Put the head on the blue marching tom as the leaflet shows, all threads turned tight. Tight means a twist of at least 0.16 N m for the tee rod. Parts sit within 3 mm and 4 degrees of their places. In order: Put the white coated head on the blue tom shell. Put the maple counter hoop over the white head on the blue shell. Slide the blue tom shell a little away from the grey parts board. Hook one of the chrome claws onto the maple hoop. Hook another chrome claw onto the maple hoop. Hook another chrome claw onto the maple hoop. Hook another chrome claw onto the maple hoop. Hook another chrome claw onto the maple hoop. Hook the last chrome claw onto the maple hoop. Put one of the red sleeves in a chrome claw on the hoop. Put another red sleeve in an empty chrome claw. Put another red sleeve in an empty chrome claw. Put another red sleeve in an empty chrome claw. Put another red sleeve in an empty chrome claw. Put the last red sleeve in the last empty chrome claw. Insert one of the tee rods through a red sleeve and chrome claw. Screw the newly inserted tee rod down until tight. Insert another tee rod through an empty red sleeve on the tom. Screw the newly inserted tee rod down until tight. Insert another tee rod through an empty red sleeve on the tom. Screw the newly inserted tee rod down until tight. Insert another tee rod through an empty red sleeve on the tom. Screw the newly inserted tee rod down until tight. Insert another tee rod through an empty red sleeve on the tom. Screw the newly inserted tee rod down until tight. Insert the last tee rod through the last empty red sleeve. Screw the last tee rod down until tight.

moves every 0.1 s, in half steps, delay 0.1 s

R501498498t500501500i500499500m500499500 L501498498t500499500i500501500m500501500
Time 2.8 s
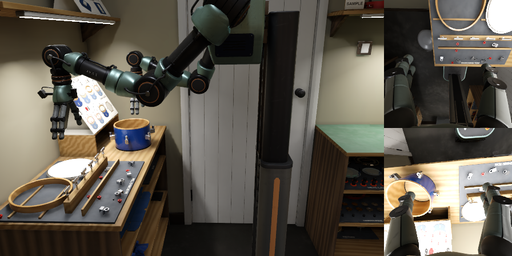C517 R434582606500600500491500400126t500425646i512574647m488574647e509550601 L395570490500600500509500600126t500575645i512426647m488426647e471535478

R489494491499492502500t500509500i500491500m500491500 L501496498502514501500t500495500i500505500m500505500
R467488477496480502500t500512500i500488500m500488500 L502492501502536501500i500505500m500505500
R442480461495466503500t500511500i500489500m500489500 L497490503503560503500t500495500i500505500m500505500
R421476445493454505500t500508499i500490499m500490499 L490488505504580501500t500496501i500502501m500502501
R415470433493446505500t500507500i500489500m500489500 L486490504503590503500t500489503i500508502m500508502
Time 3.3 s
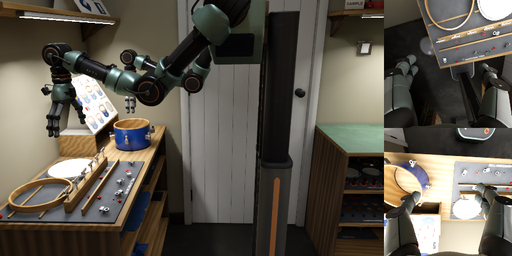C517 R424580601499600497509497400107t500437646i512561647m488561647e502549596 L395568491499600502540499592120t500569646i512432647m488432647e470535478

R418464427493444505500t500506500i500489500m500489500 L486488507505594504500t500498501i500503501m500503501
R425458425495444506500t500506500i500488500m500488500 L491488508505592504500t500493502i500507501m500507501
R430452422496444507500t500507500i500489500m500489500 L491486508505594507500t500505498i500497499m500497499
R440450420498444509500t500508500i500489500m500489500 L491486508503592508500i500496498m500496498
R441444415499440510500t500508500i500488500m500488500 L488488508503594508500
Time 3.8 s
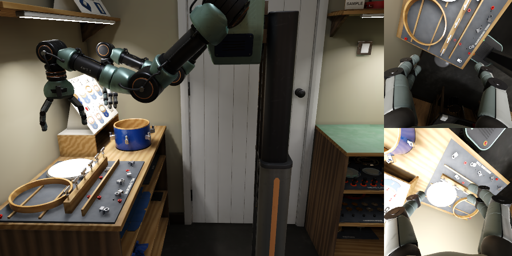C517 R403570581498600491557493418080t500447646i512545647m488545647e481538582 L391566494498600506595500530111t500564647i512436648m488436648e467532477

R447442415501440508500t500509500i500488500m500488500 L488488508503594508500t500503499i500497499m500497499
R453438413502440507500t500509500i500494500m500494500 L488486508503594508500
R464440419503444505500t500509500i500495500m500495500 L489486507502594510500
R475450437503456505500t500510500i500496500m500496500 L489486507504592511500
R487466460503470505500t500503500i500499500m500499500 L491486508504592511500
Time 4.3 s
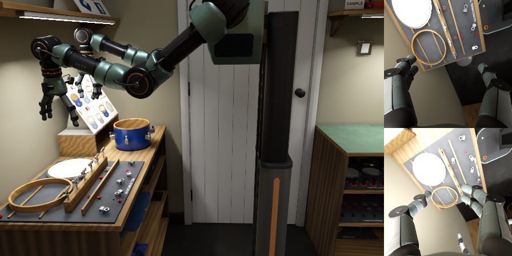C517 R390555560498600491591498458056t500460646i512533647m488533647e468523568 L387563496498599510585507448120t500569646i512432646m488432646e464529477

R496484483t500506499i500493499m500493499 L492486509502592513500
R503496497t500504500i500499500m500499500 L491484511501592514500
Rt500505500i500499500m500499500 L491484511503594515500
Rt500506499i500497499m500497499 L489486509503594515500
Rt500502500i500501500m500501500 L491486508503594515500
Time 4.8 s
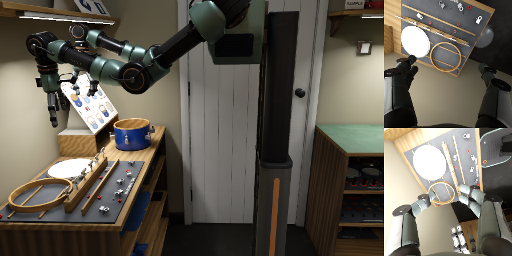C517 R388552556497600492594500467045t500467646i512529647m488529647e466519564 L383560498497599515515516402120t500569646i512432647m488432647e461525476

L491484508503592515500
L491484508503594518500
L491482508502592520500
L494484508502592520500
L492482509503592521500
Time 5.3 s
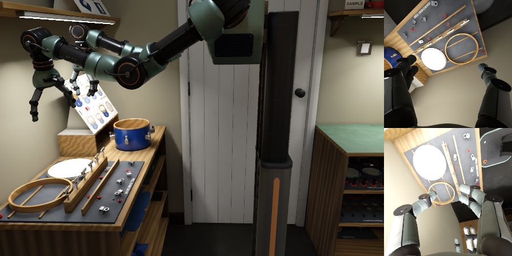C517 R388552556497600492594500467044t500469646i512530647m488530647e466519564 L380556501497598520435513425120t500569646i512432647m488432647e458521476

L492484506503590521500
L495486506502584520500
L496486505501568517500
L499490504501544511500
L502494501500520506500
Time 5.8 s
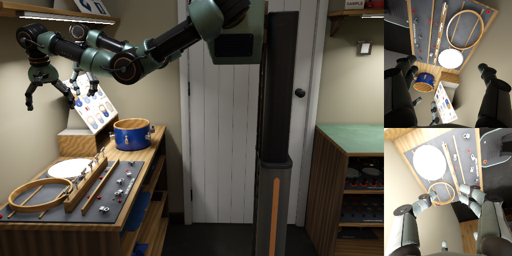C517 R388552556497600492594500467044t500469646i512530647m488530647e466519564 L378553502497597524401500487120t500569646i512432647m488432647e456518475

hold
hold
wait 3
R506496500 L506496500
hold
hold
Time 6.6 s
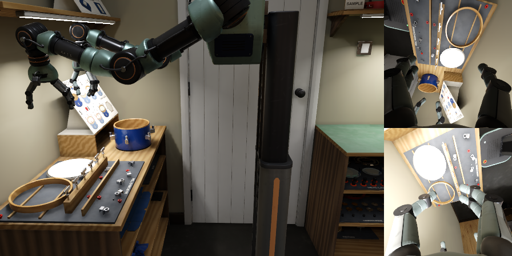C517 R388552556497600492594500467044t500469646i512530647m488530647e466519564 L378552503496597525400499491120t500569646i512432647m488432647e456518475

R504498501
hold
L504500501
R503504500e495500503 L504504501e497502500
R503514500e496510502 L504514501e497512500
R504526501e496522502 L503524500e496522499
R503534500e496532502 L503534500e496530499
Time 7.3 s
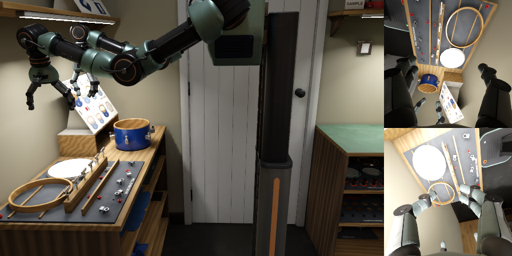C517 R389554556497600492594500467044t500469646i512530647m488530647e466521564 L378554503496597525400499491120t500569646i512432647m488432647e456520475

R503544500e497538503 L503544500e497538497
R503550500e497540503 L503552500e498542499
R504550501e497540503 L504550498e498540499
R504544501e497538503 L504544498e498538499
R504540501e497536503 L503538500e496536499
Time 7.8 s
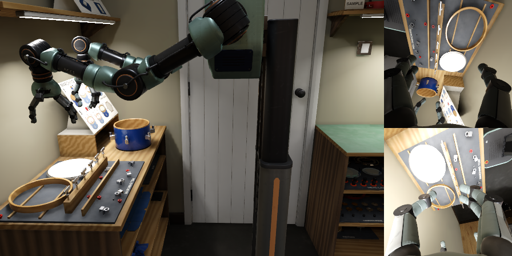C517 R389566556497600492594500467044t500469646i512530647m488530647e467532564 L378566503497597525400499491120t500569646i512432647m488432647e456531475

R503538500e496536502 L503536500e496534499
R503538500e496534502 L503536500e496534499
R503536500e496534502 L503538500e497534500
R503536500e496534502 L503536500e497536500
R503538500e496536502 L503538500e497536500
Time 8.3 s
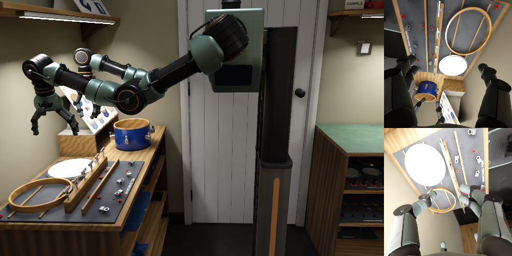C517 R389577556497600492594500467044t500469646i512530647m488530647e467543564 L378577503497597525400499491120t500569646i512432647m488432647e456542475

R503540500e496538502 L503540500e497536500
R504542501e497538503 L504542501e497538500
R504538501e496536502 L504538501e497536500
R503536500e496534502 L503536500e497534500
R503540500e496536502 L503540500e496536499
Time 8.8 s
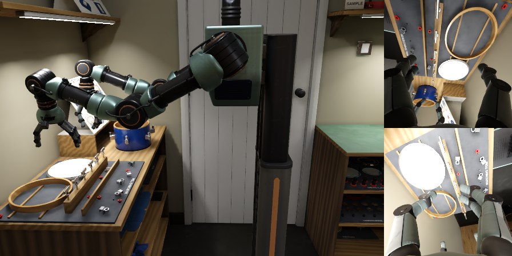C517 R389588556497600492594500467044t500469646i512530647m488530647e467554564 L378588503497597525400499491120t500569646i512432647m488432647e456553475

R503540500e496538502 L503538500e496538499
R503542500e496540502 L503540500e497538500
R503540500e496540502 L503542500e497540500
R503540500e496538502 L503540500e497538500
R503534500e496536502 L503534500e496536499
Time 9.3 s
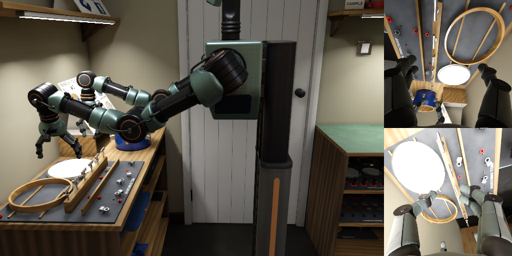C517 R389599556497600492594500467044t500469646i512530647m488530647e467565564 L378600503497597525400499491120t500569646i512432647m488432647e456564475

R503524500e495530503 L503524500e494530500
R503514500e496518502 L503514500e496518499
hold
hold
hold
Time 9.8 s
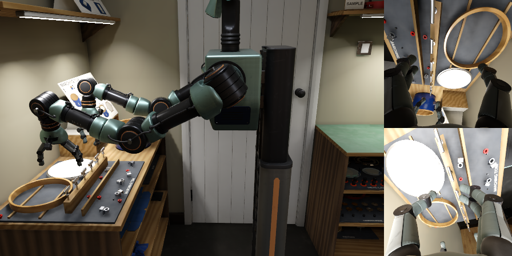C517 R388605556497600492594500467044t500469646i512530647m488530647e466573564 L378606503496597525400499491120t500569646i512432647m488432647e456571475

R504500501
hold
L503500500 B502499499
B509492493
B520481485
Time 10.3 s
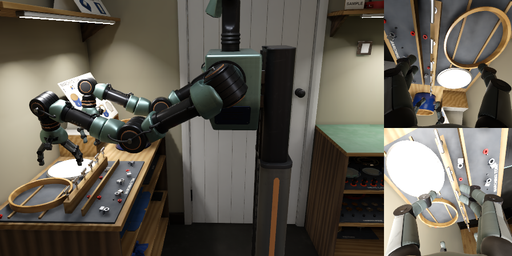C517 R389605557496600492594501466044t500469646i512530647m488530647e466573564 L378606503496597525400499491120t500569646i512432647m488432647e455571475

B531471477
L495502515 B536466473
B534468474
B527474479
B514487489
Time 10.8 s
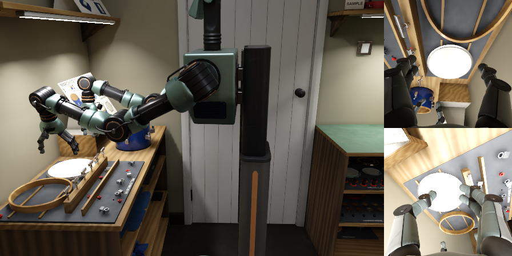C517 R377607589496600491591500458044t500469646i512530647m488530647e457572587 L362607536499597524400499500120t500569646i512432647m488432647e439571498

hold
hold
hold
hold
hold
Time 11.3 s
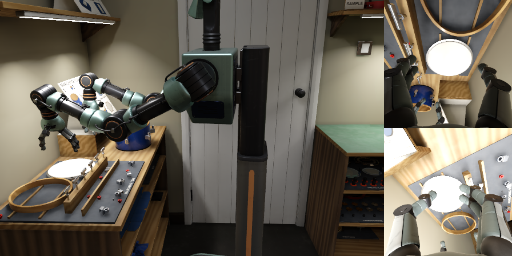C517 R378605589495600492591501458044t500469646i512530647m488530647e456573591 L362605537499597525400498501120t500569646i512432647m488432647e436572503

hold
hold
hold
hold
hold
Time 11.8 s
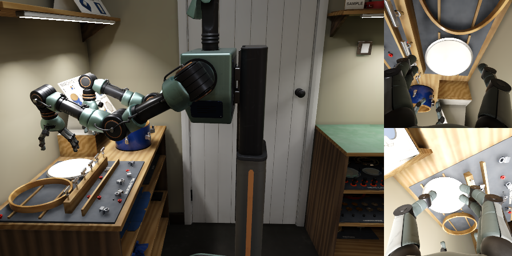C517 R377605591496600492591501458044t500469646i512530647m488530647e455573591 L361606539499597525400499501120t500569646i512432647m488432647e436571503

R503524500 L503524500
R501552498 L503550500
R504578495 L505578497
R504586495 L504586495
R507578495 L505580497
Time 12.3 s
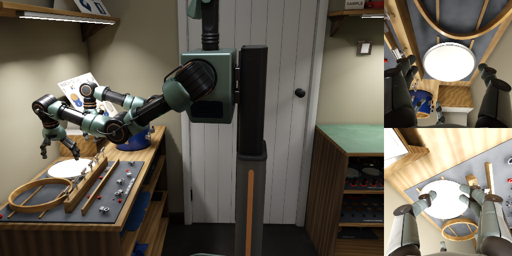C517 R377618590496600492591500458044t500469646i512530647m488530647e457576591 L362618538499597525400499501120t500569646i512432647m488432647e438574503

R503554497 L504554498
R503526500 L504526498
R503506500
hold
hold
R503498500 L503498500
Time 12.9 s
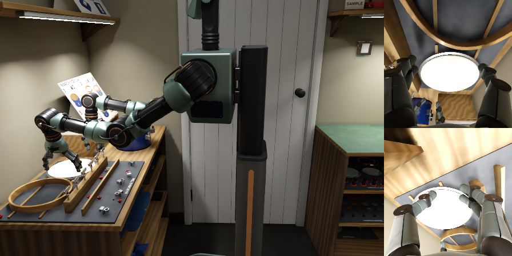C517 R377628590496600492591500458044t500469646i512530647m488530647e459579591 L362628538499597525400499501120t500569646i512432647m488432647e439577502

hold
L502498501
hold
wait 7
R503516503 L503516500
R502536504 L500536500
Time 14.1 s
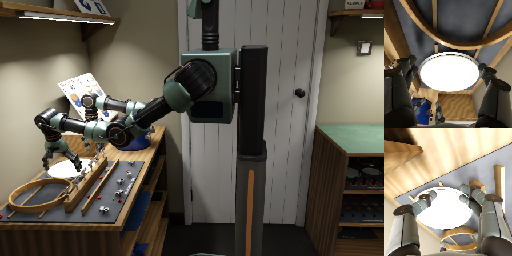C517 R377628590496600492591501458044t500469646i512530647m488530647e459579591 L361628538499597525400499501120t500569646i512432647m488432647e439577502

R502548504 L500548500
R500546503 L500546500
R503540503 L503538500
R503528500 L503528500
R501514496 L503514503
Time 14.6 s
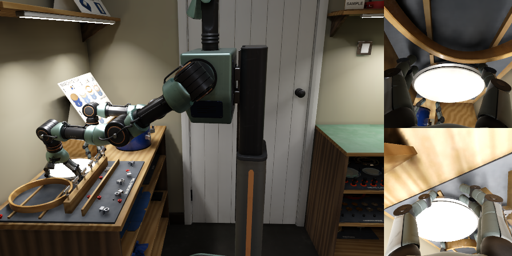C517 R377640591496600492591500458044t500469646i512530647m488530647e460579592 L361640538499597525400499501120t500569646i512432647m488432647e438576502

R498502493 L505504507
R495498493 L505504510t500499500
R495498493 L504502511
R498498496 L505502507
Lt500498501
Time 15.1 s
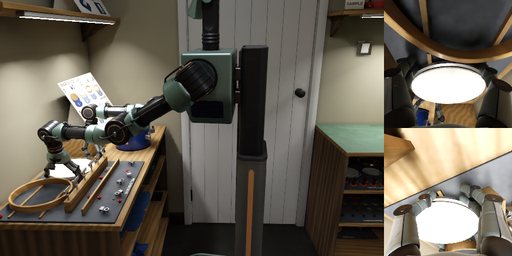C517 R376641589496600492591501457044t500469646i512530647m488530647e458578592 L360641540498597525400497501121t500570645i512432647m488432646e438575502

Lt500497501
Rt500501500 Lm500501500
Lt500496501
Lt500494502i500503501m500504501
Lt500493502i500505501m500505501
R503488500 L509492502
R503474500 L509478502m500504501
R501452498 L507454504m500504501
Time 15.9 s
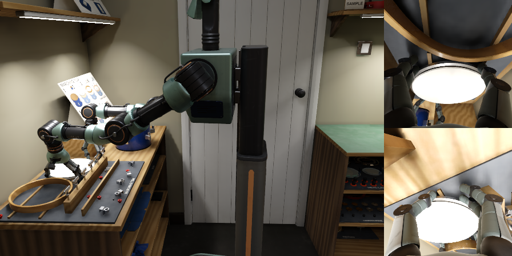C517 R376640589496600492590500457044t500469646i512530647m488530647e458578592 L361640540498597525400498501115t500567646i512436647m488434647e438575502

R503432497t500501499 L505430504i500502500
R503410497 L506410502
R503396497 L506396502t500495500m500505501
R503394497t500502500 L505394504i500501500
R501400498 L503400503t500496500
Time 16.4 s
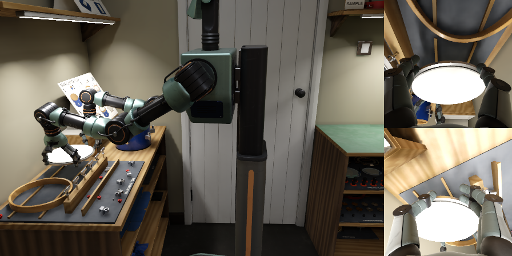C517 R376620589496600492590501457044t500469645i512530647m488530647e458576591 L361620540498597525400498501113t500566646i512438647m488435647e438575503

R501418498 L503418503t500497501i500499500m500503501
R501442498 L505440504t500498501i500498500m500502501
R503470497t500501500 L504468501i500499500m500502500
Rt500499500 L503486500t500502499i500497499m500498499
hold
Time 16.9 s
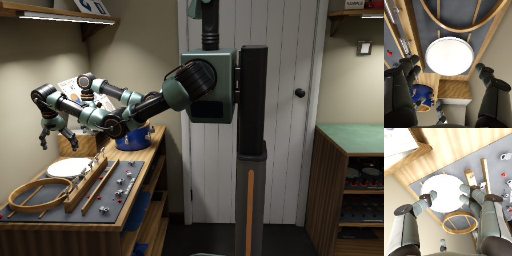C517 R376605589496600492591501457043t500470645i512530647m488530647e455571590 L361605540499597525400499501110t500564646i512437647m488437647e436570504

hold
Lt500501500
hold
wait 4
B501508494
B503523483
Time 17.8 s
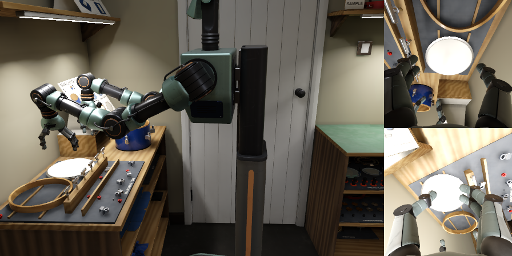C517 R376605589496600492590500457044t500469645i512530647m488530647e454571590 L361605540499597525400499501114t500566646i512435647m488435647e436570504

B505538472
B506545467
R499496489 L499500486 B506541471
B504529480
hold
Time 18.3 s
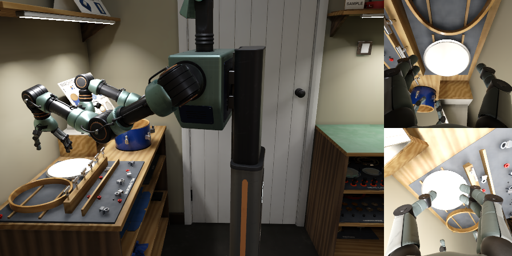C517 R375605584495600493586501449044t500469645i512530647m488530647e454571580 L355605537502597525401499511114t500566646i512435647m488435647e427570496

hold
hold
hold
hold
hold
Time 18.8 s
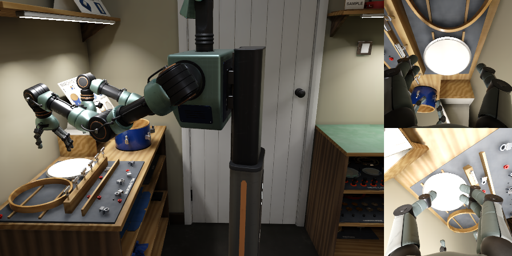C517 R376605587495600492586500448044t500469645i512530647m488530647e454571579 L356605540501597525401499512114t500566646i512435647m488435647e426570495

hold
hold
hold
hold
R502524507500496500500t500498500i500502500m500501500 L504524501t500501500i500499500m500498500
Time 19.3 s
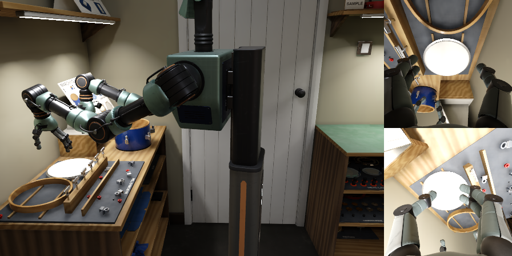C517 R375605586495600492586500448044t500469645i512530647m488530647e453571579 L355605539502597525401499511114t500566646i512435647m488435647e426570495

R500554513500492500500t500491500i500509500m500509500 L506554502500502500500t500506500i500494500m500494500
R499582523500488500500 L509582505500504500500
R498592527499486502500m500507500 L509592508500504500500
R500582524499486502500 L509582508
R501556517499490502500 L509556505502502501500
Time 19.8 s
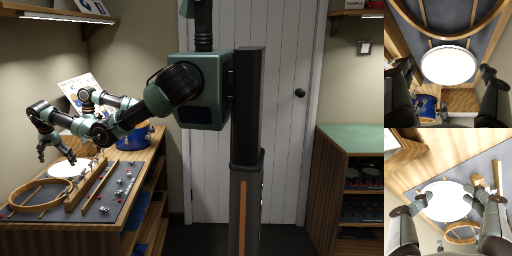C517 R375623591496600491590500457060t500461645i512538647m488538647e455574582 L356623540503597525401499514126t500572646i512429646m488429646e428574495

R502528507 L507528501
L504508498
hold
hold
hold
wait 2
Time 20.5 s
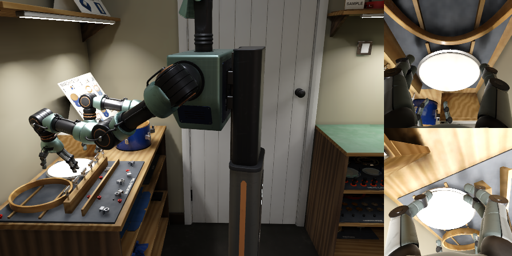C517 R374629592496599491591500459061t500460645i512538647m488538647e456574584 L357629541502597525401499514126t500572646i512429646m488429647e429576494

L503496497
hold
hold
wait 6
R503516500 L503516497
R503534500 L501534496497500500500
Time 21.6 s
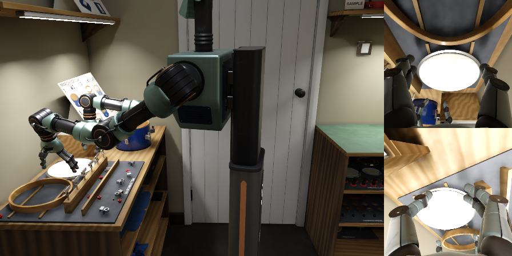C517 R374629592496599491591500459061t500460645i512538647m488538647e456575584 L357629540502597525401499514126t500572646i512429646m488429647e429576494

R504544498502498501500 L501544493
R504544498 L500544494
R504538498 L503538497
R504526498 L503526500
R501512496 L503512503
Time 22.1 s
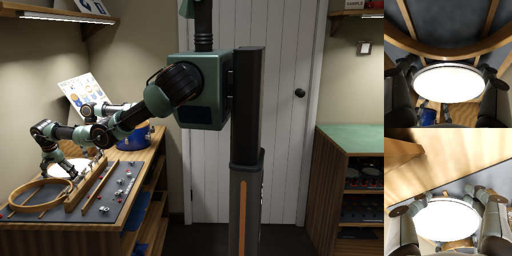C517 R374640592495600492592501460061t500460645i512538647m488538647e456575584 L356640540503597524401499515126t500572646i512429646m488429647e428575494

R498504493 L503502505
R498496490 L503498508
R499496492 L505498510
hold
R503498497 Li500501501
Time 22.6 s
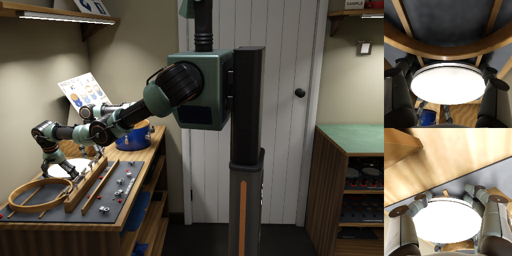C517 R373641590495600492592501460061t500460645i512538647m488538647e455573584 L356642541503597524401499514126t500573645i512428646m488429646e427573495

Lt500499500
Li500502501
Li500504500
Rt500504500i500497500m500497500 Lt500496502i500503501m500503501
R504496498t500506500i500496500m500496500 L504496501t500493502i500504501m500505501
R504486498 L504488501
R504474498t500506499i500496499m500495499 L504474501m500505501
R504452495 L504452501i500502501m500507502
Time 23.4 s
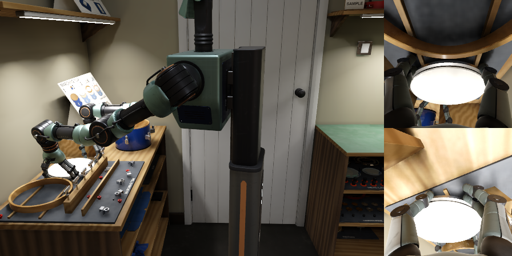C517 R373640591495600492592501460056t500463646i512535647m488538647e455573584 L356640541502597524401499514123t500570646i512432647m488429646e428573495

R504432495t500503500i500499500 L506432502
R504410495t500501500m500498500 L506410502
R504398495t500499500i500501500 L506396502
R504394495i500501500m500499500 L505392504
R504400495 L505400504
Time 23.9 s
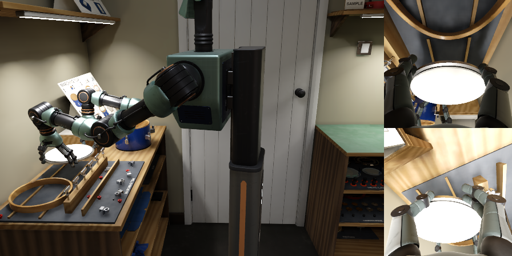C517 R373620590495600492592502460054t500464645i512534646m488536646e455573583 L356620541502597524401498514122t500570646i512433648m488429646e429574496

R501420496i500501500 L505420504
R501444496 L504442501
R503468497 L504468501
R504486495
Ri500501500
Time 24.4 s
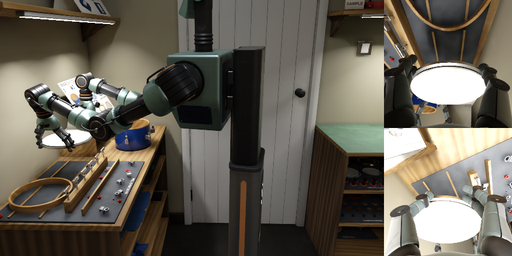C517 R373605590495600492592501460054t500464645i512535646m488536646e452569583 L356605541502597524401499514122t500571646i512433648m488430646e426570497

Rt500499500
hold
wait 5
B495496499
B485490498
B472482496
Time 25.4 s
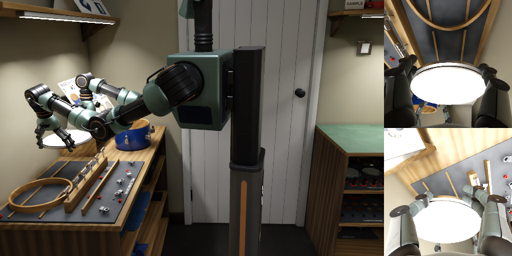C517 R374605591496600492591501460056t500463645i512535646m488536646e453569583 L357606542503597524401499514122t500571646i512433648m488430646e427569497

B462475494
B453469493
B448466492
B447465492
B451467492
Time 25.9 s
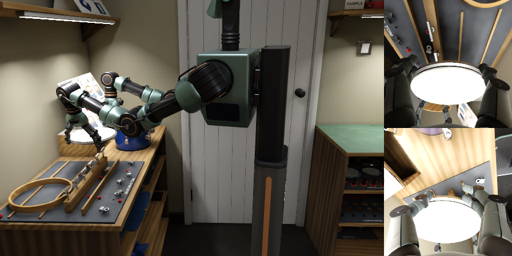C517 R403605602495600492590501457056t500463645i512535646m488536646e478569591 L385605553503597524401499517122t500571646i512433648m488430646e450570506

B456471493
B463476494
B474482496
L498500499 B485489498
B497497496
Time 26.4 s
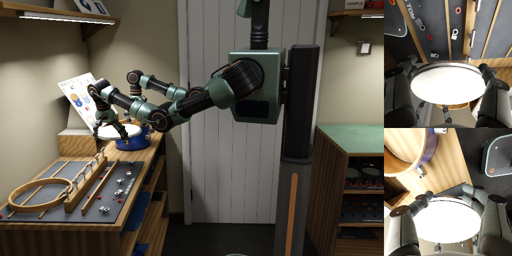C517 R428605612494600492590501456056t500463645i512535646m488536646e505569600 L409605563503597524402499519122t500571646i512433648m488430646e475569515

B510500485
B522499468
B531497452
B539496439
B543495433
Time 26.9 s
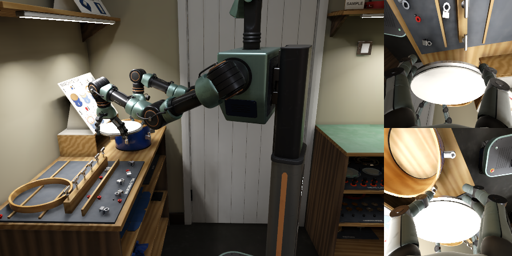C517 R428605630494600493584501446056t500463645i512535646m488536646e505568609 L404606584506597524404499529122t500571646i512433648m488430646e468569527

B543495433
B538495440
R505492491 B532496449
B521498465
B510499482
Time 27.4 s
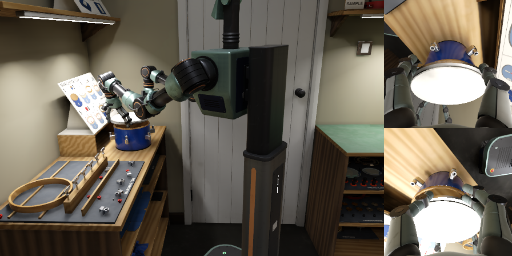C517 R436606670493600494571501429056t500463645i512535646m488536646e507569632 L402606630511597521413499549122t500571646i512433648m488430646e452570561

hold
hold
hold
hold
hold
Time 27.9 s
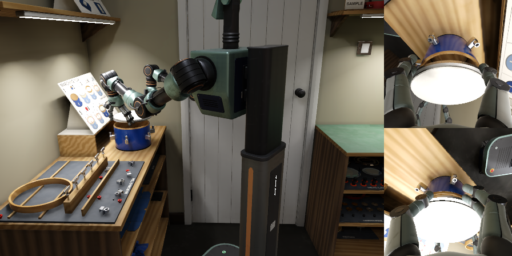C517 R438605671492600494570501428056t500463645i512535646m488536646e508569635 L403605632511597521414499550122t500571646i512433648m488430646e451570566

hold
hold
hold
hold
hold
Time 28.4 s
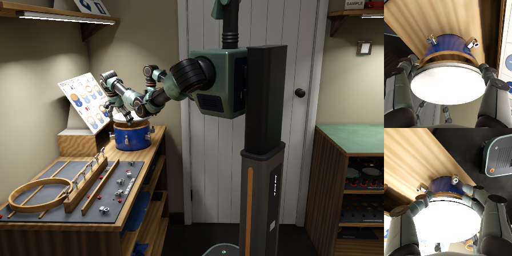C517 R437605672492600494570501428056t500463645i512535646m488536646e507569635 L403605633511597521414499550122t500571646i512433648m488430646e451569566

Lt500496501m500507502
hold
hold
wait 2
R499518492 L503518497
R498538487 L501536493
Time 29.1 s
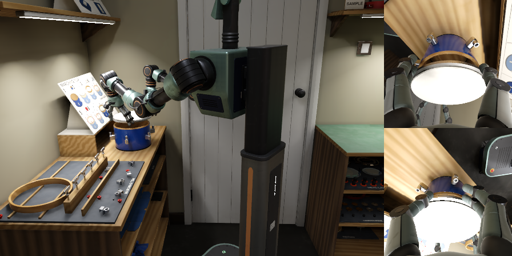C517 R437605672492600494570501428056t500463645i512535646m488536646e507569635 L403605633511597521414499550123t500571645i512433648m488430646e451569566

R498544487 L502542491
R498534490 L502534494
R500524494499500502500 L504526498
R501518496 L506516500
R501510496 L506508500
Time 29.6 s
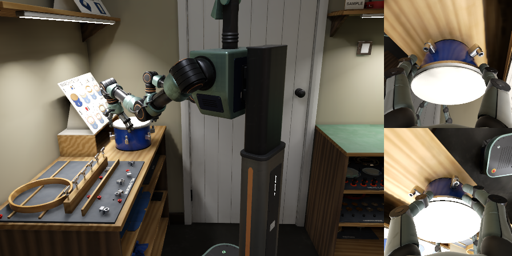C517 R436614671492600494570501428056t500462645i512535646m488536646e508571634 L402615632511597521414499550123t500571645i512433648m488430647e452573564

hold
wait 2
R503498497m500501500 L504496498t500498501m500503501
R504498498t500499500i500502500m500502500 L503496497t500501500m500500501
R507496501t500497500i500504500m500504500 L501496496t500502500i500498500m500498500
R509496502t500496500i500505500m500504500 L501496493t500502500m500498500
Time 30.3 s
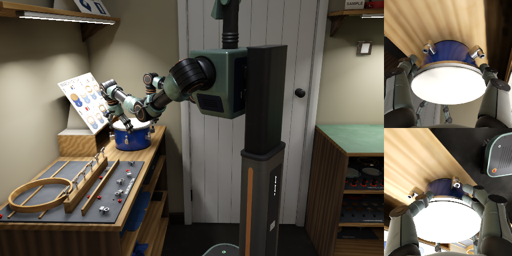C517 R437616671492599494570501428056t500462645i512536646m488536646e509572634 L402616631511597521414499550124t500572645i512433648m488430647e452573563

R510496503 L501496490i500499500
R510492503 L499492489i500499500
R509480502 L498480490i500498499m500499500
R507466501 L498466493i500497499
R504452501 L501452496
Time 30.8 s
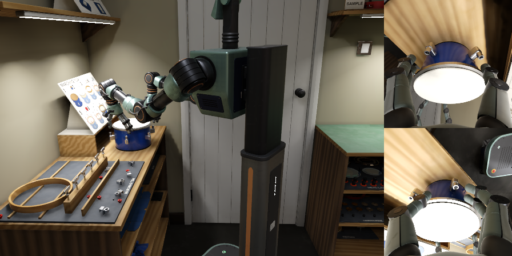C517 R438614672492599494570501428064t500459645i512540646m488540646e510573634 L402614630511597521414499551126t500574645i512431648m488428647e451574563

R503448500 L501448498t500499500
R503464497 L503464500
R503486497 L504486498
hold
L501498498
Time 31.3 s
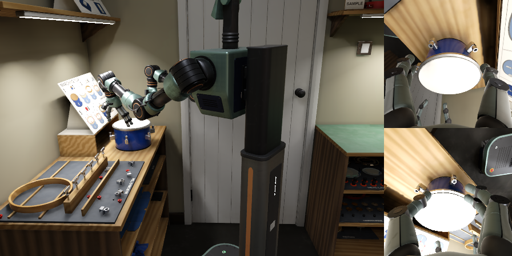C517 R439605672492599494570501428064t500459645i512540646m488540646e508570635 L402605629511597521414499551126t500573645i512428647m488427647e450571564

hold
hold
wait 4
R503506497e497504503 L501506498e499504502
R503520497e497518503 L503520497e499518502
R501532498e497528503 L503532497e499530502
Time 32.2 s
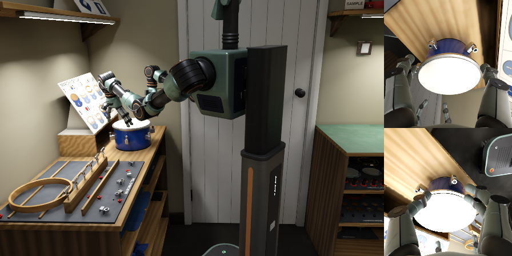C517 R439606672492599494570501428064t500459645i512540646m488540646e508571635 L401607629511597522414499551126t500573645i512428647m488427647e450572564

R503528500e497524503 L501528498e499526502
R503516500e497514503 L503516500e497514503
L503502500
hold
hold
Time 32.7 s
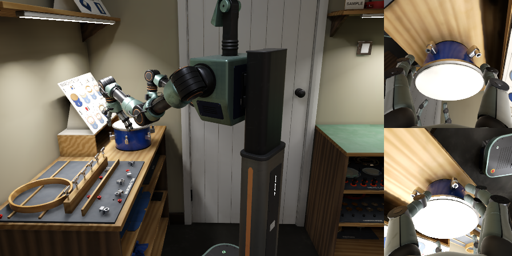C517 R439612672492599494570501428064t500459645i512540646m488540646e508577635 L401612630511597521414499551126t500573645i512428647m488427647e450578564

hold
hold
B495504505
B484511518
B471520532
B461527541
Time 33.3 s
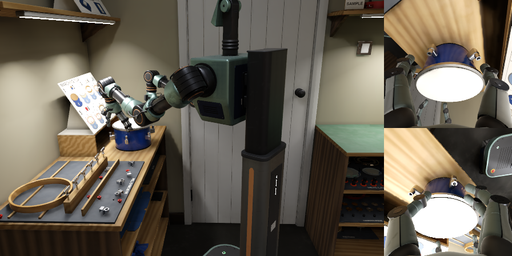C517 R437613668492599493571500430064t500459645i512540646m488540646e507577631 L400612625511597521413499549126t500573645i512428647m488427647e451578559

B459529544
Rt500504501 B465525538
B476517527
Rt500501500 B490507513
B502504511
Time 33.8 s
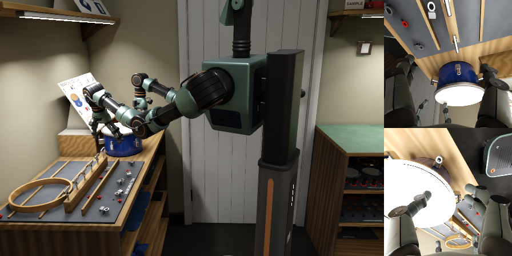C517 R429611627493600494580502440064t500459646i512540646m488540646e503576604 L398611579508597524407498537126t500573645i512428647m488427647e457578524

B511510522
Rt500499500 B516520538
B519528552
B521535563
B524539571
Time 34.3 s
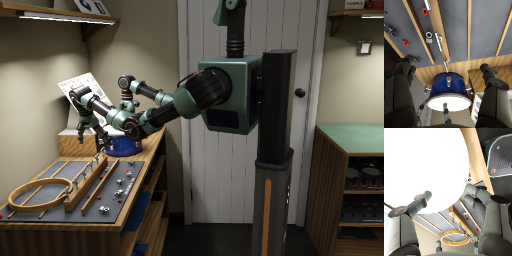C517 R410612613493599492586501448064t500459645i512540646m488540646e487576594 L385612562505597523404499527126t500573645i512428647m488427647e449577510

B525539572
R506496502 B525538572
B523536569
B520531559
B517526549
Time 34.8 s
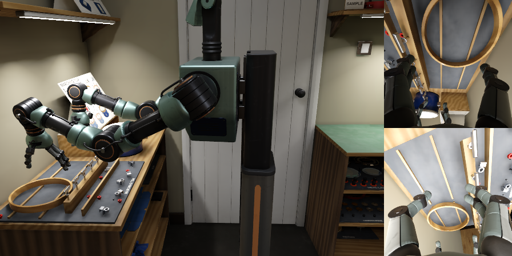C517 R371612558497599491596501472064t500459645i512540646m488540646e450577561 L360612503499597524400499501126t500573645i512428647m488427647e436578470

B512518534
B506510519
hold
hold
hold
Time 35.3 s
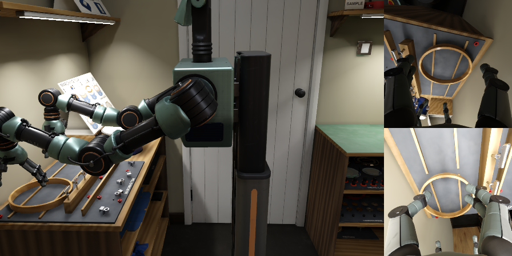C517 R360612532498600491599501483064t500459645i512540646m488540646e438577544 L355612476496597524401499490126t500573645i512428647m488427647e434578452

hold
hold
hold
hold
hold
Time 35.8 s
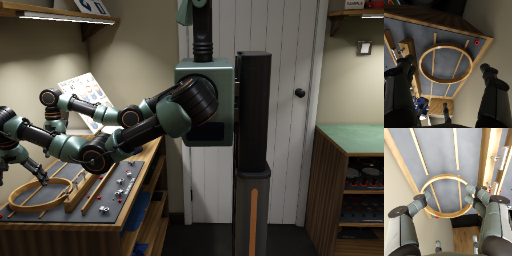C517 R360612533497599490599501483064t500459645i512540646m488540646e438576545 L355612477497597524401499490126t500573645i512428647m488427647e433578453

hold
hold
R503516500493500502500t500496500i500504500m500505500 L506516500503500500500t500495500i500503499m500504500
R504534501486502504500t500488500i500512500m500513500 L510536503506500502500t500494500i500509499m500510500
R506552505478502505500t500483500i500520500m500521500 L513552506509502502500
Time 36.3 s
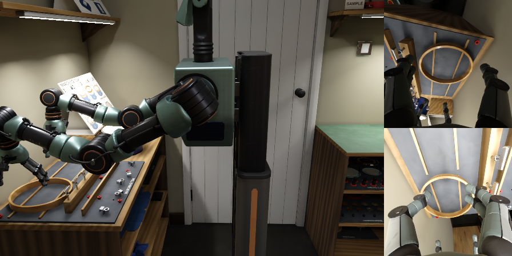C517 R360613533497599488599501483065t500458645i512541646m488540646e439577545 L355613477496597525401499490126t500572645i512429647m488428647e434578452

R508560506474502506500t500482500i500518500m500518500 L513558506510502503500t500496500i500504500m500504500
R506554505476502506500i500512500 L513552503509500502500i500502500m500502500
R503536503483502504500 L510536503506500502500t500497500
R504518501492500503500 L506518502t500499500i500501500m500500499
Lt500497501i500504501m500503501
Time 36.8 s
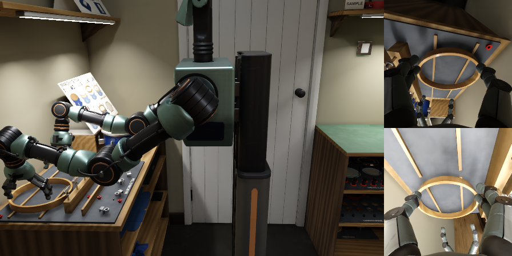C517 R361626534492595470598502481107t500438646i512562647m488561647e444587552 L358626478495595532400498491111t500565646i512437647m488437647e439587451

Lt500499500i500501500m500501500
R501498498 Li500499500
Li500498500m500499500
hold
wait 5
R503516503 L503516497
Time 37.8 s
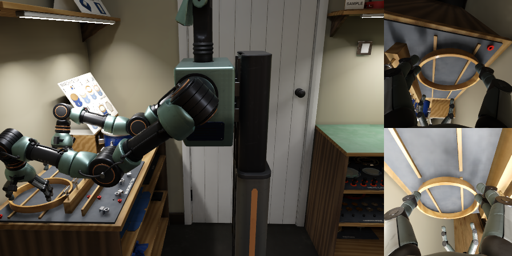C517 R361627534491595469598503481108t500437646i512562647m488562647e444587552 L358627479495595532400497491109t500563646i512437647m488437647e439587451

R503534503498500499500 L504534495
R503546503 L504546495
R502542501 L503542497
R503538500 L504538498
R503528500 L503528500
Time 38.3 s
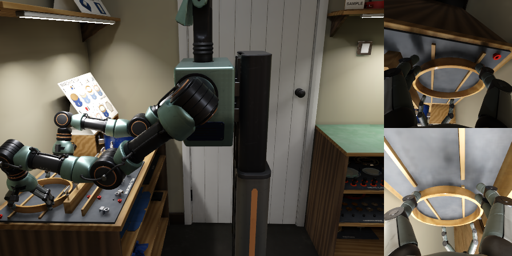C517 R361637534492595468598502481108t500437646i512562647m488562646e445588553 L358637478495595532400498491109t500563646i512437647m488437647e440589450

R501514496 L502514504
R499504492 L501502508502500501500
R499498489 L501498511
R501496490 L501498511
R501496493
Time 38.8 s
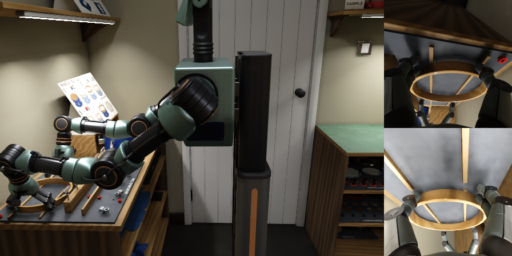C517 R360640532492595469598502481108t500437646i512562647m488562646e445588552 L358640479494594532400497491109t500564645i512437647m488437647e441589450

hold
R502496494
Lt500499500m500501499
Rt500502500m500499500 Lt500496500i500503499m500499499
Rt500506501i500497501m500496501 Lt500495501i500502500m500501500
R504494495t500508501i500495501m500495501 L503494505t500493501i500503500m500503501
R504486495 L503486505i500501501
R504474495 L503474505t500493501i500502501m500505501
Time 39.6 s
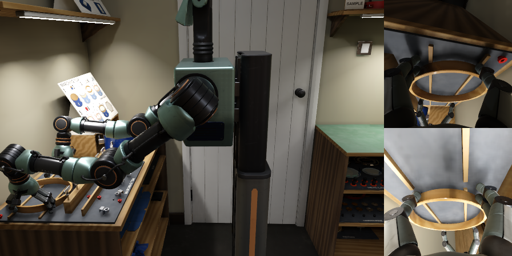C517 R360640532492595469598502481106t500438645i512560647m488562646e445588552 L358640480494594532401497490107t500562645i512440647m488437646e441588451

R502454494 L503454505t500494501
R502434494 L503434505
R502414494m500494501 L503414505
R502402494 L503400505
R502396494 L503396505
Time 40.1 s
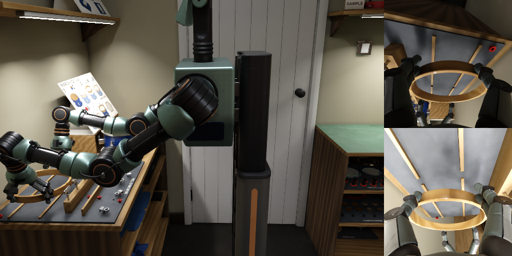C517 R360627532492595469598502481103t500439646i512557647m488562646e444587551 L358627479494595532401497490105t500561646i512441648m488437646e439587451

R502404494 L505406507
R504422495 L505424507
R501442496 L503442505
R502470494 L505470504
hold
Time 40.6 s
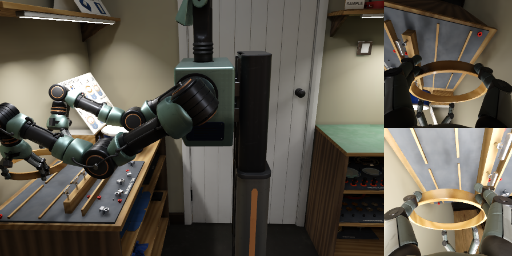C517 R360606532492595469598502481103t500439646i512557647m488562646e439580551 L358607480494595532401497490105t500561646i512442648m488437646e435581452

R504496495
L503494505
hold
B495495496
B486488489
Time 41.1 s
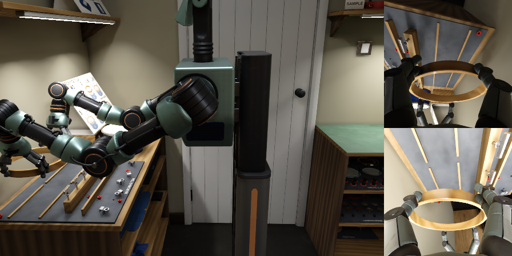C517 R360605532492595469598502481103t500439646i512557647m488562646e439580551 L358605479494595532401497490105t500561646i512442648m488437646e435580452

B476479481
B467471474
B459464468
B454460464
L505498507500502500500 B451458462
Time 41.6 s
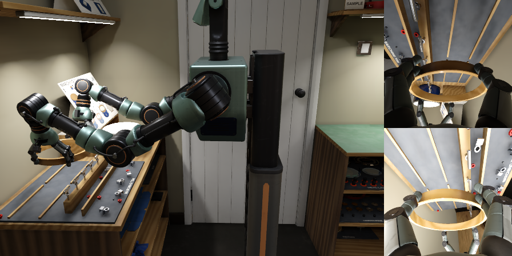C517 R381605559489595470596502472103t500439646i512557647m488562646e458580568 L373605507497594533400497499105t500561646i512442648m488437646e446580469

B451458462
B453460463
B457463466
B465470472
B473476478
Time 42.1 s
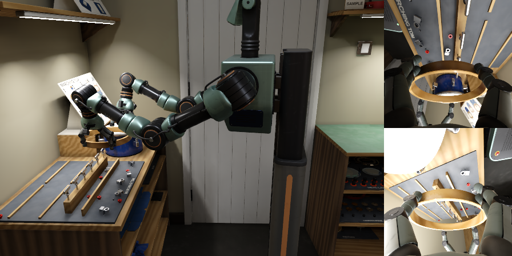C517 R417605597485595471592502460103t500439646i512557647m488562646e494580596 L403605546501595532401497512105t500561646i512442648m488437646e469580499

L498500499 B482485485
B493493493
B505495491
B518489479
B531479463
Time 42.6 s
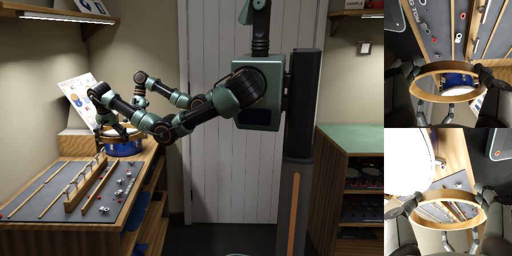C517 R427605608484595472589502455103t500439646i512557647m488562646e507579605 L410605558503594533401497517105t500561646i512442648m488437646e477580510

B541471451
B545467446
B544467445
B540470449
B532476459
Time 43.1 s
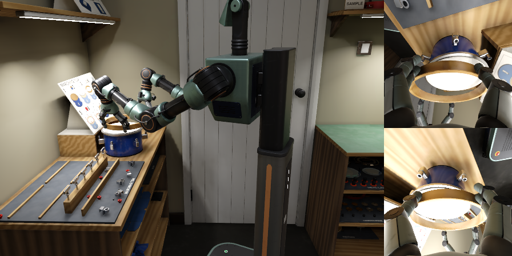C517 R428606657480595475580501440103t500439646i512557647m488562646e507579635 L402606611509595531406498535105t500561646i512442648m488437646e461580547

B521485473
hold
hold
hold
hold
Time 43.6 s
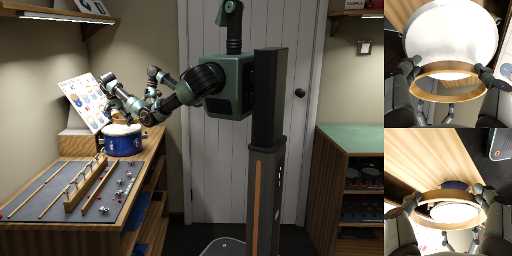C517 R432605672478595477576502435103t500439646i512557647m488562646e510580650 L404605628511595530409497541105t500561646i512442648m488437646e457580566

hold
hold
hold
hold
hold
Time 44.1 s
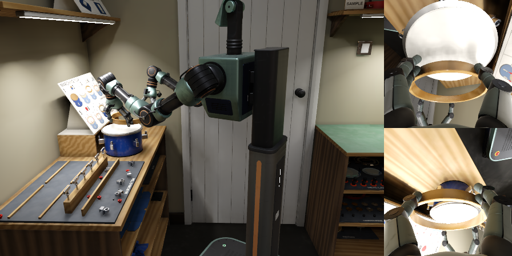C517 R432605673478595477576502435103t500439646i512557647m488562646e510580650 L403605628511595530409498541105t500561646i512442648m488437646e456580566

hold
hold
hold
hold
hold
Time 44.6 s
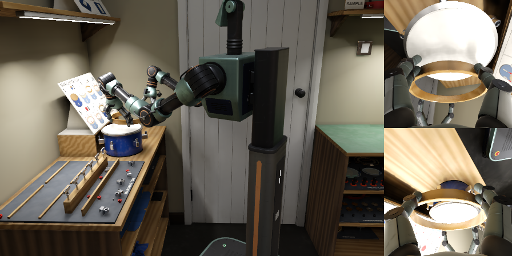C517 R432605672478595477576502435103t500439646i512557647m488562646e510580650 L403605628511595530409498541105t500561646i512442648m488437646e456580566

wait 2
B499505500
B497518500
B495534500
B493544500
B493544500
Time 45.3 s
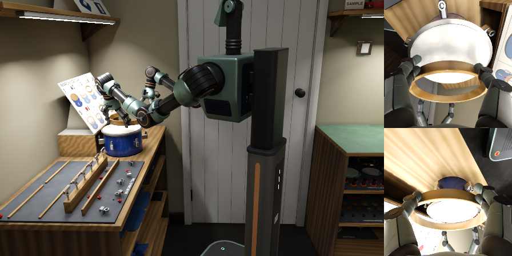C517 R429606665477594476576502435103t500439646i512557647m488562646e507580643 L400605621511595530409497541105t500561646i512442648m488437646e454580559

B495534500
R503498503499500502500 B498518500
hold
hold
R503498503
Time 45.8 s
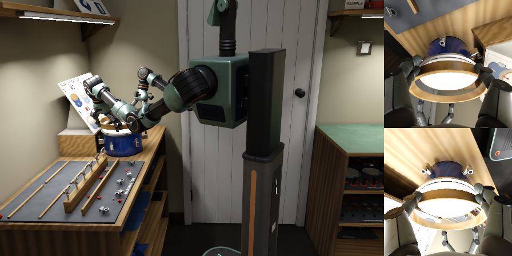C517 R423605652478595477576502435103t500439646i512557647m488562646e501580630 L394605608511595531409498541105t500561646i512442648m488437646e448580546

hold
hold
hold
hold
hold
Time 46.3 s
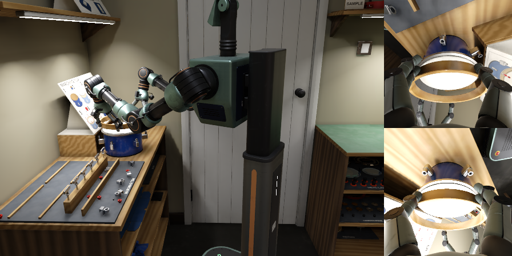C517 R423605652478595477576502435103t500439646i512557647m488562646e501580630 L394605608511595531409498541105t500561646i512442648m488437646e448580546

hold
hold
hold
hold
hold
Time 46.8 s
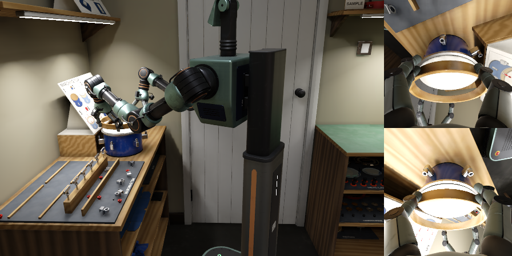C517 R423605653478595477576502435103t500439646i512557647m488562646e501580630 L395605608511595530409498541105t500561646i512442648m488437646e448580546

hold
hold
R502516491499502502500 L505516504500504500500
R503534490499504502500 L503532503502506501500
R502536491 L503536503
R501522493 L505524504
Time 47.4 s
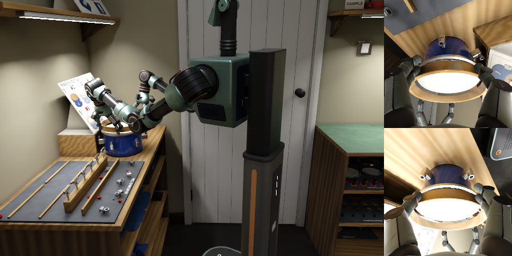C517 R423610652477595477574502433103t500439646i512557647m488562646e502582630 L394610608511595530409497542105t500561646i512442648m488437646e448581546

R501512493
hold
L506498502501502498500
L506498502
hold
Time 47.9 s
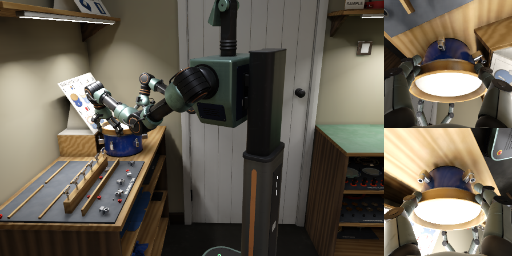C517 R423612652477594477574502433103t500439646i512557647m488562646e503584629 L394612608512595530410497543105t500561646i512442648m488437646e449582545

Li500501500
R501496496t500503501i500501500m500496501 L506496502t500497501i500499500m500504501
R504496498t500499500i500504499m500499500 L506496500t500501500i500497499m500501500
R506496500t500496500i500506499m500501500 L505496497t500504500i500495499m500500501
R506496502 L502496494m500499500
R507494504t500497500m500502501 L499494492t500503500
R509492505m500501500 L499490492
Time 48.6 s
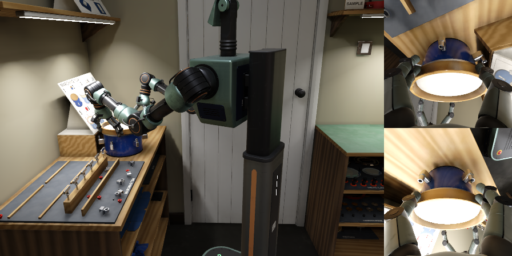C517 R424612653477594477574502433109t500436646i512562647m488563646e503584629 L394612608512594531410498543110t500564646i512438647m488437647e448582545

R507480504 L499480492i500499500
R506470502 L501470493t500499500
R504464501 L501466496
R504472498 L501472496
R501482498 L501482498
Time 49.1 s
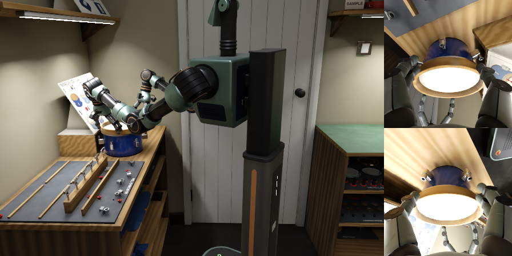C517 R425607654477594477574502433112t500435646i512563647m488564646e503582631 L394607606512594531410497543112t500565646i512436647m488436646e447581545

L501492498
hold
hold
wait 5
R503496500
R503490500e499490502 L503490500e499488502
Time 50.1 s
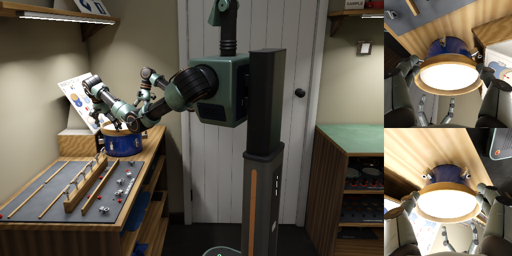C517 R425605654477594477575502433112t500435646i512563647m488564646e502582631 L394605606512594531410498543111t500565646i512436647m488436646e447580545

R503480500e499478502 L503480500e499478502
R503468497e500468500 L501468498e499466502
R503460497e497460500 L503460497e497458500
R503452497e497454500 L503452497e496452502
R501444498e496450502 L503444497e496450502
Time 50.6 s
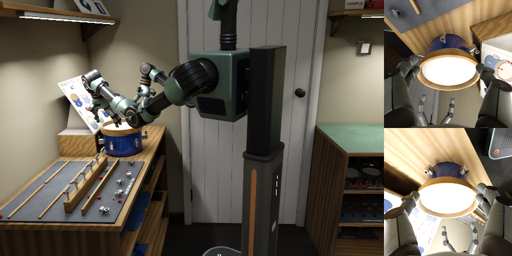C517 R425598654477594477575502433112t500435646i512563647m488564646e502576631 L394598606512594531410498543111t500565646i512436647m488436646e446574545

R501450498e496452502 L503450500e496452502
R503456500e499456502 L503456500e499454502
R503460500e499456502 L503458500e499454502
R503456500e499454502 L503454497e497454500
R501458498e499456502 L503458497e497456500
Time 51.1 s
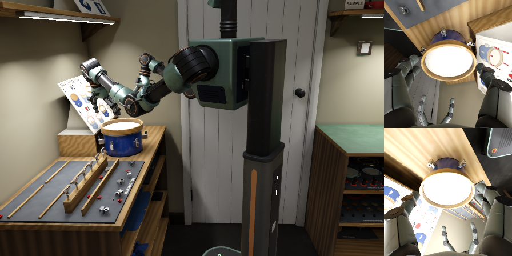C517 R425586654477594477575502433112t500435646i512563647m488564646e502564631 L394585606512594531410498543111t500565646i512436647m488436646e446563545

R503460497e499458502 L501460498e497456500
R503460497e500458500 L501462498e499456502
R501456498e499454502 L501456498e499454502
R503456500e499454502 L504456498e499454502
R503456500e499454502 L504454498e499454502
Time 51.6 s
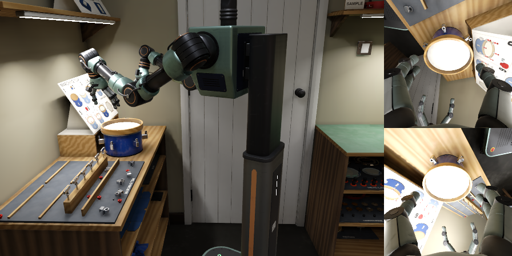C517 R425575654477594477575502433112t500435646i512563647m488564646e502554631 L394575606512594531410498543111t500565646i512436647m488436646e446552545

R504456498e499454502 L504456498e499454502
R501456498e497454500 L501456498e497452500
R501456498e497454500 L501458498e497454500
R501456498e497454500 L501456498e497454500
R503456497e499456502 L503456497e499454502
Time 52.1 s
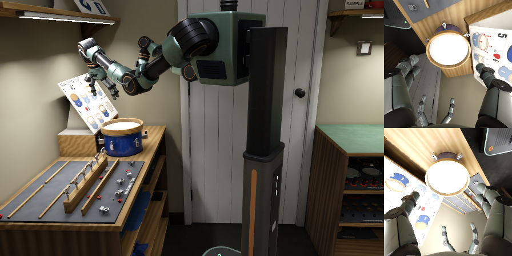C517 R425564654477594477574502433112t500435646i512563647m488564646e502543631 L394564606512594531410498543111t500565646i512436647m488436646e446541545

R504458498e499456502 L503458497e499456502
R504458498e499456502 L504458498e499454502
R503458500e499454502 L503458500e499452502
R501454498e497452500 L503454500e496450502
R501456498e499454502 L503458497e497454500
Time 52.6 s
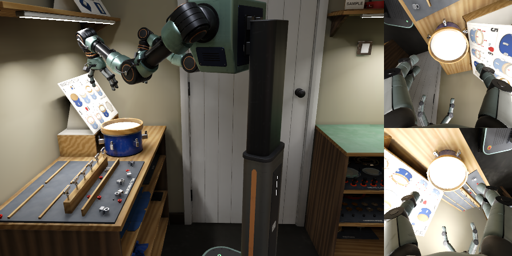C517 R425553654477594477575502433112t500435646i512563647m488564646e502532631 L394553606512594531410498543111t500565646i512436647m488436646e446530545

R503462497e500458500 L503462497e500456500
R503474497e501466498 L503474497e500464500
R504486498e500478500 L501484498e499476502
hold
hold
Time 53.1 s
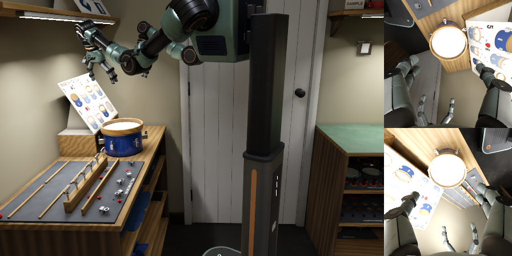C517 R425546654477594477574502433112t500435646i512563647m488564646e503523631 L394546606512594531410498543111t500565646i512436647m488436646e447521545

hold
hold
hold
R521520500501512498500 L509514474503486500500t500493500i500507500m500508500
R546548502501524493500 L511536447506468500500t500488500i500512500m500512500
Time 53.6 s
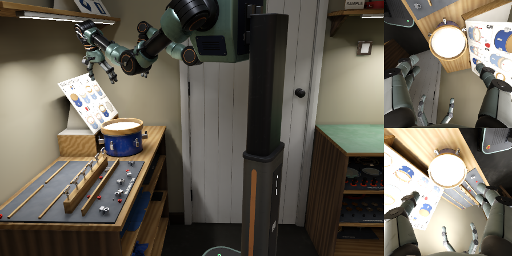C517 R425547654476594477574502433112t500435646i512563647m488564646e503523631 L393546606512594531409497542111t500564646i512436647m488436646e447521545

R566576503501532490500 L516558419510450498500i500512500m500512500
R577588502500538487500 L518568402513438498500t500493500i500512500m500512500
R589596500502542486500 L521578392513432498500t500496500i500512500m500512500
R596592498503544484500 L521580389514430499500t500496500i500512500m500512500
R599580495505542485500 L520578393514432502500t500494500i500512500m500512500
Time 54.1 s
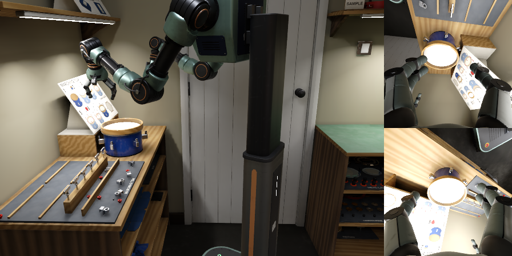C517 R445569655480597485548496412112t500435646i512563647m488564646e517541625 L397564583494591542400497491081t500552646i512454647m488454646e459545524

R603576493505542485500 L519580395513432503500t500492500i500512500m500512500
R607570489506542487500 L520578396513430503500t500491500i500512500m500512500
R611562484506540487500 L520576396512430505500t500491500i500512500m500512500
R618554482508540488500 L520576399509434508500t500490500i500511500m500511500
R623548479509540487500 L519574403508436509500t500488500i500505500m500505500
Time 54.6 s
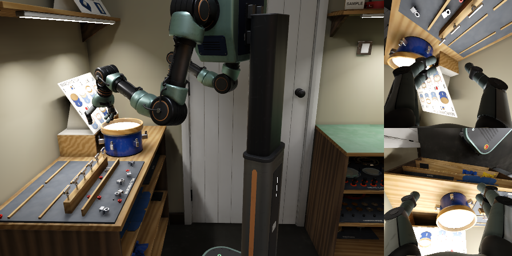C517 R473588652488599496511497401112t500435646i512563647m488564646e540555615 L401585555464585539425498434052t500541646i512472647m488471647e480557489

R626536473510540488500 L515558424506448508500t500488500i500504500m500504500
R620530474509538489500 L510538448505464507500t500488500
R599550474506534492500 L505520473502480504500t500498499i500504499m500504499
R576576476504526495500 Lt500497500i500501500m500501500
R560600475501520496500 Lt500497499i500502499m500502499
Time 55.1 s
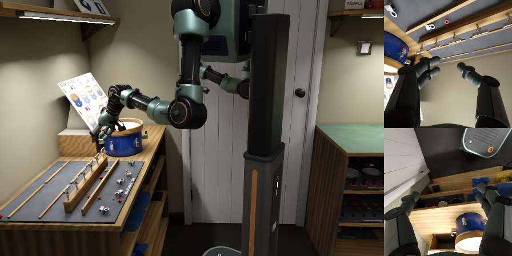C517 R502600645497600506477505403112t500435646i512563647m488564646e568560603 L403596540448581527452499412033t500527645i512478646m488478646e495556475

R552610473500516497500 Lt500492498i500504499m500504499
R557614467498516499500 Lt500499500i500501500m500500501
R564610462499516502500 Lt500500501i500498501m500498501
R571602460499514502500 Li500497501
R577596456500514500500
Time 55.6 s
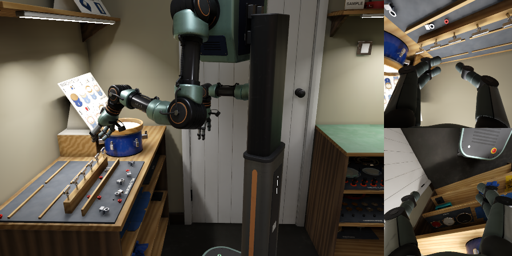C517 R517629637500600506462505408112t500435646i512563647m488564646e583557593 L403596540448581527452498412029t500524645i512479646m488478647e496556476

R581590451498514499500
R584584448498514499500
R591578446500512500500
R595570444499512502500
R599562440499514502500
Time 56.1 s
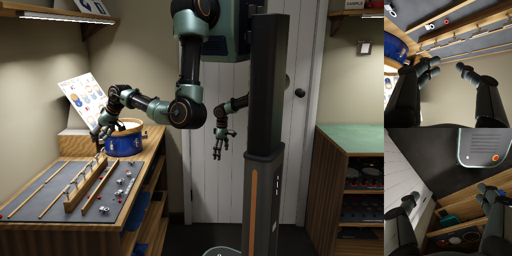C517 R540653624501600505451505413112t500435646i512563647m488564646e594552586 L403596540448581527452498412030t500524646i512477647m488477647e496556476

R598554441500512500500
R587542448498510499500
R569528459498508499500
R538514477
R511504493
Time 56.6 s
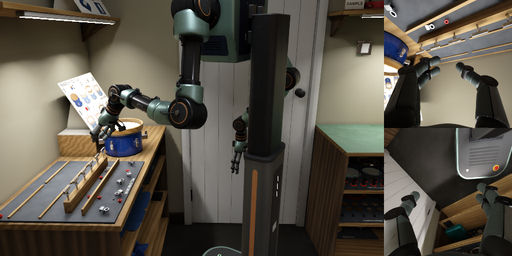C517 R561664610502600504443504418112t500435646i512563647m488564646e603546580 L403596540448581527452498412030t500524646i512477647m488477647e496556476

hold
hold
hold
hold
R499500502 L500500500
hold
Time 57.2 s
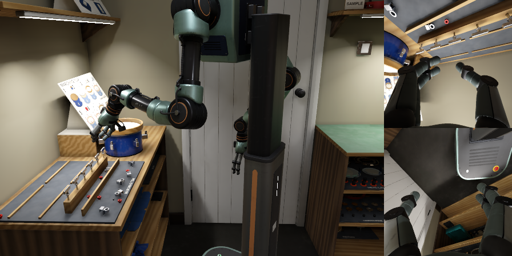C517 R562664610502600504443504418112t500435646i512563647m488564646e604546580 L403596540448581527452498412030t500524646i512477647m488477647e496556476

hold
L502500501
hold
hold
B501496494
L500498500 B504488483
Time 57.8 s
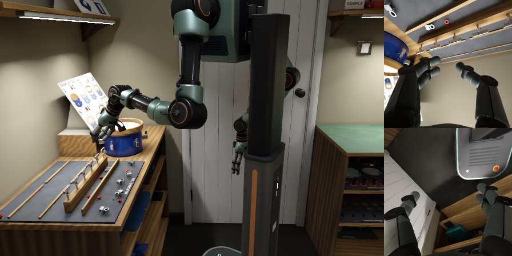C517 R561665610502600504443504418112t500435646i512563647m488564646e603546580 L403597540448581527452498412030t500524646i512477647m488477647e496556476

B507479471
R502502507 B509471460
B511463449
B512457441
B513450431
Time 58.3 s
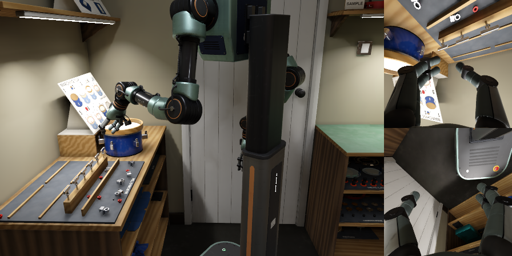C517 R573664620503600504434504425112t500435646i512563647m488564646e611546585 L407597568452581533442499418030t500524646i512477647m488477647e492556494

B514447427
B514444422
B514443421
B514443421
B515443422
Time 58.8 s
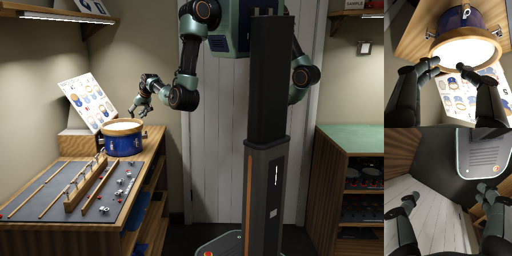C517 R604665637503600502416504445112t500435646i512563647m488564646e631546593 L430597632462581544422498437030t500524646i512477647m488477647e492556537

B514448427
B513451432
B511457441
B510463448
B509471458
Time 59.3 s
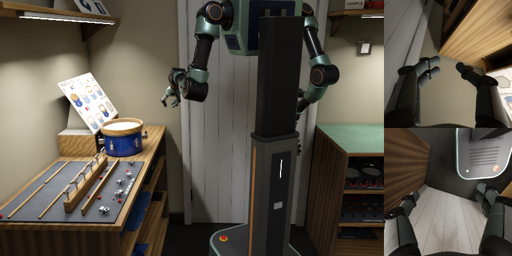C517 R637665645504600501405504469112t500435646i512563647m488564646e652546595 L468596685475581553409498459030t500524646i512477647m488477647e503556577

B506480471
B504488484
hold
hold
hold
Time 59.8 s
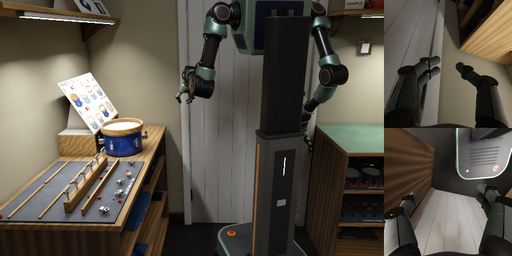C517 R649665646504600501403504478112t500435646i512563647m488564646e659546595 L485596702480581555405498468030t500524646i512477647m488477647e510556591

hold
hold
hold
L490498478502486501500
L471500451506470502500
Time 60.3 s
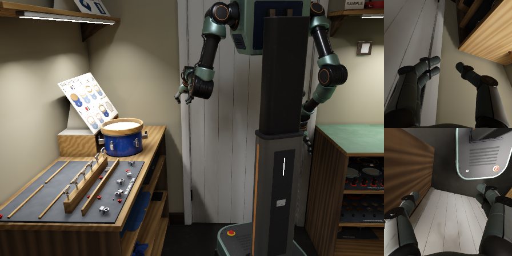C517 R649665645504600501403504478112t500435646i512563647m488564646e659546595 L484596701480581555405498468030t500524646i512477647m488477647e509556591

L453502423507456504500
L443502404509444505500
L440500398510438506500
L440500398511438509500
L437500399508436509500
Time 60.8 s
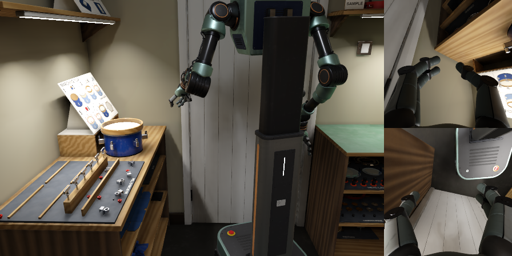C517 R649665645504600501403504478112t500435646i512563647m488564646e659546595 L472597681456577547426499432030t500524646i512477647m488477647e505549575

L435502397507434511500
L435508400505432512500
L438520403504428514500
L450548426503420515500
L467576453500418516500
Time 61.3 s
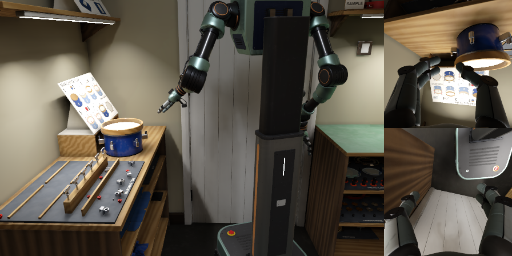C517 R649665645504600501403504478112t500435646i512563647m488564646e659546595 L454599654429569516477500403030t500524646i512477647m488477647e501543567

L489576482500434513500
L502560501499456507500
L505534504500478503500
hold
hold
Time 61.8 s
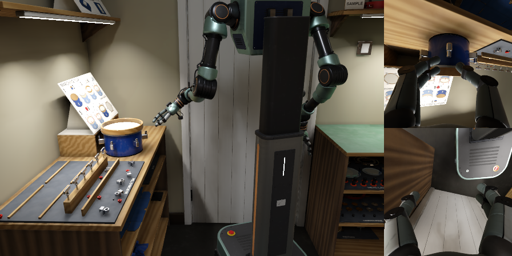C517 R649665646504600501403504478112t500435646i512563647m488564646e659546595 L449614647424561479527500404030t500524646i512477647m488477647e513555586

L501498498498500499500
hold
L503500503500500500500
hold
hold
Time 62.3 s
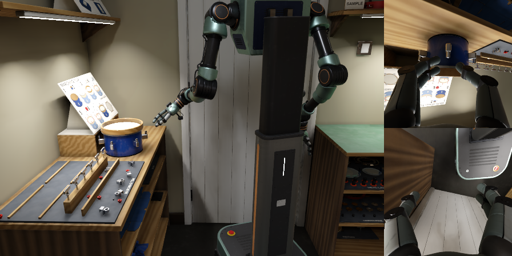C517 R649665645504600501403504478112t500435646i512563647m488564646e659546595 L449614647424561478527500404030t500524646i512477647m488477647e513556586

hold
hold
L500498500
hold
hold
L500518500
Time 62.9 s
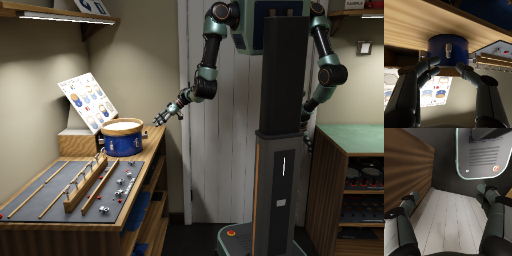C517 R649665645504600501403504478112t500435646i512563647m488564646e659546595 L449614647424561478527500404030t500524646i512477647m488477647e513556586

L498536499
L493540496
L487530497
L481522494
L481514494
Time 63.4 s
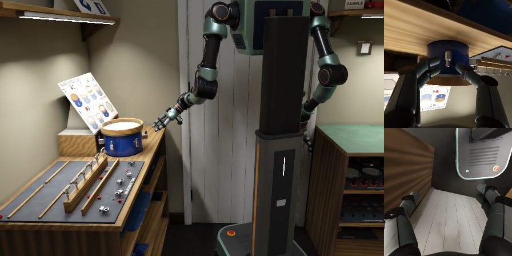C517 R649665645504600501403504478112t500435646i512563647m488564646e659546595 L448622646424561478527500404030t500524646i512477647m488477647e513556589

L480510493
L480508493
L480508493
L481508494
L481508494
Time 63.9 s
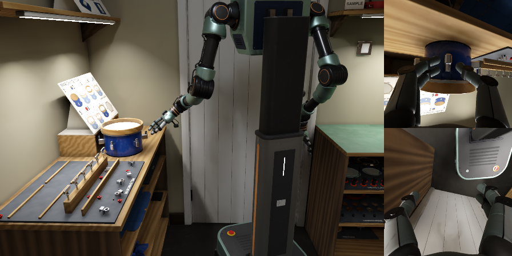C517 R649665645504600501403504478112t500435646i512563647m488564646e659546595 L442625645424561478527500404030t500524646i512477647m488477647e510556589

L480508493
L481508492
L481508494
L481508494
L483508496
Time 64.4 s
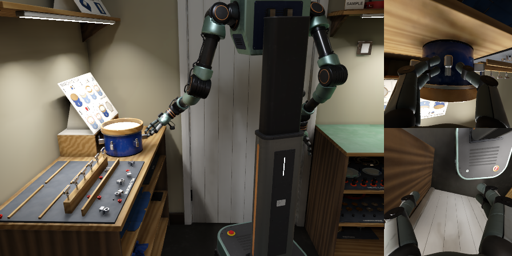C517 R649665645504600501403504478112t500435646i512563647m488564646e659546595 L437628643424561478527500404030t500524646i512477647m488477647e506555590

L490504497
hold
L501498498
hold
Lt500495500i500504500m500504500
Lt500494500i500505500m500505500
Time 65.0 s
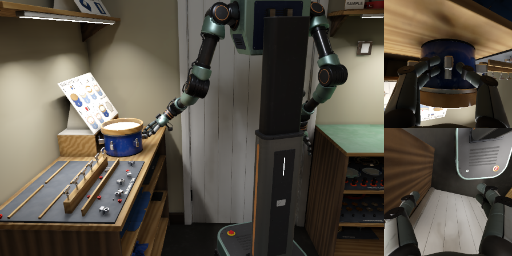C517 R649665645504600501403504478112t500435646i512563647m488564646e659546595 L434629642424561479527500404030t500524646i512477647m488477647e505554591

Li500505500m500505500
Lt500494500i500505500m500505500
Lt500494500i500505500m500505500
Lt500499500i500505500m500505500
Li500505500m500505500
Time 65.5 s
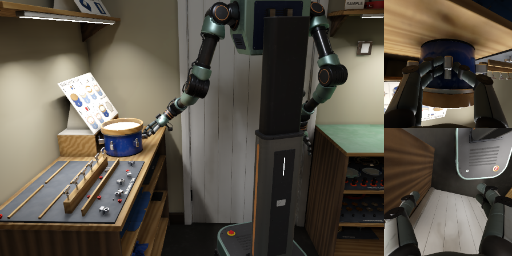C517 R649665645504600501403504478112t500435646i512563647m488564646e659546595 L434629642424561478527500404016t500517646i512484647m488484647e505554591

Lt500493498i500504499m500503499
Lt500483493i500509496m500509496
Lt500475488i500515493m500514493
Lt500474487i500517492m500517492
Li500518492
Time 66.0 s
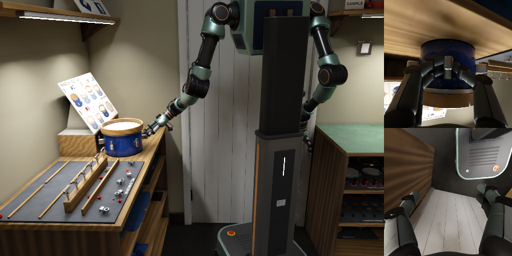C517 R649665645504600501403504478112t500435646i512563647m488564646e659546595 L434629642424561478527500404012t500515645i512486647m488486646e505554591

Lt500476488
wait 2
L507498514500496500500
L513498524500492500500
L520498533500492500500
L523498535500492500500
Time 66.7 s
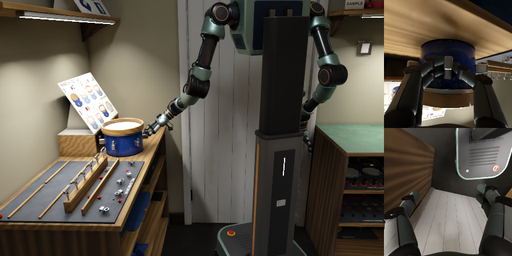C517 R649664645504600501403504478112t500435646i512563647m488564646e659546595 L435629644425561476531500405012t500515646i512486647m488486646e505555594

L524498536500492500500
L524498536501492498500
L524498536501492498500
L524498536501492498500
L525498535500492500500
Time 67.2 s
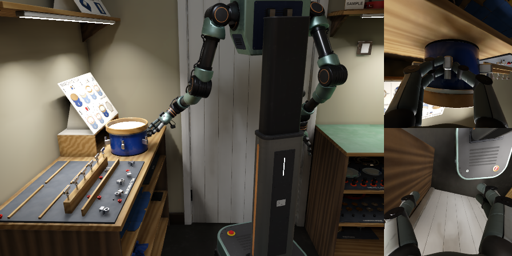C517 R649664645504600501403504478112t500435646i512563647m488564646e659546595 L439629652427561470538500408012t500515645i512485647m488487646e508557603

L524498536500492500500
L524498536501494498500
L522498532501496498500
L517498520i500520490m500515493
hold
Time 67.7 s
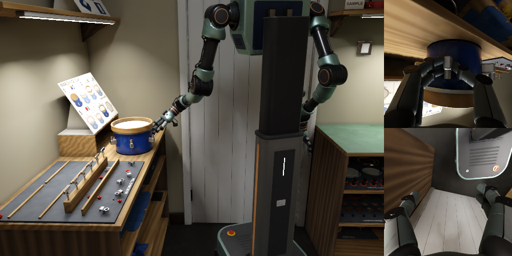C517 R649664645504600501403504478112t500435646i512563647m488564646e659546595 L443629658429561465544500410012t500515645i512485647m488487646e511558612

L509498508500500497500
hold
L506498505
L505498504500502500500t500482492i500516493m500512495
Lt500494498i500506498m500504499
Lt500501500i500499500m500499500
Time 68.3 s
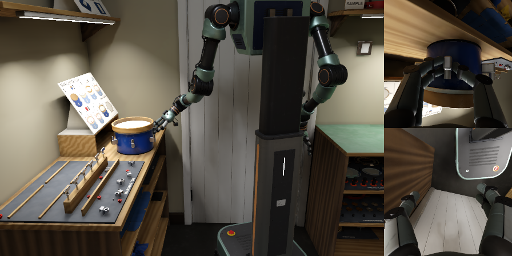C517 R649665645504600501403504478112t500435646i512563647m488564646e659546595 L443629659429561465545500411013t500515645i512484647m488487646e511557614

Lt500502500i500498500m500498500
Lt500503500i500497500m500497500
Lt500503500i500496500m500496500
Lt500507499i500494499m500493500
hold
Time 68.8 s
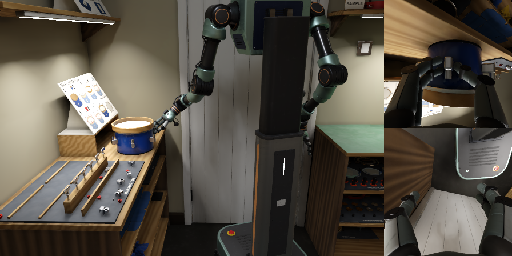C517 R649665645504600501403504478112t500435646i512563647m488564646e659546595 L444629660429562465544500410021t500520646i512480647m488483646e511558614

Lt500504499
Lt500501500i500499500
Lm500499500
hold
L503496500
L515484505
L528472511
L532466514
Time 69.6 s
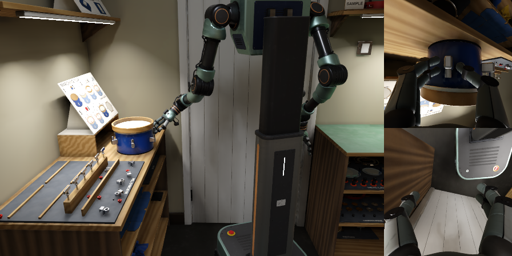C517 R649665645504600501403504478112t500435646i512563647m488564646e659546595 L445628660429562465544500410030t500525645i512477646m488478646e512558613

L534464516
L534462516
L534464516
L531466516
L528470513
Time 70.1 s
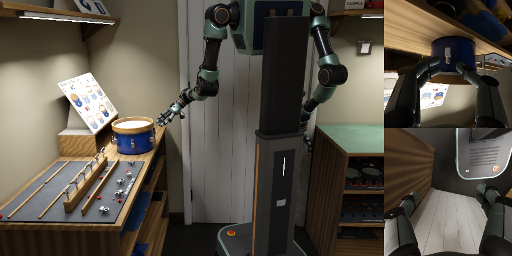C517 R649665645504600501403504478112t500435646i512563647m488564646e659546595 L454619664429562465544500410030t500524645i512477647m488478646e518559612

L518480507
hold
hold
hold
hold
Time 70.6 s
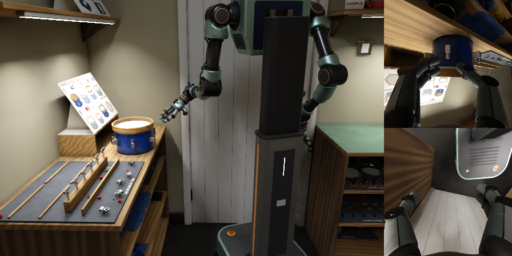C517 R649665645504600501403504478112t500435646i512563647m488564646e659546595 L458615666429562465544500410030t500524645i512477647m488478646e521559613

hold
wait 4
L500494497502502494500t500503500i500496500m500496500
L500488497506506487500t500506500i500494500m500493500
L501482496510512479500
L500480494511516475500
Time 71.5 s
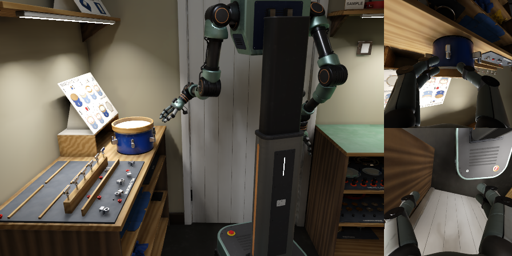C517 R649665646504600501403504478112t500435646i512563647m488564646e659546595 L458614666432565468542500409035t500527645i512474647m488475646e519559610

L501480493511520472500
L502480491512522471500
L503480487510528469500
L506482484508532470500
L508486481505538470500
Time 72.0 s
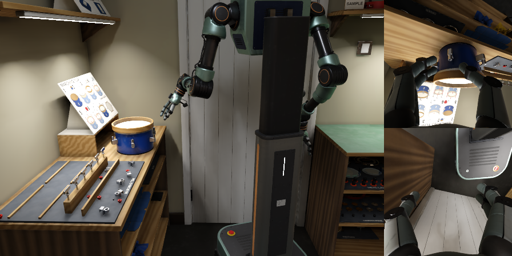C517 R649665645504600501403504478112t500435646i512563647m488564646e659546595 L458609665446583487524500403043t500530645i512471647m488471646e507556595

L511488478503544469500
L515490473499550467500
L519492466496558468500
L523498461493568468500
L526500457489576470500
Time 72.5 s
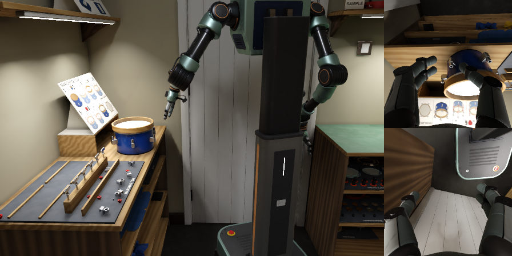C517 R649665645504600501403504478112t500435646i512563647m488564646e659546595 L462607659470595505481500402043t500530645i512471647m488471646e484539577

L528502458485578471500
L525502461482574474500
L520502470484558481500
L515502476489542488500
L509500487494522495500
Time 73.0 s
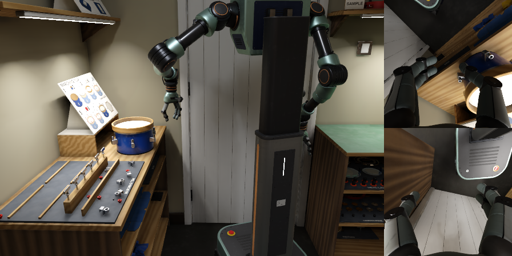C517 R649665645504600501403504478112t500435646i512563647m488564646e659546595 L469607648497600503425500434043t500530645i512471647m488471646e469520573

L504498495497508497500
hold
hold
B500501501
B500508509
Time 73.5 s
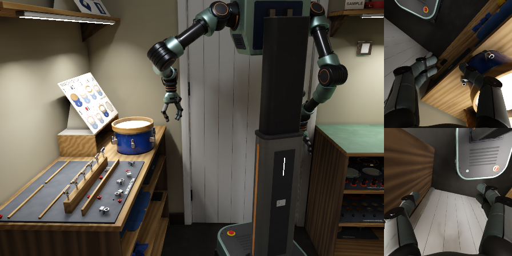C517 R649665645504600501403504478112t500435646i512563647m488564646e659546595 L471608646500600500419500442043t500530645i512471647m488471646e468519573

B500521525
L496502499 B499535542
B498547556
B497553564
B497557569
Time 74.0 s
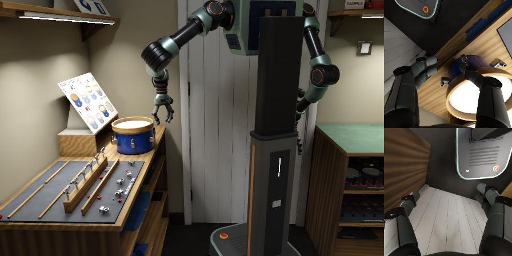C517 R633665648503600501406504467112t500435646i512563647m488564646e648546598 L455607630500600500426500433043t500530645i512471647m488471646e460520556

B497554566
B498547558
B499537546
B499522527
B499508511
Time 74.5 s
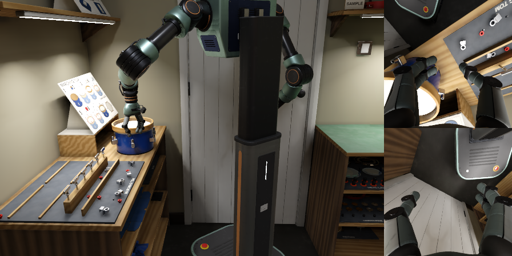C517 R596664646504600503415505448112t500435646i512563647m488564646e623546602 L427608589501600501442501418043t500530645i512471647m488471646e450520519

hold
hold
hold
hold
L494502495
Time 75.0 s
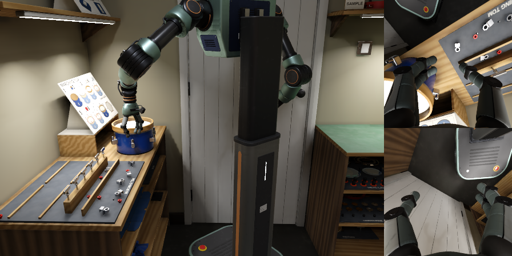C517 R595665646503600502416504446112t500435646i512563647m488564646e622546602 L427607587500600500444500417043t500530645i512471647m488471646e450520516

hold
hold
hold
L503496497500520500500
L499498492500542500500
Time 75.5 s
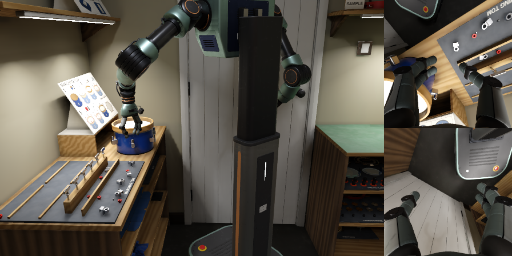C517 R594664646503600503416504446112t500435646i512563647m488564646e621546602 L426608586500600500444500417043t500530645i512471647m488471646e449520516

L496502483500562500500
L496506480500576500500
L494510479500586500500
L497518482499588502500
L499532483499590502500
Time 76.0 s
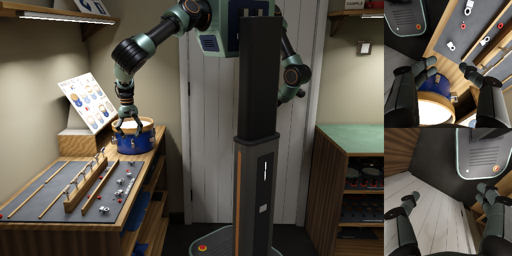C517 R594664646503600503416504446112t500435646i512563647m488564646e621546602 L425609582501600500407501462043t500530645i512471647m488471646e447514514

L499550483500588500500
L496572489500574500500
L498586496500556500500
L503580500500540500500
L504556501500526503500
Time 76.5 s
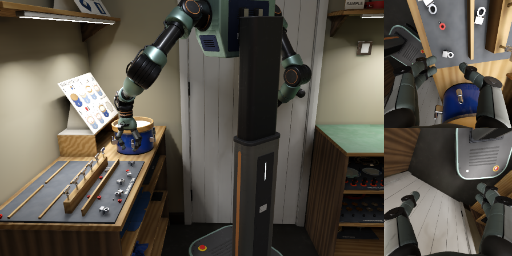C517 R594664646503600503416504446112t500435646i512563647m488564646e621546602 L424625578501600500405501531043t500530645i512471647m488471646e460530517

L502528501500514503500
L502510501
hold
hold
hold
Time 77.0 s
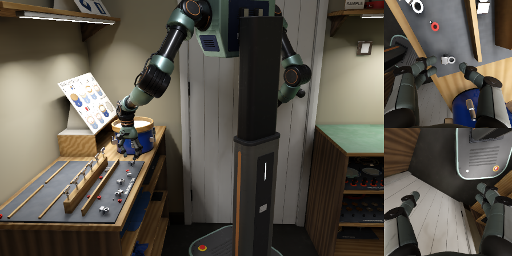C517 R594665646503600503416504446112t500435646i512563647m488564646e621546602 L424633578500600500409500542043t500530645i512471647m488471646e465537521

hold
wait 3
L500516500500498500500
L500534500
L502538501500498500500
L502530501
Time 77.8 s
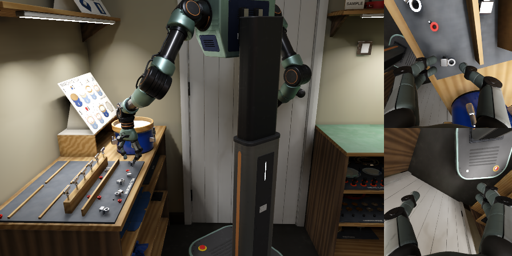C517 R594665646503600503416504446112t500435646i512563647m488564646e621546602 L424636578500600500409500541043t500530645i512471647m488471646e467540523

L500516503
L502506501
hold
hold
Lt500496500i500504500m500504500
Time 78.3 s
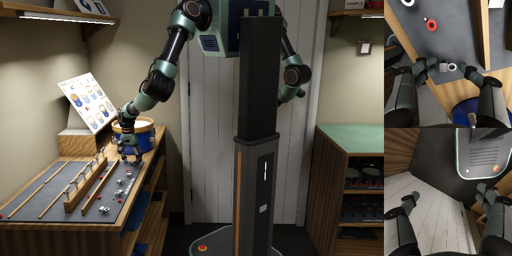C517 R594665646503600503416504446112t500435646i512563647m488564646e621546602 L424641578500600500409500541043t500530645i512471647m488471646e469542526

Lt500495500i500505500
Li500505500m500505500
Lt500495500i500505500m500504500
Lt500495500i500505500m500504500
Lt500499500i500501500m500501500
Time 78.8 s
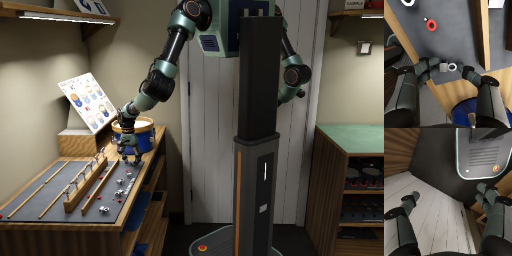C517 R594665646503600503416504446112t500435646i512563647m488564646e621546602 L424641578500600500409500541032t500525645i512476647m488476646e469542526

Lt500497499i500503499m500502500
L500498500t500494498i500505498m500504499
hold
Lt500493498i500505499m500505499
Li500505499m500504499
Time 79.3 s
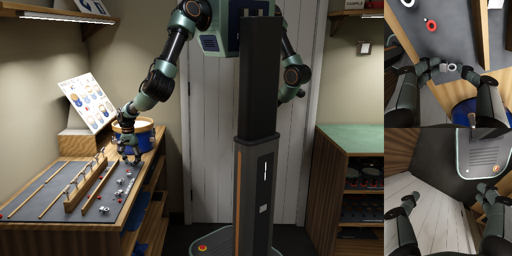C517 R594665646503600503416504446112t500435646i512563647m488564646e621546602 L424641578500600500409500541029t500523645i512477646m488477646e469542526

hold
Li500506499
hold
hold
L502496501
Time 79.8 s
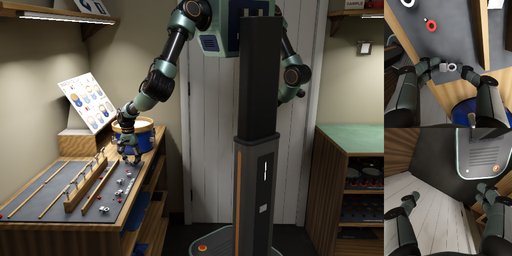C517 R594665646503600503416504446112t500435646i512563647m488564646e621546602 L424641578500600500409500541029t500523645i512477647m488477646e469542526

L502480501
L500460500
L500438500
L500424500
L501416498
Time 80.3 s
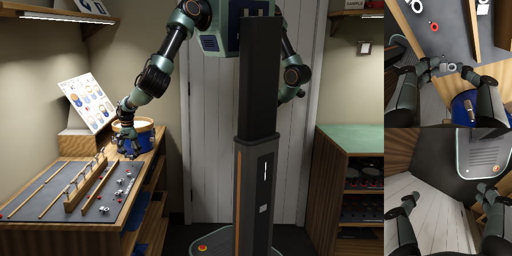C517 R594665646503600503416504446112t500435646i512563647m488564646e621546602 L424631578499600500409500541029t500523645i512477647m488477646e465537521

L502414501
L502430501
L499450504
L481466516500504503500
L458472530501510508500
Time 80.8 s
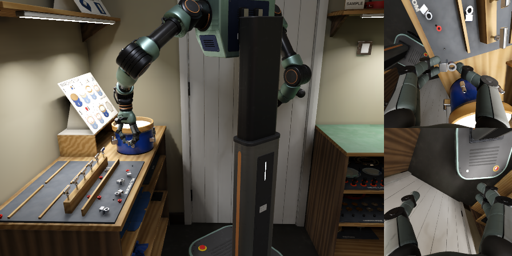C517 R594665646503600503416504446112t500435646i512563647m488564646e621546602 L423614579499600500409499541029t500523645i512477647m488477646e450518514

L438468545500514516500
L426460553500516518500
L422452554499516520500
L422446554499514520500
L423440553499514520500
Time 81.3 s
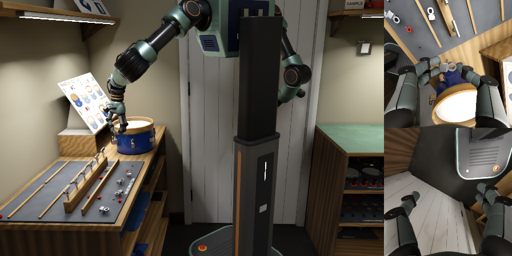C517 R594664646503600503416504446112t500435646i512563647m488564646e621546602 L405604591485599501416487553029t500523645i512477647m488477646e447523521

L427438551497514519500
L429432550496512520500
L433428548496510517500
L438424545496510517500
L441428544497506516500
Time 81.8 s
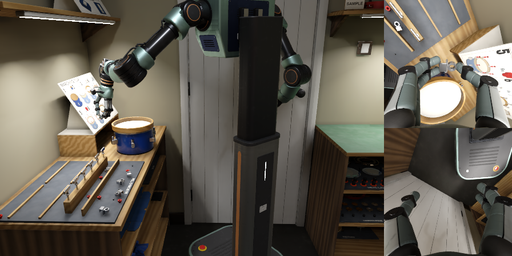C517 R594665646503600503416504446112t500435646i512563647m488564646e621546602 L386586604470595501425476562029t500523645i512477647m488477646e442529533

L446470551502488504500
L455522559509470489500
L479550574510466479500
L504556585507472477500
L526552596507480477500
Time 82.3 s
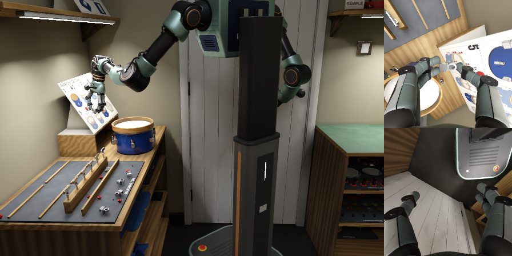C517 R594664646503600503416504446112t500435646i512563647m488564646e621546602 L375587620476597500414479547029t500523645i512477647m488477646e441538558

L539538596505486478500
L547524593501492480500
L551518591500496482500
L547510580500498484500
L539506559499500489500
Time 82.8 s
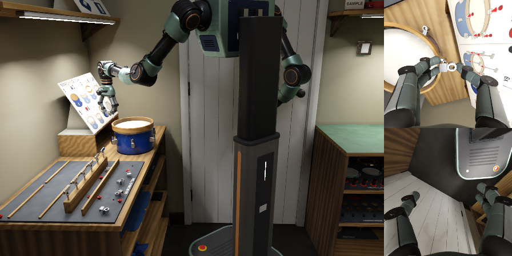C517 R594665646503600503416504446112t500435646i512563647m488564646e621546602 L386596645495600500408496539029t500523645i512477647m488477646e445540587

L522512532500500494500
L508522509
L503526497
L501522496
hold
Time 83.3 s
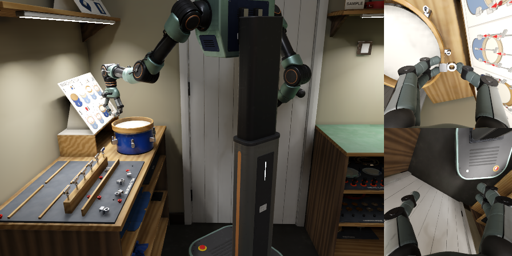C517 R594665646503600502416504446112t500435646i512563647m488564646e621546602 L390601651500600500408500539029t500523645i512477647m488477646e447538596

L501502498
hold
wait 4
L501496498
hold
hold
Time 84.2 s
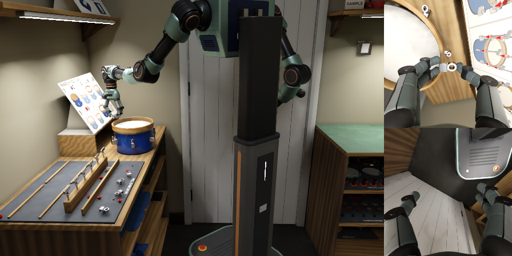C517 R594665646503600502416504446112t500435646i512563647m488564646e621546602 L390602651499600500408499539029t500523645i512477647m488477646e447538596

hold
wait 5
L504506498497504497500
L506514500495506496500
L507514501
L506512500
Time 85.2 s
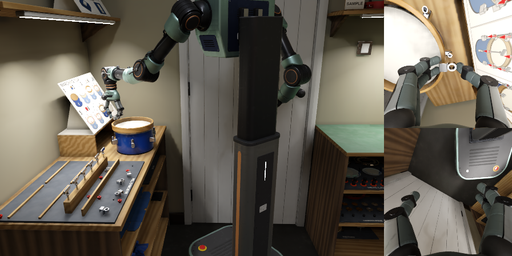C517 R594665646503600502416504446112t500435646i512563647m488564646e621546602 L390604651501600498409502541029t500523645i512477647m488477646e447537597

L504510498
L504508498
L504506498
L504508498
hold
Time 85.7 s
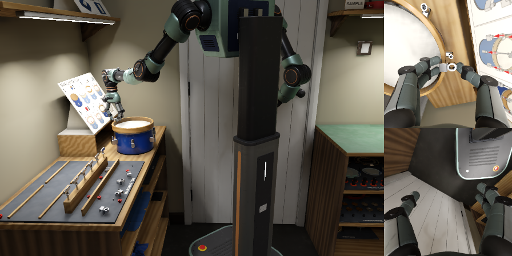C517 R594665646503600503416504446112t500435646i512563647m488564646e621546602 L391607651501600498409502541029t500523645i512477647m488477646e447537598

Lt500495499i500506498
hold
L501498498
hold
L501498498
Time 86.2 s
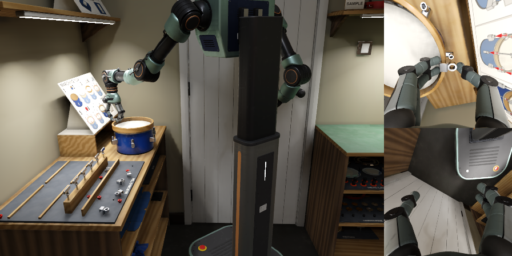C517 R594665646503600502416504446112t500435646i512563647m488564646e621546602 L391608651501600498409502541029t500524645i512478646m488478646e447537598

L501500498
L501504498
L501504498
L500502500
L500502500
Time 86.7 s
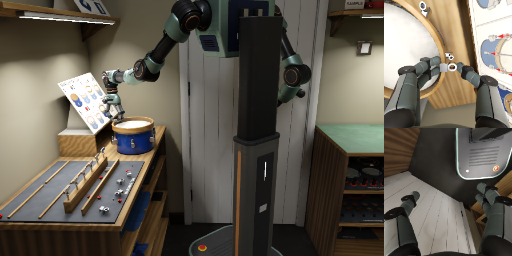C517 R594665646503600502416504446112t500435646i512563647m488564646e621546602 L391609651501600498409502541029t500524645i512478646m488478646e447537598

L500502500
hold
hold
hold
Lt500497499i500503499m500502499
Lt500499500i500501500m500501500
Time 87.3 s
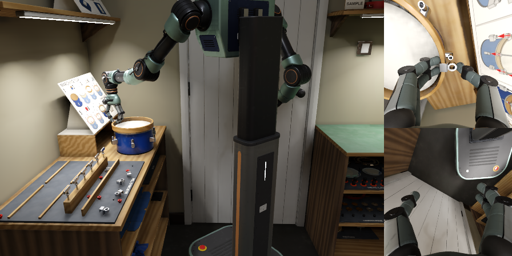C517 R594665646503600502416504446112t500435646i512563647m488564646e621546602 L390610651501600498409502541029t500524645i512478646m488478646e447536599

Lt500502500i500498500m500498500
Lt500503500i500497500m500497500
Lt500504500i500496500m500496500
Lt500504500i500496500m500496500
hold
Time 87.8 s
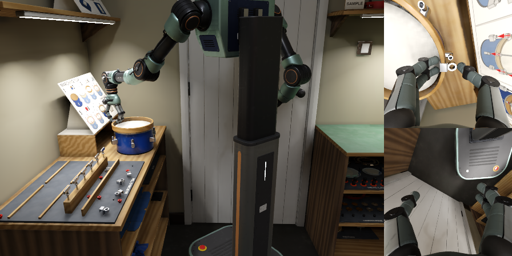C517 R594665646503600502416504446112t500435646i512563647m488564646e621546602 L390610651501600498409502541036t500527646i512474647m488474646e447536599

Lt500502500i500498500m500498500
hold
Li500499500m500499500
L501484498
L501462498500498500500
L499446492500480500500
L500444476500448500500
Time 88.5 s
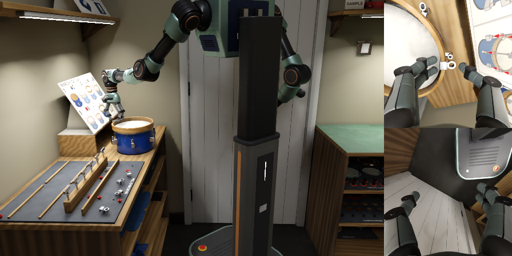C517 R594665646503600502416504446112t500435646i512563647m488564646e621546602 L390606651501600498409502541041t500530646i512472647m488472646e447537598

L496454449500422500500
L493472415500408500500
L492488393500406500500
L489494383500404500500
L490494386500406500500
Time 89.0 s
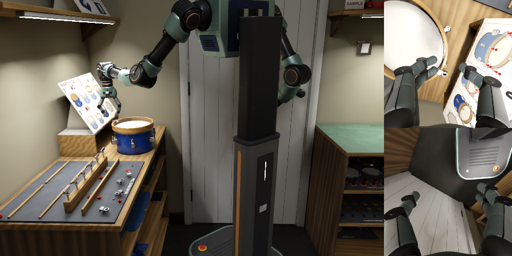C517 R594665646503600502416504446112t500435646i512563647m488564646e621546602 L388597635501600499403501475041t500530646i512471647m488472646e445541580

L490496392500410500500
L493496407500422500500
L496496431500442500500
L498496459500464500500
L501498483500484500500
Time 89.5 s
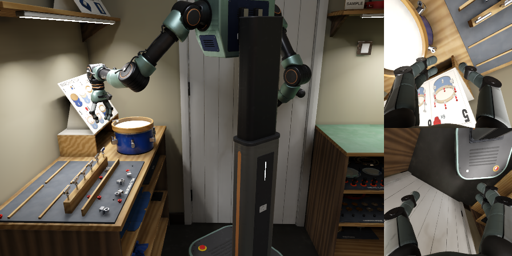C517 R594664646503600503416504446112t500435646i512563647m488564646e621546602 L386596609501600500445501416041t500530646i512471647m488472646e441537553

hold
L502498501
hold
B499500504
B495500515
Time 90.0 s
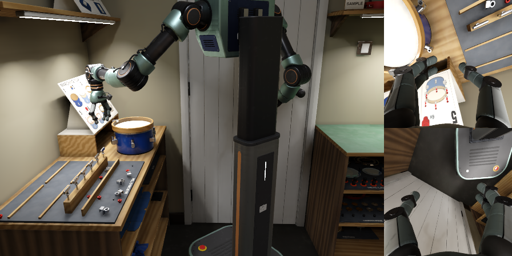C517 R594665646503600503416504446112t500435646i512563647m488564646e621546602 L385596607501600500451501413041t500530646i512471647m488472646e440536550

B489501530
B483501545
B479500557
B476500566
B474500571
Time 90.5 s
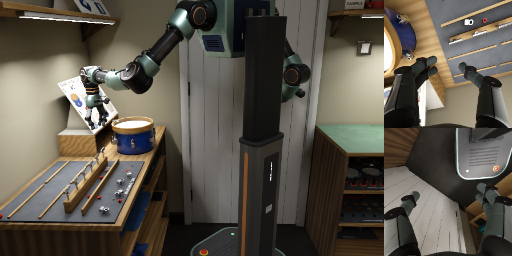C517 R590665645503600503423504436112t500435646i512563647m488564646e623546605 L388596581501600500462501407041t500530646i512471647m488472646e450536531

B474500570
B476500567
B480500557
B484500547
B489500531
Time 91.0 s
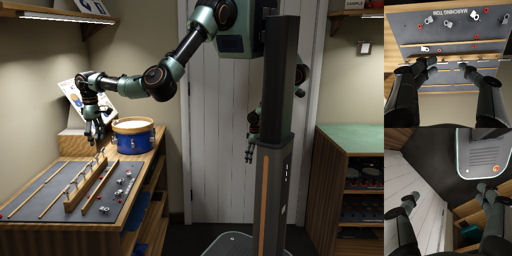C517 R583664642502600504441504419112t500435646i512563647m488564646e625546611 L403596530501600501486501401041t500530646i512471647m488472646e475536497

B494500516
hold
hold
hold
hold
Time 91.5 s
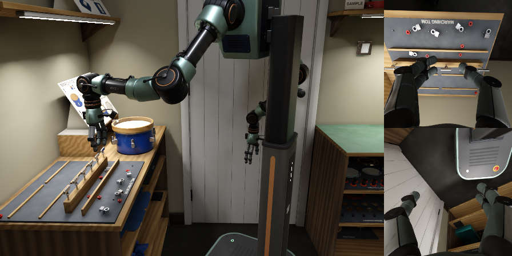C517 R582665641502600504446504416112t500435646i512563647m488564646e625546613 L408596519501600501492501400041t500530646i512471647m488472646e482536490

hold
hold
L510512479500484500500i500499500m500499500
L516528456500464500500
L524546431500446500500t500501500
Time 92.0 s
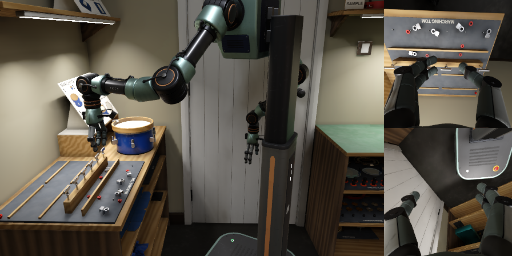C517 R582665641502600504446504416112t500435646i512563647m488564646e625546613 L409597518501600501496501400041t500530646i512471647m488471646e482535490

L529558414499432502500
L532564404499424502500
L535566401499422502500
L534566405500420500500
L533568409500416500500
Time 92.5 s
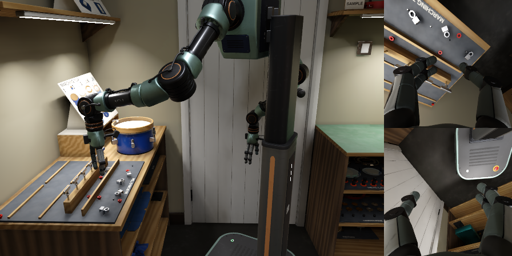C517 R582664641502600504446504416112t500435646i512563647m488564646e625546613 L415613496500600500553500415043t500531646i512471647m488471646e489531478

L524568429499416502500
L516566453499420502500
L510554477499432502500
L505534494497454500500
L503516500497476500500
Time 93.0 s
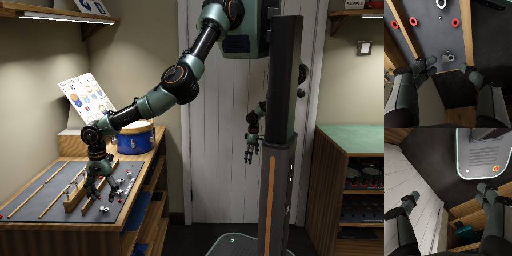C517 R582664641502600504446504416112t500435646i512563647m488564646e625546613 L421630479500600501596500472043t500531646i512471647m488471646e491534481

L503504503500492500500
hold
hold
hold
hold
hold
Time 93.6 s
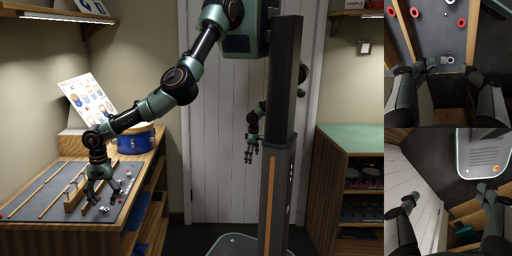C517 R582665641502600504446504416112t500435646i512563647m488564646e625546613 L421633479500600500599500483043t500531646i512471647m488471646e490535483

L500498503
hold
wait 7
L500516500
L500534500499502502500
L500538503
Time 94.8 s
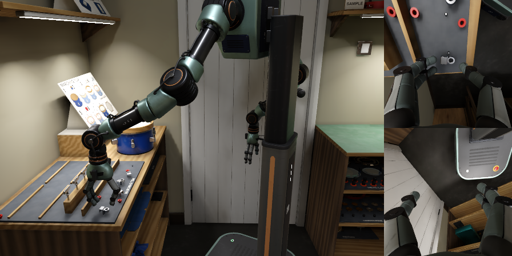C517 R582664641502600504446504416112t500435646i512563647m488564646e625546613 L421634479500600500598500483043t500531646i512471647m488471646e489536484

L502530504
L502516504
L502504501
hold
hold
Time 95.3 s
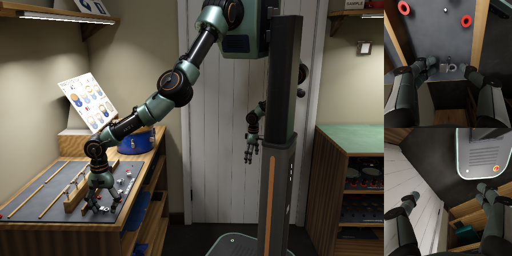C517 R582665641502600504446504416112t500435646i512563647m488564646e625546613 L421641479500600500598500482043t500531646i512471647m488471646e486538490

Lt500495500i500505500m500505500
hold
Lt500495500i500505500
Lt500495500i500505500m500505500
Lt500495500i500505500m500504500
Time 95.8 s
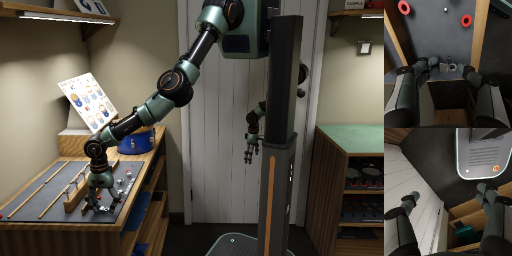C517 R582665641502600504446504416112t500435646i512563647m488564646e625546613 L420641479500600500598500482034t500526646i512475647m488475646e486538490

Lt500496499i500503500m500502500
Lt500494498i500504499m500504499
hold
Lt500493498i500506498m500506498
hold
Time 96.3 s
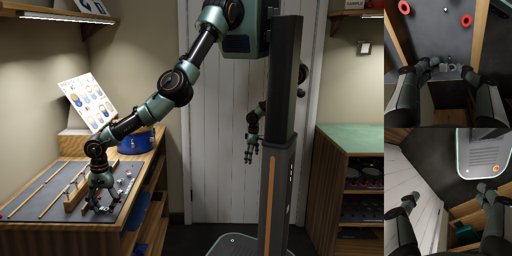C517 R582665641502600504446504416112t500435646i512563647m488564646e625546613 L420641479500600500598500482029t500523645i512477647m488477647e486538490

hold
Lm500505499
hold
L502484501
L500462500500498500500
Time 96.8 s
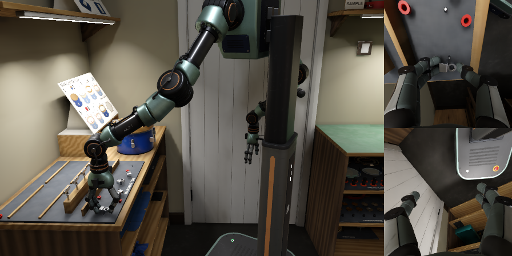C517 R582665641502600504446504416112t500435646i512563647m488564646e625546613 L420641479500600500598500482029t500523645i512478646m488477646e486538490

L502436504500486500500
L499412517500466500500
L496406544500452500500
L488416579501444498500
L484430602501442498500
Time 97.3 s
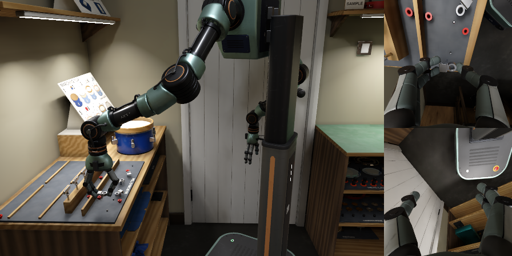C517 R582664641502600504446504416112t500435646i512563647m488564646e625546613 L420624483499600499600501503029t500523645i512478646m488477646e492531478

L479438611501442498500
L479442611500442500500
L480440612500442500500
L482440611500442500500
L483442606500444500500
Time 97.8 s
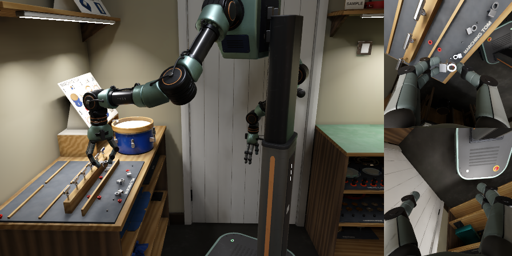C517 R582665641502600504446504416112t500435646i512563647m488564646e625546613 L415608511500600499585500552029t500523645i512478646m488477646e488536484

L486452588500454500500
L490462567500466500500
L493476542500478500500
hold
L503496503
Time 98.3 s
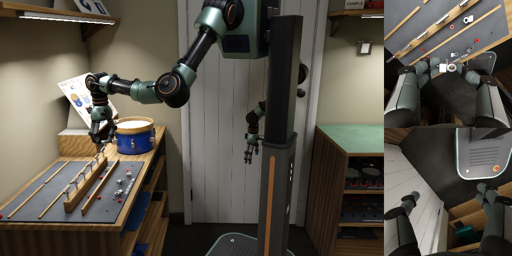C517 R582665642502600504446504416112t500435646i512563647m488564646e625546613 L411596532500600499560501580029t500523645i512478646m488477646e483542499

hold
L503498500
hold
hold
L502500501
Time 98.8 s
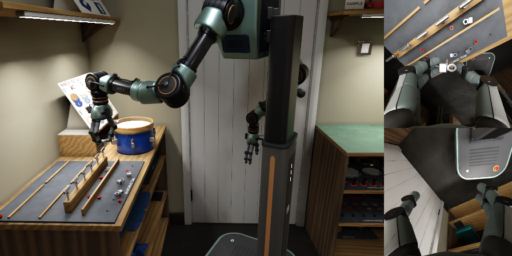C517 R582665641502600504446504416112t500435646i512563647m488564646e625546613 L411596532500600499559500581029t500523645i512478646m488477646e483542500

L503500500
hold
hold
hold
B502499496
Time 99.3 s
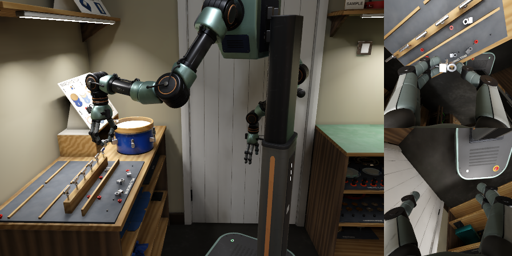C517 R582665641502600504446504416112t500435646i512563647m488564646e625546613 L411597532500600499559500581029t500523645i512478646m488477646e483542500

B506494484
B512488467
L499498507500500500500 B518482450
B522479439
L499498510 B525476432
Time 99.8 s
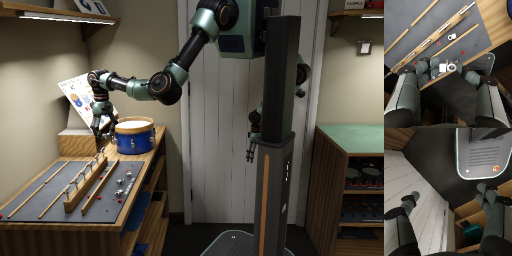C517 R588664647502600504437504422112t500435646i512563647m488564646e627546614 L406597556500600500568500574029t500523645i512478646m488477646e476542513

B524476433
B522478437
B518482447
B514486460
B507492479
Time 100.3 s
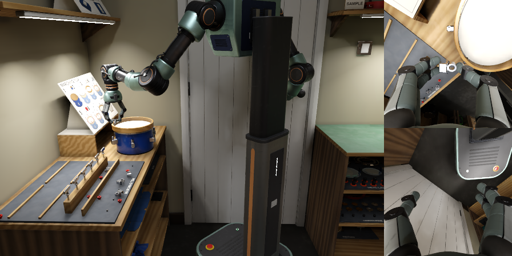C517 R600665658503600502422504438112t500435646i512563647m488564646e631546616 L403597611500600499582500557029t500523645i512478646m488477646e461542553

hold
hold
hold
hold
hold
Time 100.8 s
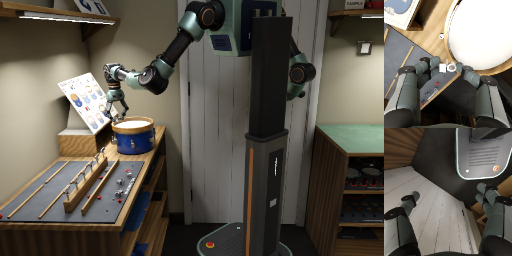C517 R602664658503600503420504440112t500435646i512563647m488564646e632546616 L404597615500600500584500555029t500523645i512478646m488477646e460542559

hold
hold
hold
hold
L506498524500488500500
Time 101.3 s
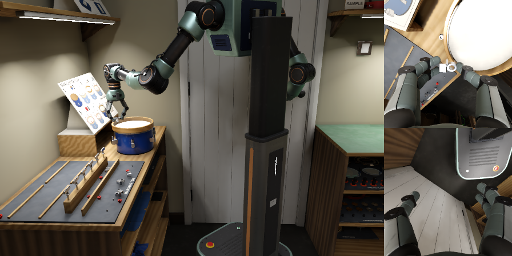C517 R602665658503600503420504440112t500435646i512563647m488564646e632546616 L404597616500600500584500555029t500523645i512478646m488477646e460542560

L513498553500476500500
L518498584500464500500
L521498605500454500500
L523498615500448500500
L524498620500446500500
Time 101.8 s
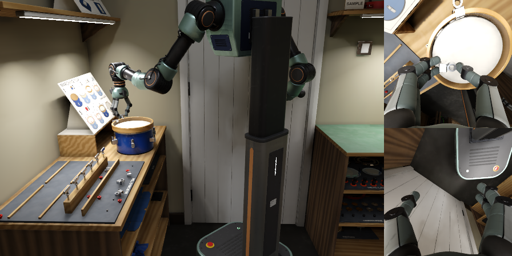C517 R602665658503600503420504440112t500435646i512563647m488564646e632546616 L407597634501600500564499577029t500523645i512478646m488477646e463545576

L523498617502446501500
L523500612502444501500
L522508600502438501500
L518516584502432501500
L511520549502440501500
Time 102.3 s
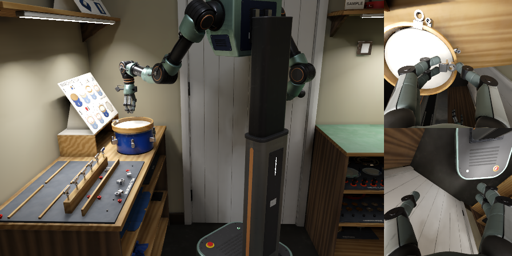C517 R602665658503600503420504440112t500435646i512563647m488564646e632546616 L413599664501600501516499599029t500523645i512478646m488477646e467541604

L504518520502456501500
L502510501500476500500
hold
hold
L501498498
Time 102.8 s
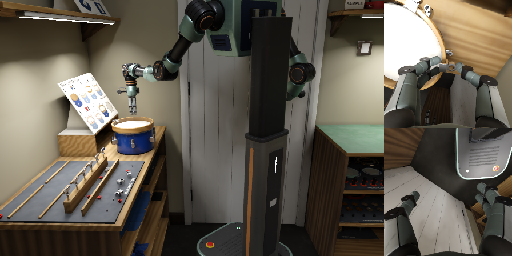C517 R602665658503600503420504440112t500435646i512563647m488564646e632546616 L414602669500600501488499599029t500523645i512478646m488477646e468538610

hold
hold
hold
L501496496
hold
hold
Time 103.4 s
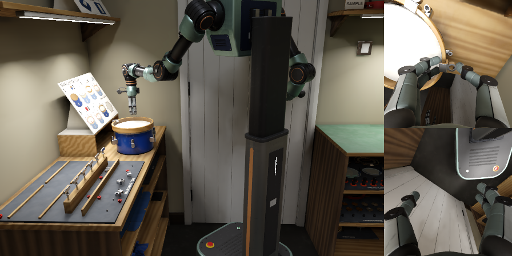C517 R602665658503600503420504440112t500435646i512563647m488564646e632546616 L414602668500600501488499599029t500523645i512478646m488477646e468539610

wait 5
L501498498
L501502498499500502500
L502512501495502503500
L502518504493502502500
L503516503
L503512500
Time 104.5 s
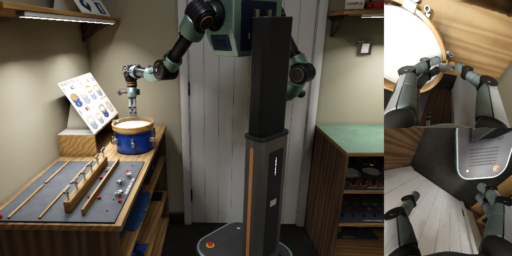C517 R602665658503600503420504440112t500435646i512563647m488564646e632546616 L414604669499600498489502599029t500523645i512478646m488477646e468537612

L504508495
L502506494
L501508496
L501506498
L501502498
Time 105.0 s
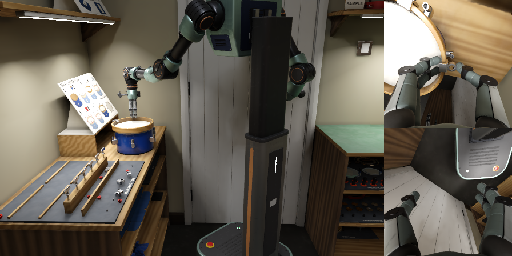C517 R602665658503600503420504440112t500435646i512563647m488564646e632546616 L414607668499600497489503599029t500523645i512478646m488477646e468537612

hold
hold
hold
L501502498
L501504498
L501504498
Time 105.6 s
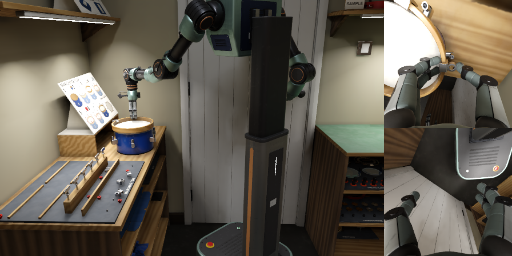C517 R602665658503600503420504440112t500435646i512563647m488564646e632546616 L414609668499600497489503599029t500523645i512478646m488477646e468537612

L502502501
L502502501
hold
hold
L501498498
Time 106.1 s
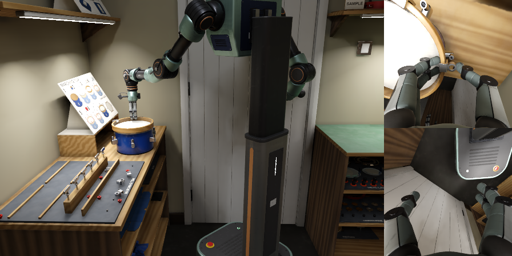C517 R602665658503600503420504440112t500435646i512563647m488564646e632546616 L414610669499600497489503599029t500523645i512478646m488477646e468537613

hold
hold
Lt500497499i500503499m500503499
Lt500499500i500501500m500501500
Lt500502500i500498500m500498500
Lt500503500i500497500m500497500
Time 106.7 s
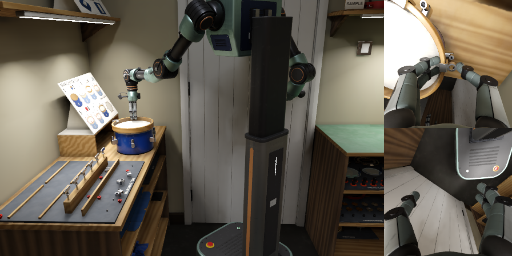C517 R602665658503600503420504440112t500435646i512563647m488564646e632546616 L414610669499600497489503599030t500524646i512477647m488477646e468537613

Lt500504500i500496500m500496500
Lt500504500i500495500m500495500
Lm500497500
Lt500502500m500498500
hold
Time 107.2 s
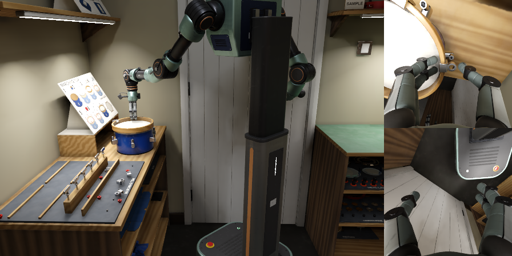C517 R602665658503600503420504440112t500435646i512563647m488564646e632546616 L414610669499600497489503599040t500529646i512472647m488472647e468537613

hold
L503486500500502500500
L503462500
L502444491500522500500
L502442473500556500500
L507456443500580500500
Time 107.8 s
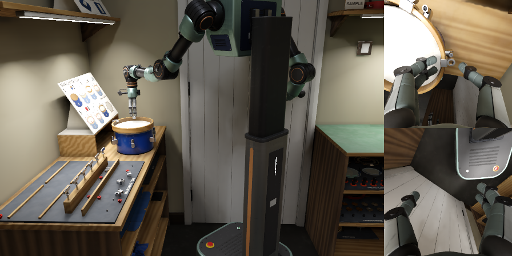C517 R602665658503600503420504440112t500435646i512563647m488564646e632546616 L414603668499600497496502600041t500530646i512471647m488471647e468538611

L507474409501592498500
L508490383500598497500
L509496376498600499500
L509496376498600499500
L509496382500596497500
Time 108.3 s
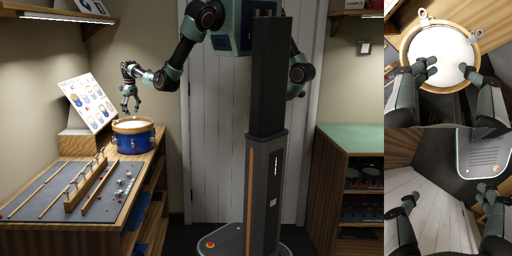C517 R602665658503600503420504440112t500435646i512563647m488564646e632546616 L415597645497600499570502571041t500530646i512471647m488471647e470549588

L508496399500582497500
L507498421500562497500
L505498454498536499500
L503498481500516500500
hold
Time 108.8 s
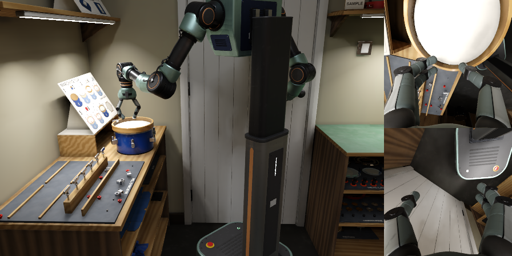C517 R602664658503600503420504440112t500435646i512563647m488564646e632546616 L417596622498600500599502515041t500530646i512471647m488471647e467547561

hold
hold
hold
B500500501
B496501511
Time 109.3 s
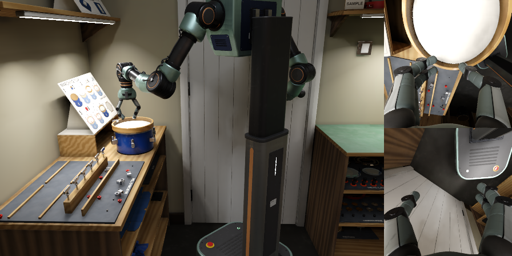C517 R602665658503600503420504440112t500435646i512563647m488564646e632546616 L417596622498600500599502513041t500530646i512471647m488471647e467547560

B491501528
B486502543
L504496493500500500500 B485502546
B488502536
B494501518
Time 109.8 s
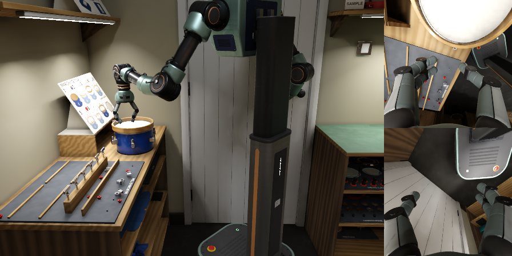C517 R598665657503600503427504432112t500435646i512563647m488564646e633546619 L417596601499600500597501524041t500530646i512471647m488471647e474547545

hold
hold
hold
hold
hold
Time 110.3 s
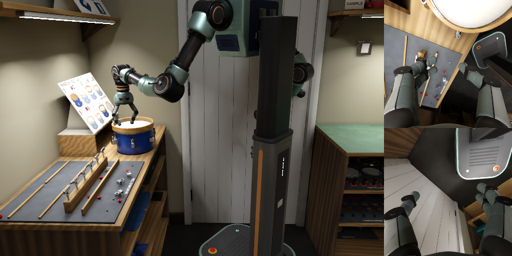C517 R597665657503600503429504430112t500435646i512563647m488564646e633546619 L418596596499600500596501527041t500530646i512471647m488471647e477547542

hold
hold
hold
hold
L507514477500518500500t500498500i500502500m500501500
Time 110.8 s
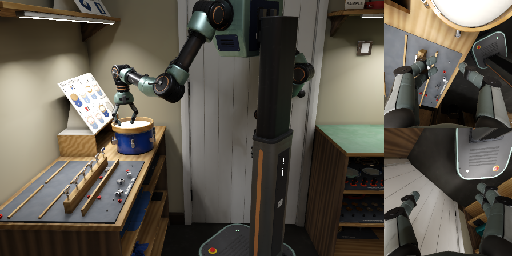C517 R597665657503600503429504430112t500435646i512563647m488564646e633546619 L418596595499600500596501527041t500530646i512471647m488471647e477547542

L513530448500536500500t500494498i500504499m500504499
L519544419500556500500t500497500i500502500m500502500
L522556400500570500500t500501500m500501500
L525564390501578498500
L525566390501580498500t500502500
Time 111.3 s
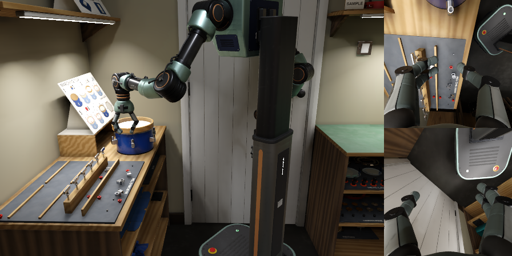C517 R597665657503600503429504430112t500435646i512563647m488564646e633546619 L421605580499600500599501489036t500526645i512473646m488474646e479542526

L523566393500582500500
L523568396500584500500
L519570416498588499500
L512568442497588500500
L509556471500574500500
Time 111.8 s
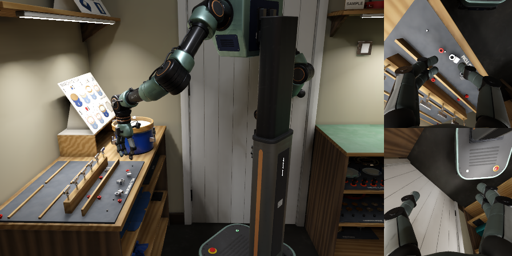C517 R597664657503600503429504430112t500435646i512563647m488564646e633546619 L427624553500600500565500424038t500528645i512473647m488473646e484532509

L503538490500554500500
L501518498499530502500
hold
L502498501
L502498501500500500500
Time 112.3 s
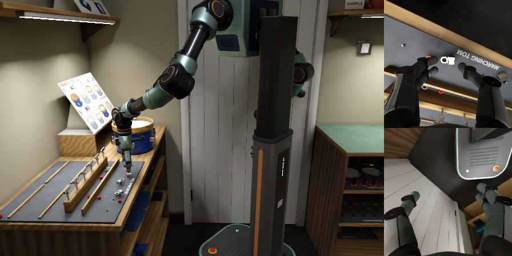C517 R597665657503600503429504430112t500435646i512563647m488564646e633546619 L427633549500600500529500404038t500528645i512473647m488473646e487536512

hold
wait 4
L500498503
hold
hold
hold
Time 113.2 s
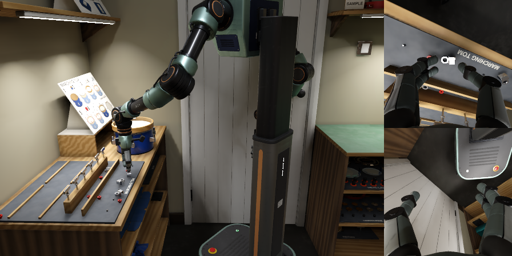C517 R597665657503600503429504430112t500435646i512563647m488564646e633546619 L427633549500600500529500404038t500528645i512473647m488473646e487537512

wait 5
L503516500
L505534497500498500500
L504538498
L501528498
L500516500
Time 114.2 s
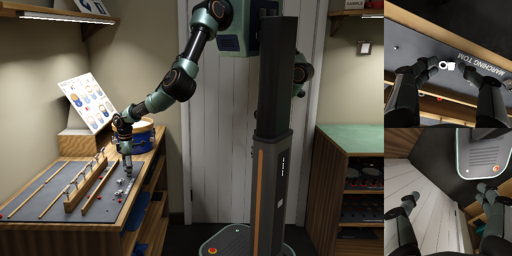C517 R597665657503600503429504430112t500435646i512563647m488564646e633546619 L428639549500600500529500404038t500528645i512473647m488473646e488540516

hold
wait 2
Lt500496500i500505500m500504500
hold
Lt500496500i500505500m500504500
Lt500496500i500505500m500504500
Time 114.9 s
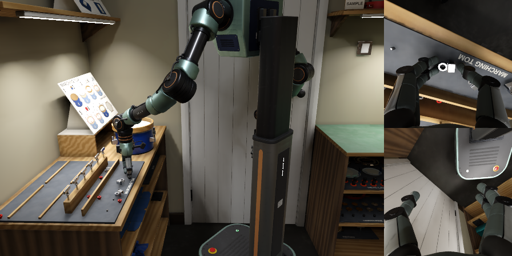C517 R597665657503600503429504430112t500435646i512563647m488564646e633546619 L428641549500600500529500404033t500526645i512476647m488476646e488541517

Lt500496500i500505500m500504500
Lt500496500i500505500m500504500
Lt500501500i500501500m500504500
Lt500498499i500502499m500501499
Lt500494498i500504498m500503499
Lt500492498
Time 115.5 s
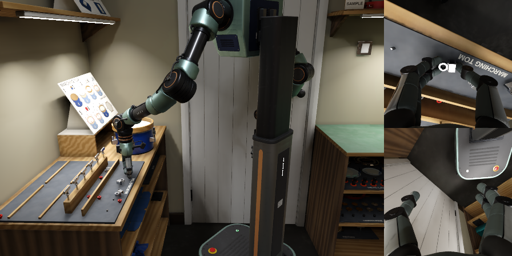C517 R597665657503600503429504430112t500435646i512563647m488564646e633546619 L428641549500600500529500404026t500523645i512481647m488480647e488541517

L502486501i500504499m500504499
L502460501500496500500
L498432506500476500500i500505499m500505499
L494408516500446500500
L485404540502422501500
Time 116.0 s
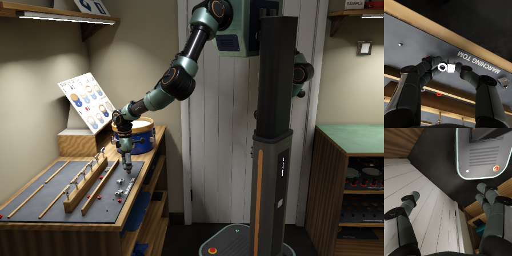C517 R597665657503600503429504430112t500435646i512563647m488564646e633546619 L427633549500600500536500407023t500521645i512481646m488480646e487537512

L473412566502406501500
L462420588502396501500
L458426596502396501500
L455428601500398503500
L454436603500406503500
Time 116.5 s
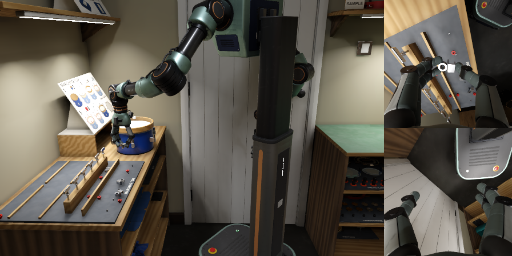C517 R597664657503600503429504430112t500435646i512563647m488564646e633546619 L420611567498600501594502465023t500521645i512481647m488480647e479534515

L452444609500414503500
L449456612499426502500
L448468616499442502500
L447482620499458502500
L448494619500468503500
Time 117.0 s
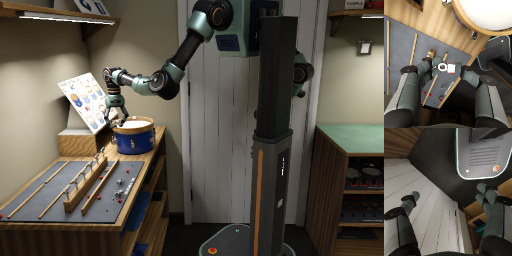C517 R597665657503600503429504430112t500435646i512563647m488564646e633546619 L406598595497600498593503536023t500521645i512481647m488480646e471545548

L449502615500476503500
L459514591500478503500
L473526559500480503500
L488526529500484503500
hold
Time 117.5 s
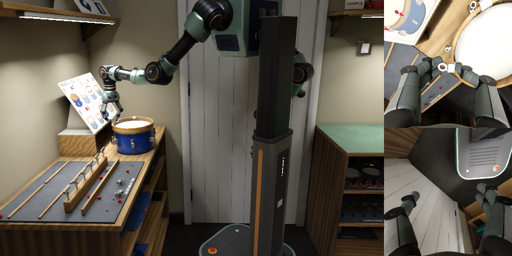C517 R597665657503600503429504430112t500435646i512563647m488564646e633546619 L395600622497600497582504557023t500521645i512481647m488480647e463537580

L500502497
hold
hold
hold
hold
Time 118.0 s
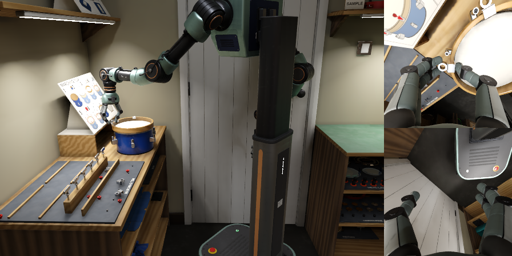C517 R597665657503600503429504430112t500435646i512563647m488564646e633546619 L394602623497600497580504560023t500521645i512481647m488480647e463536582

hold
hold
hold
L503504497503502500500
L504512495
L504514495503502500500
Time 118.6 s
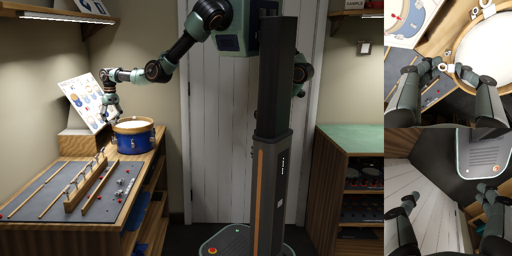C517 R597665657503600503429504430112t500435646i512563647m488564646e633546619 L394603623497600498581504559023t500521645i512481647m488480647e463536581

L503512500
L503510500
L504508501
L504506501
L503506500
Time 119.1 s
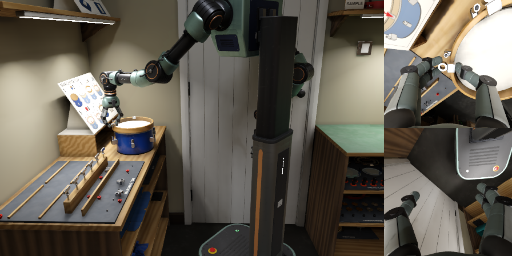C517 R597665657503600503429504430112t500435646i512563647m488564646e633546619 L394607623497600499581503559023t500521645i512481647m488480647e463537581

L503504500
hold
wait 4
L503498497
hold
hold
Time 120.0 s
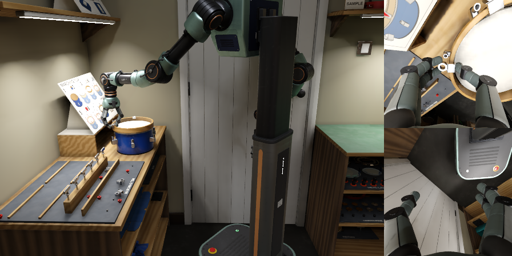C517 R597665657503600503429504430112t500435646i512563647m488564646e633546619 L395608623497600499581503559023t500521645i512481647m488480647e463537581

hold
L503500500
L502504501
L502504501
L503502500
L503500500
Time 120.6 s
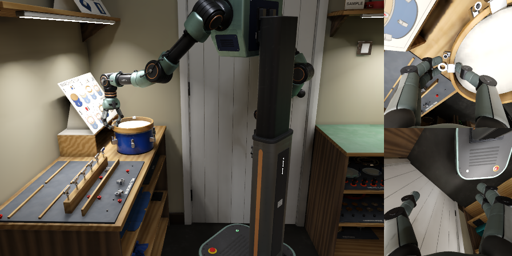C517 R597665657503600503429504430112t500435646i512563647m488564646e633546619 L395609623497600499581503559023t500521645i512481647m488480647e463536582

L503500500
L503500500
hold
hold
hold
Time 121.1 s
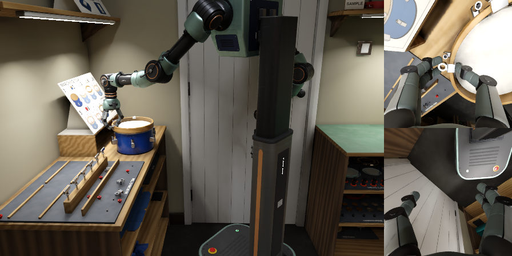C517 R597665657503600503429504430112t500435646i512563647m488564646e633546619 L395609623497600499581503559023t500521645i512481647m488480647e463536582

Lt500497499i500502499m500503499
Lt500501500i500501500m500501500
Lt500502500i500498500m500498500
Lt500503500i500497500m500497500
Lt500504500i500496500m500496500
Lt500505500i500493500m500495500
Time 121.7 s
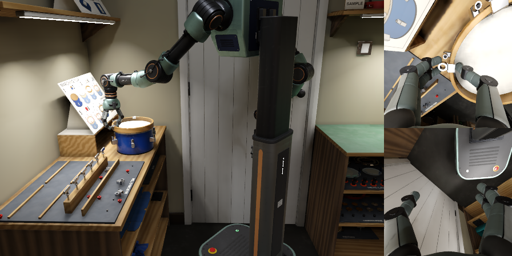C517 R597665657503600503429504430112t500435646i512563647m488564646e633546619 L395610623497600499581503559027t500523645i512480647m488478647e463536582

Lt500503500i500495500
hold
hold
hold
L503482500
L503456500500498500500
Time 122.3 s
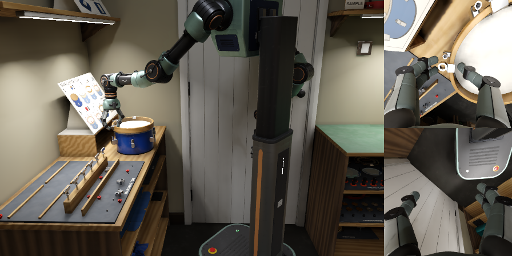C517 R597665657503600503429504430112t500435646i512563647m488564646e633546619 L395610623497600499581503559037t500527645i512474647m488474647e463536582

L506440481501492498500
L510440448504480495500
L513456429502474494500
L510474430502476494500
L508490451504484495500
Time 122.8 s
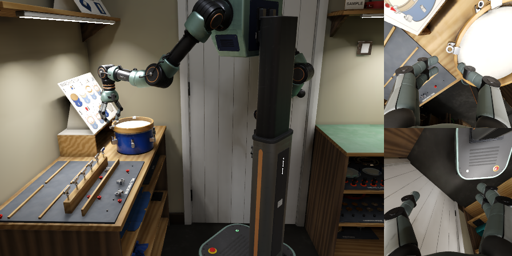C517 R597665657503600503429504430112t500435646i512563647m488564646e633546619 L396597614499600500573501568037t500527645i512474647m488474647e464540571

L504496477
hold
L503498503
hold
B496498498
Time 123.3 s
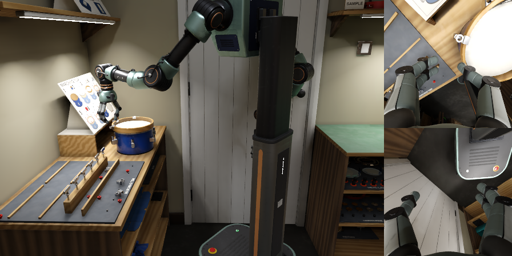C517 R597665657503600503429504430112t500435646i512563647m488564646e633546619 L397596608501600502568498573037t500527645i512474647m488474647e464541565

B485492492
B471485484
B462481478
B463481479
B472485484
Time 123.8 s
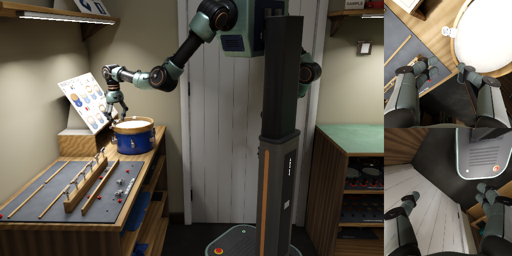C517 R610664653503600503426505433112t500435646i512563647m488564646e645546613 L408597612501600502571498570037t500527645i512474647m488474647e474541565

B486492492
hold
hold
hold
hold
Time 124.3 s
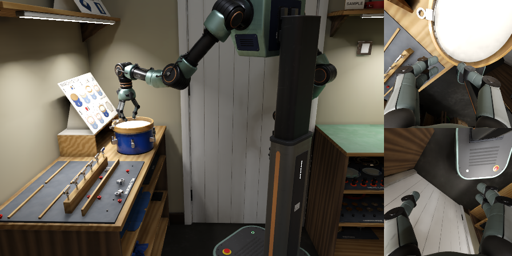C517 R620665649503600503424504435112t500435646i512563647m488564646e653546609 L417596615501600502573498568037t500527645i512474647m488474647e481541567

hold
hold
hold
hold
hold
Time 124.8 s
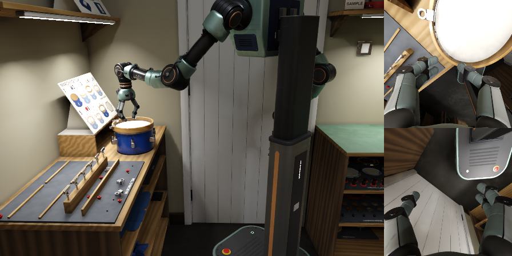C517 R621665649503600503424504435112t500435646i512563647m488564646e653546609 L418596614500600502573498568037t500527645i512474647m488474647e481541566

hold
L505506473500498500500t500503500i500497500m500497500
L509514440500496500500
L510526408501494498500
L509534392501492498500
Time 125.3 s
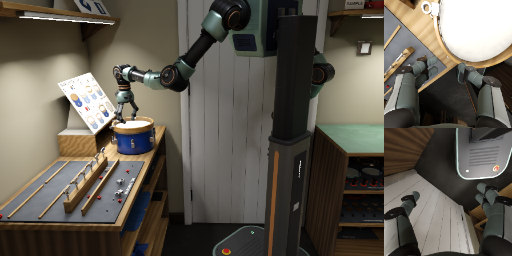C517 R620665650503600503424504435112t500435646i512563647m488564646e653546609 L418598609501600502572498569040t500529645i512472647m488472647e482542561

L507540377501490498500
L507540377503490500500
L509540379503490497500
L509538379503492497500
L510538380501492498500
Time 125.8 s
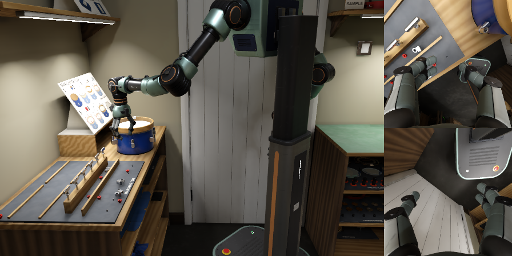C517 R620664649503600503424504435112t500435646i512563647m488564646e653546609 L419609578502600503566496575042t500530645i512471647m488471647e484538533

L510540377501492498500
L510540377501490498500
L509540379501490498500
L510550387501488498500
L508558402503486500500
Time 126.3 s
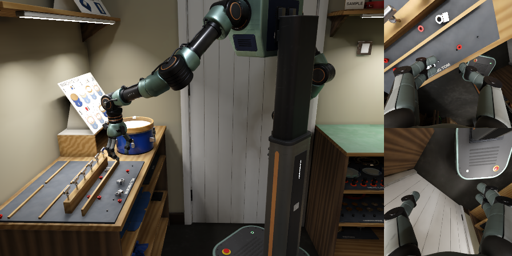C517 R620664649503600503424504435112t500435646i512563647m488564646e653546609 L421620546504600505560494580042t500530645i512471647m488471647e486528515

L505556439503486500500
L502548473501488498500
L502530494
hold
hold
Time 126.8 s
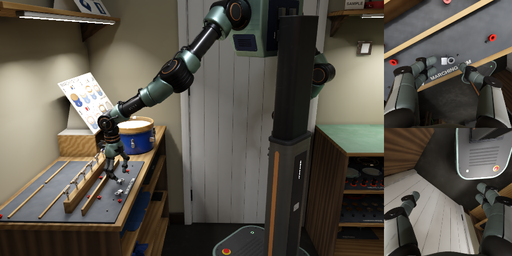C517 R620664649503600503424504435112t500435646i512563647m488564646e653546609 L422633531505600508551491586042t500530645i512471647m488471647e486532520

hold
hold
hold
hold
hold
hold
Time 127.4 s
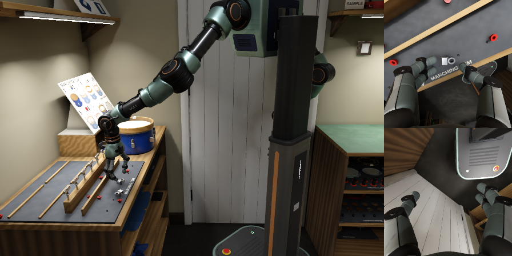C517 R620664649503600503424504435112t500435646i512563647m488564646e653546609 L422633531505600507551491586042t500530645i512471647m488471647e486532520

L505516504500496500500
L506532505
L505536507
L500528503499498502500
L502514501
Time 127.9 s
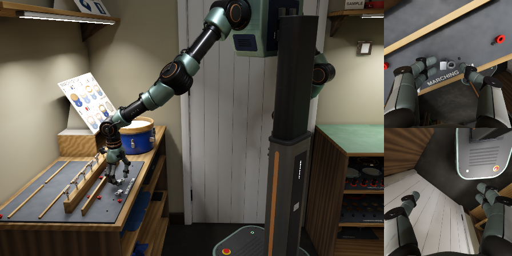C517 R620664649503600503424504435112t500435646i512563647m488564646e653546609 L423640532505600508549491586042t500530645i512471647m488471647e485535525

L502504501
hold
hold
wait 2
L502496501
hold
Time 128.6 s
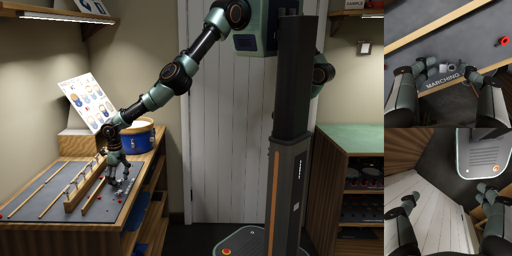C517 R620665649503600503424504435112t500435646i512563647m488564646e653546609 L422641532504600507549492587042t500530645i512471647m488471647e485536528

hold
L502498501
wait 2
Lt500495500i500505500m500505500
hold
Li500505500m500505500
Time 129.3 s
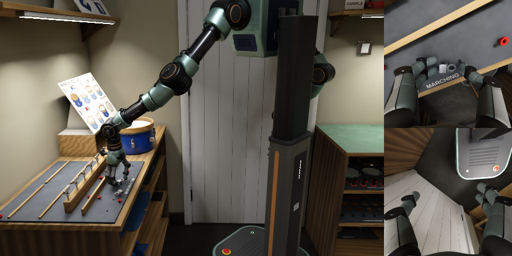C517 R620665649503600503424504435112t500435646i512563647m488564646e653546609 L422641532504600507549492587039t500528645i512473647m488472647e485536528

Lt500496500i500505500m500505500
Lt500499500i500501500m500501500
Lt500496499i500503499m500504499
Lt500494498i500505498m500505498
Lt500495499i500504499m500504499
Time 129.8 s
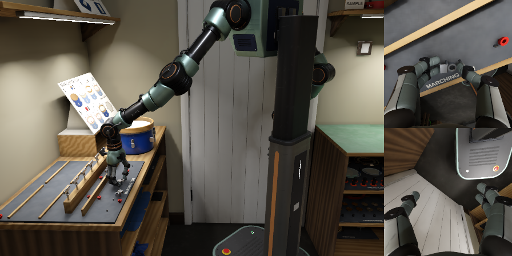C517 R620665649503600503424504435112t500435646i512563647m488564646e653546609 L422641532504600507549492587031t500524645i512477647m488476647e485536528

Lt500495499m500504499
Lt500495499i500503500m500504499
Lt500494499m500505499
hold
hold
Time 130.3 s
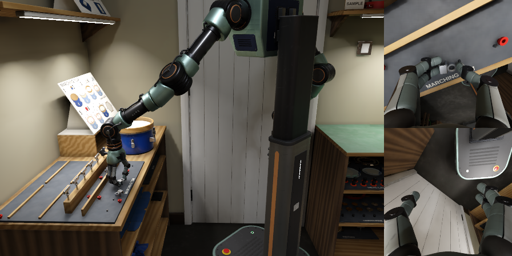C517 R620665649503600503424504435112t500435646i512563647m488564646e653546609 L422641532504600507549491587028t500523645i512480646m488477646e485536528

hold
Lt500494498
L501484498
L501460498
L502434507502504501500i500502499m500507498
L505412522500506500500
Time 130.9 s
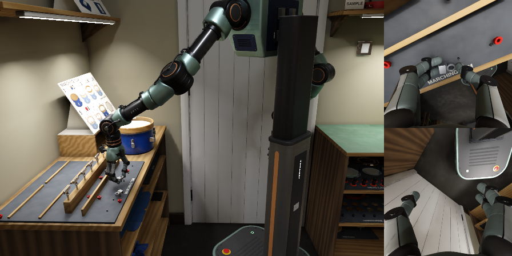C517 R620665649503600503424504435112t500435646i512563647m488564646e653546609 L422636532504600507549492587026t500522645i512481646m488477647e486535523

L511408552500508500500
L518420587500510500500
L519436611500510500500
L516442619497510500500
L515446621497510500500
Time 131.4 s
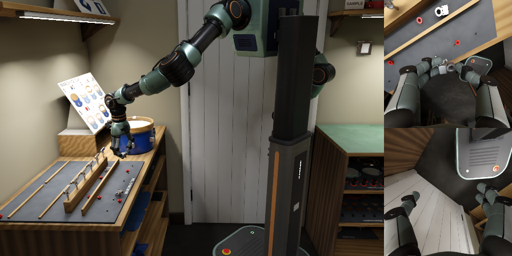C517 R620665649503600503424504435112t500435646i512563647m488564646e653546609 L425616551503600506556493582026t500522645i512482645m488477647e487525511

L517444622500510500500
L519446622500510500500
L519448622499510502500
L518454626499510502500
L518462626499508502500
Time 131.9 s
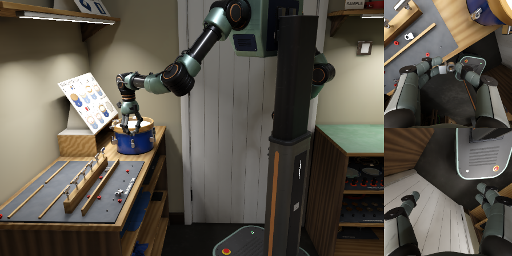C517 R620664649503600503424504435112t500435646i512563647m488564646e653546609 L430602583503600504563495577026t500522645i512482645m488477647e487536525

L519470629499510502500
L520480630499510502500
L520488630499510502500
L522494632499510502500
L520498628499508502500
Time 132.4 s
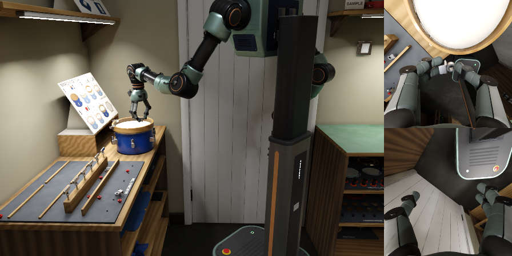C517 R620665649503600503424504435112t500435646i512563647m488564646e653546609 L435597617502600503570496571026t500522645i512482645m488477647e491548559

L520500630499508502500
L518500626499510502500
L520504625500510503500
L518510602499512504500
L514522570499514504500
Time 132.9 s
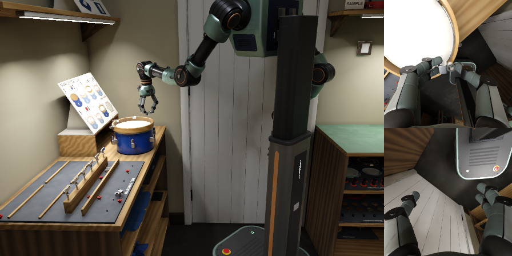C517 R620665650503600503424504435112t500435646i512563647m488564646e653546609 L440598651502600501576498565026t500522645i512482645m488477647e494542591

L505524534500510503500
L502514510
hold
hold
L501498498
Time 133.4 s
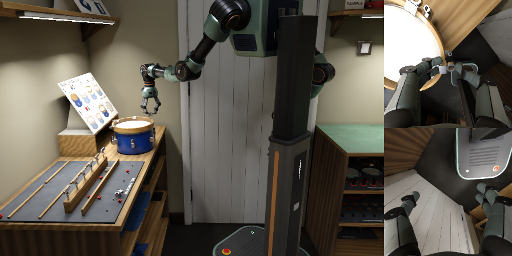C517 R620665649503600503424504435112t500435646i512563647m488564646e653546609 L441602658500600501580499560026t500522645i512482645m488477647e495537600

hold
hold
hold
hold
hold
L501506498506518490500
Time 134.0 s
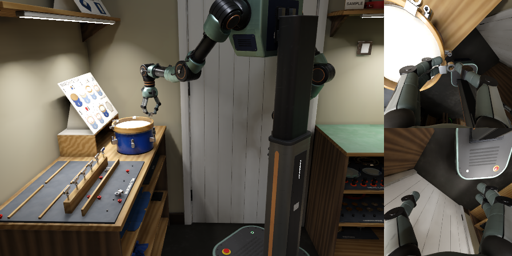C517 R620665649503600503424504435112t500435646i512563647m488564646e653546609 L441602658500600501580499561026t500522645i512482645m488477647e495538600

L503514500513530479500
L501514498510522482500
L500514497504510493500
L500510497
L498508496
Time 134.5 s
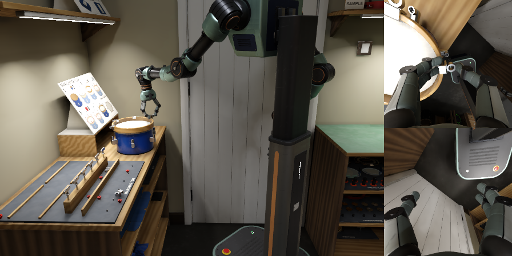C517 R620665649503600503424504435112t500435646i512563647m488564646e653546609 L441606658512599505587487547026t500522645i512482645m488477647e490534600

L498504496
L498504496i500498501m500508498
L500508497
L501510496
Lt500494499i500495503
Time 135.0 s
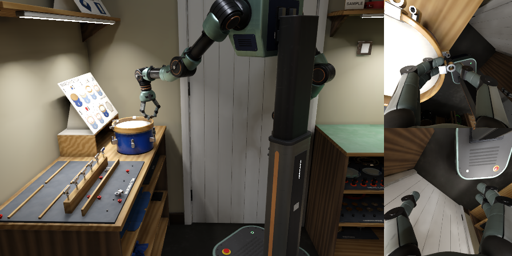C517 R620665649503600503424504435112t500435646i512563647m488564646e653546609 L440606658511599506587488547024t500522645i512485643m488477647e489533600

hold
hold
hold
hold
L503498497
L503486497
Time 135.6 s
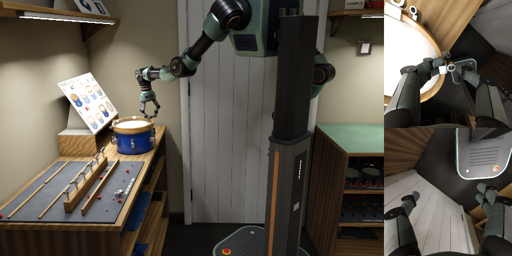C517 R620665649503600503424504435112t500435646i512563647m488564646e653546609 L440606658511599506587488547024t500522645i512485644m488477647e489533600

L504476498
L504472498t500496499i500498501
L506480500t500497499m500507498
L504490498
Lt500496499i500502500
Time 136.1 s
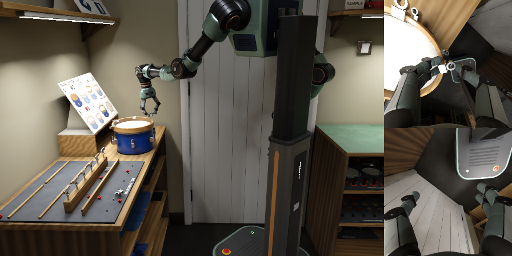C517 R620665649503600503424504435112t500435646i512563647m488564646e653546609 L441602658511599505587488547025t500521645i512480647m488478646e490535599

hold
hold
hold
hold
L500498497
hold
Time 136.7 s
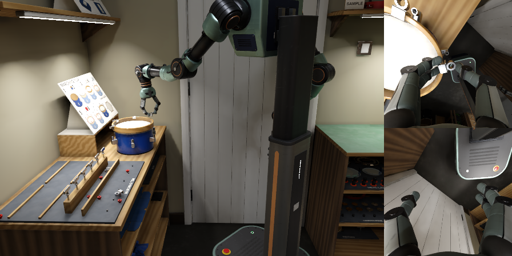C517 R620665649503600503424504435112t500435646i512563647m488564646e653546609 L441602658511599505587487547025t500521645i512481647m488478646e490535599

hold
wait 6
L507506498508514497500
L510514498515526492500
L507516495511522493500
L503512497
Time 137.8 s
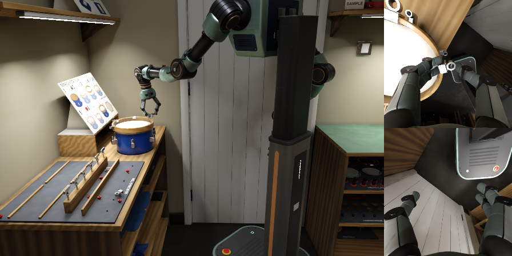C517 R620665649503600503424504435112t500435646i512563647m488564646e653546609 L442604658515598509591483538025t500521645i512481647m488478646e489535597

L500510497
L497508497
L498508496t500495499m500506499
L498508496t500494498i500498500
L500510497m500508499
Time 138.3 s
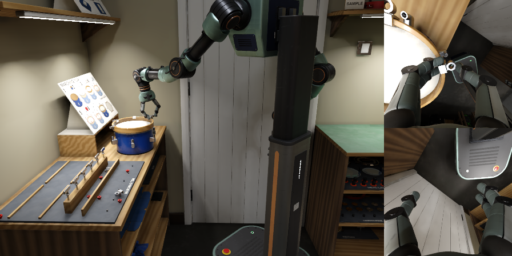C517 R620665649503600503424504435112t500435646i512563647m488564646e653546609 L441606657516598510592481534023t500521645i512485645m488478646e488534597

L501510496t500494498m500508498
L503510497t500493498i500496503m500509498
Li500495503
hold
hold
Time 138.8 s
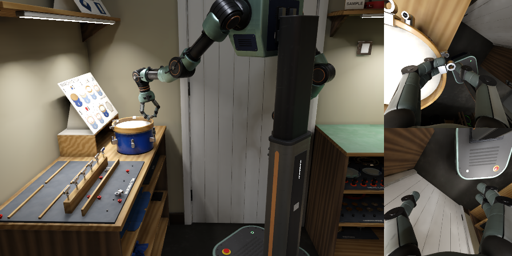C517 R620665649503600503424504435112t500435646i512563647m488564646e653546609 L440606657516598511592482534021t500521645i512487643m488478647e488534598

hold
hold
L504496498
L505486497i500493504m500509497
L504478498i500495502
L506472500t500496499i500498501m500507498
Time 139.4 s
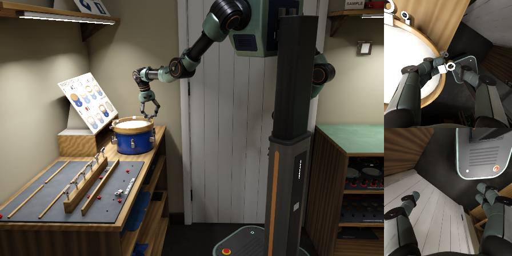C517 R620665649503600503424504435112t500435646i512563647m488564646e653546609 L441606657516598510592481534023t500520645i512483646m488478647e488535597

L506478500i500501500
hold
Lm500508498
hold
hold
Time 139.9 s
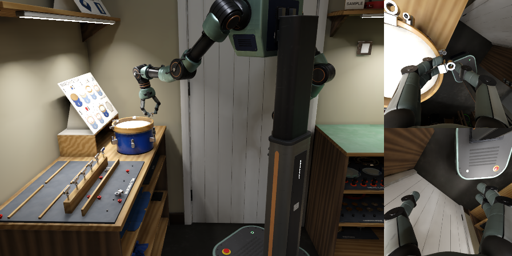C517 R620665649503600503424504435112t500435646i512563647m488564646e653546609 L441602657516598510592481534024t500521645i512482647m488478647e489535597

hold
hold
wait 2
L499484489499520502500
L494472474499542504500
L483472440498562506500
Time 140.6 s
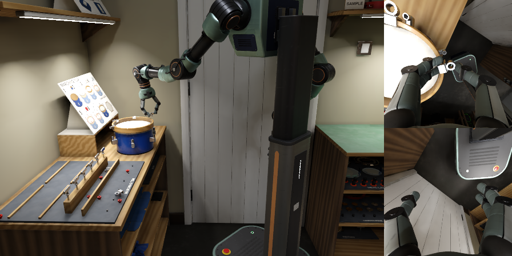C517 R620665649503600503424504435112t500435646i512563647m488564646e653546609 L441601657516598509594482530024t500521645i512482647m488478647e489535597

L476482408498574506500
L471488389499580507500
L470494385502580507500
L468498383502578507500t500495498i500501499m500509497
L470498385502576507500t500494498
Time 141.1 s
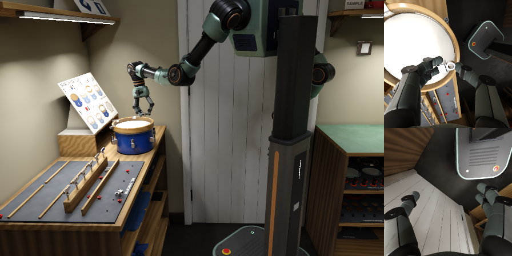C517 R620665649503600503424504435112t500435646i512563647m488564646e653546609 L434597634512599499593488466024t500521645i512482647m488478647e487542582

L469500382502576507500
L470500385503572505500
L468500386503570505500
L470506385503572505500
L473530396505570504500
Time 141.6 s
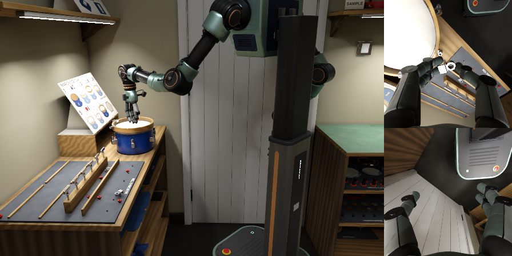C517 R620665649503600503424504435112t500435646i512563647m488564646e653546609 L425597603504600496553495415023t500521645i512483646m488478647e484544556

L479558414504564501500
L487588447504550501500
L495608478503534503500
L501610498503524503500
L502602504502522501500
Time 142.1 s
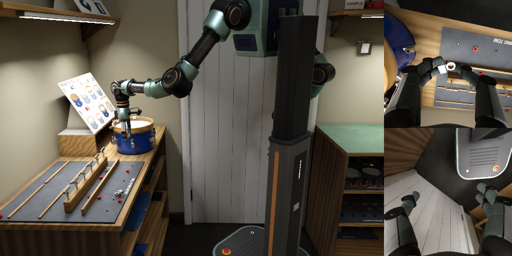C517 R620664649503600503424504435112t500435646i512563647m488564646e653546609 L420615585501600499505499400023t500521645i512483646m488478647e485543544

L505580504502518501500
L504556501502512501500
L503526500
hold
L502498501499500502500t500496499i500499501m500507498
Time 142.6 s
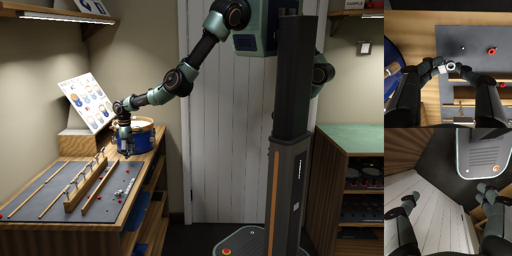C517 R620665649503600503424504435112t500435646i512563647m488564646e653546609 L420634585501600500491500400023t500521645i512483646m488478647e486545553

hold
hold
L503506500
L501514498
L501518498
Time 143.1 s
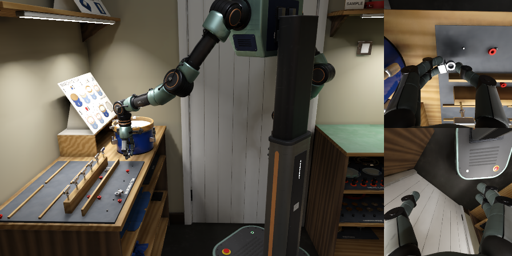C517 R620665649503600503424504435112t500435646i512563647m488564646e653546609 L420635585500600500491500400024t500521645i512482647m488478647e486545554

L502516501
L504518501
L502516501
L503508500
hold
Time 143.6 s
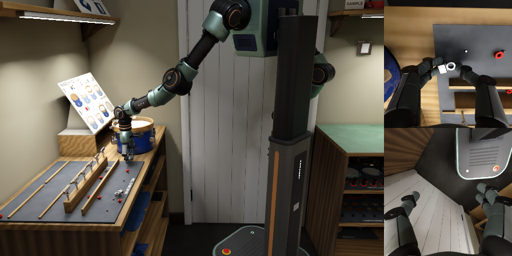C517 R620665649503600503424504435112t500435646i512563647m488564646e653546609 L420640585500600500491500400024t500521645i512482647m488478647e484544558

hold
L501498498
hold
hold
Lt500497499m500505499
Lt500499500m500502500
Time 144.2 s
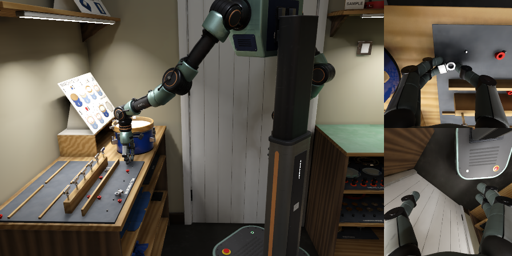C517 R620665649503600503424504435112t500435646i512563647m488564646e653546609 L420641585500600500491500400024t500521645i512482647m488478647e484544559

Lt500501500i500499500m500499500
Lt500502500i500498500m500498500
Lt500504500i500496500m500497500
Lt500505500i500495500m500496500
Lt500506500i500491500m500495499
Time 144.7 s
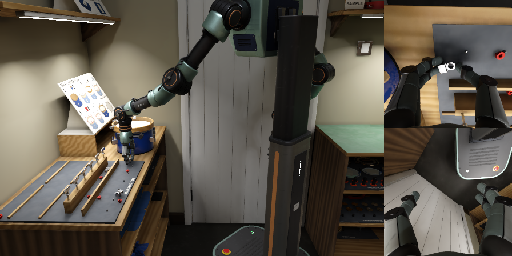C517 R620665649503600503424504435112t500435646i512563647m488564646e653546609 L420641585500600500491500400028t500523646i512481647m488476647e484544559

Lm500497499
Lt500503500
hold
L501496498
L501488498
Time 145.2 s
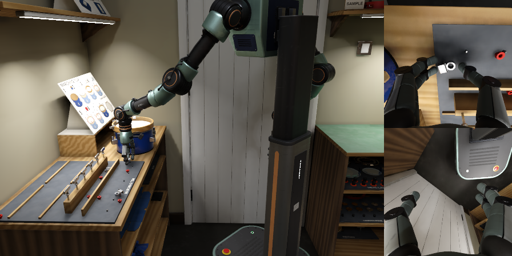C517 R620665649503600503424504435112t500435646i512563647m488564646e653546609 L420641585500600500491500400040t500529646i512472647m488472647e484544559

L500476500
L503460500
L503450500
L503452500
L501460498
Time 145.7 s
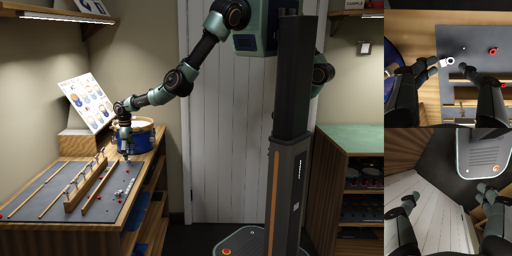C517 R620665649503600503424504435112t500435646i512563647m488564646e653546609 L420633585500600500491500400041t500529646i512472647m488472647e486545553

L503476500
hold
hold
hold
hold
hold
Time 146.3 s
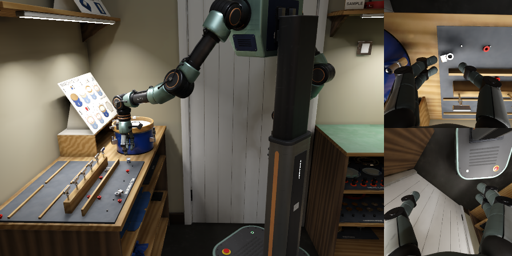C517 R620665649503600503424504435112t500435646i512563647m488564646e653546609 L420628585500600500491500400041t500529646i512472647m488472647e486545550

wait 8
L503474500502496501500t500501500i500499500m500499500
L503446500502492501500
L501416498500488500500
L503410500500482500500
L502458501500472500500
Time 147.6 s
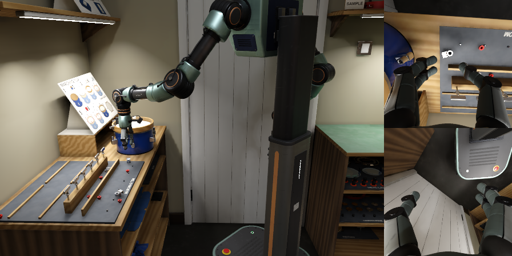C517 R620665649503600503424504435112t500435646i512563647m488564646e653546609 L420618585500600500496500400042t500530646i512471647m488471647e486544544

L503528503501464498500
L502574504501470498500
L500590503500482500500
L502578501500490500500
L503554500499492502500
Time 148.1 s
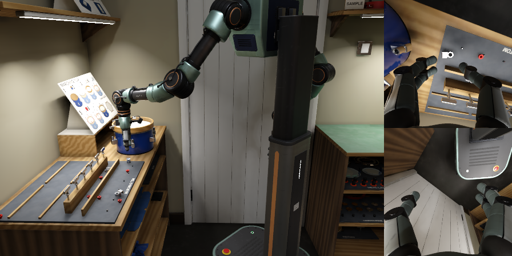C517 R620665649503600503424504435112t500435646i512563647m488564646e653546609 L420625585500600501520500402042t500530646i512471647m488471647e486544548

L503524500
hold
hold
hold
hold
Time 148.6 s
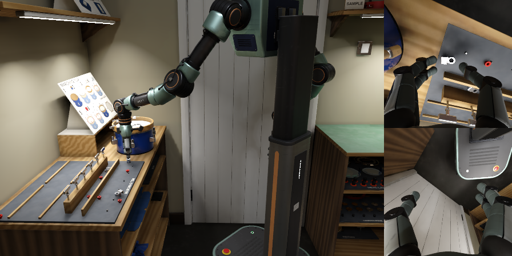C517 R620665649503600503424504435112t500435646i512563647m488564646e653546609 L420633586500600500524500403042t500530646i512471647m488471647e486545553

hold
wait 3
L501518498500504500500
L500536500
L502538501500504500500
L502528501502502501500
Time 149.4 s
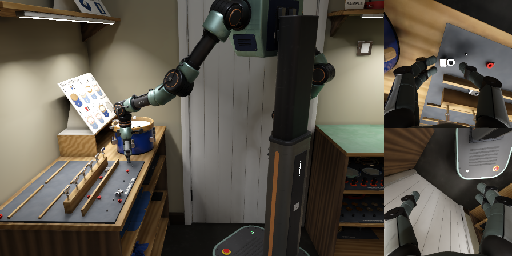C517 R620665649503600503424504435112t500435646i512563647m488564646e653546609 L420637585500600500522500402042t500530646i512471647m488471647e485544556

L503514500
L503504500
hold
hold
Lt500496500i500504500m500504500
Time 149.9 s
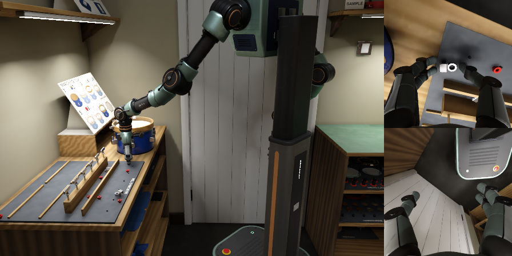C517 R620665649503600503424504435112t500435646i512563647m488564646e653546609 L420641586500600501521501402042t500530646i512471647m488471647e484544559

Lt500495500i500505500m500505500
Lt500495500i500505500
Lt500495500i500505500m500505500
Lt500499500i500501500m500501500
Lt500496499i500503499m500503499
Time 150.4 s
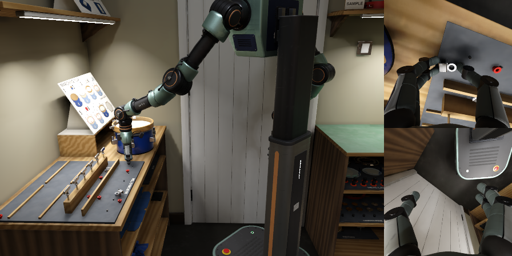C517 R620665649503600503424504435112t500435646i512563647m488564646e653546609 L420641586500600501521501402031t500525646i512476647m488476647e484544559

Lt500493498i500505499m500505499
hold
Li500505499
Lt500494498i500505499m500505499
hold
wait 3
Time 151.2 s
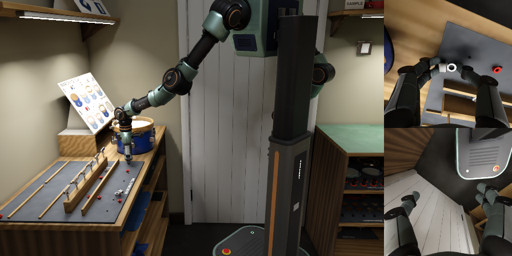C517 R620665649503600503424504435112t500435646i512563647m488564646e653546609 L420641586500600501521501402029t500523645i512477647m488477646e484544559

L501484498
L501460498
L501432498500496500500
L501402498500492500500
L503384497500488500500
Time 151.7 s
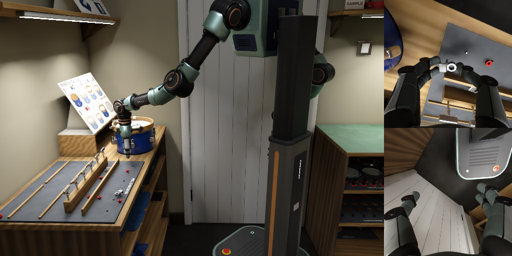C517 R620665649503600503424504435112t500435646i512563647m488564646e653546609 L420631586499600500523501403029t500523645i512477647m488477646e486545553

L503374500500486500500
L507374516500474497500
L515386541500458497500
L523416575501440498500
L531456605501426498500
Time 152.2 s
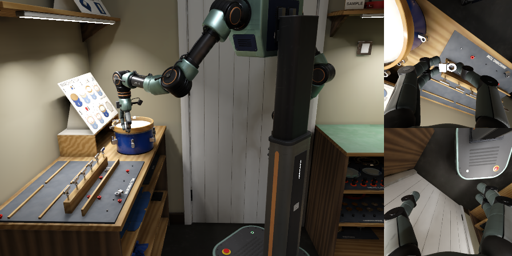C517 R620664649503600503424504435112t500435646i512563647m488564646e653546609 L421600591499600500547501412029t500523645i512477647m488477646e484541541

L537482623500416497500
L538494627498416499500
L538496625498418499500
L540496626500418500500
L538498625500420500500
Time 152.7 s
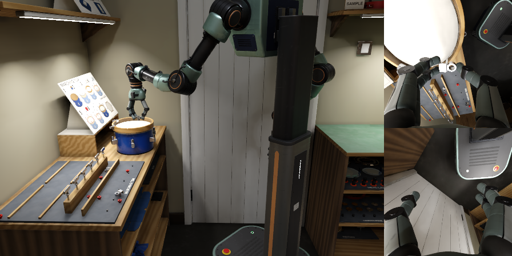C517 R620665650503600503424504435112t500435646i512563647m488564646e653546609 L431597623501600500595499468029t500523645i512477647m488477646e489546567

L538500622500424500500
L536504618500422500500
L534510605502416501500
L523516578502422501500
L513520540502438501500
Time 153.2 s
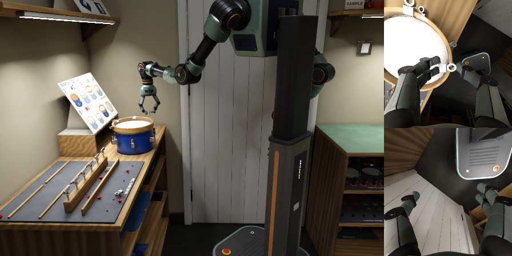C517 R620665650503600503424504435112t500435646i512563647m488564646e653546609 L440599654501600500592499539029t500523645i512477647m488477646e495541594

L505516512502462501500
L503506500502482501500
hold
L501498498
hold
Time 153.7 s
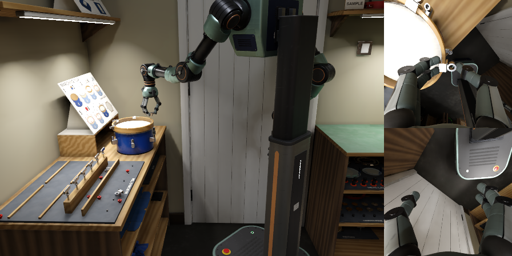C517 R620665649503600503424504435112t500435646i512563647m488564646e653546609 L441601657500600501580499560029t500523645i512477647m488477646e495539599

hold
hold
hold
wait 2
L500506500499502504500
L500516500499504510500
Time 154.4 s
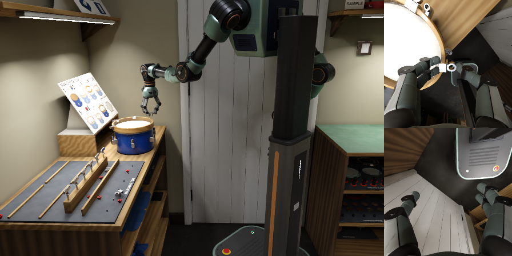C517 R620665649503600503424504435112t500435646i512563647m488564646e653546609 L441602657500600501580500560029t500523645i512477647m488477646e495539599

L502518501499504507500
L501514498
L500510497
L498508496
L498506496
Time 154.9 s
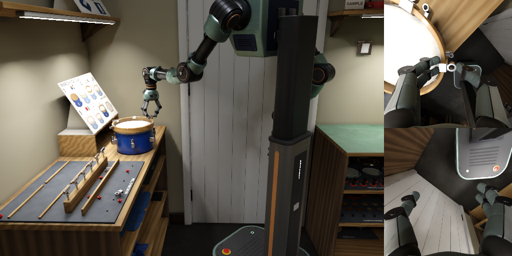C517 R620665649503600503424504435112t500435646i512563647m488564646e653546609 L441606657496600500581503558029t500523645i512477647m488477646e497539599

L500508497
hold
hold
hold
L501500498
L501504498
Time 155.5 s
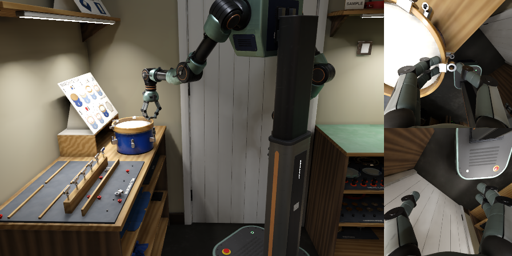C517 R620665649503600503424504435112t500435646i512563647m488564646e653546609 L441608657496600500581503558029t500523645i512477647m488477646e496539599

L500506500
L502504501
hold
L503500500
L504500498
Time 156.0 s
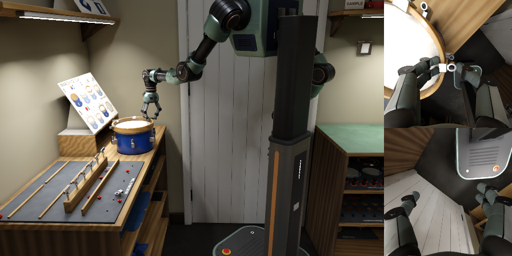C517 R620665649503600503424504435112t500435646i512563647m488564646e653546609 L441609658496600500581503558029t500523645i512477647m488477646e496538599

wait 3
Lt500497499i500503499m500503499
Lt500501500i500501500m500501500
Lt500502500i500498500m500498500
Lt500503500i500497500m500497500
Lt500503500i500495500m500495500
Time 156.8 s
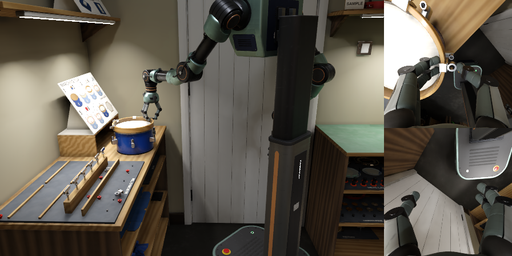C517 R620665649503600503424504435112t500435646i512563647m488564646e653546609 L441609658496600500581503558031t500525645i512477647m488477647e496539599

Lt500504500i500495500
Lm500497500
hold
L501486498t500501500m500499500
L501468498
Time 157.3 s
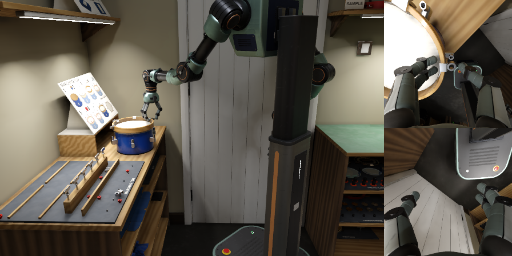C517 R620665649503600503424504435112t500435646i512563647m488564646e653546609 L441609658496600500581503558041t500529645i512471647m488472647e496539599

L502452491499498502500
L501442474499496502500
L496450452499492502500
L490470428497490500500
L490488426497490500500
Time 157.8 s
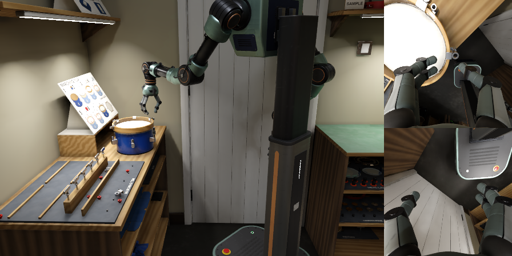C517 R620665650503600503424504435112t500435646i512563647m488564646e653546609 L440598653495600500579505561041t500529645i512471647m488472647e498542595

L493494441
L496496465499496502500
L500498484
hold
hold
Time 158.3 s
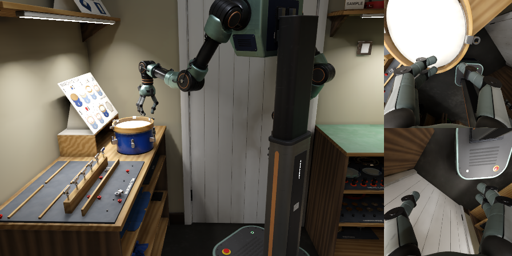C517 R620665649503600503424504435112t500435646i512563647m488564646e653546609 L438596640494600498576506565041t500529645i512471647m488472647e498547585

hold
B499503505
L501498498 B496510519
B492519536
L497498492501500498500 B490524546
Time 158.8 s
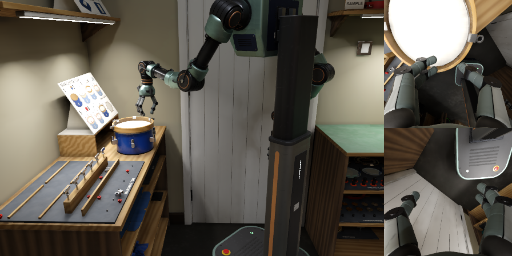C517 R618665649503600503426504433112t500435646i512563647m488564646e652546609 L437596636494600497574507567041t500529645i512471647m488472647e497547582

B491523543
B495515528
hold
hold
hold
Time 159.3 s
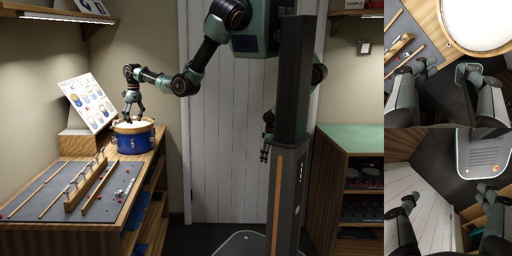C517 R605664641503600504434505425112t500435646i512563647m488564646e644546608 L427597606495600498566505575041t500529645i512471647m488471647e494547562

hold
L498500490
hold
hold
hold
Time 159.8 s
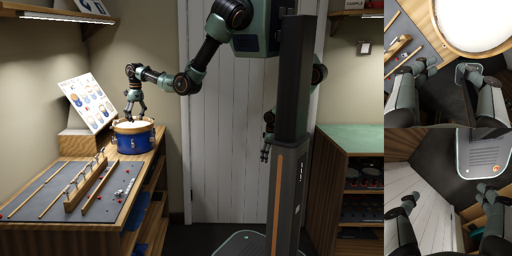C517 R607665643503600503434504425112t500435646i512563647m488564646e645546608 L428596609495600497566506575041t500529645i512471647m488471647e494547563

hold
hold
L503506471i500501500
L501514438500498500500t500496499i500503499m500503499
L499524402t500500501i500501500m500501500
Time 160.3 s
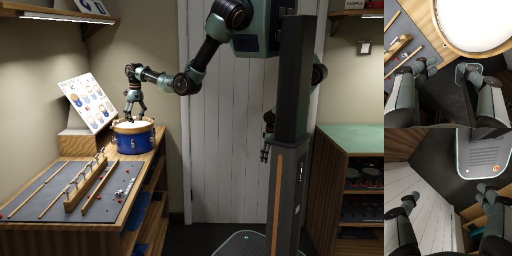C517 R607665643502600503434504425112t500435646i512563647m488564646e645546608 L428597607495600497566506575041t500529645i512471647m488471647e494547561

L501530382500496500500t500496499i500504499m500504499
L502534375t500501500i500501500m500500501
L501534372498496499500
L500532374499496502500i500499501
L500534374499496502500
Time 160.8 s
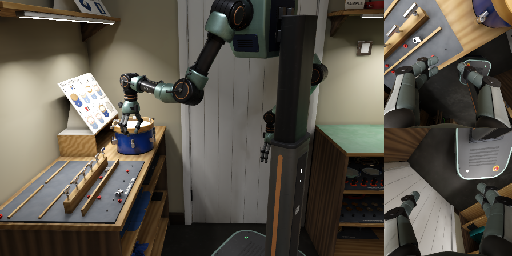C517 R607665643503600503434504425112t500435646i512563647m488564646e645546608 L428605577495600496564506577037t500528645i512474646m488473647e496551534

L501534369
L501534372498496499500
L502534375
L503534374500496500500
L501532372500496500500
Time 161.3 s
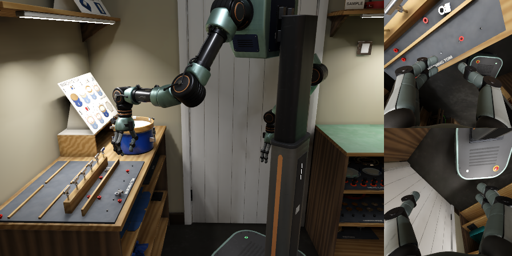C517 R606665643503600503434504425112t500435646i512563647m488564646e645546608 L427615544495600495561507579039t500528645i512473647m488473647e496542506

L500534374499496502500
L501542382499496502500
L502552396497494500500
L501554435497494500500
L501550472497494500500
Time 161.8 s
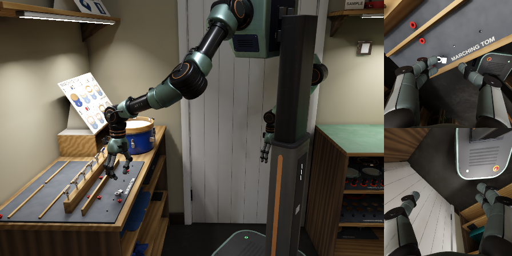C517 R607664643503600503434504425112t500435646i512563647m488564646e645546608 L427626512495600494558508581039t500528645i512473647m488473647e497532492

L502530494
hold
hold
hold
hold
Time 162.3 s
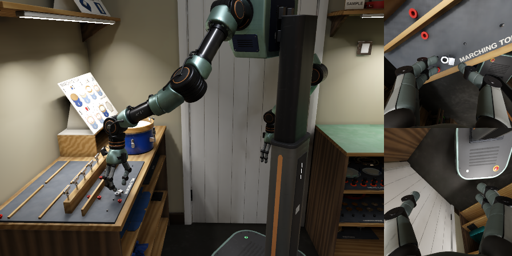C517 R606665643503600503434504425112t500435646i512563647m488564646e645546608 L427633508495600493556509583039t500528645i512473647m488473647e497536496

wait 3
L502498501
hold
hold
L500516500508496497500t500499500i500502499m500502499
L498532499515494492500t500495499i500505498m500505498
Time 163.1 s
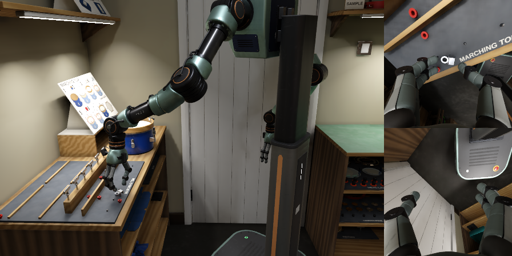C517 R606665643503600503434504425112t500435646i512563647m488564646e645546608 L427633508495600493556509583039t500528645i512473647m488473647e497536496

L499536502512496492500t500499500i500503499m500503499
L500530503505498497500t500495499i500505499m500505499
L500516503t500501501i500498501m500498501
L503502500
L503498500i500497501
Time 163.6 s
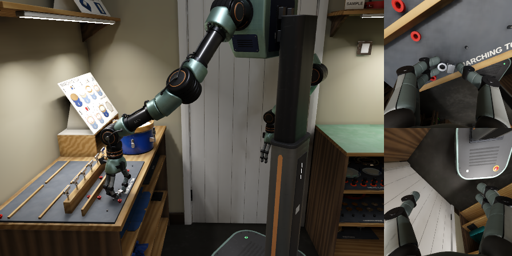C517 R606665643503600503434504425112t500435646i512563647m488564646e645546608 L426641508500600501553499585030t500525644i512477646m488477646e493539504

hold
hold
Lt500496500i500504500m500504500
Lt500495500i500505500m500505500
Lt500495500i500505500m500505500
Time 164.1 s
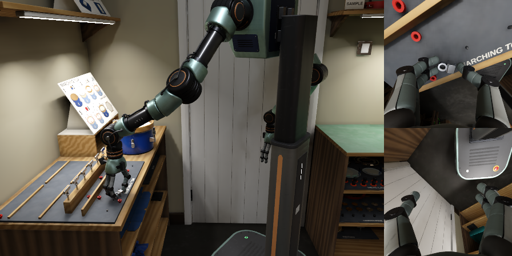C517 R606665643503600503434504425112t500435646i512563647m488564646e645546608 L426641508500600500553500585032t500525645i512476647m488476647e493539504

Lt500495500i500505500m500505500
Lt500499500i500505500m500505500
Lt500498499i500501499m500502499
Lt500495498i500503499m500504499
Lt500492497i500503498m500504498
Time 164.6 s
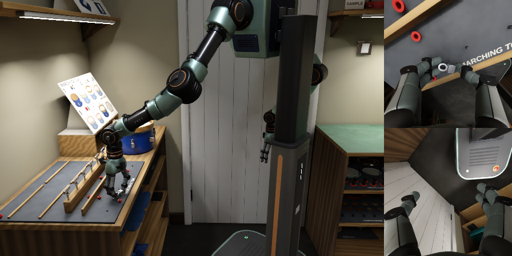C517 R606665643503600503434504425112t500435646i512563647m488564646e645546608 L426641508500600500553500585025t500522646i512480647m488480647e493539504

L502494501t500493498
L500474500i500504499m500505498
L500450500499498502500
L501422508499492502500
L502408525500486500500
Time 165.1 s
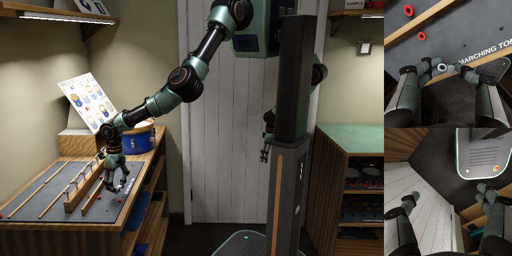C517 R606665643503600503434504425112t500435646i512563647m488564646e645546608 L426634508499600500552501585024t500521645i512480646m488480646e494537500

L499410560500482500500
L497424590500480500500
L496432607500480500500
L495438611500480500500
L493440610500480500500
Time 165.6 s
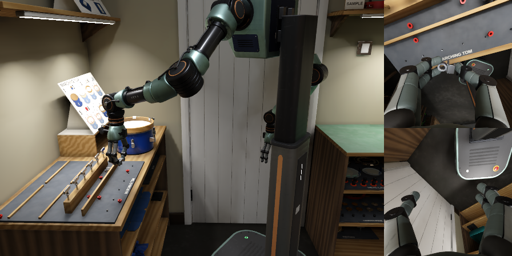C517 R607665643503600503434504425112t500435646i512563647m488564646e645546608 L425613528499600499537501593024t500521645i512481646m488480646e494531493

L493440613500480500500
L496446612498480499500
L496452615498480499500
L494460621500478500500
L494470624499478502500
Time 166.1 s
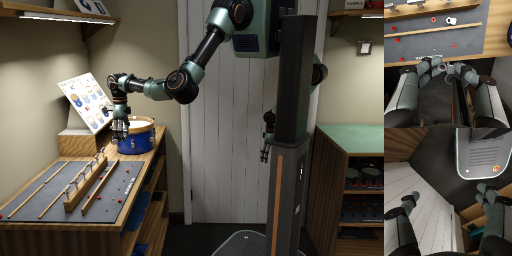C517 R606664643503600503434504425112t500435646i512563647m488564646e645546608 L424600557499600498519502598024t500521645i512481646m488480646e490541511

L494482624497480500500
L494490624497480500500
L494494627500480500500
L495498620499480502500
L494502618499480502500
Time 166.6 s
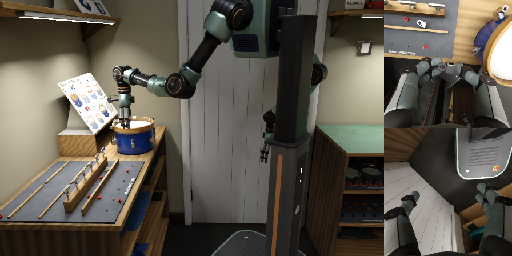C517 R606665643503600503434504425112t500435646i512563647m488564646e645546608 L422597590500600497500503600024t500521645i512481646m488480646e488546545

L496508607499478502500
L498518580500476503500
L499524547499476502500
L501516517500484500500
hold
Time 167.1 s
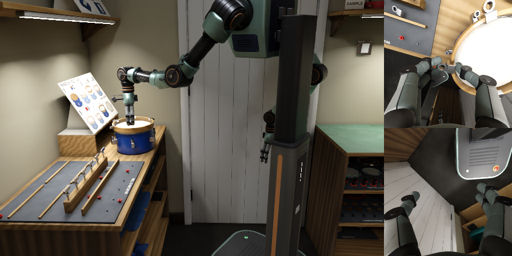C517 R606665643503600503434504425112t500435646i512563647m488564646e645546608 L421601612501600495480505598024t500521645i512481646m488480646e486539568

L501500496502500501500
hold
hold
hold
hold
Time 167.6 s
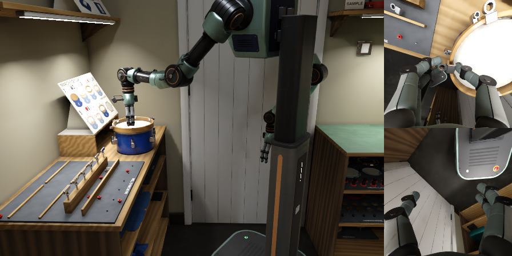C517 R607665643503600503434504425112t500435646i512563647m488564646e645546608 L421601612500600496479504598024t500521645i512481646m488480646e486539568

hold
hold
L503508497501498498500
L501518496504496498500
L500518497
L501514498
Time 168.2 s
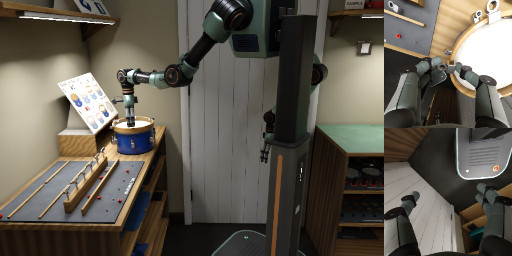C517 R607665643503600503434504425112t500435646i512563647m488564646e645546608 L421604611501600497478503597024t500521645i512481646m488480646e485539568

L502510501
L502508501
L502506501
L502506501
L502504501
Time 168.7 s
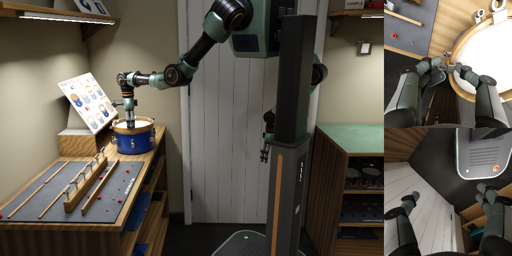C517 R606665643503600503434504425112t500435646i512563647m488564646e645546608 L420607612501600498477503597024t500521645i512481646m488480646e485538568

L501500498
hold
hold
L503500500
L503504500
L503504500
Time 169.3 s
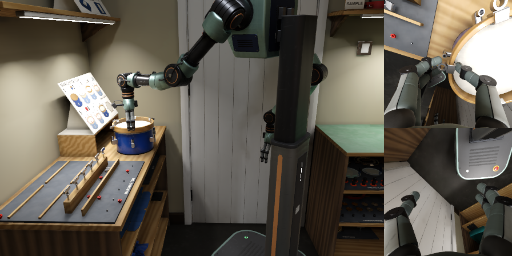C517 R606665643503600503434504425112t500435646i512563647m488564646e645546608 L420608612501600498477503597024t500521645i512481646m488480646e485538568

L501502498
L501502498
L501502498
hold
hold
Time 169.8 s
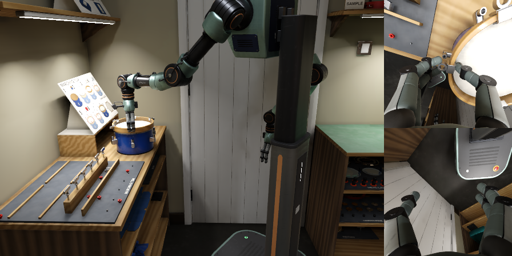C517 R606665643503600503434504425112t500435646i512563647m488564646e645546608 L421609612501600498477503597024t500521645i512481646m488480646e485538569

hold
Lt500497499i500502499m500503499
Lt500499500i500501500m500501500
Lt500502500i500498500m500498500
Lt500503500i500497500m500497500
Lt500504500i500496500m500496500
Lt500504500i500494500m500495500
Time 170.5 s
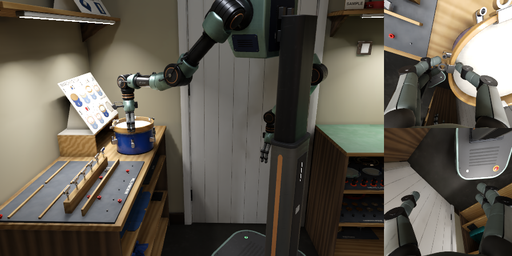C517 R606665643503600503434504425112t500435646i512563647m488564646e645546608 L421610612501600498477503597028t500523645i512478646m488477646e485538569

Lt500504500m500497500
Li500497500m500498500
hold
hold
L501484498500502500500
L500458500500504500500
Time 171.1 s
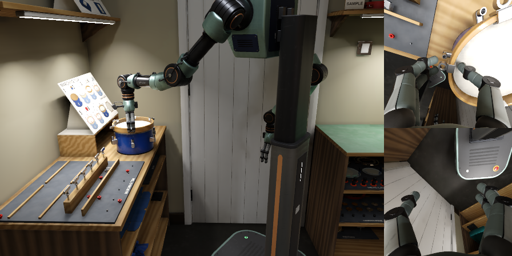C517 R606665643503600503434504425112t500435646i512563647m488564646e645546608 L421610612501600498477503597037t500528645i512474647m488474647e485538569

L499442492500526500500
L501444474500560500500
L502460449500588500500
L500478426500598500500
L498490407500604500500
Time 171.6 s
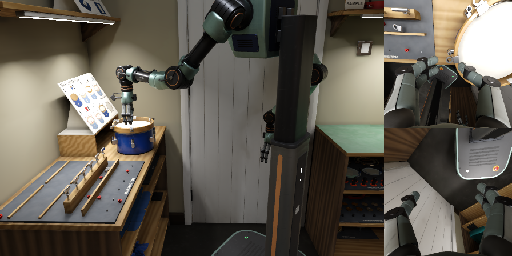C517 R607665643503600503434504425112t500435646i512563647m488564646e645546608 L420598607500600498515503599037t500528645i512474647m488474647e486541563

L498494398500604500500
L498496398500604500500
L498496404501598498500
L499496418500586497500
L499496439498564499500
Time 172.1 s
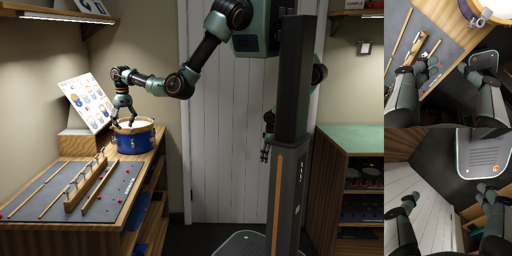C517 R606665643503600503434504425112t500435646i512563647m488564646e645546608 L419597581498600499588503547037t500528645i512474647m488474647e487546539

L500496463500540500500
L500498484500518500500
hold
hold
hold
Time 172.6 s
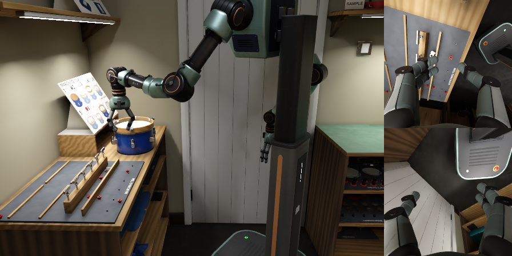C517 R606665643503600503434504425112t500435646i512563647m488564646e645546608 L418596572498600500599502516037t500528645i512474647m488474647e487545531

B500503495
B501510481
B503518463
B505525449
B505528444
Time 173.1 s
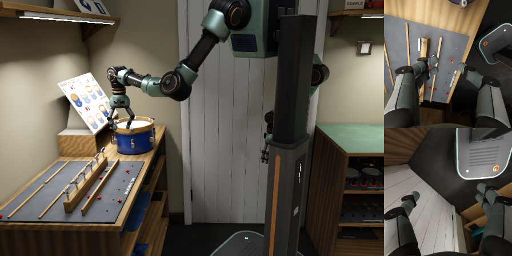C517 R608665639502600503430504428112t500435646i512563647m488564646e644546602 L417596579498600499599502511037t500528645i512474647m488474647e482545533

B504527448
B503520461
B502509480
hold
hold
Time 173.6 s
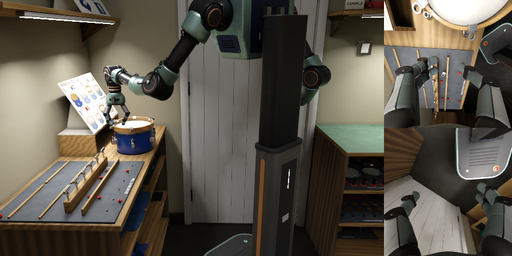C517 R607664627504600503420505440112t500435646i512563647m488564646e638546585 L408597597498600500600502495037t500528645i512474647m488474647e467545543

L509494502
hold
hold
hold
hold
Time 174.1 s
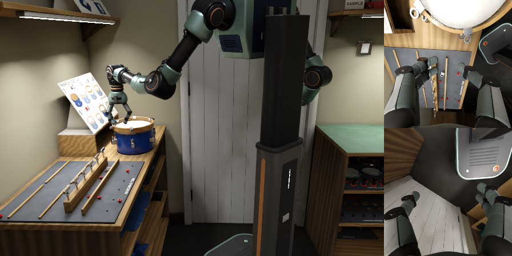C517 R608665628503600503420504440112t500435646i512563647m488564646e638546586 L410596598498600500600502495037t500528645i512474647m488474647e468545543

hold
hold
hold
L497506482500522500500t500501500i500499500m500499500
L491516461500546500500
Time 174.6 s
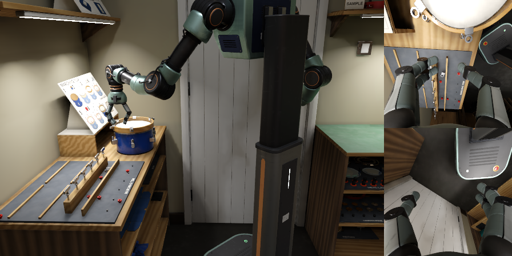C517 R608665628503600503420504440112t500435646i512563647m488564646e638546586 L410596598498600500600502495037t500528645i512474647m488474647e468545543

L488524440500568500500
L486530427500586500500
L484532423501594498500
L484534420501598498500
L484534420500598500500
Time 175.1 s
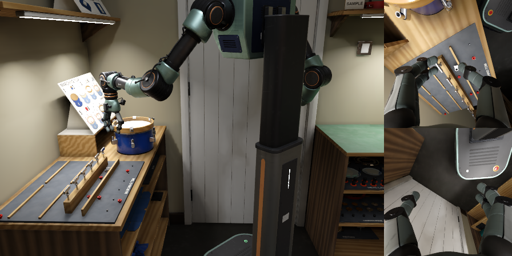C517 R608665628503600503420504440112t500435646i512563647m488564646e638546586 L406603583499600501577502436039t500529645i512473647m488473647e466542529

L482534419500598500500
L482540419500600500500
L483548428502590501500
L489574451500560500500
L497592482500526500500
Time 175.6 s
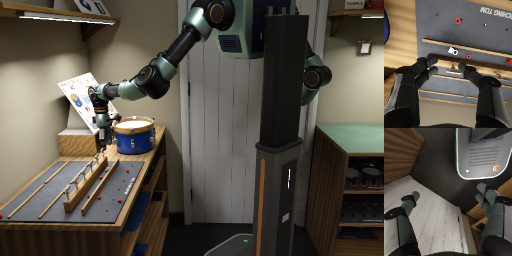C517 R608665628503600503420504440112t500435646i512563647m488564646e638546586 L401614562501600502500502400039t500529645i512473647m488473647e465537518

L504586501
L503562505
L502530504
L503508500
hold
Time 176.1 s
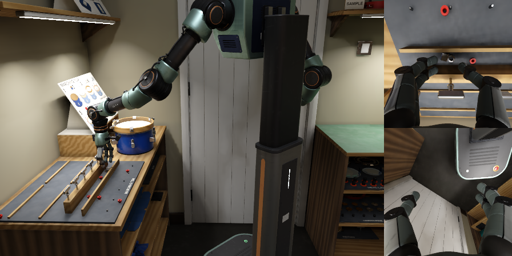C517 R608665628503600503420504440112t500435646i512563647m488564646e638546586 L400633560501600502488502401039t500529645i512473647m488473647e465541529

hold
hold
hold
hold
L503498503
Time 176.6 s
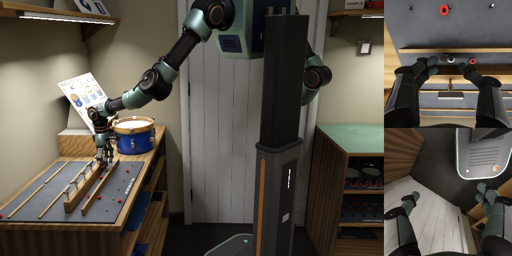C517 R608665628503600503420504440112t500435646i512563647m488564646e638546586 L400633560501600502488502401039t500529645i512473647m488473647e466542529

hold
hold
hold
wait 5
L501516498499500502500
L500532497
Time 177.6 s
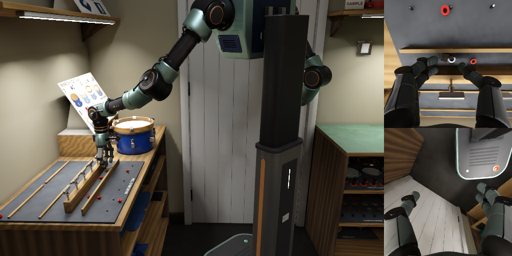C517 R608665628503600503420504440112t500435646i512563647m488564646e638546586 L400633560501600502489502401039t500529645i512473647m488473647e466542529

L500536497
L500528500
L503516500
hold
hold
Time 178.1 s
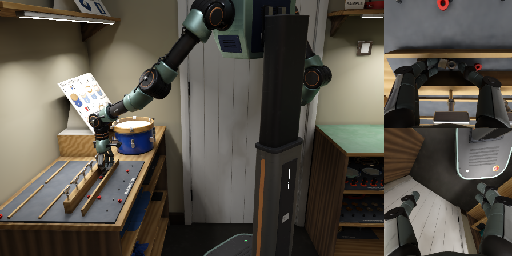C517 R608665628503600503420504440112t500435646i512563647m488564646e638546586 L400641560501600501489502401039t500529645i512473647m488473647e464542536

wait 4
L501498498
hold
hold
hold
Lt500495500i500505500m500505500
hold
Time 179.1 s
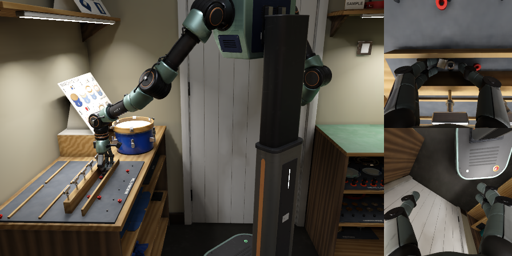C517 R608665628503600503420504440112t500435646i512563647m488564646e638546586 L400641559500600501489501401039t500529645i512473647m488473647e464542536

Lt500495500i500505500m500505500
Lt500499500i500501500m500501500
Lt500497499i500503499m500502499
Lt500494498i500505499m500504499
L502490501
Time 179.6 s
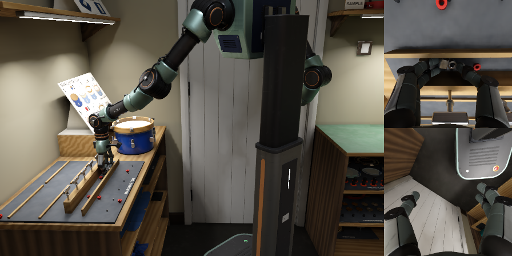C517 R608665628503600503420504440112t500435646i512563647m488564646e638546586 L400641559500600501489501401030t500524645i512476647m488478646e464542536

L503478500i500506499
L501460498i500507498m500502499
L501444498t500496499
L503438500m500502500
L503446500
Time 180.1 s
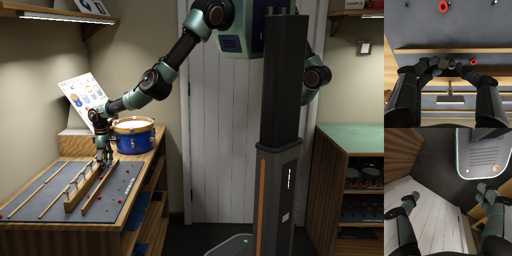C517 R608665628503600503420504440112t500435646i512563647m488564646e638546586 L400633559500600501489501401026t500522645i512477647m488482645e466542529

L503464500
hold
hold
L502498501
hold
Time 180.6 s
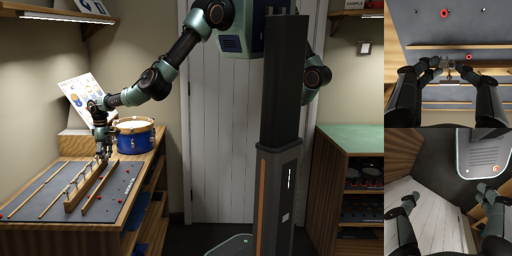C517 R608665628503600503420504440112t500435646i512563647m488564646e638546586 L400626559500600501489501401025t500522645i512477647m488483645e466540523

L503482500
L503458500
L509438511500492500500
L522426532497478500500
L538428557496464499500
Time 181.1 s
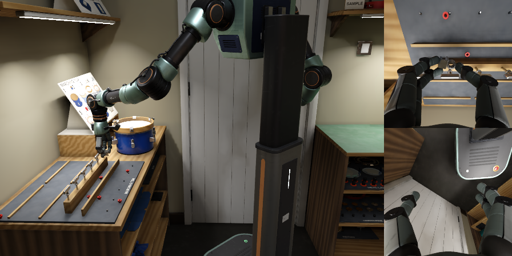C517 R608665628503600503420504440112t500435646i512563647m488564646e638546586 L400619560500600501491501400025t500522645i512477647m488483645e465538519

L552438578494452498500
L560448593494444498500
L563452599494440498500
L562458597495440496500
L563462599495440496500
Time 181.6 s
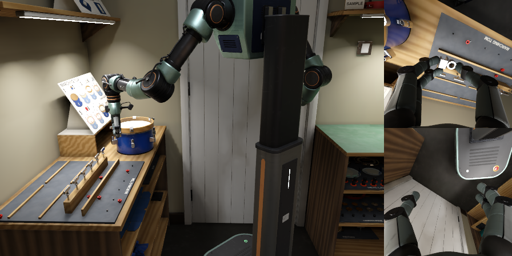C517 R608665628503600503420504440112t500435646i512563647m488564646e638546586 L413603580501600497533497406025t500522645i512477647m488483645e469543525

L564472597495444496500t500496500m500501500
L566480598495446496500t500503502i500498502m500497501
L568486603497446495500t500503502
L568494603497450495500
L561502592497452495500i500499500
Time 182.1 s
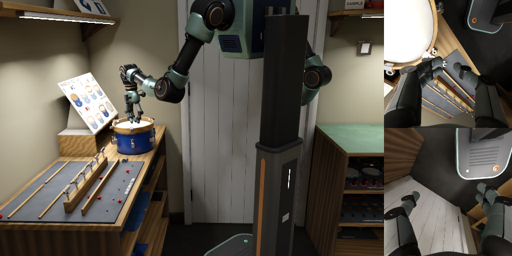C517 R608665628503600503420504440112t500435646i512563647m488564646e638546586 L430597606507600495575491435022t500520645i512481646m488482646e478551550

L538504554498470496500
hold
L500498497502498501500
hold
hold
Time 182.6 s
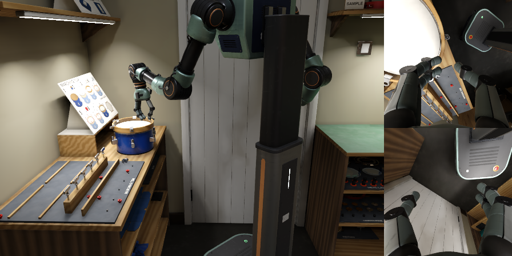C517 R608665628503600503420504440112t500435646i512563647m488564646e638546586 L439597619511599496588488454024t500521646i512480646m488480646e484551562

hold
L486496480500500503500t500503500i500498500m500497500
L467496453502500504500t500508500i500492500m500492500
L447496426503500505500t500508500m500492500
L433498409503500508500
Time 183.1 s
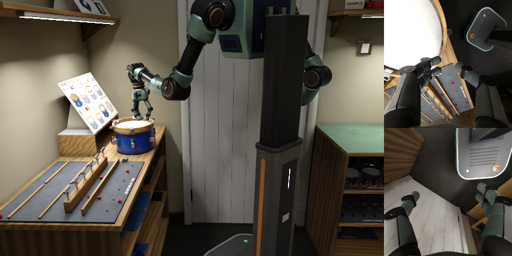C517 R608665628503600503420504440112t500435646i512563647m488564646e638546586 L435597615509600496588490454029t500523646i512478647m488478646e481551557

L427502404503500508500
L427512404503500508500
L444546424502500507500
L463584448500500506500
L485606477502500504500
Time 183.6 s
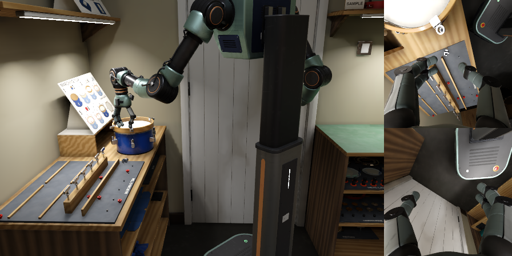C517 R608664628503600503420504440112t500435646i512563647m488564646e638546586 L417601592502600499589498454040t500529646i512472647m488472646e471546535

L497610492
L503586500
L504560501
L503528500
L504508501
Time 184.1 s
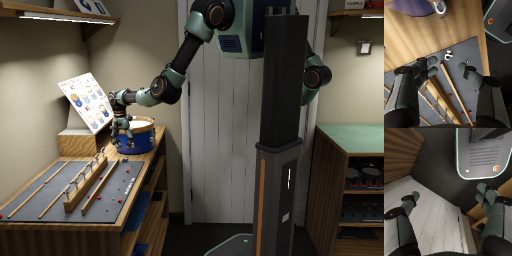C517 R608665628503600503420504440112t500435646i512563647m488564646e638546586 L415625588501600500589499454040t500529646i512472647m488472646e474549539

L502498501
hold
hold
hold
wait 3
L501468498500506503500t500496500i500503500m500503500
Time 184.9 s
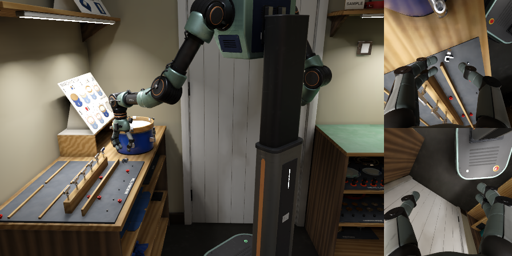C517 R608665628503600503420504440112t500435646i512563647m488564646e638546586 L415627589500600500589500454040t500529646i512472647m488472646e474549540

L501436498500514503500t500488500i500512500m500511500
L501402498499522502500t500488500m500512500
L504388498500530500500t500489500i500512500m500512500
L504402501500552503500t500496499i500502499m500503499
L504434501499574504500t500497500i500503500m500503500
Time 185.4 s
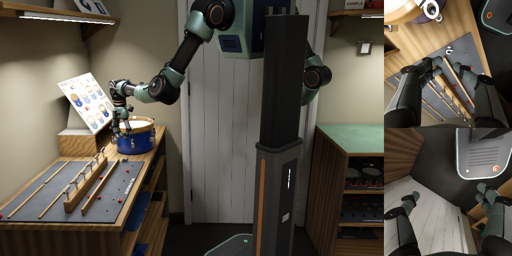C517 R608665628503600503420504440112t500435646i512563647m488564646e638546586 L415609589498600500581501441018t500517646i512483647m488483647e472547533

L505460504500590506500t500497499
L505476504503600505500t500494498i500505499m500504499
L505486504503602505500t500499500i500501500m500501500
L503490503503604505500t500497499i500502499m500502499
L503496503505604504500t500503501i500499500m500499500
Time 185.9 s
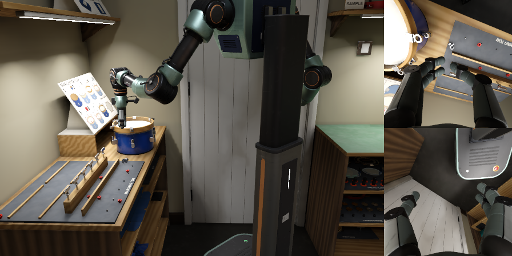C517 R608665628503600503420504440112t500435646i512563647m488564646e638546586 L415598590495600505512505401008t500512644i512487646m488487646e471545527

L503500505506604502500t500502501i500500501m500500501
L502506504507602501500i500500501m500500501
L502508504507604501500
L502512504507604498500
L502522504507600498500
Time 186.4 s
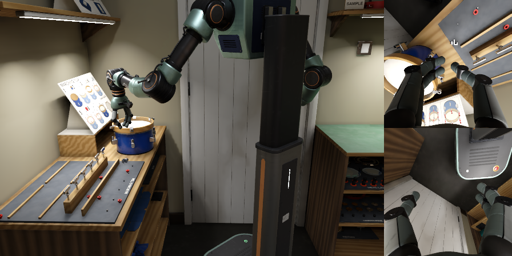C517 R608665628503600503420504440112t500435646i512563647m488564646e638546586 L416599591501599513427510433011t500514645i512487647m488486647e469543525

L502556504504580498500
L503594503503554500500
L502614501503536500500
L500616500503526500500
L503594500500518500500
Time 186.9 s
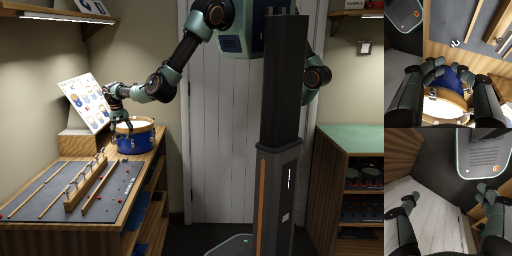C517 R608665628503600503420504440112t500435646i512563647m488564646e638546586 L416617592512598513401513490010t500514646i512487647m488487647e470546535

L503562500499512502500
L501532498
L501508498
hold
hold
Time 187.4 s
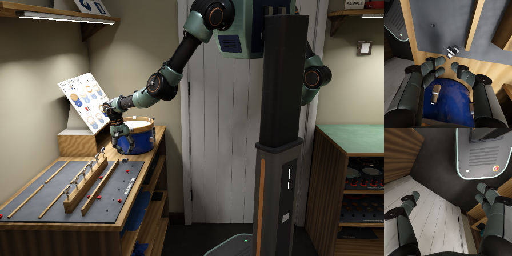C517 R608665628503600503420504440112t500435646i512563647m488564646e638546586 L416633592513598512401514500010t500514646i512487647m488487647e470546544

hold
hold
hold
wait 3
L503514500500504500500
L503528500503508500500
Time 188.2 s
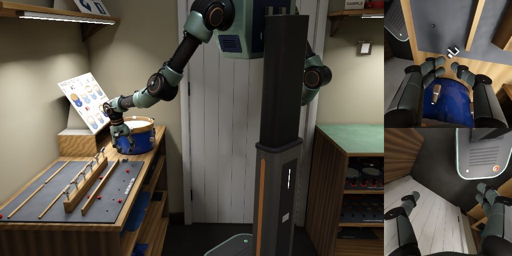C517 R608665628503600503420504440112t500435646i512563647m488564646e638546586 L416633592513598511401513500010t500514646i512487647m488487647e470547544

L502530501
L500524500500502500500
L503522500
L503520500
hold
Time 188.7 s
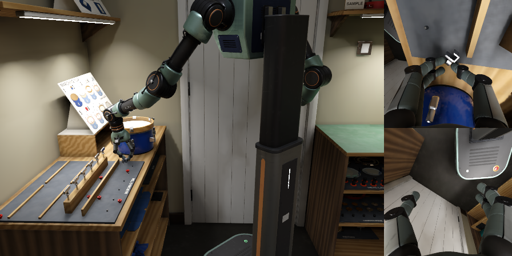C517 R608665628503600503420504440112t500435646i512563647m488564646e638546586 L416641592514598512401514503010t500514646i512487647m488487647e469545550

hold
hold
Lt500496500i500505500m500505500
hold
Lt500495500i500506500m500505500
Lt500496500i500506500m500506500
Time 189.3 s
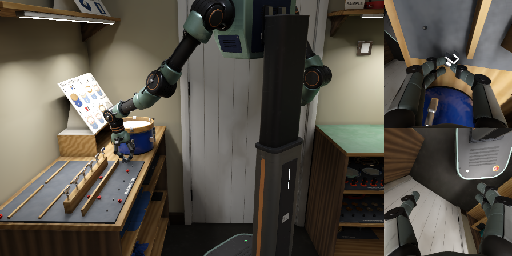C517 R608665628503600503420504440112t500435646i512563647m488564646e638546586 L416641592514598512401514503005t500511645i512490647m488490647e468545551

L503492500t500499499i500502499m500501499
L503480500t500497498i500504498m500503498
L500458497t500495497i500505497m500503498
L500436497i500504498
L501428498i500505498
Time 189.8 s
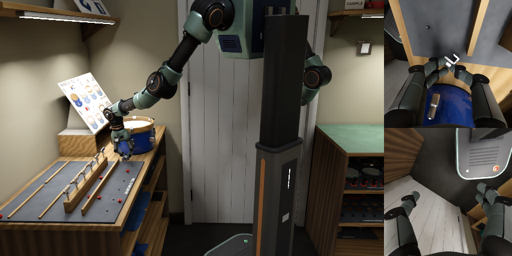C517 R608665628503600503420504440112t500435646i512563647m488564646e638546586 L416637592514598512401514503000t500509644i512492647m488494645e469546547

L503434500
L504456501t500496499
L503478500
hold
hold
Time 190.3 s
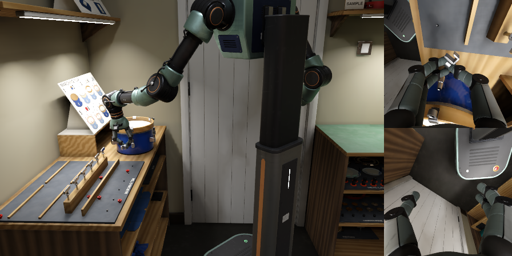C517 R608665628503600503420504440112t500435646i512563647m488564646e638546586 L416624592514598512401513503000t500508644i512492647m488496645e470546539

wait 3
Li500506498m500501500
hold
hold
L501470498500488500500
L501440498500474500500
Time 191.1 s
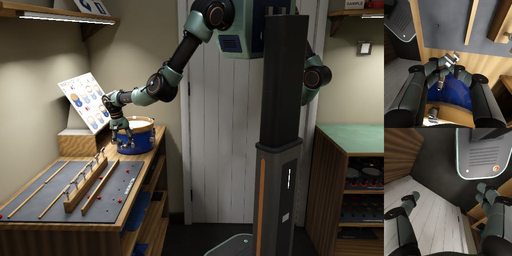C517 R608665628503600503420504440112t500435646i512563647m488564646e638546586 L416624592514598512401514502000t500508645i512492647m488496645e470546539

L501410496499458502500
L505396491500442500500
L505408478498424499500
L507434467500410497500
L507460461500404497500i500507497m500501499
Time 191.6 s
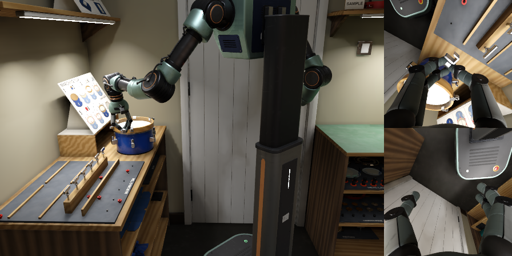C517 R608665628503600503420504440112t500435646i512563647m488564646e638546586 L416602589506599516412513453000t500508645i512492647m488496645e468543525

L506474456500400497500
L506486456501400496500
L506492456501400496500
L506496456501400498500
L506498453501398498500
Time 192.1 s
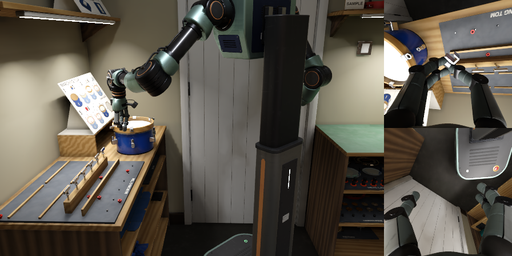C517 R608665628503600503420504440112t500435646i512563647m488564646e638546586 L417597577493598516483514403000t500508645i512492647m488497645e467532505

L506502453503400497500
L506504453503400497500
L506510453501400498500
L506514453501400498500
L506518453501400498500
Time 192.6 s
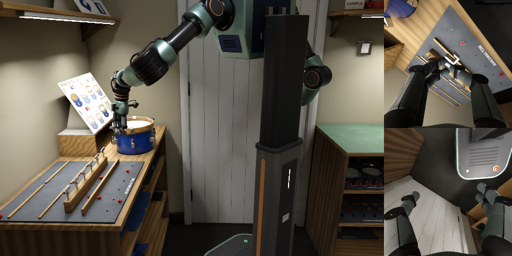C517 R608665628503600503420504440112t500435646i512563647m488564646e638546586 L418599564484598506566516427000t500508645i512492647m488497645e466521495

L505522451501398498500
L505528451503400500500
L506532450502398501500
L506536450502398501500
L504540449502400501500
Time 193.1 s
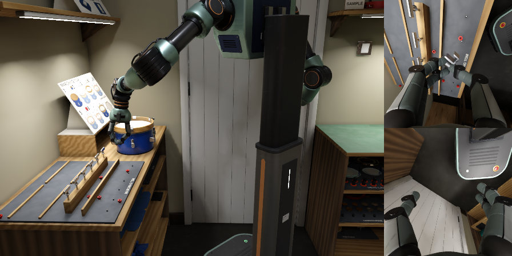C517 R608665628503600503420504440112t500435646i512563647m488564646e638546586 L419606551485599493598516509000t500508645i512492647m488497645e468521493

L504544449502400501500
L504546449502400501500
L503548453502400501500
L502548457500402503500
L503550463499400504500
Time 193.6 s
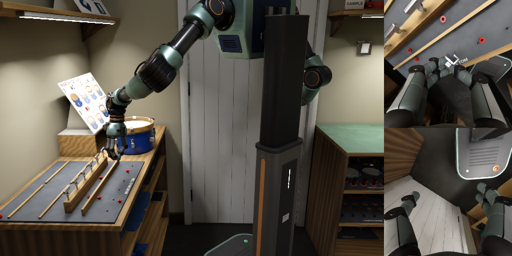C517 R608664628503600503420504440112t500435646i512563647m488564646e638546586 L420619537495599485553515583000t500508645i512492647m488497645e472527494

L503550471499400504500
L503550479500404503500
L500548487500412503500
L501540493499428502500
L501528498499450502500
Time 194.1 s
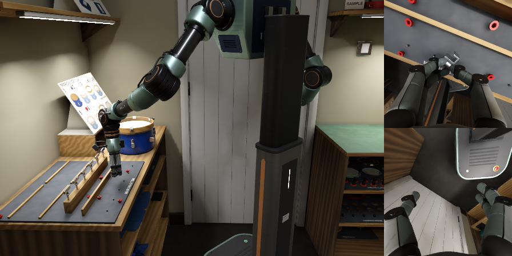C517 R608664628503600503420504440112t500435646i512563647m488564646e638546586 L420633531507599485471516594000t500508645i512492647m488497645e474535502

L503514500499472502500
L502502501499490502500
L502498501
hold
hold
L502506501
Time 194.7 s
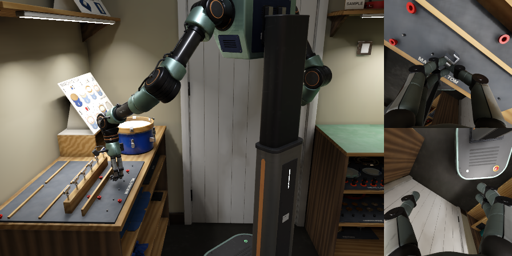C517 R608665628503600503420504440112t500435646i512563647m488564646e638546586 L420636531509599486454517587000t500508645i512492647m488497645e475538505

L502514501
L502516501
L501516498
L503518500
L502516501
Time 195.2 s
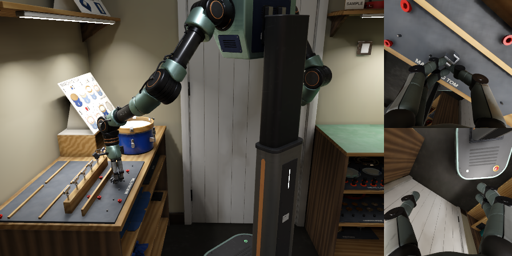C517 R608665628503600503420504440112t500435646i512563647m488564646e638546586 L420639531509599486454517587000t500508645i512492647m488497645e475540508

L502510501
hold
hold
Lt500498499i500504498
Lt500499500i500501500
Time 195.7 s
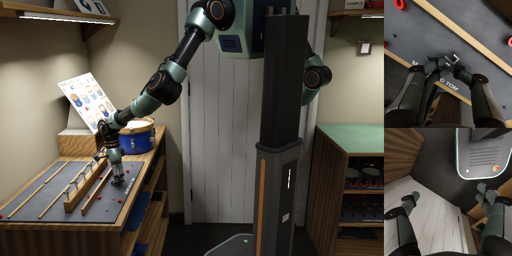C517 R608665628503600503420504440112t500435646i512563647m488564646e638546586 L420642531509599486454516587000t500507644i512492647m488496645e475541510

Lt500501500i500499500m500499500
Lt500503500i500497500m500497500
Lt500505500i500497499m500495500
Lt500508501i500494500m500493501
Lt500509502i500495500m500492502
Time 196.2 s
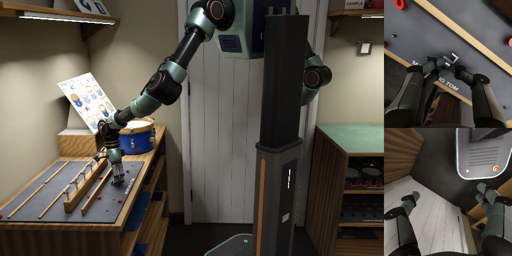C517 R608665628503600503420504440112t500435646i512563647m488564646e638546586 L420642531509599486454517587001t500509644i512489647m488494644e475541510

Lt500510502
Lt500510502m500495501
Lt500509502
L499496502t500508502
L499488502t500508503
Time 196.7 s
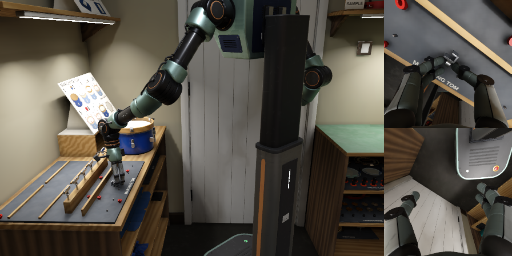C517 R608665628503600503420504440112t500435646i512563647m488564646e638546586 L420642531509599486454517587014t500516644i512485647m488486646e475541510

L500474500
L500456500t500498501
L502448501t500495499
L503452500t500494499
L503466500
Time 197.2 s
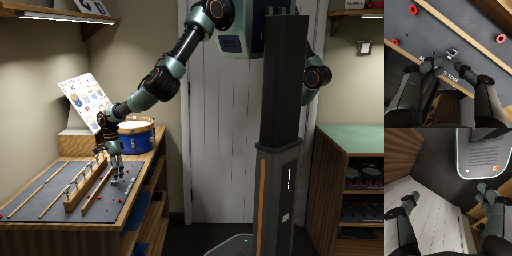C517 R608664628503600503420504440112t500435646i512563647m488564646e638546586 L420633531509599486454516587017t500519646i512485647m488485646e474537504

L503482500
hold
hold
hold
L502498501
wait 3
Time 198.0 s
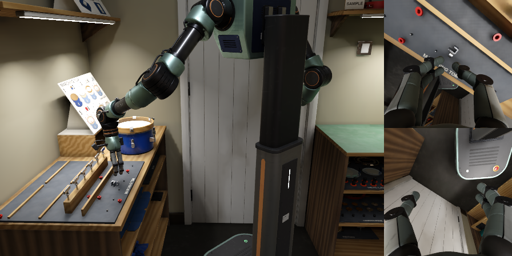C517 R608665628503600503420504440112t500435646i512563647m488564646e638546586 L420630531509599486454517587014t500516646i512485647m488485646e473534501

L500496500501520496500t500498500i500502500m500502501
L500492500499542489500t500496499i500503499m500502500
L499490502496564483500t500498500i500502500
L500490503492580482500
L502490501489588482500
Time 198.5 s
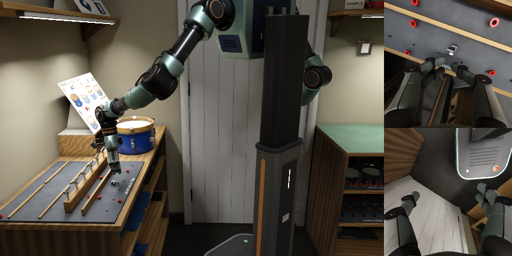C517 R608664627503600503420504440112t500435646i512563647m488564646e638546586 L420628531512597481489521597010t500514645i512487647m488487647e472535503

L502488501486594483500
L502488501482594484500
L503490500479594487500
L506494500477594490500
L506496500475594495500
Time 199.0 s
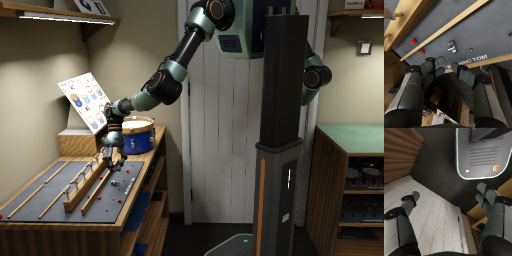C517 R608665628503600503420504440112t500435646i512563647m488564646e638546586 L420626530499592460567530568010t500514646i512487647m488487646e476540508

L506498500474596499500
L505498497475592505500
L507502495477594509500
L507506495480594512500
L505510494481594516500
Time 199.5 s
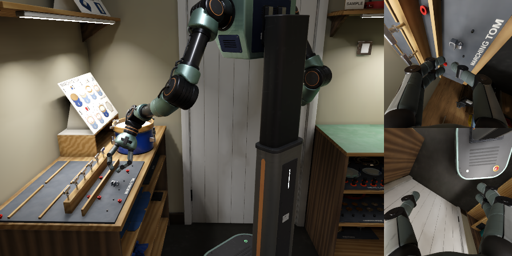C517 R608665628503600503420504440112t500435646i512563647m488564646e638546586 L420626530459581458591539487010t500514646i512487647m488487646e490544503

L504512493483594520500
L502514494489590522500
L502520494493584520500
L502522494497566516500
L501520496498546512500
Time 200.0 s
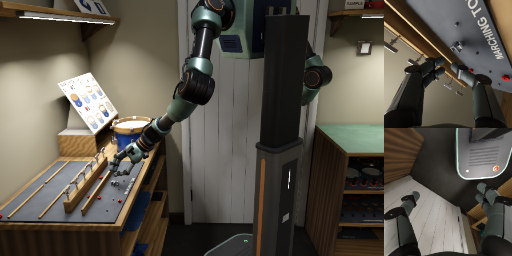C517 R608665627503600503420504440112t500435646i512563647m488564646e638546586 L420630529426567497545546424010t500514646i512487647m488487646e502537489

L501512498499524507500
L502504501
L500500500500502500500
hold
hold
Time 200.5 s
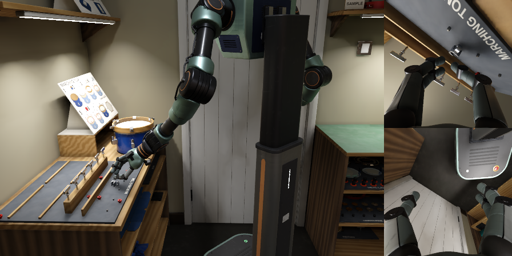C517 R608665628503600503420504440112t500435646i512563647m488564646e638546586 L420632529424564509530547417010t500514646i512487647m488487646e504536488

hold
hold
L500498503
hold
hold
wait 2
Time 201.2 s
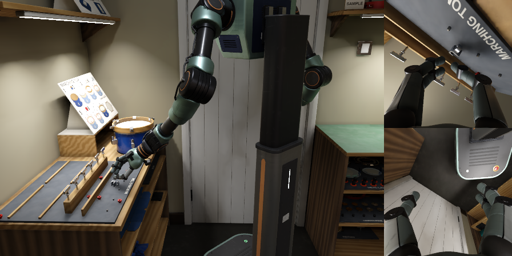C517 R608665628503600503420504440112t500435646i512563647m488564646e638546586 L420632529424564509530547417010t500514646i512487647m488487646e504536487

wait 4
L499514504500480500500
L499528510500464500500
L501532511498468499500
L502526507498484499500
L502524501
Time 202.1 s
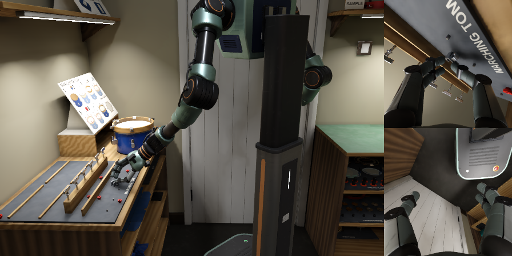C517 R608665628503600503420504440112t500435646i512563647m488564646e638546586 L419638530424564494545547424010t500514646i512487647m488487646e506543495

L500520500
L500512500
hold
hold
Lt500502500
Lt500497500i500505499m500504500
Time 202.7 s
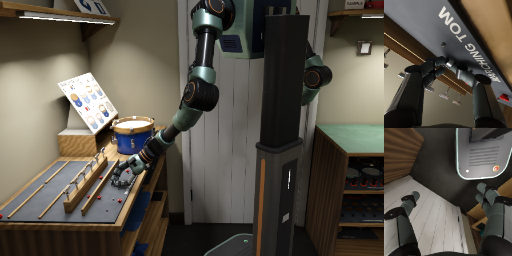C517 R608665627503600503420504440112t500435646i512563647m488564646e638546586 L419641530424564493546547425009t500513645i512487647m488487646e506546499

Lt500496500
Li500505500m500505500
Lt500501500i500499500m500505500
Lm500505500
Lt500499500i500502499m500500499
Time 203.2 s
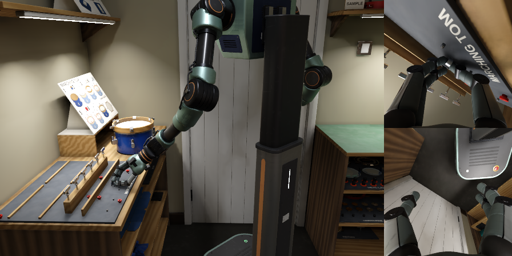C517 R608665628503600503420504440112t500435646i512563647m488564646e638546586 L419641530424564493546547425003t500510645i512489647m488492647e507546499

Lt500495499i500505499m500502499
Lt500496499m500501499
L500498500i500503499m500501500
L500486500i500504499
L500470500t500496498m500501499
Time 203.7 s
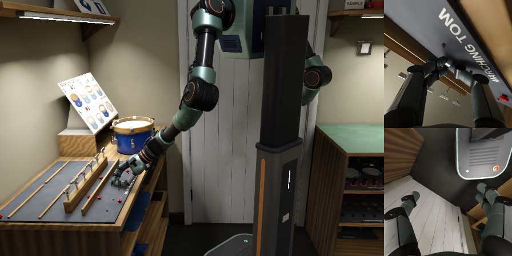C517 R608665628503600503420504440112t500435646i512563647m488564646e638546586 L419641530424564493546547425000t500509645i512490647m488493646e507546499

L500446500i500504498
L500428500i500505498m500502499
L500432500
L502444501t500495499
L502468501t500495498
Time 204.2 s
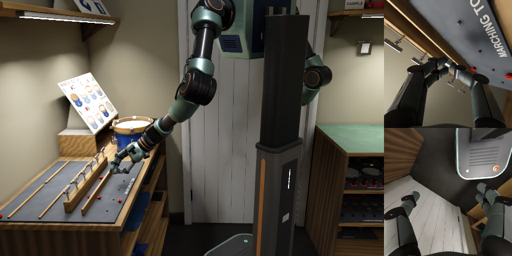C517 R608665627503600503420504440112t500435646i512563647m488564646e638546586 L419626530424565494546547425000t500509645i512491647m488494645e504538489

Lt500496499i500504499m500501500
L499498502
hold
Lm500501500
hold
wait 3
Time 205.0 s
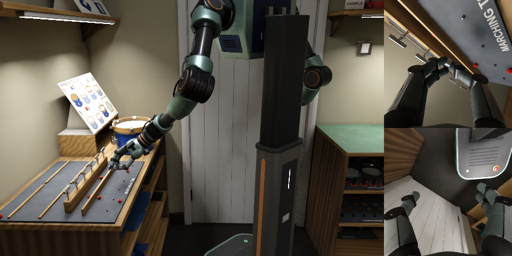C517 R608665628503600503420504440112t500435646i512563647m488564646e638546586 L419624530424564493546547425000t500508645i512492647m488495646e503535487

L500498500500510494500
L500498500499522486500
L498496499498534477500
L497496497499542473500
L497498497496546471500t500495498m500502500
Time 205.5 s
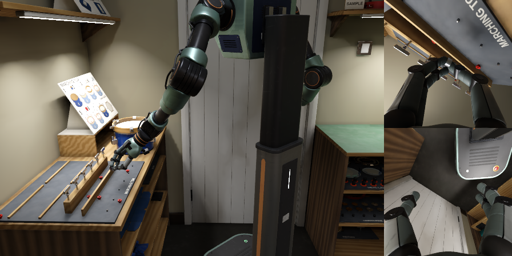C517 R608665628503600503420504440112t500435646i512563647m488564646e638546586 L419624530432573506537541417000t500508645i512492647m488495646e496528482

L498498499493548468500
L499496502492542472500t500494497i500505498m500502499
L499496502491536479500t500494497m500503498
L500498500490534481500
L500498500490532481500i500506498m500502499
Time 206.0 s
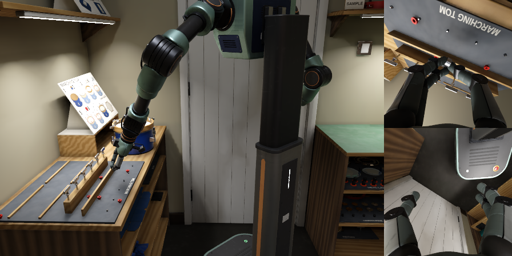C517 R608665628503600503420504440112t500435646i512563647m488564646e638546586 L419624530456587522511530405000t500508645i512491647m488496645e479512479

L499496502490532484500m500501500
L499498502489532485500
L499498502487534484500
L499498504483540483500
L499498504482546482500
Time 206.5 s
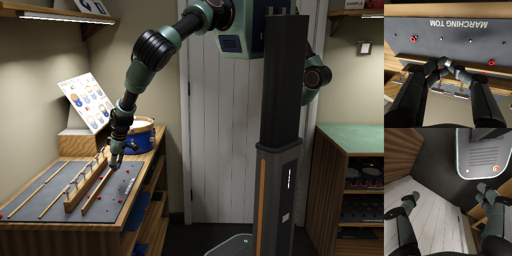C517 R608664627503600503420504440112t500435646i512563647m488564646e638546586 L419624530477595523485520403000t500508645i512491647m488496645e471508482

L500500506479552482500
L500500506475558484500
L500500506470562485500
L499500504469566490500
L500502506468572494500
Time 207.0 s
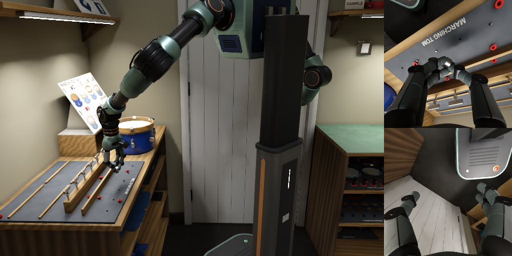C517 R608664627503600503420504440112t500435646i512563647m488564646e638546586 L419625530499600506441504419000t500508645i512491647m488496645e470517488

L503506505469578497500
L503508505470586501500
L505510504471594504500
L505512504472592508500
L506514502473586513500
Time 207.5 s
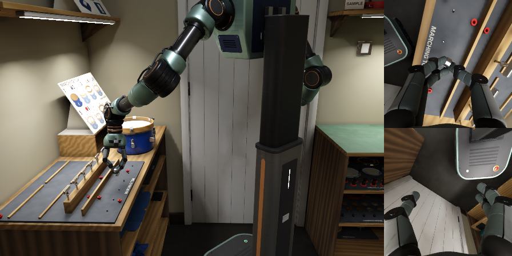C517 R608664628503600503420504440112t500435646i512563647m488564646e638546586 L419627531493598480402490485000t500508645i512491647m488496645e475531496

L506514502473562516500
L506514502475540520500
L502512504477526520500
L503510503480520520500
L503510503483514517500
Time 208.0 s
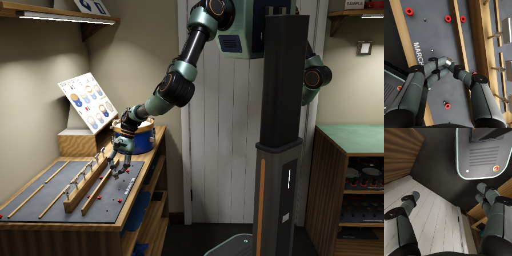C517 R608665628503600503420504440112t500435646i512563647m488564646e638546586 L419631531467589467408478532000t500507645i512491647m488496645e486541500

L504506501490510512500
L502502501495506506500
hold
hold
hold
L501506498
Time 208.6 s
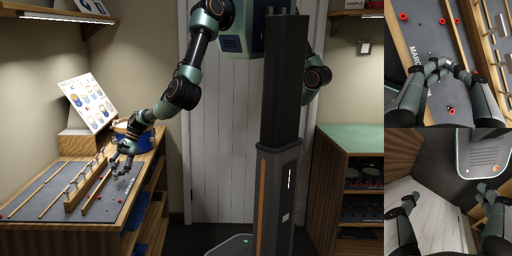C517 R608665628503600503420504440112t500435646i512563647m488564646e638546586 L419632531459584464412474540000t500507645i512491647m488496645e492545503

L503514500
L502518501
L502518501
L500518500
L502516501
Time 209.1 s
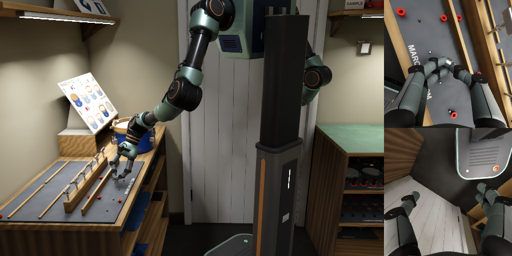C517 R608665628503600503420504440112t500435646i512563647m488564646e638546586 L419636531459584464412474539000t500507645i512491647m488496645e493547505

L502510501
hold
hold
hold
Lt500497499i500503499m500501500
Lt500499500i500501500m500501500
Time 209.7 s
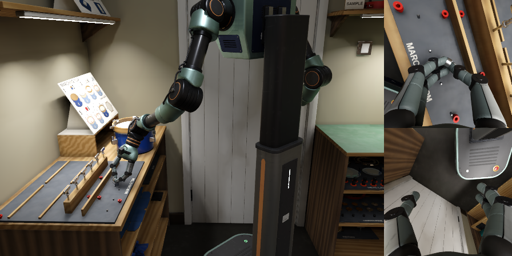C517 R608665628503600503420504440112t500435646i512563647m488564646e638546586 L419639531459584464412474539000t500507645i512491647m488496645e493548507

Lt500502500i500498500m500498500
Lt500503500i500497500m500497500
Lt500504500i500496500m500495500
Lt500506500i500494500m500491501
Li500494500m500492501
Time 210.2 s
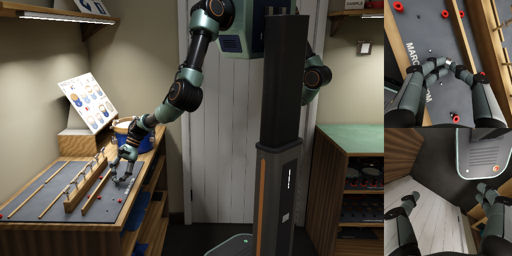C517 R608665628503600503420504440112t500435646i512563647m488564646e638546586 L419638531459584464412474539004t500511645i512488647m488493645e493548507

Li500496499
Lt500502500i500499499
Li500501500
L500492500m500499500
L500482500
L500470500
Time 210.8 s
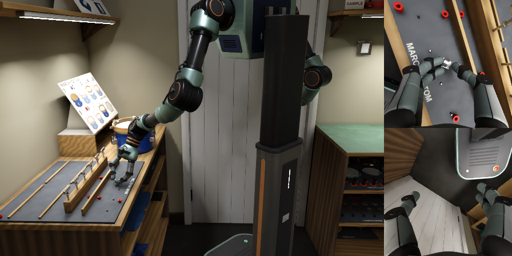C517 R608665628503600503420504440112t500435646i512563647m488564646e638546586 L419638531459584464412474539014t500516645i512484647m488486646e493548506

L500454500
L503448500
L502454501
L502468501
hold
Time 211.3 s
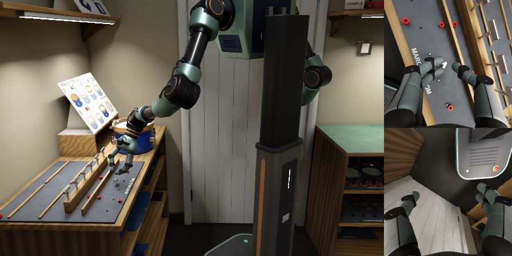C517 R608665628503600503420504440112t500435646i512563647m488564646e638546586 L419628531459584464412474539014t500516645i512485647m488485646e491543500

hold
hold
hold
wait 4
L498494506505496497500t500505500i500495500m500495500
L495488512512494495500
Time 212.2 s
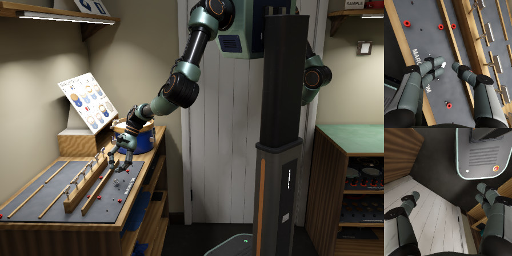C517 R608665628503600503420504440112t500435646i512563647m488564646e638546586 L419626531459584464412474539014t500516645i512485647m488485646e490542499

L494482519518490494500
L495480522522488490500
L492478525525486490500
L491478526528486489500
L491478526529486491500
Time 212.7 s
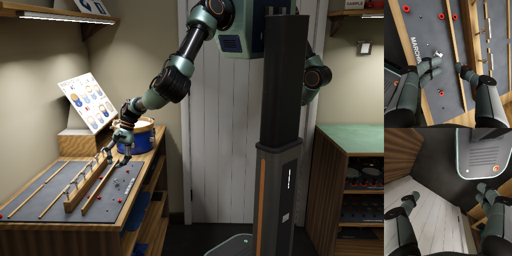C517 R608665628503600503420504440112t500435646i512563647m488564646e638546586 L418622536468591475407475527024t500521645i512480647m488480647e482535495

L492478525528486492500
L492480525526488494500
L492480525525488495500
L494484519520490496500
L498490512514494496500
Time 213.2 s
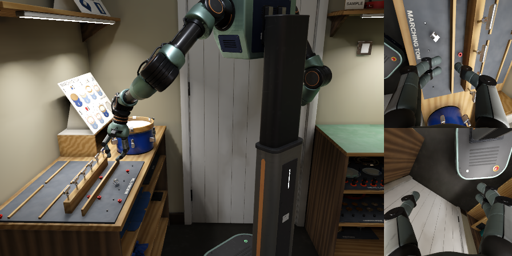C517 R608665628503600503420504440112t500435646i512563647m488564646e638546586 L415617543476597495403476509024t500521645i512480647m488480647e473524491

L500494506
hold
hold
hold
hold
B499500501
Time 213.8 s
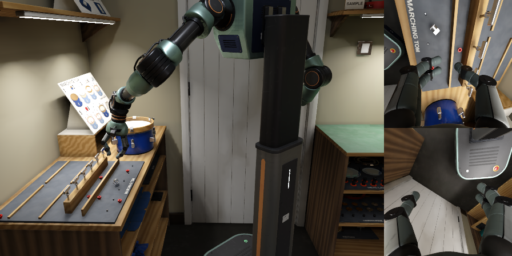C517 R608665628503600503420504440112t500435646i512563647m488564646e638546586 L415616545478598500403478505024t500521645i512480647m488480647e472521490

B493501511
B483502528
B474503543
B471503546
L506496492 B476503537
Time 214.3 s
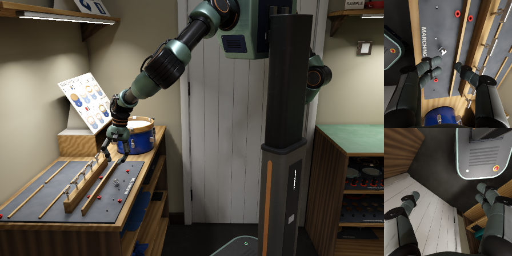C517 R606665625503600503426504433112t500435646i512563647m488564646e640546585 L421616525478598498402478496024t500521645i512480647m488480647e480521478

B487502520
hold
hold
hold
hold
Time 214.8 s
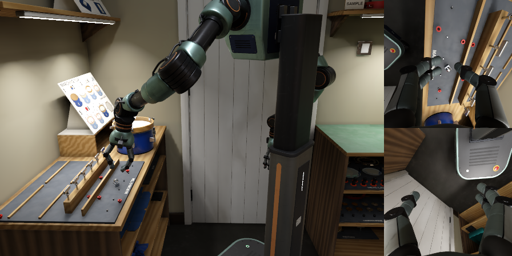C517 R606665622503600503429504430112t500435646i512563647m488564646e642546584 L426616514478598497403478492024t500521645i512480647m488480647e491522467

hold
hold
hold
hold
hold
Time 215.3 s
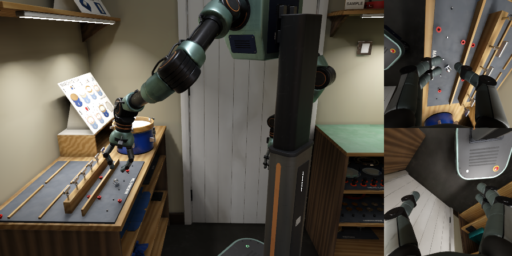C517 R607664621503600503429504430112t500435646i512563647m488564646e642546584 L427616512478597497403478491024t500521645i512480647m488480647e490522467

hold
L498502509506498500500
L495508515513494500500
L490514523520490501500
L487518528524488502500
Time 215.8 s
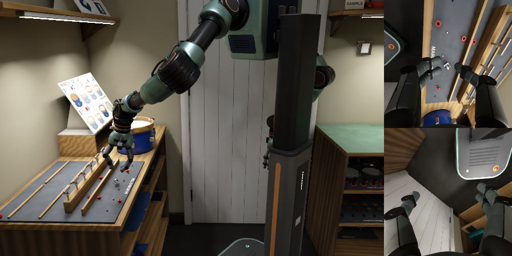C517 R606664622503600503429504430112t500435646i512563647m488564646e642546584 L425618515478598502403479488024t500521645i512480647m488480647e490523467

L486520532527486502500
L486522532529486503500
L487524531530486505500
L491526526529488506500
L492530522526488506500
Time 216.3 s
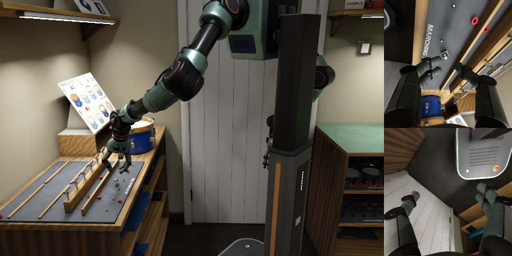C517 R606665622503600503429504430112t500435646i512563647m488564646e642546584 L421624524474594524406482470024t500521645i512480647m488480647e493529471

L494528516523488507500
L498524509519490506500
L500520503515492505500
L502510501
hold
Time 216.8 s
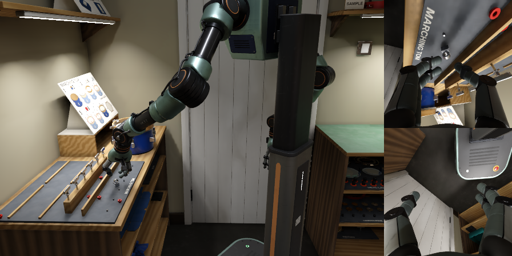C517 R606665622503600503429504430112t500435646i512563647m488564646e642546584 L420631527467587538410484459024t500521645i512480647m488480647e497535475

hold
hold
hold
hold
L503498500
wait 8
L498512499500508500500
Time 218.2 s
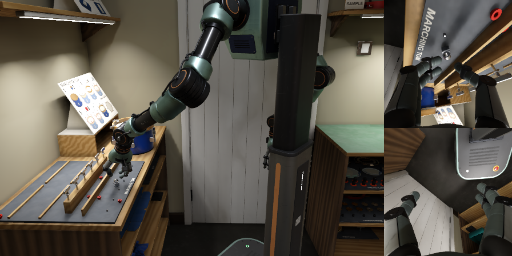C517 R606665622503600503429504430112t500435646i512563647m488564646e642546584 L420631527467587538410484459024t500521645i512480647m488480647e498535474

L497526497502516501500
L498530499502514501500
L500526500
L502524501
L503520500
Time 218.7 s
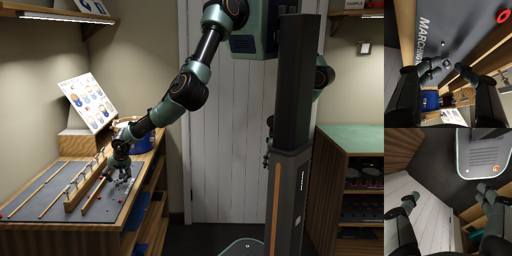C517 R606664622503600503429504430112t500435646i512563647m488564646e642546584 L420637526470586541407484467024t500521645i512480647m488480647e497539480

L502510501
hold
L502500501
hold
Lt500496500i500505500m500504500
Lt500495500i500505500m500505500
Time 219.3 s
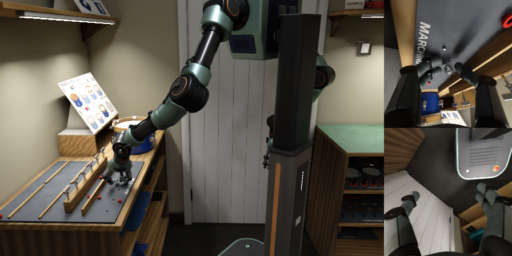C517 R606665622503600503429504430112t500435646i512563647m488564646e642546584 L420640526470586541407484467024t500521645i512480647m488480647e497541482

Li500506500
Lt500495500i500506500m500505500
Lt500499500i500501500m500501500
Lt500496499i500503499m500503499
Lt500494498i500504498m500505498
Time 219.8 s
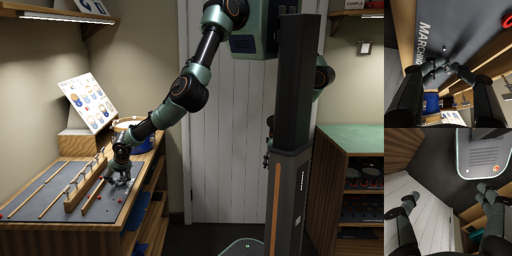C517 R606665622503600503429504430112t500435646i512563647m488564646e642546584 L420640526470586541407484467012t500516646i512487647m488485647e497541482

hold
L502496501t500494498i500504499m500506498
L502484501t500495498
L500468500m500507498
L501446498
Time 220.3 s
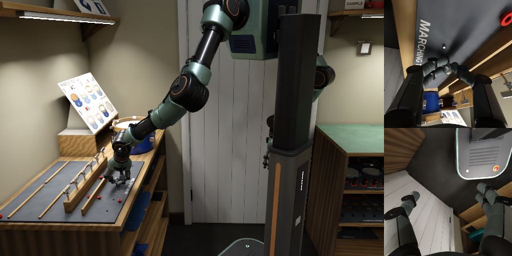C517 R606665622503600503429504430112t500435646i512563647m488564646e642546584 L420638526470586541407484467008t500513645i512492645m488486647e497540481

L501428498
L502430501
L503444503
L503468503
L502488501
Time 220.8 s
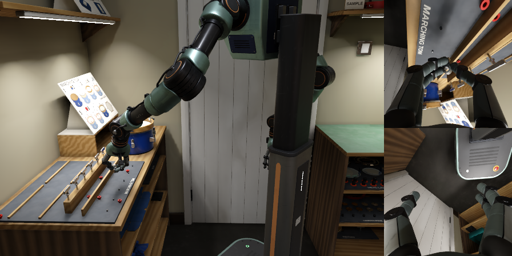C517 R606665622503600503429504430112t500435646i512563647m488564646e642546584 L420623526470586540407483467007t500513645i512492645m488485647e494528470

hold
hold
hold
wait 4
L507496501495494496500
L513492498489486491500
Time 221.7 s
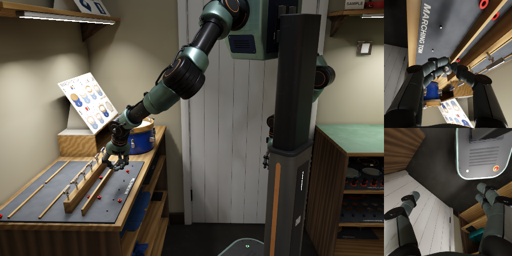C517 R606665622503600503429504430112t500435646i512563647m488564646e642546584 L420622526470586541407484467007t500513645i512492645m488485647e494527469

L518488494485476487500
L522486493482470482500
L523486491481466479500
L523484491483464477500
L525486492484464476500
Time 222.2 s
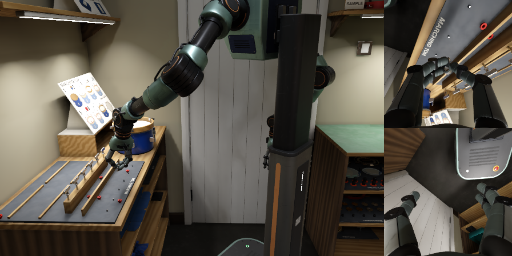C517 R606665622503600503429504430112t500435646i512563647m488564646e642546584 L425620524475594523415490449007t500513645i512492645m488485647e493525468

L523486491484466476500
L523486491487466476500
L521486491490470475500
L518490494493476481500
L513494498495484488500
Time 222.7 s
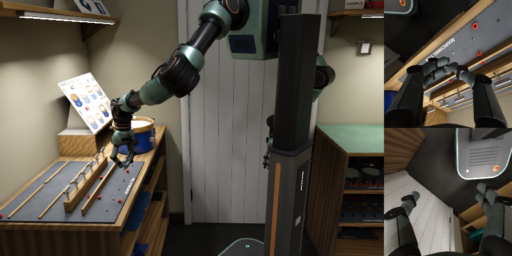C517 R606665622503600503429504430112t500435646i512563647m488564646e642546584 L431617521493600505433499426007t500513645i512492645m488485647e490526470

L507496498498492493500
hold
L503498500498500499500
L502498501
Lt500496499i500501500m500508497
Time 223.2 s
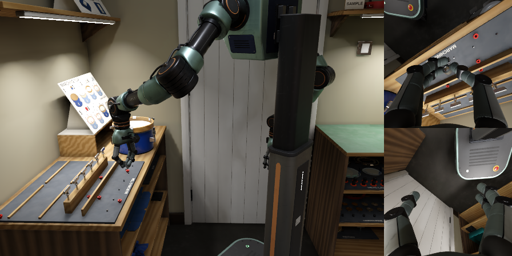C517 R606665622503600503429504430112t500435646i512563647m488564646e642546584 L432616520499600502439501421007t500513645i512492645m488485647e489527472

B500501499
B505508492
B514520479
B524532467
B528538461
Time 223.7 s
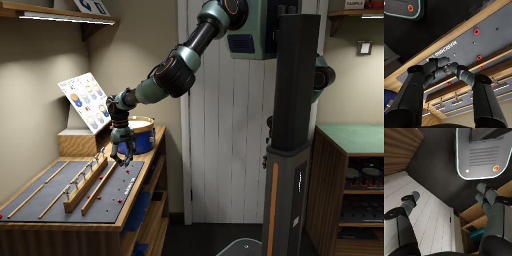C517 R605665620502600503427504432112t500435646i512563647m488564646e638546582 L429615523498600502437500423007t500513645i512493645m488486646e482527473

B527538461
B520529470
B510514485
L520486501
hold
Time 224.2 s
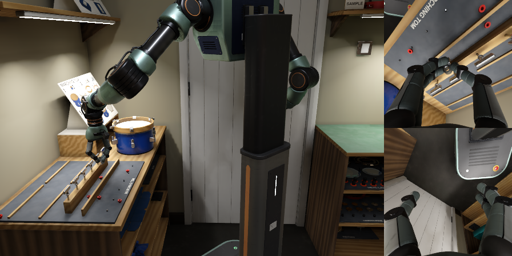C517 R589664613504600503420505440112t500435646i512563647m488564646e621546571 L402618537500600502428502430007t500513645i512493645m488486646e454527481

hold
hold
hold
hold
hold
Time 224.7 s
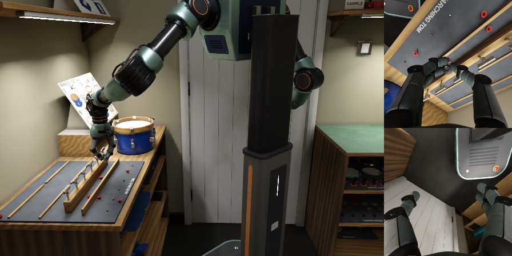C517 R592665614503600503420504440112t500435646i512563647m488564646e622546572 L406616537499600502428501430007t500513645i512493645m488486646e455527481

hold
hold
hold
L507504495497492495500
L511510491495484488500
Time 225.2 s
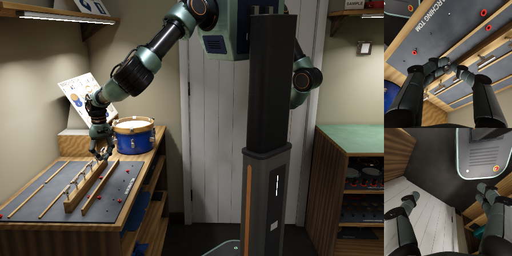C517 R592665614503600503420504440112t500435646i512563647m488564646e622546572 L406616537499600502428501430007t500513645i512493645m488486646e455527481

L519514487494476482500
L527516484494470476500
L531520482494466474500
L530522481495466472500
L527528481496464471500
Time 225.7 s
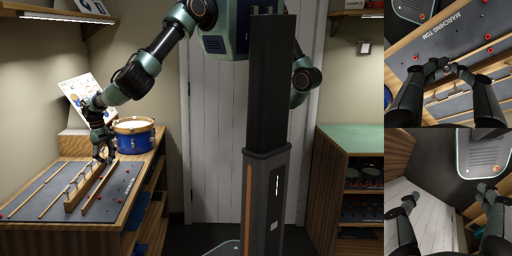C517 R592664614503600503420504440112t500435646i512563647m488564646e622546572 L411620533516599499447508416007t500513645i512493645m488486646e456531485

L523530483498466472500
L517534486499468473500
L515536489502470476500
L508532494503476481500
L505524497500484487500
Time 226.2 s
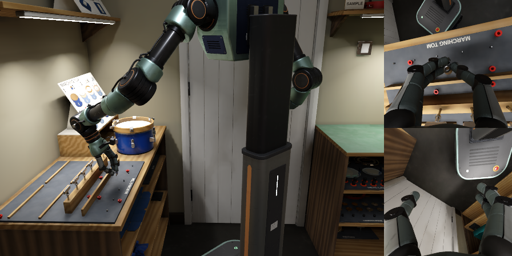C517 R592664614503600503420504440112t500435646i512563647m488564646e622546571 L417629529540591507478517404007t500513645i512493645m488486646e455537494

L503512500500492494500
hold
hold
hold
L502506501
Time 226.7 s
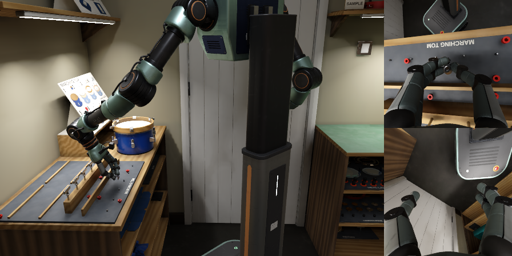C517 R592665614503600503420504440112t500435646i512563647m488564646e622546572 L417633529545589510486518403007t500513645i512493645m488486646e454539499

L502516501
L502520501
L502518501
L500516500
L503516500
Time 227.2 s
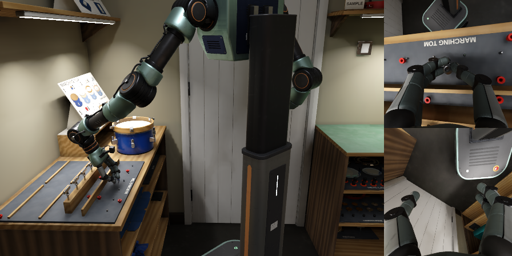C517 R592665614503600503420504440112t500435646i512563647m488564646e622546572 L417637529545589510486518403007t500513645i512493645m488486646e454541502

hold
hold
L500498500
hold
hold
Lm500506498
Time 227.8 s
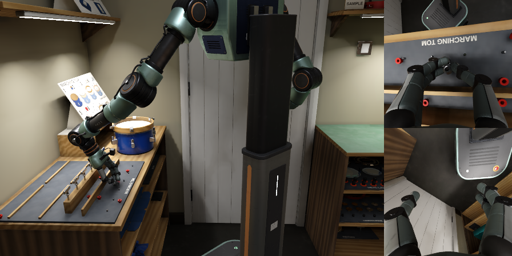C517 R592665614503600503420504440112t500435646i512563647m488564646e622546572 L417639529545589510486518403007t500513645i512493645m488486646e454542505

Lt500499500m500502500
Lt500501500i500499500m500499500
Lt500502500i500497500m500498500
Lt500504499i500496500m500497499
Lt500504499i500495500m500496499
Lt500504500i500492501m500496500
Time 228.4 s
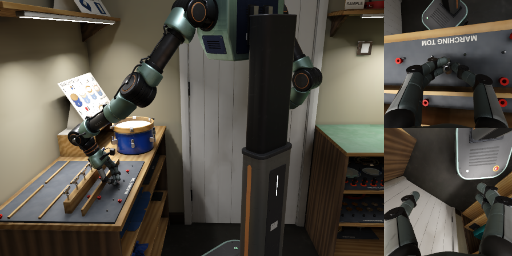C517 R592665614503600503420504440112t500435646i512563647m488564646e622546572 L417639529545589510486518403011t500516645i512491645m488484647e454542505

Li500492501m500498500
Li500494501
L500488500
L500476500t500501500
L503460500
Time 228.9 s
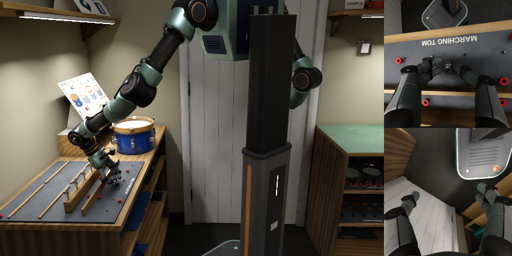C517 R592665614503600503420504440112t500435646i512563647m488564646e622546572 L417638529545589510486518403021t500519645i512482646m488481646e454541504

L504450501i500499500
L503450500
L503460500
L503476500
L502490501
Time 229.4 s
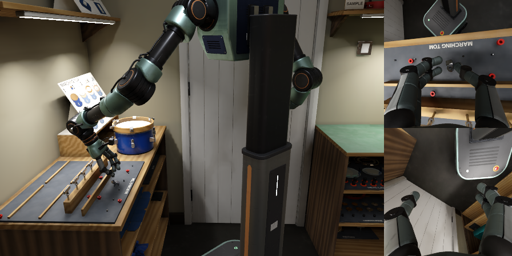C517 R592665613503600503420504440112t500435646i512563647m488564646e622546572 L417627529545589510486518403022t500520645i512481646m488481646e454536494

hold
L502498501
hold
hold
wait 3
L502496501502492507500t500501500i500499500m500499500
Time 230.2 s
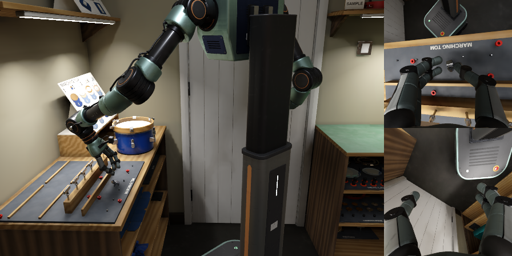C517 R592665614503600503420504440112t500435646i512563647m488564646e622546572 L417626529545589510486518403022t500520645i512481646m488481646e454536493

L501494498503484515500
L503492497500478524500
L504492498501472530500
L506492500500470531500
L506494500500468531500
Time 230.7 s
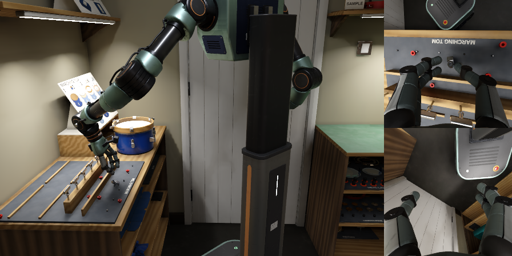C517 R592665614503600503420504440112t500435646i512563647m488564646e622546572 L417626529528594516498518402024t500521645i512480646m488480646e456528481

L504496501498468533500
L504498501495470533500
L503500503494470532500
L503502503494468532500
L505506504491468532500
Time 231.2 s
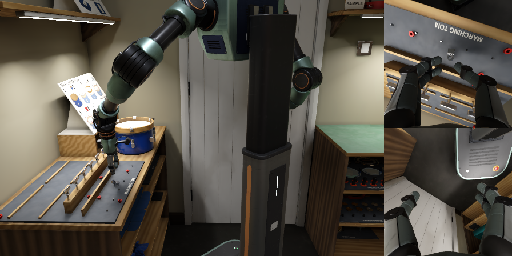C517 R592665614503600503420504440112t500435646i512563647m488564646e622546572 L417625528495598517520517404024t500521645i512480646m488480646e459518471

L503510503490468531500
L502514504487468531500
L500516503487472528500
L500518503489478522500
L502520501491484516500
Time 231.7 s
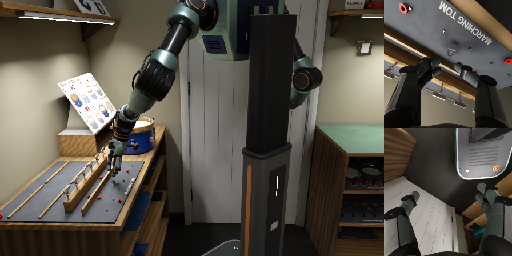C517 R592664613503600503420504440112t500435646i512563647m488564646e622546572 L417628529466594503542517411024t500521645i512480646m488480646e474531472

L502512501495492509500
L502506501497496503500
hold
hold
hold
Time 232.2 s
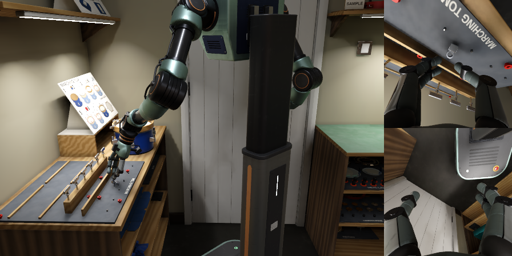C517 R592665614503600503420504440112t500435646i512563647m488564646e622546572 L417631529459591496548517414024t500521645i512480646m488480646e481537477

hold
hold
L499498502
hold
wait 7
L503518500500498500500
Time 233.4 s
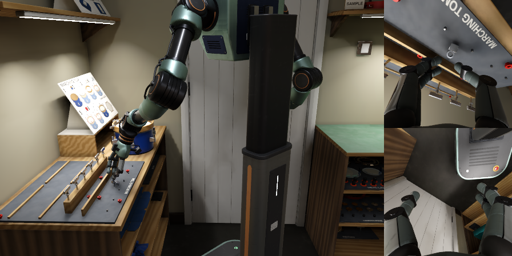C517 R592665614503600503420504440112t500435646i512563647m488564646e622546572 L416631529459591496547517414024t500521645i512480646m488480646e481537477

L503534500499494502500
L502538501
L500528503
L502516501
hold
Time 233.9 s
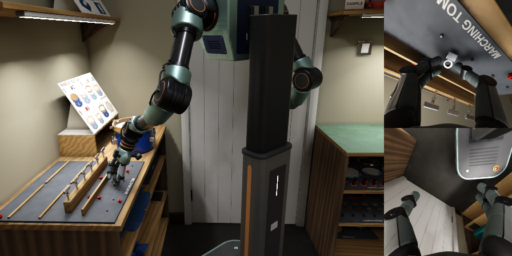C517 R592665614503600503420504440112t500435646i512563647m488564646e622546572 L417639529459591494550517415024t500521645i512480646m488480646e484543482

hold
hold
Lt500495500i500504500m500504500
hold
Lm500504500
Lt500495500i500504500m500504500
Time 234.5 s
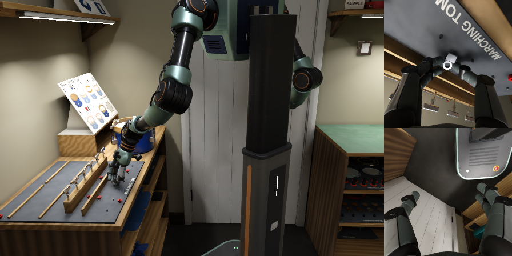C517 R592665614503600503420504440112t500435646i512563647m488564646e622546572 L417639529459591494550517415017t500517645i512483646m488483646e485543482

Lt500496500i500504500m500504500
Li500504500m500504500
Lt500499499i500501499m500500499
Lt500496498i500503499m500502499
Lt500494497i500504498m500502499
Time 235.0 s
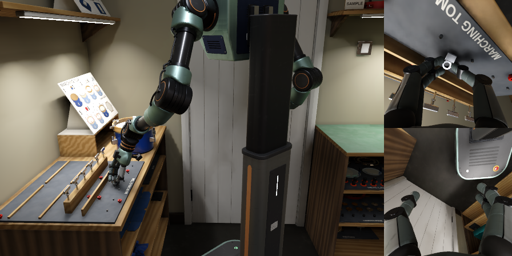C517 R592665614503600503420504440112t500435646i512563647m488564646e622546572 L417639529459591494550517415012t500515645i512485647m488487646e485543482

Li500505498m500503499
L502492501
L502480501t500496499i500506498
L500462500
L500444500
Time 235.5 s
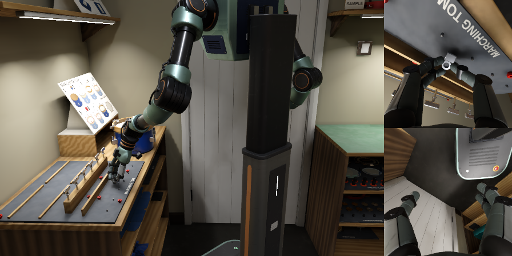C517 R592665614503600503420504440112t500435646i512563647m488564646e622546572 L417637529459591494550517415009t500513645i512485646m488489645e484542481

L500438500
L502446501
L502466501
L502484501
hold
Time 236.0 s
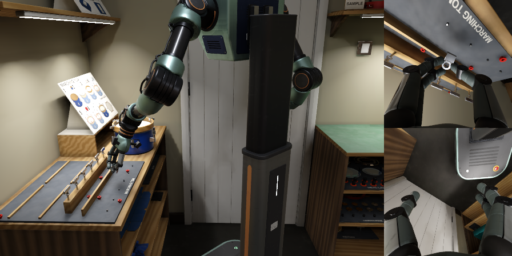C517 R592665613503600503420504440112t500435646i512563647m488564646e622546572 L417625529459591494550517415009t500513645i512485646m488489645e478533473

hold
L500500500
L499492510501488498500
L501476530502468494500
L503458552505444488500
L504442572507420485500
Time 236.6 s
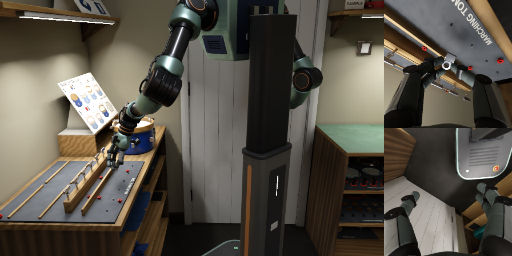C517 R592664613503600503420504440112t500435646i512563647m488564646e622546572 L417623531461592491558517421009t500513645i512485646m488489645e477535475

L502432584510406482500
L504430588514402483500
L504430585516400487500
L505434578516406490500
L505440568515418492500
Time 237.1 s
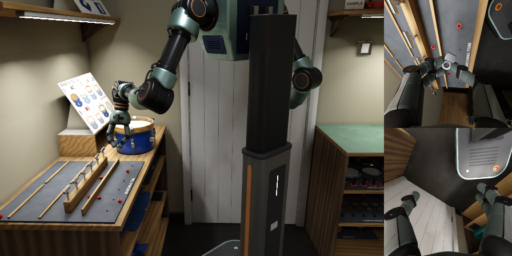C517 R592665614503600503420504440112t500435646i512563647m488564646e622546572 L418606551487597480599511490009t500513645i512485646m488489645e468546496

L505456549511438496500
L504472529508460499500
L502486513
hold
L501500498500500500500
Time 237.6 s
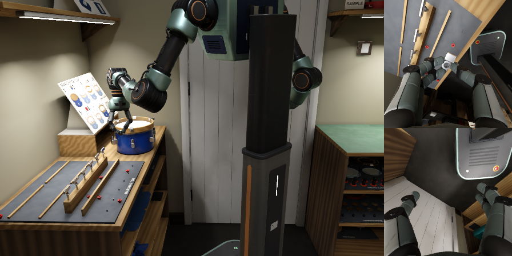C517 R592665614503600503420504440112t500435646i512563647m488564646e622546572 L419596563499599486592506539009t500513645i512485646m488489645e462547505

hold
B500498495
B498492481
B496485463
L507494504 B493479448
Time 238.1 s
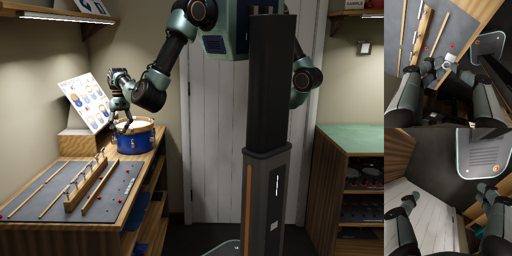C517 R594664613504600503419505442112t500435646i512563647m488564646e623546571 L420597566499599487593505537009t500513645i512485646m488489645e462547507

B493476444
B494478450
B496484463
B497493481
hold
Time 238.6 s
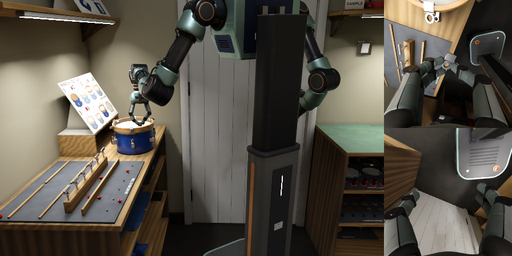C517 R616665610503600502410504457112t500435646i512563647m488564646e636546562 L437596595496599487598506520009t500513645i512485646m488489645e466547528

hold
hold
hold
hold
hold
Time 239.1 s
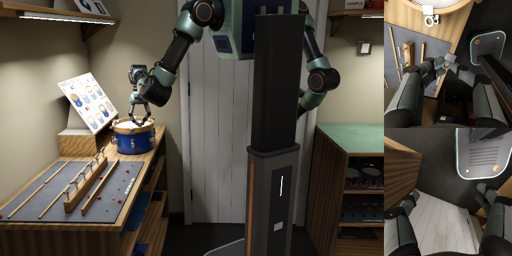C517 R615664609504600502409504458112t500435646i512563647m488564646e636546561 L436597594497599487598506519009t500513645i512485646m488489645e466547529

hold
hold
hold
hold
L509498523506478500500
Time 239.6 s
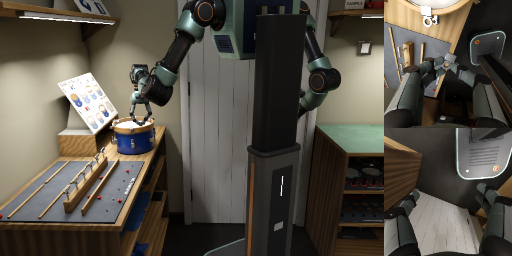C517 R615665609504600502409504458112t500435646i512563647m488564646e636546562 L436596595497599487598506519009t500513645i512485646m488489645e466547529

L520498551508454499500
L527500579514430502500
L530502597517414504500
L534504602519404506500
L533504597519400508500
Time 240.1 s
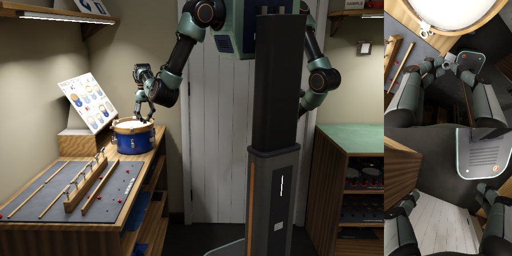C517 R615665609504600502409504458112t500435646i512563647m488564646e636546562 L441597610500600496579503562009t500513645i512485646m488489645e473552541

L529510577515402513500
L521514552514410515500
L512514529510428513500i500507498
L507514511507448511500
L502508501503474505500
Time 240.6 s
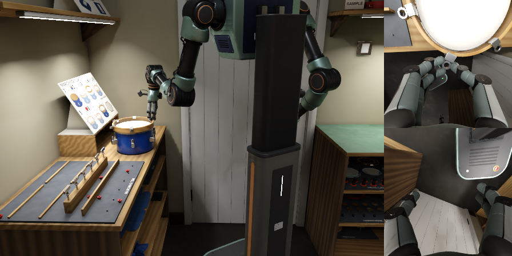C517 R615665609504600502409504458112t500435646i512563647m488564646e636546562 L447600628489599505509496600009t500513645i512485646m488489645e488557555

L500502497502492501500
hold
hold
hold
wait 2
L503498497
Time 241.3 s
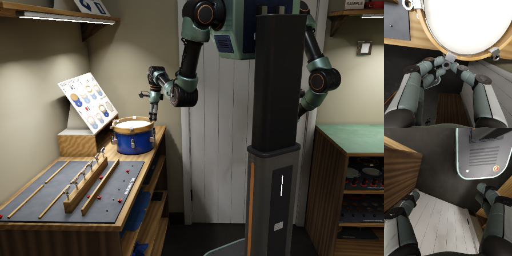C517 R615665609504600502409504458112t500435646i512563647m488564646e636546562 L447601628486599505497494600009t500513645i512486646m488489645e490558556

hold
hold
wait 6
L503506497
L505512497
L503516497
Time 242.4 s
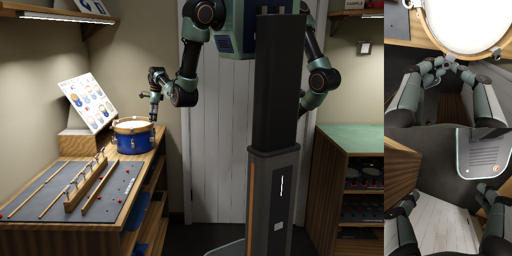C517 R615665609504600502409504458112t500435646i512563647m488564646e636546562 L447602628486599505497495600009t500513645i512486646m488489645e491558555

L501514498
L497512500
L496508502
L496504502
L497502500
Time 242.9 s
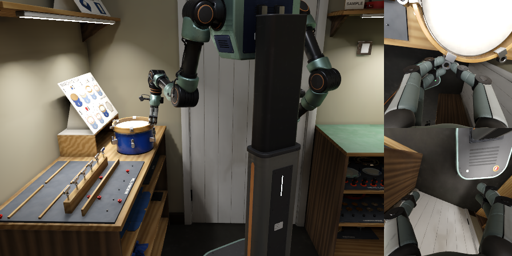C517 R615665609504600502409504458112t500435646i512563647m488564646e636546562 L447606628486599505497494600009t500513645i512486646m488489645e491558555

L498504499
L500504497
hold
L501500498
hold
hold
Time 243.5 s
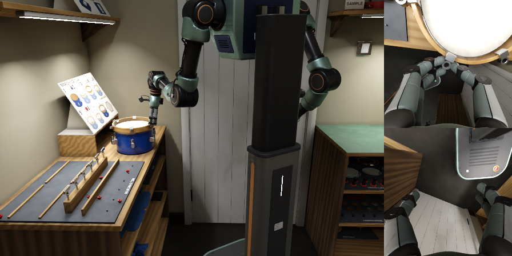C517 R615665609504600502409504458112t500435646i512563647m488564646e636546562 L447607628486599505497495600009t500513645i512486646m488489645e491558555

L500502500
L500504500
L501504498
L501504498
L501504498
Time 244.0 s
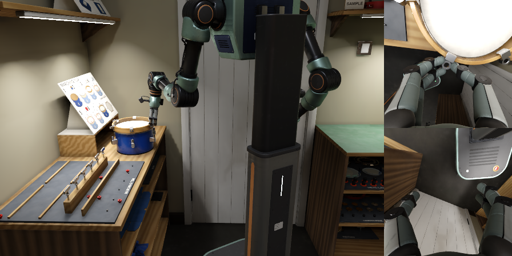C517 R615665609504600502409504458112t500435646i512563647m488564646e636546562 L447608628486599505497494600009t500513645i512486646m488489645e491558555

L503504500
hold
hold
hold
Lt500498499i500504498
Lt500499500i500501500m500499500
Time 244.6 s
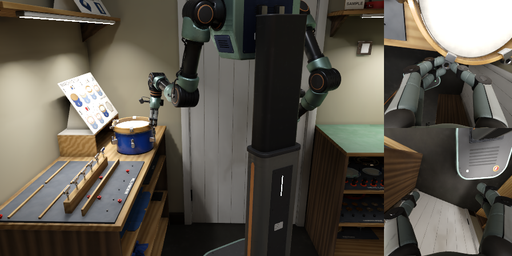C517 R615665609504600502409504458112t500435646i512563647m488564646e636546562 L447609629486599505497494600009t500513645i512486646m488489645e491558555

Lt500502500i500498500m500498500
Lt500503500i500497500m500497500
Lt500504500i500496500m500496500
L500498497t500504500i500496500m500496500
Lt500504500i500498500
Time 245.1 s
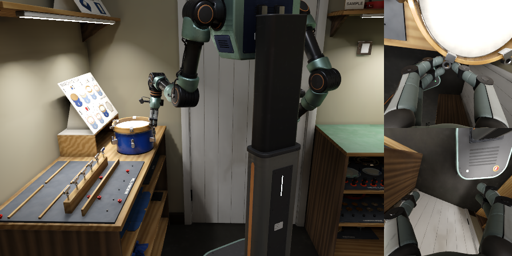C517 R615665609504600502409504458112t500435646i512563647m488564646e636546562 L447609628486599505497494600015t500516645i512482646m488486645e491558555

Lt500503500i500499500
Lt500503500
Lt500502500
L503486500
L505466497
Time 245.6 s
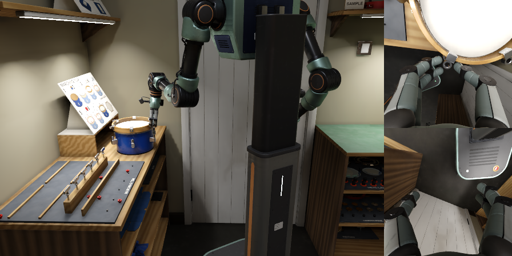C517 R615665609504600502409504458112t500435646i512563647m488564646e636546562 L447609628486599505497495600021t500520645i512481646m488484645e491558555

L500452487498510499500
L486444470497526497500m500498501
L469454447498538496500m500497501
L448474422497542495500i500499500
L439490406495542496500m500498501
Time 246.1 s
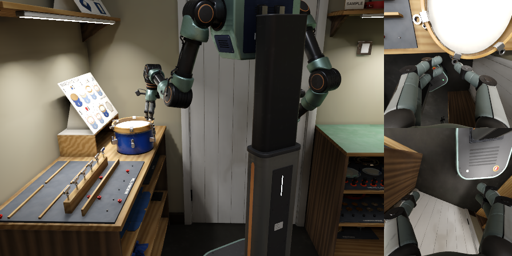C517 R616665609504600502409504458112t500435646i512563647m488564646e636546562 L443597621489599506517496599022t500521645i512481646m488482646e484557549

L434494402495542496500
L440496410497540497500
L445494416497536497500
L455494430497530497500
L466496447497522497500
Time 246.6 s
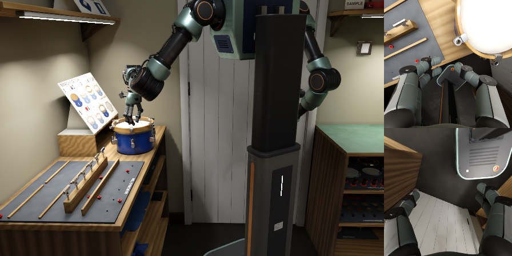C517 R615664609504600502409504458112t500435646i512563647m488564646e636546562 L427596597493600506550499586024t500521645i512480647m488480647e459539521

L481498470498514499500
L493498486
hold
hold
hold
hold
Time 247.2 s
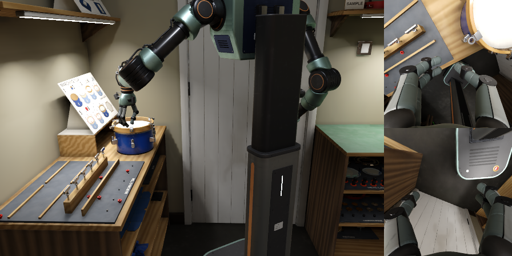C517 R615665609504600502409504458112t500435646i512563647m488564646e636546562 L423596591495600505558499582024t500521645i512480647m488480647e452529513

B500500501
B497497509
B493491525
B488485542
B485480555
B482477564
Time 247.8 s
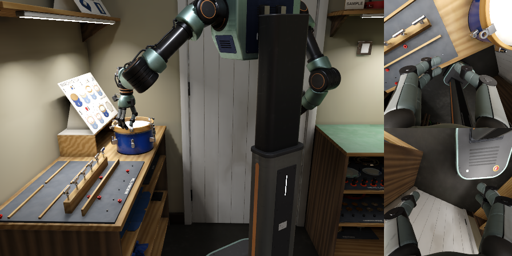C517 R615664612504600502412504452112t500435646i512563647m488564646e640546565 L424597581495600505552499585024t500521645i512480647m488480647e459529505

L504496498 B481475569
B482477566
B485480558
B488484546
B493491528
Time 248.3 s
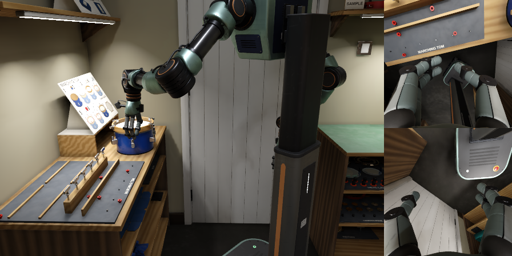C517 R617665619503600503426504433112t500435646i512563647m488564646e651546580 L439596545493600504531499595024t500521645i512480647m488480647e489529480

hold
hold
hold
hold
hold
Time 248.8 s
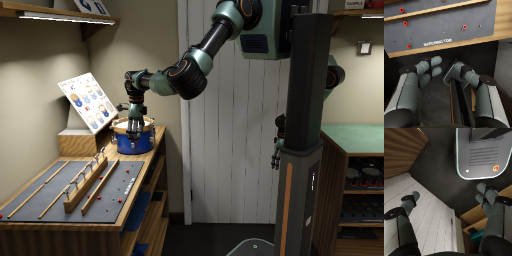C517 R616664621503600503429504429112t500435646i512563647m488564646e653546584 L442596538493600503526499597024t500521645i512480647m488480647e496529475

hold
L498510480500506500500i500501500m500501500
L492526457498514499500t500496499i500503499m500504499
L485542432498522499500t500499500i500501500m500501500
L479554417498528499500t500500501
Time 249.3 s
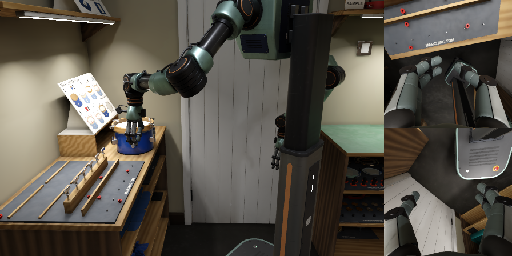C517 R617665621503600503429504429112t500435646i512563647m488564646e653546583 L441599534494600503531499595022t500520645i512481646m488481646e495526473

L477560404497532497500
L478560405496532499500m500499500
L478560405497532500500
L480564407497534500500m500499500
L482570419496538499500
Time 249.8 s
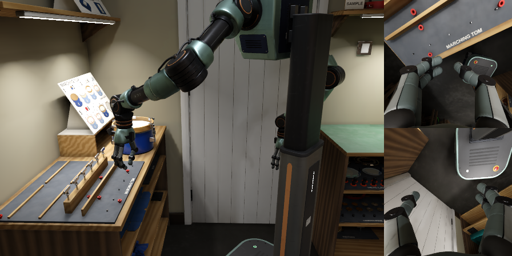C517 R617664621503600503429504429112t500435646i512563647m488564646e653546583 L435615510496600502556500583022t500520646i512481646m488481646e496522469

L485576437494540500500
L493566465494534500500
L499552486496526502500
L500526500497514500500
hold
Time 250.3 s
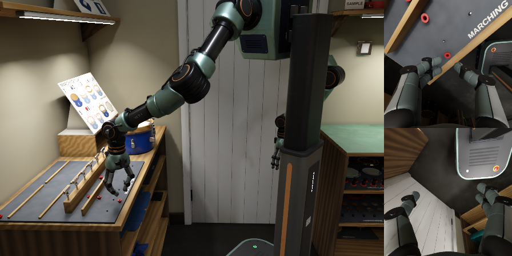C517 R617664621503600503429504429112t500435646i512563647m488564646e653546583 L431633495497600500578502563022t500520646i512481646m488481646e498533477

hold
hold
hold
hold
L500496503
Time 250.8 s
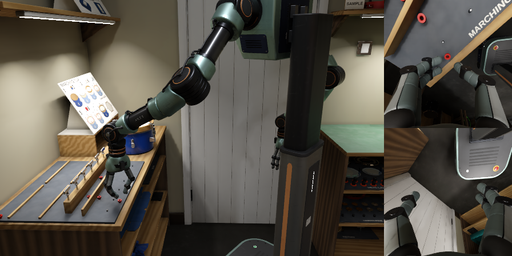C517 R617664621503600503429504429112t500435646i512563647m488564646e653546583 L431634495497600499579502561022t500520646i512481646m488481646e498534479

hold
hold
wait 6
L498518499
L497536497
L500540503
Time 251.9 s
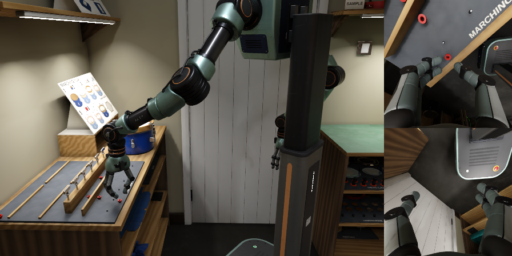C517 R617664621503600503429504429112t500435646i512563647m488564646e653546583 L431635495497600499579503561022t500520646i512481646m488481646e498535480

L500530503499502502500
L502516501
hold
hold
L503498500t500495500i500504500m500504500
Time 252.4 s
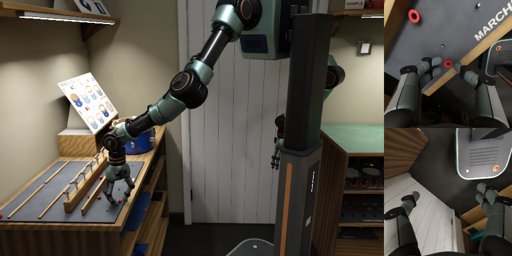C517 R617665621503600503429504429112t500435646i512563647m488564646e653546583 L430642496497600499580503560022t500520646i512481646m488481646e497539487

Lt500494500i500505500
Lt500494500m500505500
Lt500499499i500505500m500505500
Li500505500m500505500
Lt500496499i500501500m500500499
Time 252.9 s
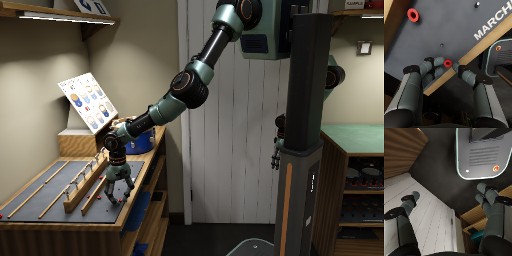C517 R617665621503600503429504429112t500435646i512563647m488564646e653546583 L431642496497600499580503560014t500517646i512486647m488486646e497539486

Lt500492498i500501499m500501499
hold
L500494500i500501499m500502500
L496472499t500492497i500502499
L496446502m500502499
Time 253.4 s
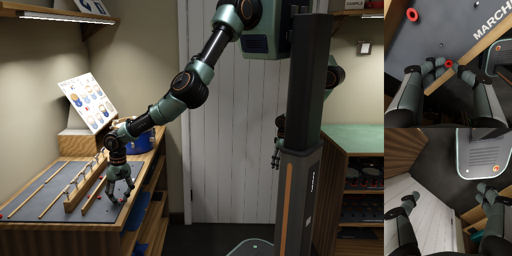C517 R617665621503600503429504429112t500435646i512563647m488564646e653546583 L431642496497600499580503560010t500515646i512488646m488488646e497539486

L500418513t500496499m500501500
L502400531502502501500t500498500i500505499
L501406567500504503500t500498499i500506498
L496422600500504500500t500497499i500507498m500501500
L492434617500504500500t500496498
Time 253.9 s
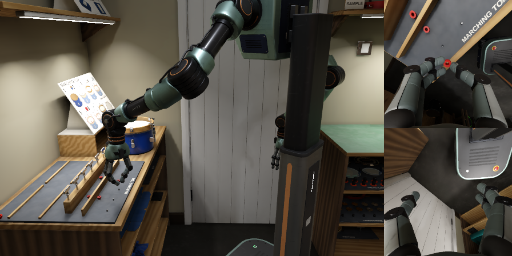C517 R617664621503600503429504429112t500435646i512563647m488564646e653546583 L430622502495600499581504559007t500512645i512487646m488489646e497527473

L491436621500504500500t500496499i500506498
L491440621t500498500i500504499m500499500
L492442620499504502500t500499500
L493446623
L494454624499504502500
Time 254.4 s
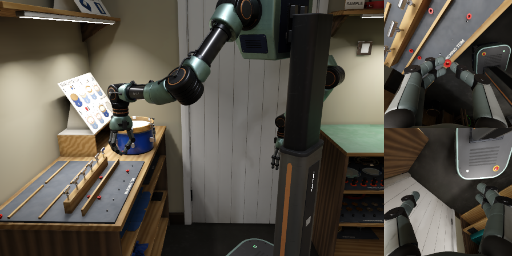C517 R617664621503600503429504429112t500435646i512563647m488564646e653546583 L428606533495600499583505556007t500512646i512487647m488490645e494537487

L493464625
L493472628502504501500
L492482633500504503500
L492492630499504502500
L493496634499504502500
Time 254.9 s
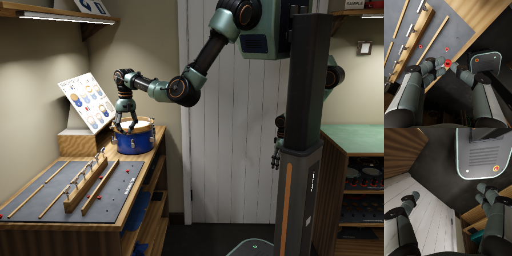C517 R617665621503600503429504429112t500435646i512563647m488564646e653546583 L425597567494600499584506554008t500513646i512487646m488489646e492547520

L492498633500504503500
L493502625500504503500t500496499i500505498m500501500
L494506618500504503500t500496498
L497518584502504504500t500495498i500506498m500502500
L498524551502504504500t500495498
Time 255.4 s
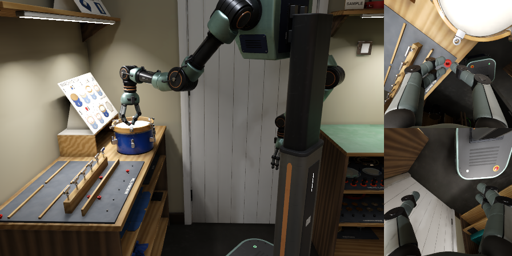C517 R617665621503600503429504429112t500435646i512563647m488564646e653546583 L423598601493600498586507551007t500512646i512487646m488489646e490539553

L499518520500504503500i500507497m500501499
L500506506t500495498m500501499
Lt500496499
Lt500498500i500505499m500498501
hold
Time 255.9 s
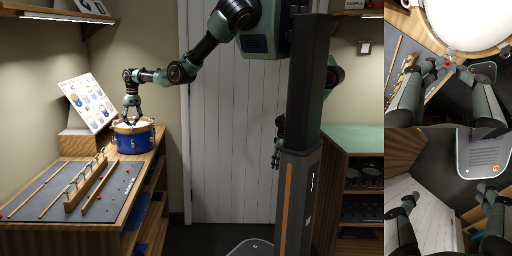C517 R617665621503600503429504429112t500435646i512563647m488564646e653546583 L423602608491600498587508548006t500512645i512487646m488491645e489535559

hold
L501498496t500497499i500504498
L500498494
hold
hold
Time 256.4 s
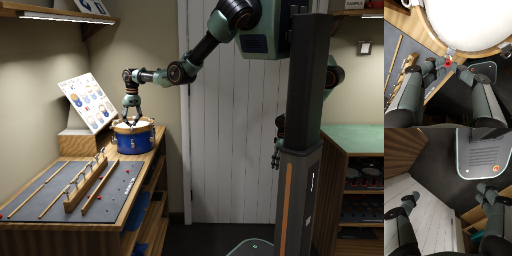C517 R617665621503600503429504429112t500435646i512563647m488564646e653546583 L423602608491600499587508548007t500513646i512487646m488490646e489535559

hold
hold
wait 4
L501506498
L500512500
L500514500
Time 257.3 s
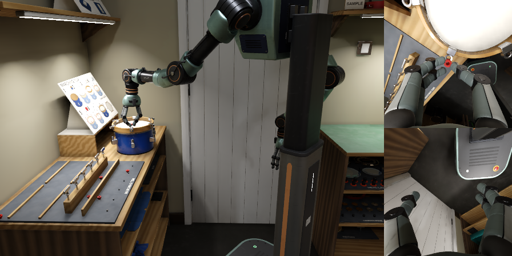C517 R617665621503600503429504429112t500435646i512563647m488564646e653546583 L422603608491600499587508548007t500513646i512487646m488489646e489535559

L500512500
L501508498
hold
L503500500
hold
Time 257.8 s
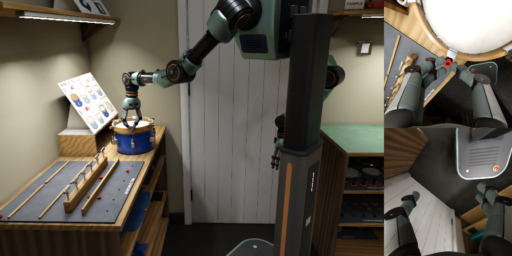C517 R617665621503600503429504429112t500435646i512563647m488564646e653546583 L422606608491600499587508548007t500513646i512487646m488489646e488534560

hold
hold
L500498497
L500500497
L501504496
L503506497
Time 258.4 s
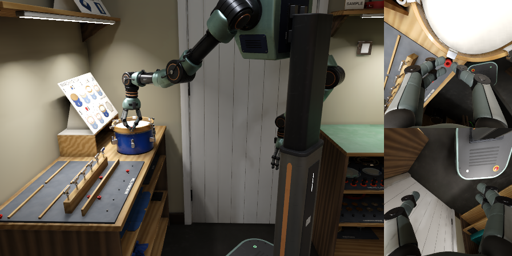C517 R617665621503600503429504429112t500435646i512563647m488564646e653546583 L422606608491600499587508548007t500513646i512487646m488489646e488533560

hold
hold
hold
hold
hold
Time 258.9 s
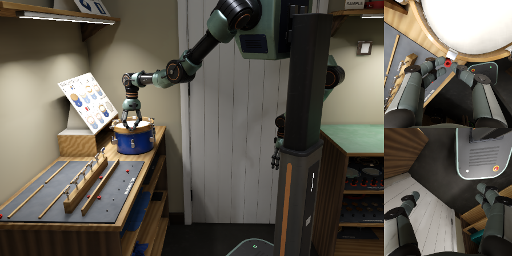C517 R617665621503600503429504429112t500435646i512563647m488564646e653546583 L422607608491600499587508548007t500513646i512487646m488489646e488533560

L503496500
hold
hold
hold
L501486498
L501472498
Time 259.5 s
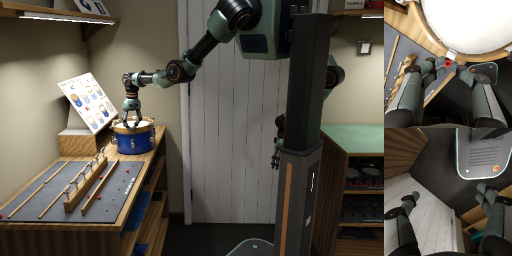C517 R617665621503600503429504429112t500435646i512563647m488564646e653546583 L422607608491600499587508548007t500513646i512487646m488489646e488534560

L501460498
L501462498
L501484498501498498500
L501508498
L501514498
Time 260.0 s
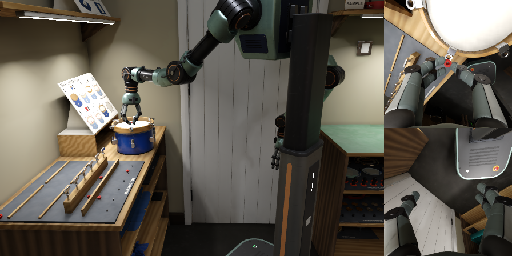C517 R617665621503600503429504429112t500435646i512563647m488564646e653546583 L422601608492600499587508549007t500513646i512487646m488489646e489535559

hold
L503498500
hold
hold
hold
hold
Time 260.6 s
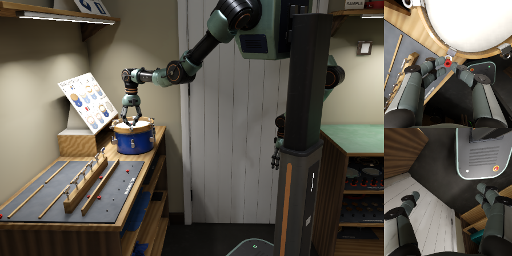C517 R617665621503600503429504429112t500435646i512563647m488564646e653546583 L422602608492600499587507549007t500513646i512487646m488489646e488534559

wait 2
L501506498
L500512497
L500516497
L498512499
L501508498
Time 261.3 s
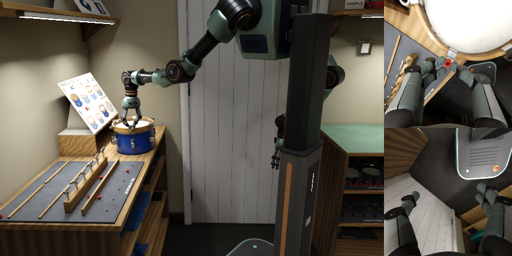C517 R617665621503600503429504429112t500435646i512563647m488564646e653546583 L422605608492600499587507549007t500513646i512487646m488489646e488533559

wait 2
L503498500
hold
L501498498
hold
L501500498
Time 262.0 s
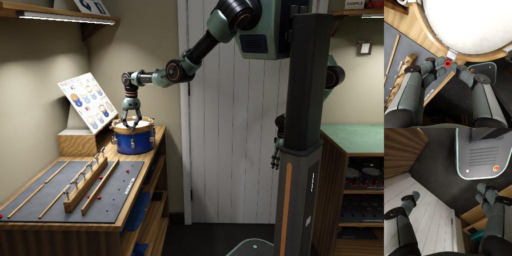C517 R617665621503600503429504429112t500435646i512563647m488564646e653546583 L422606608492600499587507549007t500513646i512487646m488489646e488533560

L503502497
L503504497
L501504498
L501502498
hold
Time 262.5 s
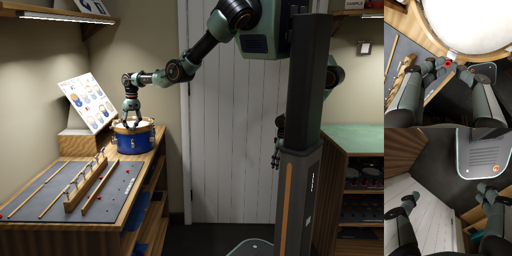C517 R617665621503600503429504429112t500435646i512563647m488564646e653546583 L422607608492600499587507549007t500513646i512487646m488489646e488533560

hold
L501498498t500498499i500502499
Lt500501500i500501500
Lt500502500i500499500m500498500
Lt500503500i500497500m500497500
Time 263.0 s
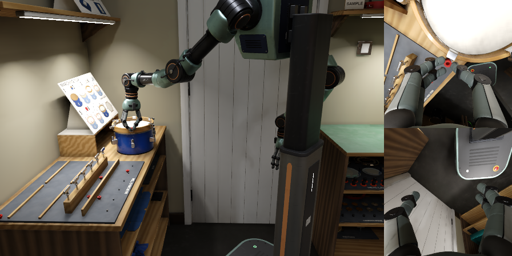C517 R617665621503600503429504429112t500435646i512563647m488564646e653546583 L422607608492600499587507549009t500514646i512487646m488489646e488533560

Lt500504500i500496500m500495500
Lt500505500i500495500m500495500
Li500498500
Lt500502499i500499500m500497501
hold
hold
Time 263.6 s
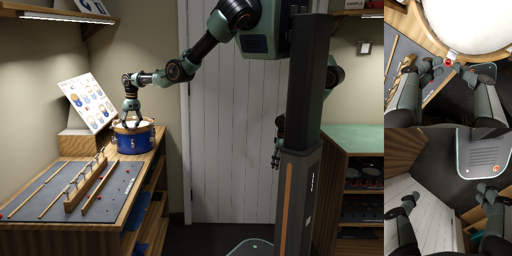C517 R617665621503600503429504429112t500435646i512563647m488564646e653546583 L422607608492600499587507549020t500519646i512482646m488483646e488533560

L501484498
L501460498
L501446477501494498500
L505454439501484498500
L505472402500478497500
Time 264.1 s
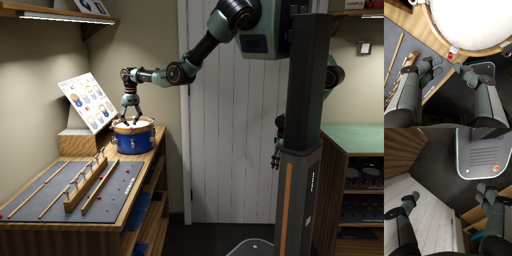C517 R617665621503600503429504429112t500435646i512563647m488564646e653546583 L422599605492600499585507552020t500519645i512482646m488482647e488535557

L506486379500478497500
L506494373500480497500
L506496373500482497500
L505496396500486497500
L505498420500488497500
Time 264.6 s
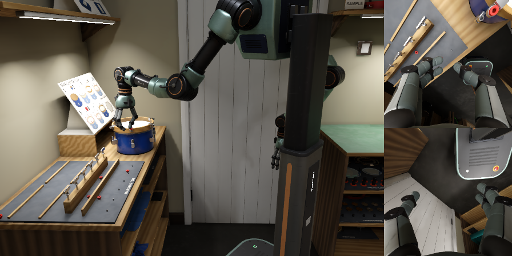C517 R617665621503600503429504429112t500435646i512563647m488564646e653546583 L423596574494600498574506567020t500519645i512482646m488482647e490545531

L503498453
L503496481500496500500
L503498497
hold
hold
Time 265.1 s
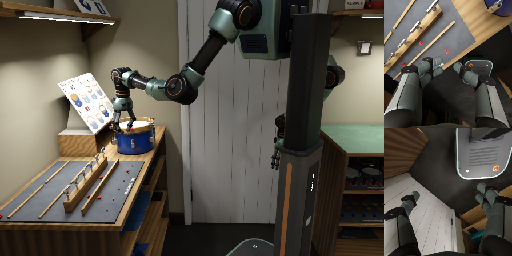C517 R617665621503600503429504429112t500435646i512563647m488564646e653546583 L423596566495600498571505570020t500519645i512482646m488482647e490545520

hold
B500500499
B499499489
B498498472
B496496455
B495495445
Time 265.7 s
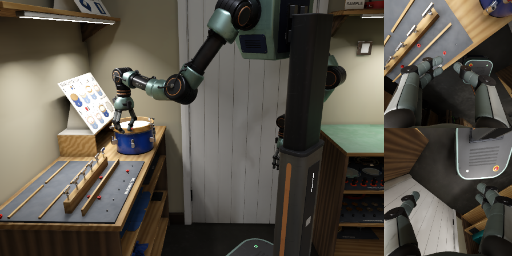C517 R619664620503600503427504432112t500435646i512563647m488564646e654546581 L424597571495600499574505567020t500519645i512482646m488482647e489545523

B495494445
B496495453
B497497468
hold
hold
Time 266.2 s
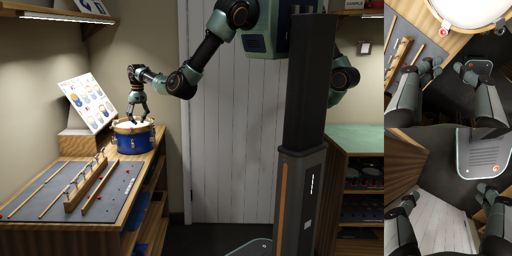C517 R634665614503600502416504446112t500435646i512563647m488564646e661546570 L433596600494600499584505554020t500519645i512482646m488482647e489545542

hold
hold
L503496500
hold
hold
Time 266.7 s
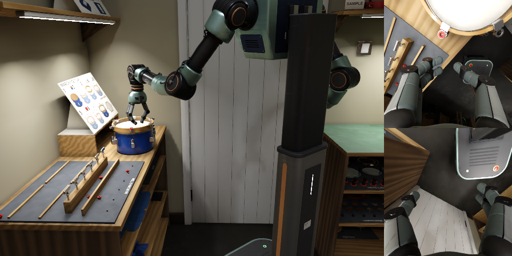C517 R633665614503600503416504446112t500435646i512563647m488564646e661546569 L432597600495600499584505554020t500519645i512482646m488482647e488545542

hold
hold
L497512479500498500500t500501500i500498500m500498500
L495526456500494500500
L492542430500490500500
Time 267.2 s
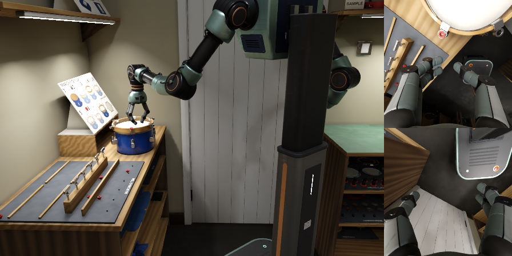C517 R633665614503600502416504446112t500435646i512563647m488564646e661546570 L432597599495600499584505554020t500520645i512482646m488482647e488545540

L489554414501488498500
L485560403501488498500
L484562402501488498500
L485564403500486500500
L486566409500486500500
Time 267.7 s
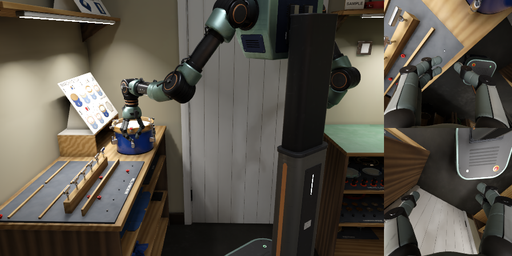C517 R634665614503600503416504446112t500435646i512563647m488564646e661546570 L428612577496600499578504562023t500520645i512480646m488481647e487543523

L488572421501486498500
L491576437501484498500
L496564465500486500500
L500548487500490500500
L501524498
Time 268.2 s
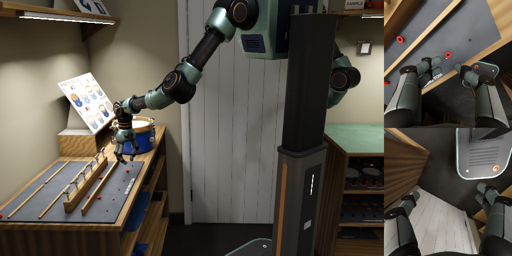C517 R634664613503600503416504446112t500435646i512563647m488564646e661546570 L425631559498600499569502572023t500520645i512480646m488481647e488542518

L502506501
hold
hold
hold
hold
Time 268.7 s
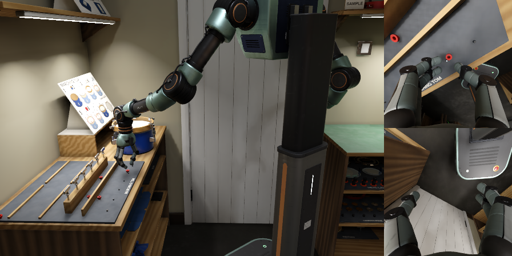C517 R634665614503600503416504446112t500435646i512563647m488564646e661546570 L425634559498600499568502574023t500520645i512480646m488481647e488543521

hold
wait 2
L502516501
L500532503499500502500
L500536503
L502528501
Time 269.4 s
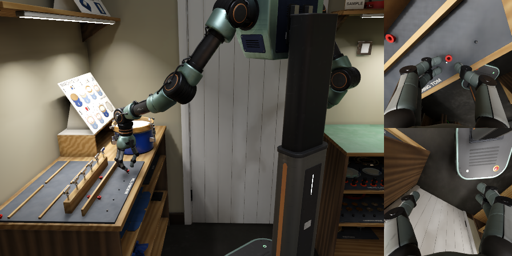C517 R634665613503600503416504446112t500435646i512563647m488564646e661546570 L425638559497600499568503574023t500520645i512480646m488481647e488544524

L503516500
hold
hold
hold
Lt500497500i500504500m500504500
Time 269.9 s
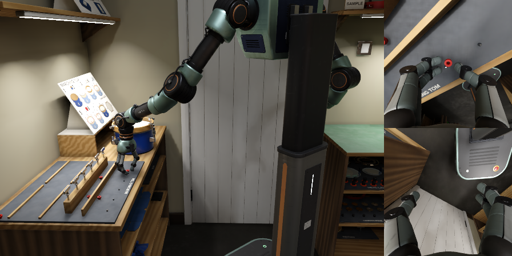C517 R634665614503600503416504446112t500435646i512563647m488564646e661546570 L425642559497600499568503574023t500520645i512480646m488481647e488545527

Lt500496500m500505500
Li500505500m500505500
Lt500496500i500505500m500505500
Lt500496500i500505500m500505500
Lt500496500i500504500
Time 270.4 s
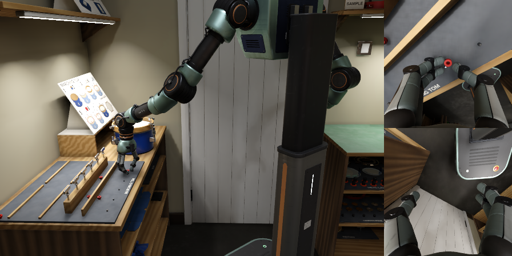C517 R634665614503600503416504446112t500435646i512563647m488564646e661546570 L425642559497600499568503574013t500516645i512486646m488486647e488545527

Lt500499500i500501500m500501500
Lt500497499i500503499m500502499
L500496500t500495498i500505498m500504498
L500476500
L500452500500498500500t500495498i500506498m500504499
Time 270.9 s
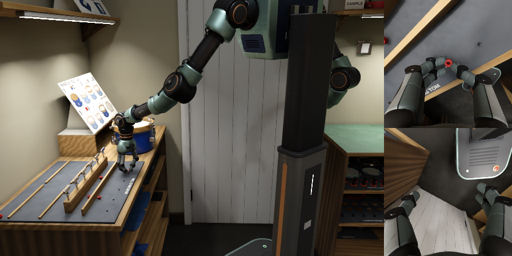C517 R634665614503600503416504446112t500435646i512563647m488564646e661546570 L425641559497600499568503574007t500513645i512488647m488491646e488545527

L503424505500492500500
L507404516500486500500
L516402543499482502500
L525408569499478502500
L529418586500476500500
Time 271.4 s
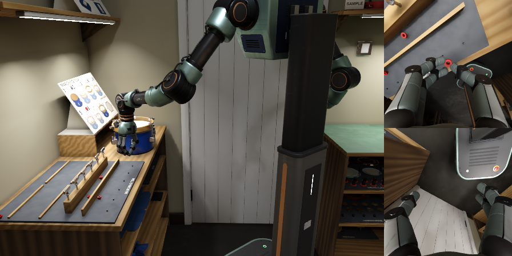C517 R634664613503600503416504446112t500435646i512563647m488564646e661546570 L427620565496600498559504580005t500512644i512488647m488494645e488542516

L530424594500476500500
L532430598499476502500
L533436600499476502500
L535448604497474500500
L536458609497474500500
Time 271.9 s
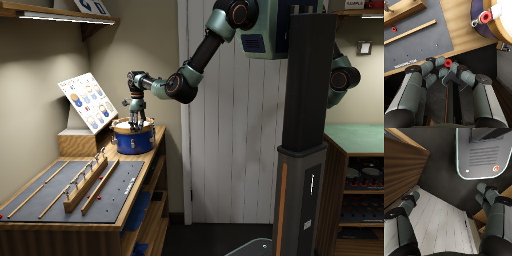C517 R634665614503600503416504446112t500435646i512563647m488564646e661546570 L435602590496600496540505592005t500512644i512488647m488494645e489546530

L537474613499474502500
L537488613499474502500
L537498611499472502500
L533506600499472502500
L524518570499474502500
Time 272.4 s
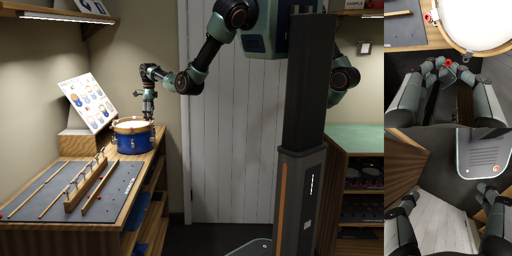C517 R634665614503600502416504446112t500435646i512563647m488564646e661546569 L445598620496600493515507599005t500512644i512488647m488494645e497546560

L516524540499476502500
L508518515500484503500
L503506503502494501500
hold
hold
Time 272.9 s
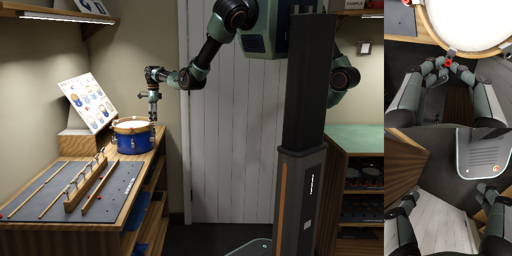C517 R634665614503600502416504446112t500435646i512563647m488564646e661546569 L448602628497600492501508600005t500512644i512488647m488494645e499543571

Lt500496499i500507497
hold
hold
hold
hold
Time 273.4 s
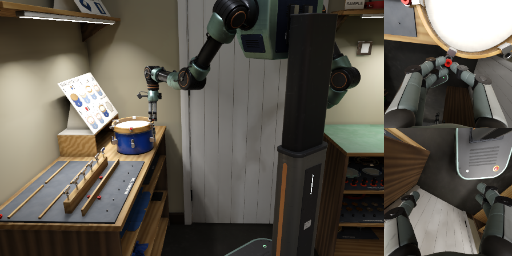C517 R634665614503600502416504446112t500435646i512563647m488564646e661546569 L447602628497600492501508600005t500513645i512488646m488494645e499543571

L503506497
L503512497
L503514497
L501512498
L501508498
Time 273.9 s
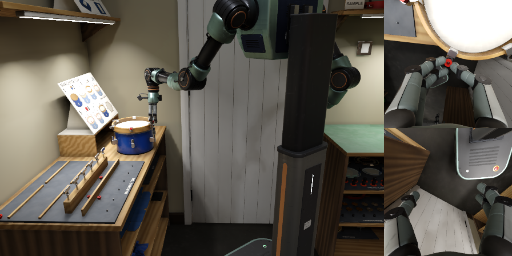C517 R634665614503600502416504446112t500435646i512563647m488564646e661546569 L448605628497600492501508600005t500513645i512488646m488494645e499543570

L501504498
hold
hold
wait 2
L503502500
L503504500
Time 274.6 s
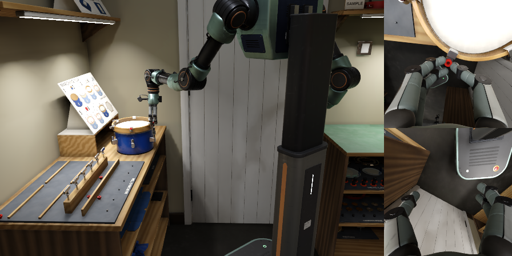C517 R634665614503600502416504446112t500435646i512563647m488564646e661546569 L448606628497600492501508600005t500513645i512488646m488494645e499543571

L503506500
hold
hold
hold
Lt500498499i500503499
Lt500500499i500501500
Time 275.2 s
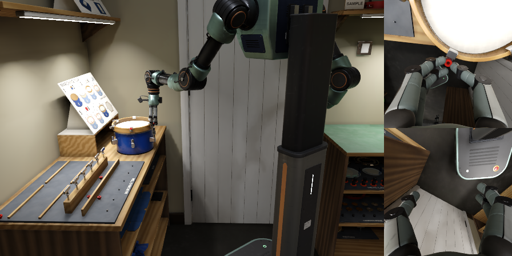C517 R634665614503600502416504446112t500435646i512563647m488564646e661546569 L448607628497600492501508600005t500513645i512488646m488494645e500543571

Lt500502500i500498500m500498500
Lt500503500i500497500m500497500
Lt500504500i500496499m500495500
Lt500504500i500496500m500495500
Lm500493501
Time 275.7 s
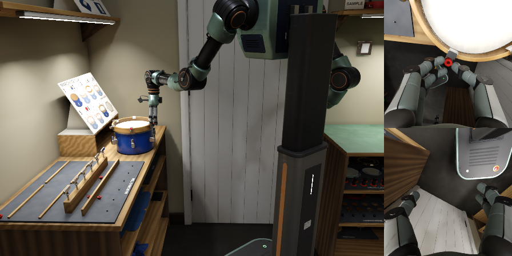C517 R634665614503600502416504446112t500435646i512563647m488564646e661546569 L448607628497600492501508600011t500516645i512485646m488491645e500543571

Lm500493501
L501486498500502500500
L501464498500504500500m500496501
L499452492500522500500t500500501
L496454480500552500500
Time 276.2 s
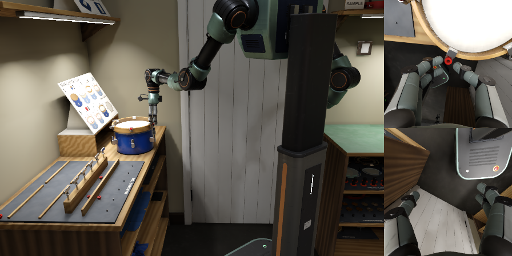C517 R634665614503600502416504446112t500435646i512563647m488564646e661546569 L448604628496600492502508600019t500519645i512482646m488483646e500543571

L491468458501576498500
L485482432501588498500
L480492409500592497500
L478496402500590497500
L478496400500592497500
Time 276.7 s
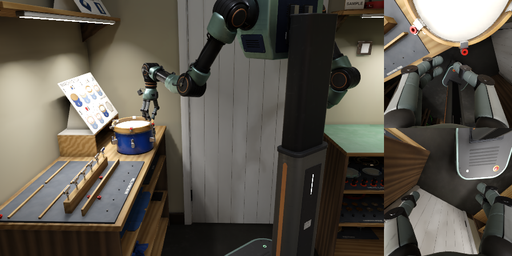C517 R634665614503600502416504446112t500435646i512563647m488564646e661546569 L445597615493600496563507578019t500519646i512482646m488482646e498548556

L477496401500592497500
L477496404498588499500
L477496407498586499500
L484496423498572499500
L487496441498554499500
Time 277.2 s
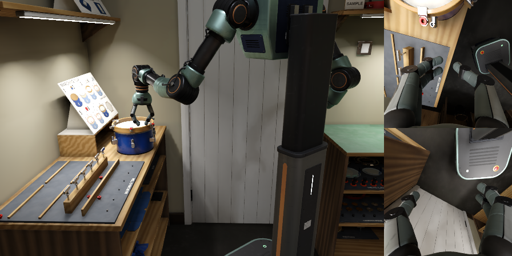C517 R634665614503600503416504446112t500435646i512563647m488564646e661546570 L438596590494600501599506508019t500519646i512482646m488482646e490545527

L495498466500532497500
hold
L501498498500502500500
L502498501
hold
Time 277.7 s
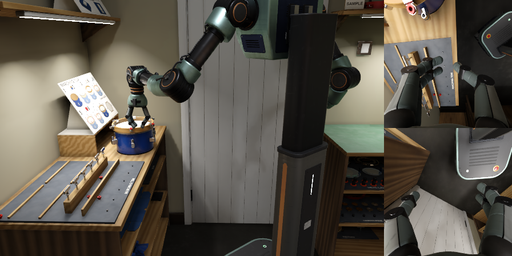C517 R634665614503600503416504446112t500435646i512563647m488564646e661546570 L436596582495600502598505480019t500519646i512482646m488482646e486541517

B501504504
B504517516
B507532531
B509542541
B510544543
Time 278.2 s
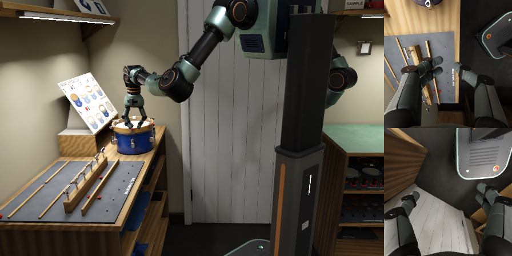C517 R626665614502600502419503442112t500435646i512563647m488564646e654546570 L431595573494600502599506485019t500519646i512482646m488482646e482541510

B508535533
B504519518
hold
hold
hold
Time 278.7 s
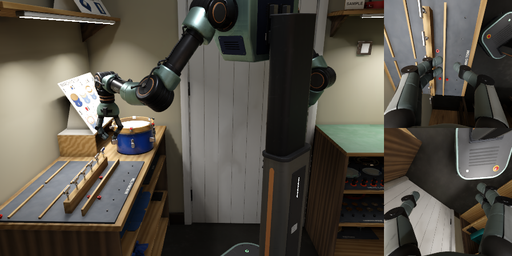C517 R604664609504600503425505435112t500435646i512563647m488564646e639546570 L412597549496600502600504495019t500519646i512482646m488482646e473541493

hold
hold
hold
hold
hold
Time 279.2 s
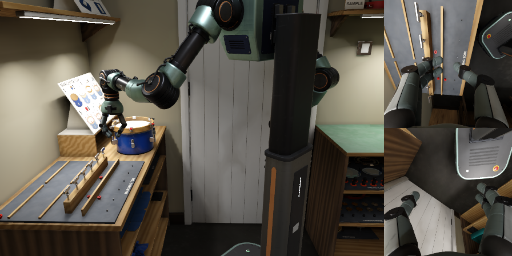C517 R606664610503600503424504435112t500435646i512563647m488564646e639546570 L414596550495600502600505494019t500519646i512482646m488482646e474541493

hold
hold
L498510477500516500500t500502500i500499500m500499500
L493526452500534500500
L491540427498554499500
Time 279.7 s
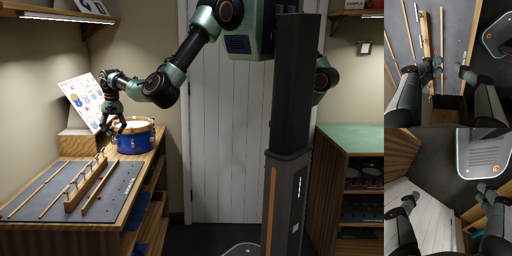C517 R607665610503600503424504435112t500435646i512563647m488564646e639546570 L415597550495600502599505490020t500519646i512482646m488482646e474540492

R500498497 L495548414498568499500i500499500m500499500
L494552405498576499500
L494554400500580500500
L492554401499580502500
L492556401499580502500
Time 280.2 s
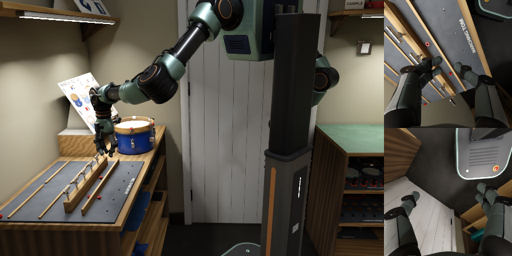C517 R606664610503600503424504435112t500435646i512563647m488564646e639546570 L412610527497600503576504435023t500521646i512481647m488481646e474531477

L493556413499580502500
L493556425499580502500
L496560444497582500500
L497556466496580502500
L501548483497568503500
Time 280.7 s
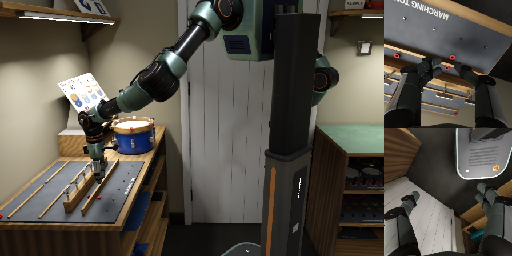C517 R606664609503600503424504435112t500435646i512563647m488564646e639546570 L410626505499600503514504401023t500521646i512481647m488481646e475531475

L502532494499548502500
L503516500499526502500
L502506501499512502500
hold
L502496501500500500500
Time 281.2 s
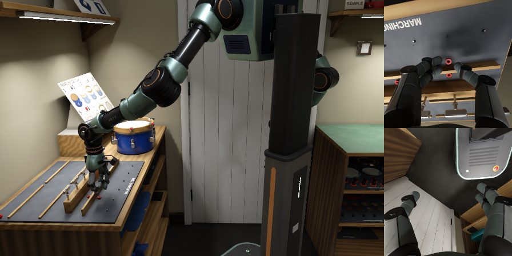C517 R606664610503600503424504435112t500435646i512563647m488564646e639546570 L410634503499600503476502403023t500521646i512481647m488481646e476536481

hold
hold
hold
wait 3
L501518498
L501536498
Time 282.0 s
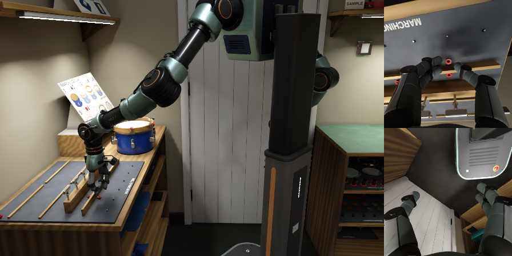C517 R606664610503600503424504435112t500435646i512563647m488564646e639546570 L410634503499600503476502403023t500521646i512481647m488481646e476535481

L503538503
L502528501
L502518501
hold
hold
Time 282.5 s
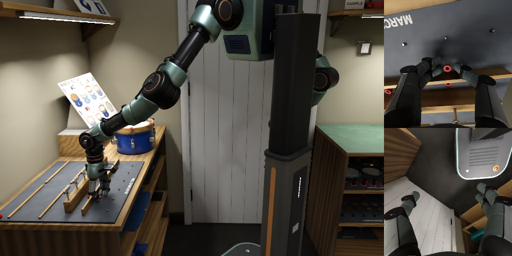C517 R606664610503600503424504435112t500435646i512563647m488564646e639546570 L410642503500600503476502403022t500520646i512481647m488481646e475539488

hold
Lt500496500i500504500m500504500
Lt500495500i500505500m500505500
Lt500495500
L503500503t500495500i500505500m500505500
Lt500495500i500505500m500505500
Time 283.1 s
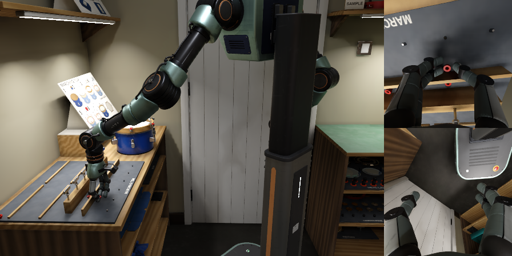C517 R606664610503600503424504435112t500435646i512563647m488564646e639546570 L410642502499600502476502403015t500517646i512485647m488485647e475539488

Lt500497499i500502499m500502499
Lt500494497i500504498m500504498
Lt500493497i500504498m500504498
L502496501t500495498m500505498
L500474500500498500500
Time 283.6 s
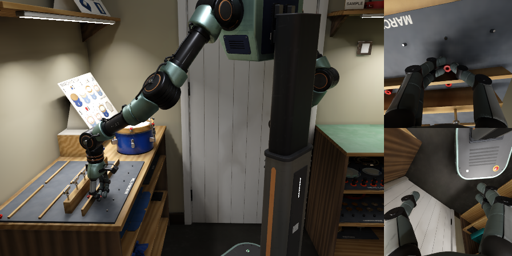C517 R606664610503600503424504435112t500435646i512563647m488564646e639546570 L410642503499600502476502403007t500512644i512490645m488487646e475540488

L500448500m500506498
L501420508500492500500
L503402524503486500500
L505406559503482500500
L504420590501480498500
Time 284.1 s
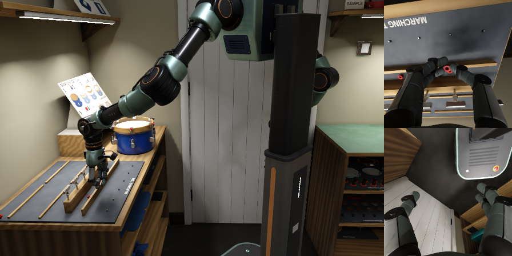C517 R606664610503600503424504435112t500435646i512563647m488564646e639546570 L410627505499600503481503402005t500512644i512492645m488487646e476532476

L501432609501480498500
L502438615503480497500
L502440615503480497500
L502438615501480498500
L501442609500480500500
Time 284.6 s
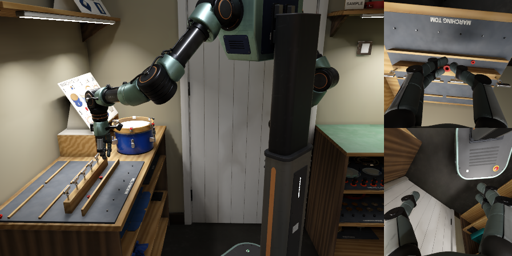C517 R606664610503600503424504435112t500435646i512563647m488564646e639546570 L410609532500600504500504400005t500512644i512492645m488487646e473534483

L502446599502482501500
L502456581503486500500
L502468557501492498500
L502484528500496500500
hold
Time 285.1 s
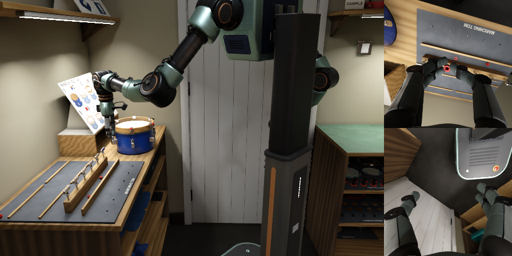C517 R606664610503600503424504435112t500435646i512563647m488564646e639546570 L410597555499600505514505401005t500512644i512492645m488487646e471541500

hold
hold
L503498500
hold
hold
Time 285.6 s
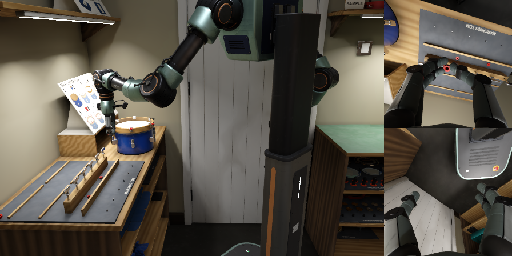C517 R606664610503600503424504435112t500435646i512563647m488564646e639546570 L410596556499600505514505401005t500512644i512492645m488487646e471542501

hold
L503498500
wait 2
B500500496
B501498482
B502495464
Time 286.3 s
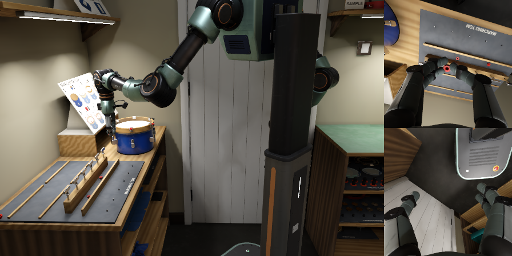C517 R606664610503600503424504435112t500435646i512563647m488564646e639546570 L411596557499600505514505401005t500512644i512492645m488487646e471542502

B502492449
L505498507t500498499m500507497 B502491441
B502490438
B502491442
B502493454
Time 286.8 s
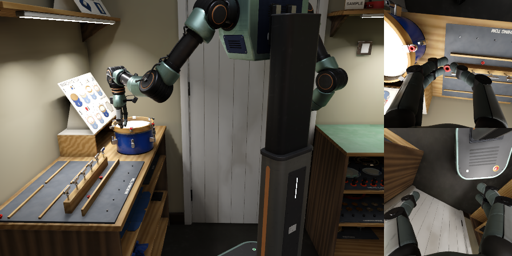C517 R619665606503600502414504450112t500435646i512563647m488564646e645546561 L417597590500600505496505400006t500512644i512492645m488487646e467542525

B501496472
hold
hold
hold
hold
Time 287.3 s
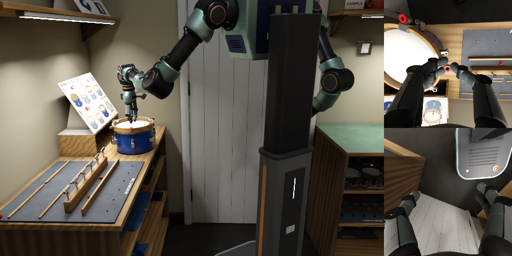C517 R626664603504600502409504458112t500435646i512563647m488564646e647546556 L423597606500600505487505401006t500513645i512492645m488488646e466542536

hold
hold
L510498522500496500500
L516498546500492500500
L524498573500488500500
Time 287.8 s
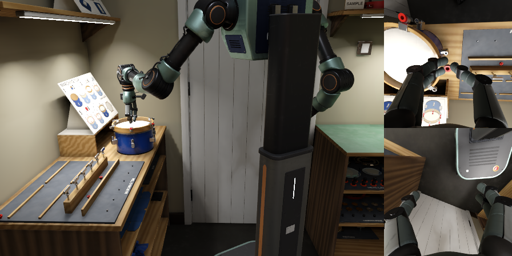C517 R626664603504600502409504458112t500435646i512563647m488564646e647546556 L424597607500600505488505401006t500513645i512492645m488488645e467542538

L529500593500486500500
L532500604502484501500
L534498608502484501500
L535498606503484500500
L535498606503482500500
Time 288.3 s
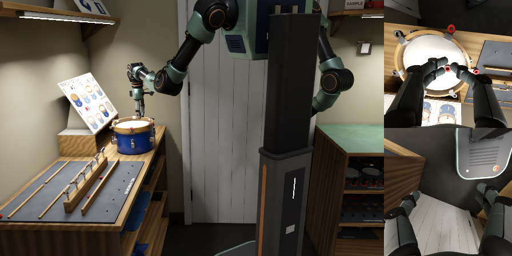C517 R626665604504600502410504458112t500435646i512563647m488564646e647546556 L431597631500600506501506400006t500513645i512492645m488488645e476545562

L530502597502480501500
L527506589502480501500
L520516562503478500500
L513522534503478500500
L505516512502486501500
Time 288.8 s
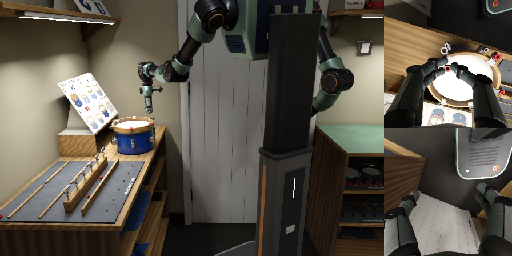C517 R626665604504600502409504458112t500435646i512563647m488564646e647546556 L438599656500600507519507402006t500513645i512492645m488488645e482536585

hold
hold
hold
hold
hold
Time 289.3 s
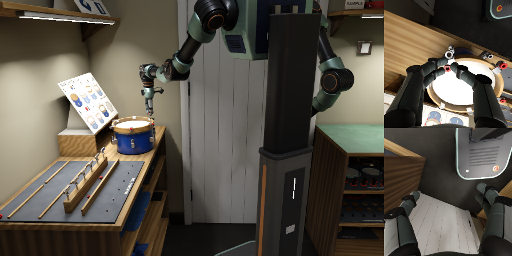C517 R626665603504600502409504458112t500435646i512563647m488564646e647546556 L439602658499600507525507403006t500513645i512492645m488488645e482535587

L500498497
hold
hold
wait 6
L519500503
L536502507
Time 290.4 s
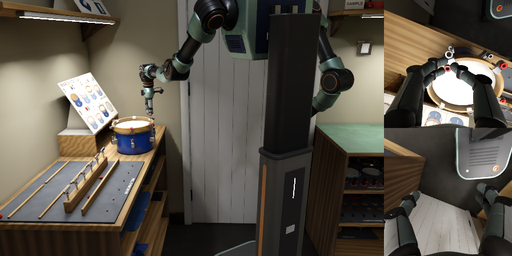C517 R626665604504600502409504458112t500435646i512563647m488564646e647546556 L439602658499600507525508403006t500513645i512492645m488488645e482535587

L530506505
L513508500
L503512500
L500512500
L498508499
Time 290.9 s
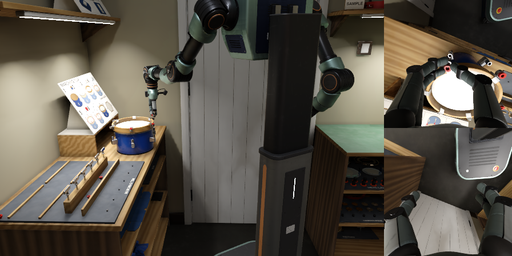C517 R626665604504600502409504458112t500435646i512563647m488564646e647546556 L444604659499600507525507403006t500513645i512492645m488488645e485537587

L500502497
hold
hold
L501498498
hold
hold
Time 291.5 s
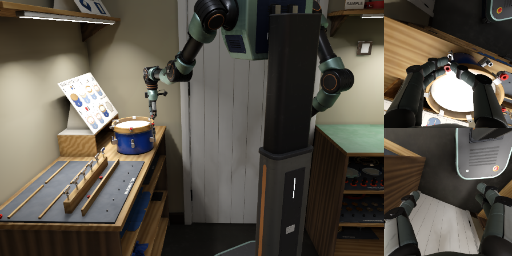C517 R626665604504600502409504458112t500435646i512563647m488564646e647546556 L444605659499600507525507403006t500513645i512492645m488488645e485537587

L500500500
L500502500
L501504498
L501506498
hold
hold
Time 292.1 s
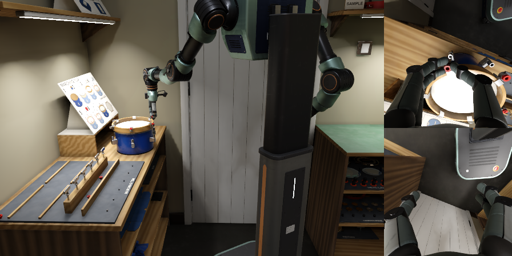C517 R626665604504600502409504458112t500435646i512563647m488564646e647546556 L443607659499600507525507403006t500513645i512492645m488488645e485536587

hold
L503498497t500498499m500503499
Lt500501500m500501500
Lt500502500i500498500m500498500
Lt500503500i500497500m500497500
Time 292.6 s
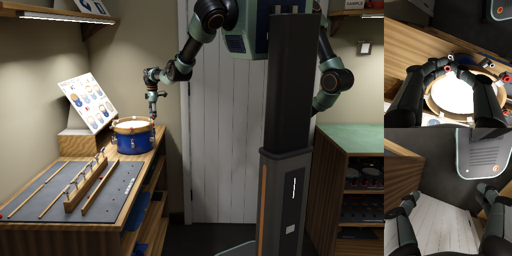C517 R626665604504600502409504458112t500435646i512563647m488564646e647546556 L444607659499600507525507403007t500514645i512492645m488488646e485536587

Lt500503500i500496500m500496500
hold
Lt500502500i500494501
Li500494502
L501486498t500502501m500499501
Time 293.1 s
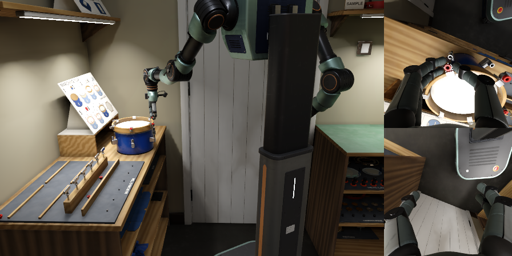C517 R626665604504600502409504458112t500435646i512563647m488564646e647546556 L444607659499600507525507403015t500517645i512488645m488484646e485536587

L501462498i500497501
L497450479500506500500
L491454445500514500500i500499500
L487472413498518499500i500499500
L483484391497518500500
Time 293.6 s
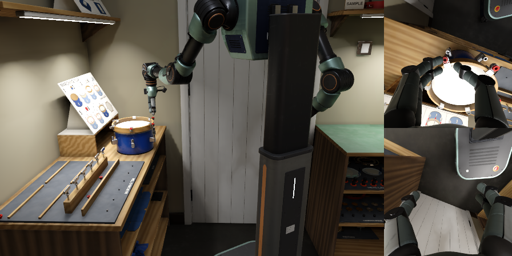C517 R626665604504600502409504458112t500435646i512563647m488564646e647546556 L443599655499600508520508402020t500519646i512483646m488482647e485540582

L481494381497518500500
L482498377498518499500
L482498382498516499500
L484498389497514500500
L487496407497512500500
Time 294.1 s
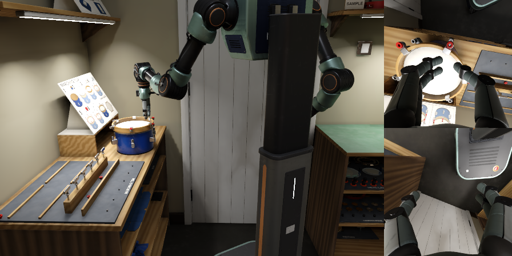C517 R626664603504600502409504458112t500435646i512563647m488564646e647546556 L438597624500600506504506400020t500519646i512482646m488482647e478549553

L490496426498510499500
L495498456500506500500
L499498483
hold
L502498501
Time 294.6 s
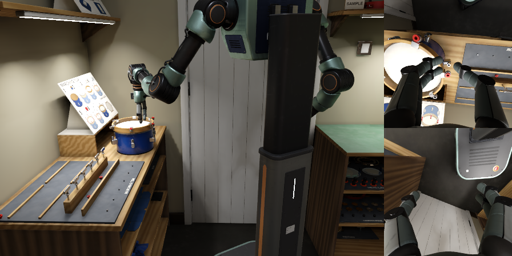C517 R626664603504600502409504458112t500435646i512563647m488564646e647546556 L435597608500600506497506400020t500519646i512482646m488482647e473546536

hold
hold
B501501501
B507507507
B517518518
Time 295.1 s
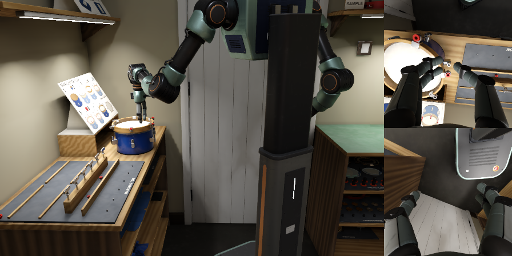C517 R626664604504600502410504458112t500435646i512563647m488564646e647546556 L435596609500600506497506400020t500519646i512482646m488482647e473546536

B527528529
B534536536
B535537537
B529531532
B519519521
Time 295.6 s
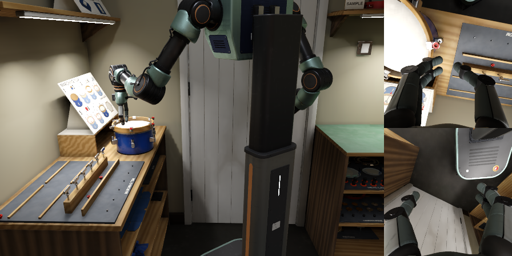C517 R601664613503600502414504449112t500435646i512563647m488564646e627546568 L410597599499600505508505400020t500519646i512482646m488482647e456546530

hold
hold
hold
hold
hold
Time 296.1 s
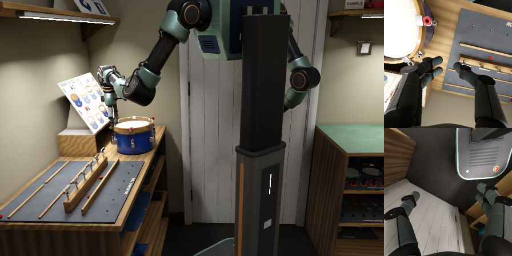C517 R594665616503600503416504445112t500435646i512563647m488564646e620546572 L404596594498600506511506401020t500519646i512482646m488482647e450546527

hold
hold
hold
hold
hold
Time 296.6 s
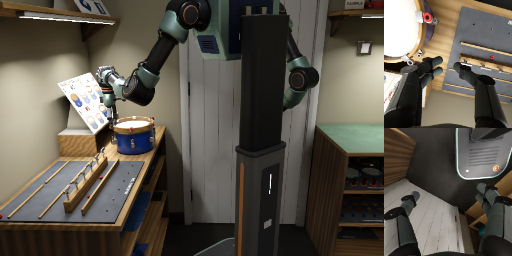C517 R592664616504600503416504446112t500435646i512563647m488564646e620546572 L402597595499600505511505401020t500519646i512482646m488482647e450546528

L502506473500504500500t500501500i500499500m500498500
L498518443500510500500
L497530411499514502500
L498536388497518500500
L500536377498520499500
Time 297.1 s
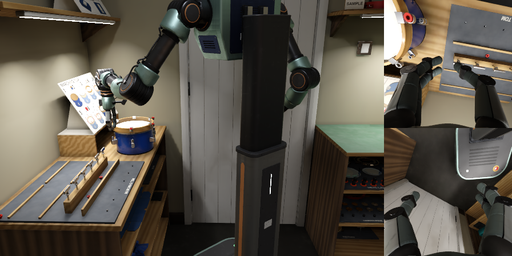C517 R592665616503600502416504446112t500435646i512563647m488564646e620546572 L402600584499600505505505400022t500520646i512481646m488481647e449543516

L503538374500520500500
L502540375499520502500
L501542382497518500500
L500558408497514500500
L499574439500510500500
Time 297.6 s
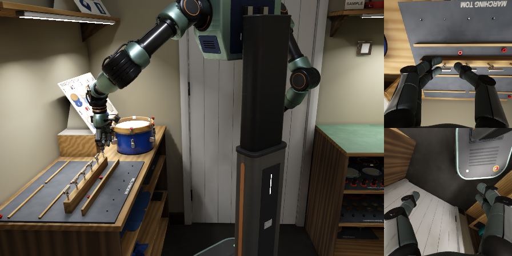C517 R592664616503600503416504446112t500435646i512563647m488564646e620546572 L402611552499600503487503401022t500520646i512481646m488481647e444521490

L501574472
L501556493499502502500
L503530503
hold
hold
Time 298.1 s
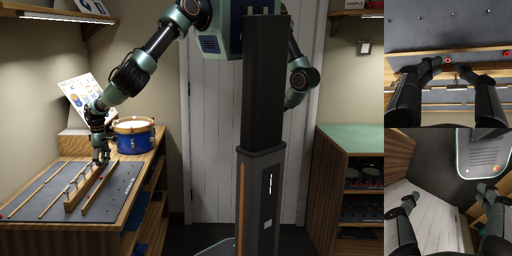C517 R592664616503600503416504446112t500435646i512563647m488564646e620546572 L402627544500600503482503402022t500520646i512481646m488481647e451530493

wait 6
L502498501
hold
hold
hold
L502508504500492500500
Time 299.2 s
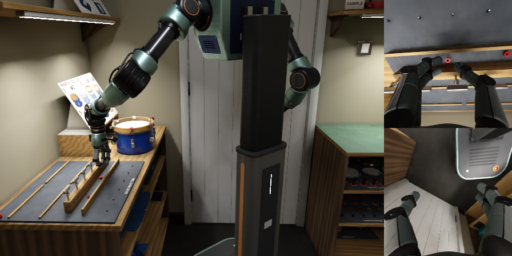C517 R592664616503600503416504446112t500435646i512563647m488564646e620546572 L402627544499600503482503402022t500520646i512481646m488481647e451530493

L499518507501486498500
L496522505500488500500
L493522502
L493522502
L494522500
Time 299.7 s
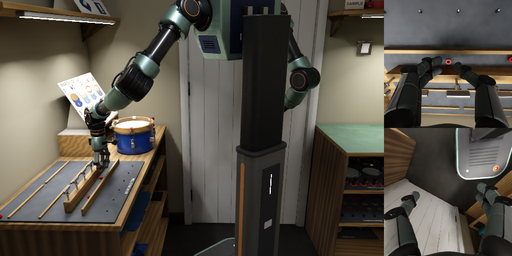C517 R592664616503600503416504446112t500435646i512563647m488564646e620546572 L401632545499600503490503401022t500520646i512481646m488481647e453535497

L497528500
L499534502
L500532500500500500500
L500526500
L500514500
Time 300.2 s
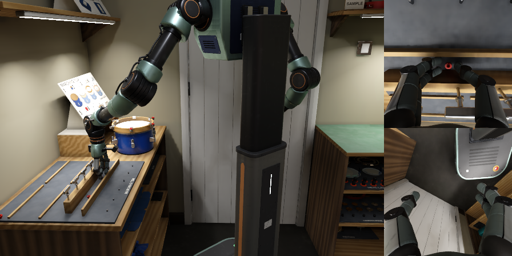C517 R592664616503600503416504446112t500435646i512563647m488564646e620546572 L399640545500600503490503401022t500520646i512481646m488481647e455540503

L502506501
hold
hold
Lt500496500i500504500m500505500
Lt500495500i500505500
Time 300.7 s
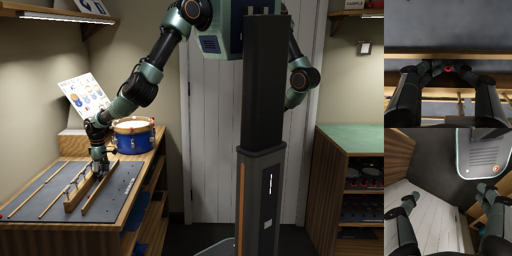C517 R592664616503600503416504446112t500435646i512563647m488564646e620546572 L399642545499600503490503401022t500520646i512481646m488481647e455542505

Lt500495500m500506500
Lt500495500i500505500m500506500
Lt500495500i500505500
Lt500497499i500502499m500502499
Lt500494498i500503499m500504498
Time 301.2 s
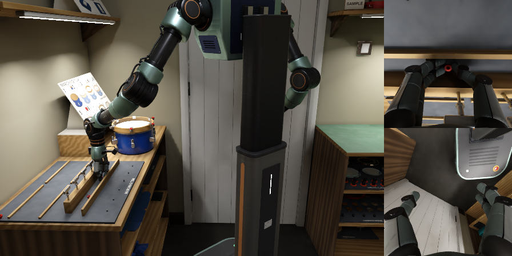C517 R592664616503600503416504446112t500435646i512563647m488564646e620546572 L399642544499600502490502401010t500515646i512488647m488488647e455541505

Lt500494497i500503498m500505497
L502498501t500494498i500503499m500506498
L502486501
L503474500
L503466500t500498499i500499500m500505498
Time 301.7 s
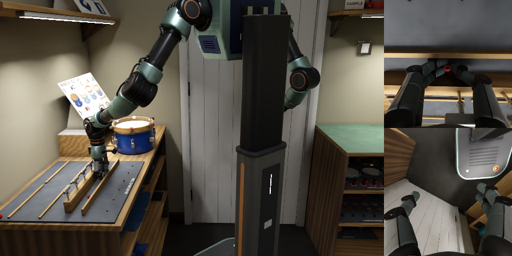C517 R592664616503600503416504446112t500435646i512563647m488564646e620546572 L399640545499600503490503401006t500512645i512492645m488487647e455541504

L503466500t500499500i500498501m500504499
L507466501
L510468501t500499500
L511468499
L511468499
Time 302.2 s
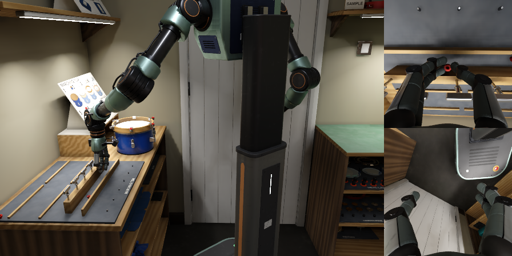C517 R592664616503600503416504446112t500435646i512563647m488564646e620546572 L401632545499600503490503401008t500514645i512490646m488487647e453536497

L507460501
L506448502500498500500
L502426510500488500500
L500412521501472498500
L499426544501444498500
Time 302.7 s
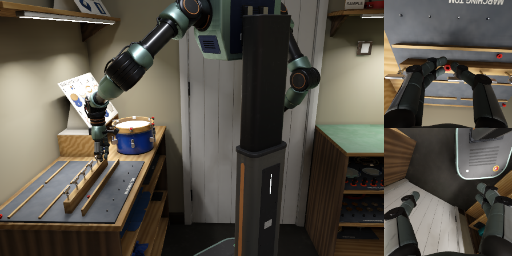C517 R592664616503600503416504446112t500435646i512563647m488564646e620546572 L402618546499600503496503400008t500514645i512490646m488488647e447524490

L498450567501416498500t500497499i500501500m500505498
L496462581501402498500t500496499
L495464580500400500500t500495498i500502499m500506498
L496466578502400501500
L496466578502400501500t500494498i500502499m500507498
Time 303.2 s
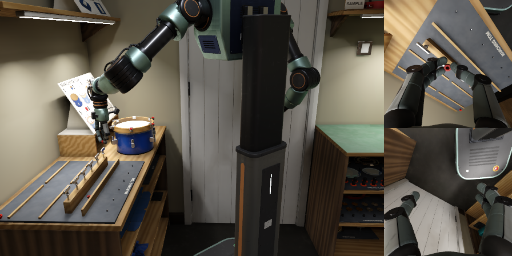C517 R592664616503600503416504446112t500435646i512563647m488564646e620546572 L400605563497600502567504426006t500513645i512491645m488488647e444527496

L496468581502400501500t500495498
L495472583502400501500
L495478585500400503500m500508497
L496480588499402502500
L495484593499400502500
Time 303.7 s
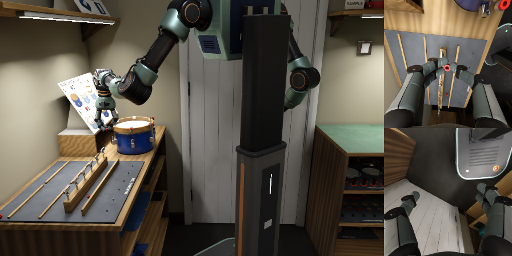C517 R592664616503600503416504446112t500435646i512563647m488564646e620546572 L399598585495600500599505509005t500512645i512493645m488487647e448543518

L495490593500402503500
L496496597500402503500
L495498598500402503500
L495500593499400502500
L494504581499400502500
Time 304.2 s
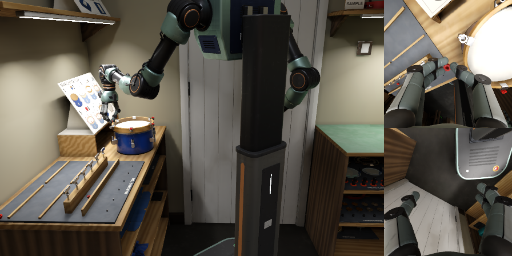C517 R592664616503600503416504446112t500435646i512563647m488564646e620546572 L397597611497600495554506584005t500512645i512493645m488488647e451547551

L497510558497406503500
L499514541499412502500
L500514518500430503500
L499512504500450503500
L501506498500474500500t500497499
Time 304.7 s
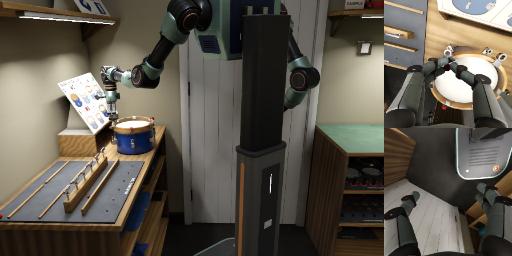C517 R592665616503600502416504446112t500435646i512563647m488564646e620546572 L396601623501600492482508598005t500512645i512493645m488488647e450540569

Lt500499500i500498501m500506498
L501498498502498501500
hold
Lm500505498
hold
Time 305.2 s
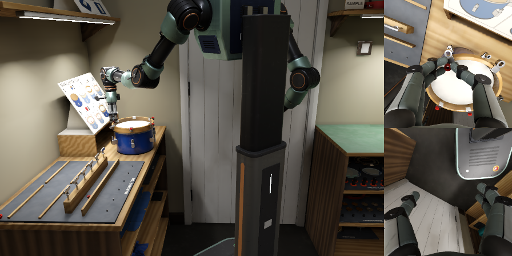C517 R592665616503600502416504446112t500435646i512563647m488564646e620546572 L396601623501600493474507596007t500514646i512491646m488488647e450540569

hold
L503498497
hold
hold
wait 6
L484500491
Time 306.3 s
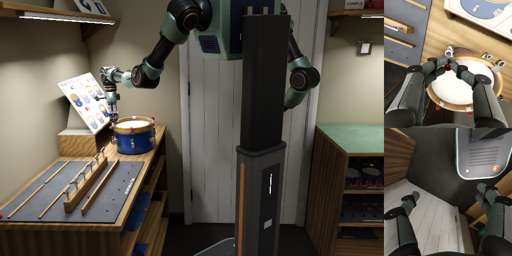C517 R592664616503600502416504446112t500435646i512563647m488564646e620546572 L396601623501600493474507596007t500514646i512491646m488488647e450540569

L469502487
L475506489
L491510495
L501512498
L503512500
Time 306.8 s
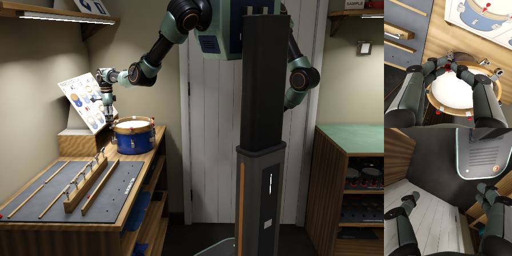C517 R592664616503600502416504446112t500435646i512563647m488564646e620546572 L392603621501600493474507596007t500514646i512491646m488488647e447537569

L503508500
hold
hold
hold
L501502498
L503504500
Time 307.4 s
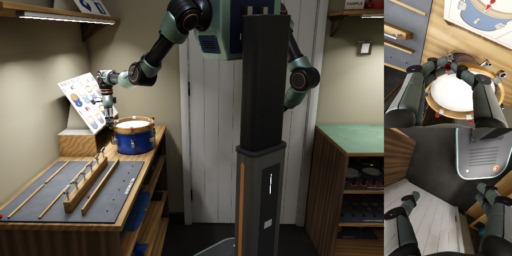C517 R592664616503600502416504446112t500435646i512563647m488564646e620546572 L392605621501600493474507596007t500514646i512491646m488488647e447537570

L503504500
L501504498
hold
L501500498
hold
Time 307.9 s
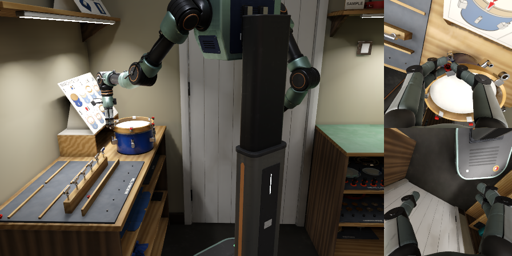C517 R592665616503600502416504446112t500435646i512563647m488564646e620546572 L392607621501600493474507596007t500514646i512491646m488488647e447537570

hold
hold
Lm500503499
Lt500499500m500501500
Lt500501500i500499500m500499500
Lt500502500i500497500m500498500
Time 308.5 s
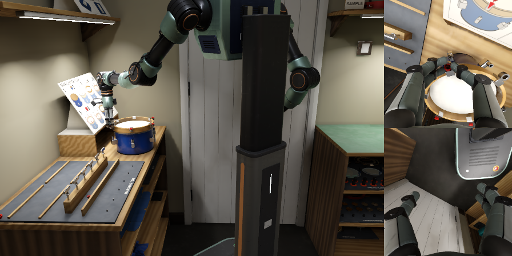C517 R592664616503600502416504446112t500435646i512563647m488564646e620546572 L392607621501600493474507596007t500514646i512491646m488488647e447537570

Lt500504500i500496500m500497500
Lt500505500i500495500m500496500
Li500494501m500496500
hold
hold
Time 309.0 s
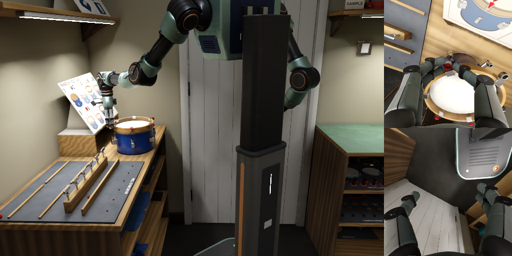C517 R592664616503600502416504446112t500435646i512563647m488564646e620546572 L392607621501600493474507596017t500519646i512486646m488484647e447537570

Lt500500499i500498500
L501494498500502500500
L501472498500506500500i500499500
L503452497500514500500m500500499
L503454487500542500500
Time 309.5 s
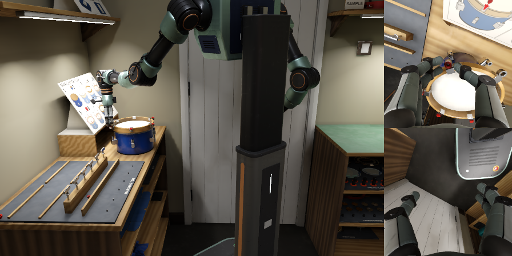C517 R592664616503600502416504446112t500435646i512563647m488564646e620546572 L391603621501600493477507597020t500519645i512483646m488482647e447537570

L502466473500572497500
L499478452500592497500
L495488435500596497500
L497496424500598497500
L497496421500596497500
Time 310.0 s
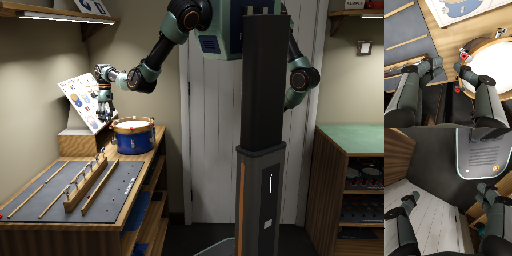C517 R592665616503600502416504446112t500435646i512563647m488564646e620546572 L391597610497600493546507589020t500519645i512482646m488482646e448542559

L498496416498598499500
L497496421498596499500
L497496424497594497500
L499496428498586499500
L498496443498566499500
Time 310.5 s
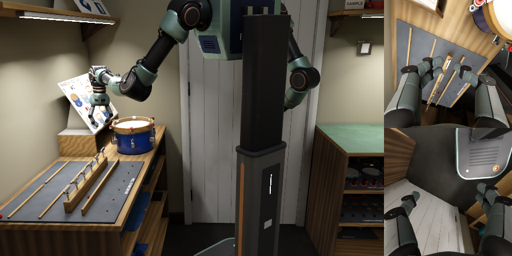C517 R592664616503600503416504446112t500435646i512563647m488564646e620546572 L389596590494600496597507521020t500519645i512482646m488482646e446544535

L499498457498548499500
L500498482500526500500
L502498494
hold
hold
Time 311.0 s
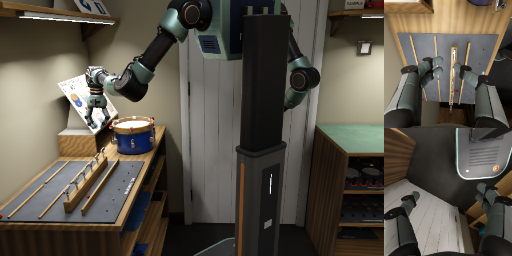C517 R592664616503600503416504446112t500435646i512563647m488564646e620546572 L389596582493600498599507491020t500519645i512482646m488482646e444541523

hold
hold
B499500505
B496501519
B492501537
B489501552
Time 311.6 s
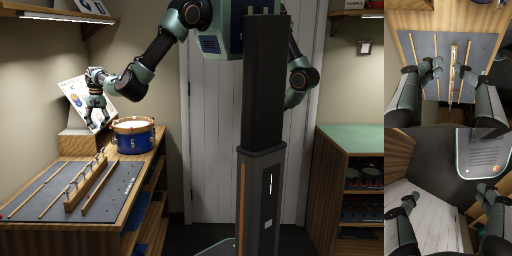C517 R591665617503600502417504444112t500435646i512563647m488564646e620546573 L389596579493600497600507494020t500519645i512482646m488482646e445541520

B488501557
B489501551
B492501537
B496501518
hold
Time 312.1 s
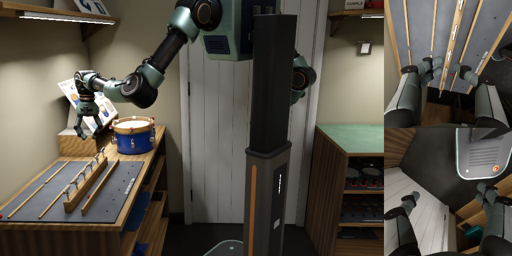C517 R583664617503600504429504430112t500435646i512563647m488564646e619546580 L391596544493600496599507511020t500519645i512482646m488482646e456541497

hold
hold
hold
hold
L506504484500520500500
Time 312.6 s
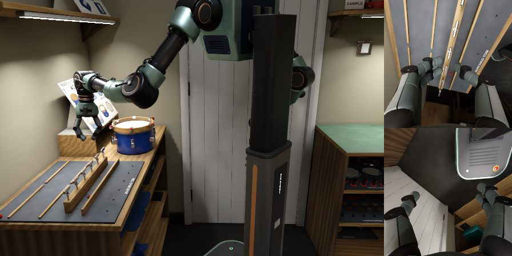C517 R583665618503600503429504429112t500435646i512563647m488564646e619546580 L391596543494600496599507512020t500519645i512482646m488482646e457541496

L508512470500544500500t500497499i500502499m500502499
L510520451499568502500t500501500i500499500m500499500
L512524439499584502500t500497500i500502500m500502500
L513528432497592500500t500495498i500504499m500504499
L512528431497596500500t500491497i500507498m500507498
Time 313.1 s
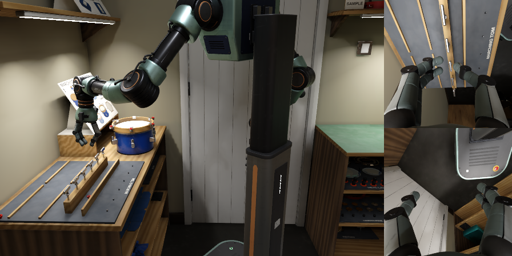C517 R583664618503600503429504429112t500435646i512563647m488564646e619546580 L392601534492600498595507468019t500519645i512483646m488483646e459536485

L513526432499596502500t500502501i500498501m500499501
L512528431499598502500i500496501
L512528431499598502500
L512530434499596502500
L512538437499592502500
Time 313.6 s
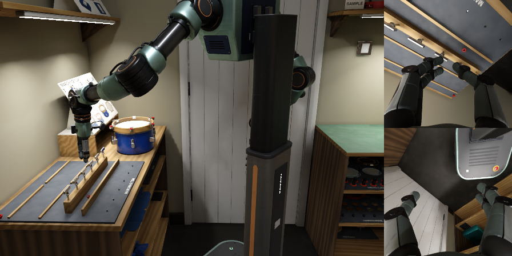C517 R583664618503600503429504429112t500435646i512563647m488564646e619546580 L395609516492600504536507407018t500518645i512483646m488484647e460524469

L510548442499584502500m500499500
L506570463499554502500
L503590487
L503588503500504500500
L502562507
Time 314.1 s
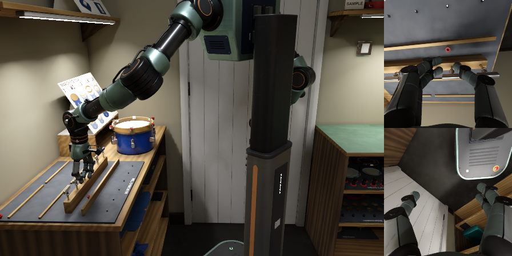C517 R583664617503600503429504429112t500435646i512563647m488564646e619546580 L397625503494600508479507403019t500519646i512482646m488483647e464529471

L502532504
hold
L503498500
hold
hold
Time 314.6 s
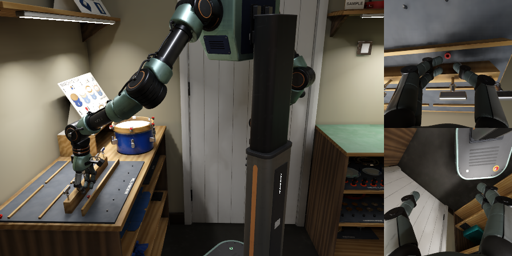C517 R583664618503600503429504429112t500435646i512563647m488564646e619546580 L396634504494600508478507403019t500519646i512482646m488482647e465536478

hold
hold
L502498504
hold
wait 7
L502518501494494492500t500502500i500499500m500498500
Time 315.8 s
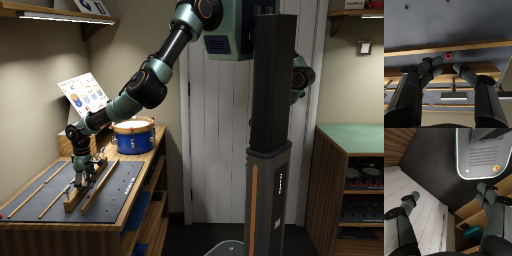C517 R583664618503600503429504429112t500435646i512563647m488564646e619546580 L397634504494600508479506403019t500519646i512482646m488482647e465536478

L502534504489488485500
L502538507492490488500t500501500m500499500
L502530504
L502516501498498499500
hold
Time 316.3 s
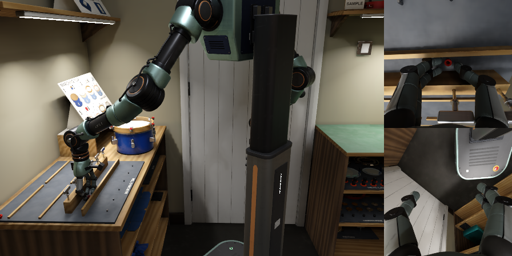C517 R583664618503600503429504429112t500435646i512563647m488564646e619546580 L397641505502600503485503401022t500520646i512481646m488481647e462541489

hold
hold
Lt500496500i500504500m500505500
Lt500495500m500506500
Li500504500
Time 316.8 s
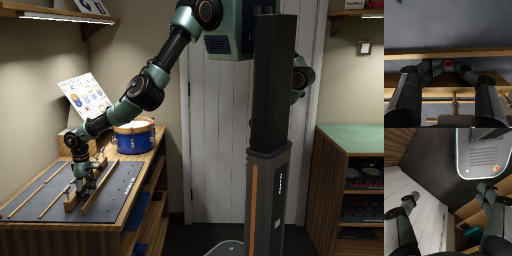C517 R583664618503600503429504429112t500435646i512563647m488564646e619546580 L397642505502600502485502401021t500519645i512482646m488482647e462541490

Lt500495500i500505500m500506500
Lt500495500
Lt500499500i500501500m500502500
Lt500496498i500503499m500503498
Lt500494497i500505498m500504498
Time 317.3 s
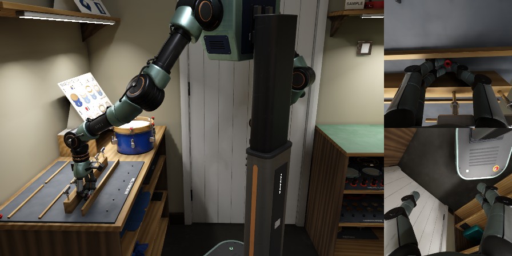C517 R583664618503600503429504429112t500435646i512563647m488564646e619546580 L397642505502600502485502401009t500514646i512487647m488489647e462541490

L502496501
L500476500i500506498m500503499
L500450500t500496499
L500420500
L502398501
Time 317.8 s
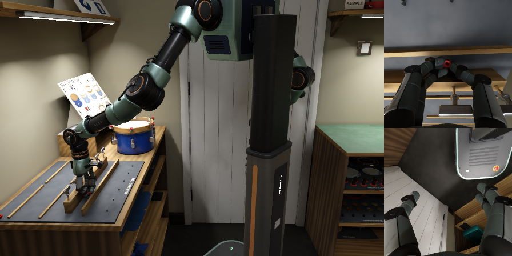C517 R583664618503600503429504429112t500435646i512563647m488564646e619546580 L397637505502600502485502401005t500512644i512487647m488493645e463540485

L501386511
L498392530501496498500
L494414566501492498500
L489440599501490498500
L485450619503488500500
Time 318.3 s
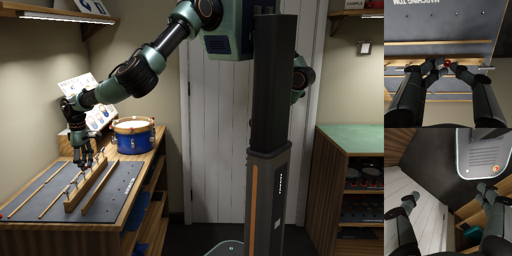C517 R583664617503600503429504429112t500435646i512563647m488564646e619546580 L396612511502600502488503401004t500512645i512487647m488494645e459526472

L484452618503486500500
L485452613501486498500
L490458602501488498500
L492466580501492498500
L494476556501494498500
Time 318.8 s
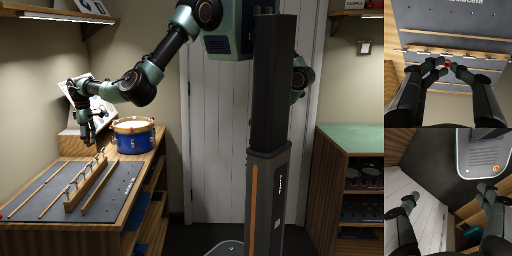C517 R583664618503600503429504429112t500435646i512563647m488564646e619546580 L392600541502600504500504400004t500512645i512487647m488494645e456538492

L499486528
hold
hold
L501498498
B501500499
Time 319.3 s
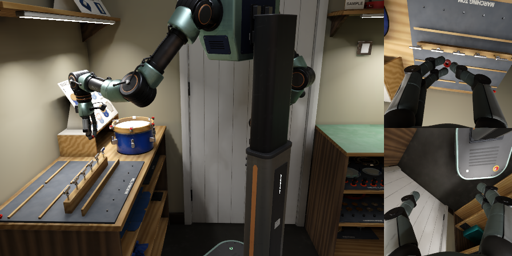C517 R583664618503600503429504429112t500435646i512563647m488564646e619546580 L391596548503600505502505400004t500512645i512487647m488494645e454540499

Li500507497 B509497490
B523491474
L500500506499500502500 B537485457
B545481447
B546480446
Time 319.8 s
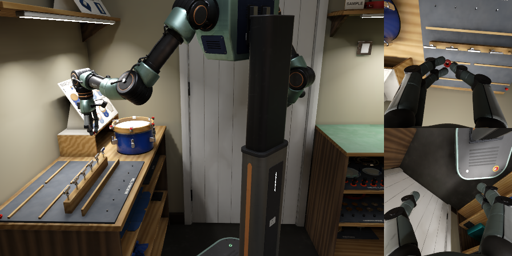C517 R584664622503600504424505435112t500435646i512563647m488564646e617546584 L388596566502600506495506400004t500512645i512487646m488494645e447540515

B541482451
B528489466
B513495483
hold
hold
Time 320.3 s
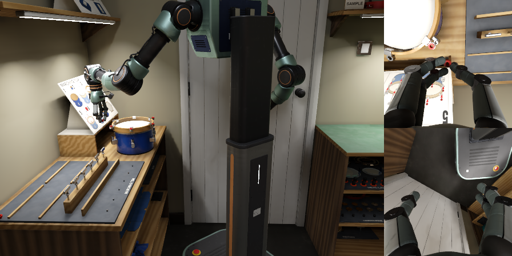C517 R586665638503600502416504446112t500435646i512563647m488564646e613546592 L384597612503600503481504402004t500512645i512487646m488494645e435540548

hold
hold
hold
hold
hold
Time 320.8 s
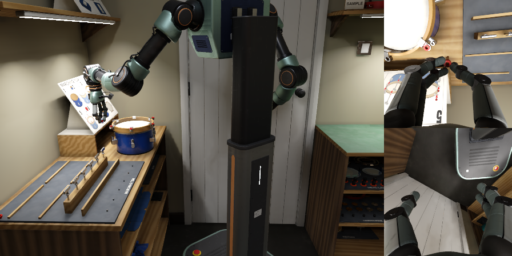C517 R586664636503600503416504446112t500435646i512563647m488564646e613546592 L384597609503600504481505402004t500512645i512487646m488494645e436540548

hold
L502496494
hold
L503498515
L504498538500498500500
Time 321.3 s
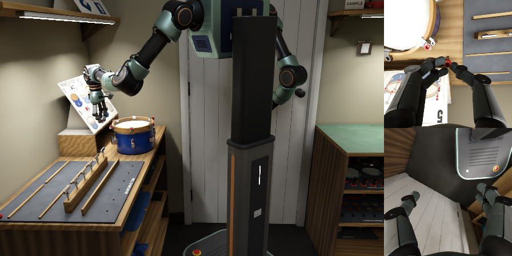C517 R586664636503600503416504446112t500435646i512563647m488564646e613546592 L384596609503600504481505402004t500512645i512487646m488494645e436540548

L506500563500494500500
L510500587501492498500
L511498601503490500500
L510498611502490501500
L510502611502490501500
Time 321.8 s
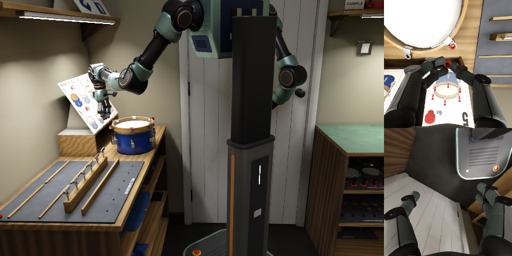C517 R586664636503600503416504446112t500435646i512563647m488564646e613546592 L386597627504600506486506401004t500512645i512487646m488494645e438543566

L510506606502488501500
L507512577503488500500
L505518549503488500500
L503520524
L502510507502496501500
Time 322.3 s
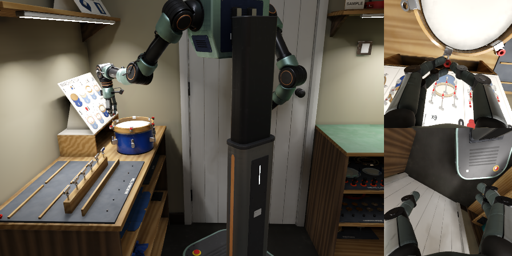C517 R586665637503600502416504446112t500435646i512563647m488564646e613546592 L387600651504600507497507400004t500512645i512487646m488494645e441538589

hold
hold
hold
hold
hold
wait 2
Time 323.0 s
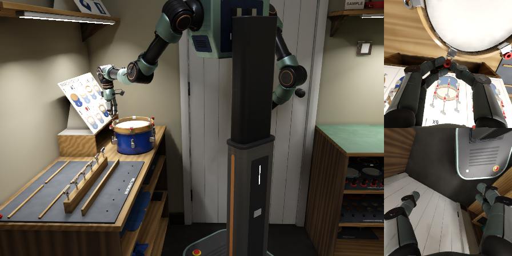C517 R586664636503600502416504446112t500435646i512563647m488564646e613546592 L388602652503600508498508400004t500512645i512487646m488494645e441538590

hold
hold
L501498498
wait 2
L500506497
L501514496
L503516497
L503514497
L501508498
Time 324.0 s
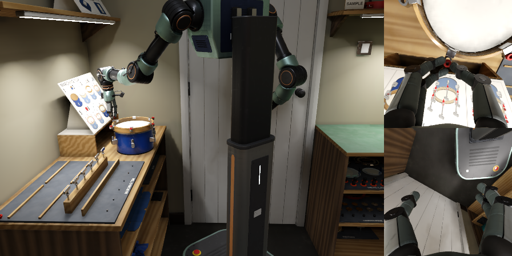C517 R586664636503600502416504446112t500435646i512563647m488564646e613546592 L387604651503600508498508400004t500512645i512487646m488494645e441538590

hold
hold
hold
L503502500
L503504500
L503504500
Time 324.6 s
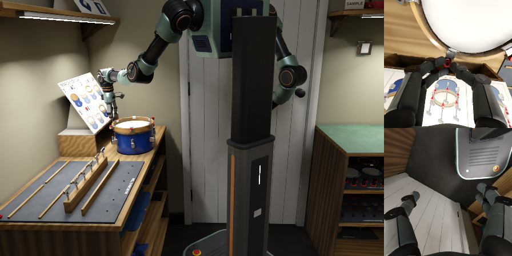C517 R586664636503600502416504446112t500435646i512563647m488564646e613546592 L387606651503600508498508400004t500512645i512487646m488494645e441538591

L501504498
L501504498
hold
hold
hold
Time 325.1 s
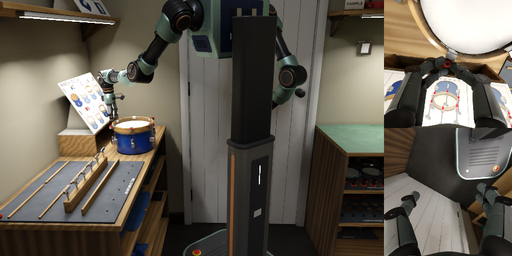C517 R586664636503600502416504446112t500435646i512563647m488564646e613546592 L387607651503600508498508400004t500512645i512487646m488494645e441538591

Lt500498500i500504499
Lt500499500i500501500
Lt500501500i500498500m500498500
Lt500503499i500497500m500497500
Lt500504499i500496499m500495500
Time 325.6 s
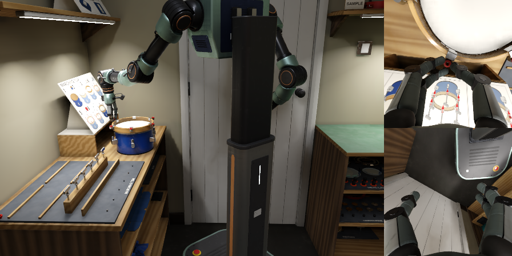C517 R586664636503600502416504446112t500435646i512563647m488564646e613546592 L387607651503600508498508400006t500513645i512486647m488494645e441538591

Lt500504500i500496500m500495501
Lt500503500i500498500m500493501
Lt500503500m500494501
L501482498t500502500m500495501
L501456498500498500500t500501501m500496501
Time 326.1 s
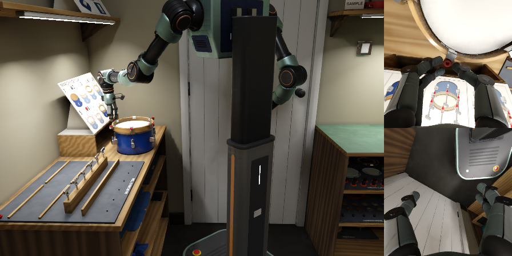C517 R586664636503600502416504446112t500435646i512563647m488564646e613546592 L387607651503600508498508400017t500518645i512482646m488486646e441538591

L486446485500492503500t500501501
L457452461501482508500
L443468446499478510500
L446484449501482508500
L463494466500488506500
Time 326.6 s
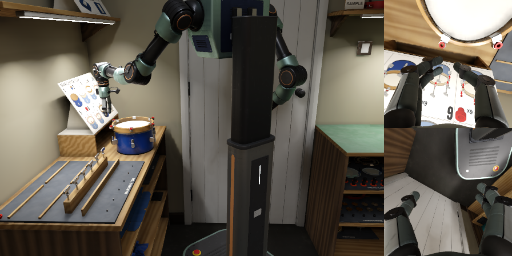C517 R586665636503600502416504446112t500435646i512563647m488564646e613546592 L380597645498600508509508401020t500519646i512482646m488482646e438538585

L483496486
hold
hold
hold
hold
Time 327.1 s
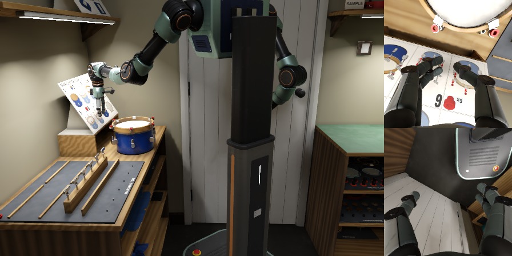C517 R586665636503600502416504446112t500435646i512563647m488564646e613546592 L375596641495600508514508401020t500519646i512482646m488482646e436537582

hold
B497502498
B492506496
B485512493
B479516489
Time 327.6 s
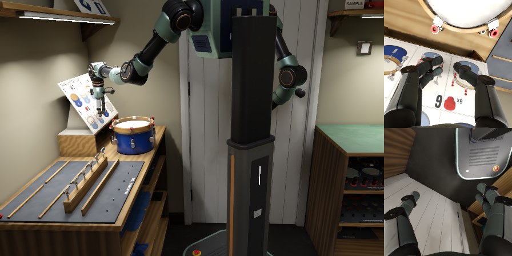C517 R586665635503600502416504447112t500435646i512563647m488564646e613546590 L375597641495600507513508401020t500519646i512482646m488482646e436538581

B473521486
B467525484
B462530481
B459533479
B455536476
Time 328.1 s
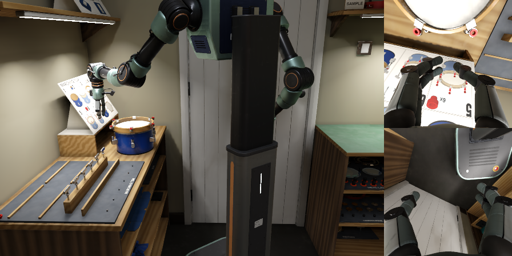C517 R588665613503600502413504451112t500435646i512563647m488564646e613546567 L377596630495600508508508401020t500519646i512482646m488482646e435538567

B451539475
B448541474
B446543472
B444545471
B443546471
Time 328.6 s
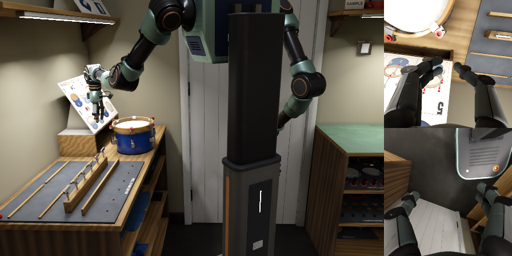C517 R588665576504600502409504459112t500435646i512563647m488564646e608546528 L380596612496600508499508400020t500519646i512482646m488482646e432538545

B441547470
B442546470
B443545471
B447542472
B448542473
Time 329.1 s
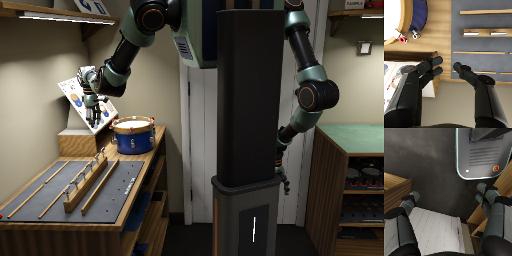C517 R584664532504600502405504470112t500435646i512563647m488564646e599546483 L381596591497600509488508401020t500519646i512482646m488482646e425537519

B449540474
B454536477
B459533478
B462530480
B467525483
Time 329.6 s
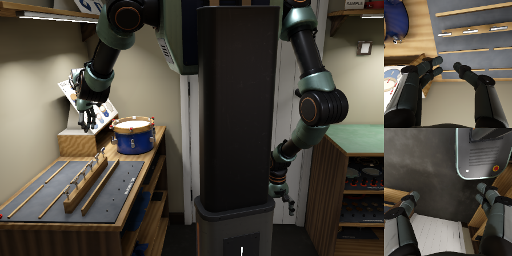C517 R577664496504600501402504479112t500435646i512563647m488564646e587546446 L380596573498600509479509403020t500519646i512482646m488482646e417537498

B473521487
B478517489
B484512492
B490507495
hold
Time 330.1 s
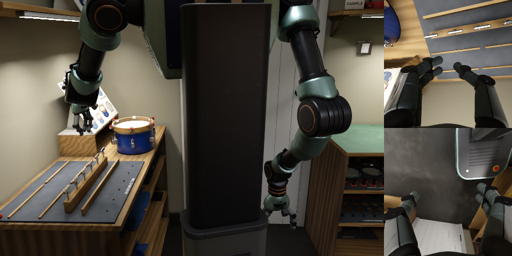C517 R571664478504600501402504483112t500435646i512563647m488564646e579546426 L379596564498600509474509404020t500519646i512482646m488482646e412537487

hold
hold
R502500501
hold
hold
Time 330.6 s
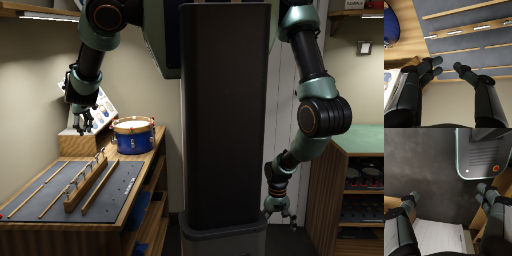C517 R571665477504600501401504484112t500435646i512563647m488564646e579546425 L379597564498600509474508404020t500519646i512482646m488482646e412537486

hold
hold
hold
L500498494t500501500i500499500m500499500
L488502474
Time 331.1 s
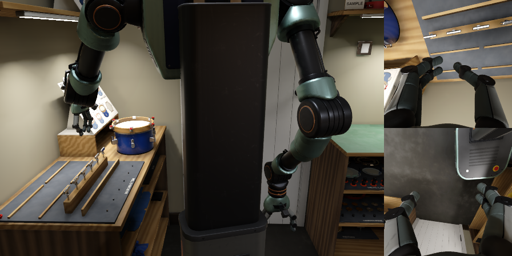C517 R571664477504600501401504484112t500435646i512563647m488564646e579546425 L379596564498600509474508404020t500519646i512482646m488482646e412537486

L475508447502498501500
L458514417500494503500m500499500
L448516401500494503500
L440520388502494501500
L441520387502494501500
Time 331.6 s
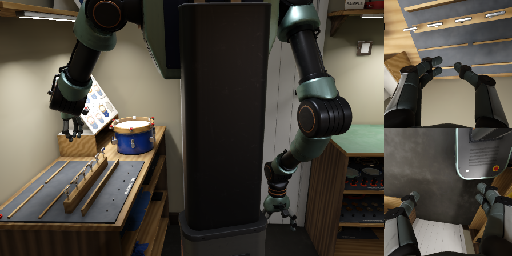C517 R571665477504600501401504484112t500435646i512563647m488564646e579546425 L370599549496599509476508403022t500520646i512481646m488481647e405541470

L442520390500494503500
L443518391500494503500
L441520387500494503500
L441520387500494503500
L441518387502494501500
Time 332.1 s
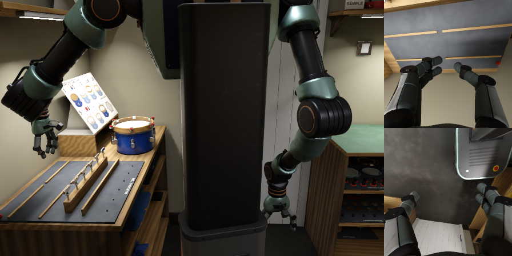C517 R571664477504600501401504484112t500435646i512563647m488564646e579546425 L354605520493599510482508402022t500520646i512481646m488481647e390534442

L441518387502494501500
L441520387500494503500
L442522390500494503500
L445530395502494504500
L447542402500494506500
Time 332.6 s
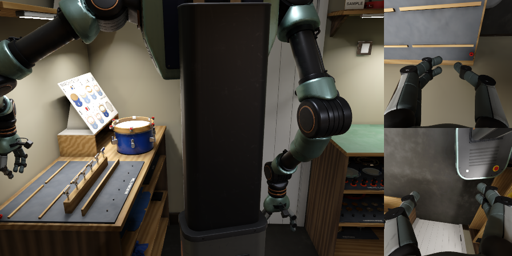C517 R571664476504600501401504484112t500435646i512563647m488564646e579546425 L338611490491599510487509401022t500520646i512481646m488481647e381515425

L462570428500492506500
L481590460502490504500
L497586485500492503500
L503562500499496504500
L505532504
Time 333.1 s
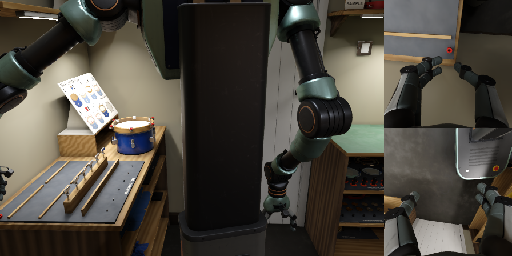C517 R571664476504600501401504484112t500435646i512563647m488564646e579546425 L329629474487599511494510401022t500520646i512481646m488481647e387526426

L504510501499498502500
hold
hold
hold
hold
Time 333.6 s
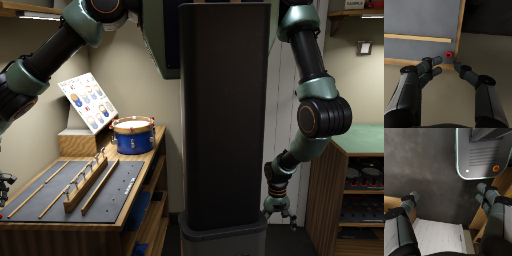C517 R571664476504600501401504484112t500435646i512563647m488564646e579546425 L329634474486598510495509401022t500520646i512481646m488481647e389530429

hold
hold
hold
L503516503
L505534504
L506538505
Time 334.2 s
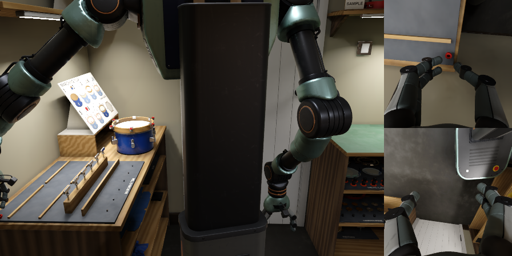C517 R571664476504600501401504484112t500435646i512563647m488564646e579546425 L329637474486598510495509401022t500520646i512481646m488481647e390531430

L503528503
L502514501
L503504500
L501498498
hold
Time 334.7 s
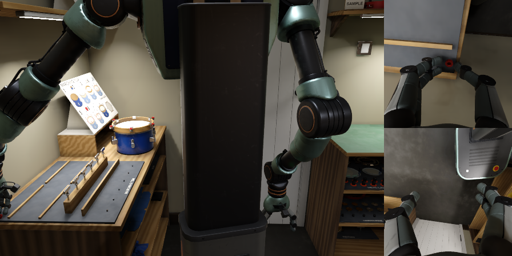C517 R571664477504600501401504484112t500435646i512563647m488564646e579546425 L330642475486598510495509401022t500520646i512481646m488481647e393536438

hold
Lt500495500i500503500m500504500
Li500504500m500505500
Lt500494500m500505500
Lt500495500i500504500m500505500
Lt500496500i500504500m500505500
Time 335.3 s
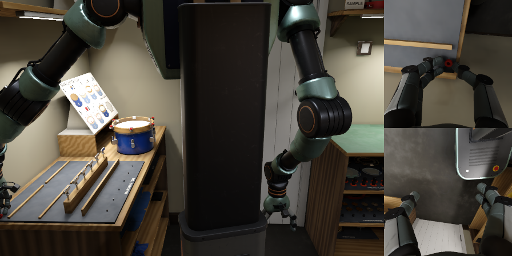C517 R571664476504600501401504484112t500435646i512563647m488564646e579546425 L330642475486598510495509401014t500515646i512484646m488485647e393536438

Lt500499500i500504500
Li500505500
Lt500495498i500502499m500501499
Lt500492496i500504498m500503498
Lm500503498
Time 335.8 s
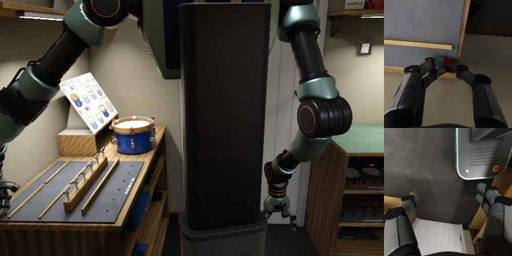C517 R571664476504600501401504484112t500435646i512563647m488564646e579546425 L330642475486598510495510401009t500514646i512486647m488489646e393536437

L502494501t500492497m500503499
L500474503i500504499
L500448503502502501500
L501418498502506501500t500496499i500506498
L504400501500508500500i500508497
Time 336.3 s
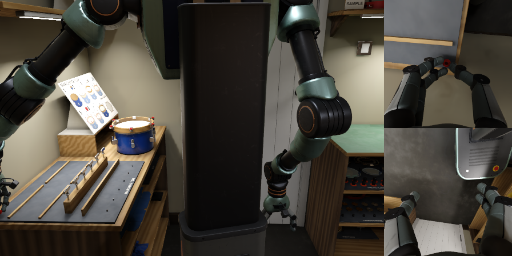C517 R571664477504600501401504484112t500435646i512563647m488564646e579546425 L329637475485598510494510401004t500509644i512485647m488493645e391533432

L510394525501512498500
L520398551501516498500
L529424583501518498500
L535450606500518497500
L539468618501516498500
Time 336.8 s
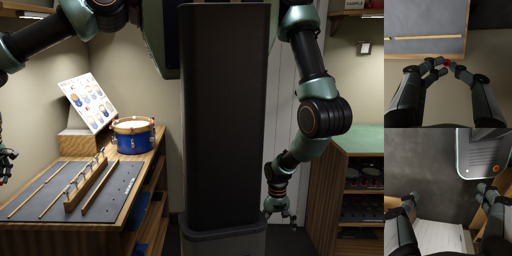C517 R571664476504600501401504484112t500435646i512563647m488564646e579546425 L333613484486598513482510402004t500510645i512485646m488493645e380512423

L539472618501516498500
L539474618500516500500
L539472618500516500500
L539472618503516500500
L539474615503516500500
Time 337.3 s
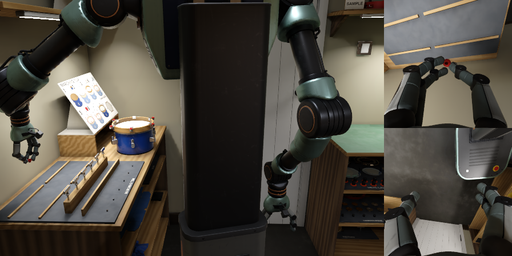C517 R571664476504600501401504484112t500435646i512563647m488564646e579546425 L343605515490598515468511406004t500510645i512485646m488493645e387529439

L540474616500516500500
L539474615500516500500
L537474613502516501500
L535476604502514501500
L530478581500512500500
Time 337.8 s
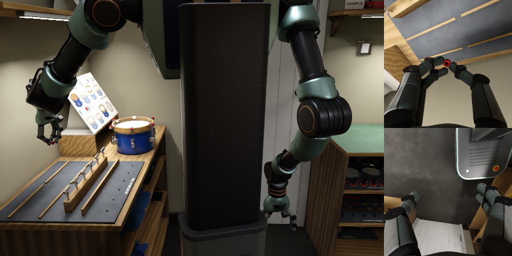C517 R571664477504600501401504484112t500435646i512563647m488564646e579546425 L352599546493598517455512412004t500510645i512485646m488493645e397536467

L521484552500508500500
L511490528
hold
L500498497502500501500
hold
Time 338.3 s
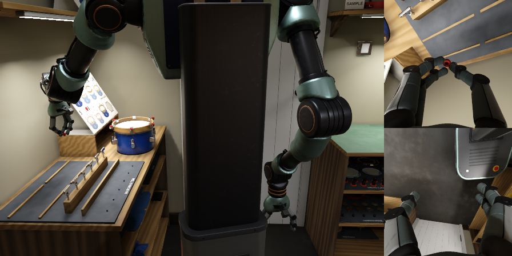C517 R571665477504600501401504484112t500435646i512563647m488564646e579546425 L357596559494598517449512415004t500510645i512485646m488493645e402533481

hold
B506498498
B516496494
B527493489
B537490485
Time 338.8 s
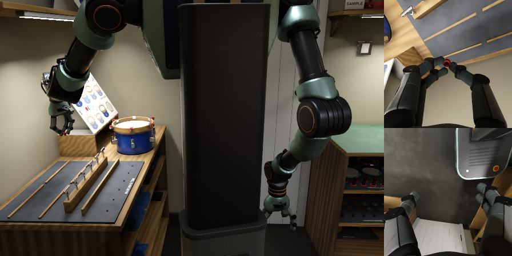C517 R572664478504600501401504484112t500435646i512563647m488564646e579546428 L358596562494598518449513415004t500510645i512485646m488493645e402533484

B547487482
B555485478
B560483476
B563482475
B566481474
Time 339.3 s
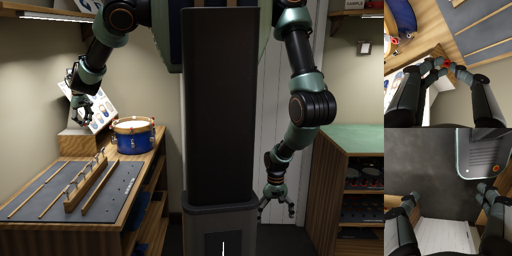C517 R576664501504600501400504491112t500435646i512563647m488564646e580546449 L369596599495598518443512419004t500510645i512485646m488493645e408533518

B565481473
B562482474
B558484476
B552486479
B544488483
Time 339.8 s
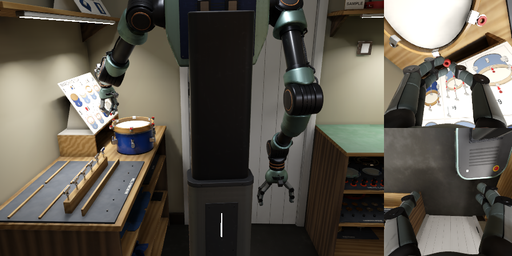C517 R585665529504600500400504501112t500435646i512563647m488564646e584546477 L388597647497598518435512425004t500510645i512485646m488493645e419533561

B534491487
B524494490
B512497495
hold
hold
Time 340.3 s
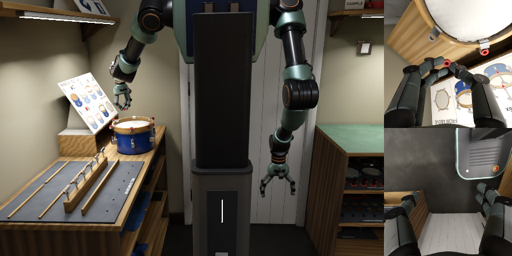C517 R590665542504600500400504505112t500435646i512563647m488564646e587546490 L399597669498598518432512428004t500510645i512485646m488493645e425533582

hold
hold
hold
hold
hold
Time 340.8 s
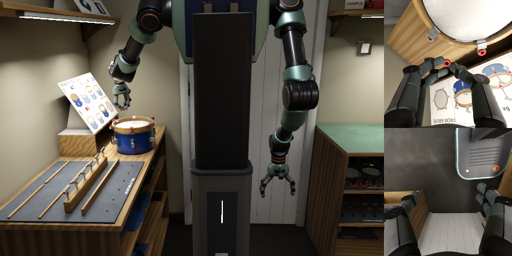C517 R590664542504600500400504505112t500435646i512563647m488564646e587546490 L399596668498598519432512428004t500510645i512485646m488493645e426533582

hold
hold
hold
L521498503500510500500
L542502509501520498500
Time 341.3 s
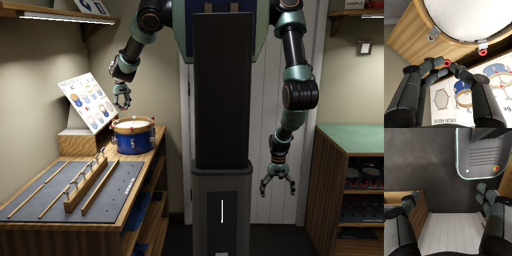C517 R590664542504600500400504505112t500435646i512563647m488564646e587546490 L399596668498598519432512428004t500510645i512485646m488493645e425533582

L558506512500530497500
L561512512500534497500
L549516508501532498500
L531520503501526498500
L513514500501516498500
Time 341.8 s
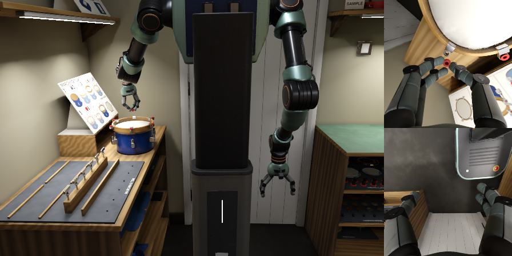C517 R590665542504600500400504505112t500435646i512563647m488564646e587546490 L411599671504598519417514447004t500510645i512485646m488493645e431535584

hold
L500498497500500500500
hold
hold
hold
hold
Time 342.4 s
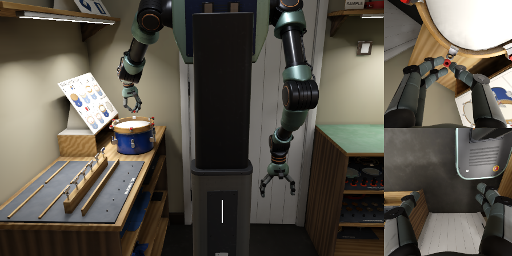C517 R590665542504600500400504505112t500435646i512563647m488564646e587546490 L413601671506598518413514452004t500510645i512485646m488493645e432535585

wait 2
L498508499
L496516499
L498516499
L498510499
L501506498
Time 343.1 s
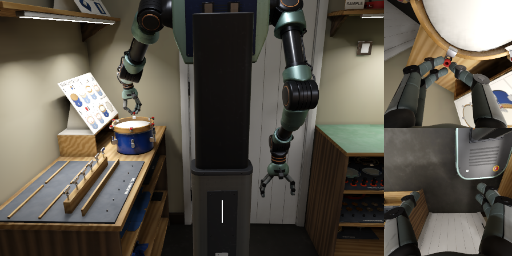C517 R590664542504600500400504505112t500435646i512563647m488564646e587546490 L412604671506598518413514452004t500510645i512485646m488493645e432535586

L501502498
hold
hold
hold
L500500497
L501502496
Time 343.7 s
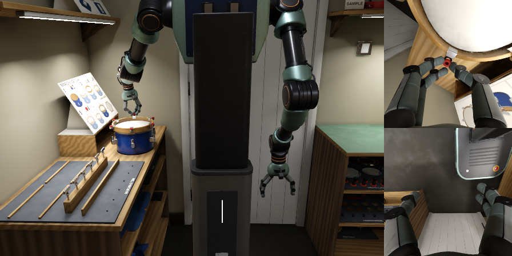C517 R590664542504600500400504505112t500435646i512563647m488564646e587546490 L412606672506598518413514452004t500510645i512485646m488493645e432534586

L503504497
L501504498
hold
hold
hold
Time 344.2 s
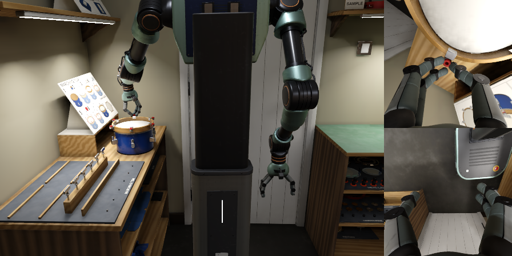C517 R590665542504600500400504505112t500435646i512563647m488564646e587546490 L412607671506598518413514452004t500510645i512485646m488493645e433534586

Lt500498500i500504499
Lt500501500i500501500
Lt500501500i500498500m500498500
Lt500503499i500497500m500497500
Lt500503499i500496499m500495500
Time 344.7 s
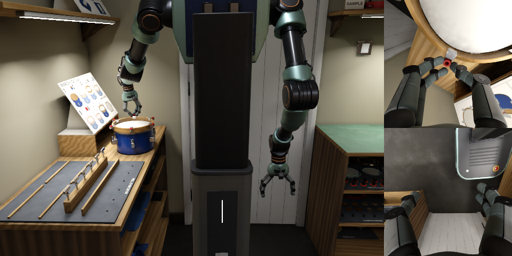C517 R590664542504600500400504505112t500435646i512563647m488564646e587546490 L412607671506598518413514452007t500512646i512484647m488492645e433534586

Lt500507500i500495500m500493501
Li500497500m500493501
Li500501500m500494501
L501484498i500502500m500496501
L501460498500502500500
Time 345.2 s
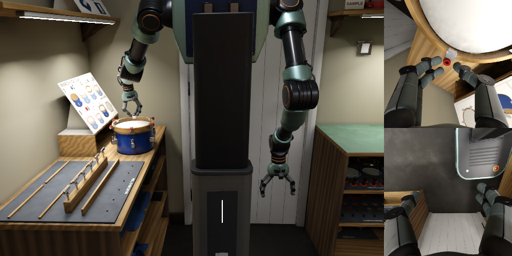C517 R590664542504600500400504505112t500435646i512563647m488564646e587546490 L412607671506598518413514452019t500519645i512481646m488484646e433534586

L497448476497512500500
L489454436494530500500
L484470402492540501500
L480484385492542501500
L483492394493536502500
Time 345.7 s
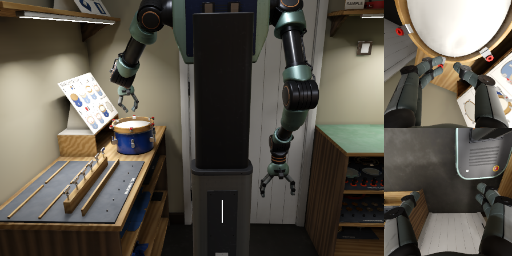C517 R590665542504600500400504505112t500435646i512563647m488564646e587546490 L410597658508599513405512471020t500519645i512482646m488483646e425538575

L489496417494528500500
L495498451496516499500
L500498479497508500500
hold
hold
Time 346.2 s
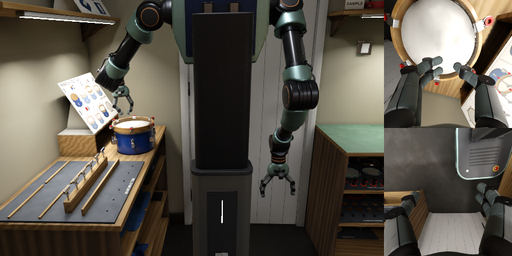C517 R590664542504600500400504505112t500435646i512563647m488564646e587546490 L407596643509599508401510488020t500519645i512482646m488483646e415539560

hold
L500498497 B499499505
B494496519
B488491537
B484487551
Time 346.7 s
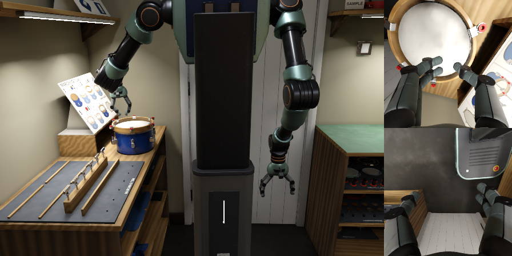C517 R590664543504600500400504501112t500435646i512563647m488564646e588546491 L403597638509599508402510485020t500519645i512482646m488483646e415539557

B483486555
B484487551
B488491538
B494496520
hold
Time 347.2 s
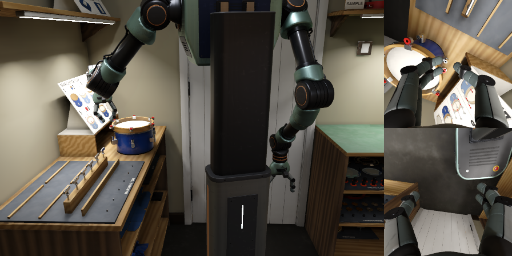C517 R592665545504600501401504484112t500435646i512563647m488564646e598546494 L392596606507599510406510468020t500519645i512482646m488483646e417539529

hold
hold
hold
hold
L506508474499508502500
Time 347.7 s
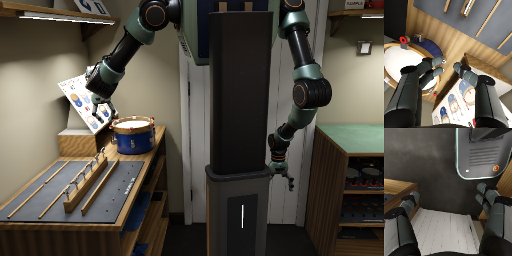C517 R591664547504600501401504484112t500435646i512563647m488564646e599546495 L391597607508599509406510468020t500519645i512482646m488483646e417539528

L505526454497518500500
L504544430496526502500
L505552415495532503500
L507558406493534502500
L507552411495532503500
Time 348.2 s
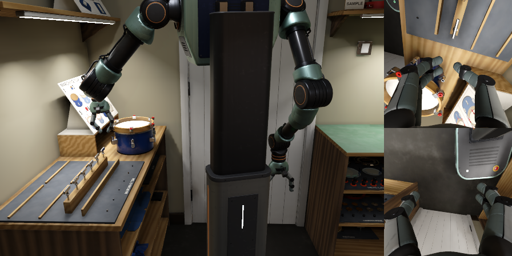C517 R591664546504600501401504484112t500435646i512563647m488564646e599546495 L392606591507600504401508488020t500519645i512482646m488483646e415538516

L507542427496526502500
L505528451496518502500
L502514476499510502500
hold
L501500498
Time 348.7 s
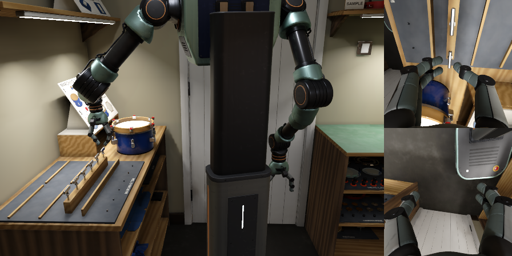C517 R592664546504600501401504484112t500435646i512563647m488564646e599546495 L393615577506600500400506505020t500519645i512482646m488483646e414537505

hold
hold
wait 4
L500516500498500499500
L499532502
L499536502
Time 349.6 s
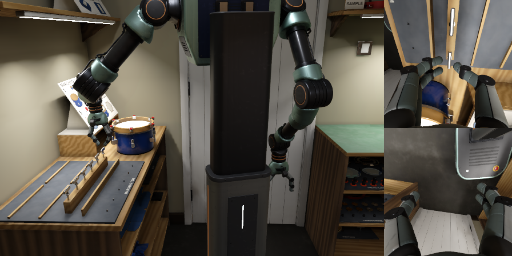C517 R592664546504600501401504484112t500435646i512563647m488564646e599546495 L393616577506600500400506505020t500519645i512482646m488483646e415537505

L500528500
L501516498
hold
hold
Lt500496500i500503500m500503500
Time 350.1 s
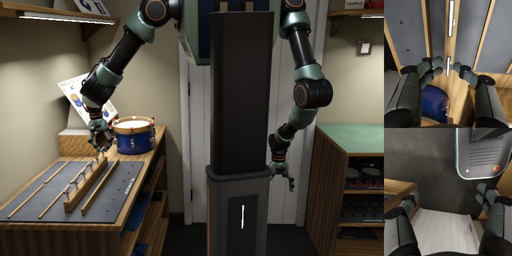C517 R592664546504600501401504484112t500435646i512563647m488564646e599546495 L392623578507600500400507505020t500519645i512482646m488483646e418541508

Lt500495500i500504500m500504500
Lt500495500
Lt500495500i500504500m500504500
Lt500495500i500504500m500504500
Lt500495500i500504500m500504500
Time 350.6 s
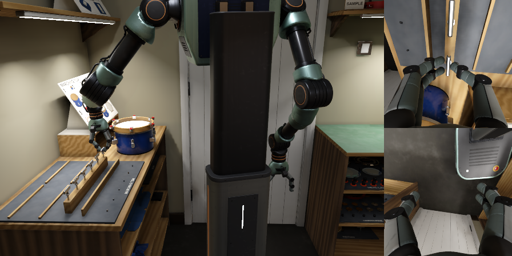C517 R592664546504600501401504484112t500435646i512563647m488564646e599546495 L392623578506600500400506505009t500513645i512486646m488487646e418541508

Lt500495500i500504500m500504500
Lt500499500i500499500m500501500
Lt500495498i500503499m500503499
Lt500492495i500506497m500506497
L503496500t500489494i500509496m500508496
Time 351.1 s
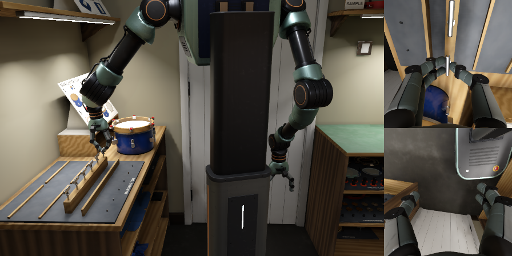C517 R592664546504600501401504484112t500435646i512563647m488564646e599546495 L392623578506600500400506505005t500510646i512488647m488489647e418541508

L503476500t500490495i500508497
L501454498t500490496i500508497m500508497
L500442500
L500440500
L500430500
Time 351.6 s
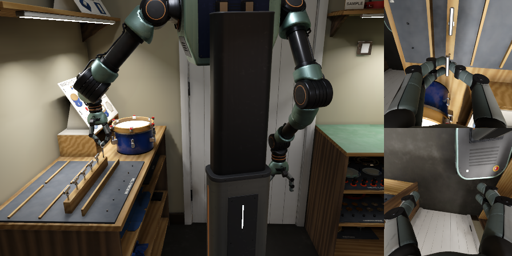C517 R592664546504600501401504484112t500435646i512563647m488564646e599546495 L392614578506600500400506505003t500510645i512489646m488489646e414537505

L500418503
L494402516500496500500
L484392531500494500500
L475394547500494500500
L472408558498494499500
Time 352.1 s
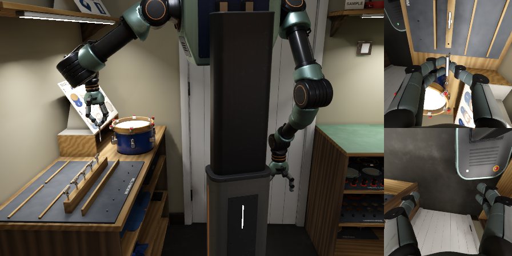C517 R591664546504600501401504484112t500435646i512563647m488564646e599546495 L390590582506600500400506502003t500510645i512489646m488489646e403523504

L474430552498494499500
L483452535500496500500
L493474518
hold
hold
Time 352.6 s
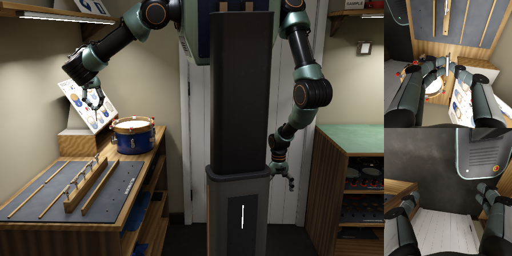C517 R591664546504600501401504484112t500435646i512563647m488564646e599546495 L385576592507600500400507499003t500510645i512489646m488489646e403524516

hold
B501500499
B510500493
B525499481
B540498469
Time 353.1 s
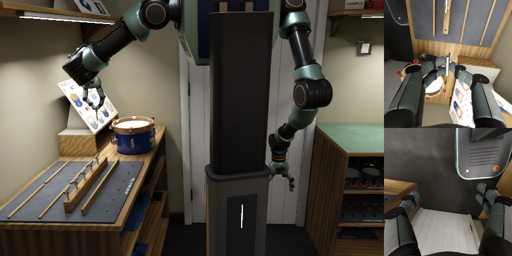C517 R592664547504600502401504486112t500435646i512563647m488564646e598546496 L385576595506600501400506500003t500510645i512489646m488489646e403524518

B548497463
B549497463
B539498470
B523499482
hold
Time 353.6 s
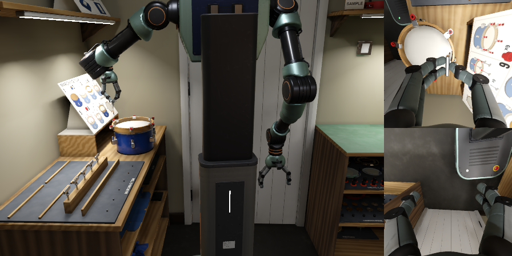C517 R593665565504600499400504497112t500435646i512563647m488564646e594546510 L394578639506600498401506512003t500510645i512489646m488489646e402524556

L501486472
hold
hold
hold
hold
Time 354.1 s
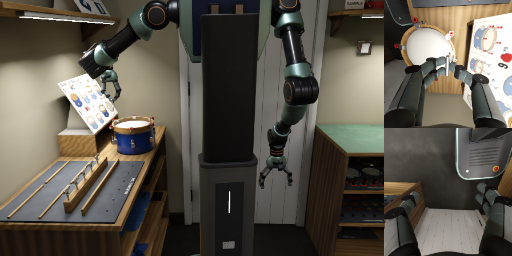C517 R593664562504600501400504498112t500435646i512563647m488564646e594546511 L395576635506600500401506512003t500510645i512489646m488489646e402524558

hold
hold
hold
hold
L496502517500498500500
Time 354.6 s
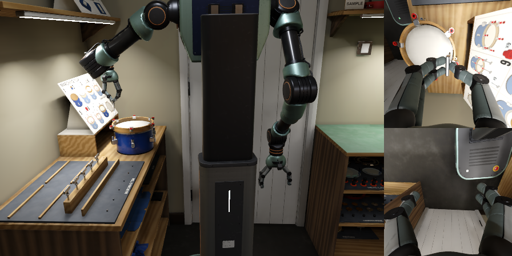C517 R593664563504600500400504498112t500435646i512563647m488564646e593546511 L395576636506600499401506512003t500510645i512489646m488489646e402524559

L489506541500496500500
L485510558500492500500
L482512561500492503500
L486508551500494503500
L489504535502496501500
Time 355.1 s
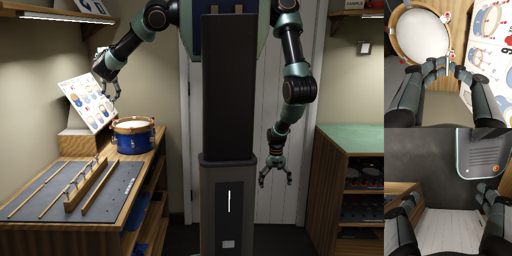C517 R593664563504600500400504498112t500435646i512563647m488564646e593546511 L391579648506600499400506507003t500510645i512489646m488489646e410529571

L494500516
L500498503
hold
hold
hold
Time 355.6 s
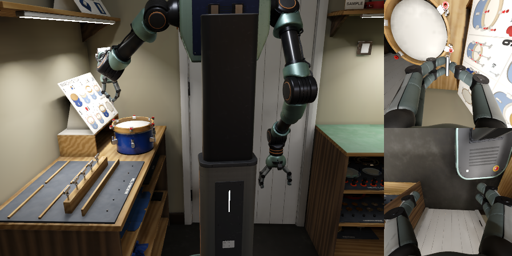C517 R593664563504600500400504498112t500435646i512563647m488564646e593546511 L389580652506600500400506506003t500510645i512489646m488489646e413530577

hold
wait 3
L498510499498498499500
L496522499
L497524500
L500518500
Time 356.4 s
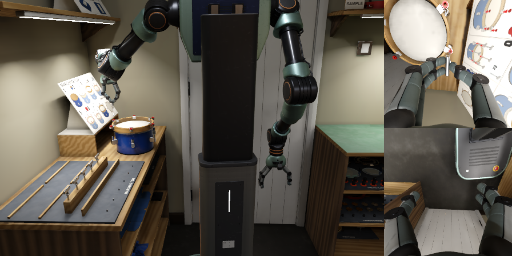C517 R593664563504600500400504498112t500435646i512563647m488564646e593546511 L389582652507600499400507505003t500510645i512489646m488489646e413530578

L501512498
L503506497
L503506497
L503508497
hold
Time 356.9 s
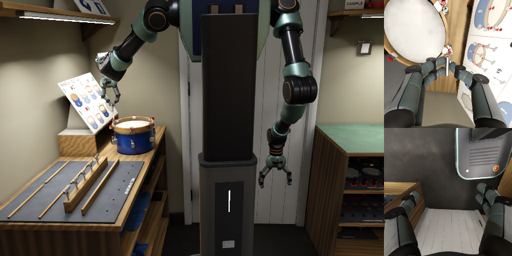C517 R593664563504600500400504498112t500435646i512563647m488564646e593546511 L388586652507600499400507505003t500510645i512489646m488489646e415531579

hold
hold
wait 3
L504496498
hold
hold
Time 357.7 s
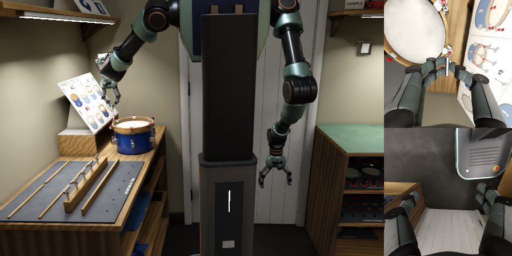C517 R593664563504600500400504498112t500435646i512563647m488564646e593546511 L389587652507600499400507505003t500510645i512489646m488489646e415531579

hold
L501512498
L501526498
L501536498
L504538498
L504536498
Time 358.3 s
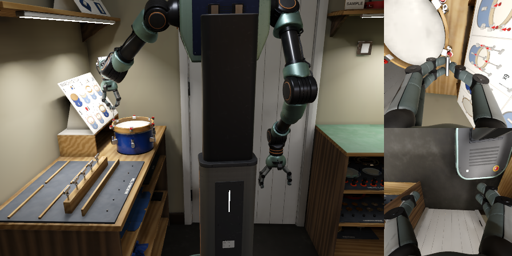C517 R593664563504600500400504498112t500435646i512563647m488564646e593546511 L389592652507600499400507505003t500510645i512489646m488489646e416532579

L503530497
L501524498
L501514498
L501510498m500509497
L503506497
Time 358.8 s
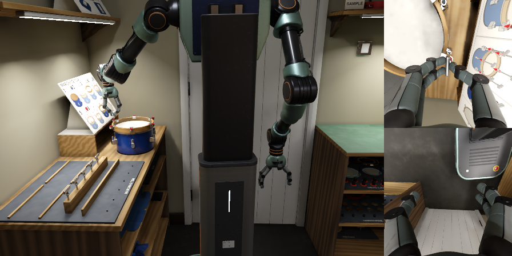C517 R593664563504600500400504498112t500435646i512563647m488564646e593546511 L389600652507600499400507505003t500510645i512489646m488489646e419534581

hold
L501500498
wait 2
Lt500495498i500504499m500505498
Lt500499500i500501500m500501500
Lt500502500i500498500m500498500
Lt500503500i500497500m500497500
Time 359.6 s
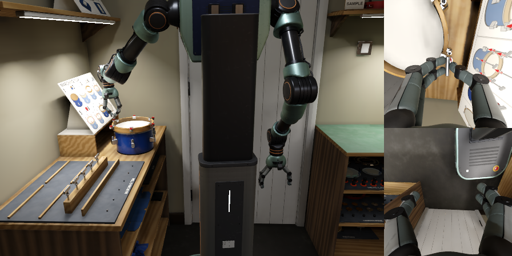C517 R593665563504600500400504498112t500435646i512563647m488564646e593546511 L389601652507600499400507505005t500510646i512488646m488489647e419534581

Lt500504500i500496500m500496500
Lt500509500i500492500m500492500
Lt500517500i500484500m500485500
Lt500517500i500484500m500484500
Li500489500
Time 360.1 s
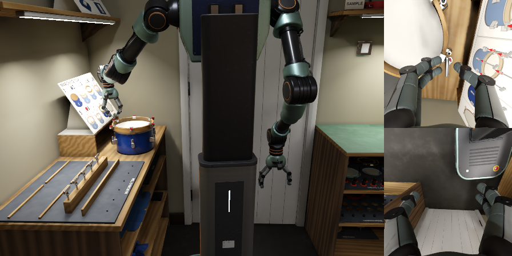C517 R593664563504600500400504498112t500435646i512563647m488564646e593546511 L389601652507600499400507505029t500523646i512477646m488478647e419534581

hold
hold
hold
L508500497500498513500
L521502497502498538500
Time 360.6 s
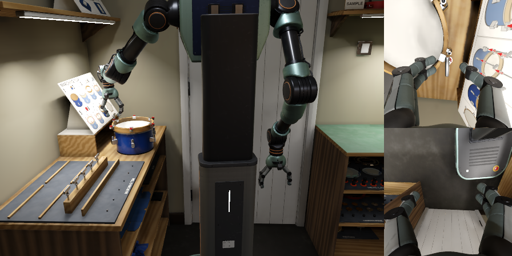C517 R593664563504600500400504498112t500435646i512563647m488564646e593546511 L389601652506600499400506505046t500532646i512469646m488469647e419534581

L529502503502498544500
L528498519502498528500
L525496526
L529498525
L535500511
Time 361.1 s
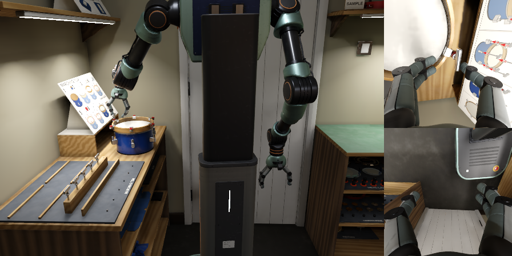C517 R594665563504600500400504498112t500435646i512563647m488564646e593546511 L395602656482598500402482503046t500532646i512469646m488469647e427541579

L541500495
L538498480
L530496468t500497499
L518498460
L499498457t500496499
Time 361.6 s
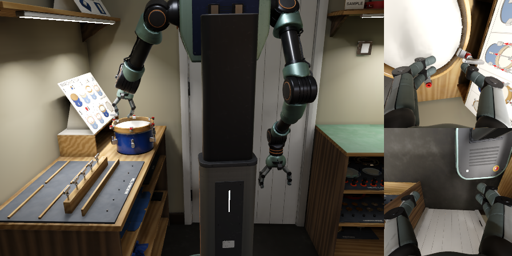C517 R593665563504600500400504498112t500435646i512563647m488564646e593546511 L403602653482598501402482504047t500533646i512469646m488469647e430545576

L483498462
L469498471
L462498483t500501500
L462500499t500503501
L466498515t500504501
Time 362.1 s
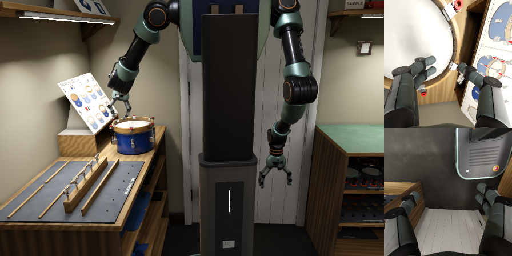C517 R593664563504600500400504498112t500435646i512563647m488564646e593546511 L397602646483598500402483504042t500528644i512469646m488469647e424544568

L472498529t500505501
L486498538t500505501
L502498541
L517498536t500503501
L530498526
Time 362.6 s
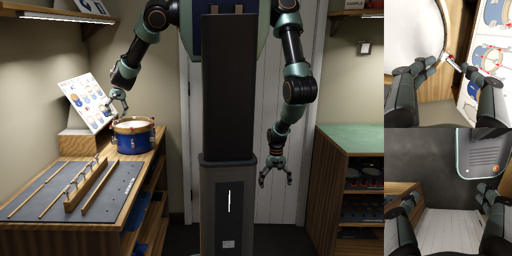C517 R593664563504600500400504498112t500435646i512563647m488564646e593546511 L393602654483599500402483503048t500534646i512469646m488469647e425541577

L541498514
L542496497t500498500
L538496483t500496499
L529498469t500495499
L518498460t500494499
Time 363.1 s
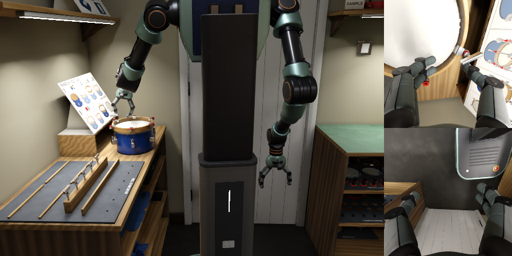C517 R593664563504600500400504498112t500435646i512563647m488564646e593546511 L402602655483598501402482503050t500536646i512469646m488469647e430544578

L504498456
L487498460t500496499
L471498470
L462498483t500501500
L460500497
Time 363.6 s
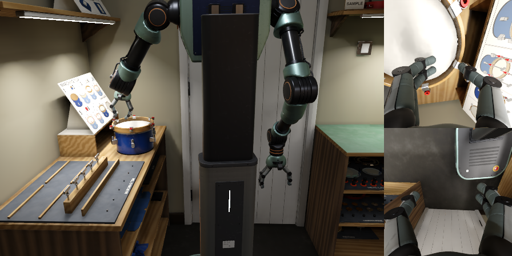C517 R593665563504600500400504498112t500435646i512563647m488564646e593546511 L399602647483598501402483504042t500528644i512469646m488469647e426545569

L464500511t500504501
L472498526t500505501
L483496535t500505501
L500498540t500505501
L516498537t500504501
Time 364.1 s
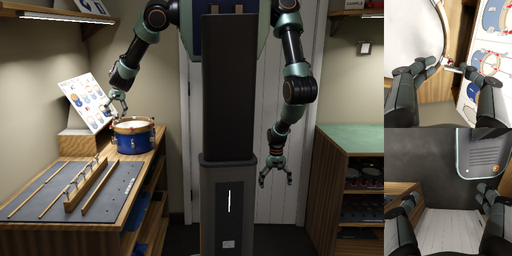C517 R593664563504600500400504498112t500435646i512563647m488564646e594546511 L392602652483599500402483503045t500531645i512469646m488469647e424541574

L529498530
L538498517
L541498501t500498499
L541498485t500497499
L533498470t500495499
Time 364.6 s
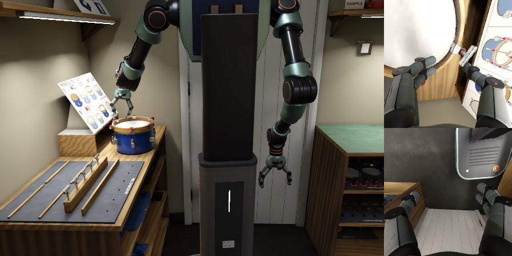C517 R593664563504600500400504498112t500435646i512563647m488564646e593546511 L400603657483598500402483503051t500537646i512469646m488469647e430543580

L520496462t500494499
L504498459t500494499
L490498460
L473498467t500498500
L464498480
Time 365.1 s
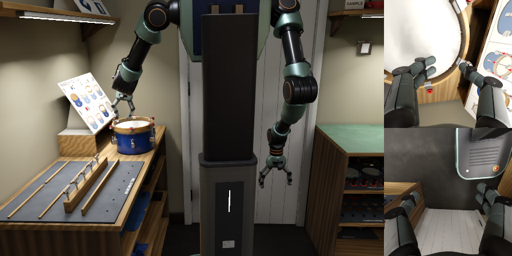C517 R593665563504600500400504498112t500435646i512563647m488564646e593546511 L402602648483598500402483504043t500529645i512469646m488469647e428545570

L460500495t500502501
L462498510
L469498524t500505501
L481498534t500505501
L497498540t500505501
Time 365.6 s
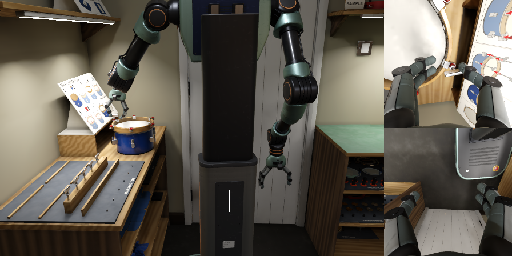C517 R593664563504600500400504498112t500435646i512563647m488564646e594546511 L392603649483598500402483503043t500529645i512469646m488469647e424542572

L513498537t500504501
L527498531t500503500
L536498520500496500500t500501500
L543496508500486500500t500499499
L542496497502476501500t500497499
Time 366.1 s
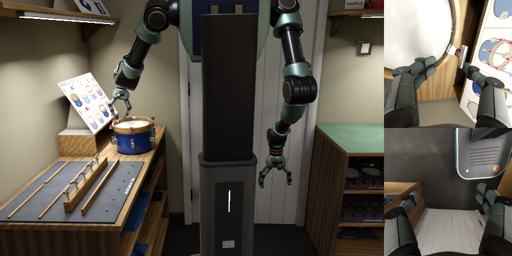C517 R593664563504600500400504498112t500435646i512563647m488564646e593546511 L397603657483599499401483501051t500537646i512469646m488469647e429542581

L534498485500468500500t500495499
L522498474500466500500t500494499
L506498465500464500500t500494499
L489498467500464500500t500496500
L472498474500464500500
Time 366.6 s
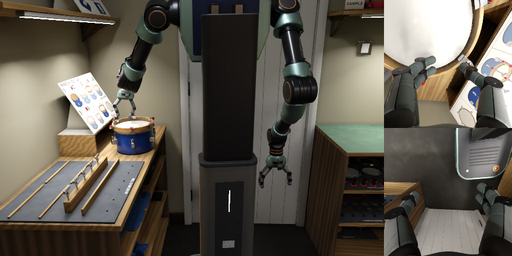C517 R593665563504600500400504498112t500435646i512563647m488564646e593546511 L403603653483598495405483472044t500530645i512469646m488469647e431544578

L461498487500464500500t500501501
L455498501500464500500t500503501
L454498516500464500500t500504501
L463498531500466500500t500505501
L473498540500470500500t500505500
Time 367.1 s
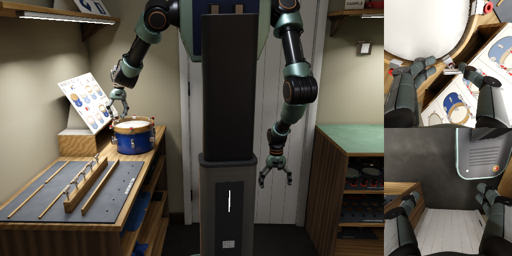C517 R593665563504600500400504498112t500435646i512563647m488564646e593546511 L392603652486598490419483443043t500529645i512469646m488469647e427540582

L491498545500480500500t500504500
L498496530504488498500
L494492498509496492500
L492492467515498486500t500498500
L496492452517500483500t500498500
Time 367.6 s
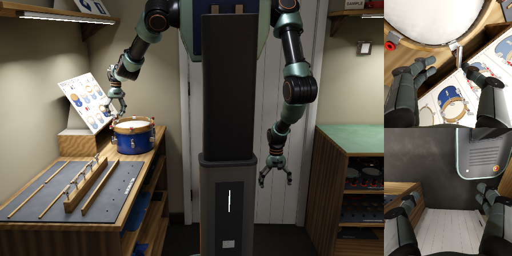C517 R593665563504600500400504498112t500435646i512563647m488564646e593546511 L389602658492599492427488432049t500535646i512469646m488469647e427533593

R500498497 L502492457515500486500t500498500
L504494477
L504498495503500497500
Lt500499500
L503498500
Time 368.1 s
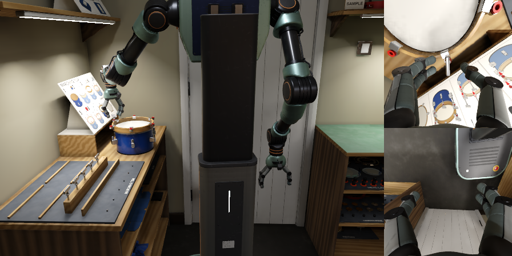C517 R593664563504600500400504498112t500435646i512563647m488564646e593546511 L389602652500600500427500432047t500533646i512469646m488469647e420536579

hold
hold
hold
Lt500496500i500503500m500503500
Lt500488500i500511500m500512500
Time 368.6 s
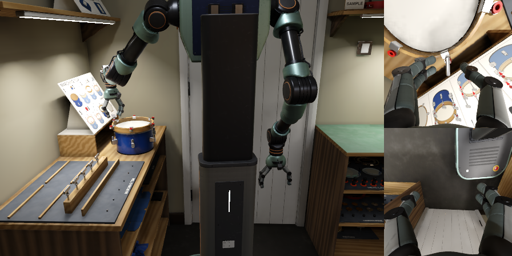C517 R593664563504600500400504498112t500435646i512563647m488564646e593546511 L389602652500600500427500432046t500532646i512469646m488469647e420536579

Lt500494499i500504500m500504500
Lt500498500m500502500
Lt500496500i500505500m500505500
Li500505500m500505500
Lm500505500
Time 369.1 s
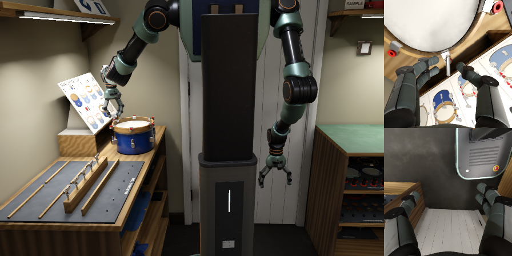C517 R593664563504600500400504498112t500435646i512563647m488564646e593546511 L389602652500600500427500432030t500524646i512476646m488477647e420536579

Lt500495498i500503499m500504499
Lt500499500i500502500m500501500
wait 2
Lt500496500i500504500m500505500
Lt500495500i500504500
Lt500495500i500504500m500505500
Lt500495500i500504500m500505500
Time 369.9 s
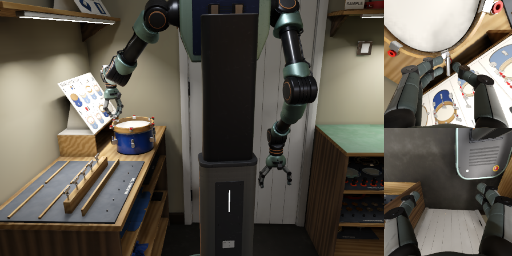C517 R593664563504600500400504498112t500435646i512563647m488564646e593546511 L389602652500600500427500432016t500516645i512484646m488484647e420536579

Lt500495500i500504500m500505500
Lt500495500i500504500m500505500
Lt500495500i500504500m500505500
Lt500501500i500504500m500505500
Lt500497498i500502499m500502499
Lt500488494i500508496m500509496
Lt500479489i500514493m500514492
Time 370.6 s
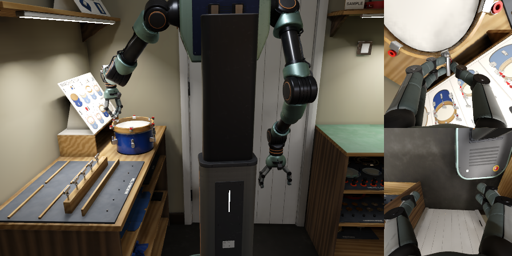C517 R593664563504600500400504498112t500435646i512563647m488564646e593546511 L389602652500600500427500432006t500512646i512488647m488490647e420536579

Lt500476487i500516492m500517491
L501496498500514500500i500516493m500516492
L501496498500540500500t500478488
L501498498500562500500
L501498498500570500500
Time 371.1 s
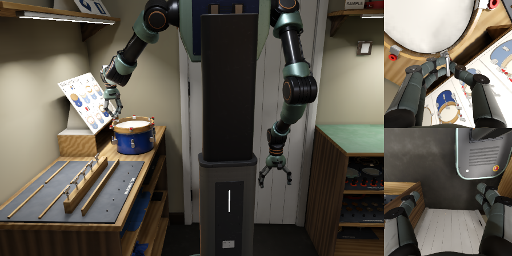C517 R593664563504600500400504498112t500435646i512563647m488564646e593546511 L389602652500600499419500442002t500510645i512489646m488491646e420536579

L501498498500572500500
L501498498500570500500
L501498498500572500500
L501498498502572501500
L503498497502570501500i500519491
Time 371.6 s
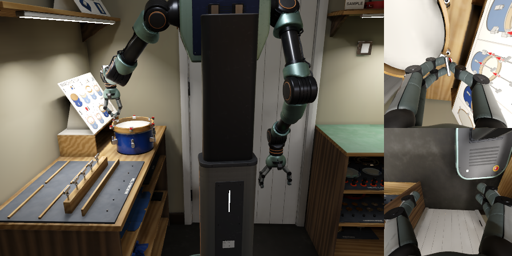C517 R593664563504600500400504498112t500435646i512563647m488564646e593546511 L389602652500600499400500502003t500510645i512488646m488492646e420536580

L503498497500572500500
L501498498500558500500m500513494
L503498497500532500500
L503498497i500522491m500511495
hold
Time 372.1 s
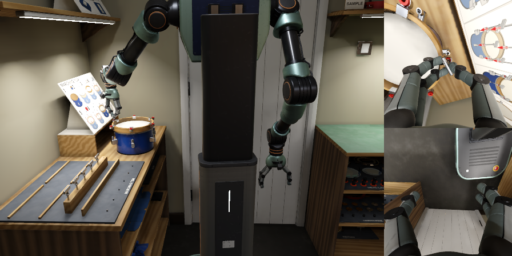C517 R593664563504600500400504498112t500435646i512563647m488564646e593546511 L389602652500600499413500550004t500510645i512483647m488495645e420536579

hold
Lt500488494i500513495m500506497
Lt500499500i500501500m500501500
Lt500501500i500499500m500499500
Lt500502500i500498500m500497500
Lt500503500i500497500m500496500
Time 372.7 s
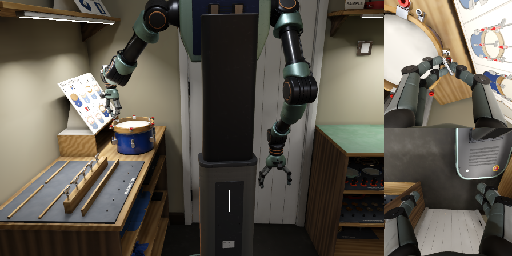C517 R593664563504600500400504498112t500435646i512563647m488564646e593546511 L389602652500600499414500551008t500512646i512481648m488493646e420536579

Lt500507499i500494499m500489500
Lt500509499i500494499m500489500
Lt500507500i500497500m500491501
Lt500503501i500502500m500495501
Li500504500
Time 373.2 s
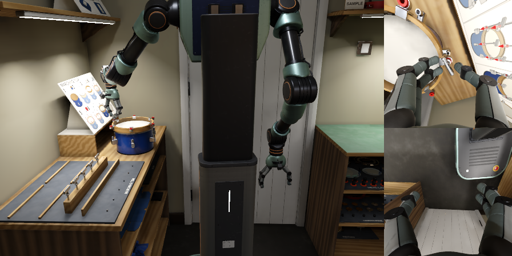C517 R593664563504600500400504498112t500435646i512563647m488564646e593546511 L389602652500600500414500552026t500521645i512475647m488482646e420536579

L501486498
L501464498m500499500
L500446484500498500500
L499440455500492497500i500501500
L498450422500488497500
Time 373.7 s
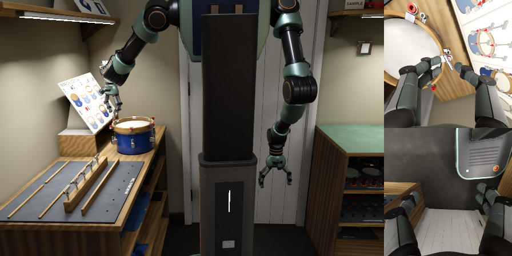C517 R593664563504600500400504498112t500435646i512563647m488564646e593546511 L389594650500600500414500551024t500521646i512479647m488480647e418535577

L496470397498486496500
L499486397498486496500
L501492416498490496500
L503494447498494496500
L503496479
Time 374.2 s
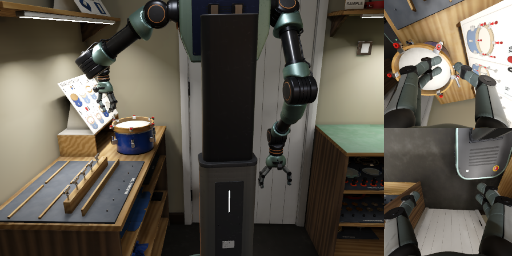C517 R593664563504600501400504498112t500435646i512563647m488564646e593546511 L388589627502600499409502541024t500521646i512480647m488480647e401523552

hold
hold
hold
hold
hold
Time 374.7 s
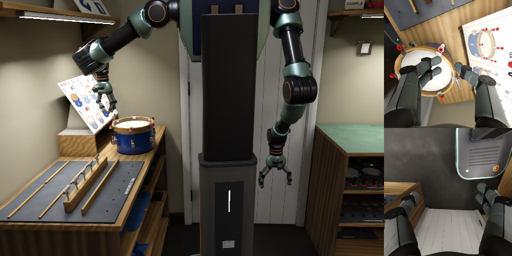C517 R593664563504600500400504498112t500435646i512563647m488564646e593546511 L388589626503600498409504541024t500521646i512480647m488480647e399520549

B495496509
B484489525
B472480543
B464474555
B461470561
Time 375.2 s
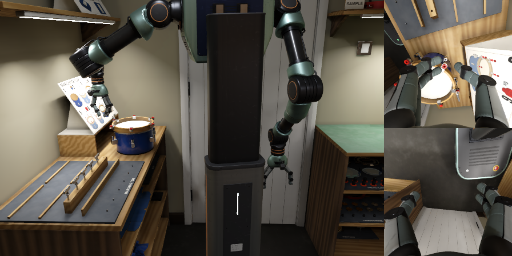C517 R596664562505600500401505489112t500435646i512563647m488564646e600546510 L386590607504600498405504532024t500521646i512480647m488480647e403520534

B462471559
B466475552
B476483538
B489492519
hold
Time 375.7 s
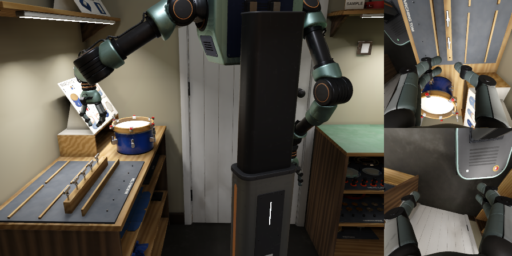C517 R606664557503600502404504471112t500435646i512563647m488564646e619546507 L392588562503600500401503515024t500521646i512480647m488480647e421520494

hold
hold
hold
hold
hold
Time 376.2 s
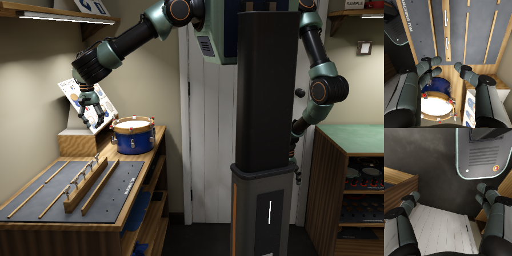C517 R604664558504600501404504471112t500435646i512563647m488564646e619546508 L390589564504600499401504515024t500521646i512480647m488480647e421520493

hold
hold
hold
hold
L504526493500496500500t500498499i500501500m500501500
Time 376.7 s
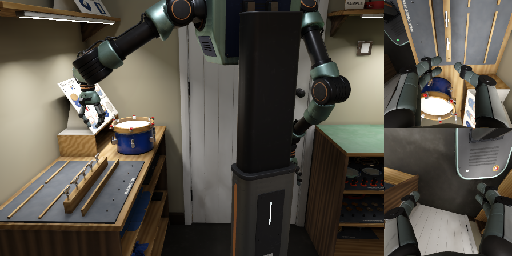C517 R605664558504600501404504471112t500435646i512563647m488564646e619546508 L390589564504600499401504515024t500521646i512480647m488480647e421520493

L506560487501494498500t500494498i500504499m500504499
L507592482500490497500t500497499i500502499m500501499
L504602483500490497500t500494499i500504499m500504499
L506592484500490497500t500502501i500500501m500500501
L505566488
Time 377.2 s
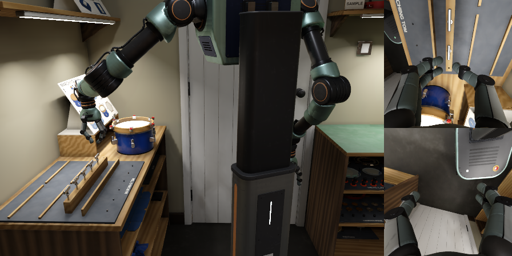C517 R605664558504600502404504471112t500435646i512563647m488564646e619546508 L391609560506600500401506508016t500516644i512483646m488483646e428530495

L502532494499496502500
hold
hold
hold
hold
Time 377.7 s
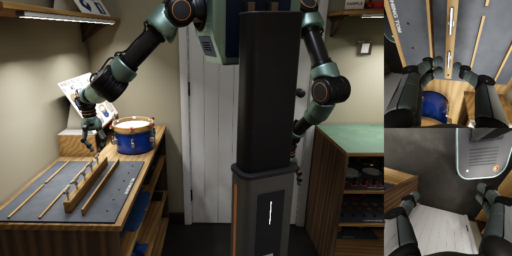C517 R605664558504600502404504471112t500435646i512563647m488564646e619546508 L391615559506600499400506505020t500519645i512482647m488482647e432535497

L503498500
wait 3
L503514500503500500500
L501530498
L501536498
L503528500
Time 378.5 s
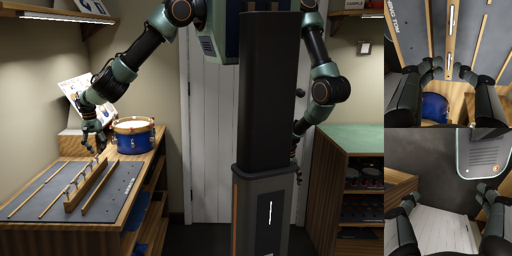C517 R605664558504600502404504471112t500435646i512563647m488564646e619546508 L391619559507600500400507505020t500519645i512482647m488482647e433536498

L503514500
hold
L501498498
hold
Lt500496500i500505500m500505500
Lt500495500i500506500m500506500
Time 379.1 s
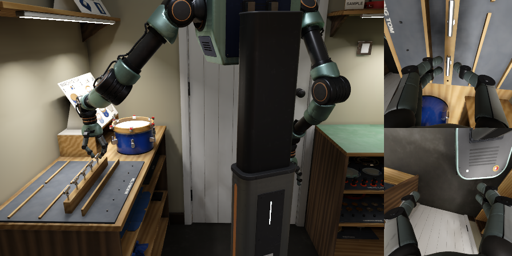C517 R605664558504600502404504471112t500435646i512563647m488564646e619546508 L391623559506600500400506505020t500519645i512482647m488482647e434538500

Lt500495500i500506500
Lt500495500i500506500m500506500
Lt500495500i500506500m500506500
Lt500495500i500506500m500506500
Lt500499499i500502499m500502499
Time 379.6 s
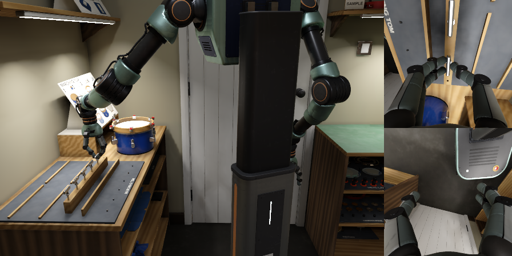C517 R605664558504600502404504471112t500435646i512563647m488564646e619546508 L391623559506600500400506505006t500512646i512490648m488490647e434538500

Lt500495498i500504498m500504498
Lt500491495i500507496m500507496
Lt500488495i500509496m500508496
L503494500
L503474500m500508497
L501454498
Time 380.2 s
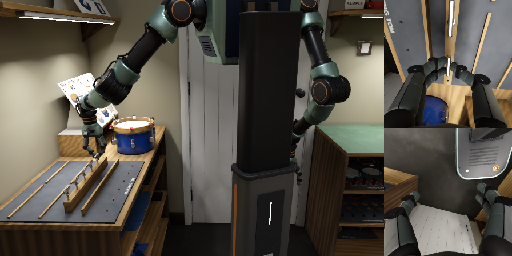C517 R605664558504600501404504471112t500435646i512563647m488564646e619546508 L392622559506600500400506505003t500511645i512491647m488491646e434538500

L501440498
L503436500500498500500
L503424500500488500500
L505416504500474500500
L520410523500450500500
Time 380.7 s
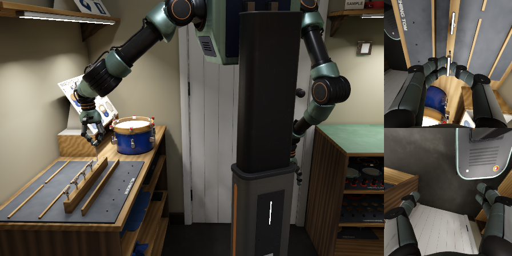C517 R605664558504600501404504471112t500435646i512563647m488564646e619546508 L392606559506600501400506499003t500511645i512491647m488491647e428529493

L540412545501428498500
L559424569500414497500
L569438585498410499500
L576446596500406500500
L577452597500402500500
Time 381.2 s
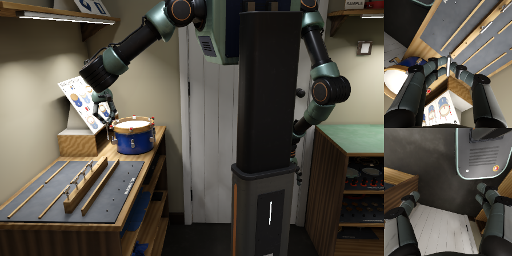C517 R605664558504600502404504471112t500435646i512563647m488564646e619546508 L404586575504600504424506435003t500511645i512491647m488491647e425526495

L578460596501398498500
L580468594501398498500
L580476594500396500500
L575486591498398499500
L574494589498398499500
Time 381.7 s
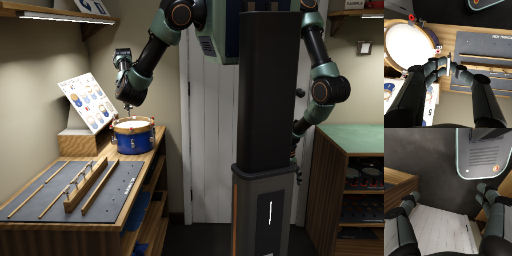C517 R605664558504600501404504471112t500435646i512563647m488564646e619546508 L425578600500600507506507400003t500511645i512491647m488491647e444545522

L572500588500398500500
L569504583502402501500
L567506578502404501500
L553504564500422500500
L539502547500442500500
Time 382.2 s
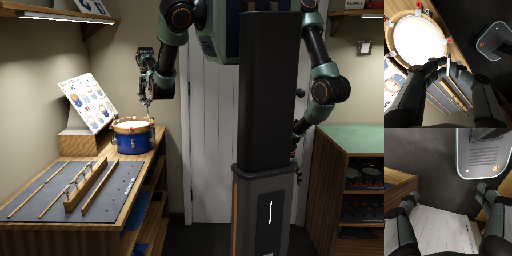C517 R605664558504600501404504471112t500435646i512563647m488564646e619546508 L443579623496600504582506443003t500511645i512491647m488491647e469548548

L520500523502468501500
L508498506
hold
L500498497
hold
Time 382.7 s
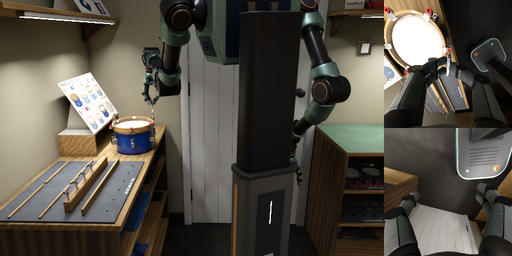C517 R605664558504600501404504471112t500435646i512563647m488564646e619546508 L447579628494600503591506460003t500511645i512491647m488491647e474546554

hold
hold
hold
hold
L498512499499498502500
L496526502
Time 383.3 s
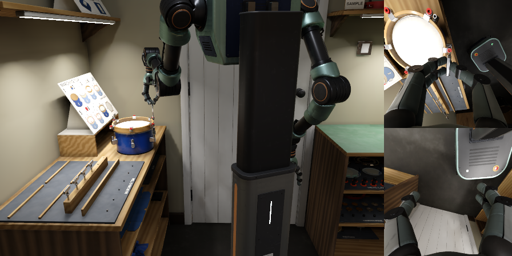C517 R605664558504600501404504471112t500435646i512563647m488564646e619546508 L447579628494600503591506460003t500511645i512491647m488491647e474546554

L499526502500498503500
L500518500
L501512498
L500508497
L500508497
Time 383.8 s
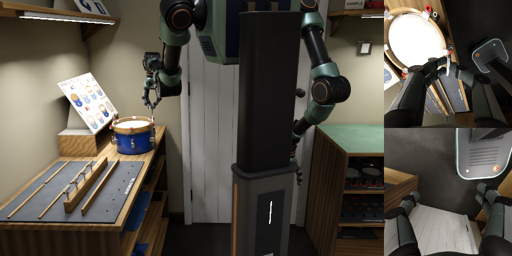C517 R605664558504600501404504471112t500435646i512563647m488564646e619546508 L446585628493600502592508461003t500511645i512491647m488491647e475546554

L500508497
hold
L501500498
hold
hold
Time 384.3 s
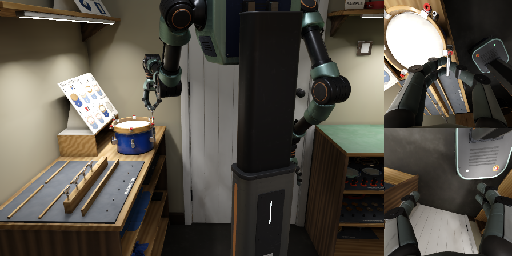C517 R605664558504600501404504471112t500435646i512563647m488564646e619546508 L446587628493600502592508461003t500511645i512491647m488491647e475546553

hold
hold
L500498497
hold
L498498496
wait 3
L503514500
L504528501
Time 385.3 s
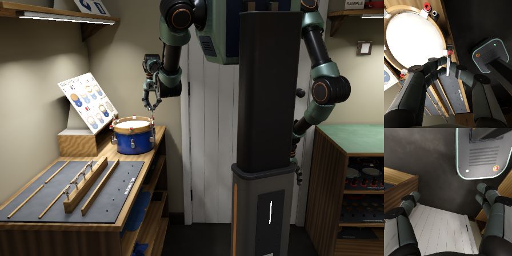C517 R605664558504600501404504471112t500435646i512563647m488564646e619546508 L446587628493600503592508461003t500511645i512491647m488491647e475547553

L503538500
L501538498
L501536498
L501530498
L500524497
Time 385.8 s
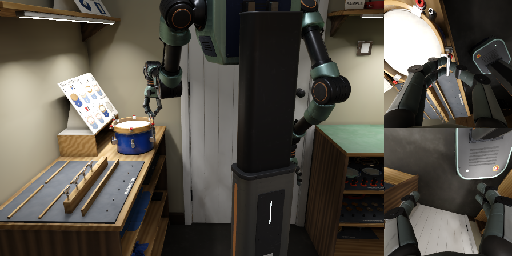C517 R605664558504600501404504471112t500435646i512563647m488564646e619546508 L446597628493600502592508461003t500511645i512491647m488491647e476547552

L500518497
L501510498
L501506498
hold
hold
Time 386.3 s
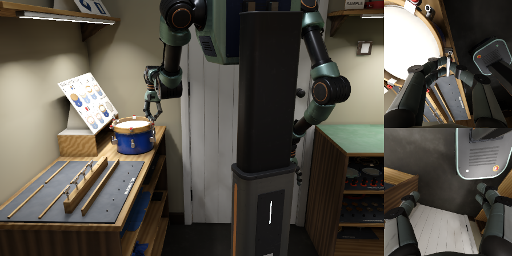C517 R605664558504600501404504471112t500435646i512563647m488564646e619546508 L446601628493600502592508461003t500511645i512491647m488491647e476548552

hold
Lt500495498i500504499m500504499
Lt500499500i500500501m500500501
Lt500502500i500498500m500498500
Lt500503500i500497500m500497500
Lt500504500i500496499m500496499
L501500498t500508500i500491500m500491500
Lt500515500i500484500m500484500
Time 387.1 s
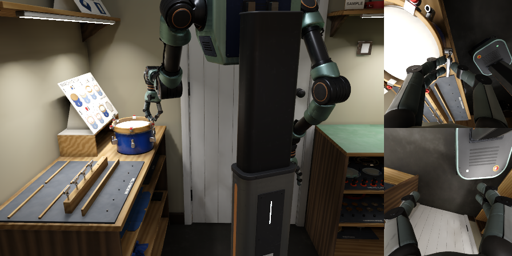C517 R605665558504600501404504471112t500435646i512563647m488564646e619546508 L446602628493600502592508461009t500514645i512488647m488488647e476548552

Lt500516500i500483500m500483500
hold
hold
hold
hold
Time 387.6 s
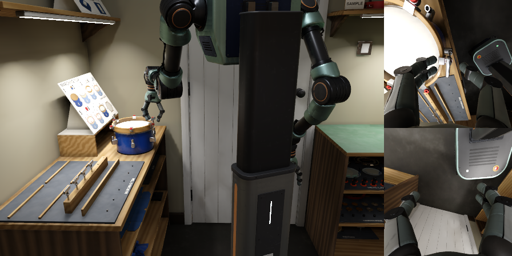C517 R605664558504600501404504471112t500435646i512563647m488564646e619546508 L447602628493600503592508461044t500532646i512470647m488470647e476548551

L494498500496500489500
L487502502489502470500
L479502503484502457500
L474500491488500468500
L471498478
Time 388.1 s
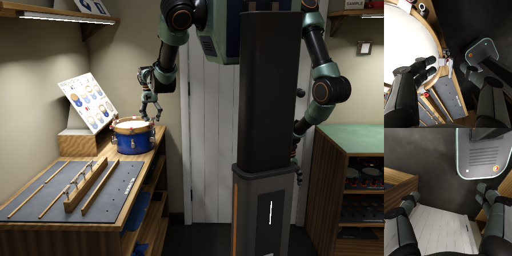C517 R605665558504600501404504471112t500435646i512563647m488564646e619546508 L445602629511599495591488460046t500532646i512469647m488469647e467541558

L469498478
L465496489
L465496507
L468500522t500497500
L476500535
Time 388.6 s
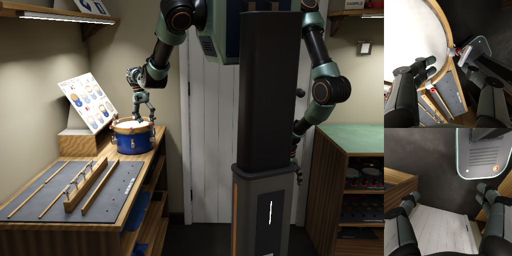C517 R605664557504600502404504471112t500435646i512563647m488564646e619546507 L436602626517598493590482461048t500535646i512469647m488469647e460537559

L490498539
L510496538t500496499
L527496531t500497499
L538496520t500498499
L543498505
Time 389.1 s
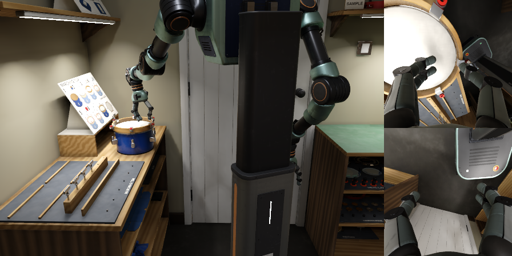C517 R605664558504600501404504471112t500435646i512563647m488564646e619546508 L435603636516598493590482461044t500530645i512469647m488469647e459525570

L540498490t500502501
L535500475t500503501
L521500463t500504501
L511500457t500505501
L494500458t500505501
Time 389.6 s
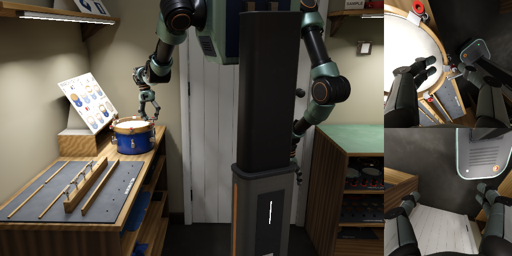C517 R605664558504600501404504471112t500435646i512563647m488564646e619546507 L444602633516598493590483461042t500529645i512469647m488469647e464535563

L479500463t500505501
L465498476t500503500
L459498489
L461498506t500499500
L467498520t500497500
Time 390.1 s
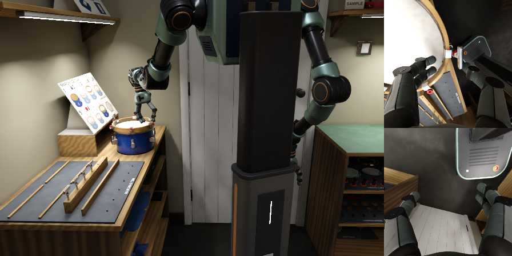C517 R605664558504600501404504471112t500435646i512563647m488564646e619546508 L438603626516598493591482461050t500536646i512469647m488469647e461539558

L478498531t500495499
L489498538t500494499
L507496538t500493499
L524496534t500495499
L536498523
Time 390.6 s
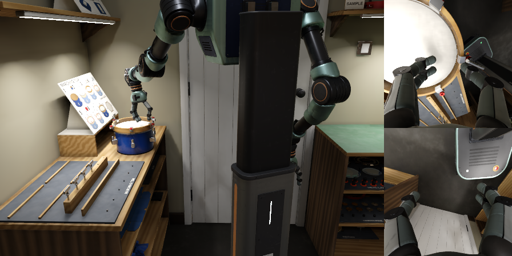C517 R605664558504600501404504471112t500435646i512563647m488564646e619546508 L434603633516598493590482461046t500532645i512469647m488469647e458527568

L542498509
L542498491
L538498477t500503501
L526500464t500504501
L512498458t500505502
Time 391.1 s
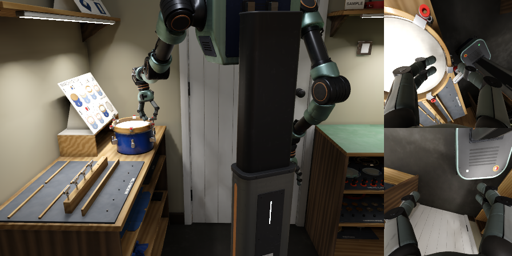C517 R605664558504600501404504471112t500435646i512563647m488564646e619546507 L443603635516598493590483461041t500528644i512469647m488469647e463532566

L495500456t500505501
L480500462t500505501
L468500473
L462498486
L461498503t500499500
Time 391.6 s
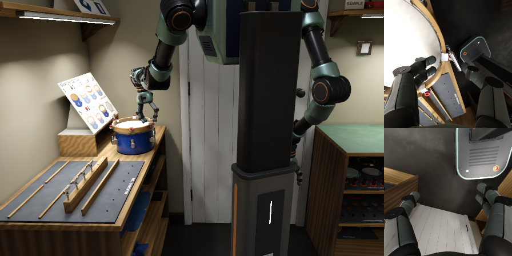C517 R605664558504600501404504471112t500435646i512563647m488564646e619546507 L441603626516598493590482461049t500535646i512469647m488469647e463540557

L464498517t500497500
L474498530t500496499
L486498538t500495499
L506496539t500494499
L521496534t500495499
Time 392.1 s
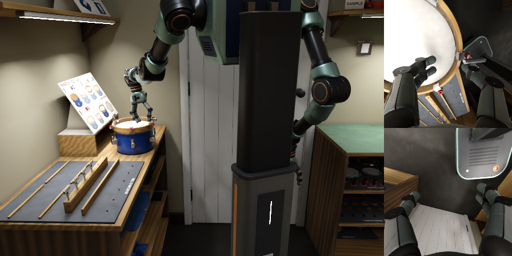C517 R605664558504600501404504471112t500435646i512563647m488564646e619546508 L433603631516598493590482461048t500535646i512469647m488469647e458530565

L535496524
L542498512
L541498495t500501500
L538498480t500502501
L527500465t500504501
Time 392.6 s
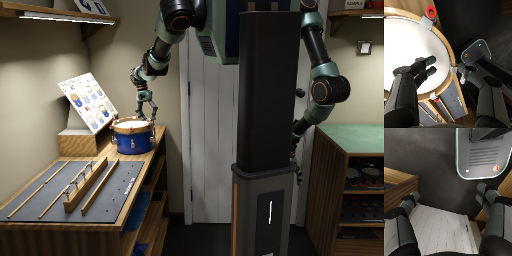C517 R605664558504600501404504471112t500435646i512563647m488564646e619546507 L441603637516598493590482461042t500528644i512469647m488469647e462528569

L515500458t500505501
L498500456t500505501
L483498462t500505501
L469498471
L462500483
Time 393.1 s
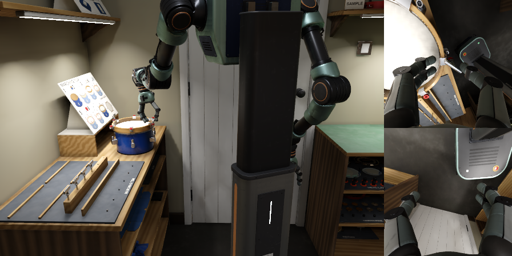C517 R605665558504600501404504471112t500435646i512563647m488564646e619546507 L443603628516598493591483461047t500533646i512469647m488469647e464540558

L459500499500490500500
L462498510500480500500t500498500
L470498519500472500500t500496499
L484498525500468500500t500495499
L499496528502464501500t500494499
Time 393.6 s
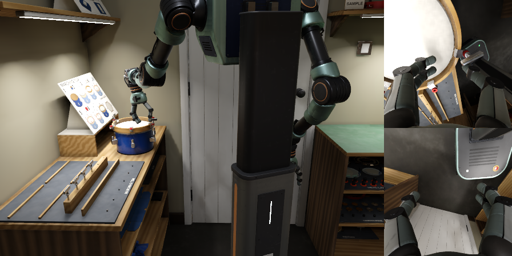C517 R605664558504600501404504471112t500435646i512563647m488564646e619546508 L434603628517598495594482473050t500537646i512469647m488469647e458535560

L516496527502464501500t500495499
L531498516500464500500
L540498503500464500500
L543500484500466500500
L542498473500466500500t500503501
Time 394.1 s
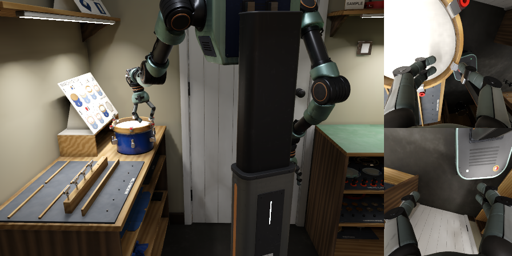C517 R605664558504600501404504471112t500435646i512563647m488564646e619546508 L437603633518598501598482505042t500528644i512469647m488469647e460536561

L532500459500464500500t500504501
L519500450500466500500t500505501
L503500447500474500500t500505501
L492498457500484500500
L499496483496492507500
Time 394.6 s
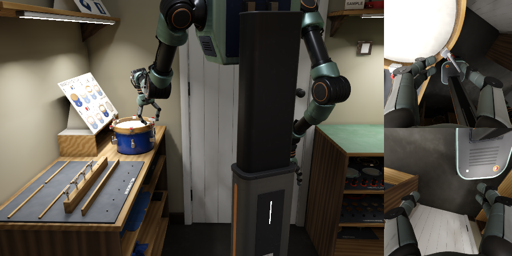C517 R605665558504600501404504471112t500435646i512563647m488564646e619546507 L444603624516598506593482533047t500533646i512469647m488469647e464547546

L515494513493498515500
L521492534490500521500t500498500
L519492540492500522500t500498500
L511492528494500516500
L505496510
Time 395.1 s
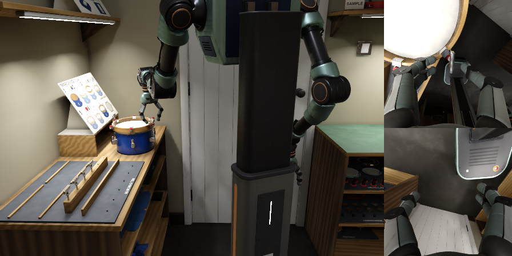C517 R605664558504600501404504471112t500435646i512563647m488564646e619546508 L446602627503600501593496537047t500533646i512469647m488469647e471547551

hold
hold
hold
hold
Lt500491500i500508500m500508500
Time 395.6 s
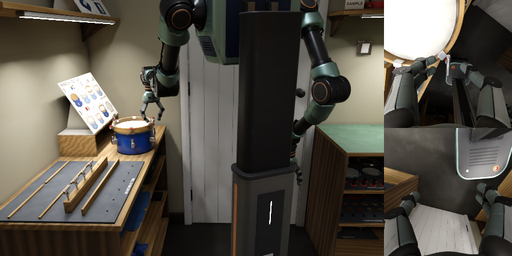C517 R605664558504600502404504471112t500435646i512563647m488564646e619546508 L446602628500600500593500537046t500533646i512469647m488469647e473546553

Lt500497499i500502499m500502499
Lt500490497i500508498m500508498
Lt500494500i500505500m500505500
Lt500496500
Lt500498501i500503501m500503501
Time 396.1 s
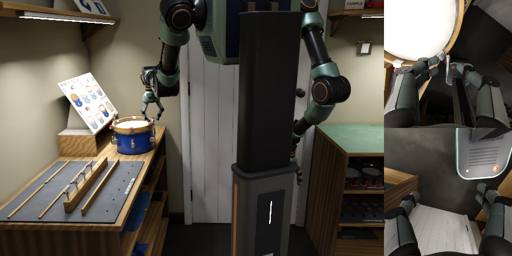C517 R605664558504600501404504471112t500435646i512563647m488564646e619546508 L446602628500600500593500537031t500524644i512476646m488476646e473546553

Lt500497500i500502500m500502500
Lt500488496i500509497m500509497
Lt500498500i500502500m500502500
Lt500493497i500507498m500507498
Lt500505502i500498501m500498501
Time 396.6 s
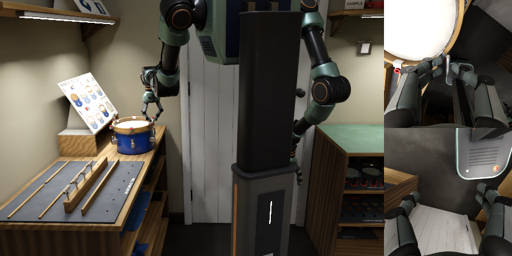C517 R605664558504600501404504471112t500435646i512563647m488564646e619546508 L446602628500600500593500537017t500516644i512483646m488483646e472546553

Li500498501m500498501
hold
hold
L500496497
L498496496
L498496496
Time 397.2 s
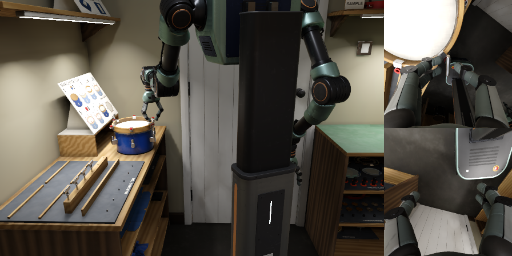C517 R605664558504600501404504471112t500435646i512563647m488564646e619546508 L446602628500600500593500537022t500520645i512481647m488481646e472546553

hold
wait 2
Lt500496500i500505500m500505500
hold
Lt500496500i500505500m500505500
Lt500496500i500505500m500505500
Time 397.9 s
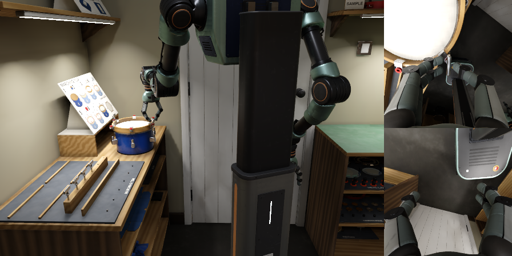C517 R605664558504600501404504471112t500435646i512563647m488564646e619546508 L446602628500600500593500537016t500517645i512485647m488485647e472546553

Lt500496500i500505500m500505500
Lt500496500i500505500m500505500
Lt500496500i500505500m500505500
Lt500501500i500505500m500505500
Lt500499500i500501500m500501500
Lt500491496i500507497m500506497
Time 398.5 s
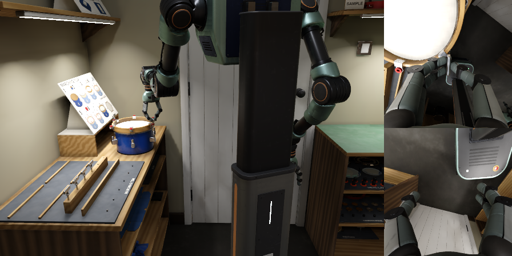C517 R605664558504600501404504471112t500435646i512563647m488564646e619546508 L446602628500600500593500537006t500514646i512491647m488491647e472546553

Lt500481492i500512494m500512494
Lt500476487i500517491m500517491
L501498498502516501500t500478488
L500498500502542501500t500478488i500518491m500517492
L498498499500564500500
L498500499500570500500
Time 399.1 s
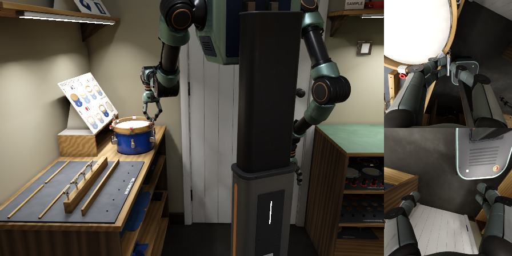C517 R605664558504600501404504471112t500435646i512563647m488564646e619546508 L446602628500600500598500518002t500511645i512492646m488492646e473546553

L500500500500570500500
L501500498500572500500
L501500498500572500500
L500500497500572500500
L500500497500572500500i500521490m500514493
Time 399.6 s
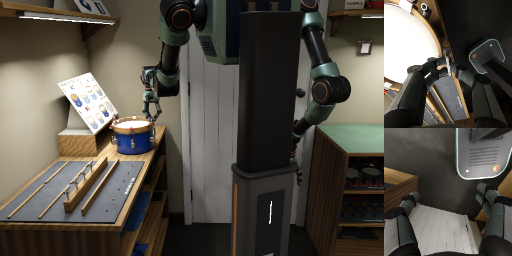C517 R605664558504600501404504471112t500435646i512563647m488564646e619546508 L446602628500600500589500455002t500511645i512490647m488494646e472546553

L500500497500572500500
L500500497500556500500
L500500497500530500500i500523490m500511495
hold
Lm500509496
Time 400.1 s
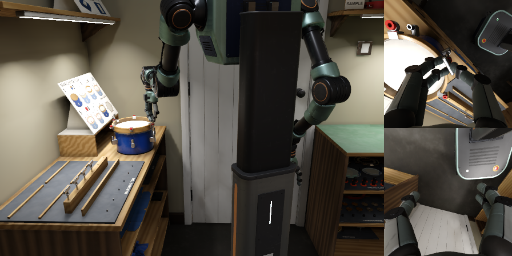C517 R605665558504600501404504471112t500435646i512563647m488564646e619546508 L446602628500600501562501422004t500512645i512485648m488496645e473546553

hold
L498500499500510500500
L498500499500520500500
L500500497500524500500i500526488m500508495
hold
Li500528487m500507496
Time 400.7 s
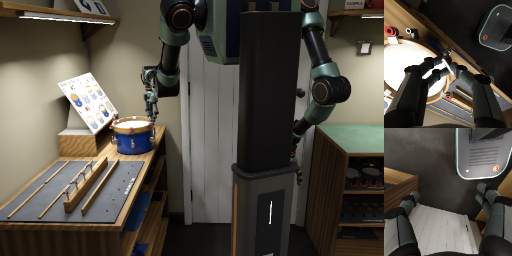C517 R605665558504600501404504471112t500435646i512563647m488564646e619546508 L446602628500600501555501416005t500512645i512483649m488497645e473546553

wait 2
Lt500488495i500515495m500503499
Lt500501500i500501500m500501500
Lt500502500i500499500m500499500
Lt500503500i500498500m500497500
Lt500503500i500497500m500496500
Lt500507500i500494499m500487501
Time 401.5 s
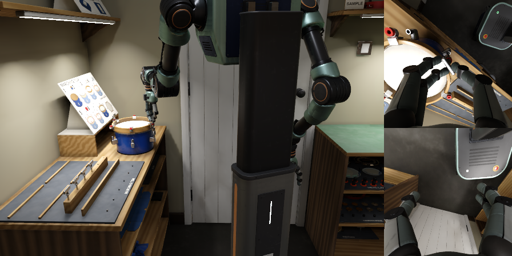C517 R605664558504600501404504471112t500435646i512563647m488564646e619546508 L446602628500600501553501415010t500515646i512480649m488495645e473546553

Lt500508500i500496498m500487501
Lt500505500i500500498
Lt500501500i500503499
Li500503499m500497500
L500484500
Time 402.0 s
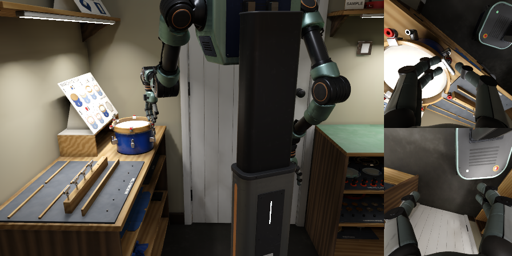C517 R605664558504600501404504471112t500435646i512563647m488564646e619546508 L446602628500600501552501415026t500522646i512477647m488482646e473546553

L500462500t500499500
L488446487500498500500i500501500
L469444466500492500500
L444458442500490500500
L420474424502490501500
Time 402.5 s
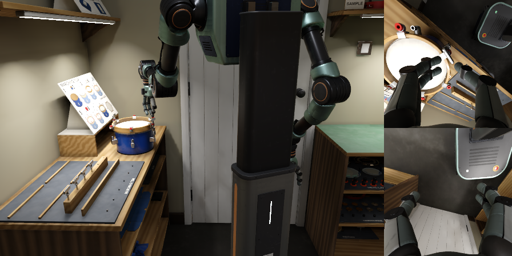C517 R605665558504600501404504471112t500435646i512563647m488564646e619546508 L443593625500600501554501416024t500521646i512480647m488480646e470547551

L409490412502490501500
L405496408502490501500
L409496412500490500500
L415494417500490500500
L426494429502492501500
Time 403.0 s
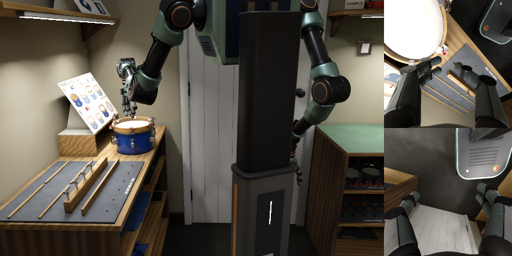C517 R605664558504600501404504471112t500435646i512563647m488564646e619546508 L420590604498600502562503421024t500521646i512480647m488480646e450547531

L448494447502494501500
L469496466
L489498485
hold
hold
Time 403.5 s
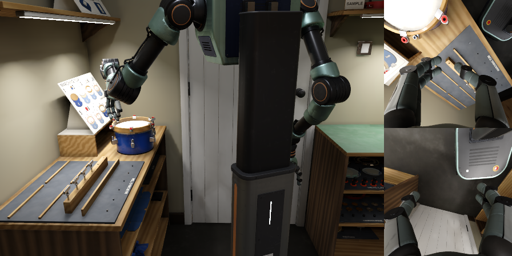C517 R605664558504600502404504471112t500435646i512563647m488564646e619546508 L407589592498600503565503424024t500521646i512480647m488480646e439542518

hold
hold
hold
hold
B501498502
L503498500 B506494508
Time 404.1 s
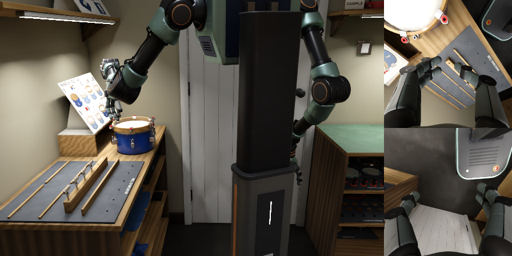C517 R605664558504600501404504471112t500435646i512563647m488564646e619546508 L407589592498600503565503424024t500521646i512480647m488480646e439542518

B514487516
B522480525
B528474534
B535469541
B540465547
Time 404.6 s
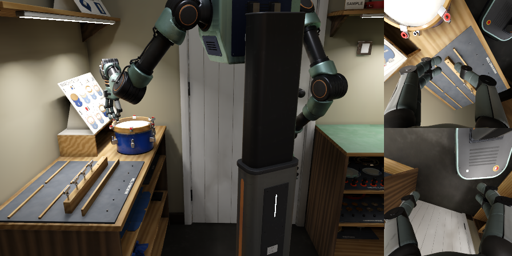C517 R606664574504600502407504463112t500435646i512563647m488564646e624546523 L407589592498600503572504430024t500521646i512480647m488480646e443542521

B546460553
B548458557
B552455561
B553454562
B554453563
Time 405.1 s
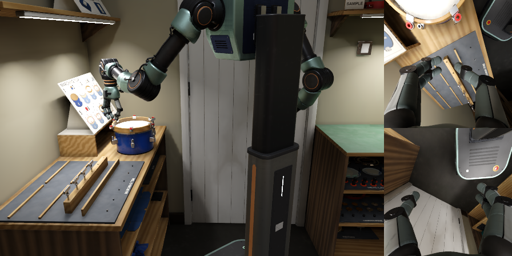C517 R604664616503600503416504445112t500435646i512563647m488564646e631546567 L405589592497600502584503446024t500521646i512480647m488480646e454542529

B553455562
B550457560
L498500496 B548458557
B543462551
B539466546
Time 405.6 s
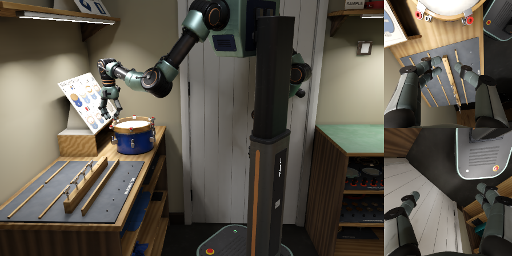C517 R592665659503600503430504428112t500435646i512563647m488564646e629546618 L402589593497600501594503466024t500521646i512480647m488480646e465542542

B533471539
B526476531
B519482523
B512488515
B505495507
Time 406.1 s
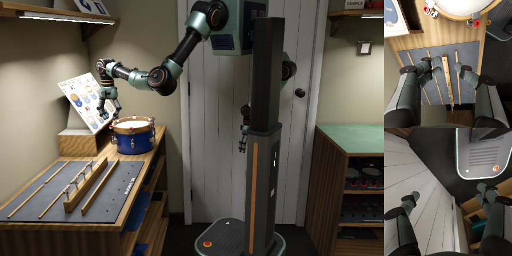C517 R581665682502600503440504420112t500435646i512563647m488564646e622546648 L401589593497600500597503478024t500521646i512480647m488480646e470542550

hold
hold
hold
hold
hold
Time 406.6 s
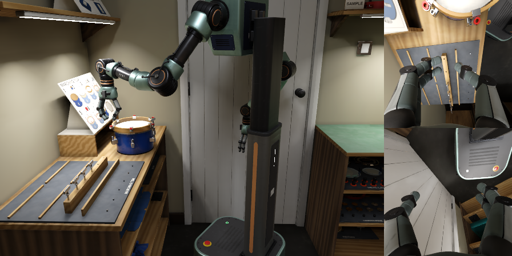C517 R580664682502600504440504420112t500435646i512563647m488564646e621546650 L401589591497600501598503478024t500521646i512480647m488480646e470542551

hold
hold
hold
hold
L498508477500498500500t500498499i500502499m500501500
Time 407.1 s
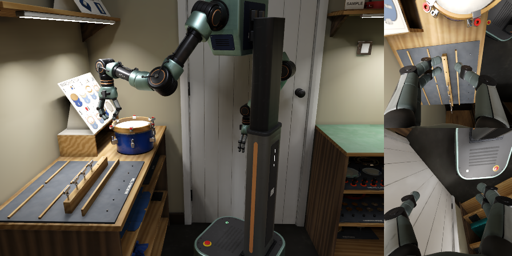C517 R580664682502600504440504420112t500435646i512563647m488564646e621546650 L401589592497600501598503478024t500521646i512480647m488480646e470542551

L494522455500496500500t500493498i500505498m500504499
L489536427502494501500t500497499i500502499m500501500
L486544409500492503500t500494498i500505499m500505499
L485548398500490503500t500502501i500498501m500499501
L484548399500490503500t500498500i500501500m500502500
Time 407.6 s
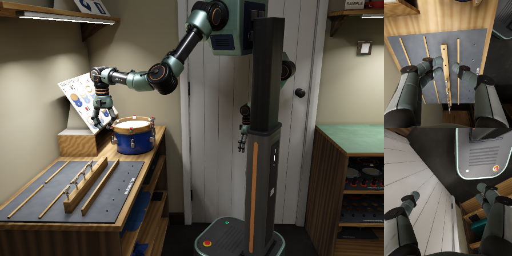C517 R580664682502600504440504420112t500435646i512563647m488564646e621546650 L398598576496600501599504483015t500516644i512484645m488483646e471538541

L482550398500490503500t500504502i500498501m500498501
L482550398500490503500
L485546403500492503500
L486542412500492503500
L489534427499494502500
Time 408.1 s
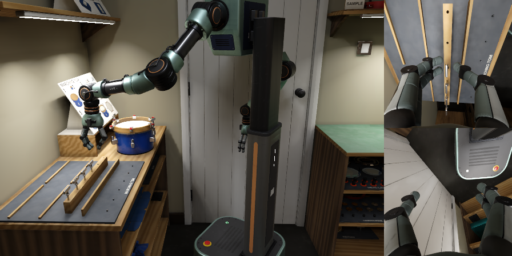C517 R580664682502600504440504420112t500435646i512563647m488564646e621546650 L393611549495600501600506492020t500519646i512482646m488482647e471532533

L492522451499496502500
L497510479
L501500496
hold
hold
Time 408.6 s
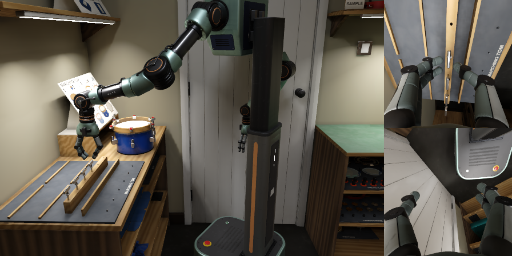C517 R580664682502600504440504420112t500435646i512563647m488564646e621546650 L391616540494600501600506494020t500519646i512482646m488482647e469531533

hold
hold
hold
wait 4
L502516504500498500500
L502532504
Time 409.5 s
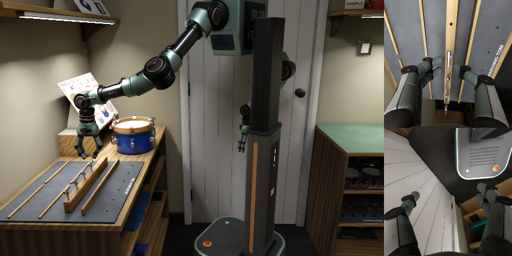C517 R580664682502600504440504420112t500435646i512563647m488564646e621546650 L391616540494600500600506494020t500519646i512482646m488482647e469531533

L502534504500498500500
L500526503
L502516501
hold
hold
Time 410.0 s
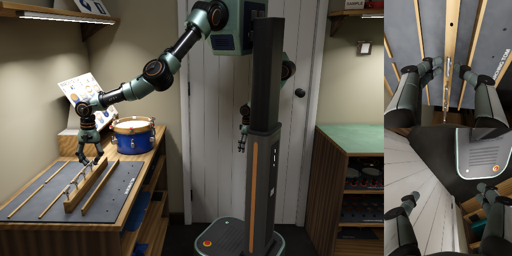C517 R580664682502600504440504420112t500435646i512563647m488564646e621546650 L391623541494600501600506496020t500519646i512482646m488482647e468534539

hold
hold
Lt500495500i500504500m500504500
Lm500505500
Lt500494500i500504500m500505500
Lt500494500i500504500m500505500
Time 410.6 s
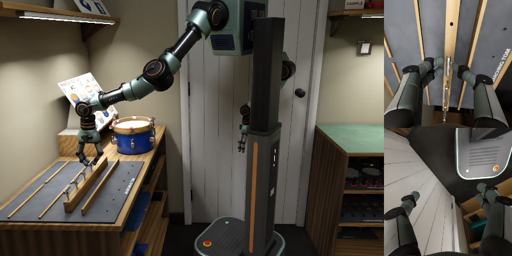C517 R580664682502600504440504420112t500435646i512563647m488564646e621546650 L391623541494600500600506496013t500515646i512485646m488485647e468534539

Lt500495500i500504500m500505500
Lt500494500i500504500m500505500
Lt500499500i500505500m500503500
Lt500497498i500502499m500503499
Lt500493496i500504498m500506497
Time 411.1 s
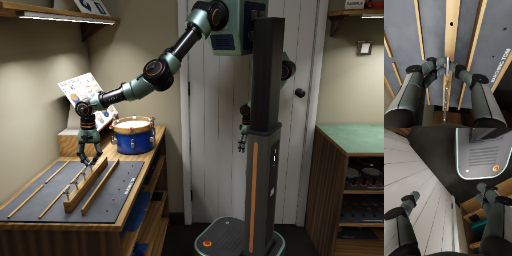C517 R580664682502600504440504420112t500435646i512563647m488564646e621546650 L391623541494600500600506496005t500511647i512489647m488489647e468534539

Lt500488494i500506497m500508496
L502494501i500507497
L502476501
L503456500m500508497
L503442500
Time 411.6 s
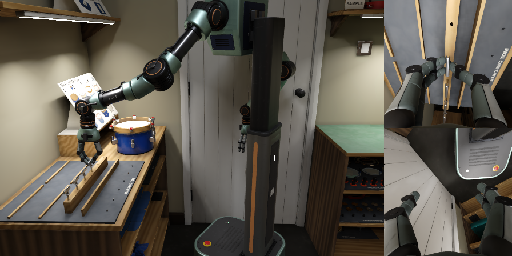C517 R580664682502600504440504420112t500435646i512563647m488564646e621546650 L390620540494600500600506496004t500510645i512489646m488490646e468534538

L503438500
L502432501501506498500
L502426504501516498500
L502412523500540500500
L504406548500560500500
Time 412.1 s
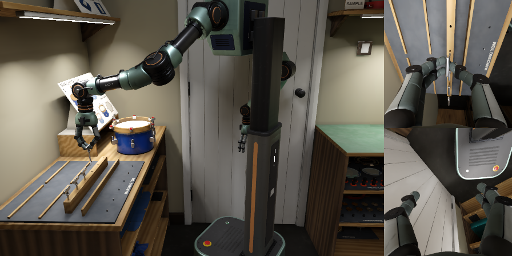C517 R580664682502600504440504420112t500435646i512563647m488564646e621546650 L391603541494600501599506487003t500510645i512489646m488490646e470526527

L505418578500574500500
L504432600501582498500
L503446610501584498500
L502452612500584500500
L502458615500588500500
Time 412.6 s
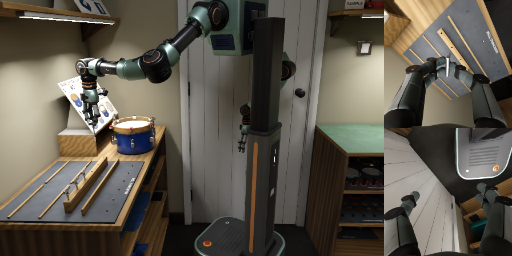C517 R580664682502600504440504420112t500435646i512563647m488564646e621546650 L391584564496600505566506425003t500510645i512489646m488490646e467524528

L503466616500590500500
L505476617500594500500
L505484617500596500500
L503492616500596500500
L503498610500594500500
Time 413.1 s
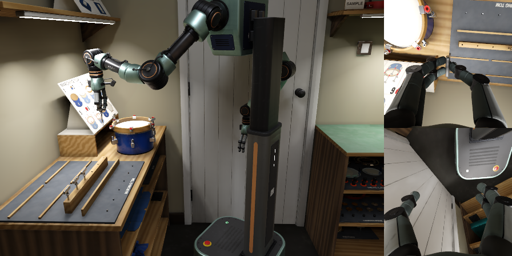C517 R580664682502600504440504420112t500435646i512563647m488564646e621546650 L392578595501600506489506401003t500510645i512489646m488490646e461536554

L504502609500594500500
L506504597502586501500
L504502575502568501500
L504500551500546503500
L504500527499524502500
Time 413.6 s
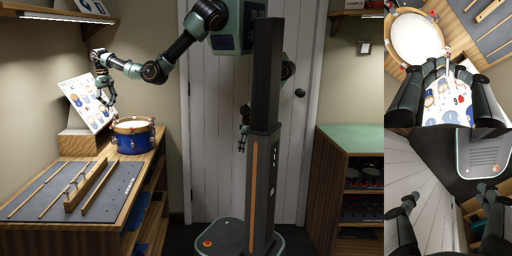C517 R580665682502600503440504420112t500435646i512563647m488564646e621546650 L392579620505600504425507434003t500510645i512489646m488490646e459537580

hold
L501498498502502501500
L501498496502500501500
hold
L503496500t500490496i500508497
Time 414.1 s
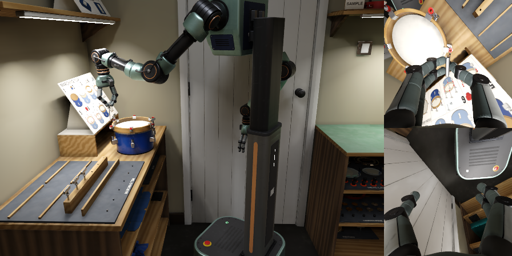C517 R580664682502600504440504420112t500435646i512563647m488564646e621546650 L393580621505600504420506440003t500510645i512489646m488490646e459537584

hold
hold
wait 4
L501512498500500497500
L501526496
L501526496
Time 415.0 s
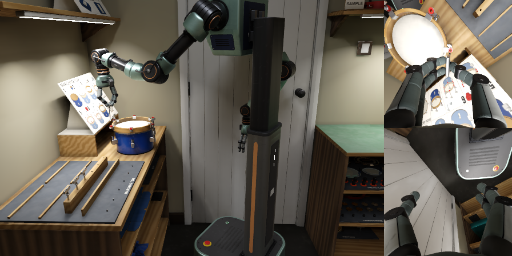C517 R580664682502600504440504420112t500435646i512563647m488564646e621546650 L393580621506600504420507440003t500510645i512489646m488490646e459537584

L503518497
L501510498
L503508500
L503508500
L503508500
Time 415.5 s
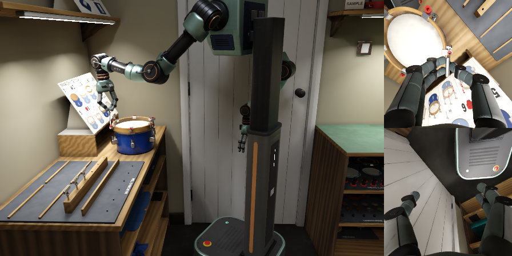C517 R580664682502600504440504420112t500435646i512563647m488564646e621546650 L392586621506600504420507440003t500510645i512489646m488490646e460537584

L501504498
hold
hold
hold
hold
L504512501
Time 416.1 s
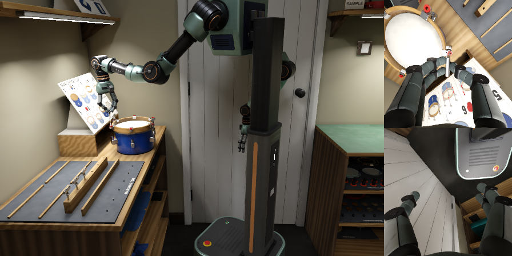C517 R580664682502600504440504420112t500435646i512563647m488564646e621546650 L392587621506600504420507440003t500510645i512489646m488490646e460538584

L504528501501502498500
L506538500
L503538500500500500500
L504536501
L504530501
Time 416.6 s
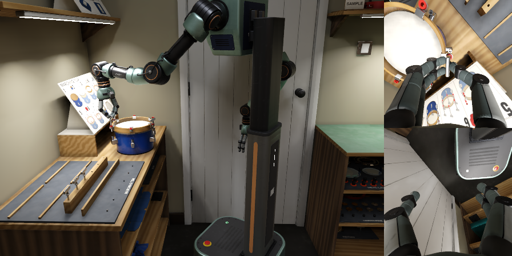C517 R580664682502600504440504420112t500435646i512563647m488564646e621546650 L393596621507600504420508440003t500510645i512489646m488490647e461538585

L503524500
L501516498
L503510500
L503506500
L503502500
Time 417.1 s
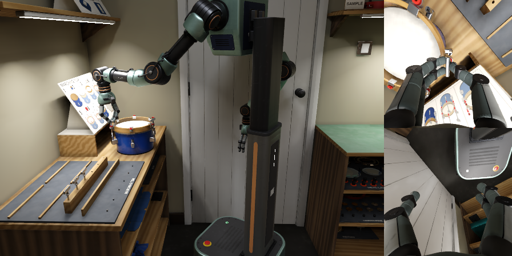C517 R580664682502600504440504420112t500435646i512563647m488564646e621546650 L393601621507600504420508440003t500510645i512489646m488490646e461539586

L503500500
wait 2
Lt500495498i500504498m500504498
Lt500501500i500501500m500501500
Lt500502500i500498500m500498500
Lt500503500i500497500m500497500
Lt500503500i500496500m500496500
Lt500508500i500492500m500492500
Lt500516500i500484500m500485500
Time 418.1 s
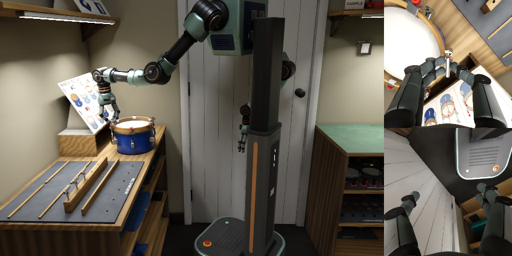C517 R580664682502600503440504420112t500435646i512563647m488564646e621546650 L393602621507600504420508440009t500513646i512487646m488487646e461539586

Lt500517500i500484500m500484500
hold
Lm500493500
hold
hold
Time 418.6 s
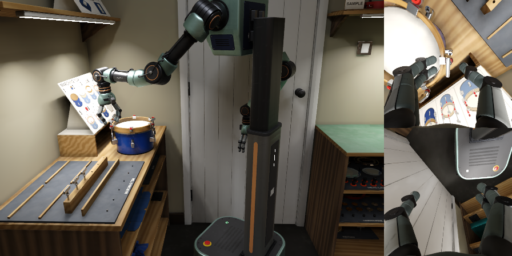C517 R580664682502600504440504420112t500435646i512563647m488564646e621546650 L393602621507600504420508440045t500532646i512469646m488470647e461539586

L507500504492500512500
L518502513477500533500
L519502524473498538500
L507496535
L502496538495500506500
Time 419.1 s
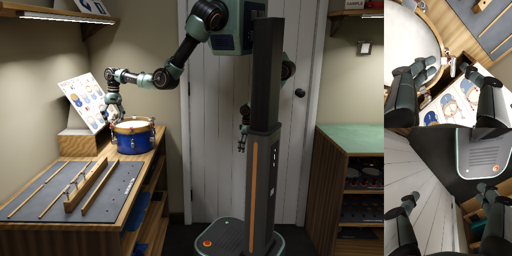C517 R580664682502600504440504420112t500435646i512563647m488564646e621546650 L395602624488599491421484440046t500532646i512469646m488469647e470545589

L507498535
L521500528
L536498523
L545498509t500497499
L545498494t500496499
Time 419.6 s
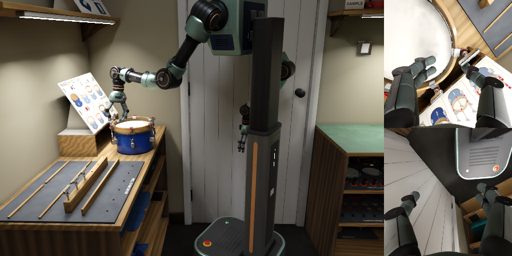C517 R580664682502600504440504420112t500435646i512563647m488564646e621546650 L399602632487599490421483441049t500535646i512469646m488469647e473545595

L537498479t500496499
L524500465
L509500458t500498500
L492500457
L479500466t500501500
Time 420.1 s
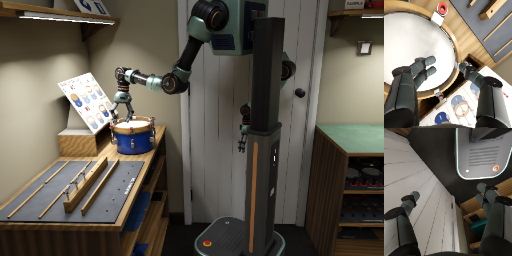C517 R580664682502600503440504420112t500435646i512563647m488564646e621546650 L405602625487599490421483441043t500529645i512469646m488469647e480551589

L468500476
L462498492t500504501
L461498506t500505501
L466498521t500505501
L476498532t500505501
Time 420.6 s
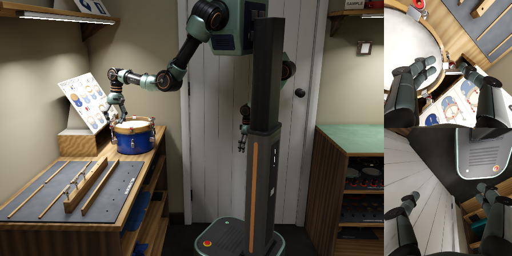C517 R580664682502600504440504420112t500435646i512563647m488564646e621546650 L397602622487599489421483440044t500530645i512469646m488469647e473547587

L490496539
L507496541
L524498534
L537498524t500498500
L542498509t500496499
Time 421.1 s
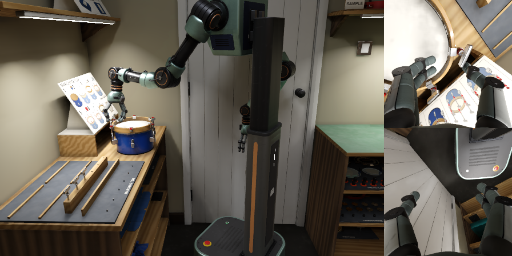C517 R580664682502600503440504420112t500435646i512563647m488564646e621546650 L397603631487599490421483440051t500537646i512469646m488469647e471544595

L542498494t500495499
L537498479t500494499
L529500467t500495499
L513500461
L497500458t500499500
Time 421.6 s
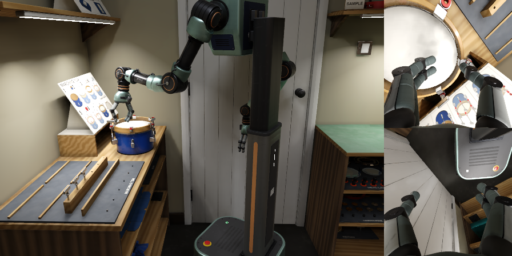C517 R580665682502600503440504420112t500435646i512563647m488564646e621546650 L405602628487599490421483441044t500530645i512469646m488469647e479550591

L480498465
L468500473t500502501
L464498487t500503501
L462498502t500504501
L466498518t500505501
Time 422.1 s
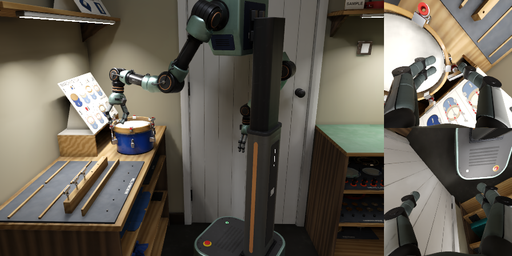C517 R580664682502600503440504420112t500435646i512563647m488564646e621546650 L399603621487599489421483441043t500529645i512469646m488469647e475549586

L474498530
L490498539t500504500
L506496542
L520496535
L533498526t500498500
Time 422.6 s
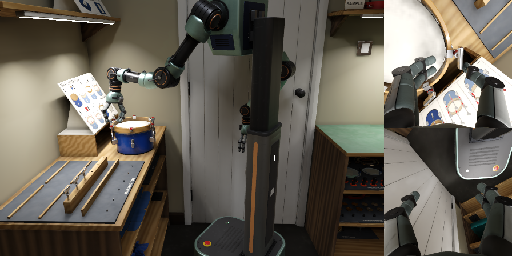C517 R580664682502600504440504420112t500435646i512563647m488564646e621546650 L395603629487599489421483440050t500536646i512469646m488469647e471544594

L541498511t500496500
L542498497
L540500481t500494499
L530500468
L515498460t500496499
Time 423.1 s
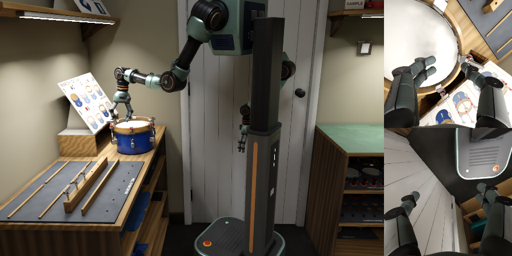C517 R580665682502600503440504420112t500435646i512563647m488564646e621546650 L404603630487599490421483441046t500532646i512469646m488469647e478549593

L497498458
L483500462
L472500471t500502500
L465500486t500503501
L460498500t500504501
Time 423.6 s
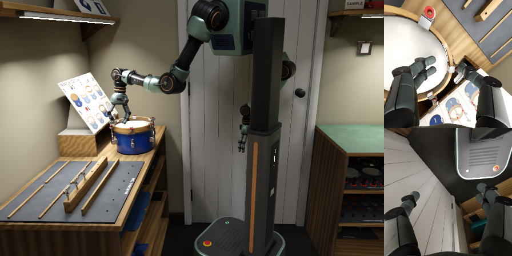C517 R580664682502600503440504420112t500435646i512563647m488564646e621546650 L401603621487599489421483441042t500528644i512469646m488469647e477550586

L463498516t500505501
L472498529t500505501
L489498538t500504501
L503496542
L517496538502494501500
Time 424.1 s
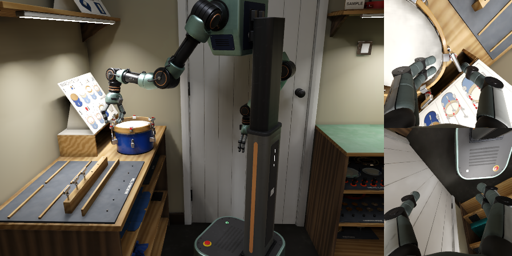C517 R580664682502600504440504420112t500435646i512563647m488564646e621546650 L394603627487599489421483440049t500535646i512469646m488469647e470545592

L528498532502484501500
L534498519500476500500t500497499
L536498507498470499500t500496499
L532498490500464500500t500495499
L522500477500464500500t500495499
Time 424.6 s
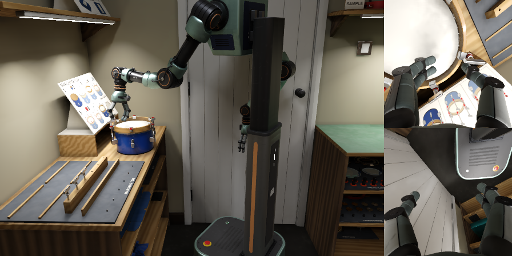C517 R580664682502600503440504420112t500435646i512563647m488564646e621546650 L401603633489599487434483427048t500535646i512469646m488469647e474545597

L510500467498464499500
L493498462500464500500
L477498465500464500500
L462498473500464500500t500502501
L454498487500466500500t500503501
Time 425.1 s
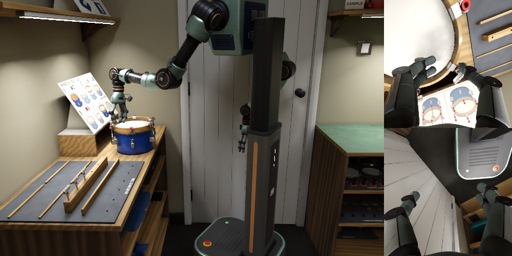C517 R580664682502600503440504420112t500435646i512563647m488564646e621546650 L400603625494599484462483409042t500528645i512469646m488469647e473546593

L449500501500466500500t500504501
L456498515499470502500t500504501
L464496527499480502500t500503500
L482496518506490500500
L499492492516496500500
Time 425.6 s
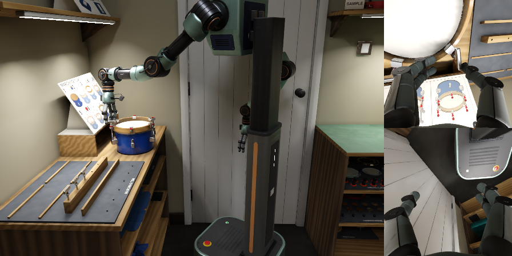C517 R580664682502600504440504420112t500435646i512563647m488564646e621546650 L389603628499598483486483403049t500535646i512469646m488469647e460533600

L517492467523500498500
L529492459524500497500t500498500
L526494470518500497500
L515496486
L506498500503502500500
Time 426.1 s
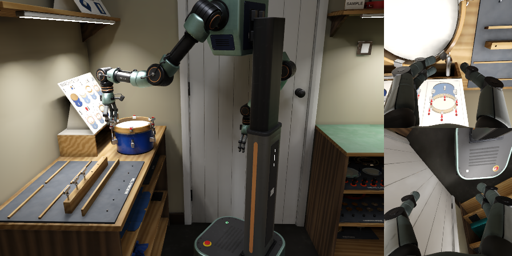C517 R580664682502600504440504420112t500435646i512563647m488564646e621546650 L393602621500600500487500401047t500533645i512469646m488469647e464541587

hold
hold
Lt500492500i500508500m500508500
Lt500497500i500501500m500502500
Lt500490498i500507499m500508499
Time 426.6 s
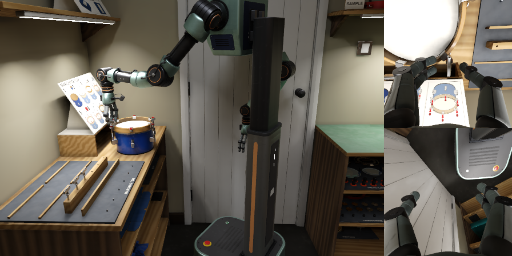C517 R580664682502600503440504420112t500435646i512563647m488564646e621546650 L393602622500600500486500401040t500529646i512472646m488472647e464541586

Lt500495500i500505500m500505500
L500498500i500504500
Lt500497501i500504501m500504501
Li500504500m500503500
Lt500491497i500506498m500507498
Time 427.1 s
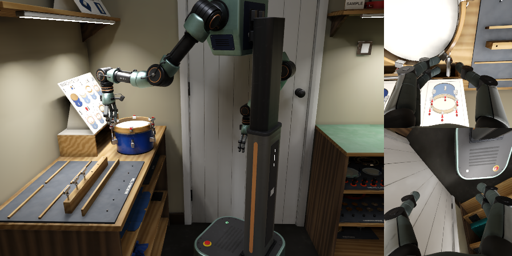C517 R580664682502600503440504420112t500435646i512563647m488564646e621546650 L393602622500600500486500401027t500522645i512477647m488478647e464541586

Lt500499500i500502500m500502500
hold
hold
hold
Lt500496500i500504500m500505500
Lt500495500i500505500
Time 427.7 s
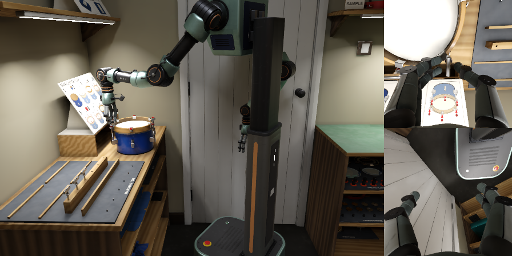C517 R580664682502600503440504420112t500435646i512563647m488564646e621546650 L393602622500600500486500401023t500520645i512480647m488481647e464541586

Lt500495500i500505500m500506500
Lt500495500i500505500m500506500
Lt500495500i500505500m500506500
Lt500495500i500505500m500506500
Lt500495500i500505500m500506500
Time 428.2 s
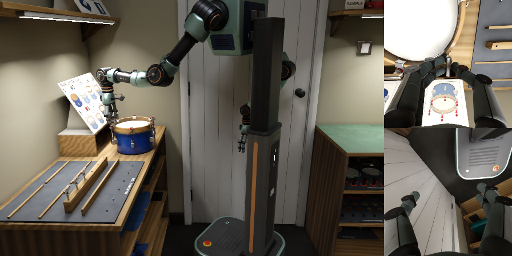C517 R580664682502600503440504420112t500435646i512563647m488564646e621546650 L393602622500600500486500401009t500513645i512487647m488488647e464541586

Lt500501500i500505500m500501500
Lt500499500i500501500m500503499
Lt500490495i500506497m500509496
Lt500481491i500512494m500515493
Lt500475486i500517491m500519490
L503498500500504500500t500477487i500516492
L503498500500528500500
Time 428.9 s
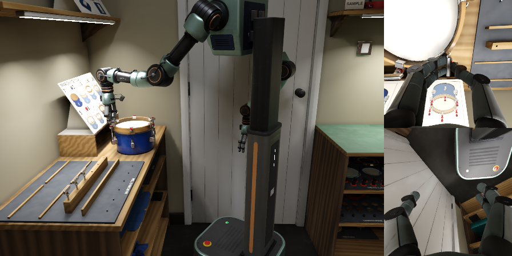C517 R580664682502600503440504420112t500435646i512563647m488564646e621546650 L393602622500600500486500401002t500511645i512491646m488492647e464541586

L503498500500554500500
L503498500500568500500t500478488m500518491
L503498500500572500500
L503498500500572500500
L503498500500570500500
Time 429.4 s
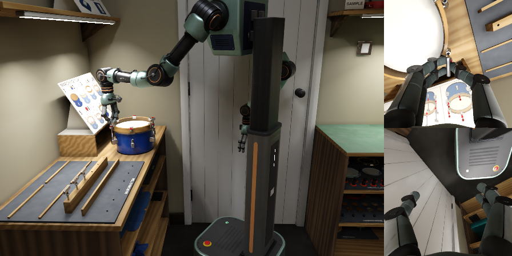C517 R580664682502600504440504420112t500435646i512563647m488564646e621546650 L393602622501600500444500417002t500511645i512490646m488492646e464541586

L503498500500570500500i500518491m500517492
L503498500500570500500
L503498500502572501500i500520491m500515493
L504498498502566501500
L503498500500544500500
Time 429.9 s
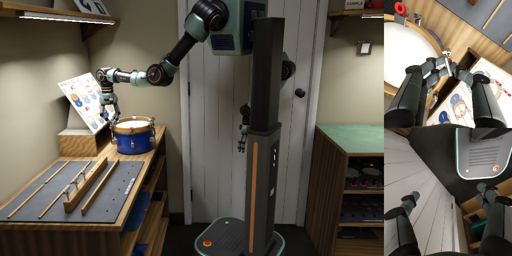C517 R580664682502600504440504420112t500435646i512563647m488564646e621546650 L393602621501600500406501466003t500511645i512488647m488494646e464541586

Lm500511494
L503500500
hold
Lt500482492i500518493m500508497
Lt500494498i500506498m500503499
Lt500501500i500499500m500499500
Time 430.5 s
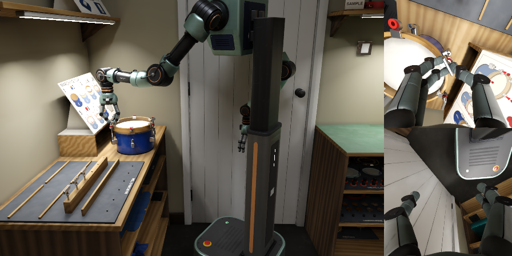C517 R580664682502600504440504420112t500435646i512563647m488564646e621546650 L393602621501600499401501483004t500511645i512484648m488496646e464541586

Lt500502500i500498500m500498500
Lt500503500i500497500m500497500
Lt500503500i500497500m500496500
Lt500508499i500493499m500487500
Lt500509499i500496499
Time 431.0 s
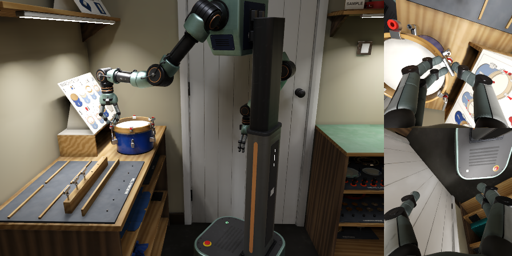C517 R580664682502600503440504420112t500435646i512563647m488564646e621546650 L393603621501600500401501485013t500516646i512480648m488492646e464541586

Lt500505500i500500499
L501496498t500501500
L501492498m500498500
L501472498
L501450496500492500500t500499500i500501500
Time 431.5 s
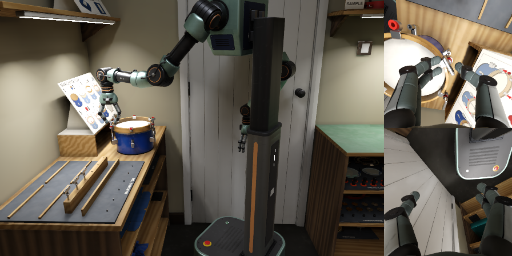C517 R580664682502600504440504420112t500435646i512563647m488564646e621546650 L393601621501600500401501485025t500522645i512479647m488481646e464541586

L501442480500462500500
L501450456501430498500
L499468418501412498500
L500484387501408498500
L498492370501404498500
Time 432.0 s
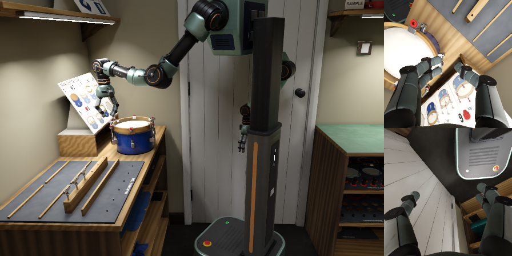C517 R580665682502600503440504420112t500435646i512563647m488564646e621546650 L393590609501600500421501439024t500521645i512480647m488481646e463541577

L498494367501404498500
L498502370501404498500
L500510374503404500500
L500520374503400500500
L500528377503402500500
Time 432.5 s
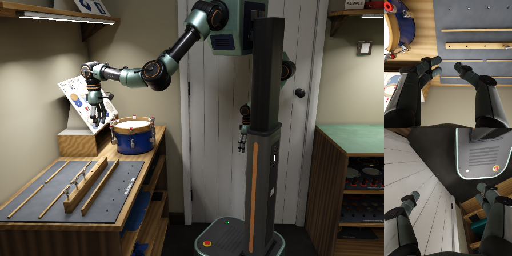C517 R580664682502600504440504420112t500435646i512563647m488564646e621546650 L392592575500600503497503400024t500521645i512480647m488481646e465536546

L499540378502400501500
L499548384502402501500
L500552387502404501500
L500554389500404503500
L500556392500406503500
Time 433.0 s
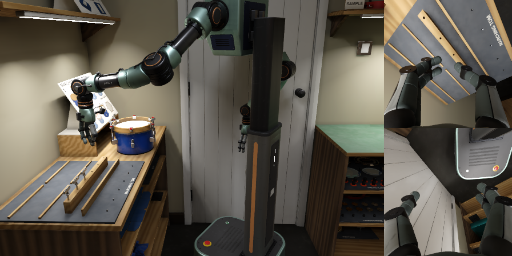C517 R580664682502600504440504420112t500435646i512563647m488564646e621546650 L391604543497600504577505436024t500521645i512480647m488481646e468527529

L501552401500414503500
L499540421499432502500
L501528446499452502500
L501514474499474502500
hold
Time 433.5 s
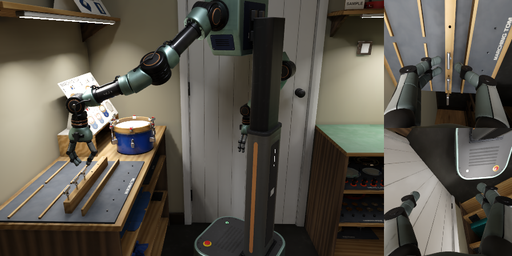C517 R580664682502600504440504420112t500435646i512563647m488564646e621546650 L390615522494600501600506494024t500521645i512480647m488481646e467526531

L502496501
hold
hold
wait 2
L500496503
hold
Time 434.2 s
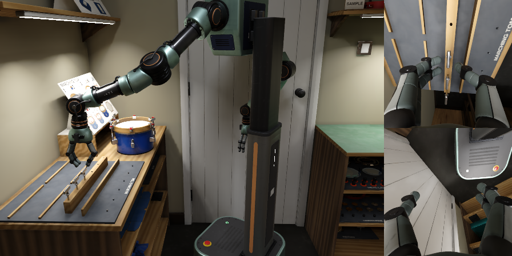C517 R580664682502600504440504420112t500435646i512563647m488564646e621546650 L390615521494600501600506495024t500521645i512480647m488481646e466527531

hold
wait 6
L502516501t500499499i500502499
L503532503500498500500t500494498i500506498m500504499
L502536504t500498499i500503499m500501500
L502528501t500493498i500506499m500505499
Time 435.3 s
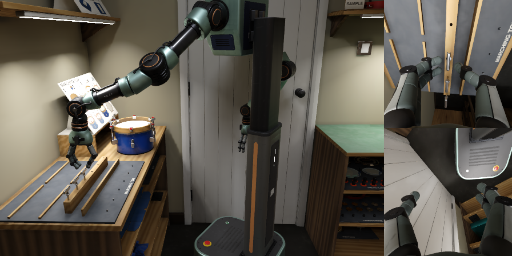C517 R580664682502600504440504420112t500435646i512563647m488564646e621546650 L390619522494600501600506496021t500520645i512481646m488481646e465528534

L502514501t500488496i500509497m500509497
Lt500500501i500500501m500501500
Lt500506503i500495502m500497502
Lt500509504m500494503
Lt500505502m500496501
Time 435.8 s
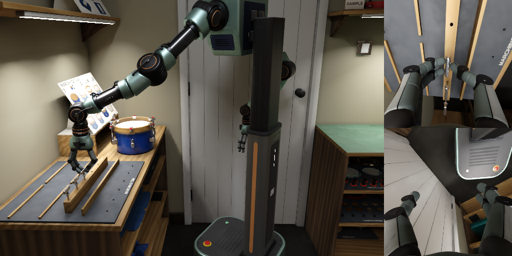C517 R580664682502600504440504420112t500435646i512563647m488564646e621546650 L390623522494600501600506496012t500515644i512486646m488485645e462529539

Lm500499500
hold
Lt500494500i500505500m500505500
hold
Lt500494500i500506500m500505500
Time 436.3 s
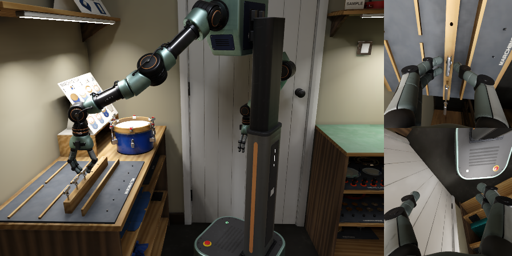C517 R580664682502600504440504420112t500435646i512563647m488564646e621546650 L390623522494600501600506496016t500517646i512484647m488484647e462529539

Lt500494500i500506500m500505500
Lt500494500i500506500m500505500
Lt500494500i500506500m500505500
Lt500497499i500502499m500502499
Lt500493496i500505497m500505497
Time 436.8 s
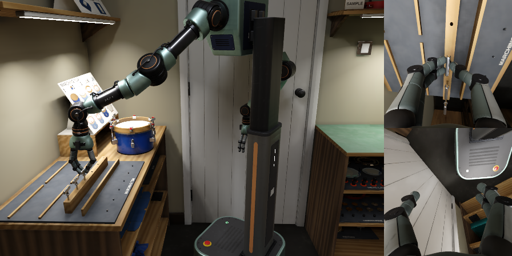C517 R580664682502600504440504420112t500435646i512563647m488564646e621546650 L390623522494600501600506496005t500511647i512490648m488489647e462529539

Lt500489494i500508496m500508496
Lt500488494i500509496
L502484501i500509496m500508497
L502462501
L503444500
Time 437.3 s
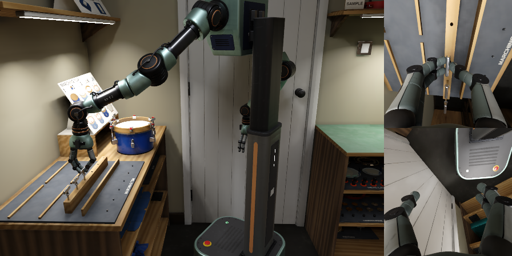C517 R580664682502600504440504420112t500435646i512563647m488564646e621546650 L390621522494600500600506496003t500510645i512490647m488489646e463529537

L503436500
L503428500500496500500
L502414501500490500500
L503408524500480500500
L509408563500468500500
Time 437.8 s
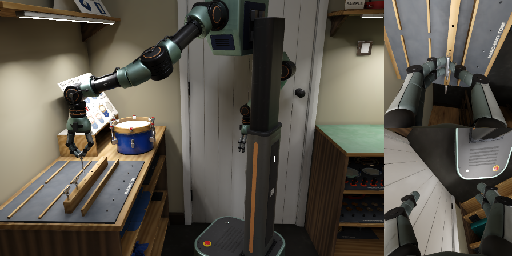C517 R580664682502600504440504420112t500435646i512563647m488564646e621546650 L390602522494600499600506501003t500510645i512490647m488489646e469521524

L516424595501460498500
L518438618501458498500
L516452626501460498500
L516456626500460500500
L515458624500462500500
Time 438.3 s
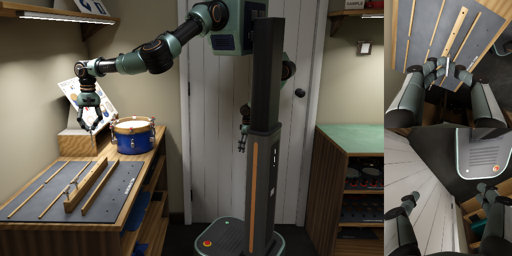C517 R580664682502600504440504420112t500435646i512563647m488564646e621546650 L393586549495600497593506535003t500510645i512490647m488489646e469515519

L515458618500462500500
L514460607502466501500
L511470580500476500500
L509482547500486500500
L506490521
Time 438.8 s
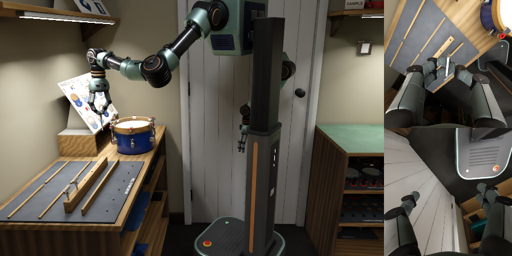C517 R580664682502600504440504420112t500435646i512563647m488564646e621546650 L396577576495600496580506560003t500510645i512490647m488489646e466530535

hold
L503498500501500498500
hold
hold
B500499496
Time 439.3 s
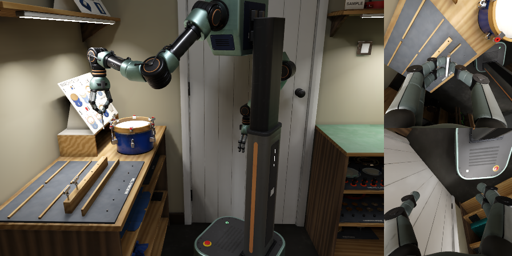C517 R580664682502600504440504420112t500435646i512563647m488564646e621546650 L397576577496600496579506561003t500510645i512490647m488489646e466531538

B499497486
B497495471
B495492457
B494490445
B493488434
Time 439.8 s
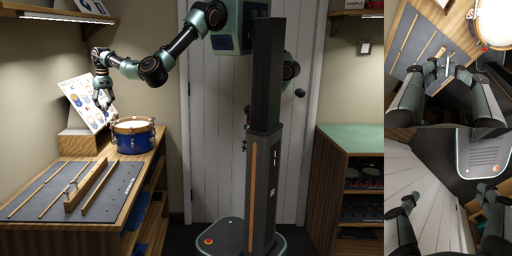C517 R589664681503600503433504426112t500435646i512563647m488564646e626546647 L396577594496600497584505553003t500510645i512490647m488489646e462531546

B492487429
B492486425
B492486426
B493487431
B494489441
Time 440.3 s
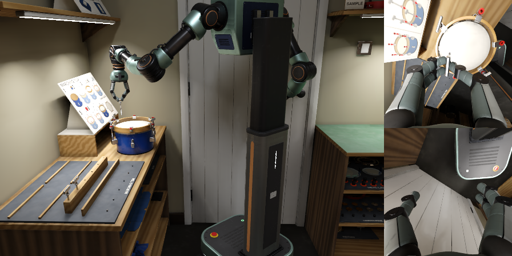C517 R614664675503600502416504446112t500435646i512563647m488564646e640546632 L405576641495600498595506529003t500510645i512490647m488489646e456531578

B495491450
B496494465
B497497479
hold
hold
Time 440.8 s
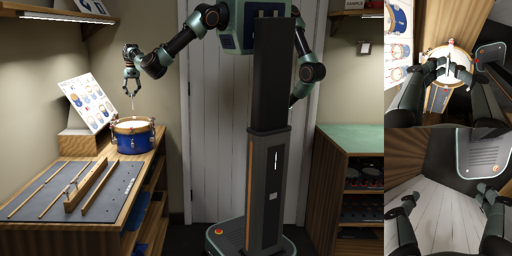C517 R625665669503600502409504458112t500435646i512563647m488564646e646546621 L414576665494600498599506516003t500510645i512490647m488489646e456532597

hold
hold
hold
hold
hold
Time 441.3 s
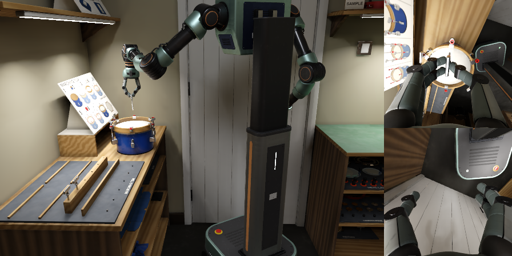C517 R625664669504600502409504458112t500435646i512563647m488564646e646546621 L414576664495600499599506516003t500510645i512490647m488489646e456531597

hold
hold
L522500495500490500500
L547502491500478500500
L573504486500468500500
L589506482500460500500
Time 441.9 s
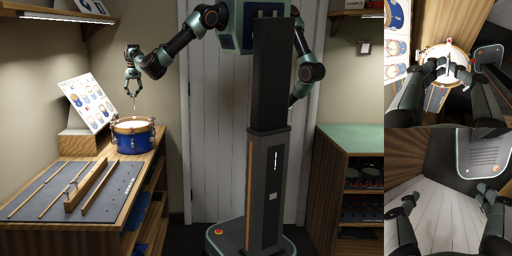C517 R625664669504600502409504458112t500435646i512563647m488564646e646546621 L418577663495600498597506523003t500510645i512490647m488489646e456532594

L595508481500456500500
L588506483500460500500
L569506488500468500500
L549504492501478498500
L525502495501488498500
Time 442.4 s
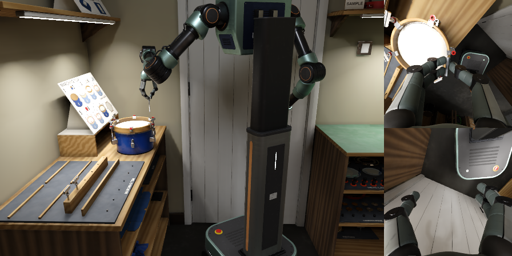C517 R625664669504600502409504458112t500435646i512563647m488564646e646546621 L440579659494600497583506555003t500510645i512490647m488489646e462535585

hold
hold
hold
hold
hold
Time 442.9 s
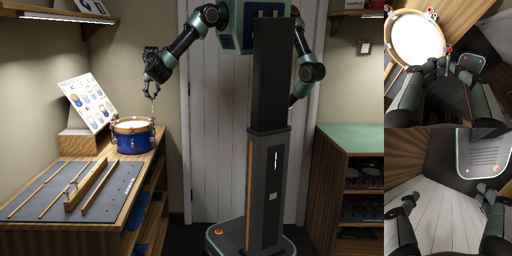C517 R625664669504600502409504458112t500435646i512563647m488564646e646546621 L443580658495600497580505560003t500510645i512490647m488489646e463535584

hold
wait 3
L502510504499500502500
L502522507
L502524507499500502500
L502518504
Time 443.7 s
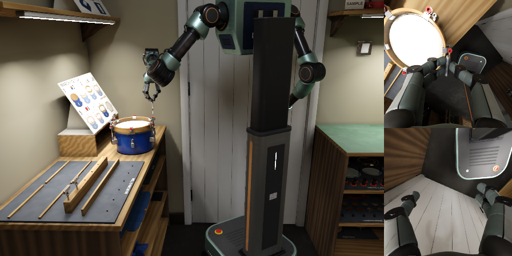C517 R625664669504600502409504458112t500435646i512563647m488564646e646546621 L443583659495600496580506559003t500510645i512490647m488489646e465538586

L500512500
L501510498
L501508498
L503508500
L503504500
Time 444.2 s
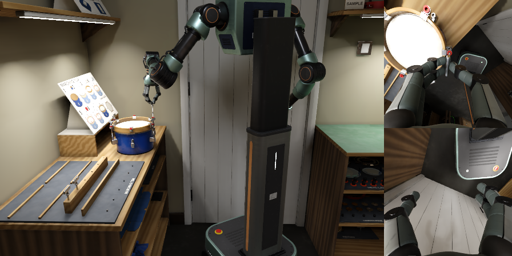C517 R625664669504600502409504458112t500435646i512563647m488564646e646546621 L442586659495600496580507559003t500510645i512490647m488489646e468541587

hold
hold
L501512498
L503528497
L503538497
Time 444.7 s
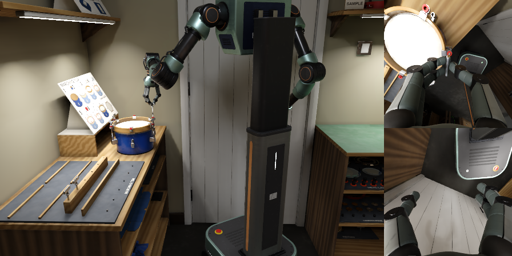C517 R625664669504600502409504458112t500435646i512563647m488564646e646546621 L442589659495600496580507559003t500510645i512490647m488489646e469541587

L504538498
L503536500
L501532498
L501524498
L501516498
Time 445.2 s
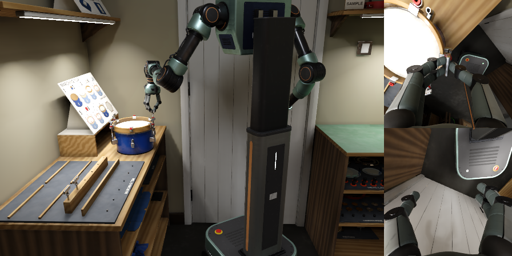C517 R625664669504600502409504458112t500435646i512563647m488564646e646546621 L443599659495600496580507559003t500510646i512490646m488489646e474545587

L503510500
L503508500
hold
Lm500509497
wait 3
Lt500492497i500507498m500507498
Lt500497499i500502499m500502499
Lt500501500i500499500m500499500
Lt500502500i500498500m500498500
Lt500503500i500497500m500497500
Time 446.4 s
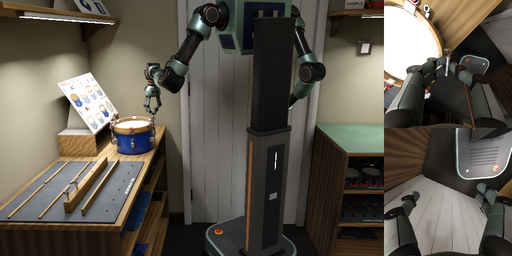C517 R625664669504600502409504458112t500435646i512563647m488564646e646546621 L443601659494600496580507559006t500511646i512489647m488488647e476546588

Lt500504500i500496500m500496500
Lt500513500i500489500m500488500
Lt500519500i500482500m500482500
Lm500486500
hold
hold
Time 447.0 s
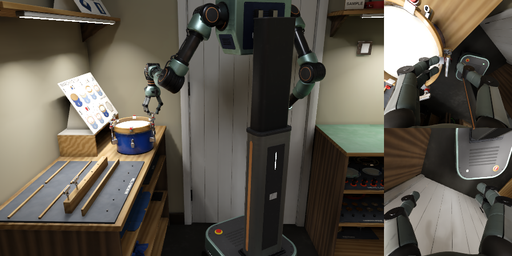C517 R625664669504600502409504458112t500435646i512563647m488564646e646546621 L443601659494600496580507559039t500529646i512473647m488472647e476546588

hold
L500500500503500497500m500499500
L494502492513502482500
L486504485523504467500
L487500476523504470500
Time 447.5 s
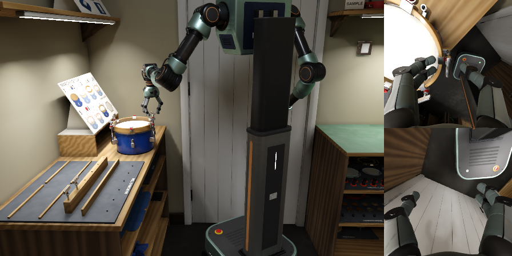C517 R625665669504600502409504458112t500435646i512563647m488564646e646546621 L442602658503600502581497559046t500532646i512469647m488469647e473544585

L497498466514502483500
L501498462
L494498464
L481496470
L467498480t500498499
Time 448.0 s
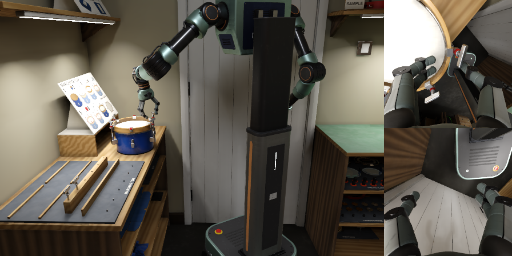C517 R625664669504600502409504458112t500435646i512563647m488564646e646546621 L440602650514599510581483557048t500534646i512469647m488469647e462529573

L461500493
L461500509t500496499
L468498522
L480498533
L495498540t500498500
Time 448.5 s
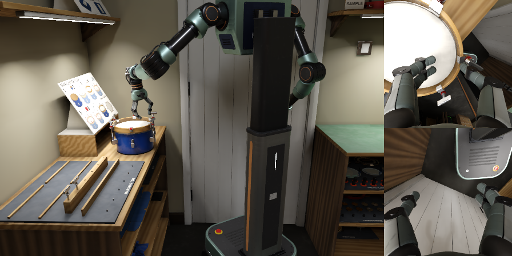C517 R625664669504600502409504458112t500435646i512563647m488564646e646546621 L431602651514598510581483556046t500531645i512469647m488469647e460529576

L512498542
L525498535
L536498523t500502500
L543498508t500503501
L543498492t500505501
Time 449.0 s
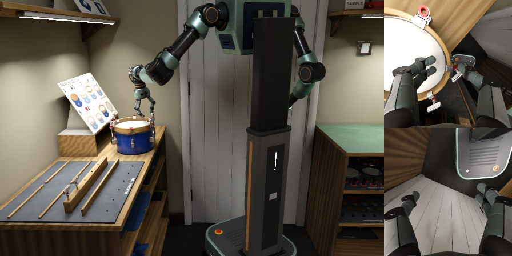C517 R625664669504600502409504458112t500435646i512563647m488564646e646546621 L435602659514599510581483557042t500528645i512469647m488469647e464536584

L537498479t500506501
L526498467
L511498459t500503500
L495498459
L480500465
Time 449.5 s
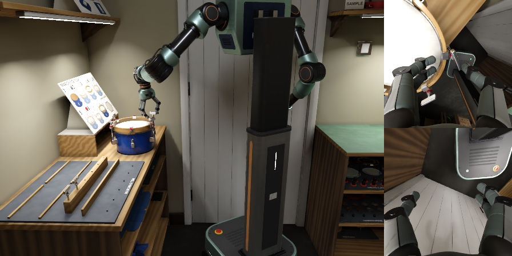C517 R625664669504600502409504458112t500435646i512563647m488564646e646546621 L441602652514599510581483557049t500535646i512469647m488469647e464532575

L468500476t500498500
L461498490
L461498506t500496500
L466498521t500494499
L477500533t500494499
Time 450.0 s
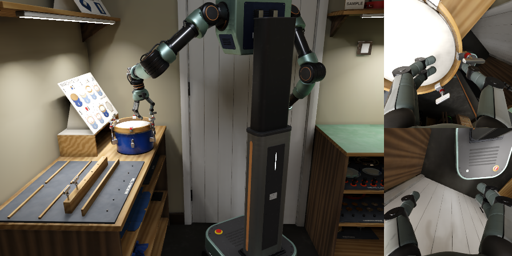C517 R625664669504600502409504458112t500435646i512563647m488564646e646546621 L433602649514598510581483556049t500535646i512469647m488469647e460527574

L490498539
L506498542
L524498536
L536498526t500502500
L541498511t500503501
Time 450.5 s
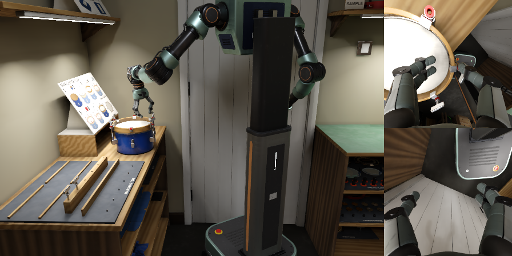C517 R625664669504600502409504458112t500435646i512563647m488564646e646546621 L433602658514598510581483556042t500528645i512469647m488469647e463535583

L544498495t500505501
L538498480
L529498467t500505501
L514498459t500504501
L497498458t500502500
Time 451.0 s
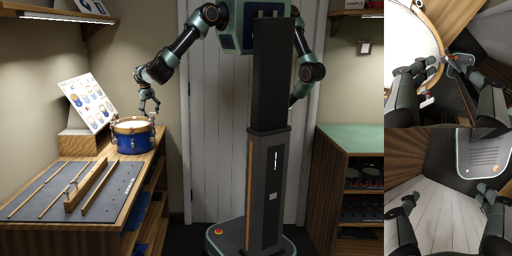C517 R625664669504600502409504458112t500435646i512563647m488564646e646546621 L441602655514599510581483557047t500533646i512469647m488469647e465535578

L482498463
L470500474t500498500
L462500489t500496500
L462498504t500495499
L467498520t500494499
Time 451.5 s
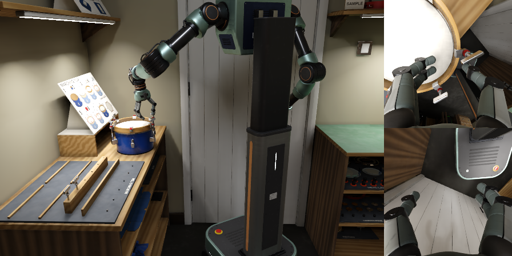C517 R625664669504600502409504458112t500435646i512563647m488564646e646546621 L435603648514599510581483557050t500536646i512469647m488469647e460526573

L476498532
L487498539t500496499
L505498541
L521498537
L533498529t500502501
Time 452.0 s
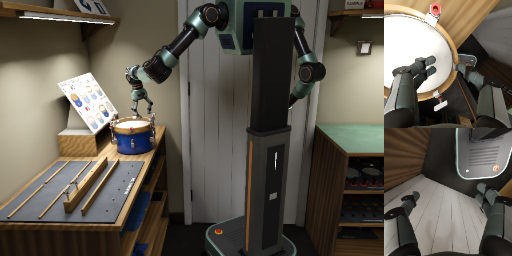C517 R625664669504600502409504458112t500435646i512563647m488564646e646546621 L431603656514598510581483556042t500528644i512469647m488469647e462534582

L541498514t500503501
L544498498t500505502
L538498483t500506501
L529498469
L517500462t500504500
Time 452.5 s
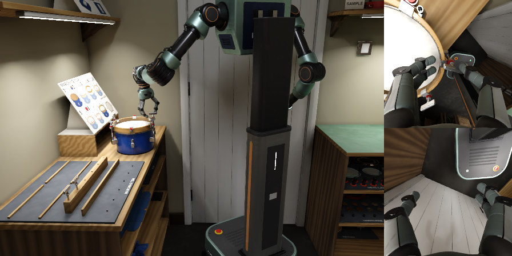C517 R625664669504600502409504458112t500435646i512563647m488564646e646546621 L440603657514599510581483557046t500532646i512469647m488469647e466536580

L501500459
L486498461500494500500
L475498468500484500500t500498500
L469498478500474500500t500497500
L467498493500468500500t500496500
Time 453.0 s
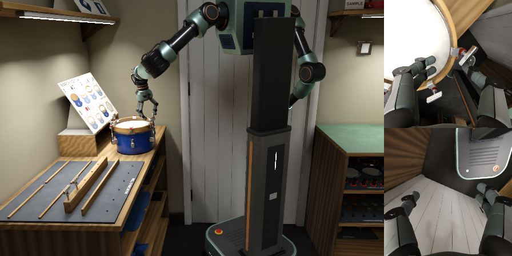C517 R625664669504600502409504458112t500435646i512563647m488564646e646546621 L438603648513599511576483563051t500537646i512469647m488469647e461526571

L469498508500466500500t500494500
L481498523500466500500
L494498532500464500500t500496499
L510500538500462500500
L527500533500464500500
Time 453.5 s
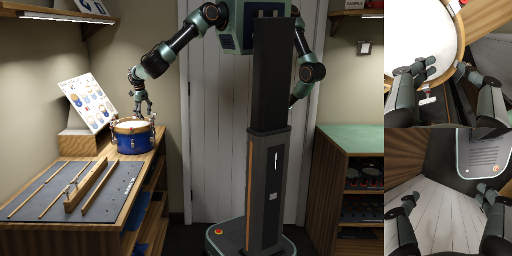C517 R625664669504600502409504458112t500435646i512563647m488564646e646546621 L433603652510598514553483583043t500529645i512469647m488469647e461527573

L540498527502464501500t500503500
L549496510500466500500t500504501
L555498497500466500500t500505501
L550498482500470500500t500505501
L539498470500478500500
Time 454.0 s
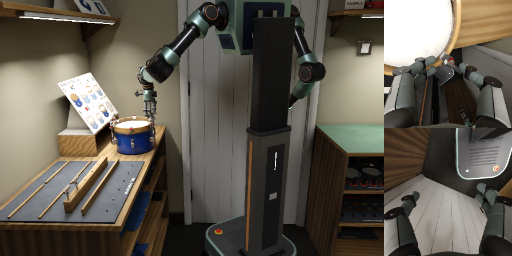C517 R625664669504600502409504458112t500435646i512563647m488564646e646546621 L443603655504598517524482595046t500532645i512469647m488469647e465532572

L521498478494488500500t500501500
L505496510485496503500
L491492532479500503500t500498500
L477492539476502503500t500498500
L478494531480502504500
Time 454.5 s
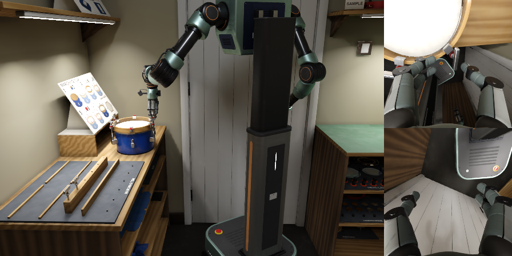C517 R625664669504600502409504458112t500435646i512563647m488564646e646546621 L445602655501600507517493598048t500534646i512469647m488469647e470537575

L491496516490500502500
hold
hold
hold
L501498498
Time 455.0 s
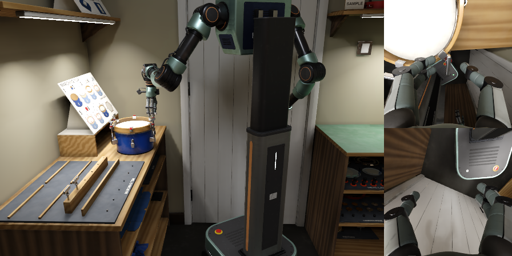C517 R625664669504600502409504458112t500435646i512563647m488564646e646546621 L443602658500600500517500599047t500533646i512469647m488469647e473544585

Lt500491500i500509500m500509500
Lt500497499i500502499m500502499
Lt500489497i500508498m500508498
Lt500495500i500505500m500505500
Lt500496501i500504501m500504501
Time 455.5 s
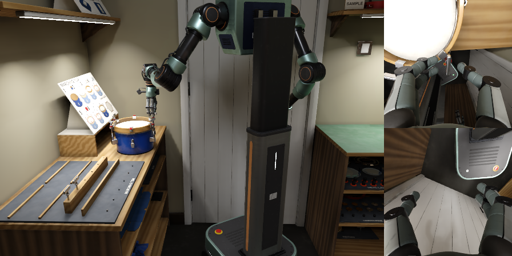C517 R625664669504600502409504458112t500435646i512563647m488564646e646546621 L443602658500600500517500599033t500525644i512475646m488475646e473544585

Lt500498501i500503501m500503501
hold
Lt500489496i500509497m500509497
Lt500498500i500502500m500502500
Lt500494499i500505499m500505499
Lt500504502i500498501m500498501
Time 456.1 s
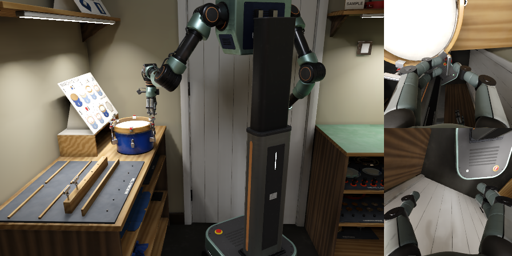C517 R625664669504600502409504458112t500435646i512563647m488564646e646546621 L443602658500600500517500599017t500517643i512482645m488483645e473544585

hold
hold
Lt500496501i500504501m500504501
Li500504500
Lt500495500i500505500
Lt500494500i500505500m500506500
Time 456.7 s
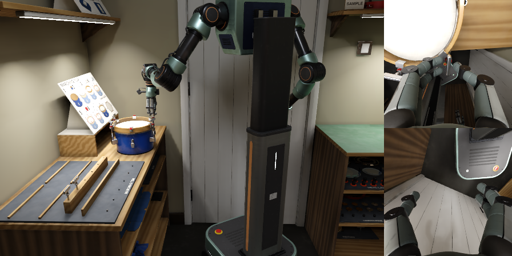C517 R625664669504600502409504458112t500435646i512563647m488564646e646546621 L443602658500600500517500599016t500517646i512483647m488484647e473544585

Lt500494500i500505500m500506500
Lt500494500i500505500m500506500
Lt500500499i500505500m500506500
Li500505500m500502499
Lt500493498i500503499m500505498
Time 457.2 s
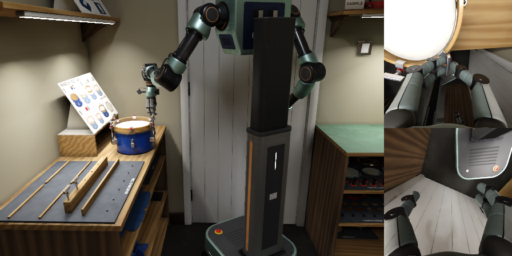C517 R625664669504600502409504458112t500435646i512563647m488564646e646546621 L443602658500600500517500599006t500512646i512489647m488490648e473544585

Lt500483493i500508496m500510495
Lt500475488i500513493m500516492
Lt500474486i500516492m500519491
L501498498500516500500t500476487i500516492
L501498498500544500500
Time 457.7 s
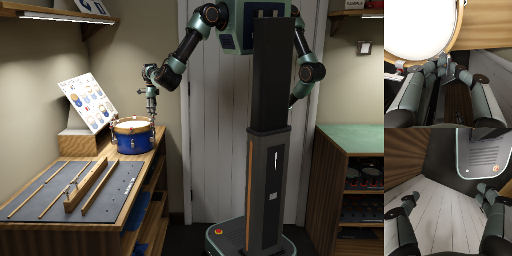C517 R625664669504600502409504458112t500435646i512563647m488564646e646546621 L443602658500600500517500599002t500510646i512491646m488491647e473544585

L501500498500562500500i500517492
L501500498500570500500m500518491
L501500498500572500500
L501500498500570500500
L501500498500570500500
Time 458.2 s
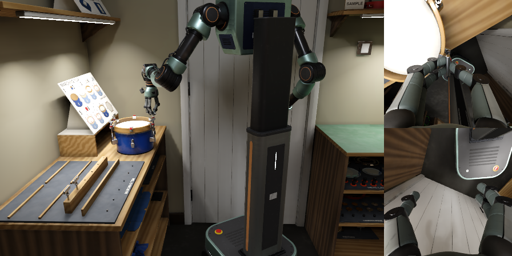C517 R625664669504600502409504458112t500435646i512563647m488564646e646546621 L443602658500600500565500576002t500510646i512490646m488492646e473544585

L501500498500570500500
L501500498500572500500i500520490m500515492
L501500498500572500500
L501500498500558500500
L501500498500530500500i500522490m500512494
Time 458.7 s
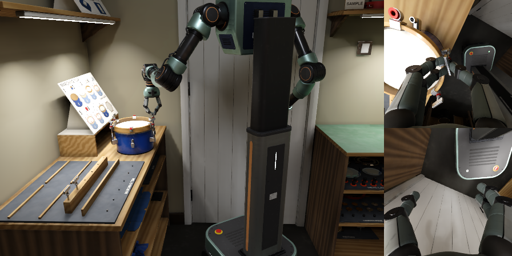C517 R625664669504600502409504458112t500435646i512563647m488564646e646546621 L443602659500600500597500524003t500510646i512487647m488494646e473544585

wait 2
Lt500482491i500519493m500508497
Lt500494497i500507498m500503499
Lt500501500i500499500m500499500
Lt500502500i500498500m500498500
Lt500503500i500497500m500497500
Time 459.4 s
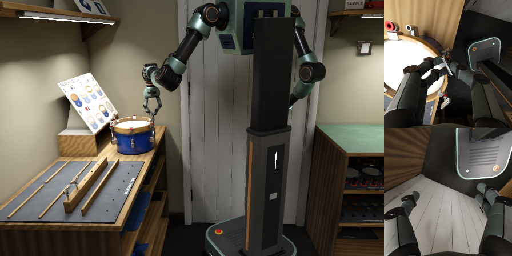C517 R625664669504600502409504458112t500435646i512563647m488564646e646546621 L443602658500600500599500512007t500512646i512482648m488494646e473544585

Lt500503500i500496500m500496500
L500498500500502500500t500509499i500493499m500489500
Lt500509499i500496499m500489501
Lt500506500i500501499
Lt500501500
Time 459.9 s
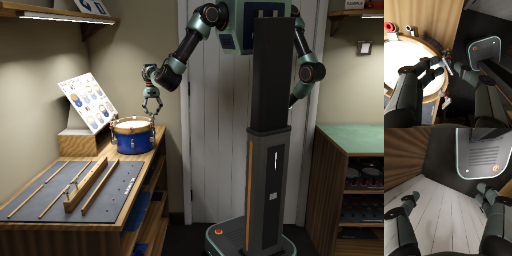C517 R625664669504600502409504458112t500435646i512563647m488564646e646546621 L443602658500600500599500511024t500521645i512477647m488484646e473544585

L503494500m500498500
L503472500
L497450497500504500500m500499500
L468442488500516500500
L437448475499528502500
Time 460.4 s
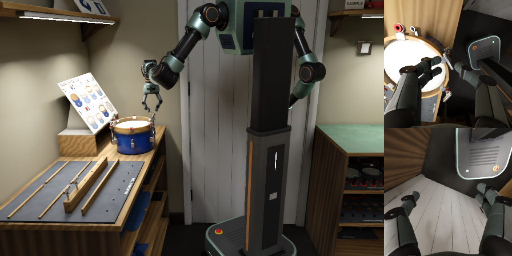C517 R625664669504600502409504458112t500435646i512563647m488564646e646546621 L442595658500600500600500508024t500521646i512479647m488481647e470541584

L409466465500534503500
L396482459500534503500
L412490464500528503500
L437492475500520503500
L471496488500510503500
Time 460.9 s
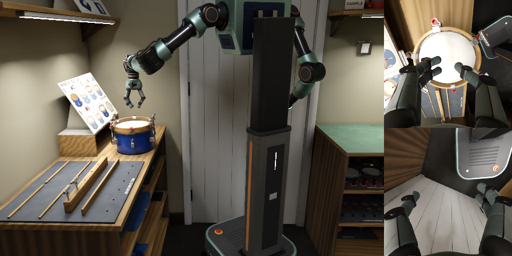C517 R625664669504600502409504458112t500435646i512563647m488564646e646546621 L419589649498600500598502481024t500521646i512479647m488480647e455524578

hold
hold
hold
hold
hold
L503500500
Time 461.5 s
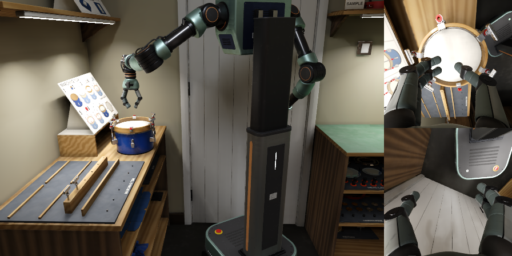C517 R625664669504600502409504458112t500435646i512563647m488564646e646546621 L416589648497600500597503478024t500521646i512479647m488480647e454522578

hold
hold
hold
B499502503
B495508514
B489516529
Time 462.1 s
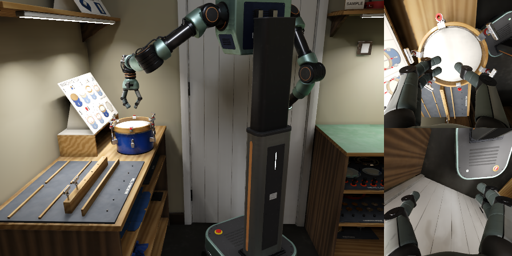C517 R625665669504600502409504458112t500435646i512563647m488564646e646546621 L416589647497600500598503479024t500521646i512479647m488480647e454522577

B483525544
B478532556
B474537567
B472539571
B471540573
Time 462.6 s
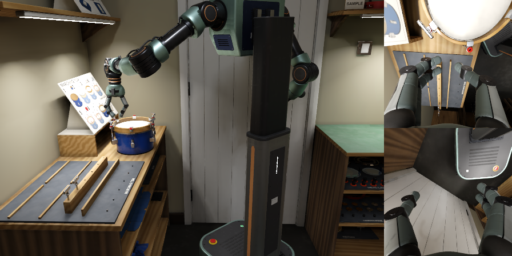C517 R606664660503600503419504441112t500435646i512563647m488564646e637546618 L405589599497600500600503498024t500521646i512479647m488480647e455522542

B472539571
B474536567
B478531558
L505496504500500500500 B482525547
B488518533
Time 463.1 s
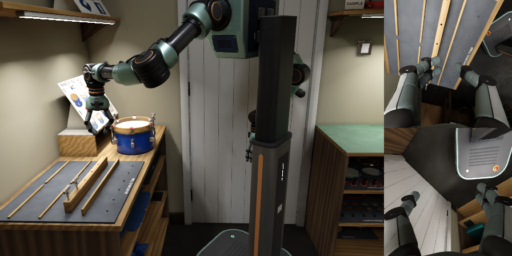C517 R585664644503600504436504423112t500435646i512563647m488564646e625546611 L405589536497600499598503522024t500521646i512479647m488480647e468522493

B494509516
hold
hold
hold
hold
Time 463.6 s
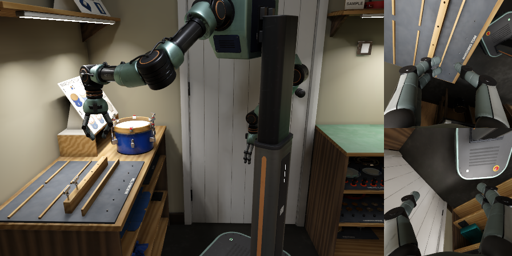C517 R582665641502600503439504421112t500435646i512563647m488564646e623546609 L407589526497600499596503526024t500521646i512479647m488480647e473522481

hold
hold
hold
hold
hold
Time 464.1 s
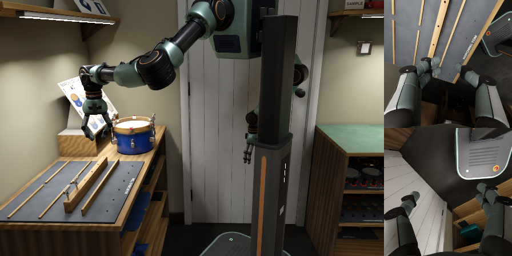C517 R582664641502600504439504421112t500435646i512563647m488564646e623546609 L407589525497600499596503526024t500521646i512479647m488480647e473522481

L490516487500506500500t500499500i500501500m500501500
L475538465499514502500t500495499i500504499m500503499
L459560446500522503500t500498500i500502500m500501500
L448576435500526503500t500495499i500504499m500504499
L448578432499528504500t500501500i500501500m500500501
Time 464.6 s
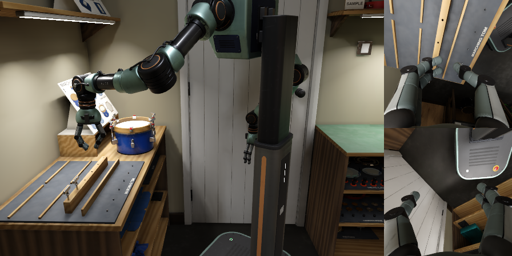C517 R582664641502600504439504421112t500435646i512563647m488564646e623546609 L400599517496600500599504514020t500518645i512482646m488482646e473525484

L450574436499528504500i500500501
L460560448499522504500i500499500
L473542464499516504500
L487520481
hold
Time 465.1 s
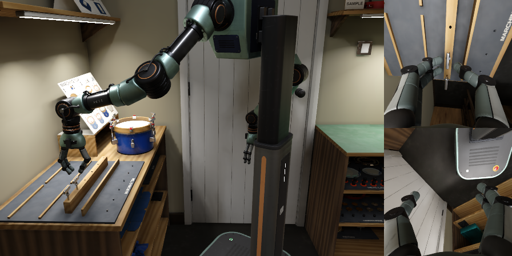C517 R582664641502600504439504421112t500435646i512563647m488564646e623546609 L389615503494600500600506495020t500519645i512482646m488482647e468532495

hold
hold
hold
hold
L500496500
hold
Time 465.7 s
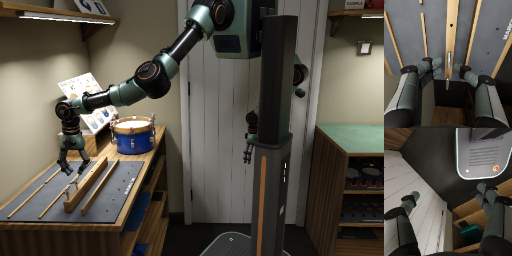C517 R582664641502600504439504421112t500435646i512563647m488564646e623546609 L389615503494600500600506495020t500519645i512482646m488482647e468532496

hold
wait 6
L504516501
L504532501
L504536501
L502526501
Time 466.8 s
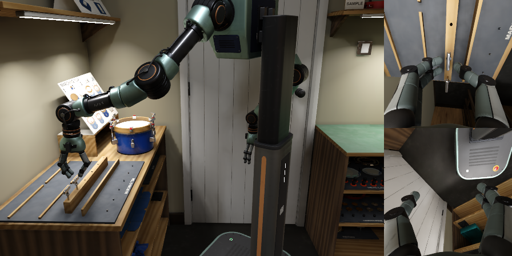C517 R582664641502600504439504421112t500435646i512563647m488564646e623546609 L389619503494600500600506495020t500519645i512482646m488482647e467533498

L502516501500502500500
hold
L503498500500500500500
hold
hold
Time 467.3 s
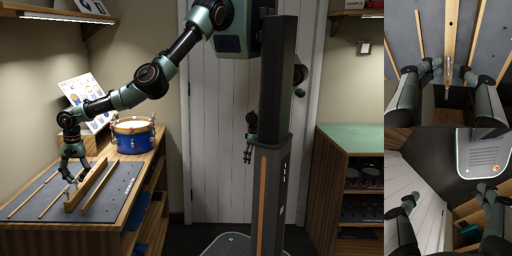C517 R582664641502600504439504421112t500435646i512563647m488564646e623546609 L389623503494600500600506495020t500519645i512482646m488482647e466534502

hold
Lt500496500i500504500m500506499
hold
Lt500496500i500504500m500506499
Lt500496500i500504500m500505500
Lt500496500i500504500m500504500
Lt500496500i500504500m500504500
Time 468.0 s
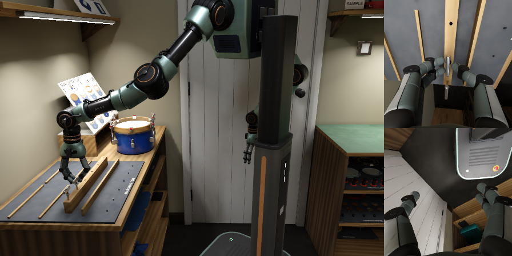C517 R582664641502600504439504421112t500435646i512563647m488564646e623546609 L389623503494600500600506495011t500515645i512486646m488488646e466534502

Lt500496500i500504500m500505500
Lt500501500i500502500m500505500
Lt500497499i500502499m500502499
Lt500492496i500505497m500504497
Lt500488495i500507497m500506497
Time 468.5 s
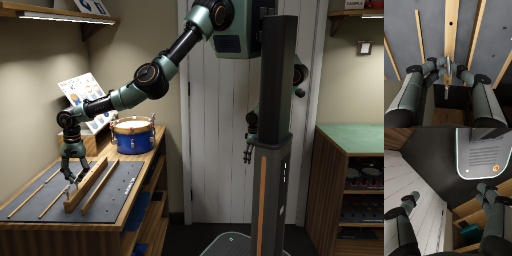C517 R582664641502600504439504421112t500435646i512563647m488564646e623546609 L389623503494600500600506495006t500513646i512489647m488492647e466534502

hold
L502484501m500508497
L502462501t500491496
L503444500i500507497
L503436500
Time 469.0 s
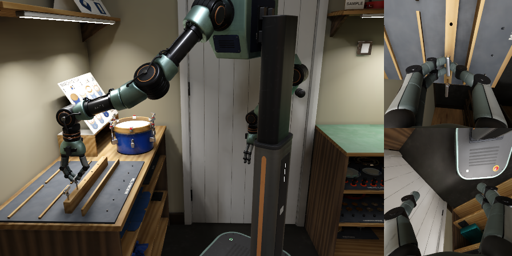C517 R582664641502600504439504421112t500435646i512563647m488564646e623546609 L389620503494600500600506495004t500511645i512490646m488491647e467533499

L503428500500496500500
L502416501500490500500
L500410521501480498500
L495408559501470498500
L489420593500462500500
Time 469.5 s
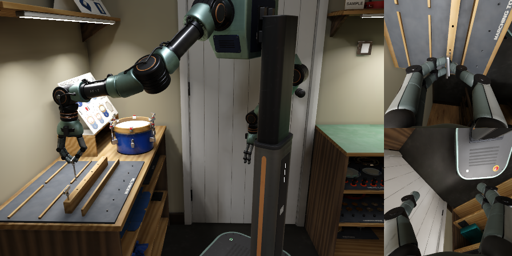C517 R582664641502600504439504421112t500435646i512563647m488564646e623546609 L389601504494600500600506502004t500511645i512490646m488491647e468525488

L483436615500460500500
L484450623501460498500
L483454628500460500500
L483454625500460500500
L487456620500462500500
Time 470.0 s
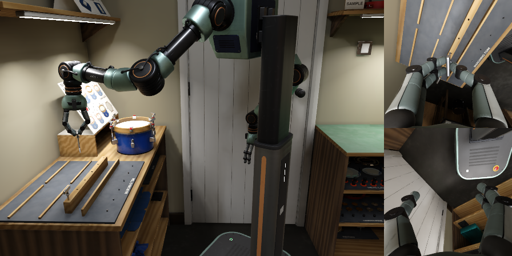C517 R582664641502600504439504421112t500435646i512563647m488564646e623546609 L385585532495600498593506537004t500511645i512490646m488491647e462532504

L490460604500468500500
L493470576500478500500
L497480547500486500500
L500490518
hold
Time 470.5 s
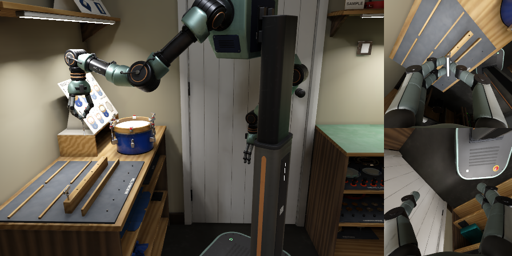C517 R582664641502600503439504421112t500435646i512563647m488564646e623546609 L382576556496600497581506559004t500511645i512490646m488491647e456534527

hold
hold
hold
hold
L503500500
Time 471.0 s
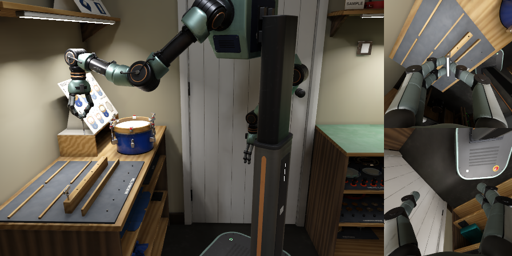C517 R582664641502600504439504421112t500435646i512563647m488564646e623546609 L382576557496600497581505559004t500511645i512490646m488491647e456534528

hold
hold
hold
B501500496
B503498484
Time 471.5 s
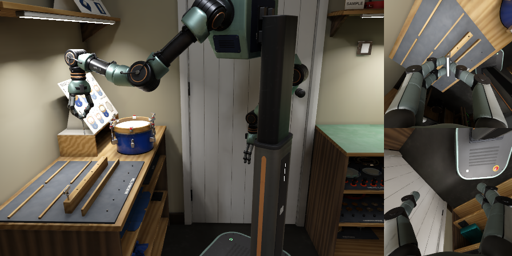C517 R582664641502600504439504421112t500435646i512563647m488564646e623546609 L382576557496600497581505559004t500511645i512490646m488491647e456534528

B506496467
B508494450
B510493440
Li500506498m500509496 B512492434
B512492434
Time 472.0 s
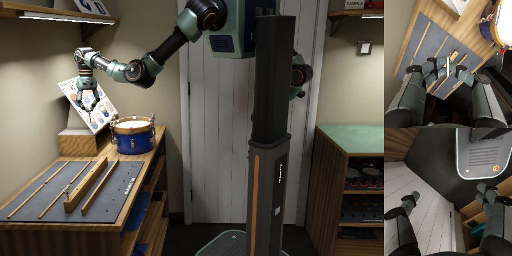C517 R591664642503600503427504431112t500435646i512563647m488564646e626546604 L380576590495600498589505545004t500511645i512490646m488491647e449534546

B510493438
B508494448
B506496463
B503498482
hold
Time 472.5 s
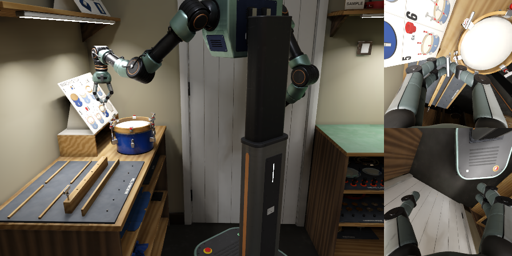C517 R602665641503600502416504446112t500435646i512563647m488564646e629546597 L385576629495600498596506528004t500511645i512490646m488492646e445534575

hold
hold
hold
hold
hold
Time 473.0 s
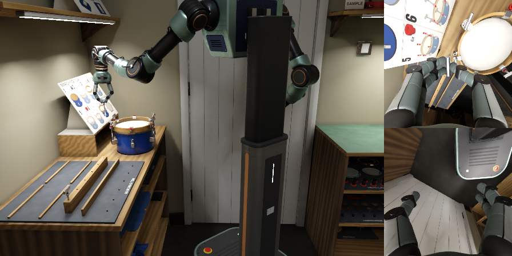C517 R601664641503600503416504446112t500435646i512563647m488564646e629546596 L384576629495600499596505528004t500511645i512489646m488492646e444534577

hold
hold
hold
hold
L519498521500490500500
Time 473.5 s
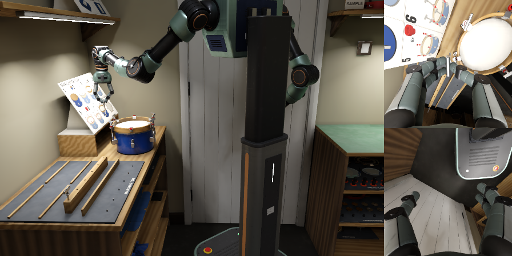C517 R601664641503600503416504446112t500435646i512563647m488564646e629546596 L384576629495600499596505528004t500511645i512489646m488492646e444534577

L536500547500478500500
L554502575500464500500
L568504593499456502500
L575504601499452502500
L575504601502452501500
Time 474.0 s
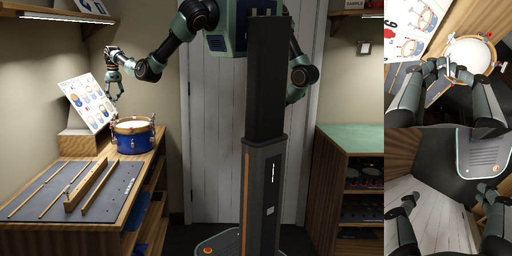C517 R601664641503600502416504446112t500435646i512563647m488564646e629546596 L396578646495600497584506554004t500511645i512489646m488492646e451536589

L572504598502452501500
L567504591500456500500
L552502571500466500500
L539502549500476500500
L520500523502486501500
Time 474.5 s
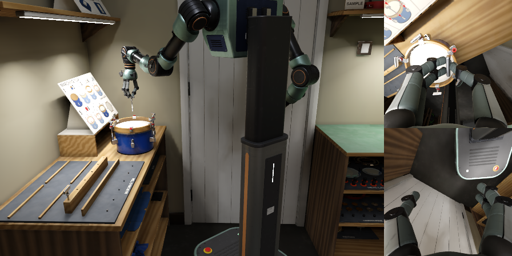C517 R602665641503600502416504446112t500435646i512563647m488564646e629546596 L413579669497600495558506581004t500511645i512489646m488492646e462533608

hold
L500498497
hold
hold
hold
hold
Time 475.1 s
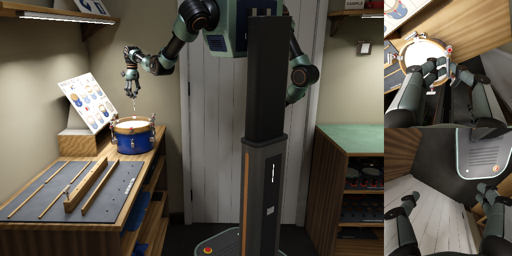C517 R601664641503600502416504446112t500435646i512563647m488564646e629546596 L414580671496600495555506583004t500511645i512489646m488492646e464532611

hold
hold
L500510497497500500500
L497522497
L498524499
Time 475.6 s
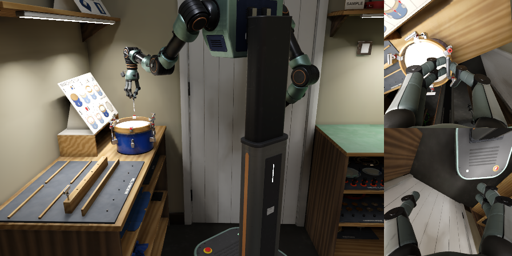C517 R602664641503600502416504446112t500435646i512563647m488564646e629546596 L414581671496600494555507583004t500511645i512489646m488492646e464532611

L500516500
L501512498
L501508498
L503508497
L503508497
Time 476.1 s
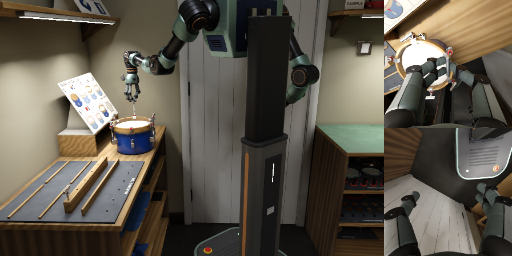C517 R601664641503600502416504446112t500435646i512563647m488564646e629546596 L414586671496600494555507583004t500511645i512489646m488492646e464532611

hold
L501500498
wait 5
L501496498
hold
hold
hold
L501512498
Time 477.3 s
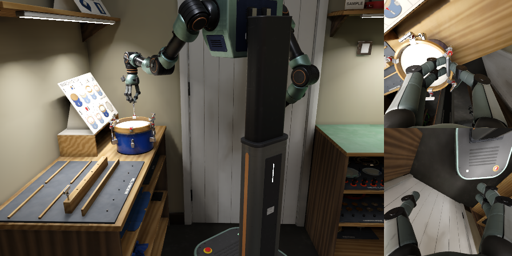C517 R601664641503600502416504446112t500435646i512563647m488564646e629546596 L414587671496600494555507583004t500511645i512489646m488492646e464532611

L501528498
L503538500
L503538500
L501536498
L503530497
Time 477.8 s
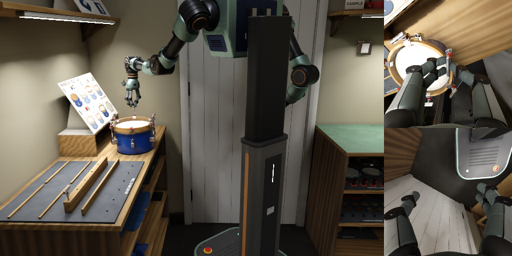C517 R601664641503600502416504446112t500435646i512563647m488564646e629546596 L414594671496600494555507583004t500511645i512489646m488492646e464532611

L501522498
L501516498
L501510498
L501508498
hold
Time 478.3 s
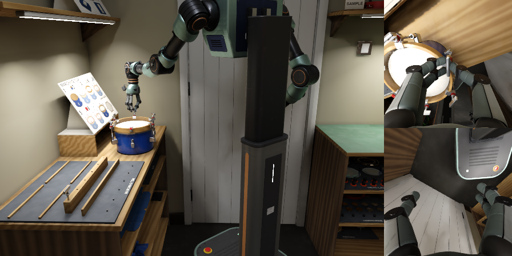C517 R601664641503600502416504446112t500435646i512563647m488564646e629546596 L414601671496600494555507583004t500511645i512489646m488492646e464531612

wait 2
Lt500496499i500504499m500505498
Lt500501500i500501500m500501500
Lt500502500i500498500m500499500
Lt500503500i500497500m500497500
Lt500503500i500496500m500496500
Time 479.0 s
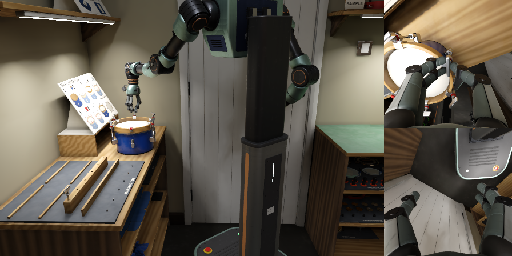C517 R602664641503600502416504446112t500435646i512563647m488564646e629546596 L414601671496600494555507583007t500513645i512488647m488490647e464531612

Lt500508500i500492500m500490500
L503498497t500516500i500485500m500482500
Lt500516500i500485500m500482500
Li500488500
Li500494500m500494500
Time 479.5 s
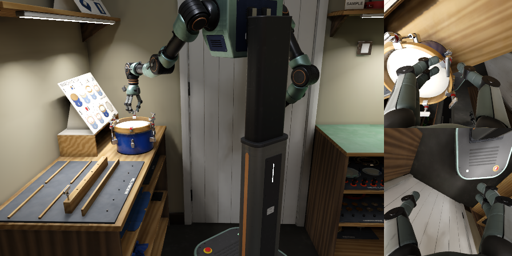C517 R602664641503600502416504446112t500435646i512563647m488564646e629546596 L414601671496600494555507583039t500529645i512473647m488473647e464531612

hold
hold
L498500493512498492500
L492502482534498479500
L495502469538498477500
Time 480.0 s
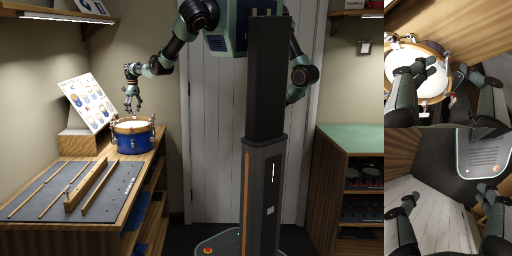C517 R602665641503600502416504446112t500435646i512563647m488564646e629546596 L414602671500600500554499584045t500532645i512469647m488469647e463532610

L510500464523498485500
L516498463
L508498462
L494498464
L479500466
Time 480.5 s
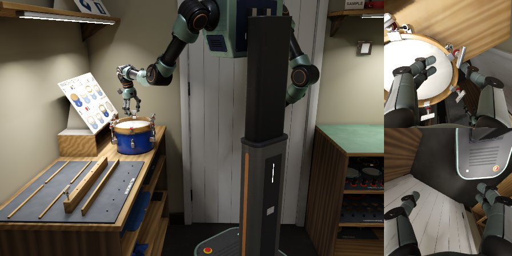C517 R602664641503600502416504446112t500435646i512563647m488564646e629546596 L415602662509598515553482583048t500534645i512469647m488469647e462542595

L467500474
L459498489t500497500
L459498505t500496500
L468498522
L481498534
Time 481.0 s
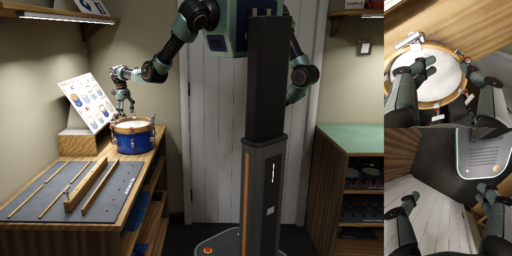C517 R601664641503600503416504446112t500435646i512563647m488564646e629546596 L406602659510598514553483583045t500531645i512469647m488469647e457538594

L496496541
L510496538
L525498532t500502500
L536498520t500503501
L542498507t500505501
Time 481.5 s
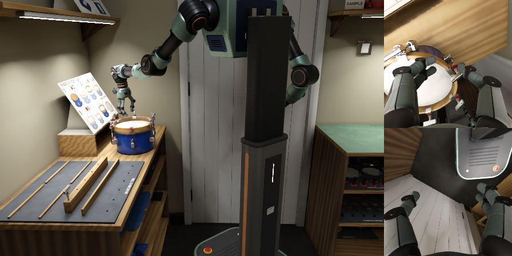C517 R601664641503600502416504446112t500435646i512563647m488564646e629546596 L407602669510598515553483583042t500528645i512469647m488469647e455531603

L542498491t500505501
L538500474t500505500
L526500464
L509498458
L493498459
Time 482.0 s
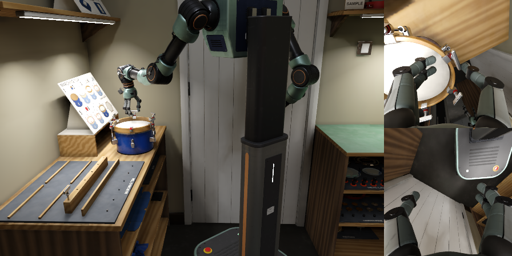C517 R602664641503600502416504446112t500435646i512563647m488564646e629546596 L415602665509598515552483583049t500535646i512469647m488469647e462540597

L479498466t500498500
L468498476t500496500
L462498489t500495500
L461498503t500494500
L463498518t500494499
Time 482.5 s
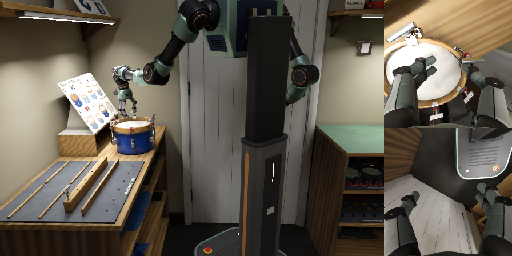C517 R602664641503600502416504446112t500435646i512563647m488564646e629546596 L409602659510598514553483583048t500535646i512469647m488469647e459540592

L476498532
L492496540
L507496541t500501500
L523496535
L536498523t500504501
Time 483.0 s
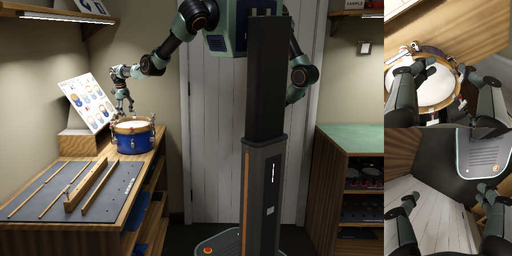C517 R601664641503600502416504446112t500435646i512563647m488564646e629546596 L405602667510598514553483583041t500528645i512469647m488469647e455531602

L543498508t500505501
L543500492t500506501
L537500479
L526498467
L512498458t500501500
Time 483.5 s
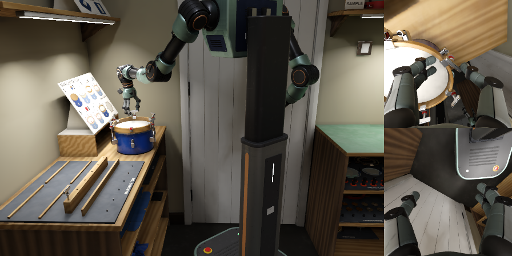C517 R601664641503600502416504446112t500435646i512563647m488564646e629546596 L414602667509598515552483583047t500534646i512469647m488469647e461538600

L497498458
L482500463
L470498474t500497500
L462498486t500496500
L461498503t500495500
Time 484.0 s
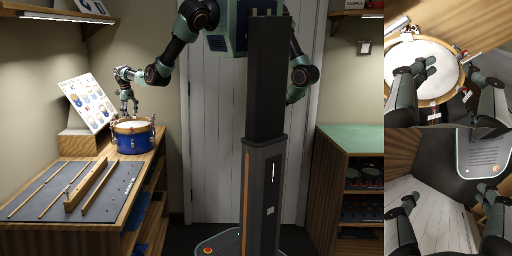C517 R602664641503600502416504446112t500435646i512563647m488564646e629546596 L411602659510598514553483583050t500536646i512469647m488469647e460542592

L463498518t500495499
L474496530t500496499
L487496539
L505496541
L521498537
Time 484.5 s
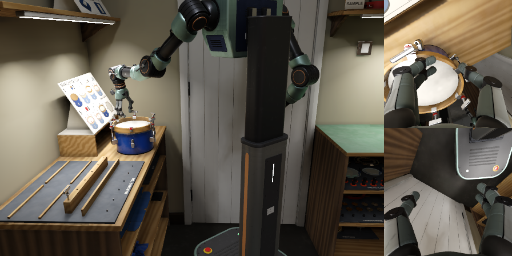C517 R601664641503600503416504446112t500435646i512563647m488564646e629546596 L404603665510598514553483583042t500529645i512469647m488469647e455533600

L533498523t500503501
L541498511t500504501
L544498495t500505501
L540498481t500505501
L530500468
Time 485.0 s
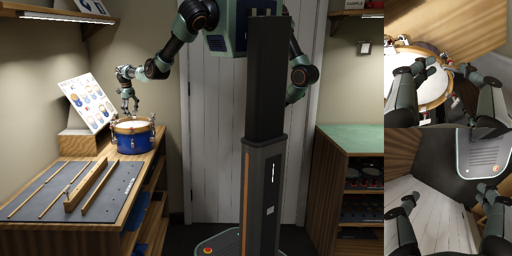C517 R601664641503600502416504446112t500435646i512563647m488564646e629546596 L412602669509598515552483583045t500531645i512469647m488469647e459536602

L515500460t500502500
L499498457500496500500
L487498460500486500500t500499500
L478498468500474500500t500497500
L471498478500468500500t500496500
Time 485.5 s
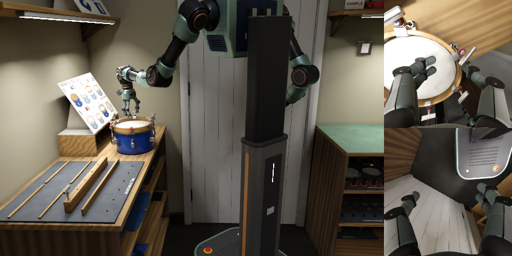C517 R602664641503600502416504446112t500435646i512563647m488564646e629546596 L414603659508599515547483587050t500537646i512469647m488469647e462543592

L470498495500466500500t500494499
L471498512500464500500t500494499
L481498528500462500500t500496499
L497498537502464501500
L513498537500464503500t500501500
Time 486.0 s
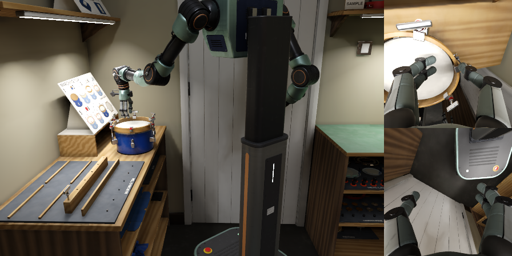C517 R601664641503600503416504446112t500435646i512563647m488564646e629546596 L408603661504598517517483597042t500529645i512469647m488469647e459541593

L530496536499464502500t500503501
L540496527500466500500t500504501
L551498517500466500500t500505501
L552498500500470500500
L550498485500478500500t500503500
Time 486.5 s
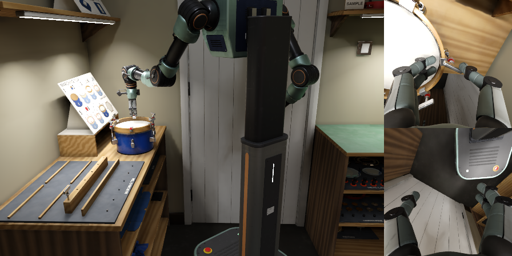C517 R601664641503600502416504446112t500435646i512563647m488564646e629546596 L416603668497599517486483598045t500532646i512469647m488469647e466543596

L530498489496488499500t500501500
L503496508487496497500
L478492526480500496500
L464492527475500495500t500498500
L467492517480500496500
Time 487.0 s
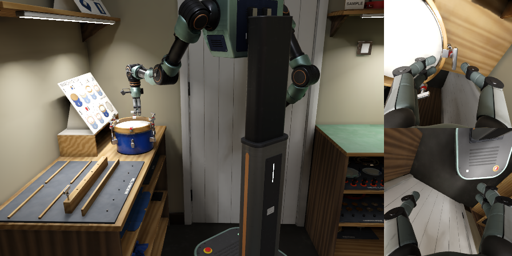C517 R602664641503600503416504446112t500435646i512563647m488564646e629546596 L418602670498600506478493597048t500534646i512469647m488469647e468542601

hold
hold
L502496494
hold
hold
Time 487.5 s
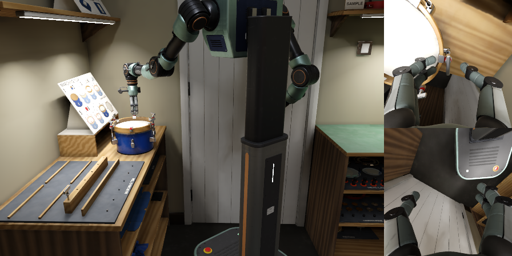C517 R602664641503600503416504446112t500435646i512563647m488564646e629546596 L414601671500600500478500598046t500533646i512469647m488469647e464533609

hold
hold
L500498500
hold
L501498498
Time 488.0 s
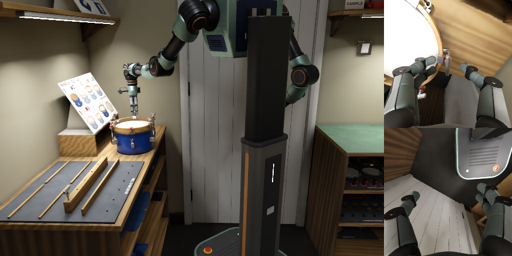C517 R601664641503600502416504446112t500435646i512563647m488564646e629546596 L414602671500600500478500598046t500533646i512469647m488469647e463533609

hold
hold
Lt500495500i500504500m500505500
Lt500488500i500511500m500511500
Lt500494498i500505499m500505499
Lt500497500i500502500m500503500
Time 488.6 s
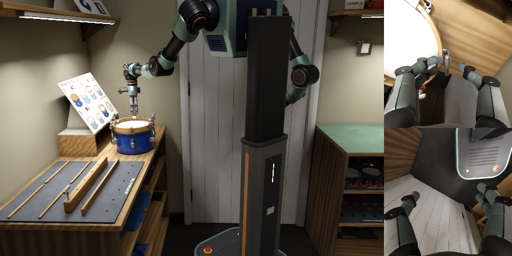C517 R601664641503600502416504446112t500435646i512563647m488564646e629546596 L414602671500600500478500598034t500526646i512475647m488475647e463533609

Lt500498500i500501500m500502500
Lt500489497i500508498m500509498
Lt500498500i500503500m500503500
Lt500496499i500504499m500504499
Lt500490497i500508498m500508498
Lt500499500i500501500m500501500
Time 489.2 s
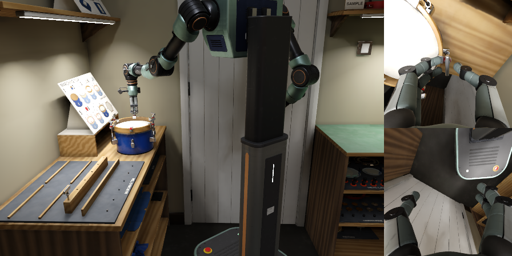C517 R601664641503600502416504446112t500435646i512563647m488564646e629546596 L414602671500600500478500598022t500520644i512480646m488481646e463533609

Lt500493498i500505499m500506499
Lt500507503i500496502m500495502
hold
hold
hold
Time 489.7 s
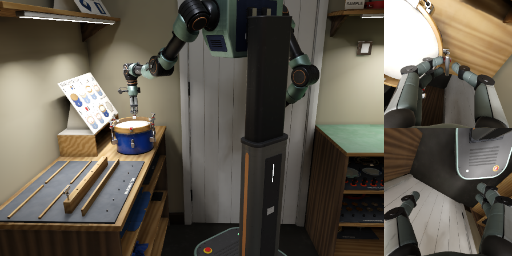C517 R601664641503600502416504446112t500435646i512563647m488564646e629546596 L414602671500600500478500598018t500518645i512482646m488483646e463533609

hold
hold
L503496497
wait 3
L501498496500498500500
L502498494500494497500
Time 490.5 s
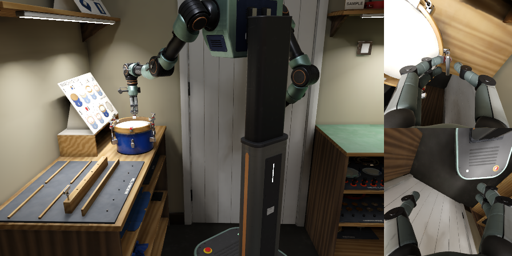C517 R601664641503600502416504446112t500435646i512563647m488564646e629546596 L414602671500600500478500598023t500520646i512481647m488481647e463533609

hold
L501498498500498500500
hold
L501496498
hold
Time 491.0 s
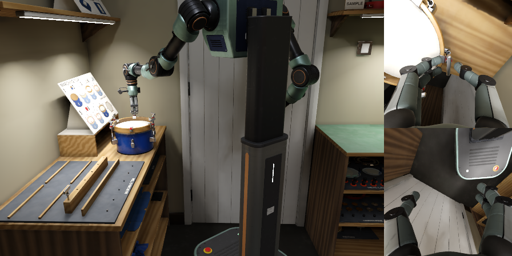C517 R601664641503600502416504446112t500435646i512563647m488564646e629546596 L414602671500600500475500597023t500520646i512480647m488481647e463533609

hold
Lt500496500i500504500m500504500
Lt500495500i500505500m500505500
Lt500495500i500505500m500505500
Lt500495500i500505500m500505500
Lt500495500i500505500m500505500
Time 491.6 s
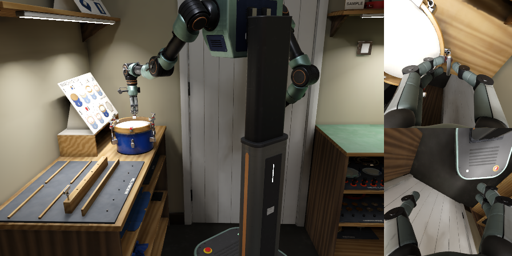C517 R601664641503600502416504446112t500435646i512563647m488564646e629546596 L414602670500600500475500597015t500516646i512484647m488484647e463533609

Lt500495500i500505500m500505500
Lt500499500i500505500m500506500
Li500505500m500506500
Li500505500m500501500
Lt500489496i500506497m500506497
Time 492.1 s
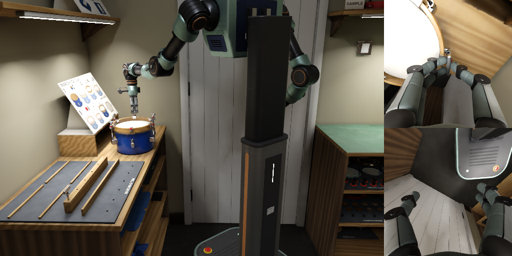C517 R601664641503600502416504446112t500435646i512563647m488564646e629546596 L414601670500600500475500597006t500513646i512490647m488491647e463533609

Lt500480491i500511494m500512494
Lt500474486i500516491m500517491
L501498498500504500500
L503498497500528500500i500517492m500517491
L503498497500556500500t500477488
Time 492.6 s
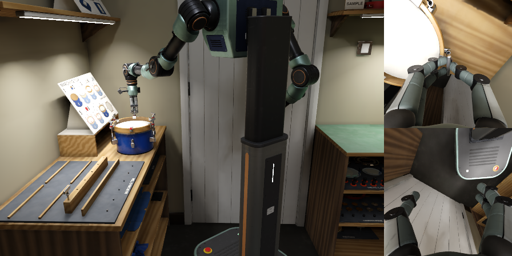C517 R601665641503600502416504446112t500435646i512563647m488564646e629546596 L414602671500600500476501597002t500511645i512492646m488492646e463533609

L503500497500570500500m500517492
L501500498500574500500
L503500497501574498500
L503500497501574498500
L503500497500574500500i500519491m500515493
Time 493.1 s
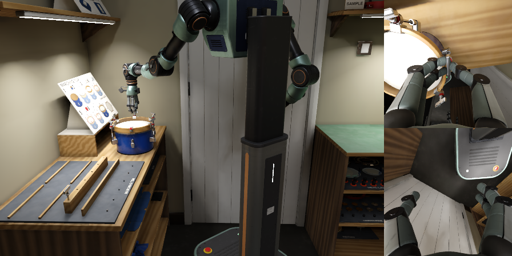C517 R602664641503600502416504446112t500435646i512563647m488564646e629546596 L414602671500600499534500594002t500511645i512490647m488493646e463533609

L503500497500574500500
L503500497501574498500i500521490m500513494
L503500497501568498500
L503500497500544500500
Li500525489m500509495
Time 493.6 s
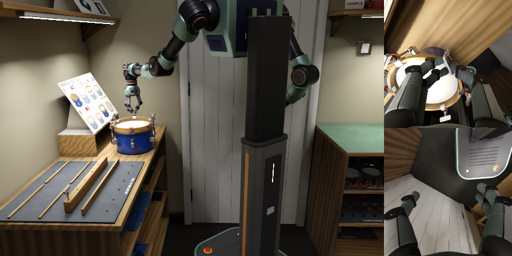C517 R602665641503600502416504446112t500435646i512563647m488564646e629546596 L414602671500600500584500555004t500511646i512485648m488496645e463533609

hold
hold
Lt500488495i500514496m500504498
Lt500501500i500501500m500501500
Lt500502500i500499500m500499500
Lt500503500i500498500m500497500
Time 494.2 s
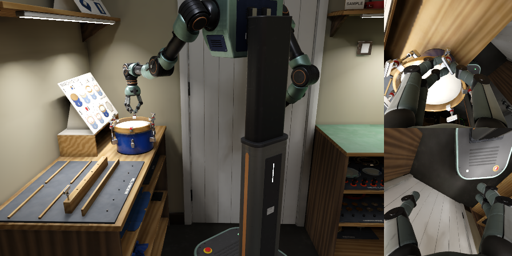C517 R602664641503600502416504446112t500435646i512563647m488564646e629546596 L414602671500600500587500549007t500513646i512482649m488495646e463533609

Lt500503499i500497499m500496499
Lt500506499i500494499m500488500
Lt500508499i500494498m500488501
Lt500506500i500498499m500489502
Lt500502500i500503499m500494501
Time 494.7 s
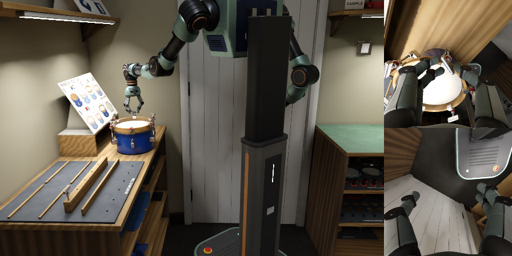C517 R601664641503600502416504446112t500435646i512563647m488564646e629546596 L414602670500600499588500548024t500521645i512476647m488484646e463533609

hold
L500484500
L500458500500502500500
L493440481500516500500
L482440450500538503500
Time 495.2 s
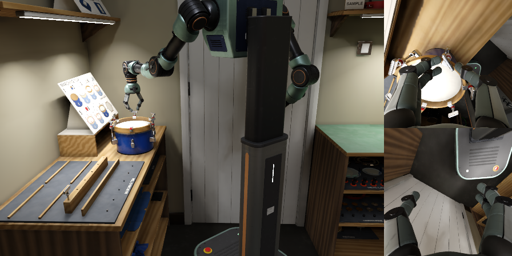C517 R601664641503600502416504446112t500435646i512563647m488564646e629546596 L414597671500600500589500547025t500522645i512479647m488480647e463533609

L473456433500550503500
L474476435499544502500
L482488453499530502500
L493496478499514502500
hold
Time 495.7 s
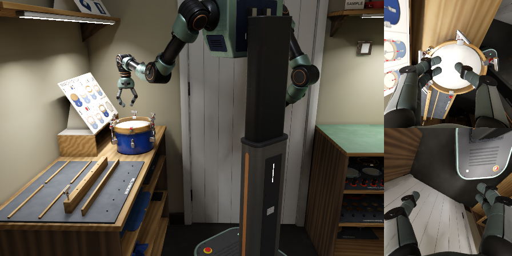C517 R601664641503600503416504446112t500435646i512563647m488564646e629546596 L408589657498600500599502514025t500522645i512479647m488480647e461539597

hold
hold
hold
B499500501
B496504509
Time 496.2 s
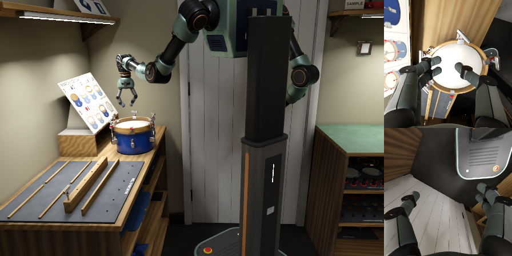C517 R601664641503600502416504446112t500435646i512563647m488564646e629546596 L408589657497600499599503514025t500522645i512479647m488480647e460539597

B489510524
B481516542
L499498489501500498500 B474521556
B470524564
B467526568
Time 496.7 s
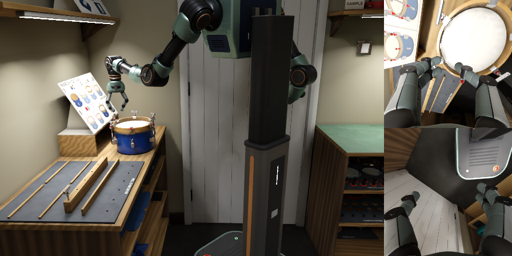C517 R593665635503600503424504435112t500435646i512563647m488564646e626546594 L399589625498600499596502527025t500522645i512479647m488480647e459540576

B469524565
B473522558
B478517547
B486511531
B494504514
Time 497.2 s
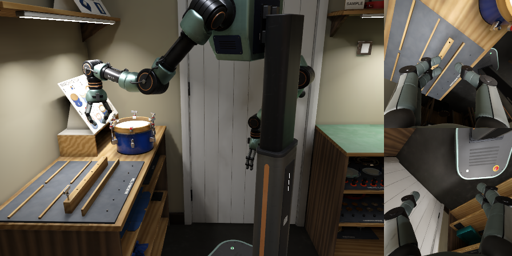C517 R581664621502600504439505421112t500435646i512563647m488564646e622546589 L394589571498600499589502546025t500522645i512479647m488480647e463539535

hold
L499500507
hold
hold
hold
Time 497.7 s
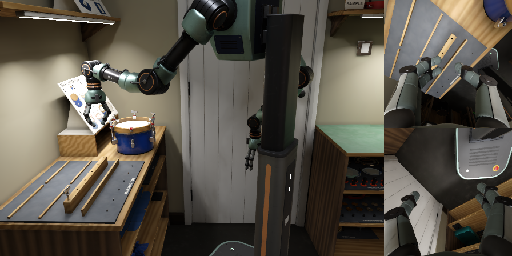C517 R581665622502600503440504420112t500435646i512563647m488564646e622546589 L394589569498600499588502547025t500522645i512479647m488480647e464539531

hold
hold
hold
hold
L501506474500504500500t500499500i500502500m500501500
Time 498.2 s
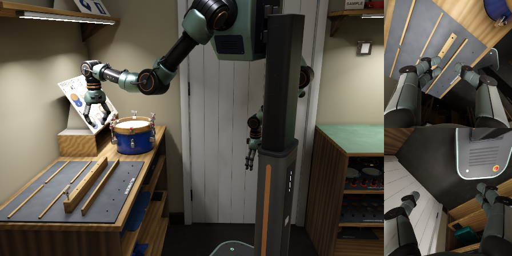C517 R581664621502600503440504420112t500435646i512563647m488564646e622546589 L394589568498600499588502547025t500522645i512479647m488480647e464539531

L500514445500510500500t500493498i500506498m500506498
R503498497 L497524414499516502500t500498499i500502499m500502499
L495530395500518503500t500492497i500506498m500507498
L494534384500520503500t500500501i500500501m500500501
L495536383502522501500t500495499i500504499m500503499
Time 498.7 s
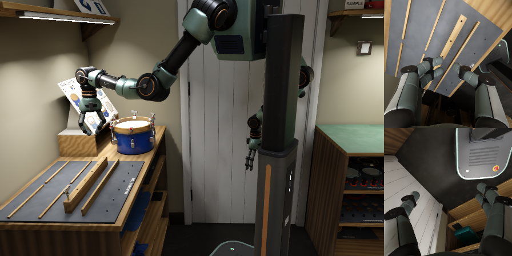C517 R581664621502600503440504420112t500435646i512563647m488564646e622546589 L392595550497600499593503537014t500516643i512484645m488485645e465542518

L495536383500522500500t500504502i500497501m500496501
L494536381499522502500m500497501
L495534383499522502500
L495534383500522503500
L495534380500522503500
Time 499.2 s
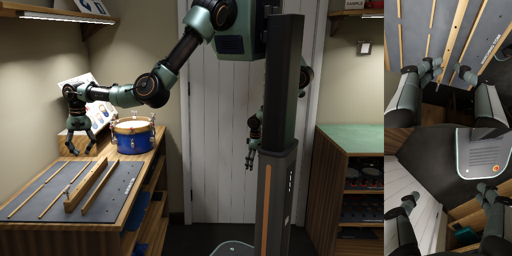C517 R581664621502600503440504420112t500435646i512563647m488564646e622546589 L390605519496600499598504517019t500519645i512482646m488483646e467541494

L497534384500522503500
L496532391500520503500
L495530398499518502500
L496522418499516502500
L499514446500512500500
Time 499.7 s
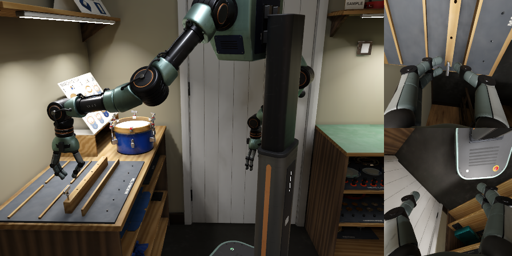C517 R581664621502600504440504420112t500435646i512563647m488564646e622546589 L388614490495600500600505499020t500519645i512482646m488482646e467534479

L502506470
L501500493
L503498500499500502500
hold
hold
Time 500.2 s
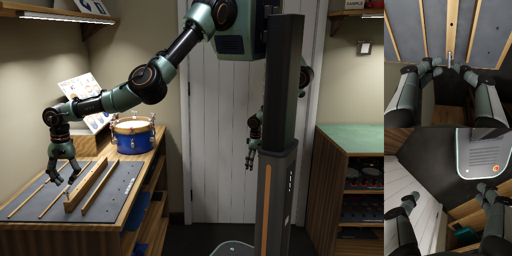C517 R581664621502600504440504420112t500435646i512563647m488564646e622546589 L388616484494600500600506494020t500519645i512482646m488482646e467533478

hold
hold
hold
L502498504
hold
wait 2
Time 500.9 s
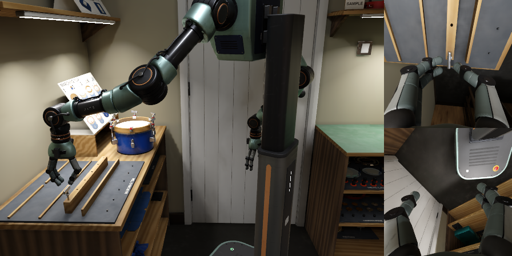C517 R581664621502600504440504420112t500435646i512563647m488564646e622546589 L388616484494600500600506495020t500519645i512482646m488482646e467533478

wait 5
L504514501500496500500
L506530500500492500500
L504532498
L501526498
L502514501
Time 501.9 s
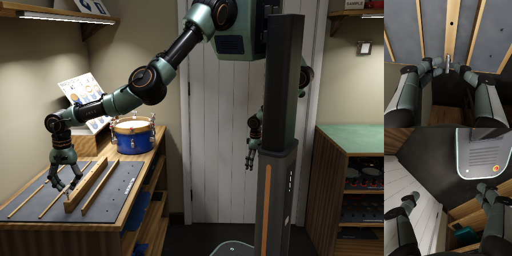C517 R581664621502600504440504420112t500435646i512563647m488564646e622546589 L388621484494600500600506498020t500519645i512482646m488482646e466534481

hold
hold
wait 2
Lt500496500i500503500m500504500
Li500504500m500505500
Lt500496500
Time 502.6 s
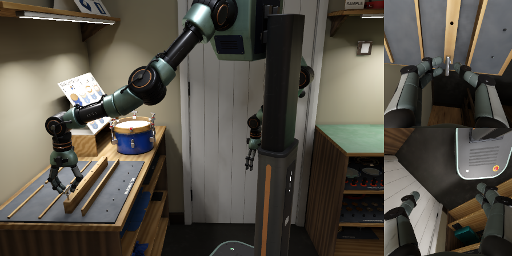C517 R581664621502600504440504420112t500435646i512563647m488564646e622546589 L388623484494600500600506498019t500519645i512482646m488483647e465535483

Lt500496500i500504500m500505500
Lt500496500i500504500m500505500
Lt500496500i500504500m500505500
Lt500496500i500504500m500505500
Lt500501500i500504500m500502500
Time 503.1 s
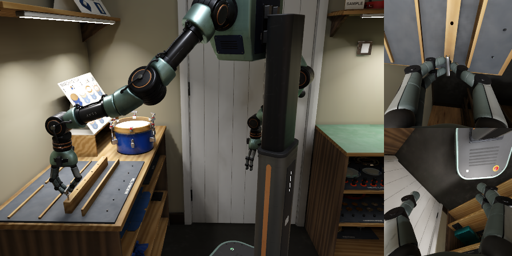C517 R581664621502600504440504420112t500435646i512563647m488564646e622546589 L388623484494600500600506498007t500512645i512488646m488490647e465535483

Lt500497498i500502499m500503498
Lt500492496i500504498m500505497
L502494501t500488495i500506497m500507496
L502474501m500507497
L503452500
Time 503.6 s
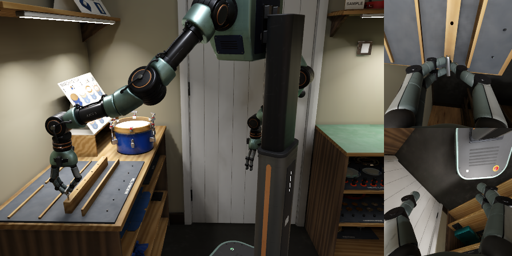C517 R581664621502600504440504420112t500435646i512563647m488564646e622546589 L388623484494600500600506498004t500511645i512489646m488491646e465535483

L504440501t500491496m500508497
L504434501
L503424500502504501500
L503412505502512501500
L509406536501526498500
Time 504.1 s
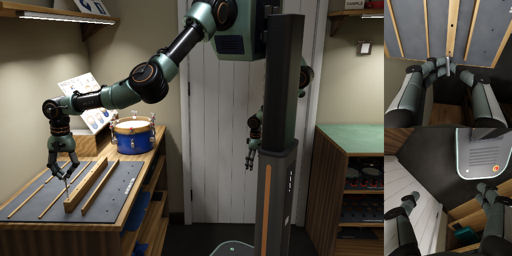C517 R581664621502600504440504420112t500435646i512563647m488564646e622546589 L388607484493600500600507497004t500511645i512489646m488491646e468530472

L512404569501538498500
L516416598500544500500
L519434611500546500500
L519440616500546500500
L517444609500542497500
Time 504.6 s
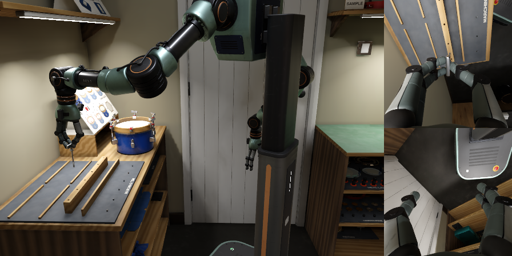C517 R581664621502600504440504420112t500435646i512563647m488564646e622546589 L391586502494600502593507465004t500511645i512489646m488491646e467526469

L515456587500534497500
L512470560500524500500
L508484531
hold
hold
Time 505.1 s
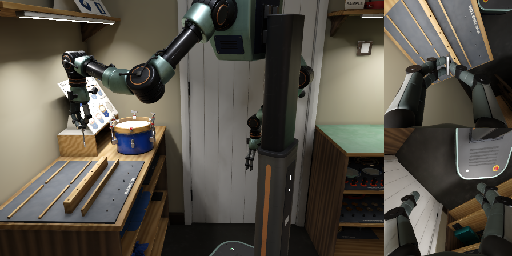C517 R581664621502600503440504420112t500435646i512563647m488564646e622546589 L394576522495600503581506441004t500511645i512489646m488491646e465533481

L501496498
B500499499
B499492489
B497480472
B495467456
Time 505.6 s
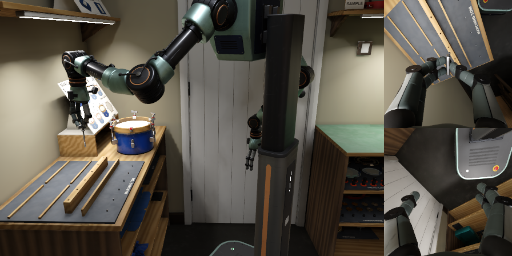C517 R582664621503600504439505421112t500435646i512563647m488564646e623546589 L394576524495600504580506441004t500511645i512489646m488491646e464533483

B494460446
B494459445
B495466454
B497479471
hold
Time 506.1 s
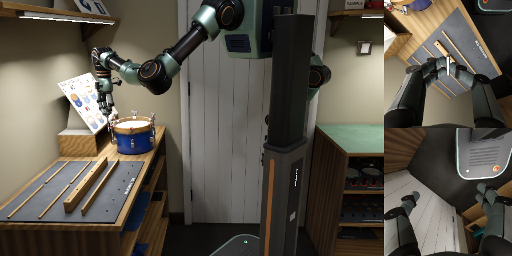C517 R609665632502600502426503433112t500435646i512563647m488564646e642546591 L407575570495600504568506427004t500511645i512489646m488491646e467533515

Li500507497
hold
hold
hold
hold
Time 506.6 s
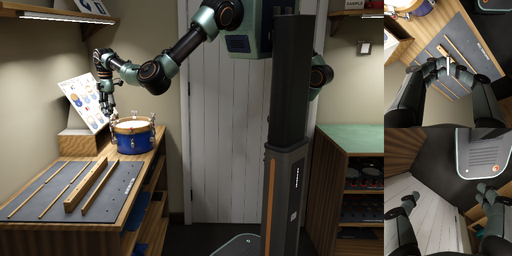C517 R609664630503600503425505434112t500435646i512563647m488564646e644546591 L406577571496600505567506426004t500511645i512490646m488491646e467533517

hold
hold
hold
hold
L512500526500512500500
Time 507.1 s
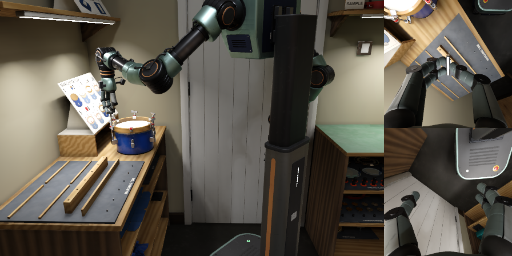C517 R610664631503600503425504434112t500435646i512563647m488564646e644546591 L408576573496600504567506426004t500511645i512490646m488491646e468533518

L526502559500528500500
L537504592500544500500
L542506607499552502500
L544508614500554500500
L542508607500552500500
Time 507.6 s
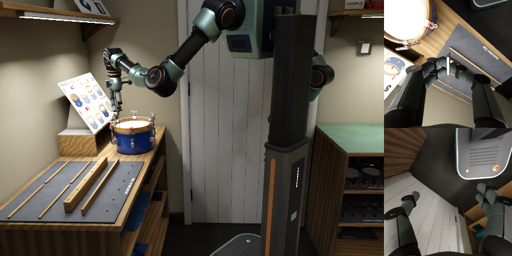C517 R610664631503600503425504434112t500435646i512563647m488564646e644546591 L414578589497600505543506410003t500511645i512490646m488491646e471540534

L535504585500542500500
L524502558500530500500
L514500530500516500500
hold
L503498497502500501500
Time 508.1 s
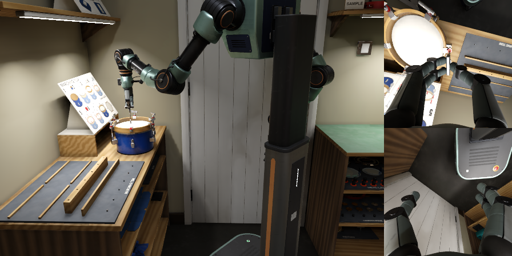C517 R610664631503600503425504434112t500435646i512563647m488564646e644546591 L421579609500600505511505401003t500511645i512490646m488491646e477543554

L501498496
hold
hold
hold
hold
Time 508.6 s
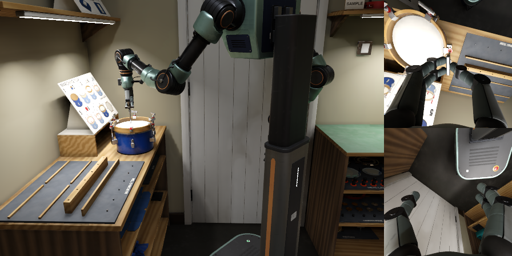C517 R610664631503600503425504434112t500435646i512563647m488564646e644546591 L421579609499600506511506401003t500511645i512490646m488491646e477544554

hold
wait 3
L498512499
L496524499498500499500
L498524499
L500516500
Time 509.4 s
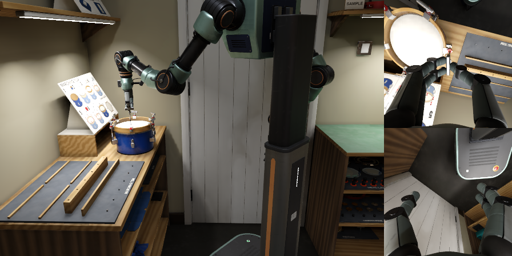C517 R610664631503600503425504434112t500435646i512563647m488564646e644546591 L421582609500600505511505401003t500511645i512490646m488491646e478544554

L503512500
L503508500
L503508500
L501508498
hold
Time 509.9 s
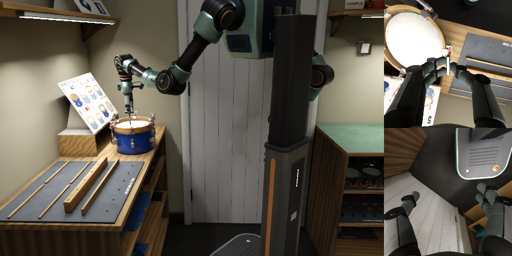C517 R610664631503600503425504434112t500435646i512563647m488564646e644546591 L420586609500600505511505401003t500511645i512490646m488491646e478544554

hold
L503498500
hold
L504498498
L508504499
L513510500
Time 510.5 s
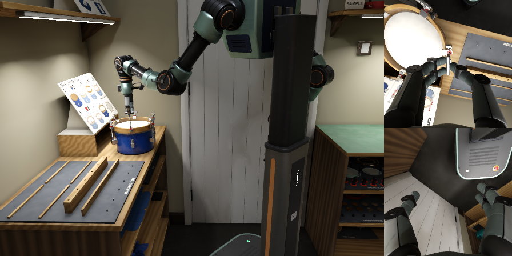C517 R610664631503600503425504434112t500435646i512563647m488564646e644546591 L421587609500600505511505401003t500511645i512490646m488491646e479544554

L512508502
hold
hold
hold
L497498497
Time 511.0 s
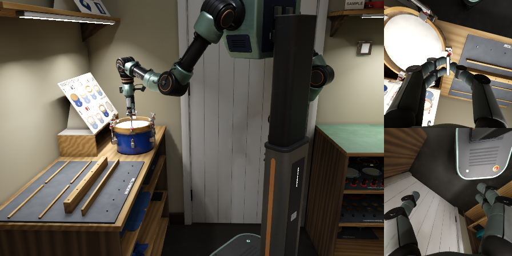C517 R610664631503600503425504434112t500435646i512563647m488564646e644546591 L422589609500600505511505401003t500511645i512490646m488491646e480545554

L493498496
hold
hold
L501496498
hold
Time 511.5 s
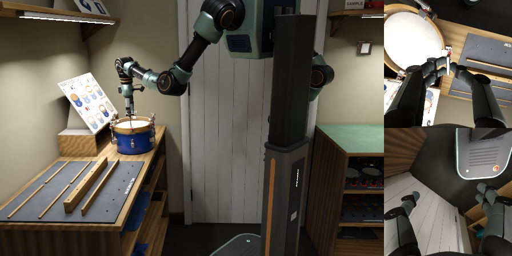C517 R610664631503600503425504434112t500435646i512563647m488564646e644546591 L421589609500600505511505401004t500511645i512490646m488491646e479545554

hold
hold
L503500500
L503506500
L504514501
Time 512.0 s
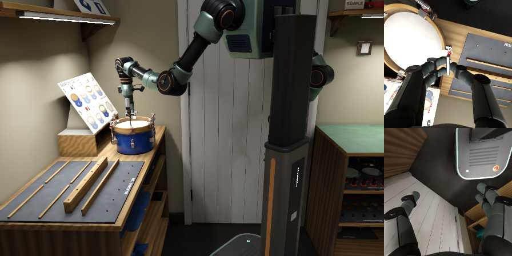C517 R610664631503600503425504434112t500435646i512563647m488564646e644546591 L421589609500600505511505401003t500511645i512490646m488491646e479545554

L504526498
L503536500
L501536498
L501532498
L501524498t500492497i500508497
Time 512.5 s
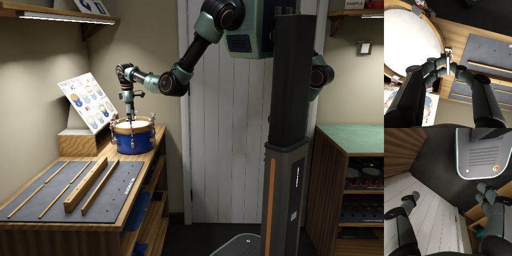C517 R610664631503600503425504434112t500435646i512563647m488564646e644546591 L421597609500600505511505401003t500511645i512490646m488491646e481546554

L503516500
L503510500
L501506498
L501504498
hold
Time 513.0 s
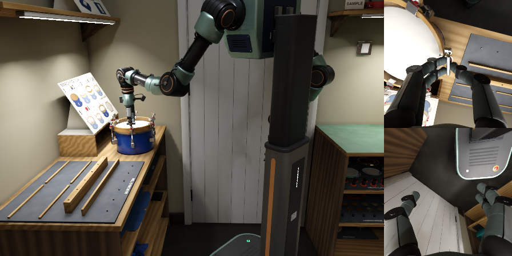C517 R610664631503600503425504434112t500435646i512563647m488564646e644546591 L421601609500600505511505401003t500511645i512490646m488491646e481546554

hold
L501504498t500496498i500504498m500504498
Lt500499500i500500501m500500501
Lt500502500i500498500m500498500
Lt500503500i500497500m500497500
Lt500504500i500496500m500496500
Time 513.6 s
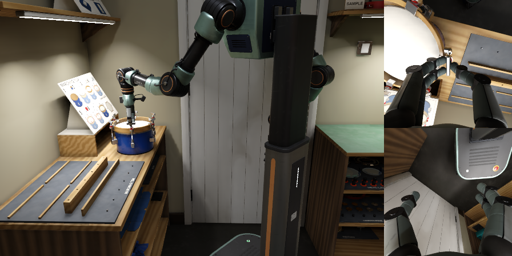C517 R610664631503600503425504434112t500435646i512563647m488564646e644546591 L421601609500600505511505401007t500513645i512489646m488490647e481546554

Lt500508500i500492500m500491500
Lt500516500i500484500m500483500
Lt500516500i500484500m500483500
hold
hold
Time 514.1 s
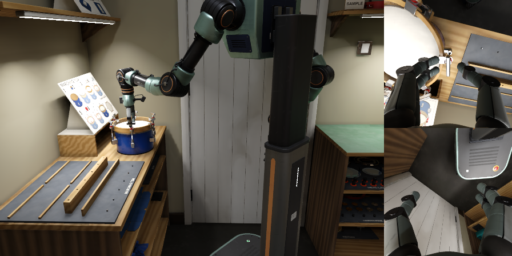C517 R610664631503600503425504434112t500435646i512563647m488564646e644546591 L421601609500600505511505401039t500529645i512473646m488473647e482546554

hold
hold
L502500504487498500500
L501502514466496497500
L496502523459498496500
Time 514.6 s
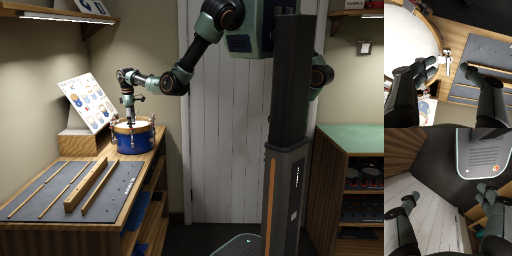C517 R610664630503600503425504434112t500435646i512563647m488564646e644546591 L421602609501600499513499401046t500532645i512470646m488469647e481546556

L482498521474500499500
L472496518
L470496519
L481498528500500500500
L496498536
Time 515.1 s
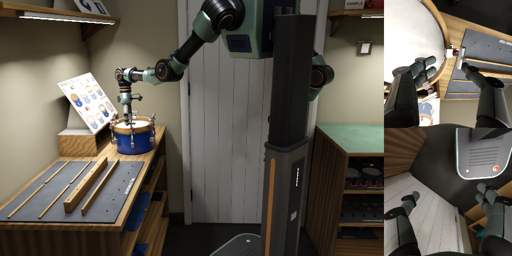C517 R610664631503600503425504434112t500435646i512563647m488564646e644546591 L416602615502598483513482402048t500534645i512469646m488469647e475534573

L512498539t500497500
L525498535
L536496523t500495500
L543498505
L543498490
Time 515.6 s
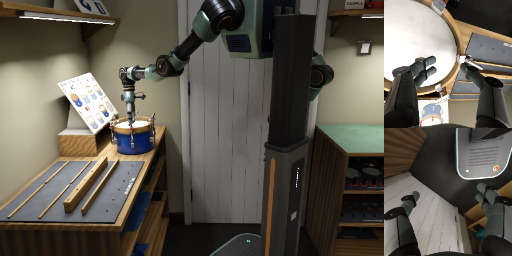C517 R610664631503600503425504434112t500435646i512563647m488564646e644546591 L420602623502598483513482402045t500531646i512469646m488469647e476530580

L536500473
L523500464t500501500
L507500458t500502500
L493500459t500503500
L477500465t500505500
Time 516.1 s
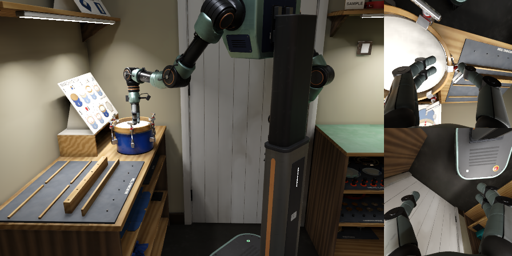C517 R610664631503600503425504434112t500435646i512563647m488564646e644546591 L426602616502598483513483402041t500528645i512469646m488469647e483540572

L468498476
L461496490t500505501
L461498506t500504501
L466498521
L478498531
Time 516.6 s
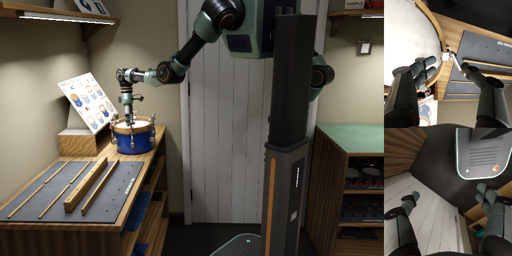C517 R610664631503600503425504434112t500435646i512563647m488564646e644546591 L417603613502598482513482402049t500535646i512469646m488469647e477536572

L493496539t500498500
L509496539t500496499
L524496534t500495499
L535498524t500494499
L543498508t500494499
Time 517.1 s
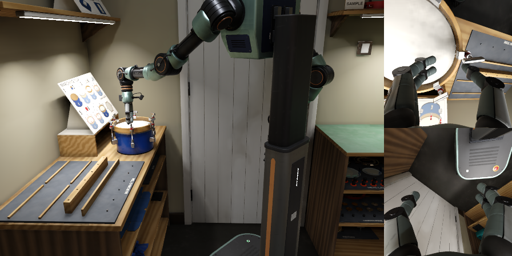C517 R610664631503600503425504434112t500435646i512563647m488564646e644546591 L417602622502598483513482402048t500535646i512469646m488469647e474528580

L545498494
L539500476
L527500465
L512500458t500502501
L497500458t500503501
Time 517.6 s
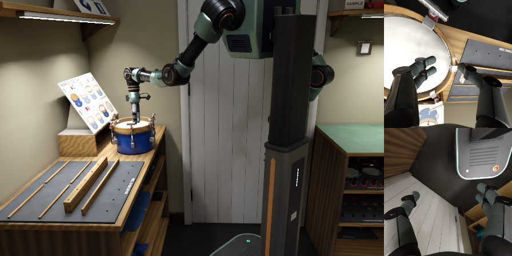C517 R610664631503600503425504434112t500435646i512563647m488564646e644546591 L426602618502598483513483402041t500528644i512469646m488469647e482539575

L480500465t500505501
L470500474t500505501
L461498487t500505501
L461498503t500504501
L465496520
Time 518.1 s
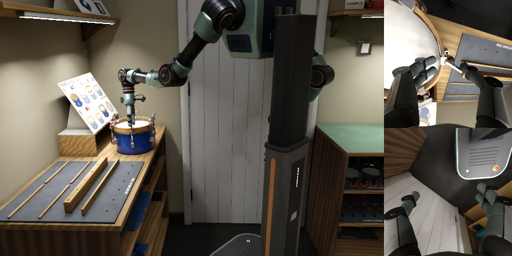C517 R610664631503600503425504434112t500435646i512563647m488564646e644546591 L419603612502598482513482402047t500533646i512469646m488469647e479539570

L477496530
L490496539
L506496539t500497499
L523498535t500496499
L533498526t500495499
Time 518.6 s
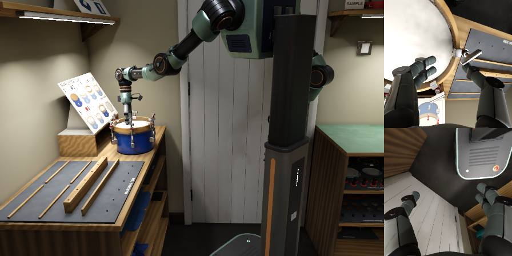C517 R610664631503600503425504434112t500435646i512563647m488564646e644546591 L416603620502598482513482402050t500536646i512469646m488469647e473528579

L542498509t500495499
L546498495t500496499
L542500478
L529500467
L514500459t500501501
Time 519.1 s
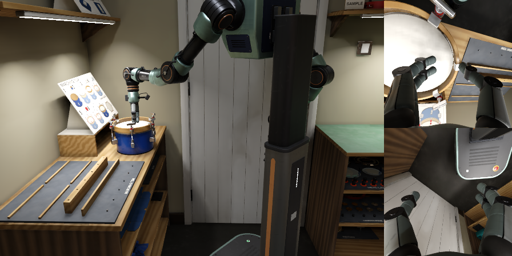C517 R610664631503600503425504434112t500435646i512563647m488564646e644546591 L425603621502598483513483402043t500529644i512469646m488469647e481536577

L499500457t500502501
L482500463t500504501
L471500472t500505501
L460498485t500505501
L460498500t500505501
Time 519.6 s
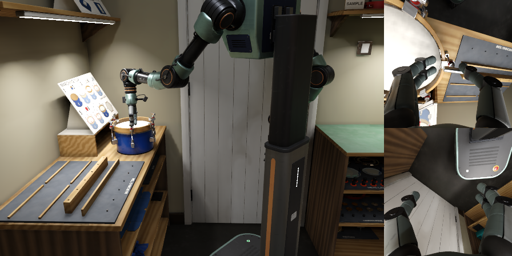C517 R610664631503600503425504434112t500435646i512563647m488564646e644546591 L422603612502598482513482402044t500531645i512469646m488469647e481540570

L464496517
L472496529502496501500
L484498537502486501500t500499500
L497496537502476501500t500497499
L511496533500470500500t500495499
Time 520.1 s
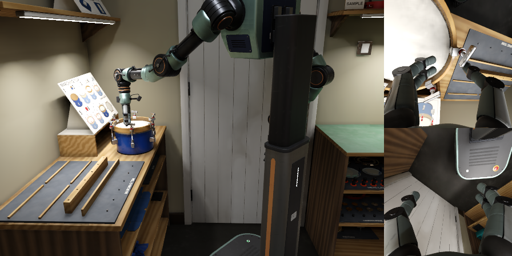C517 R610664631503600503425504434112t500435646i512563647m488564646e644546591 L414603618503598483520483404050t500537646i512469646m488469647e473529577

L522498524500466500500
L531498510500466500500t500494499
L535500493500466500500
L532498478500464500500
L521498463500464500500
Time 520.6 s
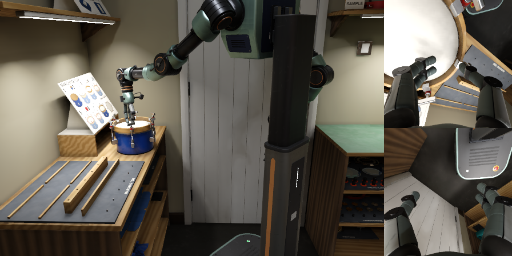C517 R610664631503600503425504434112t500435646i512563647m488564646e644546591 L420603621508598485548483414043t500529645i512469646m488469647e474528580

L508500454500464500500t500502501
L493500449500464500500t500504501
L476498454500464500500
L466498463500470500500t500505501
L459498478500478500500
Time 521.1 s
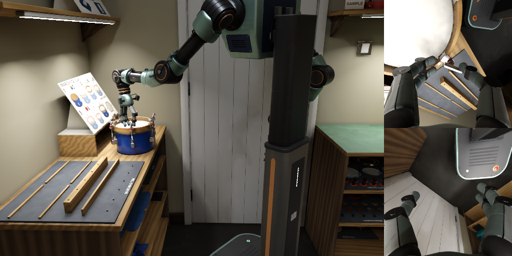C517 R610664631503600503425504434112t500435646i512563647m488564646e644546591 L419603611513598488573483434045t500531645i512469646m488469647e475536569

L467498490503488503500
L494494495506494508500
L521492491510500513500t500498500
L539492494513500516500
L544492504514500517500t500498499
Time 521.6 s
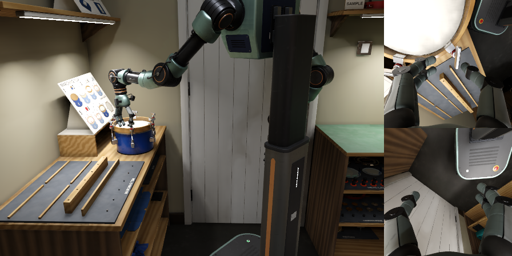C517 R610664631503600503425504434112t500435646i512563647m488564646e644546591 L416602608507600494579491440047t500534646i512469646m488469647e474537564

L535494509510500513500
L516498506
hold
hold
hold
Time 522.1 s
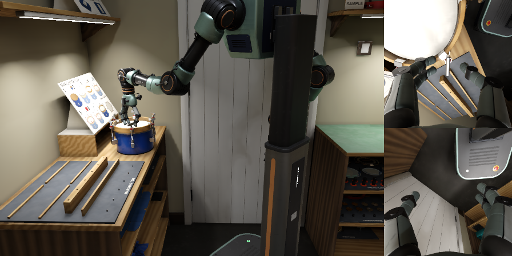C517 R610664631503600503425504434112t500435646i512563647m488564646e644546591 L421602609499600500580500440046t500532645i512469646m488469647e482546558

hold
L504496495
L504496495
hold
hold
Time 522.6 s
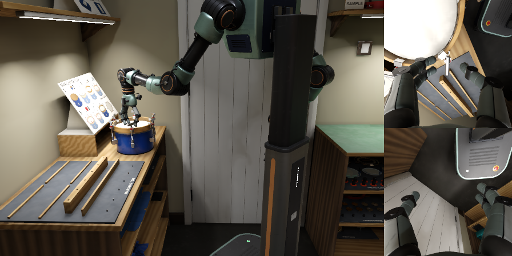C517 R610664631503600503425504434112t500435646i512563647m488564646e644546591 L422602609500600500580500440046t500532645i512469646m488469647e482546557

Lt500499500i500501500m500502500
Lt500491500i500510500m500510500
Lt500497500i500502500m500503500
Lt500500501
Lt500496500i500505500m500505500
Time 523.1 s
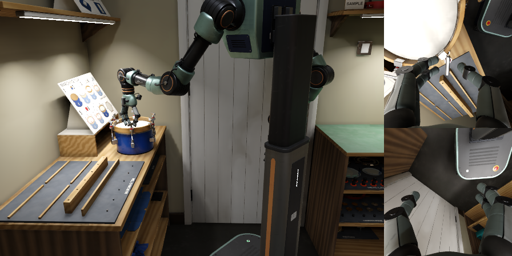C517 R610664631503600503425504434112t500435646i512563647m488564646e644546591 L422602609500600500580500440036t500527645i512474646m488475647e482546557

Li500505500m500505500
hold
Lt500497500i500501500m500501500
Lt500490497i500507498m500508498
Lt500499500i500501500m500501500
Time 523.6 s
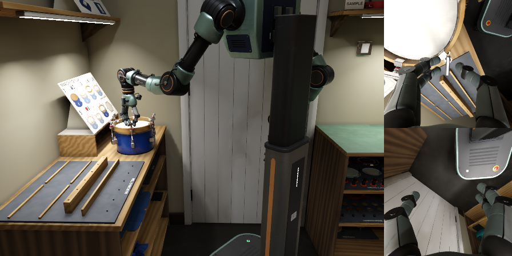C517 R610664631503600503425504434112t500435646i512563647m488564646e644546591 L421602609500600500580500440028t500523645i512478646m488479647e482546557

Lt500492498i500507499m500507498
Lt500502501i500499501m500499500
Lt500502501m500498501
Li500498501m500497501
Lt500502501
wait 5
L502498501
hold
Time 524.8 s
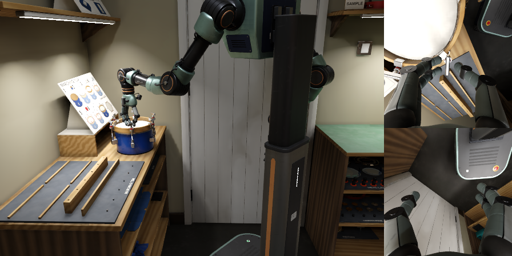C517 R610664631503600503425504434112t500435646i512563647m488564646e644546591 L421602609500600500580500440023t500521646i512480647m488481646e482546557

hold
hold
Lt500495500i500505500m500505500
hold
Lt500495500i500505500
Lt500495500i500505500m500505500
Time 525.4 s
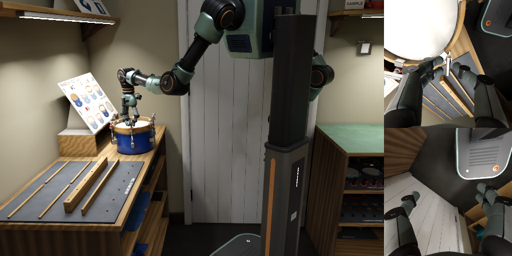C517 R610664631503600503425504434112t500435646i512563647m488564646e644546591 L421602609500600500580500440016t500517646i512484647m488484647e482546558

Lt500495500i500505500m500505500
L501498498t500495500i500505500m500505500
Lt500495500i500505500m500505500
Lt500499500i500501500m500505500
Lt500494497i500505498m500504498
Lt500485492i500512494m500511494
Lt500477487i500518491m500516491
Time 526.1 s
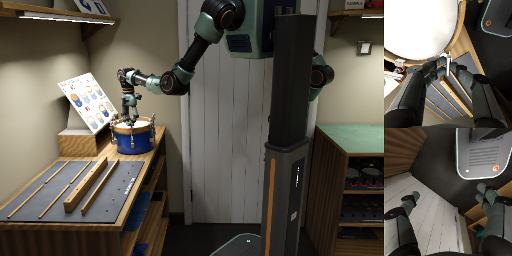C517 R610664631503600503425504434112t500435646i512563647m488564646e644546591 L421602609500600500580500439005t500512646i512489647m488490647e482546558

Lm500517492
L501498498502510501500
L501498498502534501500
L501498498500558500500
L501498498500570500500
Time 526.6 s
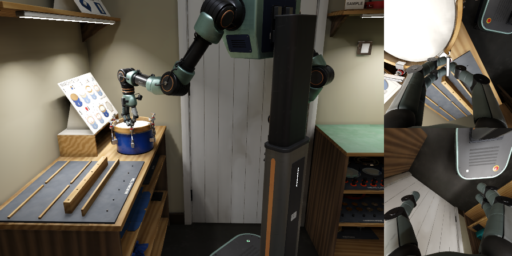C517 R610664631503600503425504434112t500435646i512563647m488564646e644546591 L421602609499600500573501432002t500510645i512490646m488491646e482546557

L501500498500572500500
L501500498500572500500
L501500498500570500500
L500500500500570500500i500519491m500514493
L500500500499572502500
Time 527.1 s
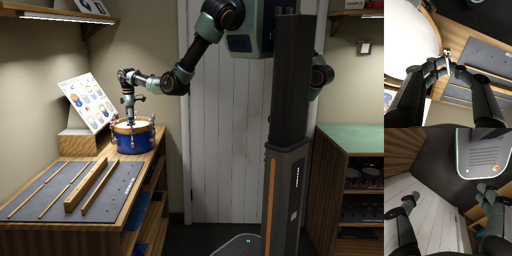C517 R610664631503600503425504434112t500435646i512563647m488564646e644546591 L421602609500600501518501402002t500510645i512489647m488493646e482546557

L500500500499574502500
L500500500500564500500i500522490m500512494
L500500500500538500500i500522491m500510495
hold
L500500500
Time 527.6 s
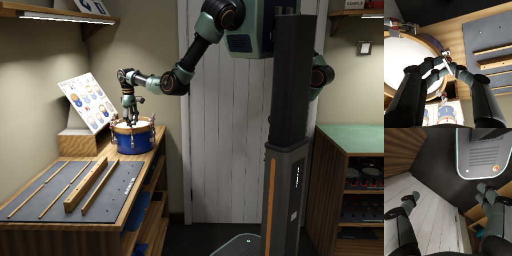C517 R610664631503600503425504434112t500435646i512563647m488564646e644546591 L421602609500600501466500406004t500511645i512484648m488495645e482546557

Li500525489m500508496
Lt500485493i500517494m500505498
Lt500497499i500504499m500501500
Lt500501500i500499500m500499500
Lt500502500i500498500m500498500
Lt500503500i500497500m500496500
Lt500505499i500496499m500492500
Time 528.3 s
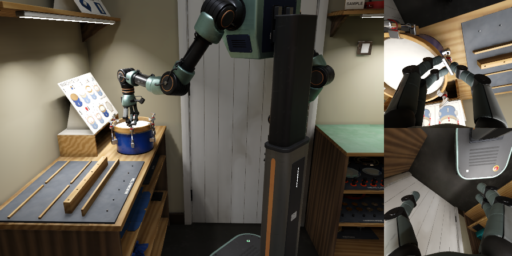C517 R610664631503600503425504434112t500435646i512563647m488564646e644546591 L421602609500600500464500407009t500513646i512481648m488494645e482546557

Lt500515500i500488499m500483501
Lt500524499i500483498m500476501
Lt500527500i500478499m500472501
Lt500526500i500475499m500471501
Lt500522500i500473500m500470500
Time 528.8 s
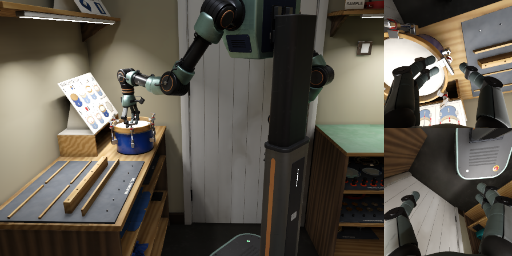C517 R610664631503600503425504434112t500435646i512563647m488564646e644546591 L421602609499600500463500407051t500535645i512465647m488471646e482546557

Lt500518501i500479500m500475500
Lt500513500
Lt500510500
hold
hold
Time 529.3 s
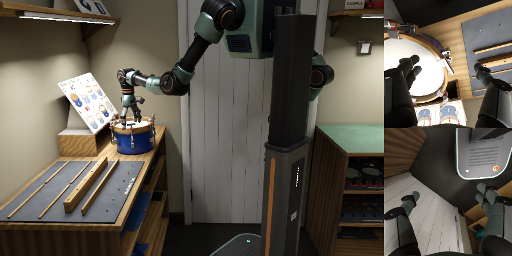C517 R610664631503600503425504434112t500435646i512563647m488564646e644546591 L421602609499600500463500407107t500562646i512437647m488438647e482546557

Lt500500499
hold
L501490498
L501468498
L506448487
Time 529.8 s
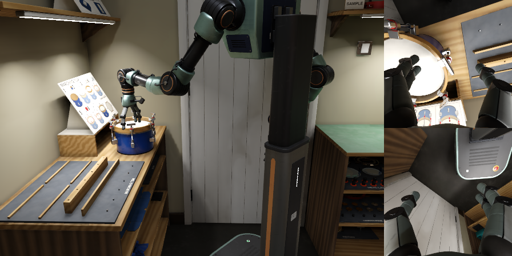C517 R610664631503600503425504434112t500435646i512563647m488564646e644546591 L421602609500600500463500407110t500564645i512437647m488438647e482546557

L517442452
L530450418
L537452395
L538452388
L537454389
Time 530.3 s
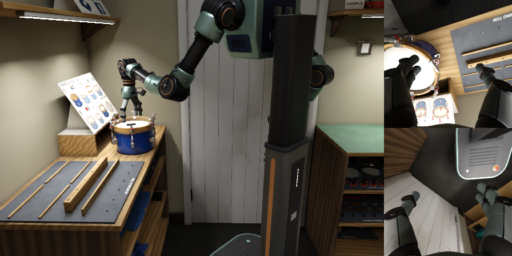C517 R610664631503600503425504434112t500435646i512563647m488564646e644546591 L426589595499600501463500407110t500564645i512437647m488437647e482548540

L533460402
L528468424
L519478450
L510488477
L505496494
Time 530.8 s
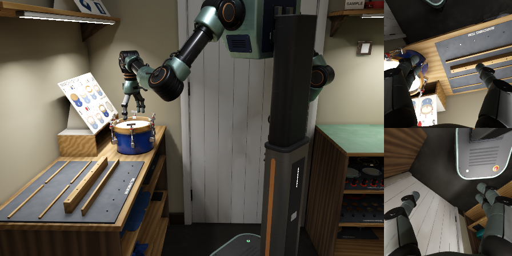C517 R610664630503600503425504434112t500435646i512563647m488564646e644546591 L433579572499600501463500407110t500564645i512437647m488437647e477536507

hold
hold
hold
hold
hold
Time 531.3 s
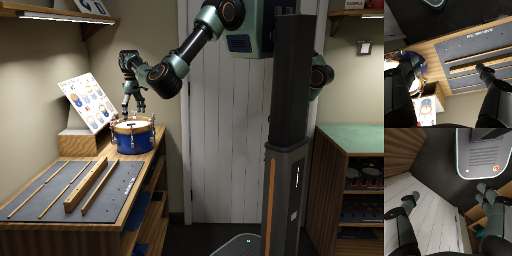C517 R610664631503600503425504434112t500435646i512563647m488564646e644546591 L434579571499600500463500407110t500564645i512437647m488437647e476534505

hold
hold
hold
hold
hold
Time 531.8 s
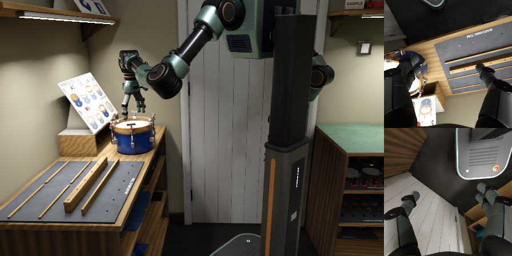C517 R610664631503600503425504434112t500435646i512563647m488564646e644546591 L434579571499600500463500407110t500564645i512437647m488437647e476535505

hold
hold
hold
hold
hold
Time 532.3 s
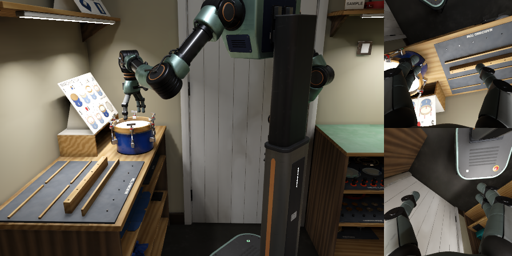C517 R610664631503600503425504434112t500435646i512563647m488564646e644546591 L434579571499600500463500407110t500564645i512437647m488437647e476535505

done
